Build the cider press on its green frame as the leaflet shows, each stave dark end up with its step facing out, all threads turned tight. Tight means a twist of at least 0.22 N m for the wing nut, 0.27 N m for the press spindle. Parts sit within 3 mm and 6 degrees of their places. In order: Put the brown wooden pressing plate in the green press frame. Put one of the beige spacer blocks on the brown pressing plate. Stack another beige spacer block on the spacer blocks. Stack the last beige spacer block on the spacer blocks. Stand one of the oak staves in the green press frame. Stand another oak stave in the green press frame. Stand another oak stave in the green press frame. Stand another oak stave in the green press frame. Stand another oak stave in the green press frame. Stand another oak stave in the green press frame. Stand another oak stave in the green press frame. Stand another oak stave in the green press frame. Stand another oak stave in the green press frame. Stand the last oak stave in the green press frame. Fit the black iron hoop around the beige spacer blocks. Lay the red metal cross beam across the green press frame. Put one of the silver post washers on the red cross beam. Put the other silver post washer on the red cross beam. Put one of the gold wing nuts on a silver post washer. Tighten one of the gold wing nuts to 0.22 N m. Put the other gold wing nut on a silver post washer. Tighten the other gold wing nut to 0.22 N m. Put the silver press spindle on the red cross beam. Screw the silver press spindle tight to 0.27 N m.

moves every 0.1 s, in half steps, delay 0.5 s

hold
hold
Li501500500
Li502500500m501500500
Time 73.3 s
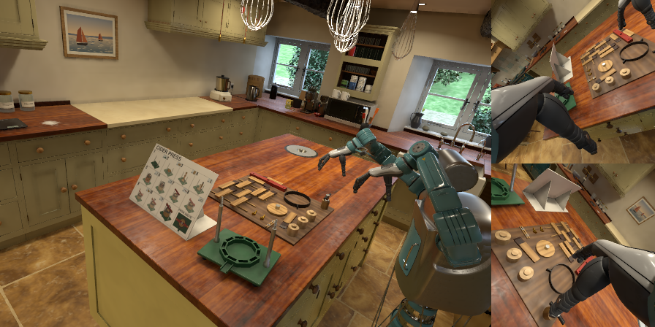C523 R629631572500600500407500536096t515488623i524605624m506606625e701612610 L639614486500600500593500464096t515512623i523394624m506394625e659594410

Li502500500m502500500
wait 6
Ri501500500
Ri502500500m501500500
Rm502500500
Rm502500500
hold
Ri501500500
hold
Ri500498501 Li501502501
R505506504500504500500t500505501i500491501m500494500 L494504500500510500500t500495501i501509501m500506500
R513514511500508500500t500511501i500486501m500488500 L485508499500526500500t500489501i500514501m500512500
R521522518500514500500t500512501i500488500m500488500 L476512496500542500500t500488501i500512500m500512500
R527526520500518500500t500513500i500490500m500488500 L472516496500552500500t500487500i500510500m500512500
R532530524500520500500t500512500i500489500m500488500 L472516496500552500500t500488500i500511500m500512500
R537534528500522500500t500512500i500489500m500488500 L475514498502544501500t500488500i500511500m500512500
R538536530500524500500t500512500i500489500m500488500e529504525 L484508498502530501500t500488500i500511500m500512500
R540538531501526498500t500511500i500495500m500489500e533494522 L492504499500514500500t500489500i500512500m500512500
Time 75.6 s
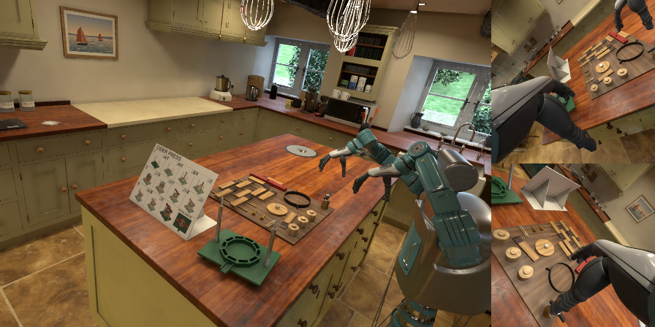C523 R631633573500600500408500539085t515496624i524593626m506598625e702613612 L637615486500600500588500453085t515504624i524406626m506402625e657599407

R540538531501524498500t500508500i500495500m500495500e536494523 Lt500490500i500512500m500512500
R538538530500524500500t500502500m500496500e535494521 Lt500491500i500512500m500512500e503498499
R535534527500522500500t500498500i500499500m500499500e528496516 Lt500490500i500506500m501507500
R534528523500520500500t500508499i500495499m500494499e526498516 L503498499t500491500i500504500m500505500
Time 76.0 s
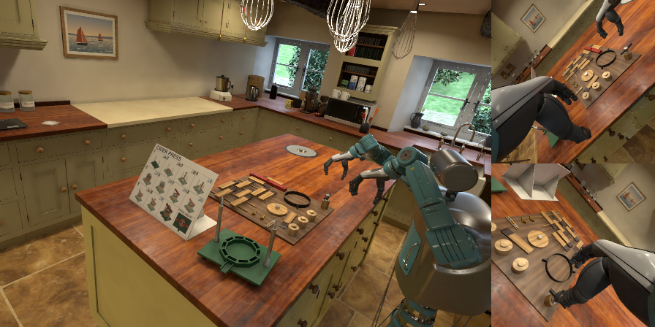C523 R637638577499600500414500551059t515509624i524582626m506585625e705616616 L632618485500600500569500428059t515491624i524418626m506415625e655605405

R529528521501518498500t500502500i500499500m500499500e523496512 Lt500497499i500504499m500503499
R521522518501514498500t500508499i500496499m500496499e520494509 Lt501485495i499510497m500510497
R513514511500510500500t500498500i500501500m500502500e513498507 Lt500497499i500502499m500502499
R507506505e506498502 Lt501488497i499505499m500505499
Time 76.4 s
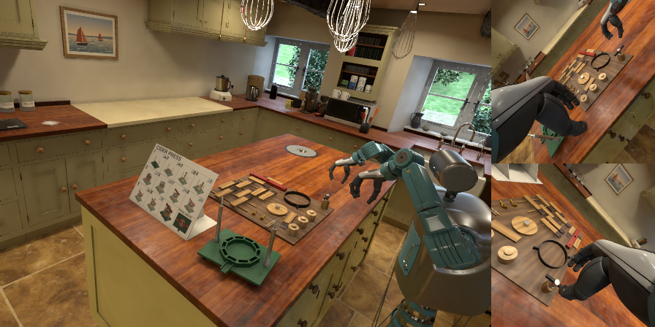C523 R645646584500600500425500566041t515519624i524575626m506575625e713615621 L631618485500600500565500424032t515479625i524433626m506430625e654606404

Re500500500 Lt499506503i500495502m500496502
Lt500500501i500499500m500501500
Lt499507502i501495501m500497501
B501501501
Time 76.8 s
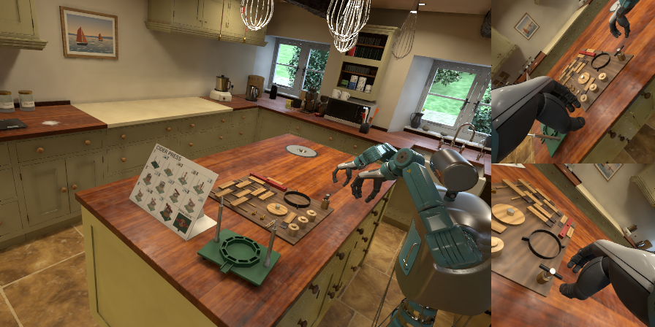C523 R652652589500600501434500575034t515523624i524572625m506572625e718614623 L631618485500600500565500424015t516469623i524440625m506438624e655606404

B507504508
B517509521
B528516535
L492504497 B538522547
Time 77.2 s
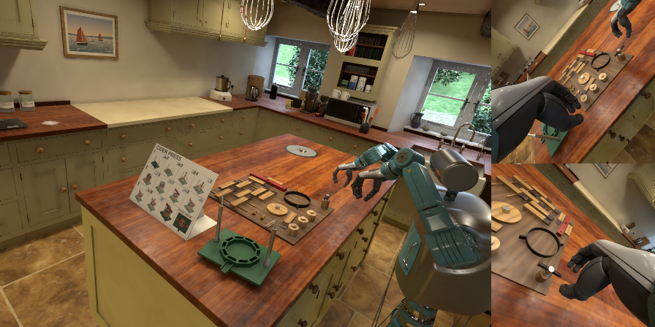C523 R652653589500600500435499576037t515521624i524573625m506573625e718614623 L631618485500600500565500424012t515466624i523440625m506439625e655606404

B545527556
B550531562
B552533566
B552533567
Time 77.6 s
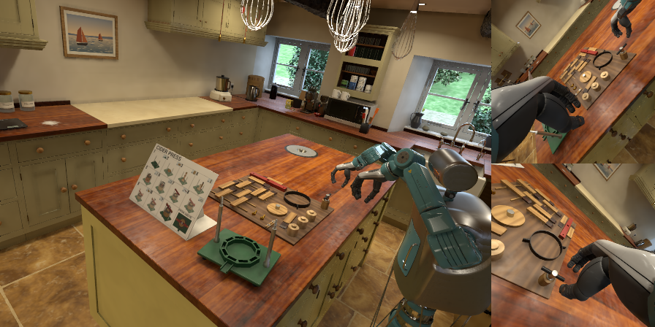C523 R644653584499600500432499573037t515521624i524573625m506573625e703614620 L627618480500600500568500427017t515469624i524437625m506437625e653606397

B550531564
B545528557
B538523548
B530518538
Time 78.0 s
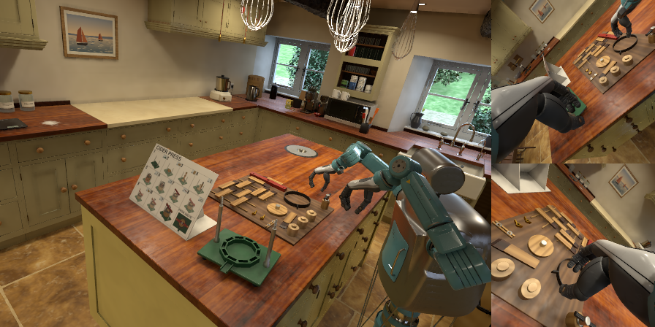C523 R606653559500600500420500560037t515521624i524573625m506573625e656614604 L608618453500600500580500440017t515469624i524437625m506437625e648606376

B520512525
B509505511
hold
hold
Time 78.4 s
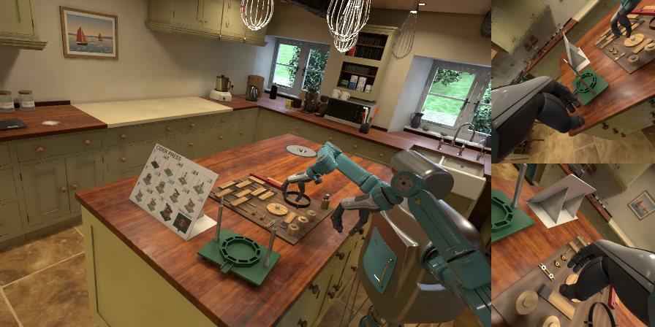C523 R572653525500600500410500544037t515521624i524573625m506573625e615614580 L593618421500600500590500456017t515469624i524437625m506437625e648606354

hold
hold
hold
hold
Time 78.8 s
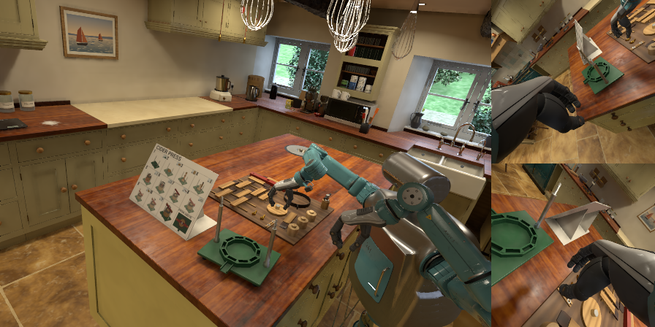C523 R561653512500600501408500538037t515521624i524573625m506573625e605614573 L590618410500600501592500462017t515469624i524437625m506437625e649606349

R506512530500492500500
R511524559500484500500
R516536588500476500500
R518542604500472500500
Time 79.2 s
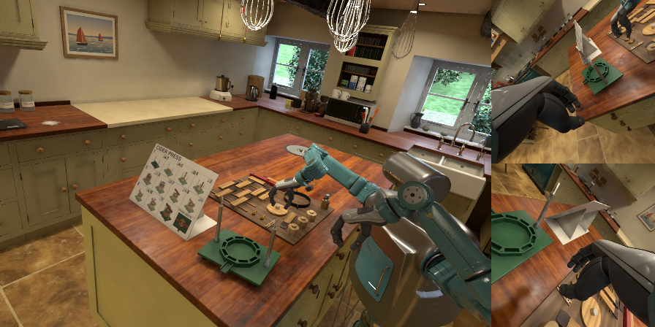C523 R562653513500600500408499538037t515521624i524573625m506573625e605614573 L591618411500600500592500462017t515469624i524437625m506437625e649606349

R522546612500468500500
R523546614500468500500
R523546616501468498500
R521548615501468498500
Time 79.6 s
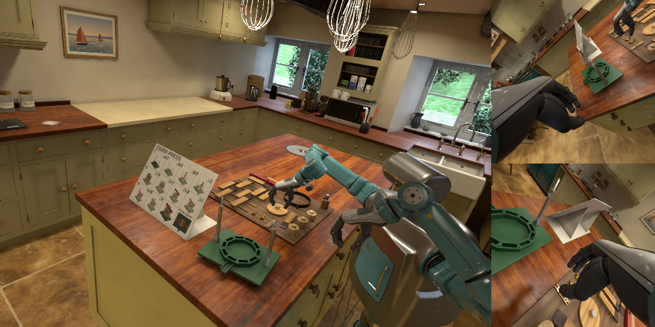C523 R563655519499600500406499533037t515521624i524573625m506573625e609617580 L591618410500600500592500462017t515469624i524437625m506437625e649606349

R521546609500470500500
R520544598500472500500
R513544570500480500500
R507542541502488501500e535516502
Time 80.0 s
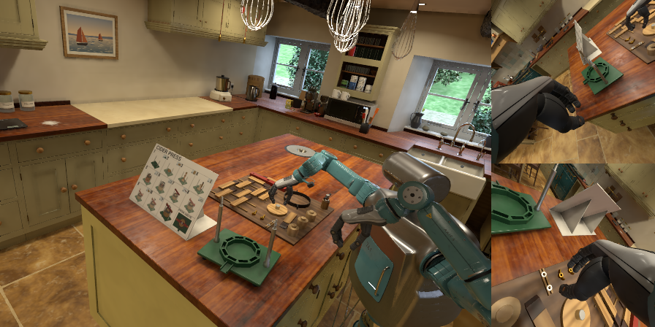C523 R568665541499600500401499512037t515521624i524573625m506573625e632630599 L591618411500600500592500462017t515469624i524437625m506437625e649606349

R502528518
hold
hold
hold
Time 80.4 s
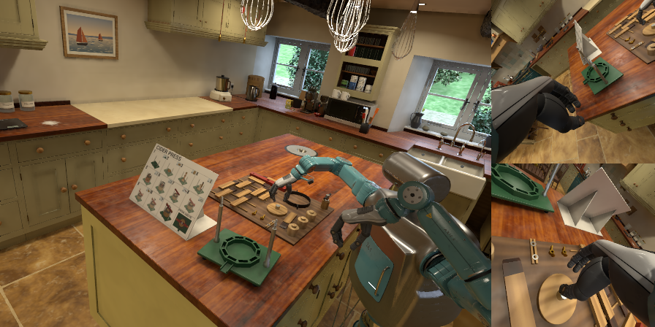C523 R572675566500600499401500488037t515521624i524573625m506573625e659638607 L591618411500600500592500462017t515469624i524437625m506437625e649606349

hold
hold
R501516498499500497500t500504500i500497500m500496500
R501530498i500499500m500499500
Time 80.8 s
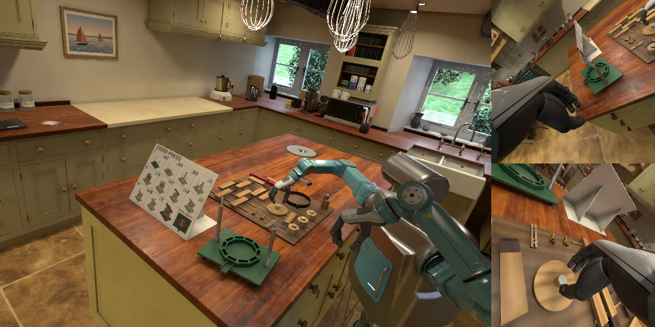C523 R573680569499600500401500484037t515521624i524573625m506573625e661640607 L590618411500600500592500462017t515469624i524437625m506437625e648606349

R501538498t500501500i500499500m500499500
R500534500t500501500
R500522500t500504500i500497500m500497500
Rt500499500i500501500m501500500
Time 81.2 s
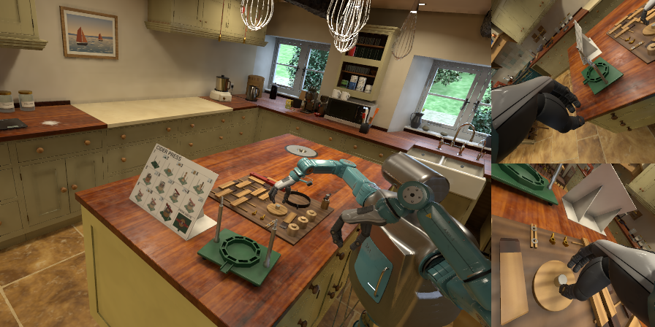C523 R573681569500600500401500484036t515521624i524572625m506573625e661640607 L591618411500600500592500462017t515469624i524437625m506437625e648606349

Rt500503500i500498500m500498500
Rt500499500i500499500
hold
Rt500504500i500496500m500496500
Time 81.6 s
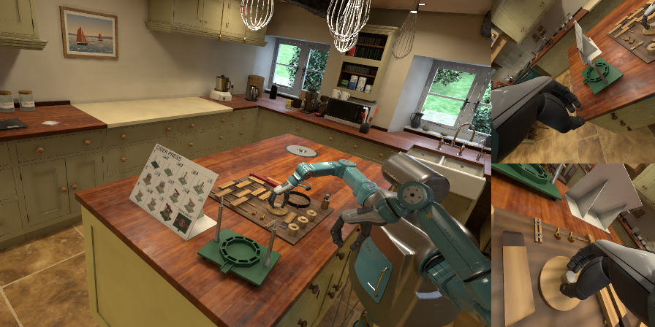C523 R573688569501600500401501484033t515524624i524571625m506572625e661640607 L591618411500600500592500462017t515469624i524437625m506437625e648606349

Rt500504500i500496500
Ri500496500m500496500
Rt500499500i500496500m500496500
Ri500496500m500496500
Ri500496500m500496500
Ri500495500m500495500
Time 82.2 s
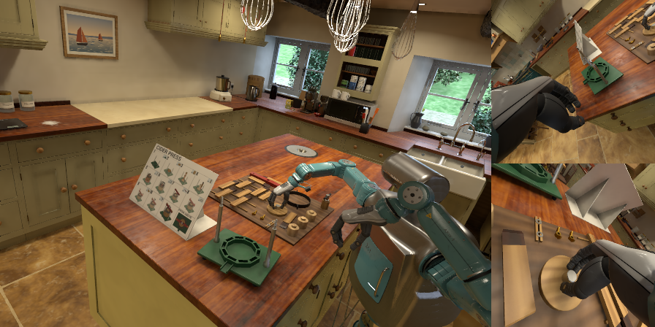C523 R573688569501600500401501484025t515527624i524567625m506567625e661640607 L591618411500600500592500462017t515469624i524437625m506437625e648606349

Ri500495500m500501500
Ri500499500m501500500
Rt500506499i500500499m500499499
Rt501510498i499498499m500496499
Rt500506499i500499499m500498499
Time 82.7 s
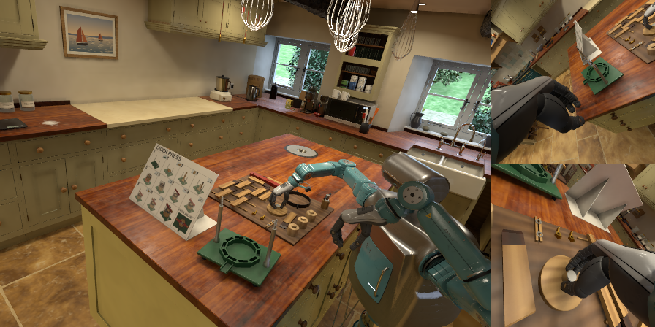C523 R573688569501600500401501484020t515527624i524562625m506563625e661640607 L591618411500600500592500462017t515469624i524437625m506437625e648606349

Ri499498499m500497499
Rt500506499i499497499
R499486497m500496499
R496460492502498501500t500507498i500496499
R483450469501494503500t501508498m499495498
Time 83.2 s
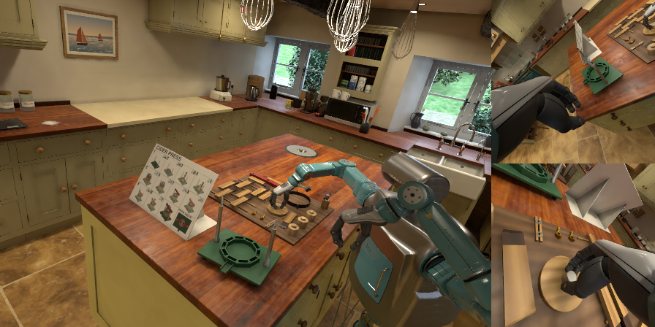C523 R573688569501600500401501484018t515528624i524560625m506561625e661640607 L591618411500600500592500462017t515469624i524437625m506437625e648606349

R468462434499488502500
R452476407500484500500t501509498i499495499e409478487
R446484394500484500500t501510498m500494498e393474479
R446488390500484500500e391470468
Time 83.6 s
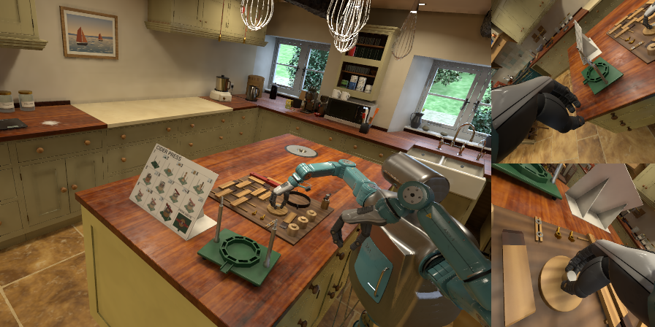C523 R573687569501600500401501484018t515528624i523560625m507561625e661640607 L591618411500600500592500462017t515469624i524437625m506437625e648606349

R446490390500482500500e394472458
R446488390500482500500
R446488390499482502500
R446488390499482502500
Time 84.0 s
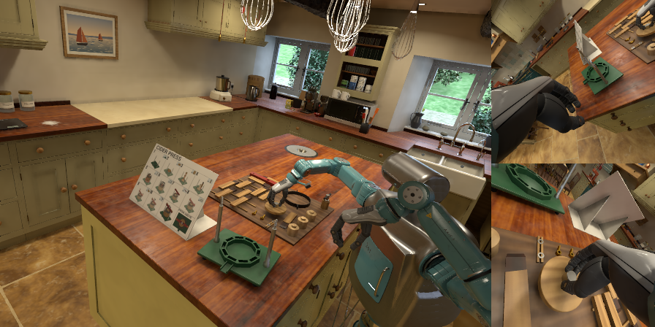C523 R567679557500600500403500477017t515528624i524560625m506561625e649637606 L591618411500600500592500462017t515469624i524437625m506437625e649606349

R446488390499482502500
R446488390500482500500e420482419
R448488390500484500500e429480413
R447488392499484502500
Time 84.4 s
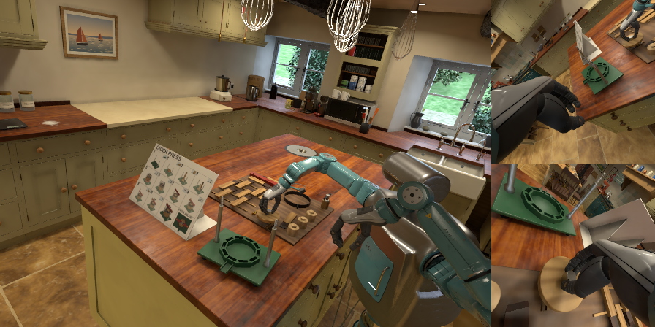C523 R555677534501600501406501465017t516528624i524559625m506561625e626632597 L591618411500600500592500462017t515469624i524437625m506437625e649606349

R446488390499482502500
R446488394497482501500
R451490400499484502500
R460500420499488502500
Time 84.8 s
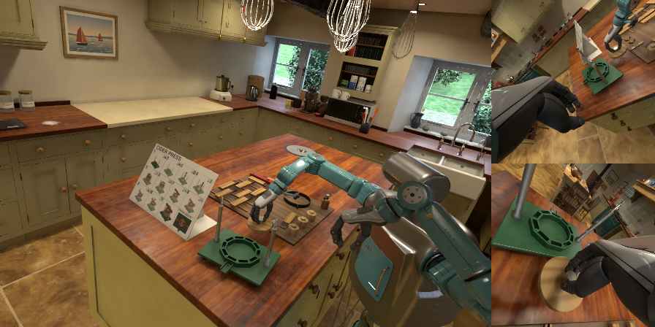C523 R544675511501600501412501453017t516528624i524559625m506561625e607628581 L591618411500600500592500462017t515469624i524437625m506437625e649606349

R474516446499492502500
R486522474
R493512491499498502500t500510497
Re502496501
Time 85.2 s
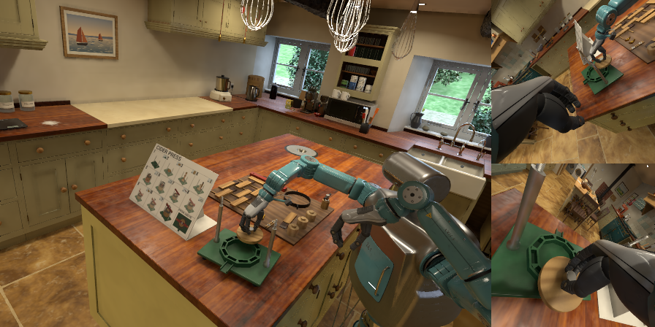C523 R532672488501600500418501442017t516528624i524559625m506561625e595627560 L591618411500600500592500462017t515469624i524437625m506437625e649606349

hold
hold
hold
hold
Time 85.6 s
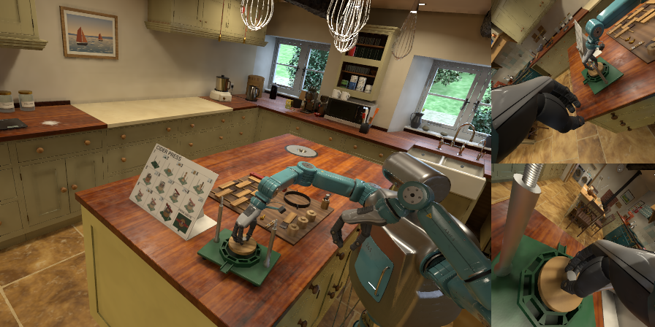C523 R526675475500600500422500437017t516528624i524559625m506561625e590629547 L591618411500600500592500462017t515469624i524437625m506437625e649606349

hold
R500502500498500499500
R501506498496500501500
R500508500496500501500
R500508500
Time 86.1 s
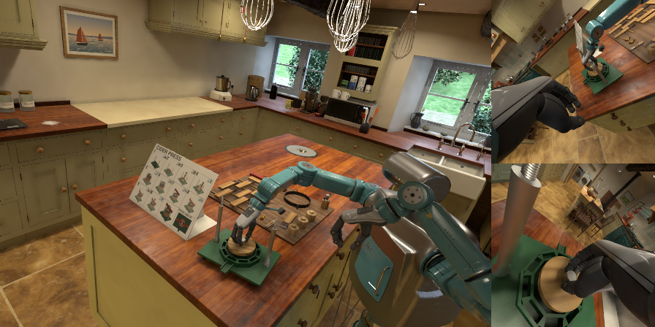C523 R526675475500600500422500437017t515528624i524559625m506561625e590629547 L591618411500600500592500462017t515469624i524437625m506437625e649606349

R500508500
R500510500
R500510500
R502512501
R502512501
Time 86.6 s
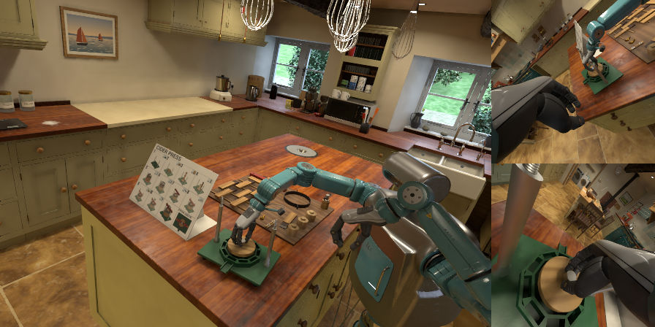C523 R526676475499600498422498437017t515528624i524559625m506561625e590630548 L591618411500600500592500462017t515469624i524437625m506437625e649606349

R500512500
R500510500
R500510500
R500510500
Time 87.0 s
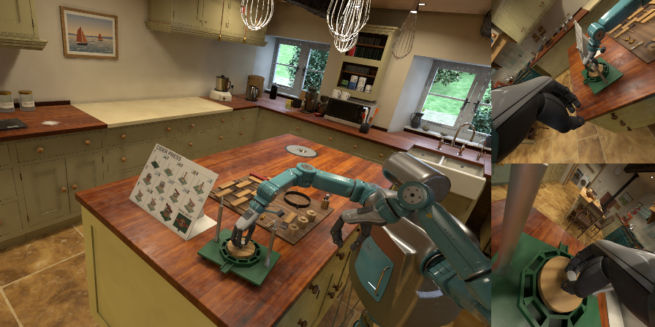C523 R526678475499600498423498437017t515528624i524559625m506561625e590631548 L591618411500600500592500462017t515469624i524437625m506437625e649606349

R500510500
R500508500
hold
hold
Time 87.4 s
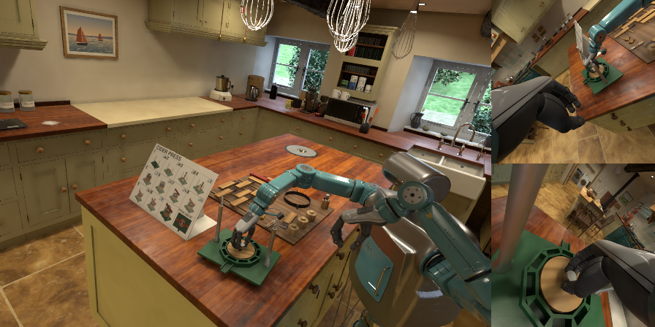C523 R526681475499600498422498437017t515528624i524559625m506561625e590633548 L591618411500600500592500462017t515469624i524437625m506437625e649606349

R500500500
hold
hold
hold
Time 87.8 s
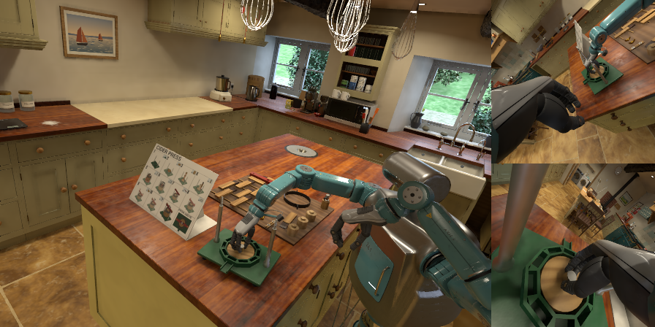C523 R526683475499600498422498437017t515528624i524559625m506561625e590633548 L591618411500600500592500462017t515469624i524437625m506437625e649606349

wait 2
R499500502t499505499i499498499m500497499
Rt499500500i500499500m500499500
Rt500499500i500501500m500501500
R502496501t500499500i500502500m500502500
R503474503500498500500t500498500i500503500m500503500
R509452510500494500500t500497500i500503500m500503500
R537452534500482500500t500492500i500511500m500510500
R565470561500468500500t500488500i500515500m500514500
R582488580500458500500t500484500i500518500m500517500
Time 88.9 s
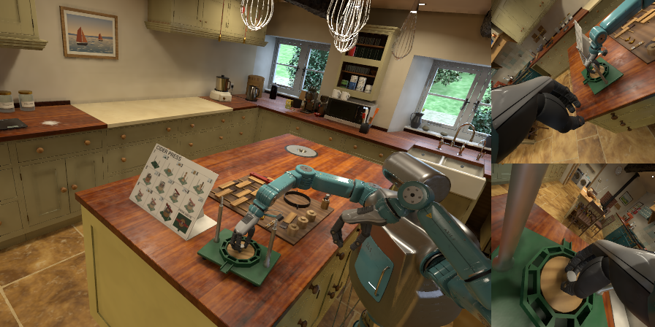C523 R526683475499600498422498437020t515526624i524561625m506562626e590633548 L591618411500600500592500462017t515469624i524437625m506437625e649606349

R590496587500454500500t500486500i500515500m500514500e550510605
R594500588500452500500t500493500e558512599
R594500588501450498500e560514587
R594502588501450498500e565518580
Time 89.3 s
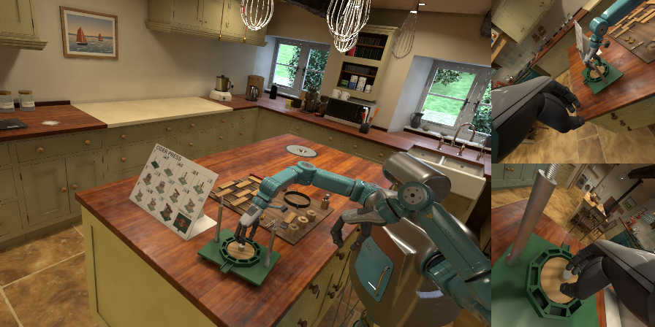C523 R531675479499600498428498430032t515521624i524568626m506569626e591631553 L591618410500600500592500462017t515469624i524437625m506437625e649606349

R594502588503452499500e568516573
R594502588503452499500e572508566
R594500588501452498500
R593500590501452498500
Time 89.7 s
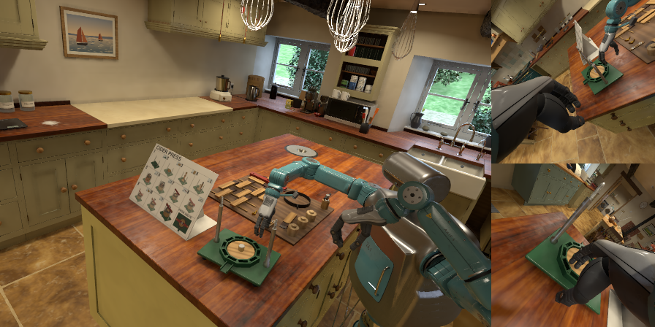C523 R550674497499600498455497411063t515507624i524585626m506585626e602633575 L591618411500600500592500462017t515469624i524437625m506437625e649606349

R593502590501452498500
R594502588503450499500
R594500588503450499500
R594500588503452499500
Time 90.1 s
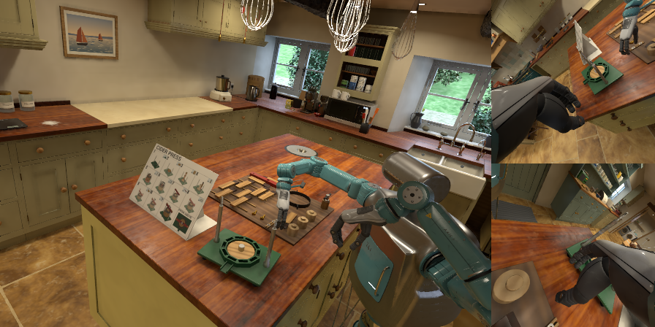C523 R572674518499600498492498400064t515507624i524586626m506586626e620636593 L591618411500600500592500462017t515469624i524437625m506437625e649606349

R592502588503452499500
R589502584501454498500
R581504577501458496500
R560516557503470497500
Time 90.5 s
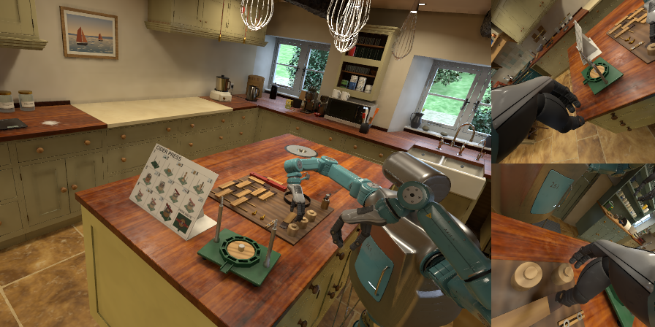C523 R589674534499600499523499403064t515507624i524586626m506586626e633637600 L591618411500600500592500462017t515469624i524437625m506437625e649606349

R536526536503480499500
R516522516
hold
hold
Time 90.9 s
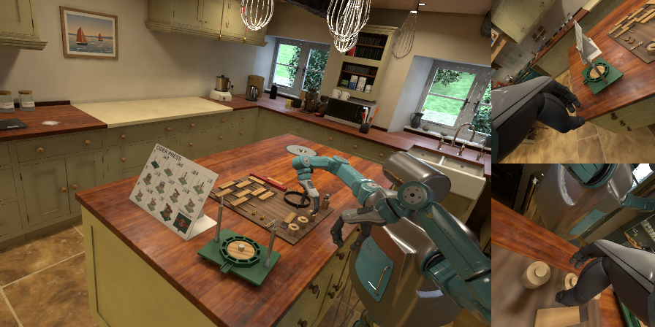C523 R608674552499600499553499415064t515507624i524586626m506586626e650636606 L591618411500600500592500462017t515469624i524437625m506437625e649606349

hold
hold
R500518500t500502500m500499500
R503536499t500506500i500498500m500497499
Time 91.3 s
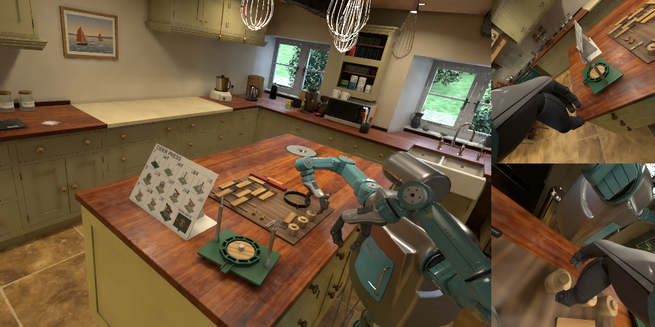C523 R614678559500600500563500422064t515507624i524586626m506586626e658636607 L591618411500600500592500462017t515469624i524437625m506437625e649606349

R503544499t500503500m500498500
R501540498t500503500i500499500m500498500
R500524500t500499500i500499500
R500508500i500499500
Rt500499500
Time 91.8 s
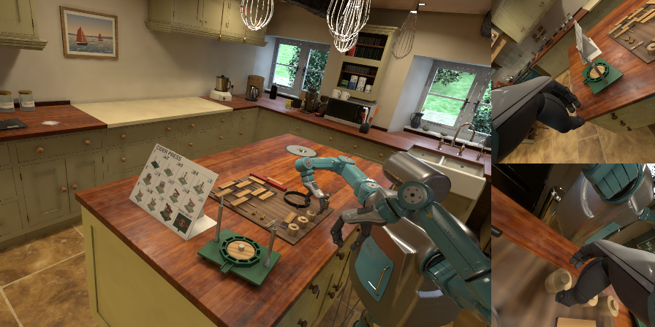C523 R614680558500600500563500422063t515508624i524586626m506585626e658636607 L591618411500600500592500462017t515469624i524437625m506437625e649606349

Rm500501500
hold
Rt500505500i500495500m500495500
hold
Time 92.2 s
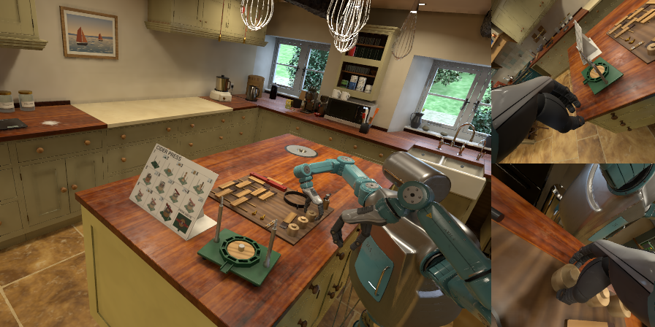C523 R615687558500600500563500422058t515511624i524584626m506583626e658636607 L591618411500600500592500462017t515469624i524437625m506437625e649606349

Ri500495500m500495500
Rt500504500i500495500m500495500
Rt500504500i500495500m500494500
Rt500504500i500494500
Rt500501500i500499500m500499500
Rt500505499i500498499m500498499
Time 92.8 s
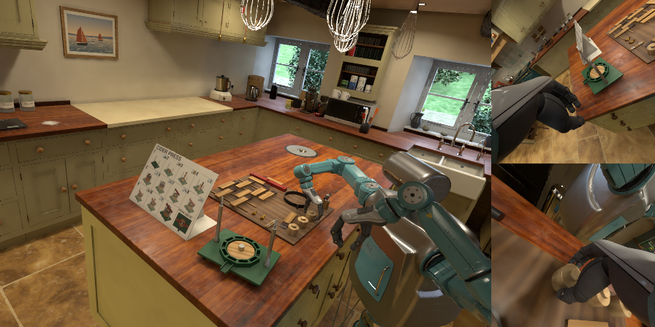C523 R615687558500600500563500422051t515513624i524580626m506580626e658636607 L591618411500600500592500462017t515469624i524437625m506437625e649606349

Rt501510498i499497499m500496498
Rt501512498i499495499m500495498
hold
Ri500494499m500494499
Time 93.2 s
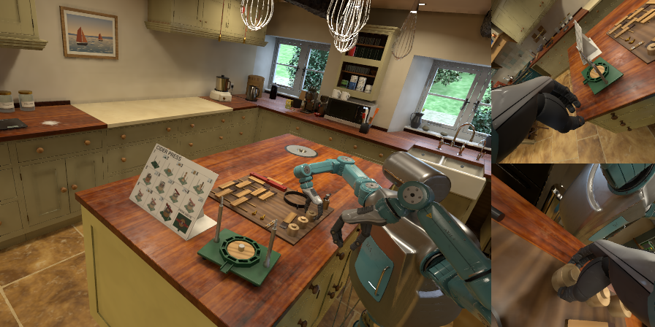C523 R615687558500600500563500422045t515515625i524575626m506575626e658636607 L591618411500600500592500462017t515469624i524437625m506437625e649606349

R498486499
R499460497
R486436486500504500500
R465424468501510498500
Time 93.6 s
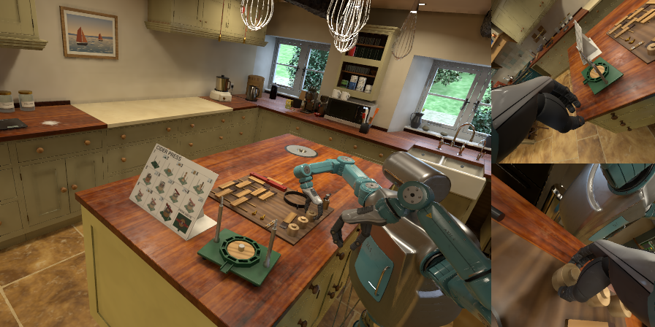C523 R615687558500600500563500422044t515517624i524575625m506575625e658636607 L591618411500600500592500462017t515469624i524437625m506437625e649606349

R442422454501516498500
R431422444500518500500
R426426438500520500500e409488474 Le500502500
R422434432500524500500
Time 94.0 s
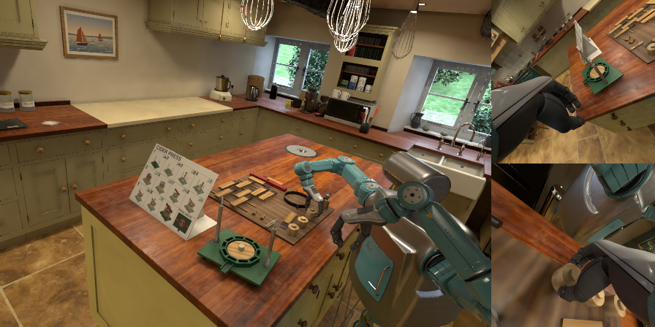C523 R614682558500600500563500422043t515516624i524575625m506575625e658636607 L591618411500600500592500462017t515469624i524437625m506437625e649606349

R417452428499526502500
R415482421499528502500
R413502416499530502500
R412514414500532500500
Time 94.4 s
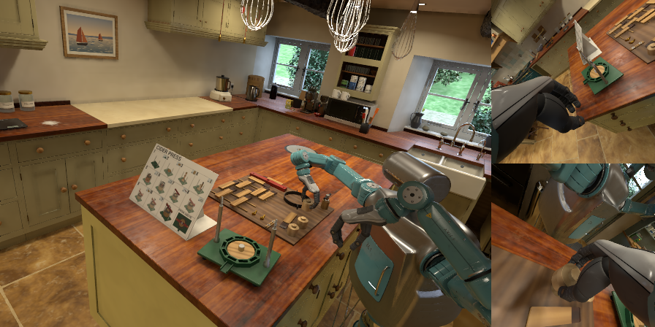C523 R602665548500600500554500416043t515516624i524575625m506575625e644636604 L591618411500600500592500462017t515469624i524437625m506437625e649606349

R412516414499532502500
R412518414499532502500
R412518414499532502500e441494439
R412518414499532502500e445490434
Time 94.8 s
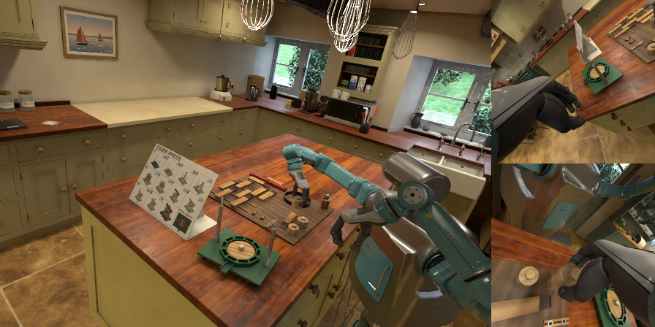C523 R585657532501600501536500407043t515516624i524575625m506575625e625632596 L591618411500600500592500462017t515469624i524437625m506437625e649606349

R411516416499532502500e447492428
R413516416499532502500e451494423
R411518416499532502500
R412518414501532504500
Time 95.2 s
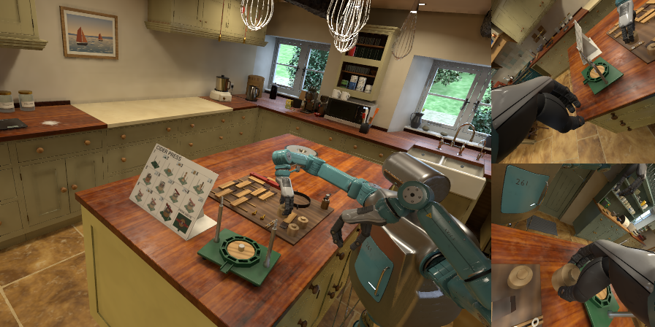C523 R566660514501600501514501401043t515516624i524575625m506575625e610632585 L591618411500600500592500462017t515469624i524437625m506437625e649606349

R415518417501532504500
R419518423499530502500
R435524439499524502500
R456534461501516503500
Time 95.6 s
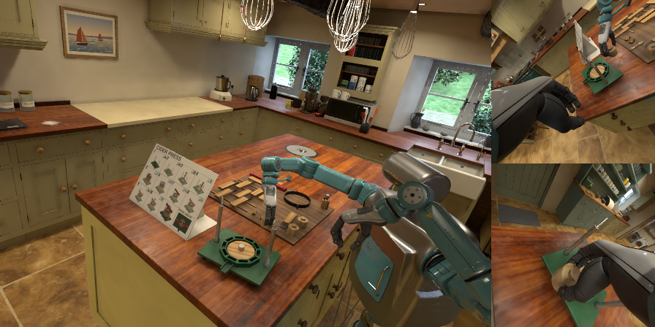C523 R545663494502600500488501401043t515516624i524575625m506575625e596629564 L591618411500600500592500462017t515469624i524437625m506437625e649605349

R476532483501508503500
R489518494
R496506501
R500502500499500502500
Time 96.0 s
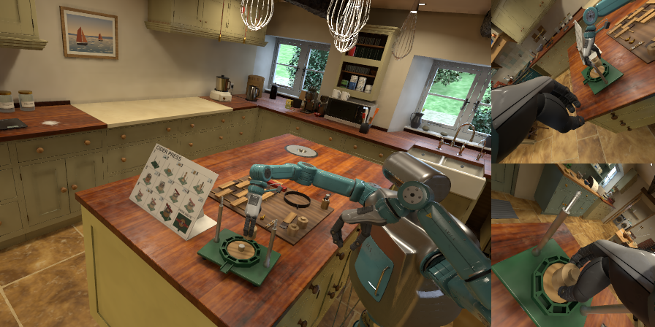C523 R531666479501600500470501405043t515516624i524575625m506575625e590629548 L591618411500600500592500462017t515469624i524437625m506437625e649606349

hold
hold
R499500502
hold
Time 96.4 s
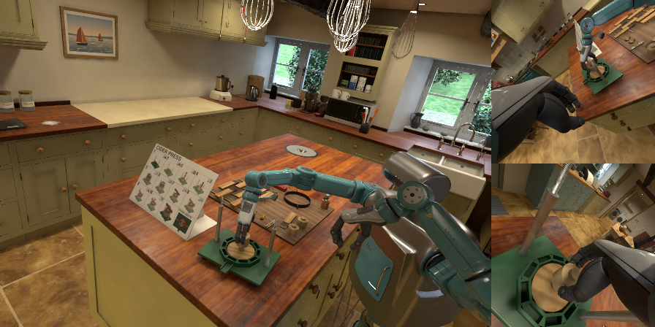C523 R526671475501600501465501406043t515516624i524575625m506575625e589631540 L591618411500600500592500462017t515469624i524437625m506437625e649606349

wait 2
R500504500
R500506500501500503500
R500508500
R500510500
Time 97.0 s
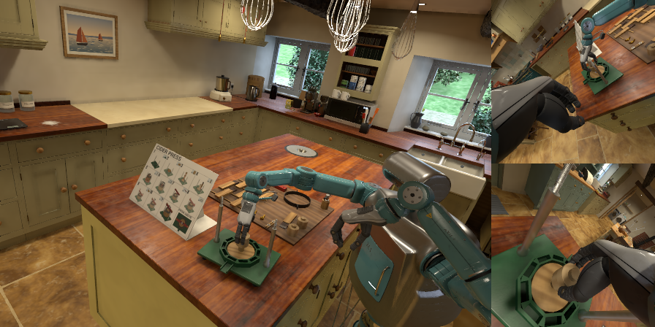C523 R526671475500600500465500406043t515516624i524575625m506575625e589631540 L591618411500600500592500462017t515469624i524437625m506437625e649606349

R500512500e501498503
R500512500
R500510500
R500512500
R500512500
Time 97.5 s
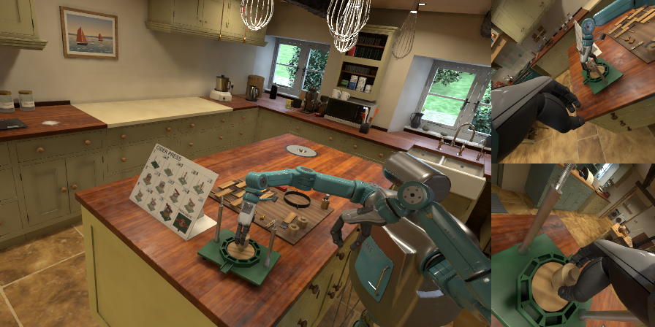C523 R526672475499600501465501406043t515516624i524575625m506575625e589632541 L591618411500600500592500462017t515469624i524437625m506437625e649606349

R500512500
R500512500
R500510500
R500510500
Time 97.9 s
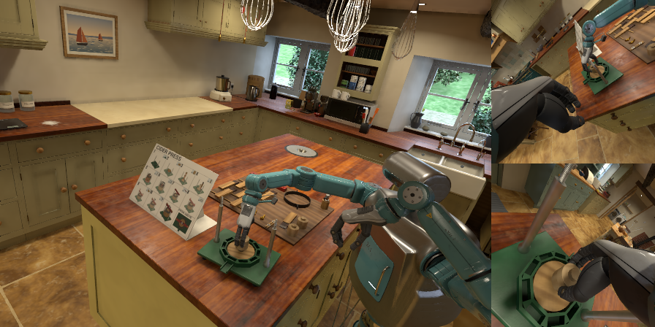C523 R526674475499600501465501406043t515516624i524575625m506575625e589632541 L591618411500600500592500462017t515469624i524437625m506437625e649606349

R500510500
R500508500
hold
hold
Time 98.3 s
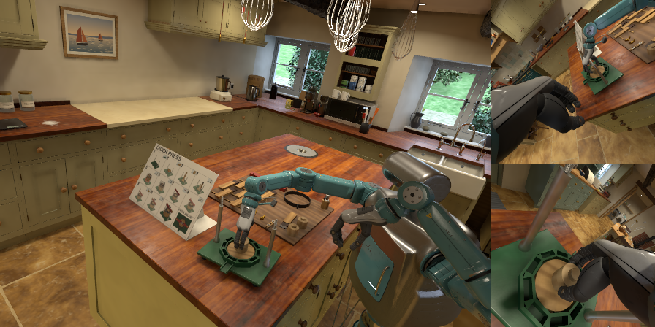C523 R526677475499600501465501406043t515516624i524575625m506575625e589634541 L591618411500600500592500462017t515469624i524437625m506437625e649606349

Rt500505500i499497500m500497499
R500502500500502500500t500501500i500500501m500499500
Rt500499500i500501500m500501500
R500498500500500500500t500499500i500502500m500502500
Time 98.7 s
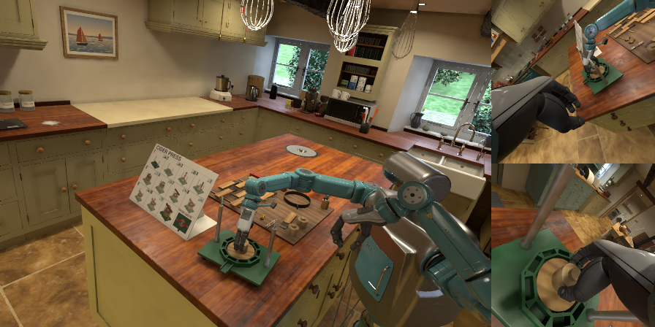C523 R526679475499600501465500406043t515516624i524574625m506575625e589635542 L591618411500600500592500462017t515469624i524437625m506437625e649606349

R500476500t500498500i500502499m500503500
R505450504500498500500t500497500i500503500m500503500
R523434519500496500500t500492500i500509500m500509500
R546432538500494500500t500494500
R565442555501492498500i500506500e525466585
R579454564499490497500
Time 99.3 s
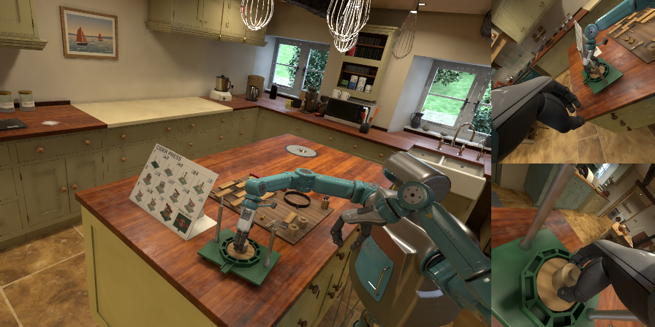C523 R526679475499600501464500407047t515514624i524576625m506576625e589635542 L591618411500600500592500462017t515469624i524437625m506437625e649606349

R588466569499490497500
R591476572501488498500
R593488573501488498500
R593498573499488497500
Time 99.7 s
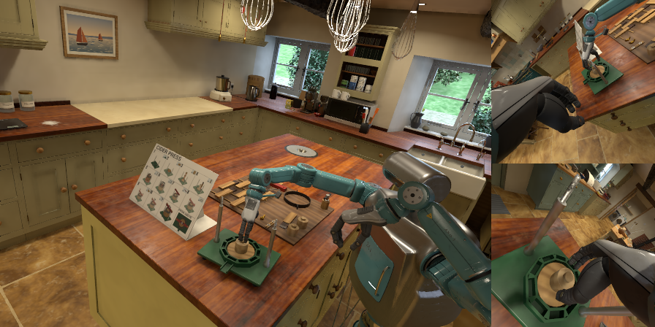C523 R531667479498600501467500406061t515508624i524584625m506584626e590629548 L591618411500600500592500462017t515469624i524437625m506437625e649606349

R591510572499488497500e564512582
R589522572501488496500e570516578
R586538569501488496500e573524570
R581552565499490497500e580526567
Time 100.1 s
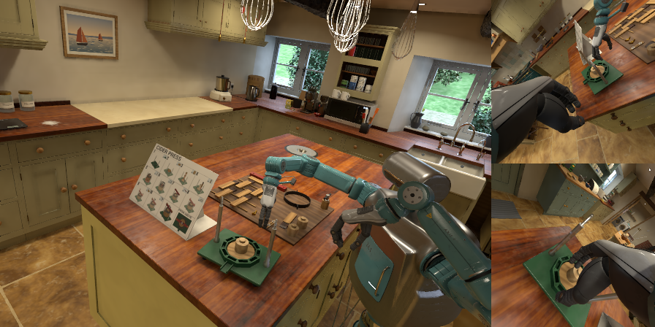C523 R551659495498600501475500403063t515507624i524586625m506586625e602627573 L591618411500600500592500462017t515469624i524437625m506437625e649606349

R572558559499490497500
R563558550501492498500
R541552534501494498500
R523544519
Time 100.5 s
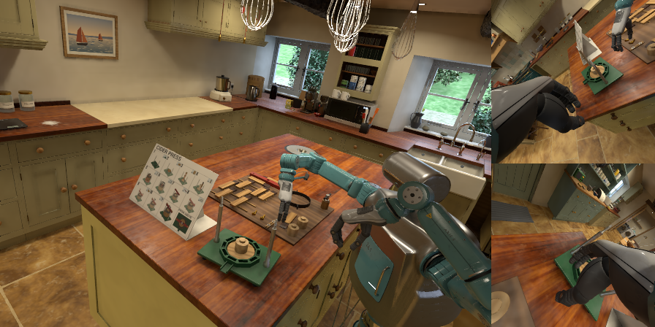C523 R567660508499600500482500402063t515507624i524586625m506586625e612629586 L591618411500600500592500462017t515469624i524437625m506437625e649606349

R510528508
hold
hold
hold
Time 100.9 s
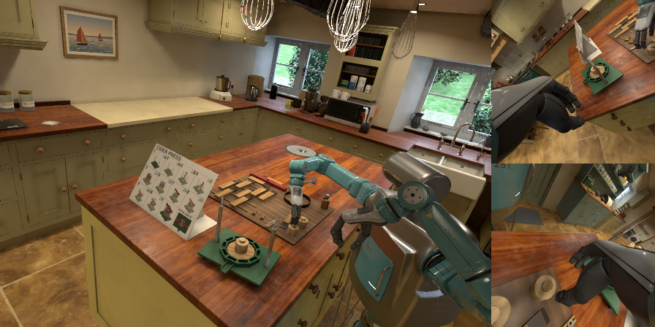C523 R583672520499600500488500401063t515507624i524586625m506586625e628634598 L591618411500600500592500462017t515469624i524437625m506437625e649606349

hold
R499518502t500504500i499499500m500499500
R499536504t500508500i499497500m500497500
R499544504t500503500i500499500m500499500
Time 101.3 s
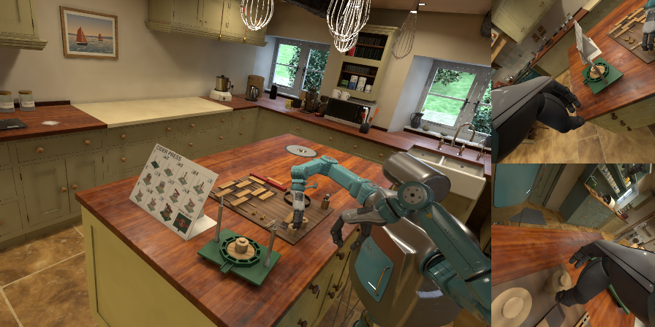C523 R586678523500600500489500401063t515507624i524586625m506586625e632636600 L591618411500600500592500462017t515469624i524437625m506437625e649606349

R499540502t500505500i500497500m500497500
R500524500t500498500i500499500m500499500
hold
R500500500t500497500
hold
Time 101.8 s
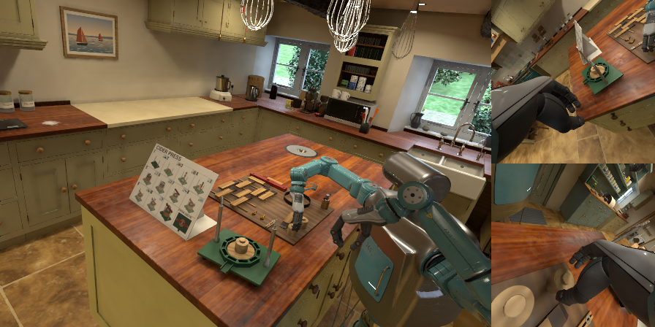C523 R586682523500600500489500401059t515511624i524585625m506585625e633637600 L591618411500600500592500462017t515469624i524437625m506437625e649606349

hold
Rt500505500i500495500m500495500
hold
Rt500505500i500495500m500495500
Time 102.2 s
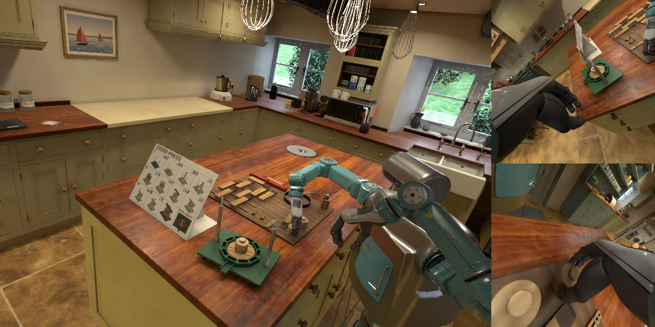C523 R586687523500600500489500401056t515512624i524583625m506583625e633638601 L591618411500600500592500462017t515469624i524437625m506437625e649606349

Rt500504500i500495500m500495500
Rt500504500i500495500m500495500
Rt500499500i501500500m500499500
Rt500504499i500499499m500499499
Rt500509499i500498500m500497499
Rt501511499i499495500m500496499
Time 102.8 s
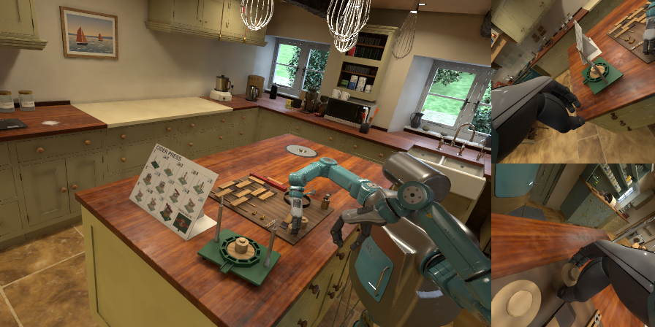C523 R586687523500600500489500401048t515515624i524578625m506578626e633638601 L591618411500600500592500462017t515469624i524437625m506437625e649606349

Rm500495499
Rt501511499i499493499m500493499
hold
R499486497
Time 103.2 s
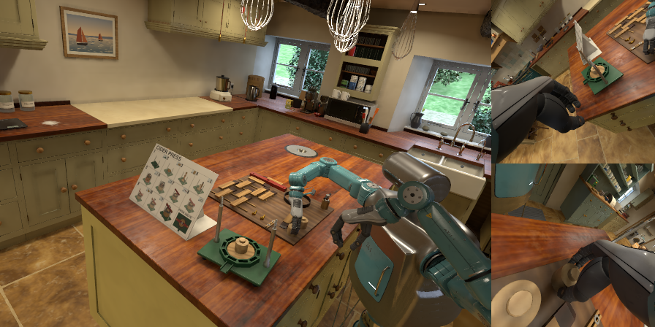C523 R586687523500600500489500401045t515516624i524576625m506576625e633638601 L591618411500600500592500462017t515469624i524437625m506437625e649606349

R497460497
R479446482500504500500
R451448459500512500500
R424458439500518500500e421480453
R411464428500522500500e413476440
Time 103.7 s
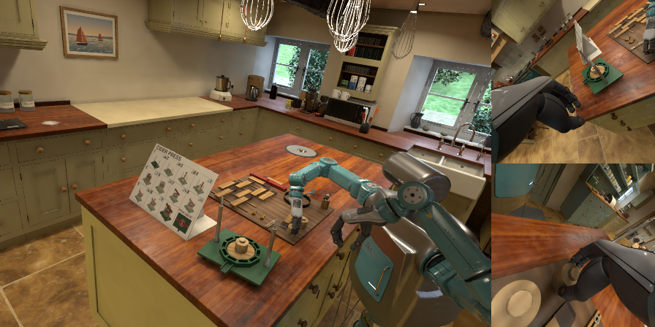C523 R586687523500600500489500401044t515517624i524575626m506575626e633638601 L591618411500600500592500462017t515469624i524437625m506437625e649606349

R408468425500524500500e416478432
R408470423500524500500e420478425
R406470422499524502500
R404470424501524503500
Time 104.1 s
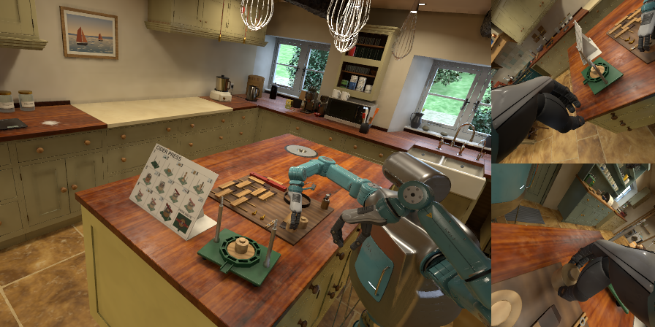C523 R579677518500600500484500401044t515517625i524575625m506575626e623635595 L591618411500600500592500462017t515469624i524437625m506437625e649606349

R406470424501524503500
R406470424499524502500
R408472425499524502500e458474398
R411474428499524502500
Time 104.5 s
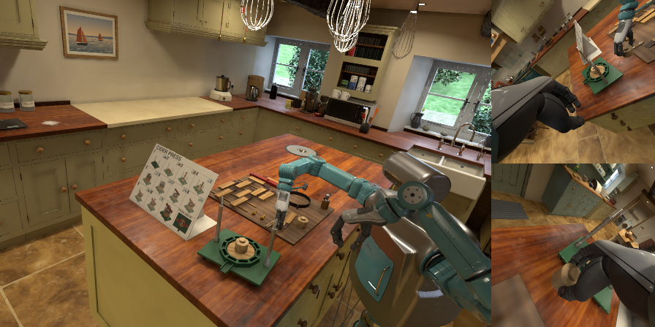C523 R562671504501600500470501405044t515517625i524575625m506575626e609632584 L591618411500600500592500462017t515469624i524437625m506437625e649606349

R427486442499518502500
R450510461499512502500
R472520482501508503500
R489512494
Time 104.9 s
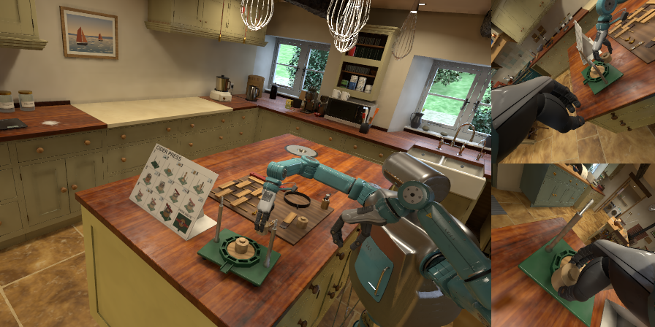C523 R540663486501600500452501412044t515517625i524575625m506575626e594626558 L591618411500600500592500462017t515469624i524437625m506437625e649606349

R498502499
R499500502499500502500
hold
hold
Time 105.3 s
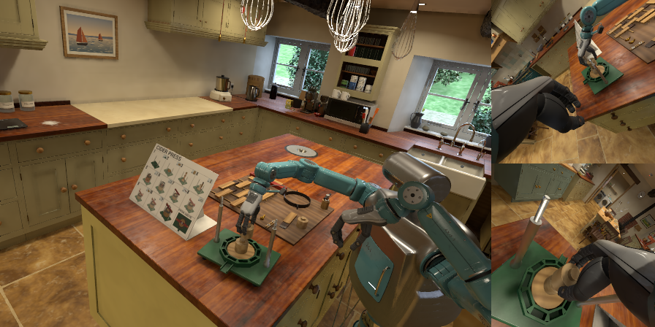C523 R528662475501600500443501418044t515517625i524575625m506575626e590625545 L591618411500600500592500462017t515469624i524437625m506437625e649606349

hold
hold
R500504500
R497508501503500499500
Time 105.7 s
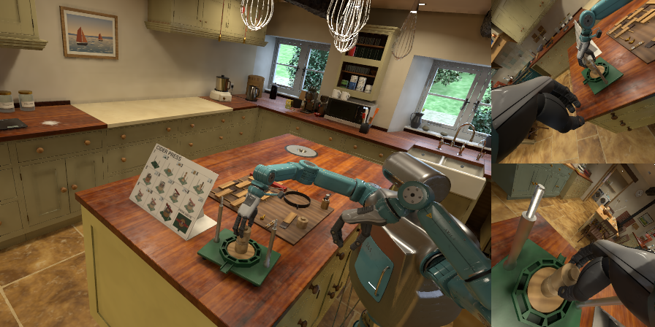C523 R526663475500600501442501419044t515517625i524575625m506575626e590625544 L591618411500600500592500462017t515469624i524437625m506437625e649606349

R497510501
R500510500
R500512500
R500512500
R500512500
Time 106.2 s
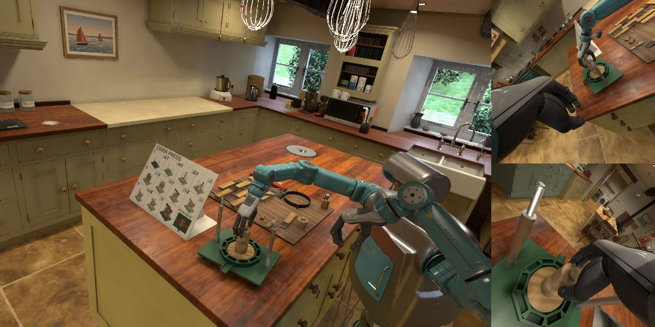C523 R526664475500600501442501419044t515517625i524575625m506575626e590626544 L591618411500600500592500462017t515469624i524437625m506437625e649606349

R500510500
R500510500
R500510500
R500508500
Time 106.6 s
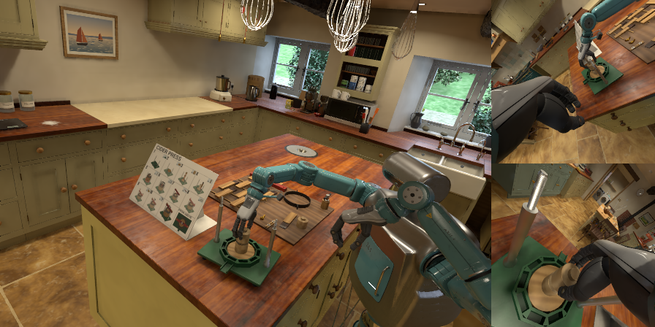C523 R526666475500600502442502419044t515517625i524575625m506575626e590627543 L591618411500600500592500462017t515469624i524437625m506437625e649606349

hold
hold
Rt500506499i500498499m500497499
Rt500501500i500500501m500500501
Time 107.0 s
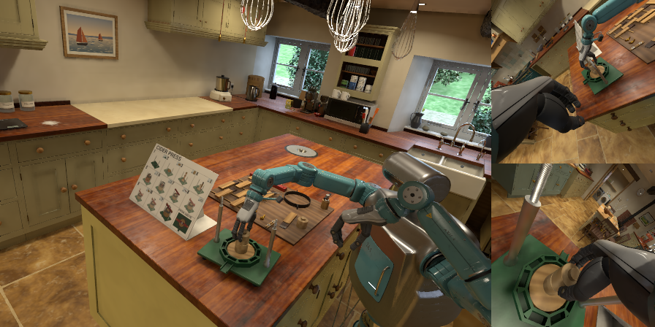C523 R526668475500600502442502419044t515517625i524575625m506575626e590628544 L591618411500600500592500462017t515469624i524437625m506437625e649606349

Rt500499500i500501500m500501500
R500500500t500499500i500502500m500502500
R502474501t500498500i500502500m500502500
R507448505500498500500t500497500i500503500m500503500
R530436523500488500500t500492500i500508500m500509500e511468529
R556444545500476500500i500508500e520472564
R576468567500470500500t500496500
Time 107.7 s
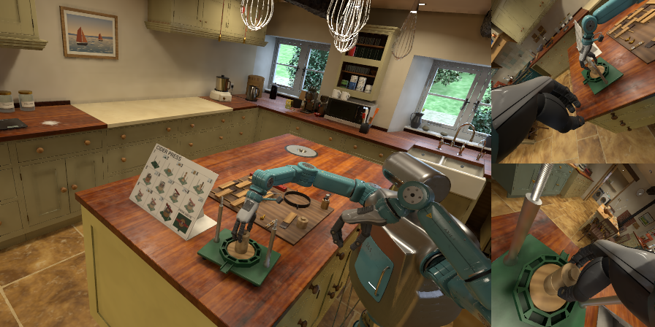C523 R526669475500600502441501419046t515515625i524576626m506576626e590628544 L591618411500600500592500462017t515469624i524437625m506437625e649606349

R587494577498470499500
R592516581499472497500
R592524581499472497500
R590528581501472498500e557526592
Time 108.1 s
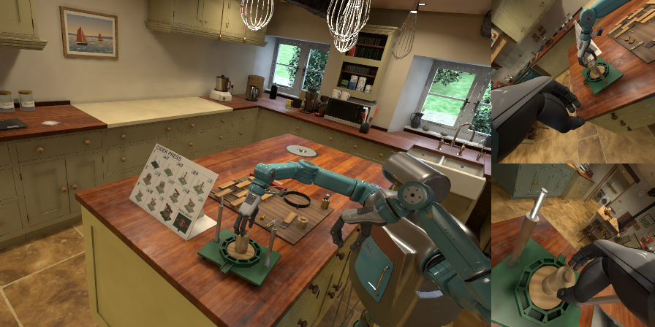C523 R530659478500600502446502416058t515510625i524582626m506583626e592623550 L591618411500600500592500462017t515469624i524437625m506437625e649606349

R590528581501474498500e565518587
R592528581501474498500
R592528581499474497500
R590530583499474497500
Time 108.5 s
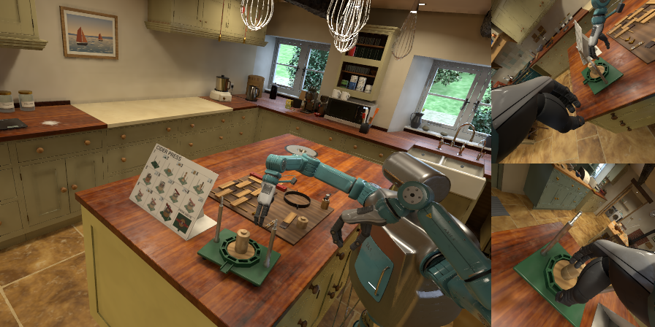C523 R545657492499600501462501407064t515507625i524586626m506586626e598625567 L591618411500600500592500462017t515469624i524437625m506437625e649606349

R590530583501474498500
R590528581501474498500
R590528581501474498500
R585528577501476498500
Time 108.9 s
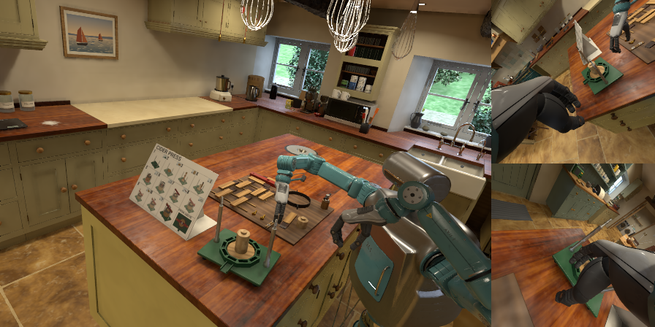C523 R564663509499600501481501402064t515507625i524586626m506586626e611630585 L591618411500600500592500462017t515469624i524437625m506437625e649605349

R577528570501478498500
R555534549501484498500
R532536528501490498500
R513524511
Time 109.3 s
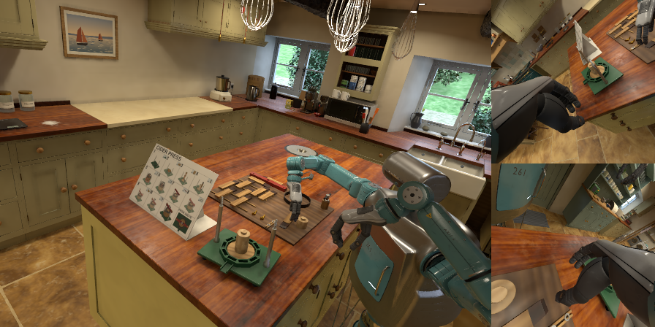C523 R583669526499600500499500400064t515507625i524586626m506586626e629635599 L591618411500600500592500462017t515469624i524437625m506437625e649606349

R503510503
hold
hold
hold
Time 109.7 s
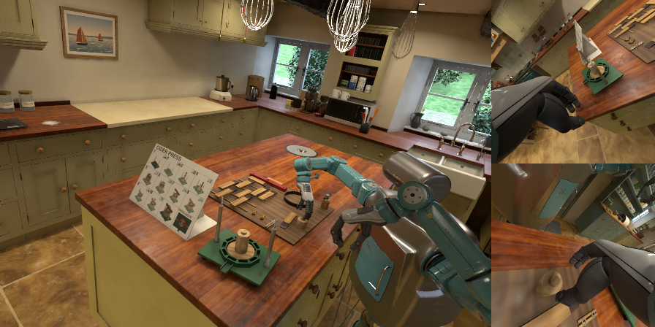C523 R599675539499600500514500401064t515507625i524586626m506586626e648636605 L591618411500600500592500462017t515469624i524437625m506437625e649606349

R500518500t500502500m500499500
R500536500t500506500i500498500m500497499
R499544502t500502500i500499500
R500540500t500502500
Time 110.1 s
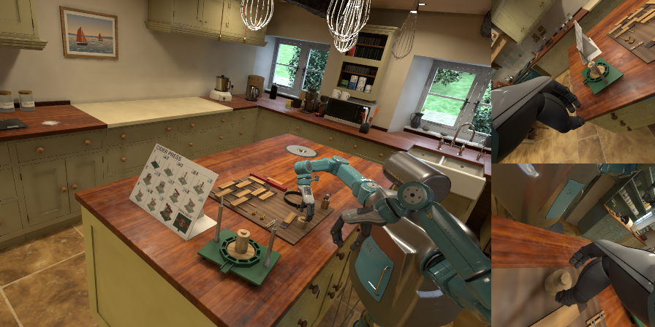C523 R600678541500600500516500401064t515507625i524586626m506586626e650636606 L591618411500600500592500462017t515469624i524437625m506437625e649606349

R500524500t500499500i500499500
R500508500
hold
Ri500499500
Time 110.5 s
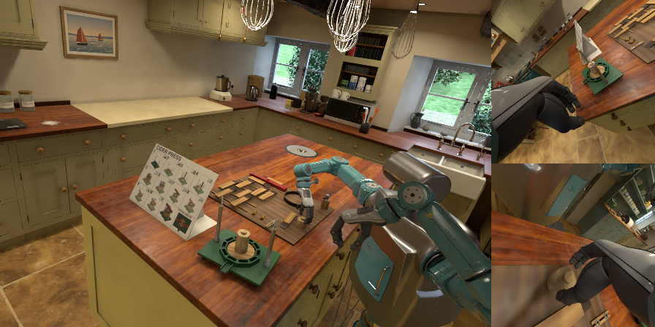C523 R600683541500600500516500401059t515510625i524585626m506584625e650637606 L591618411500600500592500462017t515469624i524437625m506437625e649605349

hold
Rt500504500i500496500m500495501
Ri500495500
Rt500504500m500495500
Rt500504500i500495500m500494500
Rt500504500i500495500m500494500
Rt500504500i500494500m500495500
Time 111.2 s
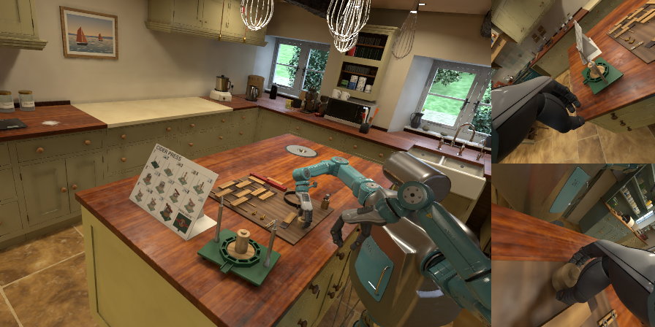C523 R600687541500600500516500401058t515510625i524584626m506583625e650637606 L591618411500600500592500462017t515469624i524437625m506437625e649605349

Rt500499500i500494500m500501500
Rt500502499i500499499m500498499
Rt500507499i499498499m500496499
Rt501512498i499497499m500494498
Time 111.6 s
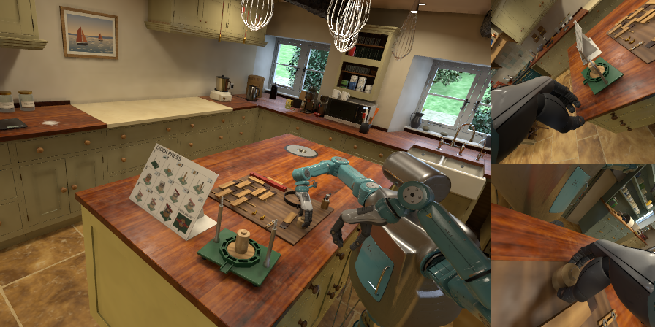C523 R600687541500600500516500401048t515515625i524578626m506577625e650637606 L591618411500600500592500462017t515469624i524437625m506437625e649605349

Rt501512499i499495500 L490500499
Rm500494499 L470500496
R500484500 L450500493
R498458499 L437500493
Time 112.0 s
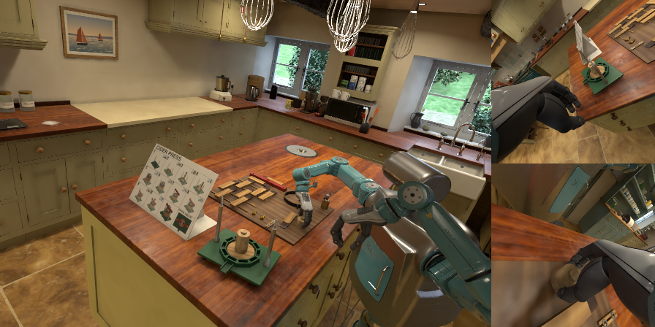C523 R600687541500600500516500401046t515513625i524574626m506575626e650637606 L591618411500600500592500462017t515469624i524437625m506437625e649605349

R482432498498508499500 L438502491
R455416497498520499500 L444502491
R430408494500530500500 L460500494
R418408492500536500500 L480500497
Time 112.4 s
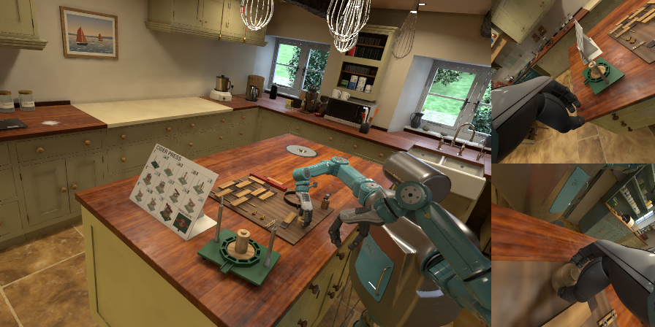C523 R600687541500600500516500401044t515516624i524574626m506574625e650637606 L588618410500600500592500462017t515469624i524437625m506437625e648605350

R414408491500538500500e433480479
R412408490500538500500e433470474
R412408490500538500500
R413410493500538500500
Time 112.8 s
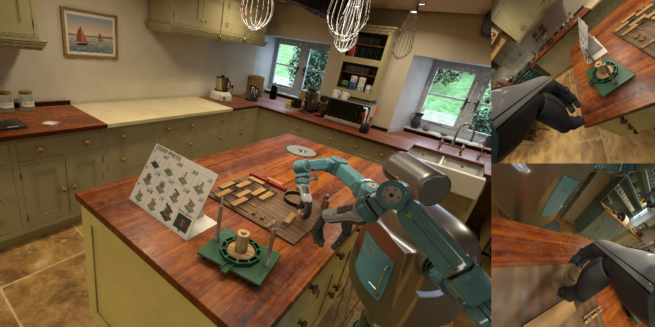C523 R596675541500600500509500400044t515516624i524574626m506574626e647636605 L576618409500600500592500462017t515469624i524437625m506437625e641605353

R424420494502534501500
R439434493501528503500
R457456495501520503500
R479478499
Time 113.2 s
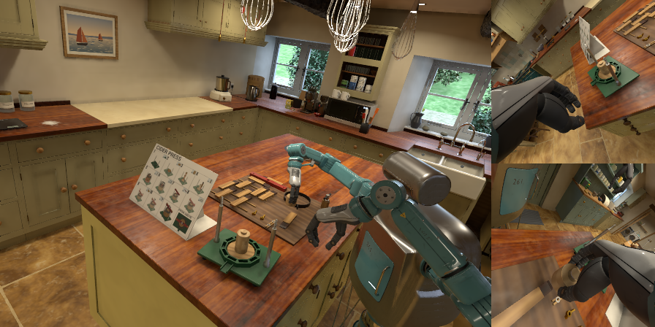C523 R578655539500600500483500402044t515516624i524574626m506574626e633632601 L573618408500600500592500462017t515469624i524437625m506437625e640605354

R496496501500502500500
hold
hold
L500500500 B500500501
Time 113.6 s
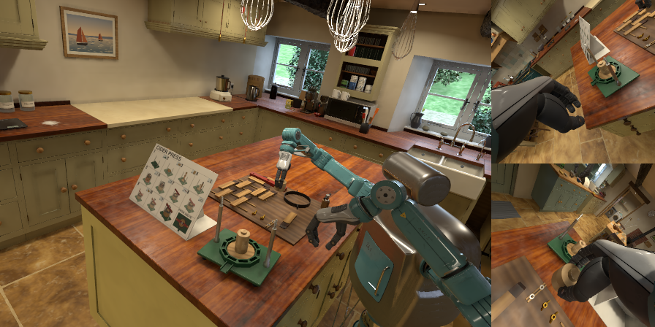C523 R561637537501600500457500409044t515516624i524574626m506574626e620624592 L573618408500600500592500462017t515469624i524437625m506437625e640605354

B500500510
B499499527
B499499544
B499499555
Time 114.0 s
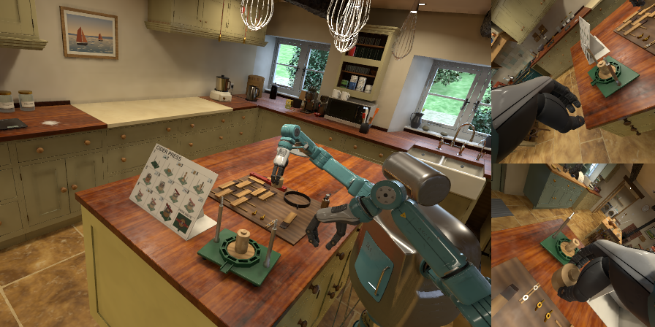C523 R560635537501600500455500411044t515516624i524574626m506574626e619624591 L573618408500600500592500462017t515469624i524437625m506437625e640606354

B498499559
B498498556
B499498546
B499499530
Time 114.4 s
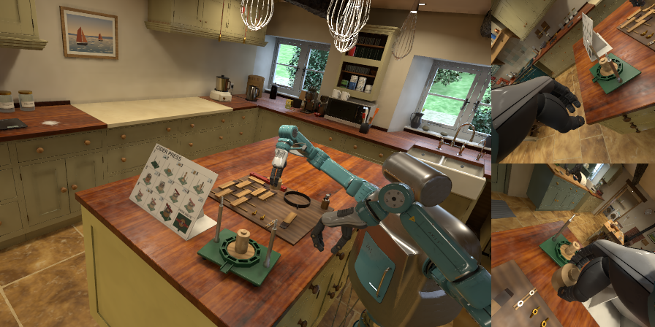C523 R556636530501600500460500408044t515516624i524574626m506574626e615624589 L577618402500600500594500467017t515469624i524437625m506437625e644605352

hold
hold
hold
hold
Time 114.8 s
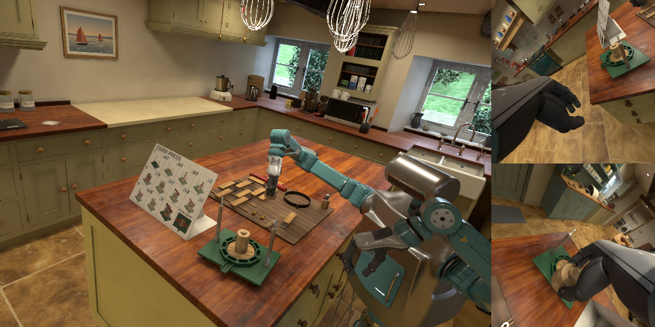C523 R549635507501600500477500403044t515516624i524574626m506574626e597624575 L592618384500600500599500484017t515469624i524437625m506437625e666606347

hold
Rt499511499i500495499m500494498
hold
hold
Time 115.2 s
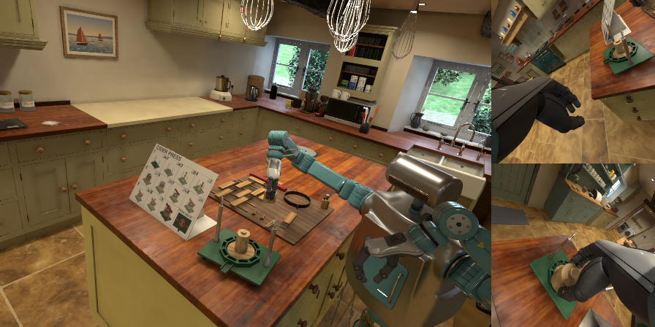C523 R548636502501600500480500402044t515516624i524574626m506574626e592624570 L595618381500600500599500487017t515469624i524437625m506437625e674606346

R500502500 L500502500
R498510499e491522495 L498510499e485526495
R498524499e482550490 L496526499e469554491
R496542499501500498500t502512498e477570488 L494542498501500498500e464574489
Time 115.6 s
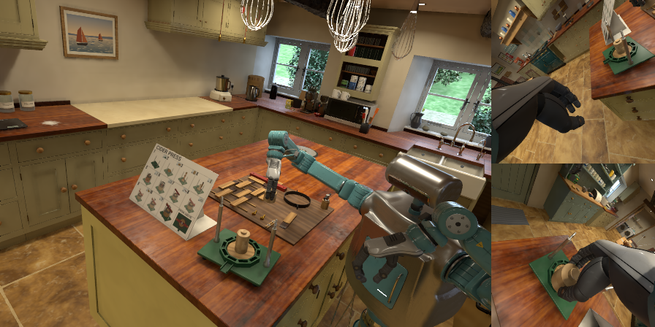C523 R548636502500600500480500402043t515515625i524574626m506574626e592624570 L595618381500600500599500487017t515469624i524437625m506437625e673606346

R496554499e476578489 L496554499e464580487
R498554499e481574493 L500554500e470578489
R500550500e483566494 L500550500e472570490
R500544500e485560495 L500544500e475562493
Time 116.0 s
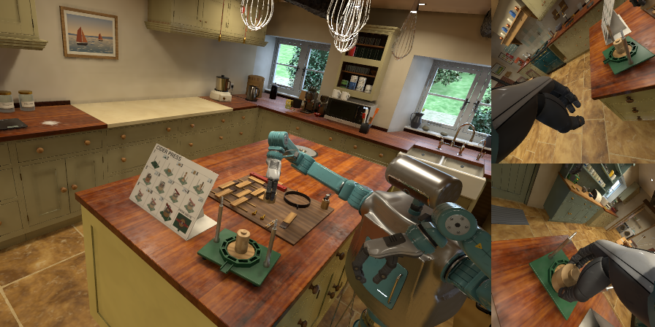C523 R548637503500600500480500402043t514515625i524574626m506574625e592626570 L595619381500600500599500487017t515469624i524437625m506437625e672607346

R501540498e485556495 L500540500e477556494
R500542500e483558494 L500542500e475558493
R500542500e482560491 L500542500e472560494
R500540500e482556491 L500540500e474556495
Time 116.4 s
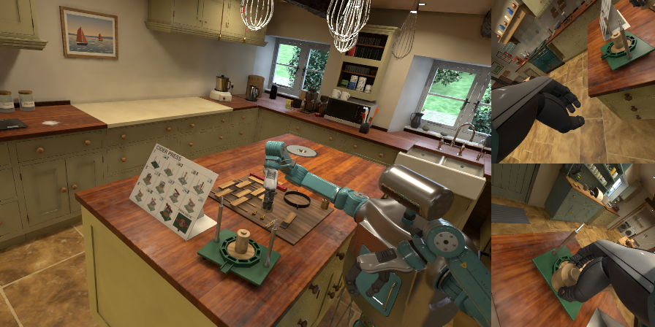C523 R548648502501600500480500402043t515516624i524574626m506574625e587641568 L594631381500600500599500487017t515469624i524437625m506437625e665624343

R502536501e482556491 L502538501e472556494
R504534501e479558488 L504534501e467556497
R504522501e479548486 L504522501500500500500e468546501
Re486528486 L504506501e478526503
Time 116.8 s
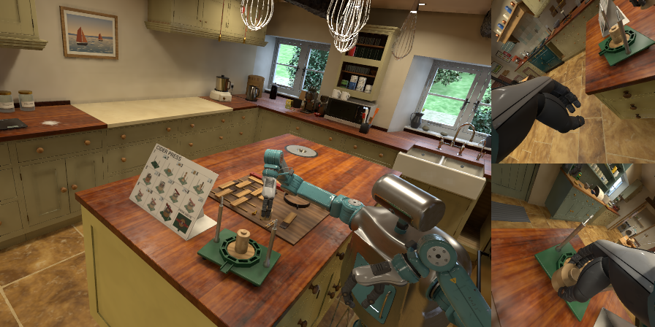C523 R548659502501600500480501402043t515516624i524574626m506574625e583657567 L594641381500600501599500487017t515469624i524437625m506437625e659640341

L506498502e490506503
R502498501 Le497502501
R500502500500500500500
hold
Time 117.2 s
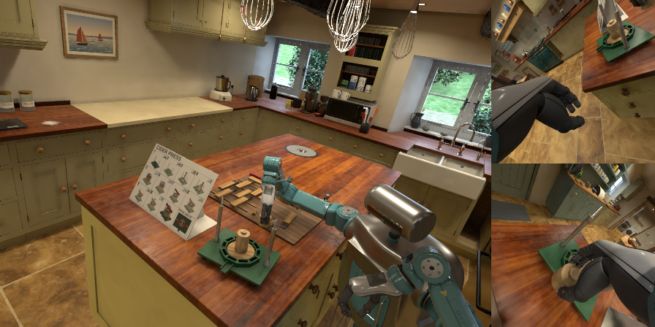C523 R548665502501600500480500402043t515516624i524574626m506574625e580666565 L594647381500600501599500487017t515469624i524437625m506437625e654649341

hold
R506492483e496490494
R516478455e486476480
R520462426499496502500e469468451
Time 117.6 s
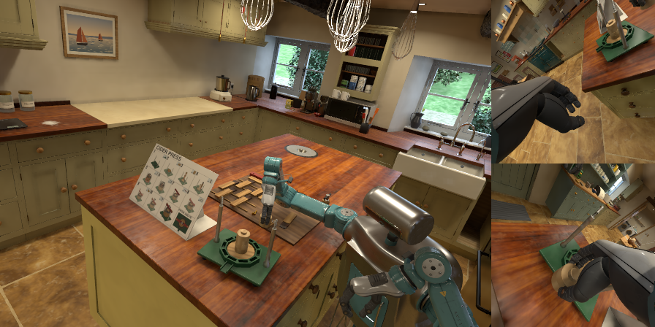C523 R548665502501600500480500402043t515516624i524574626m506574625e578669564 L595647381500600500599500487017t515469624i524437625m506437625e651652341

R515450403499492502500e461456429
R483450405500484500500e462446415
R441454420500472500500e468446404
R414468444499466502500e477442409
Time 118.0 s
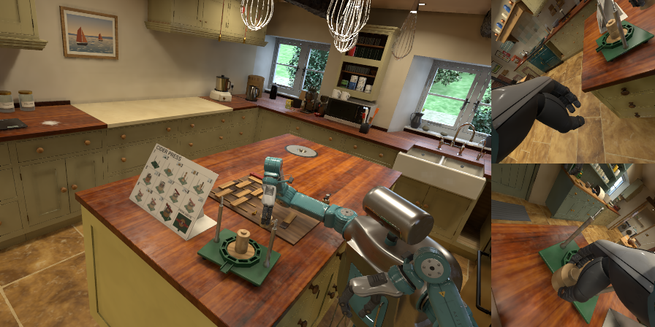C523 R550663498501600500480500402043t515516624i524574626m506574625e577667562 L595647382500600500599500487017t515469624i524437625m506437625e651652341

R407480469499468502500e488444419
R413490488499472502500
R434508496499478502500
R455524497499486502500
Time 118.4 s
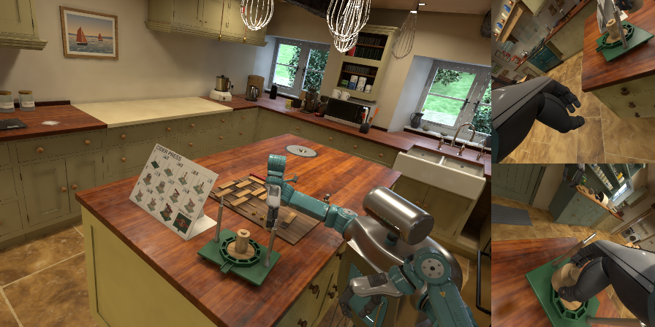C523 R549654482500600500489500401043t515516624i524574626m506574625e571660550 L595647381500600500599500487017t515469624i524437625m506437625e651652341

R475520500
R489508500
hold
hold
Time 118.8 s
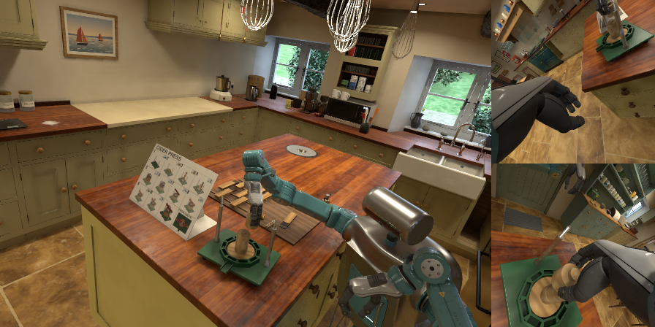C523 R529650475500600500513500401043t515516624i524574626m506574625e568647528 L595647381500600500599500487017t515469624i524437625m506437625e651652341

hold
R500502500
R503506499
R501508498502498501500
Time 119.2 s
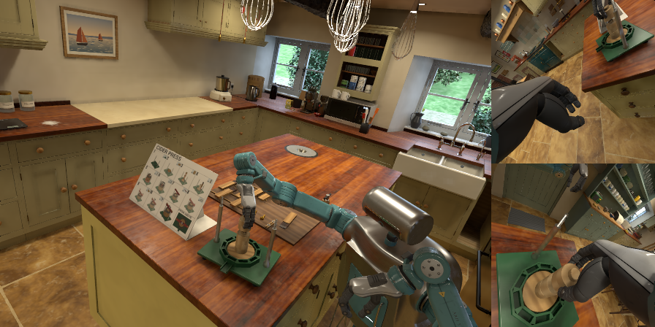C523 R526653475500600500515500401043t515516624i524574626m506574625e568647526 L595647381500600500599500487017t515469624i524437625m506437625e651652341

R500510500
R501510498t502511499i499495499
R500510500
R500510500
R500512500
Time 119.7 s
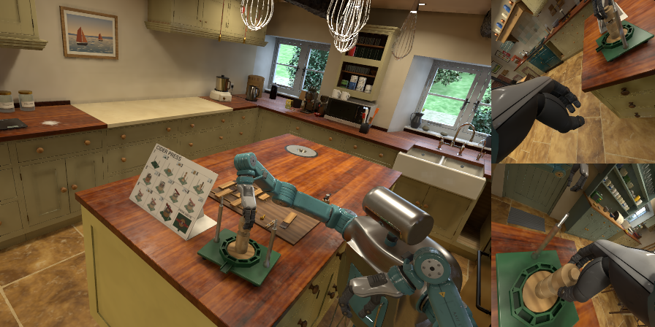C523 R526654475500600500516501401043t515516624i524574626m506574625e567648526 L595647381500600500599500487017t515469624i524437625m506437625e651652341

R500512500
R500512500
R500512500
R500508500
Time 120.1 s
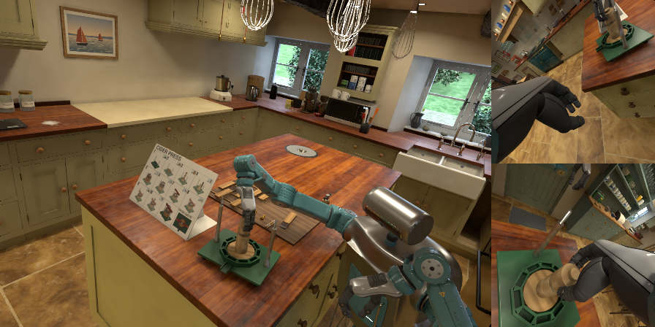C523 R526656475499600501516501401043t516515624i524574625m506574625e567649527 L595648381500600500599500487017t515469624i524437625m506437625e651652341

Rt500511499
R500500500
hold
hold
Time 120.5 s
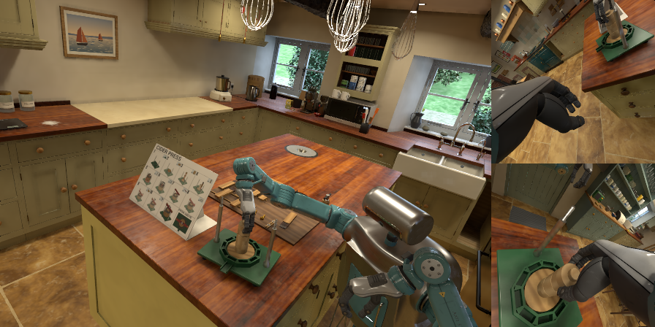C523 R526658475499600501516501401043t516515624i524574625m506574625e567651528 L595648381500600500599500487017t515469624i524437625m506437625e651652341

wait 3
Rt500506499i500497499m500497499
R500500500500502500500t500501500i500499500m500499500
Rt500499500i500501500m500501500
R499496502t500499500i500502500m500502500
R499472502t500498500i500503500m500502500
R502448505500506500500t500497500i500503500m500503500
R512440527500530500500t500493500i500509500m500509500
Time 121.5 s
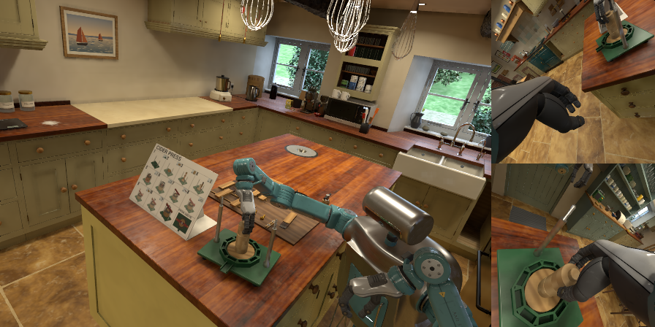C523 R526659475499600501516501401044t516515624i524574625m506574625e567652528 L595648381500600500599500487017t515469624i524437625m506437625e651652341

R519448555500556500500i500509500m500510500
R518470587500574500500t500497500m500507500
R512492604498578499500
R497512611498568499500e534526608
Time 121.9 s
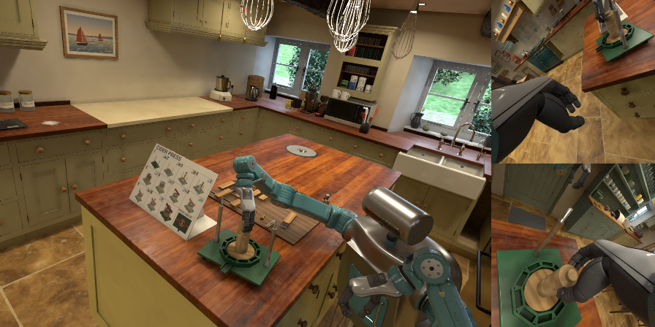C523 R526655475500600501515501401049t516513625i524577625m506576625e567650528 L595648381500600500599500487017t515469624i524437625m506437625e651652341

R485524615500556500500e538524592
R480530616500550500500e541526582
R480532616500550500500
R478534617500550500500
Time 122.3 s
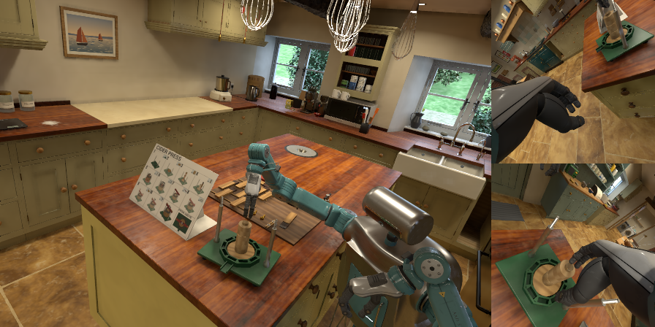C523 R529646488500600501473501404063t516507625i524586625m507586625e570648539 L595647381500600501599500487017t515469624i524437625m506437625e651652341

R478532617500550500500
R480532618500550500500
R480532616501548498500
R478532615500548500500
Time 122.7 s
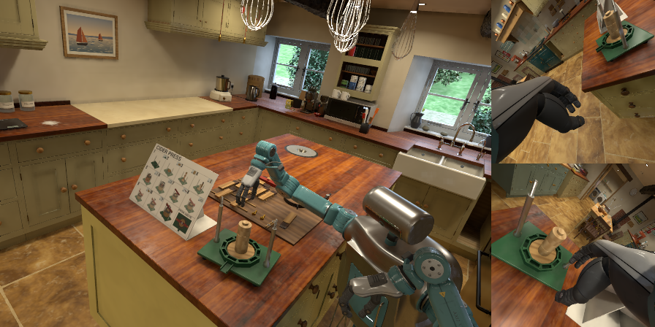C523 R526652516500600500433500426064t516507625i524586625m507586625e580655564 L595648381500600501599500487017t515469624i524437625m506437625e651652341

R478532615502550501500
R478532617502550501500
R478532615500550500500
R478532617500550500500
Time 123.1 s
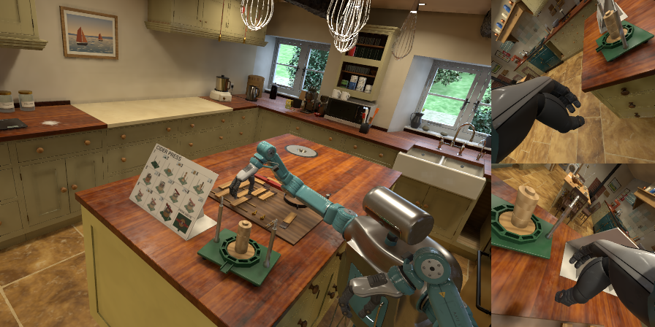C523 R522659541500600500411500455064t516507625i524586625m507586625e589660575 L595647381500600501599500487017t515469624i524437625m506437625e651652341

R480532618502550501500
R478532615502548501500
R478532615502550501500
R478532615502550501500
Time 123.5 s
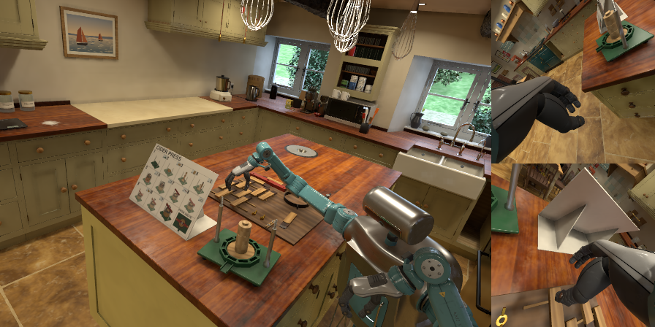C523 R518665562500600500401500485064t516507625i524586625m507586625e594662580 L595647381500600501599500487017t515469624i524437625m506437625e651652341

R478532615502548501500e479492486
R478530609502546501500e470482477
R479530596502542501500
R485534567502530501500
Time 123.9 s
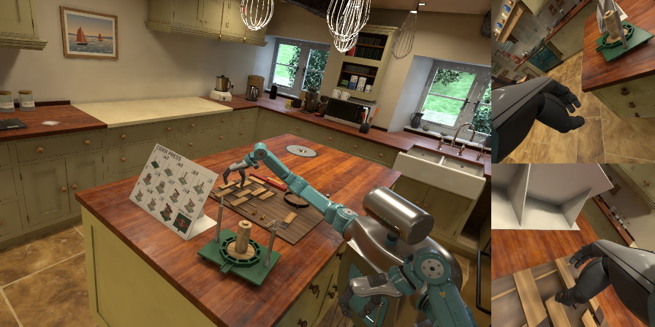C523 R513673590500600500403501526064t516507625i524586625m506586625e596663581 L595647381500600500599500487017t515469624i524437625m506437625e651652341

R490536539502518501500
R494522517
R497508503
hold
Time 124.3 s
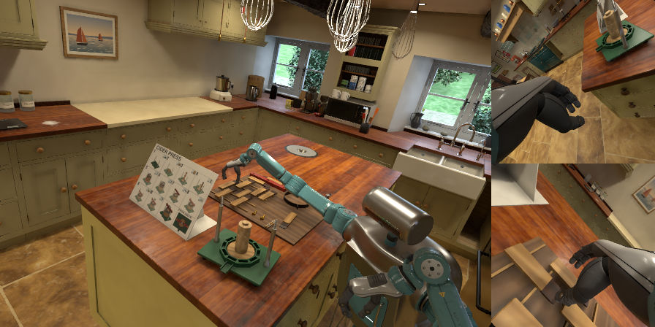C523 R509679613501600499417501556064t516507625i524586625m506586625e590660576 L595647381500600500599500487017t515469624i524437625m506437625e651652341

hold
hold
R498510499t500503500i500497500m500497500
R497520497t500509500i500491500m500492500
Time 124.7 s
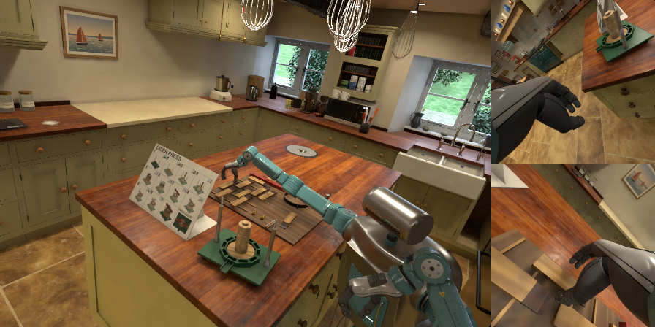C523 R508684618501600500422501563064t516507625i524586625m506586625e588660574 L595648381500600500599500487017t515469624i524437625m506437625e651652341

R497526497t500502500i500499500m500499500
R498524499t500506500i499498500m500497500
R500514500t499501500i500497500m500497500
Rt499504500i500495500m500495500
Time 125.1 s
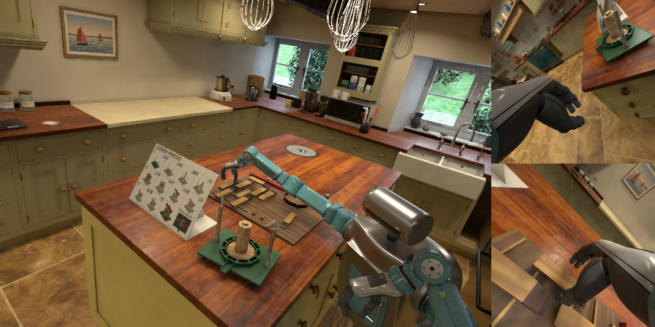C523 R508685618500600500422500563063t516508625i524585625m506586625e589660575 L595648381500600500599500487017t515469624i524437625m506437625e651652341

Rt500504500i500495500m500495500
Rt500504500i500496500m500495500
Rt500501500i500499500m500499500
R500502500t500508499i500496500m500496499
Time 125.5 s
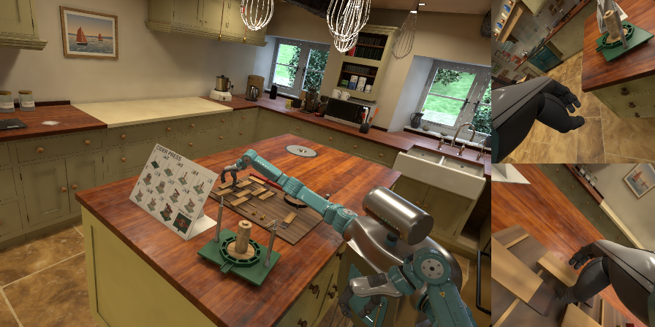C523 R507689618500600500422500563053t516513625i524581625m506581625e590663576 L595648381500600500599500487017t515469624i524437625m506437625e651652341

Rt501515497i499492499m500493498
hold
Rt501514497i499491498m500492498
Rt501513497m500492498
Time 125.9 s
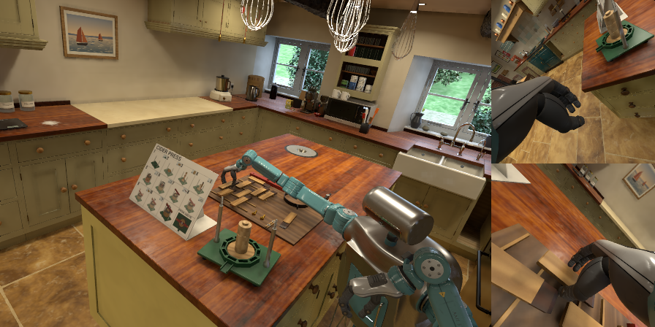C523 R507689618500600500422500563043t515517625i524575625m506575625e590663576 L595648381500600500599500487017t515469624i524437625m506437625e651652341

Ri500491498m499492498
Rt501515496m499492498
hold
R500490500499500502500m500492498
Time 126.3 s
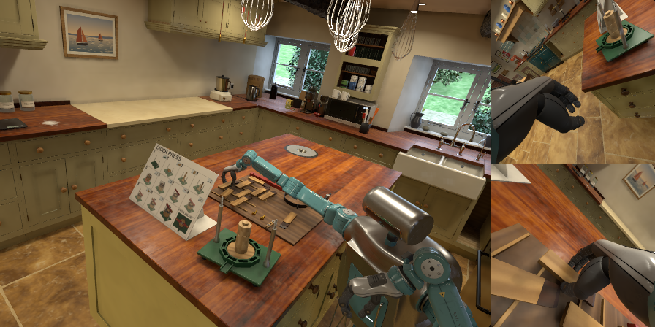C523 R507690618500600500422500562030t516526623i523571625m507571624e590663576 L595648381500600500599500487017t515469624i524437625m506437625e651652341

R503466499
R510452489500498500500
R527458465500496500500
R542472447500496500500
R559482430500494500500
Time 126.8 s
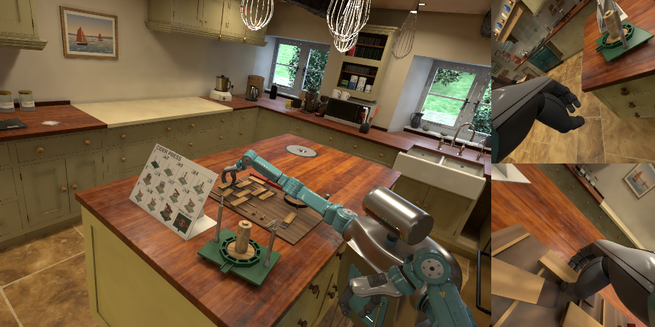C523 R507690618500600500422500563029t515526624i524570625m506570624e590663576 L595648381500600500599500487017t515469624i524437625m506437625e651652341

R570488415500492500500
R577492408498492499500
R578492406498492499500
R574490405499490497500
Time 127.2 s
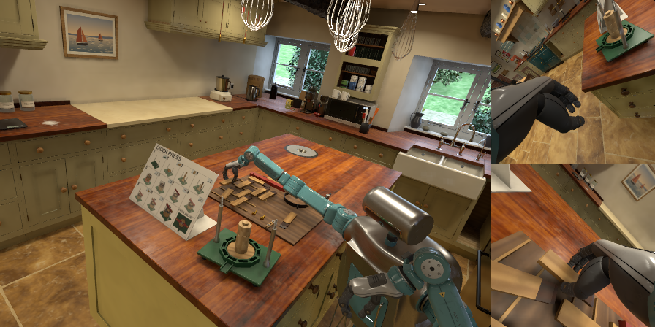C523 R509682614499600500421500561029t515526624i524570625m507570625e592662578 L595648381500600500599500487017t515469624i524437625m506437625e651652341

R571486402499488497500e535504515
R562474401497484497500
R552462400496480499500
R544454399498476499500
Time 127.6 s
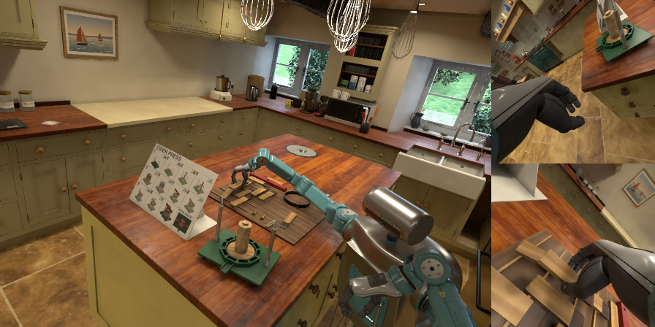C523 R523679598499600501418498558029t515526624i524570625m507570625e609664589 L595648381500600501599500487017t515469624i524437625m506437625e651652341

R538452399499474497500
R528462421499480497500
R517476453498488499500
R510486472498492499500
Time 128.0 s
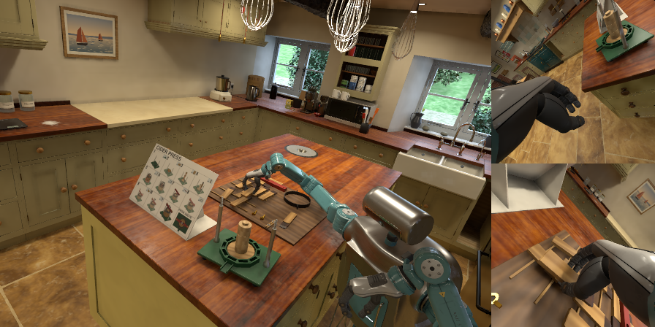C523 R539674575499600501413499549029t515526624i524570625m507570625e616664592 L595647381500600500599500487017t515469624i524437625m506437625e651652341

R509488475501494498500
R509488475501494498500
R509488475498494499500
R508488477498494499500
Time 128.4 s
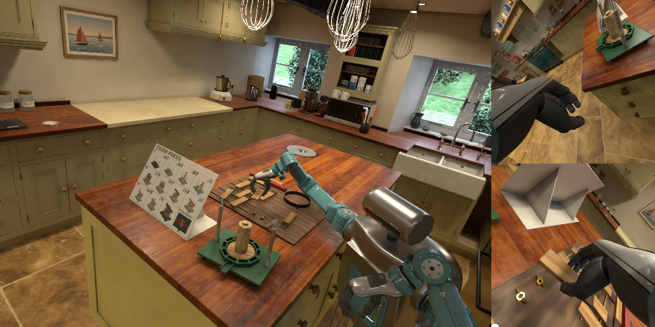C523 R546666559499600500407499536029t515526624i524570625m507570625e611663589 L595648381500600500599500487017t515469624i524437625m506437625e651652341

R508490477500494500500
R509488475500492500500e490492492
R510486472500492500500e488488492
R514482467500492500500e489482490
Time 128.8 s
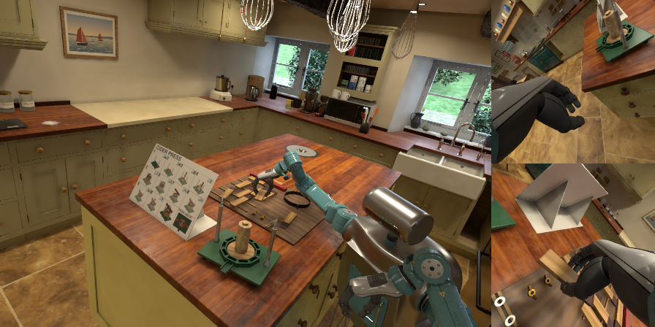C523 R548663552500600500405500531029t515526624i524570625m507570625e606662587 L595648381500600500599500487017t515469624i524437625m506437625e651652341

R515482465500492500500e499472496 Le496502499
R513482464500492500500e500472494
R515480465500490500500e494474492
R515478459500488500500e488474487
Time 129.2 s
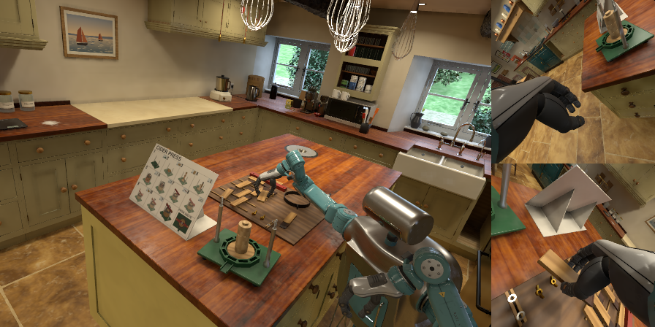C523 R549661548500600500404500527029t515526624i524570625m507570625e604662586 L595648381500600500599500487017t515469624i524437625m506437625e651652341

R517474451500488500500e486468485
R515480463500490500500
R508492484
hold
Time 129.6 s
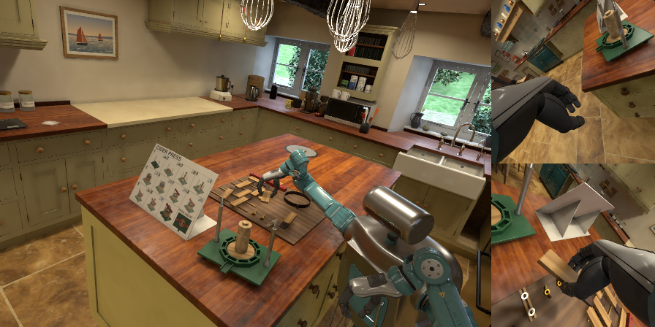C523 R553657540499600500402499520029t515526624i524570625m507570625e603655584 L595648381500600500599500487017t515469624i524437625m506437625e651653341

hold
hold
B501501498
B503503489
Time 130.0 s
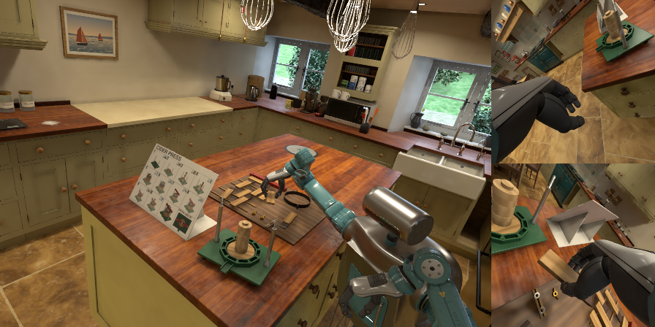C523 R556653532499600501401499512029t515526624i524570625m507570625e600650582 L595648381500600501599500487017t515469624i524437625m506437625e650653341

B507506475
B511510461
B514513449
B517515440
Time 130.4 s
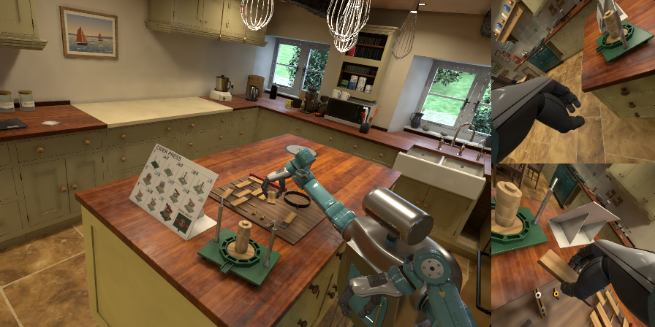C523 R556653532499600500401499512029t515526624i524570625m507570625e601650582 L595647381500600500599500487017t515469624i524437625m506437625e650653341

B519517433
B521518430
B521518429
B520517432
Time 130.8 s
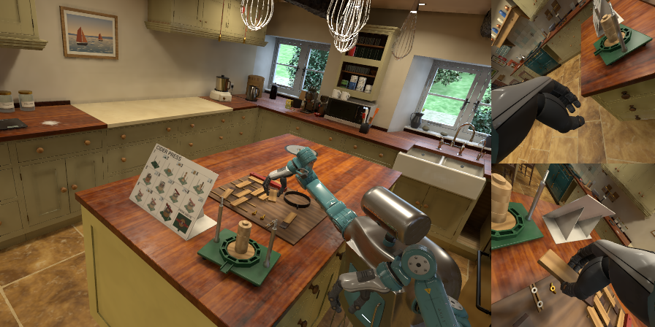C523 R558653538499600500402499519029t515526624i524570625m507570625e607651585 L587647385500600500598500480017t515469624i524437625m506437625e639653341

B518516437
R500500500 B515514446
B512511457
B508507470
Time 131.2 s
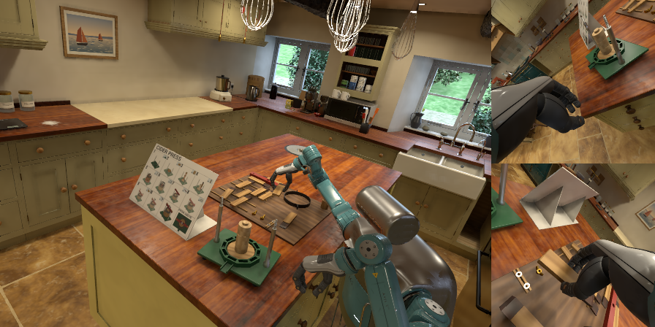C523 R568653553499600500408499538029t515526624i524570625m507570625e625651590 L566648398500600500592500461017t515469624i524437625m506437625e608653344

B504504484
hold
hold
hold
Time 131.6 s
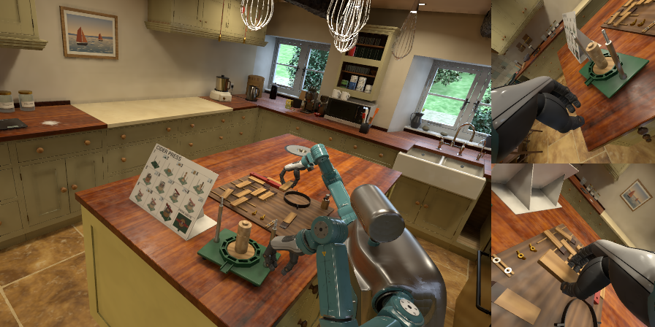C523 R581653567500600500418499557029t515526624i524570625m507570625e646651591 L546648416501600500582500443017t515469624i524437625m506437625e575653355

hold
hold
hold
R487490476511482506500 L502490511502510505500e503494497
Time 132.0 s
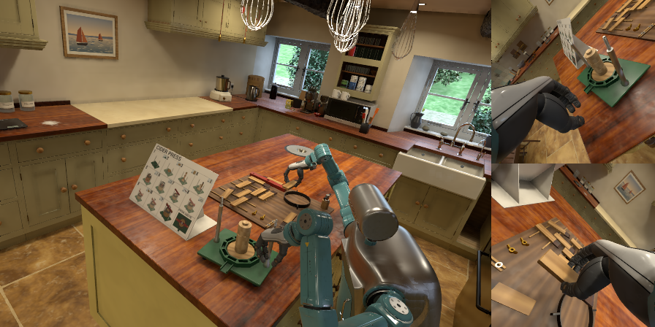C523 R585653570500600500420499561029t515526624i524570625m507570625e649651591 L543648420501600500579500439017t515469624i524437625m506437625e571653357

R474480448521464514500 L502480524507520511500e504486499
R461472425529448519500e477482494 L503472533508528513500e503488503
R454468414533438522500 L504466537509532516500
R450468408536432525500 L503464546512538521500
R449464404537428526500 L502460549514542522500
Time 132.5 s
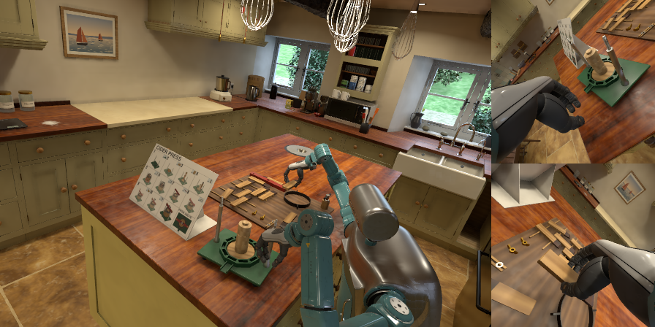C523 R584653569499600501420499559029t515526624i524570625m507570625e648650590 L543647420500600500579500439017t515469624i524437625m506437625e571652357

R449464404537428526500 L503456552514544522500
R449466405537428526500t502515497i498492499m500491497 L503456552513544524500
R448466407537428526500 L502458554515544524500
R448466407539426527500e469492491 L503456552515544524500
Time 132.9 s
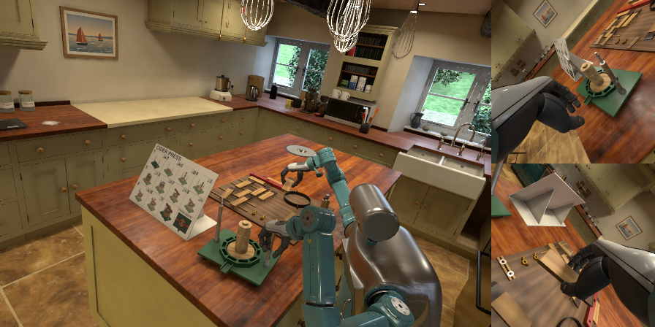C523 R576648556485597517406480528029t515526624i524570625m507570625e644647589 L544642426492599506566510426017t515469624i524437625m506437625e571650358

R447466409537426526500e467488486 L503456552514544522500
R447466411537428526500 L503458552513544524500
R446464413537428528500 L500458553513546524500
R446466413537428528500 L499458551513546524500
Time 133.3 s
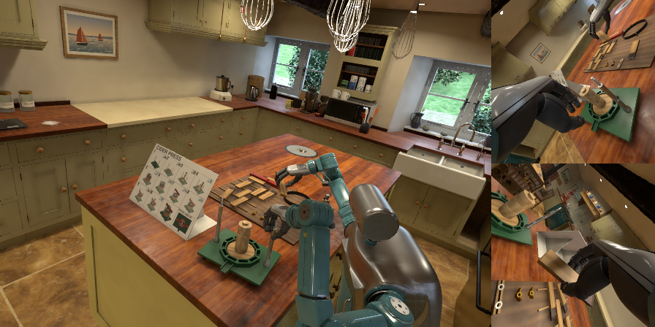C523 R565640537456585527412463471029t515525624i524569625m507569625e637643587 L543633438480596520537526411017t515469624i524437625m506437625e568650364

R445466415537428528500 L500458553515544524500
R450468419539428527500 L500458553515544524500
R473478439539428527500 L500458553513544524500
R498492463539428529500t500516495 L498456552513544524500
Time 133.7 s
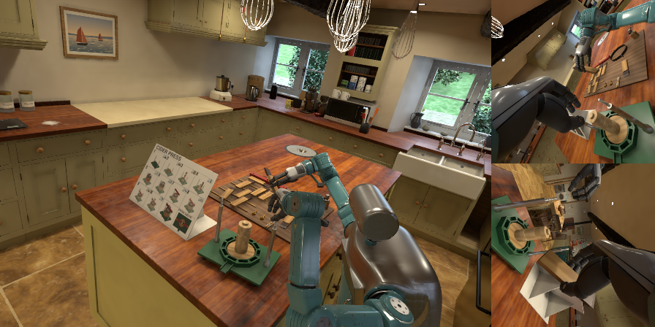C523 R553632517429568518447466422029t516525624i523569625m507569625e629641584 L544623449473589537502539408017t515469624i524437625m506437625e564650373

R525502490537430528500e469520485 L500456553513544524500
R541510504536434525500e483518494 L500460553513544524500
R543512509531444521500e491514497 L502478554512538521500
R535510508524456517500 L504498550509528516500
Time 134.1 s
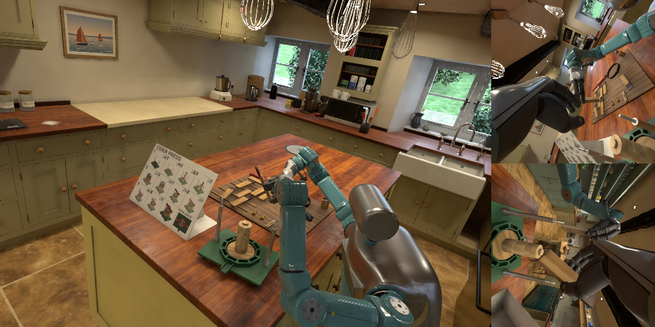C523 R541625498414551493500486401029t516525624i523569625m507569625e614639576 L544614461474580554465545417017t515469624i524437625m506437625e561648386

R520506505514476509500 L503524539506516508500
L503540529
L507540522
R500500500500500500500 L507534517
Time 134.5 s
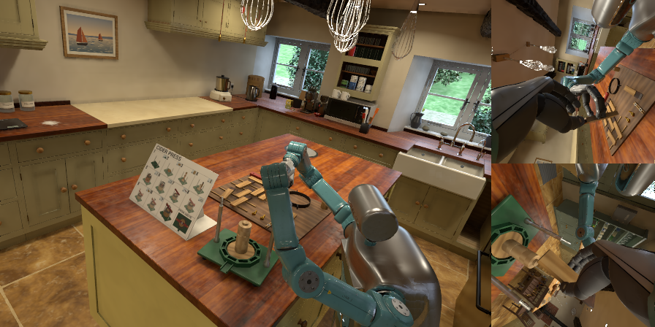C523 R545624493417541462548516413029t516525624i523569625m507569625e606643572 L544605473482570569434543438017t515469624i524437625m506437625e563639402

L504520512
hold
hold
hold
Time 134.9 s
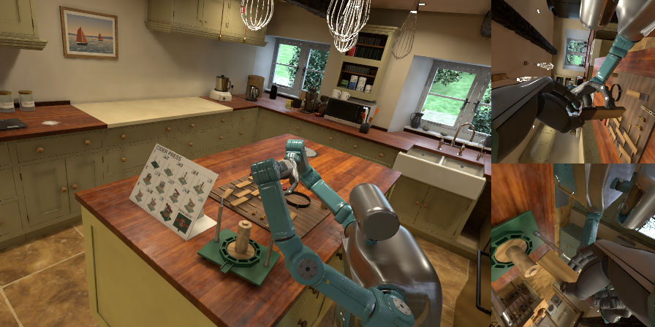C523 R550626493423540450562529427029t516525624i523569625m507569625e604644571 L545608482487566574423540450017t515469624i524437625m506437625e564640409

L499500497t500495500i500505500m500504500
L498500495
Lt500495500i500505500m500505500
Lt500496500i500506500m500505500
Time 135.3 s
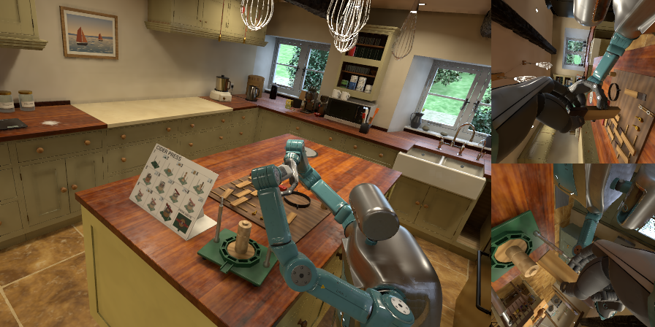C523 R550626493423540450562529427029t516525624i523569625m507569625e604645571 L546613484486566574423540450017t515469624i524437625m506437625e562645409

Lt500496500i500505500m500505500
Lt500501500m500505500
Lt500496499i499502499m500501499
Lt501490497i499504498m500502498
Rt499516496i500492498m499492497 Lt502485495i498505498m500503498
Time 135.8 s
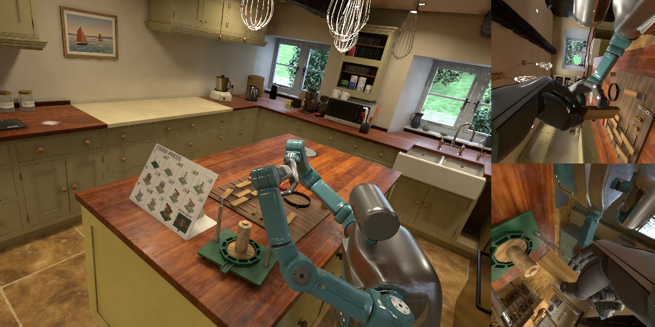C523 R550626493423540450562529427029t516525624i523569625m507569625e604645571 L546613484487566574423540450008t515464624i524442626m506442625e562645409

Lm499505497
Li498507497m499506497
Lt501488496i499508497
hold
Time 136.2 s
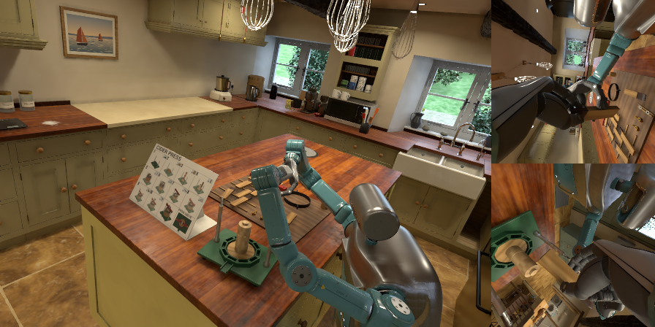C523 R550626494423540450562529427029t516525624i523569625m507569625e604645571 L546613484487566574423541450006t515465625i524445626m506445626e562645409

Rt500508498i500497499m500496499
Rt501500500i499500500m500499500
Rt500499500i500501500m500501500
Rt500499500i500502500m500502500
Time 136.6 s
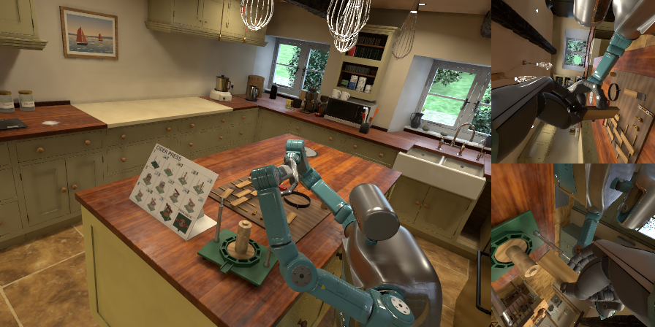C523 R550626494423540450562529427029t515525624i524569625m506569624e604645571 L546613484487566574423540450003t515463624i524444625m506444625e562645409

Rt500498500i500502500m500502500
Rt500498500i500502500m500502500
hold
Rt500498500i500502500m500502500
R512494508
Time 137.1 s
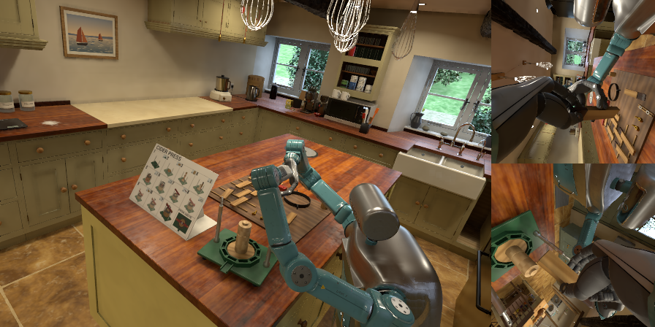C523 R550626493423540450562529427032t515523624i523570625m506570625e604645571 L546613484487566574423541450003t515463624i525445625m506444625e562645409

R530484523499504497500
R528486546490520492500 L502500501
R503498569477544486500
R473510584466562477500m500501500e569526552 L499506504497498501500
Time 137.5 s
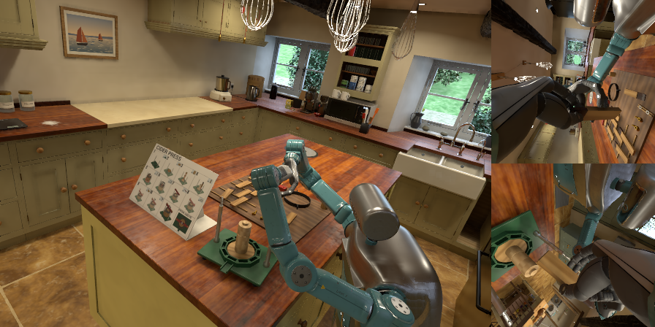C523 R550626493423540450562529427036t515521624i523573625m506572625e604645571 L546613484487566574423540450003t515463624i525445625m506444625e562645409

R456516588461570473500e571522546 L496512505493494502500
R452514587458574475500 L494518506491492501500
R450512586460576475500 L494522506489490502500
R448510588459576473500 L493528508487488502500
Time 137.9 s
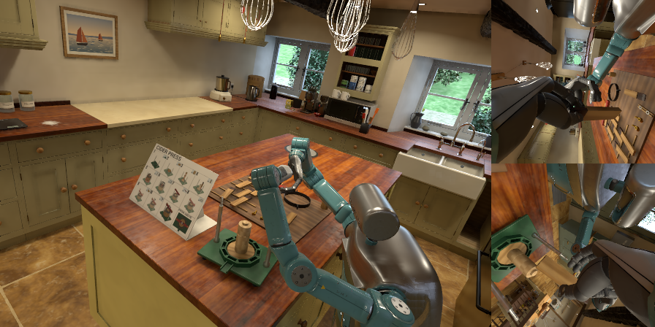C523 R554623500420540456555523420038t515520624i523574625m506573625e609645575 L546613484487566574423540450003t515463624i525445625m506444625e562645409

R445504589459576473500 L492530512485488501500
R445500589458576475500 L490532511483488500500
R445496589458576475500e493474489 L491534514480486502500
R443498590459576473500e481466481 L489538513480484503500e501492496
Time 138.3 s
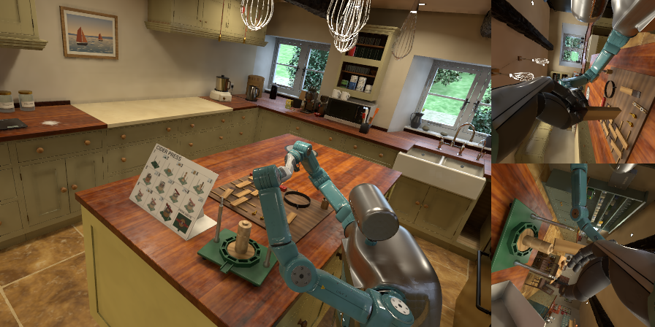C523 R543627523413549492502487401039t515520624i523574625m506574625e624650585 L545616485482570569426536444003t515463624i525445625m506444625e561646409

R442498592459578473500 L488540515480482503500e501494496
R442510592459578473500 L488540515480482502500
R444530593461576473500 L490540518478484501500
R445558589463572474500 L488542517478484503500
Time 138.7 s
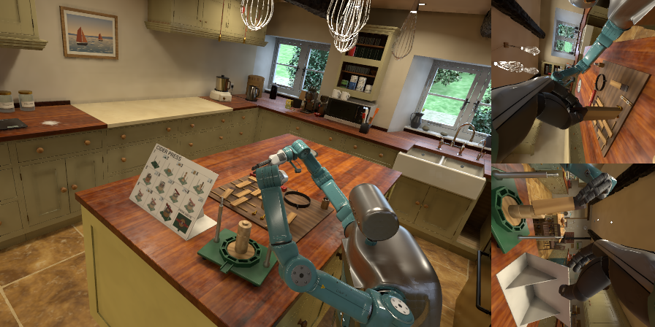C523 R532628542428567518447464423039t515520624i523574625m506574625e625647585 L543624487475578558431528433003t515463624i525445625m506444625e561646409

R451582578467564478500 L488540515480484503500
R456598569471556481500 L490540511482484502500
R460606566472552482500 L491538507485488501500
R460608564474550482500 L490536503489492500500
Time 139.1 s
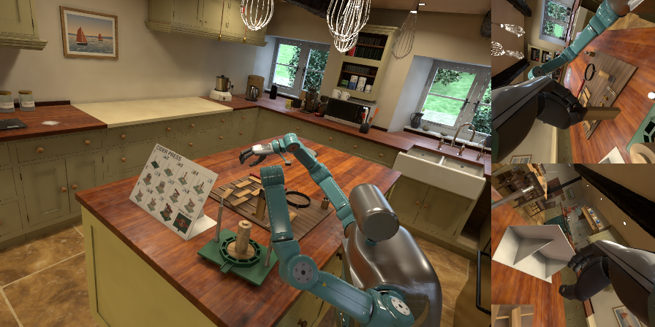C523 R522631562457586527411463475039t515520624i523574625m506574625e618640579 L540632490468585542440516421003t515463624i525445625m506444625e562645410

R463608563474548482500e447518469 L490532499493494502500
R466604560476546483500e447516458 L491526495496496501500
R468596554477542486500e435522445 L494524494
R475588540482532490500e440528449 L496520492498500499500
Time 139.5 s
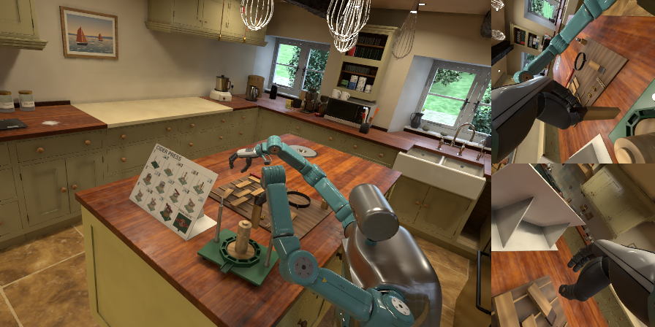C523 R513651578480596519406476523039t515520624i523574625m506574625e609643575 L537641492462589526449504414003t515463624i525445625m506444625e562645412

R486578523490518492500e469530472 L496520492
R492552510497508497500 L498512495
R499524504
hold
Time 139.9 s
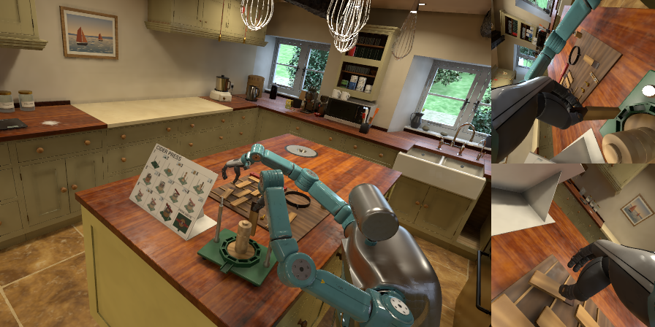C523 R507672590497600505417495556039t515520624i523574625m506574625e597647566 L536647491461590522451500413003t515463624i525445625m506444625e561648411

L500500500
hold
hold
hold
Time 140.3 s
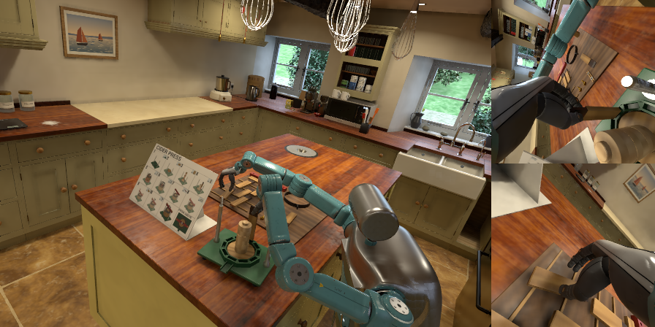C523 R505684593500600500422500563039t515520624i523574625m506574625e593652562 L535650490462590521452500413003t515463624i525445625m506444625e560650410

hold
R511504500500466500500 L501498498504496501500
R520508498499436502500 L501496496506492500500
R516510502499450502500 L503500497506494500500
R506510500500480500500 L501504498
hold
L500502500
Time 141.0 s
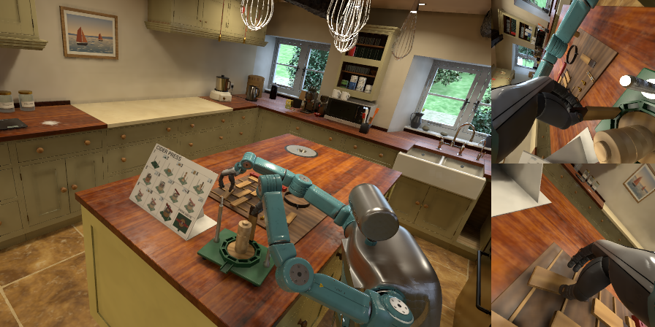C523 R505684593500600500421500561039t515520624i523574625m506574625e595653565 L535650490461590521452500412003t515463624i525445625m506444625e560650409

R502500501
hold
hold
hold
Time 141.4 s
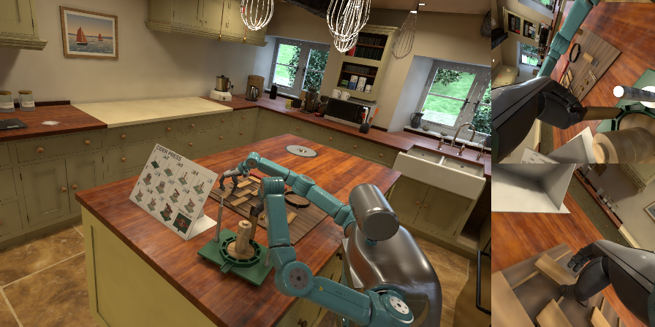C523 R507686593500600501407500536039t515520624i523574625m506574625e599655570 L535650489460589523455503411003t515463624i525445625m506444625e560652407

hold
R498506499 L500502500
R498510499
R500512500 L500504500
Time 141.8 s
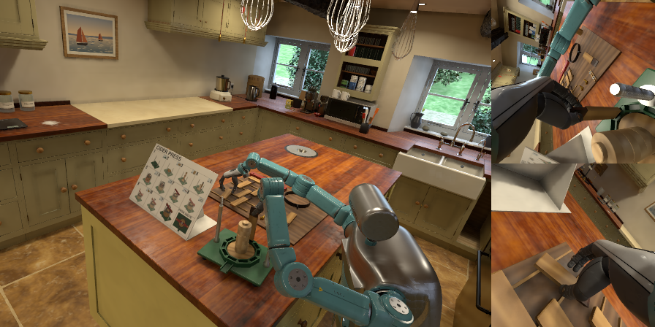C523 R508686593500600500407500536039t515520624i523574625m506574625e599655570 L535650489461589523455503411003t515463624i525445625m506444625e559652407

R500512500
R500512500498498499500 L503502499
R500510500 L500502500
R500506500 L500504500
L499506502
L499506502
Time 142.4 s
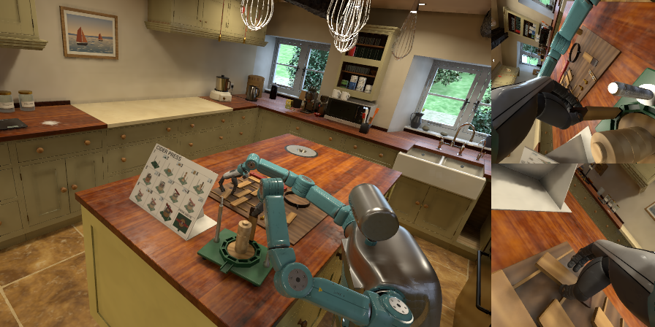C523 R507688593500600500407500536039t515520624i523574625m506574625e599656570 L535651489461589523455503411003t515463624i525445625m506444625e559653407

L500508500
L500510500
L500512500
L500512500
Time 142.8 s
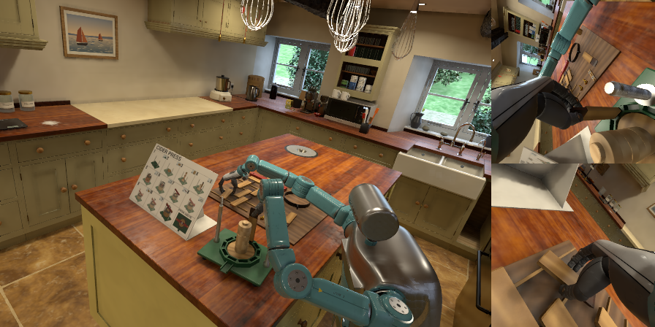C523 R507690593500600500406500535039t515520624i523574625m506574625e599657570 L535652489461589523455503411003t515463624i525445625m506444625e559653407

L501512498
L501512498
L500512500
L499512502
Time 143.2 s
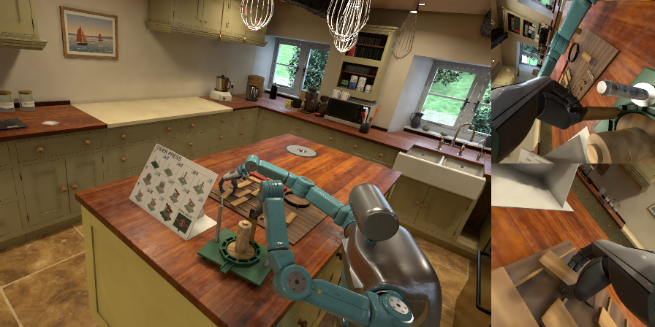C523 R507690593500600500406500535039t515520624i523574625m506574625e599657570 L535653489461589523455503411003t515463624i525445625m506444625e559654407

L500510500
hold
hold
hold
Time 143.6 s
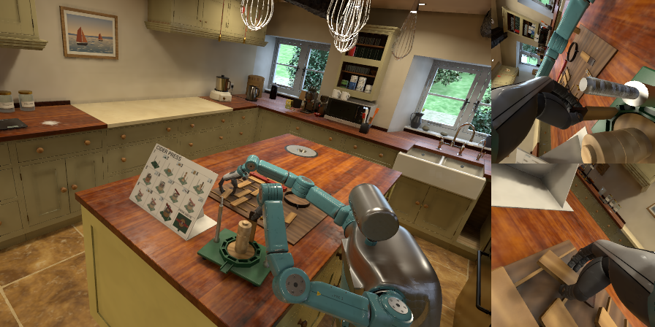C523 R507690593500600500406500535039t515520624i523574625m506574625e599657570 L536656489461589523455503411003t515463624i525445625m506444625e559656406

L500500500500500500500
hold
hold
hold
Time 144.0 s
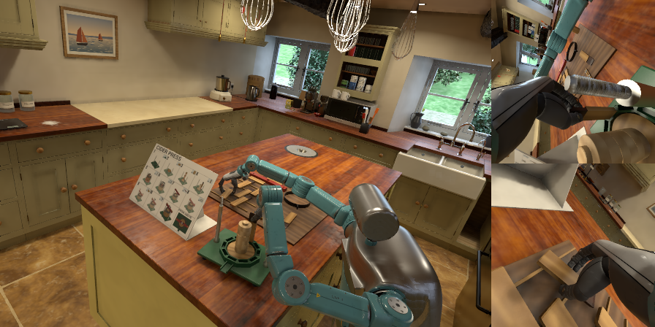C523 R507690593500600500406500535039t515520624i523574625m506574625e599657570 L536657489460589523455503411003t514463624i524445625m506444625e558658405

Rt500503500i500497500m500497500 L500502500t501491497i498505498m500504498
Rt500504500i500495500m500496500 L499504502498500499500t500497499i499502499m500501499
Rm500496500 Lt500501500i500499500m500499500
Rt500503500i500495500m500496500 Lt500501500i501498500m500499500
Rt500498500i501500500m500496500 Lt500502500i501498500m500498500
Ri500501500m500496500 Lt501502500i500497500m500497500
Rt500506499i500497499m500499499 L500492500t501505500i500494500m500494500
R500496500t501515497i499492498m500497498 L500482500m500496500
R501472498t501520496i499490498m500494498 L500472500i499496500m500497500
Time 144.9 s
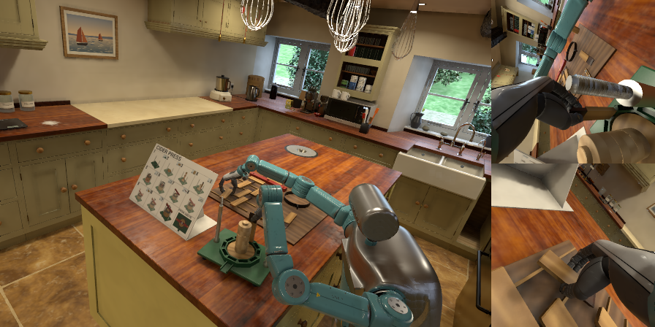C523 R507690593500600500406500535032t515523624i524570626m506571625e599657570 L536657489461589522455502411006t514464624i524444625m506443625e558657406

R505444493503496503500 L501470498
R513418475511484506500i499490498m499492498 L503466497503502499500
R524402457518470510500 L506462496
R530394445525460513500 L512460491503506499500
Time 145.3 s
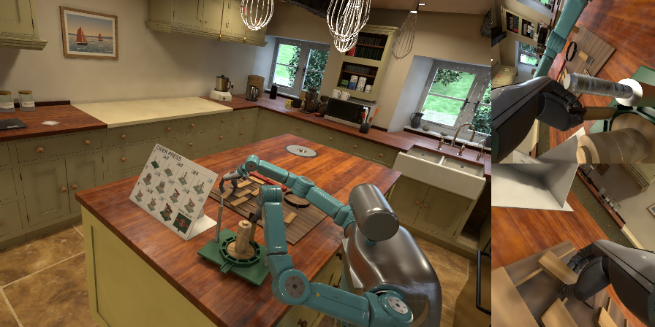C523 R507690593500600500406500535032t515521624i524569625m506568625e599657570 L535657489461589522455502411012t515467624i525441625m506440625e558657406

R535394436529456514500e549470528 L517458487505508498500
R537394432529454514500 L523460483506510496500
R539394433528452516500 L527460478508512496500
R538394435528452516500 L527462478508514496500
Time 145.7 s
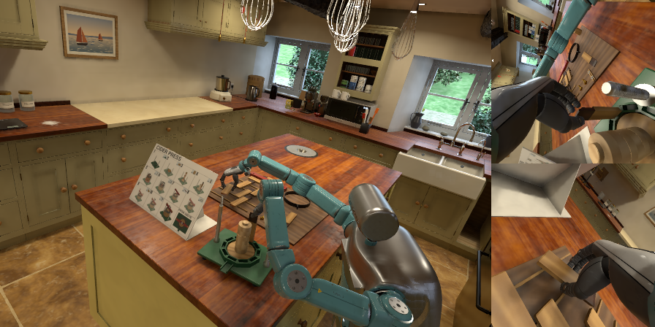C523 R508680591498600503405497531029t515525624i524568625m507569625e600653571 L536651489461589523454503411018t515470624i524437625m506437625e559653407

R539398433529450514500 L527464478508514494500
R544410422535444516500 L527464478508514494500
R550426412539436520500e526484509 L527462478508512494500
R554452407541430523500e532498518 L529462478506512496500e504480482
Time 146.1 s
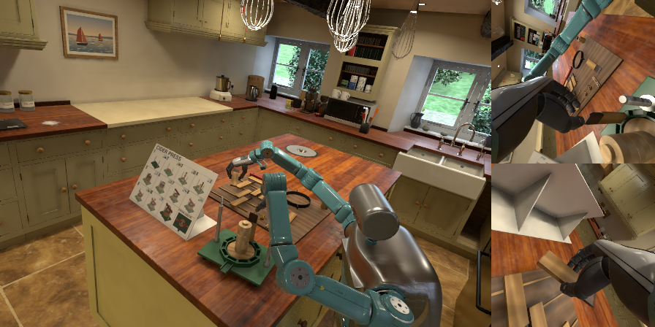C523 R516654577482596522402483494029t515524624i524568625m506568625e611646577 L540641486465589529449507414018t515470624i524437625m506437625e560649406

R557476405543426524500 L529462478506514496500e507476481
R557494405544424524500 L527462478508514494500e505482485
R557504405544424524500 L527462478508514494500e505484487
R555510405544426524500 L526464480508514494500e505482485
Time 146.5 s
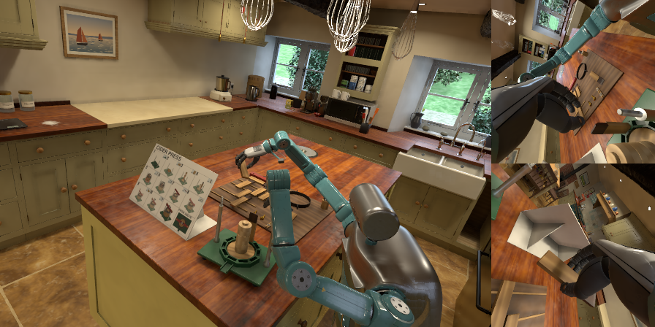C523 R522636564463587531412478458029t515524624i524568625m506568625e614642578 L545634482470588537442514420018t515470624i524437625m506437625e560648405

R552508406544426524500 L526464480508514494500e506480483
R554502407544424524500 L529460478508514494500
R553502409545424522500 L529462478508512496500
R549502409545424522500e469490480 L526462480508514496500e507480492
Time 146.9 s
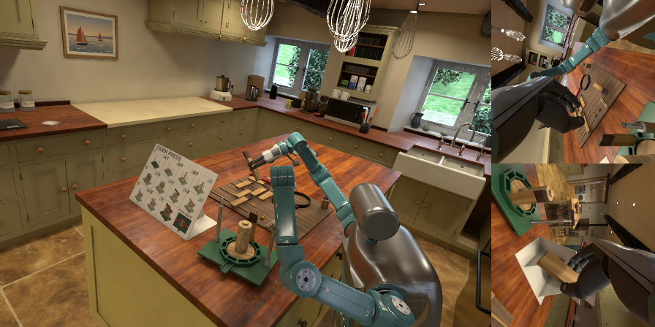C523 R533628545432568529450486415029t515524624i524568625m506568625e621643582 L552626478477587544435520427018t515470624i524437625m506437625e561643402

R549500409544424524500e464484475 L526466480508514494500e507480486
R549498409544426524500e455478465 L524474487508512494500
R543498413543430522500e448476456 L517486500506510496500
R536498428538440520500t503517495e456474457 L507504515503508497500
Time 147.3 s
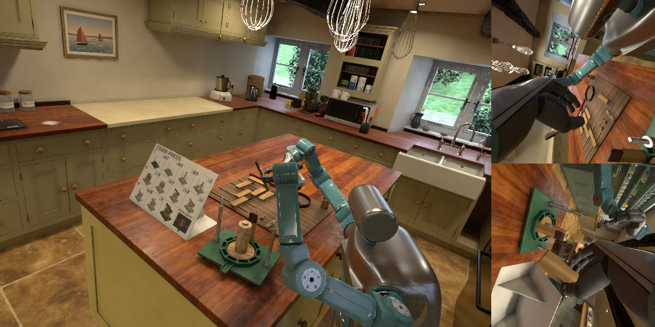C523 R544628524412547505501514401029t515524624i524568625m506568625e621647583 L558618473485585551429527435018t515470624i524437625m506437625e563640399

R530496445528454516500 L500518525
R515498469516474510500 L493524527
R505498487 L493522525
R501500498500498500500 L495520521
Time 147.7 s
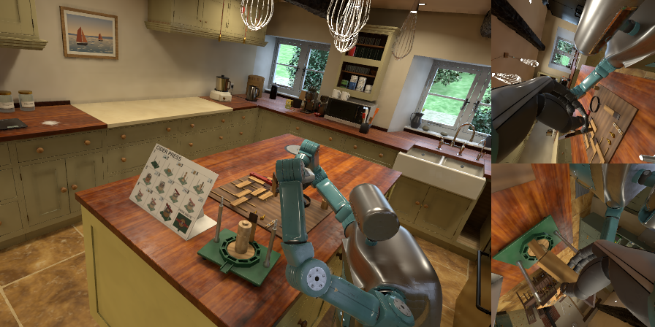C523 R556627501413535466548552430029t515524624i524568625m506568625e610642575 L564611470494581558424533445018t515470624i524437625m506437625e564636397

L496518518
L496512511
hold
hold
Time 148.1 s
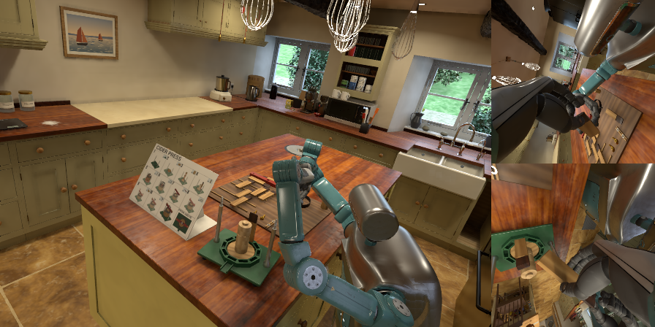C523 R561627490422534448559567455029t516525624i524568626m506568625e606639570 L564613474496581558423534447018t515470624i524437625m506437625e563639400

hold
L499498496t500495500i500505500m500504500
Rt501517496 L499498491
Lt500495500i500505500m500504500
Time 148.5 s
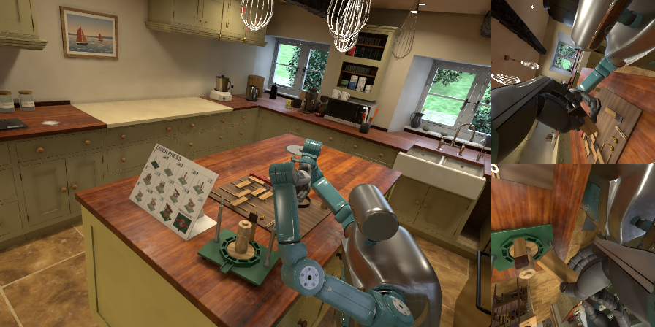C523 R561627490422534448559567456029t516525624i524568626m506568625e605639570 L563617478496581558423534447018t515470624i524437625m506437625e562641401

Lt500496500i500505500m500504500
Lt500496500i500505500m500504500
Lt500496500i500505500m500504500
Lt500499500i500501500m500499500
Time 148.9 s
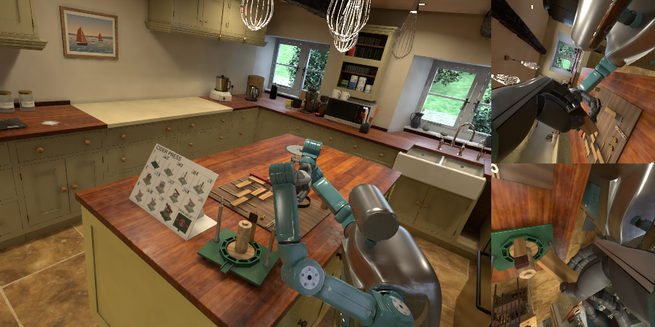C523 R561627490422534448559567456029t516525624i524568626m506568625e605639570 L563617477496581558423534447012t515467624i524440625m506440625e562641401

Lt501494498i499503499m500501499
L500500500t501489496i499505498m500504498
Lt501486495i498507497m500506497
hold
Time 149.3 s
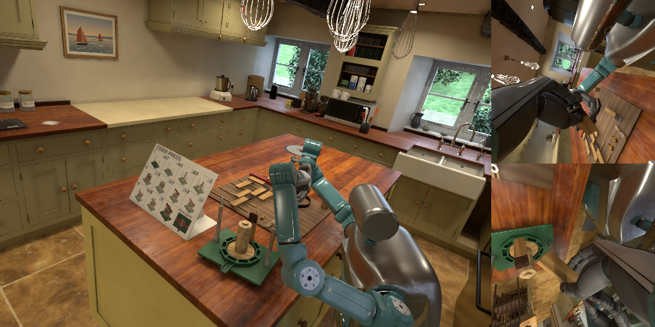C523 R561627490422534448559567456029t516524624i524568626m506568625e605639570 L563617477496581558423534447005t515464625i524444626m506443625e562641401

Li498508497m499506498
hold
Rt500509499i499495499m500496499
Rt499500500i500499500m500499500
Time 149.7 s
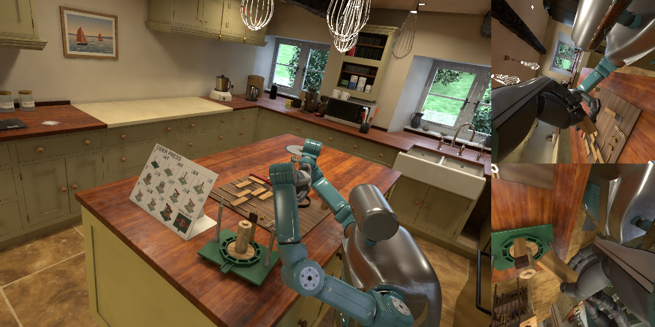C523 R561627490422534448559567455029t516524624i524568626m506568625e605639570 L563617477496581558423534447003t515462624i523444626m507444625e562641401

Rt500499500i500501500m500501500
Rt500499500i500502500m500502500
Rt500499500i500503500m500503500
Rt500498500i500503500m500503500
Rt500497500i500503500m500503500
Rt500498500
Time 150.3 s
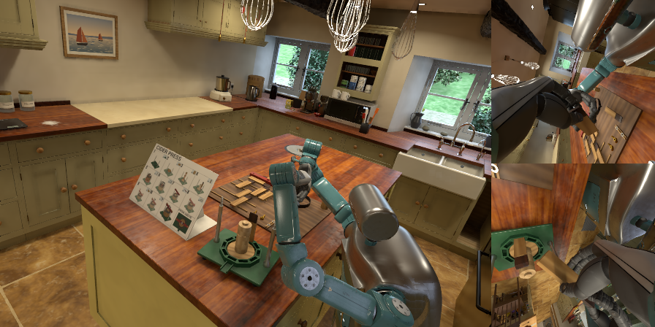C523 R561627490422534448559567456032t515522624i524569626m506569625e605639570 L563617477496581558423534447003t515462624i523444626m506444625e562641401

hold
Ri500501500
R512494508
R530486523500502500500
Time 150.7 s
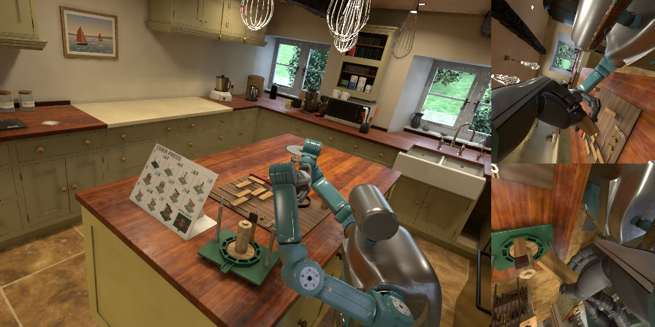C523 R561627490422534448559567456036t515521624i524572626m506572625e605639570 L563617477496581558423534447003t515462624i523445626m506444625e562641401

R534476548491514497500
R519468572478534490500
R497466592465552485500e564514548 L494500500501492496500
R482464600457564485500e570518548 L486500497501480490500
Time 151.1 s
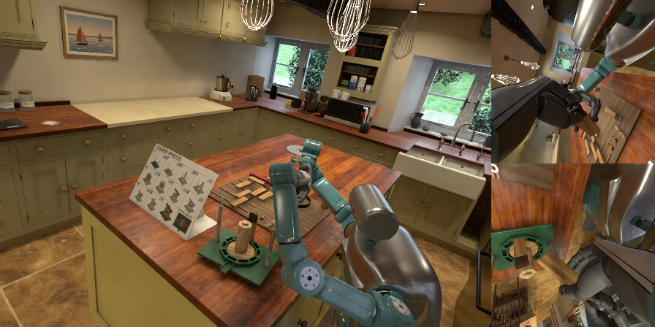C523 R562627490422534448559567456039t515520624i524574626m506574625e605639570 L563617477496581558423534447003t515462624i523445626m506444625e562641401

R474464603453570483500e563518539 L477502494502466484500
R470464602453570483500e554510528 L470502494503454480500
R468468603453570483500 L465502492504448478500
R468474603453572483500 L463502491502444475500
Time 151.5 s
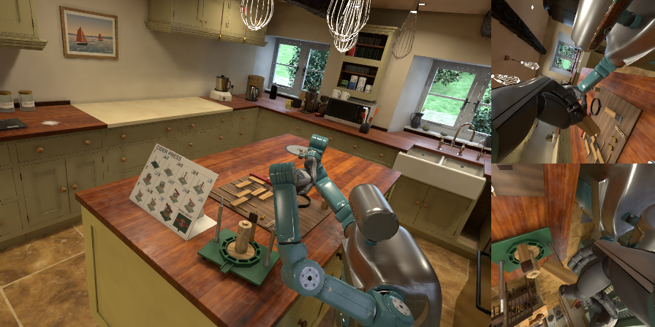C523 R566620505414532461551556434039t515520624i524574626m506574625e616641578 L562617477496581559424535445003t515462624i523445626m506444625e562641400

R468480603453572483500 L460502492503440473500
R467486605453570483500 L460502492504438472500
R465492604453570483500 L460502492506438472500e518480449
R465494606453572483500 L458502492505440474500e518474462
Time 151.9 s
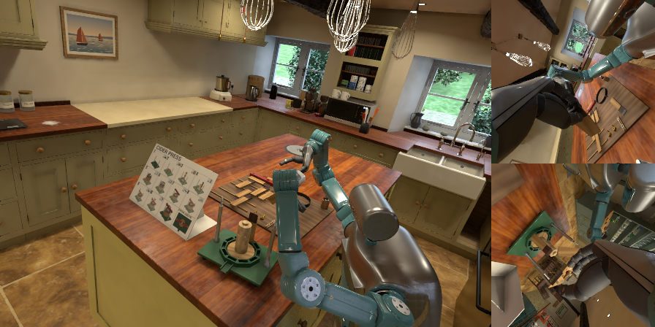C523 R560614525407535491519527406039t515520624i524574626m506574625e625643583 L557617476490581558445544429003t515462624i523445626m506444625e562643394

R465494606453572483500 L460502492503440473500e520470473
R462496607453572483500 L460504494504438472500
R459506609453572483500 L458504494504438472500
R462518607455570484500 L458500492503438473500
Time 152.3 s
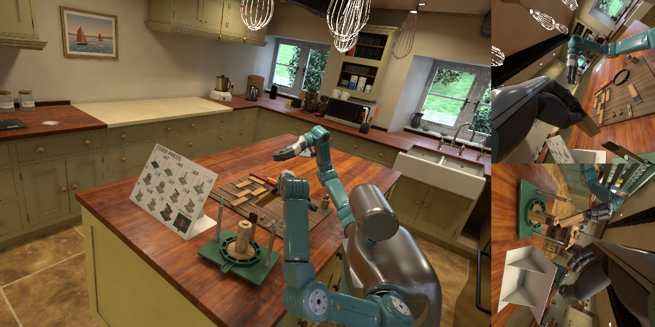C523 R554611549416549523470494405039t515520624i524574626m506574625e631644586 L549618474482583553489552415003t515462624i523445626m506444625e563644383

R467540601459566485500 L460500494503438473500
R470566591462558487500e490504499 L457502495503438473500
R471588581468550489500 L457504495503440473500
R475598572472544490500 L458502494505440474500
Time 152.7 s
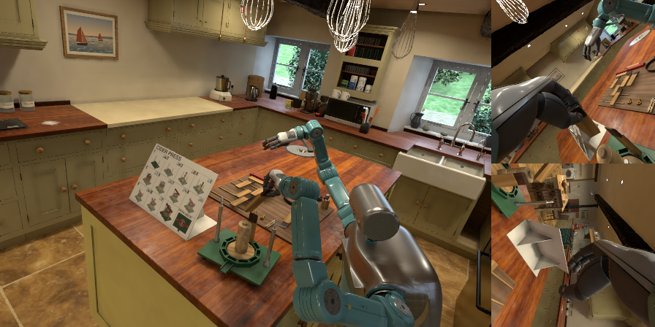C523 R547611572441570540426472439039t515520624i524574626m506574625e630641584 L540619472476586545536551422003t515462624i523445626m506444625e567638377

R477602564474540491500 L458508494505438474500
R478604562474538491500 L456518493503438473500e515468554
R479604565475538491500 L453534494503440473500
R479604565475538491500 L450550493503440473500
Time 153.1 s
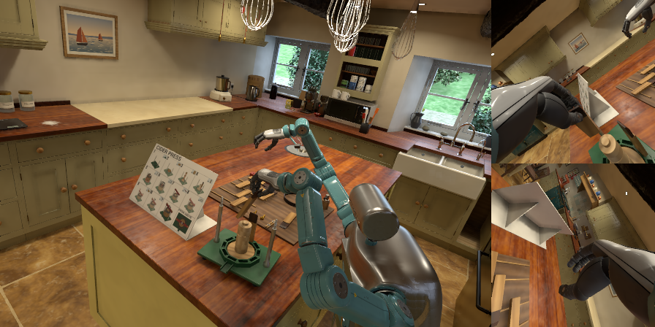C523 R541622593468587537405470487039t515520624i524574626m506574625e626639582 L531619470475590536575541448003t515462624i523445626m506444625e570630381

R480604563475538491500e478518496 L448566492503442473500
R480604563474538491500e467514491 L450574493502444475500
R482602562475538491500e460512486 L461576497501454479500
R483598555477534492500e457516478 L477574500501466485500
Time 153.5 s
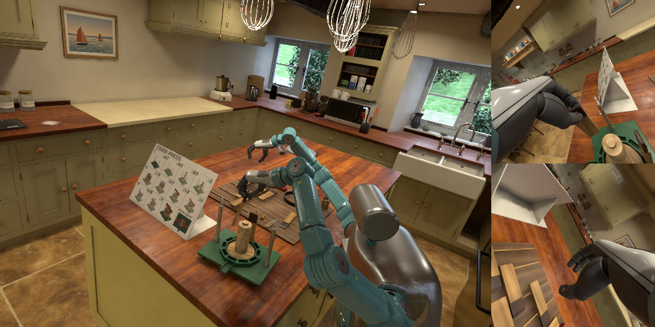C523 R537643606484595526405478521039t515520624i524574626m506574625e625646584 L522622469479594529596525488003t515462624i523445626m506444625e573623391

R487584542485526495500 L492564504501478492500
R494570523492514497500 L505548504501488496500
R499546510 L509532505
R499520502 L506514502
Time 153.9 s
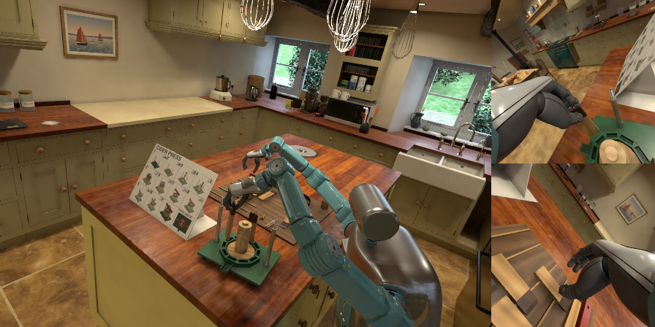C523 R533669621497600508415493553039t515520624i524574626m506574625e618651583 L511638467488597523595504532003t515462624i523445626m506444625e571625405

R500504500500500500500 L504504501
hold
hold
hold
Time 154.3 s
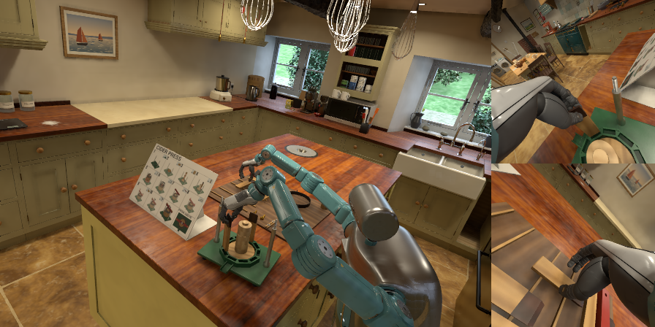C523 R532683627500600500423500563039t515520624i524574626m506574625e613654581 L510648468489597523591500543003t515462624i523445626m506444625e569629406

hold
hold
R497502497 L499500502497494501500
R495506496500498500500 L499500504495490502500
R494510498 L499502504495492502500m500507496
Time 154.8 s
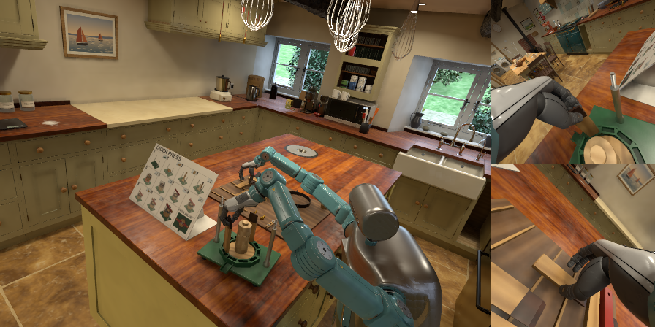C523 R532684627500600500423500563039t515520624i524574626m506574625e613656581 L511650468489597523591500542003t515462624i523445626m506444625e568630406

R498510499 L499506502
hold
R500504500
hold
hold
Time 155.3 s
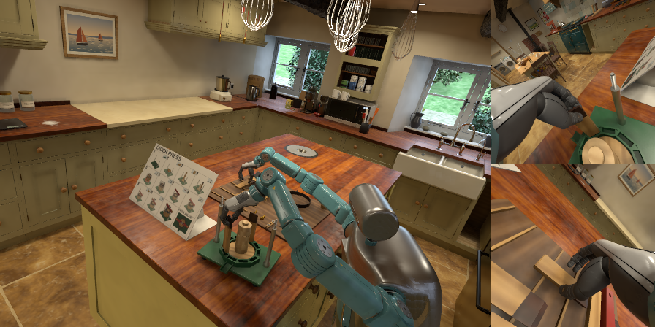C523 R531685626500600500422500563039t515520624i524574626m506574625e613656581 L511650468487597520589502546003t515462624i523445626m506444625e569629408

hold
hold
R500504500
R502510501 L499502502
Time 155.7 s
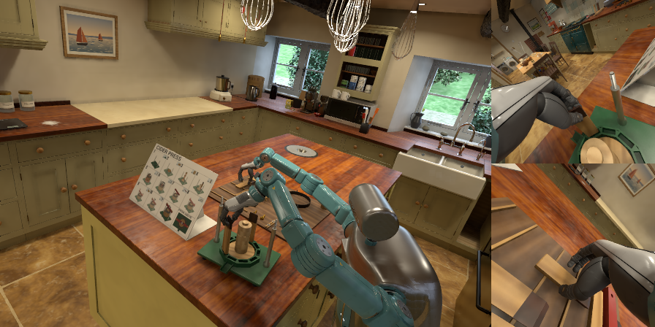C523 R531686626500600500422500563039t515520624i524574626m506574625e613657581 L511650468487597519588503547003t515463624i523445626m507444625e569629408

R502512501
R500512500 L501502504
R500510500
R500508500 L499502502
R500506500 L500504500
L500506500
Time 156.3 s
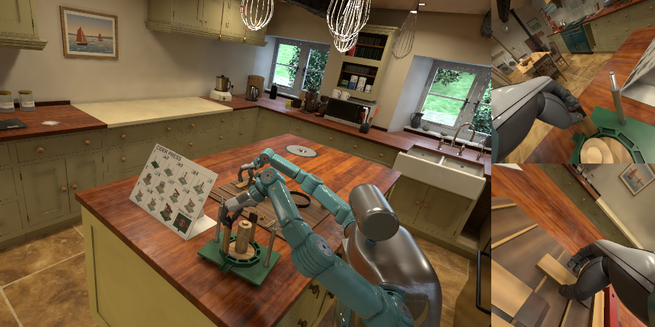C523 R531687626500600500422500563039t515520624i524574626m506574625e614658582 L510651468487597519588503547003t515463624i523445626m507444625e568630408

L499506497
L500508500
L500510500
L500512500
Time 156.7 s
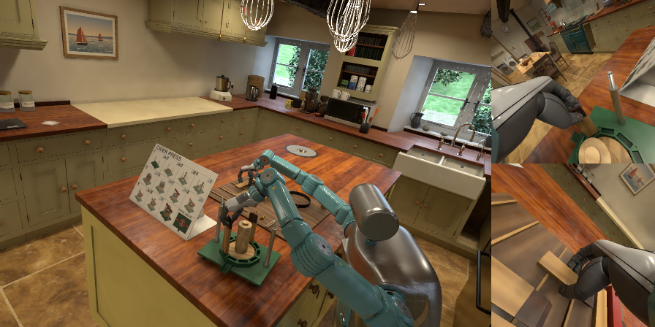C523 R531689626500600500422500563039t515520624i524574626m506574625e614658582 L510651469487597519588503547003t515463624i523445626m507444625e568630409

L500512500
L500512500
L500512500
L500512500m499506498
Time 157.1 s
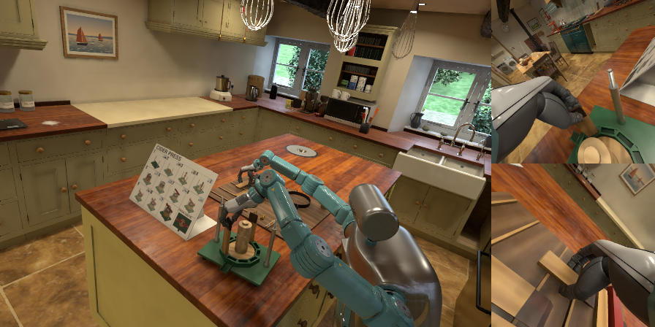C523 R531690626500600500422500563039t515520624i524574626m506574625e614659582 L510652469487597519588503547003t515463624i523445626m507444625e568630408

L500510500
L500508500
hold
hold
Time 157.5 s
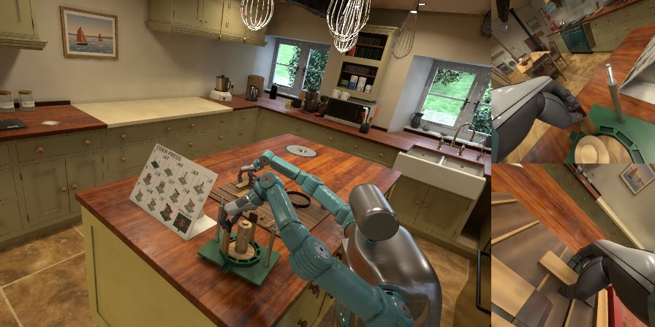C523 R531690626500600500422500563039t515520624i524574626m506574625e614659582 L510655469487597519588503547003t515463624i523445626m507444625e567632407

hold
hold
L500500500
hold
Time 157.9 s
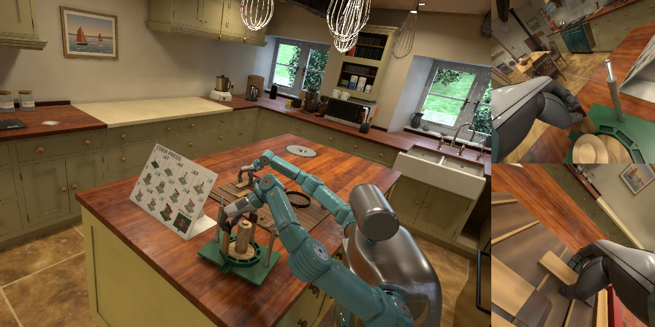C523 R531689626500600500422500563039t515520624i524574626m506574625e614659582 L511657469487597519588503547003t515462624i523445626m506444625e567632407

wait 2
Rt500504500i500495500m500496500 L499504502t501491497i499505498m500504498
Rt500505500i500493500m500495500 L499506502t500497499i500502499m500501499
Rt500505500i500493500m500495500 Lt500501500i500499500m500499500
Rt500505500i500493500m500495500 L498506499t500501500i500498500m500498500
Rt500503499i499497499m500498499 Lt500502500i500498500m500498500
Rt501511497i499494498m500496498 L500498500t500502500i500497500m500497500
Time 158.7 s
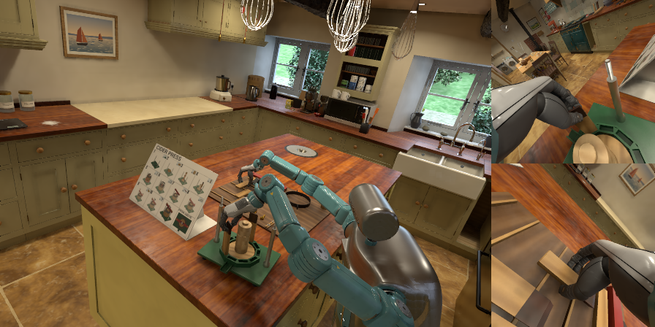C523 R531690626500600500422500563038t515520624i524573626m506573625e614659582 L511657469487597519588503547003t515463624i523445626m506444625e567632407

Rt502518495i498492497m500494497 L500484500t500505500i500494500m500495500
R500496500t502520495i499491497m500493497 L502468501
R501472498i499490497m500492497 L506454502501506504500t501503500
R503444492501496503500 L514448503501516509500
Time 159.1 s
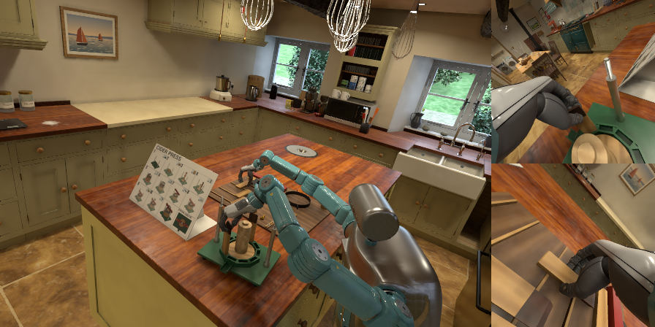C523 R531689626500600500422500563031t515522625i524568626m506568626e614659582 L510657469487597519588503547007t514465624i524443626m506442625e566633407

R509420474507482505500 L525448502502530513500
R516406455515468505500m499492498 L537454504503542520500
R521398440521456507500 L544462507504548525500e503494427
R525398430524448511500 L547468506504550525500e503500425
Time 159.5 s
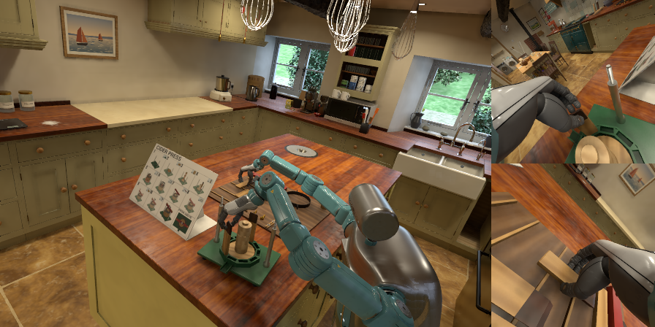C523 R531689626500600500422500563029t515524624i524568625m506568625e614659582 L511653469487597519589503546017t514469624i524437626m506438625e567632408

R526398426524446511500 L545472505504552525500e500510428
R526398426524446511500 L544476507504552525500e498518434
R526396426525446509500 L542480506506550525500e499524438
R528400427526444509500 L542486506504550525500e498528444
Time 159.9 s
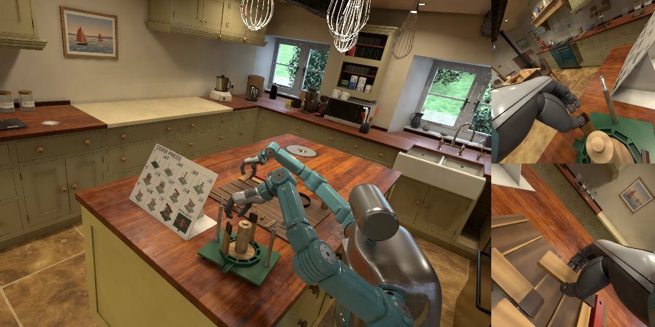C523 R533672620496600507413493549029t515524624i524568625m506568625e617654583 L516643470480595525596514524018t515469624i524437626m506437625e568628401

R529408419528438512500 L542488506504552525500e497534448
R533418412530434513500 L543488505504552525500e499534449
R538442405533428514500 L543490505505552523500
R537466401535422515500 L542494506505552523500
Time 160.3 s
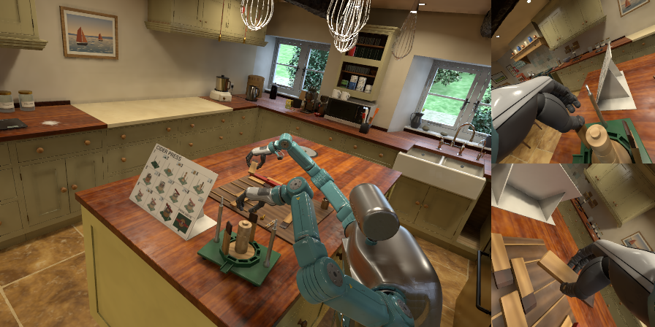C523 R538650605483596522402480510029t515524624i524568625m506568625e626651586 L526637472474590536594532489018t515469624i524437626m506437625e569630386

R538488399536420513500e516512508 L540498508504552525500
R538498399536420513500e513512507 L540498508506550525500
R538502399535420515500e505508504 L540496506506550525500
R535506400535418515500e494506500 L540498506504552525500
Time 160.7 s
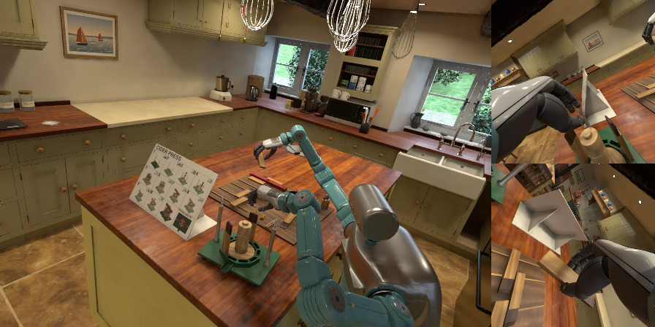C523 R545630585459586530414475454029t515524624i524568625m506568625e630647586 L536633474474583550573551454018t515469624i524437626m506437625e568638372

R535510402536418513500e484504497 L540498508504552525500
R535516402536420513500e479496493 L540498508504552525500
R533522399536420513500 L542498508503552527500
R533530401536418513500 L539500510503552527500
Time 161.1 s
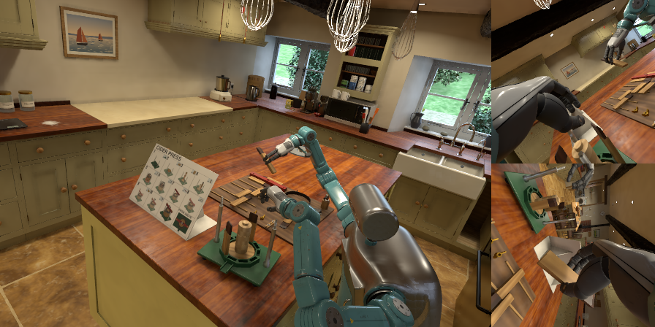C523 R551627566438575523450485414029t515524624i524568625m506568625e632648588 L544633476479577560546562436018t515469624i524437626m506437625e568644368

R531540401538418513500 L539496510503552527500
R532546403537420515500 L540498508503552527500
R530548404535422515500e453494477 L542498508504552525500
R526546409534426512500e447490471 L538498511504550525500
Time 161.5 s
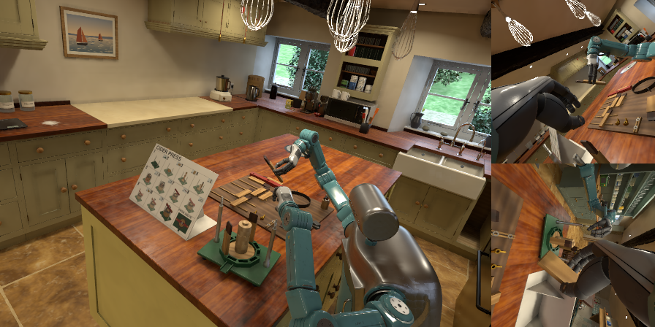C523 R558629545423564501507509401029t515524624i524568625m506568625e630649587 L553632477490572568508569428018t515469624i524437626m506437625e566653367

R524540421528436510500 L538502520504548525500
R519532439523450508500 L532512528505544523500
R509518467513472505500 L520524539502528513500
R504506489504490501500 L507530545500510506500
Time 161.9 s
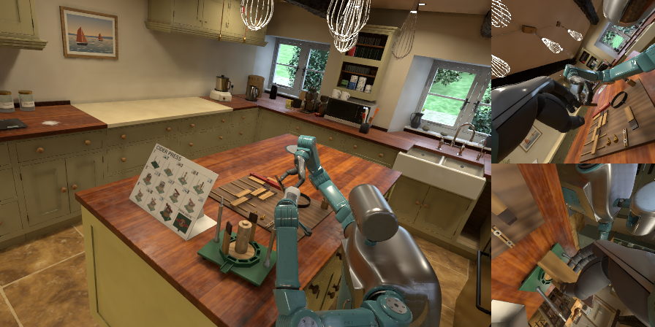C523 R565637523424559472556538426029t515524624i524568625m506568625e622649584 L562631479503570572468569434018t515469624i524437626m506437625e560662377

L500530542
L497526537
L497516520
hold
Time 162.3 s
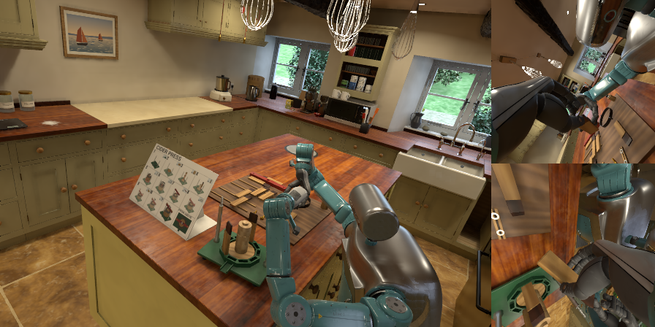C523 R570645507436562454577553464029t515524624i524568625m506568625e611647578 L569632484515569571439563452018t515469624i524437626m506437625e558665391

L500500500
hold
hold
L499494497500502500500
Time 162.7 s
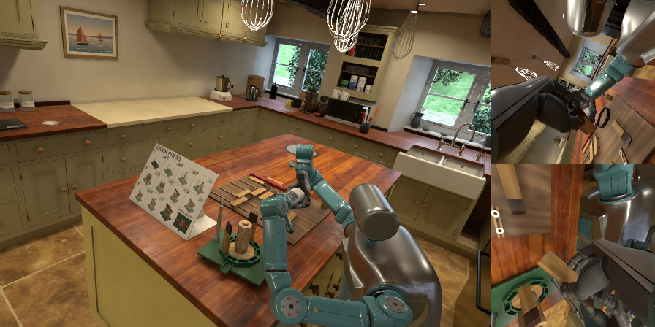C523 R570645507437562453577553466029t515524624i524568625m506568625e610647577 L570638492515569570437562453018t515469624i524437626m506437625e557667399

L497490497
hold
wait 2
Lt500494500i500506500m500505500
hold
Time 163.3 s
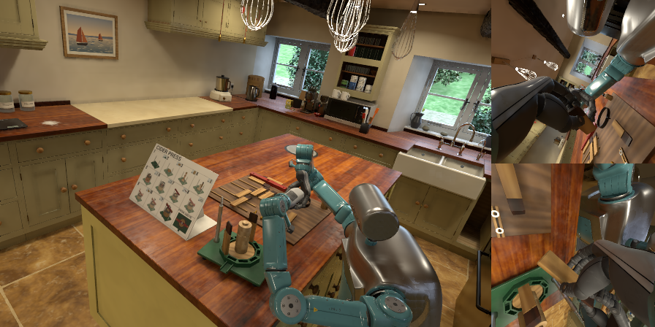C523 R570645507437562453577553466029t515524624i524568625m506568625e610647577 L569638492516569570437562454018t515469624i524437626m506437625e557667399

Lt500494500i500506500m500505500
Lt500495500i500506500m500505500
Lt500499500i500506500m500505500
Lt500500499i500501500m500502500
Lt500493498i499503499m500501499
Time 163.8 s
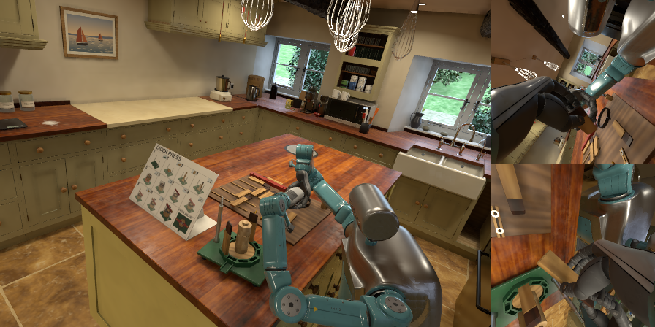C523 R570645507437562453577553466029t515524624i524568625m506568625e610647577 L569637492516569570437562454013t515467625i524439626m506439625e557667400

L500500500t501487496i499504498m500502498
Lt501484495i499507497m500505497
hold
Li498508497
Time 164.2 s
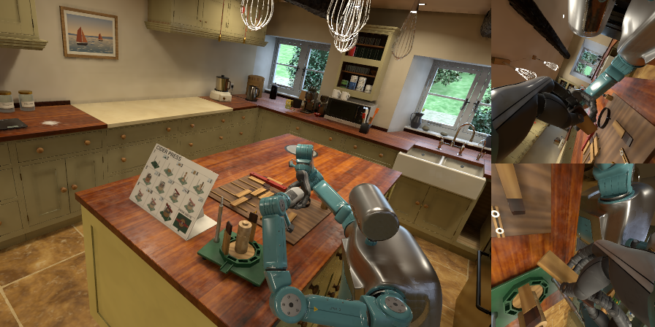C523 R570645507437562453577553466029t515524624i524568625m506568625e610647577 L569637492516569570437562454005t515465625i524445626m506445626e557667400

hold
hold
hold
Rt501509498i499495499m500496499
Rt501500500i500499500m500499500
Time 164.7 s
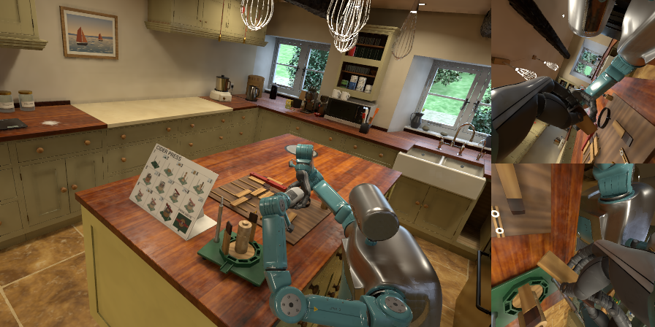C523 R570645507437562453577553466029t515524624i524568625m506568625e610647577 L569637492516569570437562454003t515463624i524445626m506444625e557667400

Rt500499500i500501500m500501500
Rt500499500i500502500m500502500
Rt500499500i500502500m500502500
Rt500498500i500503500m500503500
Rt500497500i500503500m500503500
Rt500498500
Ri500502500m500502500
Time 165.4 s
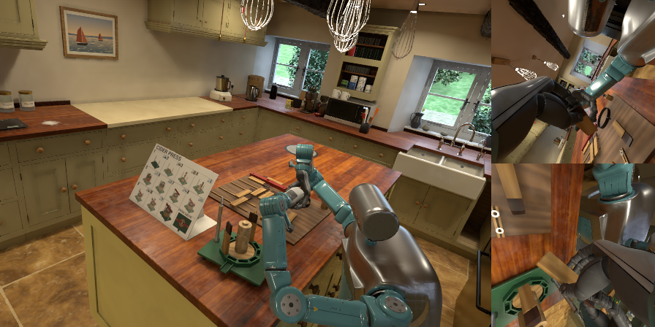C523 R570645507437562453577553466033t515522624i524570626m506570626e610647577 L569637492516569570437562454003t515463624i524445626m506444625e557667400

hold
R508490507
R524472517
R531456521
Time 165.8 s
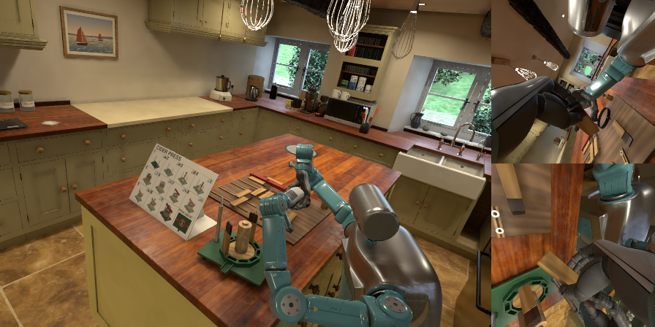C523 R570645507437562453577553466039t515520624i524573626m506574626e610647577 L569637492516569570437562453003t515463624i524445626m507444625e557667400

R524450517
R512460508 L498486489499494497500t503486495m499506497e500486483
R505480504 L491464471496484494500e501468460
R502494501 L488440451491472490500
L484422437488462485500
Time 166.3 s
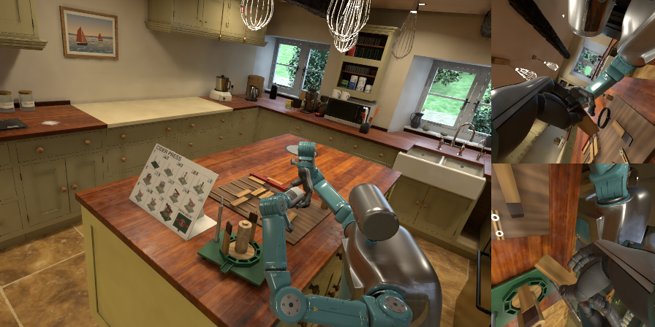C523 R573641509437562453577553466039t515520624i524574626m506574626e611647577 L569637492516569570437562453003t515463624i524445626m507444625e557667400

L482410430487458483500
L480404425487456483500
L479408422485452482500e540410434
Re506496502 L477416415483448481500
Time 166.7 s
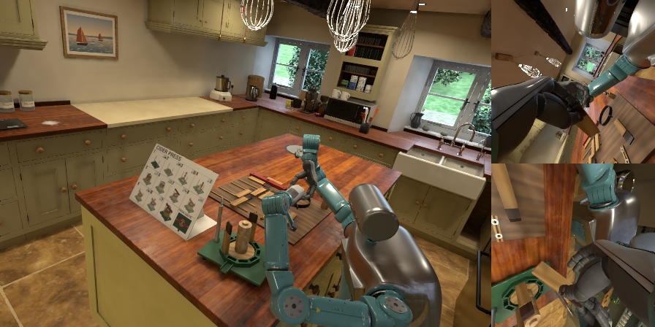C523 R576635511437562453577553466040t515520624i524574626m506574626e611643576 L567630486511571569445562445003t516462624i524445626m506444625e558661393

L474430406482442479500
L471450396480436478500
L467472391479432476500
L464486386479430476500
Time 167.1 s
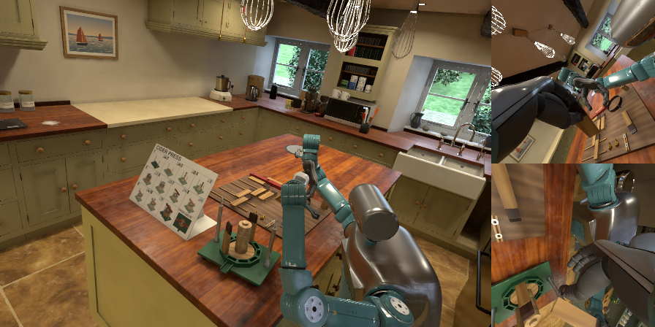C523 R576635511437562453577553466040t515520624i524574626m506574626e611643576 L563612471499578563474561425003t516462624i524445626m506444625e564644379

L466500386477428475500
L465514388477428475500e549472464
L465532394479432476500e540486465
L467554401481438476500t502487496e530502464
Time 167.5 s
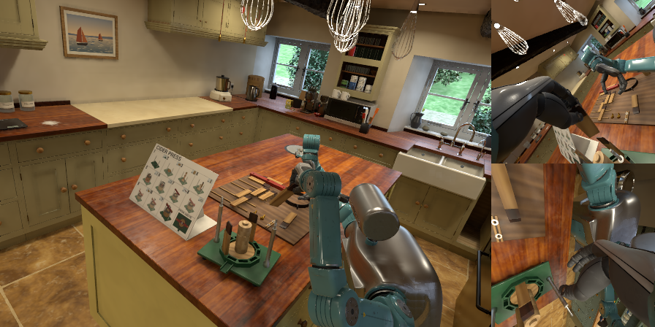C523 R576635511437562453577553466040t515520624i524574626m506574626e612642576 L556601449487587548520550416003t516462624i524445626m506444625e576630366

L470572411482444479500e520518461
L473584420483450481500e517528459
L473590425483454483500e514532460
L475590427484456484500
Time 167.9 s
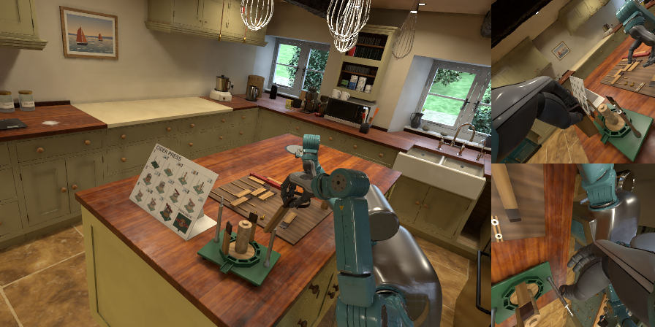C523 R576635511437562453577553466040t515520624i524574626m506574626e612642576 L550603427484594529563532429003t516462624i524445626m506444625e584625359

L478580437486460485500
L483566447488466487500
L487544464492478493500
L493520483497490497500
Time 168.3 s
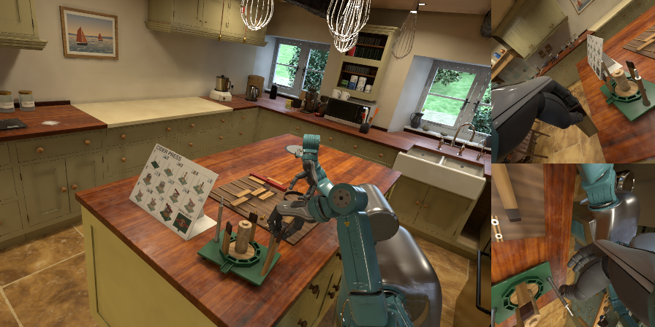C523 R576635511437562453577553466040t515520624i524574626m506574626e612642576 L543621406492599510591511461003t516463624i524445626m506444625e590630349

hold
hold
hold
hold
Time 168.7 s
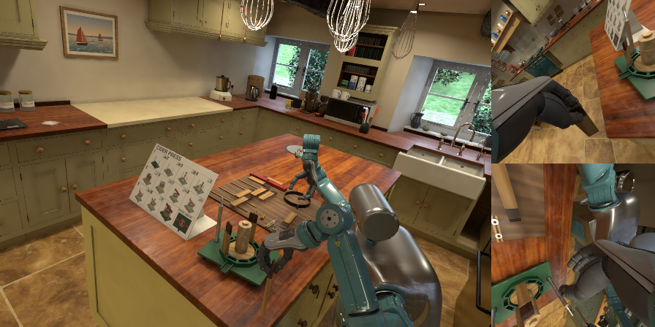C523 R576635511437562453577553466040t515520624i524574626m506574626e612642576 L540634395499600501598501482003t516463624i524445626m506444625e591635345

B499498495
B497493482
B494487464
B492482449
B490479441
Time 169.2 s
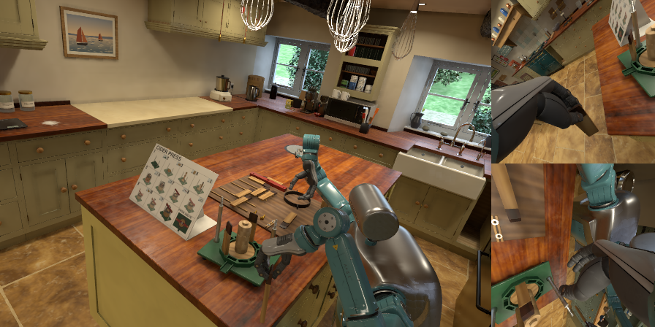C523 R576635511437562453577553466040t515520624i524574626m506574626e612642576 L539636394500600501599500485003t516463624i524445626m506444625e591636344

B490479442
B491482449
B494487462
B497493480
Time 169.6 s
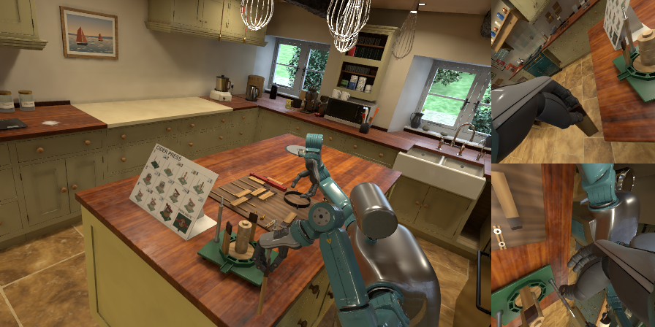C523 R583635521433562458574553460040t515520624i524574626m506574626e628642586 L537636408500600501597500477003t516463624i524445626m506444625e583636357

L497500497500500500500
hold
hold
hold
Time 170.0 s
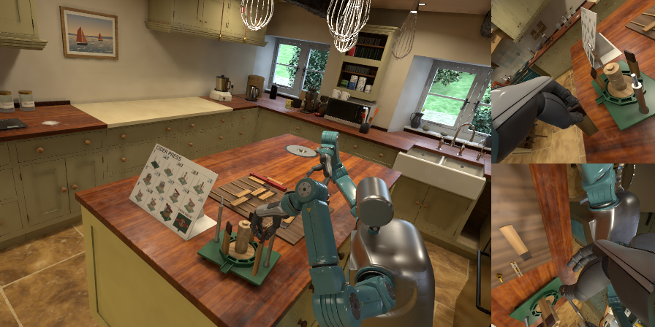C523 R600635542428561469567553449040t515520624i524574626m506574626e650642597 L538635436500600500593500462003t516463624i524445626m506444625e576636375

L502500501
hold
hold
hold
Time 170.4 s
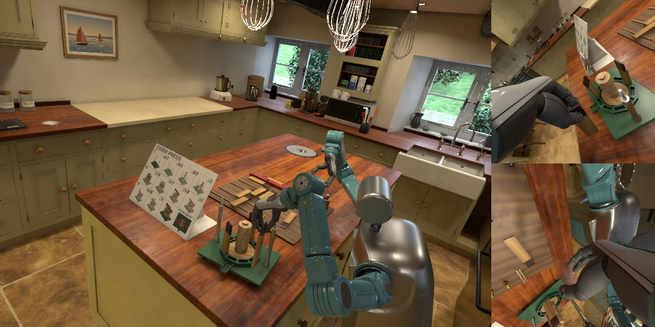C523 R604635545427562471566553447040t515520624i524574626m506574626e656642600 L538636442500600500591500459003t516463624i524445626m506444625e574636381

L473502510503496499500
L442502520507492498500
L417506530511488498500
L403506534513486498500
L394506537513484498500
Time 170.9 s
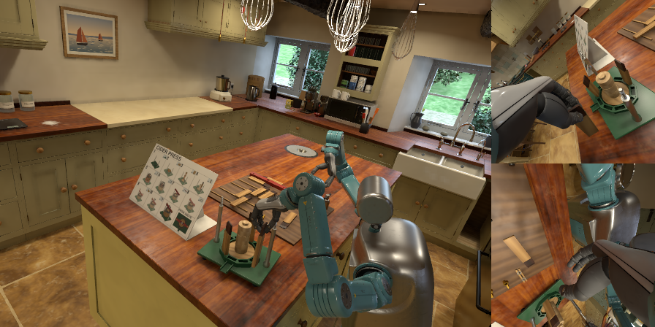C523 R604635545427562471566553447040t515520624i524574626m506574626e656642599 L538636442500600500591500459003t516463624i524445626m506444625e574636380

L389506537513484498500e477488560
L389506539515484501500
L392504540515484501500
L405510551515484499500
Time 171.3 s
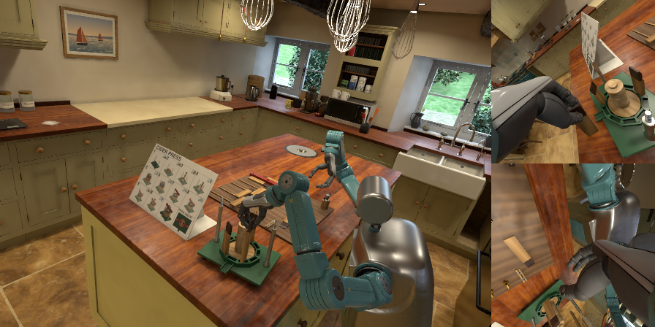C523 R604635546427562471566553447040t515520624i524574626m506574626e656642599 L525636447502600506594501465003t516463624i524445626m506444625e571636385

L429512564513484498500t501487496i498509497
L491512573508490501500
L552514576
L581520565e501506466
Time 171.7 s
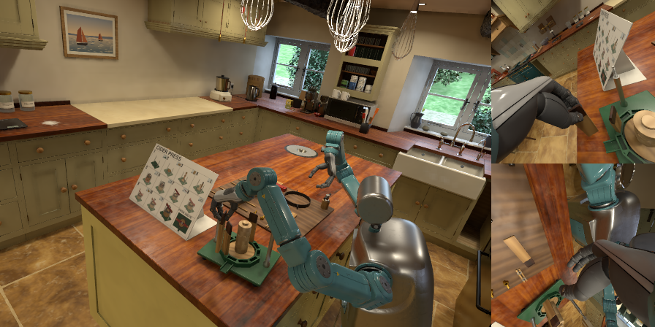C523 R604635545427562472566553447040t515520624i524574626m506574626e656642599 L502637455502599516597501476003t516463624i524445626m506444625e566634398

L579530553
L560540534
L538542513
L517528500
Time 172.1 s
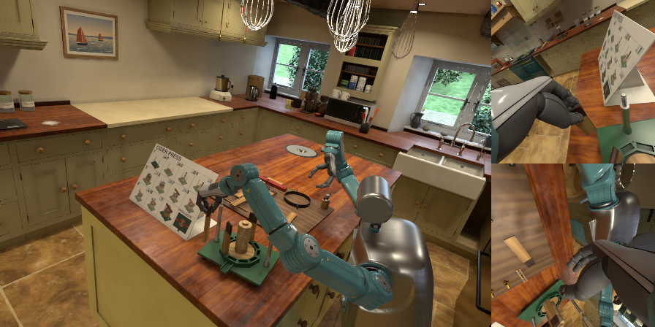C523 R603635546427562471566553447040t515520624i524574626m506574626e656642599 L494640469502597523599501485003t515463625i524445626m506444625e562634414

hold
L502500501
hold
hold
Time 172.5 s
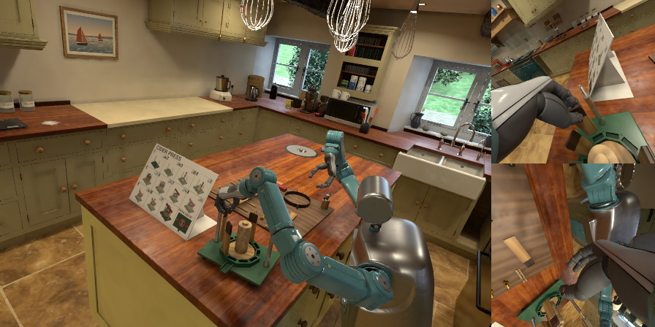C523 R604635546427562471566553447040t515520624i524574626m506574626e656642599 L508647479501597523599503485003t515463625i524445626m506444625e562636408

hold
hold
L501500498503498497500
L501502498506498496500
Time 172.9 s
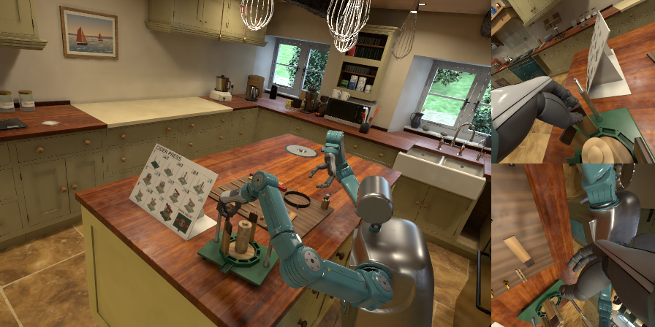C523 R604635546427562471566553447040t515520624i524574626m506574626e656642599 L510650479501597524599502485003t515463625i524445626m506444625e562638405

L499504497
L500506500501500498500
hold
L500502500
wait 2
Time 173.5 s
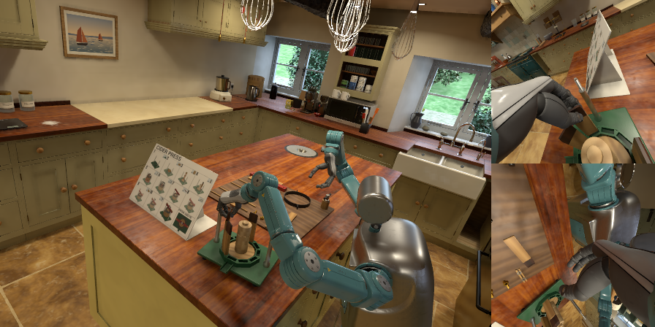C523 R604635546427562471566553447040t515520624i524574626m506574626e656642599 L510650478503597526599501486003t515463625i524445626m506444625e562638405

hold
L500502500
L500504500
L500506500
L498506499
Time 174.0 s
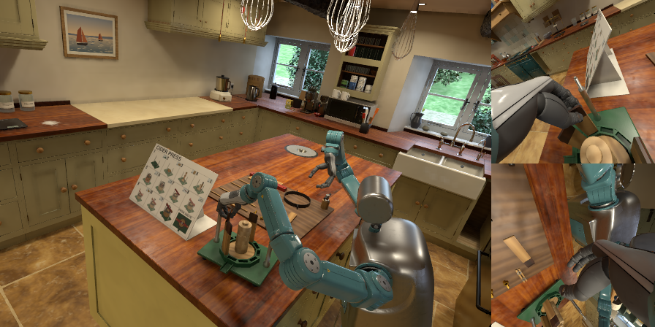C523 R604635546427562471566553447040t515520624i524574626m506574626e656642599 L510651478504596526599500486003t515463625i524445626m506444625e562639404

L498506499
L500506500
L500506500
L500508500
L500512500
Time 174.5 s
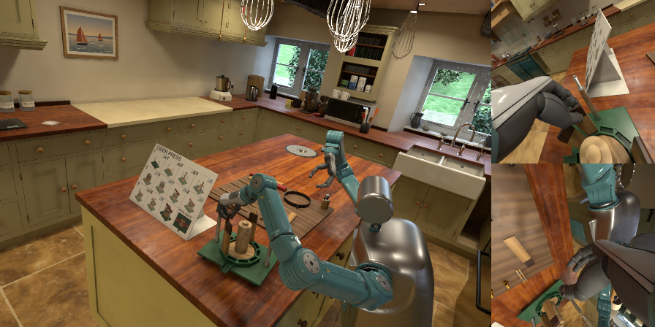C523 R604635546427562471566553447040t515520624i524574626m506574626e656642599 L510652478504596526599500486003t515463625i524445626m506444625e562639404

L500512500
L500512500
L500512500
L500512500
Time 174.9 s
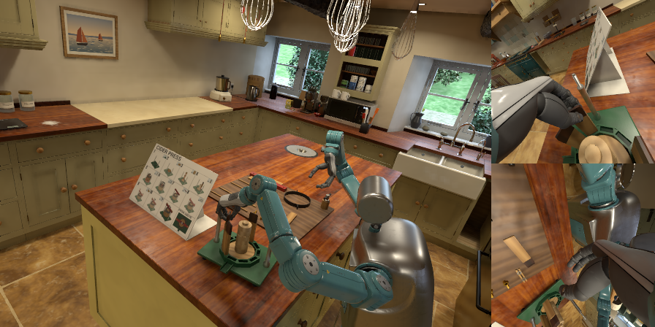C523 R604635546427562471566553447040t515520624i524574626m506574626e656642599 L510653478504596526599500486003t515463625i524445626m506444625e561640404

L500512500
L500510500
L500506500
L500506500t503486495m500505498
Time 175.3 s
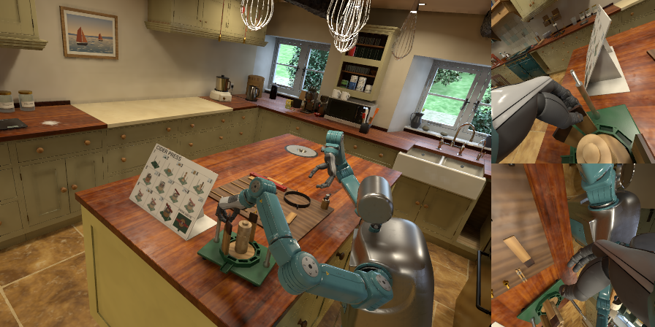C523 R604635546427562471566553447040t515520624i524574626m506574626e656642599 L510656478504597526599500486003t515463625i524445626m506444625e561642403

hold
hold
L500500500500500500500
hold
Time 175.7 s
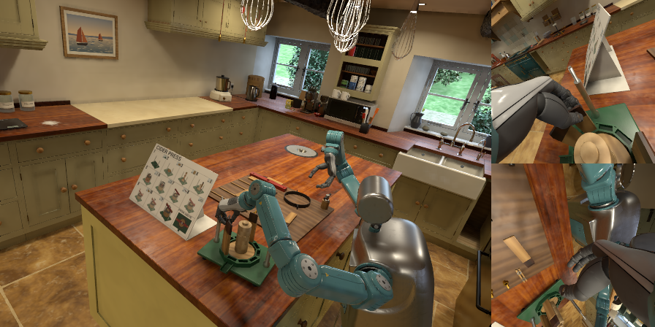C523 R604635545427562471566553447040t515520624i524574626m506574626e656642599 L510657478504596526599500486003t515463625i524445626m506444625e561642402

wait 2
R483508511491520497500 L498504499t501491497i499506497m500504498
R467518522480540495500 L498506499t500497499i500502499m500501499
R452526534473558493500 Lt500501500i500499500m500499500
R444528539467570491500 Lt500501500i500498500m500498500
R439528542463576491500e535522515 Lt500501500i499498500m500498500
R438526544463578491500e534516512 L500496500t500502500i499497500m500497500
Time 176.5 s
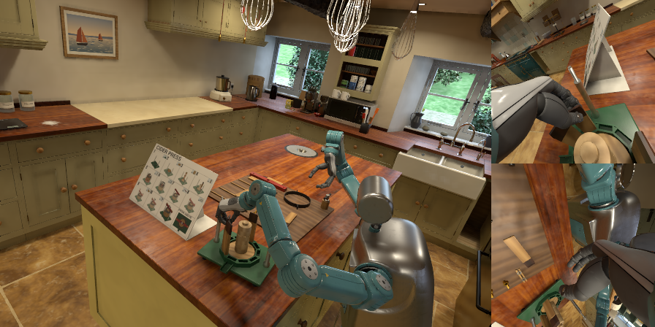C523 R604635546427562471566553447040t515520624i524574626m506574626e656642599 L510657478503596526599500486003t515463624i524445626m506444625e561643402

R435522545463578491500e521510507 L500470500t500506500i500493500m500494500
R433516546463580491500 L500438500t500505500m500495500
R433510546463580491500 L500408500
R433506546463580491500 L502396501t500501500i500499500
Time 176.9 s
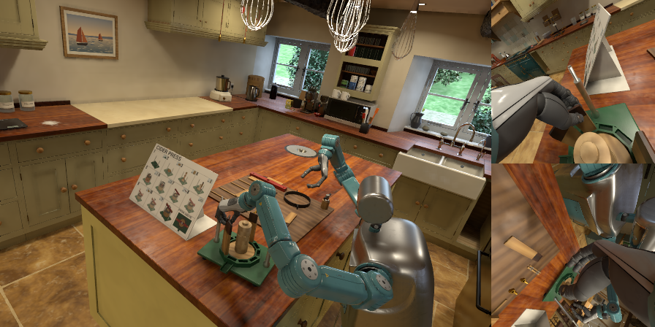C523 R594640552422562490541538417040t515520624i524574626m506574626e660648602 L510658478503596526599500486007t515465625i524444626m506443625e561643402

R431502546463578491500 L502402501
R430498547463578491500 L500422500
R430500547463580491500e462470480 L500456500
R428506549465580492500e457468476 L500484500
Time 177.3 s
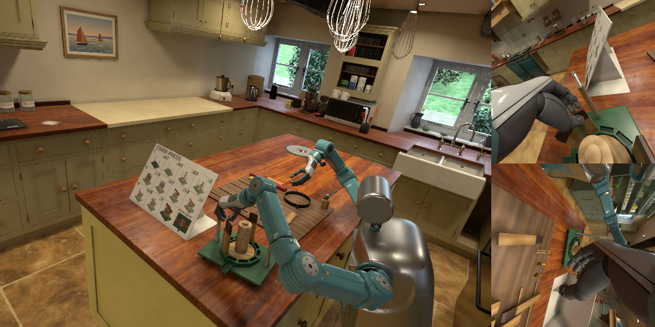C523 R581645563429568516489511401040t515520624i524574626m506574626e665650604 L509652478503596526599500486017t515469625i524438626m506437625e561640404

R428518549465580492500 Le505492498
R429530551463580491500
R433550553463580491500
R430572554465580490500
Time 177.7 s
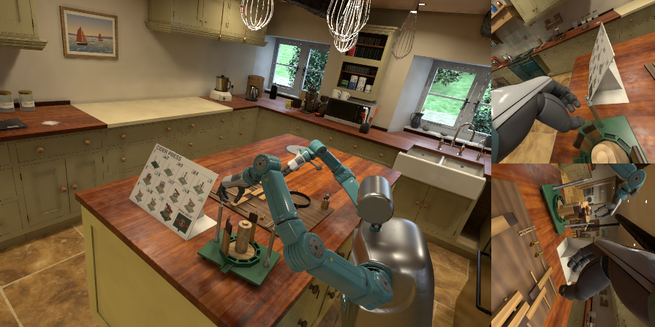C523 R567646573448580531437489423040t515520624i524574626m506574626e660648602 L510632478504596526599500485019t515470625i524436626m506436625e564630413

R431588552465578490500
R435594551467574491500
R441594547469570491500
R447588543473562493500
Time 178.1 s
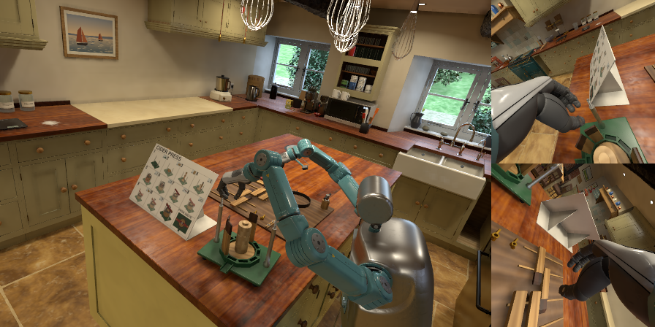C523 R552651585476593529404481482040t515520624i524574626m506574626e646643596 L510630478503596526599500486019t515470625i524437626m506436625e565628414

R464574530480544495500
R481558517490524499500
R494532506496510499500
hold
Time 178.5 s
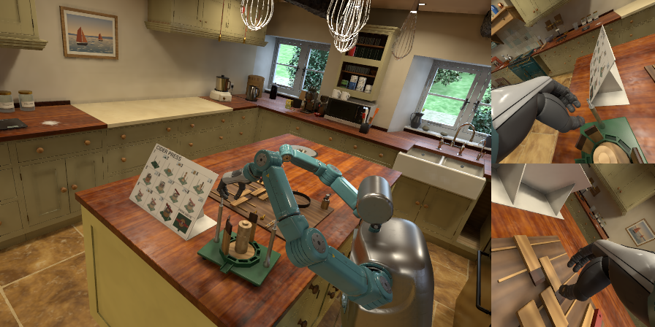C523 R540667594494599514406489532040t515520624i524574626m506574626e634646589 L509630478503596526599500486019t515470625i524437626m506436625e565628414

hold
hold
R500502500
Re504492499
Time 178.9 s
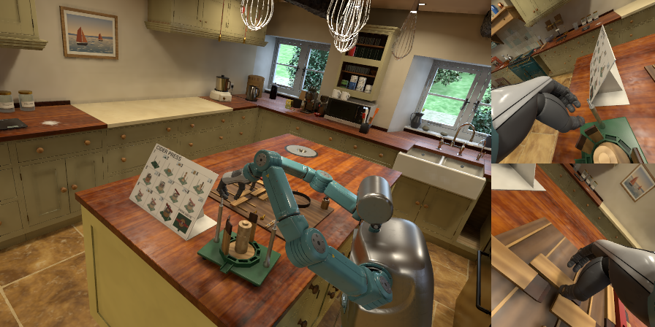C523 R533683601500600500422500562040t515520624i524574626m506574626e623651581 L509630478503596526599500486019t515470625i524437626m506436625e565628414

R500500500
hold
hold
R498510499
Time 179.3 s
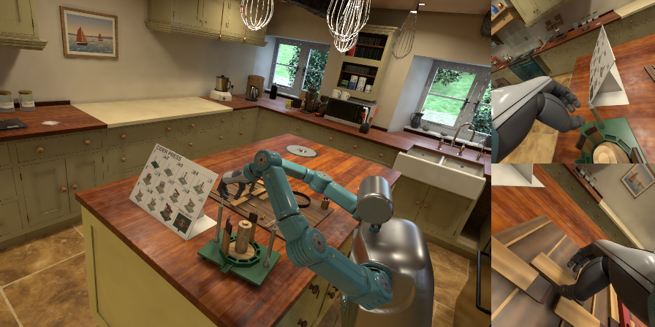C523 R532684601500600500422500563040t515520624i524574626m506574626e622652580 L510630478503596526599500486019t515470625i524437626m506436625e565628414

R497520497499500502500
R497526497
R498526499
R500516500
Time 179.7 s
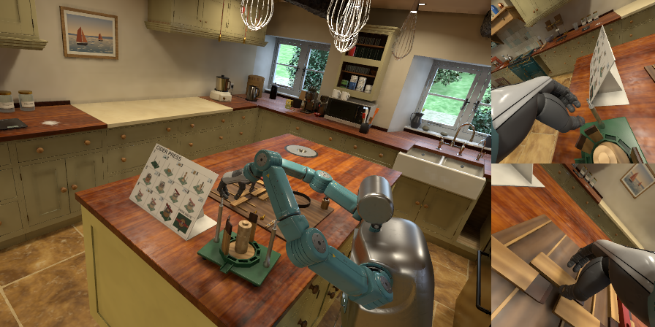C523 R532684601500600500422500563040t515520624i524574626m506574626e623651580 L510630478503596526599500486019t515470625i524437626m506436625e565628414

R500506500
hold
hold
Rt500503500i499496500m500497500 L504498499501508503500
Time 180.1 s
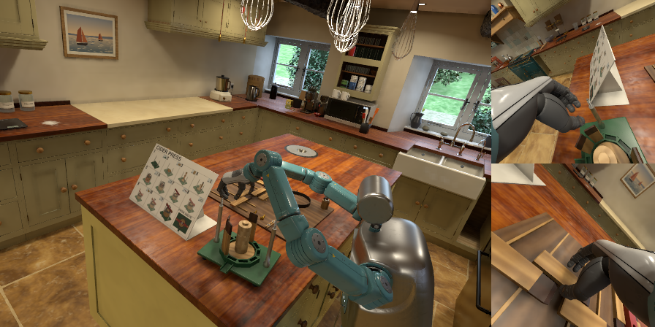C523 R532688600500600500422500563040t515520624i524574626m506574626e623653581 L510630478503596526599500486019t515470625i524437626m506436625e565628414

Rt500505500i499494500m500494500 L511496500504516508500
Rt500505500i500494500 L515494499506524513500
Rt500504500i500494500m500494500 L517494500507528515500
Rt500501500i500499500m500499500 L521494501507532515500
Rt501508498i499496498m500497498 L523494500509536518500
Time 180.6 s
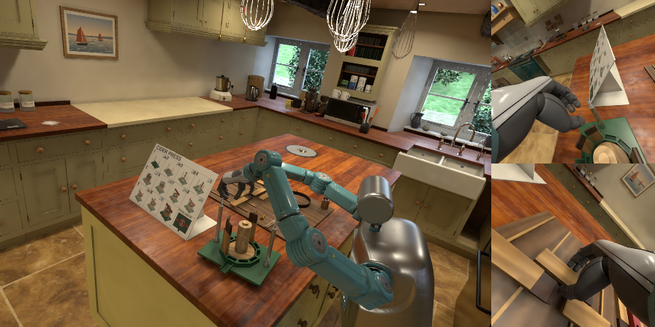C523 R532690600499600500422500563040t515520624i524574626m506574626e623654582 L510630478503596526599500486019t515470625i524437626m506436625e565628414

Rt501516496i499494498m500494497 L523494500509540518500
R500496500t502519495i499491498m500492497 L524492498510540519500
R501472498502498501500i499491498 L523492500510540520500
R501444490504492501500i499490497m500491497 L524492498510540520500
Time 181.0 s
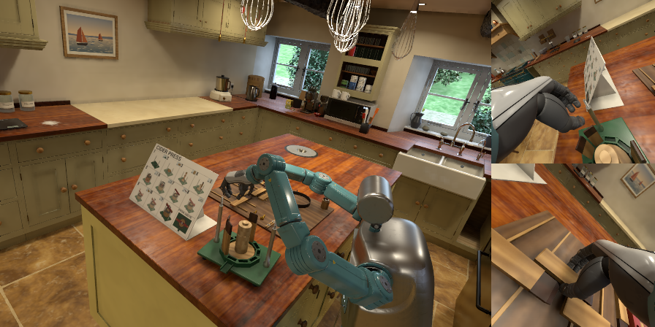C523 R532690600500600500422500563031t515523625i524569626m506569626e623654582 L512629478500596529595509471019t515470625i524437626m506436625e565631408

R508428458512472508500 L524492498510542520500
R517426428522450516500i499491498 L523492500510542519500
R526428407531434521500 L525492500509540518500
R528428395533426522500e557484541 L525492500508540520500
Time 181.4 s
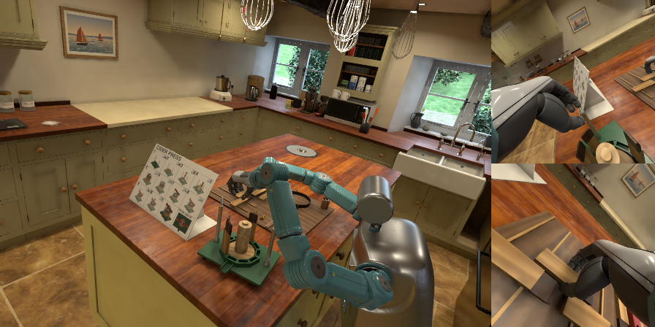C523 R532690600500600500422500563029t515524624i524568625m506569625e623654582 L517627479496593536581524447019t515470625i524437626m506436625e564637400

R529432389533424522500e549482530 L524494498510540520500
R528432391532422524500 L522492499510540519500
R529432394534420525500 L522492499510540519500
R528434395534420523500 L523494502508542520500e495512507
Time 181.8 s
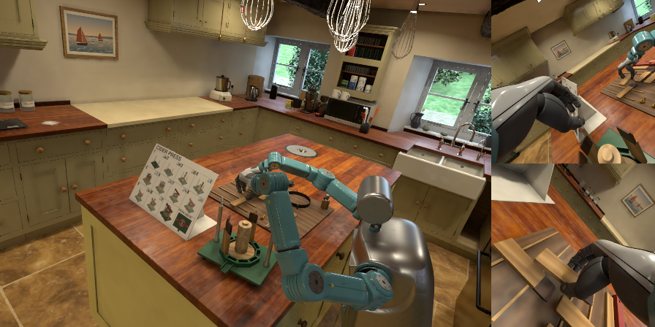C523 R533676592493599508412490546029t515524624i524568625m507568625e629649586 L522626479494590544558539428019t515470625i524437626m506436625e563643395

R527440393534420523500 L523494500508542520500e493510513
R527448393534420525500 L523492500510540520500
R527462393534420525500 L521494501510540520500
R527472395534418525500 L523492502510540520500
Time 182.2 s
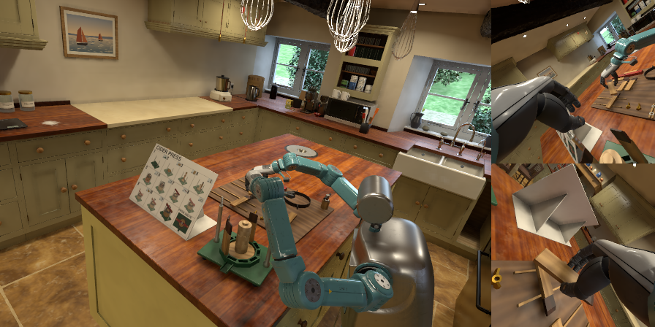C523 R538661571468592521405469490029t515524624i524568625m507568625e639646593 L527624479495586551529551419019t515470625i524437626m506436625e562648394

R527480395534418525500 L523492500508540520500
R524488396534418525500e456516474 L523494500508540520500
R522492395536420525500 L523494502508542520500
R521490397536420525500 L523492502510542520500
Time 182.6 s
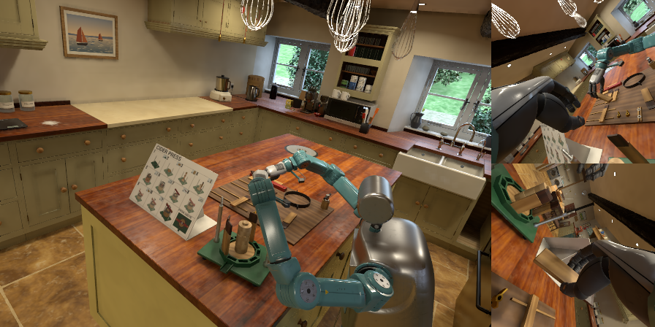C523 R543648548441579517434465434029t515524624i524568625m507568625e641646594 L532622479499581558496558419019t515470625i524437626m506436625e560650397

R521490399534422523500 L523492502510540520500
R521490405533424522500 L522498504508538520500
R516492419529436521500 L524512511505530515500
R512492436522450516500e464478439 L525526519505520510500e495516509
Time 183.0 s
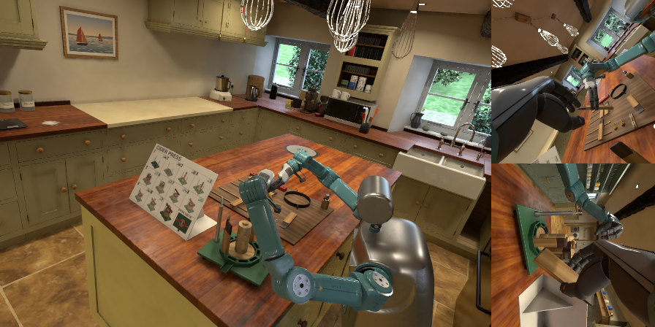C523 R548643523423564492496483402029t515524624i524568625m507568625e631649588 L538620479506577563461560430019t515470625i524437626m506436625e557651406

R507496462512472508500 L521536524502510505500e492526497
R503498486505490504500 L517538523e495534490
L514534520
L510526514
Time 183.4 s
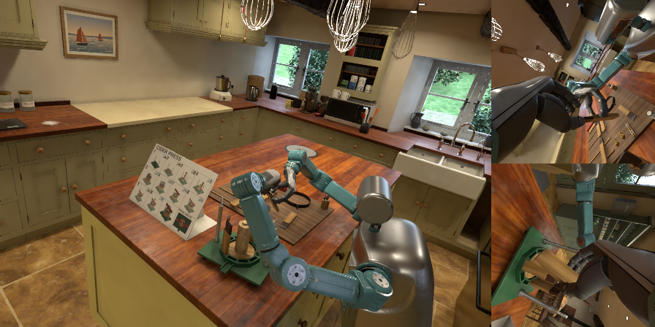C523 R552641503425557467544507411029t515524624i524568625m507568625e620649577 L542619480513575565437557447019t515470625i524437626m506436625e557649413

L506514508
L501506504
hold
L500500500
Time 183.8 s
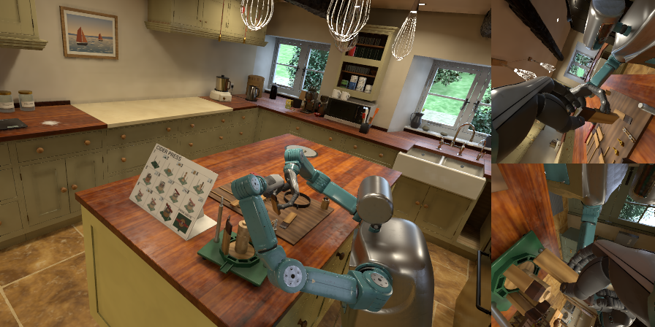C523 R554640494430555455563519425029t516524624i524568625m507568625e616646568 L547625484516574566430555455019t515470625i524437626m506436625e556654413

hold
L501500498t500494500i500506500m500504501
L502502494
Lt500494500i500507500m500505500
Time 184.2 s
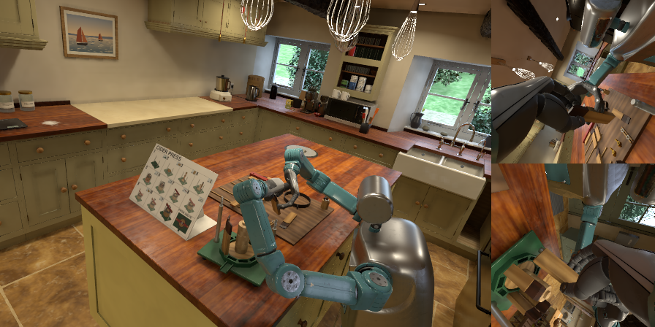C523 R554640494430555455563520425029t516524624i524568625m507568625e616646568 L548629486516574566430555455019t515470625i524437626m506436625e555657412

L501502496t500494500i500507500m500506500
Lt500495500i500507500m500506500
Lt500500499i500502499m500506500
Lt501494498i499505498m500502499
Lt501488496i498507497m500503497
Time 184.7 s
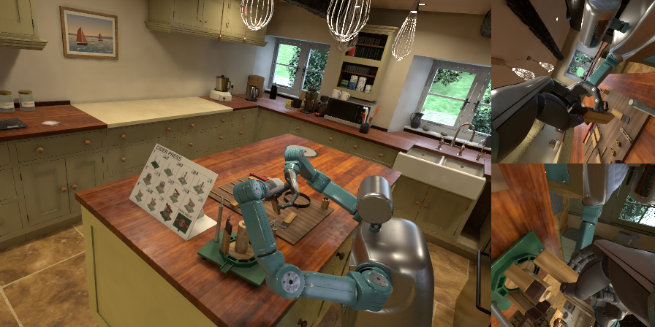C523 R554640494430555455563520425029t516524624i524568625m507568625e616646568 L549629486516574566430555455010t515465625i524442626m506440626e555657412

Lt502482494i498506497m499504497
Lt502481494i499506497
Lt502482494i499506497
Lt502483495i499506497
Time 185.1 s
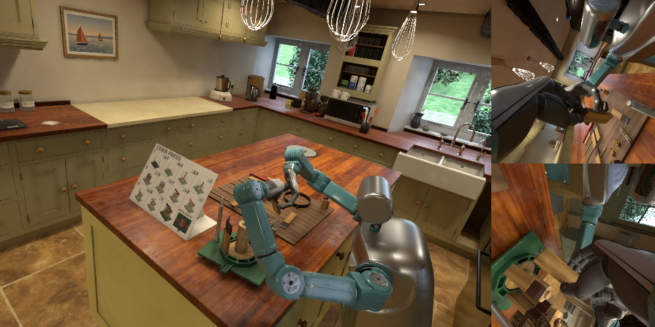C523 R554640494430555455563520425029t515524624i524568625m507568625e616646568 L549630485516574566430555455005t515466625i524447627m507445626e555658412

Li498506497
Rt501513497i499493498m499494498
Rt500505499i500498499m500498499
Rt500499500i500501500m500501500
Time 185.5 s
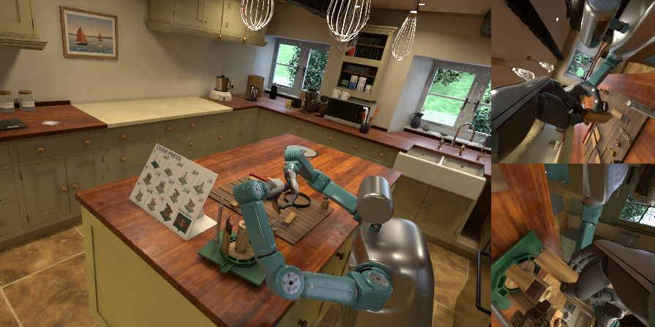C523 R554640494430555456563520425029t516524624i524568625m507568625e616646568 L549630485516574566430555455003t514464625i524447626m506446625e555658412

Rt500499500i500501500m500501500
Rt500498500i500502500m500502500
Rt500498500i500502500m500502500
Rt500497500i500503500m500503500
Rt500498500i500503500m500503500
Lt505483494i499504497
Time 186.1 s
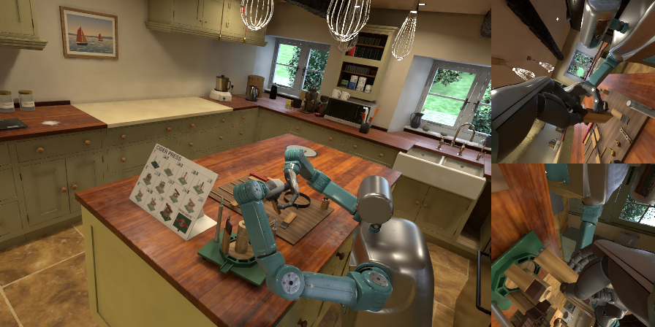C523 R554640494430555456563520425031t516523624i524569625m507569625e616646568 L549630485516574566430555455003t514464625i524447626m506446625e555658412

hold
R503498503
R518486515498500499500 Li498508497m500506497
R530476530496506499500
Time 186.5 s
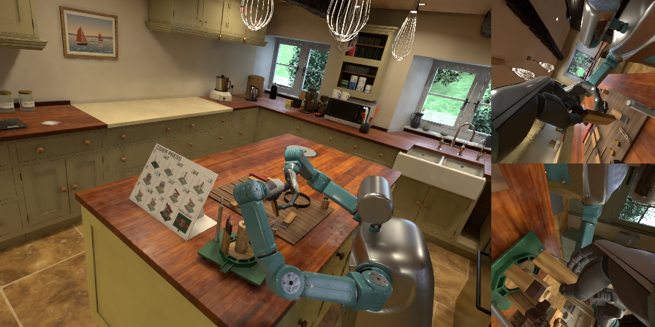C523 R554640494430555455563520425036t516521624i524572625m507572625e616646568 L549630485516574566430555455003t513464625i524448626m506444625e555658412

R521486550486528493500
R499506563476552485500 L497498501498498499500
R482522570469568479500e555520572 L490494503494488498500
R472528568468572476500e558508563 L483488505490476499500
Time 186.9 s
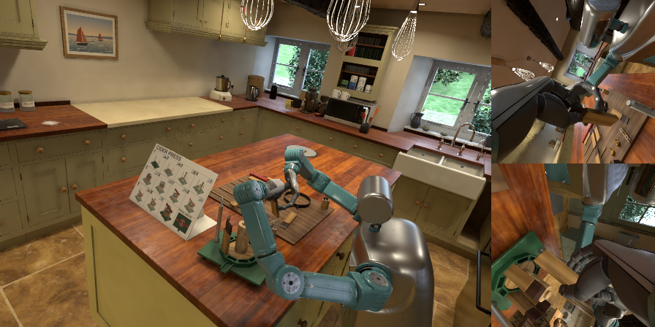C523 R555640494430555455563520425039t515520624i524574625m507574625e616646569 L549630485516574566430555455003t515462624i524445626m506443626e555658412

R470528568466574475500 L477482505486464497500
R467528569466574477500 L470480506480456495500
R465530570466574477500 L463478508479450495500
R465530570466574475500 L461478509477444494500t503486495i497510496
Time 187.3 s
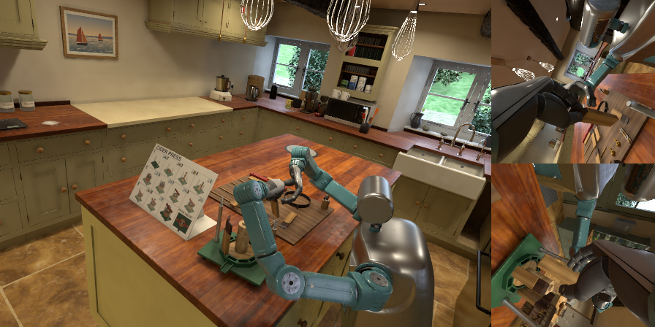C523 R558638504425555464548509413039t515520624i524574625m507574625e622648579 L548630485515574565430555454003t515462624i524445626m506443626e555658412

R465528570466574475500 L459482509477442494500e517448489
R463528570466576475500 L459486509476442496500
R462530571466576475500 L459494509476442496500
R459532573466576477500 L458500511476442496500
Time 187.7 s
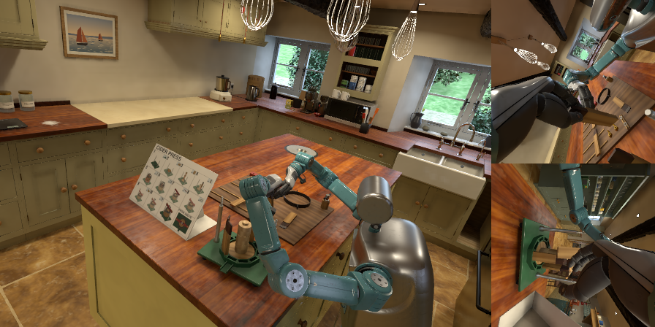C523 R551644520423563492496482402039t515520624i524574625m507574625e634649590 L543627486503581559445551434003t515462624i524445626m506443626e556652409

R459536573466576477500e478486479 L456510512476442496500
R461538575468576476500 L457518513477442494500
R461542575468576476500 L456534510477442494500
R461550575466576475500 L456548510476442496500
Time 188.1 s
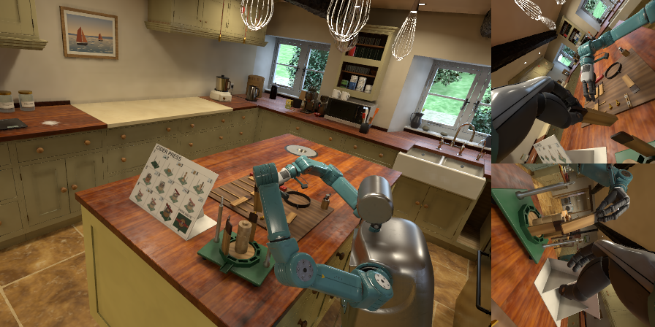C523 R544651535437576513443466425039t515520624i524574625m507574625e639645592 L534623488485590541479538410003t515462624i524445626m506444626e560642408

R461558575466576475500 L456562510476444496500e504490531
R461562575468576476500 L461570509478448496500e502494530
R464566572469570479500 L473570503484460497500e497506516
R467568563473562480500 L487564495490472499500e492516497
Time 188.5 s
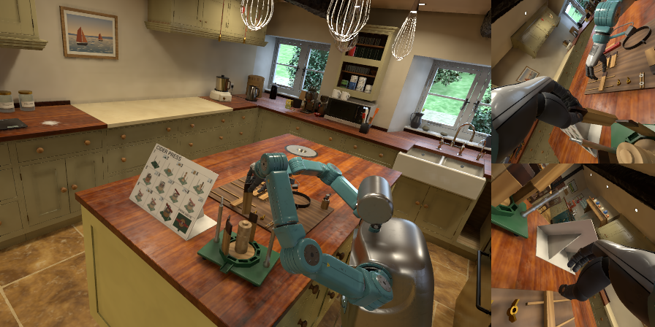C523 R537658551461590521409467476039t515520624i524574625m507574625e634643588 L525625489477596517520521405003t515462624i524445626m506444626e562634413

R479564541481542487500 L500552489494486498500e491520484
R491554518492520493500 L507538487e493516478
R498534506497506497500 L506520494
L503508499500500500500
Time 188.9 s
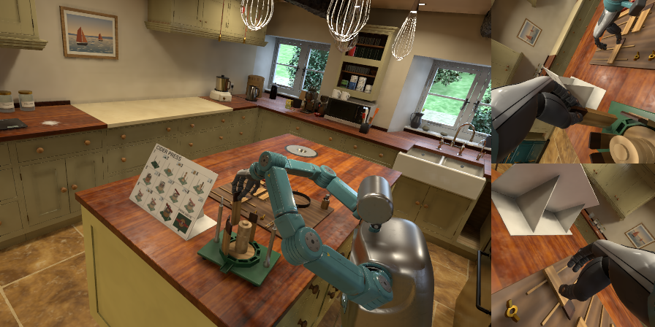C523 R529672569490599510409487540039t515520624i524574625m507574625e622645577 L515640490480597488561503421003t515462624i524445626m506444626e563631420

hold
hold
hold
hold
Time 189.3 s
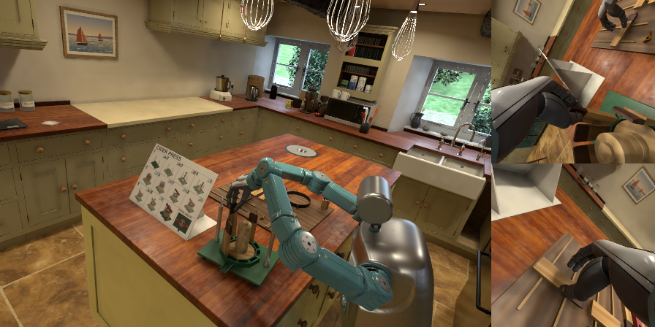C523 R525684577500600500422500563039t515520624i524574625m507574625e616650571 L515650488482597483568500427003t515462624i524445626m506444626e562635417

L502498501
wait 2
L500500500
hold
R501502498 L500500500501498503500
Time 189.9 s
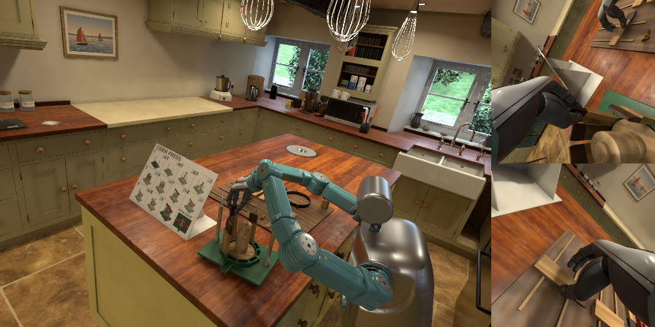C523 R525684576500600500422500563039t515520624i524574625m507574625e616650571 L515650488482597483568500427003t515462624i524445626m506444626e561635417

R499504497502502501500 L503502499502496507500
R498508499 L503502499503494510500
R498510499 L504502499505492510500
R500508500 L503502499504494508500
L503504499502496505500
L500506500
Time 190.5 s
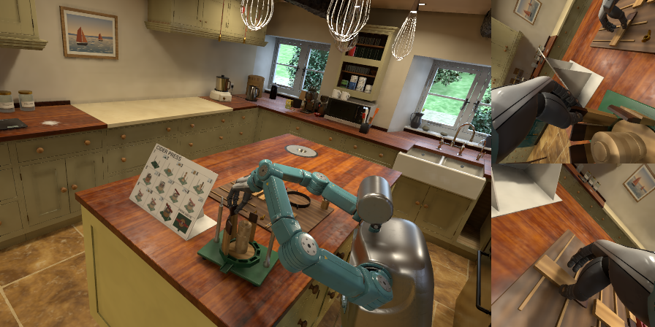C523 R525685576500600500422500563039t515520624i524574625m507574625e616650571 L515650488481597484569501427003t515462624i524445626m506444626e561635417

hold
hold
R500500500
hold
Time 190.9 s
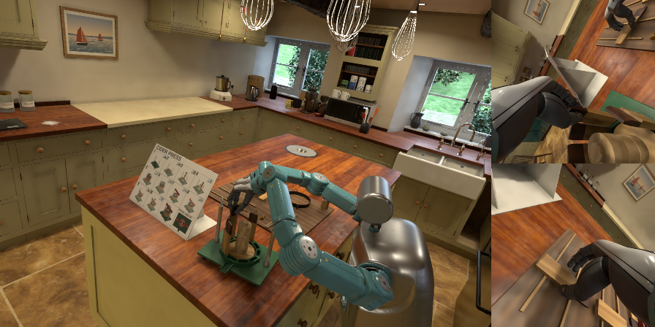C523 R525686576500600501423500563039t515520624i524574625m507574625e616651571 L516650488475596485571507430003t515462624i524445626m506444626e562635414

hold
R500504500
R500508500
R500510500 L502502501
R500512500498498499500
R500512500 Lt502486496i499509497m499507497
R500510500 L500504500
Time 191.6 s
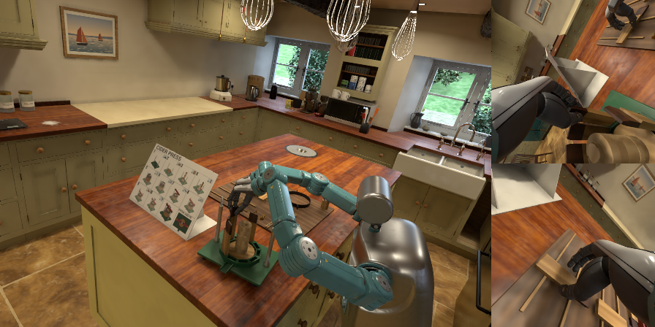C523 R525686576500600501423500563039t515520624i524574625m507574625e616651571 L515651488475596485572508431003t515462624i524445626m506444626e561636413

R500508500
L498506499
R500502500 L498506499
L498508499
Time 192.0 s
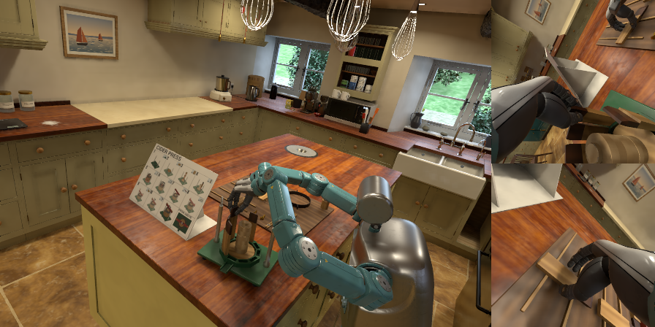C523 R525688576500600500422500563039t515520624i524574625m507574625e616652572 L516651488475596485572508431003t515462624i524445626m506444626e561636413

L498512499
L498516499
L498500499
hold
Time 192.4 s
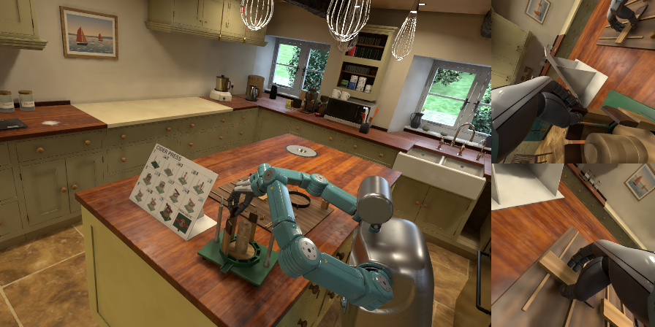C523 R525690576500600500422500563039t515520624i524574625m507574625e616653572 L516652488475596485572508431003t514463625i525445626m506444626e561636413

hold
hold
hold
hold
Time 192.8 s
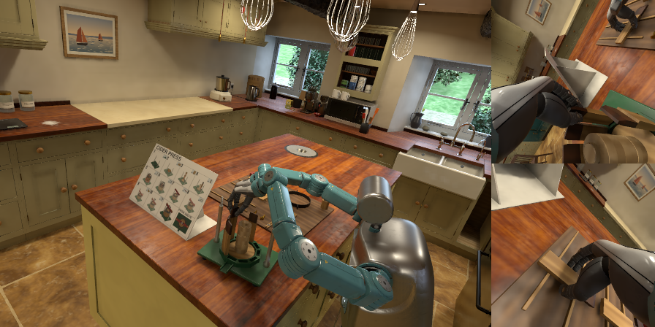C523 R525690576500600500422500563039t515520624i524574625m507574625e616653572 L516653488474596486572509431003t514463625i525446626m506444625e561637413

L500492500
L500488500t504485495
hold
L500502500
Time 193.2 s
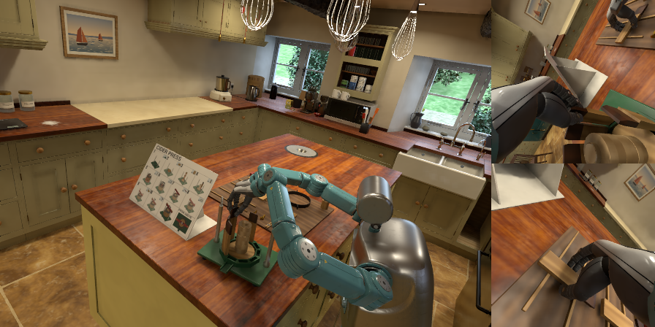C523 R525690576500600500422500563039t515520624i524574625m507574625e616653572 L516652488475596485572508431003t514463625i525446626m506444626e561637413

hold
hold
hold
hold
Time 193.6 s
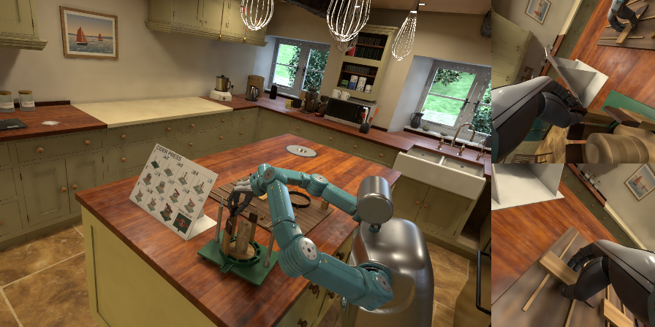C523 R525690576500600500422500563039t515520624i524574625m507574625e616653572 L516651488475596485572508431003t514463625i525446626m506444625e561636413

hold
L503502499
L505504498
L503504497
L501504498
L498504499
L497506501
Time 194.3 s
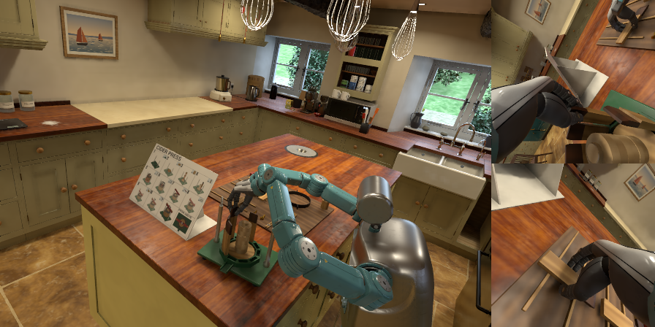C523 R525690576500600500422500563039t515520624i524574625m507574625e616653572 L516652488475596485572508431003t515463625i525446626m506444625e561636413

L497508501
L500510500
L500512500i497509496m500506497
L500512500
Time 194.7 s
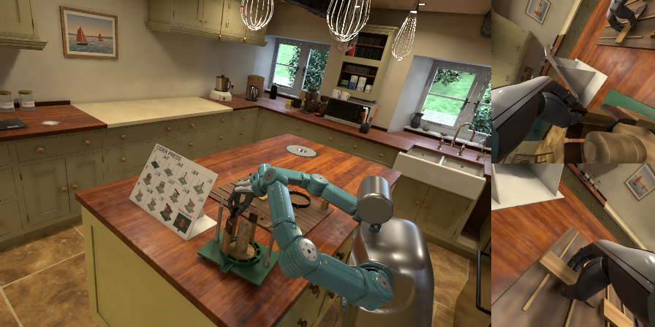C523 R525690576500600500422500563039t515520624i524574625m507574625e616653572 L516652487475596485572508431003t515463625i525446626m506444625e561637413

L500512500
L502510501
L500510500
L500512500
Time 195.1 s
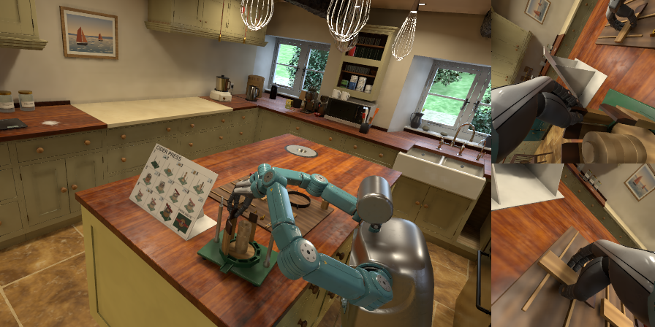C523 R525690576500600500422500563039t515520624i524574625m507574625e616653572 L516654487475596485572508431003t515463625i525446626m506444625e561637412

L500512500
L501508498
hold
L498500499
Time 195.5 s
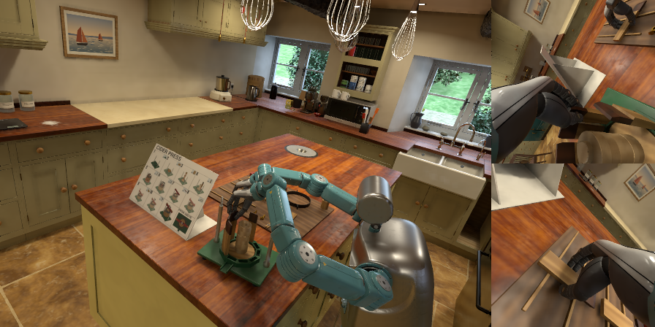C523 R525690576500600500422500563039t515520624i524574625m507574625e616653572 L516657487475596485572508431003t515463625i524446626m506444625e560639411

hold
hold
hold
hold
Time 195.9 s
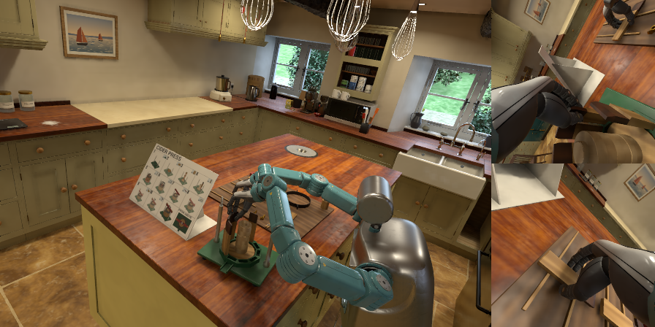C523 R525690576500600500422500563039t515520624i524574625m507574625e616653572 L516658487475596485572509431003t515463625i524446626m506444625e560639411

hold
Rt500504500i500495500m499495500 Lt502491497i498505498m500503498
Rt500505500 L498502499498502499500t500498500i500501500m500501500
Ri500495500m500495500 Lt500501500i500499500m500499500
Rt499500500i500494500m500494500 L500502500500500500500t500501500i500499500m500499500
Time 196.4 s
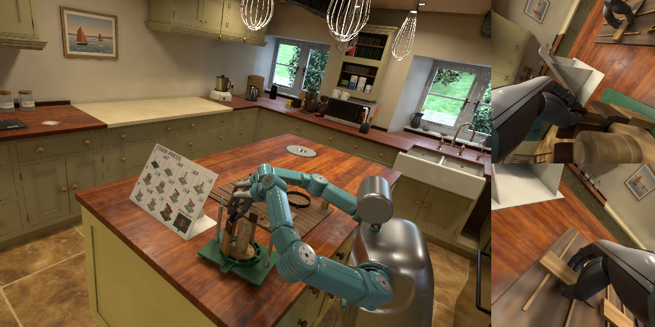C523 R525690576500600500422500563039t515520624i524574625m507574625e616653572 L516657487475596485572508431003t515463625i524446626m506444625e560639411

Rt500503499i499498499m500498499 Lt500502500i500498500m500498500
Rt501511498i499496499m500496498 L500498500t500502500i500497500m500497500
Rt502519496i499494498m500494497 L500486500t501507499i500492499m500493500
R500496500t501519495i499492498m500493497 L500470500t501505499i500494499m500495500
R501472498502498501500i499491498m499491497 L504458499502504501500
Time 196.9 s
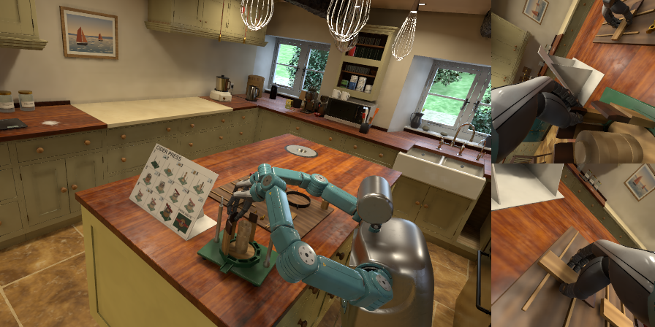C523 R525690576500600500422500563031t515522624i524569626m506569626e616653572 L516658487475596485571508430006t514465625i524444626m506443625e560639411

R505448491504492501500 L510452497504510501500t500501500
R517440464513474507500 L520452490508520503500t500499500
R532446439523452514500m500491497 L531458483509532503500t500499500
R543454420531436520500 L539464480513542507500
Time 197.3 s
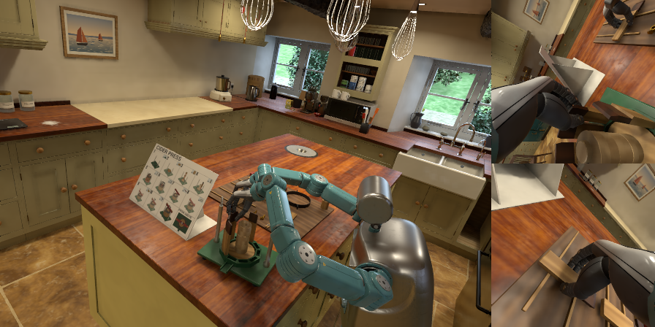C523 R525690576500600500422500563029t516524624i524569625m507569625e616653572 L516656487475596485571508430015t515469625i524439625m506438625e560639412

R551458410535428521500e557484556 L543468479514546507500
R553462404538424520500e550482543 L544472477517548506500
R555462405538422520500e546488538 L544472477517550506500
R554462407538422520500e540492531 L544474477517550506500e508524454
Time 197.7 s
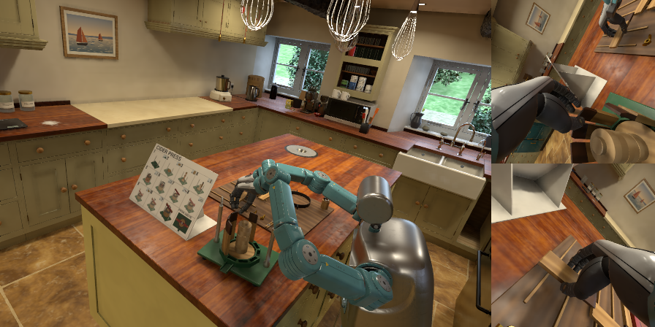C523 R528679570494599508412491547029t515525624i524569625m506569625e621648577 L520645486472596493561512422018t515470624i524437625m506436625e562637408

R553464409538422520500e536494525 L543474479515550505500
R552462408537420522500e533488520 L543472479515550505500
R552462408537420522500e526488516 L541472479515550505500
R550464412539422520500 L540476478515548505500
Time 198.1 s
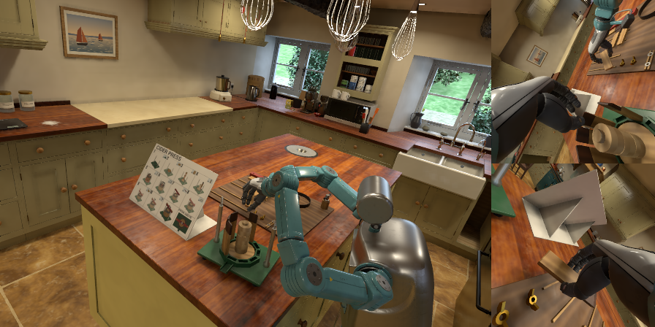C523 R537671553473593524404473499029t515525624i524568625m506569625e629646585 L528639482468594512534523409018t515470624i524437625m506436625e562641399

R550462412539422520500 L541474479515548505500
R552462412537420522500 L541474479515550505500
R550462414537420522500 L541474480517550506500
R548462413537422522500 L540474482517550506500
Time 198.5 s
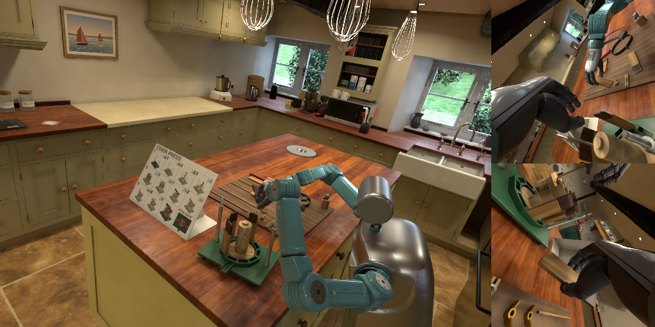C523 R548662532442578524432469434029t515525624i524568625m506569625e638643591 L538633478473589536494536407018t515470624i524437625m506436625e564647390

R546460412537422522500 L541474480514550507500
R544462416538424520500 L539474480514550507500
R541464419538426520500 L538476482515550505500e488498528
R536468428532434518500 L539488491513544505500
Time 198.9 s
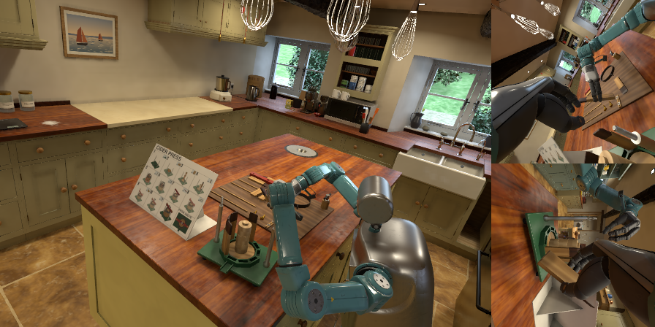C523 R558653513422563505483486402029t515525624i524568625m506569625e639641591 L548627474485583554461545420018t515470624i524437625m506436625e563652390

R529472442524446515500e460488450 L538502501511536504500
R518482466514468509500e478486471 L531522513508524503500e486526521
R508492488505488504500 L524536523e488538515
L514540526e494536506
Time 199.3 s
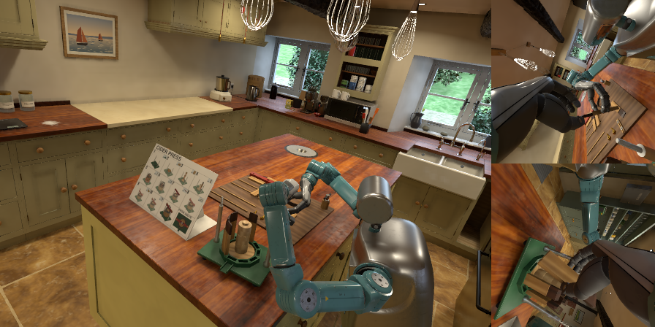C523 R567645494419553476537515408029t515525624i524568625m506569625e629641583 L557621471503575566433551446018t515470624i524437625m506436625e560653395

R497500501 L512532521e498524499
L509520512
hold
L499502502
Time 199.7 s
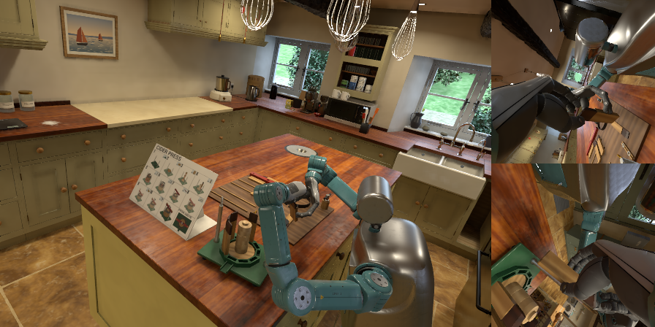C523 R572641485423552462557528423029t515525624i524568625m506569625e624639576 L563623472514571569423552462018t515470624i524437625m506436625e559656398

hold
hold
L499500497t500496500i499504500m500505500
L499498497t500495500
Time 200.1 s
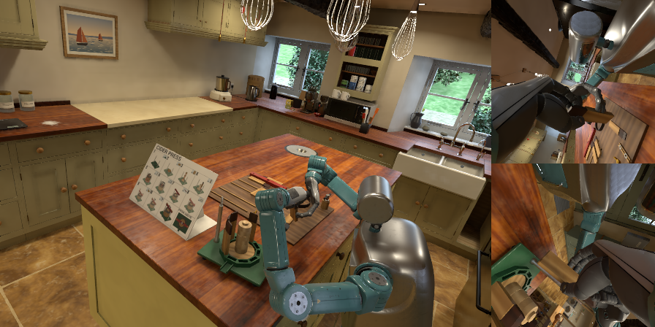C523 R572641485423552462557528423029t515525624i524568625m506569625e624639576 L565629476514572568424552461018t515470624i524437625m506436625e558662398

Lt500495500i500504500m500505500
Lt500495500i500504500m500505500
Lt500496500i500504500m500505500
Lt500495500i500504500m500503500
Lt500500499i500505500m500500499
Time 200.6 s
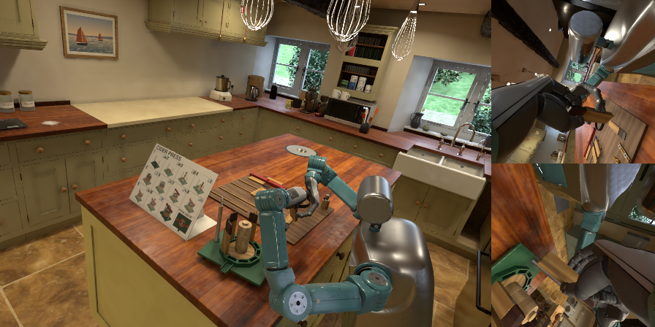C523 R572641485423552462557528423029t515525624i524568625m506569625e624639576 L565629476514572568424552461014t515468624i524439625m506439626e558662398

Lt500495498i500501499m500503498
Lt501490496i499503498m500506497
Lt501485495i498504498m500507497
Li498505498
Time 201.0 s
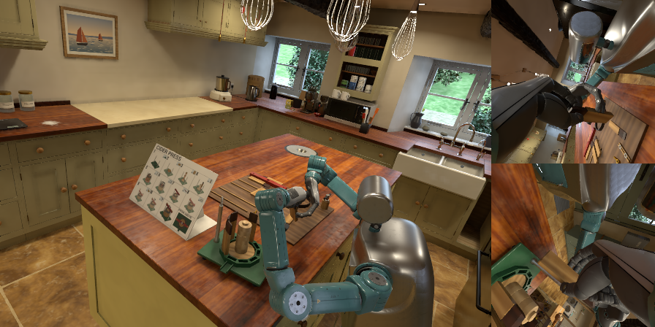C523 R572641485423552462557528423029t515525624i524568625m506569625e624639576 L565629476514572568424552461005t515464625i524443625m506444626e558661398

Rt502517496 Lm499507497
Li499506498
Rt501509498i499495499m500496499
Rt499500500i500501500m500500501
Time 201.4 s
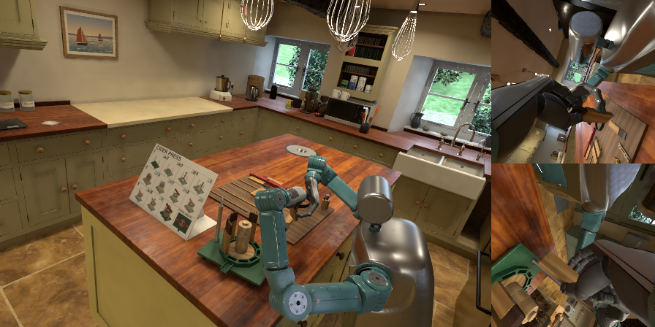C523 R572641485423552462557528423029t515525624i524568625m506569625e624639576 L565629476514572568424552461004t515463624i524444625m506444625e558661398

Rt500499500m500501500
Rt500499500i500502500m500502500
Rt500499500i500502500m500502499
Rt500498500i500503500m500503500
Rm500502500
Ri500502500m500502500
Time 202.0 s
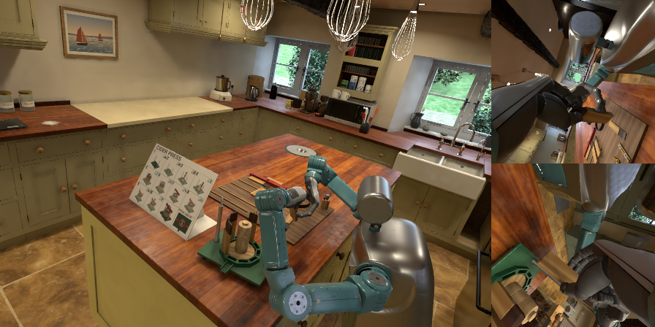C523 R572641485423552462557528423030t515524624i524569625m506569626e624639576 L565629476514572568424552461003t515462624i523444625m506444625e558662398

Rt500499500
Rt500499500m500501500
R513494507
R532480518500502500500
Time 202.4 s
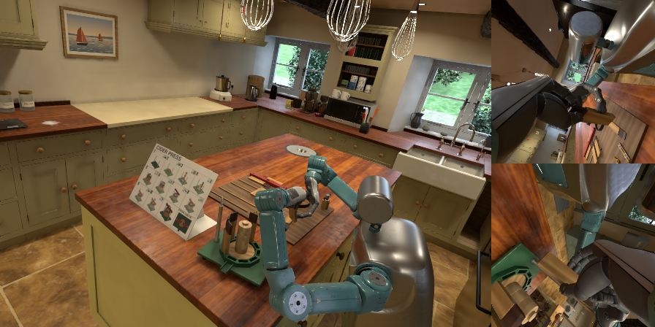C523 R572641485423552462557528423035t515522624i524572625m507572625e624639576 L565629476514572568424552461003t515462624i523444625m506444625e558662398

R550472543496514492500
R558474569491534478500
R560480593485550465500e586484564 L489502513494492500500
R558486605480560459500e599484562 L467508533485476501500
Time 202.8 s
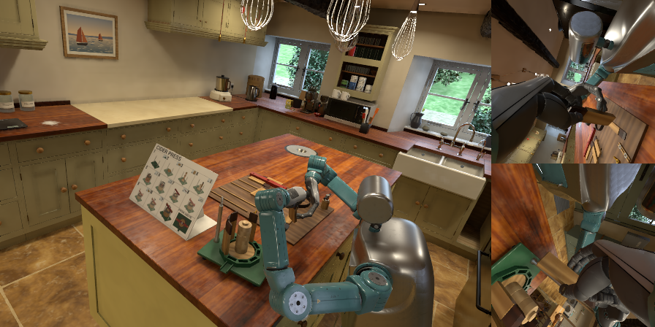C523 R572641485423552462557528423038t515521624i524574626m507574625e624639576 L565629476514572568424552461003t515462624i523444625m506444625e558662398

R557488609479566457500e600490554 L445514555475458500500
R554488610480568455500e597492543 L428520572466444499500
R554488610481566453500e593500537 L415522585462438499500
R554488612480566455500e586500526 L410522591462434499500
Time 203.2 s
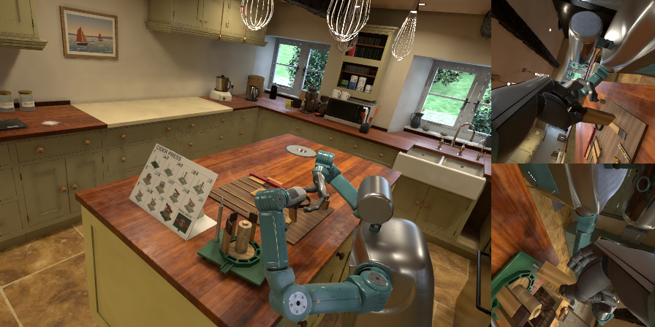C523 R582636497423558472546519413038t515520624i524574626m507574625e637635586 L565629476514572568424552461003t515462624i523444625m506444625e558661399

R551488613480568455500e577504521 L408524586460430499500
R552490612480568455500e571508516 L406528575458426500500
R559494591480568455500e559502508 L416532534460430501500
R569504558481570453500e545504505 L435538475465438503500
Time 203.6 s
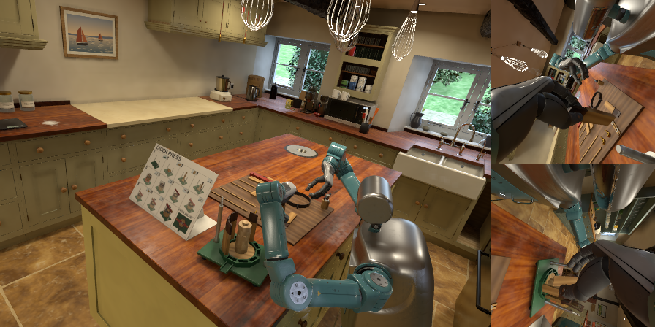C523 R595634521437578496503497400038t515520624i524574626m507574625e658634597 L552633488495584553442541430003t515462624i523444625m506444625e557652405

R567510521481564457500e531502502 L457544440476454502500
R560514493485554465500e520504503 L480550442487476502500
R544514488490536475500e510502501 L495542466494492500500
R522508493496518488500 L500522487498498499500
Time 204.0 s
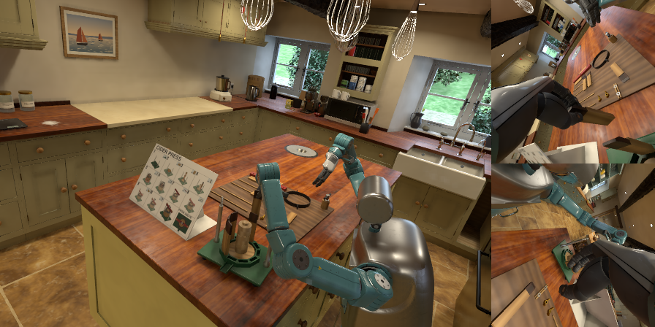C523 R605633542463593506459489409039t515520624i524574626m507574625e670635600 L534638502479595523479519404003t515462624i523444625m506444625e559641418

hold
hold
hold
hold
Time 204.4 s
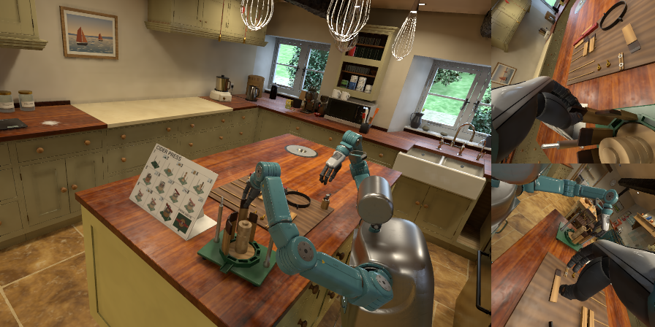C523 R620635549494600502421497438039t515520624i524574626m507574625e678636601 L525647493475597498511500401003t515462624i523444625m506444625e560639415

hold
hold
L499500502504504499500
L499500502508506501500
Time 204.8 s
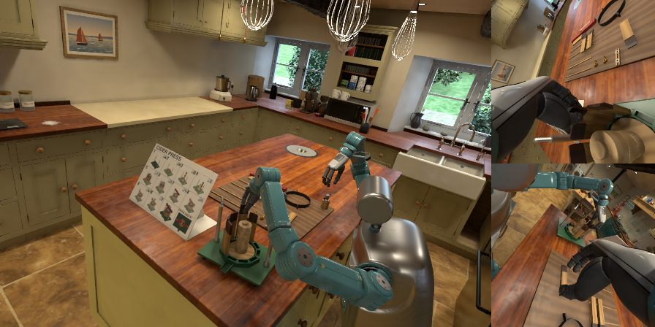C523 R623636548499600501416500445039t515520624i524574626m507574625e678636601 L525650491475597497512500401003t515462624i523444625m506444625e560640413

L500504500506504500500
L500506500
hold
hold
hold
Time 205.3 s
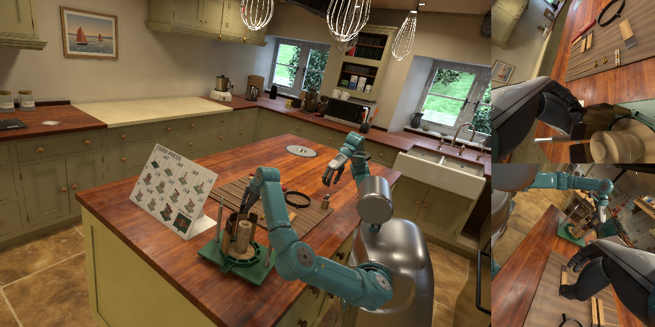C523 R623636548499600501417500445039t515520624i524574626m507574625e678636601 L525650492475597498511501401003t515462624i523444625m506444625e559640413

hold
hold
L501500498
L503502499
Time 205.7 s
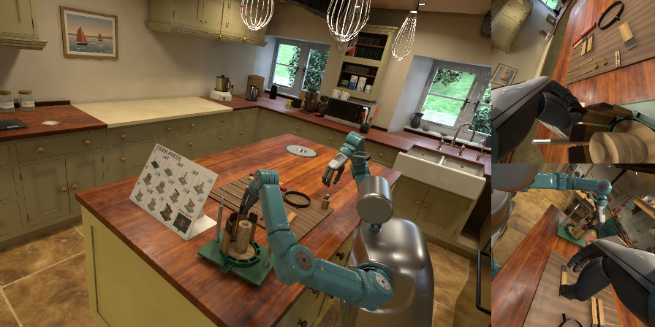C523 R623636548499600501417500445039t515520624i524574626m507574625e678636601 L525651492475597501509503400003t515462624i523444625m506444625e559642411

L503504499
L500504500
L498506499
L497506501
L499508502
L502508501
L501510498
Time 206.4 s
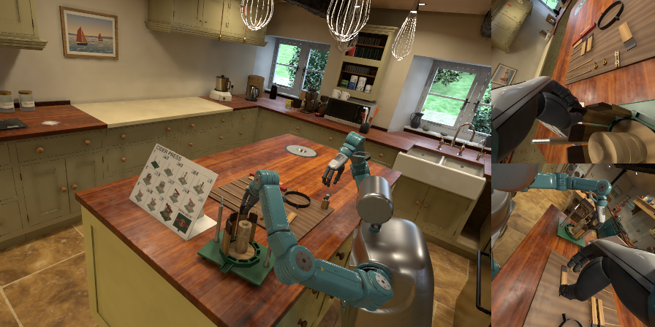C523 R623636548499600501417500445039t515520624i524574626m507574625e678636601 L525651492475597501509503400003t515462624i523444625m506444625e559642411

L500512500
L500512500
L500512500
L500512500
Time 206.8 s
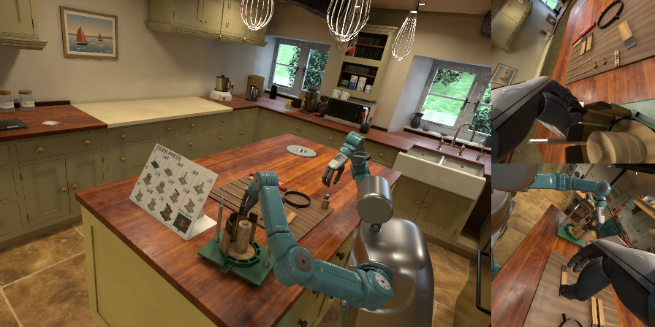C523 R623636548499600501417500445039t515520624i524574626m507574625e678636601 L525653492475597501509503400003t515462624i523444625m506444625e559643410

L500512500t501488496i499507497m500506498
L500510500
L500506500
hold
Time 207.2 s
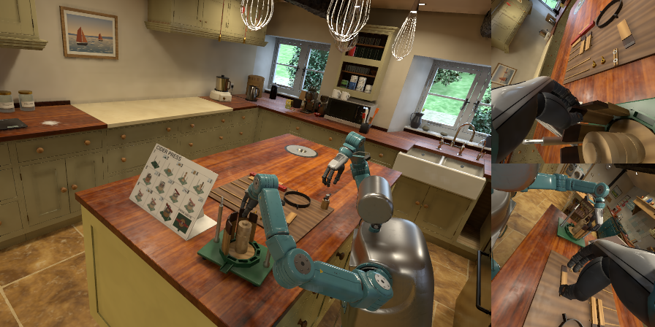C523 R623636548499600501417500445039t515520624i524574626m507574625e678636601 L525655492475597501509503400003t515462624i523444625m506444625e558644410

L500504500
hold
hold
R476514519500510500500 Lt501493498i499504499m500504499
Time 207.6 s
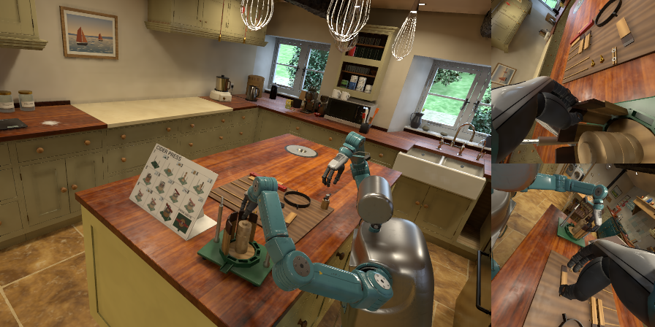C523 R623636548499600501417500445039t515520624i524574626m507574625e678636601 L525657492475597501509504400003t515462624i524444625m506444626e558646409

R452530540500522500500 Lt500499500i500501500m500501500
R431542558498534499500 Lt500501500i500499500m500499500
R421548568500540500500 Lt500501500i500498500m500498500
R415554574500544500500e495518507 Lt500501500i500498500m500498500
R412556575500546500500 L500498500t500502500i500497500m500497500
R412554575499546502500 L500478500t500505500i500495500m500494499
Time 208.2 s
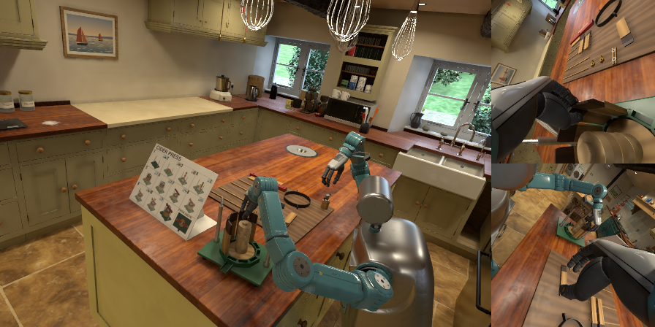C523 R622636549499600501415500447039t515520624i524574626m507574625e678637601 L525657492475597501509504401003t515463624i524444625m507444626e558646409

R410554574501546503500 L500458500
R411556577502546501500 L500444500
R411556577502546501500e461504497 L500438500
R409556576502546501500e453504494 L500442500
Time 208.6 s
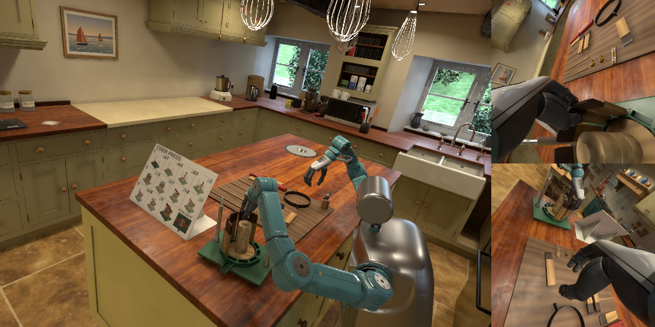C523 R606646563500600500404500472039t515520624i524574626m507574625e676641603 L525658492475597501509503400008t515465624i524442625m507442626e558646409

R409556576501546503500e444504491 L500454500
R409556576501546503500e441506488 L500476500
R409556576501546503500e428504481
R413554571502544501500e426506476
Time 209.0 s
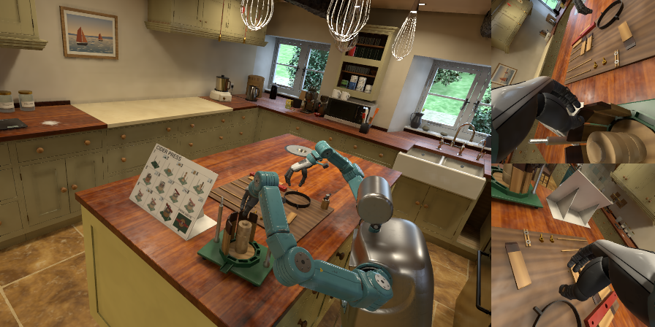C523 R585660580501600500400501509039t515520624i524574626m507574625e668644603 L525649492475597501509503400017t515469624i524437625m507436625e559641413

R422552564502538501500e427508472
R445548546501528503500
R467544527501516503500
R485526512501508503500 L500500500
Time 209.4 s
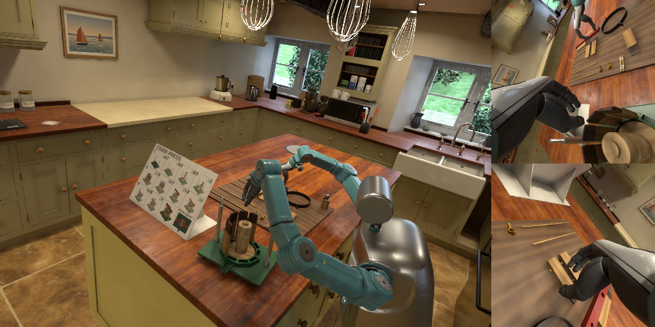C523 R567671597501600500409501541039t515520624i524574626m507574625e655645600 L525641492475597501509503400018t515469624i524437625m507436625e561637416

R495510502
R498500499
hold
hold
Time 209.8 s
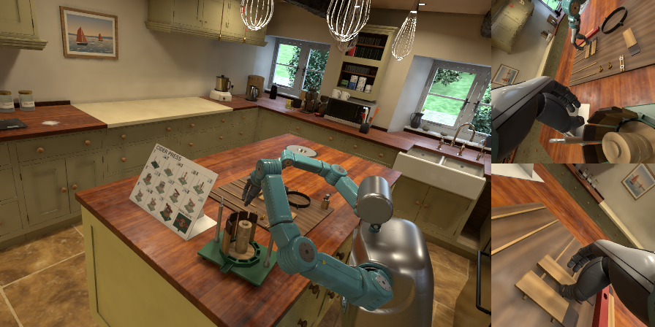C523 R554681608501600500420501560039t515520624i524574626m507574625e645647596 L525641492475597501509503400018t515469624i524437625m507436625e561637416

hold
R501510503
R503520503
R501526503
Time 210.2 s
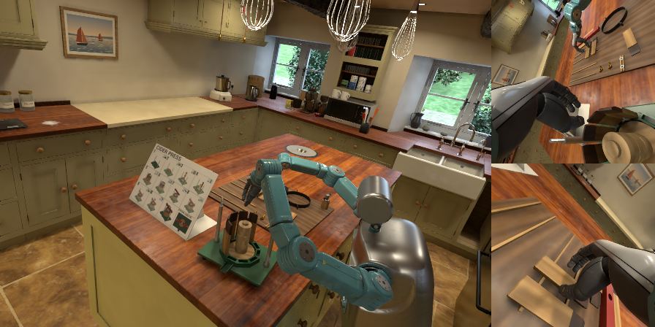C523 R552684609500600500422500563039t515520624i524574626m507574625e643648596 L525641492475597501509503400018t515469624i524437625m507436625e561637416

R500524500498500499500
R500514500
hold
hold
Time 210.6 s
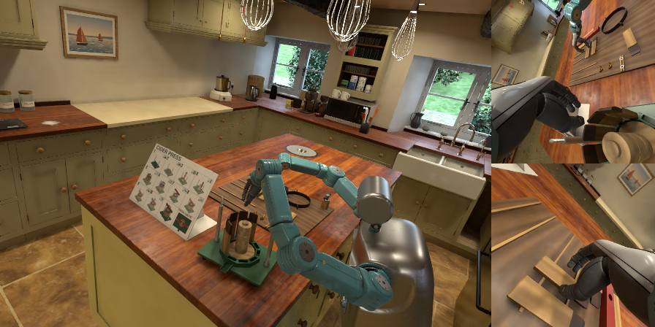C523 R552685609500600500422500563039t515520624i524574626m507574625e643648596 L525641492475597501509503400018t515469624i524437625m507436625e561637416

hold
Rt500502500i500497500m500497500 L524508498500500494500
Rt500505500i500495500m500495500 L553518495500498489500e501504473
Ri500495500m500495500 L577526493500496483500
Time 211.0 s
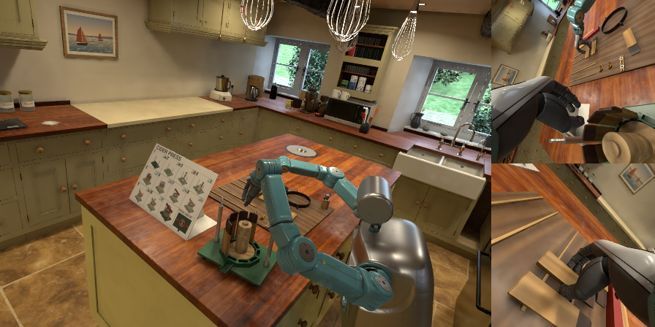C523 R552690610500600499422501563039t515520624i524574626m507574625e644650597 L525641492475597501509503400018t515469624i524437625m507436625e561637416

R500500500t500504500i500494500m500495500 L592530492501496479500
Rt500502500i500498500m500499500 L596534492500496477500
Rt501509498i499496499m500496498 L594534493499494478500
Rt501517496i499493498m499494497 L580528494500496481500e504508472
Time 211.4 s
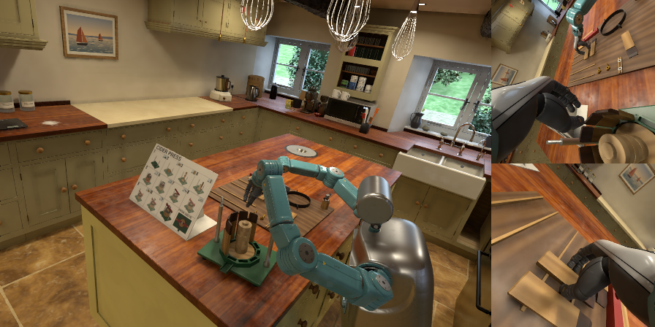C523 R552690610500600499422501563036t515521624i524572626m507572625e644650597 L528642491478597501510503401018t515469624i524437625m507436625e560637415

R502496501t501519495i499492497m499492497 L563522495499498485500
R502476501t501519495i499490497m500491497 L536512496499498491500
R507454498502500501500
R526440486502504501500i499491498 L502500501
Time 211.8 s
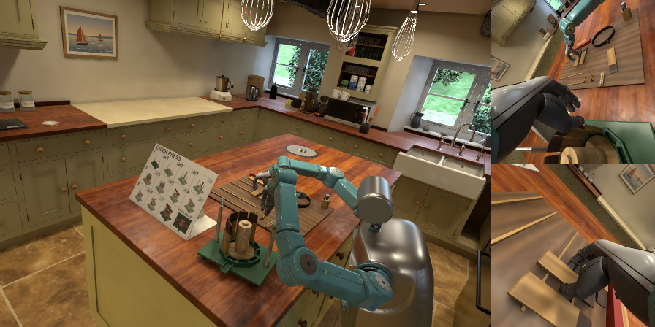C523 R552690610500600499422501563031t515523624i524569626m507569625e644651597 L550650490493600500514501401018t515469624i524437625m507436625e560641406

R552438474502508501500 L500500500
R575442463500510500500e557468514
R585446458500512500500
R591450454499512497500
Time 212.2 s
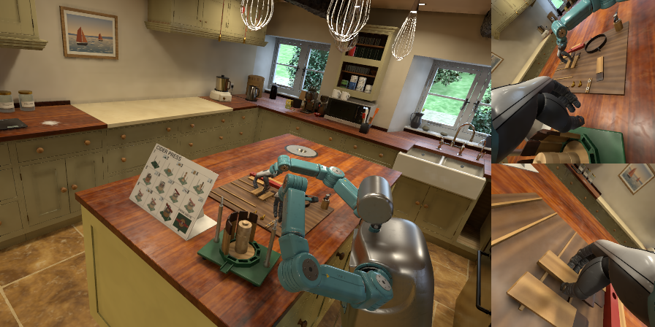C523 R552687610500600500422501563029t515524624i524568625m507568625e644650597 L559653489500600500516500401018t515469624i524437625m507436625e561641403

R591448454499512497500
R591448454498512499500
R591448454498512499500
R588450455499512497500e543476498
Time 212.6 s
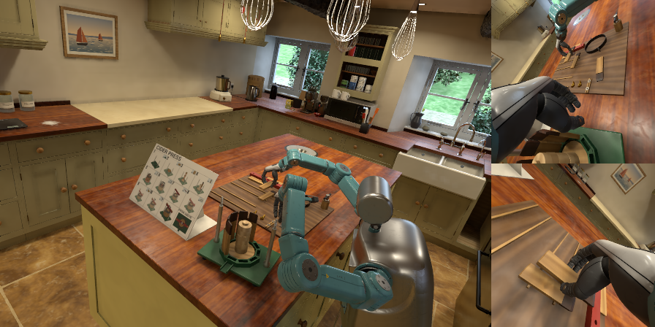C523 R564674604499600501426499567029t515524624i524568625m507568625e651644598 L559653489500600500516500401018t515469624i524437625m507436625e561642403

R580454458501512498500e539476497
R568460465501510498500
R554470472499508497500
R531482485
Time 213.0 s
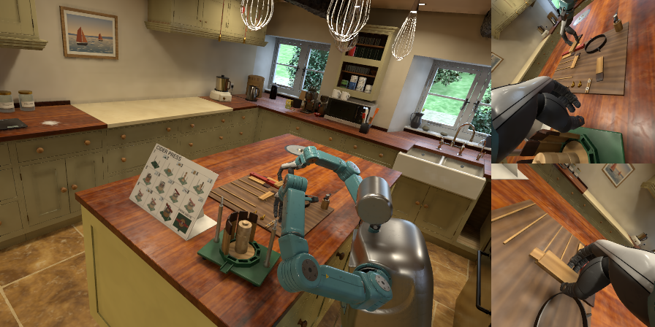C523 R583663594499600500432499573029t515524624i524568625m507568625e663641601 L559653489500600500515500401018t515469624i524437625m507436625e561642403

R511494493
hold
Rt503518496
hold
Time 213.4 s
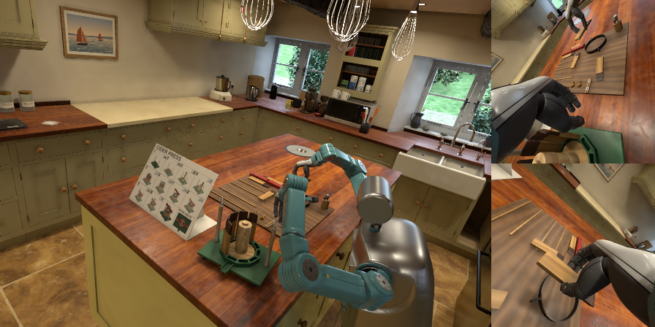C523 R599654586499600501438499578029t515524624i524568625m507568625e671637600 L559653489500600500516500401018t515469624i524437625m507436625e561641403

R500496500 L502496501
R502488501e495498502 L502488501e498502506
R503478499e491494501 L503478499e497498509
R503468499e492486499 L503468499502500501500e500488511
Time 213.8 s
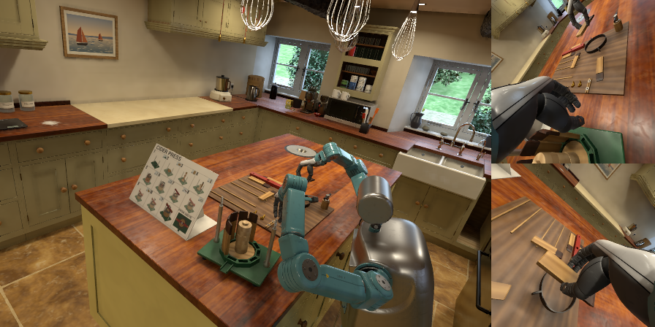C523 R601653585500600500439500579029t515524624i524568625m507568625e673636600 L559653489500600500516500401018t515469624i524437625m507436625e561641403

R503458499e490480499 L503460499e504482514
R501448498501500503500e491470495 L503448499e507470515
R503450499e494468494 L503450499e508468513
R500460500e498470495 L500460500e507470509
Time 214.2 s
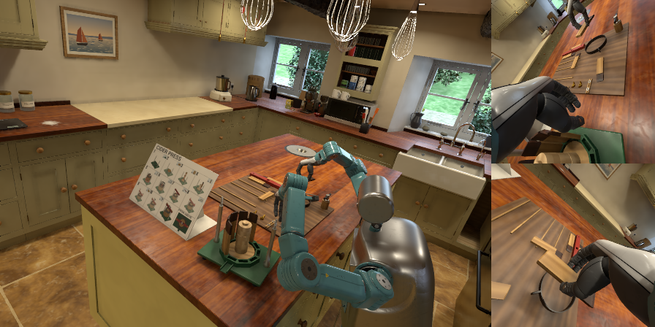C523 R602650585500600500439500579029t516524624i524568625m507568625e672635600 L559650489500600500515500401018t515469624i524437625m507436625e561641405

R497460501e496468494 L497460501e510468508
R500458500e498464493 L498458499e511464506
R503460499e500466494 L503460499e511464506
R500460500t501518495m499492498e498468493 L502460501e510466508
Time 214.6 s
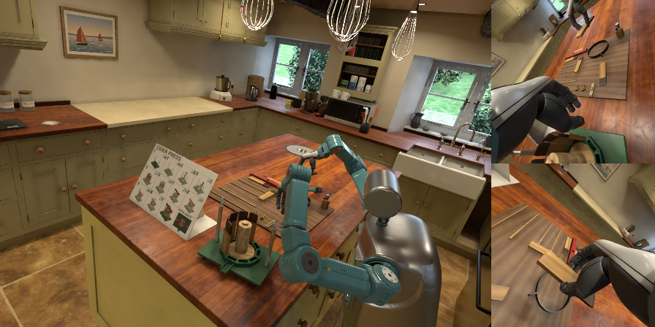C523 R602640584499600501439499579029t516524624i524568625m507568625e670629599 L560640488500600501515501401018t515469624i524437625m507436625e562636407

R497464501e498470493 L499464502e511470506
R500470500e499474496 L498470499e508474503
R500466500e499470496 L500466500e509470505
R500458500e500462494 L500458500e511464506
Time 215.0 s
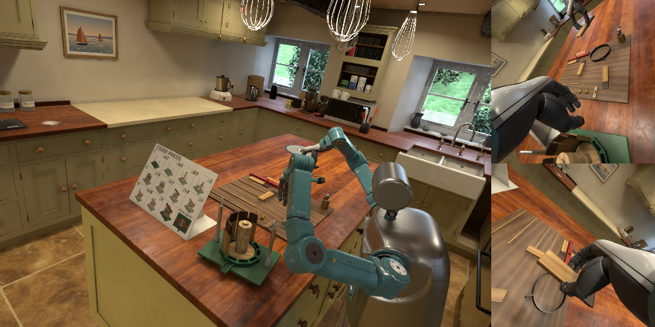C523 R602632584499600501439499579029t516524624i524568625m507568625e670622598 L560632488500600501515501401018t515469624i524437625m507436625e564628409

R500456500e501458492 L500456500e511460506
R500456500e501460492 L500458500e511462506
R498460499e500464494 L499462502e508466507
R498462499e500462494 L497460501e508464507
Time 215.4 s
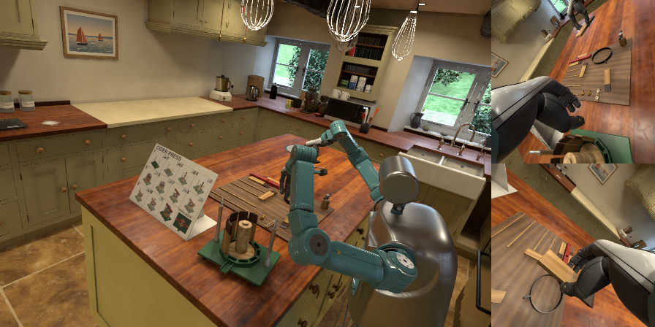C523 R602625584499600501439499579029t516525624i524568625m506568625e669618597 L560625488500600501515501401018t515469624i524437625m507436625e565624409

R499458502e502460494 L498458499e511460506
R500454500e501456492 L500454500e510458508
R500456500e500458494 L500458500e509464510
R497458501e498460493 L497458501e507464509
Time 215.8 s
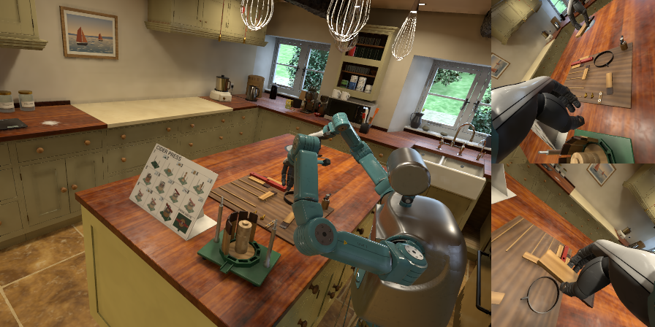C523 R602615584499600501439499579029t516525624i524568625m506568625e669608595 L560615489500600501515501401018t515469624i524437625m507436625e568614411

R497460501e500460494 L497460501e507462509
R498464499500500500500e502462494 L500464500e507466509
R499474502e503468497 L500474500e506476506
R497484501e501480498 L497484501500500500500e502488505
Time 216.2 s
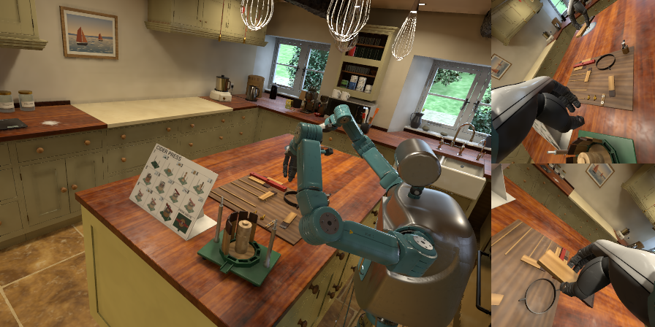C523 R602606584499600501439499579029t516525624i524568625m506568625e670599594 L560606489500600501515501401018t515469624i524437625m507436625e570606413

R497494501498500499500 L497494501e500500511
Re498500499 Le499504508
hold
Rt500518495
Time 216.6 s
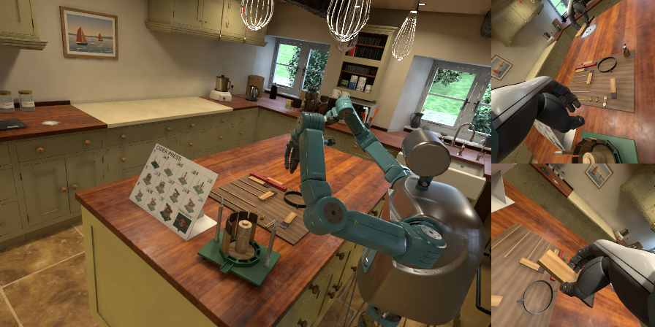C523 R601599585499600501439499579029t516525624i524568625m506568625e670593593 L559599489500600500515500401018t515469624i524437625m507436625e571601414

hold
hold
R486510497489506500500e495494496 L508510513503502510500
R463528491472518501500e484494492 L516526533508506524500
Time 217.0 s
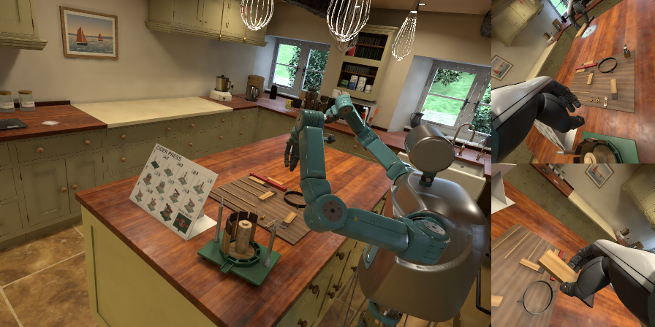C523 R601598585500600500439500579029t516525624i524568625m506568625e670590593 L559598489500600500515500401018t515469624i524437625m507436625e571600415

R437546486454530503500e475490487 L526542554515508541500
R419560484441538505500e467496484 L534554567521512556500
R411566481434542506500 L541564576522514563500
R407572480430544505500 L541568582524514566500
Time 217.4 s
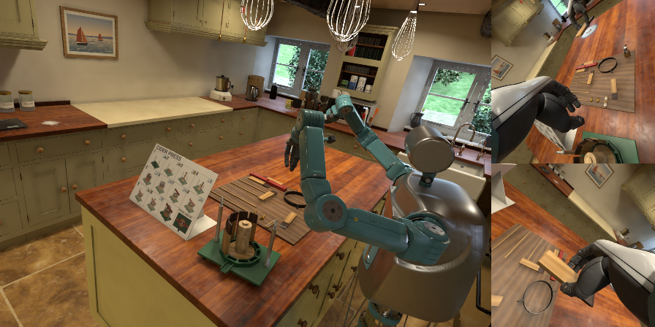C523 R601598585500600499439500579029t515525624i524568625m506569625e670591593 L559598489499600501515501401018t515469624i524437625m507436625e571600415

R407576480428546504500 L542568585525516566500
R407578476428546506500 L542570585525516566500
R416572462430546507500 L540570584525516566500
R428564445432544506500 L538572585527516569500
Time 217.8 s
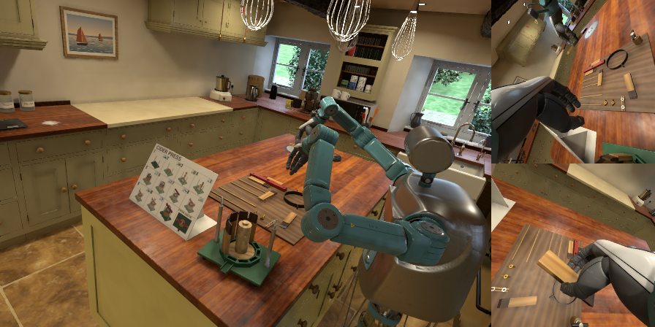C523 R587608580494594465458529586029t515525624i524568625m506569625e665589590 L564608501467594513506515401018t515469624i524437625m507436625e571607415

R448548437441538505500 L536572585527514569500
R467534437454530505500 L536572585527514569500e541598540
R484518454470520502500 L516558580523512561500e539574535
R495506479 L485536571516510546500e530546530
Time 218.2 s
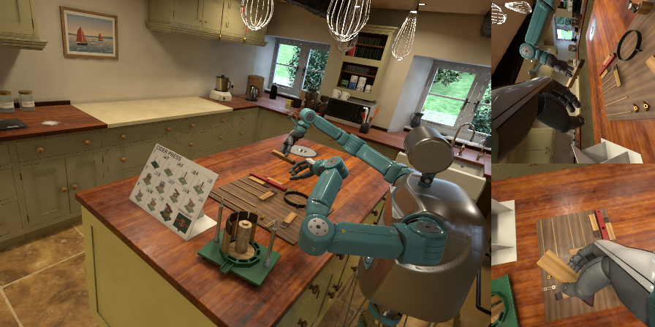C523 R564625572470560426485574566029t515525624i524568625m506569625e651603586 L572623522428560535481531407018t515469624i524437625m507436625e572625422

R499500496497502501500 L457514557510506527500e515518524
R500500500 L443496541
Rt503518495m500491497 L452490523
L474492508
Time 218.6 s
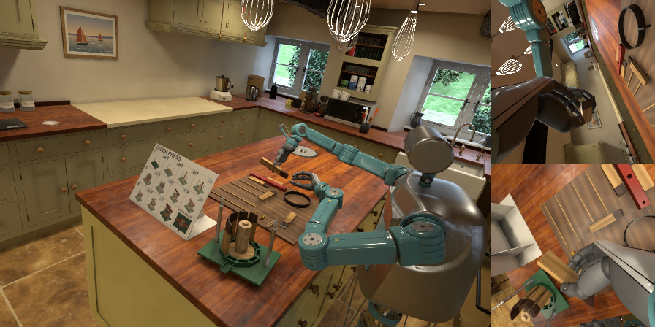C523 R556631561452533419494591540029t514525624i524568625m506569625e650612586 L578635539415519549458533415018t515469624i524437625m507436625e577641429

hold
hold
hold
hold
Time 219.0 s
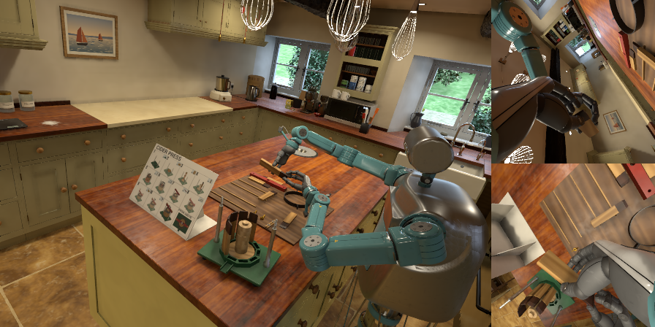C523 R555632560450530419495593538029t515525624i524568625m507569625e651614586 L570636550415501553450530419018t515469624i524437625m507436625e581645435

Lt500499500m500501500
Lt500494500i500504500m500505500
hold
Lt500495500i500505500m500505500
Lt500495500i500505500m500505500
Lt500495500i500505500m500505500
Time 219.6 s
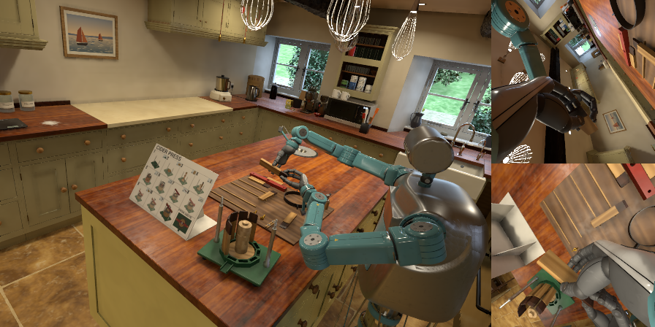C523 R555631560450530419495592538029t516525624i524568625m507569625e651614586 L569636550415502553450530419018t515469624i524437625m507436625e581645434

Lt500500499m500503500
Lt501494498i499502499m499502499
Lt501488496i499503498m499504497
Lt502484495i499504498m499505497
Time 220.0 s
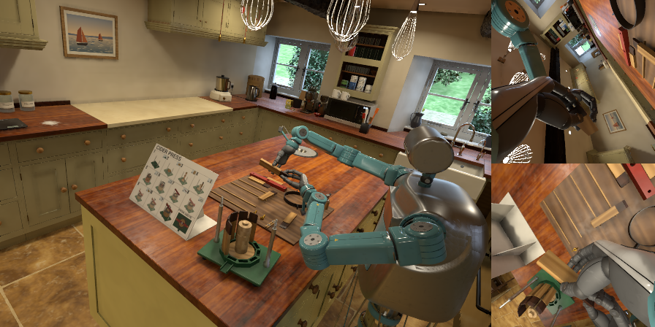C523 R555631560450531419495592538029t516525624i524568625m507569625e651614586 L569636550415502553450530419007t515464625i524442625m507442625e581645434

L500500500499500502500t502486495i499505498
Li498506498m500506497
hold
Lt501487496
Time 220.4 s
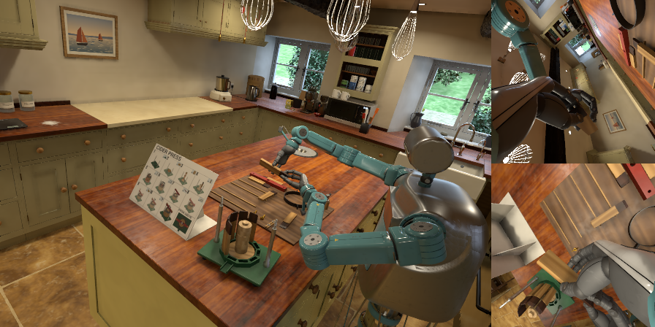C523 R555631560450531419495592538029t516525624i524568625m507569625e651614586 L569636550415502553450530419005t515464625i524444625m506444626e581645434

hold
hold
Rt501517495i499491498
Rt500508498i499496499m499496499
Rt500499500i500501500m500500501
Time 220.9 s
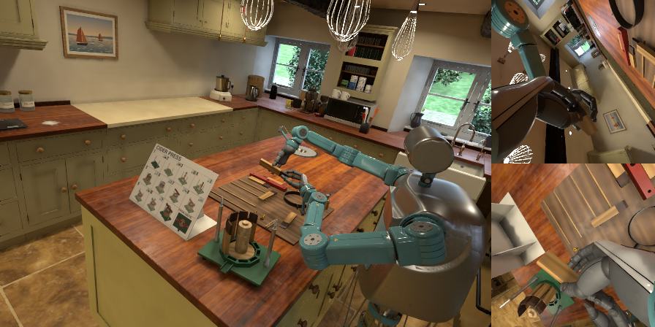C523 R555631560450531419495592538029t516525624i524568625m507569625e651614586 L568636550415501553450530419003t515462624i523443625m507444625e581645434

Rm500501500
Rt500499500i500502500m500502500
Rt500499500i500502500m500502499
Rt500497500i500503500m500503500
Rt500497500i500503500m500503500
Rm500503500
hold
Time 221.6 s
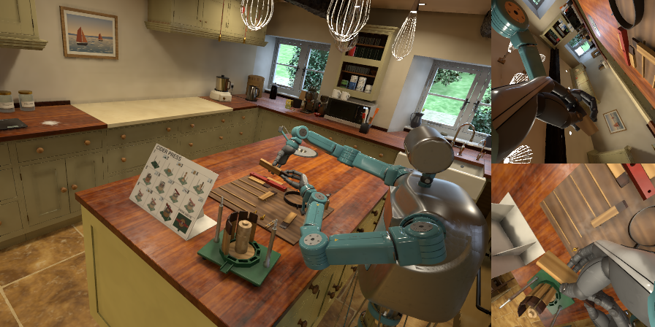C523 R555631560450531419495592538032t515523624i524570625m507570626e651614586 L569636550415501553450530419003t515462624i523443625m507444625e581645434

hold
R506496513
R516492533
R520504552515490501500m500499500
R517530561534474501500
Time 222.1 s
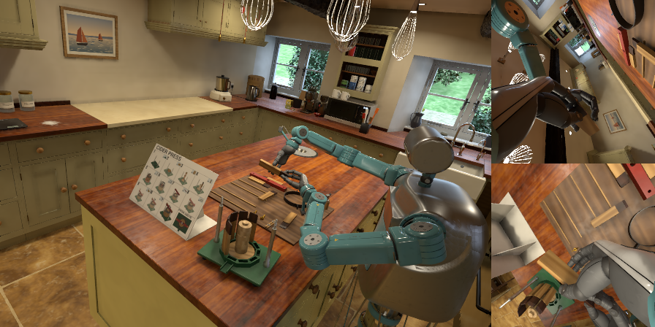C523 R555631560450530419495592538039t515520624i524574626m507574626e651614586 L569636550415501553450530419003t515462624i523443625m507444625e581645434

R508552560550460503500 L493496485508492494500
R503566556558454504500 L481492457520480486500
R502574554563452503500 L470488428531470477500e523552470
R500576553564452504500 L462484408540462472500e531558466
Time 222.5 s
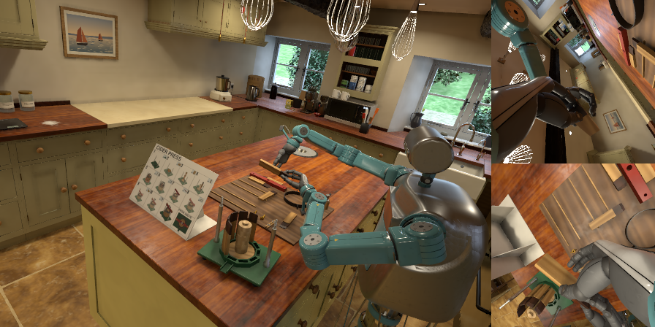C523 R558631566452533419494591541040t515520624i524574626m507575626e653613587 L569636550415501553450530419003t515462624i523443625m507444625e581645434

R501576551566450504500 L458482398545456469500e537558473
R502578549567450502500 L456482391548452466500e538554482
R504578550565452502500 L455480388550450467500e535544491
R504578550564452504500 L452478390550450467500
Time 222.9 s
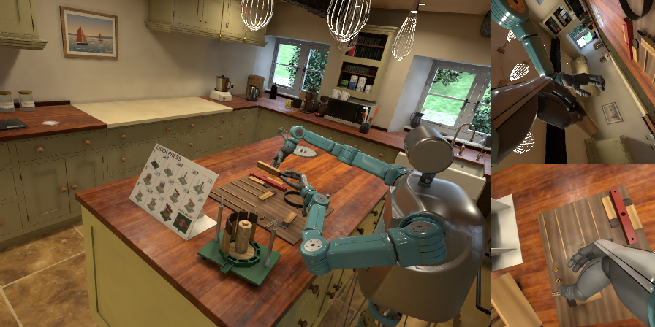C523 R560643577473559424478573565039t515520624i524574626m507574626e650612586 L566635544411503545460540418003t515462624i523443625m507444625e582649433

R505578546560454504500 L450478389548452466500
R505578540554458504500 L450478389548452466500e523518514
R505572527539470503500 L451478387550450467500e514508520
R502560513521484501500 L451478387548450466500e508500526
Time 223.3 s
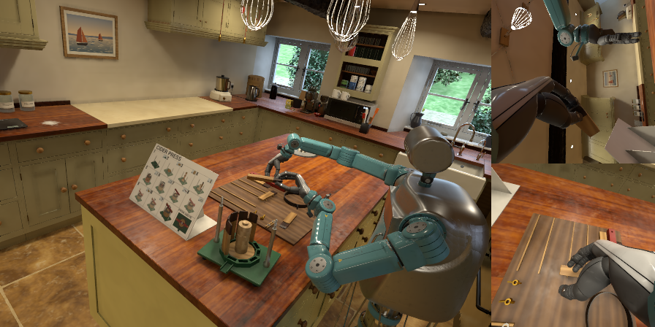C523 R561661589494589455450537578039t515520624i524574626m507574626e650615585 L557632521403515518498571429003t515462624i523443625m507444625e589660427

R500540506508494501500 L449476387548452466500e502494530
L447476386549452464500e492484533
R500504500 L447476386549450464500e484472535
L448476384548450466500t500488496m499507497e475462534
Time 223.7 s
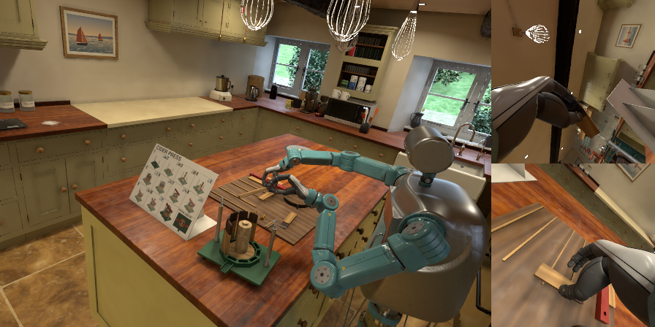C523 R563677600500600494425504566039t515520624i524574626m507574626e654621587 L546628497407537494537586464003t515462624i523443625m507444625e595666427

L448482390550450467500e470452532
L444494402551450463500e465444532
L445524440554448462500
L446564490554446462500
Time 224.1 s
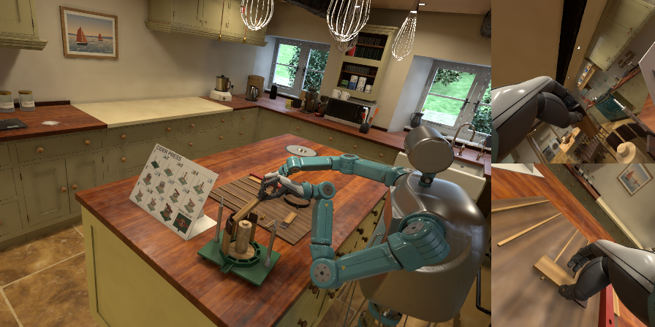C523 R563684601500600500422500563039t515520624i524574626m507574626e654624587 L535624470428567482565574517003t515462624i523443625m507444625e594664434

L453588526549450464500e508460567
L462596542543458468500e512466557
L479588541531470479500e512484532
L494570534516484491500e512506508
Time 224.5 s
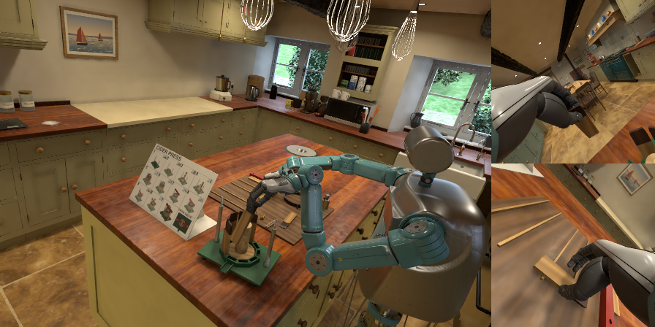C523 R563684601500600500422500563039t515520624i524574626m507574626e654624587 L526623451451586487566546559003t514462624i523443625m506444625e589656439

L503546520e509516499
hold
L501504504
hold
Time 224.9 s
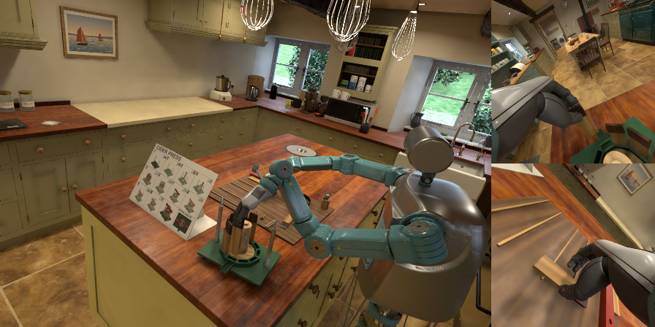C523 R563684601500600500422500563039t515520624i524574626m507574626e654624587 L518644457477597508546504589003t514462624i523443625m506444625e590647452

hold
hold
hold
R498502499 L499498502499506502500
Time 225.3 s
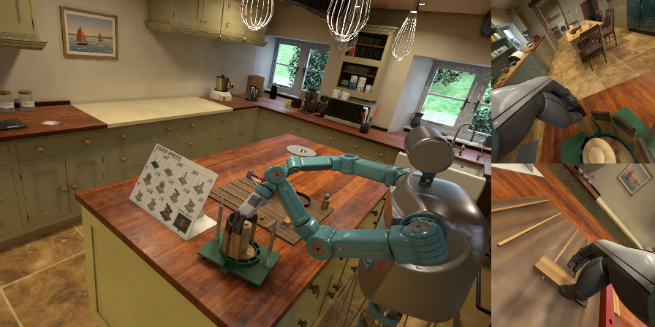C523 R563684601500600500422500563039t515520624i524574626m507574626e654624587 L518650460477597509544502590003t514462624i523443625m506444625e591649451

R498504499 L501496503499512504500e500514487
R498508499 L501500503499510504500
R498510499 L500504500e497508484
L500504500e496504488
R500504500
hold
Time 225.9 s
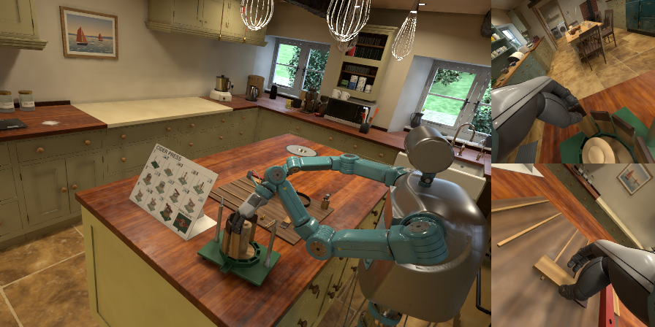C523 R563684601500600500422500563039t515520624i524574626m507574626e654624587 L518650460477597509546502589003t514462624i523443625m506444625e592649451

hold
L500500500
hold
hold
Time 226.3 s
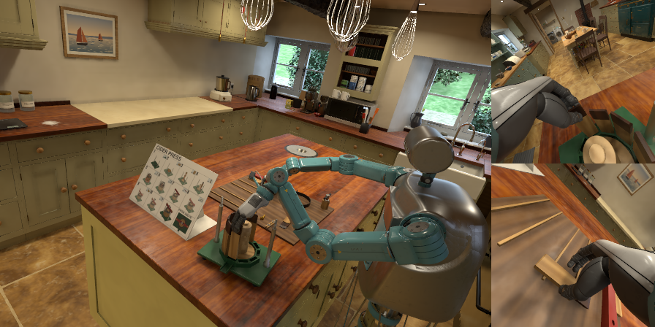C523 R562686601500600500422500563039t515520624i524574626m507574626e654625587 L518650461476596510550504587003t514462624i523443625m506444625e591651448

R500502500
R501506498 L497502501
R501510498
R500512500
R500512500 L500502500
R500510500 Le497502490
R500506500 L500504500
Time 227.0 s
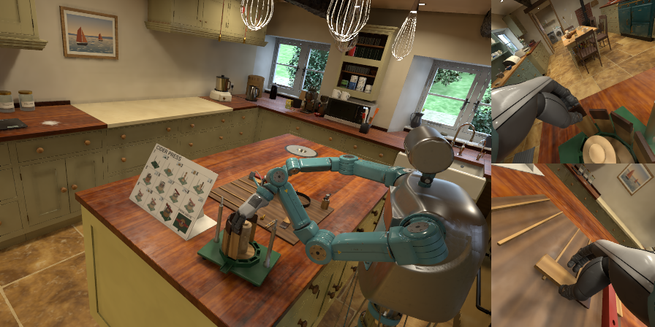C523 R562686601500600500422500563039t515520624i524574626m507574626e654626587 L518651461476597510550504587003t514462624i523443625m506444625e591651448

R500504500 L499506497
L500506500
L500508500
L500510500e499506491
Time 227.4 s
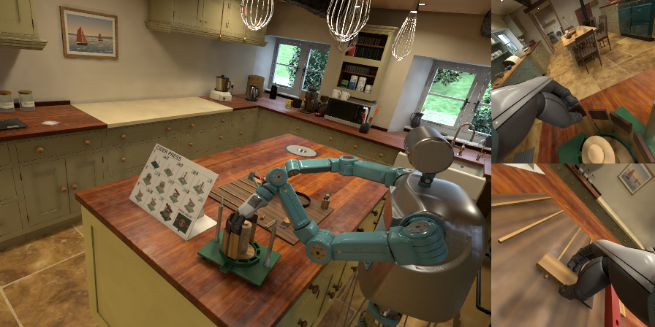C523 R562689601500600500422500563039t515520624i524574626m507574626e654627586 L518651461476596510550504587003t514462624i523443625m506444625e591651448

L500512500e498506487
L500510500e500506489
L500510500e501506492
L500512500e501508492
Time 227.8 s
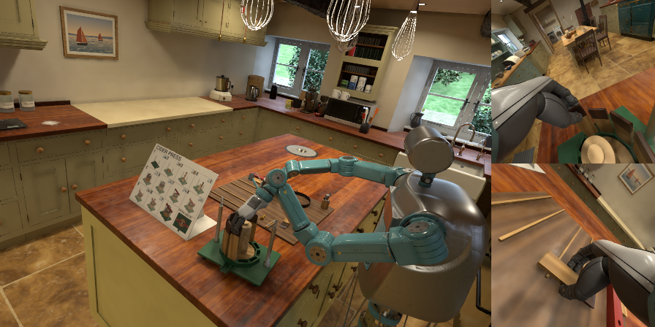C523 R562690601500600500422500563039t515520624i524574626m507574626e653627586 L518652461476597510550504587003t514462624i523443625m506444625e591652447

L500512500e501506492
L500512500e501506492
L500510500e501506492
hold
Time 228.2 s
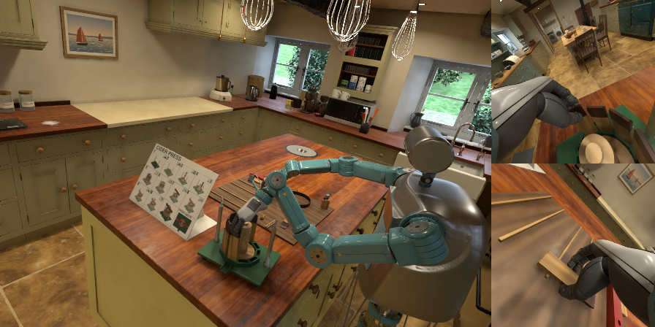C523 R562689601500600500422500563039t515520624i524574626m507574626e653627586 L518654461476596510549504587003t514462624i523443625m506443625e590653445

R500500500
hold
hold
L500500500500500500500
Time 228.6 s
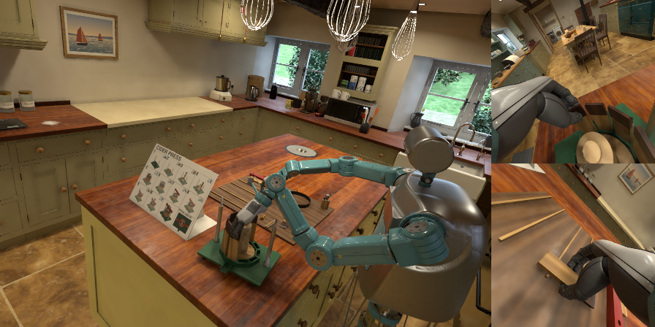C523 R562690601500600500422500563039t515520624i524574626m507574626e653627586 L518657461476596510550504587003t514462624i523443625m506444625e591654444

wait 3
Rt500502500i500497500m500497500 L500504500t500491497i500505499m500506498
Rt500505500i500494500m500494500 L500506500500502500500t500496499i500502499m500502499
Lt500501500i500499500m500499500
Rt500504500i500494500m500494500 L498506499501500498500t500501500
Rt499500500i500499500m500499500 Lt500501500i499498500m500498500
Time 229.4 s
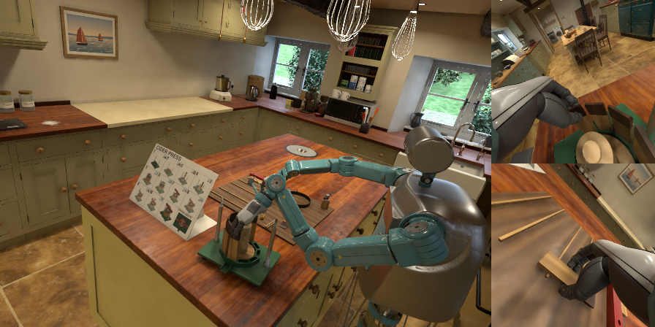C523 R562690601500600500422500563039t515520624i524574626m507574626e654627586 L518657461475596510549504587003t514462624i523443625m506444625e590654443

Rt500507498i499497499m499497498 L499496502t500502500i500497500m500497500
Rt501515496i499494498m499494497 L501472503499500502500t500506500i500495500m500495500e500488519
R500496500t502519495i499492498m499491497 L506446506496504505500e505480534
R501474498498502499500 L531432528483518513500t501504500m500497500e516494533
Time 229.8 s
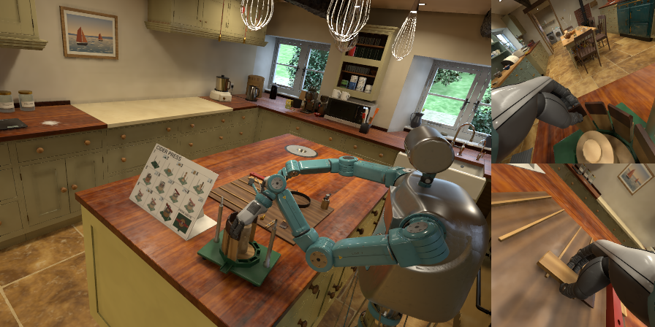C523 R562689601500600500422500563032t515522624i524569626m507569626e654627586 L518657461475596510550504586006t514463625i524442625m506443626e591655443

R502450494494506498500i499491498m500491497 L556430552468534525500
R504434478484522492500 L577440572456546535500e525534496
R506428458469542487500 L586450581450554540500e515536476
R508430441458556481500 L592464583446558540500e508534465
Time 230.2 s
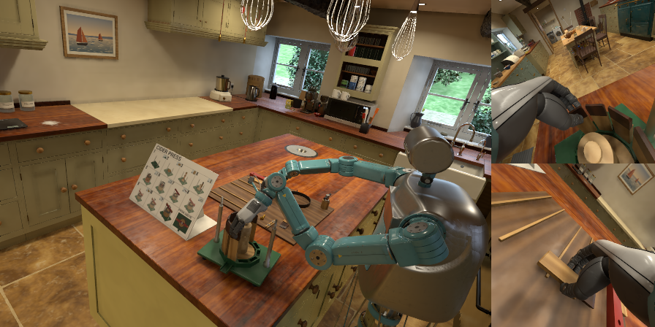C523 R562690601500600500422500563029t515524624i524568625m506568625e654627586 L518654461475596510550504586014t514467625i523438625m506439625e591654444

R510436436450562478500 L593476584446558540500e508530467
R513440433449564478500 L593486584446558540500e508526467
R516442431449566478500 L592494583446558540500e506522466
R516440431450566478500 L592502583445560542500e500518464
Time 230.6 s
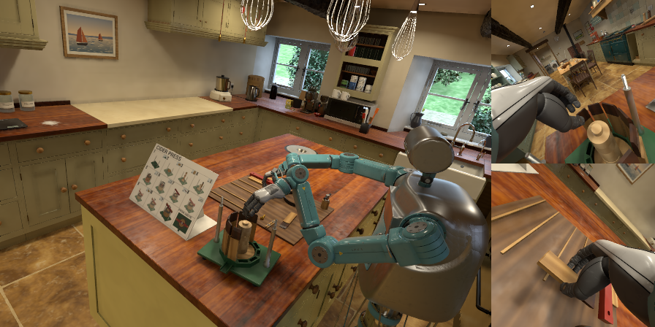C523 R563679597503600491430508571029t515524624i524568625m506568625e653623586 L530640472457590496566535566018t515470625i523437626m506437626e595656448

R518442432449566478500 L590508581445560542500e492510463
R518442432449564478500 L588508580447560541500e484500467
R518444432449564478500 L588504580447558541500e478488471
R520446433450564478500 L589504578445558542500e472478477
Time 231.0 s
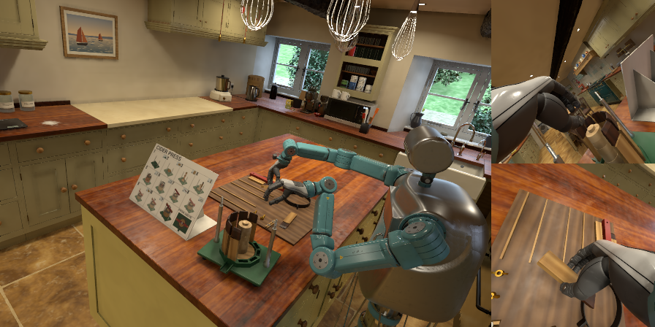C523 R566664581504587451476549584029t515524624i524568625m506568625e644615580 L550633491425566488565576508018t515470625i523437626m506437626e597663440

R519450435452560479500 L587502577445560542500e465468484
R517456445460550482500 L585502577446560540500e458458492
R513466456469540485500 L577500576446558540500e455444501
R507480475482524491500 L551504577453550536500e458438504
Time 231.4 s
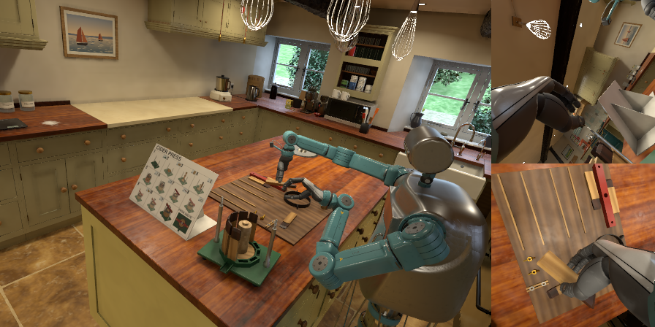C523 R569650565485564425522576561029t515524624i524568625m506568625e642613579 L569633509407537504532583454018t515470625i523437626m506437626e594664434

L520510575463540527500e464440506
L482520564478524514500e477458505
R500502500 L456524548
L463516527
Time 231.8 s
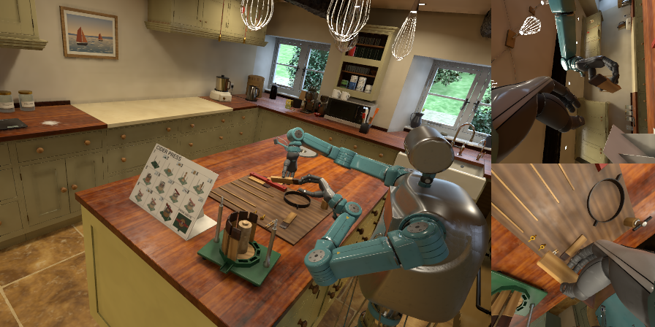C523 R571641554465546419547584527029t515524624i524568625m506568625e646616582 L585633524406518530488564424018t515470625i523437626m506437626e589658432

L484504509500502500500
hold
hold
hold
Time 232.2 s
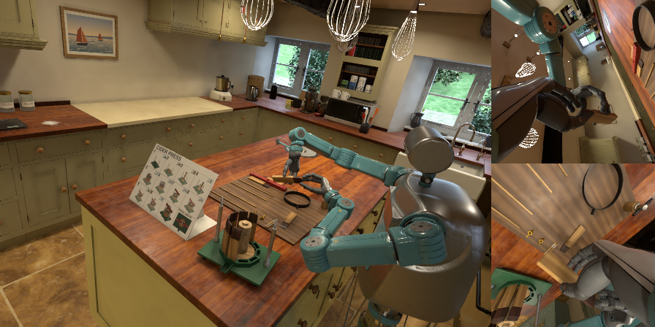C523 R572639552460543419551584519029t515524624i524568625m506568625e647617583 L587635539413511548461543419018t515470625i523437626m506437626e582647434

hold
hold
hold
Lt500494500i500505500m500505500
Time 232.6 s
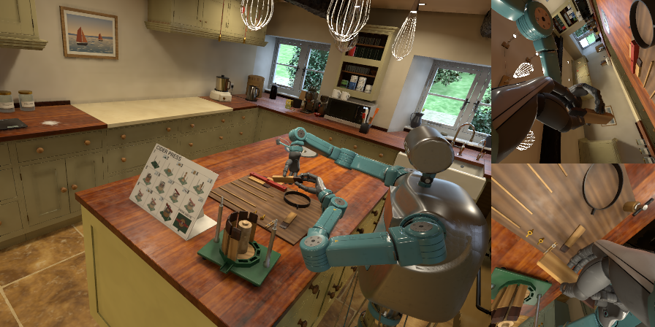C523 R572639552460543419551584520029t515524624i524568625m506568625e647617583 L584636541413511549460542419018t515470625i523437626m506437626e582647434

Lt500493500
Li500506500m500506500
Lt500494500i500506500m500506500
Lt500494500i500506500m500506500
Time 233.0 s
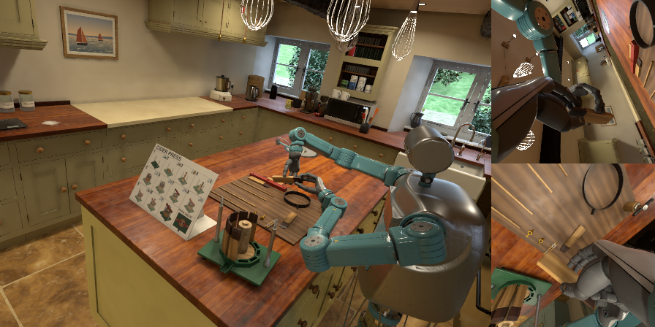C523 R572639552460543419551584520029t515524624i524568625m506568625e647617583 L584636541413511549460542419018t515470625i523437626m506437626e582647434

Rt500517496 Lt500497499i500502499m500501499
Lt501492497i499503498m500503498
L500502500t501486495i499505498m499505497
Lt502485494i499507497m499506496
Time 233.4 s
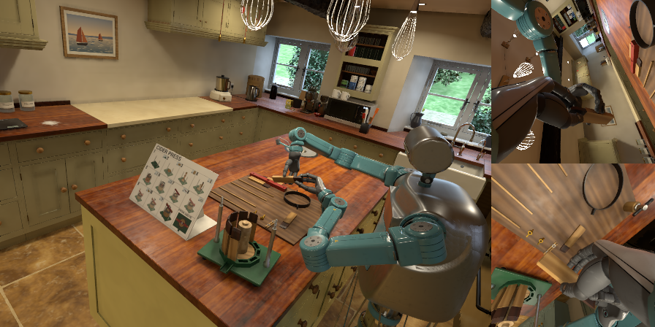C523 R572639552460543419551584520029t516524624i524568625m506568625e647617583 L584636541413511549460542419006t515464625i524443626m506443626e582647434

hold
Li498508497m500507497
hold
hold
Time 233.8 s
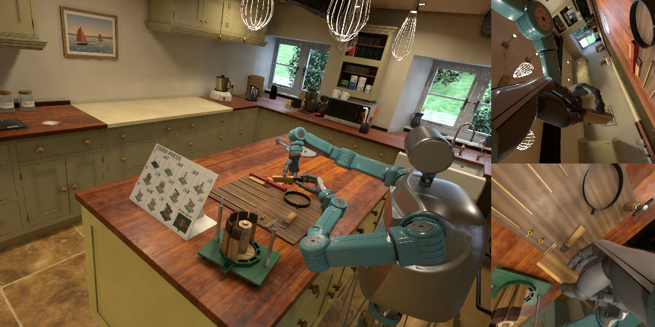C523 R572639552460543419551584520029t515524624i524568625m506568625e647617583 L584636541413511549460542419004t515463625i524444626m507443626e582647434

Rt501511498i499495499m500495499
Rt500502500i500499500m500499500
Rt500499500i500501500m500501500
Rt500499500i500502500m500501500
Rt500498500i500502500m500502500
Rt500498500i500502500m500503500
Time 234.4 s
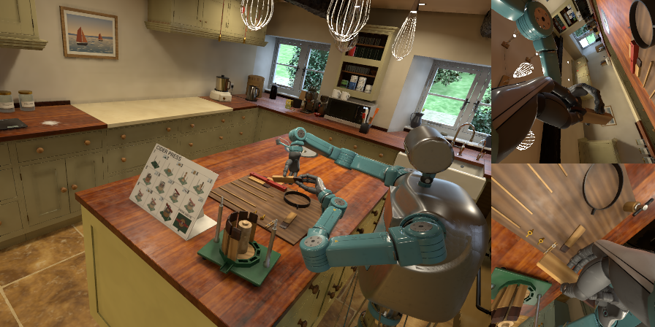C523 R572639552460543419551584520029t515524624i524568625m506568625e647617583 L584636541413511549460542419003t515462624i523444625m507444625e582647434

Rt500497500i500503500m500503500
Rt500499500i500502500
hold
hold
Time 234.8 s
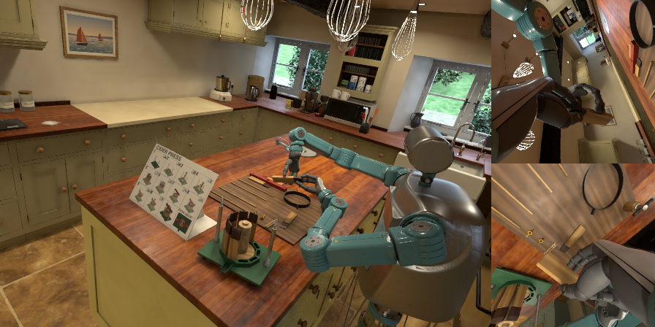C523 R572639552460543419551584520033t514522624i524570626m507570626e647617583 L584636541413511549460542419003t515462624i523444625m507444625e582647434

R504496508
R514486526504496501500
R520484535513484505500i500501500m500501500
R516496514530464511500e501464503
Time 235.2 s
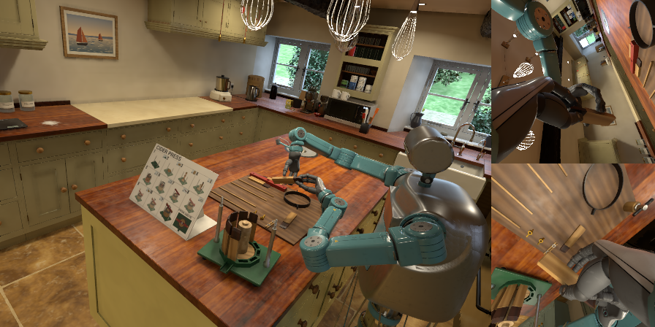C523 R572639552460543419551584520038t514520624i524573626m507573626e647617583 L584636541413511549460542419003t515462624i523444625m507444625e582647434

R511512487546448514500t501500500e493458495 L498498489496498492500
R506518470556440516500e491456490 L494494464492496476500
R506522464560436517500e486464486 L488490438483494458500
R505524462559436519500e486476486 L485490416475492445500
R506524460557436518500e486482486 L483490403472492435500
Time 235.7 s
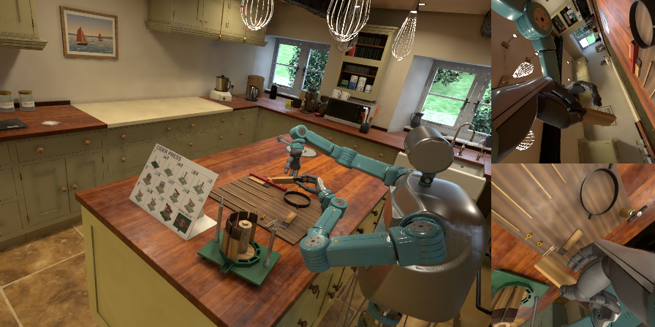C523 R575637556466547419547584529038t514520624i524573626m507573626e649613584 L584636541413511549460542419003t515462624i523444625m507444625e582647434

R508526458558436516500 L480492393470490428500
R508526458557436518500 L477492390469490425500
R508526458555438517500 L477492390469490425500
R509524463552444516500 L476492394468490427500
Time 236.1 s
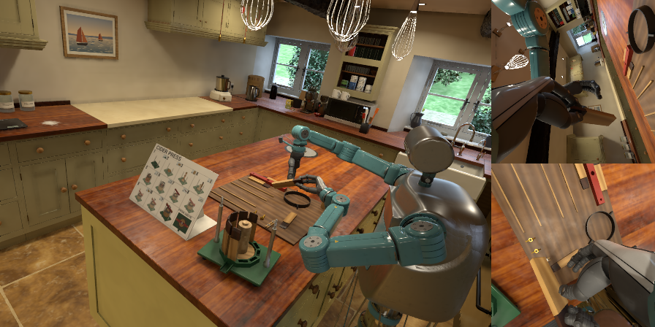C523 R577642552489572431519569569039t515520624i524574626m507574626e647607583 L583636534415528545469543415003t515462624i523444625m507444625e579644430

R507520468542454513500 L475494398468488427500
R506516477531466509500 L476494407473490433500
R504508489516482503500 L479496421478492443500
L484498443482494460500
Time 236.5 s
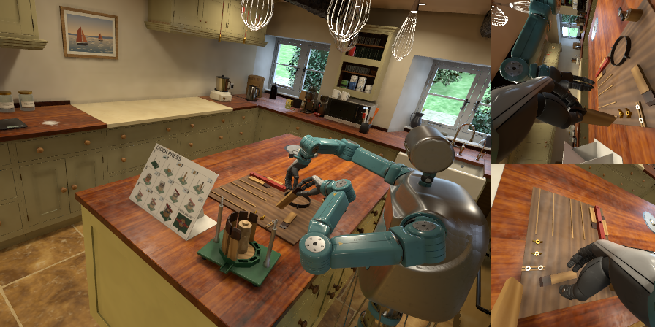C523 R579649544503596471467529590039t515520624i524574626m507574626e643603579 L579636509443578527497531405003t515462624i523444625m507444625e573631411

L493500472490496480500
hold
R500500500
hold
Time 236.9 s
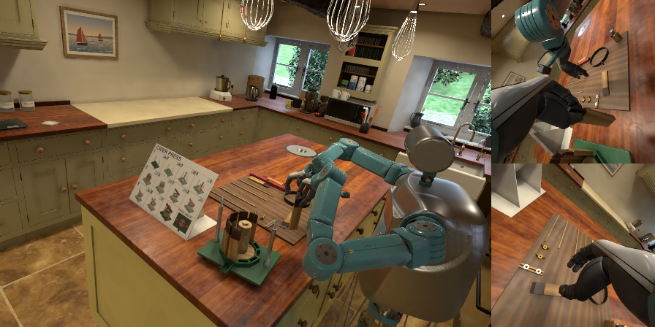C523 R581653539500600498441502581039t515520624i524574626m507574626e641603577 L577636489482598508512510401003t515462624i523444625m507444625e573626401

hold
B500504496
B499512487
B497521475
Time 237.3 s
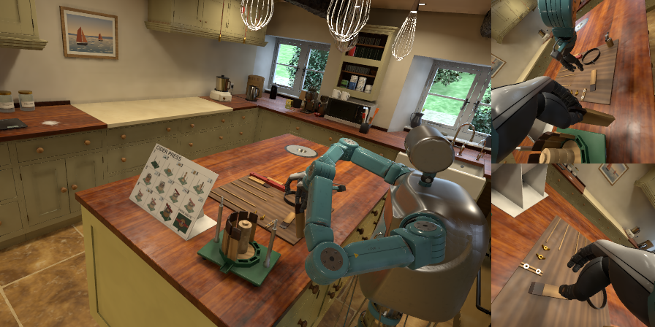C523 R581653539500600500439500579039t515520624i524574626m507574626e641603577 L575636482500600500516500401003t515462624i523444625m507444625e574625397

B496531464
L499498497 B496540455
B496548447
B496554439
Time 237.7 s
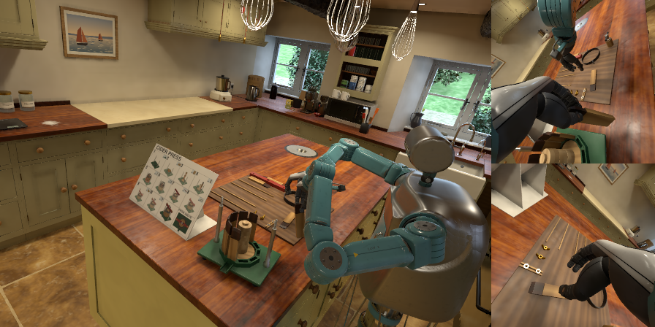C523 R582653539500600500441500580039t515520624i524574626m507574626e642603576 L575636482500600500514500401003t515462624i523444625m507444625e572625397

B496559433
B496563429
B496566426
B496567424
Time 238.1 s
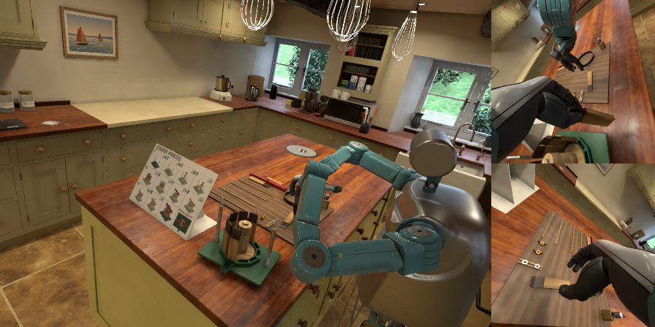C523 R587653536500600500452500588039t515520624i524574626m507574626e652603564 L573635480500600500501500400003t515462624i523444625m507444625e558625396

B496566424
B496564427
B497561431
B497556436
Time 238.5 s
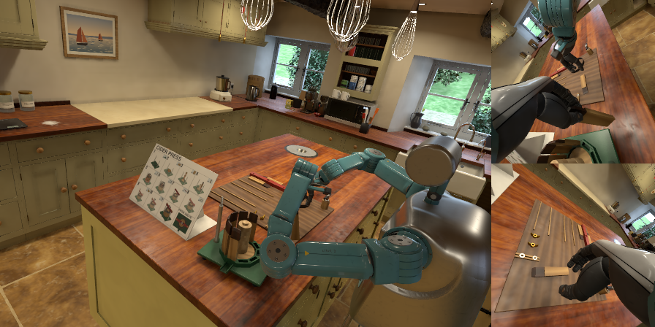C523 R593653530500600500469500595039t515520624i524574626m507574626e661603549 L569635478500600500482500402003t515462624i523444625m507444625e542625398

B496550442
B496543450
B497536460
B497527470
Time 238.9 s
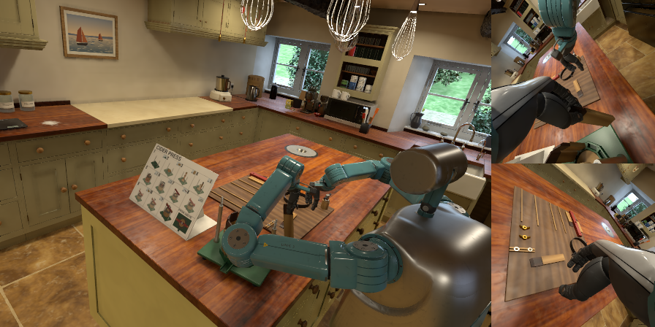C523 R599653522500600500492500600039t515520624i524574626m507574626e670603524 L563635476500600500460500408003t515462624i523444625m507444625e519625405

B498517480
B499507491
hold
hold
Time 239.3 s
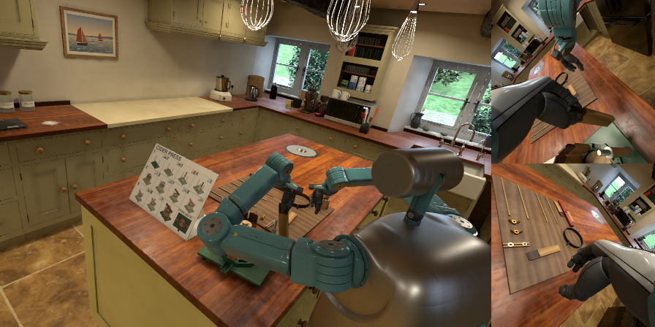C523 R602653515500600500509500600039t515520624i524574626m507574626e672603504 L559635476500600500445500417003t515462624i523444625m507444625e502625414

Lt501487496m499508497
hold
hold
hold
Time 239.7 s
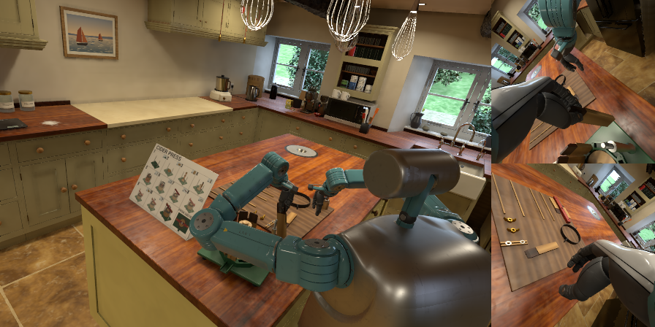C523 R602653513500600500514500599039t515520624i524574626m507574626e672603497 L558635477500600500441500419003t515462624i523444625m507444625e496625418

R489518524500478500500 L488494515503520499500
R478540551500454500500 L472490531505542498500
R469558576500434500500 L461488537508562496500
R463568587500422500500 L457488532510574497500
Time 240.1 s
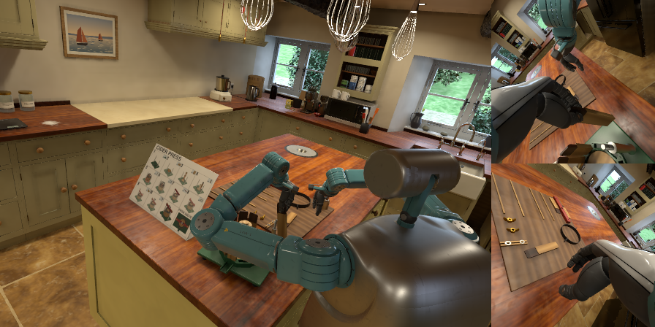C523 R603653513500600500514500599039t515520624i524574626m507574626e672603497 L558635477500600500441500419003t515463625i523444625m506445626e497625418

R461572592500416500500e513538500 L458496511511582498500
R461572592501416503500e494538500 L462502489511582498500
R465564581501424503500e475536500 L467508473510576497500
R471554570501436503500e460534499 L471510467510568497500
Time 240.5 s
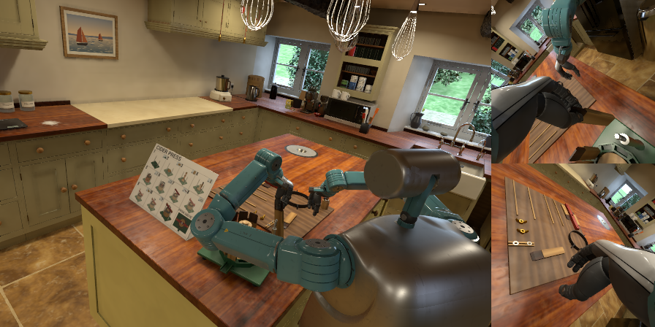C523 R599658520500600499493501600039t515520624i524574626m507574626e674605497 L554634481501600502426502433003t515463625i523445625m506445626e497625418

R474550561503446503500e448538497 L473514463510566497500e495488496
R480550546503462503500 L470516458509574499500e485466488
R488544528503476503500 L466516452510582497500e483454488
R496528511502488501500 L466516448510586497500e487458489
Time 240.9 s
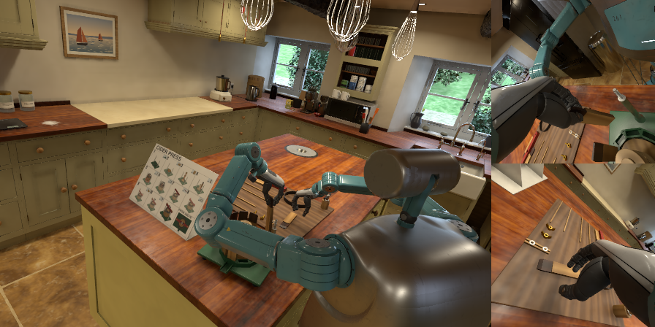C523 R591673538501600499439502579039t515520624i524574626m507574626e676613497 L546633482507599508402508484003t515463625i523445625m506445626e499626422

R499510504 L467516450510586497500e489452490
L469516451510586497500e487428483
L468516453510584495500e490408481
L467522456510580495500e495412483
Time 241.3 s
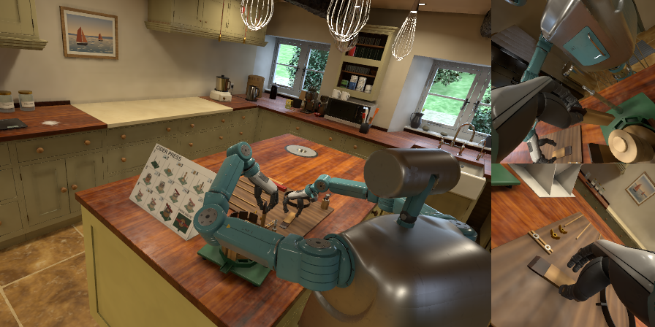C523 R587683549500600499416501554039t515520624i524574626m507574626e666621496 L540636473514599509407509536003t515463625i523445625m506445626e498623421

L470530464510574497500e501432490
L477542486505552498500e506464502
L486546504503528499500e507492511
L493536508
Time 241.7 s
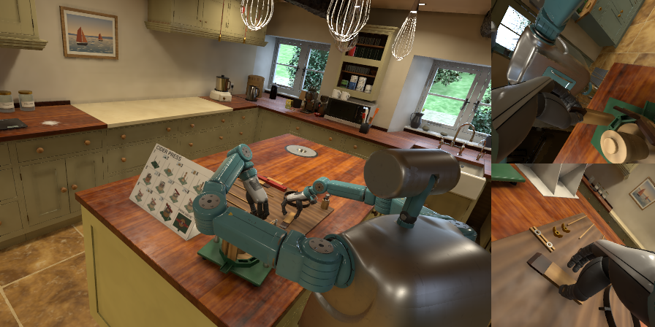C523 R586686550500600500414500551039t515520624i524574626m507574626e663624496 L533640461522597505452507588003t515463625i523445625m506445626e495607418

hold
hold
hold
hold
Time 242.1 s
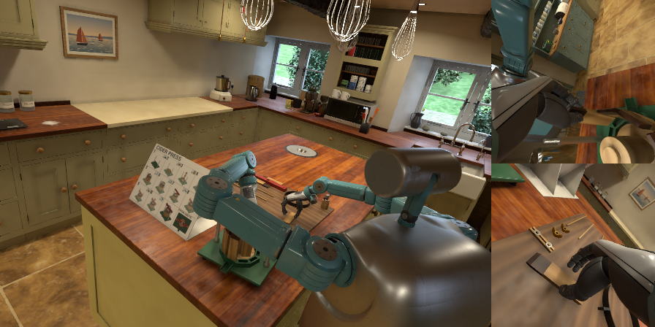C523 R586685550500600500414500551039t515520624i524574626m507574626e663623495 L528647457525597500487503599003t515463625i523445625m506445626e495598416

L499500502500502500500
hold
hold
hold
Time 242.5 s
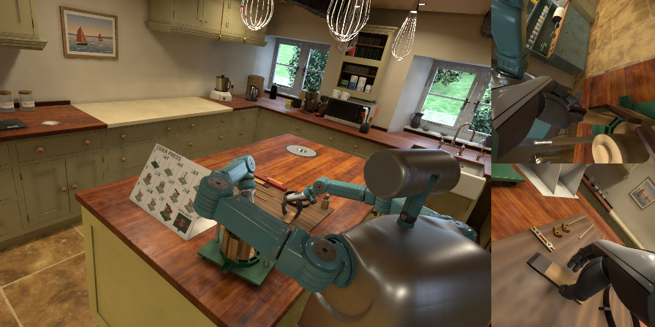C523 R586685550500600500414500551039t515520624i524574626m507574626e663624496 L528650458525597500490503599003t515463625i523445625m506445626e496599418

R500502500 L500504500
R499504502 L500508500
R501506503 L500510500
R500506500 L500510500
R500510500 L502508501
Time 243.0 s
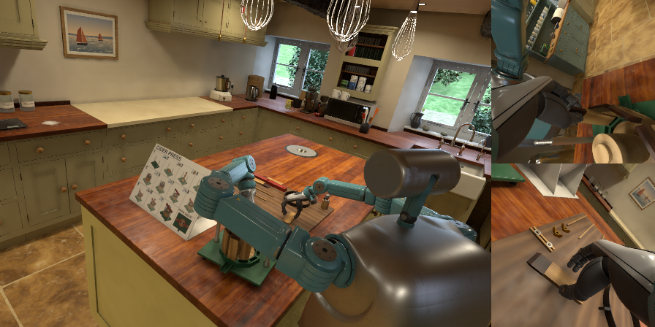C523 R586686550500600500414500551039t515520624i524574626m507574626e663624496 L528650458525597500491503600003t515463625i523445625m506445626e496599418

R500512500 L503506499
R500510500 L503506499
R500508500 L501506498
R500508500 L500508500
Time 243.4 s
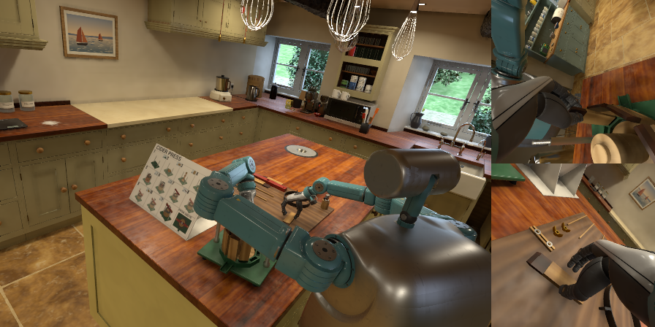C523 R586686551500600500414500551039t515520624i524574626m507574626e663624496 L528651458525597500491503600003t515463625i523445625m506445626e496600418

R500510500 L500510500
R500510500 L500512500
R500508500 L500512500
R500508500 L500512500
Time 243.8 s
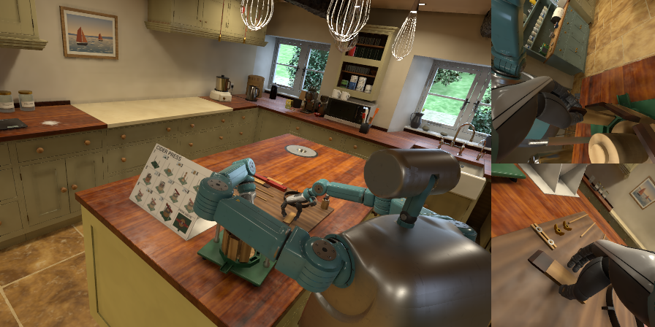C523 R586689550500600500414500551039t515520624i524574626m507574626e662626495 L528653458525597500491503600003t515463625i523445625m506445626e496601418

L500512500
L500512500
R500500500 L500510500
L500508500
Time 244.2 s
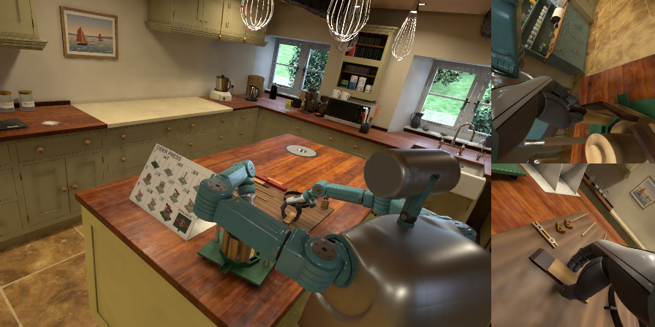C523 R586691551500600500414500551039t515520624i524574626m507574626e662627495 L528655458525597500491503600003t515463625i523445625m506445626e496602418

L500500500
hold
Lt500486495i499506498m500507496
hold
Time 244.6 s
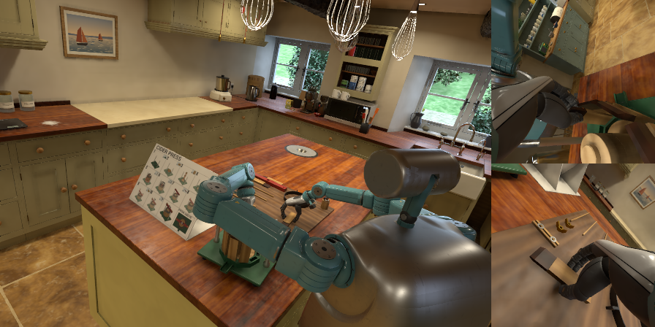C523 R586691551500600500414500551039t515520624i524574626m507574626e662627495 L528657458525597500491503600003t515463625i523445625m506445626e496603418

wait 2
Ri500498500m500499500 Lt501487496
Rt500505500i500494500m500494500 Lt500494498i500503499m499503498
Ri500494500 Lt500501500i500499500m500499500
Ri500494499m500494499
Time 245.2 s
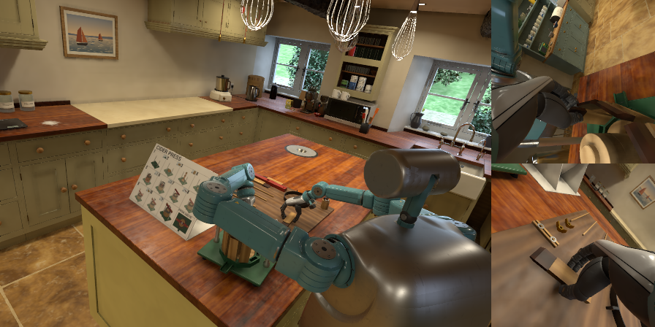C523 R586691550500600500414500551039t515520624i524574626m507574626e662627495 L528657458525597500491503600003t515463624i524444625m507445625e496603418

Rt500501500i500498499m500499499 Lt500501500i500498500m500498500
Rt500508499i499496499m500497499 Lt500502500i500498500m500498500
Rt501515497i499493499m499494498 L500496500t500503500i500497500m500497500
Rt502519495i499491498m499492497 L500476500t500505500i500494500m500494500
R500496500 L501454504501496498500i500495500m500495500
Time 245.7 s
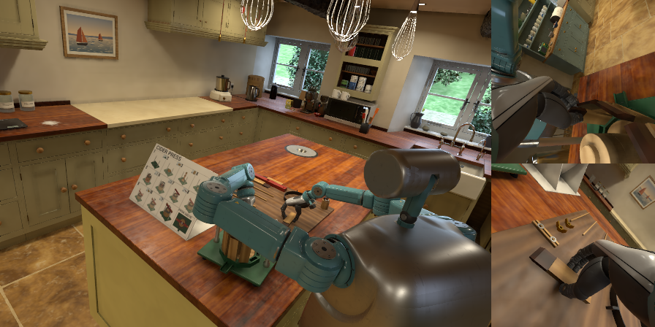C523 R586691550500600500414500551032t515522624i524569626m507570626e662627495 L528657458525597500491503600005t515464625i524444626m507444625e496603418

R501472498499500502500t502518495i499489497m500490497 L507434517501484492500i500497500
R498444495498504506500 L514424533499468485500
R489422477495512520500 L524426551498452476500e509482512
R483412458491522537500 L530434564497438467500
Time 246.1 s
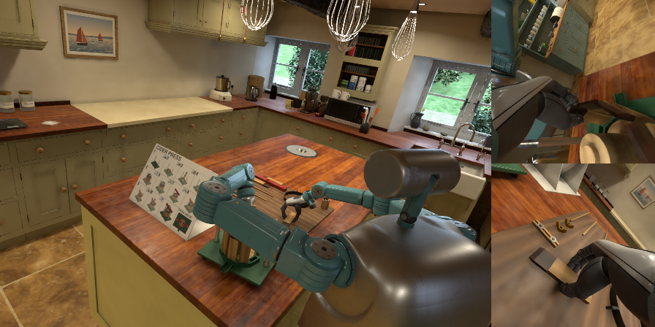C523 R586691550500600500414500551029t515524624i524568626m506568625e662627495 L528657458525597500491503600011t515467625i524441626m507441625e496602418

R478406441486530550500 L535444570498432463500
R473406431484534558500 L535452570498432463500
R469408425482536562500 L534460571498432463500
R468410423480536563500 L535466570498430463500e482548485
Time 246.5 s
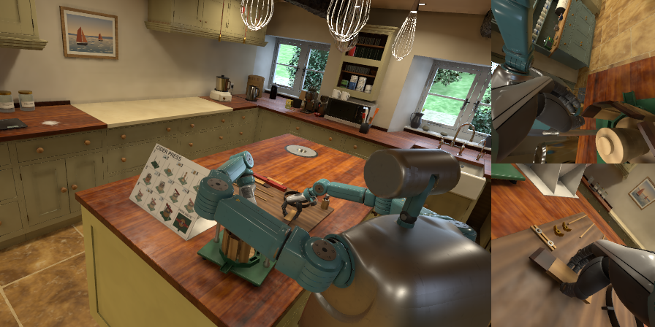C523 R586686550498600499415499552029t515524624i524567625m507568625e664625496 L529645462530595503479504598018t515470625i524437626m507436625e496599418

R467412425481534561500 L537468570498430463500e479564476
R469416432484534558500 L535468570498430463500e481572474
R474426442486530550500 L537468570498430463500e487570476
R480442455488524540500 L539474569500432464500e490562475
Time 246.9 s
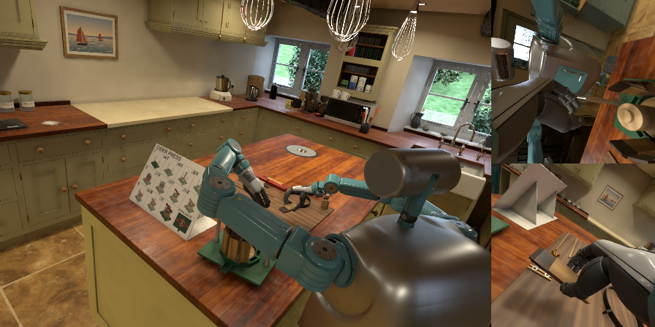C523 R581666539466594496431478568029t515524624i524567625m507568625e681620496 L537632476548586520440516578018t515470625i524437626m507436625e497600420

R486468474493514525500 L545496565501446473500e498546489
L548524557500464481500e507534505
L546540544501482490500
L536544530
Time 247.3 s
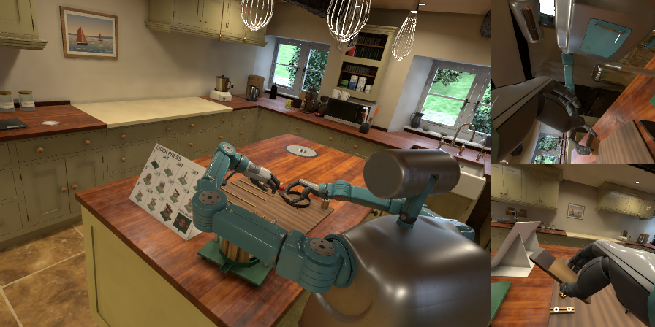C523 R573647524429570499463464586029t515524624i524567625m507568625e688633493 L545624492553573543416536540018t515470625i524437626m507436625e494610416

L520530516502498501500
R500500500
hold
hold
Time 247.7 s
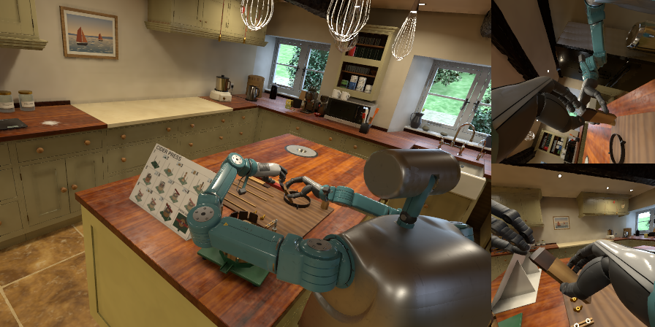C523 R569638518417555505481463591029t515524624i524567625m507568625e684642490 L553622506546564561416554506018t515470625i524437626m507436625e494620415

hold
L503502499t500493500i500506500m500506500
L503502497
Lt500493500i500506500m500506500
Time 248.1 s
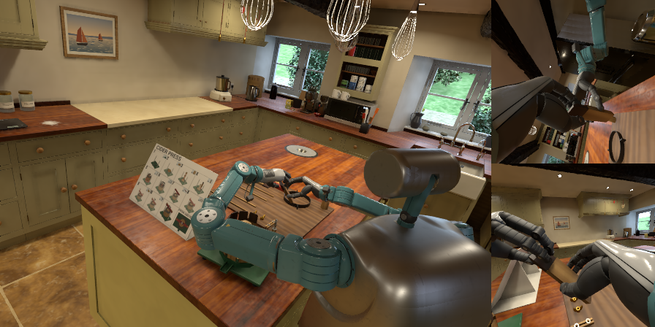C523 R569638518417555505481463591029t515524624i524567625m507568625e685642490 L558628511545563563417555504018t515470625i524437626m507436625e496624417

Lt500494500i500506500m500506500
Lt500498500i500506500m500506500
Lt501495498i499503499m499502499
Lt501489496i499503498m499503497
Lt502483494i498505497m499504496
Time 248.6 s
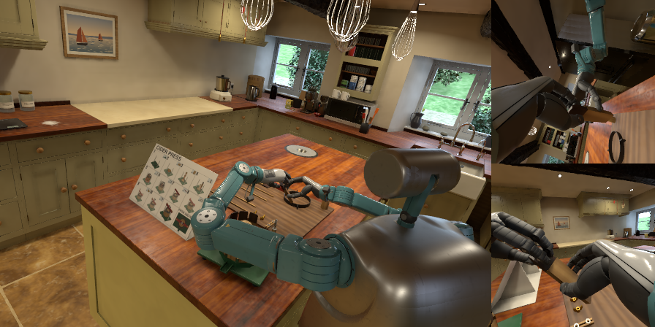C523 R569638518417555505480463591029t515524624i524567625m507568625e685642490 L559628510545563563417555504008t515464625i524442626m507441626e496624417

Lt502485495m500506497
Li499508497
Li499508497m499507497
hold
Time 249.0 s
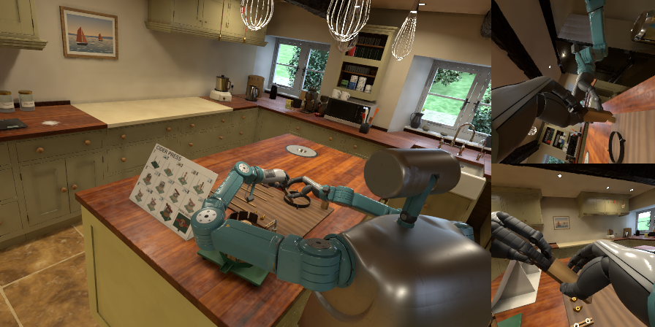C523 R569639518417555505481463591029t515524624i524567625m507568625e685642490 L559628510545563563417555504005t515464625i524444626m507444626e496624417

hold
Rt501510498i499495499m500496499
Rt499500500i500499500m500499500
Rt500499500i500501500m500501500
Rt500499500i500502500m500502500
Rt500499500i500502500m500503500
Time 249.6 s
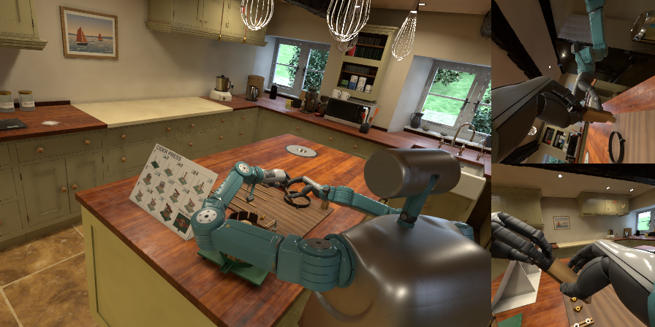C523 R569638518417555505480463591029t515524624i524567625m507568625e685642490 L559629510545563563417555504003t515462625i524444626m506444625e496624417

Rt500498500i500503500m500503500
Rt500497500i500503500m500503500
hold
Rt500499500i500503500m500502500
Rt500501500
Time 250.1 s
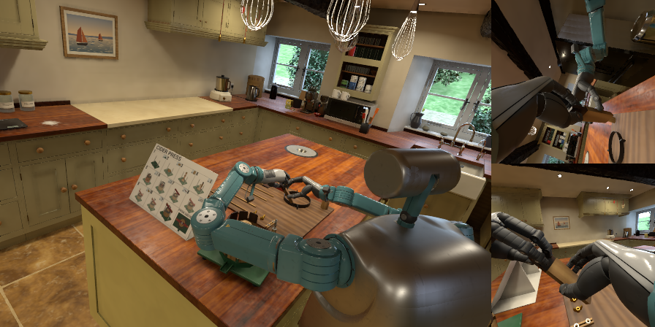C523 R569638518417555505481463591033t515521624i525569626m507569626e685642490 L559629510545563563417555504003t515462625i524444626m506444625e496624417

R511494500t500501500
R530482498499500497500i499500500
R551484495498500482500
R567500492498502459500
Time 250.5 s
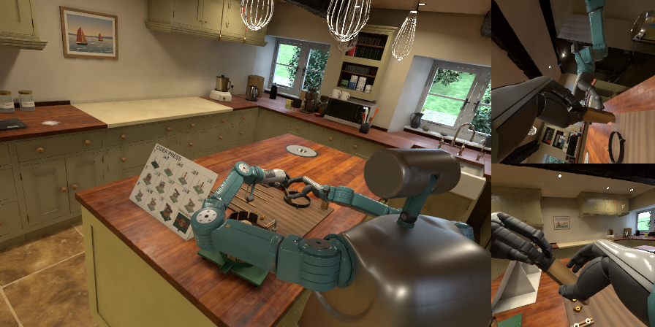C523 R569638518417555505481463591039t515519624i525573626m507573626e685642490 L559629510545563563417555504003t515462625i524444625m506444625e496624417

R572522489496502439500 L491504488498508506500
R569538486494502426500 L475510468497520516500
R564546487492502421500 L458518445495534526500
R560546487494502421500 L448524426492546535500t501486495e492466497
R555542490496502428500 L440528417490554541500
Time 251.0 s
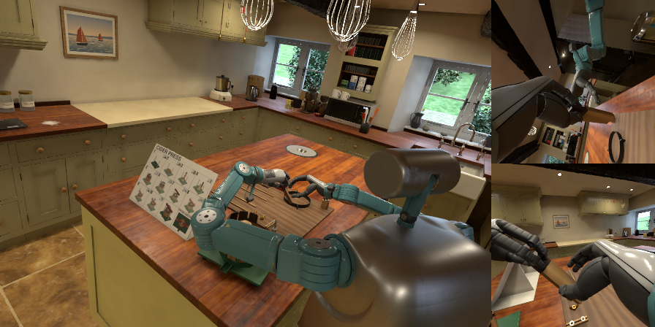C523 R575636517420559504479464591039t515520624i524574626m507574626e689638490 L559629510545563563417555504003t515462625i524444625m506444625e496624417

R546536491495502441500e460464511 L438530412488556545500
R530526494497502461500e472474507 L442532407488558545500
R513512498498502480500e486488504 L447532403488558547500
L464532403489554543500
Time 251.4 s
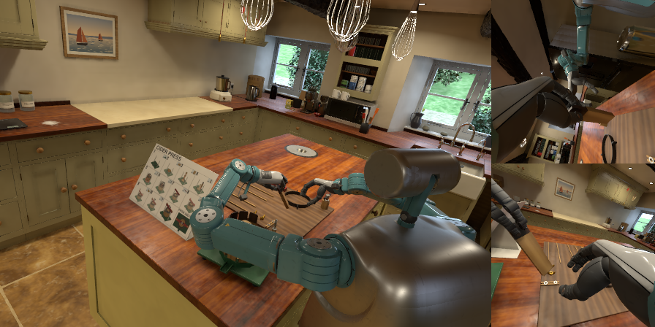C523 R591644515457590503467481593039t515520624i524574626m507574626e692623494 L554631504546569556413546515003t515462625i524444625m506444625e495622416

L488530402489548538500
L503534420492536529500
L507542451496520518500
L505538479497508508500
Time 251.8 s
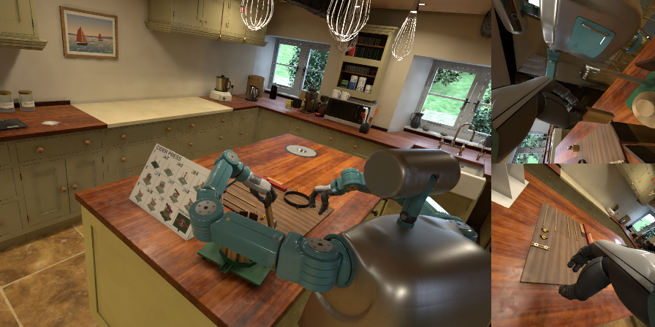C523 R602652513498600500464499593039t515520624i524574626m507574626e685616496 L542638485540585534415522547003t515462624i524444625m506443625e494615416

L503520492497504501500
hold
hold
hold
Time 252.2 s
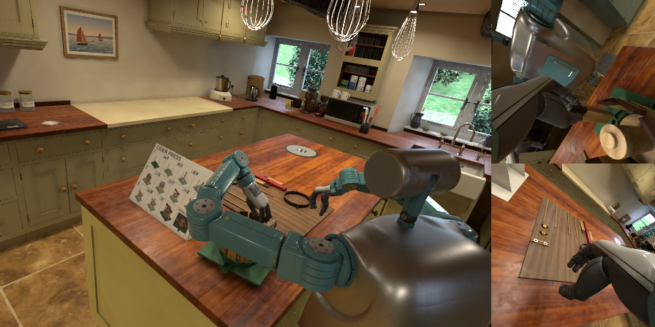C523 R603653513500600500465500594039t515520624i524574626m507574626e684616496 L537645465524596517431505573003t515462624i524444625m506443625e492613412

hold
hold
hold
L499500502501494503500
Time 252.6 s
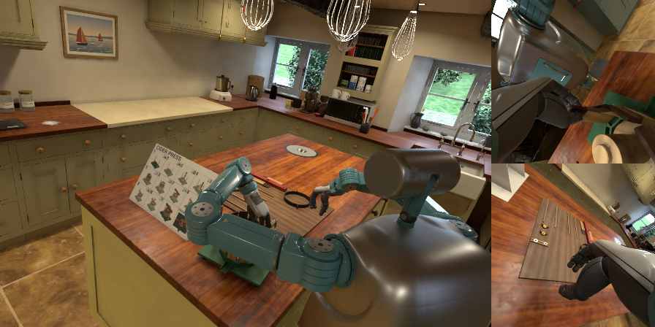C523 R603653513500600500465500594039t515520624i524574626m507574626e684616496 L537650462522596514434504575003t515462624i524444625m506443625e492615411

L496502505502490505500
L497504503e496494492
L497506501501498503500e498496495
L500504500e499496497
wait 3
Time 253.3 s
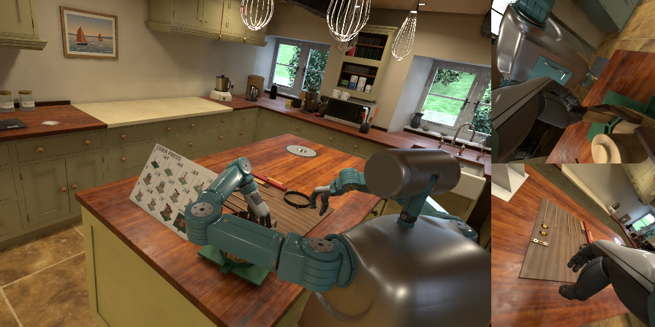C523 R603653513500600500465500594039t515520624i524574626m507574626e684616496 L537650462520597516432502573003t515462624i524444625m506443625e491615411

hold
L500502500
L501504498
L501506498
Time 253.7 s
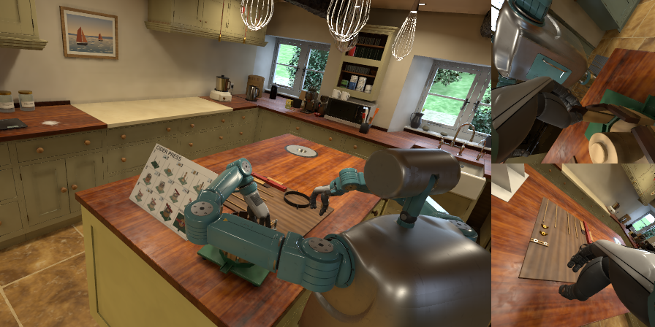C523 R603653513500600500465500594039t515520624i524574626m507574626e684616496 L537651463518597517431501572003t515462624i524444625m506443625e491614410

L501506498
L500506500
L500506500i498508497m500507497
L502506501
L500508500
L500510500
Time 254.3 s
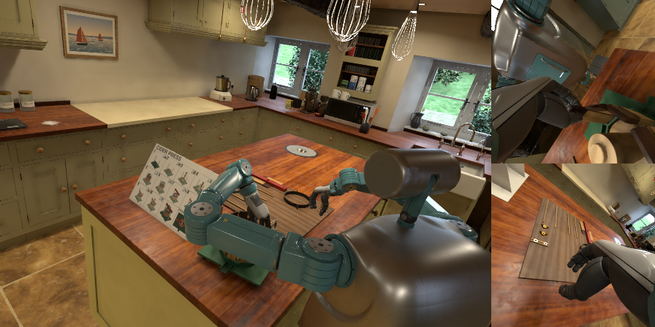C523 R603653513500600500465500594039t515520624i524574626m507574626e684616496 L537652462518597517431501572003t515462624i524444625m506443625e491614410

L500512500
L500512500
L500512500
L500512500
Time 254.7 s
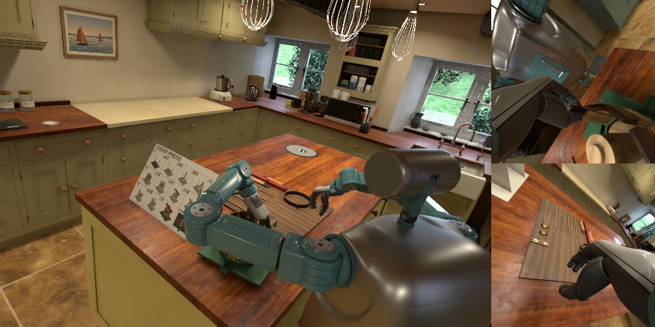C523 R603653513500600500465500594039t515520624i524574626m507574626e684616496 L537653462518597517431501572003t515462624i524444625m506443625e491615410

L500512500
L500510500
L500508500
hold
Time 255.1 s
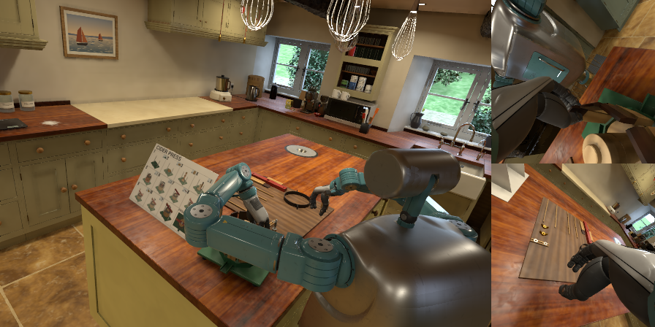C523 R603653513500600500465500594039t515520624i524574626m507574626e684616496 L537656462518597517431501572003t515462624i524444625m506443625e491616410

hold
L500500500
hold
hold
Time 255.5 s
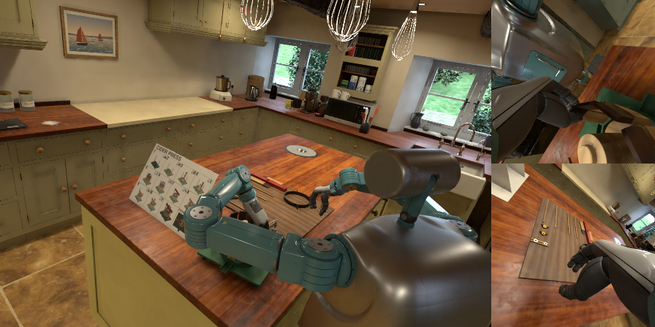C523 R603653513500600500465500594039t515520624i524574626m507574626e684616496 L537658462519597517431501572003t514462624i524444625m506443625e491617410

hold
R500498500500520500500 L500502500t501490497i498506498m500505498
R507492498500544500500 L500504500t500497499i500502499m500501499
R526468492500558500500e475470504 L498504499t500501500i500499500m500499500
R551438486500560500500e494430500 L498504499t500501500i500498500m500498500
R572416483500546500500e533396490 Lt500501500i500498500m500498500
R581406480500526500500e559384476 L500496500t500502500i500497500m500497500e500502500
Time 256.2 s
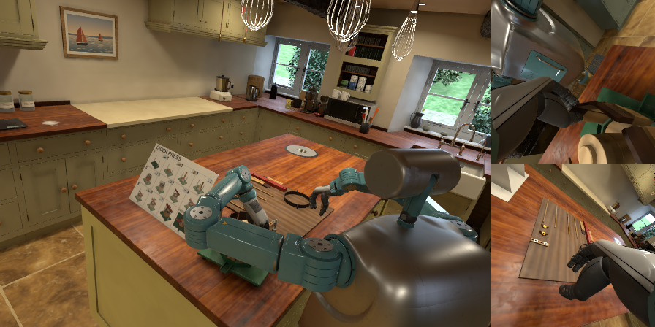C523 R603653513500600500466500594039t515520624i524574626m507574626e684616496 L537657462518597517431501572003t514462624i524444625m507443625e491617410

R584402479500512500500e576384459 L502470501t501506500i500494500m500494500e500490500
R581406480e580396448 L502440501i500495500m500496500e500476506
R570420482e571416444 L500408500500500500500e503460510
R554438485e555442454 L500394500e504456514
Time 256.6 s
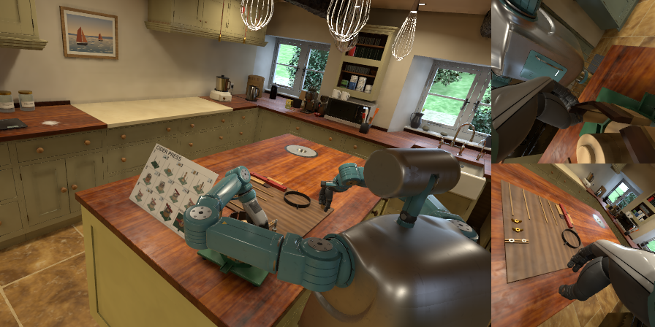C523 R612642510499600500508500600039t515520624i524574626m507574626e682603496 L537658462519597517431501572007t514464625i524442625m507441625e491617409

R531464492e529470472 L500402500e508458513
Re508490490 L499422502e508466513
L499456502
L500484500
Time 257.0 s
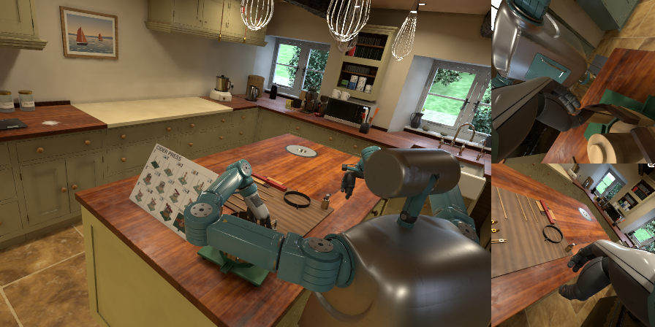C523 R628623506499600501513500599039t515520624i524574626m507574626e698582486 L537647462518597517431501572018t515469625i524437625m507437625e491613411

hold
L500500500
hold
hold
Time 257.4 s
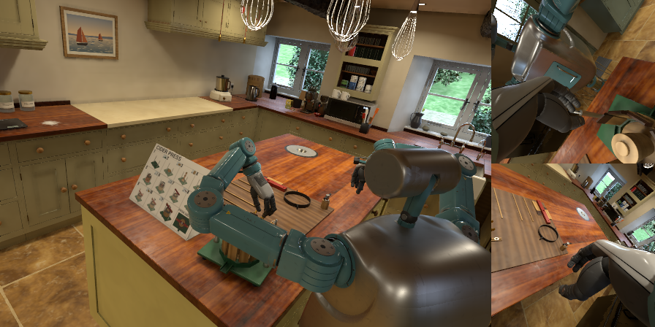C523 R632618505499600500513500599039t515520624i524574626m507574626e702578483 L537631462518597517431501572018t515470625i524437625m507437625e492606412

B499501499
B495506494
B490513487
B484520481
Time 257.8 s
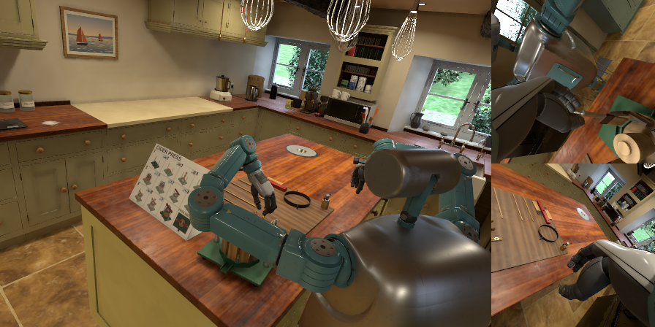C523 R632618505499600500513500599039t515520624i524574626m507574626e702578483 L537630462518597517431501572018t515470625i524437625m507437625e492606413

B479526475
B474532469
B471537464
B467542460
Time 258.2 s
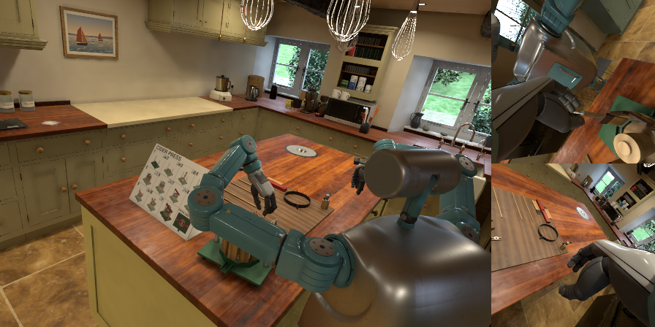C523 R633618503499600500515500599039t515520624i524574626m507574626e702578478 L537630462519597516432501574018t515470625i524437625m507437625e491606413

B464546456
B462549452
B461552450
B460554449
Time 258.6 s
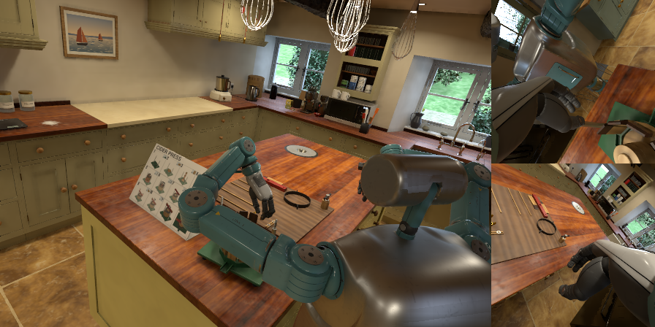C523 R634618486499600500524500597039t515520624i524574626m507574626e701578456 L535630454520597514439501580018t515470625i524437625m507437625e485606409

B459555448
B458554447
B459553448
B461552451
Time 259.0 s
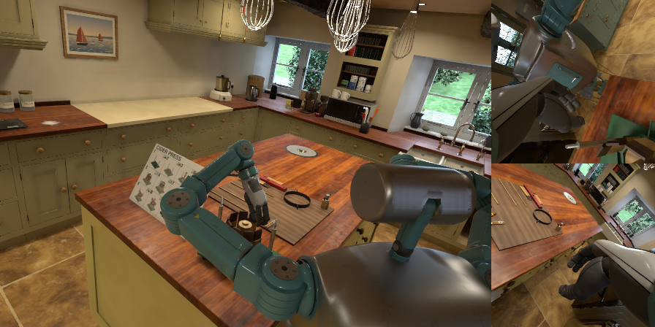C523 R634618463499600500536500593039t515520624i524574626m507574626e697578430 L531630444522597512450501586018t515470625i524437625m507437625e477606407

B463549453
B465545456
B468541460
B472536465
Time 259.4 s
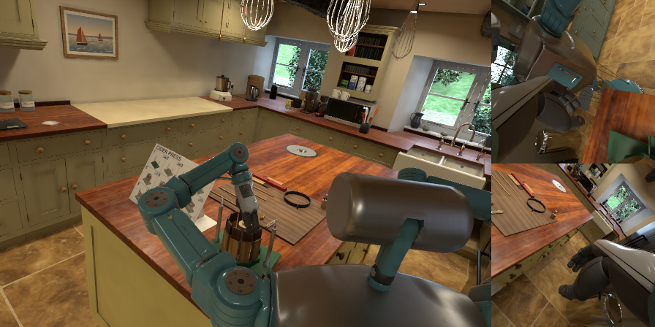C523 R628618435499600500551500586039t515520624i524574626m507574626e686578392 L524630432524597508464501593018t515470625i524437625m507437625e465606404

B476530471
B480524476
B485518482
B491512488
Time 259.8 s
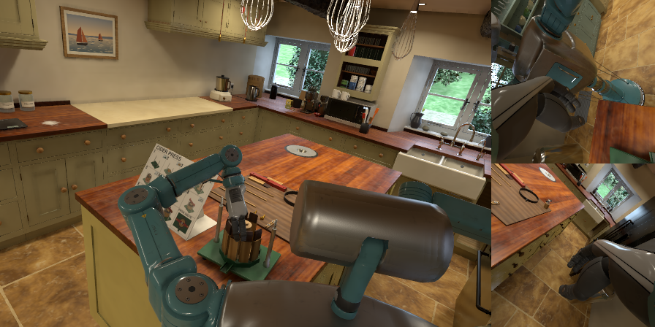C523 R620618411500600500562500578039t515520624i524574626m507574626e670578359 L516630423524597505478501598018t515470625i524437625m507437625e454606404

B496506495
B499502499
B501503500
B502507500
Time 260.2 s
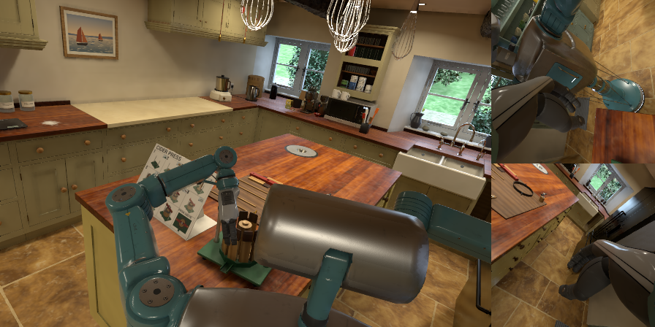C523 R613618397500600501569500572039t515520624i524574626m507574626e658578339 L511630418525597503487501599018t515470625i524437625m507437625e447606405

B503511499
B504514499
B505517499
B506520498
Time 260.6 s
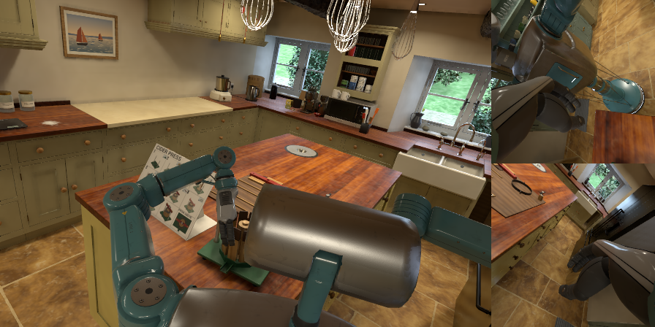C523 R612618395500600500570500571039t515520624i524574626m507574626e654578335 L510630418525597502488501599018t515470625i524437625m507437625e445606405

B507523498
B508526498
B508530498
B509532497
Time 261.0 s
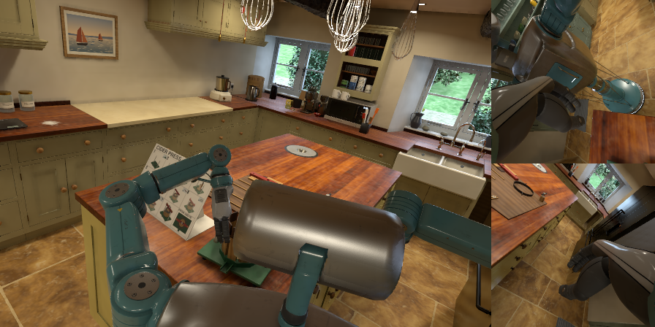C523 R608618398500600500570500571039t515520624i524574626m507574626e651578337 L506630421525597502488501599018t515470625i524437625m507437625e441606408

B510535497
B511538497
B512540497
B513543497
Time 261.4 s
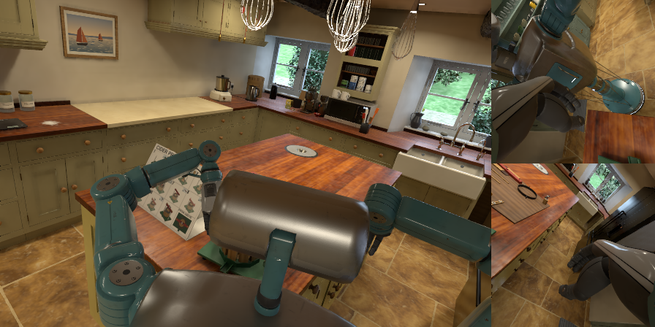C523 R597618404499600500571500571039t515520624i524574626m507574626e639578344 L496630428525597502489501599018t515470625i524437625m507437625e430606416

B514546497
B515548496
B515550496
B515552496
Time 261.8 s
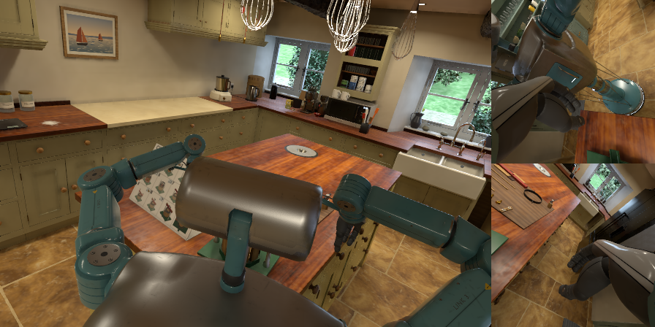C523 R584618413500600500571500570039t515520624i524574626m507574626e625578352 L482630438525597502490501599018t515470625i524437625m507437625e417606426

B516555496
B517557496
B518559496
B518561495
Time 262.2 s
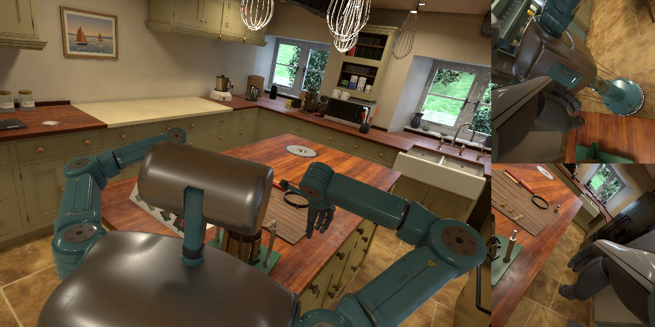C523 R569618423500600500572500569039t515520624i524574626m507574626e612578361 L467630449525597502491501600018t515470625i524437625m507437625e404606436

B519562495
B519563495
B520565495
B520567495
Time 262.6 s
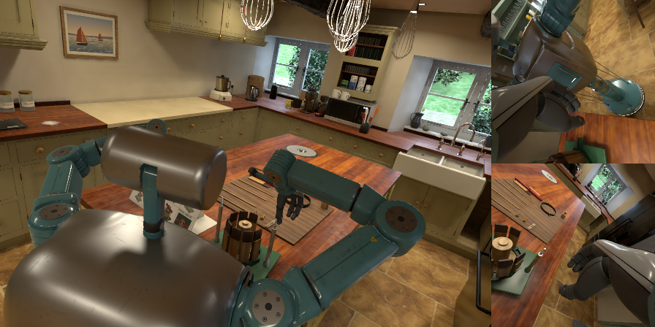C523 R548618436500600500573500569039t515520624i524574626m507574626e591578373 L447630463525597501492501600018t515470625i524437625m507437625e384606451

B520568495
B520569495
B521569495
B521570495
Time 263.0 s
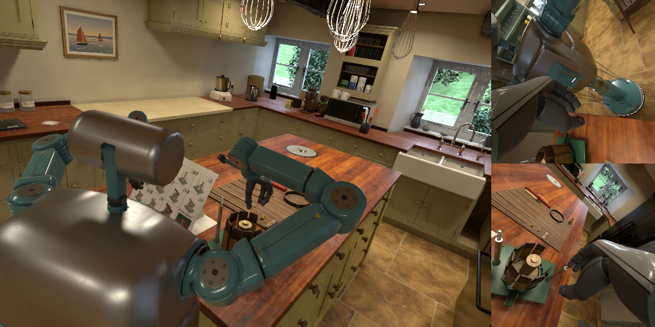C523 R526618452500600500574500567039t515520624i524574626m507574626e568578388 L425630480525597501494501600018t515470625i524437625m507437625e362606469

B521571494
B522571494
B522572495
B521572495
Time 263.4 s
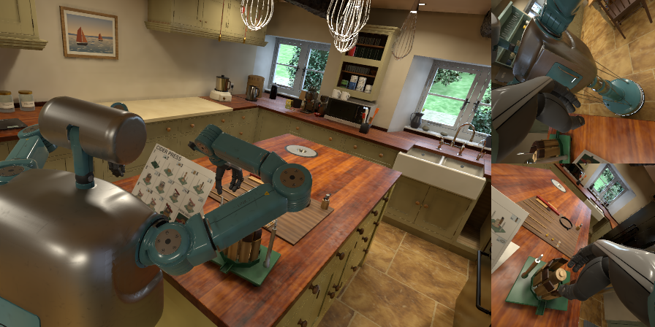C523 R501618469500600500575500566039t515520624i524574626m507574626e543578404 L401630499525597501495501600018t515470625i524437625m507437625e338606489

B521572494
B522571494
B522571495
B521571495
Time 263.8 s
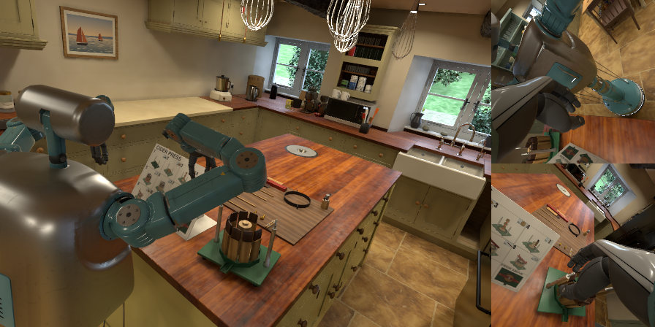C523 R476618488500600500576500565039t515520624i524574626m507574626e517578422 L377630520525597500497501600018t515470625i524437625m507437625e314606510

B521571495
B521570494
B521569494
B520568495
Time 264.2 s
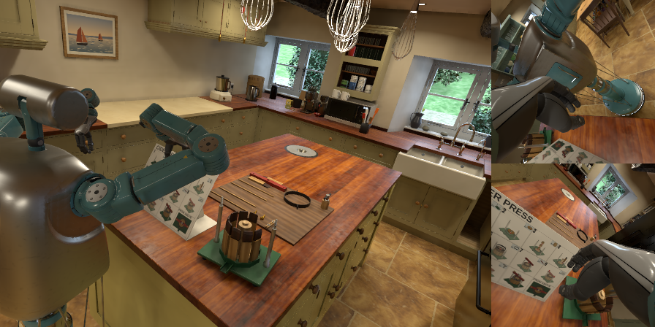C523 R451618507500600501577500564039t515520624i524574626m507574626e491578441 L352630540525597500499501600018t515470625i524437625m507437625e289606532

B520566495
B520565495
B519564495
B518563496
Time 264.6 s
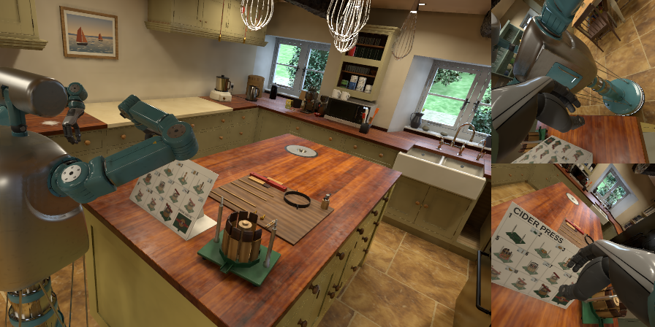C523 R427618526500600500578500562039t515520624i524574626m507574626e465578459 L329630561525597499500501600018t515470625i524437625m507437625e265606554

B518561496
B518559495
B517557495
B517555496
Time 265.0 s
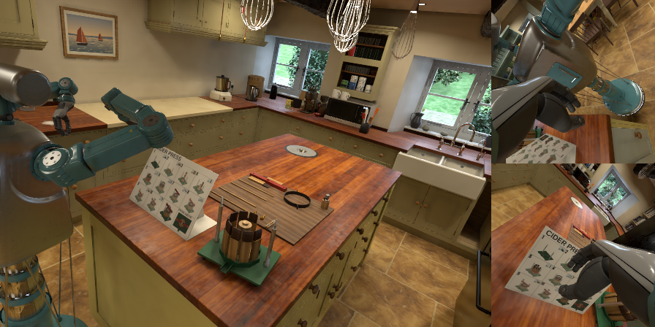C523 R402618547500600500579500561039t515520624i524574626m507574626e436578482 L304630584525597499502501600018t515470625i524437625m507437625e238606580

B516553496
B515551496
B514549496
B514546497
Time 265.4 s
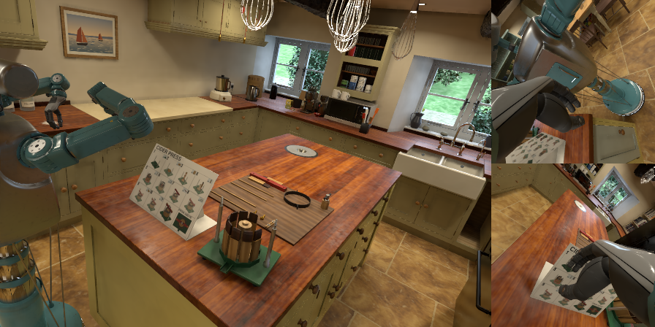C523 R384618562500600500580500560039t515520624i524574626m507574626e420578494 L287630600525597498503501600018t515470625i524437625m507437625e223606594

B513544497
B512541497
B511538497
B511535497
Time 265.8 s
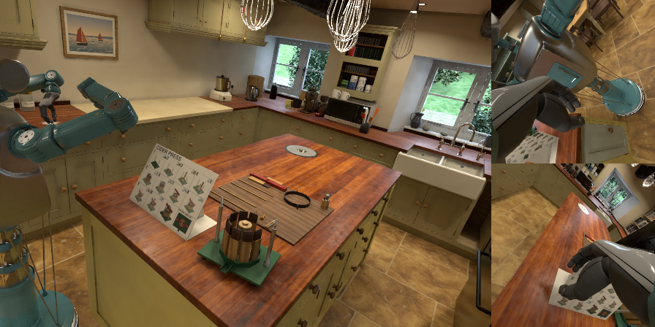C523 R367618577500600500581500559039t515520624i524574626m507574626e401578509 L270630616525597498505501600018t515470625i524437625m507437625e206606612

B510533497
B509530498
B508527498
B507524498
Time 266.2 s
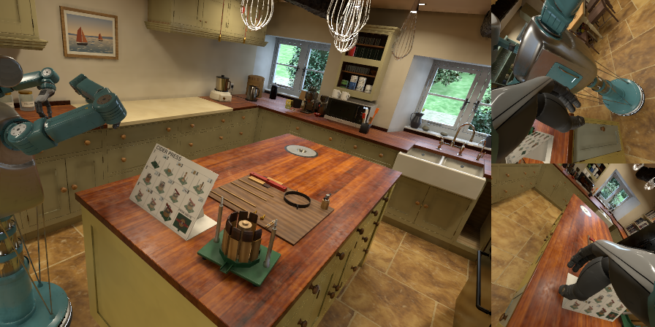C523 R353618589500600500581500558039t515520624i524574626m507574626e386578521 L256630629525597498505501600018t515470625i524437625m507437625e192606626

B506521498
B505517499
B504514499
B503511499
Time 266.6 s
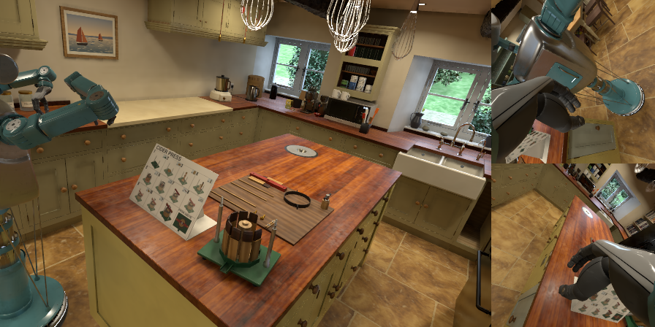C523 R343618599500600500582500558039t515520624i524574626m507574626e375578531 L246630640525597498506501600018t515470625i524437625m507437625e181606637

B503508499
B502505500
hold
hold
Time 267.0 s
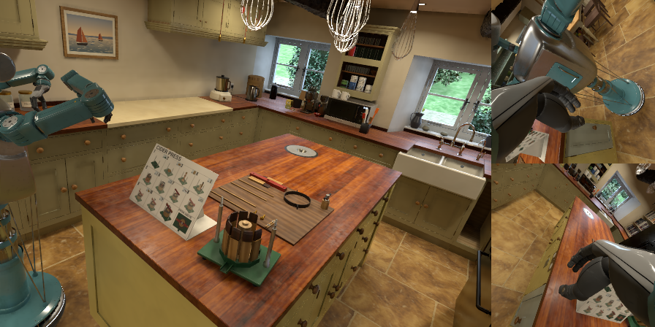C523 R336618605500600500582500557039t515520624i524574626m507574626e367578538 L240630646525597498507501600018t515470625i524437625m507437625e174606646

hold
hold
hold
hold
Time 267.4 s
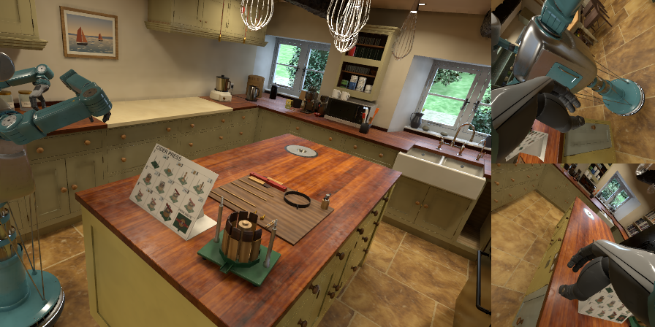C523 R334618607500600500582500557039t515520624i524574626m507574626e365578540 L238630648525597497507501600018t515470625i524437625m507437625e172606647

B502500499
B506501498
B511502496
B516503494
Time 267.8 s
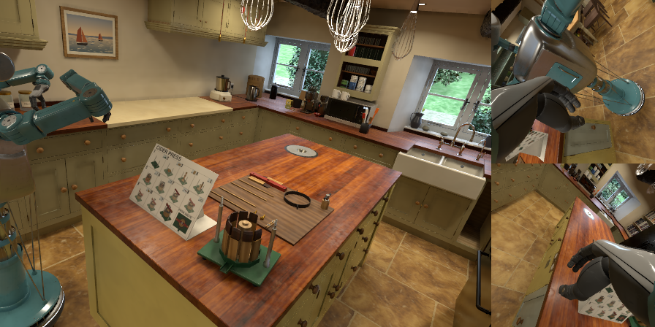C523 R334618606500600500582500557039t515520624i524574626m507574626e365578539 L238630648525597498507501600018t515470625i524437625m507437625e172606647

B520504492
B523505491
B527506490
B531506488
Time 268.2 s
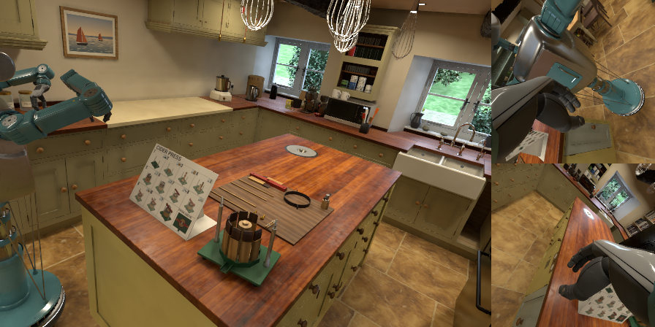C523 R335618607500600501582500557039t515520624i524574626m507574626e365578540 L239630649525597498507501600018t515470625i524437625m507437625e173606649

B535507487
B539507485
B542508484
B546509483
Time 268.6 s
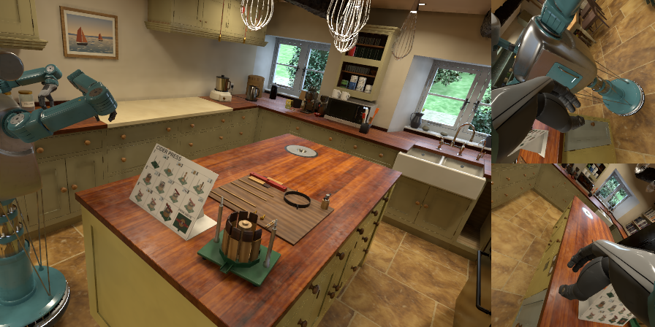C523 R339618614500600501584500555039t515520624i524574626m507574626e368578546 L245630658525597497510501600018t515470625i524437625m507437625e177606658

B549509482
B552510480
B555510479
B558511478
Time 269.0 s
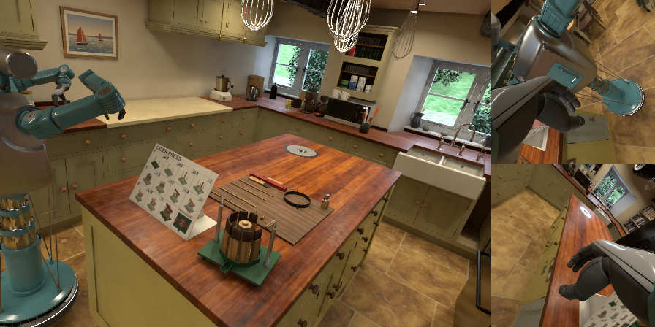C523 R349618627500600501586500550039t515520624i524574626m507574626e374578558 L256630676525597496515501599018t515470625i524437625m507437625e190606681

B560511477
B562511476
B564512475
B566512475
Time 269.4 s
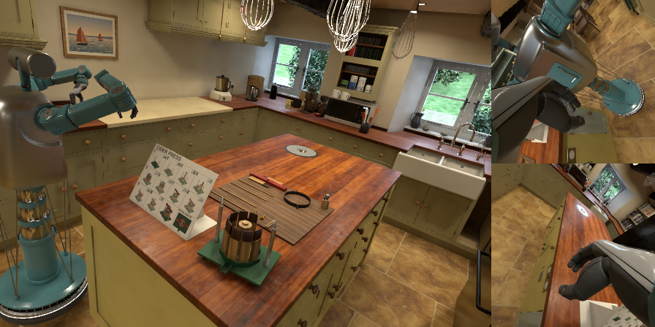C523 R359618641500600501589500546039t515520624i524574626m507574626e379578569 L269630695524597494520501598018t515470625i524437625m507437625e201606700

B568512474
B570513474
B571513473
B571513473
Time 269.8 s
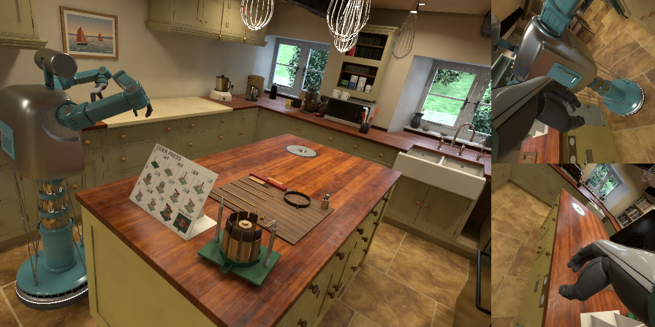C523 R374618658500600501592500539039t515520624i524574626m507574626e389578585 L289630718524597493527501596018t515470625i524437625m507437625e221606728

B572513473
B573513472
B573513472
B573513472
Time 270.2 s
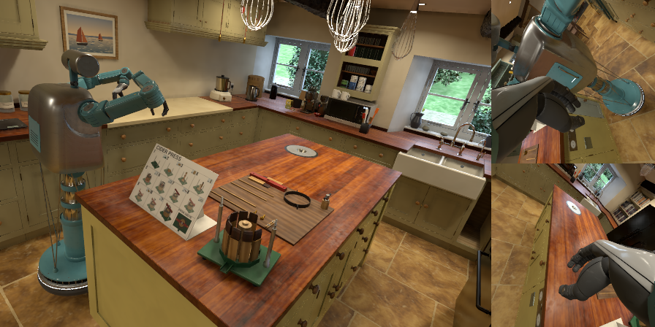C523 R396618679500600501595500531039t515520624i524574626m507574626e406578606 L316630747523597490536501593018t515470625i524437625m507437625e252606766

B572513473
B572513473
B571513473
B570512473
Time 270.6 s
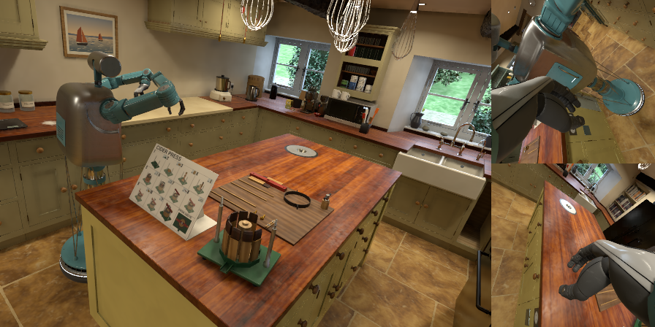C523 R414618694500600501597500523039t515520624i524574626m507574626e417578619 L340630768522597489543501591018t515470625i524437625m507437625e274606788

B568512474
B567512475
B565512475
B563512476
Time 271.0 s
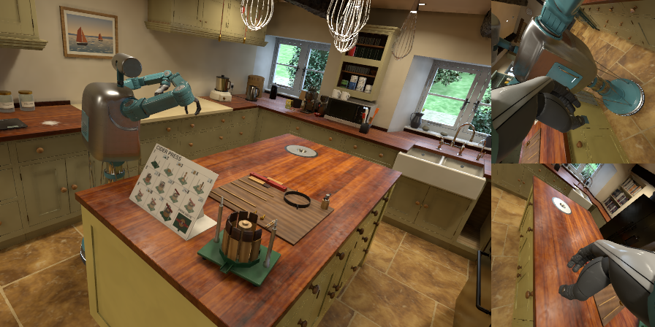C523 R440618712500600501599500514039t515520624i524574626m507574626e437578639 L373630792521597487551501586018t515470625i524437625m507437625e314606822

B561511477
B559511478
B556511479
B553510480
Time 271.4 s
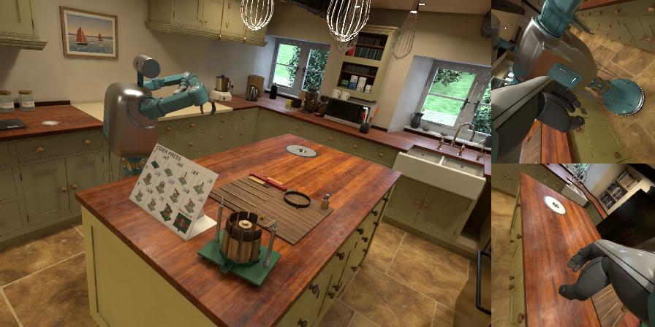C523 R460618723500600501600500507039t515520624i524574626m507574626e450578649 L399630808520597485557501582018t515470625i524437625m507437625e337606839

B550509481
B546509482
B543508483
B540507484
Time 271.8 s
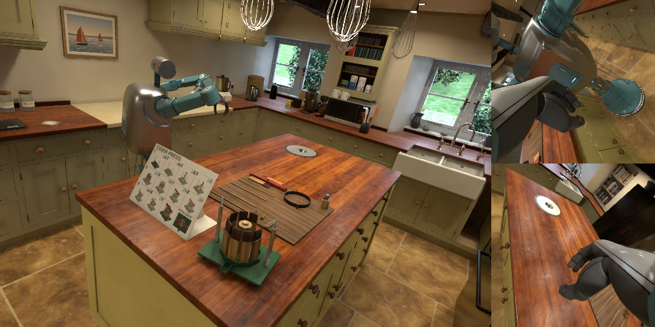C523 R483618734500600501600500499039t515520624i524574626m507574626e470578662 L429630824519597484563501578018t515470625i524437625m507437625e374606861

B536507486
B532507488
B529506489
B525505491
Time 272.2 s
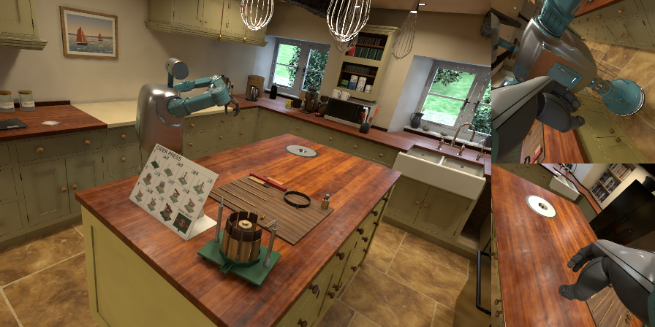C523 R498618740500600501600500494039t515520624i524574626m507574626e480578668 L449630832518597483567501574018t515470625i524437625m507437625e393606871

B520504492
B516503494
B512502495
B508501497
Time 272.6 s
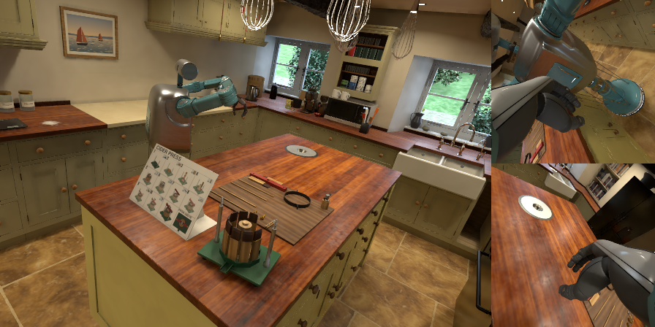C523 R512618745500600501599500490039t515520624i524574626m507574626e492578674 L467630839517597482570501571018t515470625i524437625m507437625e416606882

B504501499
hold
hold
hold
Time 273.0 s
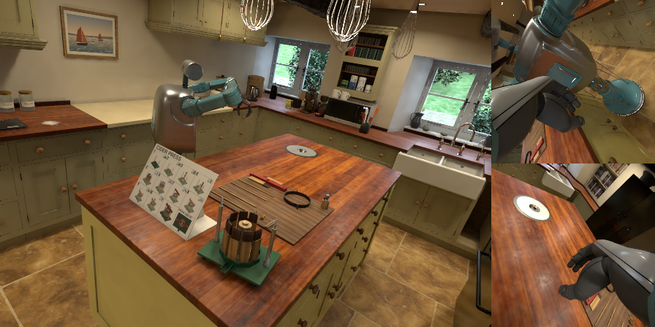C523 R518618747500600501599500488039t515520624i524574626m507574626e496578676 L475630842517597482572501570018t515470625i524437625m507437625e425606886

hold
R511520476500514500500
R517538451500532500500e493510476
R525556428500546500500e489512466
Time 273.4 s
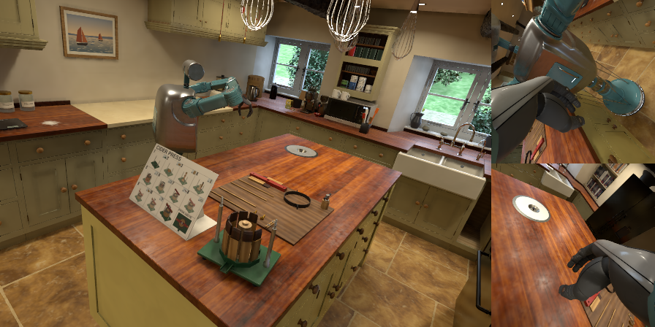C523 R519618747500600501599500487039t515520624i524574626m507574626e497578677 L476630842517597482572501570018t515470625i524437625m507437625e426606886

R530566415500554500500e487516464
R535574408500558500500e487520464
R535574406500560500500e492530468
R533574406500560500500e495540466
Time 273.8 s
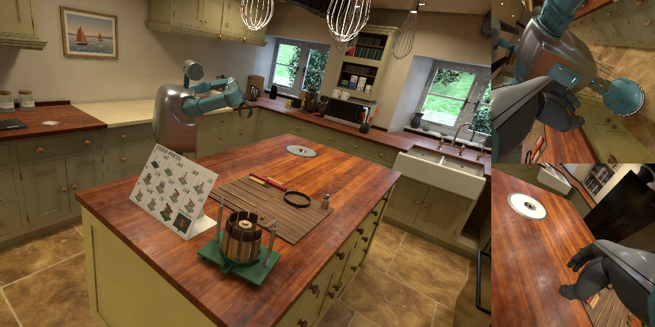C523 R520621744500600501598500481039t515520624i524574626m507574626e497579676 L476630842517597482572501570018t515470625i524437625m507437625e426606886

R533576406497560501500e498544470
R535576406497560501500e497546471
R535574406498560499500e495538477
R535574406498560499500
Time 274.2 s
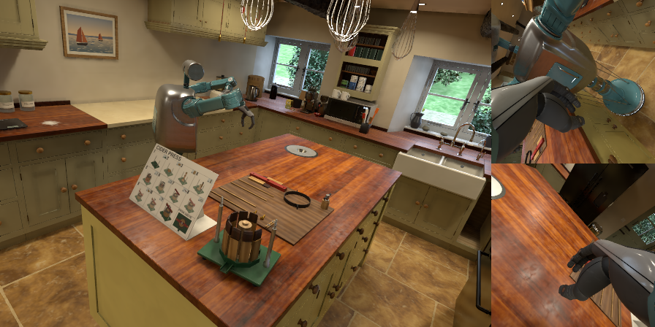C523 R528637724500600501580501440039t515520624i524574626m507574626e494584667 L476630842517597482572501570018t515470625i524437625m507437625e426606886

R535574406500560500500
R533576406500560500500
R533574406498560499500
R534572404498560499500
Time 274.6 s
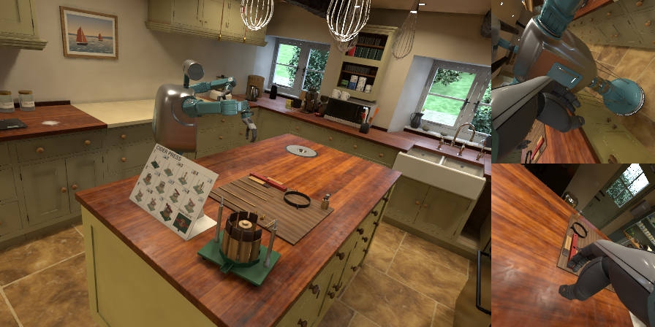C523 R534651706499600501551501414039t515520624i524574626m507574626e494591662 L476630842517597482572501570018t515470625i524437625m507437625e426606886

R533566401499560497500
R529552394501558498500
R525536386500556500500
R521522387498552499500
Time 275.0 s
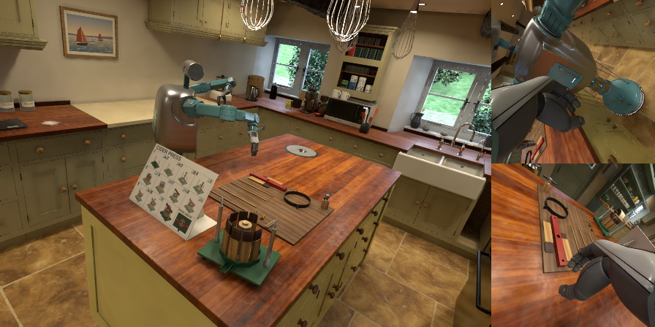C523 R541667686499600501509501400039t515520624i524574626m507574626e493599659 L476630842517597482572501570018t515470625i524437625m507437625e426606886

R518518396498546499500
R511526426498532499500e517522523
R507532456499520497500e517518523
R505522480
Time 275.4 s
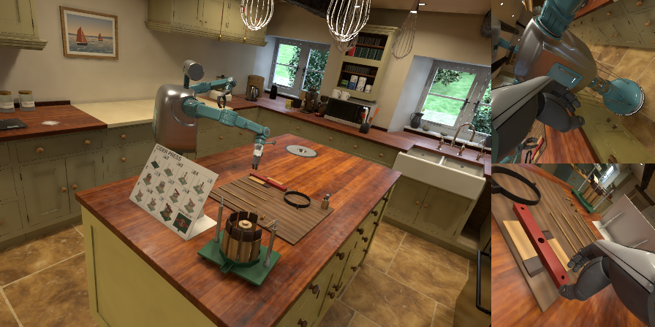C523 R548679664499600501466501406039t515520624i524574626m507574626e495606659 L476630842517597482572501570018t515470625i524437625m507437625e426606886

hold
hold
R500498500500500500500
hold
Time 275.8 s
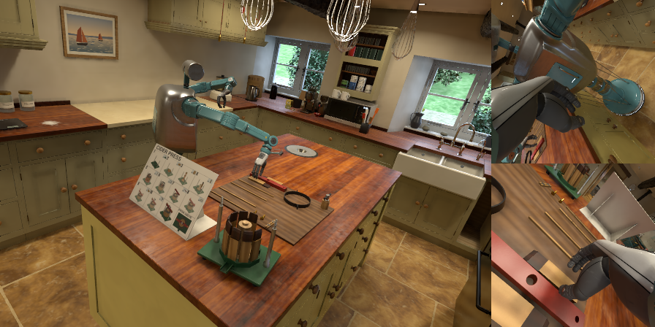C523 R551685646499600501441500420039t515520624i524574626m507574626e498611663 L476630842517597482572501570018t515470625i524437625m507437625e426606886

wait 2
R500504500
R499508497
R499512497
R499516497
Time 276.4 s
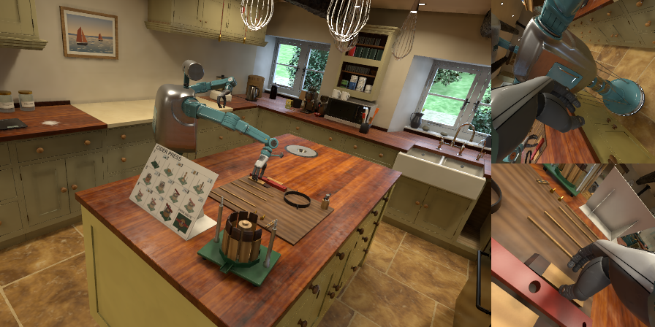C523 R551686644500600500439500421039t515520624i524574626m507574626e499613664 L476630842517597482572501570018t515470625i524437625m507437625e426606886

R501512498t500499500
R500502500
hold
R500502500t500498500
R502502501t500498500
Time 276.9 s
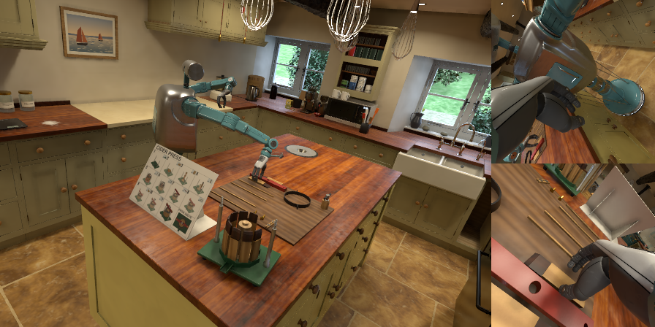C523 R551688643500600500439500421039t515520624i524574626m507574626e499613664 L476630842517597482572501570018t515470625i524437625m507437625e426606886

R504502506
R507504509
R507504511
R507504511t500497501
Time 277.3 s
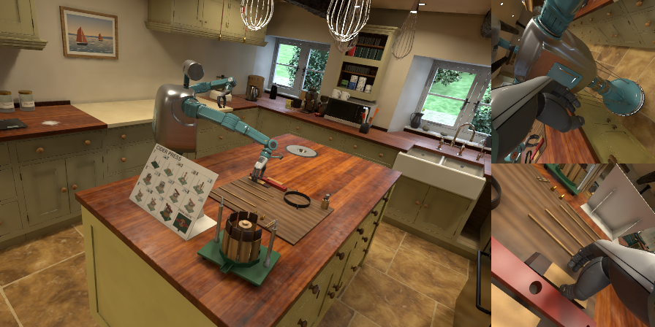C523 R551689643500600500439500421038t515520624i524574626m507574626e499614664 L476630842517597482572501570018t515470625i524437625m507437625e426606886

R509504512t500496501
R507504509
R504502506t500495501
hold
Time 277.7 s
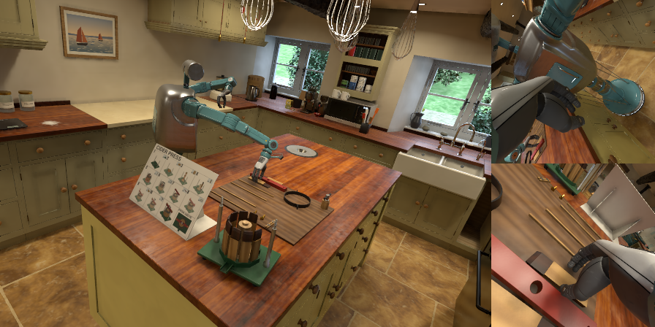C523 R551689644500600500439500421038t515521624i524574626m507574626e499614666 L476630842517597482572501570018t515470625i524437625m507437625e426606886

Rt501495500
R500502500
hold
Rt500499500
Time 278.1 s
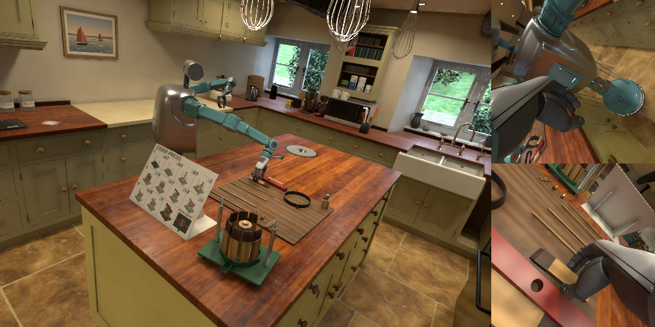C523 R553690646500600500439500421038t515521624i524574626m507574626e501615667 L476630842517597482572501570018t515470625i524437625m507437625e426606886

hold
hold
R498506495499500502500t500502500
R496510492
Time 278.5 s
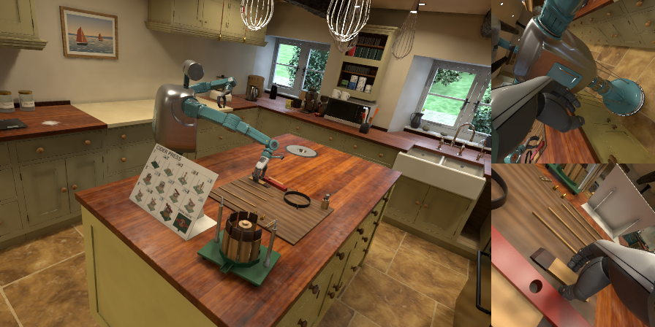C523 R553690646500600500439500421041t515518625i524574626m507574626e501615668 L476630842517597482572501570018t515470625i524437625m507437625e426606886

R498510495t500502500
R499504497
Rt500501500
hold
R500500500
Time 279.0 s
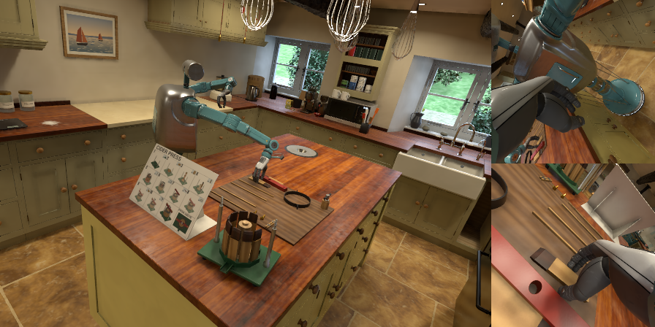C523 R552691645499600500439500421041t515517625i524574626m507574626e501616668 L476630842517597482572501570018t515470625i524437625m507437625e426606886

Rt500506500i500494500m500494500 L504500495497498501500
L508498488494492504500
Rt500506500i500494500m500494500 L513496481493488508500
Rt500501500 L516494478491486507500
Rt500508498i500496499m499497498 L519494475488486509500
Rt501515496i499494498m499494497 L520494473488484511500
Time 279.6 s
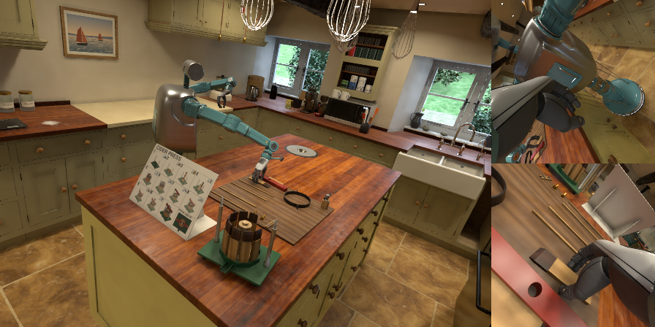C523 R552691645499600500439500421040t515519625i524574626m507574626e501616668 L476630842517597482572501570018t515470625i524437625m507437625e426606886

Rt501521494i499491497m499492496 L523494470487480512500
Rt501519495 L527494467485478512500
R499486502i499490497m500491497 L527494465485478512500
R499462504500498500500 L526492463483478513500e511504493
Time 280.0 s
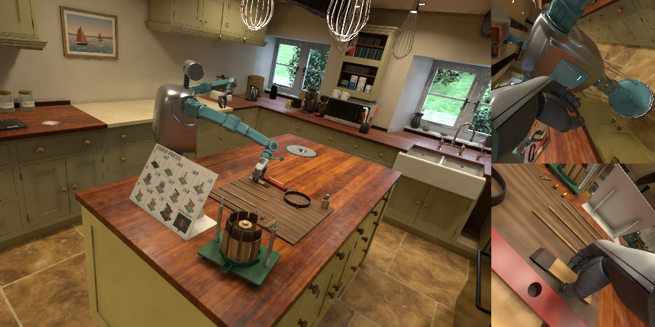C523 R552691645499600500439500421031t515522625i524568626m507569626e501616668 L478629838514597478566507574018t515470625i524437625m507437625e428606885

R496446518503488497500i499490498 L525492464483478513500
R488446545509472493500 L525492466485478512500
R482452568515456488500 L524494468485478512500
R478456588518444485500 L525494466485478512500
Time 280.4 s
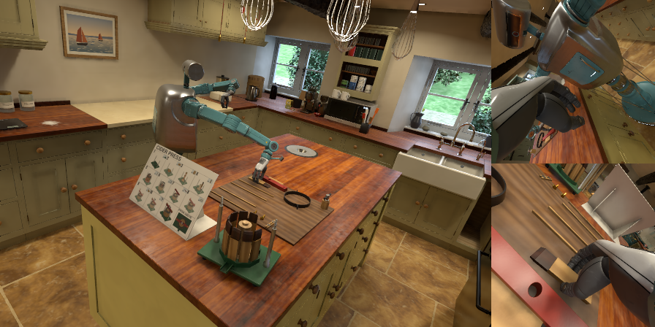C523 R552691645499600500439500421029t515524624i524568625m506568625e501616668 L483628832509595471554520582018t515470625i524437625m507437625e431608883

R474460603521436484500 L525494464485478514500
R472460609522432485500 L526492463483478513500e509530493
R474460610522430485500 L526492463483476513500e509536493
R474460610523430483500 L526494463483476513500e509534493
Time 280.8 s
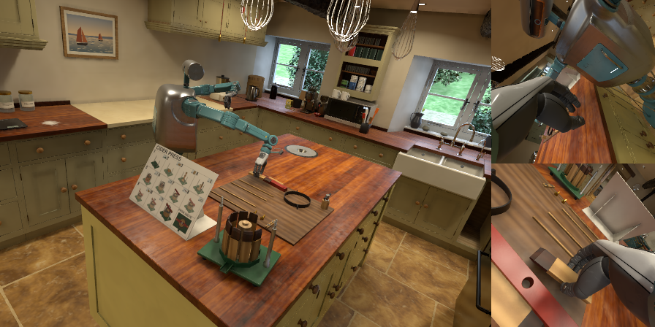C523 R551682650502600503447503415029t515524624i524568625m507568625e496609661 L488626824506592461538534586018t515470625i524437625m507437625e434609882

R474460610523430483500 L528494463483476513500
R474460610522430485500 L528494463483476513500
R476460610522430485500 L526492463484476516500e505524493
R478462611525430483500 L526492463484476516500e503530492
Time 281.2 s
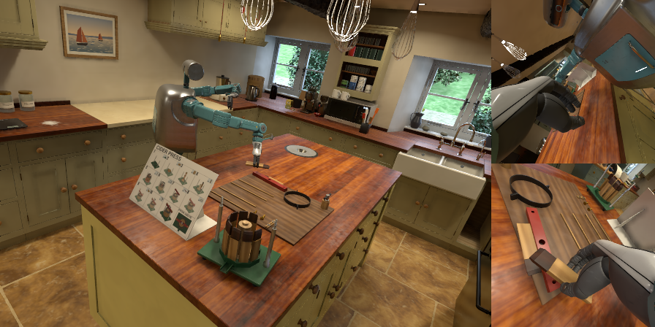C523 R547673670509598519489520403029t515524624i524568626m507568625e485607649 L493624816504587452521547586018t515470625i524437625m507437625e436613880

R478462611525430483500 L526494463483476513500e502524494
R478460611522430485500 L526494463483476513500
R478460611522430485500t503519495 L526494463483476513500
R480462612523428483500e518482515 L526494463483476513500e501506498
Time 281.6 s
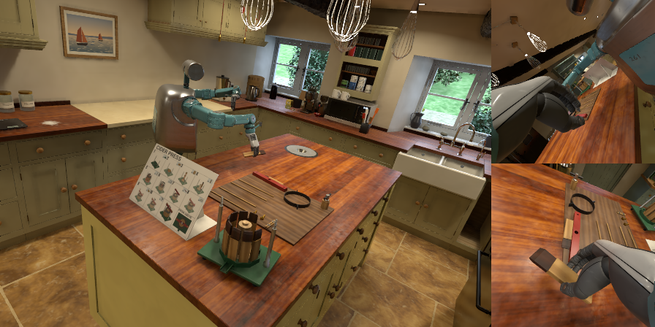C523 R541664694507592538540532414029t515524624i524568626m507568625e478607644 L499623808505581442501558581018t515470625i524437625m507437625e437618879

R480462612523430483500 L526494463483476513500e503506497
R482460612523430483500 L524494462485478514500
R481460614524430485500 L524500462485480512500
R482462612524432485500 L523508464491486507500
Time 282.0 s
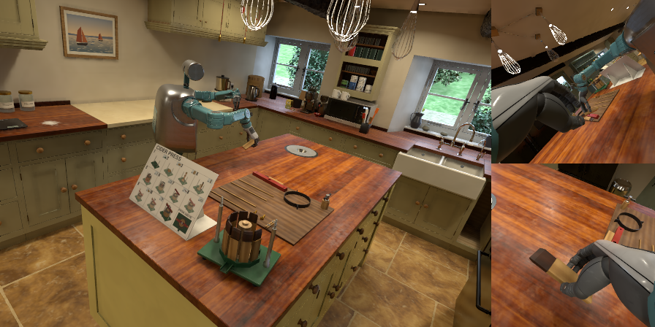C523 R535654720492584553583535457029t515524624i524568626m507568625e478606644 L505621798508574433478567571018t515470625i524437625m507437625e439624877

R482464604522436485500 L520518469494492504500
R485468590520446486500 L516522474497496501500
R490476571514460490500 L513526475
R495488538508478494500 L512524479
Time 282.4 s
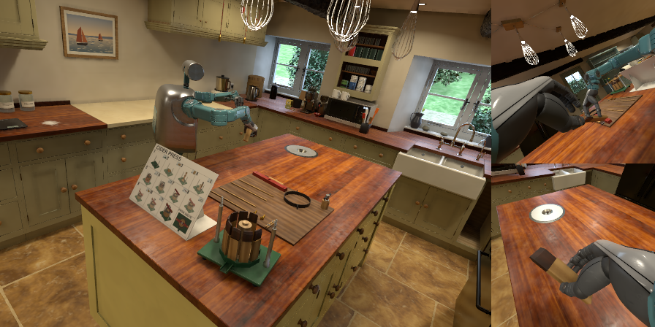C523 R531647741476578557596528502029t516524624i524568626m507568625e483603648 L510620791512567427462571559018t515470625i524437625m507437625e439624876

R500496513e506496508 L511522481
L510518482
R500500500 L507514486
L505510493
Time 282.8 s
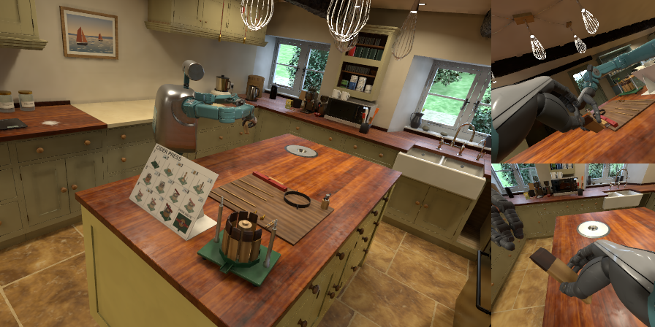C523 R526638764457573553585512551029t516524624i524568626m507568625e495601660 L515623784514564424455572553018t515470625i524437625m507437625e443627873

hold
hold
hold
hold
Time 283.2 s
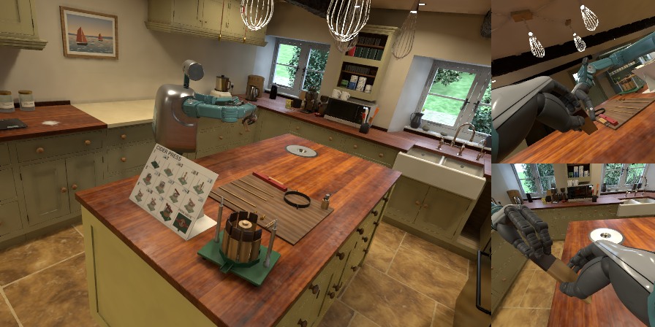C523 R525637767455573552582509557029t516524624i524568626m507568625e496600662 L517627779514564425455572553018t515470625i524437625m507437625e445630870

Lt500495500i500503500m500504500
Lt500493500i500505500m500505500
Li500505500m500505500
Lt500494500i500505500m500506500
Lt500494500i500505500m500506500
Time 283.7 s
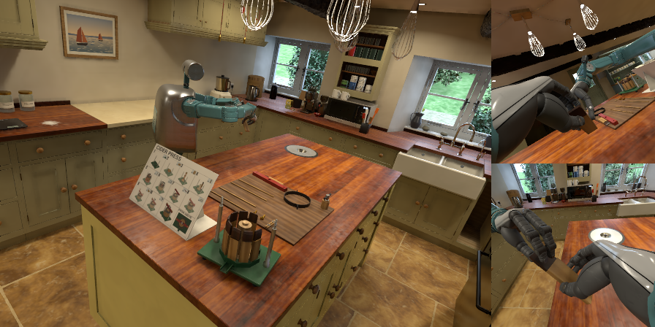C523 R525637767455573552582510557029t516524624i524568626m507568625e496600662 L518628779515564425455572553018t515470625i524437625m507437625e445630869

Lt500499500i500506500m500501500
Lt501495498i499502499m499502498
Lt501489496i499503498m499505497
Lt502484494i498504497m499507497
Lt502484494i499506497
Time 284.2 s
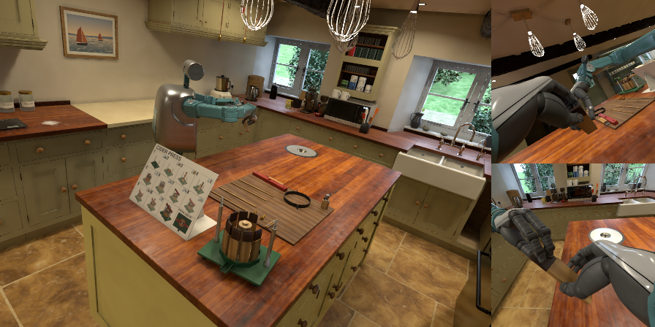C523 R525637767455573552582510557029t516524624i524568626m507568625e496600662 L518628779515564425455572553006t515463625i524442626m507443626e445630869

Lt501486495
Rt501519495i498489497m500492498 Li499507498
hold
hold
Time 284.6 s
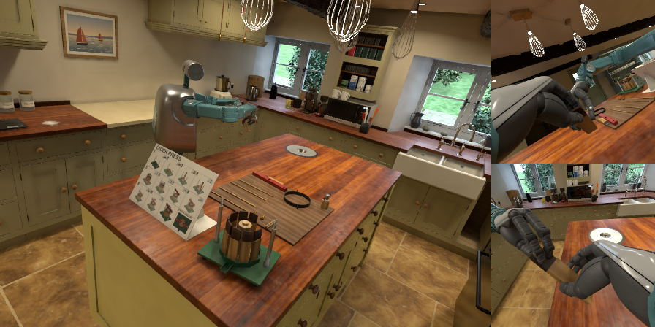C523 R525637767455573552582510557029t516524624i524568626m507568625e496600662 L518628779515564425455572553004t515463625i524444626m506444625e445630869

Rt500513497i499492498m499494498
Rt500504499i500498499m500498499
Rt500499500i500501500m500501500
Rt500499500i500502500m500502500
Rt500499500i500502500m500502500
Rt500498500i500502500m500502500
Rt500496500i500504500m500504500
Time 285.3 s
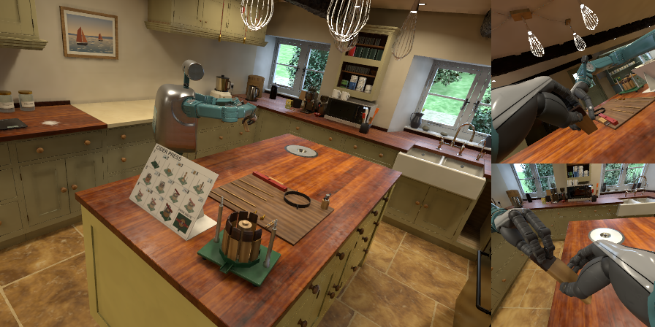C523 R525637767455573552582510557030t516524624i523568625m507568625e496600662 L518628779515564425455572553003t515462624i524443625m506444626e445630869

Ri500503500m500503500
Rt500499500i500503500
Ri500501500
R501496496
R511482487
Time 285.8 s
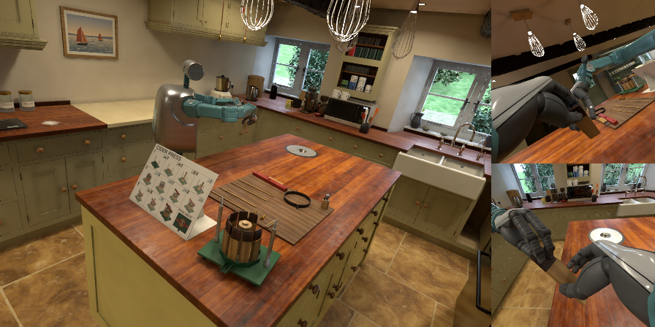C523 R525637767455573552582510557034t516522624i524571625m507571625e496600662 L518628779515564425455572553003t515462624i524443625m506443626e445630869

R523470470495500496500
R533472450483504488500
R537482432469510479500 L500498500
R540494417458514470500 L500492500
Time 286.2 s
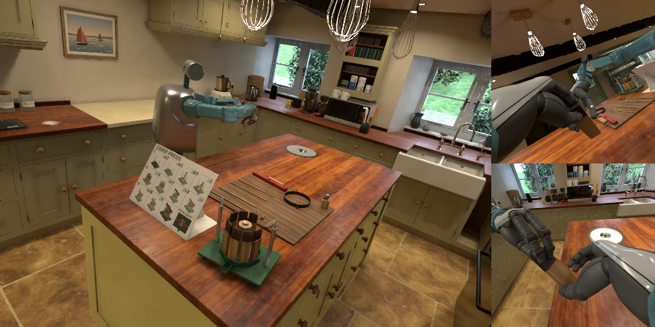C523 R525637767455573552582510557040t516519624i524574626m507574625e496600662 L518628779515564425455572553003t515462624i524443625m506443626e445630869

R540504410449516465500e478470484 L500486500
R541508413447516464500 L500484500
R537508420451514466500 L500484500
R532508433459512473500 L500484500
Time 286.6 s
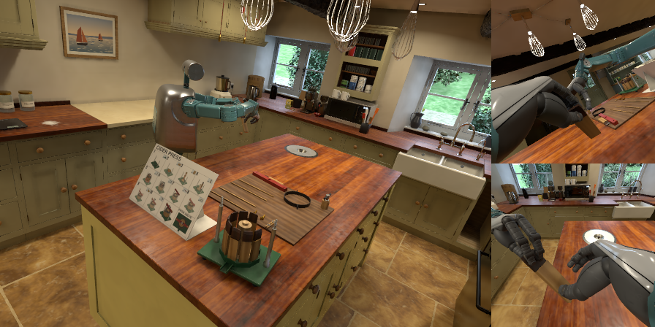C523 R531633759461579547583509554040t516519624i524574626m507574625e494599660 L518628779515564425455572553003t515462624i524443625m506443626e445630869

R524506449467510478500 L500486500
R512504472481506487500 L500492500
R503502491
hold
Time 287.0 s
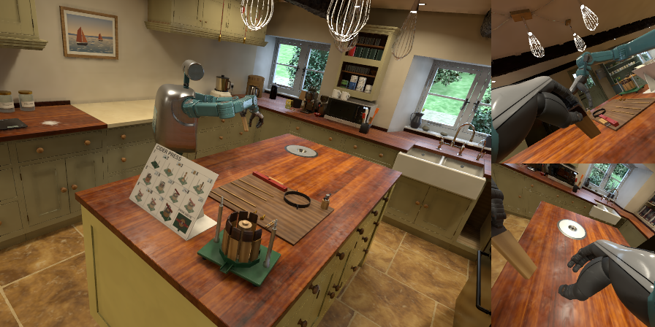C523 R541634737489598515591504540040t516519624i524574626m507574625e489594656 L518625779514564425455572553003t515462624i524443625m506443626e446628870

hold
hold
R499506502e504512501 L500504500e501512498
R501518503e510542501 L500516500e503548491
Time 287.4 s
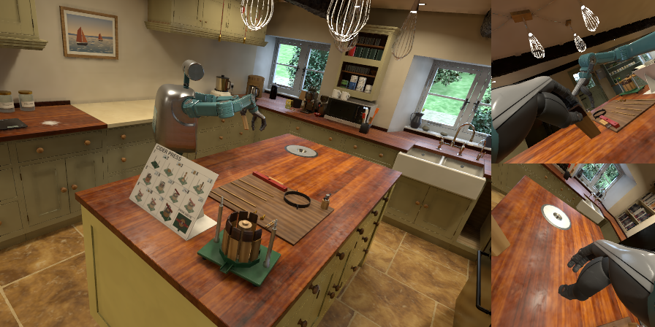C523 R545635730500600500593500536040t516519624i524574626m507574625e489593655 L518623779514564425455572553003t515462624i524443625m506443626e446627870

R502536501e516572502 L502534501499500502500e506582483
R502550501499500502500e517584500 L504550501t500487496m500508496e507600479
R502558501e515586501 L504558501e505602479
R500550500e513576500 L502550501e506588483
R500542500e510566501 L500540500e508572490
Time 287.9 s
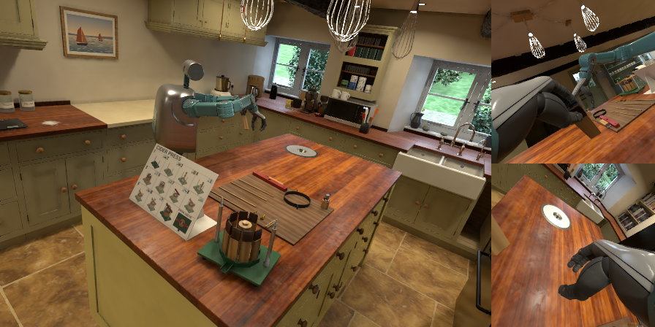C523 R545636730500600500593500536040t516519624i524574626m507574625e490597656 L518624779515564425455572553003t515461624i524443625m506443626e446631869

R500544500e510566501 L500542500e508570490
R500544500e510566501 L500544500e508568490
R500542500e510564501 L500542500e508568490
R498540499e512566502 L498540499e508568488
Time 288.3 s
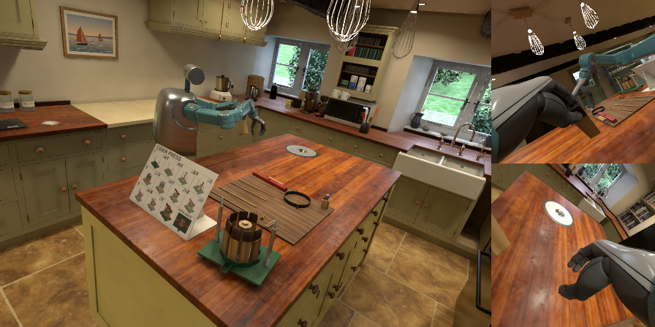C523 R545647730499600500593501536040t516519624i524574626m507574625e493614656 L518635779514564424454572552003t515462625i524444625m507444626e448651865

R498536499e511566504 L497536497e510566489
R498522499e513560507 L498522499e512554489
Re511540506 L498506499e508532488
hold
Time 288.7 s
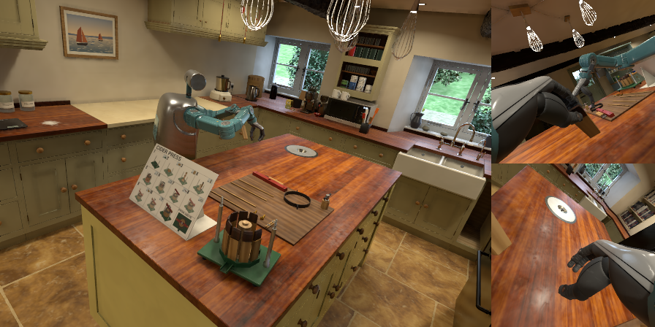C523 R545655730499600500593501536040t516519624i524574626m507574625e495625656 L518643779514564424455572553003t515462625i524444625m507444626e449662863

R498498499501500498500 L498498499501500498500
hold
hold
R514510473499496502500
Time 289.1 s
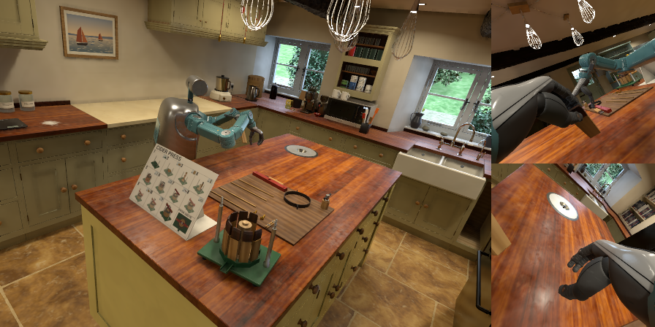C523 R545662730499600500593501536040t516519624i524574626m507574625e497638657 L518650779514564424455572553003t515462625i524444625m507444626e451675861

R526516445499492502500 L500502500
R538522422500488500500
R545526410500484500500
R548528400499482502500
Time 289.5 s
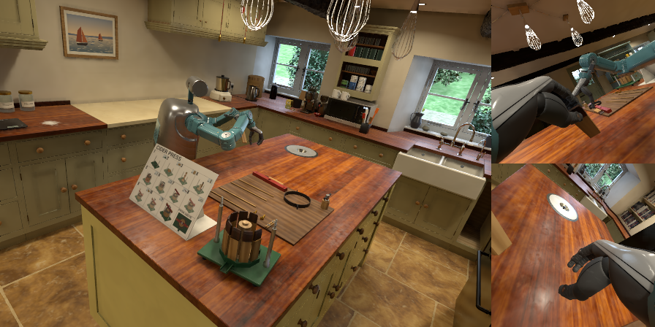C523 R545662730500600500593500536040t516519624i524574626m507574625e497640657 L518649779515564425455572553003t515462625i524444625m507444626e451676860

R549530396499482502500
R550530395498484499500
R550530395498484499500
R549530396497482501500 Lt502487495i498507497
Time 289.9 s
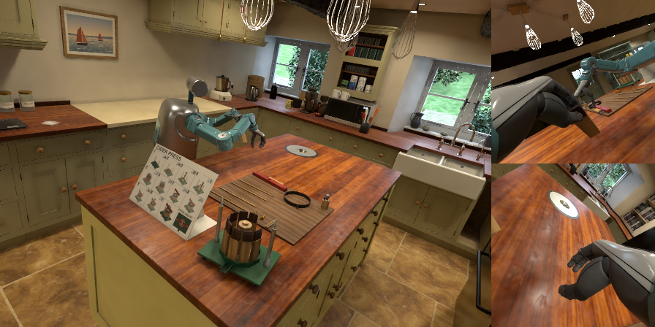C523 R549664720499600500591501541040t516519624i524574626m507574625e491640651 L518650779515564425455572553003t515462625i524444625m507444626e451676860

R550530395497482501500
R550530395498482499500
R549528396498482499500
R546528406497484501500
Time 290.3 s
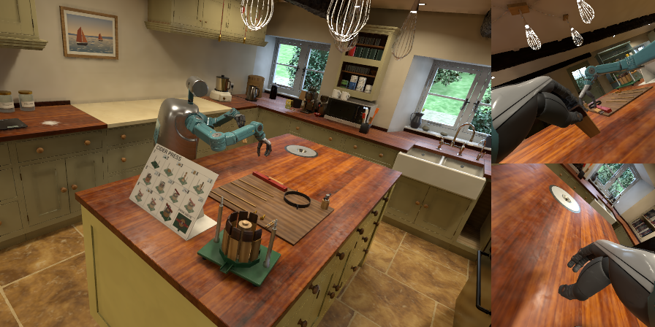C523 R560671699498600500586502552040t516519624i524574626m507574625e483639645 L518650779515564425455572553003t515462625i524444625m507444626e451676860

R540526417497486501500
R528532438498490499500
R515536463498494499500
R508526484
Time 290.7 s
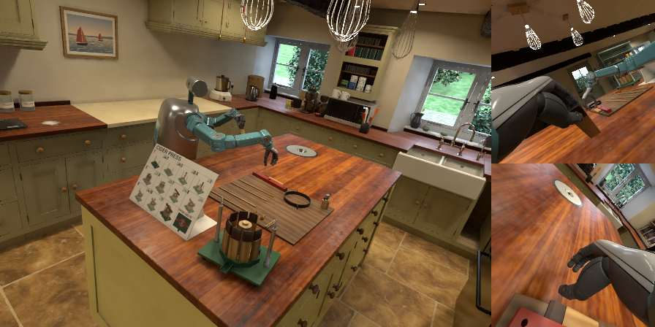C523 R570677677498600499578503562040t516519624i524574626m507574625e485641647 L518650779515564425455572553003t515462624i524444625m507444626e451676860

R505510493
R501502498
hold
R500500500
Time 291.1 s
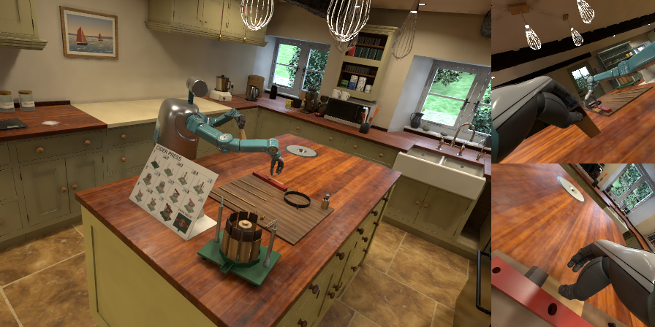C523 R578683659497600499571503570040t516519624i524574626m507574625e496643656 L518650779515564425455572553003t515462624i524444625m507444625e451676860

hold
hold
hold
R500502500
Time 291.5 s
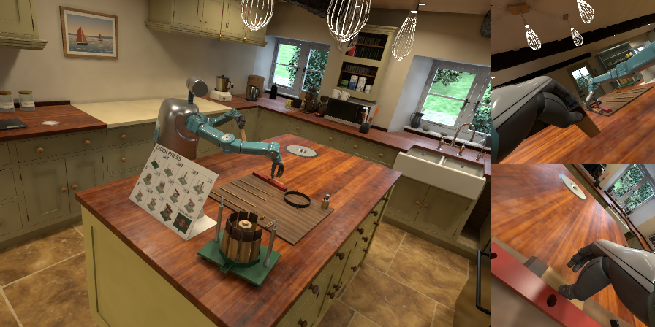C523 R579686657497600498571503571040t516519624i524574626m507574625e498644658 L518650779515564425455572553003t515462624i524444625m507444625e451676860

R502510501
R503516503
R503518503
R502516501t499499500
hold
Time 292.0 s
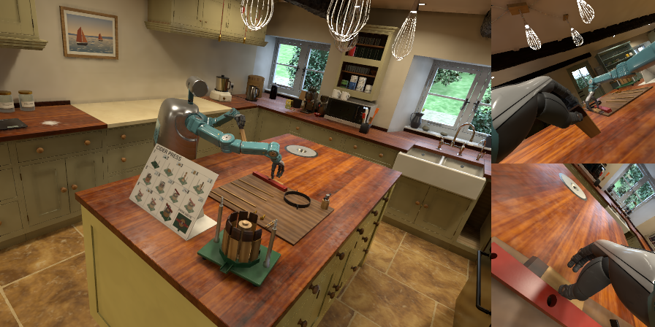C523 R579686657497600498571503571040t516519624i524574626m507574625e498644658 L518650779514564425455572553003t515462624i524444625m507444625e451676860

R501508498
R501506498
R499504496
R496504492
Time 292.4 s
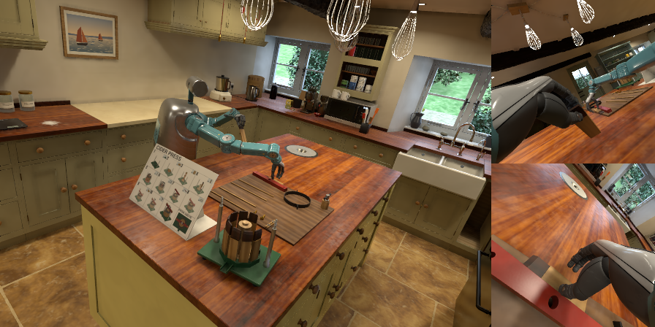C523 R580689658497600498571503571039t516520624i524574626m507574625e499645659 L518650779515564425455572553003t515462624i524444625m507444625e451676860

R494504492t499498500 Lt500487496
R493504491
R491504488t499496501
R491504488t499495501
R489504488t499494501
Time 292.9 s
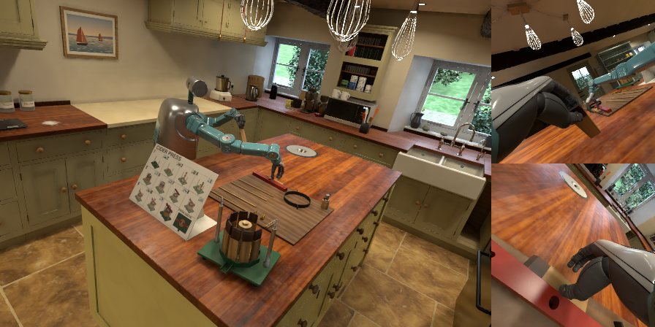C523 R579689658497600498571504571038t515521624i524574626m507574625e499645659 L518650779515564425455572553003t515462624i524444625m507444625e451676860

R489504488t499493501
R489504488t500492501
R491504488
R493504491t500493500
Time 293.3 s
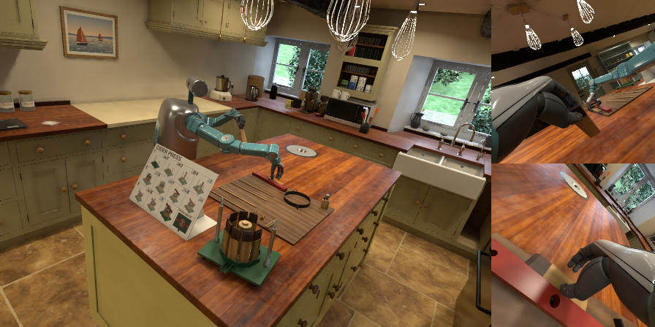C523 R578689656497600498571503571036t515523624i524574626m507574625e497645657 L518650779515564425455572553003t515462625i524444625m507444625e451676860

R494502494
Rt500494500
hold
R499502497t501496500
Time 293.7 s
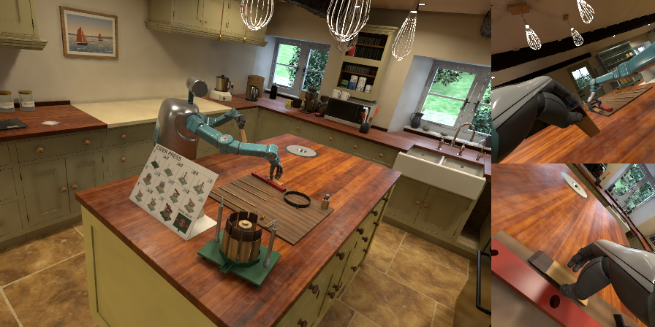C523 R576689655497600498571503571038t514521625i524574626m507574625e495645655 L518650779514564425455572553003t515462625i524444625m507444625e451676860

hold
Rt501499500
hold
Rt500501500
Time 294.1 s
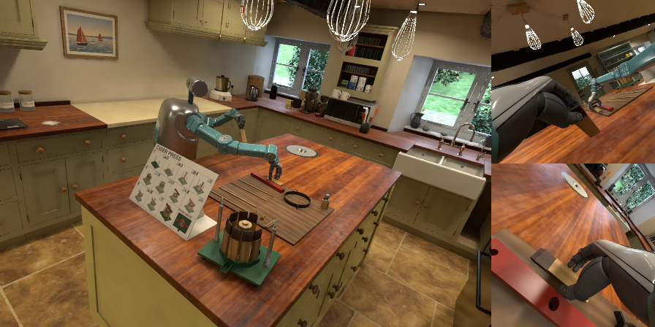C523 R576689654497600498571503571041t514518624i524574626m507574625e494645654 L518650779514564425455572553003t515462625i524444625m507444625e451676860

R500502500t500502500
R503508503t500503500
R508514507501502498500t500503500 Lt501487495i499506498
R506512506
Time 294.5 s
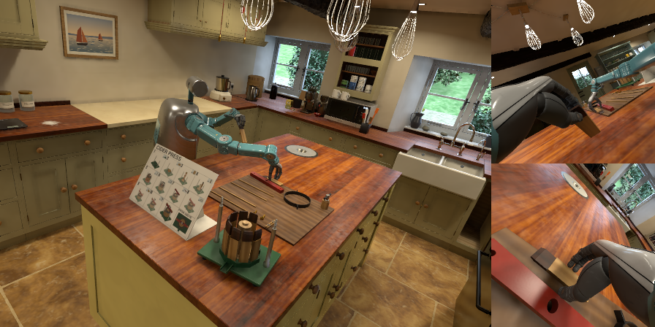C523 R575689654497600498571503571043t515516624i524574626m507574625e494645654 L518650779514564425455572553003t515462625i524444625m507444625e451676860

hold
hold
R500502500500502500500t500502500i500498500m500498500 L490482509504498501500
Rt500505500i500494500m500495500 L479464524509494503500
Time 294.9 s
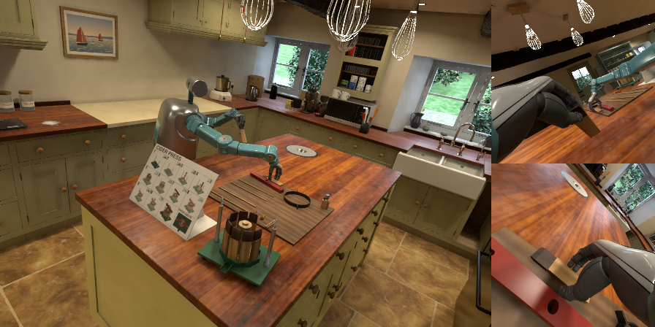C523 R576691654498600498571503570041t515518624i524574626m507574625e495646655 L518650779514564425455572553003t515462625i524444625m507444625e451676860

R500500500m500495500 L459454545516492508500
Rt500505500i500494500m500495500 L442456562524490511500
R502502501500498500500t500505500i500494500m500495500 L432456573530486513500
Rt500502500i500499500m500499500 L428456578533486514500
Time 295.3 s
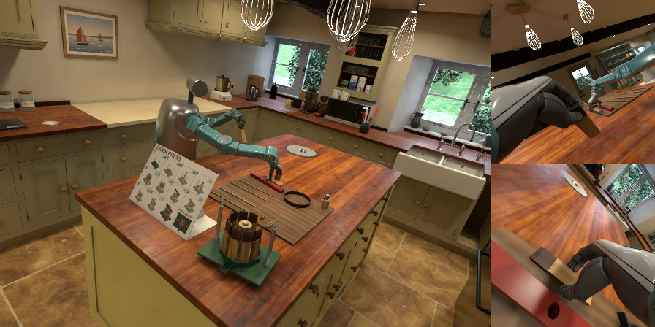C523 R576692654498600498572503570040t515519624i524574626m507574625e494646655 L518649779514564425455572553003t515462624i524444625m507444625e451676860

Rt500509498i500497499m499497499 L427456580535486515500
R500498500t501516496i499494498m499494497 L427458580535486516500
R500474500t501520494i499491497m499492496 L425458580533486516500
R500444500t501518495 L425458580533486514500
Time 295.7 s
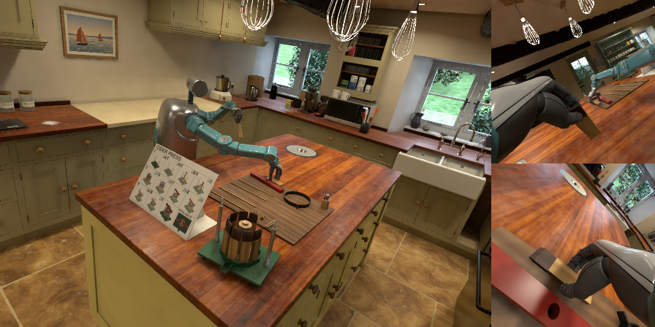C523 R577692654498600498572503569032t515522625i524568626m507568626e494646654 L508641790515575436447561559003t515462624i524444625m507444625e449668870

R500414500t501519495i499489497m500490497 L425458580533486514500
R500396500 L427460580533486514500
R494386506 L430460577533486514500
R483386519 L434462574531486515500
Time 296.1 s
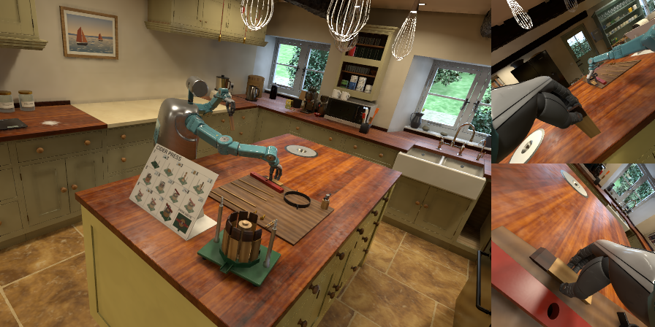C523 R576691655498600498571503570029t515523624i524568626m506568625e495646655 L493632808513590458435540565003t515462624i524444625m507444625e440651883

R463398538 L442468562527490514500e463444508
R443414554502498501500 L456474548522492510500e459452509
R427434568502496501500 L474484527513496507500e473472505
R422446576 L490494509
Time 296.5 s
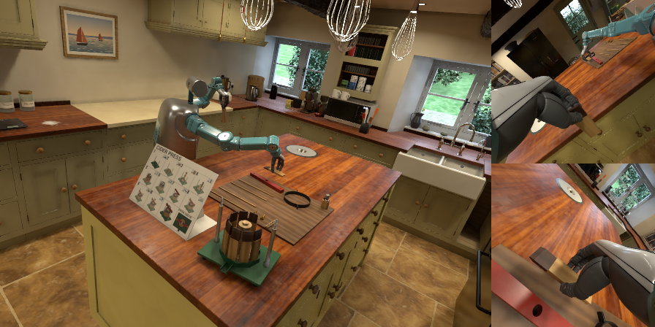C523 R576669655498600498571503570029t515524624i524567625m507567625e497638656 L475623828507599484424515563003t515462624i524444625m507444625e429634891

R420452582502496501500
R418450581
R418450581502496501500
R418450581502496501500
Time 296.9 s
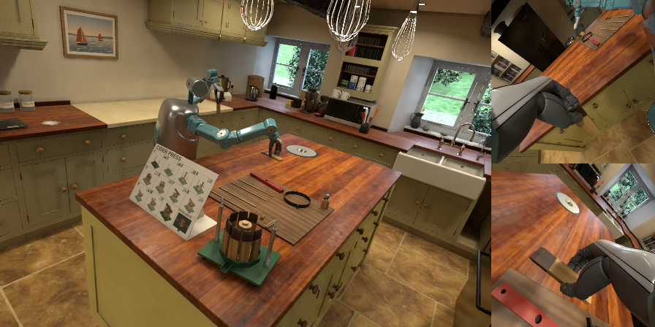C523 R568652663498600498571503570029t515524624i524567625m507567625e493636652 L466618838501600499419501559003t515462624i524444625m507444625e422626892

R419450580504496501500
R419450580504496501500
R420450582504494501500e517486512 Le502500501
R420450582 Lt501487496m499509496
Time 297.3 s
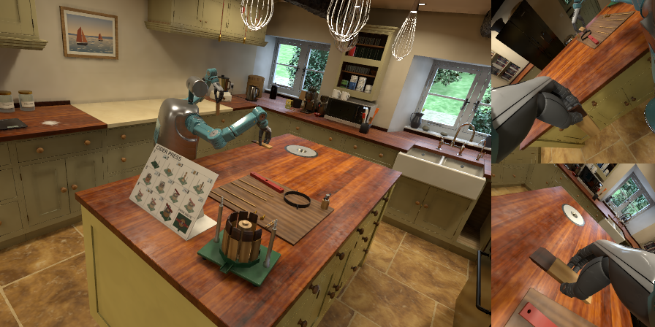C523 R551641680499600498570502572029t515524624i524567625m507567625e483635645 L465618839500600499419500559003t515462624i524444625m507444625e421624892

R421452578502496501500
R425456573502496501500
R437460565502496501500e539474535 Le502500501
R450468550
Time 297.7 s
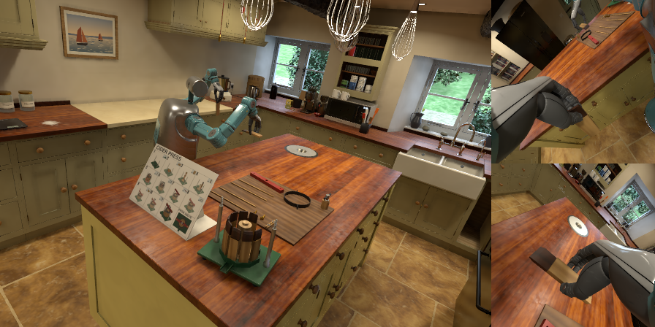C523 R534631696499600499568501573029t515524624i524567625m507567625e482634645 L465618839500600500419500559003t515462624i524444625m507444625e421624892

R471482528
R490494509
hold
L500500500
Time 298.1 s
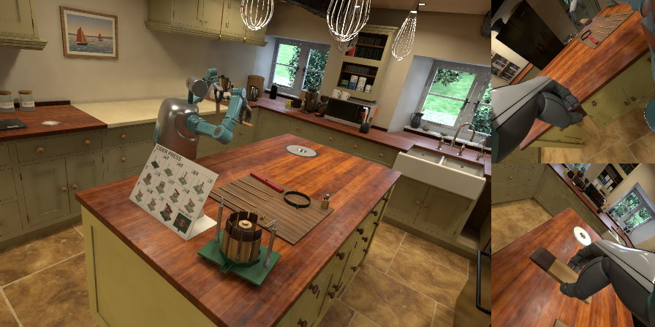C523 R516620714500600500566500575029t515524624i524567625m507567625e491628652 L465618839500600500419500559003t515462625i524444625m507444625e422624892

hold
B497499501
B490497502
Rt503519495 B481494505
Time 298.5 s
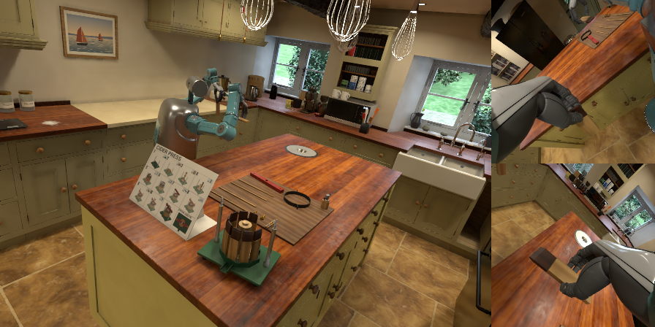C523 R513618717500600500565500576029t515524624i524567625m507567625e494626655 L465618839500600500419500559003t515462625i524444625m507444625e422624892

B471490508
B461486510
B453484512
B447482514
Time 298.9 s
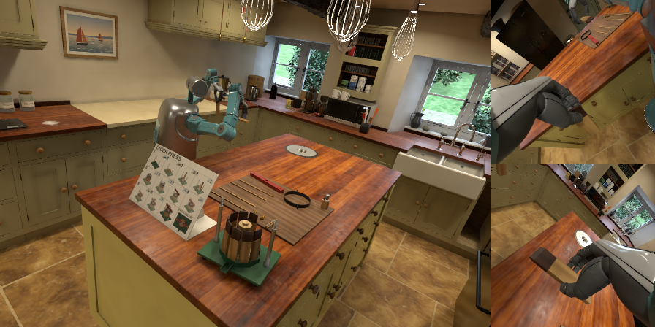C523 R512618717499600500565501576029t515524624i524567625m507567625e493626654 L464618838499600499419500559003t515462625i524444625m507444625e420625891

B443480515
B440479516
B438479516
B439479516
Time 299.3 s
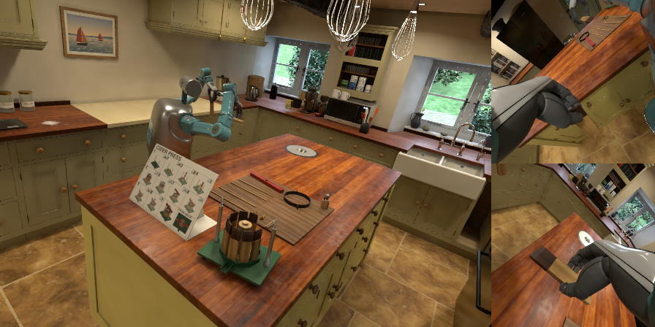C523 R502618710499600500563501577029t516524624i524567625m507567625e486626648 L451618830499600499418500557003t515462625i524444625m507444625e409625884

B441479515
B444480515
B450482514
B457485512
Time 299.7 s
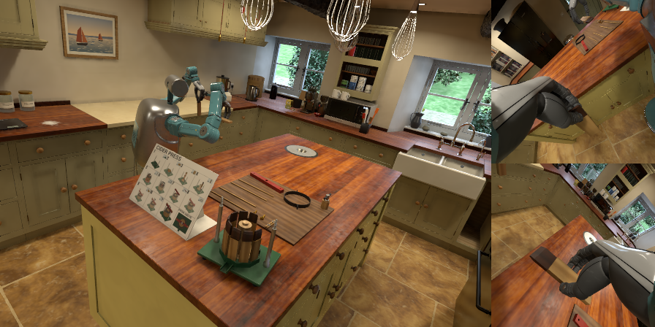C523 R481618695499600500559500581029t516523624i524567625m507567625e467626631 L423618812500600499415500552003t515462625i524444625m507444625e376625862

Rt501519495 B464488509
B473491507
B483494504
hold
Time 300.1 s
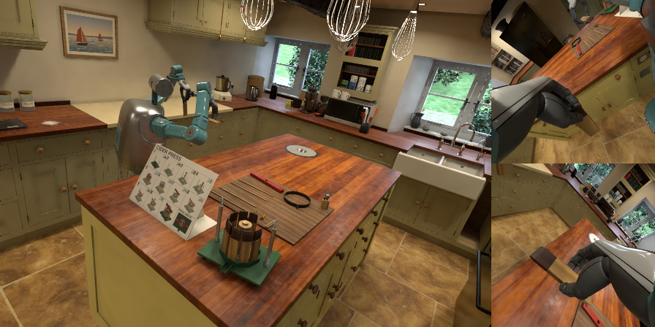C523 R463618681500600500555500583029t516523624i524567625m507567625e453626617 L401618795500600500413500548003t515462625i524444625m507444625e351625843

L503502503500500500500 B499500500
B499500501
B498500501
B496499501
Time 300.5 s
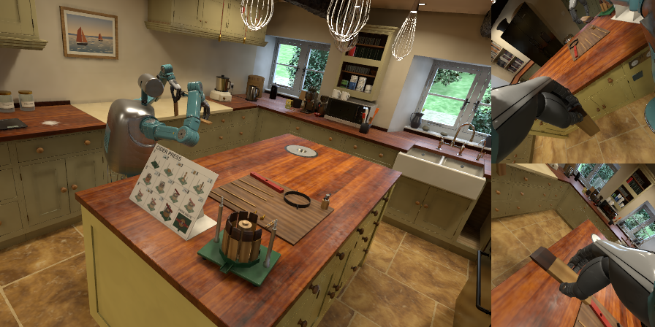C523 R455618674500600500553500585029t516523624i524567625m507567625e446626610 L390618787500600500411500547003t515462625i524444625m507444625e340625835

B495498501
B495498501
B494498501
B493498502
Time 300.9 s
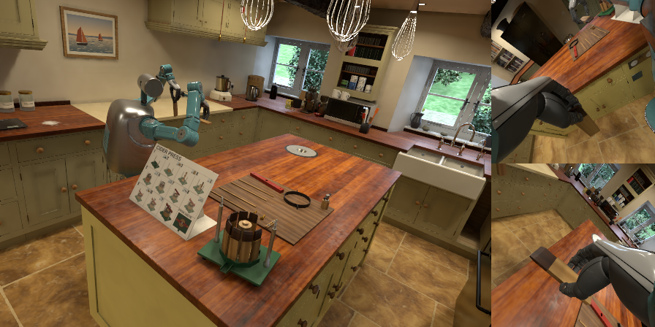C523 R455618674499600500553500585029t516523624i524567625m507567625e445626609 L389618787500600500411500546003t515462625i524444625m507444625e338625833

B492497502
B492497502
B492497502
B491497502
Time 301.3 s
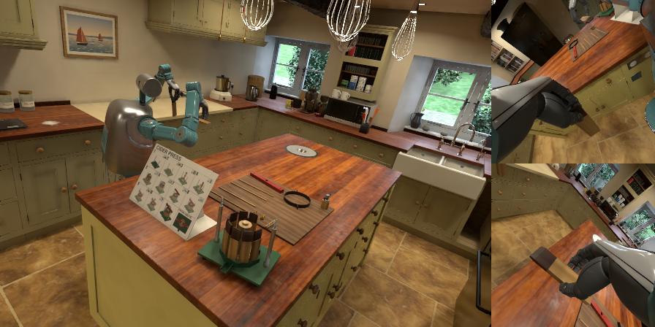C523 R453618673499600500553500585029t516523624i524567625m507567625e444626608 L388618785500600500411500546003t515462625i524444625m507444625e337625832

Rt500519495 B490497503
B490497503
B491497503
B491497502
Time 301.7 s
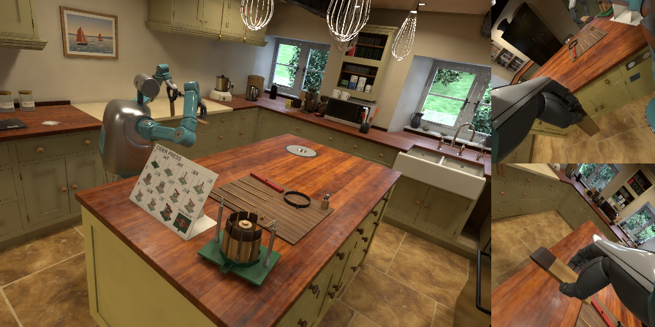C523 R451618670499600500552500585029t516523624i524567625m507567625e442626605 L384618782500600500411500545003t515462625i524444625m507444625e333625828

B490497502
B490497503
B490496503
B490496502
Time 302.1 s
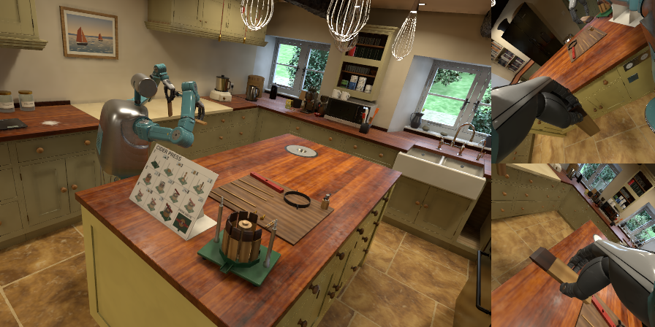C523 R448618668500600500552500586028t515524624i524567625m507567625e440626604 L381618780500600500411500545003t515462625i524444625m507444625e330625826

R500500500 B491497502
B492498502
B492498502
B492497502
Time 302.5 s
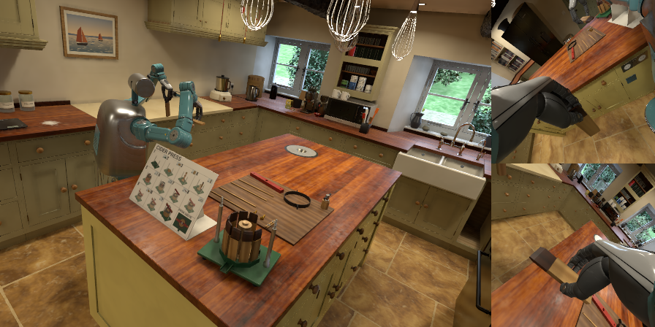C523 R445618666500600500551500586028t515524624i524567625m507567625e438626601 L377618777500600500410500544003t515462625i524444625m507444625e326625823

B493497502
B494498502
B495499501
B496499501
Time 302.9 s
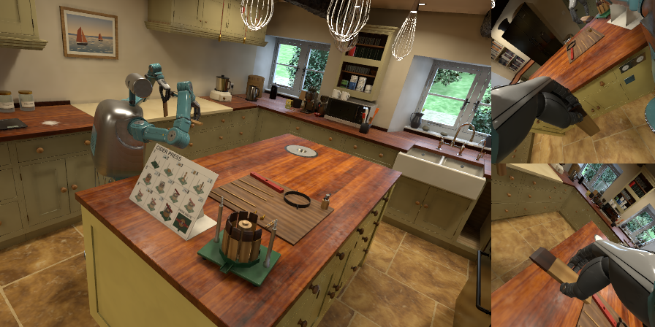C523 R443618663499600500550500586028t515524624i524567625m507567625e435626598 L374618774500600500410500543003t515462625i524444625m507444625e321625819

B497499501
B498499501
hold
hold
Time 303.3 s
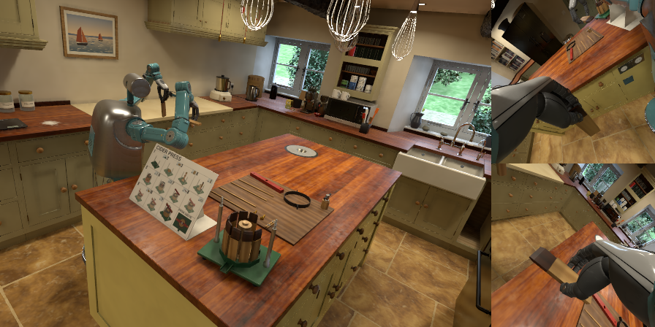C523 R441618662499600500550500587028t515524624i524567625m507567625e434626597 L372618772500600500410500543003t515462625i524444625m507444625e319625817

B499500500
hold
hold
B499499500
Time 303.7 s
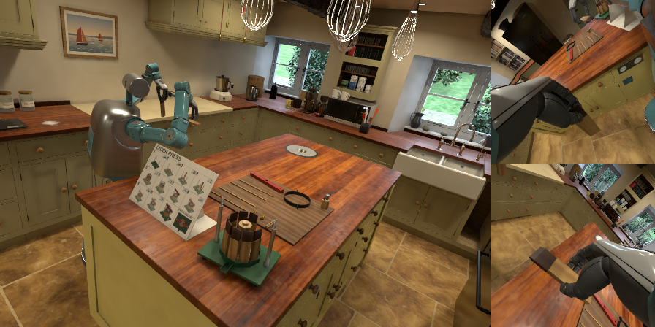C523 R440618661499600500550500587028t515524624i524567625m507567625e434626596 L370618771500600500410500543003t515462625i524444625m507444625e318625815

Rt502519495i498490497 B498499501
B498499501
B498499500
B497499500
L502500501 B497499501
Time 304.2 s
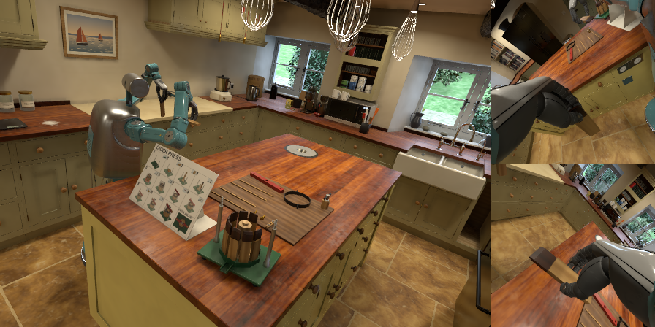C523 R440618661499600500550500587028t515524624i524567625m507567625e433626595 L370618771500600500410500543003t515462625i524444625m507444625e317625815

B497499501
B497499501
B496499501
B496499501
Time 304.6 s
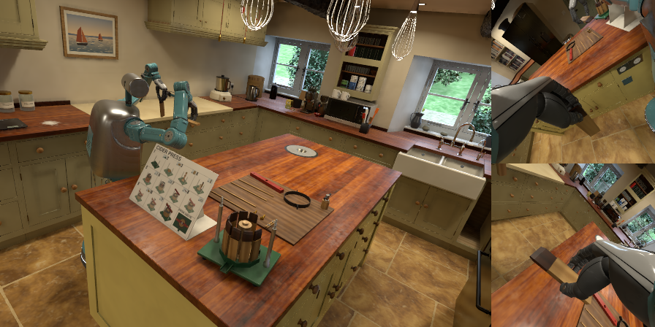C523 R439618660499600500550500587028t515524624i523567625m507567625e433626595 L370618770500600500410500543003t515462625i524444625m507444625e316625814

B496499501
B496499501
B496499501
B495498501
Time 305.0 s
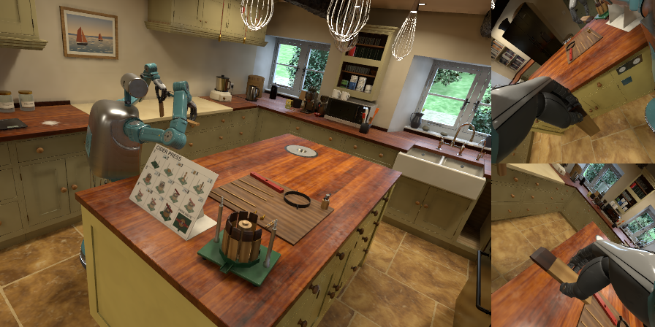C523 R439618659499600500549500587028t515524624i523567625m507567625e432626594 L368618769500600500409500542003t515462625i524444625m507444625e315625813

B495498501
B495498502
B495498502
B495499501
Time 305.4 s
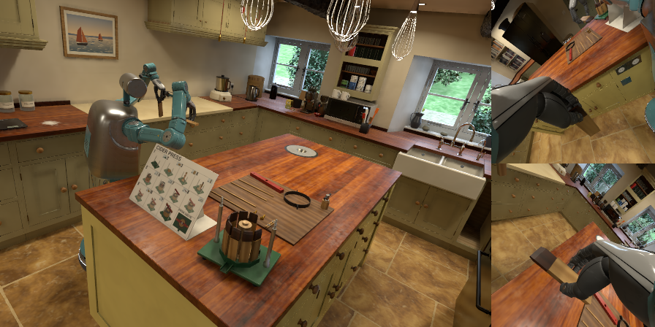C523 R437618658499600500549500587028t515524624i523567625m507567625e431626593 L367618768500600500409500542003t515462625i524444625m507444625e314625812

B495499501
B495498501
B495498501
B495498501
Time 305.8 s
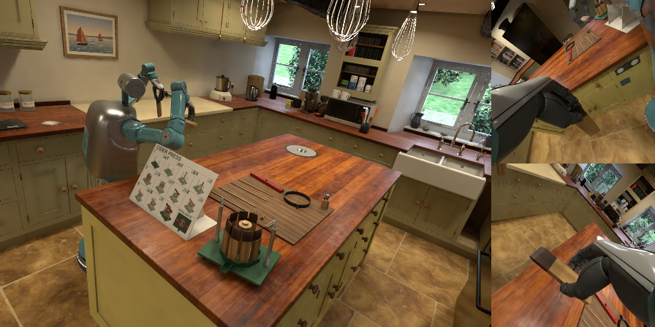C523 R436618657499600500549500587028t515524624i523567625m507567625e430626591 L365618766500600500409500542003t515462625i524444625m507444625e311625809

B495498502
B495498502
B495499501
B495499501
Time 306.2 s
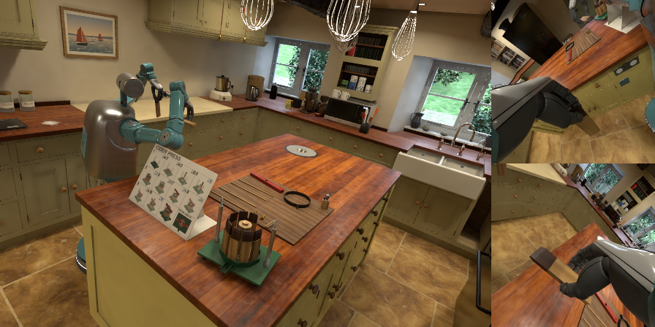C523 R434618655499600500548500588029t515524624i523567625m507567625e429626590 L363618764500600500409500541003t515462625i524444625m507444625e309625808

B496499501
B496498501
Li499505498m498509495 B496498501
B496499501
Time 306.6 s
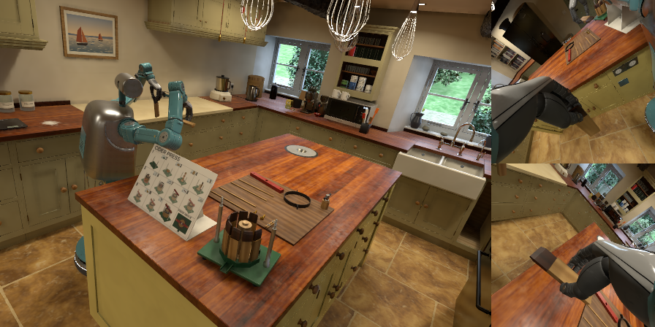C523 R433618654499600500548500588028t515524624i523567625m507567625e428626589 L361618763500600500409500541003t515462625i524444625m507444625e308625806

B496499501
Lm500507496 B496499501
B497499501
B497499501
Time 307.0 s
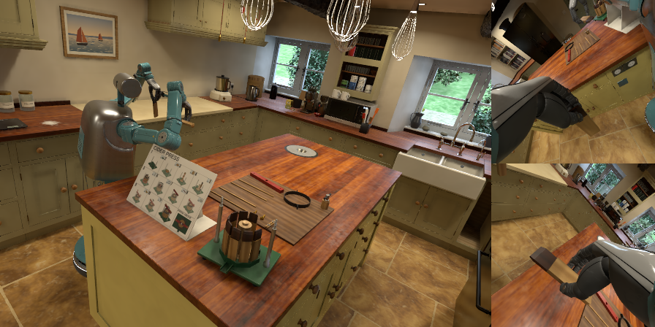C523 R432618653499600500548500588029t515524624i523567625m507567625e427626587 L360618761500600500409500541003t515462625i524444625m507444625e306625804

B497499501
B497499500
hold
B498499501
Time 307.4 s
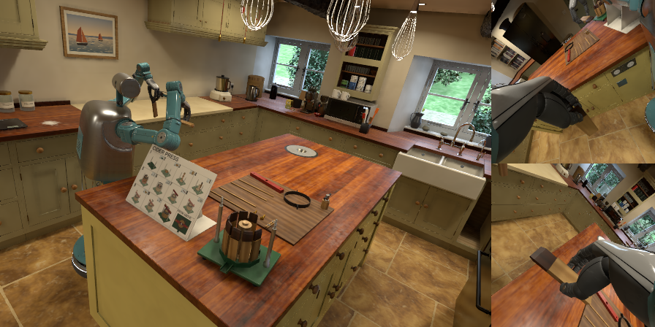C523 R431618652500600500547500588029t515524624i523567625m507567625e426626587 L358618760500600500408500540003t515462625i524444625m506445625e304625803

hold
hold
B499500500
hold
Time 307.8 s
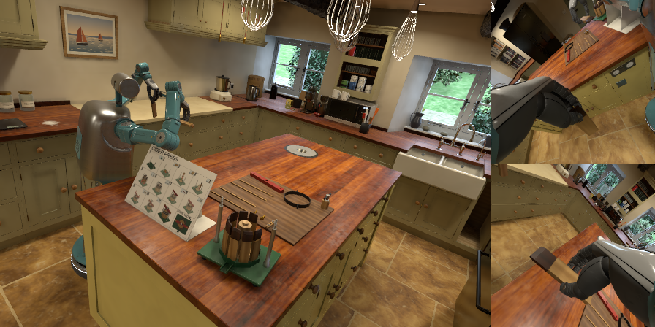C523 R430618651500600500547500588029t515524624i523567625m507567625e425626586 L357618759500600500408500540003t515462625i524444625m506444625e303625802

hold
B499500500
B498499500
B497498501
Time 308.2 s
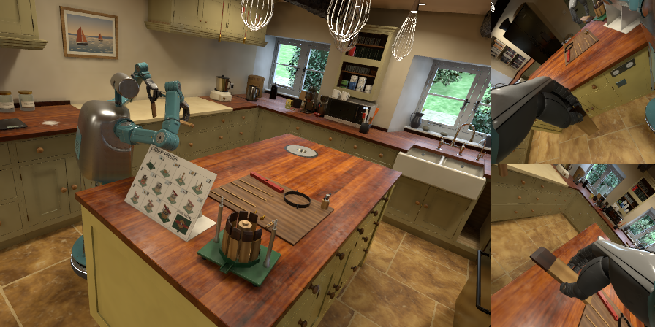C523 R430618651500600500547500588028t515524624i523567625m507567625e425626585 L357618759500600500408500540003t515462625i524444625m506444625e303625801

B495498501
B493498502
Rm499490496 B493498502
B492497502
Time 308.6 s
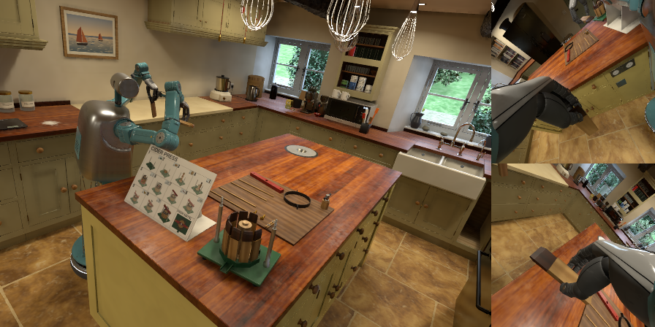C523 R430618651499600500547500588028t515524624i523567625m507567625e425626585 L357618759500600499408500540003t515462625i524444625m506444625e302625801

B491497502
B491497502
B491497503
B490497503
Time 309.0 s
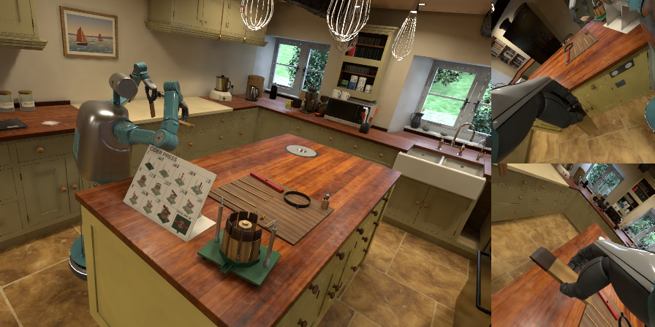C523 R428618649500600500547500589028t515524624i523567625m507567625e424626583 L354618757500600500408500539003t515462625i524444625m506444625e300625799

B490497502
B491497502
B492497502
B493497502
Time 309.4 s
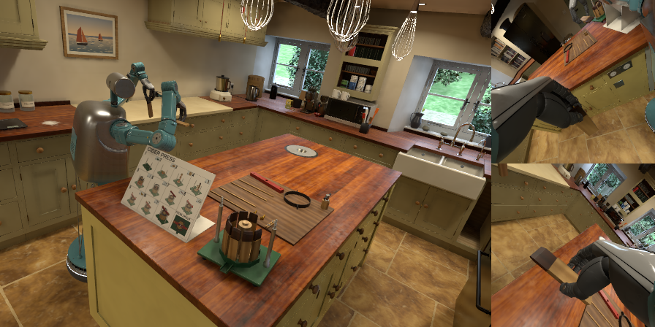C523 R426618647500600500546500589028t516524624i523567625m506567625e422626581 L351618754500600500408500539003t515462625i524444625m506444625e297625796

B493498502
B494498502
B496499501
B497499501
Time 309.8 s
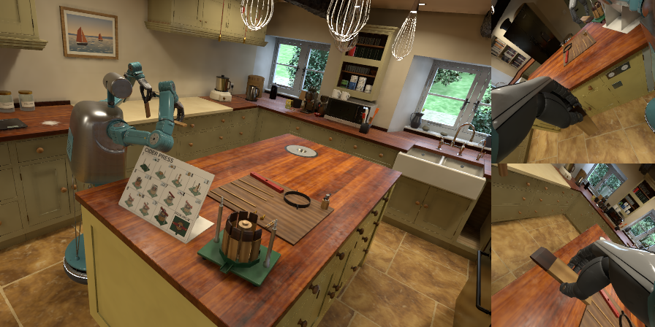C523 R423618644500600500545500589028t516524624i523567625m506567625e420626578 L348618750500600500408500538003t515462625i524444625m506444625e293625792

hold
hold
Rt500519496i499490498m500490496 B499500500
Lt500487495i499506498m500507497 B497499500
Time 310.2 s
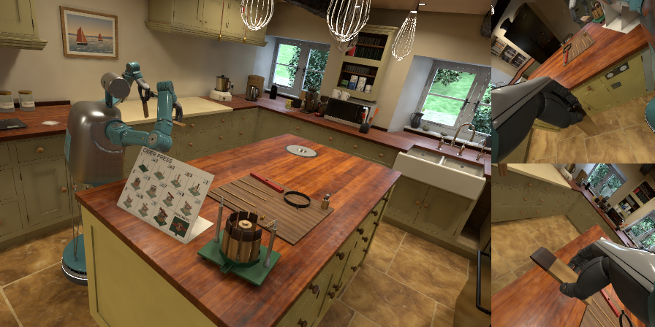C523 R421618642500600500545500589028t516523624i523567625m506567625e418626577 L346618748500600500407500538003t515462625i524444625m506444625e290625790

B496498501
B494498502
B493498502
B492498502
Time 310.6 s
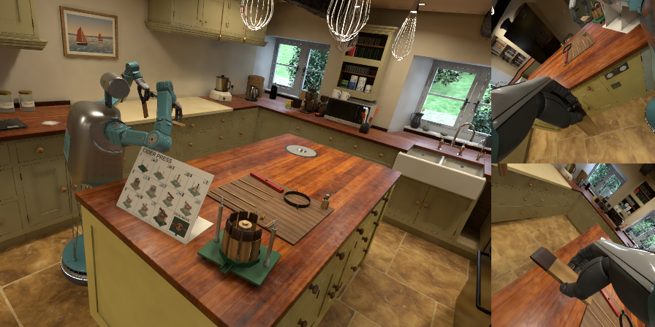C523 R421618642500600500545500589028t516523624i523567625m506567625e418626576 L345618748500600500407500538003t515462625i524444625m506444625e290625789

B492497502
B491497502
Rt502520495 B491497502
B491497502
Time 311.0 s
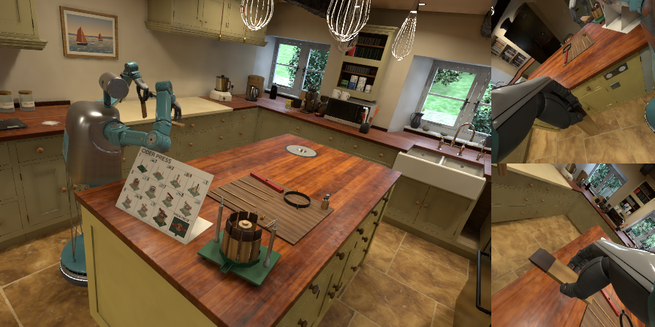C523 R420618641499600500544500590029t514523625i523566626m507567625e417626575 L344618746500600500407500537003t515462624i524444625m507444625e289625788

B490497503
B490497503
B491497502
B492497502
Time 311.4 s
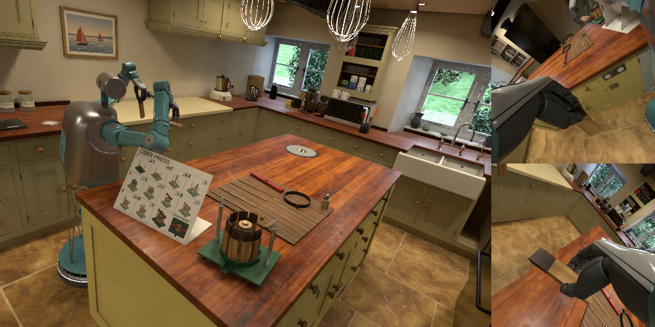C523 R417618638500600500544500590029t514523625i523566626m507567625e415626572 L340618743500600500407500537003t515462624i524444625m507444625e285625784

B493497502
B494498502
B495499501
B496499501
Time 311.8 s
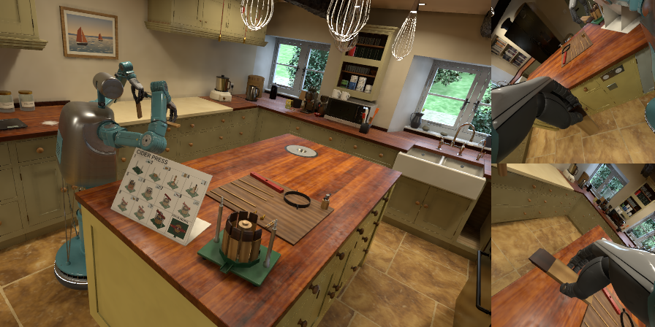C523 R415618636500600500543500590029t515523625i523566626m507567625e414626570 L337618740500600500407500536003t515462624i524444625m507444625e282625781

hold
hold
B499499500
B498499500
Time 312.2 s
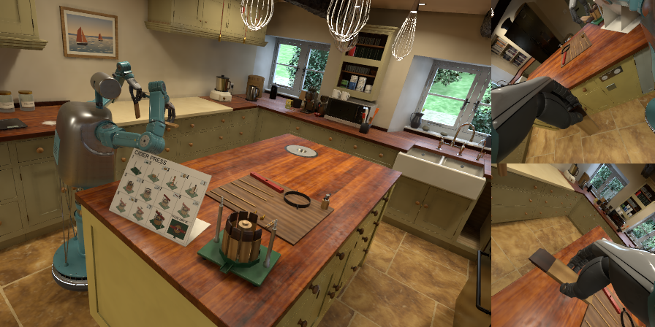C523 R413618634500600500543500590029t515523625i523566626m507567625e412626568 L335618738500600500406500535003t515462624i524444625m507444625e279625778

B497499501
Rt503520495 B495499501
B494498502
B493497502
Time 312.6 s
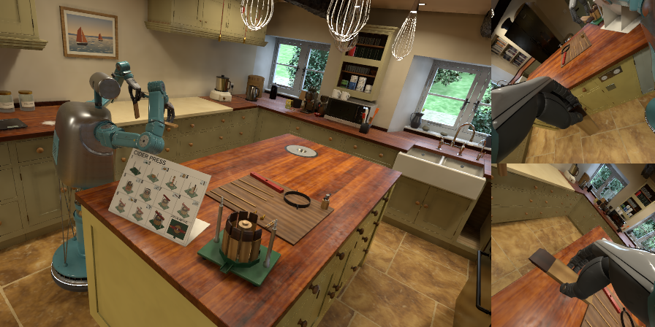C523 R413618633500600500543500591029t515523625i523566626m507567625e412626567 L334618737500600500406500535003t515462624i524444625m507444625e278625777

B492497502
B491497502
B491497502
B491497503
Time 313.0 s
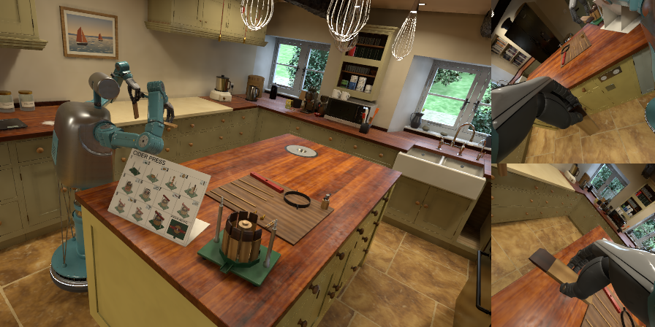C523 R411618632500600500542500591029t515523625i523567626m507567625e411626566 L333618736500600499406500535003t515462624i524444625m507444625e276625775

B490497503
B490497502
B491497502
B492497502
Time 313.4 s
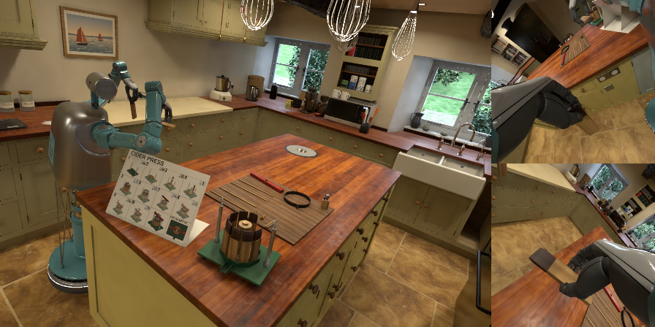C523 R410618630500600500542500591029t516523625i524567626m507567625e409626564 L330618733500600499406500534003t515462624i524444625m507444625e274625772

B492497502
B493498502
B494498502
Rm500492497 B496499501
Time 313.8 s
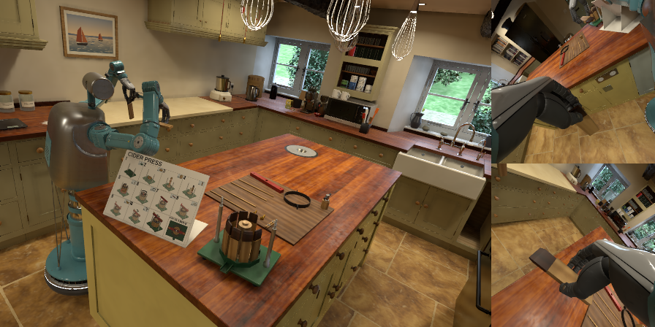C523 R407618627500600500541500591029t516523625i524567626m507567625e407626561 L327618729500600500406500534003t515462624i524444625m507444625e271625769

B497499501
hold
R501500498 B499499500
B499500500
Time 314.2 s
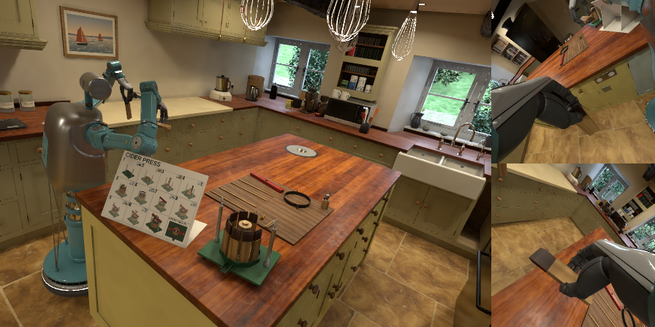C523 R405618624500600500540500592029t516523625i524567626m507567625e406626559 L324618726500600500406500533003t515462624i524444625m507444625e267625765

B497499501
B496499501
B495498501
B494498501
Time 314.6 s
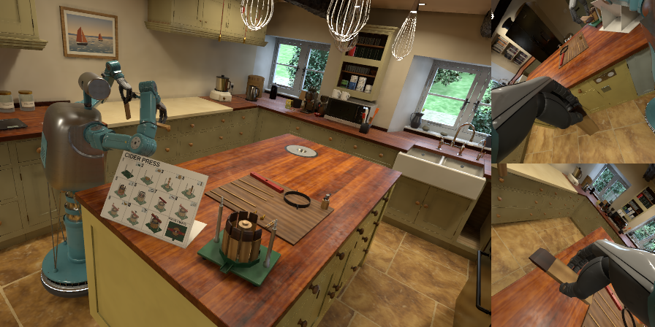C523 R405618624500600500540500592029t516523625i524567626m507567625e405626558 L324618726500600500406500533003t515462624i524444625m507444625e266625764

B493498502
B492497502
B491497503
B490497503
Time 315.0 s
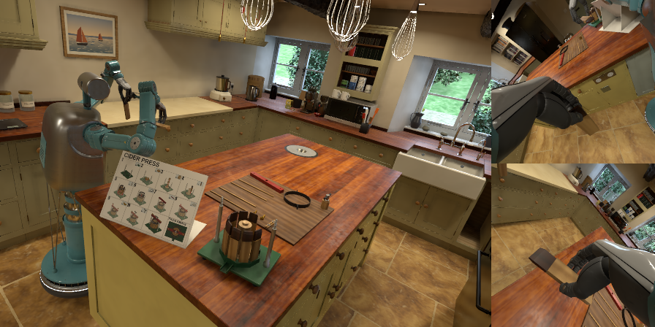C523 R404618623500600500540500592029t516523625i524567626m507567625e404626557 L322618724500600500405500533003t515462624i524444625m507444625e265625763

B490497502
B491497502
B491497503
B491497503
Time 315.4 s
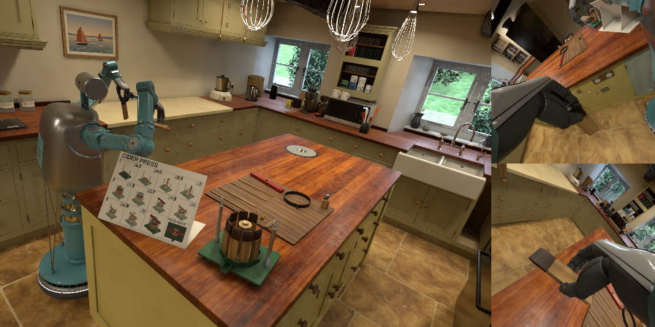C523 R402618621500600500539500592029t516523625i524567626m507567625e403626555 L320618722500600500405500532003t515462624i524444625m507444625e262625759

B491497502
B492497501
B494498501
B495498502
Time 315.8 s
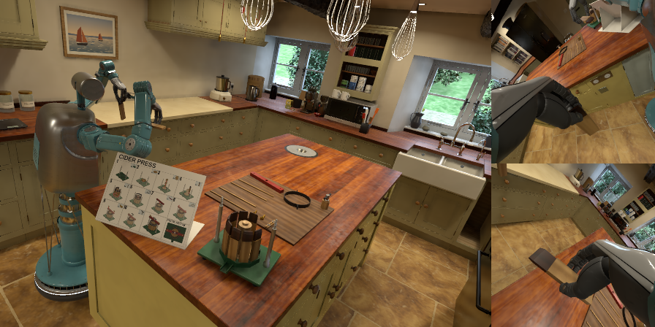C523 R400618618500600500539500592029t516523625i524567626m507567625e401626552 L317618719500600500405500531003t515462624i524444625m507444625e260625756

B496499502
B497499501
hold
hold
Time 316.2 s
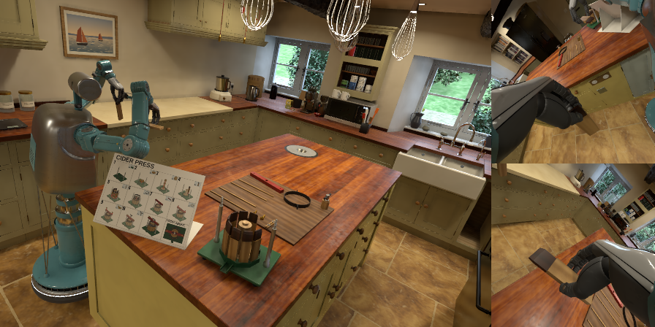C523 R398618615500600500538500592029t516523625i524567626m507567625e400626550 L314618715500600500405500531003t515462624i524444625m507444625e257625753

B499500500
B497499501
Lt501487496 B495498501
B494498501
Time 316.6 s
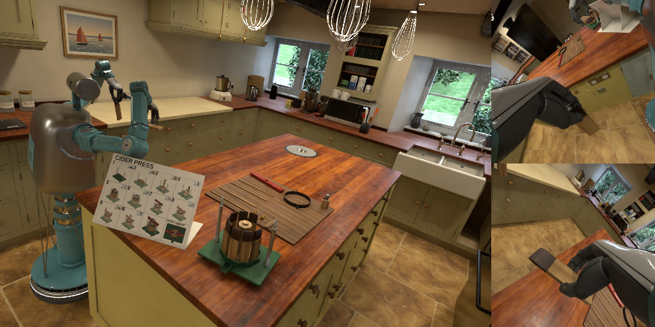C523 R397618614500600500538500593029t516523625i524567626m507567625e399626549 L313618714500600500405500530003t515462624i524444625m507444625e255625751

B493498502
B492498502
B492497502
B491497502
B491497503
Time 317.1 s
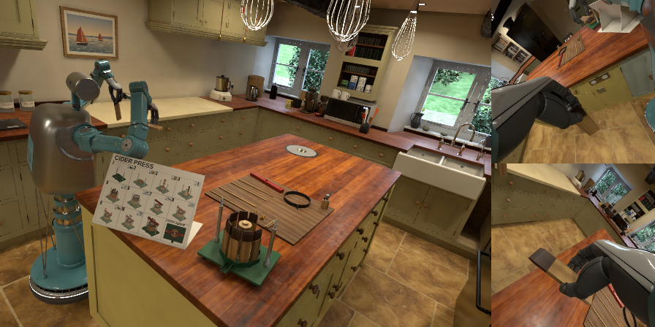C523 R396618613500600500538500593029t516523625i524567626m507567625e398626547 L312618713500600499405500530003t515462624i524444625m507444625e254625749

B491497503
B490496502
B490497502
B491497502
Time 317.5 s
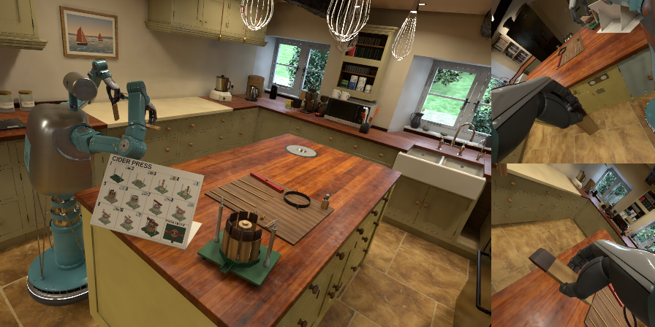C523 R394618611500600500537500593029t516523625i524567626m507567625e397626546 L310618711500600499405500530003t515462624i524444625m507444625e251625747

B492497502
B493497502
B494498502
B495499502
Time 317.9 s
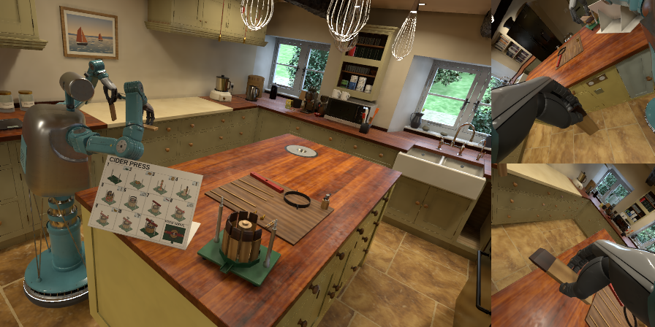C523 R392618609500600500536500593029t516523625i524567626m507567625e395626543 L307618707500600499404500529003t515462624i524444625m507444625e248625743

B496499501
hold
hold
B499500500
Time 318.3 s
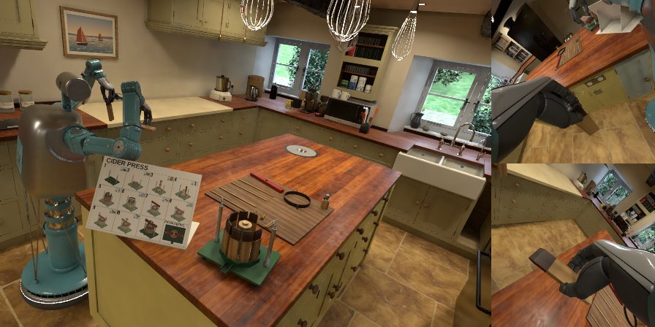C523 R390618606500600500536500593029t516523625i524567626m507567625e393626540 L304618703500600500404500528003t515462624i524444625m507444625e245625738

B498499501
B497499501
B495498501
B494498501
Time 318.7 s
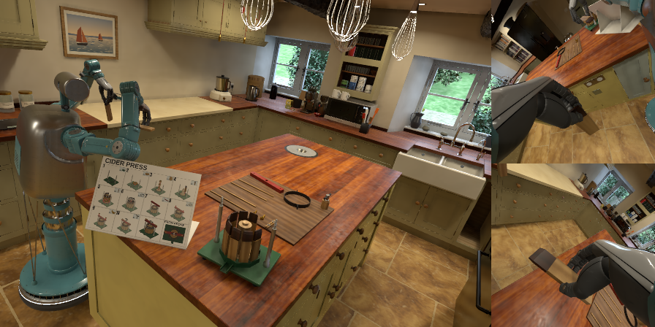C523 R389618605500600500535500594029t516523625i524567626m507567625e393626539 L303618702500600500404500528003t515462624i524444625m507444625e244625738

B493498502
B492497502
B491497502
B491497502
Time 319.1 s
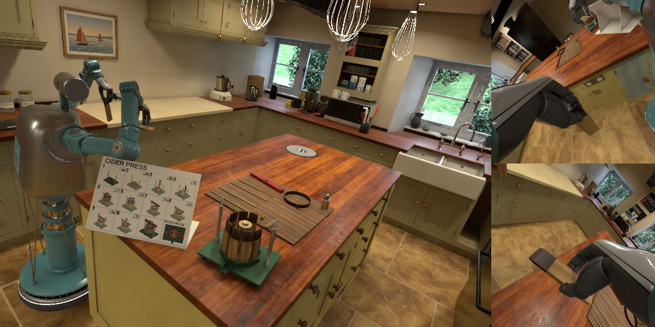C523 R389618604500600500535500594029t516523625i524567626m507567625e393626539 L302618702500600499404500528003t515462624i524444625m507444625e243625737

Rm499493498 B490497503
B490497503
B491497502
B491497502
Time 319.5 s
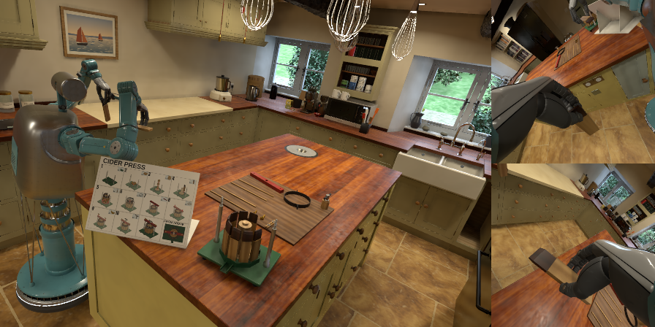C523 R387618603500600500535500594029t516523625i524567626m507567625e391626536 L300618700500600499404500527003t515462624i524444625m507444625e241625734

B491497502
B492497502
B494497502
B495498502
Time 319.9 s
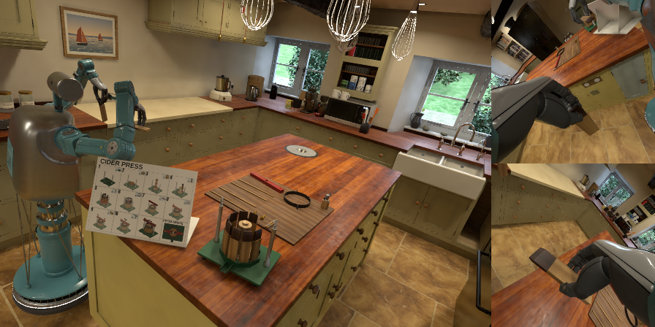C523 R384617600500600500534501594029t516523625i524567626m507567625e390626534 L297618696500600499404500527003t515462624i524444625m507444625e237625730

B495499502
hold
hold
hold
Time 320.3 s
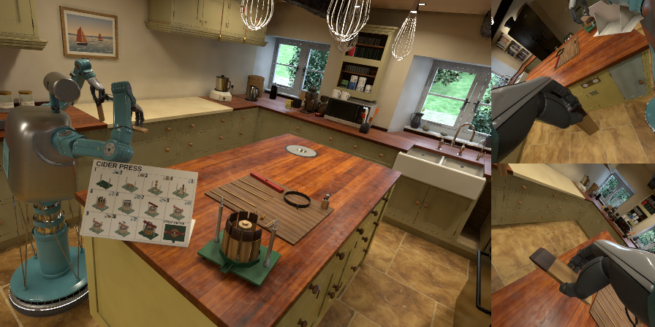C523 R382618596500600500533500594029t516523625i524567626m507567625e388626530 L294618692500600500403500526003t515462624i524444625m507444625e234625725

hold
hold
hold
hold
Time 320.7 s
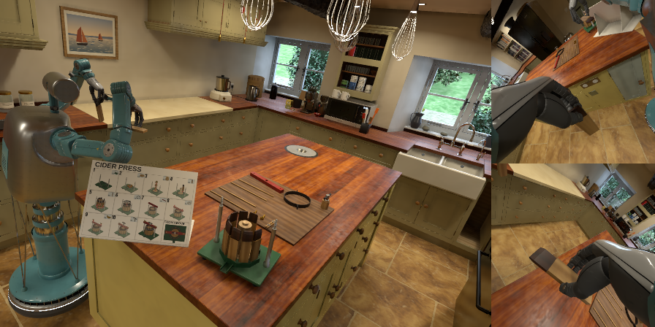C523 R383618596500600500533500594029t516523625i524567626m507567625e388626530 L294618691500600500403500526003t515462624i524444625m507444625e234625725

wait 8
B500500502
B500500513
B500500528
B500500534
B500500527
hold
hold
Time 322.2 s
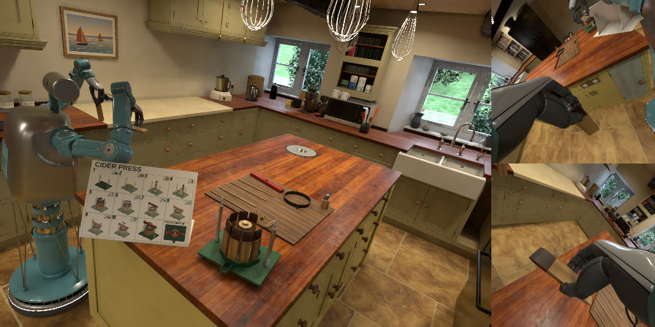C523 R383618596500600500533500594029t516523625i524567626m507567625e388626530 L294618691500600500403500526003t515462624i524444625m507444625e234625725

Rt501520495i499490497
hold
hold
R500498500 L500498500
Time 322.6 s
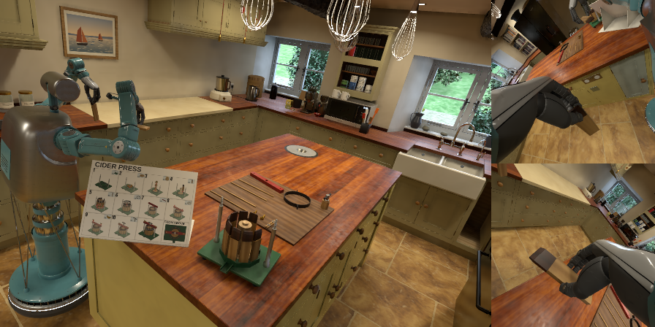C523 R382618606500600500525500597029t516523625i524567626m507567625e393626541 L285618694500600500401500517003t515462624i524444625m507444625e223625722

R499488497e502492507 L499488497e504494499
R497472497e502480511 L497472497e510480497
R497456497e500468513 L497456497e511466493
R499446497501500498500e499458515 L499446497e511456493
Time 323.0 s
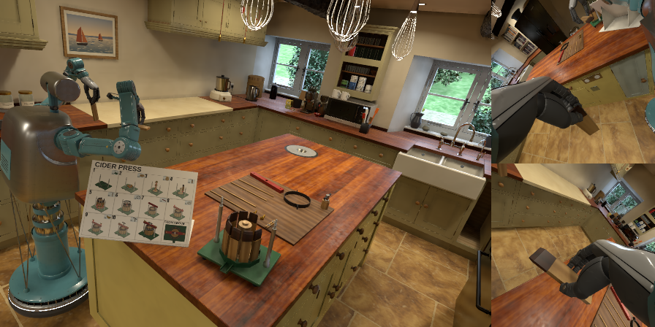C523 R382618606500600500525500597029t515523625i524567626m507567625e393626541 L285618693500600500401500517003t515462624i524444625m507444625e223625722

R500452500e499462515 L500452500e509460493
R501462503e500470513 L502462501e505468493
R501462503e497466508 L502462501e503466492
R500458500e495460502 L500458500e501462492
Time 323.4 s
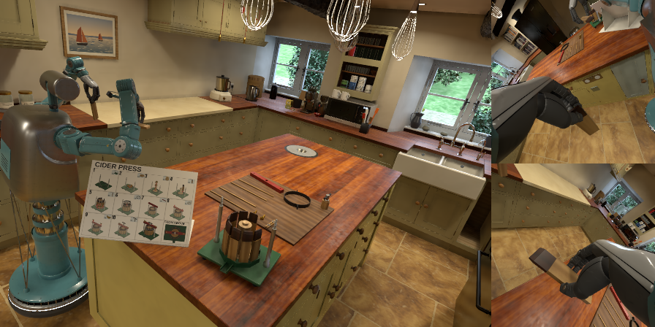C523 R382614606499600500525500597029t515523625i524567626m507567625e393622544 L285614693500600500401500517003t515462624i524444625m507444625e224620721

R500454500e495458502 L500454500e501460492
R502456501e495458502 L501456503e503460492
R501460503e497460503 L501460503e502462494
R501470503e496470501 L501470503e500472494
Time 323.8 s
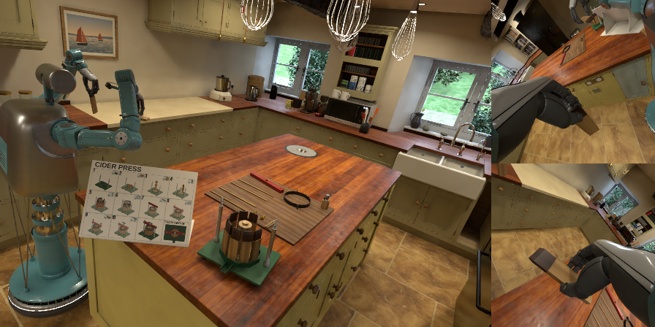C523 R382604606500600500525500597029t515523625i524567626m507567625e393614546 L285604693500600499401500517003t515462624i524444625m507444625e226612720

R501484503499500502500e498484499 L502484501e499486497
Re500496500 L502496501
hold
hold
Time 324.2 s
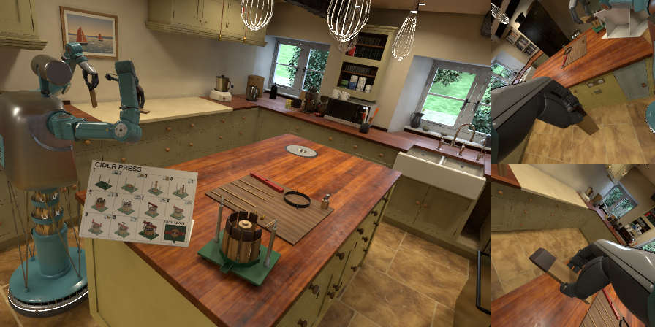C523 R382595606500600500525500597029t515523625i524567626m507567625e392607547 L285596693500600500401500517003t515462624i524444625m507444625e226606719

hold
hold
B499499500
B495497501
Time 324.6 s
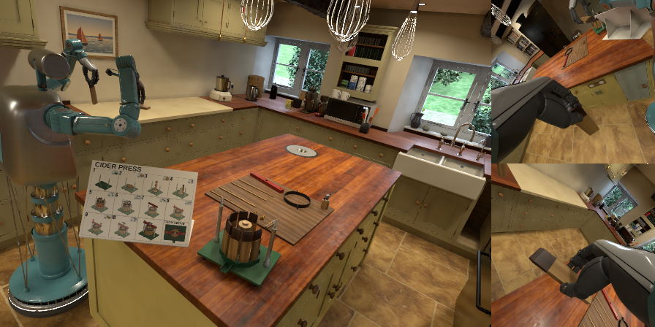C523 R382592606499600500525500597029t515523625i524567626m507567625e392603547 L285592693500600500401500517003t515462624i524444625m507444625e226602718

B489494502
Rt503520495 B481491504
B474487505
B467483507
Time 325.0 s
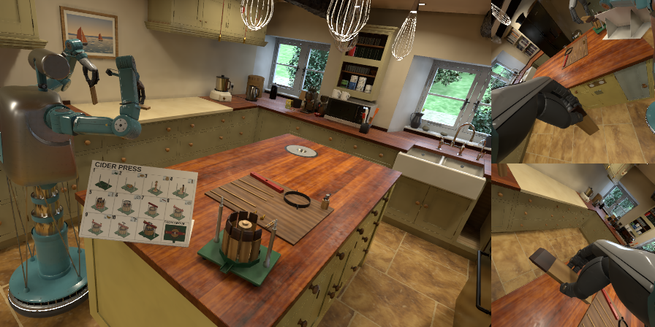C523 R382591606499600500525500597029t515523625i524567626m507567625e392603547 L285592693500600500401500517003t515462624i524444625m507444625e226602718

B462479508
B457476509
B452474510
B447472511
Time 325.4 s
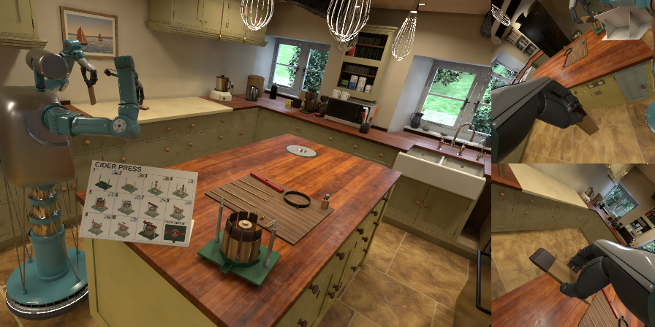C523 R381592602499600500524501597029t515523625i524567626m507567625e391603543 L284592689500600499401500516003t515462624i524444625m507444625e224602713

B444470511
Lt502486496m499506498 B442469512
B440468512
B439467513
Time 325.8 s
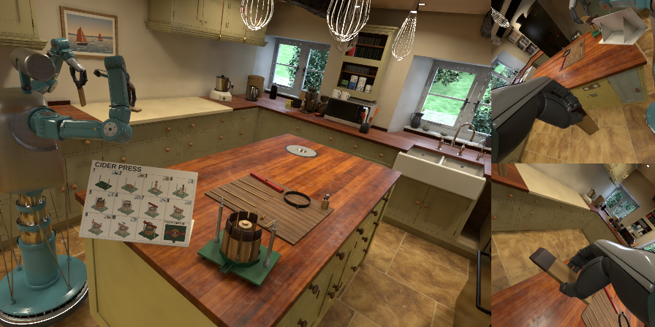C523 R376592587499600500522500598029t515523625i524567626m507567625e388603527 L277592671500600499401500514003t515462624i524444625m507444625e217602694

B439467513
B440468512
B442469512
B444470512
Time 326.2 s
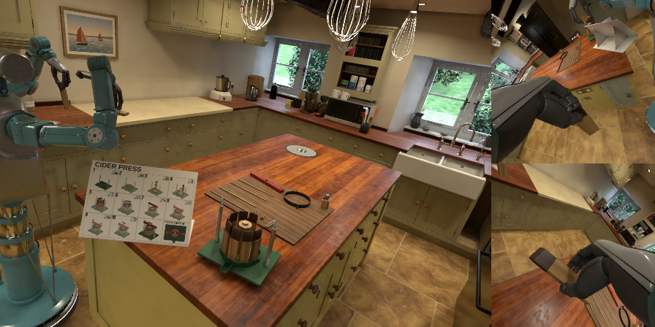C523 R369591563499600500518500598029t515523625i524567626m507567625e383603505 L267592644500600500401500511003t515462625i524444625m507444625e207602665

B447471511
B451474510
B456477509
B462480508
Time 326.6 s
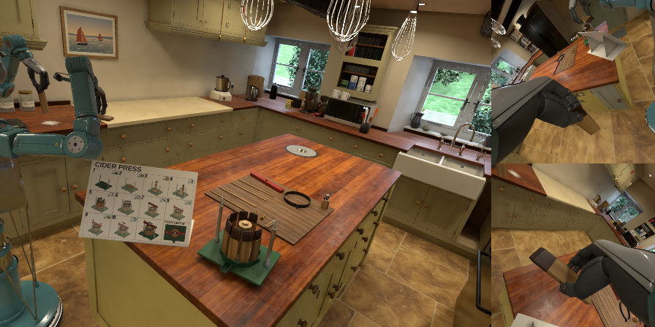C523 R363591537499600500514500599029t515523625i524567626m507567625e379603479 L258592614500600500400500507003t515462625i524444625m507444626e197602633

Lm499508496 B468482506
B474486505
B480490504
B487493503
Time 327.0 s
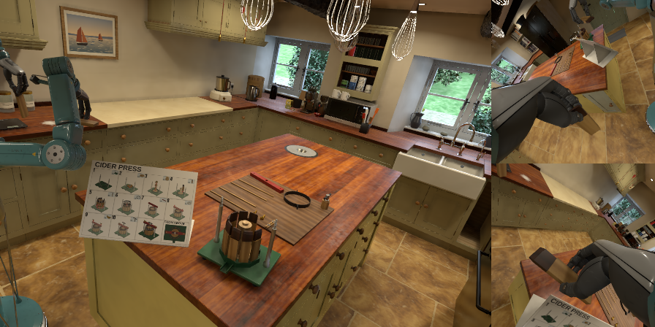C523 R358591514499600500511500599029t515523625i524567626m507567625e377603457 L251592587500600500400500503003t515462625i524444625m507444626e189602604

B494497501
hold
hold
hold
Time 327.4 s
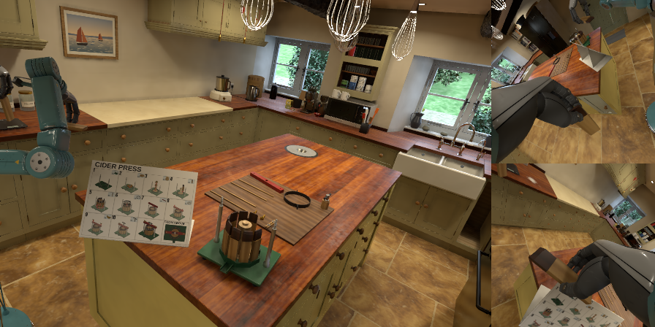C523 R356591500499600500509500600029t515523625i524567626m507567625e375603443 L247592571500600500400500501003t515462625i524444625m506444626e185602586

hold
hold
hold
hold
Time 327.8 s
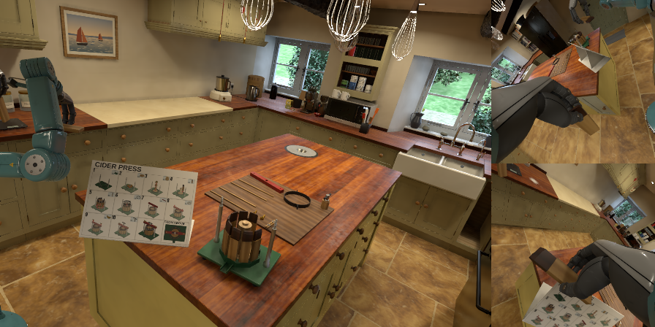C523 R356591497499600500509500600029t515523625i524567626m507567625e375603440 L246592567500600500400500501003t515462625i524444625m506444626e184602582

hold
B501497500
Lt500487496i498507498m500507497 B501492500
B502487499
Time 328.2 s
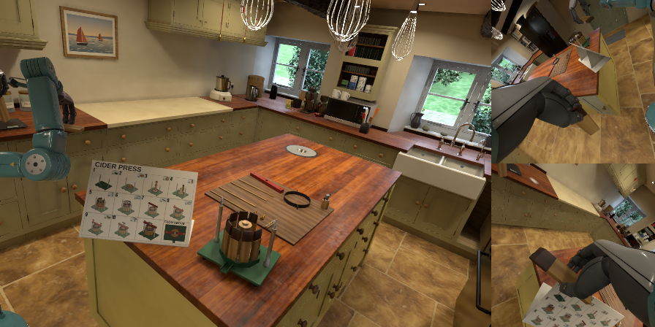C523 R356591497499600500509500600029t515523625i524567626m507567625e375603440 L246592567500600500400500501003t515462625i524444625m506444626e184602582

B502482499
B503477499
Ri498489497 B504473499
B504469499
B505465499
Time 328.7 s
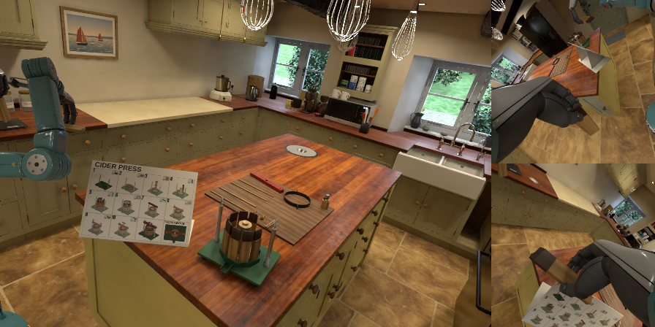C523 R358591496500600500509500600029t515523625i524567626m507567625e378603439 L249592566500600500400500501003t515462625i524444625m507444626e187602581

B506461498
B506457498
B506453498
B507449498
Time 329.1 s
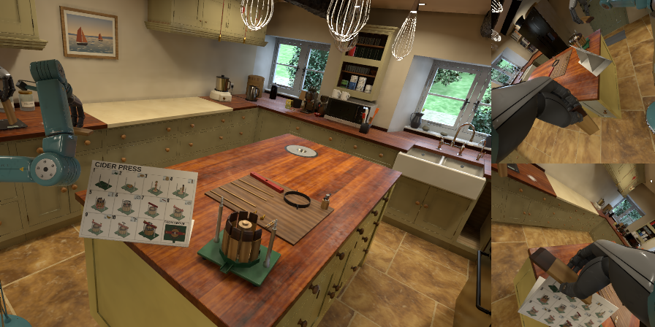C523 R367591491500600500509500600029t515523625i524567626m507567625e385603435 L258592562500600500400500501003t514462625i523444625m507444626e194602577

B507446498
B508443498
B508441498
B508438498
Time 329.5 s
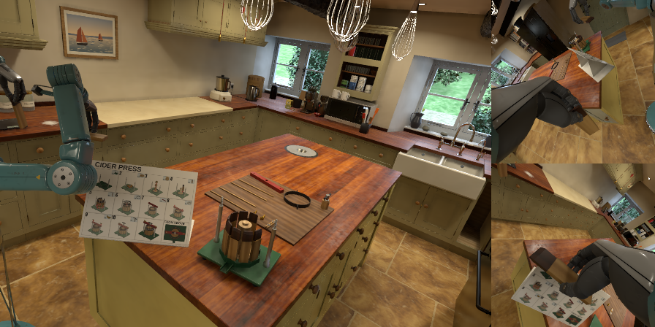C523 R386591481499600500510500600029t515523625i523567626m507567625e405603424 L278592553500600500400500502003t514462625i523444625m507444626e215602568

B509435497
B509433497
B509432497
B510431497
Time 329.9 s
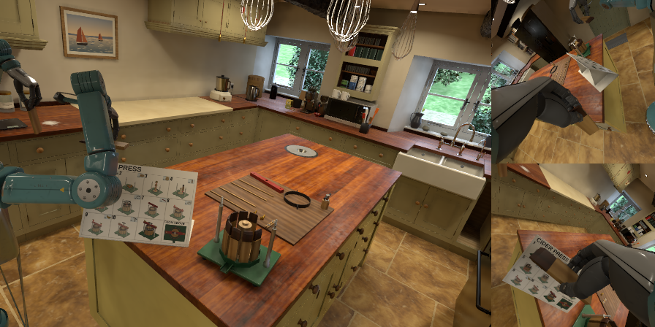C523 R409591470499600500510500599029t515523625i523567626m507567625e428603412 L301592542500600500400500502003t514462625i523444625m507444626e239602557

B510429497
B510428497
B510427497
B510427498
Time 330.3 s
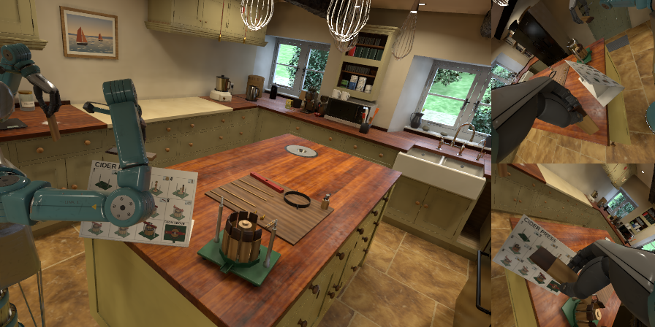C523 R437591455499600500511500599029t515523625i523567626m507567625e455603398 L329592528500600500400500503003t514462625i523444625m507444626e267602544

B510427498
B509428497
B509429497
B510429497
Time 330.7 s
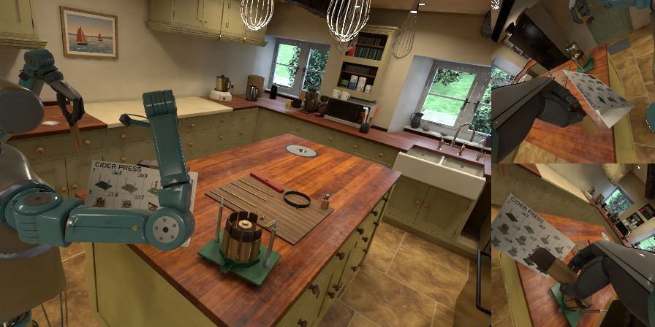C523 R466591440499600500512500599029t515523625i523567626m507567625e483603382 L359592514500600500400500504003t514462625i523444625m507444626e297602531

B510430497
B509432497
B509434497
B509436498
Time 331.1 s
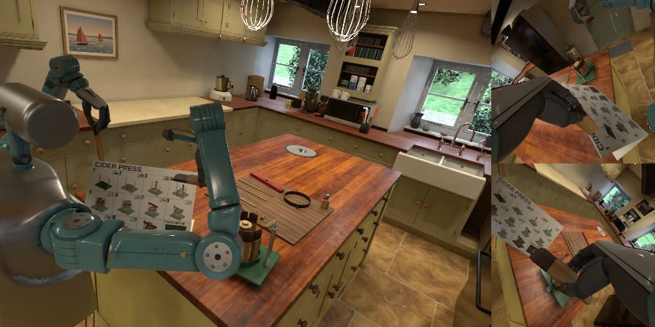C523 R495591424499600500513500599029t515523625i523567626m507567625e512603366 L388592499500600500400500505003t514462625i523444625m507444626e327602516

B508439498
Rt501520495 B508442498
B508444497
B507447498
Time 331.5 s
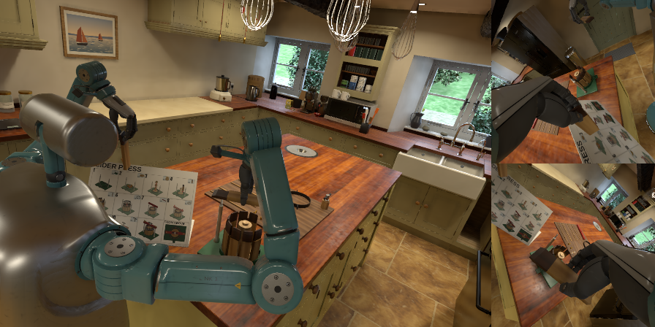C523 R519592410499600500514500599029t515523625i523567626m507567625e532603354 L414592486500600500400500506003t514462625i523444625m507444626e348602505

B507450498
B506454498
B506458498
B505462499
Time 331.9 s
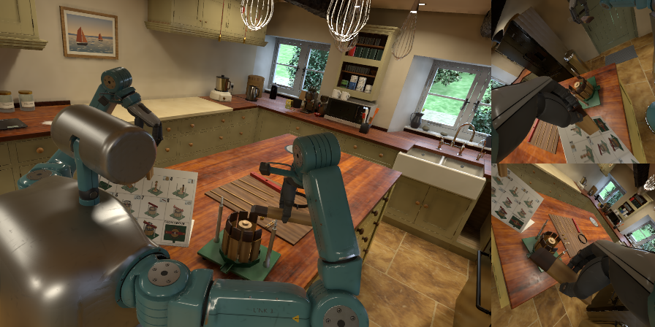C523 R546591395499600500514500599029t515523625i523567626m507567625e562603337 L441592472500600500400500507003t514462625i523444625m507444626e379602490

B505466499
B504470499
B503475499
B503479499
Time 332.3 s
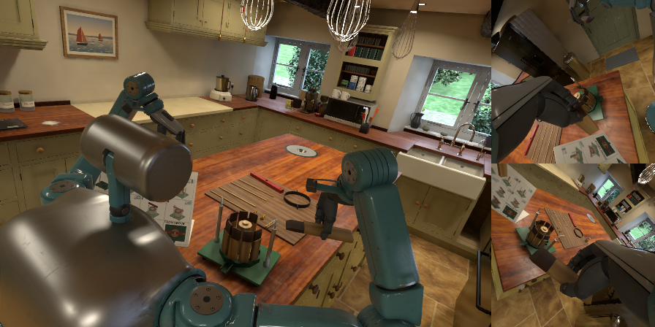C523 R563592385499600500515500599029t515523625i523567626m507567625e576603329 L458592463500600500400500507003t514462625i523444625m507444626e394602482

B502484499
B502488499
B501493500
hold
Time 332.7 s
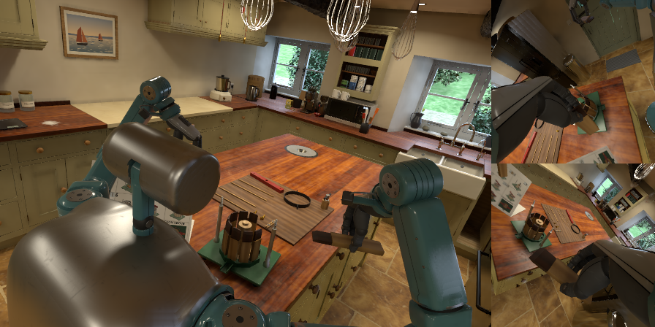C523 R577592377499600500515500599029t515523625i523567626m507567625e592603319 L472592455500600500400500507003t514462625i523444625m507444626e411602474

hold
hold
hold
hold
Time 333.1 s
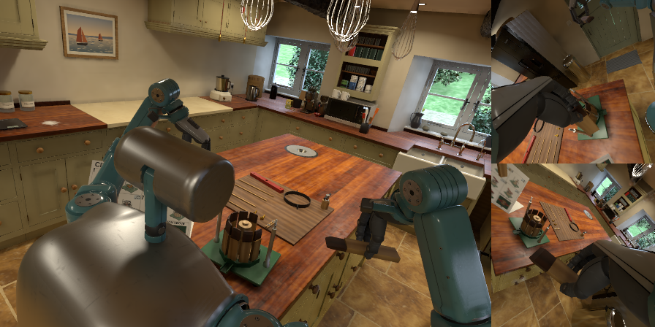C523 R582591374499600500515500599029t515523625i523567626m507567625e596603316 L477592452500600500400500508003t514462625i523444625m507444626e415602471

hold
hold
L525510507498502499500e500498500
L556522516494502500500e506494500
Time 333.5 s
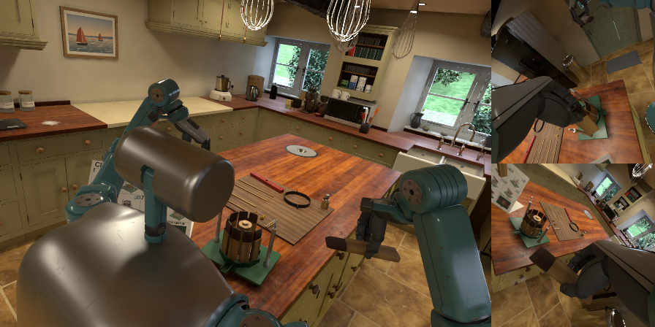C523 R581591375499600500515500599029t515523625i523567626m507567625e597603316 L477592452500600500400500508003t514462625i523444625m507444626e416602471

L584532526491502501500e527498503
L602534530489504500500e551506505
L614530532489504500500
L618520533488504498500
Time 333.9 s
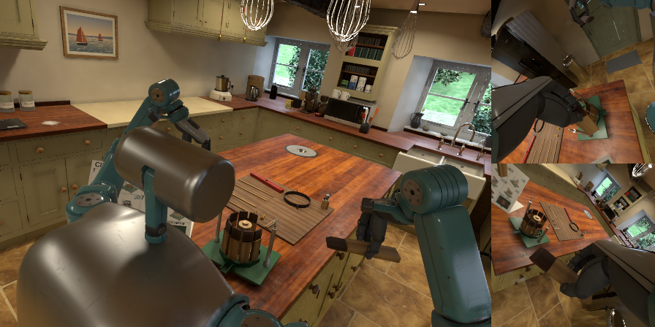C523 R581591374499600500515500599029t515523625i523567626m507567625e597603316 L478592452500600499400500508003t514462625i523444625m507444626e416602471

L620512534488504498500
L621506534487504500500
L620502532489504500500
L618504533490504499500
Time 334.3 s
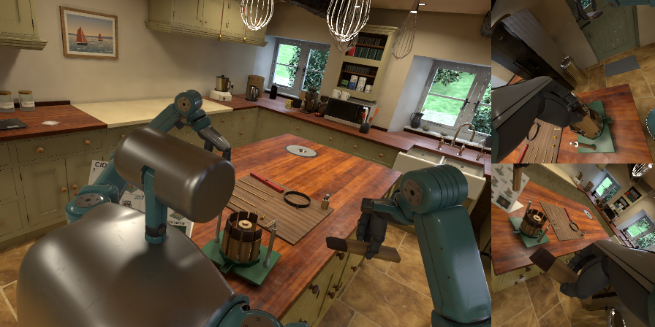C523 R581591374499600500515500599029t515523625i523567626m507567625e597603316 L499599458499600491401500510003t514462625i523444625m507444626e426602472

L606516529490504499500
L595532525492504499500
L574560520494502498500
L547592512
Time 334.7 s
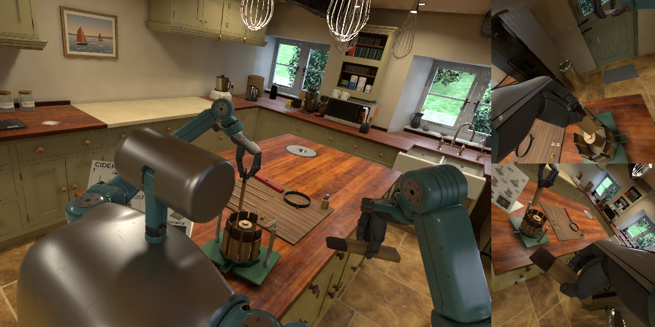C523 R581591375500600500515500599029t515523625i523567626m507567625e597603317 L524601465498598482401500514003t514462625i523444625m507444626e448599468

L522616510
L507622505e474582527
L499620502498500499500
Rt503520495 L494614500
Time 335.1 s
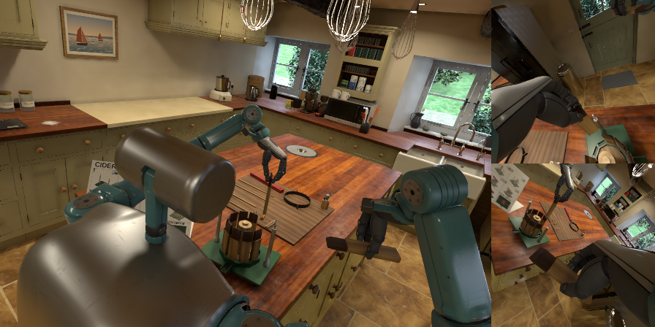C523 R582591374500600500515500599029t515523625i523567626m507567625e597603316 L542605470497597476401501516003t514462625i523444625m507444626e464595460

L489600502
L482576504
L482548504
L489520500
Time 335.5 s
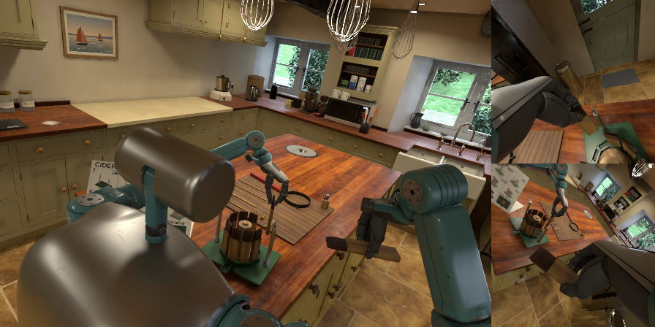C523 R581591375499600500515500599029t515523625i523567626m507567625e597603316 L546629471498597475401502516003t514462625i523444625m507444626e465607461

L498504499
hold
hold
hold
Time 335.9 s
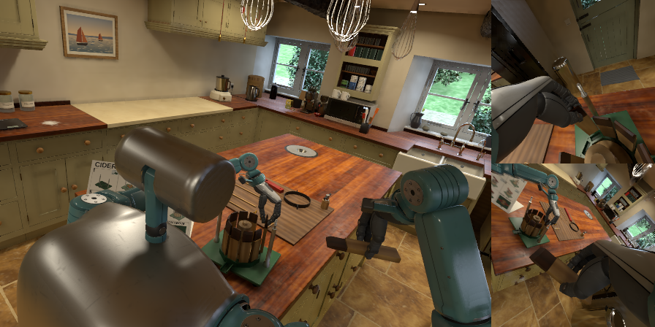C523 R581591375499600500515500599029t515523625i523567626m507567625e597603316 L544648471498597474401502516003t514462625i523444625m507444626e459621464

hold
hold
L500498500506502502500t501486495i499505498
L497496501508504503500
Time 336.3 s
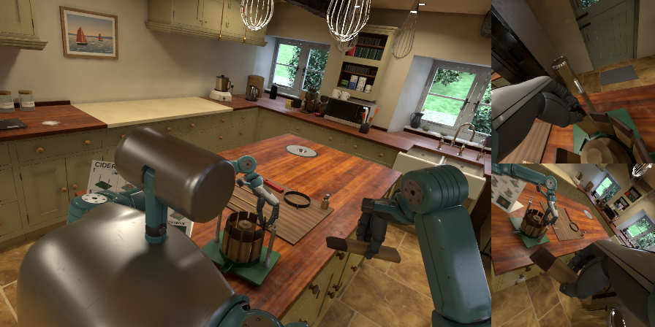C523 R581591374499600500515500599029t515523625i523567626m507567625e597603316 L543650472498597474401502516003t514462625i523444625m507444626e457623464

L497500501506504502500
L498504499
L500504500
hold
L500500500
hold
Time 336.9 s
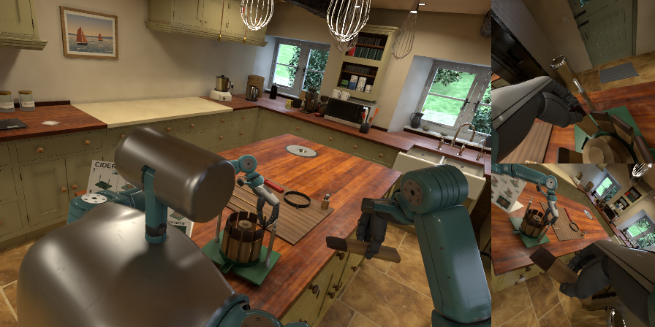C523 R581591374499600500515500599029t515523625i523567626m507567625e597603316 L543649472497597478402501518003t515462625i524444625m507444626e458623464

hold
hold
L501504498
L501506496
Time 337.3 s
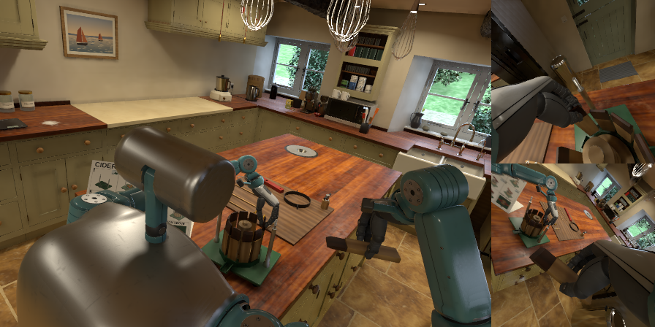C523 R581591374499600500515500599029t515523625i523567626m507567625e597603316 L542650472496598478402500519003t515462625i524443625m507444626e458623464

L501506498
L500504500
L500506500
L500506500
L500508500
Rt501520495 L500510500
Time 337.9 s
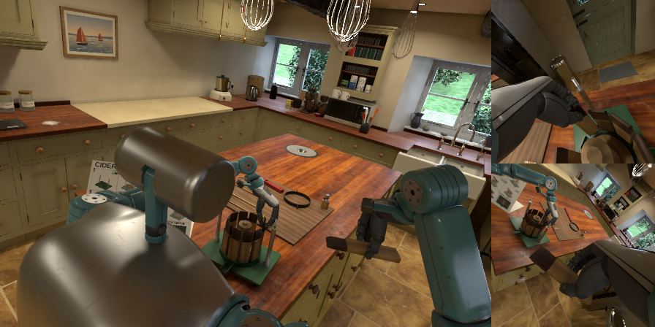C523 R581591374499600500515500599029t515523625i523567626m507567625e597603316 L543651471496598478402500519003t515462625i524443625m507444626e458623464

L500512500
L500512500
L500512500
L500512500
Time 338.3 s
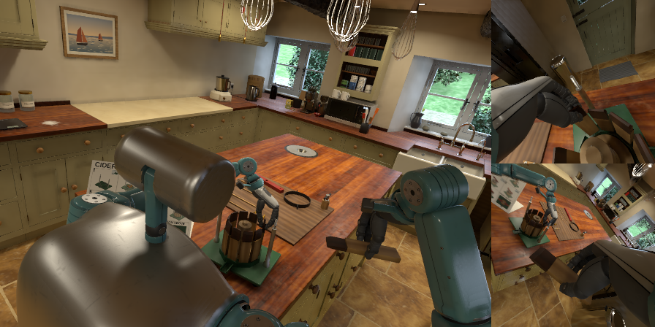C523 R581591374499600500515500599029t515523625i523567626m507567625e597603316 L543652471496598478402500519003t515462625i524443625m507444626e457624464

L500512500
L500512500
L500510500
hold
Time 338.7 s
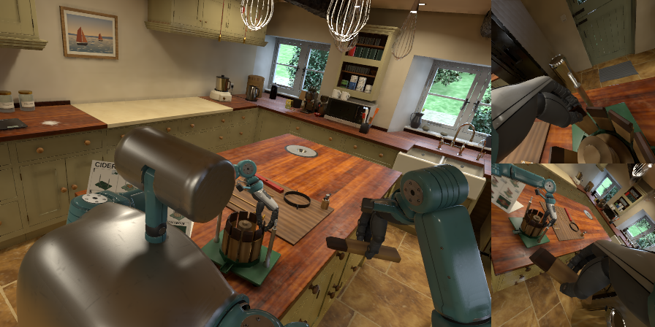C523 R581591374499600500515500599029t515523625i523567626m507567625e597603316 L543654471496598478402500519003t515462625i524443625m507444626e457625464

hold
L500500500
hold
hold
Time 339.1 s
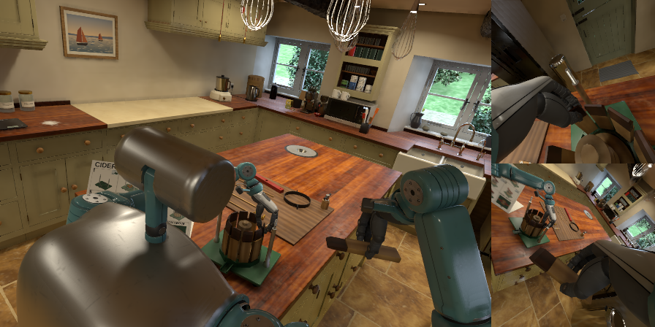C523 R581591374499600500515500599029t515523625i523567626m507567625e597603316 L543657471496598478402500519003t515462625i524444625m507444626e457627464

hold
R499502502 Lt500488496
R498514518501502509500e500504494 L500504500t500494498i500503499m499503498
R496526535502502518500e499506485 L500506500t500501500i500499500m500499500
R493538550504502525500e499512478
R491548561506504530500e500518489 Lt500501500i500498500m500498500
R491554569506504532500e503532499 Lt500502500i500498500m500498500
R491558573507504534500 L500496500t500503500i500496500m500497500
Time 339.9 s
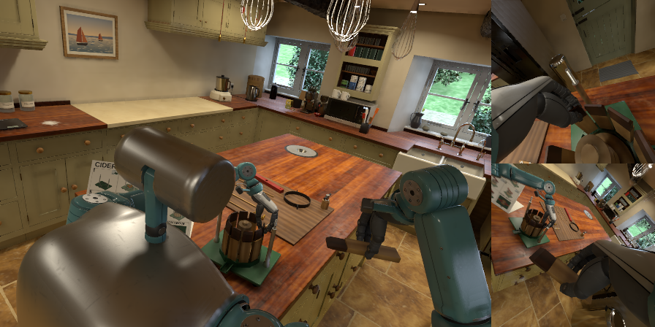C523 R581592375499600500515500599029t515523625i523567626m507567625e597603316 L543657471496598478402500519003t515462625i524444625m507444626e457627464

R489558574506506536500 L500470500t500506500i500494500m500494500
R489560574506506536500e502550524 L500440500i500496500m500496500
R489560574507504534500e500552530 L502408501
R490560575507504534500 L501390498501500498500
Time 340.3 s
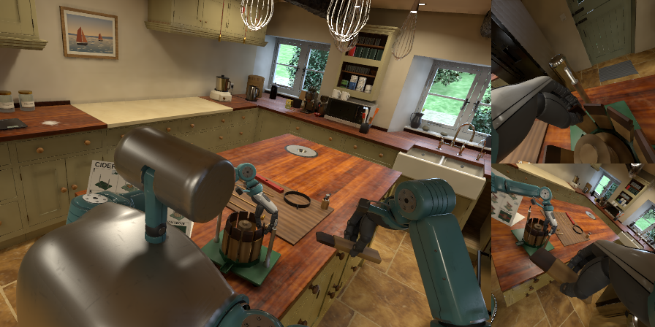C523 R579600386480598503518501598029t515523625i523567626m507567625e597606314 L543657471496598478402500519007t514464625i524442625m506442626e457627464

R489560573506506536500 L502380482501500492500
R487560572506506536500 L505384462500500481500
R488556570508506532500 L511406432503500463500
R490552564506504530500t503520495 L515432403503500448500
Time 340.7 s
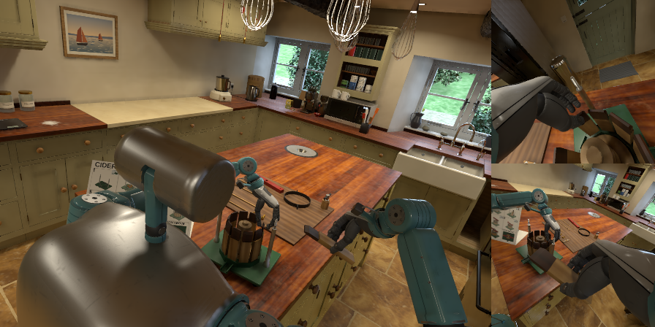C523 R575614404453588509521502598029t515523625i523567626m507567625e597617319 L543646472496598478402500518018t514470625i524436625m507437626e458621464

R490544554506504525500 L515452385502502439500e451562512
R492536542503504520500 L517464381501502437500
R496520522502502511500 L526488390500502445500
R499508508 L536512409500502458500
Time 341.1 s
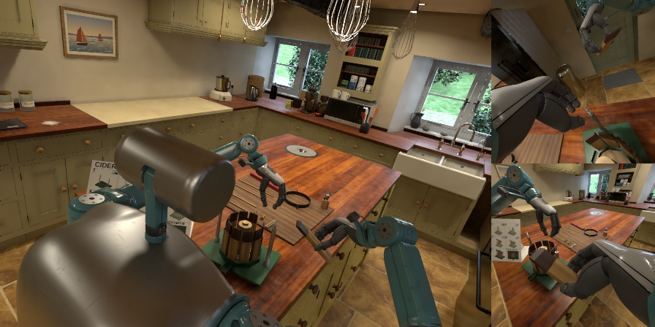C523 R572626420433573514524503597029t515523625i523567626m507567625e596627326 L545623464511597480403514519019t514470625i524436625m507437626e457615466

L545536439500502475500
L543548468
L527536490
hold
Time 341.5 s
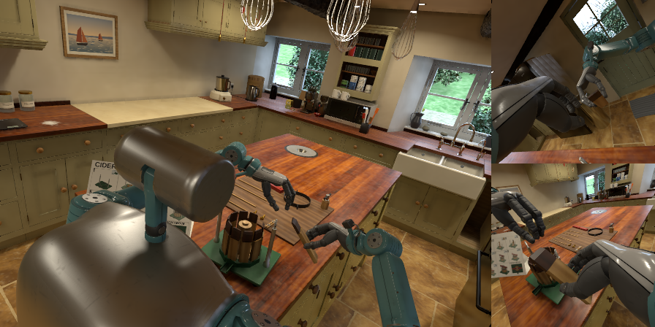C523 R570633428423562517525504597029t515523625i523567626m507567625e594633331 L549615443546587482415549520019t514470625i524436625m507437626e450624467

hold
L500500500
hold
L500500500t501492500i500505500m500506500
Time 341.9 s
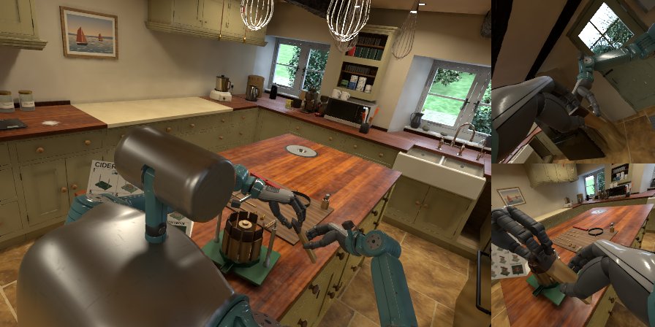C523 R570633429423561518525504597029t515523625i523567626m507567625e594634331 L559622432558579482424561521019t514470625i524436625m507437626e453637462

L498498499
L497496501t501492499i500506500m500506499
Lt500493499i500506500m500506499
Lt500498500i500506500m500501500
Lt500496499i500502499m500502499
Lt501490497i499503498m499504498
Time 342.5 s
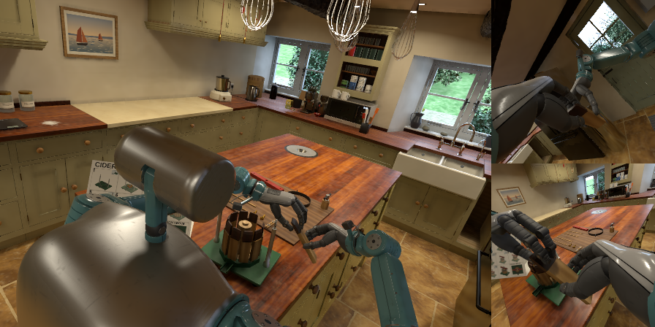C523 R570633429423561518525504597029t515523625i523567626m507567625e594634331 L559622432558579482424561521016t514469625i524437626m507438626e453637462

Lt501485494i498504497m499506497
Li498506498
Lt501486495i499508498m500508497
hold
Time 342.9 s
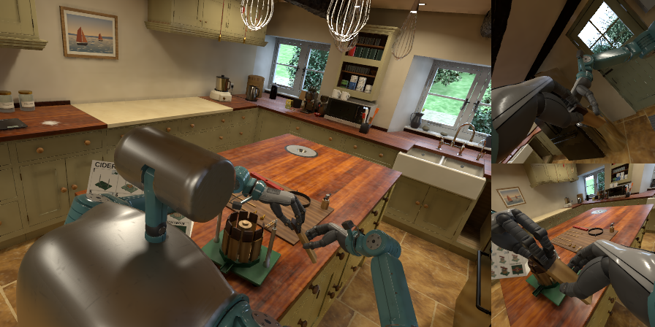C523 R570633429423561518525504597029t515523625i523567626m507567625e594634331 L558622432558579482424561521005t515463625i524443626m507443626e453636462

hold
hold
Rt501515496i499492498m500494498
Rt500505499i500497499m500498499
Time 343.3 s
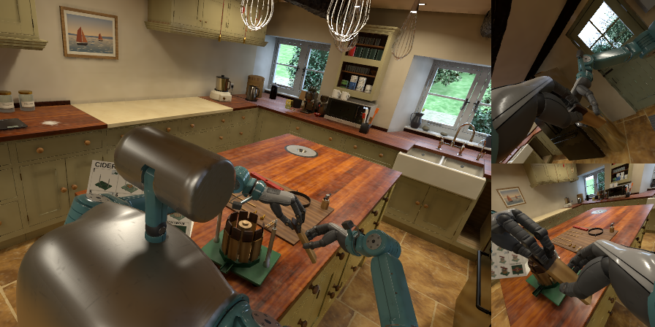C523 R570633429423561518525504597029t516523625i523567626m507567625e594634331 L558622432558579482424561521003t515461624i523443625m506443626e453636462

Rt500499500i500501500m500501500
Rt500499500i500501500
Rt500499500i500502500m500502500
Rt500498500i500502500m500503500
Rt500496500i500506500m500506500
Rt500497500i500505500m500504500
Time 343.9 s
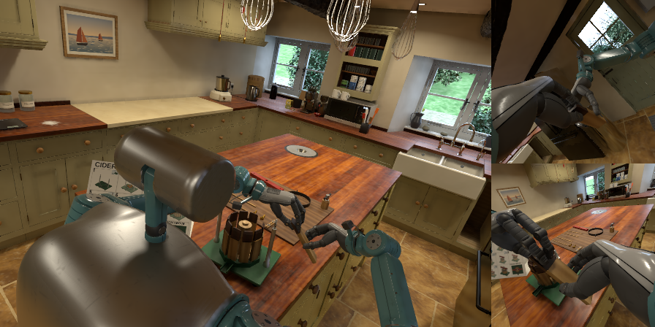C523 R570633429423561518525504597031t516522625i523568626m507568625e594634331 L558622432558579482424561521003t515462625i524444626m507444626e453636462

Rt500499500
Rt500501500
R503498499
R517484495501500498500
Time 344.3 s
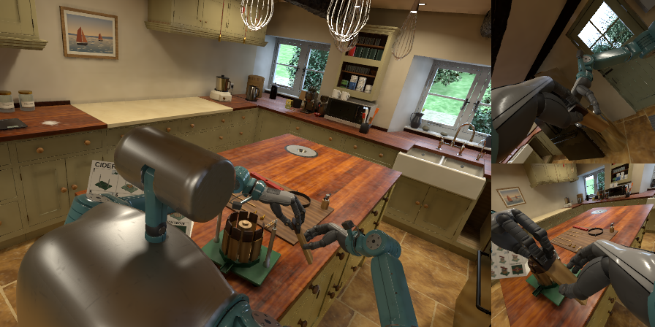C523 R570633429423561518525504597037t515519625i523571626m507572626e594634331 L558622432558579482424561521003t515462625i524444626m507444626e453636462

R527470490500500494500
R506460483495498473500
R472456477491494452500 L501500504499498502500
R441458475489490435500 L500506525499490510500t502485495m499507496
R426462474487490428500 L500516553500480519500
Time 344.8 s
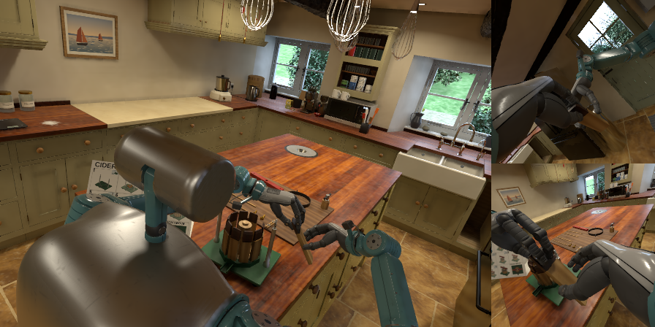C523 R571633429423561518525504597040t515519625i524574626m507574626e594634331 L558622432558579482424561521003t515462625i524444626m507444626e453636462

R424468475489492428500 L503524582498470529500
R428472477489492435500 L503528599498464535500
R439476481490492445500 L504530608499460540500
R452482485492494457500 L506532610498458542500
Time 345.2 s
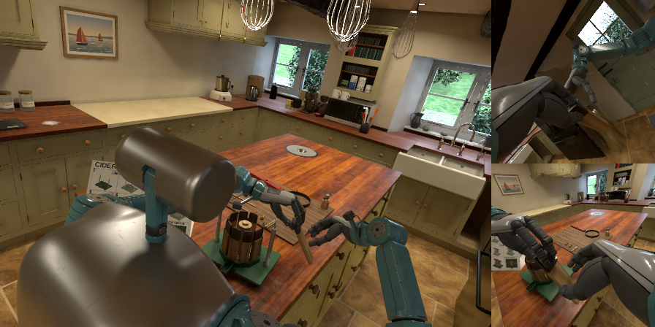C523 R572626425435575514524502597040t515519625i523574626m507574626e596627332 L559622432558579482423561520003t515462625i524444626m507444626e453636463

R474490491496496475500 L507534613500456542500
L505536612501458540500
L491536605499460538500
L471540589500464536500
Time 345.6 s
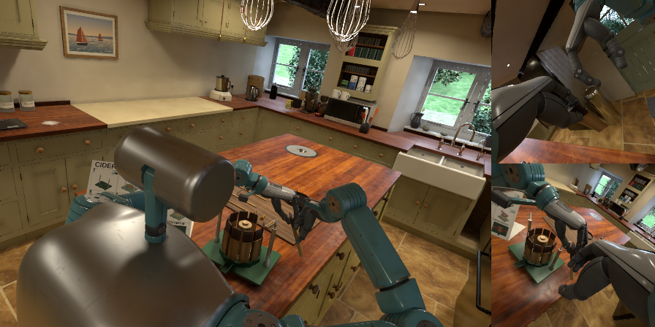C523 R558620420480598504518500598040t515519625i523574626m507574626e596613341 L558627448544589491411545503003t515462625i525444626m507444626e454630464

L442542550500476523500
L424544511
L435548492e429540528
L460546488
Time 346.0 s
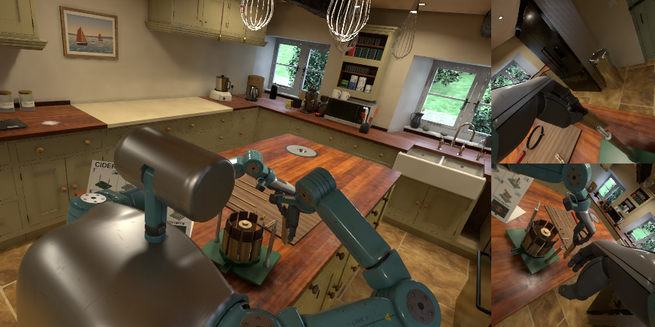C523 R552617417500600500515500599040t515519625i523574626m507574626e594606348 L558636474514599499405513471003t515462625i525444626m507444626e463618462

L484528490
L495510496
hold
hold
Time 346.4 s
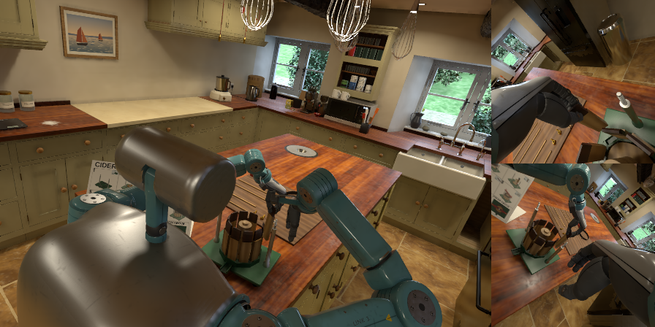C523 R552618417500600500515500599040t515519625i523574626m507574626e594606348 L545645483500600500409500458003t515462625i525444626m507444625e454622466

hold
hold
hold
hold
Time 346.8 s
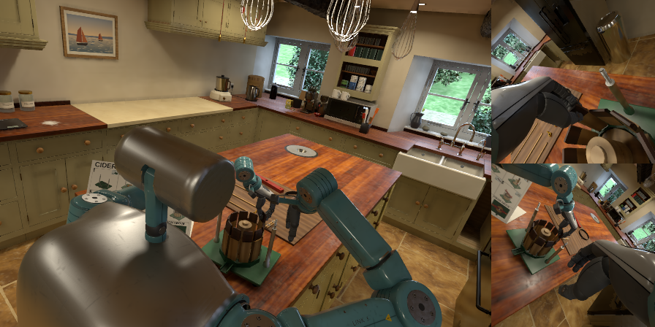C523 R553618417500600500515500599040t515519625i523574626m507574626e594606348 L542650482500600500409500458003t515462625i525444626m507444625e451624467

L497500501502496494500t503486495i498507497
L495500502505494491500
L493502502
L497504501
L500504500
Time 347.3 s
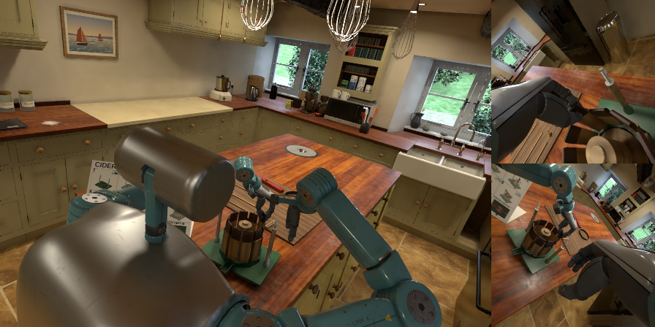C523 R552618417500600500515500599040t515519625i523574626m507574626e594606348 L542650482500600500409500458003t515462625i525444626m507444625e451624467

hold
hold
hold
L500500500501500498500
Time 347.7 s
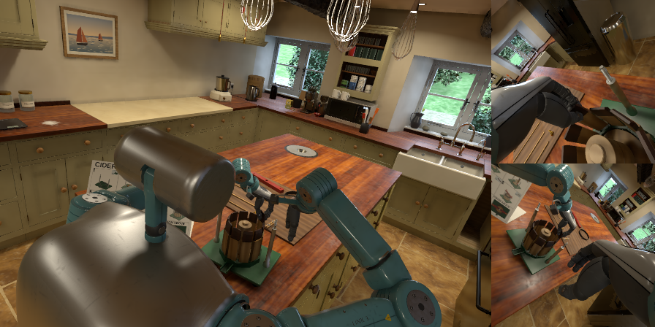C523 R552618417500600500515500599040t515519625i523574626m507574626e594606348 L541650482504600502411505456003t516462625i524444626m507444625e448626467

hold
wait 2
L499502502500502500500
L497506501500506500500
L497506501
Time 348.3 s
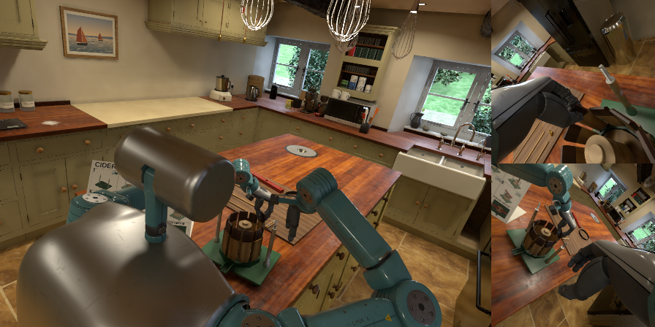C523 R552618417500600500515500599040t515519625i523574626m507574626e594606348 L541650482505600502411505456003t516462625i524444626m507444625e448626467

L498506499
L500504500
L500506500
L500506500
L500510500
L500512500
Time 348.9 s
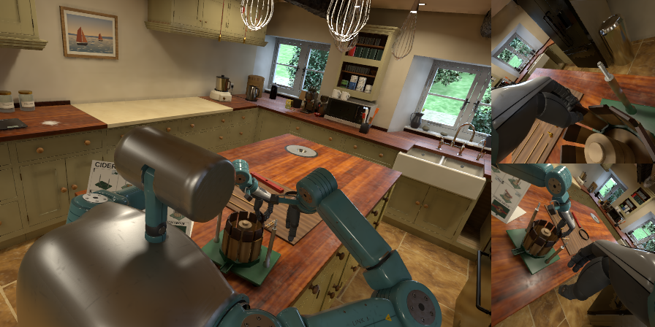C523 R552618417500600500515500599040t515519625i523574626m507574626e594606348 L541651482505600502409505458003t516462625i524444626m507444625e447627467

L500512500
L500512500
L500512500
L500512500
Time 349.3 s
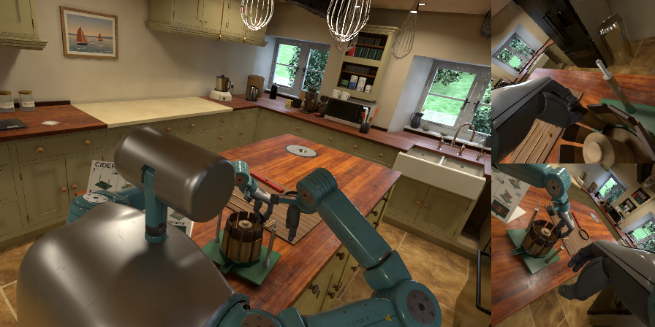C523 R552618417500600500515500599040t515519625i523574626m507574626e594606348 L541653482505600502409505458003t516462625i524444626m507444625e447627467

L500510500
L500510500
L500508500
hold
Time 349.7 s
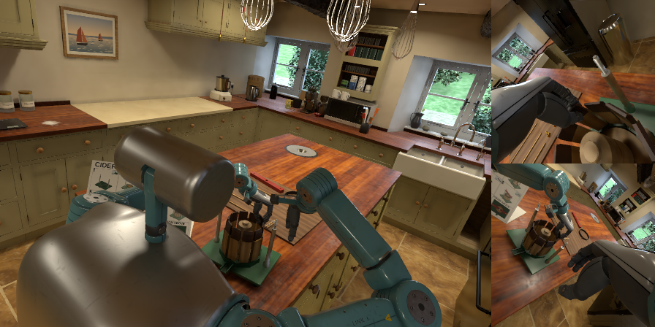C523 R552618417500600500515500599040t515519625i523574626m507574626e594606348 L541655482505600502409505458003t516462625i524444626m507444625e447629467

hold
R513522517t500503500i500497500m500498500 L500506500499502502500t501488496m499506497
R524544534t500506500i500494500m500494500 Lt500495499i499503499m500502499
R536560547 Lt500501500i500499500m500499500
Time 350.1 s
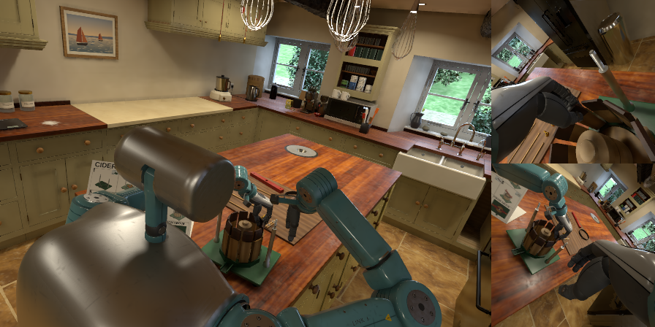C523 R552618417500600500515500599040t515519625i523574626m507574626e594606348 L541657482505600502409506458003t516462624i524444626m507444625e446630467

R541566553t500506500i500494500m500494500 Lm500499500
R538562549t499505500i500494500m500494500 Lt500501500i500498500m500498500
R528550540t499505500i500494500m500494500e499520502 L499496502t500502500i500498500m500498500
R515528522t500505500i500494500m500494500 L498474499t500505500i500495500m500496500
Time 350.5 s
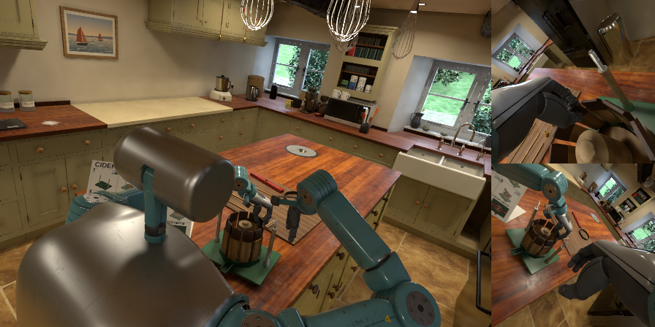C523 R554620419500600500515500599037t516520625i523573626m507573626e594607348 L541657482505600502409505459003t516462625i524444626m507444625e446630467

Rt500505500i500494500m500494500 L496450499500498500500t500506500i500495500m500495500
Rt500505500i500494500m500494500 L491424490500492500500
Rt500506500i500495500 L479414482497484501500i500499500e499452508
Rt500502499i500498499m500498499 L461414467497474503500
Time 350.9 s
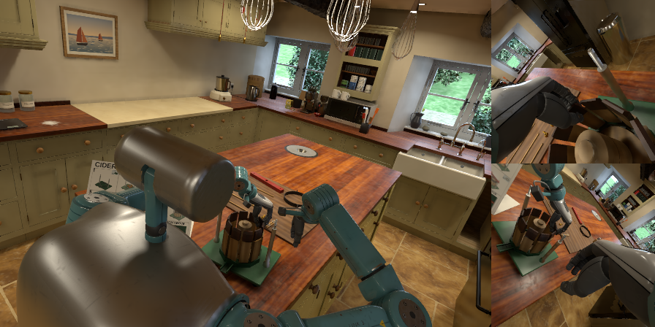C523 R562634430500600500515500599021t515528625i524564626m507564626e593616349 L541658482504600502409505459008t516464625i524441626m507441625e447630467

R500500500t500507498i500496498m499496498 L444426455499464504500
Rt500502500i500499500m500499500 L434458447498458506500
L430490446496454505500
L440508453496460505500e481490506
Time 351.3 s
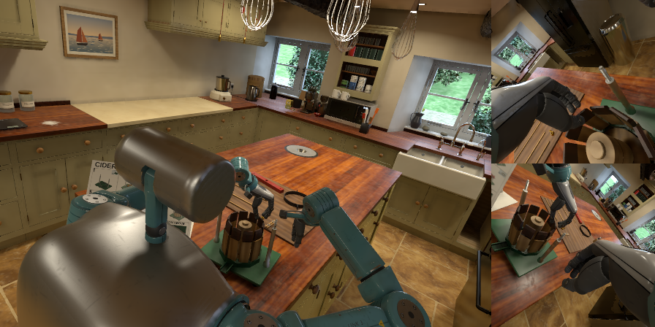C523 R563635431500600500515500599008t515534625i524557626m507557626e593616349 L539644480504600502412504454018t515470625i524436626m507437625e447623468

Rm500501500 L454512462497470503500e481482506
L474510478499482504500e488484504
L492506493499494502500e497494501
hold
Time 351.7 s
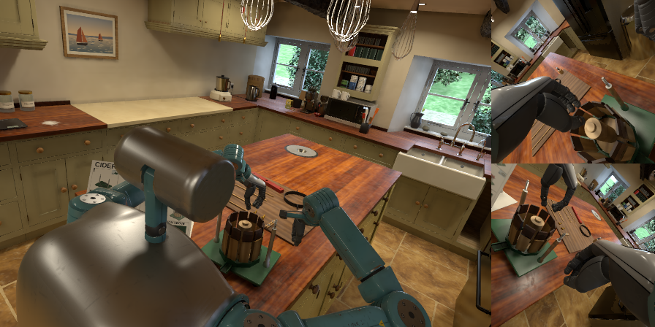C523 R563636431500600500515500599002t515538624i524555625m506555625e593616349 L527634471501600501425502433018t515470625i524437626m507436625e445618470

hold
hold
B499503503
B495511510
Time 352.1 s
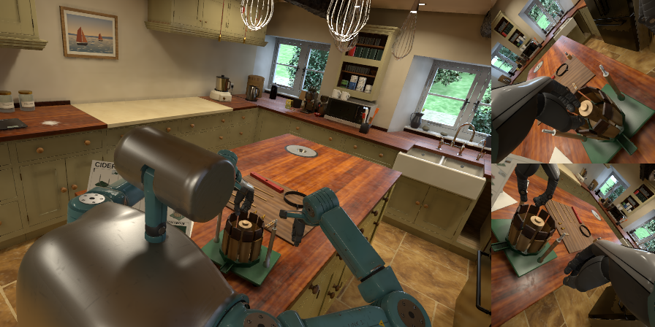C523 R563635431500600500515500599003t515537625i524555626m507556625e593616349 L519636465500600500439500421018t515470625i524437626m507436625e441616471

L497500501 B489522521
B483533532
B479542542
B475549548
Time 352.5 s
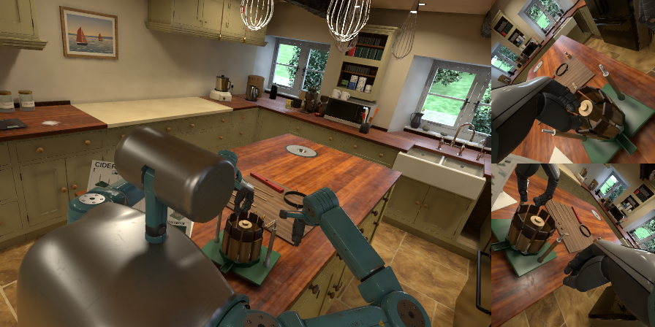C523 R563635432500600500515500599003t515537625i524555626m507556625e593616349 L519636465500600500439500421018t515470625i524437626m507436625e441616471

B472554552
B471555554
B472554554
B474551551
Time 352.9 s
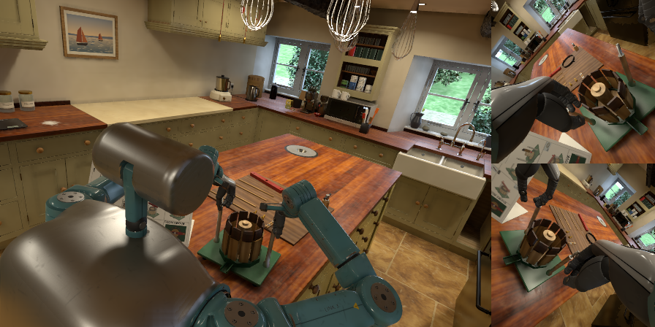C523 R544636441500600500507500600003t515537625i524555626m507556625e584616358 L498636471499600500445499416018t515470625i524437626m507436625e425616471

B477545545
B481537537
R504500499500500500500 B486528527
B491517517
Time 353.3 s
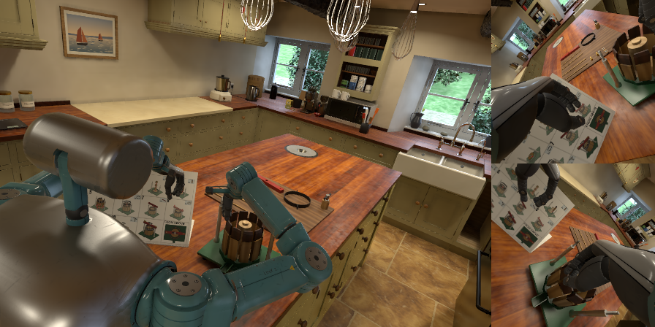C523 R496635457500600500489500599003t515537625i524555626m507556625e547616385 L445636478500600500461500408018t515470625i524437626m507436625e369616464

R506502500
hold
R506502500
hold
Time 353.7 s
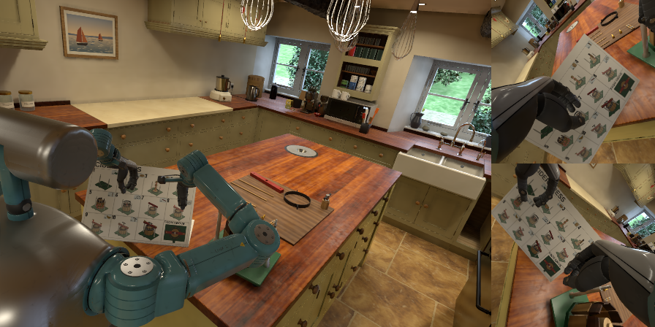C523 R466635463500600500478500598003t515537625i524555626m507556625e527616396 L413636478500600500472500404018t515470625i524437626m507436625e342616456

hold
hold
hold
hold
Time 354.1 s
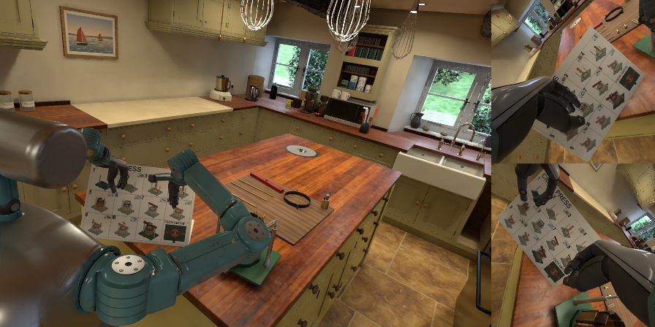C523 R462636463500600500477500597003t515537625i524555626m507556625e521616399 L409636478500600500473500404018t515470625i524437626m507436625e334616453

hold
R496526511512502502500 L483528500513494498500t500495500i500504500m500504500
R493556525526502505500 L468556501527488497500t500493500i500506500m500505500
R490584535537504509500 L453582502538484494500i500506500m500506500
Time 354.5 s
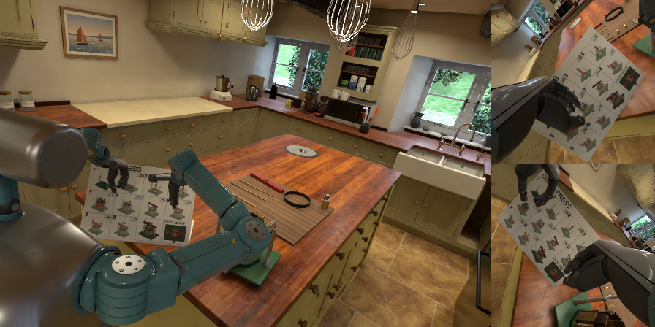C523 R462636463500600500477500597003t515537625i524555626m507556625e521616399 L409636478500600500473500404018t515470625i524437626m507436625e335616453

R485598541545504510500 L446596504544480494500t500497499i499502499m499501499
R484608545549504511500 L440608502549478494500t500493498i499504499m499503499
R484610545551504512500 L440610502551478495500t500498499i500502499m500501499e453570460
R487608542547504510500 L444606502549480494500t500494498i500504499m500504499e465566460
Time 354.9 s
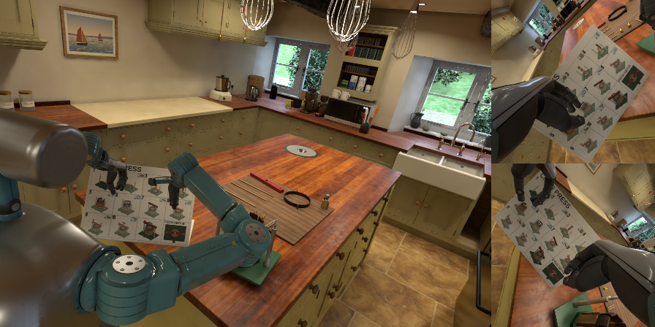C523 R462639465499600506477494597003t515537625i524555626m507556625e522617398 L407640478500600506476506403014t516468625i524439626m507438626e333617453

R487602536542504508500 L453598502542482494500t501492497i499505498m500505498e479562463
R492586523528502506500 L470582500529488497500t501490496m500505498e490548473
R496566511514502503500 L485562501515494499500t501493498
R501536504506500500500 L497534501t500501501i500500501m500498501
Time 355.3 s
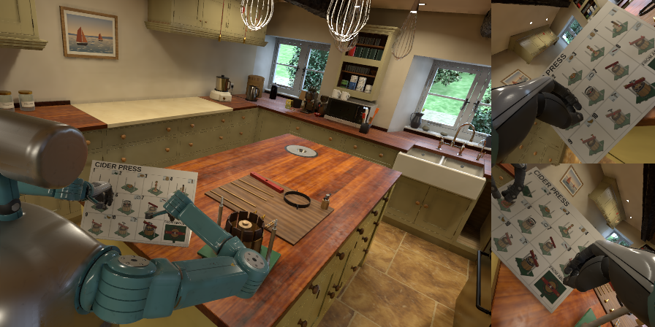C523 R458659475493593537482462591003t515538625i524555626m507556625e523635391 L395660480501593538491537408002t516461624i523444625m506443625e321630447

R499514502 Lt500504502i500499501
Lt499506502i500498501m500498502
hold
hold
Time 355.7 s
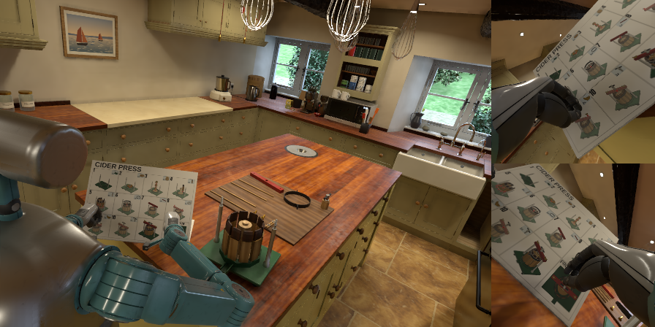C523 R456678482489581558486441579003t515538625i524555626m507556625e517655382 L386679481499580560502560420000t516456622i523447624m506447623e315643439

hold
Lt500501500
L499498502
hold
hold
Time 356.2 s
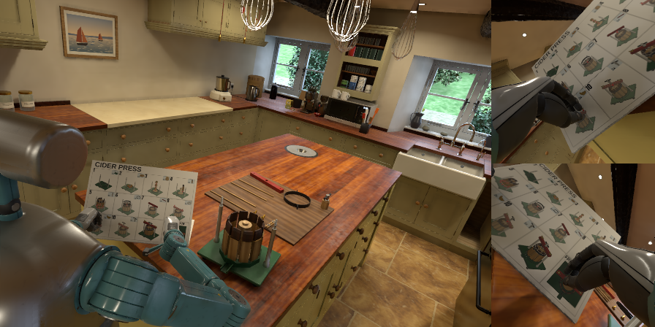C523 R456681482489579560486439578003t515538625i524555626m507556625e515658381 L386682481498579561502561421002t515461624i523445625m506444625e316645438

hold
R501500509500502500500 L502500507
R501500515 L501500515
R502500520 L500500519
R500500519 L500500519
R498500516 L500500517
R500500513 L499500515
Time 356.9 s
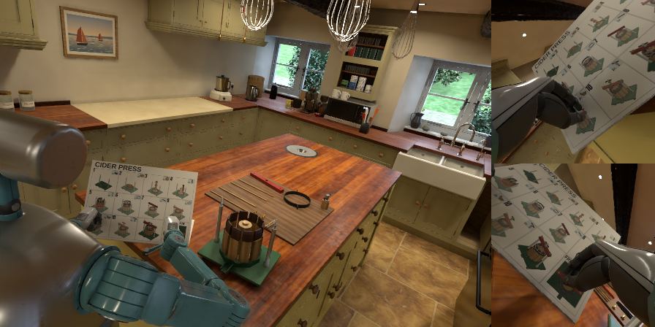C523 R456681483489579560486439578003t515538625i524555626m507556625e515658381 L386681481498579561502561421003t515462624i523444625m506444625e316645438

R499500510500502500500 L499502515499502502500i501499500
R500500506 L498502516
R498500506500504500500 L500502519500502500500i501498501
R500500506500506500500 L498500523500502500500
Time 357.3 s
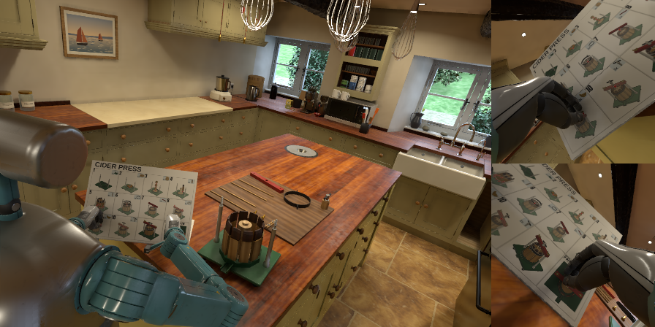C523 R456681486490580560486439578003t515538625i524555626m507556625e513658383 L386681485498579561502561421003t515462624i523445625m506444625e316644438

R499502508500506500500 L498500525500504500500i501497501
R499502508500506500500 L499500527
R497500508500506500500 L499500527500502500500
R497500508500506500500 L501500526i500498501e500488506
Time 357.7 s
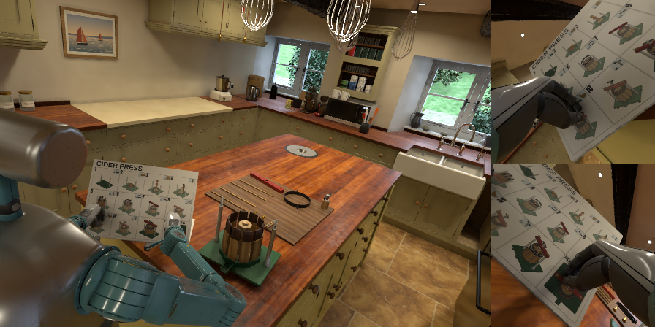C523 R456681488490579560487439578003t515538625i524555626m507556625e512658385 L386681488498580561501561420002t515462624i524446625m506445625e315644439

R500498506500506500500 L500500523500504500500
R500500506 L502500520
R499500504500502500500e500496506 L500500513
R499500502 Li500499500
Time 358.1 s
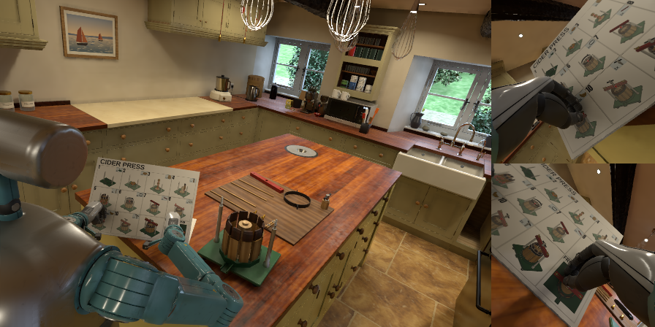C523 R456681490493579560490439579003t515538625i524555626m507556625e510659386 L386681492499580561500561420003t515462624i524444625m506445625e315642439

hold
hold
Li500501500
hold
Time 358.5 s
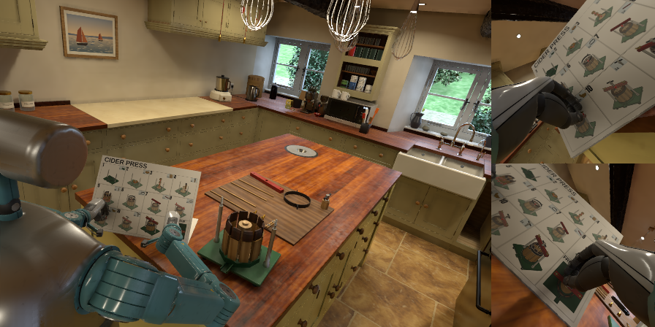C523 R456681491495580560493439579003t515538625i524555626m507556625e508660387 L386681497501580561498561420003t515462624i524444626m506445625e314640440

hold
L501502498
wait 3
R499500502500502500500 L500498506499500497500
R501500504 L502498513
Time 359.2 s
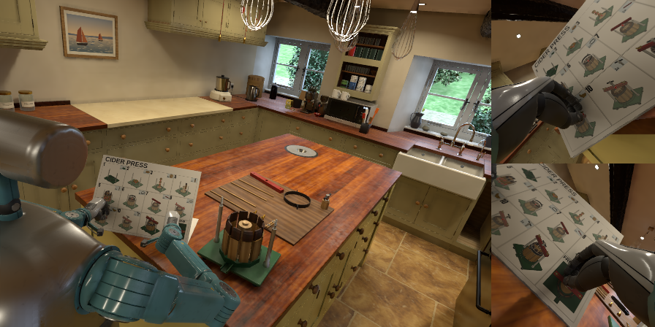C523 R456681491495580560494439579003t515538625i524555626m507556625e508660387 L386681498501580561498561420003t515462624i524444626m506445625e314640440

R500500506500504500500 L501498522501502498500
R500500506500506500500 L501500526i500499500
R497500508500508500500 L502500530500504500500
R499498510500508500500 L503500535
R500500511500510500500 L503500539500504500500
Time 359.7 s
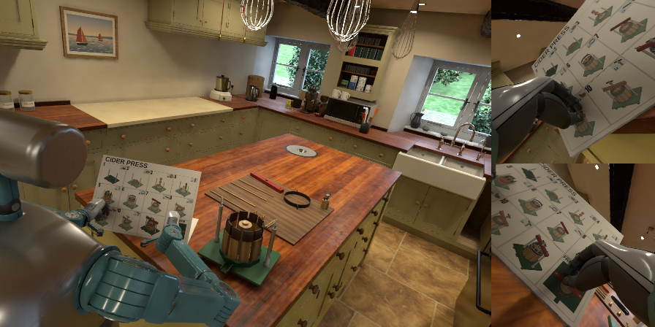C523 R456681491496580560494439579003t515538625i524555626m507556625e508660388 L386681499502580560499560420002t515462624i524445626m506445625e315640440

R500500513500510500500 L506500542500506500500i501498500e509488510
R500500513500510500500 L508500543500506500500e511488510
R500500513500510500500 L508500543500504500500i501497501e513492511
R500500513500510500500 L509502541500504500500
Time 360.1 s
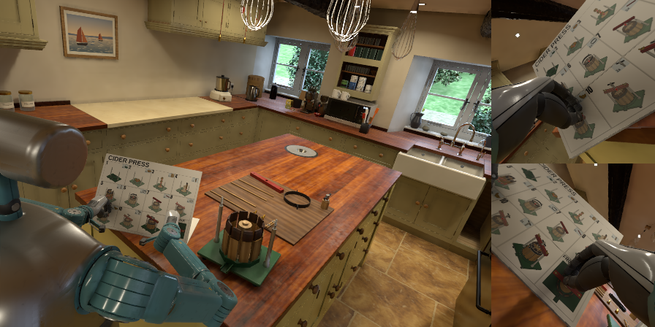C523 R456681493498580561497439579003t515538625i524555626m507556625e506661389 L387681503503580560498560420002t515462624i523446625m506445625e315640440

R500500513500510500500 L511502542500506500500
R502500513500510500500 L511500542500506500500
R502500513500510500500 L513500543500504500500
R500500513500510500500 L515500541500504500500i500498501
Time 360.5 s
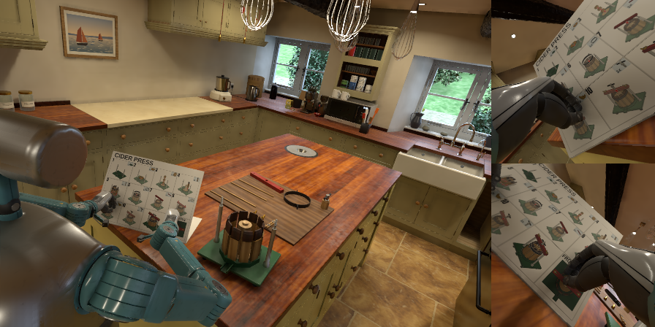C523 R456681495502580561503439580003t515538625i524555626m507556625e502662391 L388681512505580560495560420002t515462624i524446624m506445625e317638442

R502500511500510500500 L515500541500504500500
R502500511500510500500 L515500541500506500500i500499500e526492511
R502500511500510500500 L516500539e528492512
R502500511500510500500 L516500539500504500500i500500499e530496511
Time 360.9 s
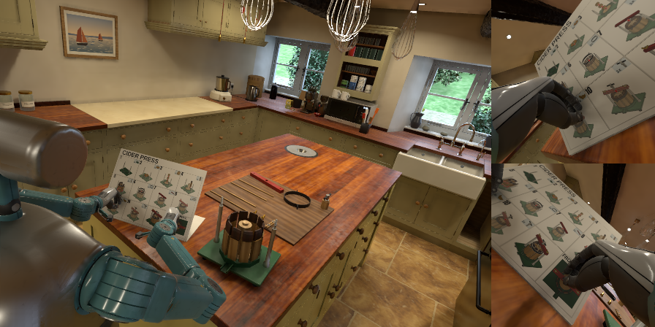C523 R456681498506580560509440579003t515538625i524555626m507556625e498663393 L390681520507580560492560421003t515462624i524444625m506445625e320637444

R504500512500510500500 L518500538500504500500i500499500e531498509
R502500513500510500500 L518500540502506501500i500499501e533498509
R502500511500512500500 L518500538
R502500511500510500500 L520500539500504500500
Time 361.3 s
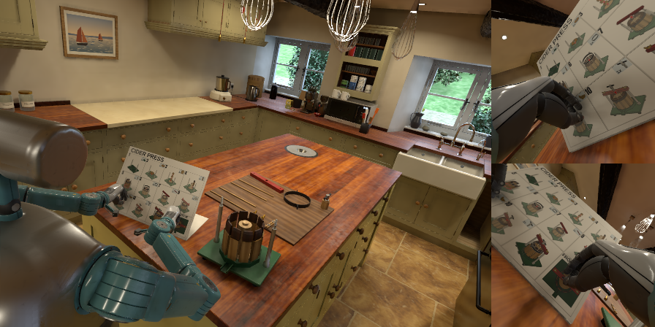C523 R457681500511580559515440578003t515538625i524555626m507556625e493663396 L394681530509580559489560421003t515462624i524444626m506445625e327636447

R504500512500510500500 L521500537500504500500
R504500512500510500500 L522500535500504500500
R503500510500508500500 L519500530500504500500
R504500508500506500500 L517500525500504500500
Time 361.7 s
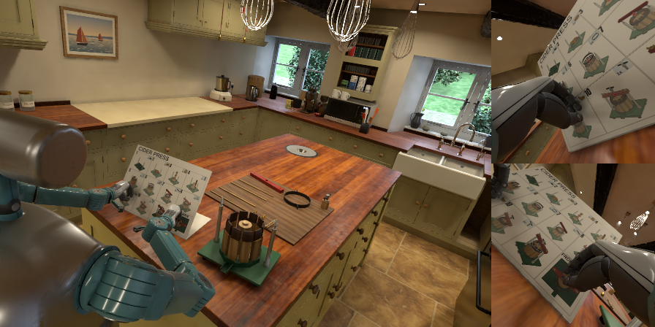C523 R457681503515580558520440577003t515538625i524555626m507556625e490663397 L397681537511580559486560421003t515462624i524445625m506445625e332636448

R504500506500506500500 L514500520i501498500
R502500505500506500500 L513500517500502500500
R501500504 L509500512
L504500506
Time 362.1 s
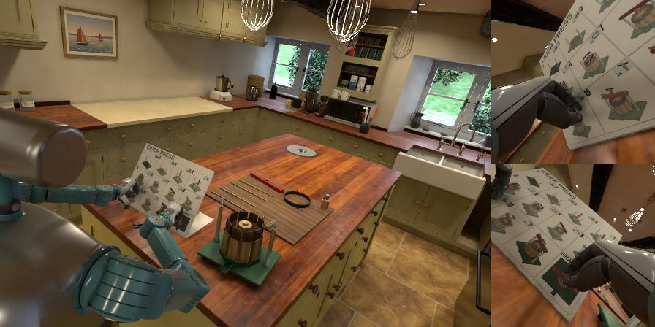C523 R458681505519580557526440575003t515538625i524555626m507556625e486663400 L401681545512580559484560422002t515462624i523445625m506445625e340636450

Li501498501
Li500498501
hold
hold
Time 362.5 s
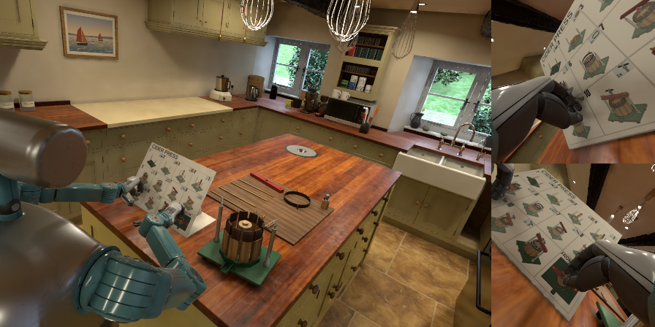C523 R459681506522580556530440574003t515538625i524555626m507556625e484662401 L404681550514580559482560422002t515462624i524445625m506445625e347636450

Li500501500
R493490489 L492492493
R480472472 L481474476
R482456449494492498500e530500487 L475452457498502499500e420464504
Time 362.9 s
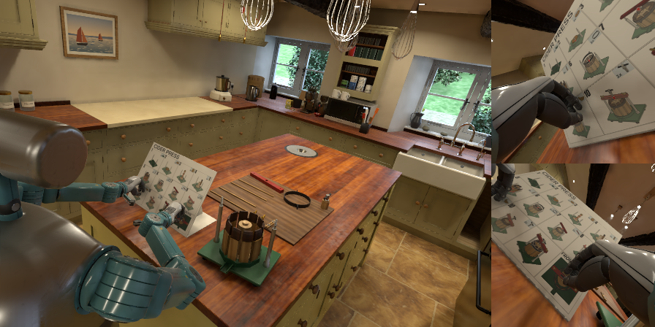C523 R459681507522580556530440574003t515538625i524555626m507556625e484662401 L405681550514580559482560422003t515462624i524443626m506445625e348636450

R499450425484478497500e571492474 L479438440493502502500
R524452409474462495500e608480460 L491430425484500503500
R542456398468450495500e627462447 L504426417479500505500
R550458395464444494500e633440441 L510424412476502507500
R552458395464442494500 L512426411474502508500
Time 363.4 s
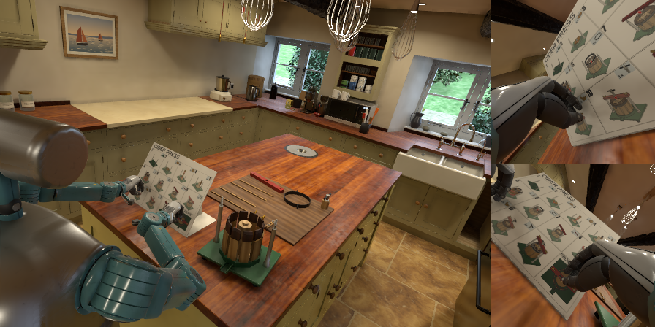C523 R457679504522580556530440574003t515538625i524555626m507556625e484663400 L403679548514580559482560422003t515462624i524444626m506445625e343635451

R550458395464440494500 L512426411472502507500
R552458395464440494500 L512424413472502507500
R551460397462442493500 L512424413474502508500
R548460400464446494500 L512422413474500508500e503436497
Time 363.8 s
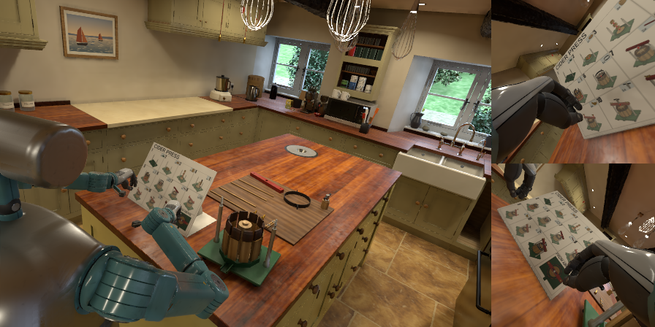C523 R460669486512587547509452587003t515538625i524555626m507556625e504659393 L401665534513585552481553417003t515462624i524444626m506445625e328623451

R542462411467450497500 L512422413475500506500
R535468425473458497500 L514422414475502506500
R524480449482470498500 L513428415475502506500
R512490479489486500500 L513428420475500506500
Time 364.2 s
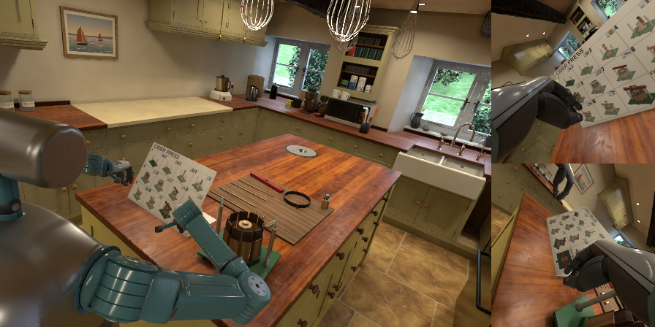C523 R470661463501596526468475591003t515538625i524555626m507556625e527642379 L403649515509593535478536410003t515462624i524444626m506445625e323611450

L511436426476500507500
L509446438481502506500e519458494
L508462458486502504500e513468494
R500498500 L504482482
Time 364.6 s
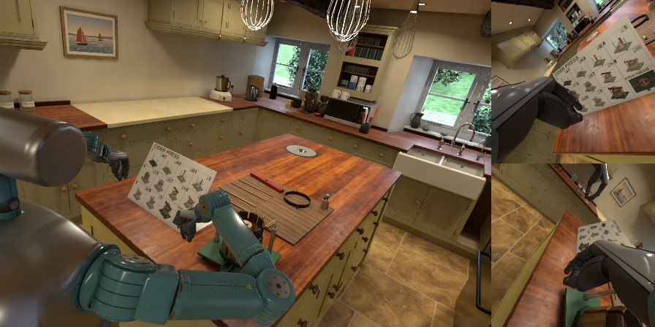C523 R479654443500600505437497578003t515538625i524555626m507556625e535629369 L405634496505598519476519405003t515462624i524444626m506445625e324599450

hold
L500500500
hold
hold
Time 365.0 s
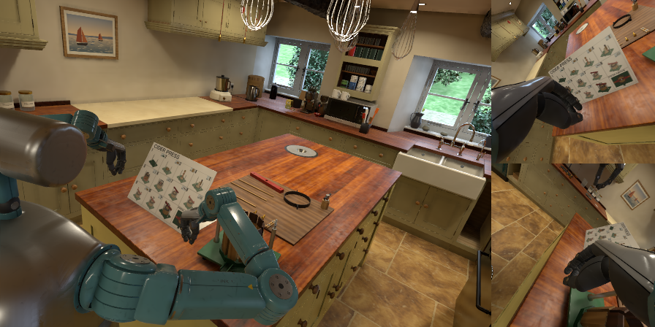C523 R480653440500600500432500574003t515538625i524555626m507556625e536628368 L407620479501600502474502403003t515462624i524444626m506445625e329589448

hold
R502502501
hold
hold
hold
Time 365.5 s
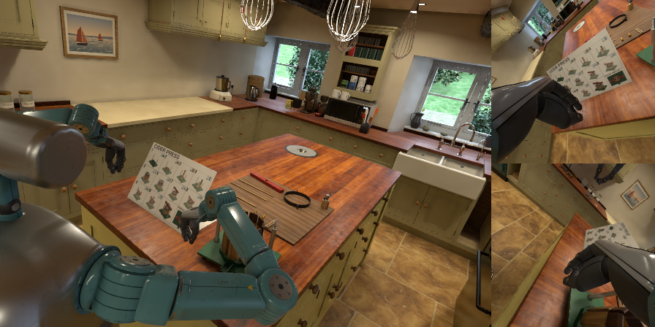C523 R480653440500600500432500574003t515538625i524555626m507556625e536628368 L407618477500600500474500403003t515462624i524444626m506445625e329588448

B500498501
B499493503
B497487506
B495480510
B494473514
B493466517
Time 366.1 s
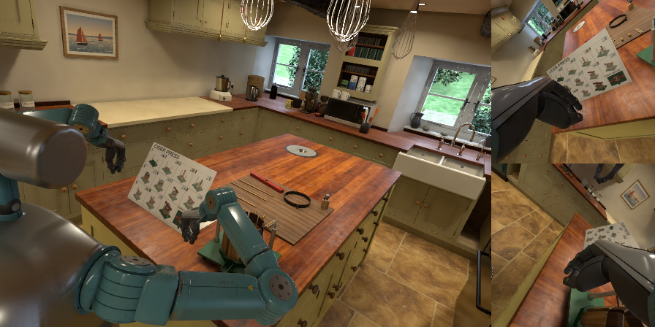C523 R481653441500600500432500574003t515538625i524555626m507556625e536628368 L407618477500600500474500403003t515462624i524444626m506445625e329588448

B492460520
L503500499 B491455523
B490450525
B489445527
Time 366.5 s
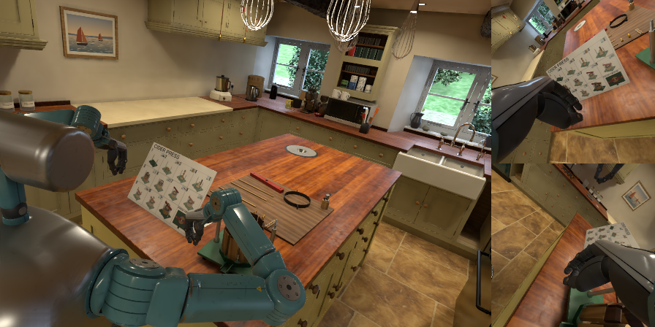C523 R485653439500600500430500572003t515538625i524555626m507556625e543628368 L411618473501600500477500403003t515462624i524444626m506445625e334588442

B489441529
B488438531
B488435533
B487432534
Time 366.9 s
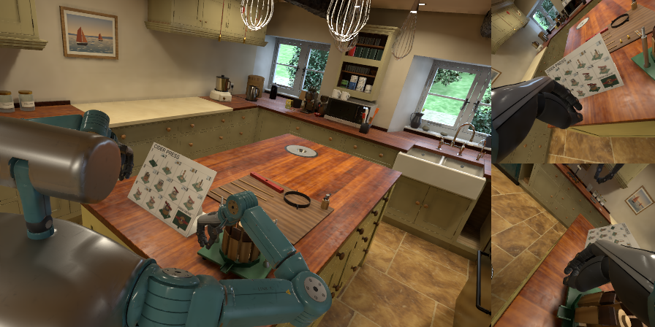C523 R496653436500600500426500567003t515538625i524555626m507556625e555628369 L419618466500600500483500401003t515462624i524444626m506445625e343588433

B487431534
B487431535
B487431535
B487431534
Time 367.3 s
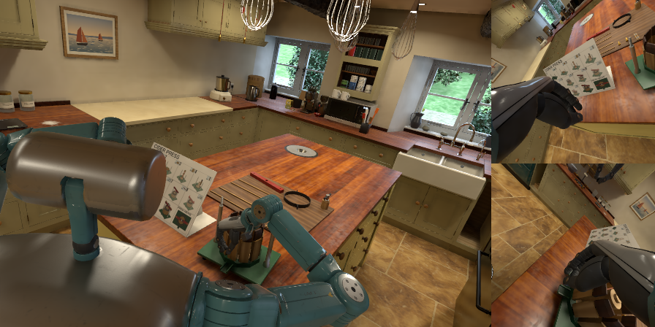C523 R512653433500600500420500560003t515538625i524555626m507556625e577628371 L433618456500600500492500400003t515462624i524444626m506445625e360588416

B487432533
B488435533
B488438532
B489441530
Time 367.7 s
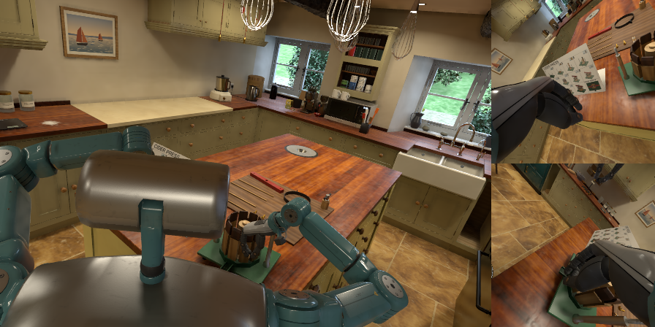C523 R532653431500600500414500551003t515538625i524555626m507556625e602628377 L451618446500600500503500400003t515462624i524444626m506445625e381588398

B489445527
B490450525
B491455522
B492461520
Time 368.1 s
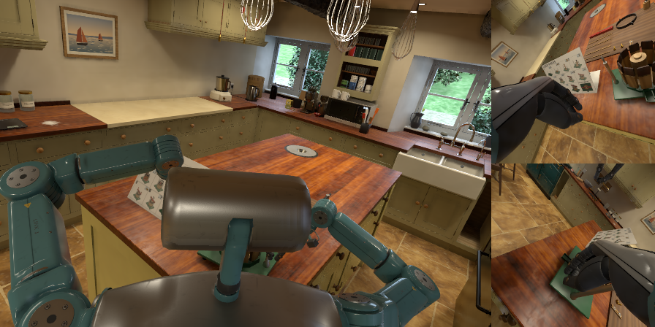C523 R551653432500600500409500542003t515538625i524555626m507556625e626628385 L469618438500600500513500401003t515462624i524444626m506445625e405588383

B493467517
B494473514
B496479510
B497486507
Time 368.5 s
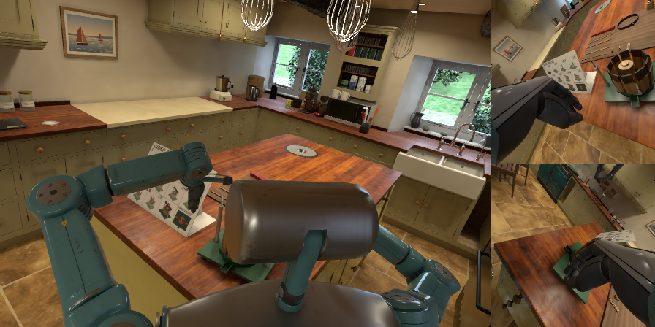C523 R565653434500600500406500534003t515538625i524555626m507556625e645628394 L483618433500600500521500402003t515462624i524444626m506445625e425588372

B499493503
hold
hold
hold
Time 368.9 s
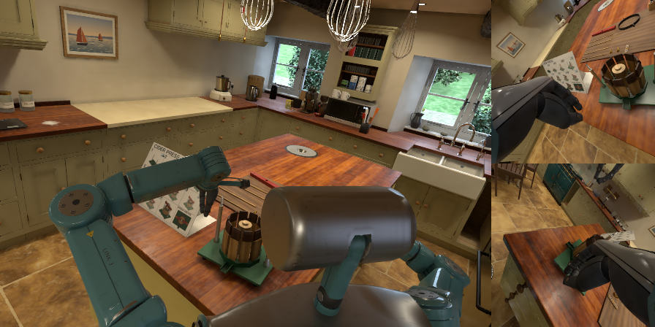C523 R574653435500600500405500530003t515538625i524555626m507556625e657628400 L492618430500600500526500404003t515462624i524444626m506445625e438588367

hold
hold
B500499501
B501495503
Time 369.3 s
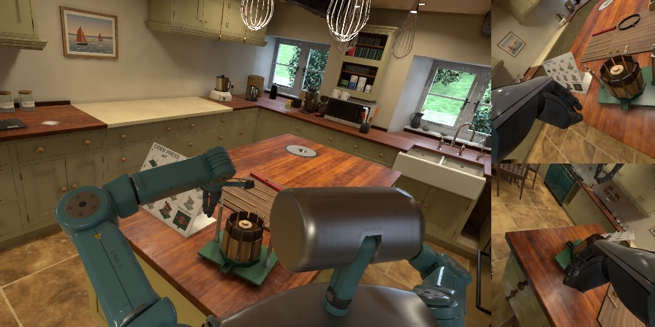C523 R575653436500600500404500529003t515538625i524555626m507556625e660628402 L493618430500600500527500404003t515462624i524444626m506445625e441588366

B502490505
B502485508
B503480511
B503475513
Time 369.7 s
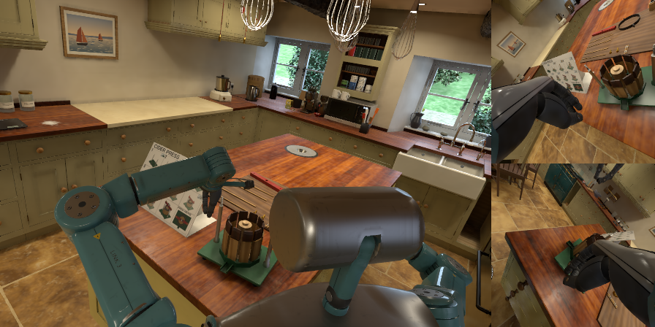C523 R575653436500600500404500529003t515538625i524555626m507556625e660628402 L493618430500600500527500404003t515462624i524444626m506445625e441588366

B504471515
B505466518
B506462521
B507458523
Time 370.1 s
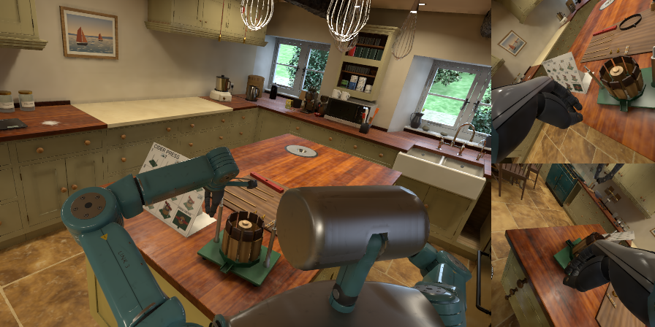C523 R578653439500600500404500527003t515538625i524555626m507556625e663628407 L496618431500600500529500404003t515462624i524444626m506445625e446588366

B508454525
B508450527
B508447528
B509444530
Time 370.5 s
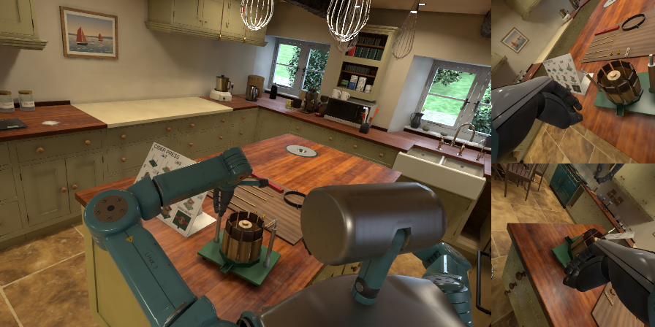C523 R584653445500600500402500522003t515538625i524555626m507556625e670628415 L503618434500600500534500406003t515462624i524444626m506445625e454588366

B510441532
B511438534
B511436535
B511434536
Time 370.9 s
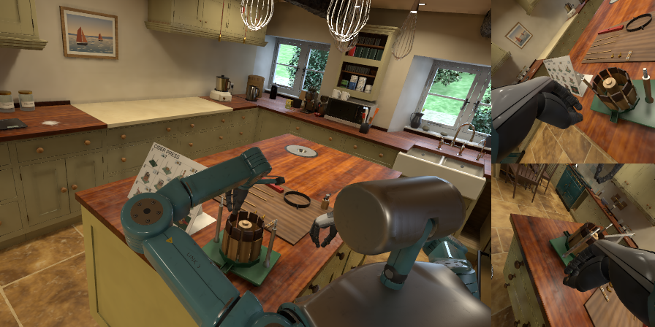C523 R593653456500600500401500514003t515538625i524555626m507556625e680628433 L513618439500600500541500409003t515462624i524444626m506445625e469588367

B512432537
B512430538
B512429538
B512429538
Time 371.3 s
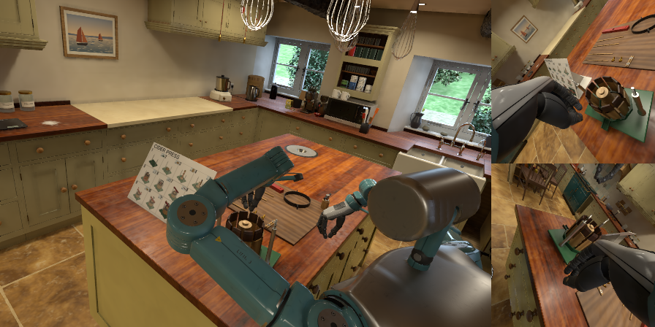C523 R605653474500600500400500503003t515538625i524555626m507556625e695628463 L527618447500600501551500414003t515462624i524444626m506445625e494588371

B513429539
B513428539
B513428539
B512428539
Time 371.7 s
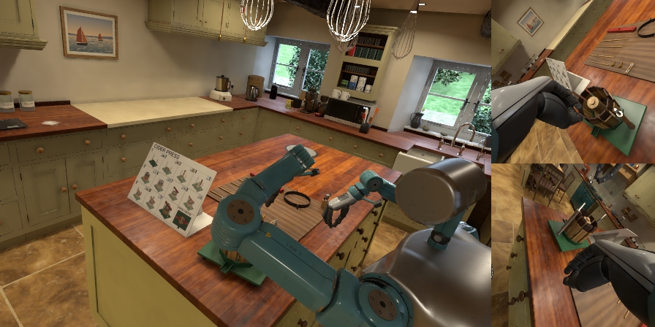C523 R615653493500600500400500491003t515538625i524555626m507556625e706628493 L541618457500600501561500421003t515462624i524444626m506445625e516588378

B512429538
B512431537
B512433537
B511434536
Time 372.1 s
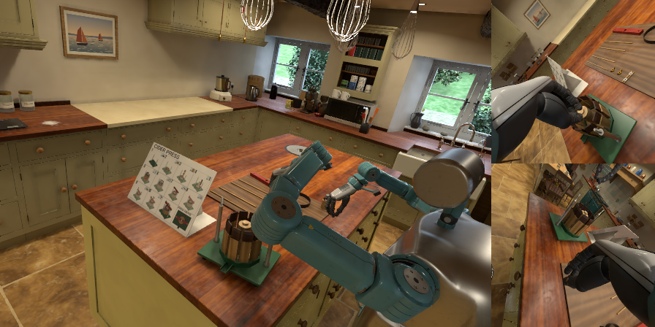C523 R621653511500600500402500481003t515538625i524555626m507556625e711628517 L551618468500600501569500428003t515462624i524444626m506445625e533588385

B511436535
B510439533
B510441532
B509444530
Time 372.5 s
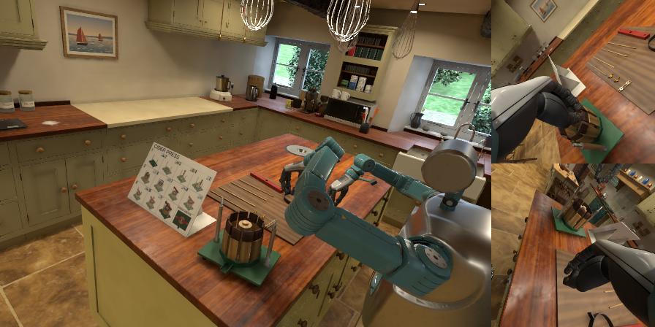C523 R627653535500600500405500468003t515538625i524555626m507556625e715628556 L564618483500600500578500437003t515462624i524444626m506445625e558588400

B508448528
B508452526
B508455525
B507458523
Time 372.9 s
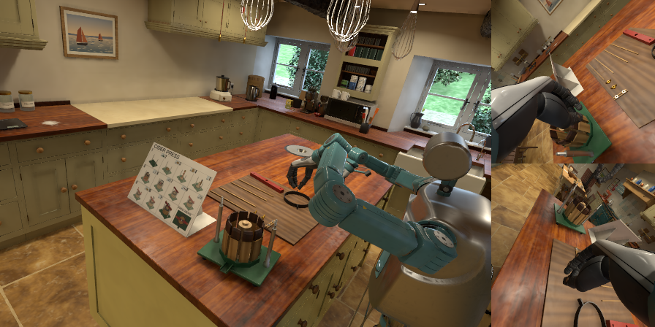C523 R629653552500600500409500459003t515538625i524555626m507556625e715628578 L571618494500600500583500445003t515462624i524444626m506445625e571588409

B505463520
B505467517
B504472515
B503477513
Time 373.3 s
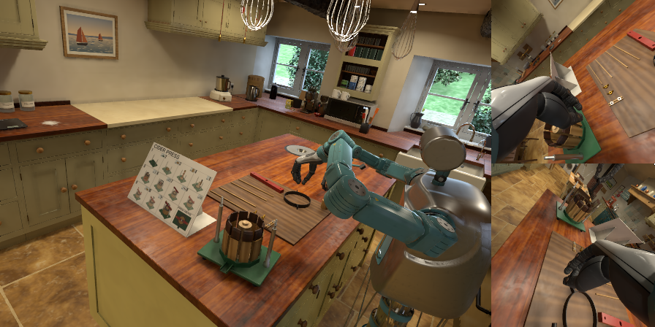C523 R630653568500600500412500452003t515538625i524555626m507556625e713628602 L577618505500600500588500452003t515462624i524444626m506445625e585588421

B503481510
B502486508
B501491505
B501495502
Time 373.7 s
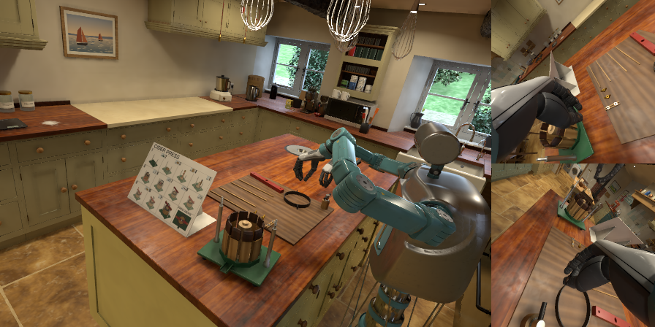C523 R629653579500600500415500447003t515538625i524555626m507556625e710628619 L580618513500600500591500458003t515462624i524444626m506445625e594588430

hold
hold
hold
hold
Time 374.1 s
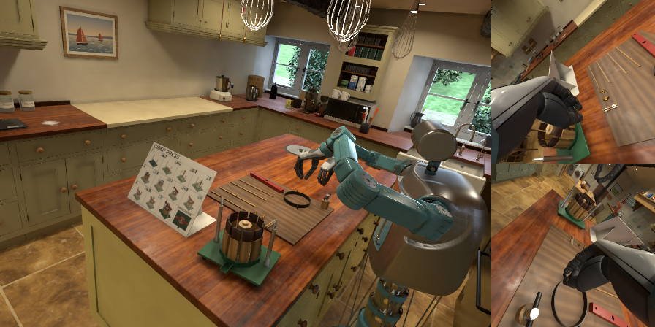C523 R629653584500600500417500444003t515538625i524555626m507556625e709628627 L581618517500600500592500460003t515462624i524444626m506445625e598588435

hold
R490514522492510497500i500501500m500501500 L507522522505498498500t500501500i500499500m500498500
R479530548484522497500t500494500i500507500m500506500 L516546546510494497500t500507500i500493500m500493500
R469544570479532495500t500490500i500511500m500510500 L520568569514492496500t500510500i500490500m500489500
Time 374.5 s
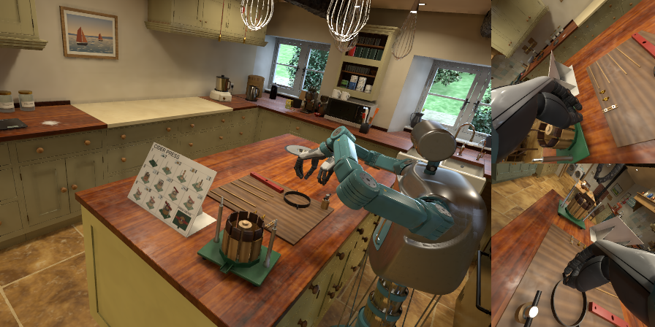C523 R629653584500600500417500444003t515538625i524555626m507556625e708628628 L581618517500600500592500460003t515462624i524444626m506445625e598588436

R462552582474538495500 L525580581518492496500
R460556588472544494500 L527588586521490495500
R460558590470546494500 L529588587521490495500m500499500e494550564
R459560592470544494500 L529588587519490494500e499550563
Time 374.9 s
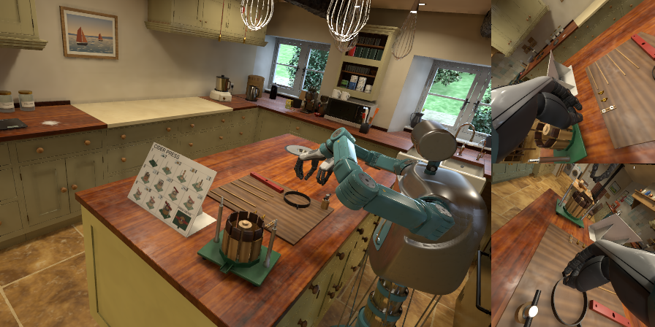C523 R627655587501600496415499448004t515537625i524556626m507556625e709629628 L582621520501600503592500462004t515463624i524443626m506443625e598589437

R459560592472544494500 L528588588521490495500e504558567
R462558584474542495500 L528590588521490495500e510564569
R468554572477536494500 L529590587521490495500e517566572
R478550550484524497500 L529590587521490495500e523566567
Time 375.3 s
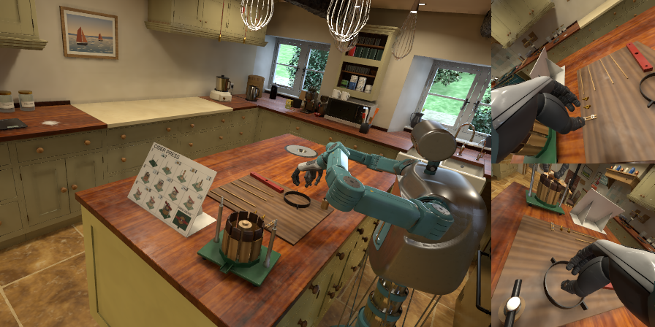C523 R619667606501596474402496479023t515528625i524566626m507566625e712633627 L588640540504598517595502469023t515472624i524434626m506433625e595600452

R486542527494514500500 L529588587521490495500
R495526509498506499500 L526586581519490494500
L525580574518492496500
R500500500 L517570553513494498500
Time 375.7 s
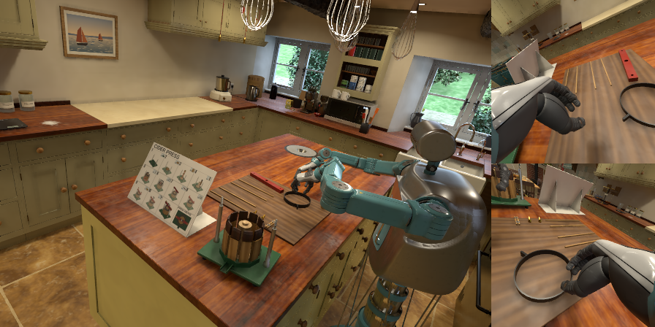C523 R611678621496590457400498506023t515528625i524566626m507566625e708638626 L594657556506595530597501475023t515472624i524434626m506434625e596609463

L509556529509496499500e528554518
L500532511e515538505
L499512502
hold
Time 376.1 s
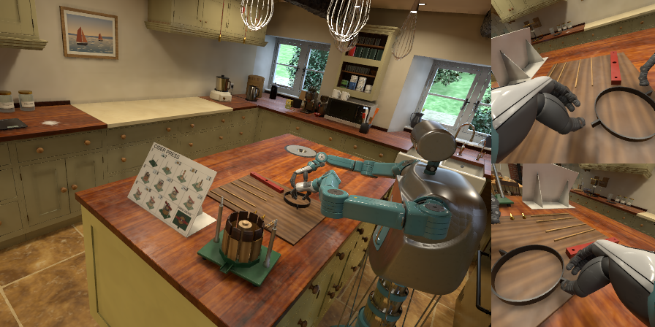C523 R609685626493588452401500515023t515528625i524566626m507566625e704641624 L600675575508590543598500482023t515472624i524434626m506434625e603624477

hold
hold
hold
hold
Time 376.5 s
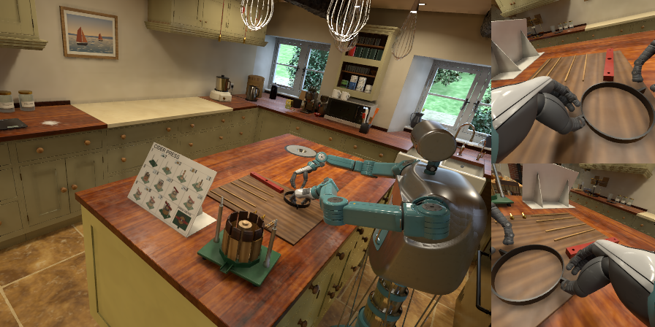C523 R609685626493588453401500515023t515528625i524566626m507566625e704641624 L602684581508588548599500485023t515472624i524434626m506434625e609634482

L498500499
L496498499
R499498497
hold
R500500500
hold
R500502500t500504500i500496500m500497500 L501502498t500497500i500504500m500503500
R500512500500502500500t500503500i500498500m500499500 L501512498t500498500i500502500m500501500e505516498
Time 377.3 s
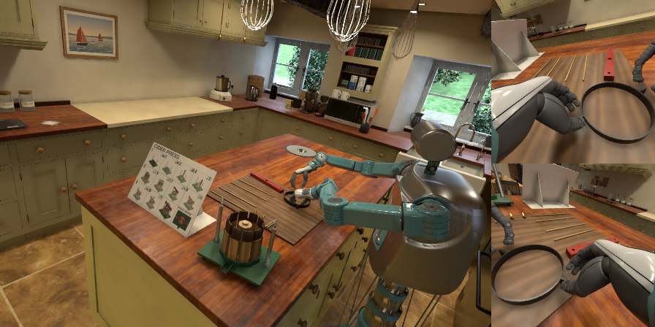C523 R609685626493588453401500515023t515528625i524566626m507566625e704641624 L601684580507588548599500485023t515472624i524434626m506434625e608635482

R499524497500504500500t500507498i500496499m500497499 L499524497498502499500t501494499i499504499m500503499e510532495
R501530498t500501500i500499500m500499500 L499530497t500497500i500502500m500503500
R500528500t500504499i500497499m500498499 L499528497t500497499i500503499m500502499
R500516500t501508498i499495499m500496499 L500518500t500501500i500501500m500501500
Rt500499500i500499500m500500501 Lt500499500i500502500m500501500
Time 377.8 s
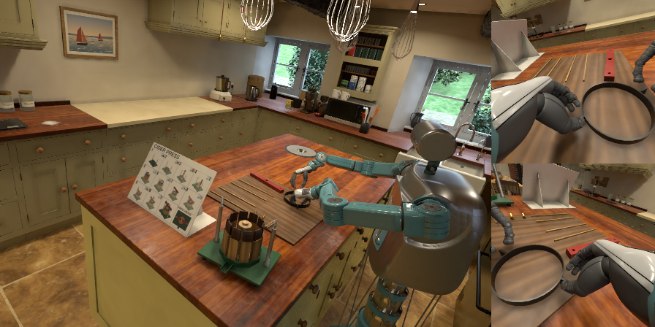C523 R609685626493588453401500515019t515530625i524564626m507564625e704641623 L601685580507588548599500485020t515470624i524436626m506435625e609636482

Rt500502500i500499500m500499500 Lt500494499i499503499m500503499
R500500500t500506498i500497499m500497499 Lt500501501i500499500m500501501
Rt500497501i500501500m500499500 Lt500499500i500501500m500501500
Rt499497501i500498501m500497501 Lt500499501i501502501m500503501
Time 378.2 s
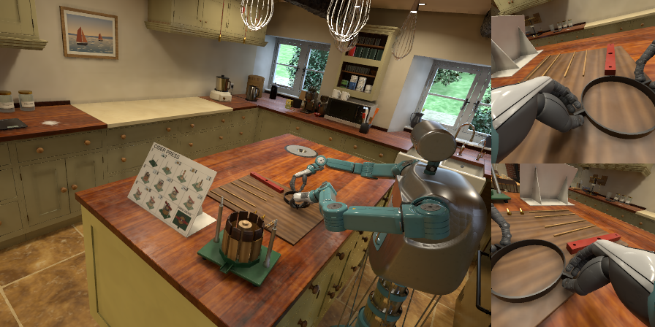C523 R609690626492588453401500517013t515534624i524562625m507563624e704643623 L601690580508588547599500484014t515467624i524439625m506438625e610640481

Rt499495502m500497501 Lt500497500i500504500m500504500
Ri500496501m500496501 Lt500497500i500505500m500504500
Ri500494500m500495500 Lt500496500i500505500m500505500
Rt500499500i500494500m500495500 Li500505500m500504500
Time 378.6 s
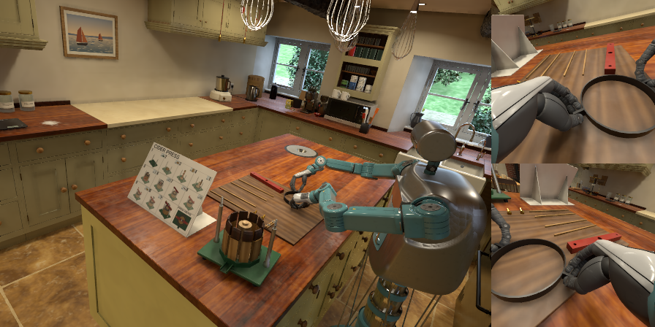C523 R609691626492588453401500517006t516538623i523558624m507560624e704644622 L601691580508588547599500484011t515465624i523440625m506439625e610640481

R500502500t500502500 Lt500501500i500500499m500505500
Rt501507499i500497499m500498499 Lt500495498i499502499m500501499
Rt501512497i499496498m499497498 Lt501490496i499504498m500503498
Rm499497498 Lt501489497
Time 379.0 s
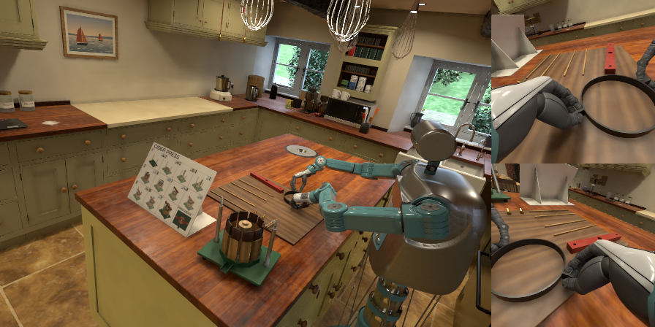C523 R609690626492588453401500517008t515533625i523556626m507556626e704644622 L601691580508588547599500484004t515463624i524445626m506444625e610640481

Rt501510497i499494498m499496498
Lm499503498
hold
R498484499 L498484499
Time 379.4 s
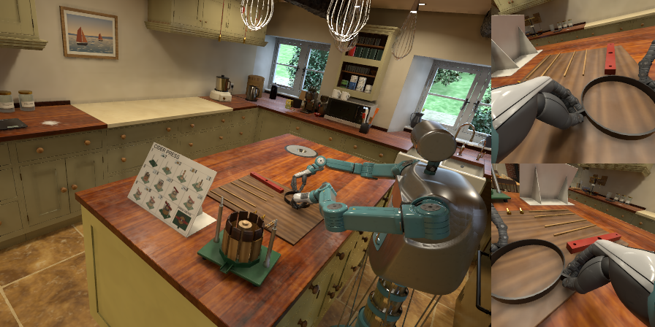C523 R609690626492588453401500517003t515535625i524552626m507553625e704644622 L601691580508588547599500484003t515464624i524446625m507446625e610640481

R499454497 L498454499501500503500
R490426486501504503500 L483428488501504503500t501490497i499505499m500504498
R479414463501510503500t500512496i498494497m500495498 L462418470502510501500t501489496i499505498m500505498e460452456
R468416442500516500500t500514496i498493497 L440416449500516500500t501488496i498506498
R461418429500520500500 L426416438500522500500
R460420422500522500500 L421418434500524500500
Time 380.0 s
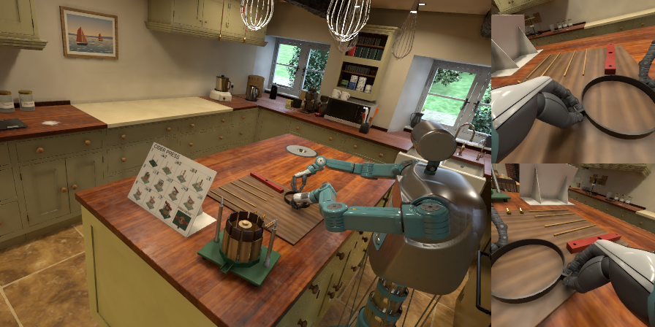C523 R609689626492588453401500517002t515536625i524552626m506553625e704642623 L601688580508588547599500484002t515462624i524446625m506445625e609639481

R458418420498522499500 L420418433500522500500
R457418419497522501500i498492497 L421418434500522500500e476448424
R457420419497522501500e438478489 L421420434500522500500e484448431
R457420417500522500500 L421420434500522500500
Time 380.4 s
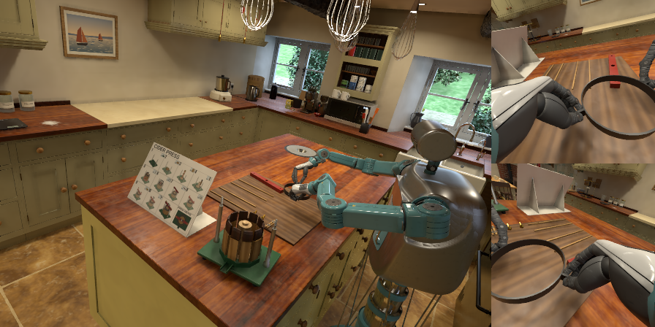C523 R605674619489588454403499523001t515536624i523552625m506552625e705638625 L594674574510588547598501478002t515462624i524446625m507445625e603631473

R456420414500522500500 L422420432498522499500
R454420414497522501500 L422422432498524499500
R454420414497522501500 L421422434500524500500
R454422414500522500500 L423422435500522500500
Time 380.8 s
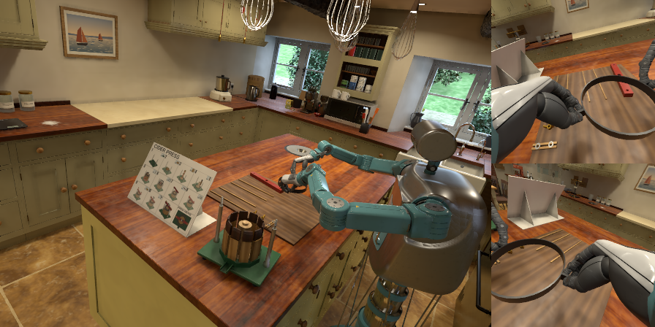C523 R596657603481588457408499538001t515536625i524552626m506553625e697634624 L578657560517588545593501462002t515462624i523446625m507445625e596621456

R454424414500522500500 L425422435500522500500
R458432421500520500500 L431430442499520502500
R466442433500516500500e440448443 L445444453499516502500
R478460454500510500500 L463462468499512502500
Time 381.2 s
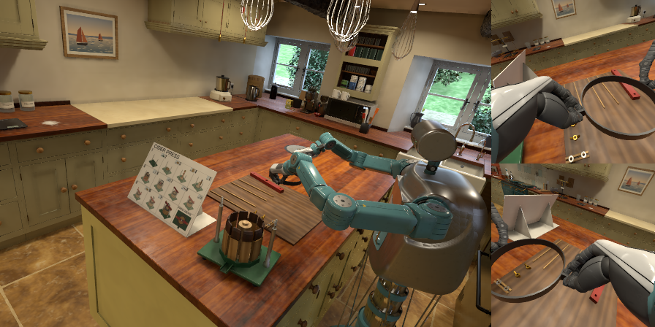C523 R585638583473588460416499554001t515536625i523552626m506553625e676627616 L559638544526588540584500446002t515462624i523446625m507445625e594612444

L484482486
hold
R499500502
hold
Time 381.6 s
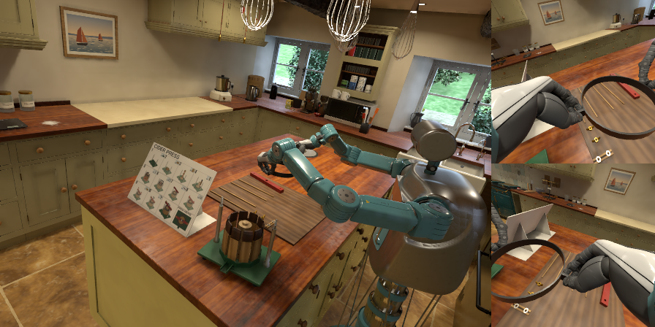C523 R575623566468588465425500567001t515536625i523552626m506553625e659616603 L544623531531588537575501434002t515462624i523446625m507445625e595604449

hold
hold
L502500501
hold
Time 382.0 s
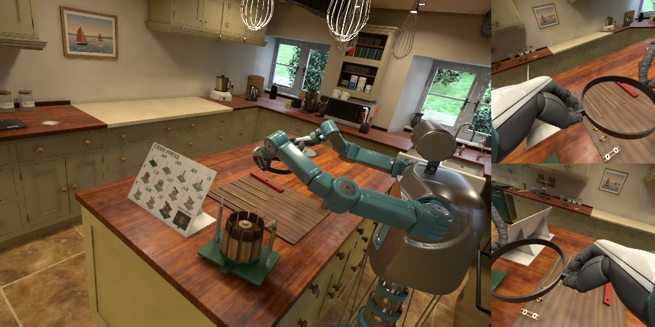C523 R573619562467588466428500569001t515536625i523552626m506553625e657614601 L541619528532588535572501431002t515462624i523446625m507445625e595602452

hold
B500501501
B503508508
B508522521
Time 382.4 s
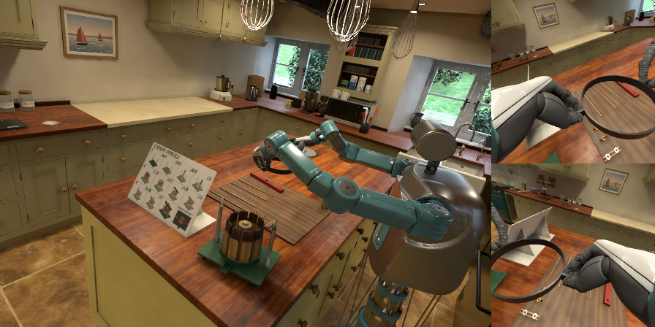C523 R573619562467588466427499569001t515536625i523552626m506553625e657614601 L541619528532588535573501431002t515462624i523446625m507445625e595602451

L496502494501500498500t502488496i499506498m499506497 B512536535
B515547546
B516552551
B516552550
B515546545
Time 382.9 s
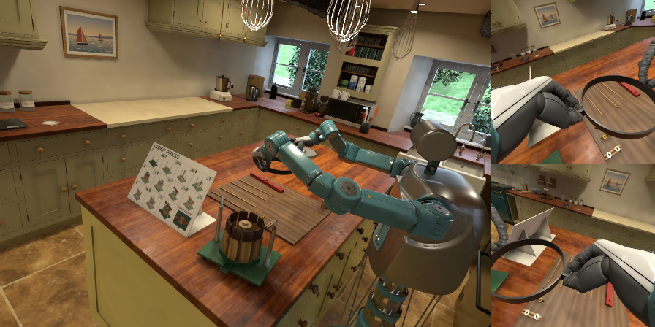C523 R571619559467588465426499568001t515536625i523552626m506553625e655614600 L540619524531588535574501433002t515462624i523446625m507445625e595602449

B512536536
B507523523
B502508509
hold
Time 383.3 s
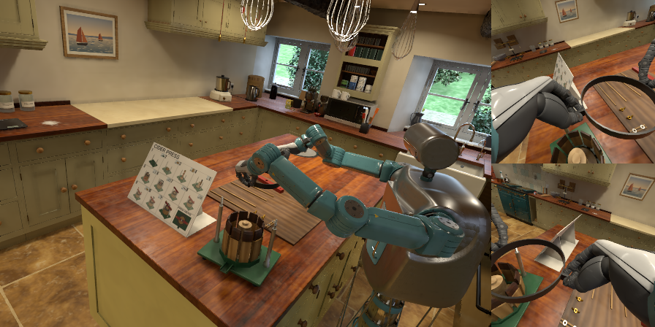C523 R549619521473588461417500556001t515536625i523552626m506553625e629614577 L523620482527588540583501444001t515462624i523446626m506446625e589602420

hold
hold
R498500493500500500500
hold
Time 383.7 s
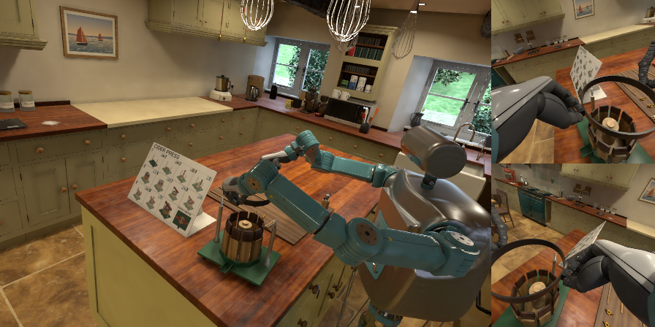C523 R537619493477588459412499548001t515536625i523552626m506553625e609614553 L515620453523587543588501452001t515462624i523446626m506446625e587602393

hold
hold
hold
hold
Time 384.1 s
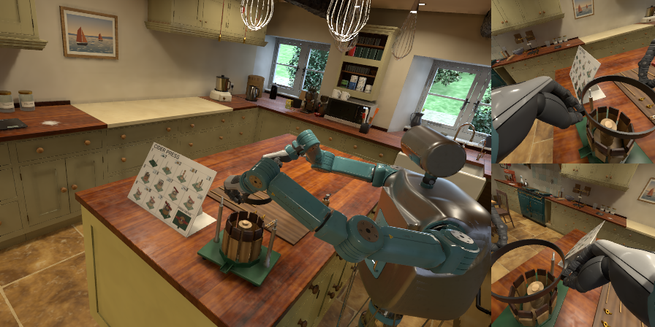C523 R538619496477588459413500549001t515536625i523552626m506553625e610614555 L516619455523588542588501452001t515462624i523446626m506446625e587602394

R500506500e498516495 L500506500e497514503
R499520502e491546484 L499520502e493540508
R498538499t500514495e486572478 L497540501e488564509
R496552499e485586476 L496552499e487578506
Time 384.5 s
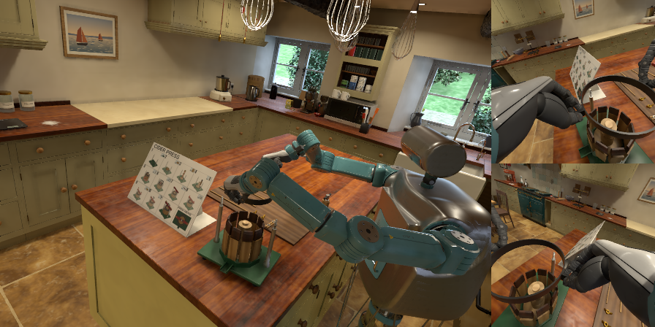C523 R538619496476588459413499549001t515536625i523552626m506553625e610614554 L516619455523588542588501452001t515462624i523446626m506446625e587602394

R498556499e487586476 L498554499e487580506
R500546500e488572481 L502544501e490568505
R502534501e489558483 L502534501e490556503
R502532501e487556483 L502532501e490552505
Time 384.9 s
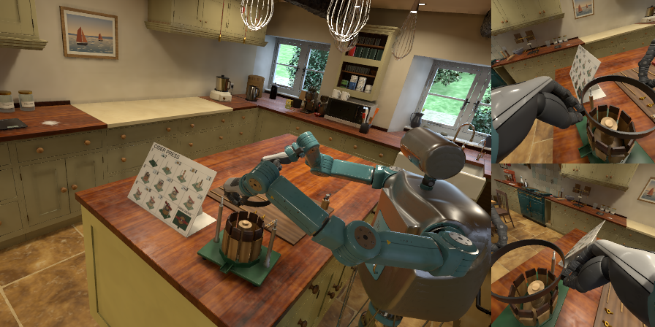C523 R538624496476588459413500549001t515536625i523552626m506553625e608623552 L516624455523588542588500452001t515462624i524446626m506446625e586610395

R503534499e486560478 L500534500e489556507
R503526499e484556473 L503526499e488554511
Re488538473 L503508499e492534512
R502498501
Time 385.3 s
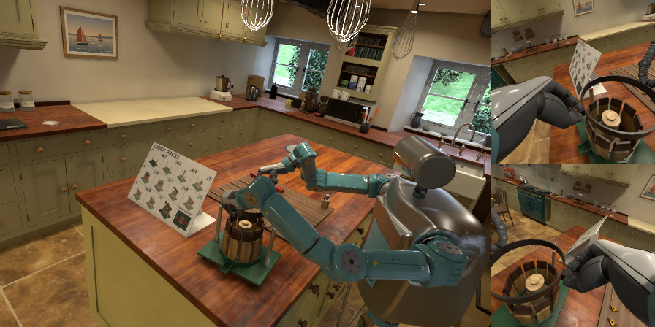C523 R537633496476588459413500549001t515536625i523552626m506553625e606636549 L515633455523588542588500452001t515462624i524446626m506446625e584622396

hold
L502500501
hold
hold
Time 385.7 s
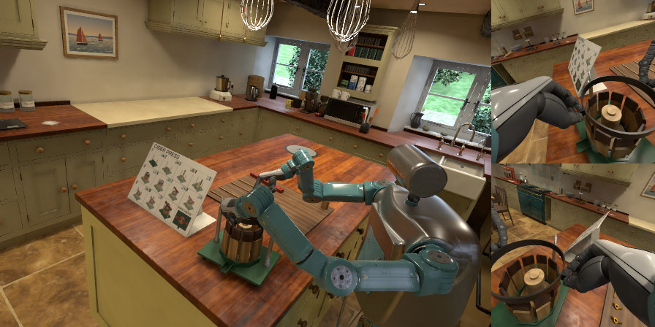C523 R538639496476588459413500549001t515536625i523552626m506553625e604648544 L515639455523588542588500452001t515462624i524446626m506446625e582634397

R500516500e503506510 L497516501
R497540501e510510527 L495540502
R495542502501500498500e509508529 L495544502
R497522503e505502517 L497524501
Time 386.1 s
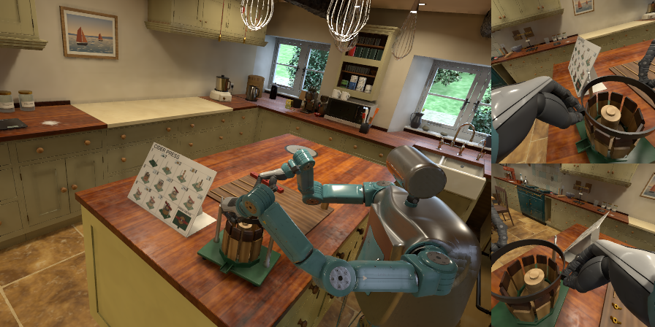C523 R538638496476588459413499549001t515536625i523552626m506553625e603650542 L516638455523588542588501452001t515462624i524446626m506446625e581635398

R500504500
hold
hold
hold
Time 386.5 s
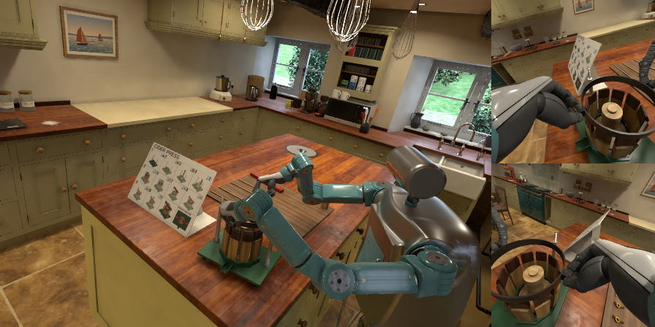C523 R537645496477588459413500549001t515536625i523552626m506553625e604651546 L515645455523588542588500452001t515462624i524446626m506446625e582639398

R500502500 L500502500
R499506497499500502500 L499504497
R497510497499498502500e503500510 L499508496
R498510499e504496514 L499508497
R500508500e504494514 L500508500
R500508500e503498510 L500508500
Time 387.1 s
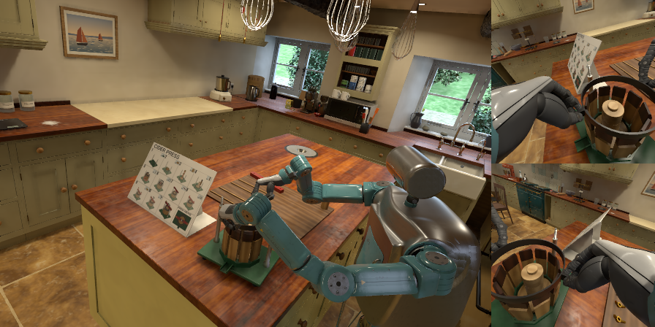C523 R537645496477588459413500549001t515536625i523552626m506553625e604651547 L515645455523588542588501452001t515462624i524446626m506446625e582639397

R500510500 L503510499
R500510500 L502512501
R500510500 L500512500
R500512500 L500510500
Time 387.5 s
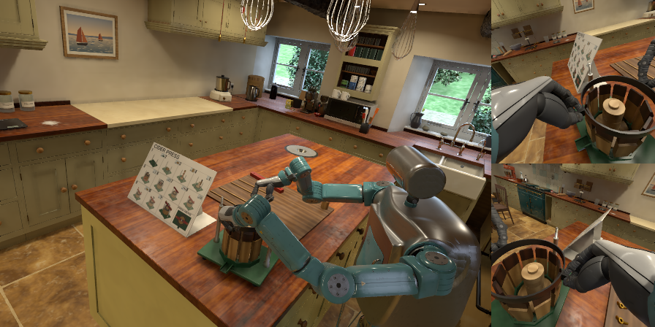C523 R537647496477588459412499548001t515536625i523552626m506553625e605651548 L515647455523588542588501452001t515462624i524446626m506446625e582640397

R500512500 L500510500
R500514500 L500512500
R501514498 L500514500t500488496m500505498
R501514498 L500514500
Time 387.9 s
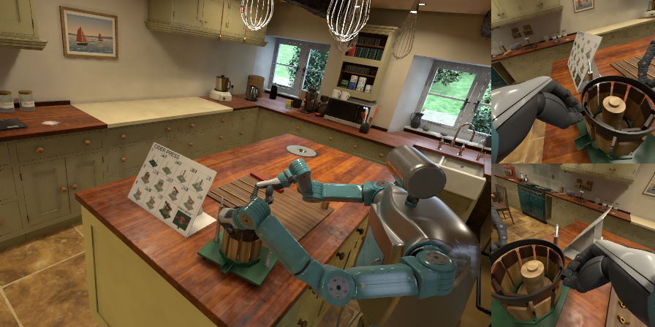C523 R537649496477588459412499548001t515536625i523552626m506553625e606652550 L515649455523588542588500452001t515462624i524446626m506446625e582642397

R500512500 L500512500
R500512500 L502512501
R501512498 L502512501
R501514498 L500512500
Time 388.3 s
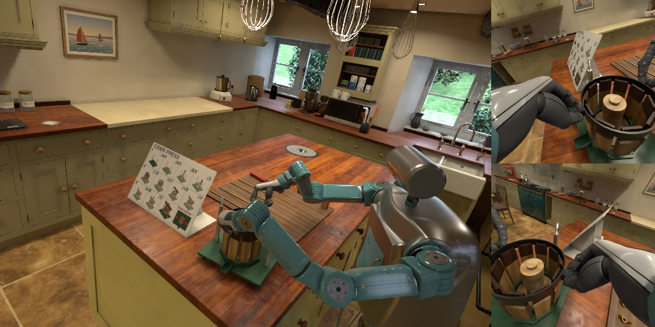C523 R537652496477588458412499548001t515536624i523552626m506553625e606654550 L515652455523588542588501452001t515462624i524446626m506446625e582644396

R501514498 L500512500
R501514498 L500512500
R501512498 L500512500
R500512500 L500512500
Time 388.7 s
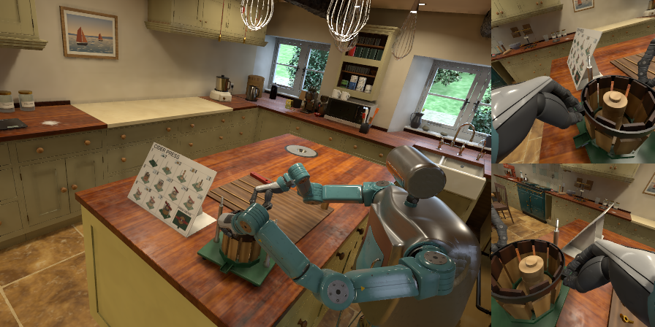C523 R537654496477588459412499548001t515536624i523552626m506553625e607655550 L515654455523588542588501452001t515462624i524446626m506446625e583645396

R500512500 L500512500
R501510498
L501504498
hold
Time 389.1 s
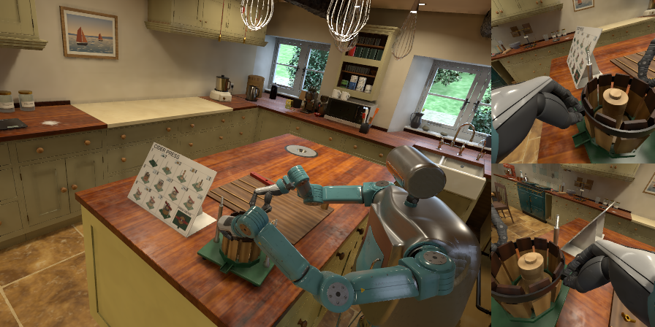C523 R537656496477588458412500548001t515537624i523552626m506553625e608656551 L515656455523588542588500452001t515462624i524446626m506446625e583647396

hold
R500500500500500500500 L498500499
hold
hold
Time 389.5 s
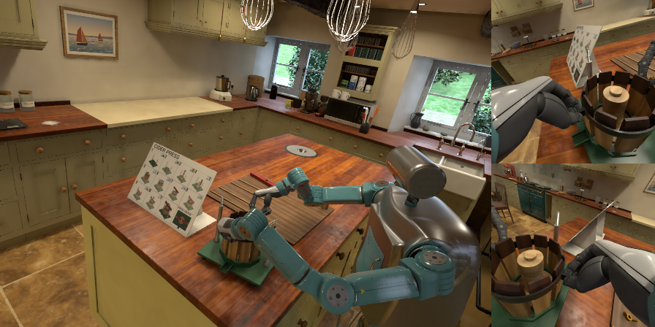C523 R537658496476588458412499548001t515537624i523552626m506553625e608658551 L515658455523588542588501452001t515462624i524446626m506446625e583648395

hold
R500500500 L500500500
hold
hold
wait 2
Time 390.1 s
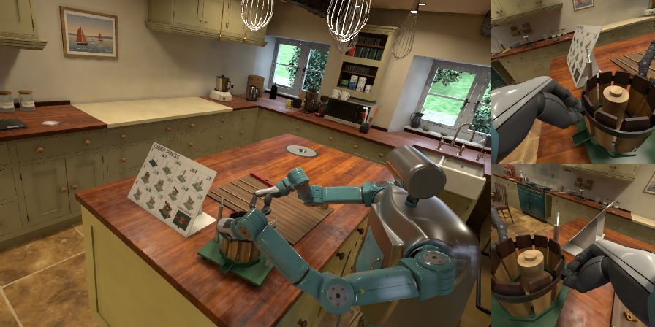C523 R537658496476588459412499548001t515537624i523552626m506553625e608658551 L515658455523588542588501452001t515462624i524446626m506446625e583648396

R500502500t500508497i499495498m500498499 L500502500t501493498i500503499m500503499
R498504499t500501500i500499500m500499500 L500506500t500499500i500501500m500501500
Rt500499500i500501500m500501500 Lt500501500i500499500m500499500
Rt500499500i500502500m500502500 Lt500501500i500498500m500498500
R501504498t500498500i500503500m500503500 Lt500502500i500498500m500498500
R502502501t500498500i500503500m500503500 L501500498t500502500i500497500m500497500
R509494516t500493500i500511500m500509500 L494494487t500508500i500490500m500492500
R516480533t500493500i500512500m500510500 L486488474i500490500m500491500
R516452538500502500500t500495500i500509500 L486468474
R513432536500506500500m500504500 L488450479
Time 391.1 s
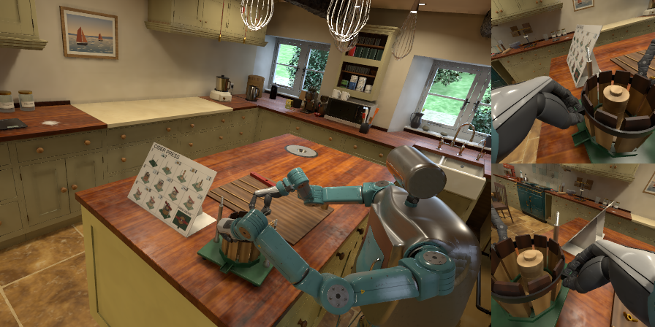C523 R537658496476588459412499548004t515534625i524554626m506554625e608658551 L515659455523588542588500452005t515464625i524444626m507444625e584648395

R517446561501520498500 L493434485
R521476597501534498500 L493430489
R524500619499544497500e531500557 L497438497
R524514623501548498500e540486573 L500452500
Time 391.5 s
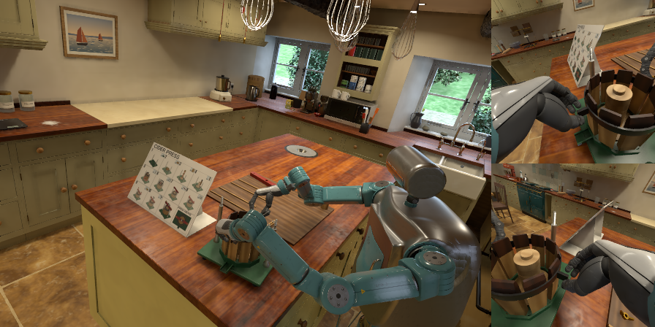C523 R539656500476588459413499548021t514528625i524565626m506564625e609657555 L513657451523588542588500452021t515471625i524435626m507436625e583645395

R523516622501550498500e548466587 L501472498
R523516622501550498500e554450587
R524518623501548498500e553460572
R524518623501548498500e548482551
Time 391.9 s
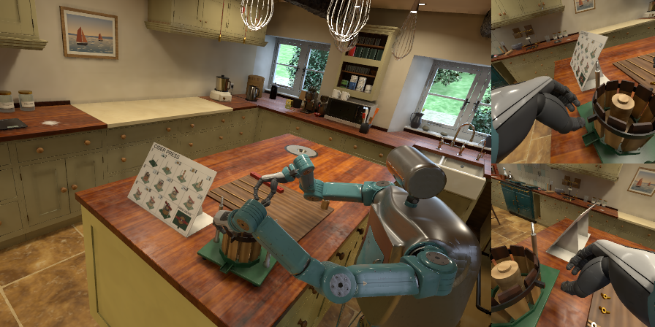C523 R542647512471588462420500560025t515527625i524567626m506566625e610653559 L511645448523588542588501452024t515472625i524433626m507434626e582637396

R523518622499548496500e539498535
R521516622499548497500e536498530
R521516622501548498500e533498527
R523518622503550499500e529500521
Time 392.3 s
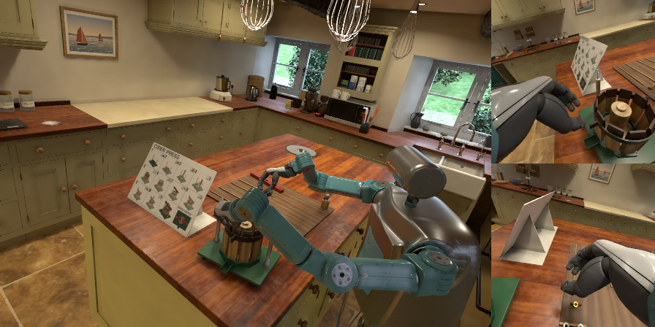C523 R547650542459588476450500586025t515527625i524567626m506566625e623646579 L511638448523588542588501452024t515472625i524433626m507434626e581631398

R521520622501550498500e526498518
R521520620501548498500
R521528620501548498500
R520536617501548498500
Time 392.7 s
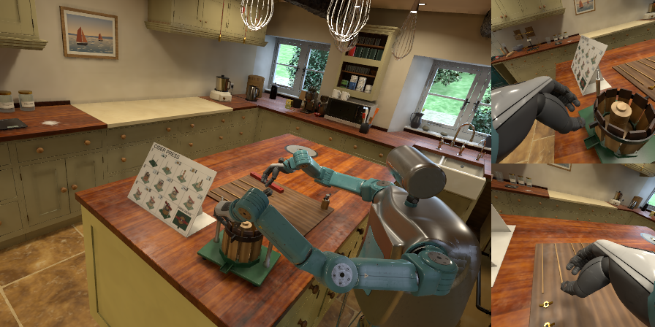C523 R552654569455589490482502598025t515527625i524567626m506566625e631645586 L511639448523588542588501452024t515472625i524433626m507434626e581632398

R519546615503546499500
R518550612503544499500
R516556610501544498500e492504493
R517558608501544498500e481498489
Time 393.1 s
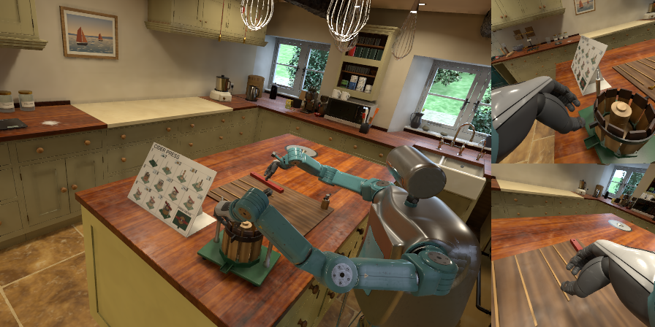C523 R556657592455589505513502599025t515527625i524567626m506566625e635645589 L511639448523588542588501452024t515472625i524433626m507434626e581632398

R515556603503542499500
R512554593503536499500
R509552565502526501500
R504546536502514501500
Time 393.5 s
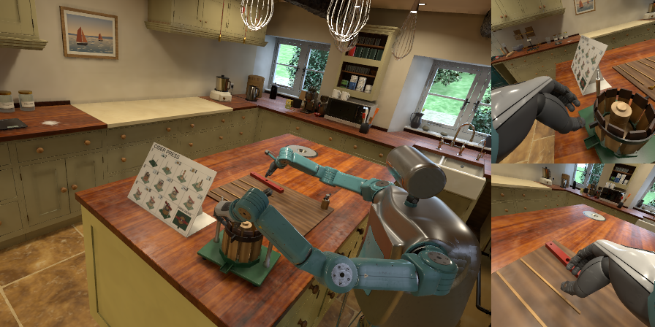C523 R560666617461590519546501589025t515527625i524567626m506566625e636647590 L511639448523588542588501452024t515472625i524433626m507434626e581632398

R502528513 L500500500
R499510504500502500500
hold
hold
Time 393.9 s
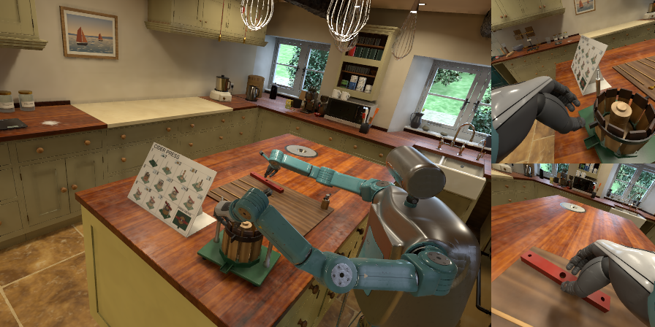C523 R565680641470590531572500570025t515527625i524567626m506566625e628646584 L511639448523588542588501452024t515472625i524433626m507434626e581632398

hold
hold
R500512500502498501500t501499500i500501500m500502500
R498524499t501493500i500507500m500507500
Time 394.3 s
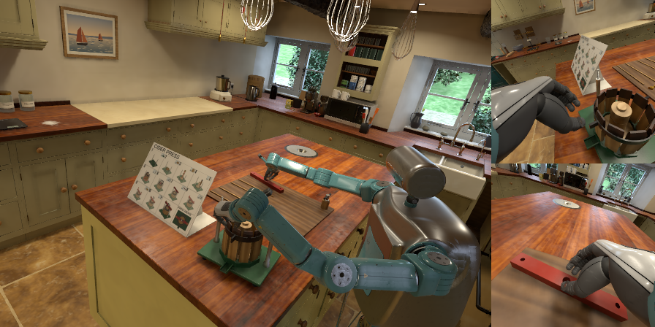C523 R565685644472590532575500566025t515527625i524567626m506566625e626646583 L511639448523588542588501452024t515472625i524433626m507434626e581632398

R498530499t500492500i500508500m500508500
R498528499m500507500
R500518500m500503500
hold
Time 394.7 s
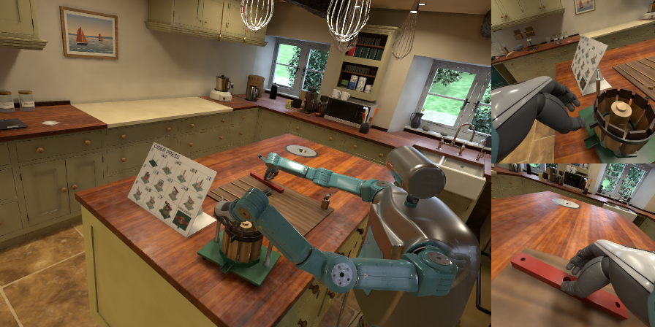C523 R565685644472590533575500566025t515527625i524567626m506566625e626646583 L511639448523588542588501452024t515472625i524433626m507434626e581632398

R500502500
hold
hold
Rt500507500i500494500m500496501
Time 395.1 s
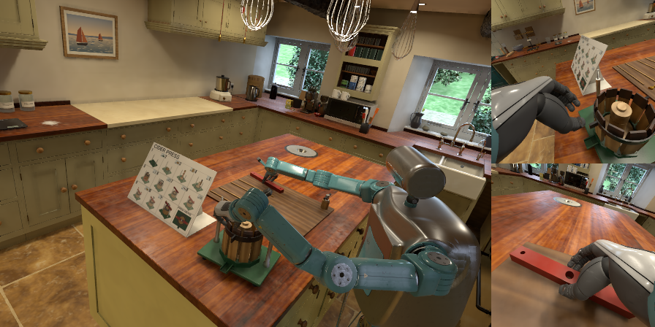C523 R565691644471590533574499567040t515520625i524575626m506575625e627649582 L511639448523588542588501452024t515472625i524433626m507434626e581632398

hold
Rt500507500i500493500m500495500
Rt500501500i500493500m500494500
Ri500498500m500494500
Rm500494500
Rt500503499i500497499m500499499
Rt501510498i499493498m499497498
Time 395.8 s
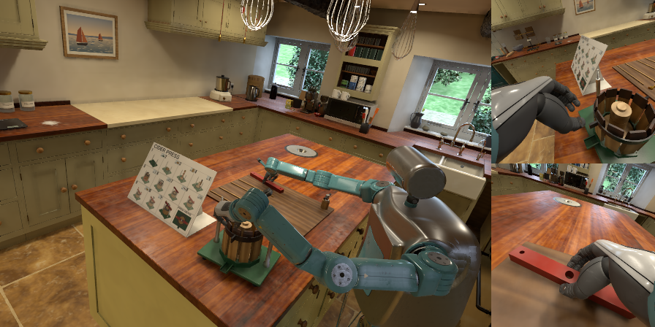C523 R565690644471590533574499567033t515523625i524571626m507573626e627649582 L511639448523588542588501452024t515472625i524433626m507434626e581632398

Rt501517496i499490497m499494497
Rt502521495i499487497m499491497
hold
hold
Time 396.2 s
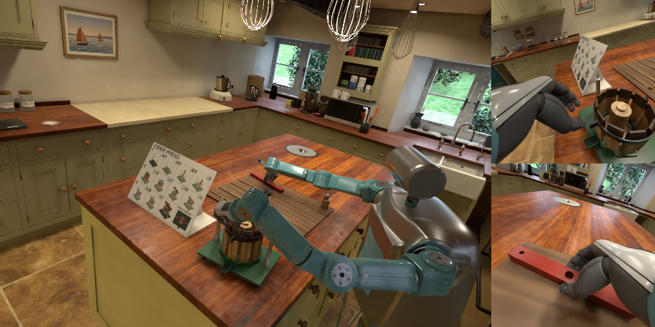C523 R565691644471590533575499567029t515524625i524568626m507568625e627649582 L511639448523588542588501452024t515472625i524433626m507434626e581632398

R498486499
R500458500497500501500
R501436503
R504428501
R502444501
R500472500
hold
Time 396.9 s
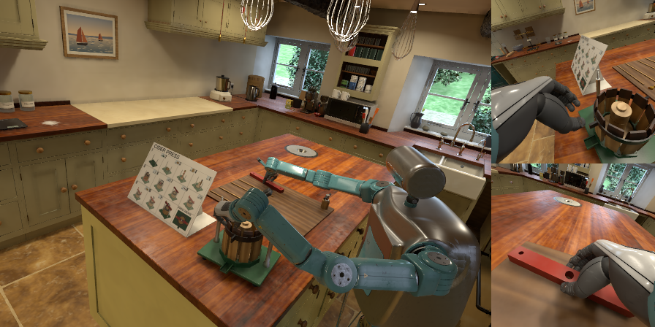C523 R564689644471590532574500567027t514525625i525566626m506567625e626649582 L511639448523588542588500452024t515472625i524433626m507434626e581632398

hold
R501496498
Rt505520494i498488496 B500501500
B504506500
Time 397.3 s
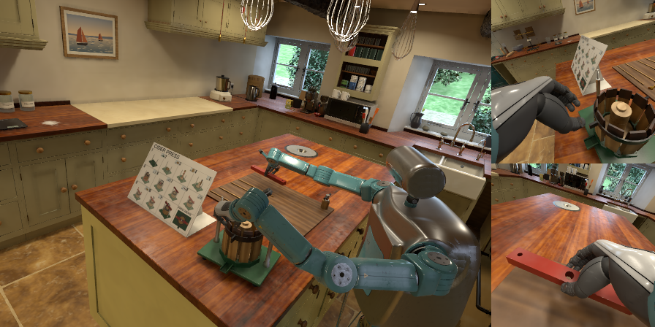C523 R565677644471590532574501567027t513525625i525566626m506567625e627644583 L511639448523588542588501452024t515472625i524433626m507434626e581632398

B510516500
B517528500
B523539500
B527547500
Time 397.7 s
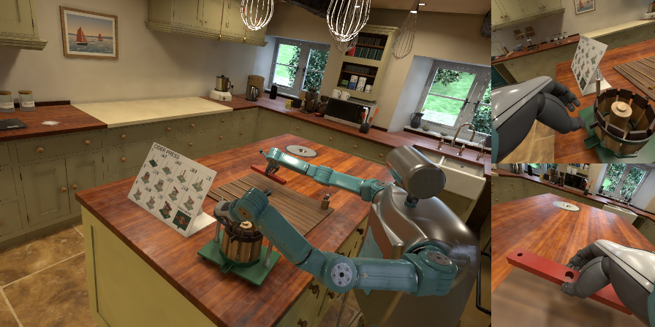C523 R565677644471590532574501567027t514525625i525566626m506567625e627644583 L511639448523588542588500452024t515472625i524433626m507434626e581632398

B530551499
B531552499
B530550499
B527545500
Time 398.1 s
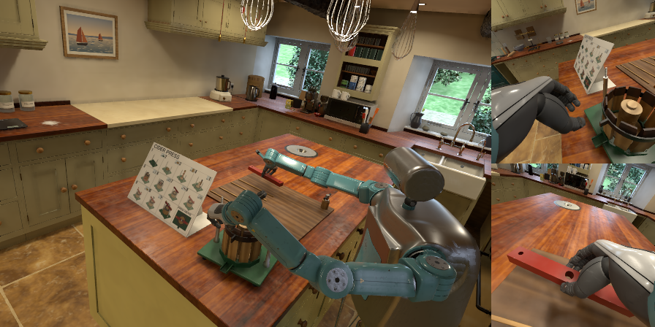C523 R557678634471590532574501567027t515525625i525566626m506567625e618644573 L503639438523588542588500452024t515472625i524433626m507434626e573632388

B523538500
B518530500
B511519500
B504507500
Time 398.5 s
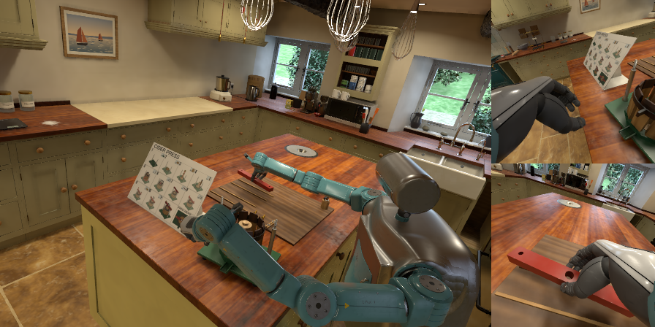C523 R542677616471590532575500567027t515525625i524566626m506567625e606644558 L488639420523588542587500451024t515472625i524433626m507434626e560632372

hold
hold
hold
hold
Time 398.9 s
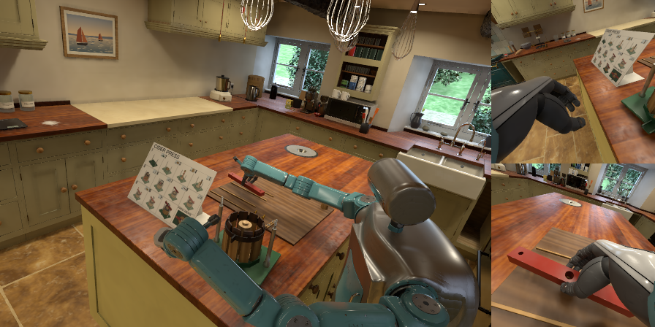C523 R530677602471590532575500567027t515525625i524566626m506567625e593644542 L476639406523588542587500451024t515472625i524433626m507434626e547632357

hold
hold
R500472481500484500500
R499444460500468500500
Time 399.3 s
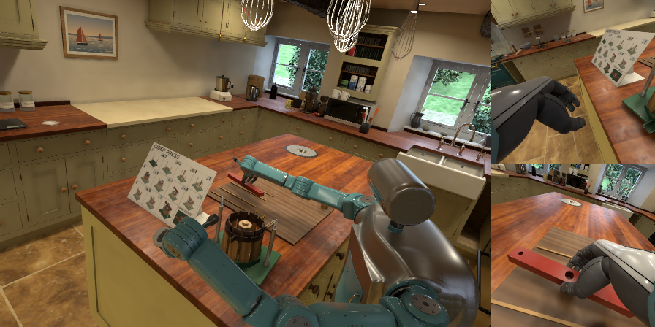C523 R530677602471590532575501566027t515525625i524566626m506567625e592644541 L476638406523588542587501451024t515472625i524433626m507434626e545632355

R504418442500454500500
R504404434500446500500
R503396427500440500500
R501394424500438500500
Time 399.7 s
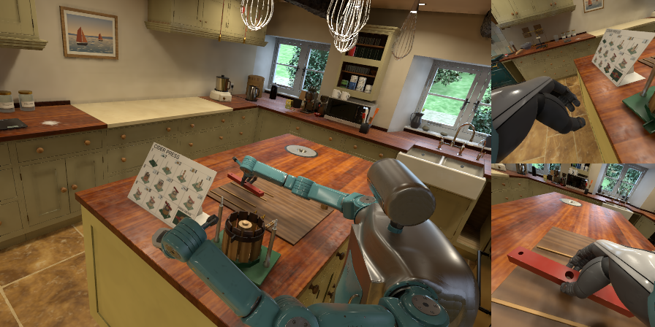C523 R529676600470590531572501570027t515525625i524566626m506567625e594644542 L476639406523588542587500451024t515472625i524433626m507434626e545632355

R501394424500436500500e533464520
R501394424498434499500e524462515
R500402417498430499500e518468510
R497414408499422502500e513476507
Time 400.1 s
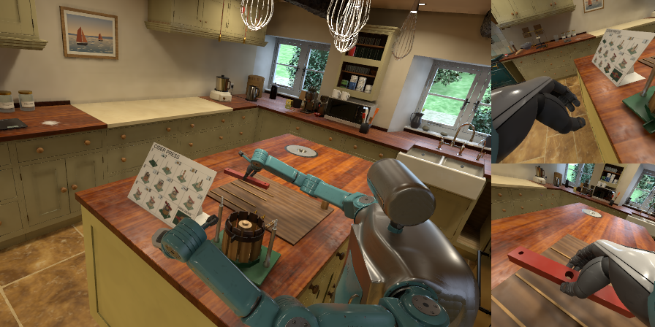C523 R529658586460590518542500591027t515525625i524566626m506567625e605642550 L476639406523588542587500451024t515472625i524433626m507434626e545632355

R495436399499416502500e513486507
R496458392500410500500e511496504
R494478390500408500500e506502502
R492488389497408501500
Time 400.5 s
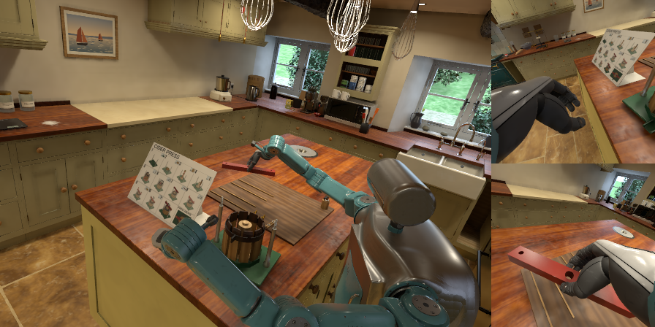C523 R529639572457590501502500600027t515525625i524566626m506567625e610637553 L476639406523588542587500451024t515472625i524433626m507434626e545632355

R492496389497408501500
R491496387498406499500
R489496386500406500500
R490496384499408502500
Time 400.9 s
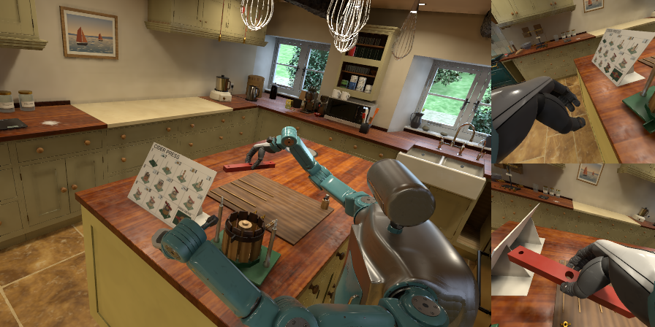C523 R528628549464590476444500583027t515525625i524566626m506567625e612634554 L476639406523588542587500451024t515472625i524433626m507434626e545632355

R490496384497408501500
R490496384498408499500
R491496382498410499500
R491498382500410500500
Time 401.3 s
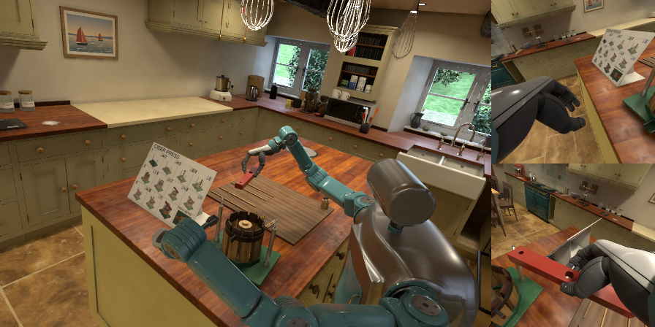C523 R528628525487590459405501531027t515525625i524566626m506567625e609636552 L476639406523588542587500451024t515472625i524433626m507434626e545632355

R492498385499414502500e425466418
R494500396499422502500e440454424
R497512425500442500500e462466444
R498524453500464500500e478490465
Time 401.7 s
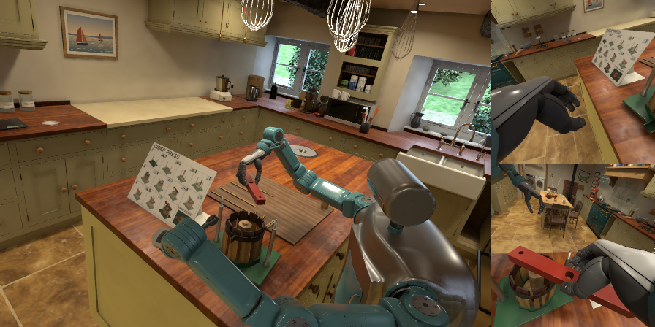C523 R527628498519590461409500458027t515525625i524566626m506567625e588636539 L476639406523588542587500451024t515472625i524433626m507434626e545632355

R498520480500484500500
hold
hold
hold
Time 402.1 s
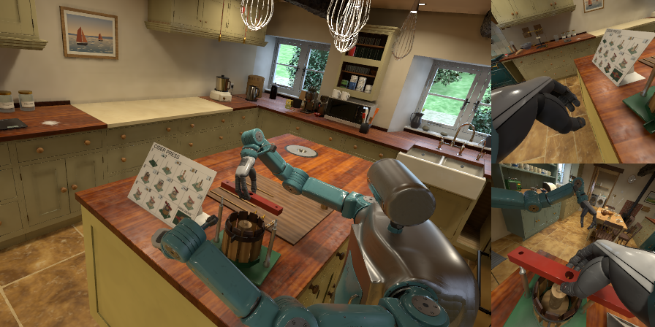C523 R526628479535590475442500419027t515525625i524566626m506567625e577630526 L476639405523588542587501451024t515472625i524433626m507434626e545632355

hold
hold
hold
hold
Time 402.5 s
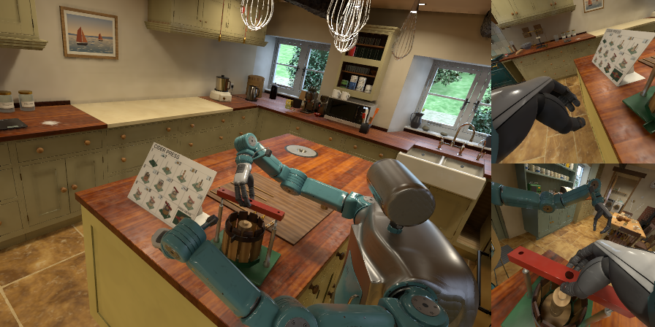C523 R526632475538590479452500412027t515525625i524566626m506567625e574629521 L476639406523588542587500451024t515472625i524433626m507434626e545632355

R502496501
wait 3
R500500500
R497502501503502499500
R497504501i497487496m500493498
R500504500
R500508500
R500508500
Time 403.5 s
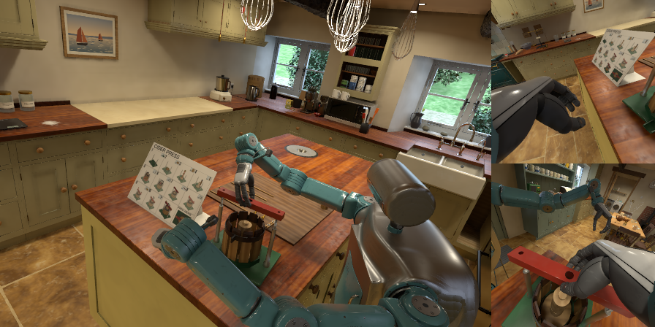C523 R526632475538590479451500413027t515525625i524566626m506567625e574629522 L476639406523588542587500451024t515472625i524433626m507434626e545632355

R500508500
R500508500
R500508500
R500510500
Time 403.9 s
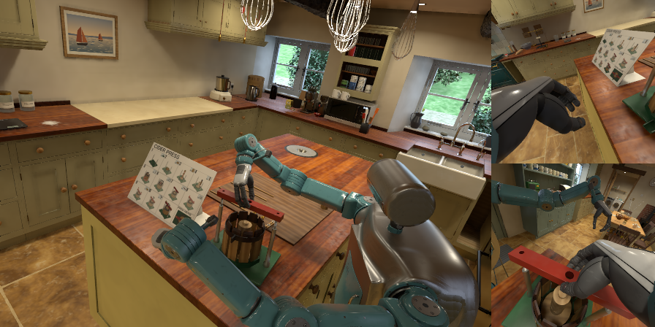C523 R526633475538590480451501413027t515525625i523566626m507567625e574629522 L476639406523588542587500451024t515472625i524433626m507434626e545632355

R500510500
R500510500
R500512500
R500498500
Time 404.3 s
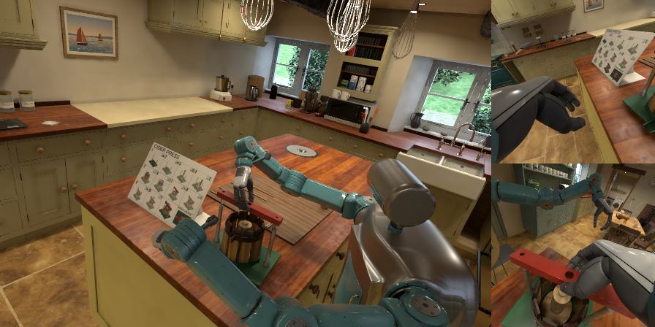C523 R526636475538590480451501413027t515525625i523566626m507567625e574631522 L476639406523588542587501451024t515472625i524433626m507434626e545632355

hold
hold
Rt502521494i499488497
hold
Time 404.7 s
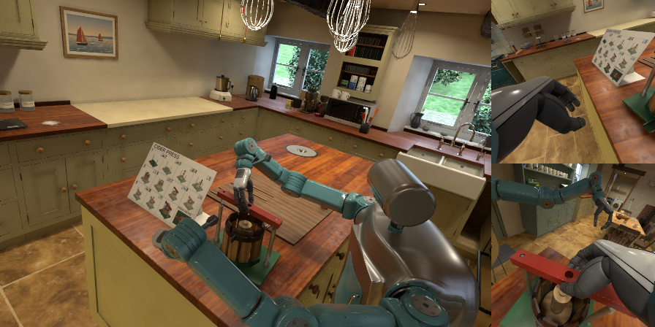C523 R526637475538590479451501413026t515525625i523566626m507567625e575632523 L476639406523588542587501451024t515472625i524433626m507434626e545632355

hold
hold
R499502502
R499508502
R500512500
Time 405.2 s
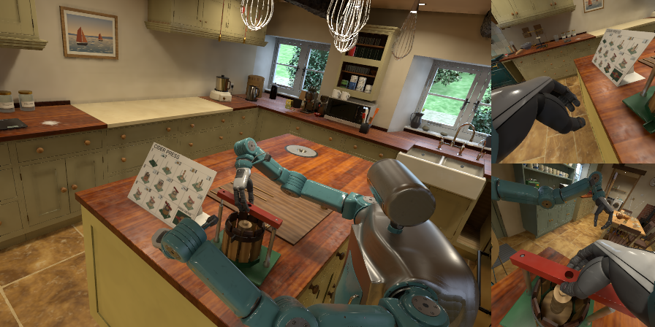C523 R526637475538590480451501413027t515525624i524566626m507567625e574632523 L476639406523588542587501451024t515472625i524433626m507434626e545632355

R500516500
R499498502
hold
Rt501520494i498487496
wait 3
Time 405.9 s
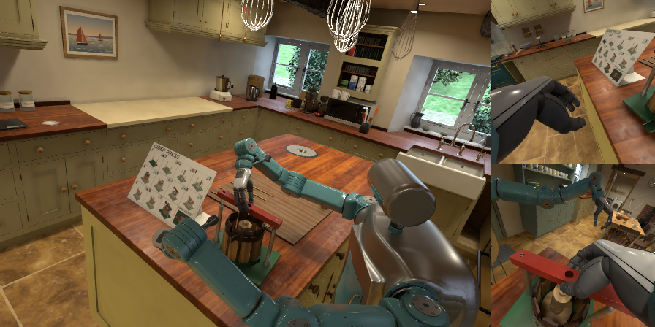C523 R526637475538590479450501413026t516525624i524567626m507567625e574632523 L476639406523588542587501451024t515472625i524433626m507434626e545632355

hold
hold
hold
R500496500
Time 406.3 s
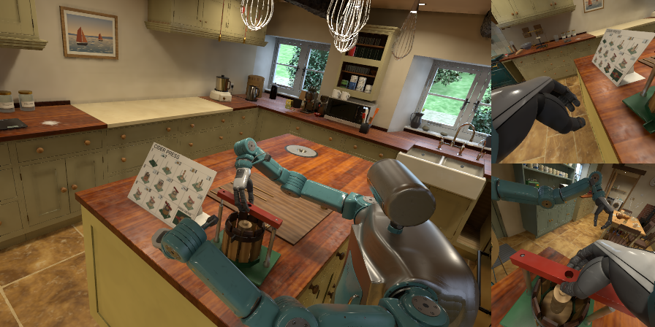C523 R526637475538590480450501413027t515525624i523567626m507567625e574632523 L476639405523588542587501451024t515472625i524433626m507434626e545632355

R500492500
R500488500
R500484500
R499480502496500499500
R497478501495502496500
R497480501
R499488502497500497500t502519495i499492498m500489496
R499500502499500497500i500495499m499491497
R499512502i500498500m499496499
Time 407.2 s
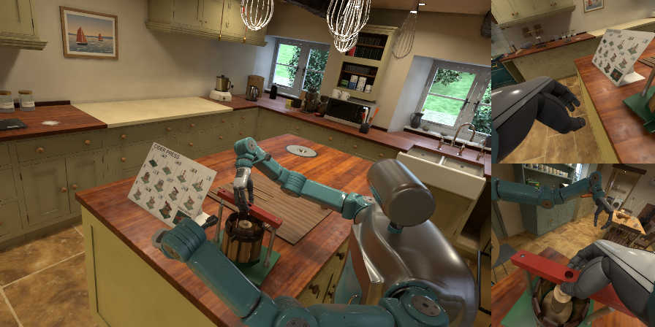C523 R526636475538590480450501413027t514525624i523567626m507567626e574631522 L476639406523588542587500451024t515472625i524433626m507434626e545632355

R500514500t499488505i502504502m500502503
R500508500t499491505i501501502m500500503
Rt499495504i501500502
Rt500503501i500497500m500496500
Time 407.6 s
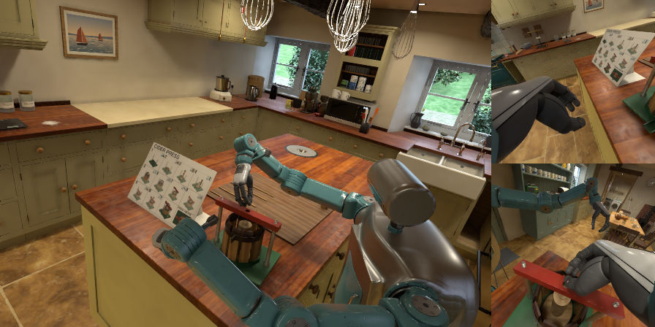C523 R526632476540589477450500414001t516542620i522555623m507561623e574630521 L476638406523588542587501451024t515472625i524433626m507434626e545632355

Rt500506500i500495500m500495500
Rt500506500i500495500m500495500
Rt500505500i500496500m500495500
Rt500506498i499497499m500497499
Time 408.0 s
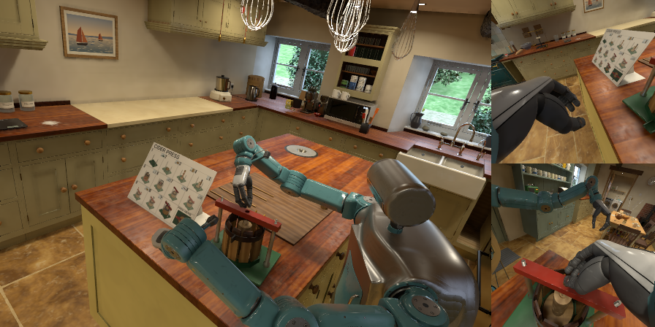C523 R525634476541588477450500414008t515535624i524557625m506559625e574631522 L476639406523588542587501451024t515472625i524433626m507434626e545632355

Rt501513495i498494497m500494497
Rt502515494i498493497m500494496
Rt501505498i500497499m500498499
Rt500502500i500498500m500499500
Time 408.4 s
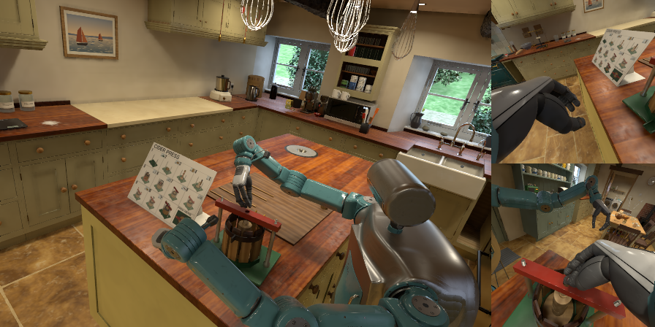C523 R525634476541588477450500414000t515540625i524553626m506554625e574631522 L476639406523588542587501451024t515472625i524433626m507434626e545632355

hold
Rt500498501i500505502m499498498
Rt500483503i501520504m498489486
Rt499467503i498539502m498486469
Rt497453498i492543497m500493458
Rt501463496i492532495m501502467
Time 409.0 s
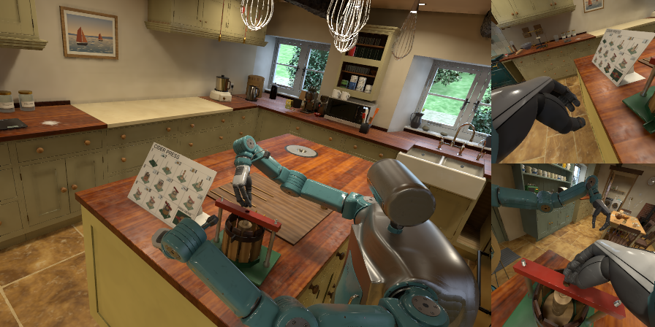C523 R525634476541588477450500414000t515543624i524552625m507552625e574631522 L476639406523588542587501451024t515472625i524433626m507434626e545632355

Rt501476495i494519495m501505482
Ri497510497m501503494
Rm501501497
hold
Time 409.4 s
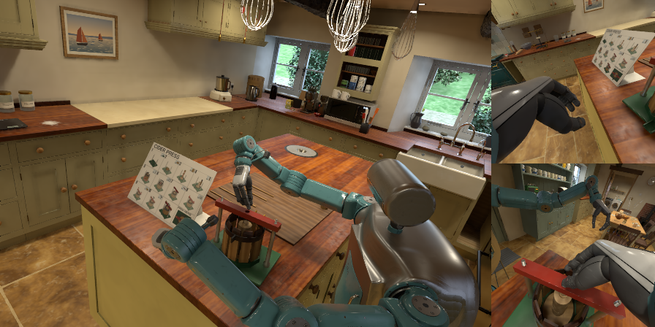C523 R525634476541588477450500414014t515527628i525572630m505540609e574631522 L476639406523588542587501451024t515472625i524433626m507434626e545632355

R502498501t500506501i500498500
R520496503501500503500t500512502i500493502
R544494507502498505500t500514500i500488501
R568492511502498507500t500513495i500485496e541510559
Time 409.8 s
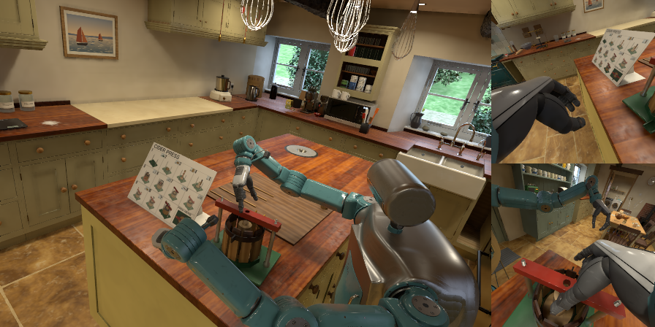C523 R525634476541588477450500414070t515489623i516605624m506543575e574631522 L476639406523588542587501451024t515472625i524433626m507434626e545632355

R584488515502498507500t500511490i500488494e551506567
R593492520504496508500t501512484i500489487e556512564
R593500526505494510500t501509487i501489486
R572526542507494511500t501511491i501490489
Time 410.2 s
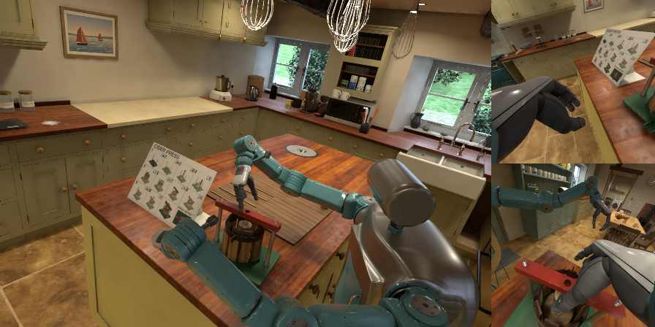C523 R527634476540589477450500414064t515494624i515602624m506543574e575631523 L476639405523588542587501451024t515472625i524433626m507434626e545632355

R545550558506494513500t501510496i501490495
R525566568506494513500t501511499i501491499
R514572569506496513500t501509500i501490500
R510574569506496513500i501495500
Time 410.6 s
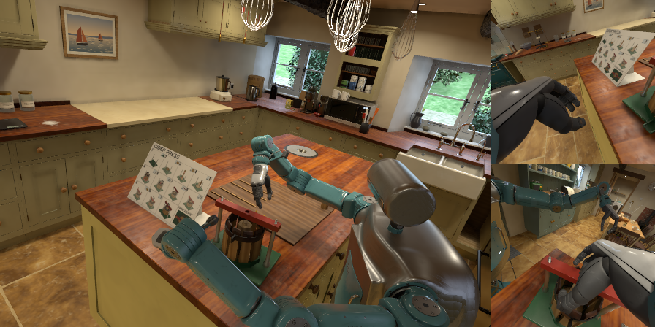C523 R543632479535592480451500413037t516511615i515584618m506543574e585634536 L476639406523588542587501451024t515472625i524433626m507434626e545632355

R510572569506494513500t500501500i500499500
R510572569508494513500t499495499i500497499
R508574568508494513500t500496500i500498500
R508574568508496513500t500502500
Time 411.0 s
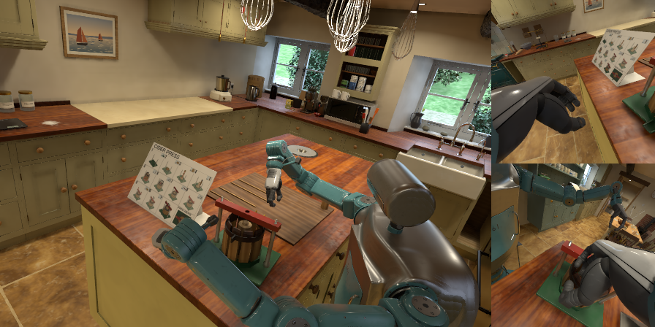C523 R554641490527595486455499411018t517524606i517570607m506543574e598640546 L476639406523588542587501451024t515472625i524433626m507434626e545632355

R510572569508496513500t500503499i500498499m500501499
R510572567508494513500t500501500i500500501m500501500
R510572567506494513500t501500500i500499500
R508568560506496513500t501504499i501496499m500500499
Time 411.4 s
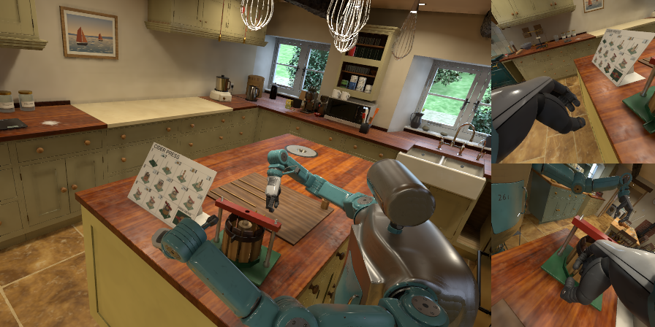C523 R556657505518598491458499409011t517528606i517565607m506543574e612645553 L476639406523588542587501451024t515472625i524433626m507434626e545632355

R507562551507496511500t500501500i500499499m500500501
R505552534504498508500t500501500i500501500
R502542518t500500501
R500526506501500503500
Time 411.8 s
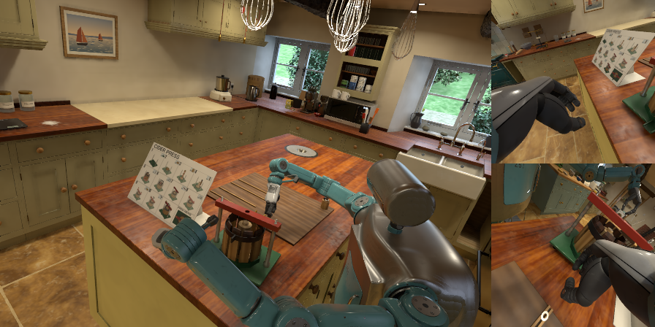C523 R557673520508600496461500408010t517529606i518563607m507544573e626646556 L476639406523588542587501451024t515472625i524433626m507434626e545632355

hold
hold
hold
hold
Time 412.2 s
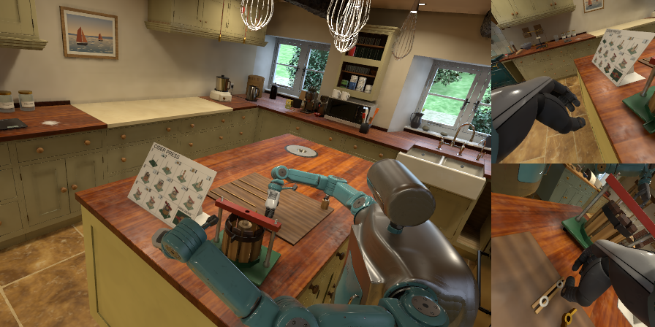C523 R558687531500600500464500407008t518530606i518562607m507544574e634644557 L476639406523588542587501451024t515472625i524433626m507434626e545632355

hold
hold
hold
hold
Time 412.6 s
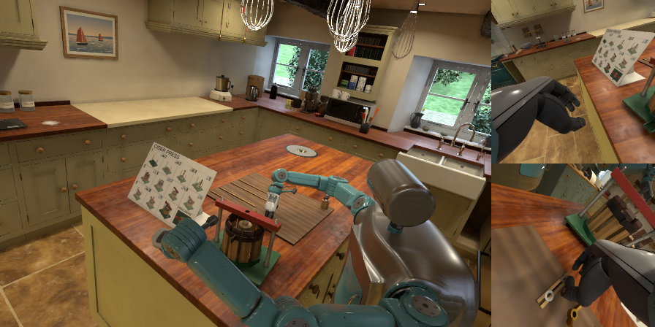C523 R558689531500600500464500407008t518531606i518563607m507544575e634644557 L476639406523588542587501451024t515472625i524433626m507434626e545632355

R500502500
R500506500
R501510503
R501512503
R501512503
R500512500
R500512500
R500512500
R500510500
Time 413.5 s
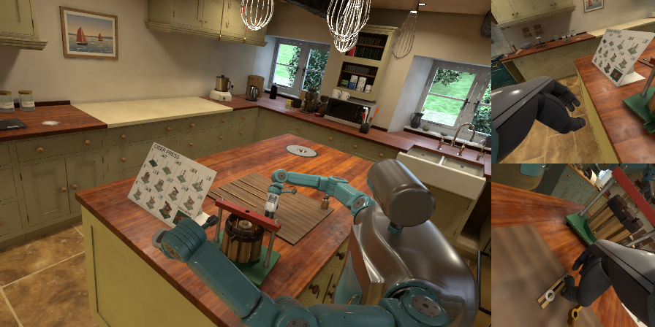C523 R558690531500600500464500407008t518531606i518563607m507544575e634645557 L476639406523588542587501451024t515472625i524433626m507434626e545632355

R500508500
R500508500
R500508500
R500500500
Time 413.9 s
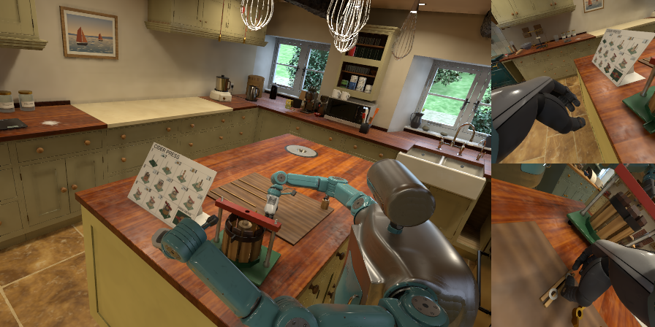C523 R559693532500600500464500407008t518531606i518563607m507544575e635645557 L476639406523588542587501451024t515472625i524433626m507434626e545632355

hold
Ri499501501
hold
hold
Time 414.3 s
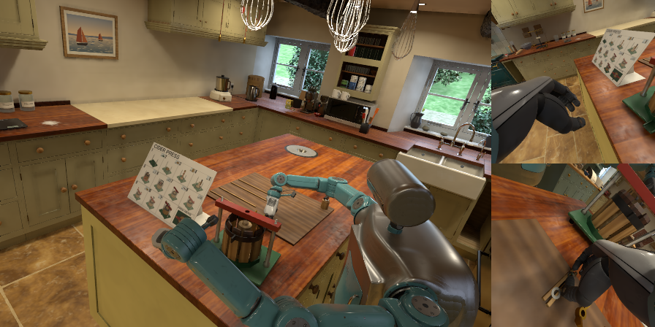C523 R559694532499600500464500407008t518531606i518563607m507544575e635646557 L476639406523588542587501451024t515472625i524433626m507434626e545632355

hold
Rt500502500i500498501
Rt500505500i501495500
hold
Ri501495500
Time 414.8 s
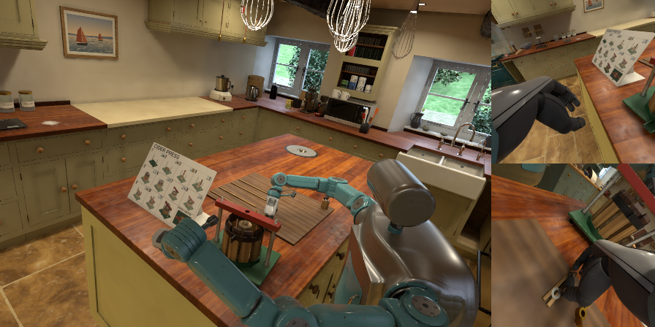C523 R559694532500600500464500407008t518531606i518563608m507544575e635646557 L476639406523588542587501451024t515472625i524433626m507434626e545632355

Rt500498500i500499500
Rt500500499i500498499m500500498
Rt500502498i500497498m500500497
Rt500503498i500496498m500500497
Rm500500497
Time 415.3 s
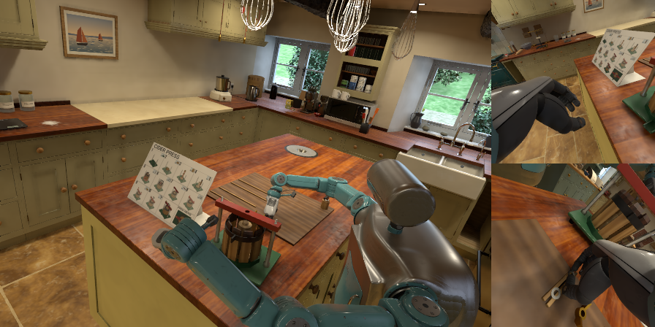C523 R559694532500600500464500407003t518534607i518560608m507544575e635646557 L476639406523588542587501451024t515472625i524433626m507434626e545632355

Rm500500497
Rm500500497
Rm500500497
R500496500
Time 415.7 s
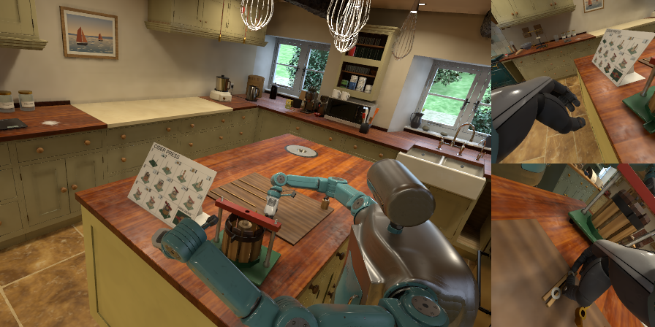C523 R559694532500600500464500407003t518533606i518559607m507544572e635646557 L476639406523588542587501451024t515472625i524433626m507434626e545632355

R500488500m500500497
R500472500
R500450500t500502499i500497499
R496428499m500500501
R491406495
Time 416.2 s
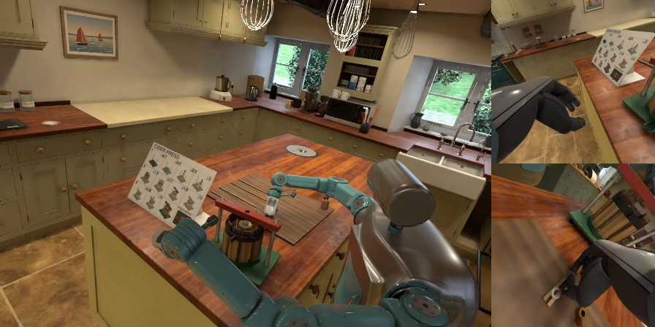C523 R559694532500600500464500407003t518533606i518559607m507544568e635646557 L476639406523588542587501451024t515472625i524433626m507434626e545632355

R475398481501502498500m500500502
R452406462501506498500
R429420448500510500500
R416432438498510499500
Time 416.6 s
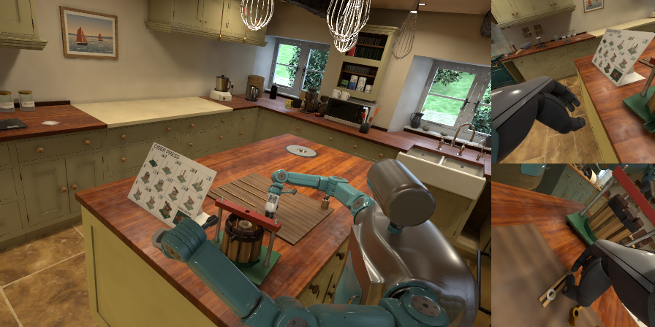C523 R559687532500600500464500407003t518533606i518559608m507544565e634644558 L476639406523588542587501451024t515472625i524433626m507434626e545632355

R413440435498510499500
R411442433500512500500
R413442433502512501500
R413442433501512503500
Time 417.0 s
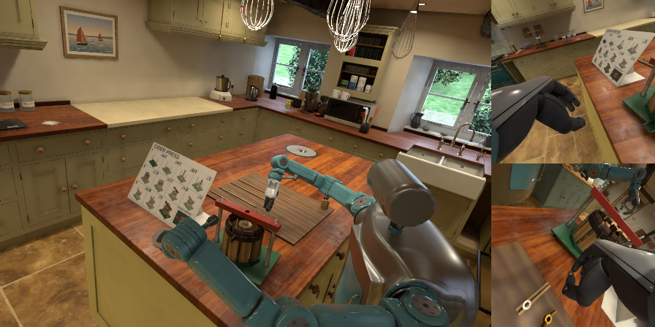C523 R551667526500600501461501408003t518533606i518559608m507544567e619646555 L476639406523588542587501451024t515472625i524433626m507434626e545632355

R413442433499512502500
R411442433499512502500t500503499i501496499
R413444435499512502500i501496498m500500499
R418448439499510502500t500504498m500500498
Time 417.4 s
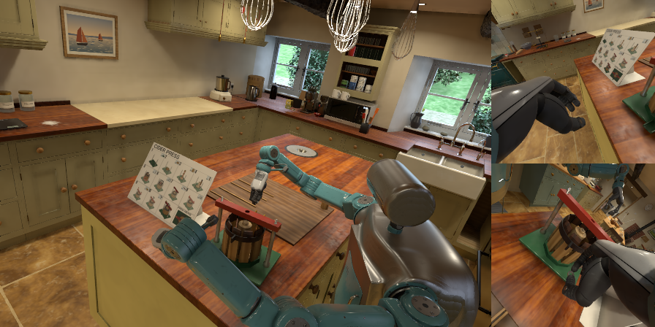C523 R535655514501600500455500411003t518533606i518559608m507544567e601645547 L476639406523588542587500451024t515472625i524433626m507434626e545632355

R431464448501508503500
R451490464501506503500
R471508481m500501499
R485510495499502502500
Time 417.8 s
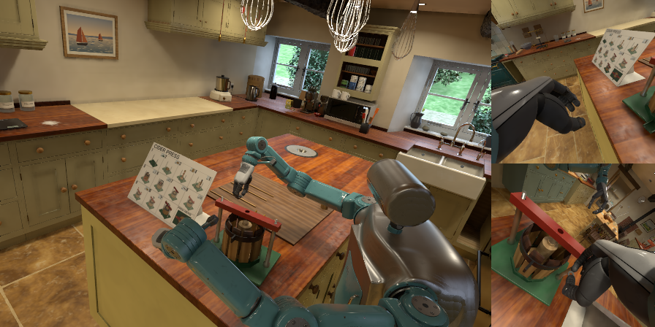C523 R515641498501600500447501415003t518533607i518558608m507544567e579632529 L476639406523588542587501451024t515472625i524433626m507434626e545632355

Rt500502499i500497499m500500501
hold
Rm500499502
hold
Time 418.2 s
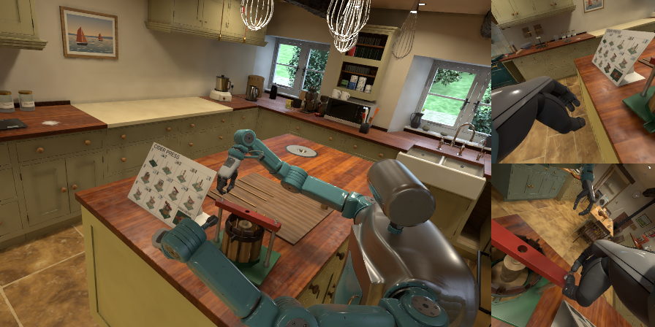C523 R503635489501600501443501418003t518533607i519558608m507544566e572625519 L476639405523588542587501451024t515472625i524433626m507434626e545632355

hold
R502502501
R501506503
R501510503
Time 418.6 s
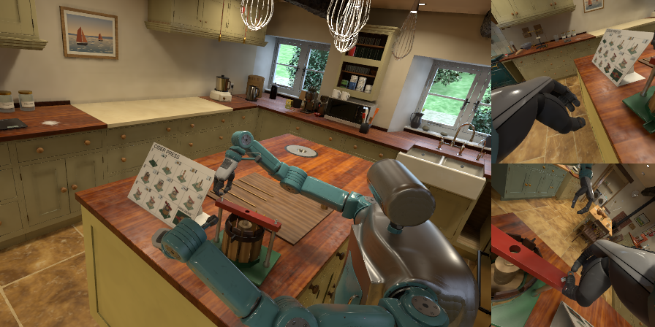C523 R501636488500600500442501419003t518533607i518558608m507544566e572625517 L476639406523588542587501451024t515472625i524433626m507434626e545632355

R501512503
R502512501
R500508500
R496506499
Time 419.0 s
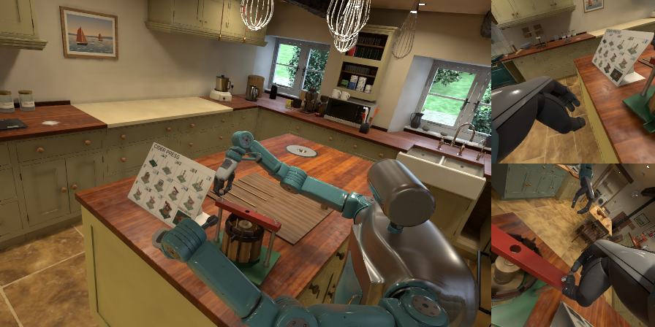C523 R501637489500600500442500419003t518533607i518558608m507544567e572625518 L476639406523588542587501451024t515472625i524433626m507434626e545632355

R496506499
R497506497
R498504499
R498504499
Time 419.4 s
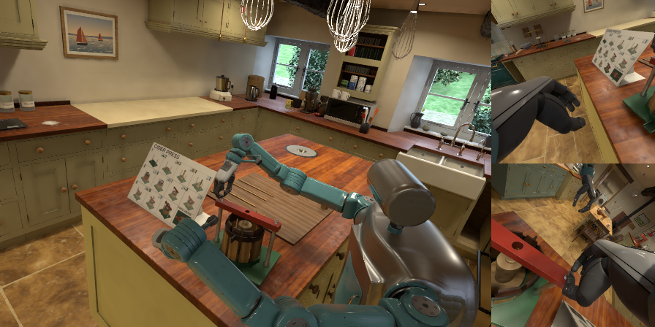C523 R502639489500600500442500419003t518533607i518558608m507544567e572627519 L476639406523588542587501451024t515472625i524433626m507434626e545632355

R498504499
R500504500
R500506500
R500510500
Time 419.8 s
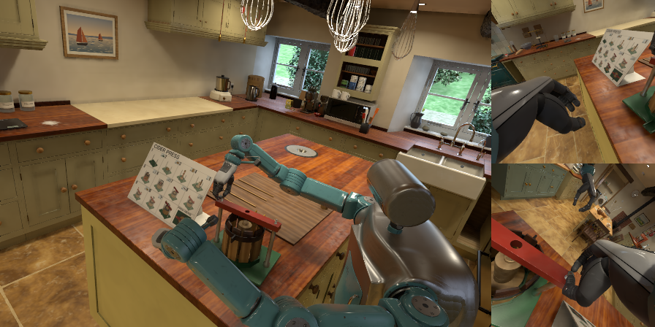C523 R501640489500600500442500419003t518533607i518558608m507544567e572628519 L476639406523588542587501451024t515472625i524433626m507434626e545632355

R500510500e504502508
R500512500
R500510500
R500508500
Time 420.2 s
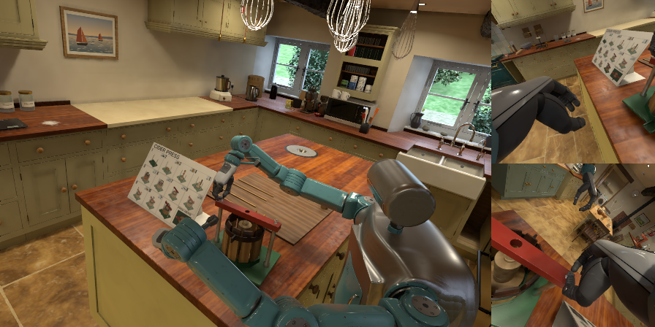C523 R501641489500600500442500419003t518533607i518558608m507544567e572628519 L476639406523588542587501451024t515472625i524433626m507434626e545632355

R500504500
hold
hold
Ri501498499m500500501
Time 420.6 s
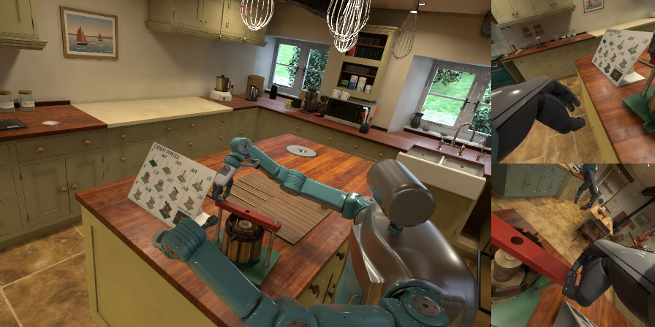C523 R501643489500600500442500419003t518533607i518558608m507544567e573629520 L476639406523588542587501451024t515472625i524433626m507434626e545632355

R500502500500502500500t500501500i500499500m500500501
Rt500499500i500501500m500500499
R500498500500500500500t500498500i499502500m500500499
R502476501t500497500i499503500
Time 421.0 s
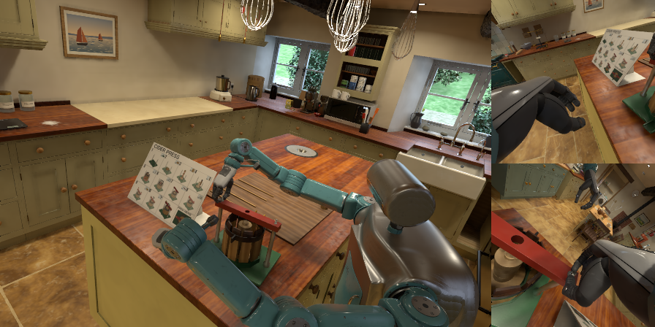C523 R501644489500600500442500419003t518533607i518558608m507544567e573630520 L476639406523588542587501451024t515472625i524433626m507434626e545632355

R508454507t500497500i499504500m500500501
R537464528500506500500t499495500i499507500m500500504
R566492553500512500500t499497500m500500505
R587512573500514500500m500500505
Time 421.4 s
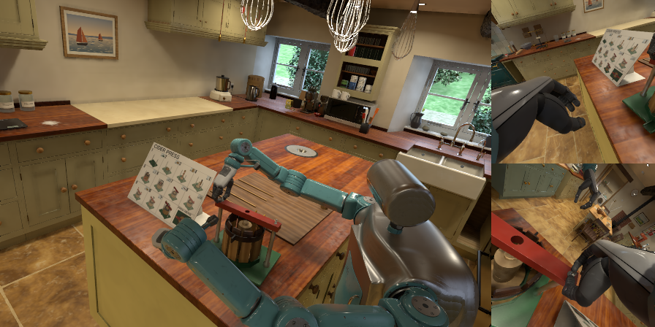C523 R501644489500600500441500419003t518532607i518558608m507544567e573630520 L476639406523588542587501451024t515472625i524433626m507434626e545632355

R594518578500516500500m499500504
R596520576501516498500
R597522574499516497500
R596524576499514497500e610518573
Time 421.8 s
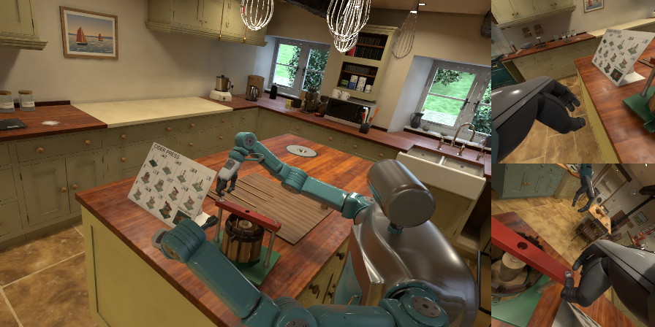C523 R506637492500600500439500421011t517528607i517565608m507543569e574627522 L476639405523588542587501451024t515472625i524433626m507434626e545632355

R596530576499514497500e619512565
R591544572501514498500
R583562565500514500500
R571580557500512500500
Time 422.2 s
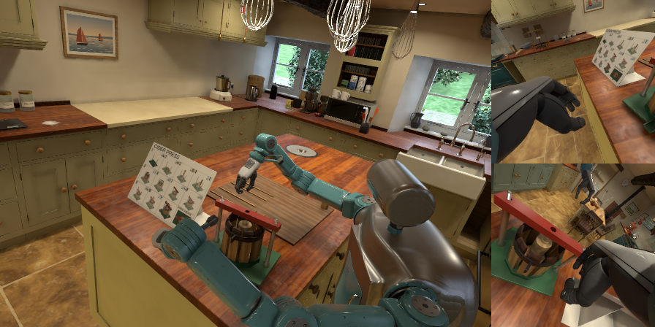C523 R525641508500600501430500428013t517527607i517567608m506543574e590637541 L476639405523588542587501451024t515472625i524433626m507434626e545632355

R561592549499510497500
R555600543499508497500
R552604540500508500500
R548600538500508500500
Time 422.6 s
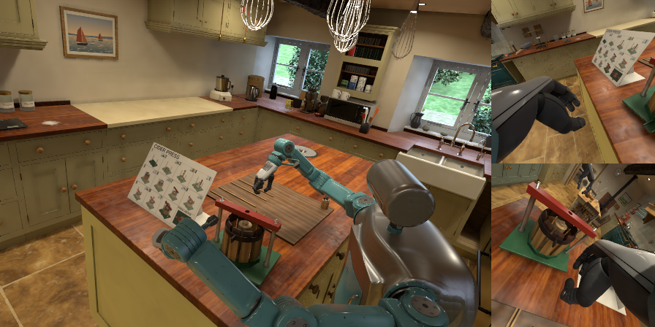C523 R544649523500600500423500436013t517527607i517567608m506543574e614640554 L476639406523588542587501451024t515472625i524433626m507434626e545632355

R542590536500508500500
R529576527500506500500
R516558514
R505532504
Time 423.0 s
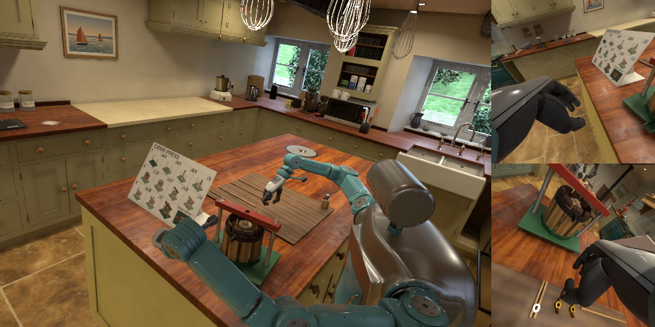C523 R559672534501600500418501442013t517527607i517567608m506543574e647626558 L476639406523588542587501451024t515472625i524433626m507434626e545632355

R500510500
hold
hold
hold
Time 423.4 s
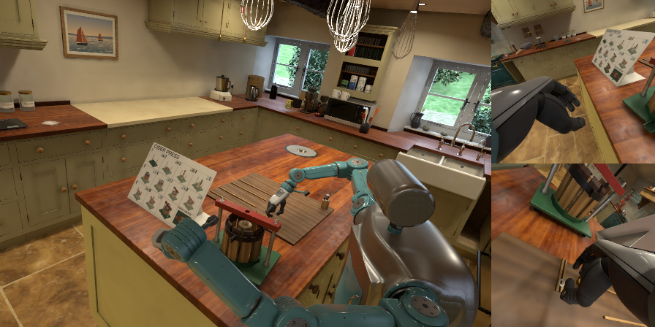C523 R565688540501600500416500446013t517527607i517567608m506543574e652620557 L476639406523588542587501451024t515472625i524433626m507434626e545632355

R499502502t500501499i500498499
R499506504t501504499i501496499m500500499
R496510505t500501500i500499500m500500501
R497512503t500503499i500498499m500500499
R499512502t500500501i500499500m500500501
R500512500t500499500
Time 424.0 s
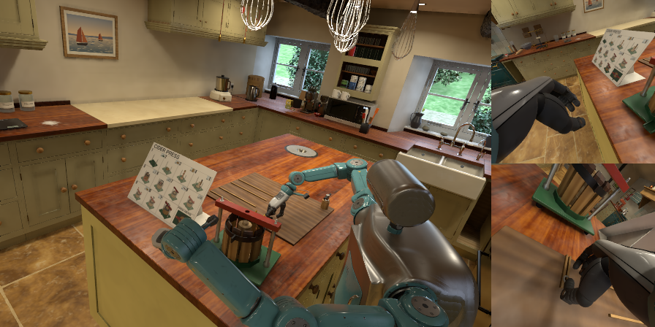C523 R565689540501600500416501446013t517527607i517567608m506543574e652620557 L476639406523588542587501451024t515472625i524433626m507434626e545632355

R500512500t501502499i501496499m500500498
R500512500t500500499i500499500m500501500
R500510500t500503499i500498499m500500499
R500508500t500500501i500501501m500500502
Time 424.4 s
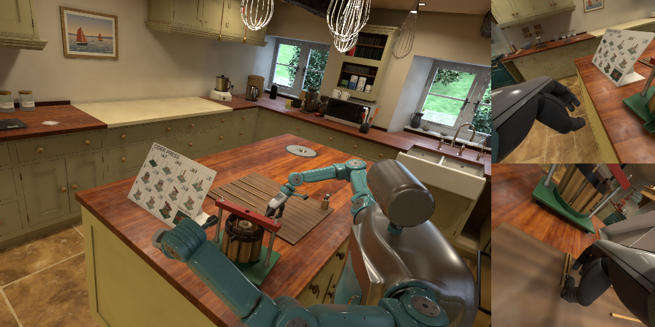C523 R565692541501600500416501446009t517530606i518564607m506543573e651621557 L476639406523588542587501451024t515472625i524433626m507434626e545632355

R500508500
R500506500t500499501
R500500500i499501500
Rt500498501
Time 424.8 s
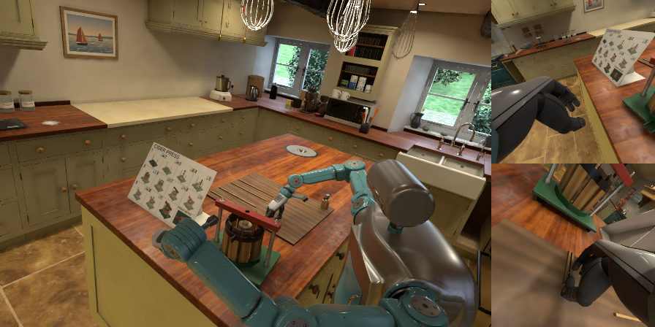C523 R565694541501600500416501446007t517531605i518563607m506543573e650622557 L476639406523588542587501451024t515472625i524433626m507434626e545632355

hold
Rt500499501
hold
Ri500500501
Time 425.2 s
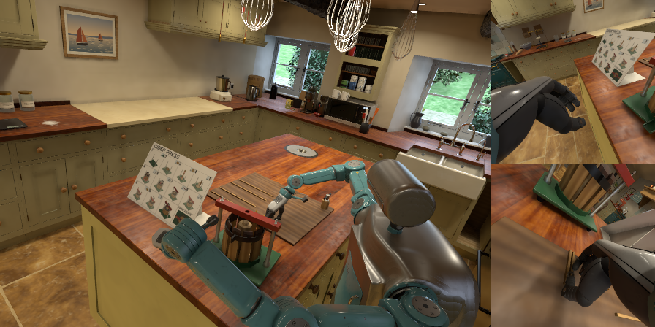C523 R565694541500600500416500446006t518531605i518563607m506543574e650623557 L476639405523588542587501451024t515472625i524433626m507434626e545632355

Rt500505500i500496501
hold
R502502501i501495500
Rt500502500i501495500
Ri501495500
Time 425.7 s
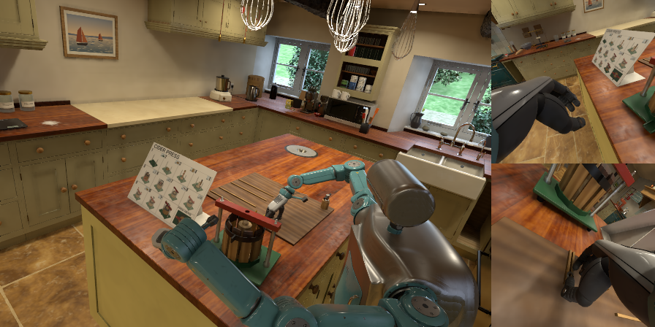C523 R565694541501600500416501446008t517530607i518564607m506543574e650623557 L476639406523588542587501451024t515472625i524433626m507434626e545632355

Rt500499499i500499499
Rt500501497i500497497m500500497
Ri500498498
Rt501504498i501497499m500500497
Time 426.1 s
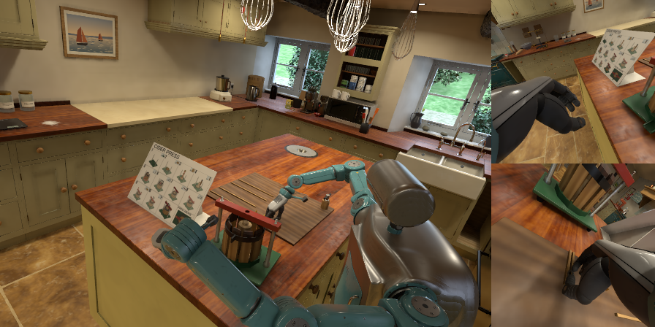C523 R565694541501600500416500446002t518534607i518560608m506543574e650622557 L476639405523588542587501451024t515472625i524433626m507434626e545632355

Rm500500497
Rm500500497
Ri500496499m500500497
hold
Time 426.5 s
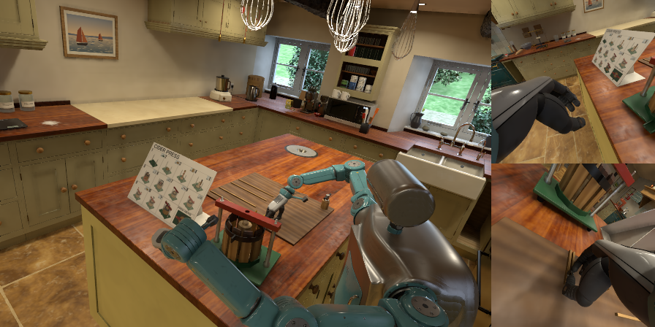C523 R565694541501600500416501446003t517533606i518558607m506543573e651622557 L476639406523588542587501451024t515472625i524433626m507434626e545632355

R500500500m500500497
R499494502
R498484499
R498466493m500501498
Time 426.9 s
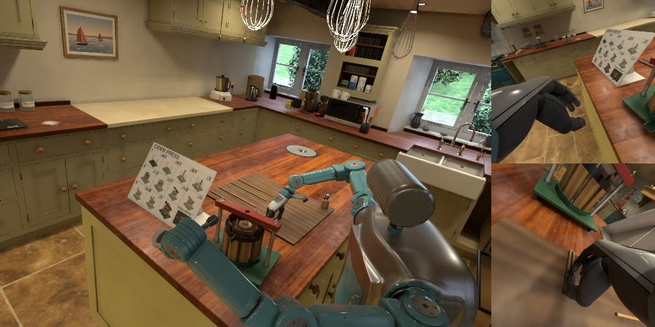C523 R565694541501600500416500446002t518533606i519558608m506543569e651622557 L476639406523588542587501451024t515472625i524433626m507434626e545632355

R498448482500498500500
R491436454500494500500
R485434423500490500500
R481434402500488500500
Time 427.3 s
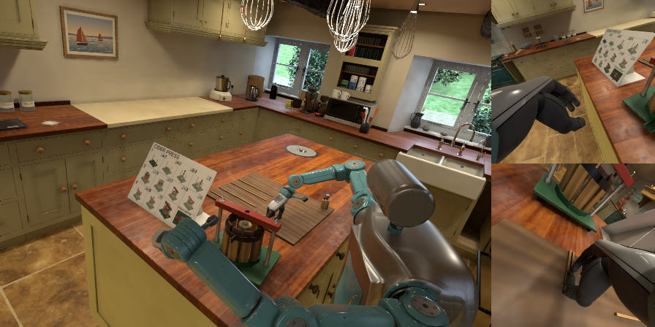C523 R565693541501600500416501446002t518533606i518558608m506543566e651622557 L476639406523588542587501451024t515472625i524433626m507434626e545632355

R481432398500486500500
R481430398500486500500
R480430400497486501500
R480430400497486501500e376590484
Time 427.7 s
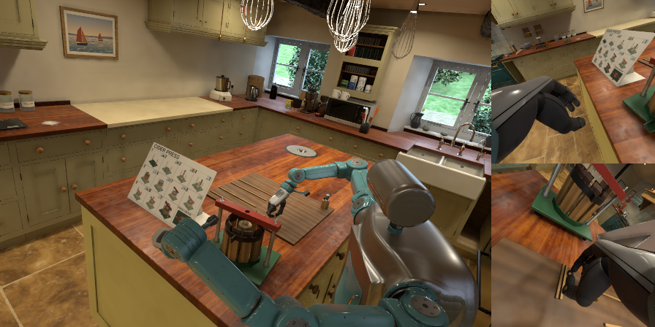C523 R564682534501600500418501443003t518533606i518558608m506544564e652620557 L476639406523588542587501451024t515472625i524433626m507434626e545632355

R481430398500486500500e363560473
R480430395501486498500
R480430395500486500500
R482430396500486500500
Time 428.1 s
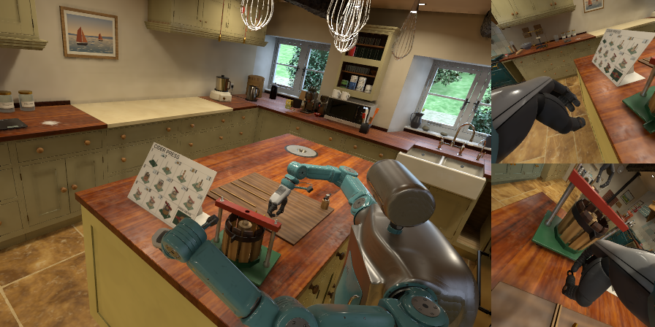C523 R559666510500600500425500434003t518533606i518558608m506544564e637638558 L476639406523588542587501451024t515472625i524433626m507434626e545632355

R483430397500486500500
R482434400500486500500
R482438407497488501500
R487464428497490501500
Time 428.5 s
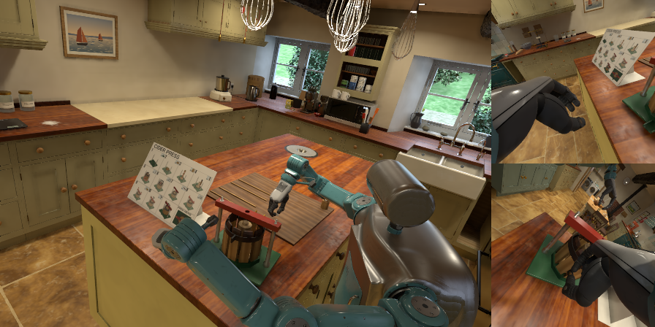C523 R555653491500600501431501428003t518533606i518558608m506544564e615646553 L476639406523588542587500451024t515472625i524433626m507434626e545632355

R491492452
R495506477500496500500
hold
hold
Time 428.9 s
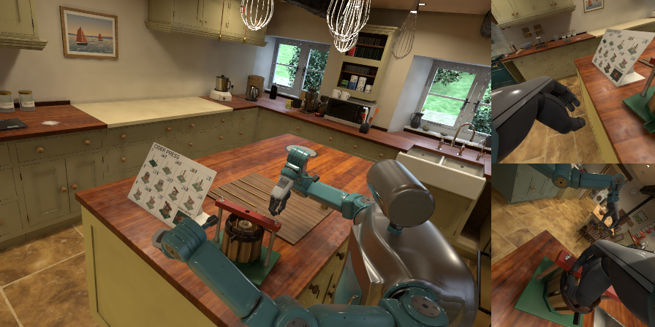C523 R552639470500600501438501422003t518533606i518558608m506544564e589639540 L476639406523588542587501451024t515472625i524433626m507434626e545632355

R500502500
hold
R500500500
hold
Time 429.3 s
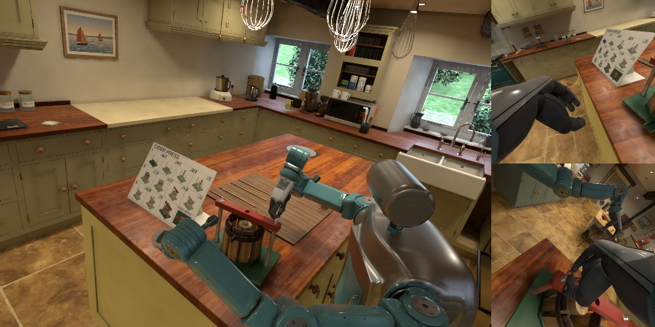C523 R550636461500600501441501419003t518533606i518558608m506544564e581636531 L476639406523588542587500451024t515472625i524433626m507434626e545632355

hold
Rt500503499i501496497
R499502502
R499506504
R501508504
R501510504
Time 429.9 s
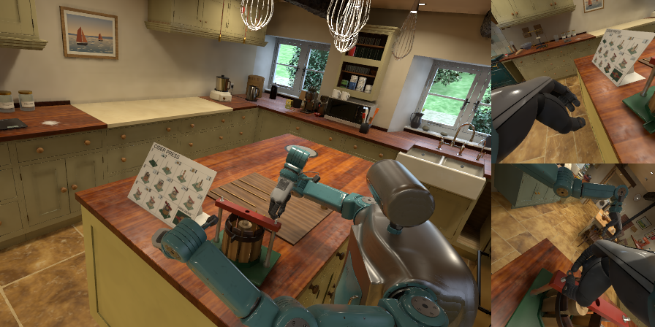C523 R550636461500600501441500419003t518533606i518558608m506544564e581636531 L476639406523588542587501451024t515472625i524433626m507434626e545632355

R501512503
R500510500
R498508499
R496506499
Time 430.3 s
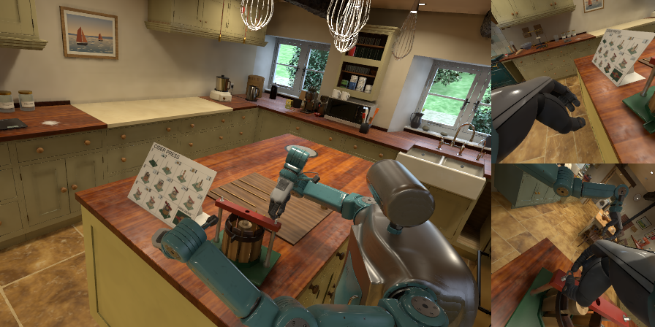C523 R550637462500600501441500419003t518533607i519558607m506544564e581636532 L476639406523588542587501451024t515472625i524433626m507434626e545632355

R496504499
R496504499
R498504499
R498504499
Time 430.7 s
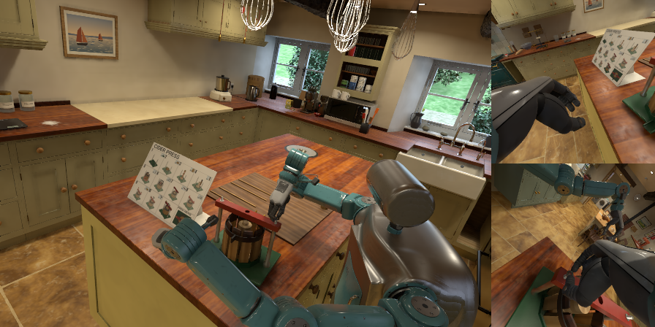C523 R550639462500600501441500419003t518533607i519558607m506544564e582638533 L476639406523588542587501451024t515472625i524433626m507434626e545632355

R500506500
R500506500t499502499i500498500m500500501
R500508500m500500502
R500510500
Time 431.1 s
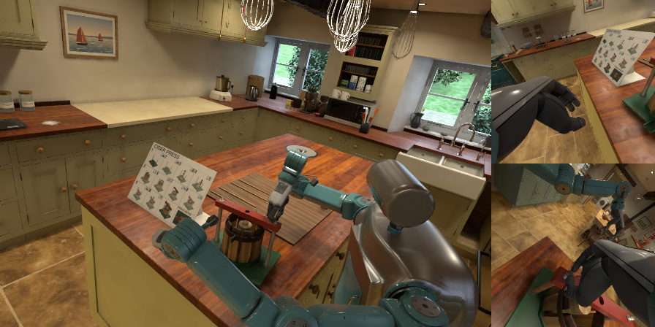C523 R549640462500600501441500419003t518533607i519558607m506544564e582638532 L476639406523588542587501451024t515472625i524433626m507434626e545632355

R500512500t500502498m500500502
R500512500m500500502
R500508500
R500506500
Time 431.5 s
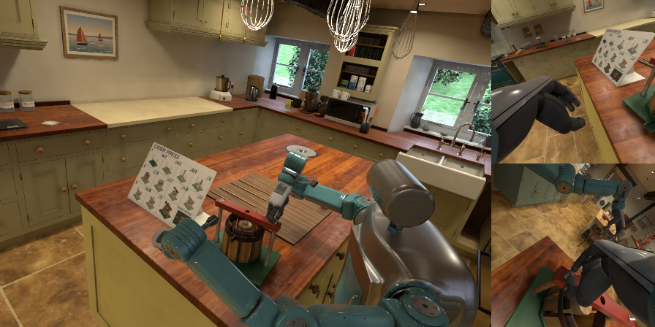C523 R549641462500600501441500419003t518533607i518558607m506544565e582639533 L476639406523588542587501451024t515472625i524433626m507434626e545632355

hold
hold
R500502500500502500500t500501499i500498499
Ri500499500
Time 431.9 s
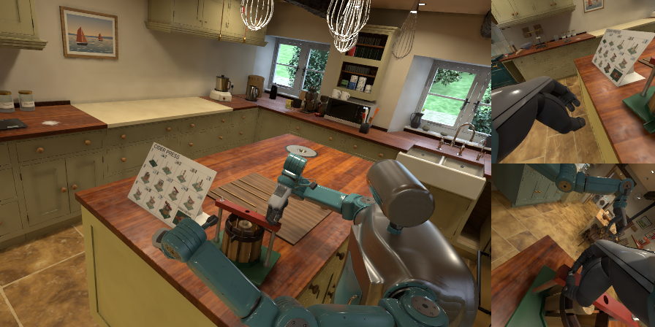C523 R549643462500600500441500419003t517533607i518558608m506544567e583641533 L476639406523588542587501451024t515472625i524433626m507434626e545632355

Rt500499500i500501500
R498498499t500498500i500502500
R498478499t500497500i500503500
R500458500t500496500i499505500m500500501
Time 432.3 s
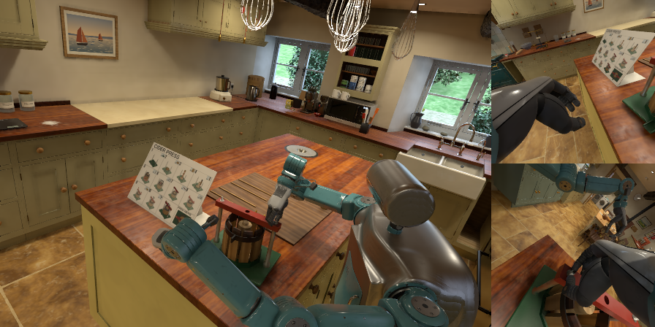C523 R549644462500600500441500419003t517533607i518558608m506544567e583641533 L476639406523588542587501451024t515472625i524433626m507434626e545632355

R495458507500510500500t500495501i499507500m500500502
R491470514500520500500t500497500m500499505
R492486512m500499505
R496496505500506500500m500500504
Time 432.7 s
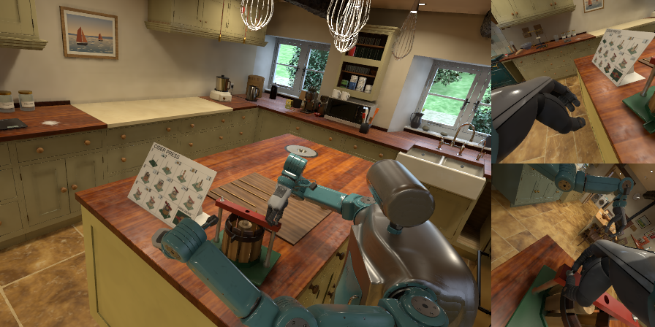C523 R549642462500600500441500420005t517531606i518560608m506544568e582640533 L476639406523588542587500451024t515472625i524433626m507434626e545632355

hold
hold
hold
Rt500498504i500504505m500500504
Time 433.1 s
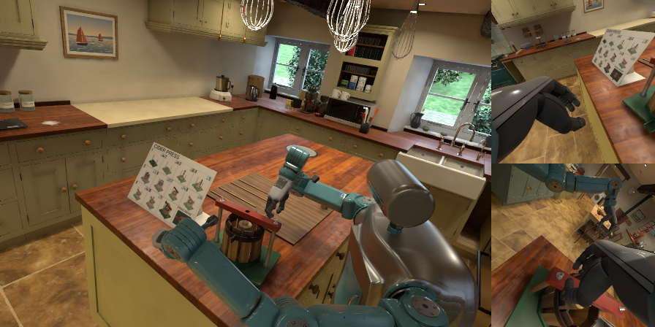C523 R548636464500600500434500425012t517527607i517566608m506543571e582636532 L476639406523588542587501451024t515472625i524433626m507434626e545632355

Rt501488514i498516515m499501520
Rt502476517i502529516m499528544
Rt500468512i505531509m500554545
Rt498473504i504521502m500553528
Rt497484499i505506500m501537507
Ri503503500m501517500
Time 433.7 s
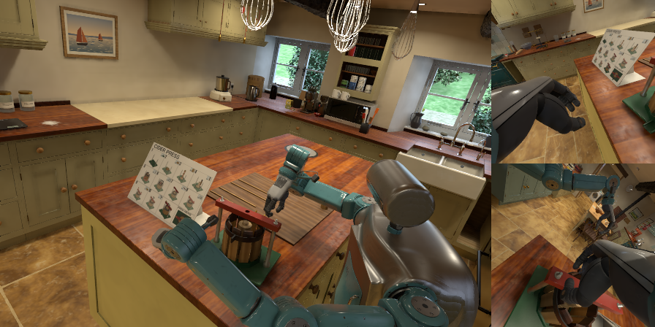C523 R548636464500600500433500425016t517526609i517570612m506543577e582635533 L476639406523588542587501451024t515472625i524433626m507434626e545632355

hold
Rt499499500
R501498504500502500500t499502501i501496501m500497500
R503496529500516500500t499508501i501489501m500491499
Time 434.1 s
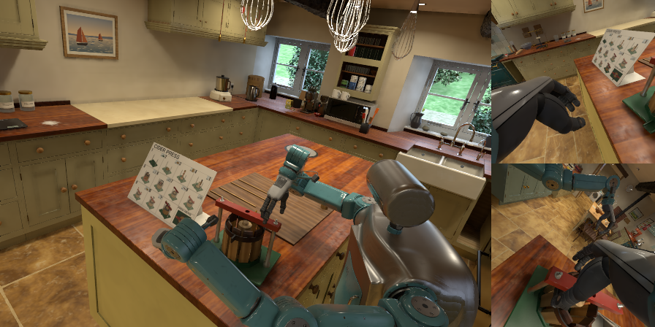C523 R548636464500600500433500425086t518495625i520603625m505589626e582635533 L476639406523588542587501451024t515472625i524433626m507434626e545632355

R503494558500530500500t500512501i500485501m500489500
R505492589500546500500t500512501i500488500m500488500
R505490606500556500500t500512500i500489500m500488500e573480564
R506490615500560500500t500512500i500488500m500488500e587474567
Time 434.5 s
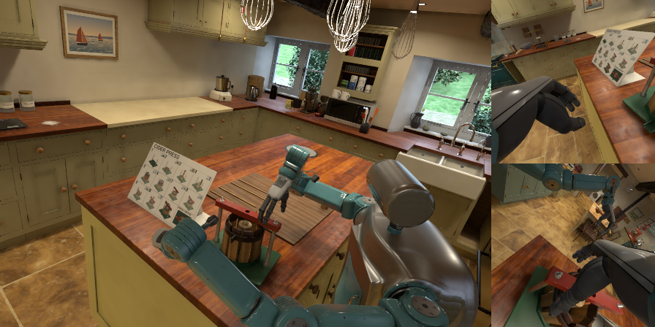C523 R548636464500600500433500425096t516488623i523605624m506606626e582635533 L476639406523588542587501451024t515472625i524433626m507434626e545632355

R507492619500562500500t500511500i500488500m500488500e584480555
R507496619500564500500t500511500i500488500m500488500
R507502619500564500500t500510500i500489500m500488500
R506516615500562500500t500510500i500495500m500493500
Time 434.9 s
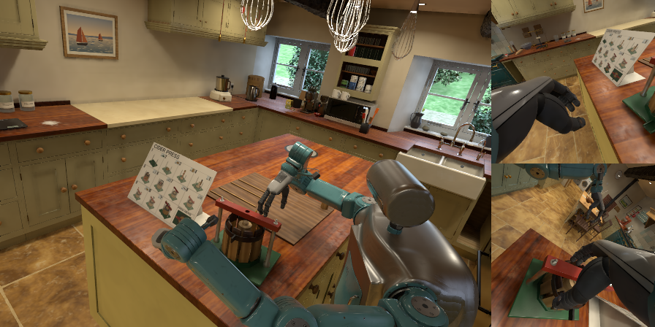C523 R548634478500600500417500445075t515501625i524589625m506592625e592633543 L476639406523588542587501451024t515472625i524433626m507434626e545632355

R506536610502558501500t500508500i500497500m500495500
R507562596503552499500t500503500m500497500
R506582580503544499500i500498500m500499500
R504596567502536501500t500504499i500497499m500497499
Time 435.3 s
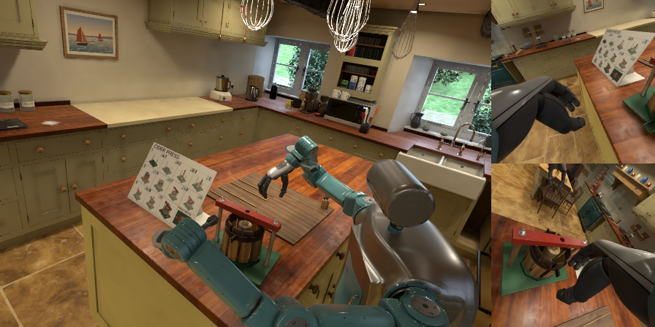C523 R550633503500600499401500487046t515515625i524574626m506577625e609630553 L476639406523588542587501451024t515472625i524433626m507434626e545632355

R503604558500530500500t500502500i500499500m500499500
R502608554500528500500t500503500i500499500m500498500
R502606554500528500500t499500500i500501500m500500501
R502600549502526501500t500499500i500501500
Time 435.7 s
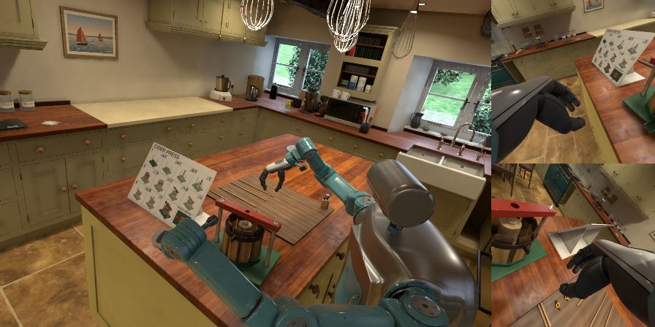C523 R551643524500600500404501528032t515523625i524569626m506570625e625633557 L476639406523588542587501451024t515472625i524433626m507434626e545632355

R502592543501524503500t500499500m500501500
R503576529499516502500
R503556516500508500500
R502530507
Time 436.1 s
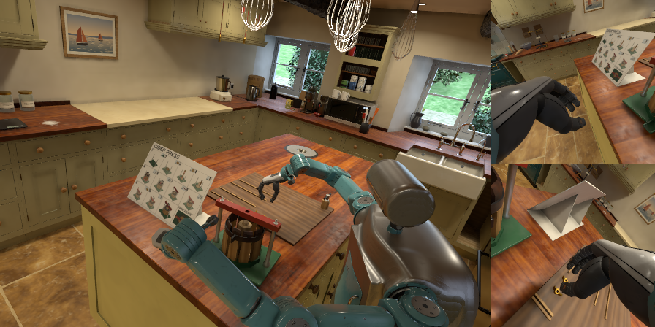C523 R552665537501600500413501549028t515525624i524568625m506568625e637634559 L476639406523588542587501451024t515472625i524433626m507434626e545632355

hold
hold
hold
hold
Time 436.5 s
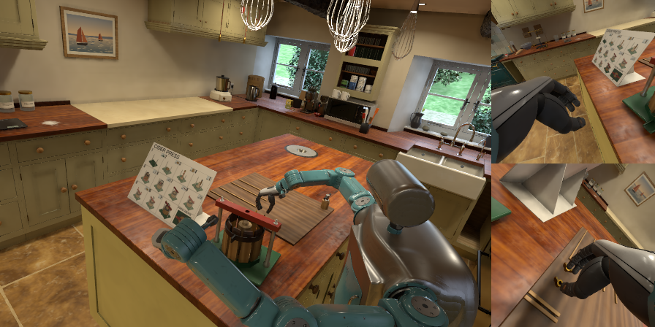C523 R552681544500600500420500560029t515525624i524569625m506569625e640634559 L476639406523588542587501451024t515472625i524433626m507434626e545632355

R499514502500506500500t500502500i500499500m500499500
R499526502500510500500t500506499i500498500m500497499
R499534502500508500500t500501500i500499500m500499500
R500530500t500504499i500498499m500498499
R500520500t500499500i500499500m500499500
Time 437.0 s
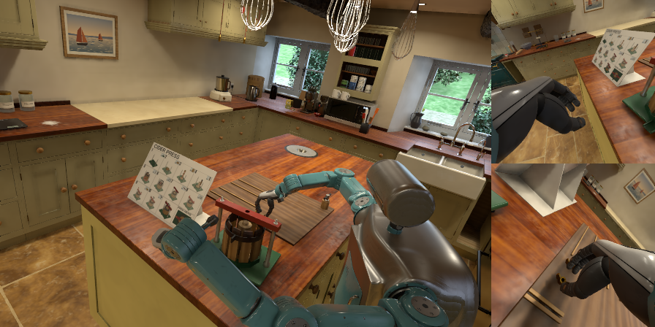C523 R552685545500600500421500561029t515525624i524569625m506569625e640635559 L476639406523588542587501451024t515472625i524433626m507434626e545632355

Rt500502500i500499500
Rt500505499i500498500m500498500
Rt501506498i499497499
Rt500498501i500501501m500500501
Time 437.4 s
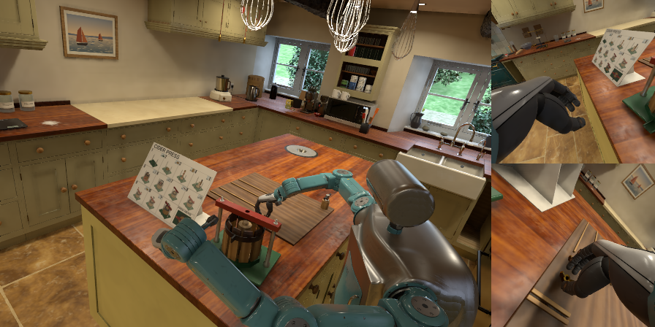C523 R552691546500600500424500565024t515528624i524567625m506567625e639636559 L476639406523588542587501451024t515472625i524433626m507434626e545632355

Rt500500502i500497501m500496501
hold
Rt500504500i500495500m500495500
Rt500506500i500494500m500494500
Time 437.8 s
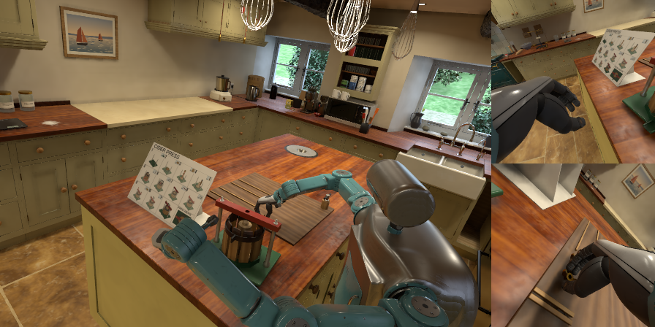C523 R552692546500600500424500565019t515531623i524565625m506566625e639637559 L476639406523588542587501451024t515472625i524433626m507434626e545632355

Rt500506500i500494500m500494500
Rt500506500i500494500m500494500
Rt500504499i500498499m500498499
Rt500508498i499497499m500497498
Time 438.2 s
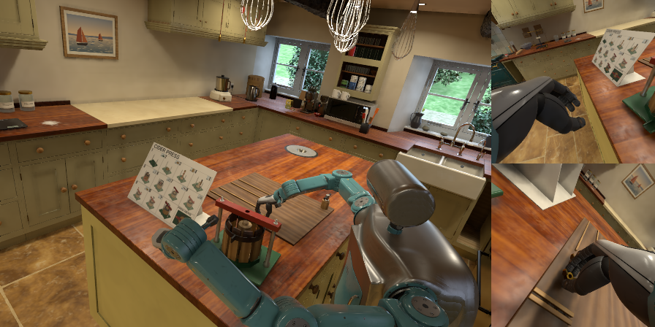C523 R552691545500600500424500565015t515531625i524562626m506561626e639637559 L476639405523588542587501451024t515472625i524433626m507434626e545632355

Rt501512496i499496498m500495497
Rt501511496
hold
hold
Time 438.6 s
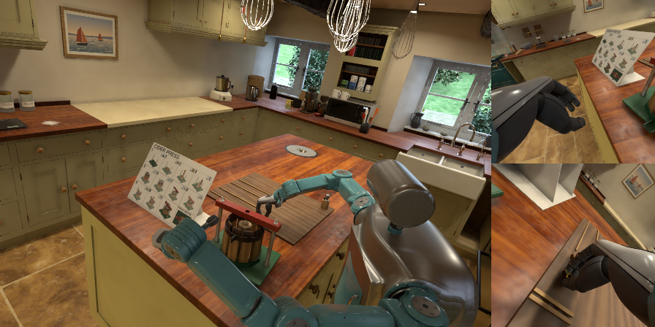C523 R552691546500600500424500565009t515533626i524556626m506558627e639637559 L476639405523588542587501451024t515472625i524433626m507434626e545632355

R500488500
R500462500
R500432500
R497408497
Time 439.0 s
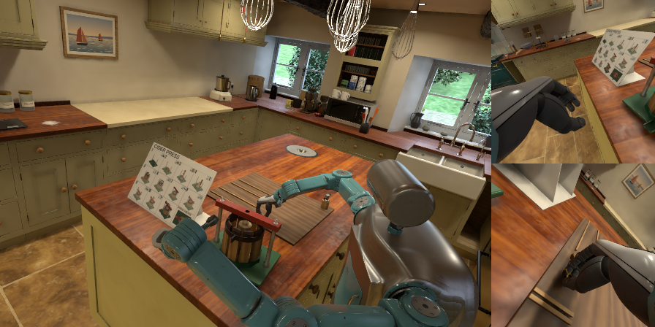C523 R552691546500600500424500565008t516534625i524556626m506558626e639637559 L476639406523588542587501451024t515472625i524433626m507434626e545632355

R483402483500490500500
R463410460500476500500
R447422441500466500500e426514493
R436432429500460500500e410516485
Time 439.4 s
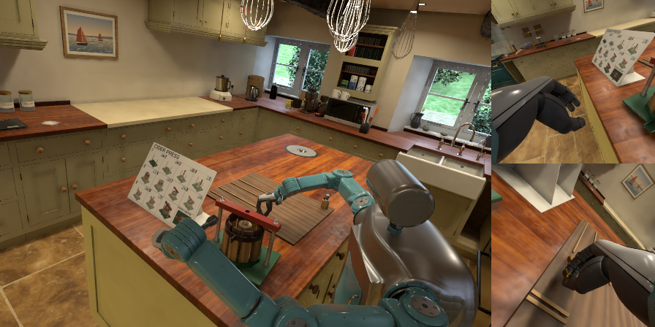C523 R552684546500600500424500565008t516534625i524556625m506558626e639635559 L476639406523588542587501451024t515472625i524433626m507434626e545632355

R432440423500456500500e404514479
R432444423500456500500
R431444425500456500500
R432442423500456500500
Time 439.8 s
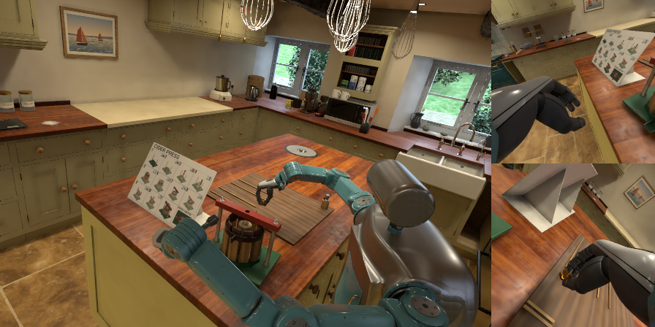C523 R547667540500600500417500556008t516534625i524556625m506558626e634636558 L476639406523588542587501451024t515472625i524433626m507434626e545632355

R432444423500456500500
R432444423499458502500
R430444422499458502500
R430442422499456502500
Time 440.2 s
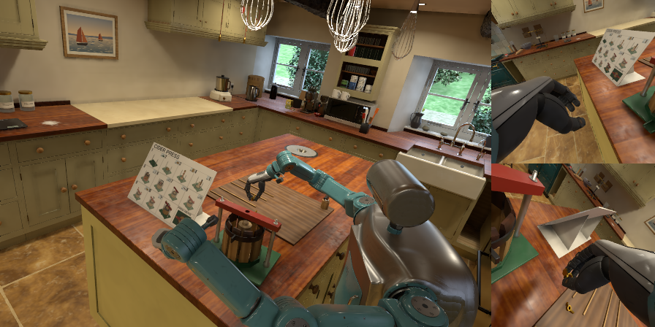C523 R533654524500600500404500528008t516534625i524556625m506558626e614639554 L476639406523588542587500451024t515472625i524433626m507434626e545632355

R433444425499458502500
R440450430499460502500
R450468444500468500500
R465494462502478501500t499510498
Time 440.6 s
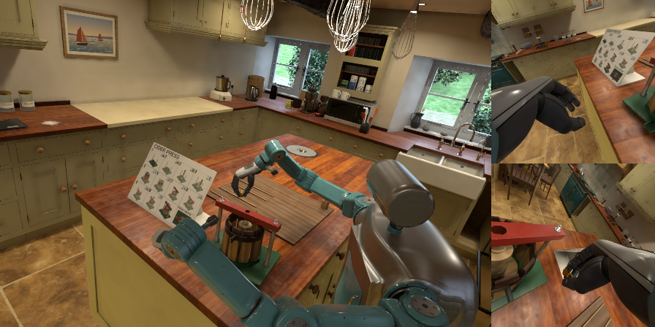C523 R519642508500600500400500497008t516534625i524556625m506558626e594636544 L476639406523588542587501451024t515472625i524433626m507434626e545632355

R480508478499488502500
R492508493
hold
hold
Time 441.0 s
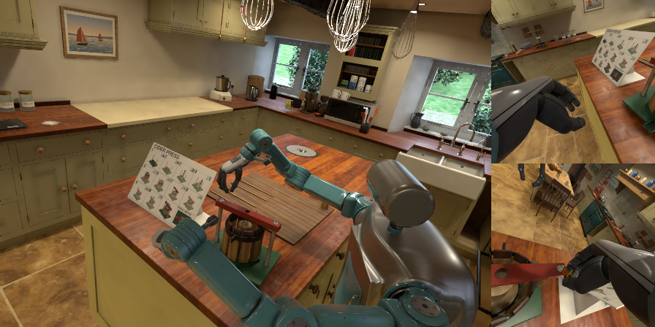C523 R505631493500600500406500467008t516534625i524556625m506558626e579627529 L476639406523588542587501451024t515472625i524433626m507434626e545632355

hold
hold
hold
hold
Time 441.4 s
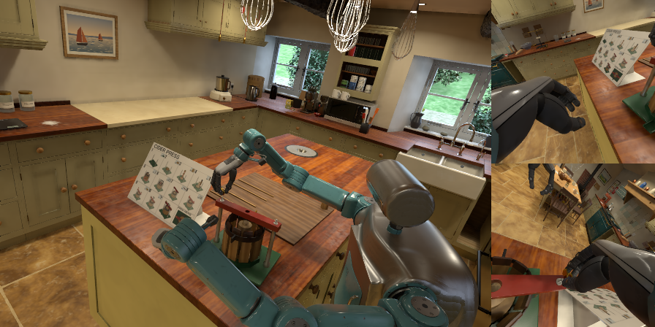C523 R501632489500600500409500459008t515534625i524556625m506558626e575626524 L476639406523588542587501451024t515472625i524433626m507434626e545632355

R503504499
R503510497
R503512497
R503510499
R500510500
R500512500
R500512500
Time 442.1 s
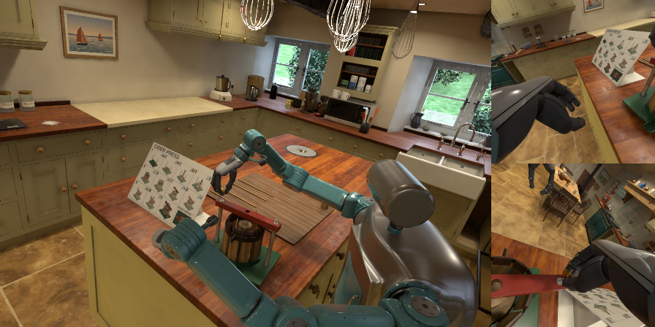C523 R502632489500600500408500460008t515534625i524556625m506558626e575626524 L476639406523588542587501451024t515472625i524433626m507434626e545632355

R500510500
R500508500
R500508500
R500508500
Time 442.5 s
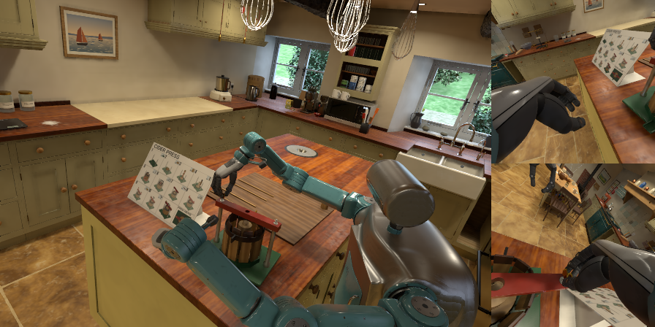C523 R502635488500600499408500460008t515534625i524556625m506558626e576628525 L476639406523588542587501451024t515472625i524433626m507434626e545632355

R500508500
Rt501510496i499497499
R500500500
hold
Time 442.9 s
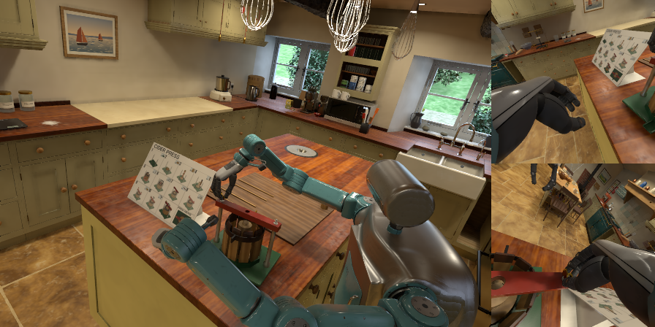C523 R502637488500600499408500460008t515534625i524556625m506558626e576629525 L476639406523588542587501451024t515472625i524433626m507434626e545632355

hold
hold
hold
hold
Rt500507498i500498499m500496498
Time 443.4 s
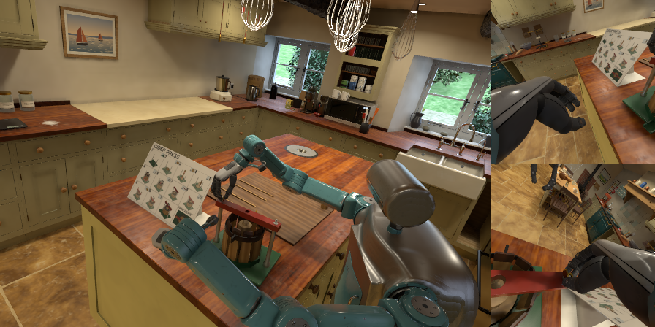C523 R502637488500600499408500460008t515535624i524556625m506558626e576630526 L476639406523588542587501451024t515472625i524433626m507434626e545632355

Rt500502500i500499500m500499500
Rt500499500i500501500m500501500
Rt500499500i500501500m500501500
Rt500498500i500502500m500502500
Rt500498500i500503500m500503500
Rt500494500i500508500m500507500
Rt500490500i500512500m500511500
Rt500490500i500513500m500511499
Ri500508500
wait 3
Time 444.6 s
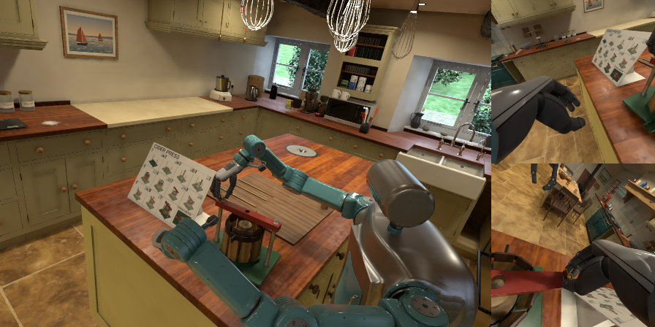C523 R502637488500600499408500460016t515530625i524561625m506563626e576630526 L476639406523588542587501451024t515472625i524433626m507434626e545632355

hold
R498500499
R494498492502500501500
R493498483
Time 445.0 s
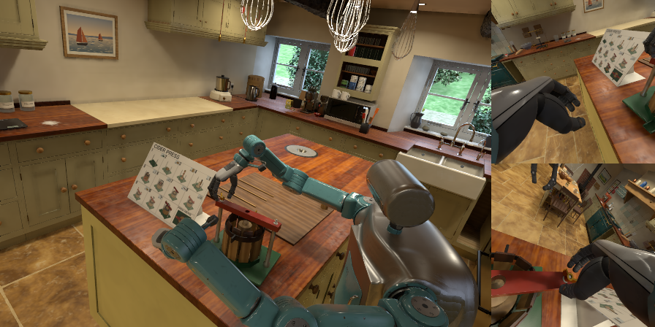C523 R502637488500600499408500460038t515521625i524573625m506574625e576630526 L476639406523588542587501451024t515472625i524433626m507434626e545632355

R492498476
R490498475
R483498477
R478500479
R471502486
R466502494
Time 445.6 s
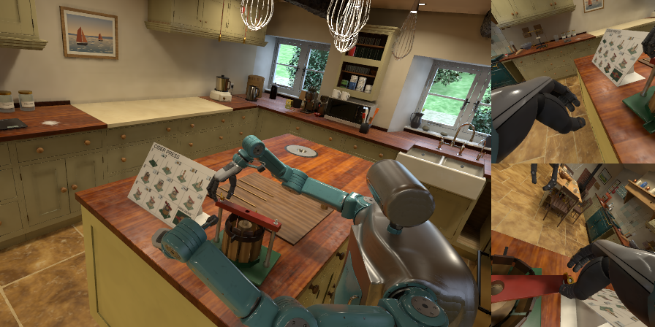C523 R501637485500600500408500460038t515521625i524573625m506574625e575629523 L476639406523588542587501451024t515472625i524433626m507434626e545632355

R466502507t501504499
R469500521t500505499
R482500532t499505499
R496500537t498504499
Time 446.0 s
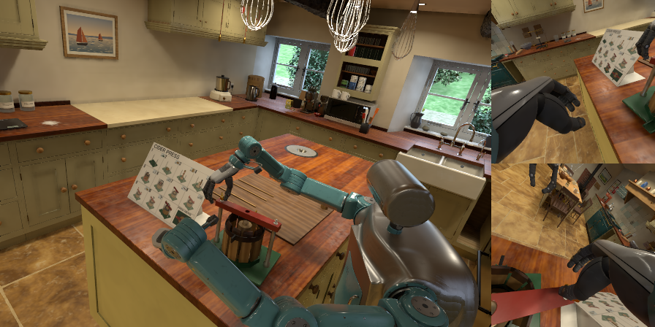C523 R497637482500600500408500460041t514517625i524573625m506574625e573628520 L476639406523588542587501451024t515472625i524433626m507434626e545632355

R511500536t497503499
R522502529t496501500
R532502518501498498500t495498500
R536504506t495496501
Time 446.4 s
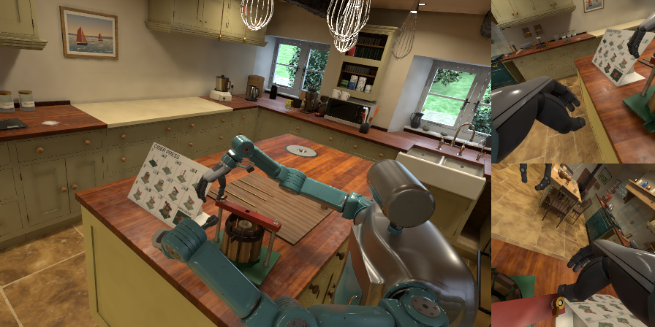C523 R491637484500600500408500460039t518520624i524573625m506574625e570625515 L476639405523588542587501451024t515472625i524433626m507434626e545632355

R534504493t496493501
R528504480t498491501
R518502468t501491501
R503500463t503493501
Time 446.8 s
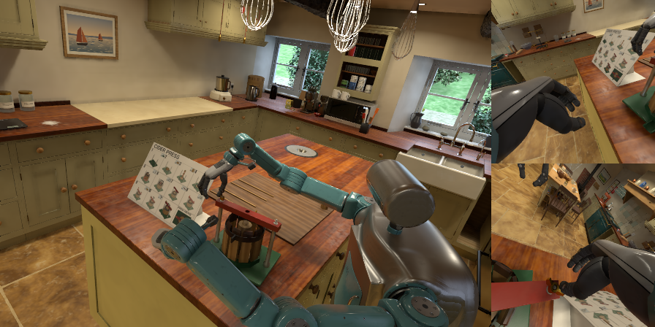C523 R494637489500600500409500459031t516527623i524573625m506574625e573627520 L476639405523588542587501451024t515472625i524433626m507434626e545632355

R487500464t505496501
R476500472t506500501
R469500485t507503500
R466502499t505506500
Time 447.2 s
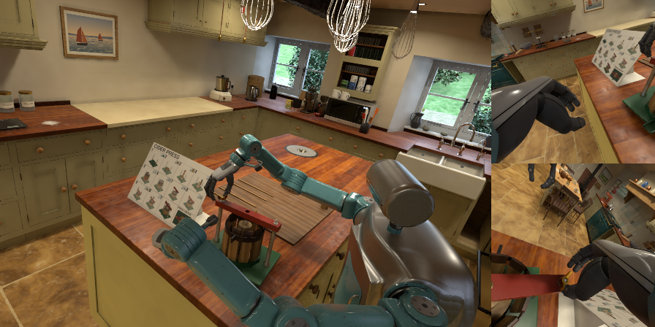C523 R499637487500600501409500459038t510520624i524573625m506574625e574629522 L476639406523588542587500451024t515472625i524433626m507434626e545632355

R467502514t503509500
R474500525t500510499
R488500534t498510499
R502500537t496507499
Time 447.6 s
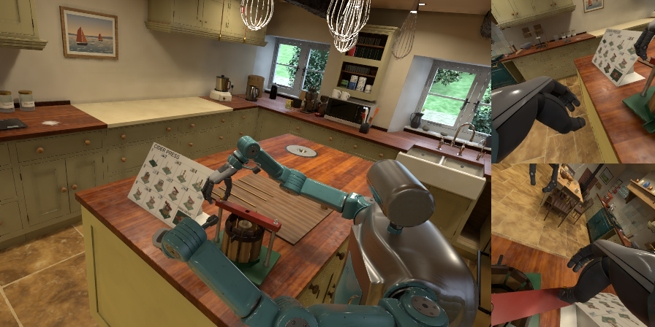C523 R496637482501600501409501459046t513512625i524573625m506574625e572628518 L476639406523588542587501451024t515472625i524433626m507434626e545632355

R515502535t495504499
R527502526t494501500
R534504512t493498500e519512536
R536504500t493495501
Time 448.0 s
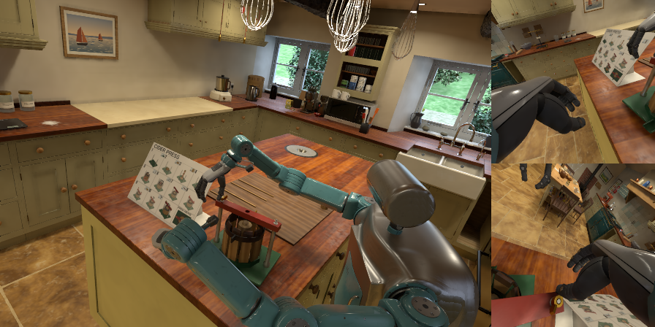C523 R491637484501600500409501459039t520519625i524573625m506574625e570625514 L476639405523588542587501451024t515472625i524433626m507434626e545632355

R533504486t496491501
R524502474t499489502
R509502463t503490501
R495500460t505493501
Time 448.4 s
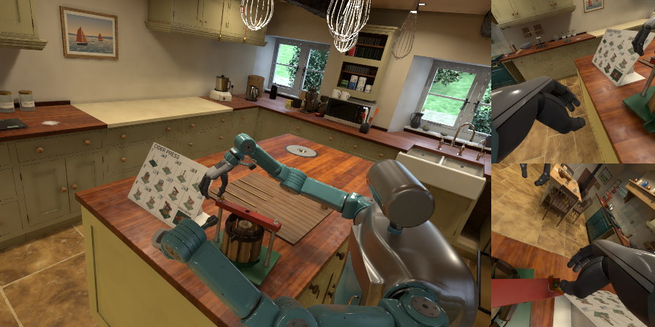C523 R495637490500600501409500459029t516530623i524573625m506574625e573627521 L476639405523588542587501451024t515472625i524433626m507434626e545632355

R482500466t507496501
R472500477t508501500
R467502492t507505500
R466502507t505508500
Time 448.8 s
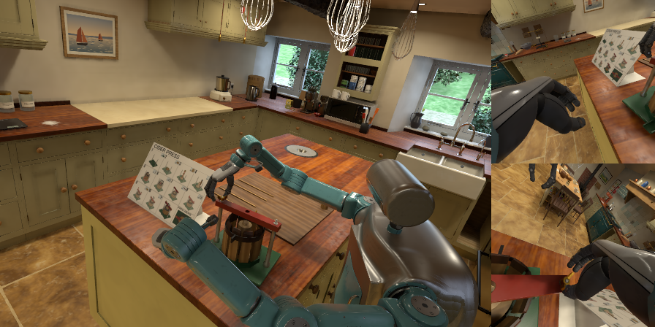C523 R499638486500600501409500459039t508519624i524573625m506574625e574629522 L476639406523588542587500451024t515472625i524433626m507434626e545632355

R472500520t502509500
R483500530t499510499
R496500535t496509499
R508502537t495506499
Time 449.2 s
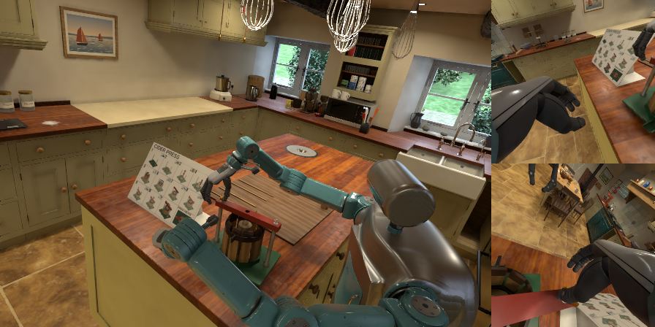C523 R495638481501600501409501459047t515511625i524573625m506574625e572627518 L476639406523588542587501451024t515472625i524433626m507434626e545632355

R523502531t493503499
R531502520t493500500
R536504506t493496500
R534504493t495493501
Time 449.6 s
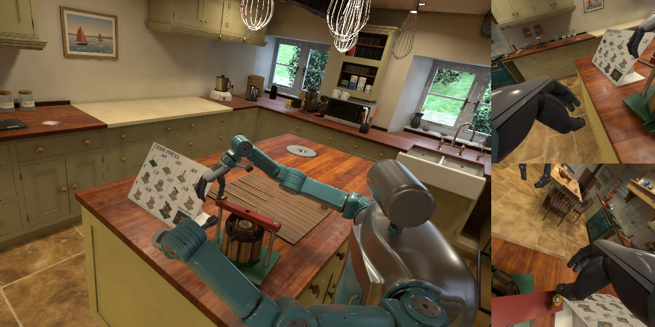C523 R491638486500600500409501459036t521522624i524573625m506574625e571625515 L476639405523588542587501451024t515472625i524433626m507434626e545632355

R527504478t497491501
R518502468t501490502
R503502461t503492501
R490502463t505495501
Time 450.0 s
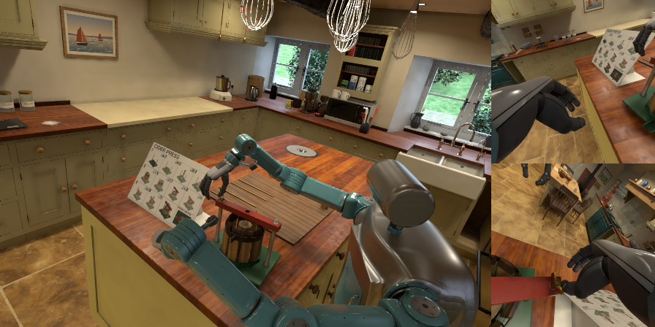C523 R495638490500600501409500459029t516529623i524573625m506574625e573627520 L476639405523588542587501451024t515472625i524433626m507434626e545632355

R476500472t507499501
R467500484t508503500
R465500498t506507500
R468502512t503510499
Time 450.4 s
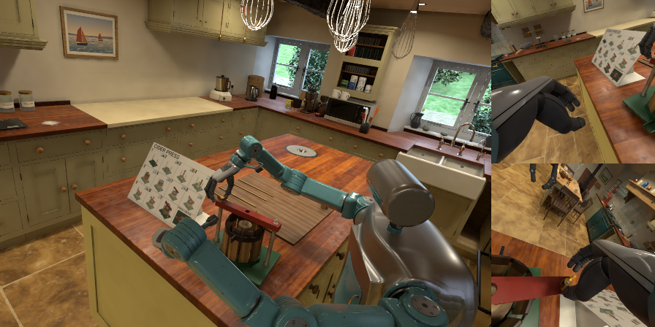C523 R499638486500600501409500459039t509519624i524573625m506574625e574629522 L476639406523588542587500451024t515472625i524433626m507434626e545632355

R478500526t500511499
R489500536t498510499
R504500537t496507499
R516502533t495504500
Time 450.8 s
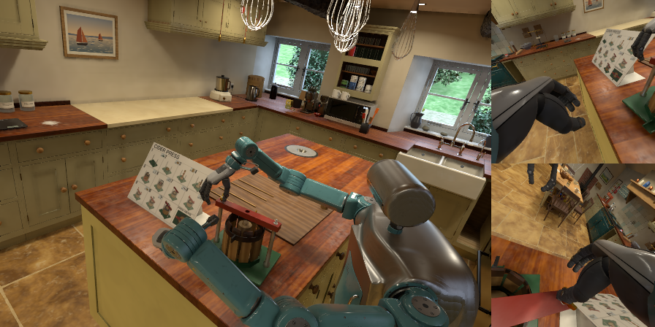C523 R494638482501600500409501459046t518512625i524573625m506574625e571627516 L476639405523588542587501451024t515472625i524433626m507434626e545632355

R528504523t494500500
R534504512t493497500e519512536
R535504497t494494501
R533504486t496491501
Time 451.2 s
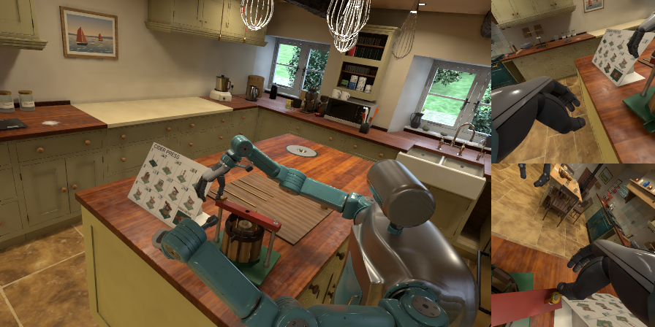C523 R491638486500600500409500459036t521523624i524573625m506574625e570626515 L476639405523588542587501451024t515472625i524433626m507434626e545632355

R523504472t499490502
R509502463t502491501
R494500464t504494501
R485500469t506497501
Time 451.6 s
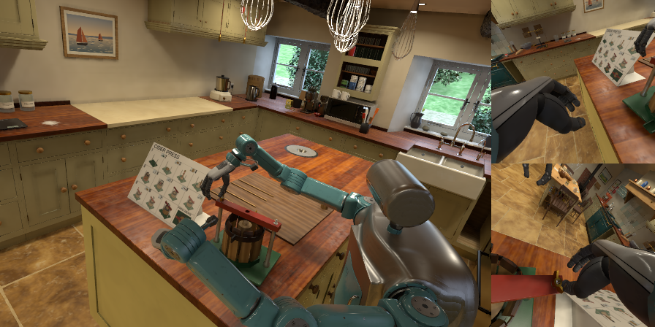C523 R496638490500600501409500459029t515529623i524573625m506574625e573628521 L476639405523588542587500451024t515472625i524433626m507434626e545632355

R488500481t507502500
Rt507506500
Rt506508500
R499500496t505509499
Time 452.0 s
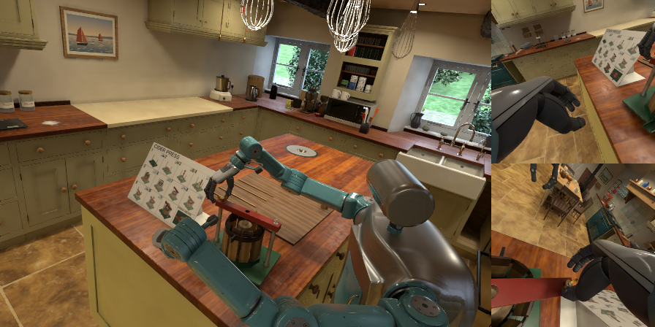C523 R499639485500600501409501459041t509517624i524573625m506574625e574629522 L476639406523588542587500451024t515472625i524433626m507434626e545632355

Rt504510499
Rt503510499
Rt501510499
hold
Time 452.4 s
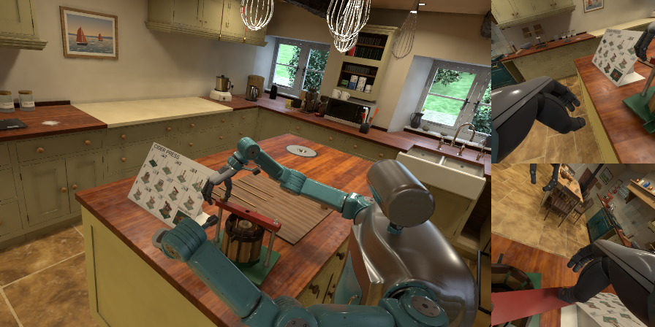C523 R497639482500600501409501459046t514512625i524573625m506574625e572628519 L476639406523588542587501451024t515472625i524433626m507434626e545632355

Rt500508499
Rt499507499
Rt499507499
Rt499507499
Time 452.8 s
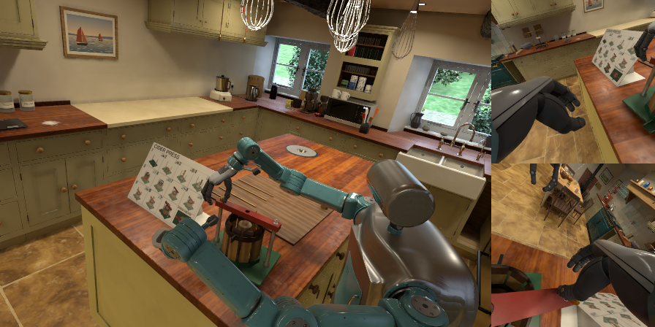C523 R497639482500600501409501459040t518519625i524573625m506574625e572628519 L476639406523588542587501451024t515472625i524433626m507434626e545632355

R494500498t499506499
R491498497t498506499
R487498495
R487498495
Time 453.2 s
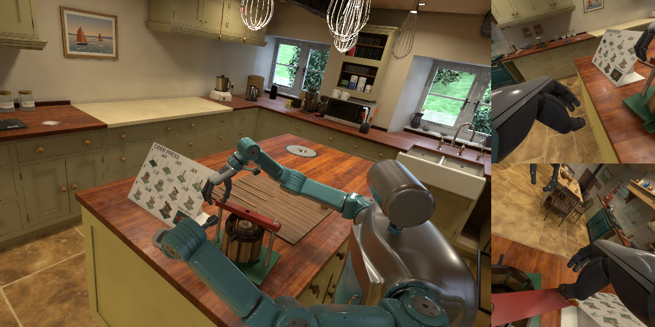C523 R497639482500600501409501459038t517521624i524573625m506574625e572628519 L476639406523588542587501451024t515472625i524433626m507434626e545632355

R485500499t498506499
R485500501
R484500503t497508499
R485500505
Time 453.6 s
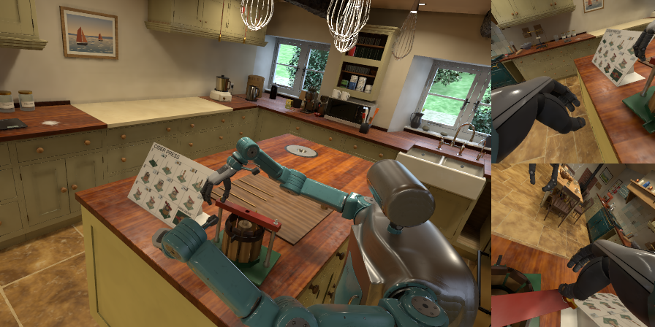C523 R496638482501600501409501459038t517521624i524573625m506574625e572628518 L476639406523588542587501451024t515472625i524433626m507434626e545632355

R485500507t495510498
R486500510
R485502512t493512498
R486502514t492514498
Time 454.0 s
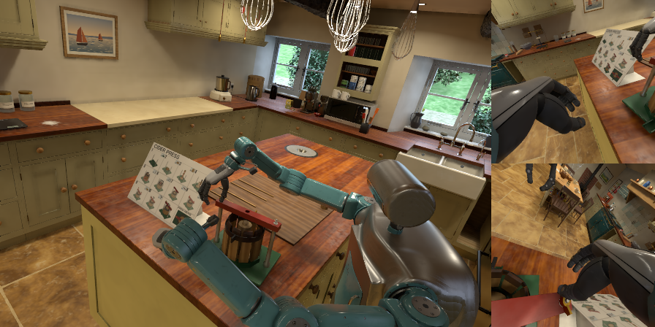C523 R494638482501600500409501459041t518518625i524573625m506574625e571627516 L476638406523588542587501451024t515472625i524433626m507434626e545632355

R488500517t491515497
R489502519t489515497
R488502521t487516497
R490502522t485516497
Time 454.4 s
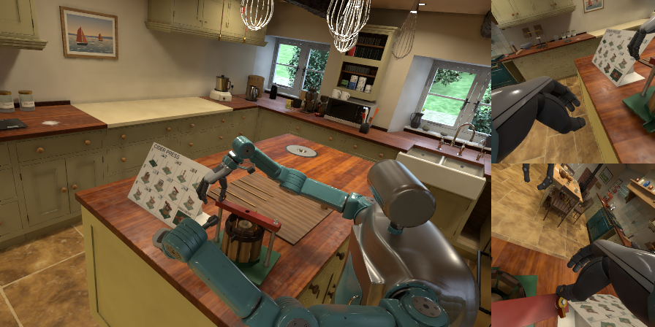C523 R492638482501600500409501459042t520516625i524573625m506574625e570626515 L476638405523588542587501451024t515472625i524433626m507434626e545632355

R491502525t483516496
R493502527t482516496
R494502530t480515496
R496504505500500500500t479514496
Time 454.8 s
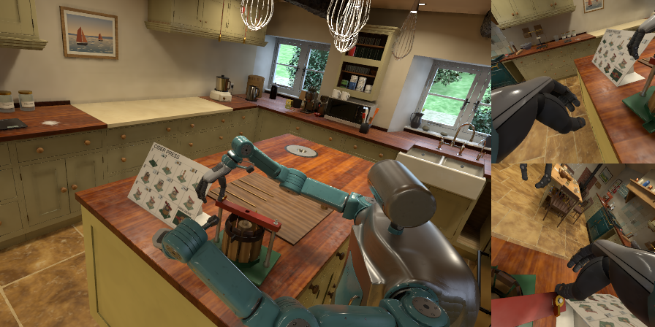C523 R492638484501600500409501459041t523517625i524573625m506574625e570626515 L476638405523588542587501451024t515472625i524433626m507434626e545632355

Rt477512495
Rt477511495
Rt479510495
R491502514t479509495
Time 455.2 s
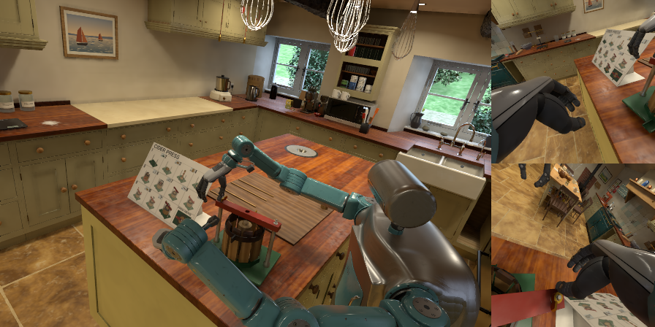C523 R492638485501600500409500460037t524522624i524573625m506574625e571626516 L476638405523588542587501451024t515472625i524433626m507434626e545632355

Rt479509495
Rt484508497i500499500m500499500
R499502508t494504500i500496500m500495500
R513500494t497500500i500499500m500498500
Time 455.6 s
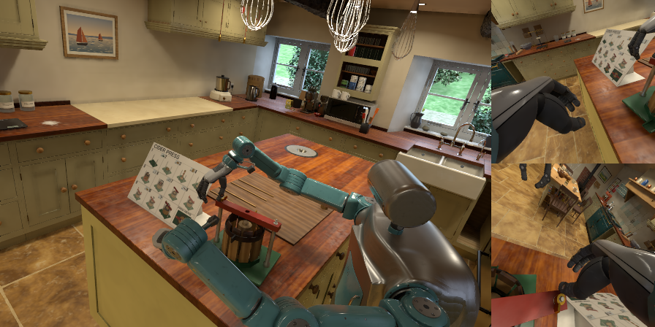C523 R492638483501600500408500460035t518524624i524573625m506574625e571627516 L476638405523588542587501451024t515472625i524433626m507434626e545632355

R518480496502500501500t499504500i500498500m500499500
R520454509500504500500t501508499i499496499m500497499
R534454542500516500500
R551482577500530500500t500498500i500499500m500499500
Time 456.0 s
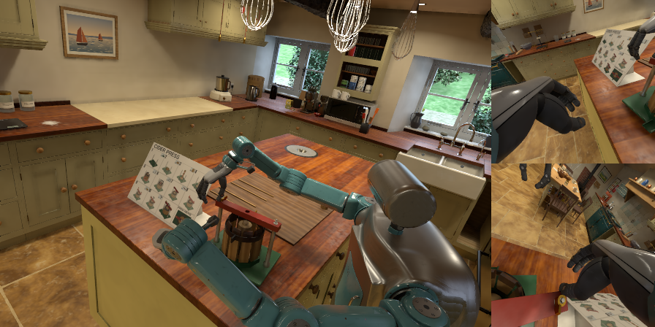C523 R492638483501600500408500460035t516523624i524572625m506573625e571627516 L476638405523588542587501451024t515472625i524433626m507434626e545632355

R562504600500540500500m500500501
R566508606500544500500
R565510604500542500500e564516576
R564520601501542498500
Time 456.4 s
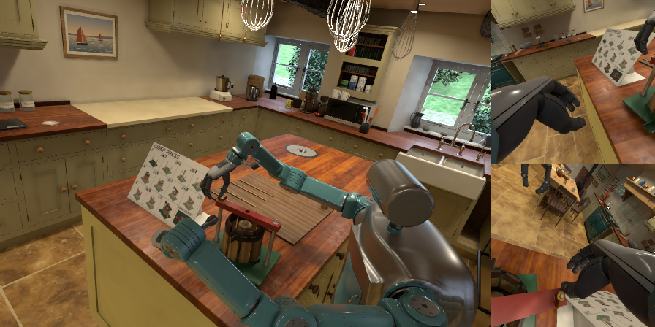C523 R497632486500600500406500465023t516530624i523567625m506569624e573625519 L476639405523588542587501451024t515472625i524433626m507434626e545632355

R561540598499540497500
R557556590499538497500
R552572582501534498500
R547582576500530500500
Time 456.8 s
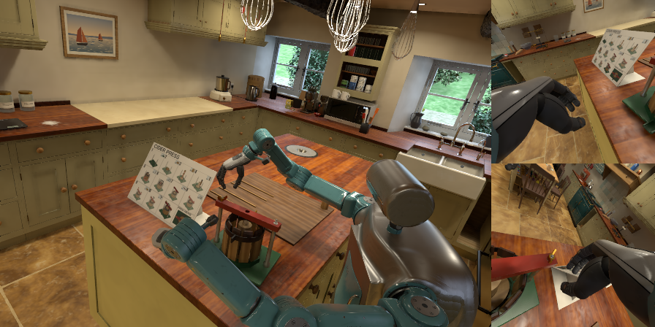C523 R511633507499600500400499495028t515525624i524568625m506569625e585629536 L476639406523588542587501451024t515472625i524433626m507434626e545632355

R544590573500530500500
R545590571500530500500
R543590570501528498500
R543590570501528498500e579498522
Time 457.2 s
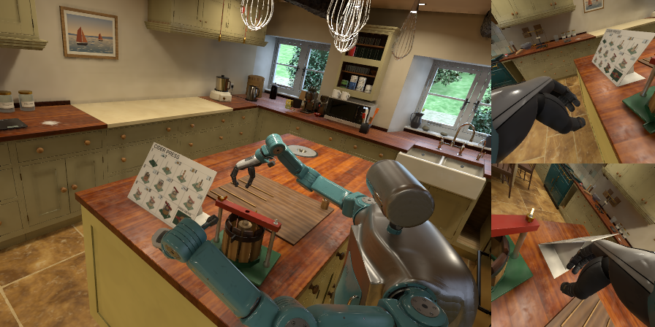C523 R522641525500600500402500520028t515525624i524568625m506569625e596634546 L476639406523588542587501451024t515472625i524433626m507434626e545632355

R542588568500528500500
R539582563500526500500
R530572547500518500500
R518560528500512500500
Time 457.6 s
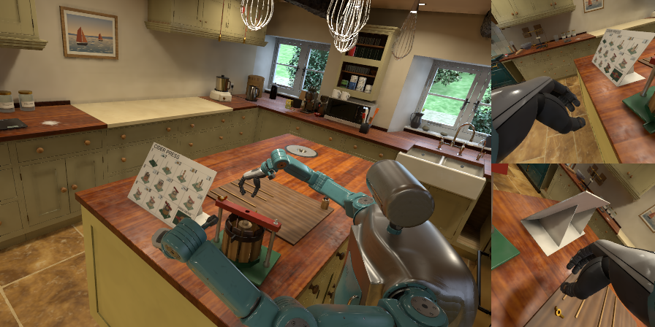C523 R531660540500600500409500541028t515525624i524568625m506569625e614641554 L476639406523588542587501451024t515472625i524433626m507434626e545632355

R507536511
R501516503
hold
hold
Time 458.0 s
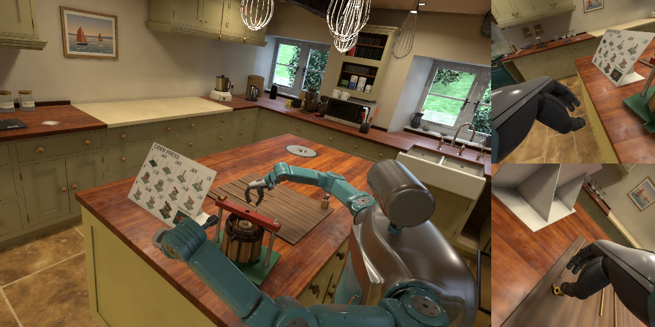C523 R540678554500600500418500557028t515525624i524568625m506569625e629640558 L476639406523588542587501451024t515472625i524433626m507434626e545632355

R500498500
hold
hold
hold
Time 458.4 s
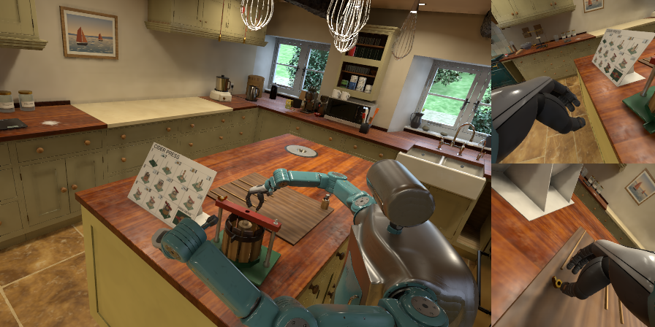C523 R541685556500600500420500560028t515525624i524568625m506569625e632640558 L476639406523588542587501451024t515472625i524433626m507434626e545632355

R505512491500506500500t500502500i500498500m500498500
R510524484500512500500t500503500i500499500
R509534486500510500500t500501500i500498500m500498500
R504534495t500501500
R501522498500502500500t501505499i500497499m500497499
Rt500501500i500499500m500499500
Ri500501500m500501500
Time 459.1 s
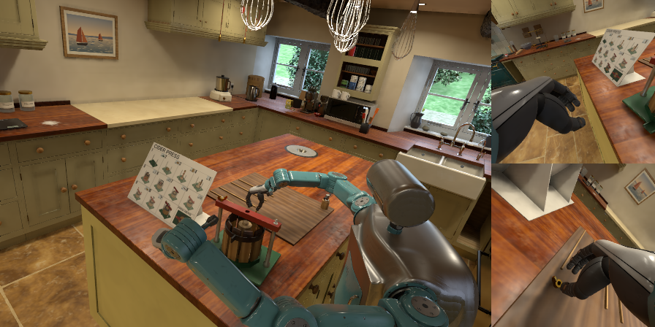C523 R542685555500600500421500562028t515525624i524568625m506568625e633640558 L476639406523588542587501451024t515472625i524433626m507434626e545632355

R500500500t500498501
Rm500501500
Rt500503500i500496500m500495500
Rt500504500i500496500m500495500
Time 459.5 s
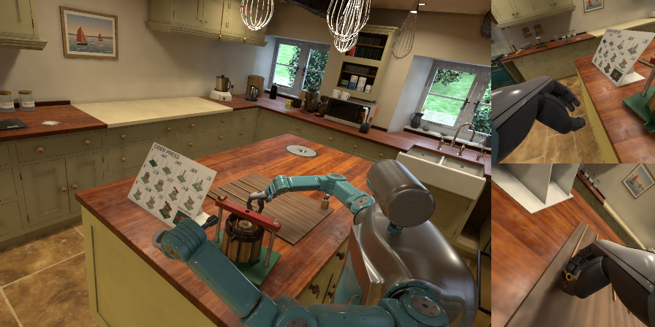C523 R543692554500600500424500565023t515528624i524566625m506566625e632642558 L476639406523588542587501451024t515472625i524433626m507434626e545632355

Rt500504500i500496500m500495500
Rt500504500i500496500m500495500
Rt500504500i500496500m500495500
Rt500504500i500496500m500495500
Rt499500500i500496500m500499500
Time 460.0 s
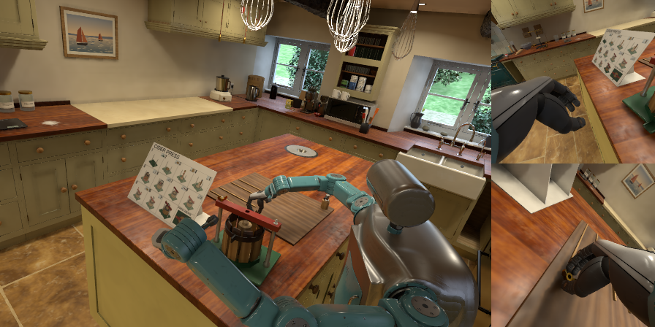C523 R543691554500600500424500565020t515529624i524564625m506564625e632642558 L476639406523588542587501451024t515472625i524433626m507434626e545632355

Ri500496500m500500499
Ri500495500
Rt500506499i500500499m500497499
Rt501509498i499499499m500495499
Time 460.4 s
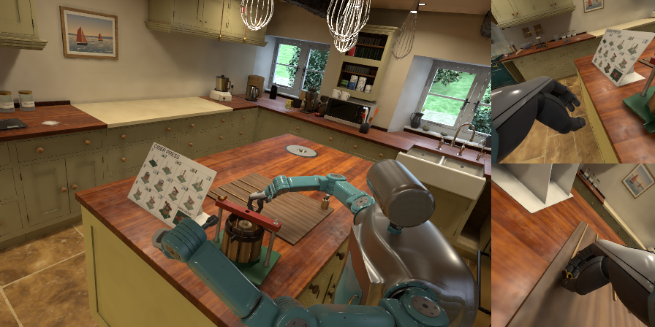C523 R543691553500600500424500565011t516533625i524560625m506559626e632642558 L476639406523588542587501451024t515472625i524433626m507434626e545632355

Rt501507498i499501499m500496499
Ri499499500
Rt500506498
R499486497500498500500
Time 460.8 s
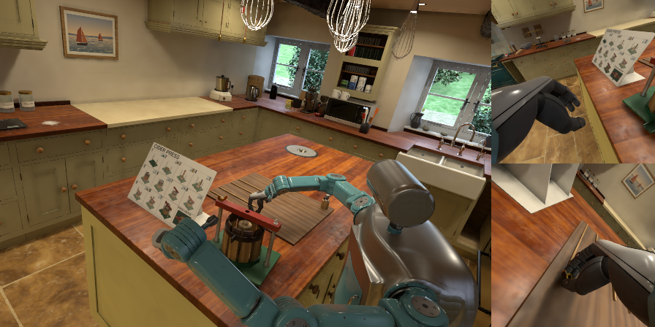C523 R543691554500600500424500565010t515532625i524556626m506558625e632642558 L476639406523588542587501451024t515472625i524433626m507434626e545632355

R500460494500496500500i500498499
R501438473500484500500
R505432438500468500500m499496498
R508434412500454500500
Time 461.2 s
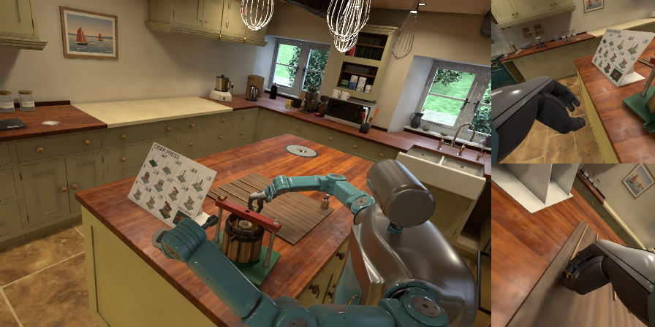C523 R543691554500600500424500565009t516534624i523557625m507558626e632642558 L476639406523588542587501451024t515472625i524433626m507434626e545632355

R510434400500448500500t500507498m500495498
R509434395500446500500i499498499
R508434393498444499500t500508498i499497499
R508434393498444499500
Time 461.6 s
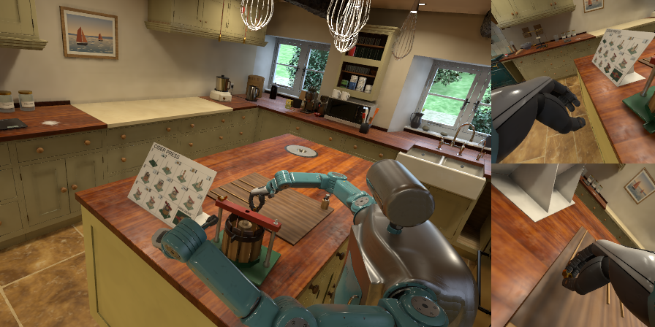C523 R543683549500600500419500559009t516534624i524557625m507558626e633640558 L476639406523588542587501451024t515472625i524433626m507434626e545632355

R508436393498444499500e443500488
R509436391500444500500e431498484
R511434391500444500500
R510436393499446497500
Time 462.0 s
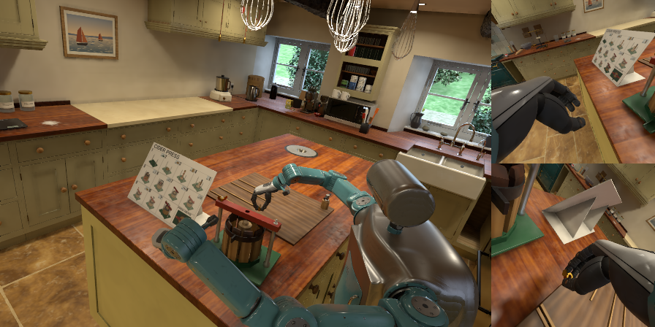C523 R545669528500600501403499525009t516534624i523557625m507558625e631639558 L476639406523588542587501451024t515472625i524433626m507434626e545632355

R508436394499446497500
R508434393498444499500t500507498i500498499
R508434393500444500500t500505499i500499500
R509438397500446500500
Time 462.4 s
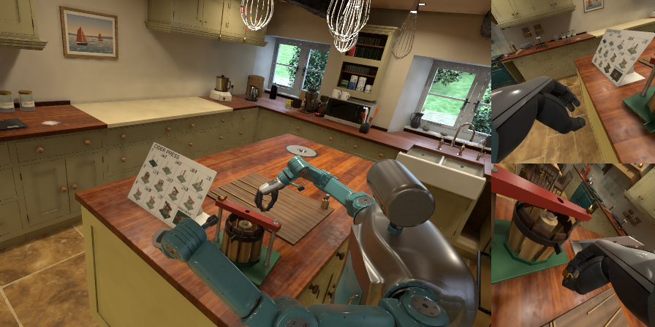C523 R547655506499600501401500485008t516534624i523557625m507558626e620639556 L476639406523588542587501451024t515472625i524433626m507434626e545632355

R509442401498450499500m499496499
R508460418498458499500t500506498
R505488443500470500500
R503506467500484500500
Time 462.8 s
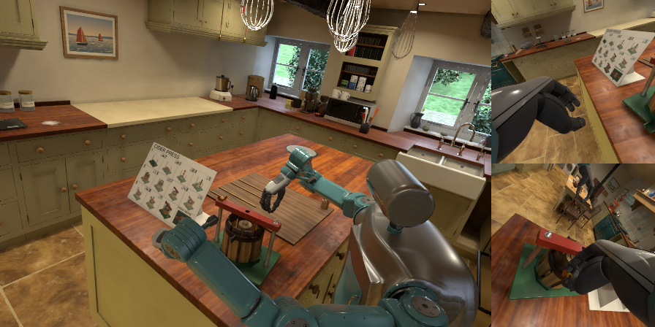C523 R549641483500600500415500447008t516534624i524557625m507558626e600637548 L476639406523588542587500451024t515472625i524433626m507434626e545632355

R500506487498494499500
hold
hold
hold
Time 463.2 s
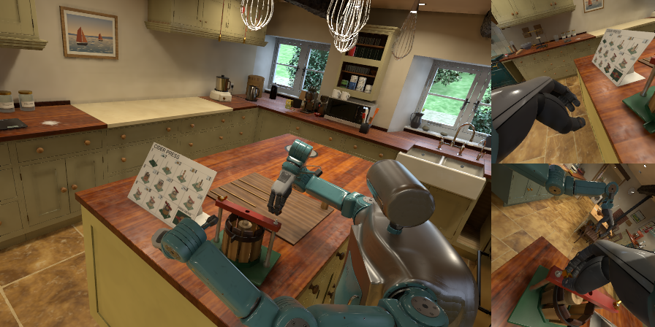C523 R550631464500600501438501422009t516534624i524557625m506558626e584631535 L476639405523588542587501451024t515472625i524433626m507434626e545632355

hold
R502502501
R502508501
R502512501
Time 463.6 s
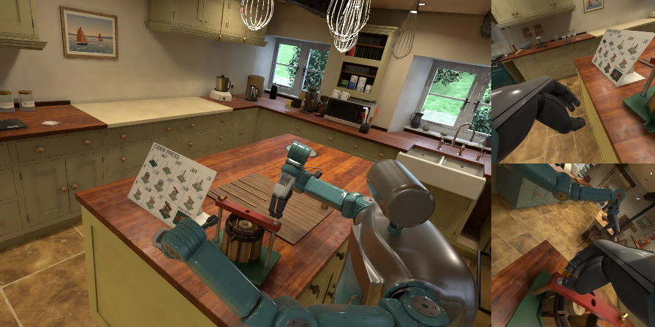C523 R551632461500600500442500419009t516534624i524557625m506558626e581631532 L476639406523588542587501451024t515472625i524433626m507434626e545632355

R500512500
R498510499
R498510499
R500510500
R500510500
R500510500t499505498i500498499m500495497
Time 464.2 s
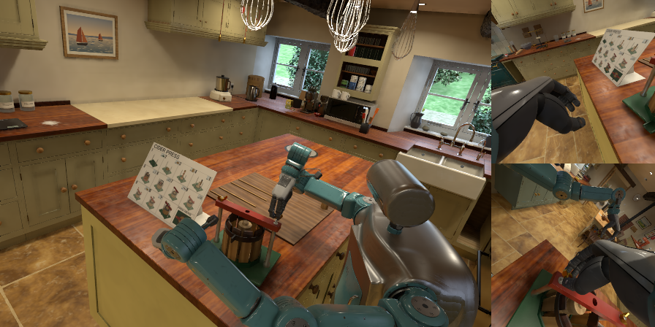C523 R551634462500600500441500419009t516534624i524557625m506558626e582632533 L476639406523588542587501451024t515472625i524433626m507434626e545632355

R500510500
R499510502
Rt499506499m500496499
R500504500t499507499m500497499
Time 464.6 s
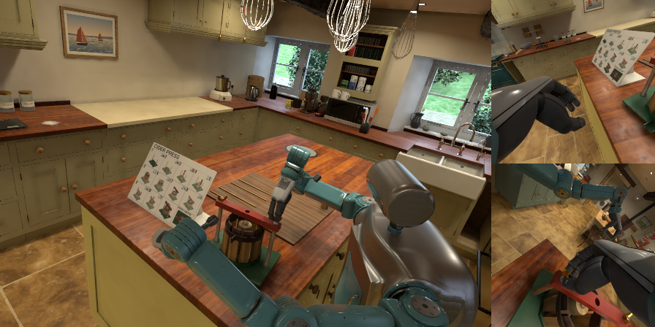C523 R551636461500600500441500419009t516534624i524557625m506558626e582634533 L476639406523588542587501451024t515472625i524433626m507434626e545632355

Rt499508499m500496499
R500500500t500508498
hold
Rm500495498
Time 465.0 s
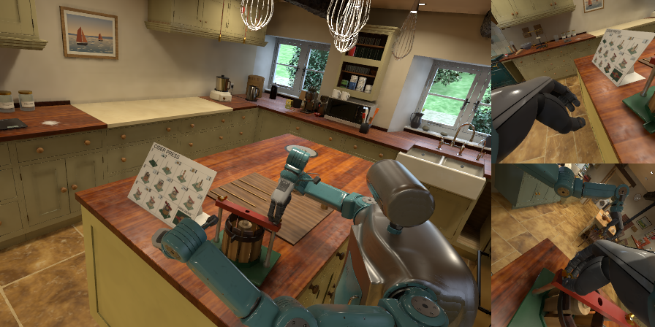C523 R551638461500600500441500419008t515533624i524557625m506557625e583635534 L476639406523588542587501451024t515472625i524433626m507434626e545632355

hold
hold
hold
Rm499496498
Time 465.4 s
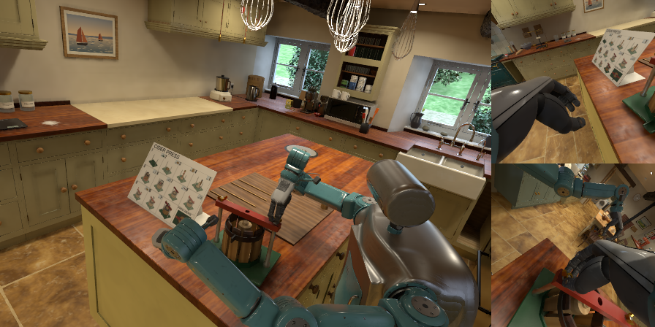C523 R551637462500600500441500419008t515534625i524557625m506557626e583635534 L476639406523588542587501451024t515472625i524433626m507434626e545632355

Rt500503499i500499500m500498499
Rt500499500i500501500m500501500
Rt500499500
Rt500498500i500502500m500502500
Rt500498500i500503500m500502500
Rt500496500i500504500m500504500
Rt500492500i500510500m500510500
Rt500490500i500513501m500513500
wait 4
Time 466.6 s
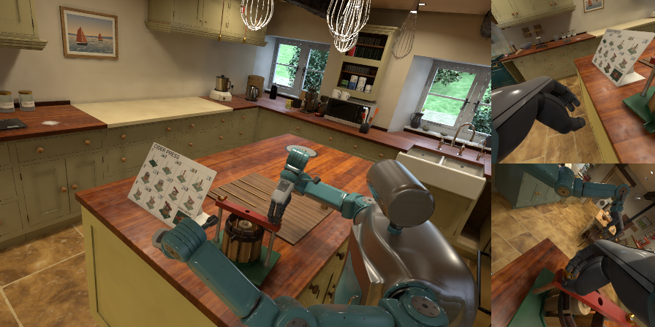C523 R551638461500600500441500419015t515530625i524560625m507561625e583635534 L476639406523588542587501451024t515472625i524433626m507434626e545632355

hold
hold
R500500494
R501498485
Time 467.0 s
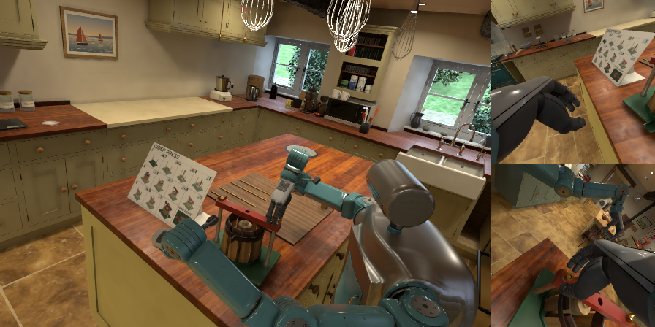C523 R551638461500600500441500419037t515521625i524573626m507573625e583635534 L476639406523588542587501451024t515472625i524433626m507434626e545632355

R504496478
R505498474
R502500471
R494500470499500502500
R483500471
R475500474
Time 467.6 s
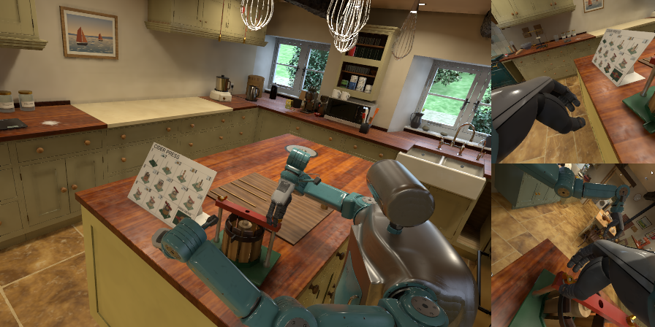C523 R551637459500600500441500419038t515520625i524573626m507574625e581634532 L476639406523588542587501451024t515472625i524433626m507434626e545632355

R469500485t501504500
R465500498t500505499
R466500511t499506499
R472502524t497505499
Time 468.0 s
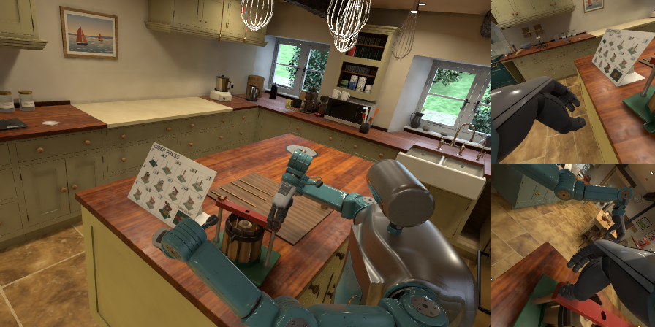C523 R550637453500600500441500419041t515517625i524573626m507574625e578633528 L476639406523588542587501451024t515472625i524433626m507434626e545632355

R486502533
R499502538
R514502533t496500500
R525502526t495498500
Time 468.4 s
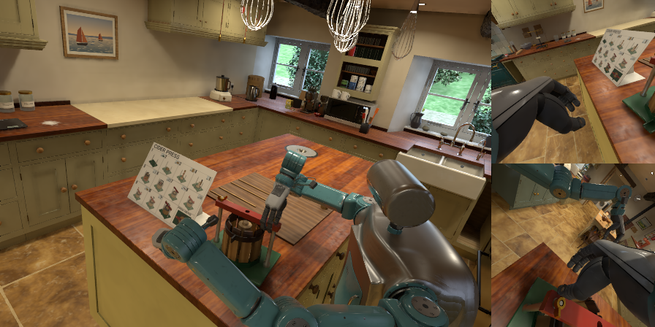C523 R544637452500600500441500419039t518519625i524573626m507574625e576633525 L476639405523588542587501451024t515472625i524433626m507434626e545632355

R533502514t496496500
R537502503t497494501
R534502487t500492501
R526502473t503493501
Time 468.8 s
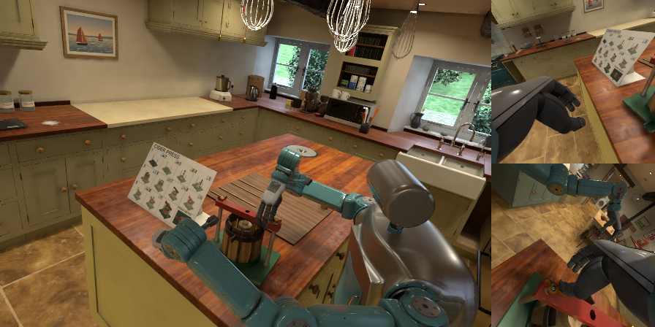C523 R542637458499600500441500419033t517525624i524573626m507574625e578634528 L476639405523588542587501451024t515472625i524433626m507434626e545632355

R513500464t505496501
R501500462t507499501
R486502467t508503500
R475502474t506507500
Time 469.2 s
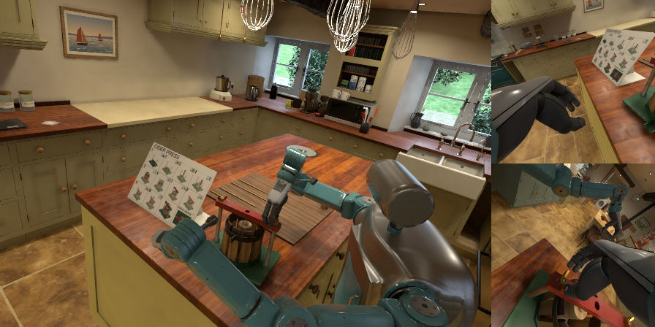C523 R548637460499600500441500419035t510523624i524573626m507574625e581635532 L476639406523588542587500451024t515472625i524433626m507434626e545632355

R468500489t504509499
R465500503t501510499
R470500519t499509499
R479502529t497507499
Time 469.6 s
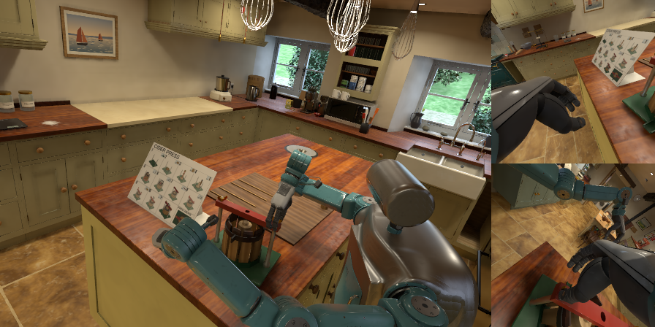C523 R549638453500600500441500419046t514512625i524573626m507574625e578633527 L476639406523588542587501451024t515472625i524433626m507434626e545632355

R494502536t496504500
R506502536t494501500
R519502530t494499500
R531502521t494496500
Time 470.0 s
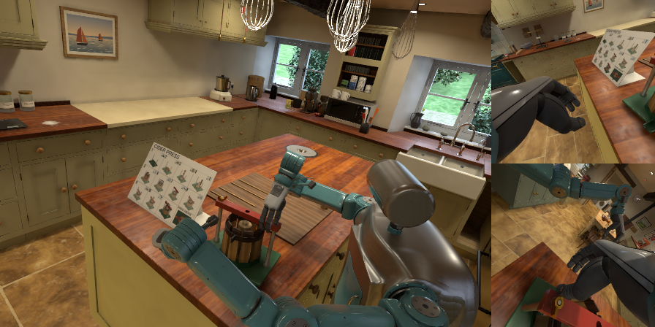C523 R543638452500600500441500419039t520519624i524573626m507574625e576633525 L476639405523588542587501451024t515472625i524433626m507434626e545632355

R536502506t495494501
R536502494t497491501
R531502479t500491502
R522502467t504493501
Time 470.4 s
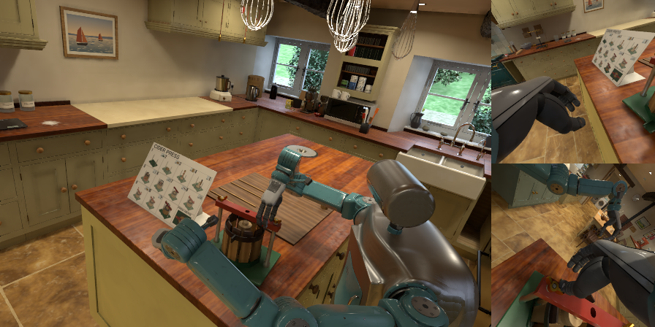C523 R543638458499600500441500419031t518527624i524573626m507574625e579634529 L476639405523588542587501451024t515472625i524433626m507434626e545632355

R507502462t506497501
R494500464t508501500
R478500471t508505500
R469500480t506509500
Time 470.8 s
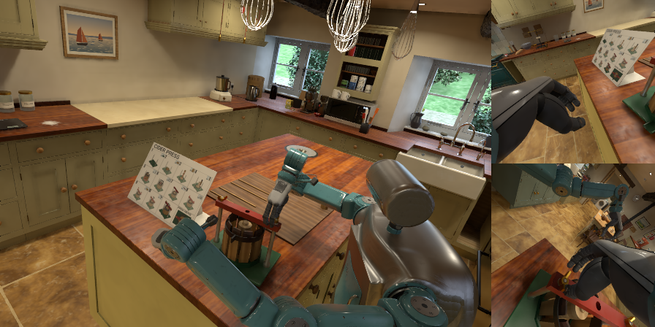C523 R549638459499600500441500419038t509520624i524573626m507574625e581635531 L476639406523588542587500451024t515472625i524433626m507434626e545632355

R465502496t503511499
R468502512t499511499
R477502524t497509499
R487500531t495506499
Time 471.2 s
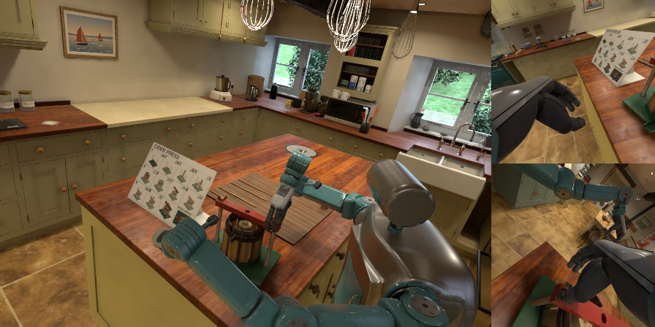C523 R549638453500600500441500419047t514511625i524573626m507574625e578634528 L476639406523588542587501451024t515472625i524433626m507434626e545632355

R500500536t494503499
R513502534t494500500
R525502526t494497500
R533502514t495495501
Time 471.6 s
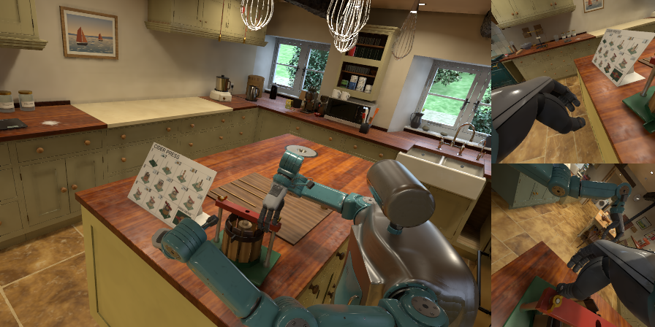C523 R543638453500600500441500419037t521521624i524573626m507574625e576634526 L476639405523588542587501451024t515472625i524433626m507434626e545632355

R537504498t496492501
R535504485t499491501
R526502473t503491501
R515500465t506495501
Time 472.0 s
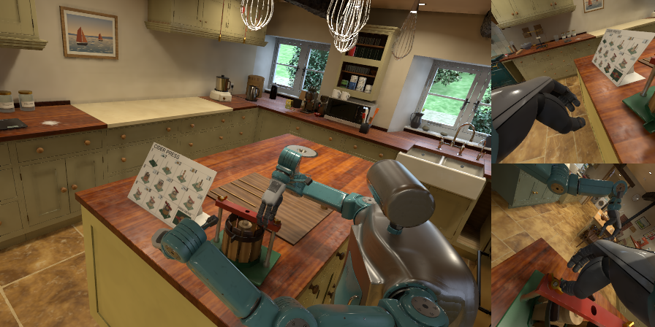C523 R544638459499600500441500419030t516528623i524573626m507574625e580635531 L476639405523588542587501451024t515472625i524433626m507434626e545632355

R501500462t508499501
R487500466t508503501
R474500476t507507500
R466500488t504510500
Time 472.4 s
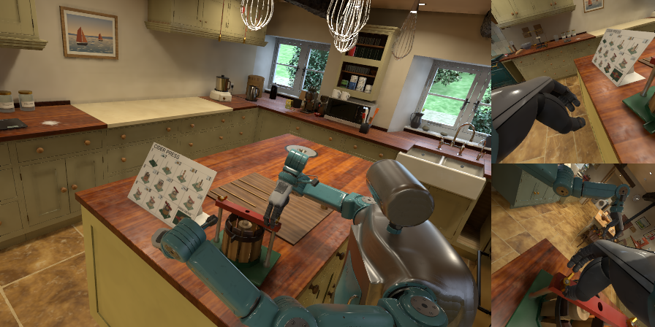C523 R549638459499600500441500419038t508520624i524573626m507574625e581635532 L476639406523588542587500451024t515472625i524433626m507434626e545632355

R467502503t501511499
R470502519t498510499
R481502529t496507499
R494500536t495504499
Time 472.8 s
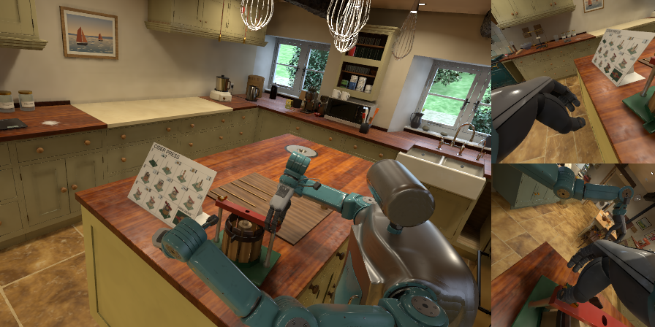C523 R548638452500600500441500419047t517512625i524573626m507574625e577634526 L476639406523588542587501451024t515472625i524433626m507434626e545632355

R509502535t494501500
R521502531t494499500
R529502519t494496501
R536502506t495494501
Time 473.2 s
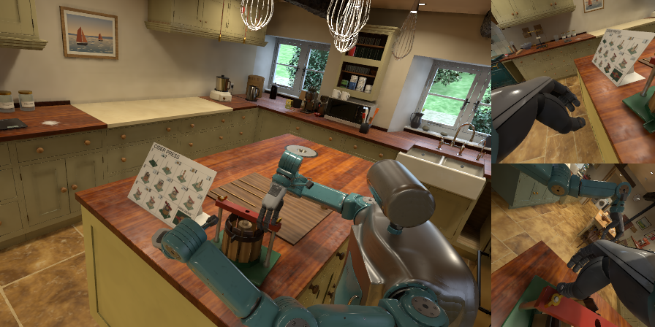C523 R542638454500600500441500419036t521522624i524573626m507574625e576634526 L476639405523588542587501451024t515472625i524433626m507434626e545632355

R535502491t497492501
R529502478t501492501
R518502466t504493501e489490488
R507500462t507497501
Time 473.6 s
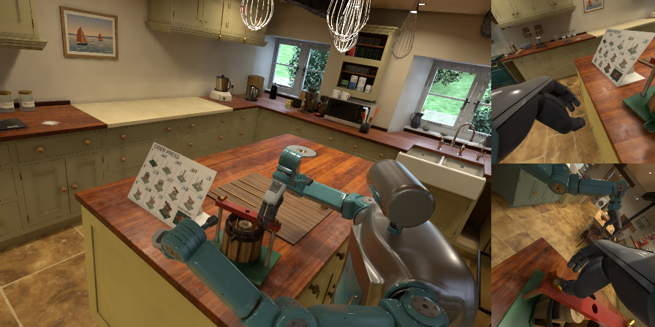C523 R544638460499600500441500419030t516528623i524573626m507574625e580635530 L476639405523588542587501451024t515472625i524433626m507434626e545632355

R500500470t509502500
Rt509507500
Rt506509499
Rt504510499
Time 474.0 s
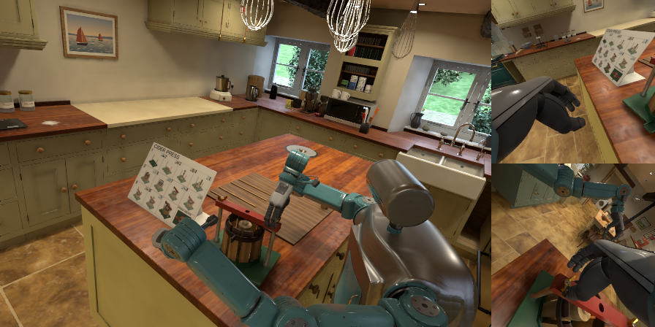C523 R550639457499600500441500419042t508516624i524573626m507574625e580635531 L476639406523588542587500451024t515472625i524433626m507434626e545632355

Rt503511499
Rt502511499
Rt501511499
R501500496
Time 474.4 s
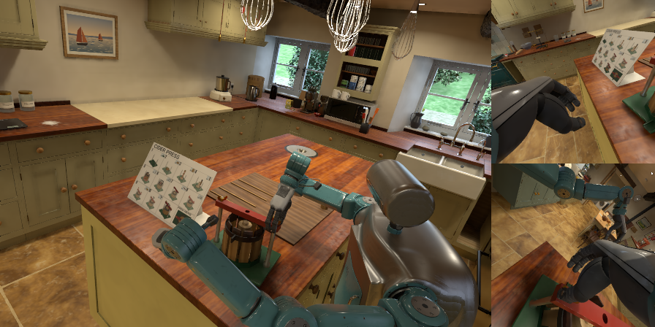C523 R550639454500600500441500419046t515513625i524573626m507574625e579634529 L476639406523588542587501451024t515472625i524433626m507434626e545632355

Rt500510499
hold
hold
Rt499509499
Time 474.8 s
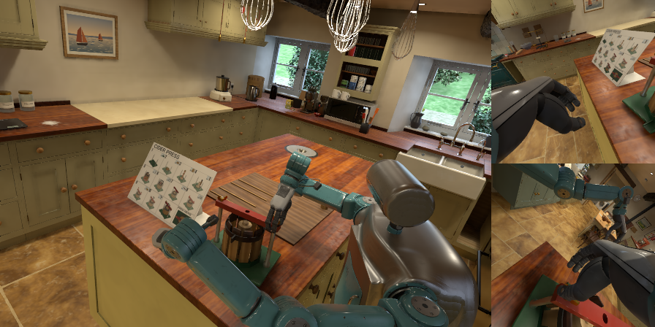C523 R550639454500600500441500419041t517517625i524573626m507574625e579634529 L476639406523588542587501451024t515472625i524433626m507434626e545632355

R499500496t499509498
R496498492
R493496489t499508498
R491496488
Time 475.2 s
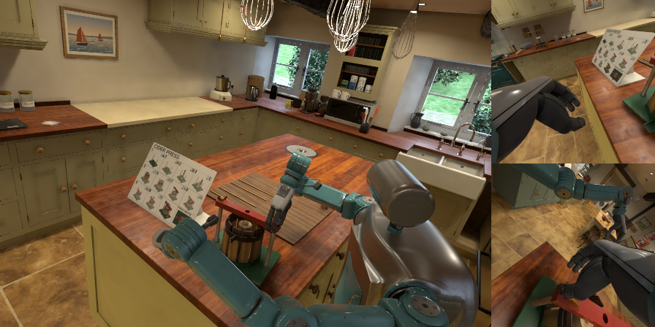C523 R550639454500600500441500419038t517520625i524573626m507574625e579634529 L476639406523588542587501451024t515472625i524433626m507434626e545632355

R489498490t498509499
R486498491
R486498493t497510498
R486500493t496512498
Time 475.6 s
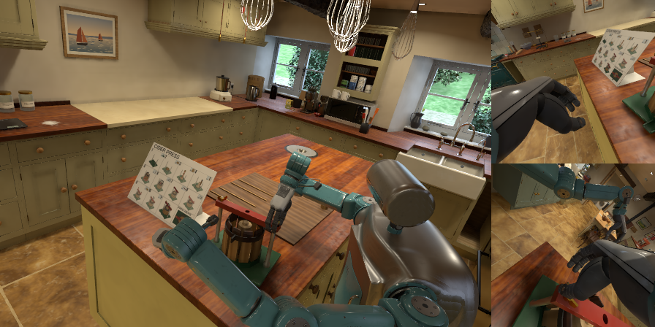C523 R549639453500600500441500419038t517520624i524573626m507574625e578634528 L476639406523588542587501451024t515472625i524433626m507434626e545632355

R483500494
R482500498t495515498
R481500500t494516497
R480500502t492517497
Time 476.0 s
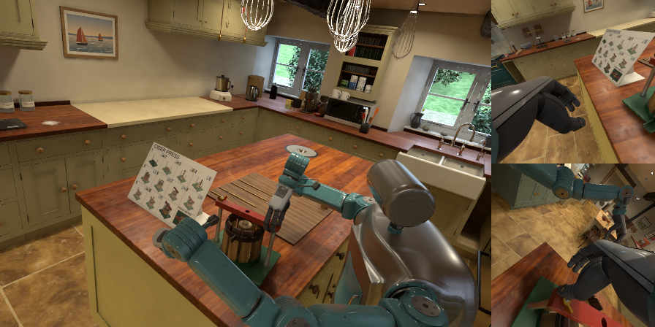C523 R548638452500600500441500419041t518517625i524573626m507574625e577633527 L476638406523588542587501451024t515472625i524433626m507434626e545632355

R480500503t490518497
R479500505t489519496
R478500507t487520496
R478500509t485520495
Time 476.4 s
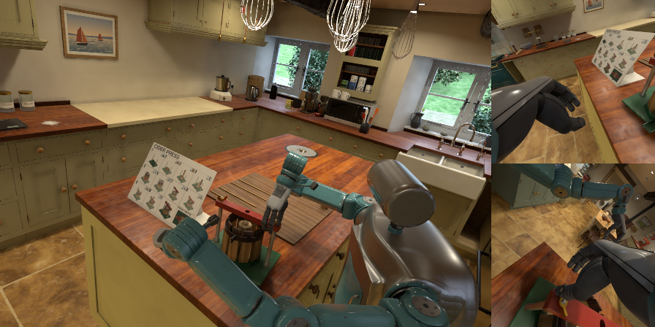C523 R546638452500600500441500419043t520515625i524573626m507574625e577633526 L476638406523588542587501451024t515472625i524433626m507434626e545632355

R478500514t484520495
R494502500500500500500t482520495
Rt481519495
Rt480519495
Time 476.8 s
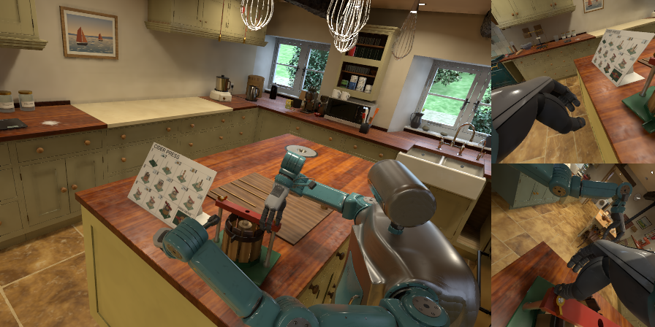C523 R545638452500600500441500419042t524517625i524573626m507574625e577633526 L477638406523588542587501451024t515472625i524433626m507434626e545632355

Rt481519494
Rt480518494
hold
Rt481518494
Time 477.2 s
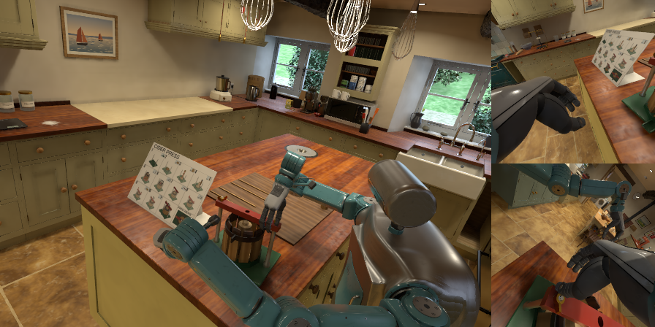C523 R545639453500600500440500420038t521520624i524573626m507574625e577634527 L477638406523588542587501451024t515472625i524433626m507434626e545632355

R498500499t481518494 L511502493494490500500
R518496496499496502500t481518494 L536500483485476499500
R524476504499498502500t482516494 L562498473477462500500
R518448521500504500500t487512495 L581496469472454501500
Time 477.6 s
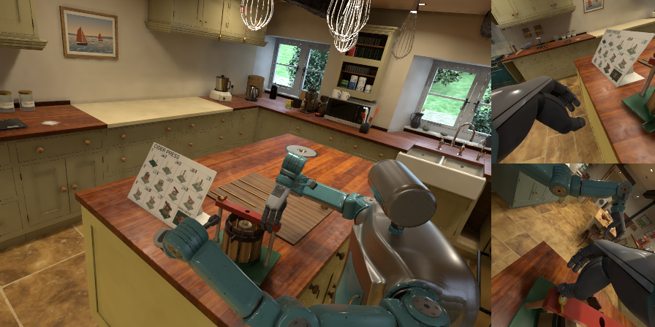C523 R546639452501600500440501420037t518521624i524573626m507574625e577634527 L477638406523588542587501451024t515472625i524433626m507434626e545632355

R521444556502516501500t490504497 L594492468468448501500
R533462592500530500500t502492502 L601490466465444503500e514474450
R535484612500542500500t513485505 L599490465465444503500e513444452
R523500614500552500500t513486505 L592492467468448501500e515420459
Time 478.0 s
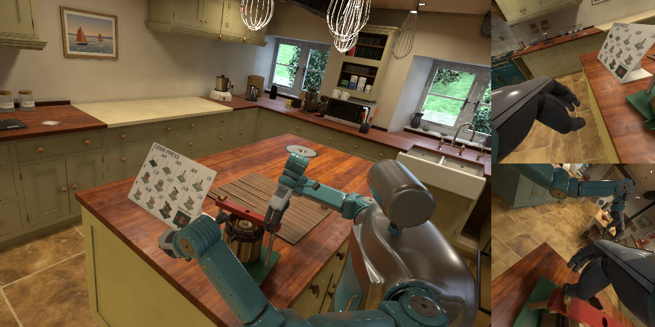C523 R549638452500600500441500420029t509529623i524573626m507574625e577634527 L482638403518591538592498462024t515472625i524433626m507434626e546636351

R502518609501562498500t510491503 L578494472471456498500e521394465
R472540603501576498500 L561494477477464498500e528388469
R453556598501586498500t503498500 L543496481484474498500e523414483
R445562595502590501500 L521498488e511458493
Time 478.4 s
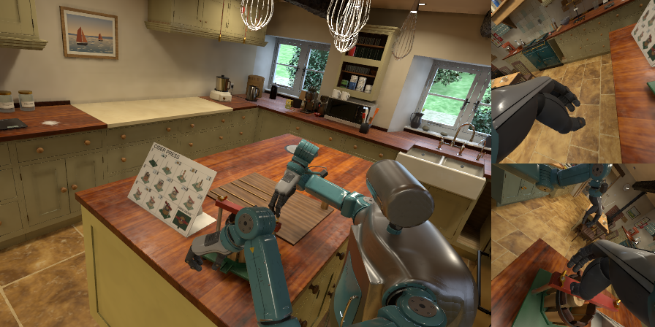C523 R554629466500600499428499430026t502533621i524573626m507574625e583628534 L501637395504598520600496501024t515472625i524433626m507434626e549638339

R441564594502590501500e526506516 L503500497499496497500
R441562589502588501500e513500507
R449556584502580501500e500506500
R456548569502566501500e491504495
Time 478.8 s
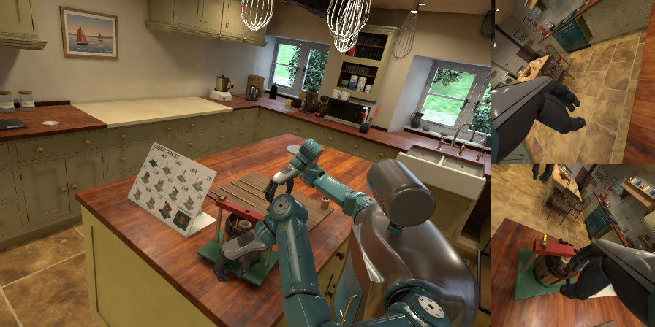C523 R552634488500600499404500472037t514521625i524573626m507574625e599630547 L516636389499600502595500531024t515472625i524433626m507434626e554619331

R468534548502548501500e494496498
R484516522502524501500
R496504505
hold
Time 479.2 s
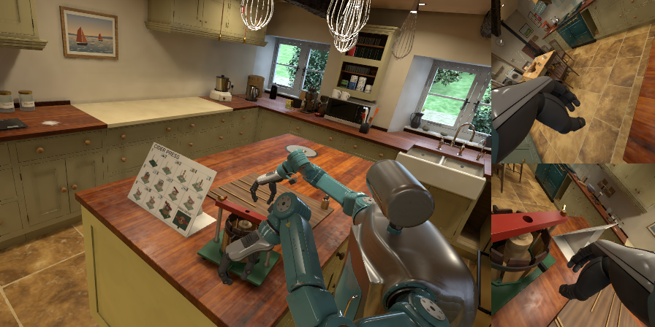C523 R540648510500600500409500542038t515520624i524573626m507574625e604632550 L517636388500600500594500534024t515472625i524433626m507434626e555614330

hold
hold
B500501495
B500504485
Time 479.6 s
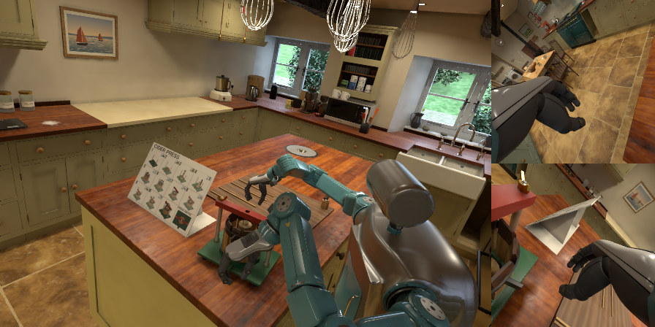C523 R536653516500600500420500560038t515520624i524573626m507574625e603632550 L517636388500600500594500534024t515472625i524433626m507434626e555614330

B501507474
B502509463
B502512453
L500500500 B502514444
B503516437
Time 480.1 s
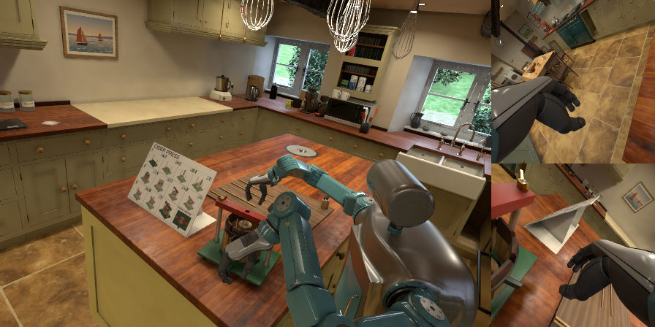C523 R537653517500600500421500561038t515520624i524573626m507574625e604632550 L517636389500600500594500533024t515472625i524433626m507434626e555614330

B504517431
B504518426
B504519424
B504519423
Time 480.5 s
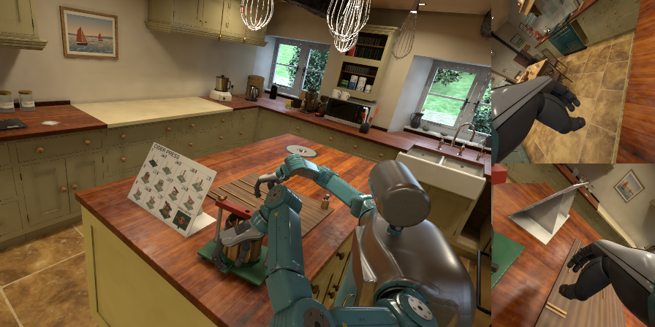C523 R550653527500600500431500572038t515520624i524573626m507574625e622632550 L512636404500600500598499519024t515472625i524433626m507434626e540614340

B503519424
B503518427
B503517431
B503515437
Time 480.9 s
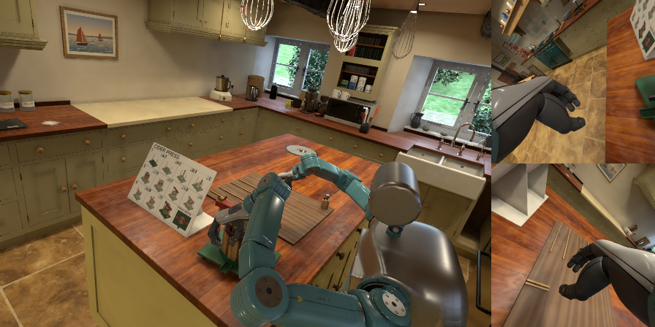C523 R573653539500600500448500586038t515520624i524573626m507574625e649632545 L508636427501600500600499496024t515472625i524433626m507434626e521614359

B503514444
B503512453
B502509462
B501506473
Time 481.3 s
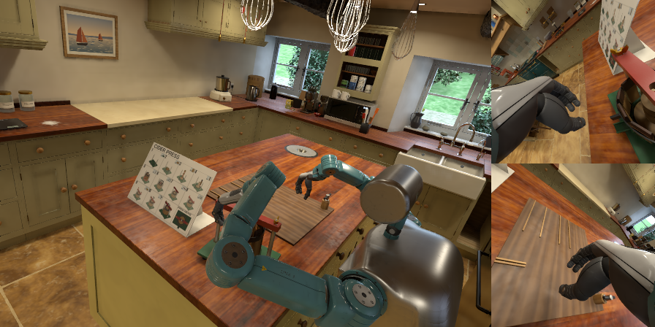C523 R596653544500600500467500594038t515520624i524573626m507574625e668632536 L509636448501600500597499476024t515472625i524433626m507434626e510614376

B500504484
hold
hold
hold
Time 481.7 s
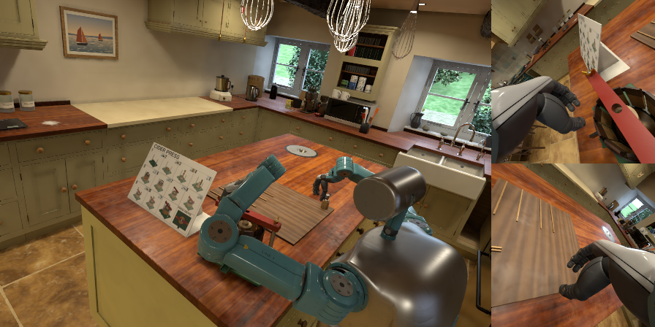C523 R614653546500600500483500598038t515520624i524573626m507574625e685632525 L513636464500600500592499461024t515472625i524433626m507434626e502614395

hold
hold
hold
R511506523500490500500t500501500i500498500m500499500
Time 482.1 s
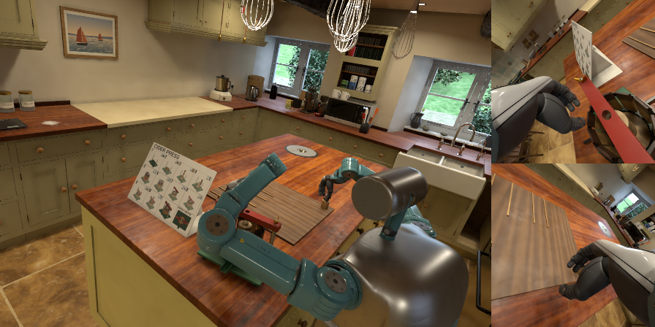C523 R619653545500600500487500599038t515520624i524573626m507574625e691632521 L515636468500600500590500457024t515472625i524433626m507434626e500614401

R524512551500478500500t500505499i500496499m500497499
R536518572500466500500t500502500i500499500m500498500
R542522585500460500500t500503500i500498500m500498500
R545526594500456500500t500499500i500501500m500500501
R548526600501456503500t500499500
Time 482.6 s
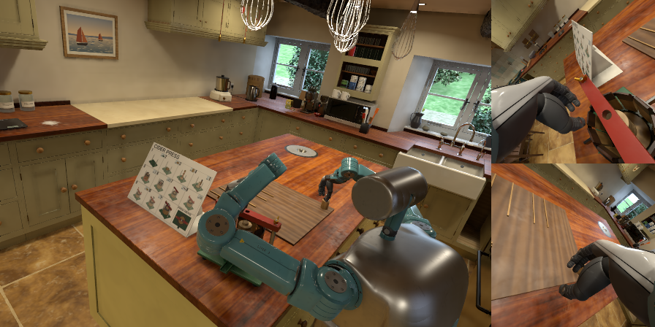C523 R619653546500600500487500599038t515520624i524573626m507574625e691632521 L515636468500600500590500457024t515472625i524433626m507434626e500614401

R548524600501454503500
R548524598502454501500m500500499
R544526592502458501500
R537528581502462501500
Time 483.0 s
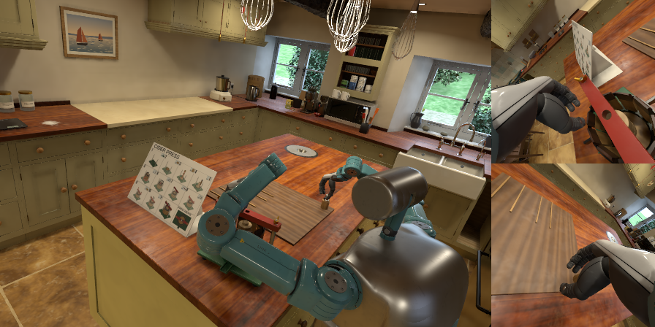C523 R627657562501600499462501592032t515523624i524570626m507571625e702634516 L515636468500600500590500457024t515472625i524433626m507434626e500614400

R527532556503474499500
R517532531503486499500
R508522513501494498500
hold
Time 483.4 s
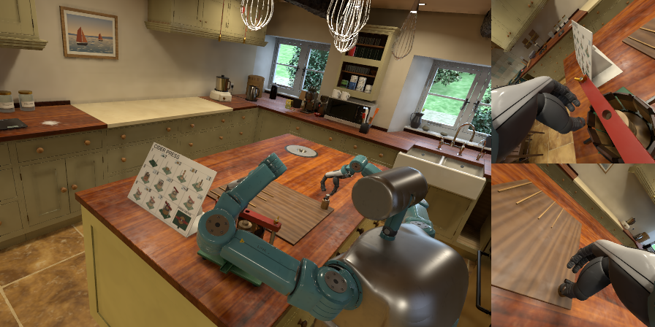C523 R637662582500600499434500575034t515522624i524571625m507571625e701636517 L515636468500600500590500457024t515472625i524433626m507434626e500614400

hold
hold
hold
R498514499i500499500m500499500
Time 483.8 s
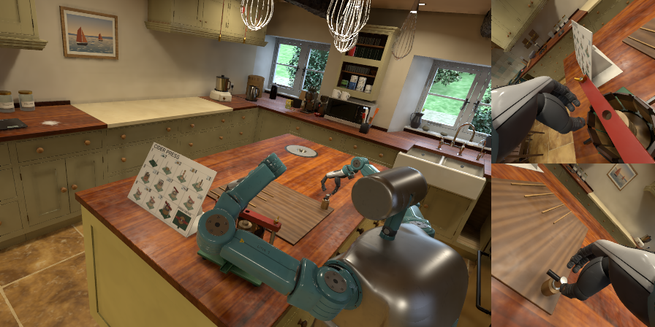C523 R642669593500600500423500563034t515522624i524571625m507571625e696638519 L515636468500600500590500457024t515472625i524433626m507434626e500614400

R498528499t500504500i500498500
R498534499t500501500e508506494
R500532500t500502500
R500518500t500507499i499496499m500496499
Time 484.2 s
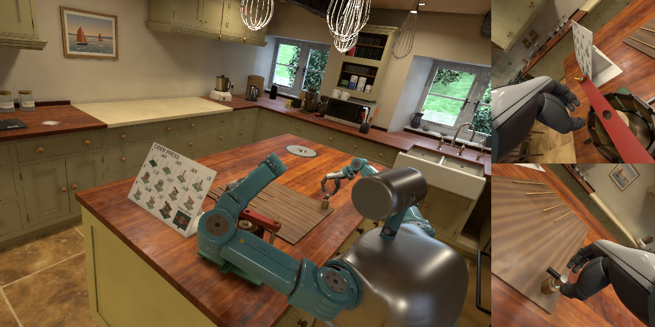C523 R642669593500600500422500563034t515522624i524571625m507571625e695638519 L515636468500600500590500457024t515472625i524433626m507434626e500614401

R500508500t500499500i499500500m500500501
Rt500505500i500497500m500498500
Rt500498501i501500501m500499501
Rt500503500i500499500m500498500
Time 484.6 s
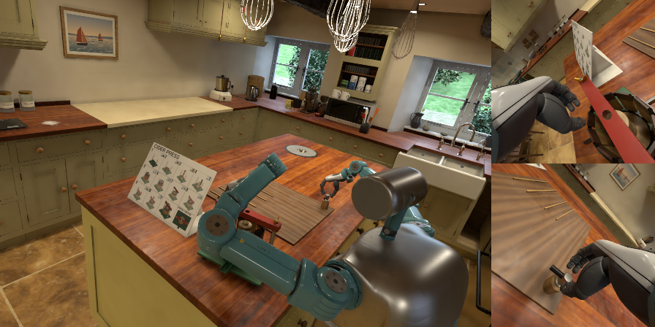C523 R641674593500600500422500563031t515524624i524570625m507571625e696639519 L515636468500600500590500457024t515472625i524433626m507434626e500614401

Rt500502500i500497500m500496500
Rt500504500i500495500m500495500
Rt500501500m500495500
Rt500498500i500495500m500495500
Ri500495500m500495500
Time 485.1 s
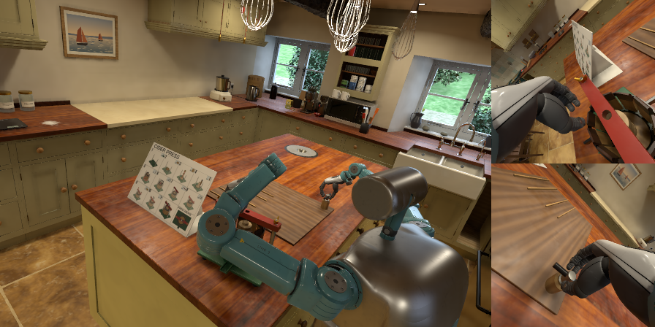C523 R642676593500600500422500563025t515527624i524567625m506568625e697639518 L515636468500600500590500457024t515472625i524433626m507434626e500614400

Ri500495500m500495500
Ri500494500m500495500
Ri500494500m500494500
Rt500502500i500499500m500499500
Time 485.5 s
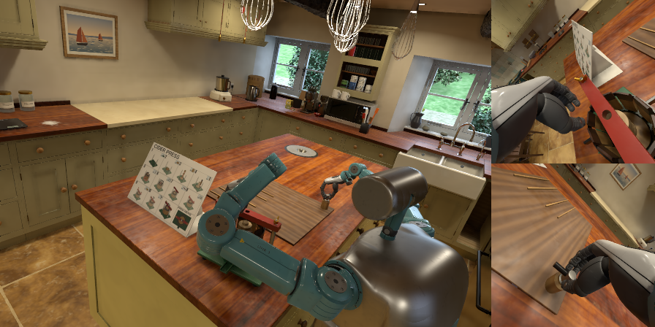C523 R642676593500600500422500563018t515529624i524562625m506562625e697639518 L515636468500600500590500457024t515472625i524433626m507434626e500614400

Rt501509498i499498498m500498498
Rt501515496i498495497m499496496
Rt501517495i498493497m499493496
Rt501515496i498492497 L493488491500508500500e497492480
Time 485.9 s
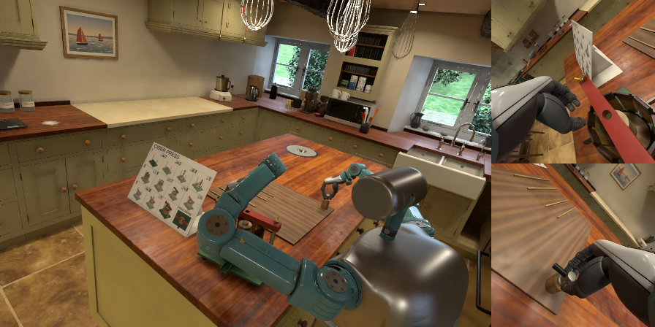C523 R641676593500600500422500563015t515527624i524557626m507557626e697639518 L515636468500600500590500457024t515472625i524433626m507434626e500614400

Rm500492497 L480466474500524500500e493474447
R500482500502502501500 L467440455500538500500e491462410
R501456498 L457420440500550500500e496462392
R498434495 L458424426500554500500e497486395
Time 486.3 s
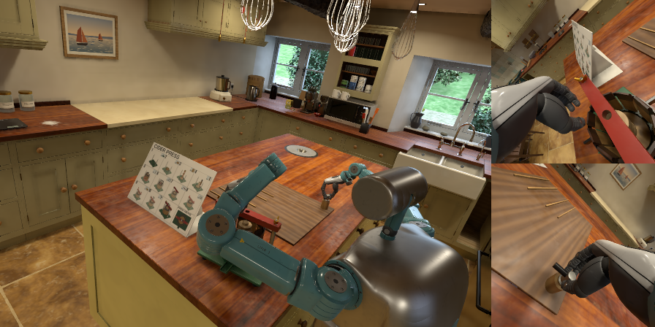C523 R642676593500600500422500563013t515529624i524557625m506557625e697639518 L515636468500600500590500457024t515472625i524433626m507434626e500614400

R492426493 L466442411502548501500
R473434475500496500500 L481468409502532501500
R447448445500492500500 L497494418500516500500
R427462423500488500500 L505508443
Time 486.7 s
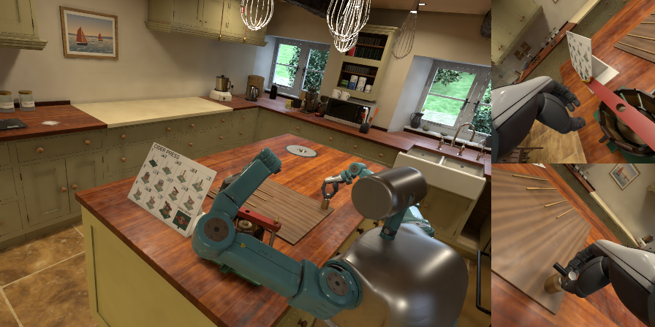C523 R642674593500600500423500564012t515529624i524557625m507557625e697639518 L510627462500600500580500440024t515472625i524433626m507434626e499609390

R419466418500488500500 L505508474
R415466417498488499500e489490502
R415466415497488501500e478488507
R417466416497488501500e471490509 L500500500
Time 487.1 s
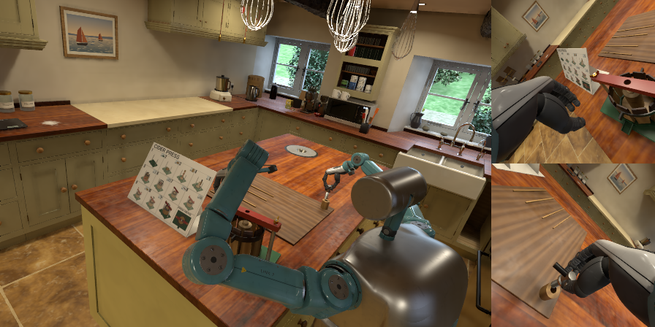C523 R638660589500600501422499562012t515529624i524556625m507557625e696635519 L504617444500600501559501419024t515472625i524433626m507434626e499610370

R417466416500488500500e462490512
R415466417500488500500e457486513
R417466416500488500500
R417464416498486499500
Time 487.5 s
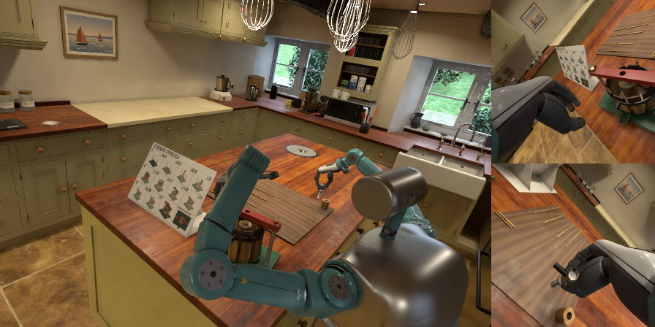C523 R621653572500600501417500556012t515529624i524556625m507557625e695633520 L505618439500600501558500419024t515472625i524433626m507434626e499612363

R417464416498486499500
R417466416499488502500
R417466418499488502500
R417466418500488500500
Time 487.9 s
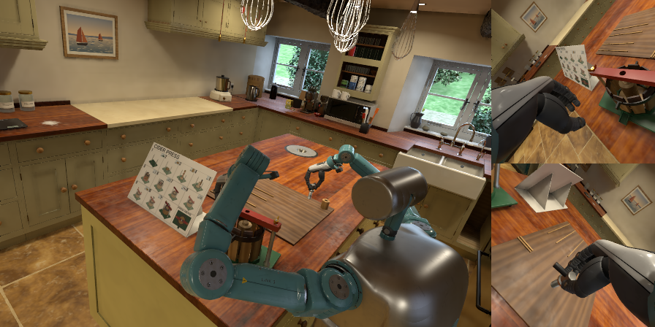C523 R601645552500600501412499547012t515529624i524556625m507557625e684630523 L505618439500600500559500419024t515472625i524433626m507434626e499612363

R417464416500488500500e420464491
R417466416499488502500
R417466416499488502500
R417466416500488500500
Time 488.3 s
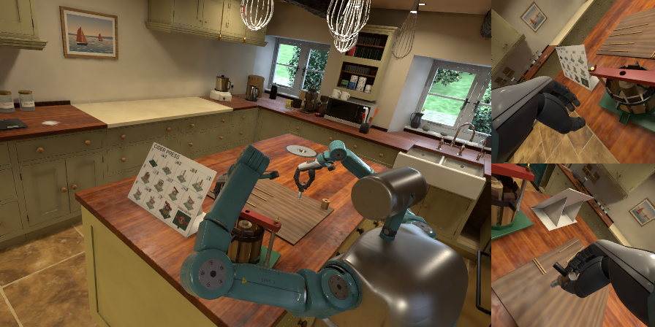C523 R583638534500600500408500539012t515529624i524556625m507557625e669626524 L505618439500600500559500419024t515472625i524433626m507434626e499612363

R417464416500488500500
R417464416500488500500
R417466416499488502500
R417466418501488503500e421460440
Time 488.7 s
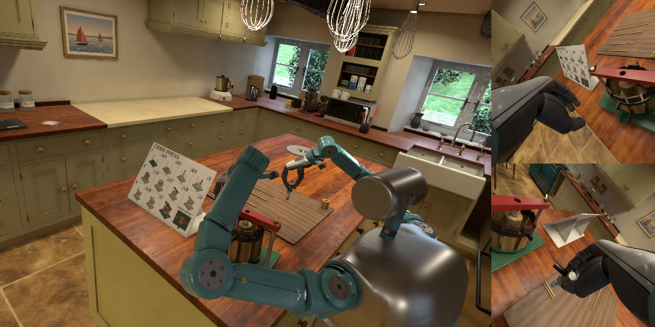C523 R568632518500600500405500532012t515529624i524556625m507557625e656620523 L505618439500600500559500419024t515472625i524433626m507434626e499612363

R417466418501488503500
R421466417500488500500t500515496e432454423
R426470421500488500500e442448418
R437482438499492502500e461454429
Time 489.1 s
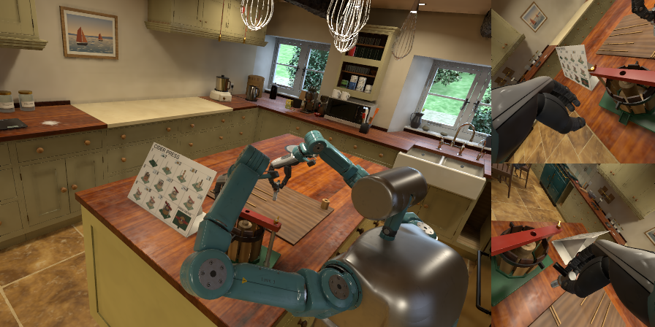C523 R550624501500600500403500523012t515529624i524556625m507557625e636613515 L505618439500600500559500419024t515472625i524433626m507434626e499612363

R458504458501494503500e479474457
R478514479e491492482
R491508495e499498496
hold
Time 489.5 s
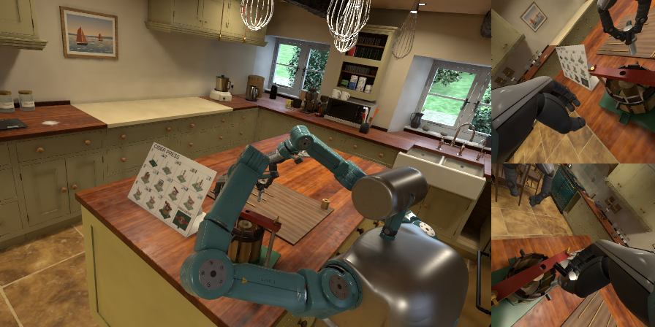C523 R533618483500600500401500514012t515529624i524556625m507557625e620605501 L505618439500600500559500419024t515472625i524433626m507434626e499612363

R502500501
hold
hold
hold
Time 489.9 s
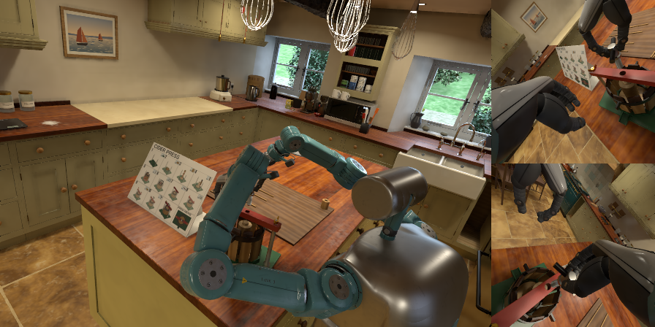C523 R525618475500600501401500511012t515529624i524556625m507557625e614598490 L505618439500600500559500419024t515472625i524433626m507434626e499612363

R500502500
R500506500498500499500
R502510501e502500505
R503510499e505492504
R503510499499500497500e506496502
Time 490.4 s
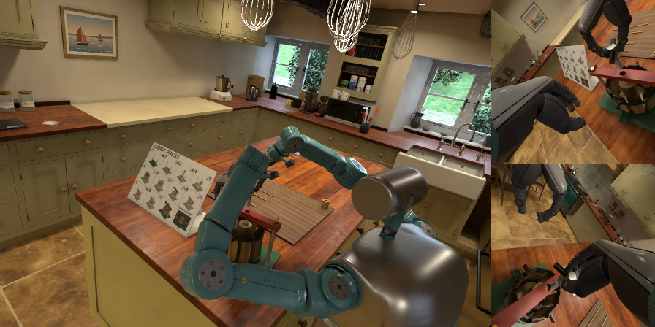C523 R525618475499600501401499511012t515529624i524556625m507557625e614598490 L505618439500600500559500419024t515472625i524433626m507434626e499612363

R501510498e504496499
R500512500e504496501
R500510500i499493498
R502510501
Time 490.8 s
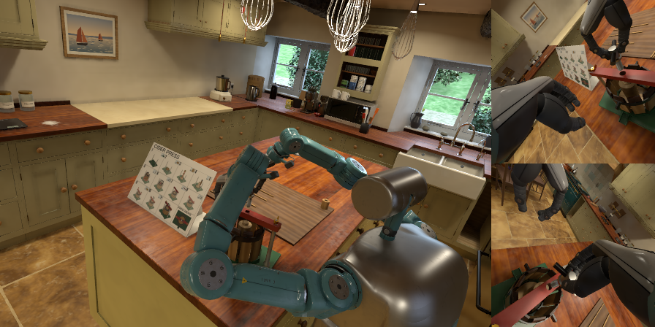C523 R525620475500600500401500511012t515529624i524556625m507557625e615598491 L505618439500600500559500419024t515472625i524433626m507434626e499612363

R500512500
R500512500e506494502
R500510500
R500510500
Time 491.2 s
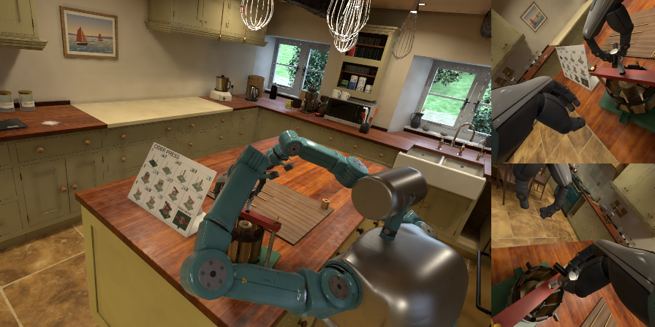C523 R526622475501600499401501511012t515529624i524556625m507557625e616597491 L505618439500600500559500419024t515472625i524433626m507434626e499612363

R501510498
R500512500e506496502
R500512500e506496502
R501510498e506496502
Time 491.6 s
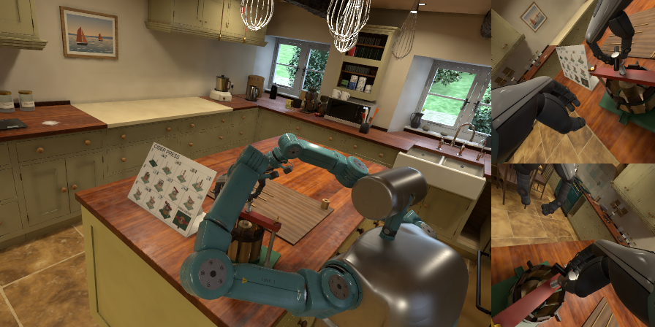C523 R526625475501600500401501511012t515530624i524556626m507557625e616598492 L505618439500600500559500419024t515472625i524433626m507434626e499612363

R502510501e505498504
R503506499e504498501
R500498500e496504499
Re499500497
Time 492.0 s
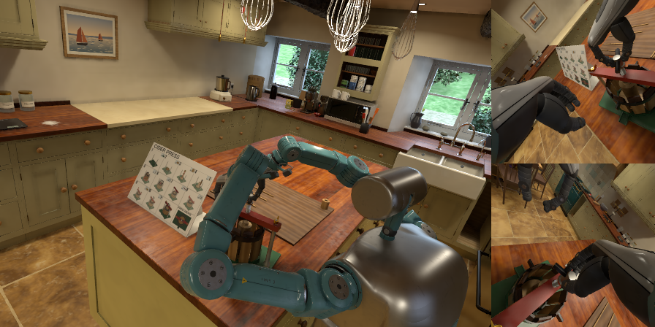C523 R526628475501600499401501511012t515529624i524556626m507557625e617597493 L505618439500600500559500419024t515472625i524433626m507434626e499612363

hold
hold
hold
hold
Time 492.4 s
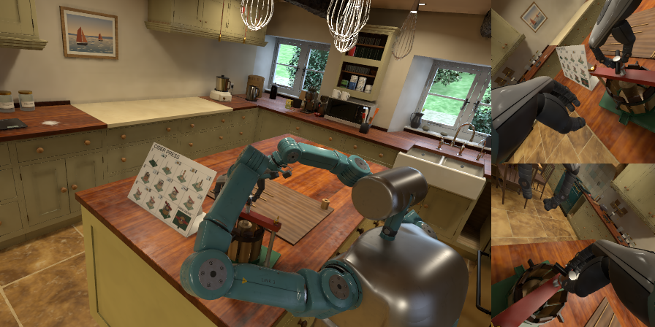C523 R526628475501600500401501511012t515530624i524557626m507557625e617597493 L505618439500600500559500419024t515472625i524433626m507434626e499612363

R503500499t500509497i499495498m499494497
Rt500502500i500499500m500499500
Rt500499500i500501500m500501500
Rt500498500i500501500m500501500
R501500498501500503500t500498500i500502500m500502500
R499500497500500506500t500497500i500502500
R497498497501502509500t500494500i499509499m500509499
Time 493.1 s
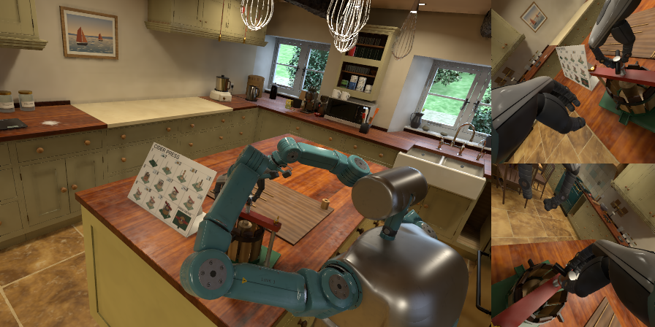C523 R526628475501600499401501511013t515530624i525557626m506558626e617596493 L505618439500600500559500419024t515472625i524433626m507434626e499612363

R497498497502502511500t500489500i499515499m500514499
R496496494503502516500t500485500i499518500m500517500
R496496494502502518500t501483500i500518500m500518500
R494496494502502520500t501484500i500516500m500516500
R494496494503502520500t500490500
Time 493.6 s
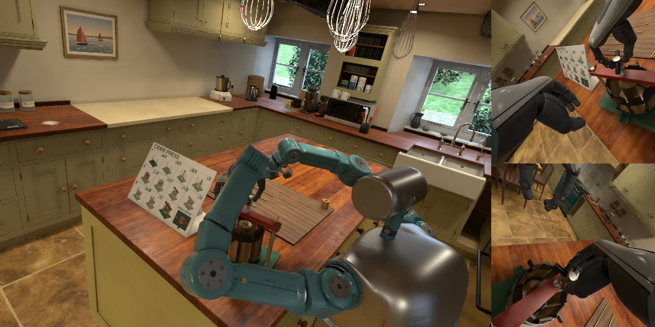C523 R525628475498600500401498511019t515527624i525560626m507561626e619596494 L505618439500600500559500419024t515472625i524433626m507434626e499612363

R494498494504502518500t500497500
R496498494503502516500t500501500
R498498495500502511500
hold
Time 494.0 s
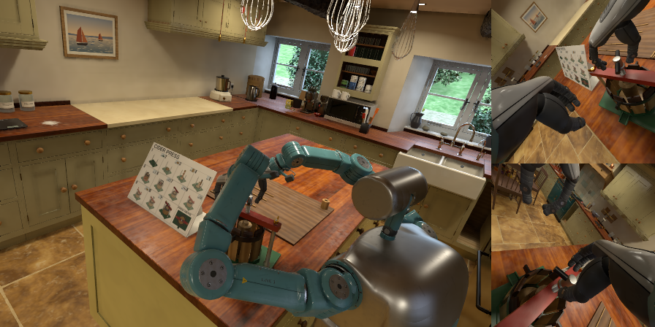C523 R524627474487599502402487513057t515509624i524581626m507582626e622595497 L505618439500600500559500419024t515472625i524433626m507434626e499612363

hold
hold
R492500493
R481500483
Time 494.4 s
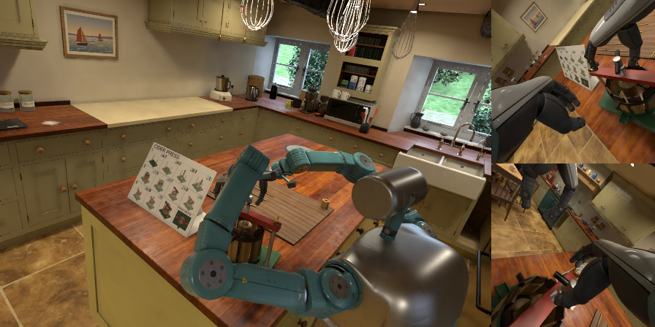C523 R522627473474597504404474514070t515504624i524589625m507589625e624595498 L505618439500600500559500419024t515472625i524433626m507434626e499612363

R467500478
R455502482
R447502500
R444502521
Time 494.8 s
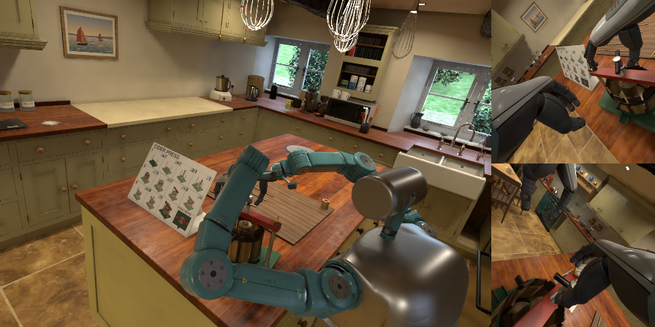C523 R522626472473596504405473514070t515504624i524589625m507589625e624595498 L505618439500600500559500419024t515472625i524433626m507434626e499612363

R457502544
R478502562t500504500
R508502567t499505500e518508528
R534502559t497505500e540496544
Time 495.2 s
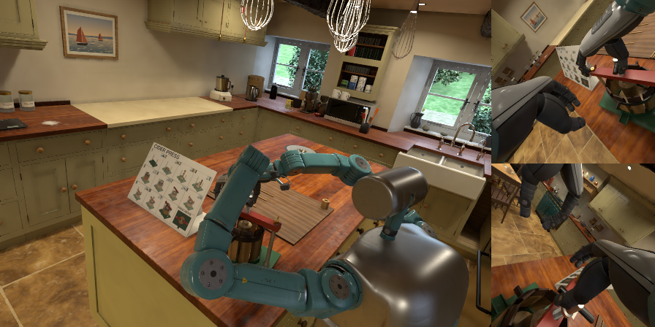C523 R513627469474596504405474514073t515501624i524589625m507589625e616597492 L505618439500600500559500419024t515472625i524433626m507434626e499612363

R557502537
R568502511t496500500
R564504480t496497500
R550504454t497495500
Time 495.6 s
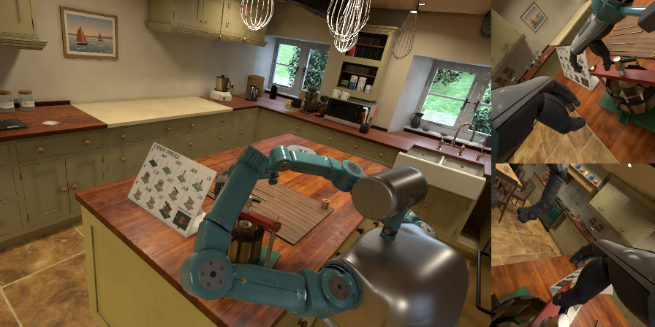C523 R508627480474596504405473514070t518504624i524589625m507589625e614601492 L505618439500600500559500419024t515472625i524433626m507434626e499612363

R523504436t499494500
R494502432t501494500
R466502441t503495500e458492458
R444500461t504497500e448500450
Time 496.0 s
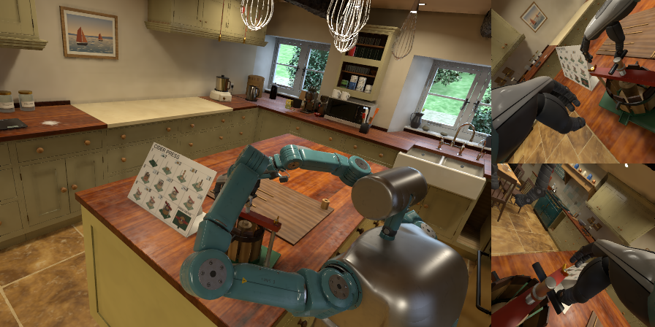C523 R520627483473596504405473514064t514510624i524589625m507589625e625599501 L505618439500600500559500419024t515472625i524433626m507434626e499612363

R434502489t505499500
R436502518t505502500
R454502547t504504500
R475500563t502506501
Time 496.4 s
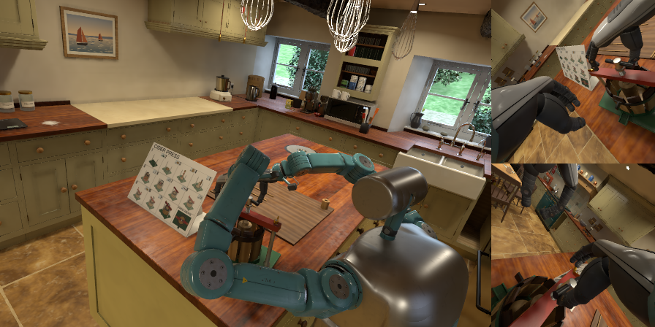C523 R521628471474596504405473514071t511503624i524589625m507589625e622596497 L505618439500600500559500419024t515472625i524433626m507434626e499612363

R506502568t499506501
R534502561t497505501
R556502541t496503500e556486552
R567504515t495501500
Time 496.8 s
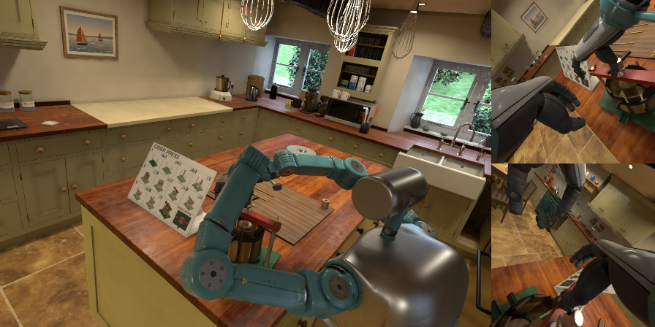C523 R509628473474596504405474514074t518500624i524589625m507589625e613600490 L505618439500600500559500419024t515472625i524433626m507434626e499612363

R564504480t495498499
R552504455t496496499
R524504438t498494499
R496502433t500494500
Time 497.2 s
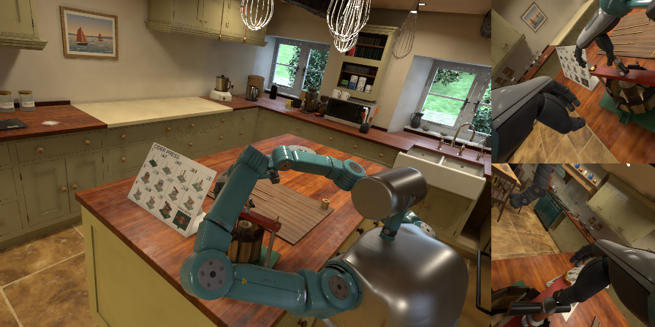C523 R512628483473596504405473514067t519507625i524589625m507589625e616602495 L505618439500600500559500419024t515472625i524433626m507434626e499612363

R468502440t502495500
R447502458t504497500
R434502487
R435500515t505502500
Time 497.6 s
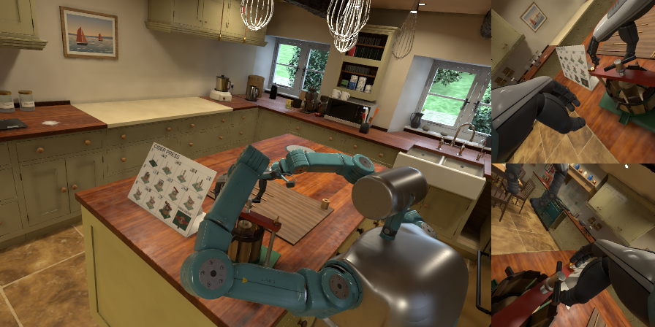C523 R523629479473596504405473514065t512508624i524589625m507589625e626598502 L505618439500600500559500419024t515472625i524433626m507434626e499612363

R451500544t504503501e473520480
R474502563t502504501
R504502567t500505501
R531502562t497505500
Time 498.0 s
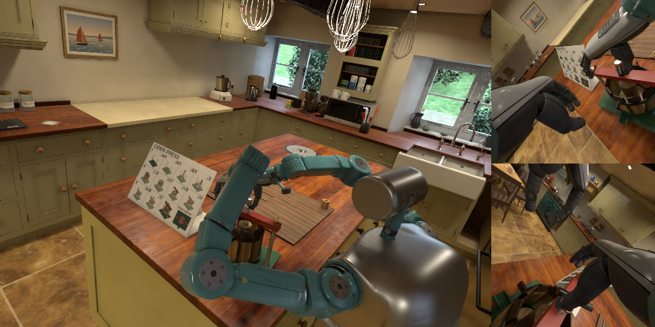C523 R516630469474596504405474514074t512500624i524589625m507589625e619597496 L505618439500600500559500419024t515472625i524433626m507434626e499612363

R553502542t496504500
R566504517t494501500
R565504483e554476534
R553504457t496496499
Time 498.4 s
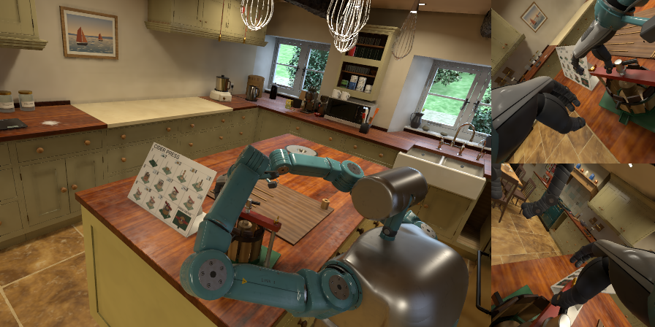C523 R508630479474596504405473514071t520503625i524589625m507589625e614602493 L505618439500600500559500419024t515472625i524433626m507434626e499612363

R528502438t498494499
R499502432t500494499
R468502440t502494500
R447502458t504497500
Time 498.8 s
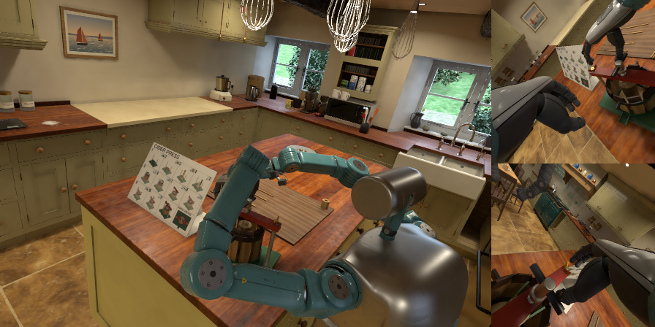C523 R518630484473596504405473514064t516510625i524589625m507589625e622602501 L505618439500600500559500419024t515472625i524433626m507434626e499612363

R437502486t505499500
R435502515t505502501
R449502543t504503501e471520479
R470502560t502505501
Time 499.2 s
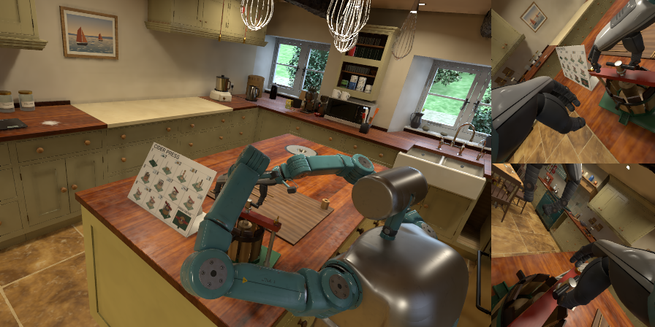C523 R521631471473596504405473514071t510503624i524589625m507589625e622597498 L505618439500600500559500419024t515472625i524433626m507434626e499612363

R502502566t500506500
R529502563t498506500
R552502544t496504500
R567502520t495501500
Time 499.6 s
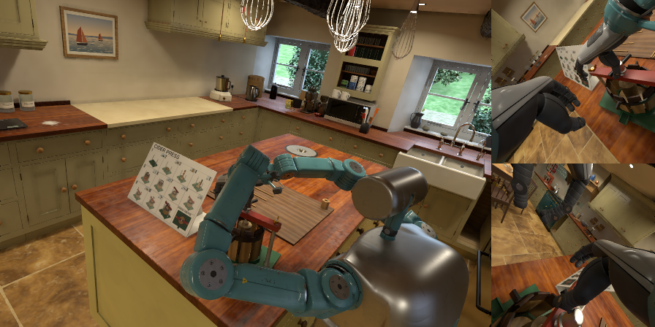C523 R510631471474596504405474514075t516499624i524589625m507589625e614601492 L505618439500600500559500419024t515472625i524433626m507434626e499612363

R566504487t495498500e555480536
R554504460t496496500e536478517
R530504440t498495500e510478495
R501502432t500494500e485484478
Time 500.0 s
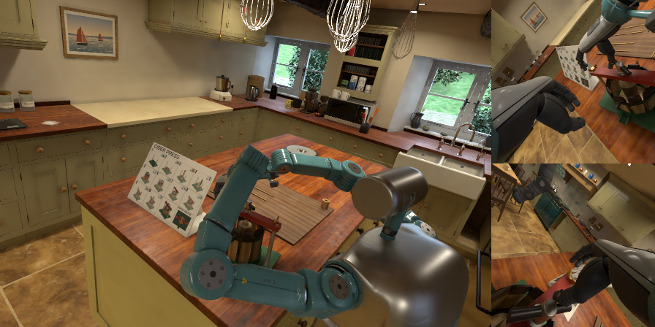C523 R511632483473596504405473514067t520507624i524589625m507589625e616603495 L505618439500600500559500419024t515472625i524433626m507434626e499612363

R471502437e462494463
R448502454t503496500e448504454
R436502484t505499500e448514456
R434502513t505501500e453524464
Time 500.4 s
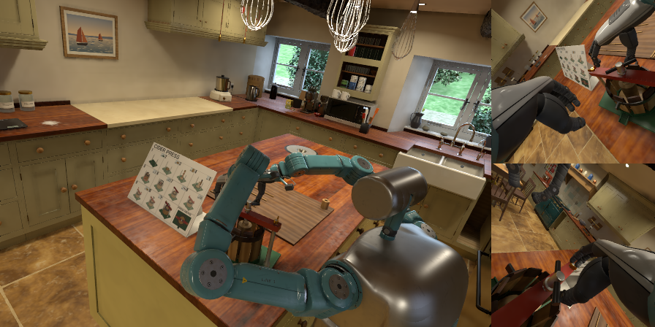C523 R523632479473596504405473514065t513509625i524589625m507589625e626600503 L505618439500600500559500419024t515472625i524433626m507434626e499612363

R449500541t504504500e469524480
R470500560t502506500
R499502568t500506500
R527502562t498506500
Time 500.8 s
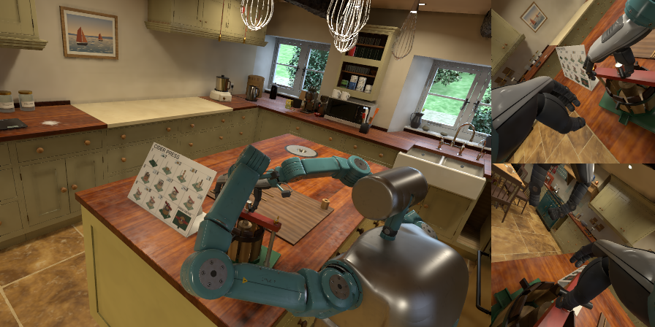C523 R515633469474596504405474514074t513499624i524589625m507589625e617599494 L505618439500600500559500419024t515472625i524433626m507434626e499612363

R550502543t496504500
R565504521t495501500
R565504489t495498500e553478536
R552504461t496496500
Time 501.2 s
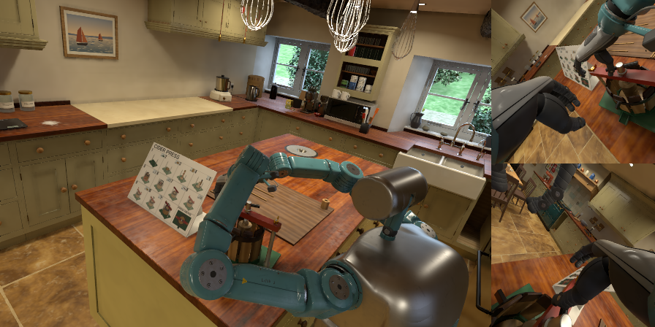C523 R508633479474596504405473514071t519503624i524589625m507589625e614604493 L505618439500600500559500419024t515472625i524433626m507434626e499612363

R527502442t498495500
R503502437t500494500
R494502456t502494500
Rt504496500
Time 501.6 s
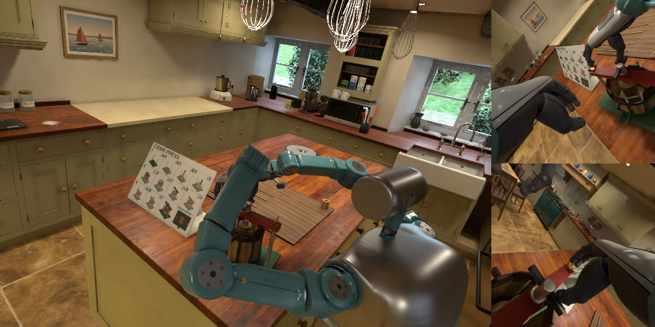C523 R519633484473596504405473514064t515510624i524589625m507589625e624602503 L505618439500600500559500419024t515472625i524433626m507434626e499612363

hold
Rt505500501
hold
R499500497t504501501
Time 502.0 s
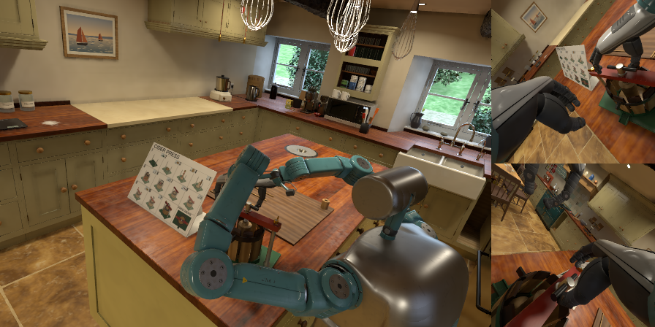C523 R522634473473596504405473514070t511504624i524589625m507589625e624599501 L505618439500600500559500419024t515472625i524433626m507434626e499612363

R496500494500500500500t504502500
R493500491t504503500
R491500488
R491498490t503503500
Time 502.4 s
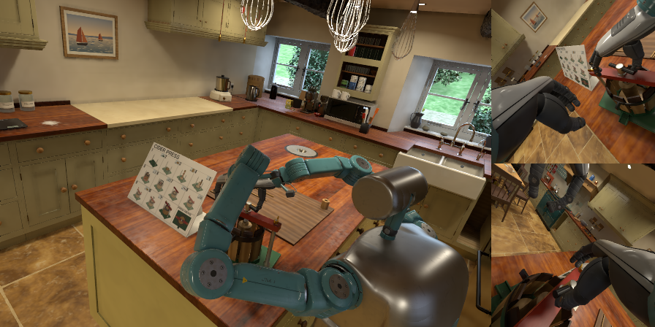C523 R522634473473596504405473514073t513501624i524589625m507589625e624599501 L505618439500600500559500419024t515472625i524433626m507434626e499612363

R491498490t503503500
R490500492
R488500492
R488498492t504505501
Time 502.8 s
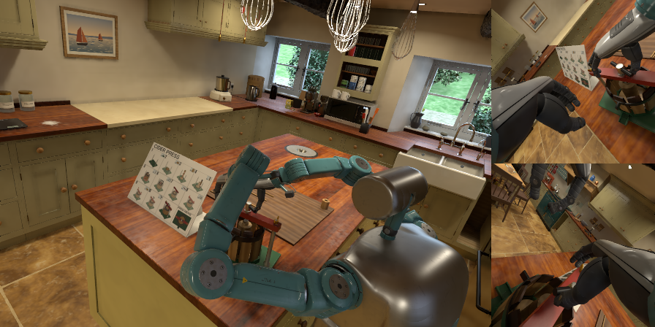C523 R521634472473596504405473514071t515502624i524589625m507589625e623599500 L505618439500600500559500419024t515472625i524433626m507434626e499612363

R486498493t504507501
R486500493t505508501
R483500494t506511501
R483500494t506512501
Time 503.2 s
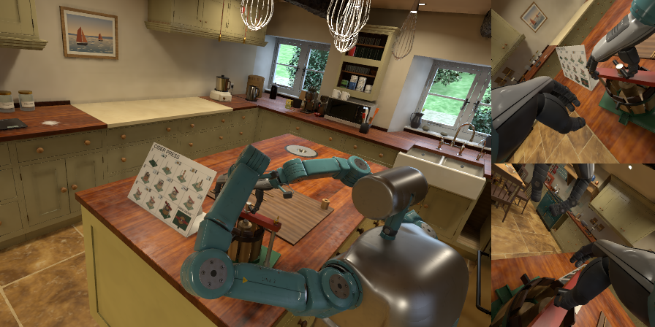C523 R520634470473596504405473514073t514501624i524589625m507589625e621599498 L505618439500600500559500419024t515472625i524433626m507434626e499612363

R480500495t507514501
R480500497t507515501
R498500499500500500500t508517501
R501500496t508519501
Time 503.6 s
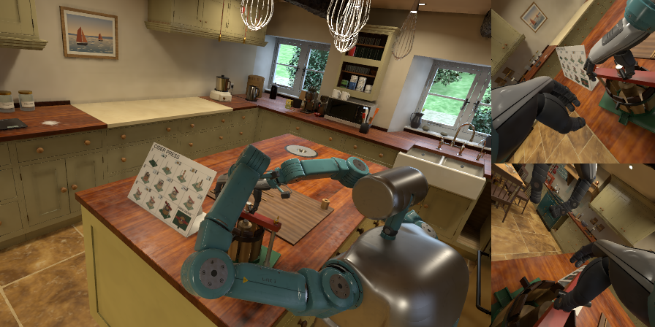C523 R518634469474596504405473513076t513498624i524589625m507589625e619600497 L506618439500600500559500419024t515472625i524433626m507434626e499612363

R497500497t507519501
hold
Rt506518500
Rt506518500
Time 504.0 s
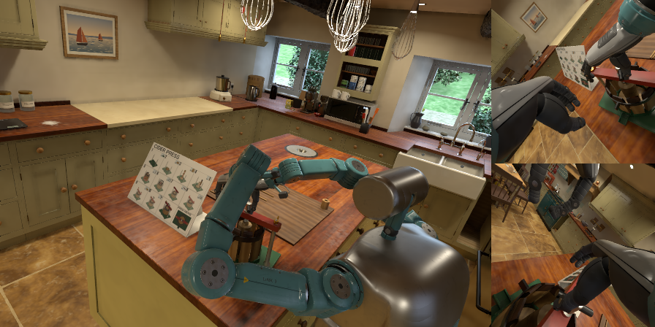C523 R516634469474596504404474513077t514497624i524589625m507589625e617600496 L506618439500600500559500419024t515472625i524433626m507434626e499612363

R493498495t506519500
R503496497497502501500t506519500
R513494500497504503500t506519500
R512476502t506518500
R508452501
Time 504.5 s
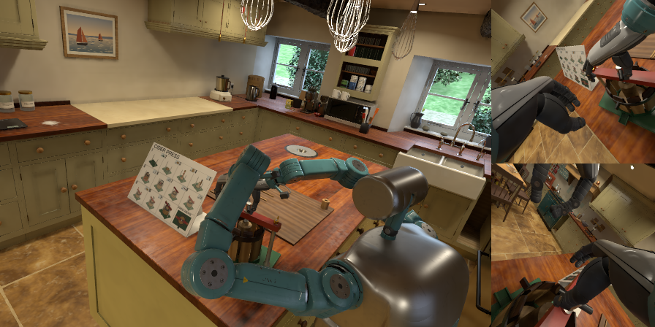C523 R517634469474596505404474513073t515501624i524589625m507589625e618600496 L506618439500600500559500419024t515472625i524433626m507434626e499612363

R508430496t503513499
R513430492t501507499
R531438477t496490500e520462490
R551446465t495486500e532458494
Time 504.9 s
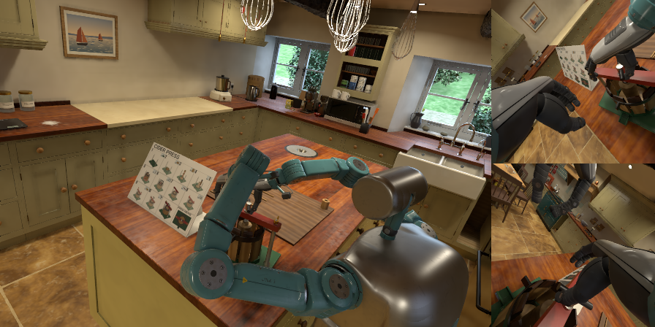C523 R519634470473596504405473514066t517508625i524589625m507589625e620600498 L505618439500600500559500419024t515472625i524433626m507434626e499612363

R554458462t496488500e530466498
R543470468t498493500e524474498
R523482483
hold
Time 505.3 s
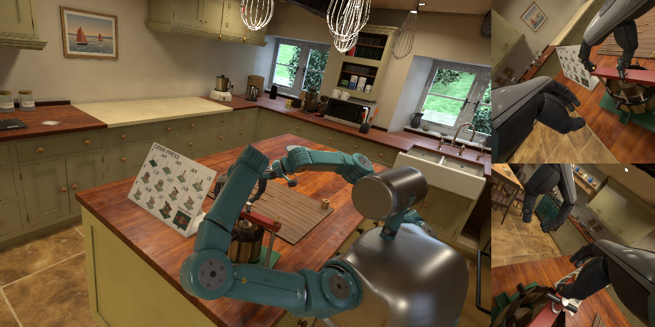C523 R522621468473596504405473515055t520519624i524589625m507589625e622595497 L505618439500600500559500419024t515472625i524433626m507434626e499612363

R503500499
hold
hold
hold
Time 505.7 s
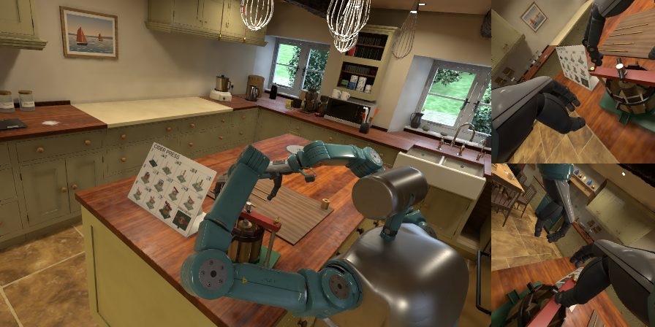C523 R532613461473596504405472515069t516505624i524589625m507589625e628588496 L505618439500600500559500419024t515472625i524433626m507434626e499612363

hold
hold
hold
hold
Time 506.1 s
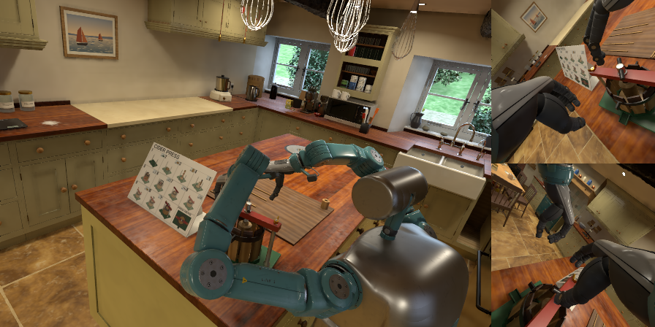C523 R532612461473596504405473515070t516504624i524589625m507589625e628587496 L505618439500600500559500419024t515472625i524433626m507434626e499612363

hold
hold
hold
hold
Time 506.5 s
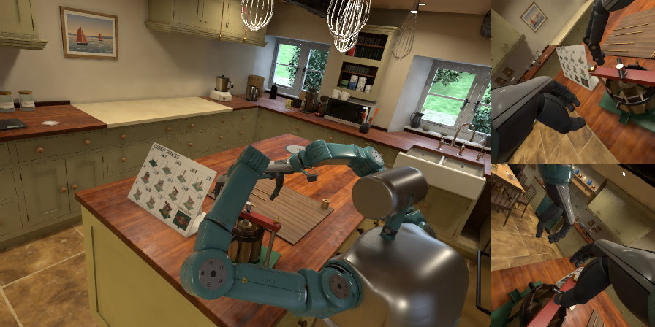C523 R532612461473596504405473515070t516504624i524589625m507589625e628587496 L505618439500600500559500419024t515472625i524433626m507434626e499612363

done
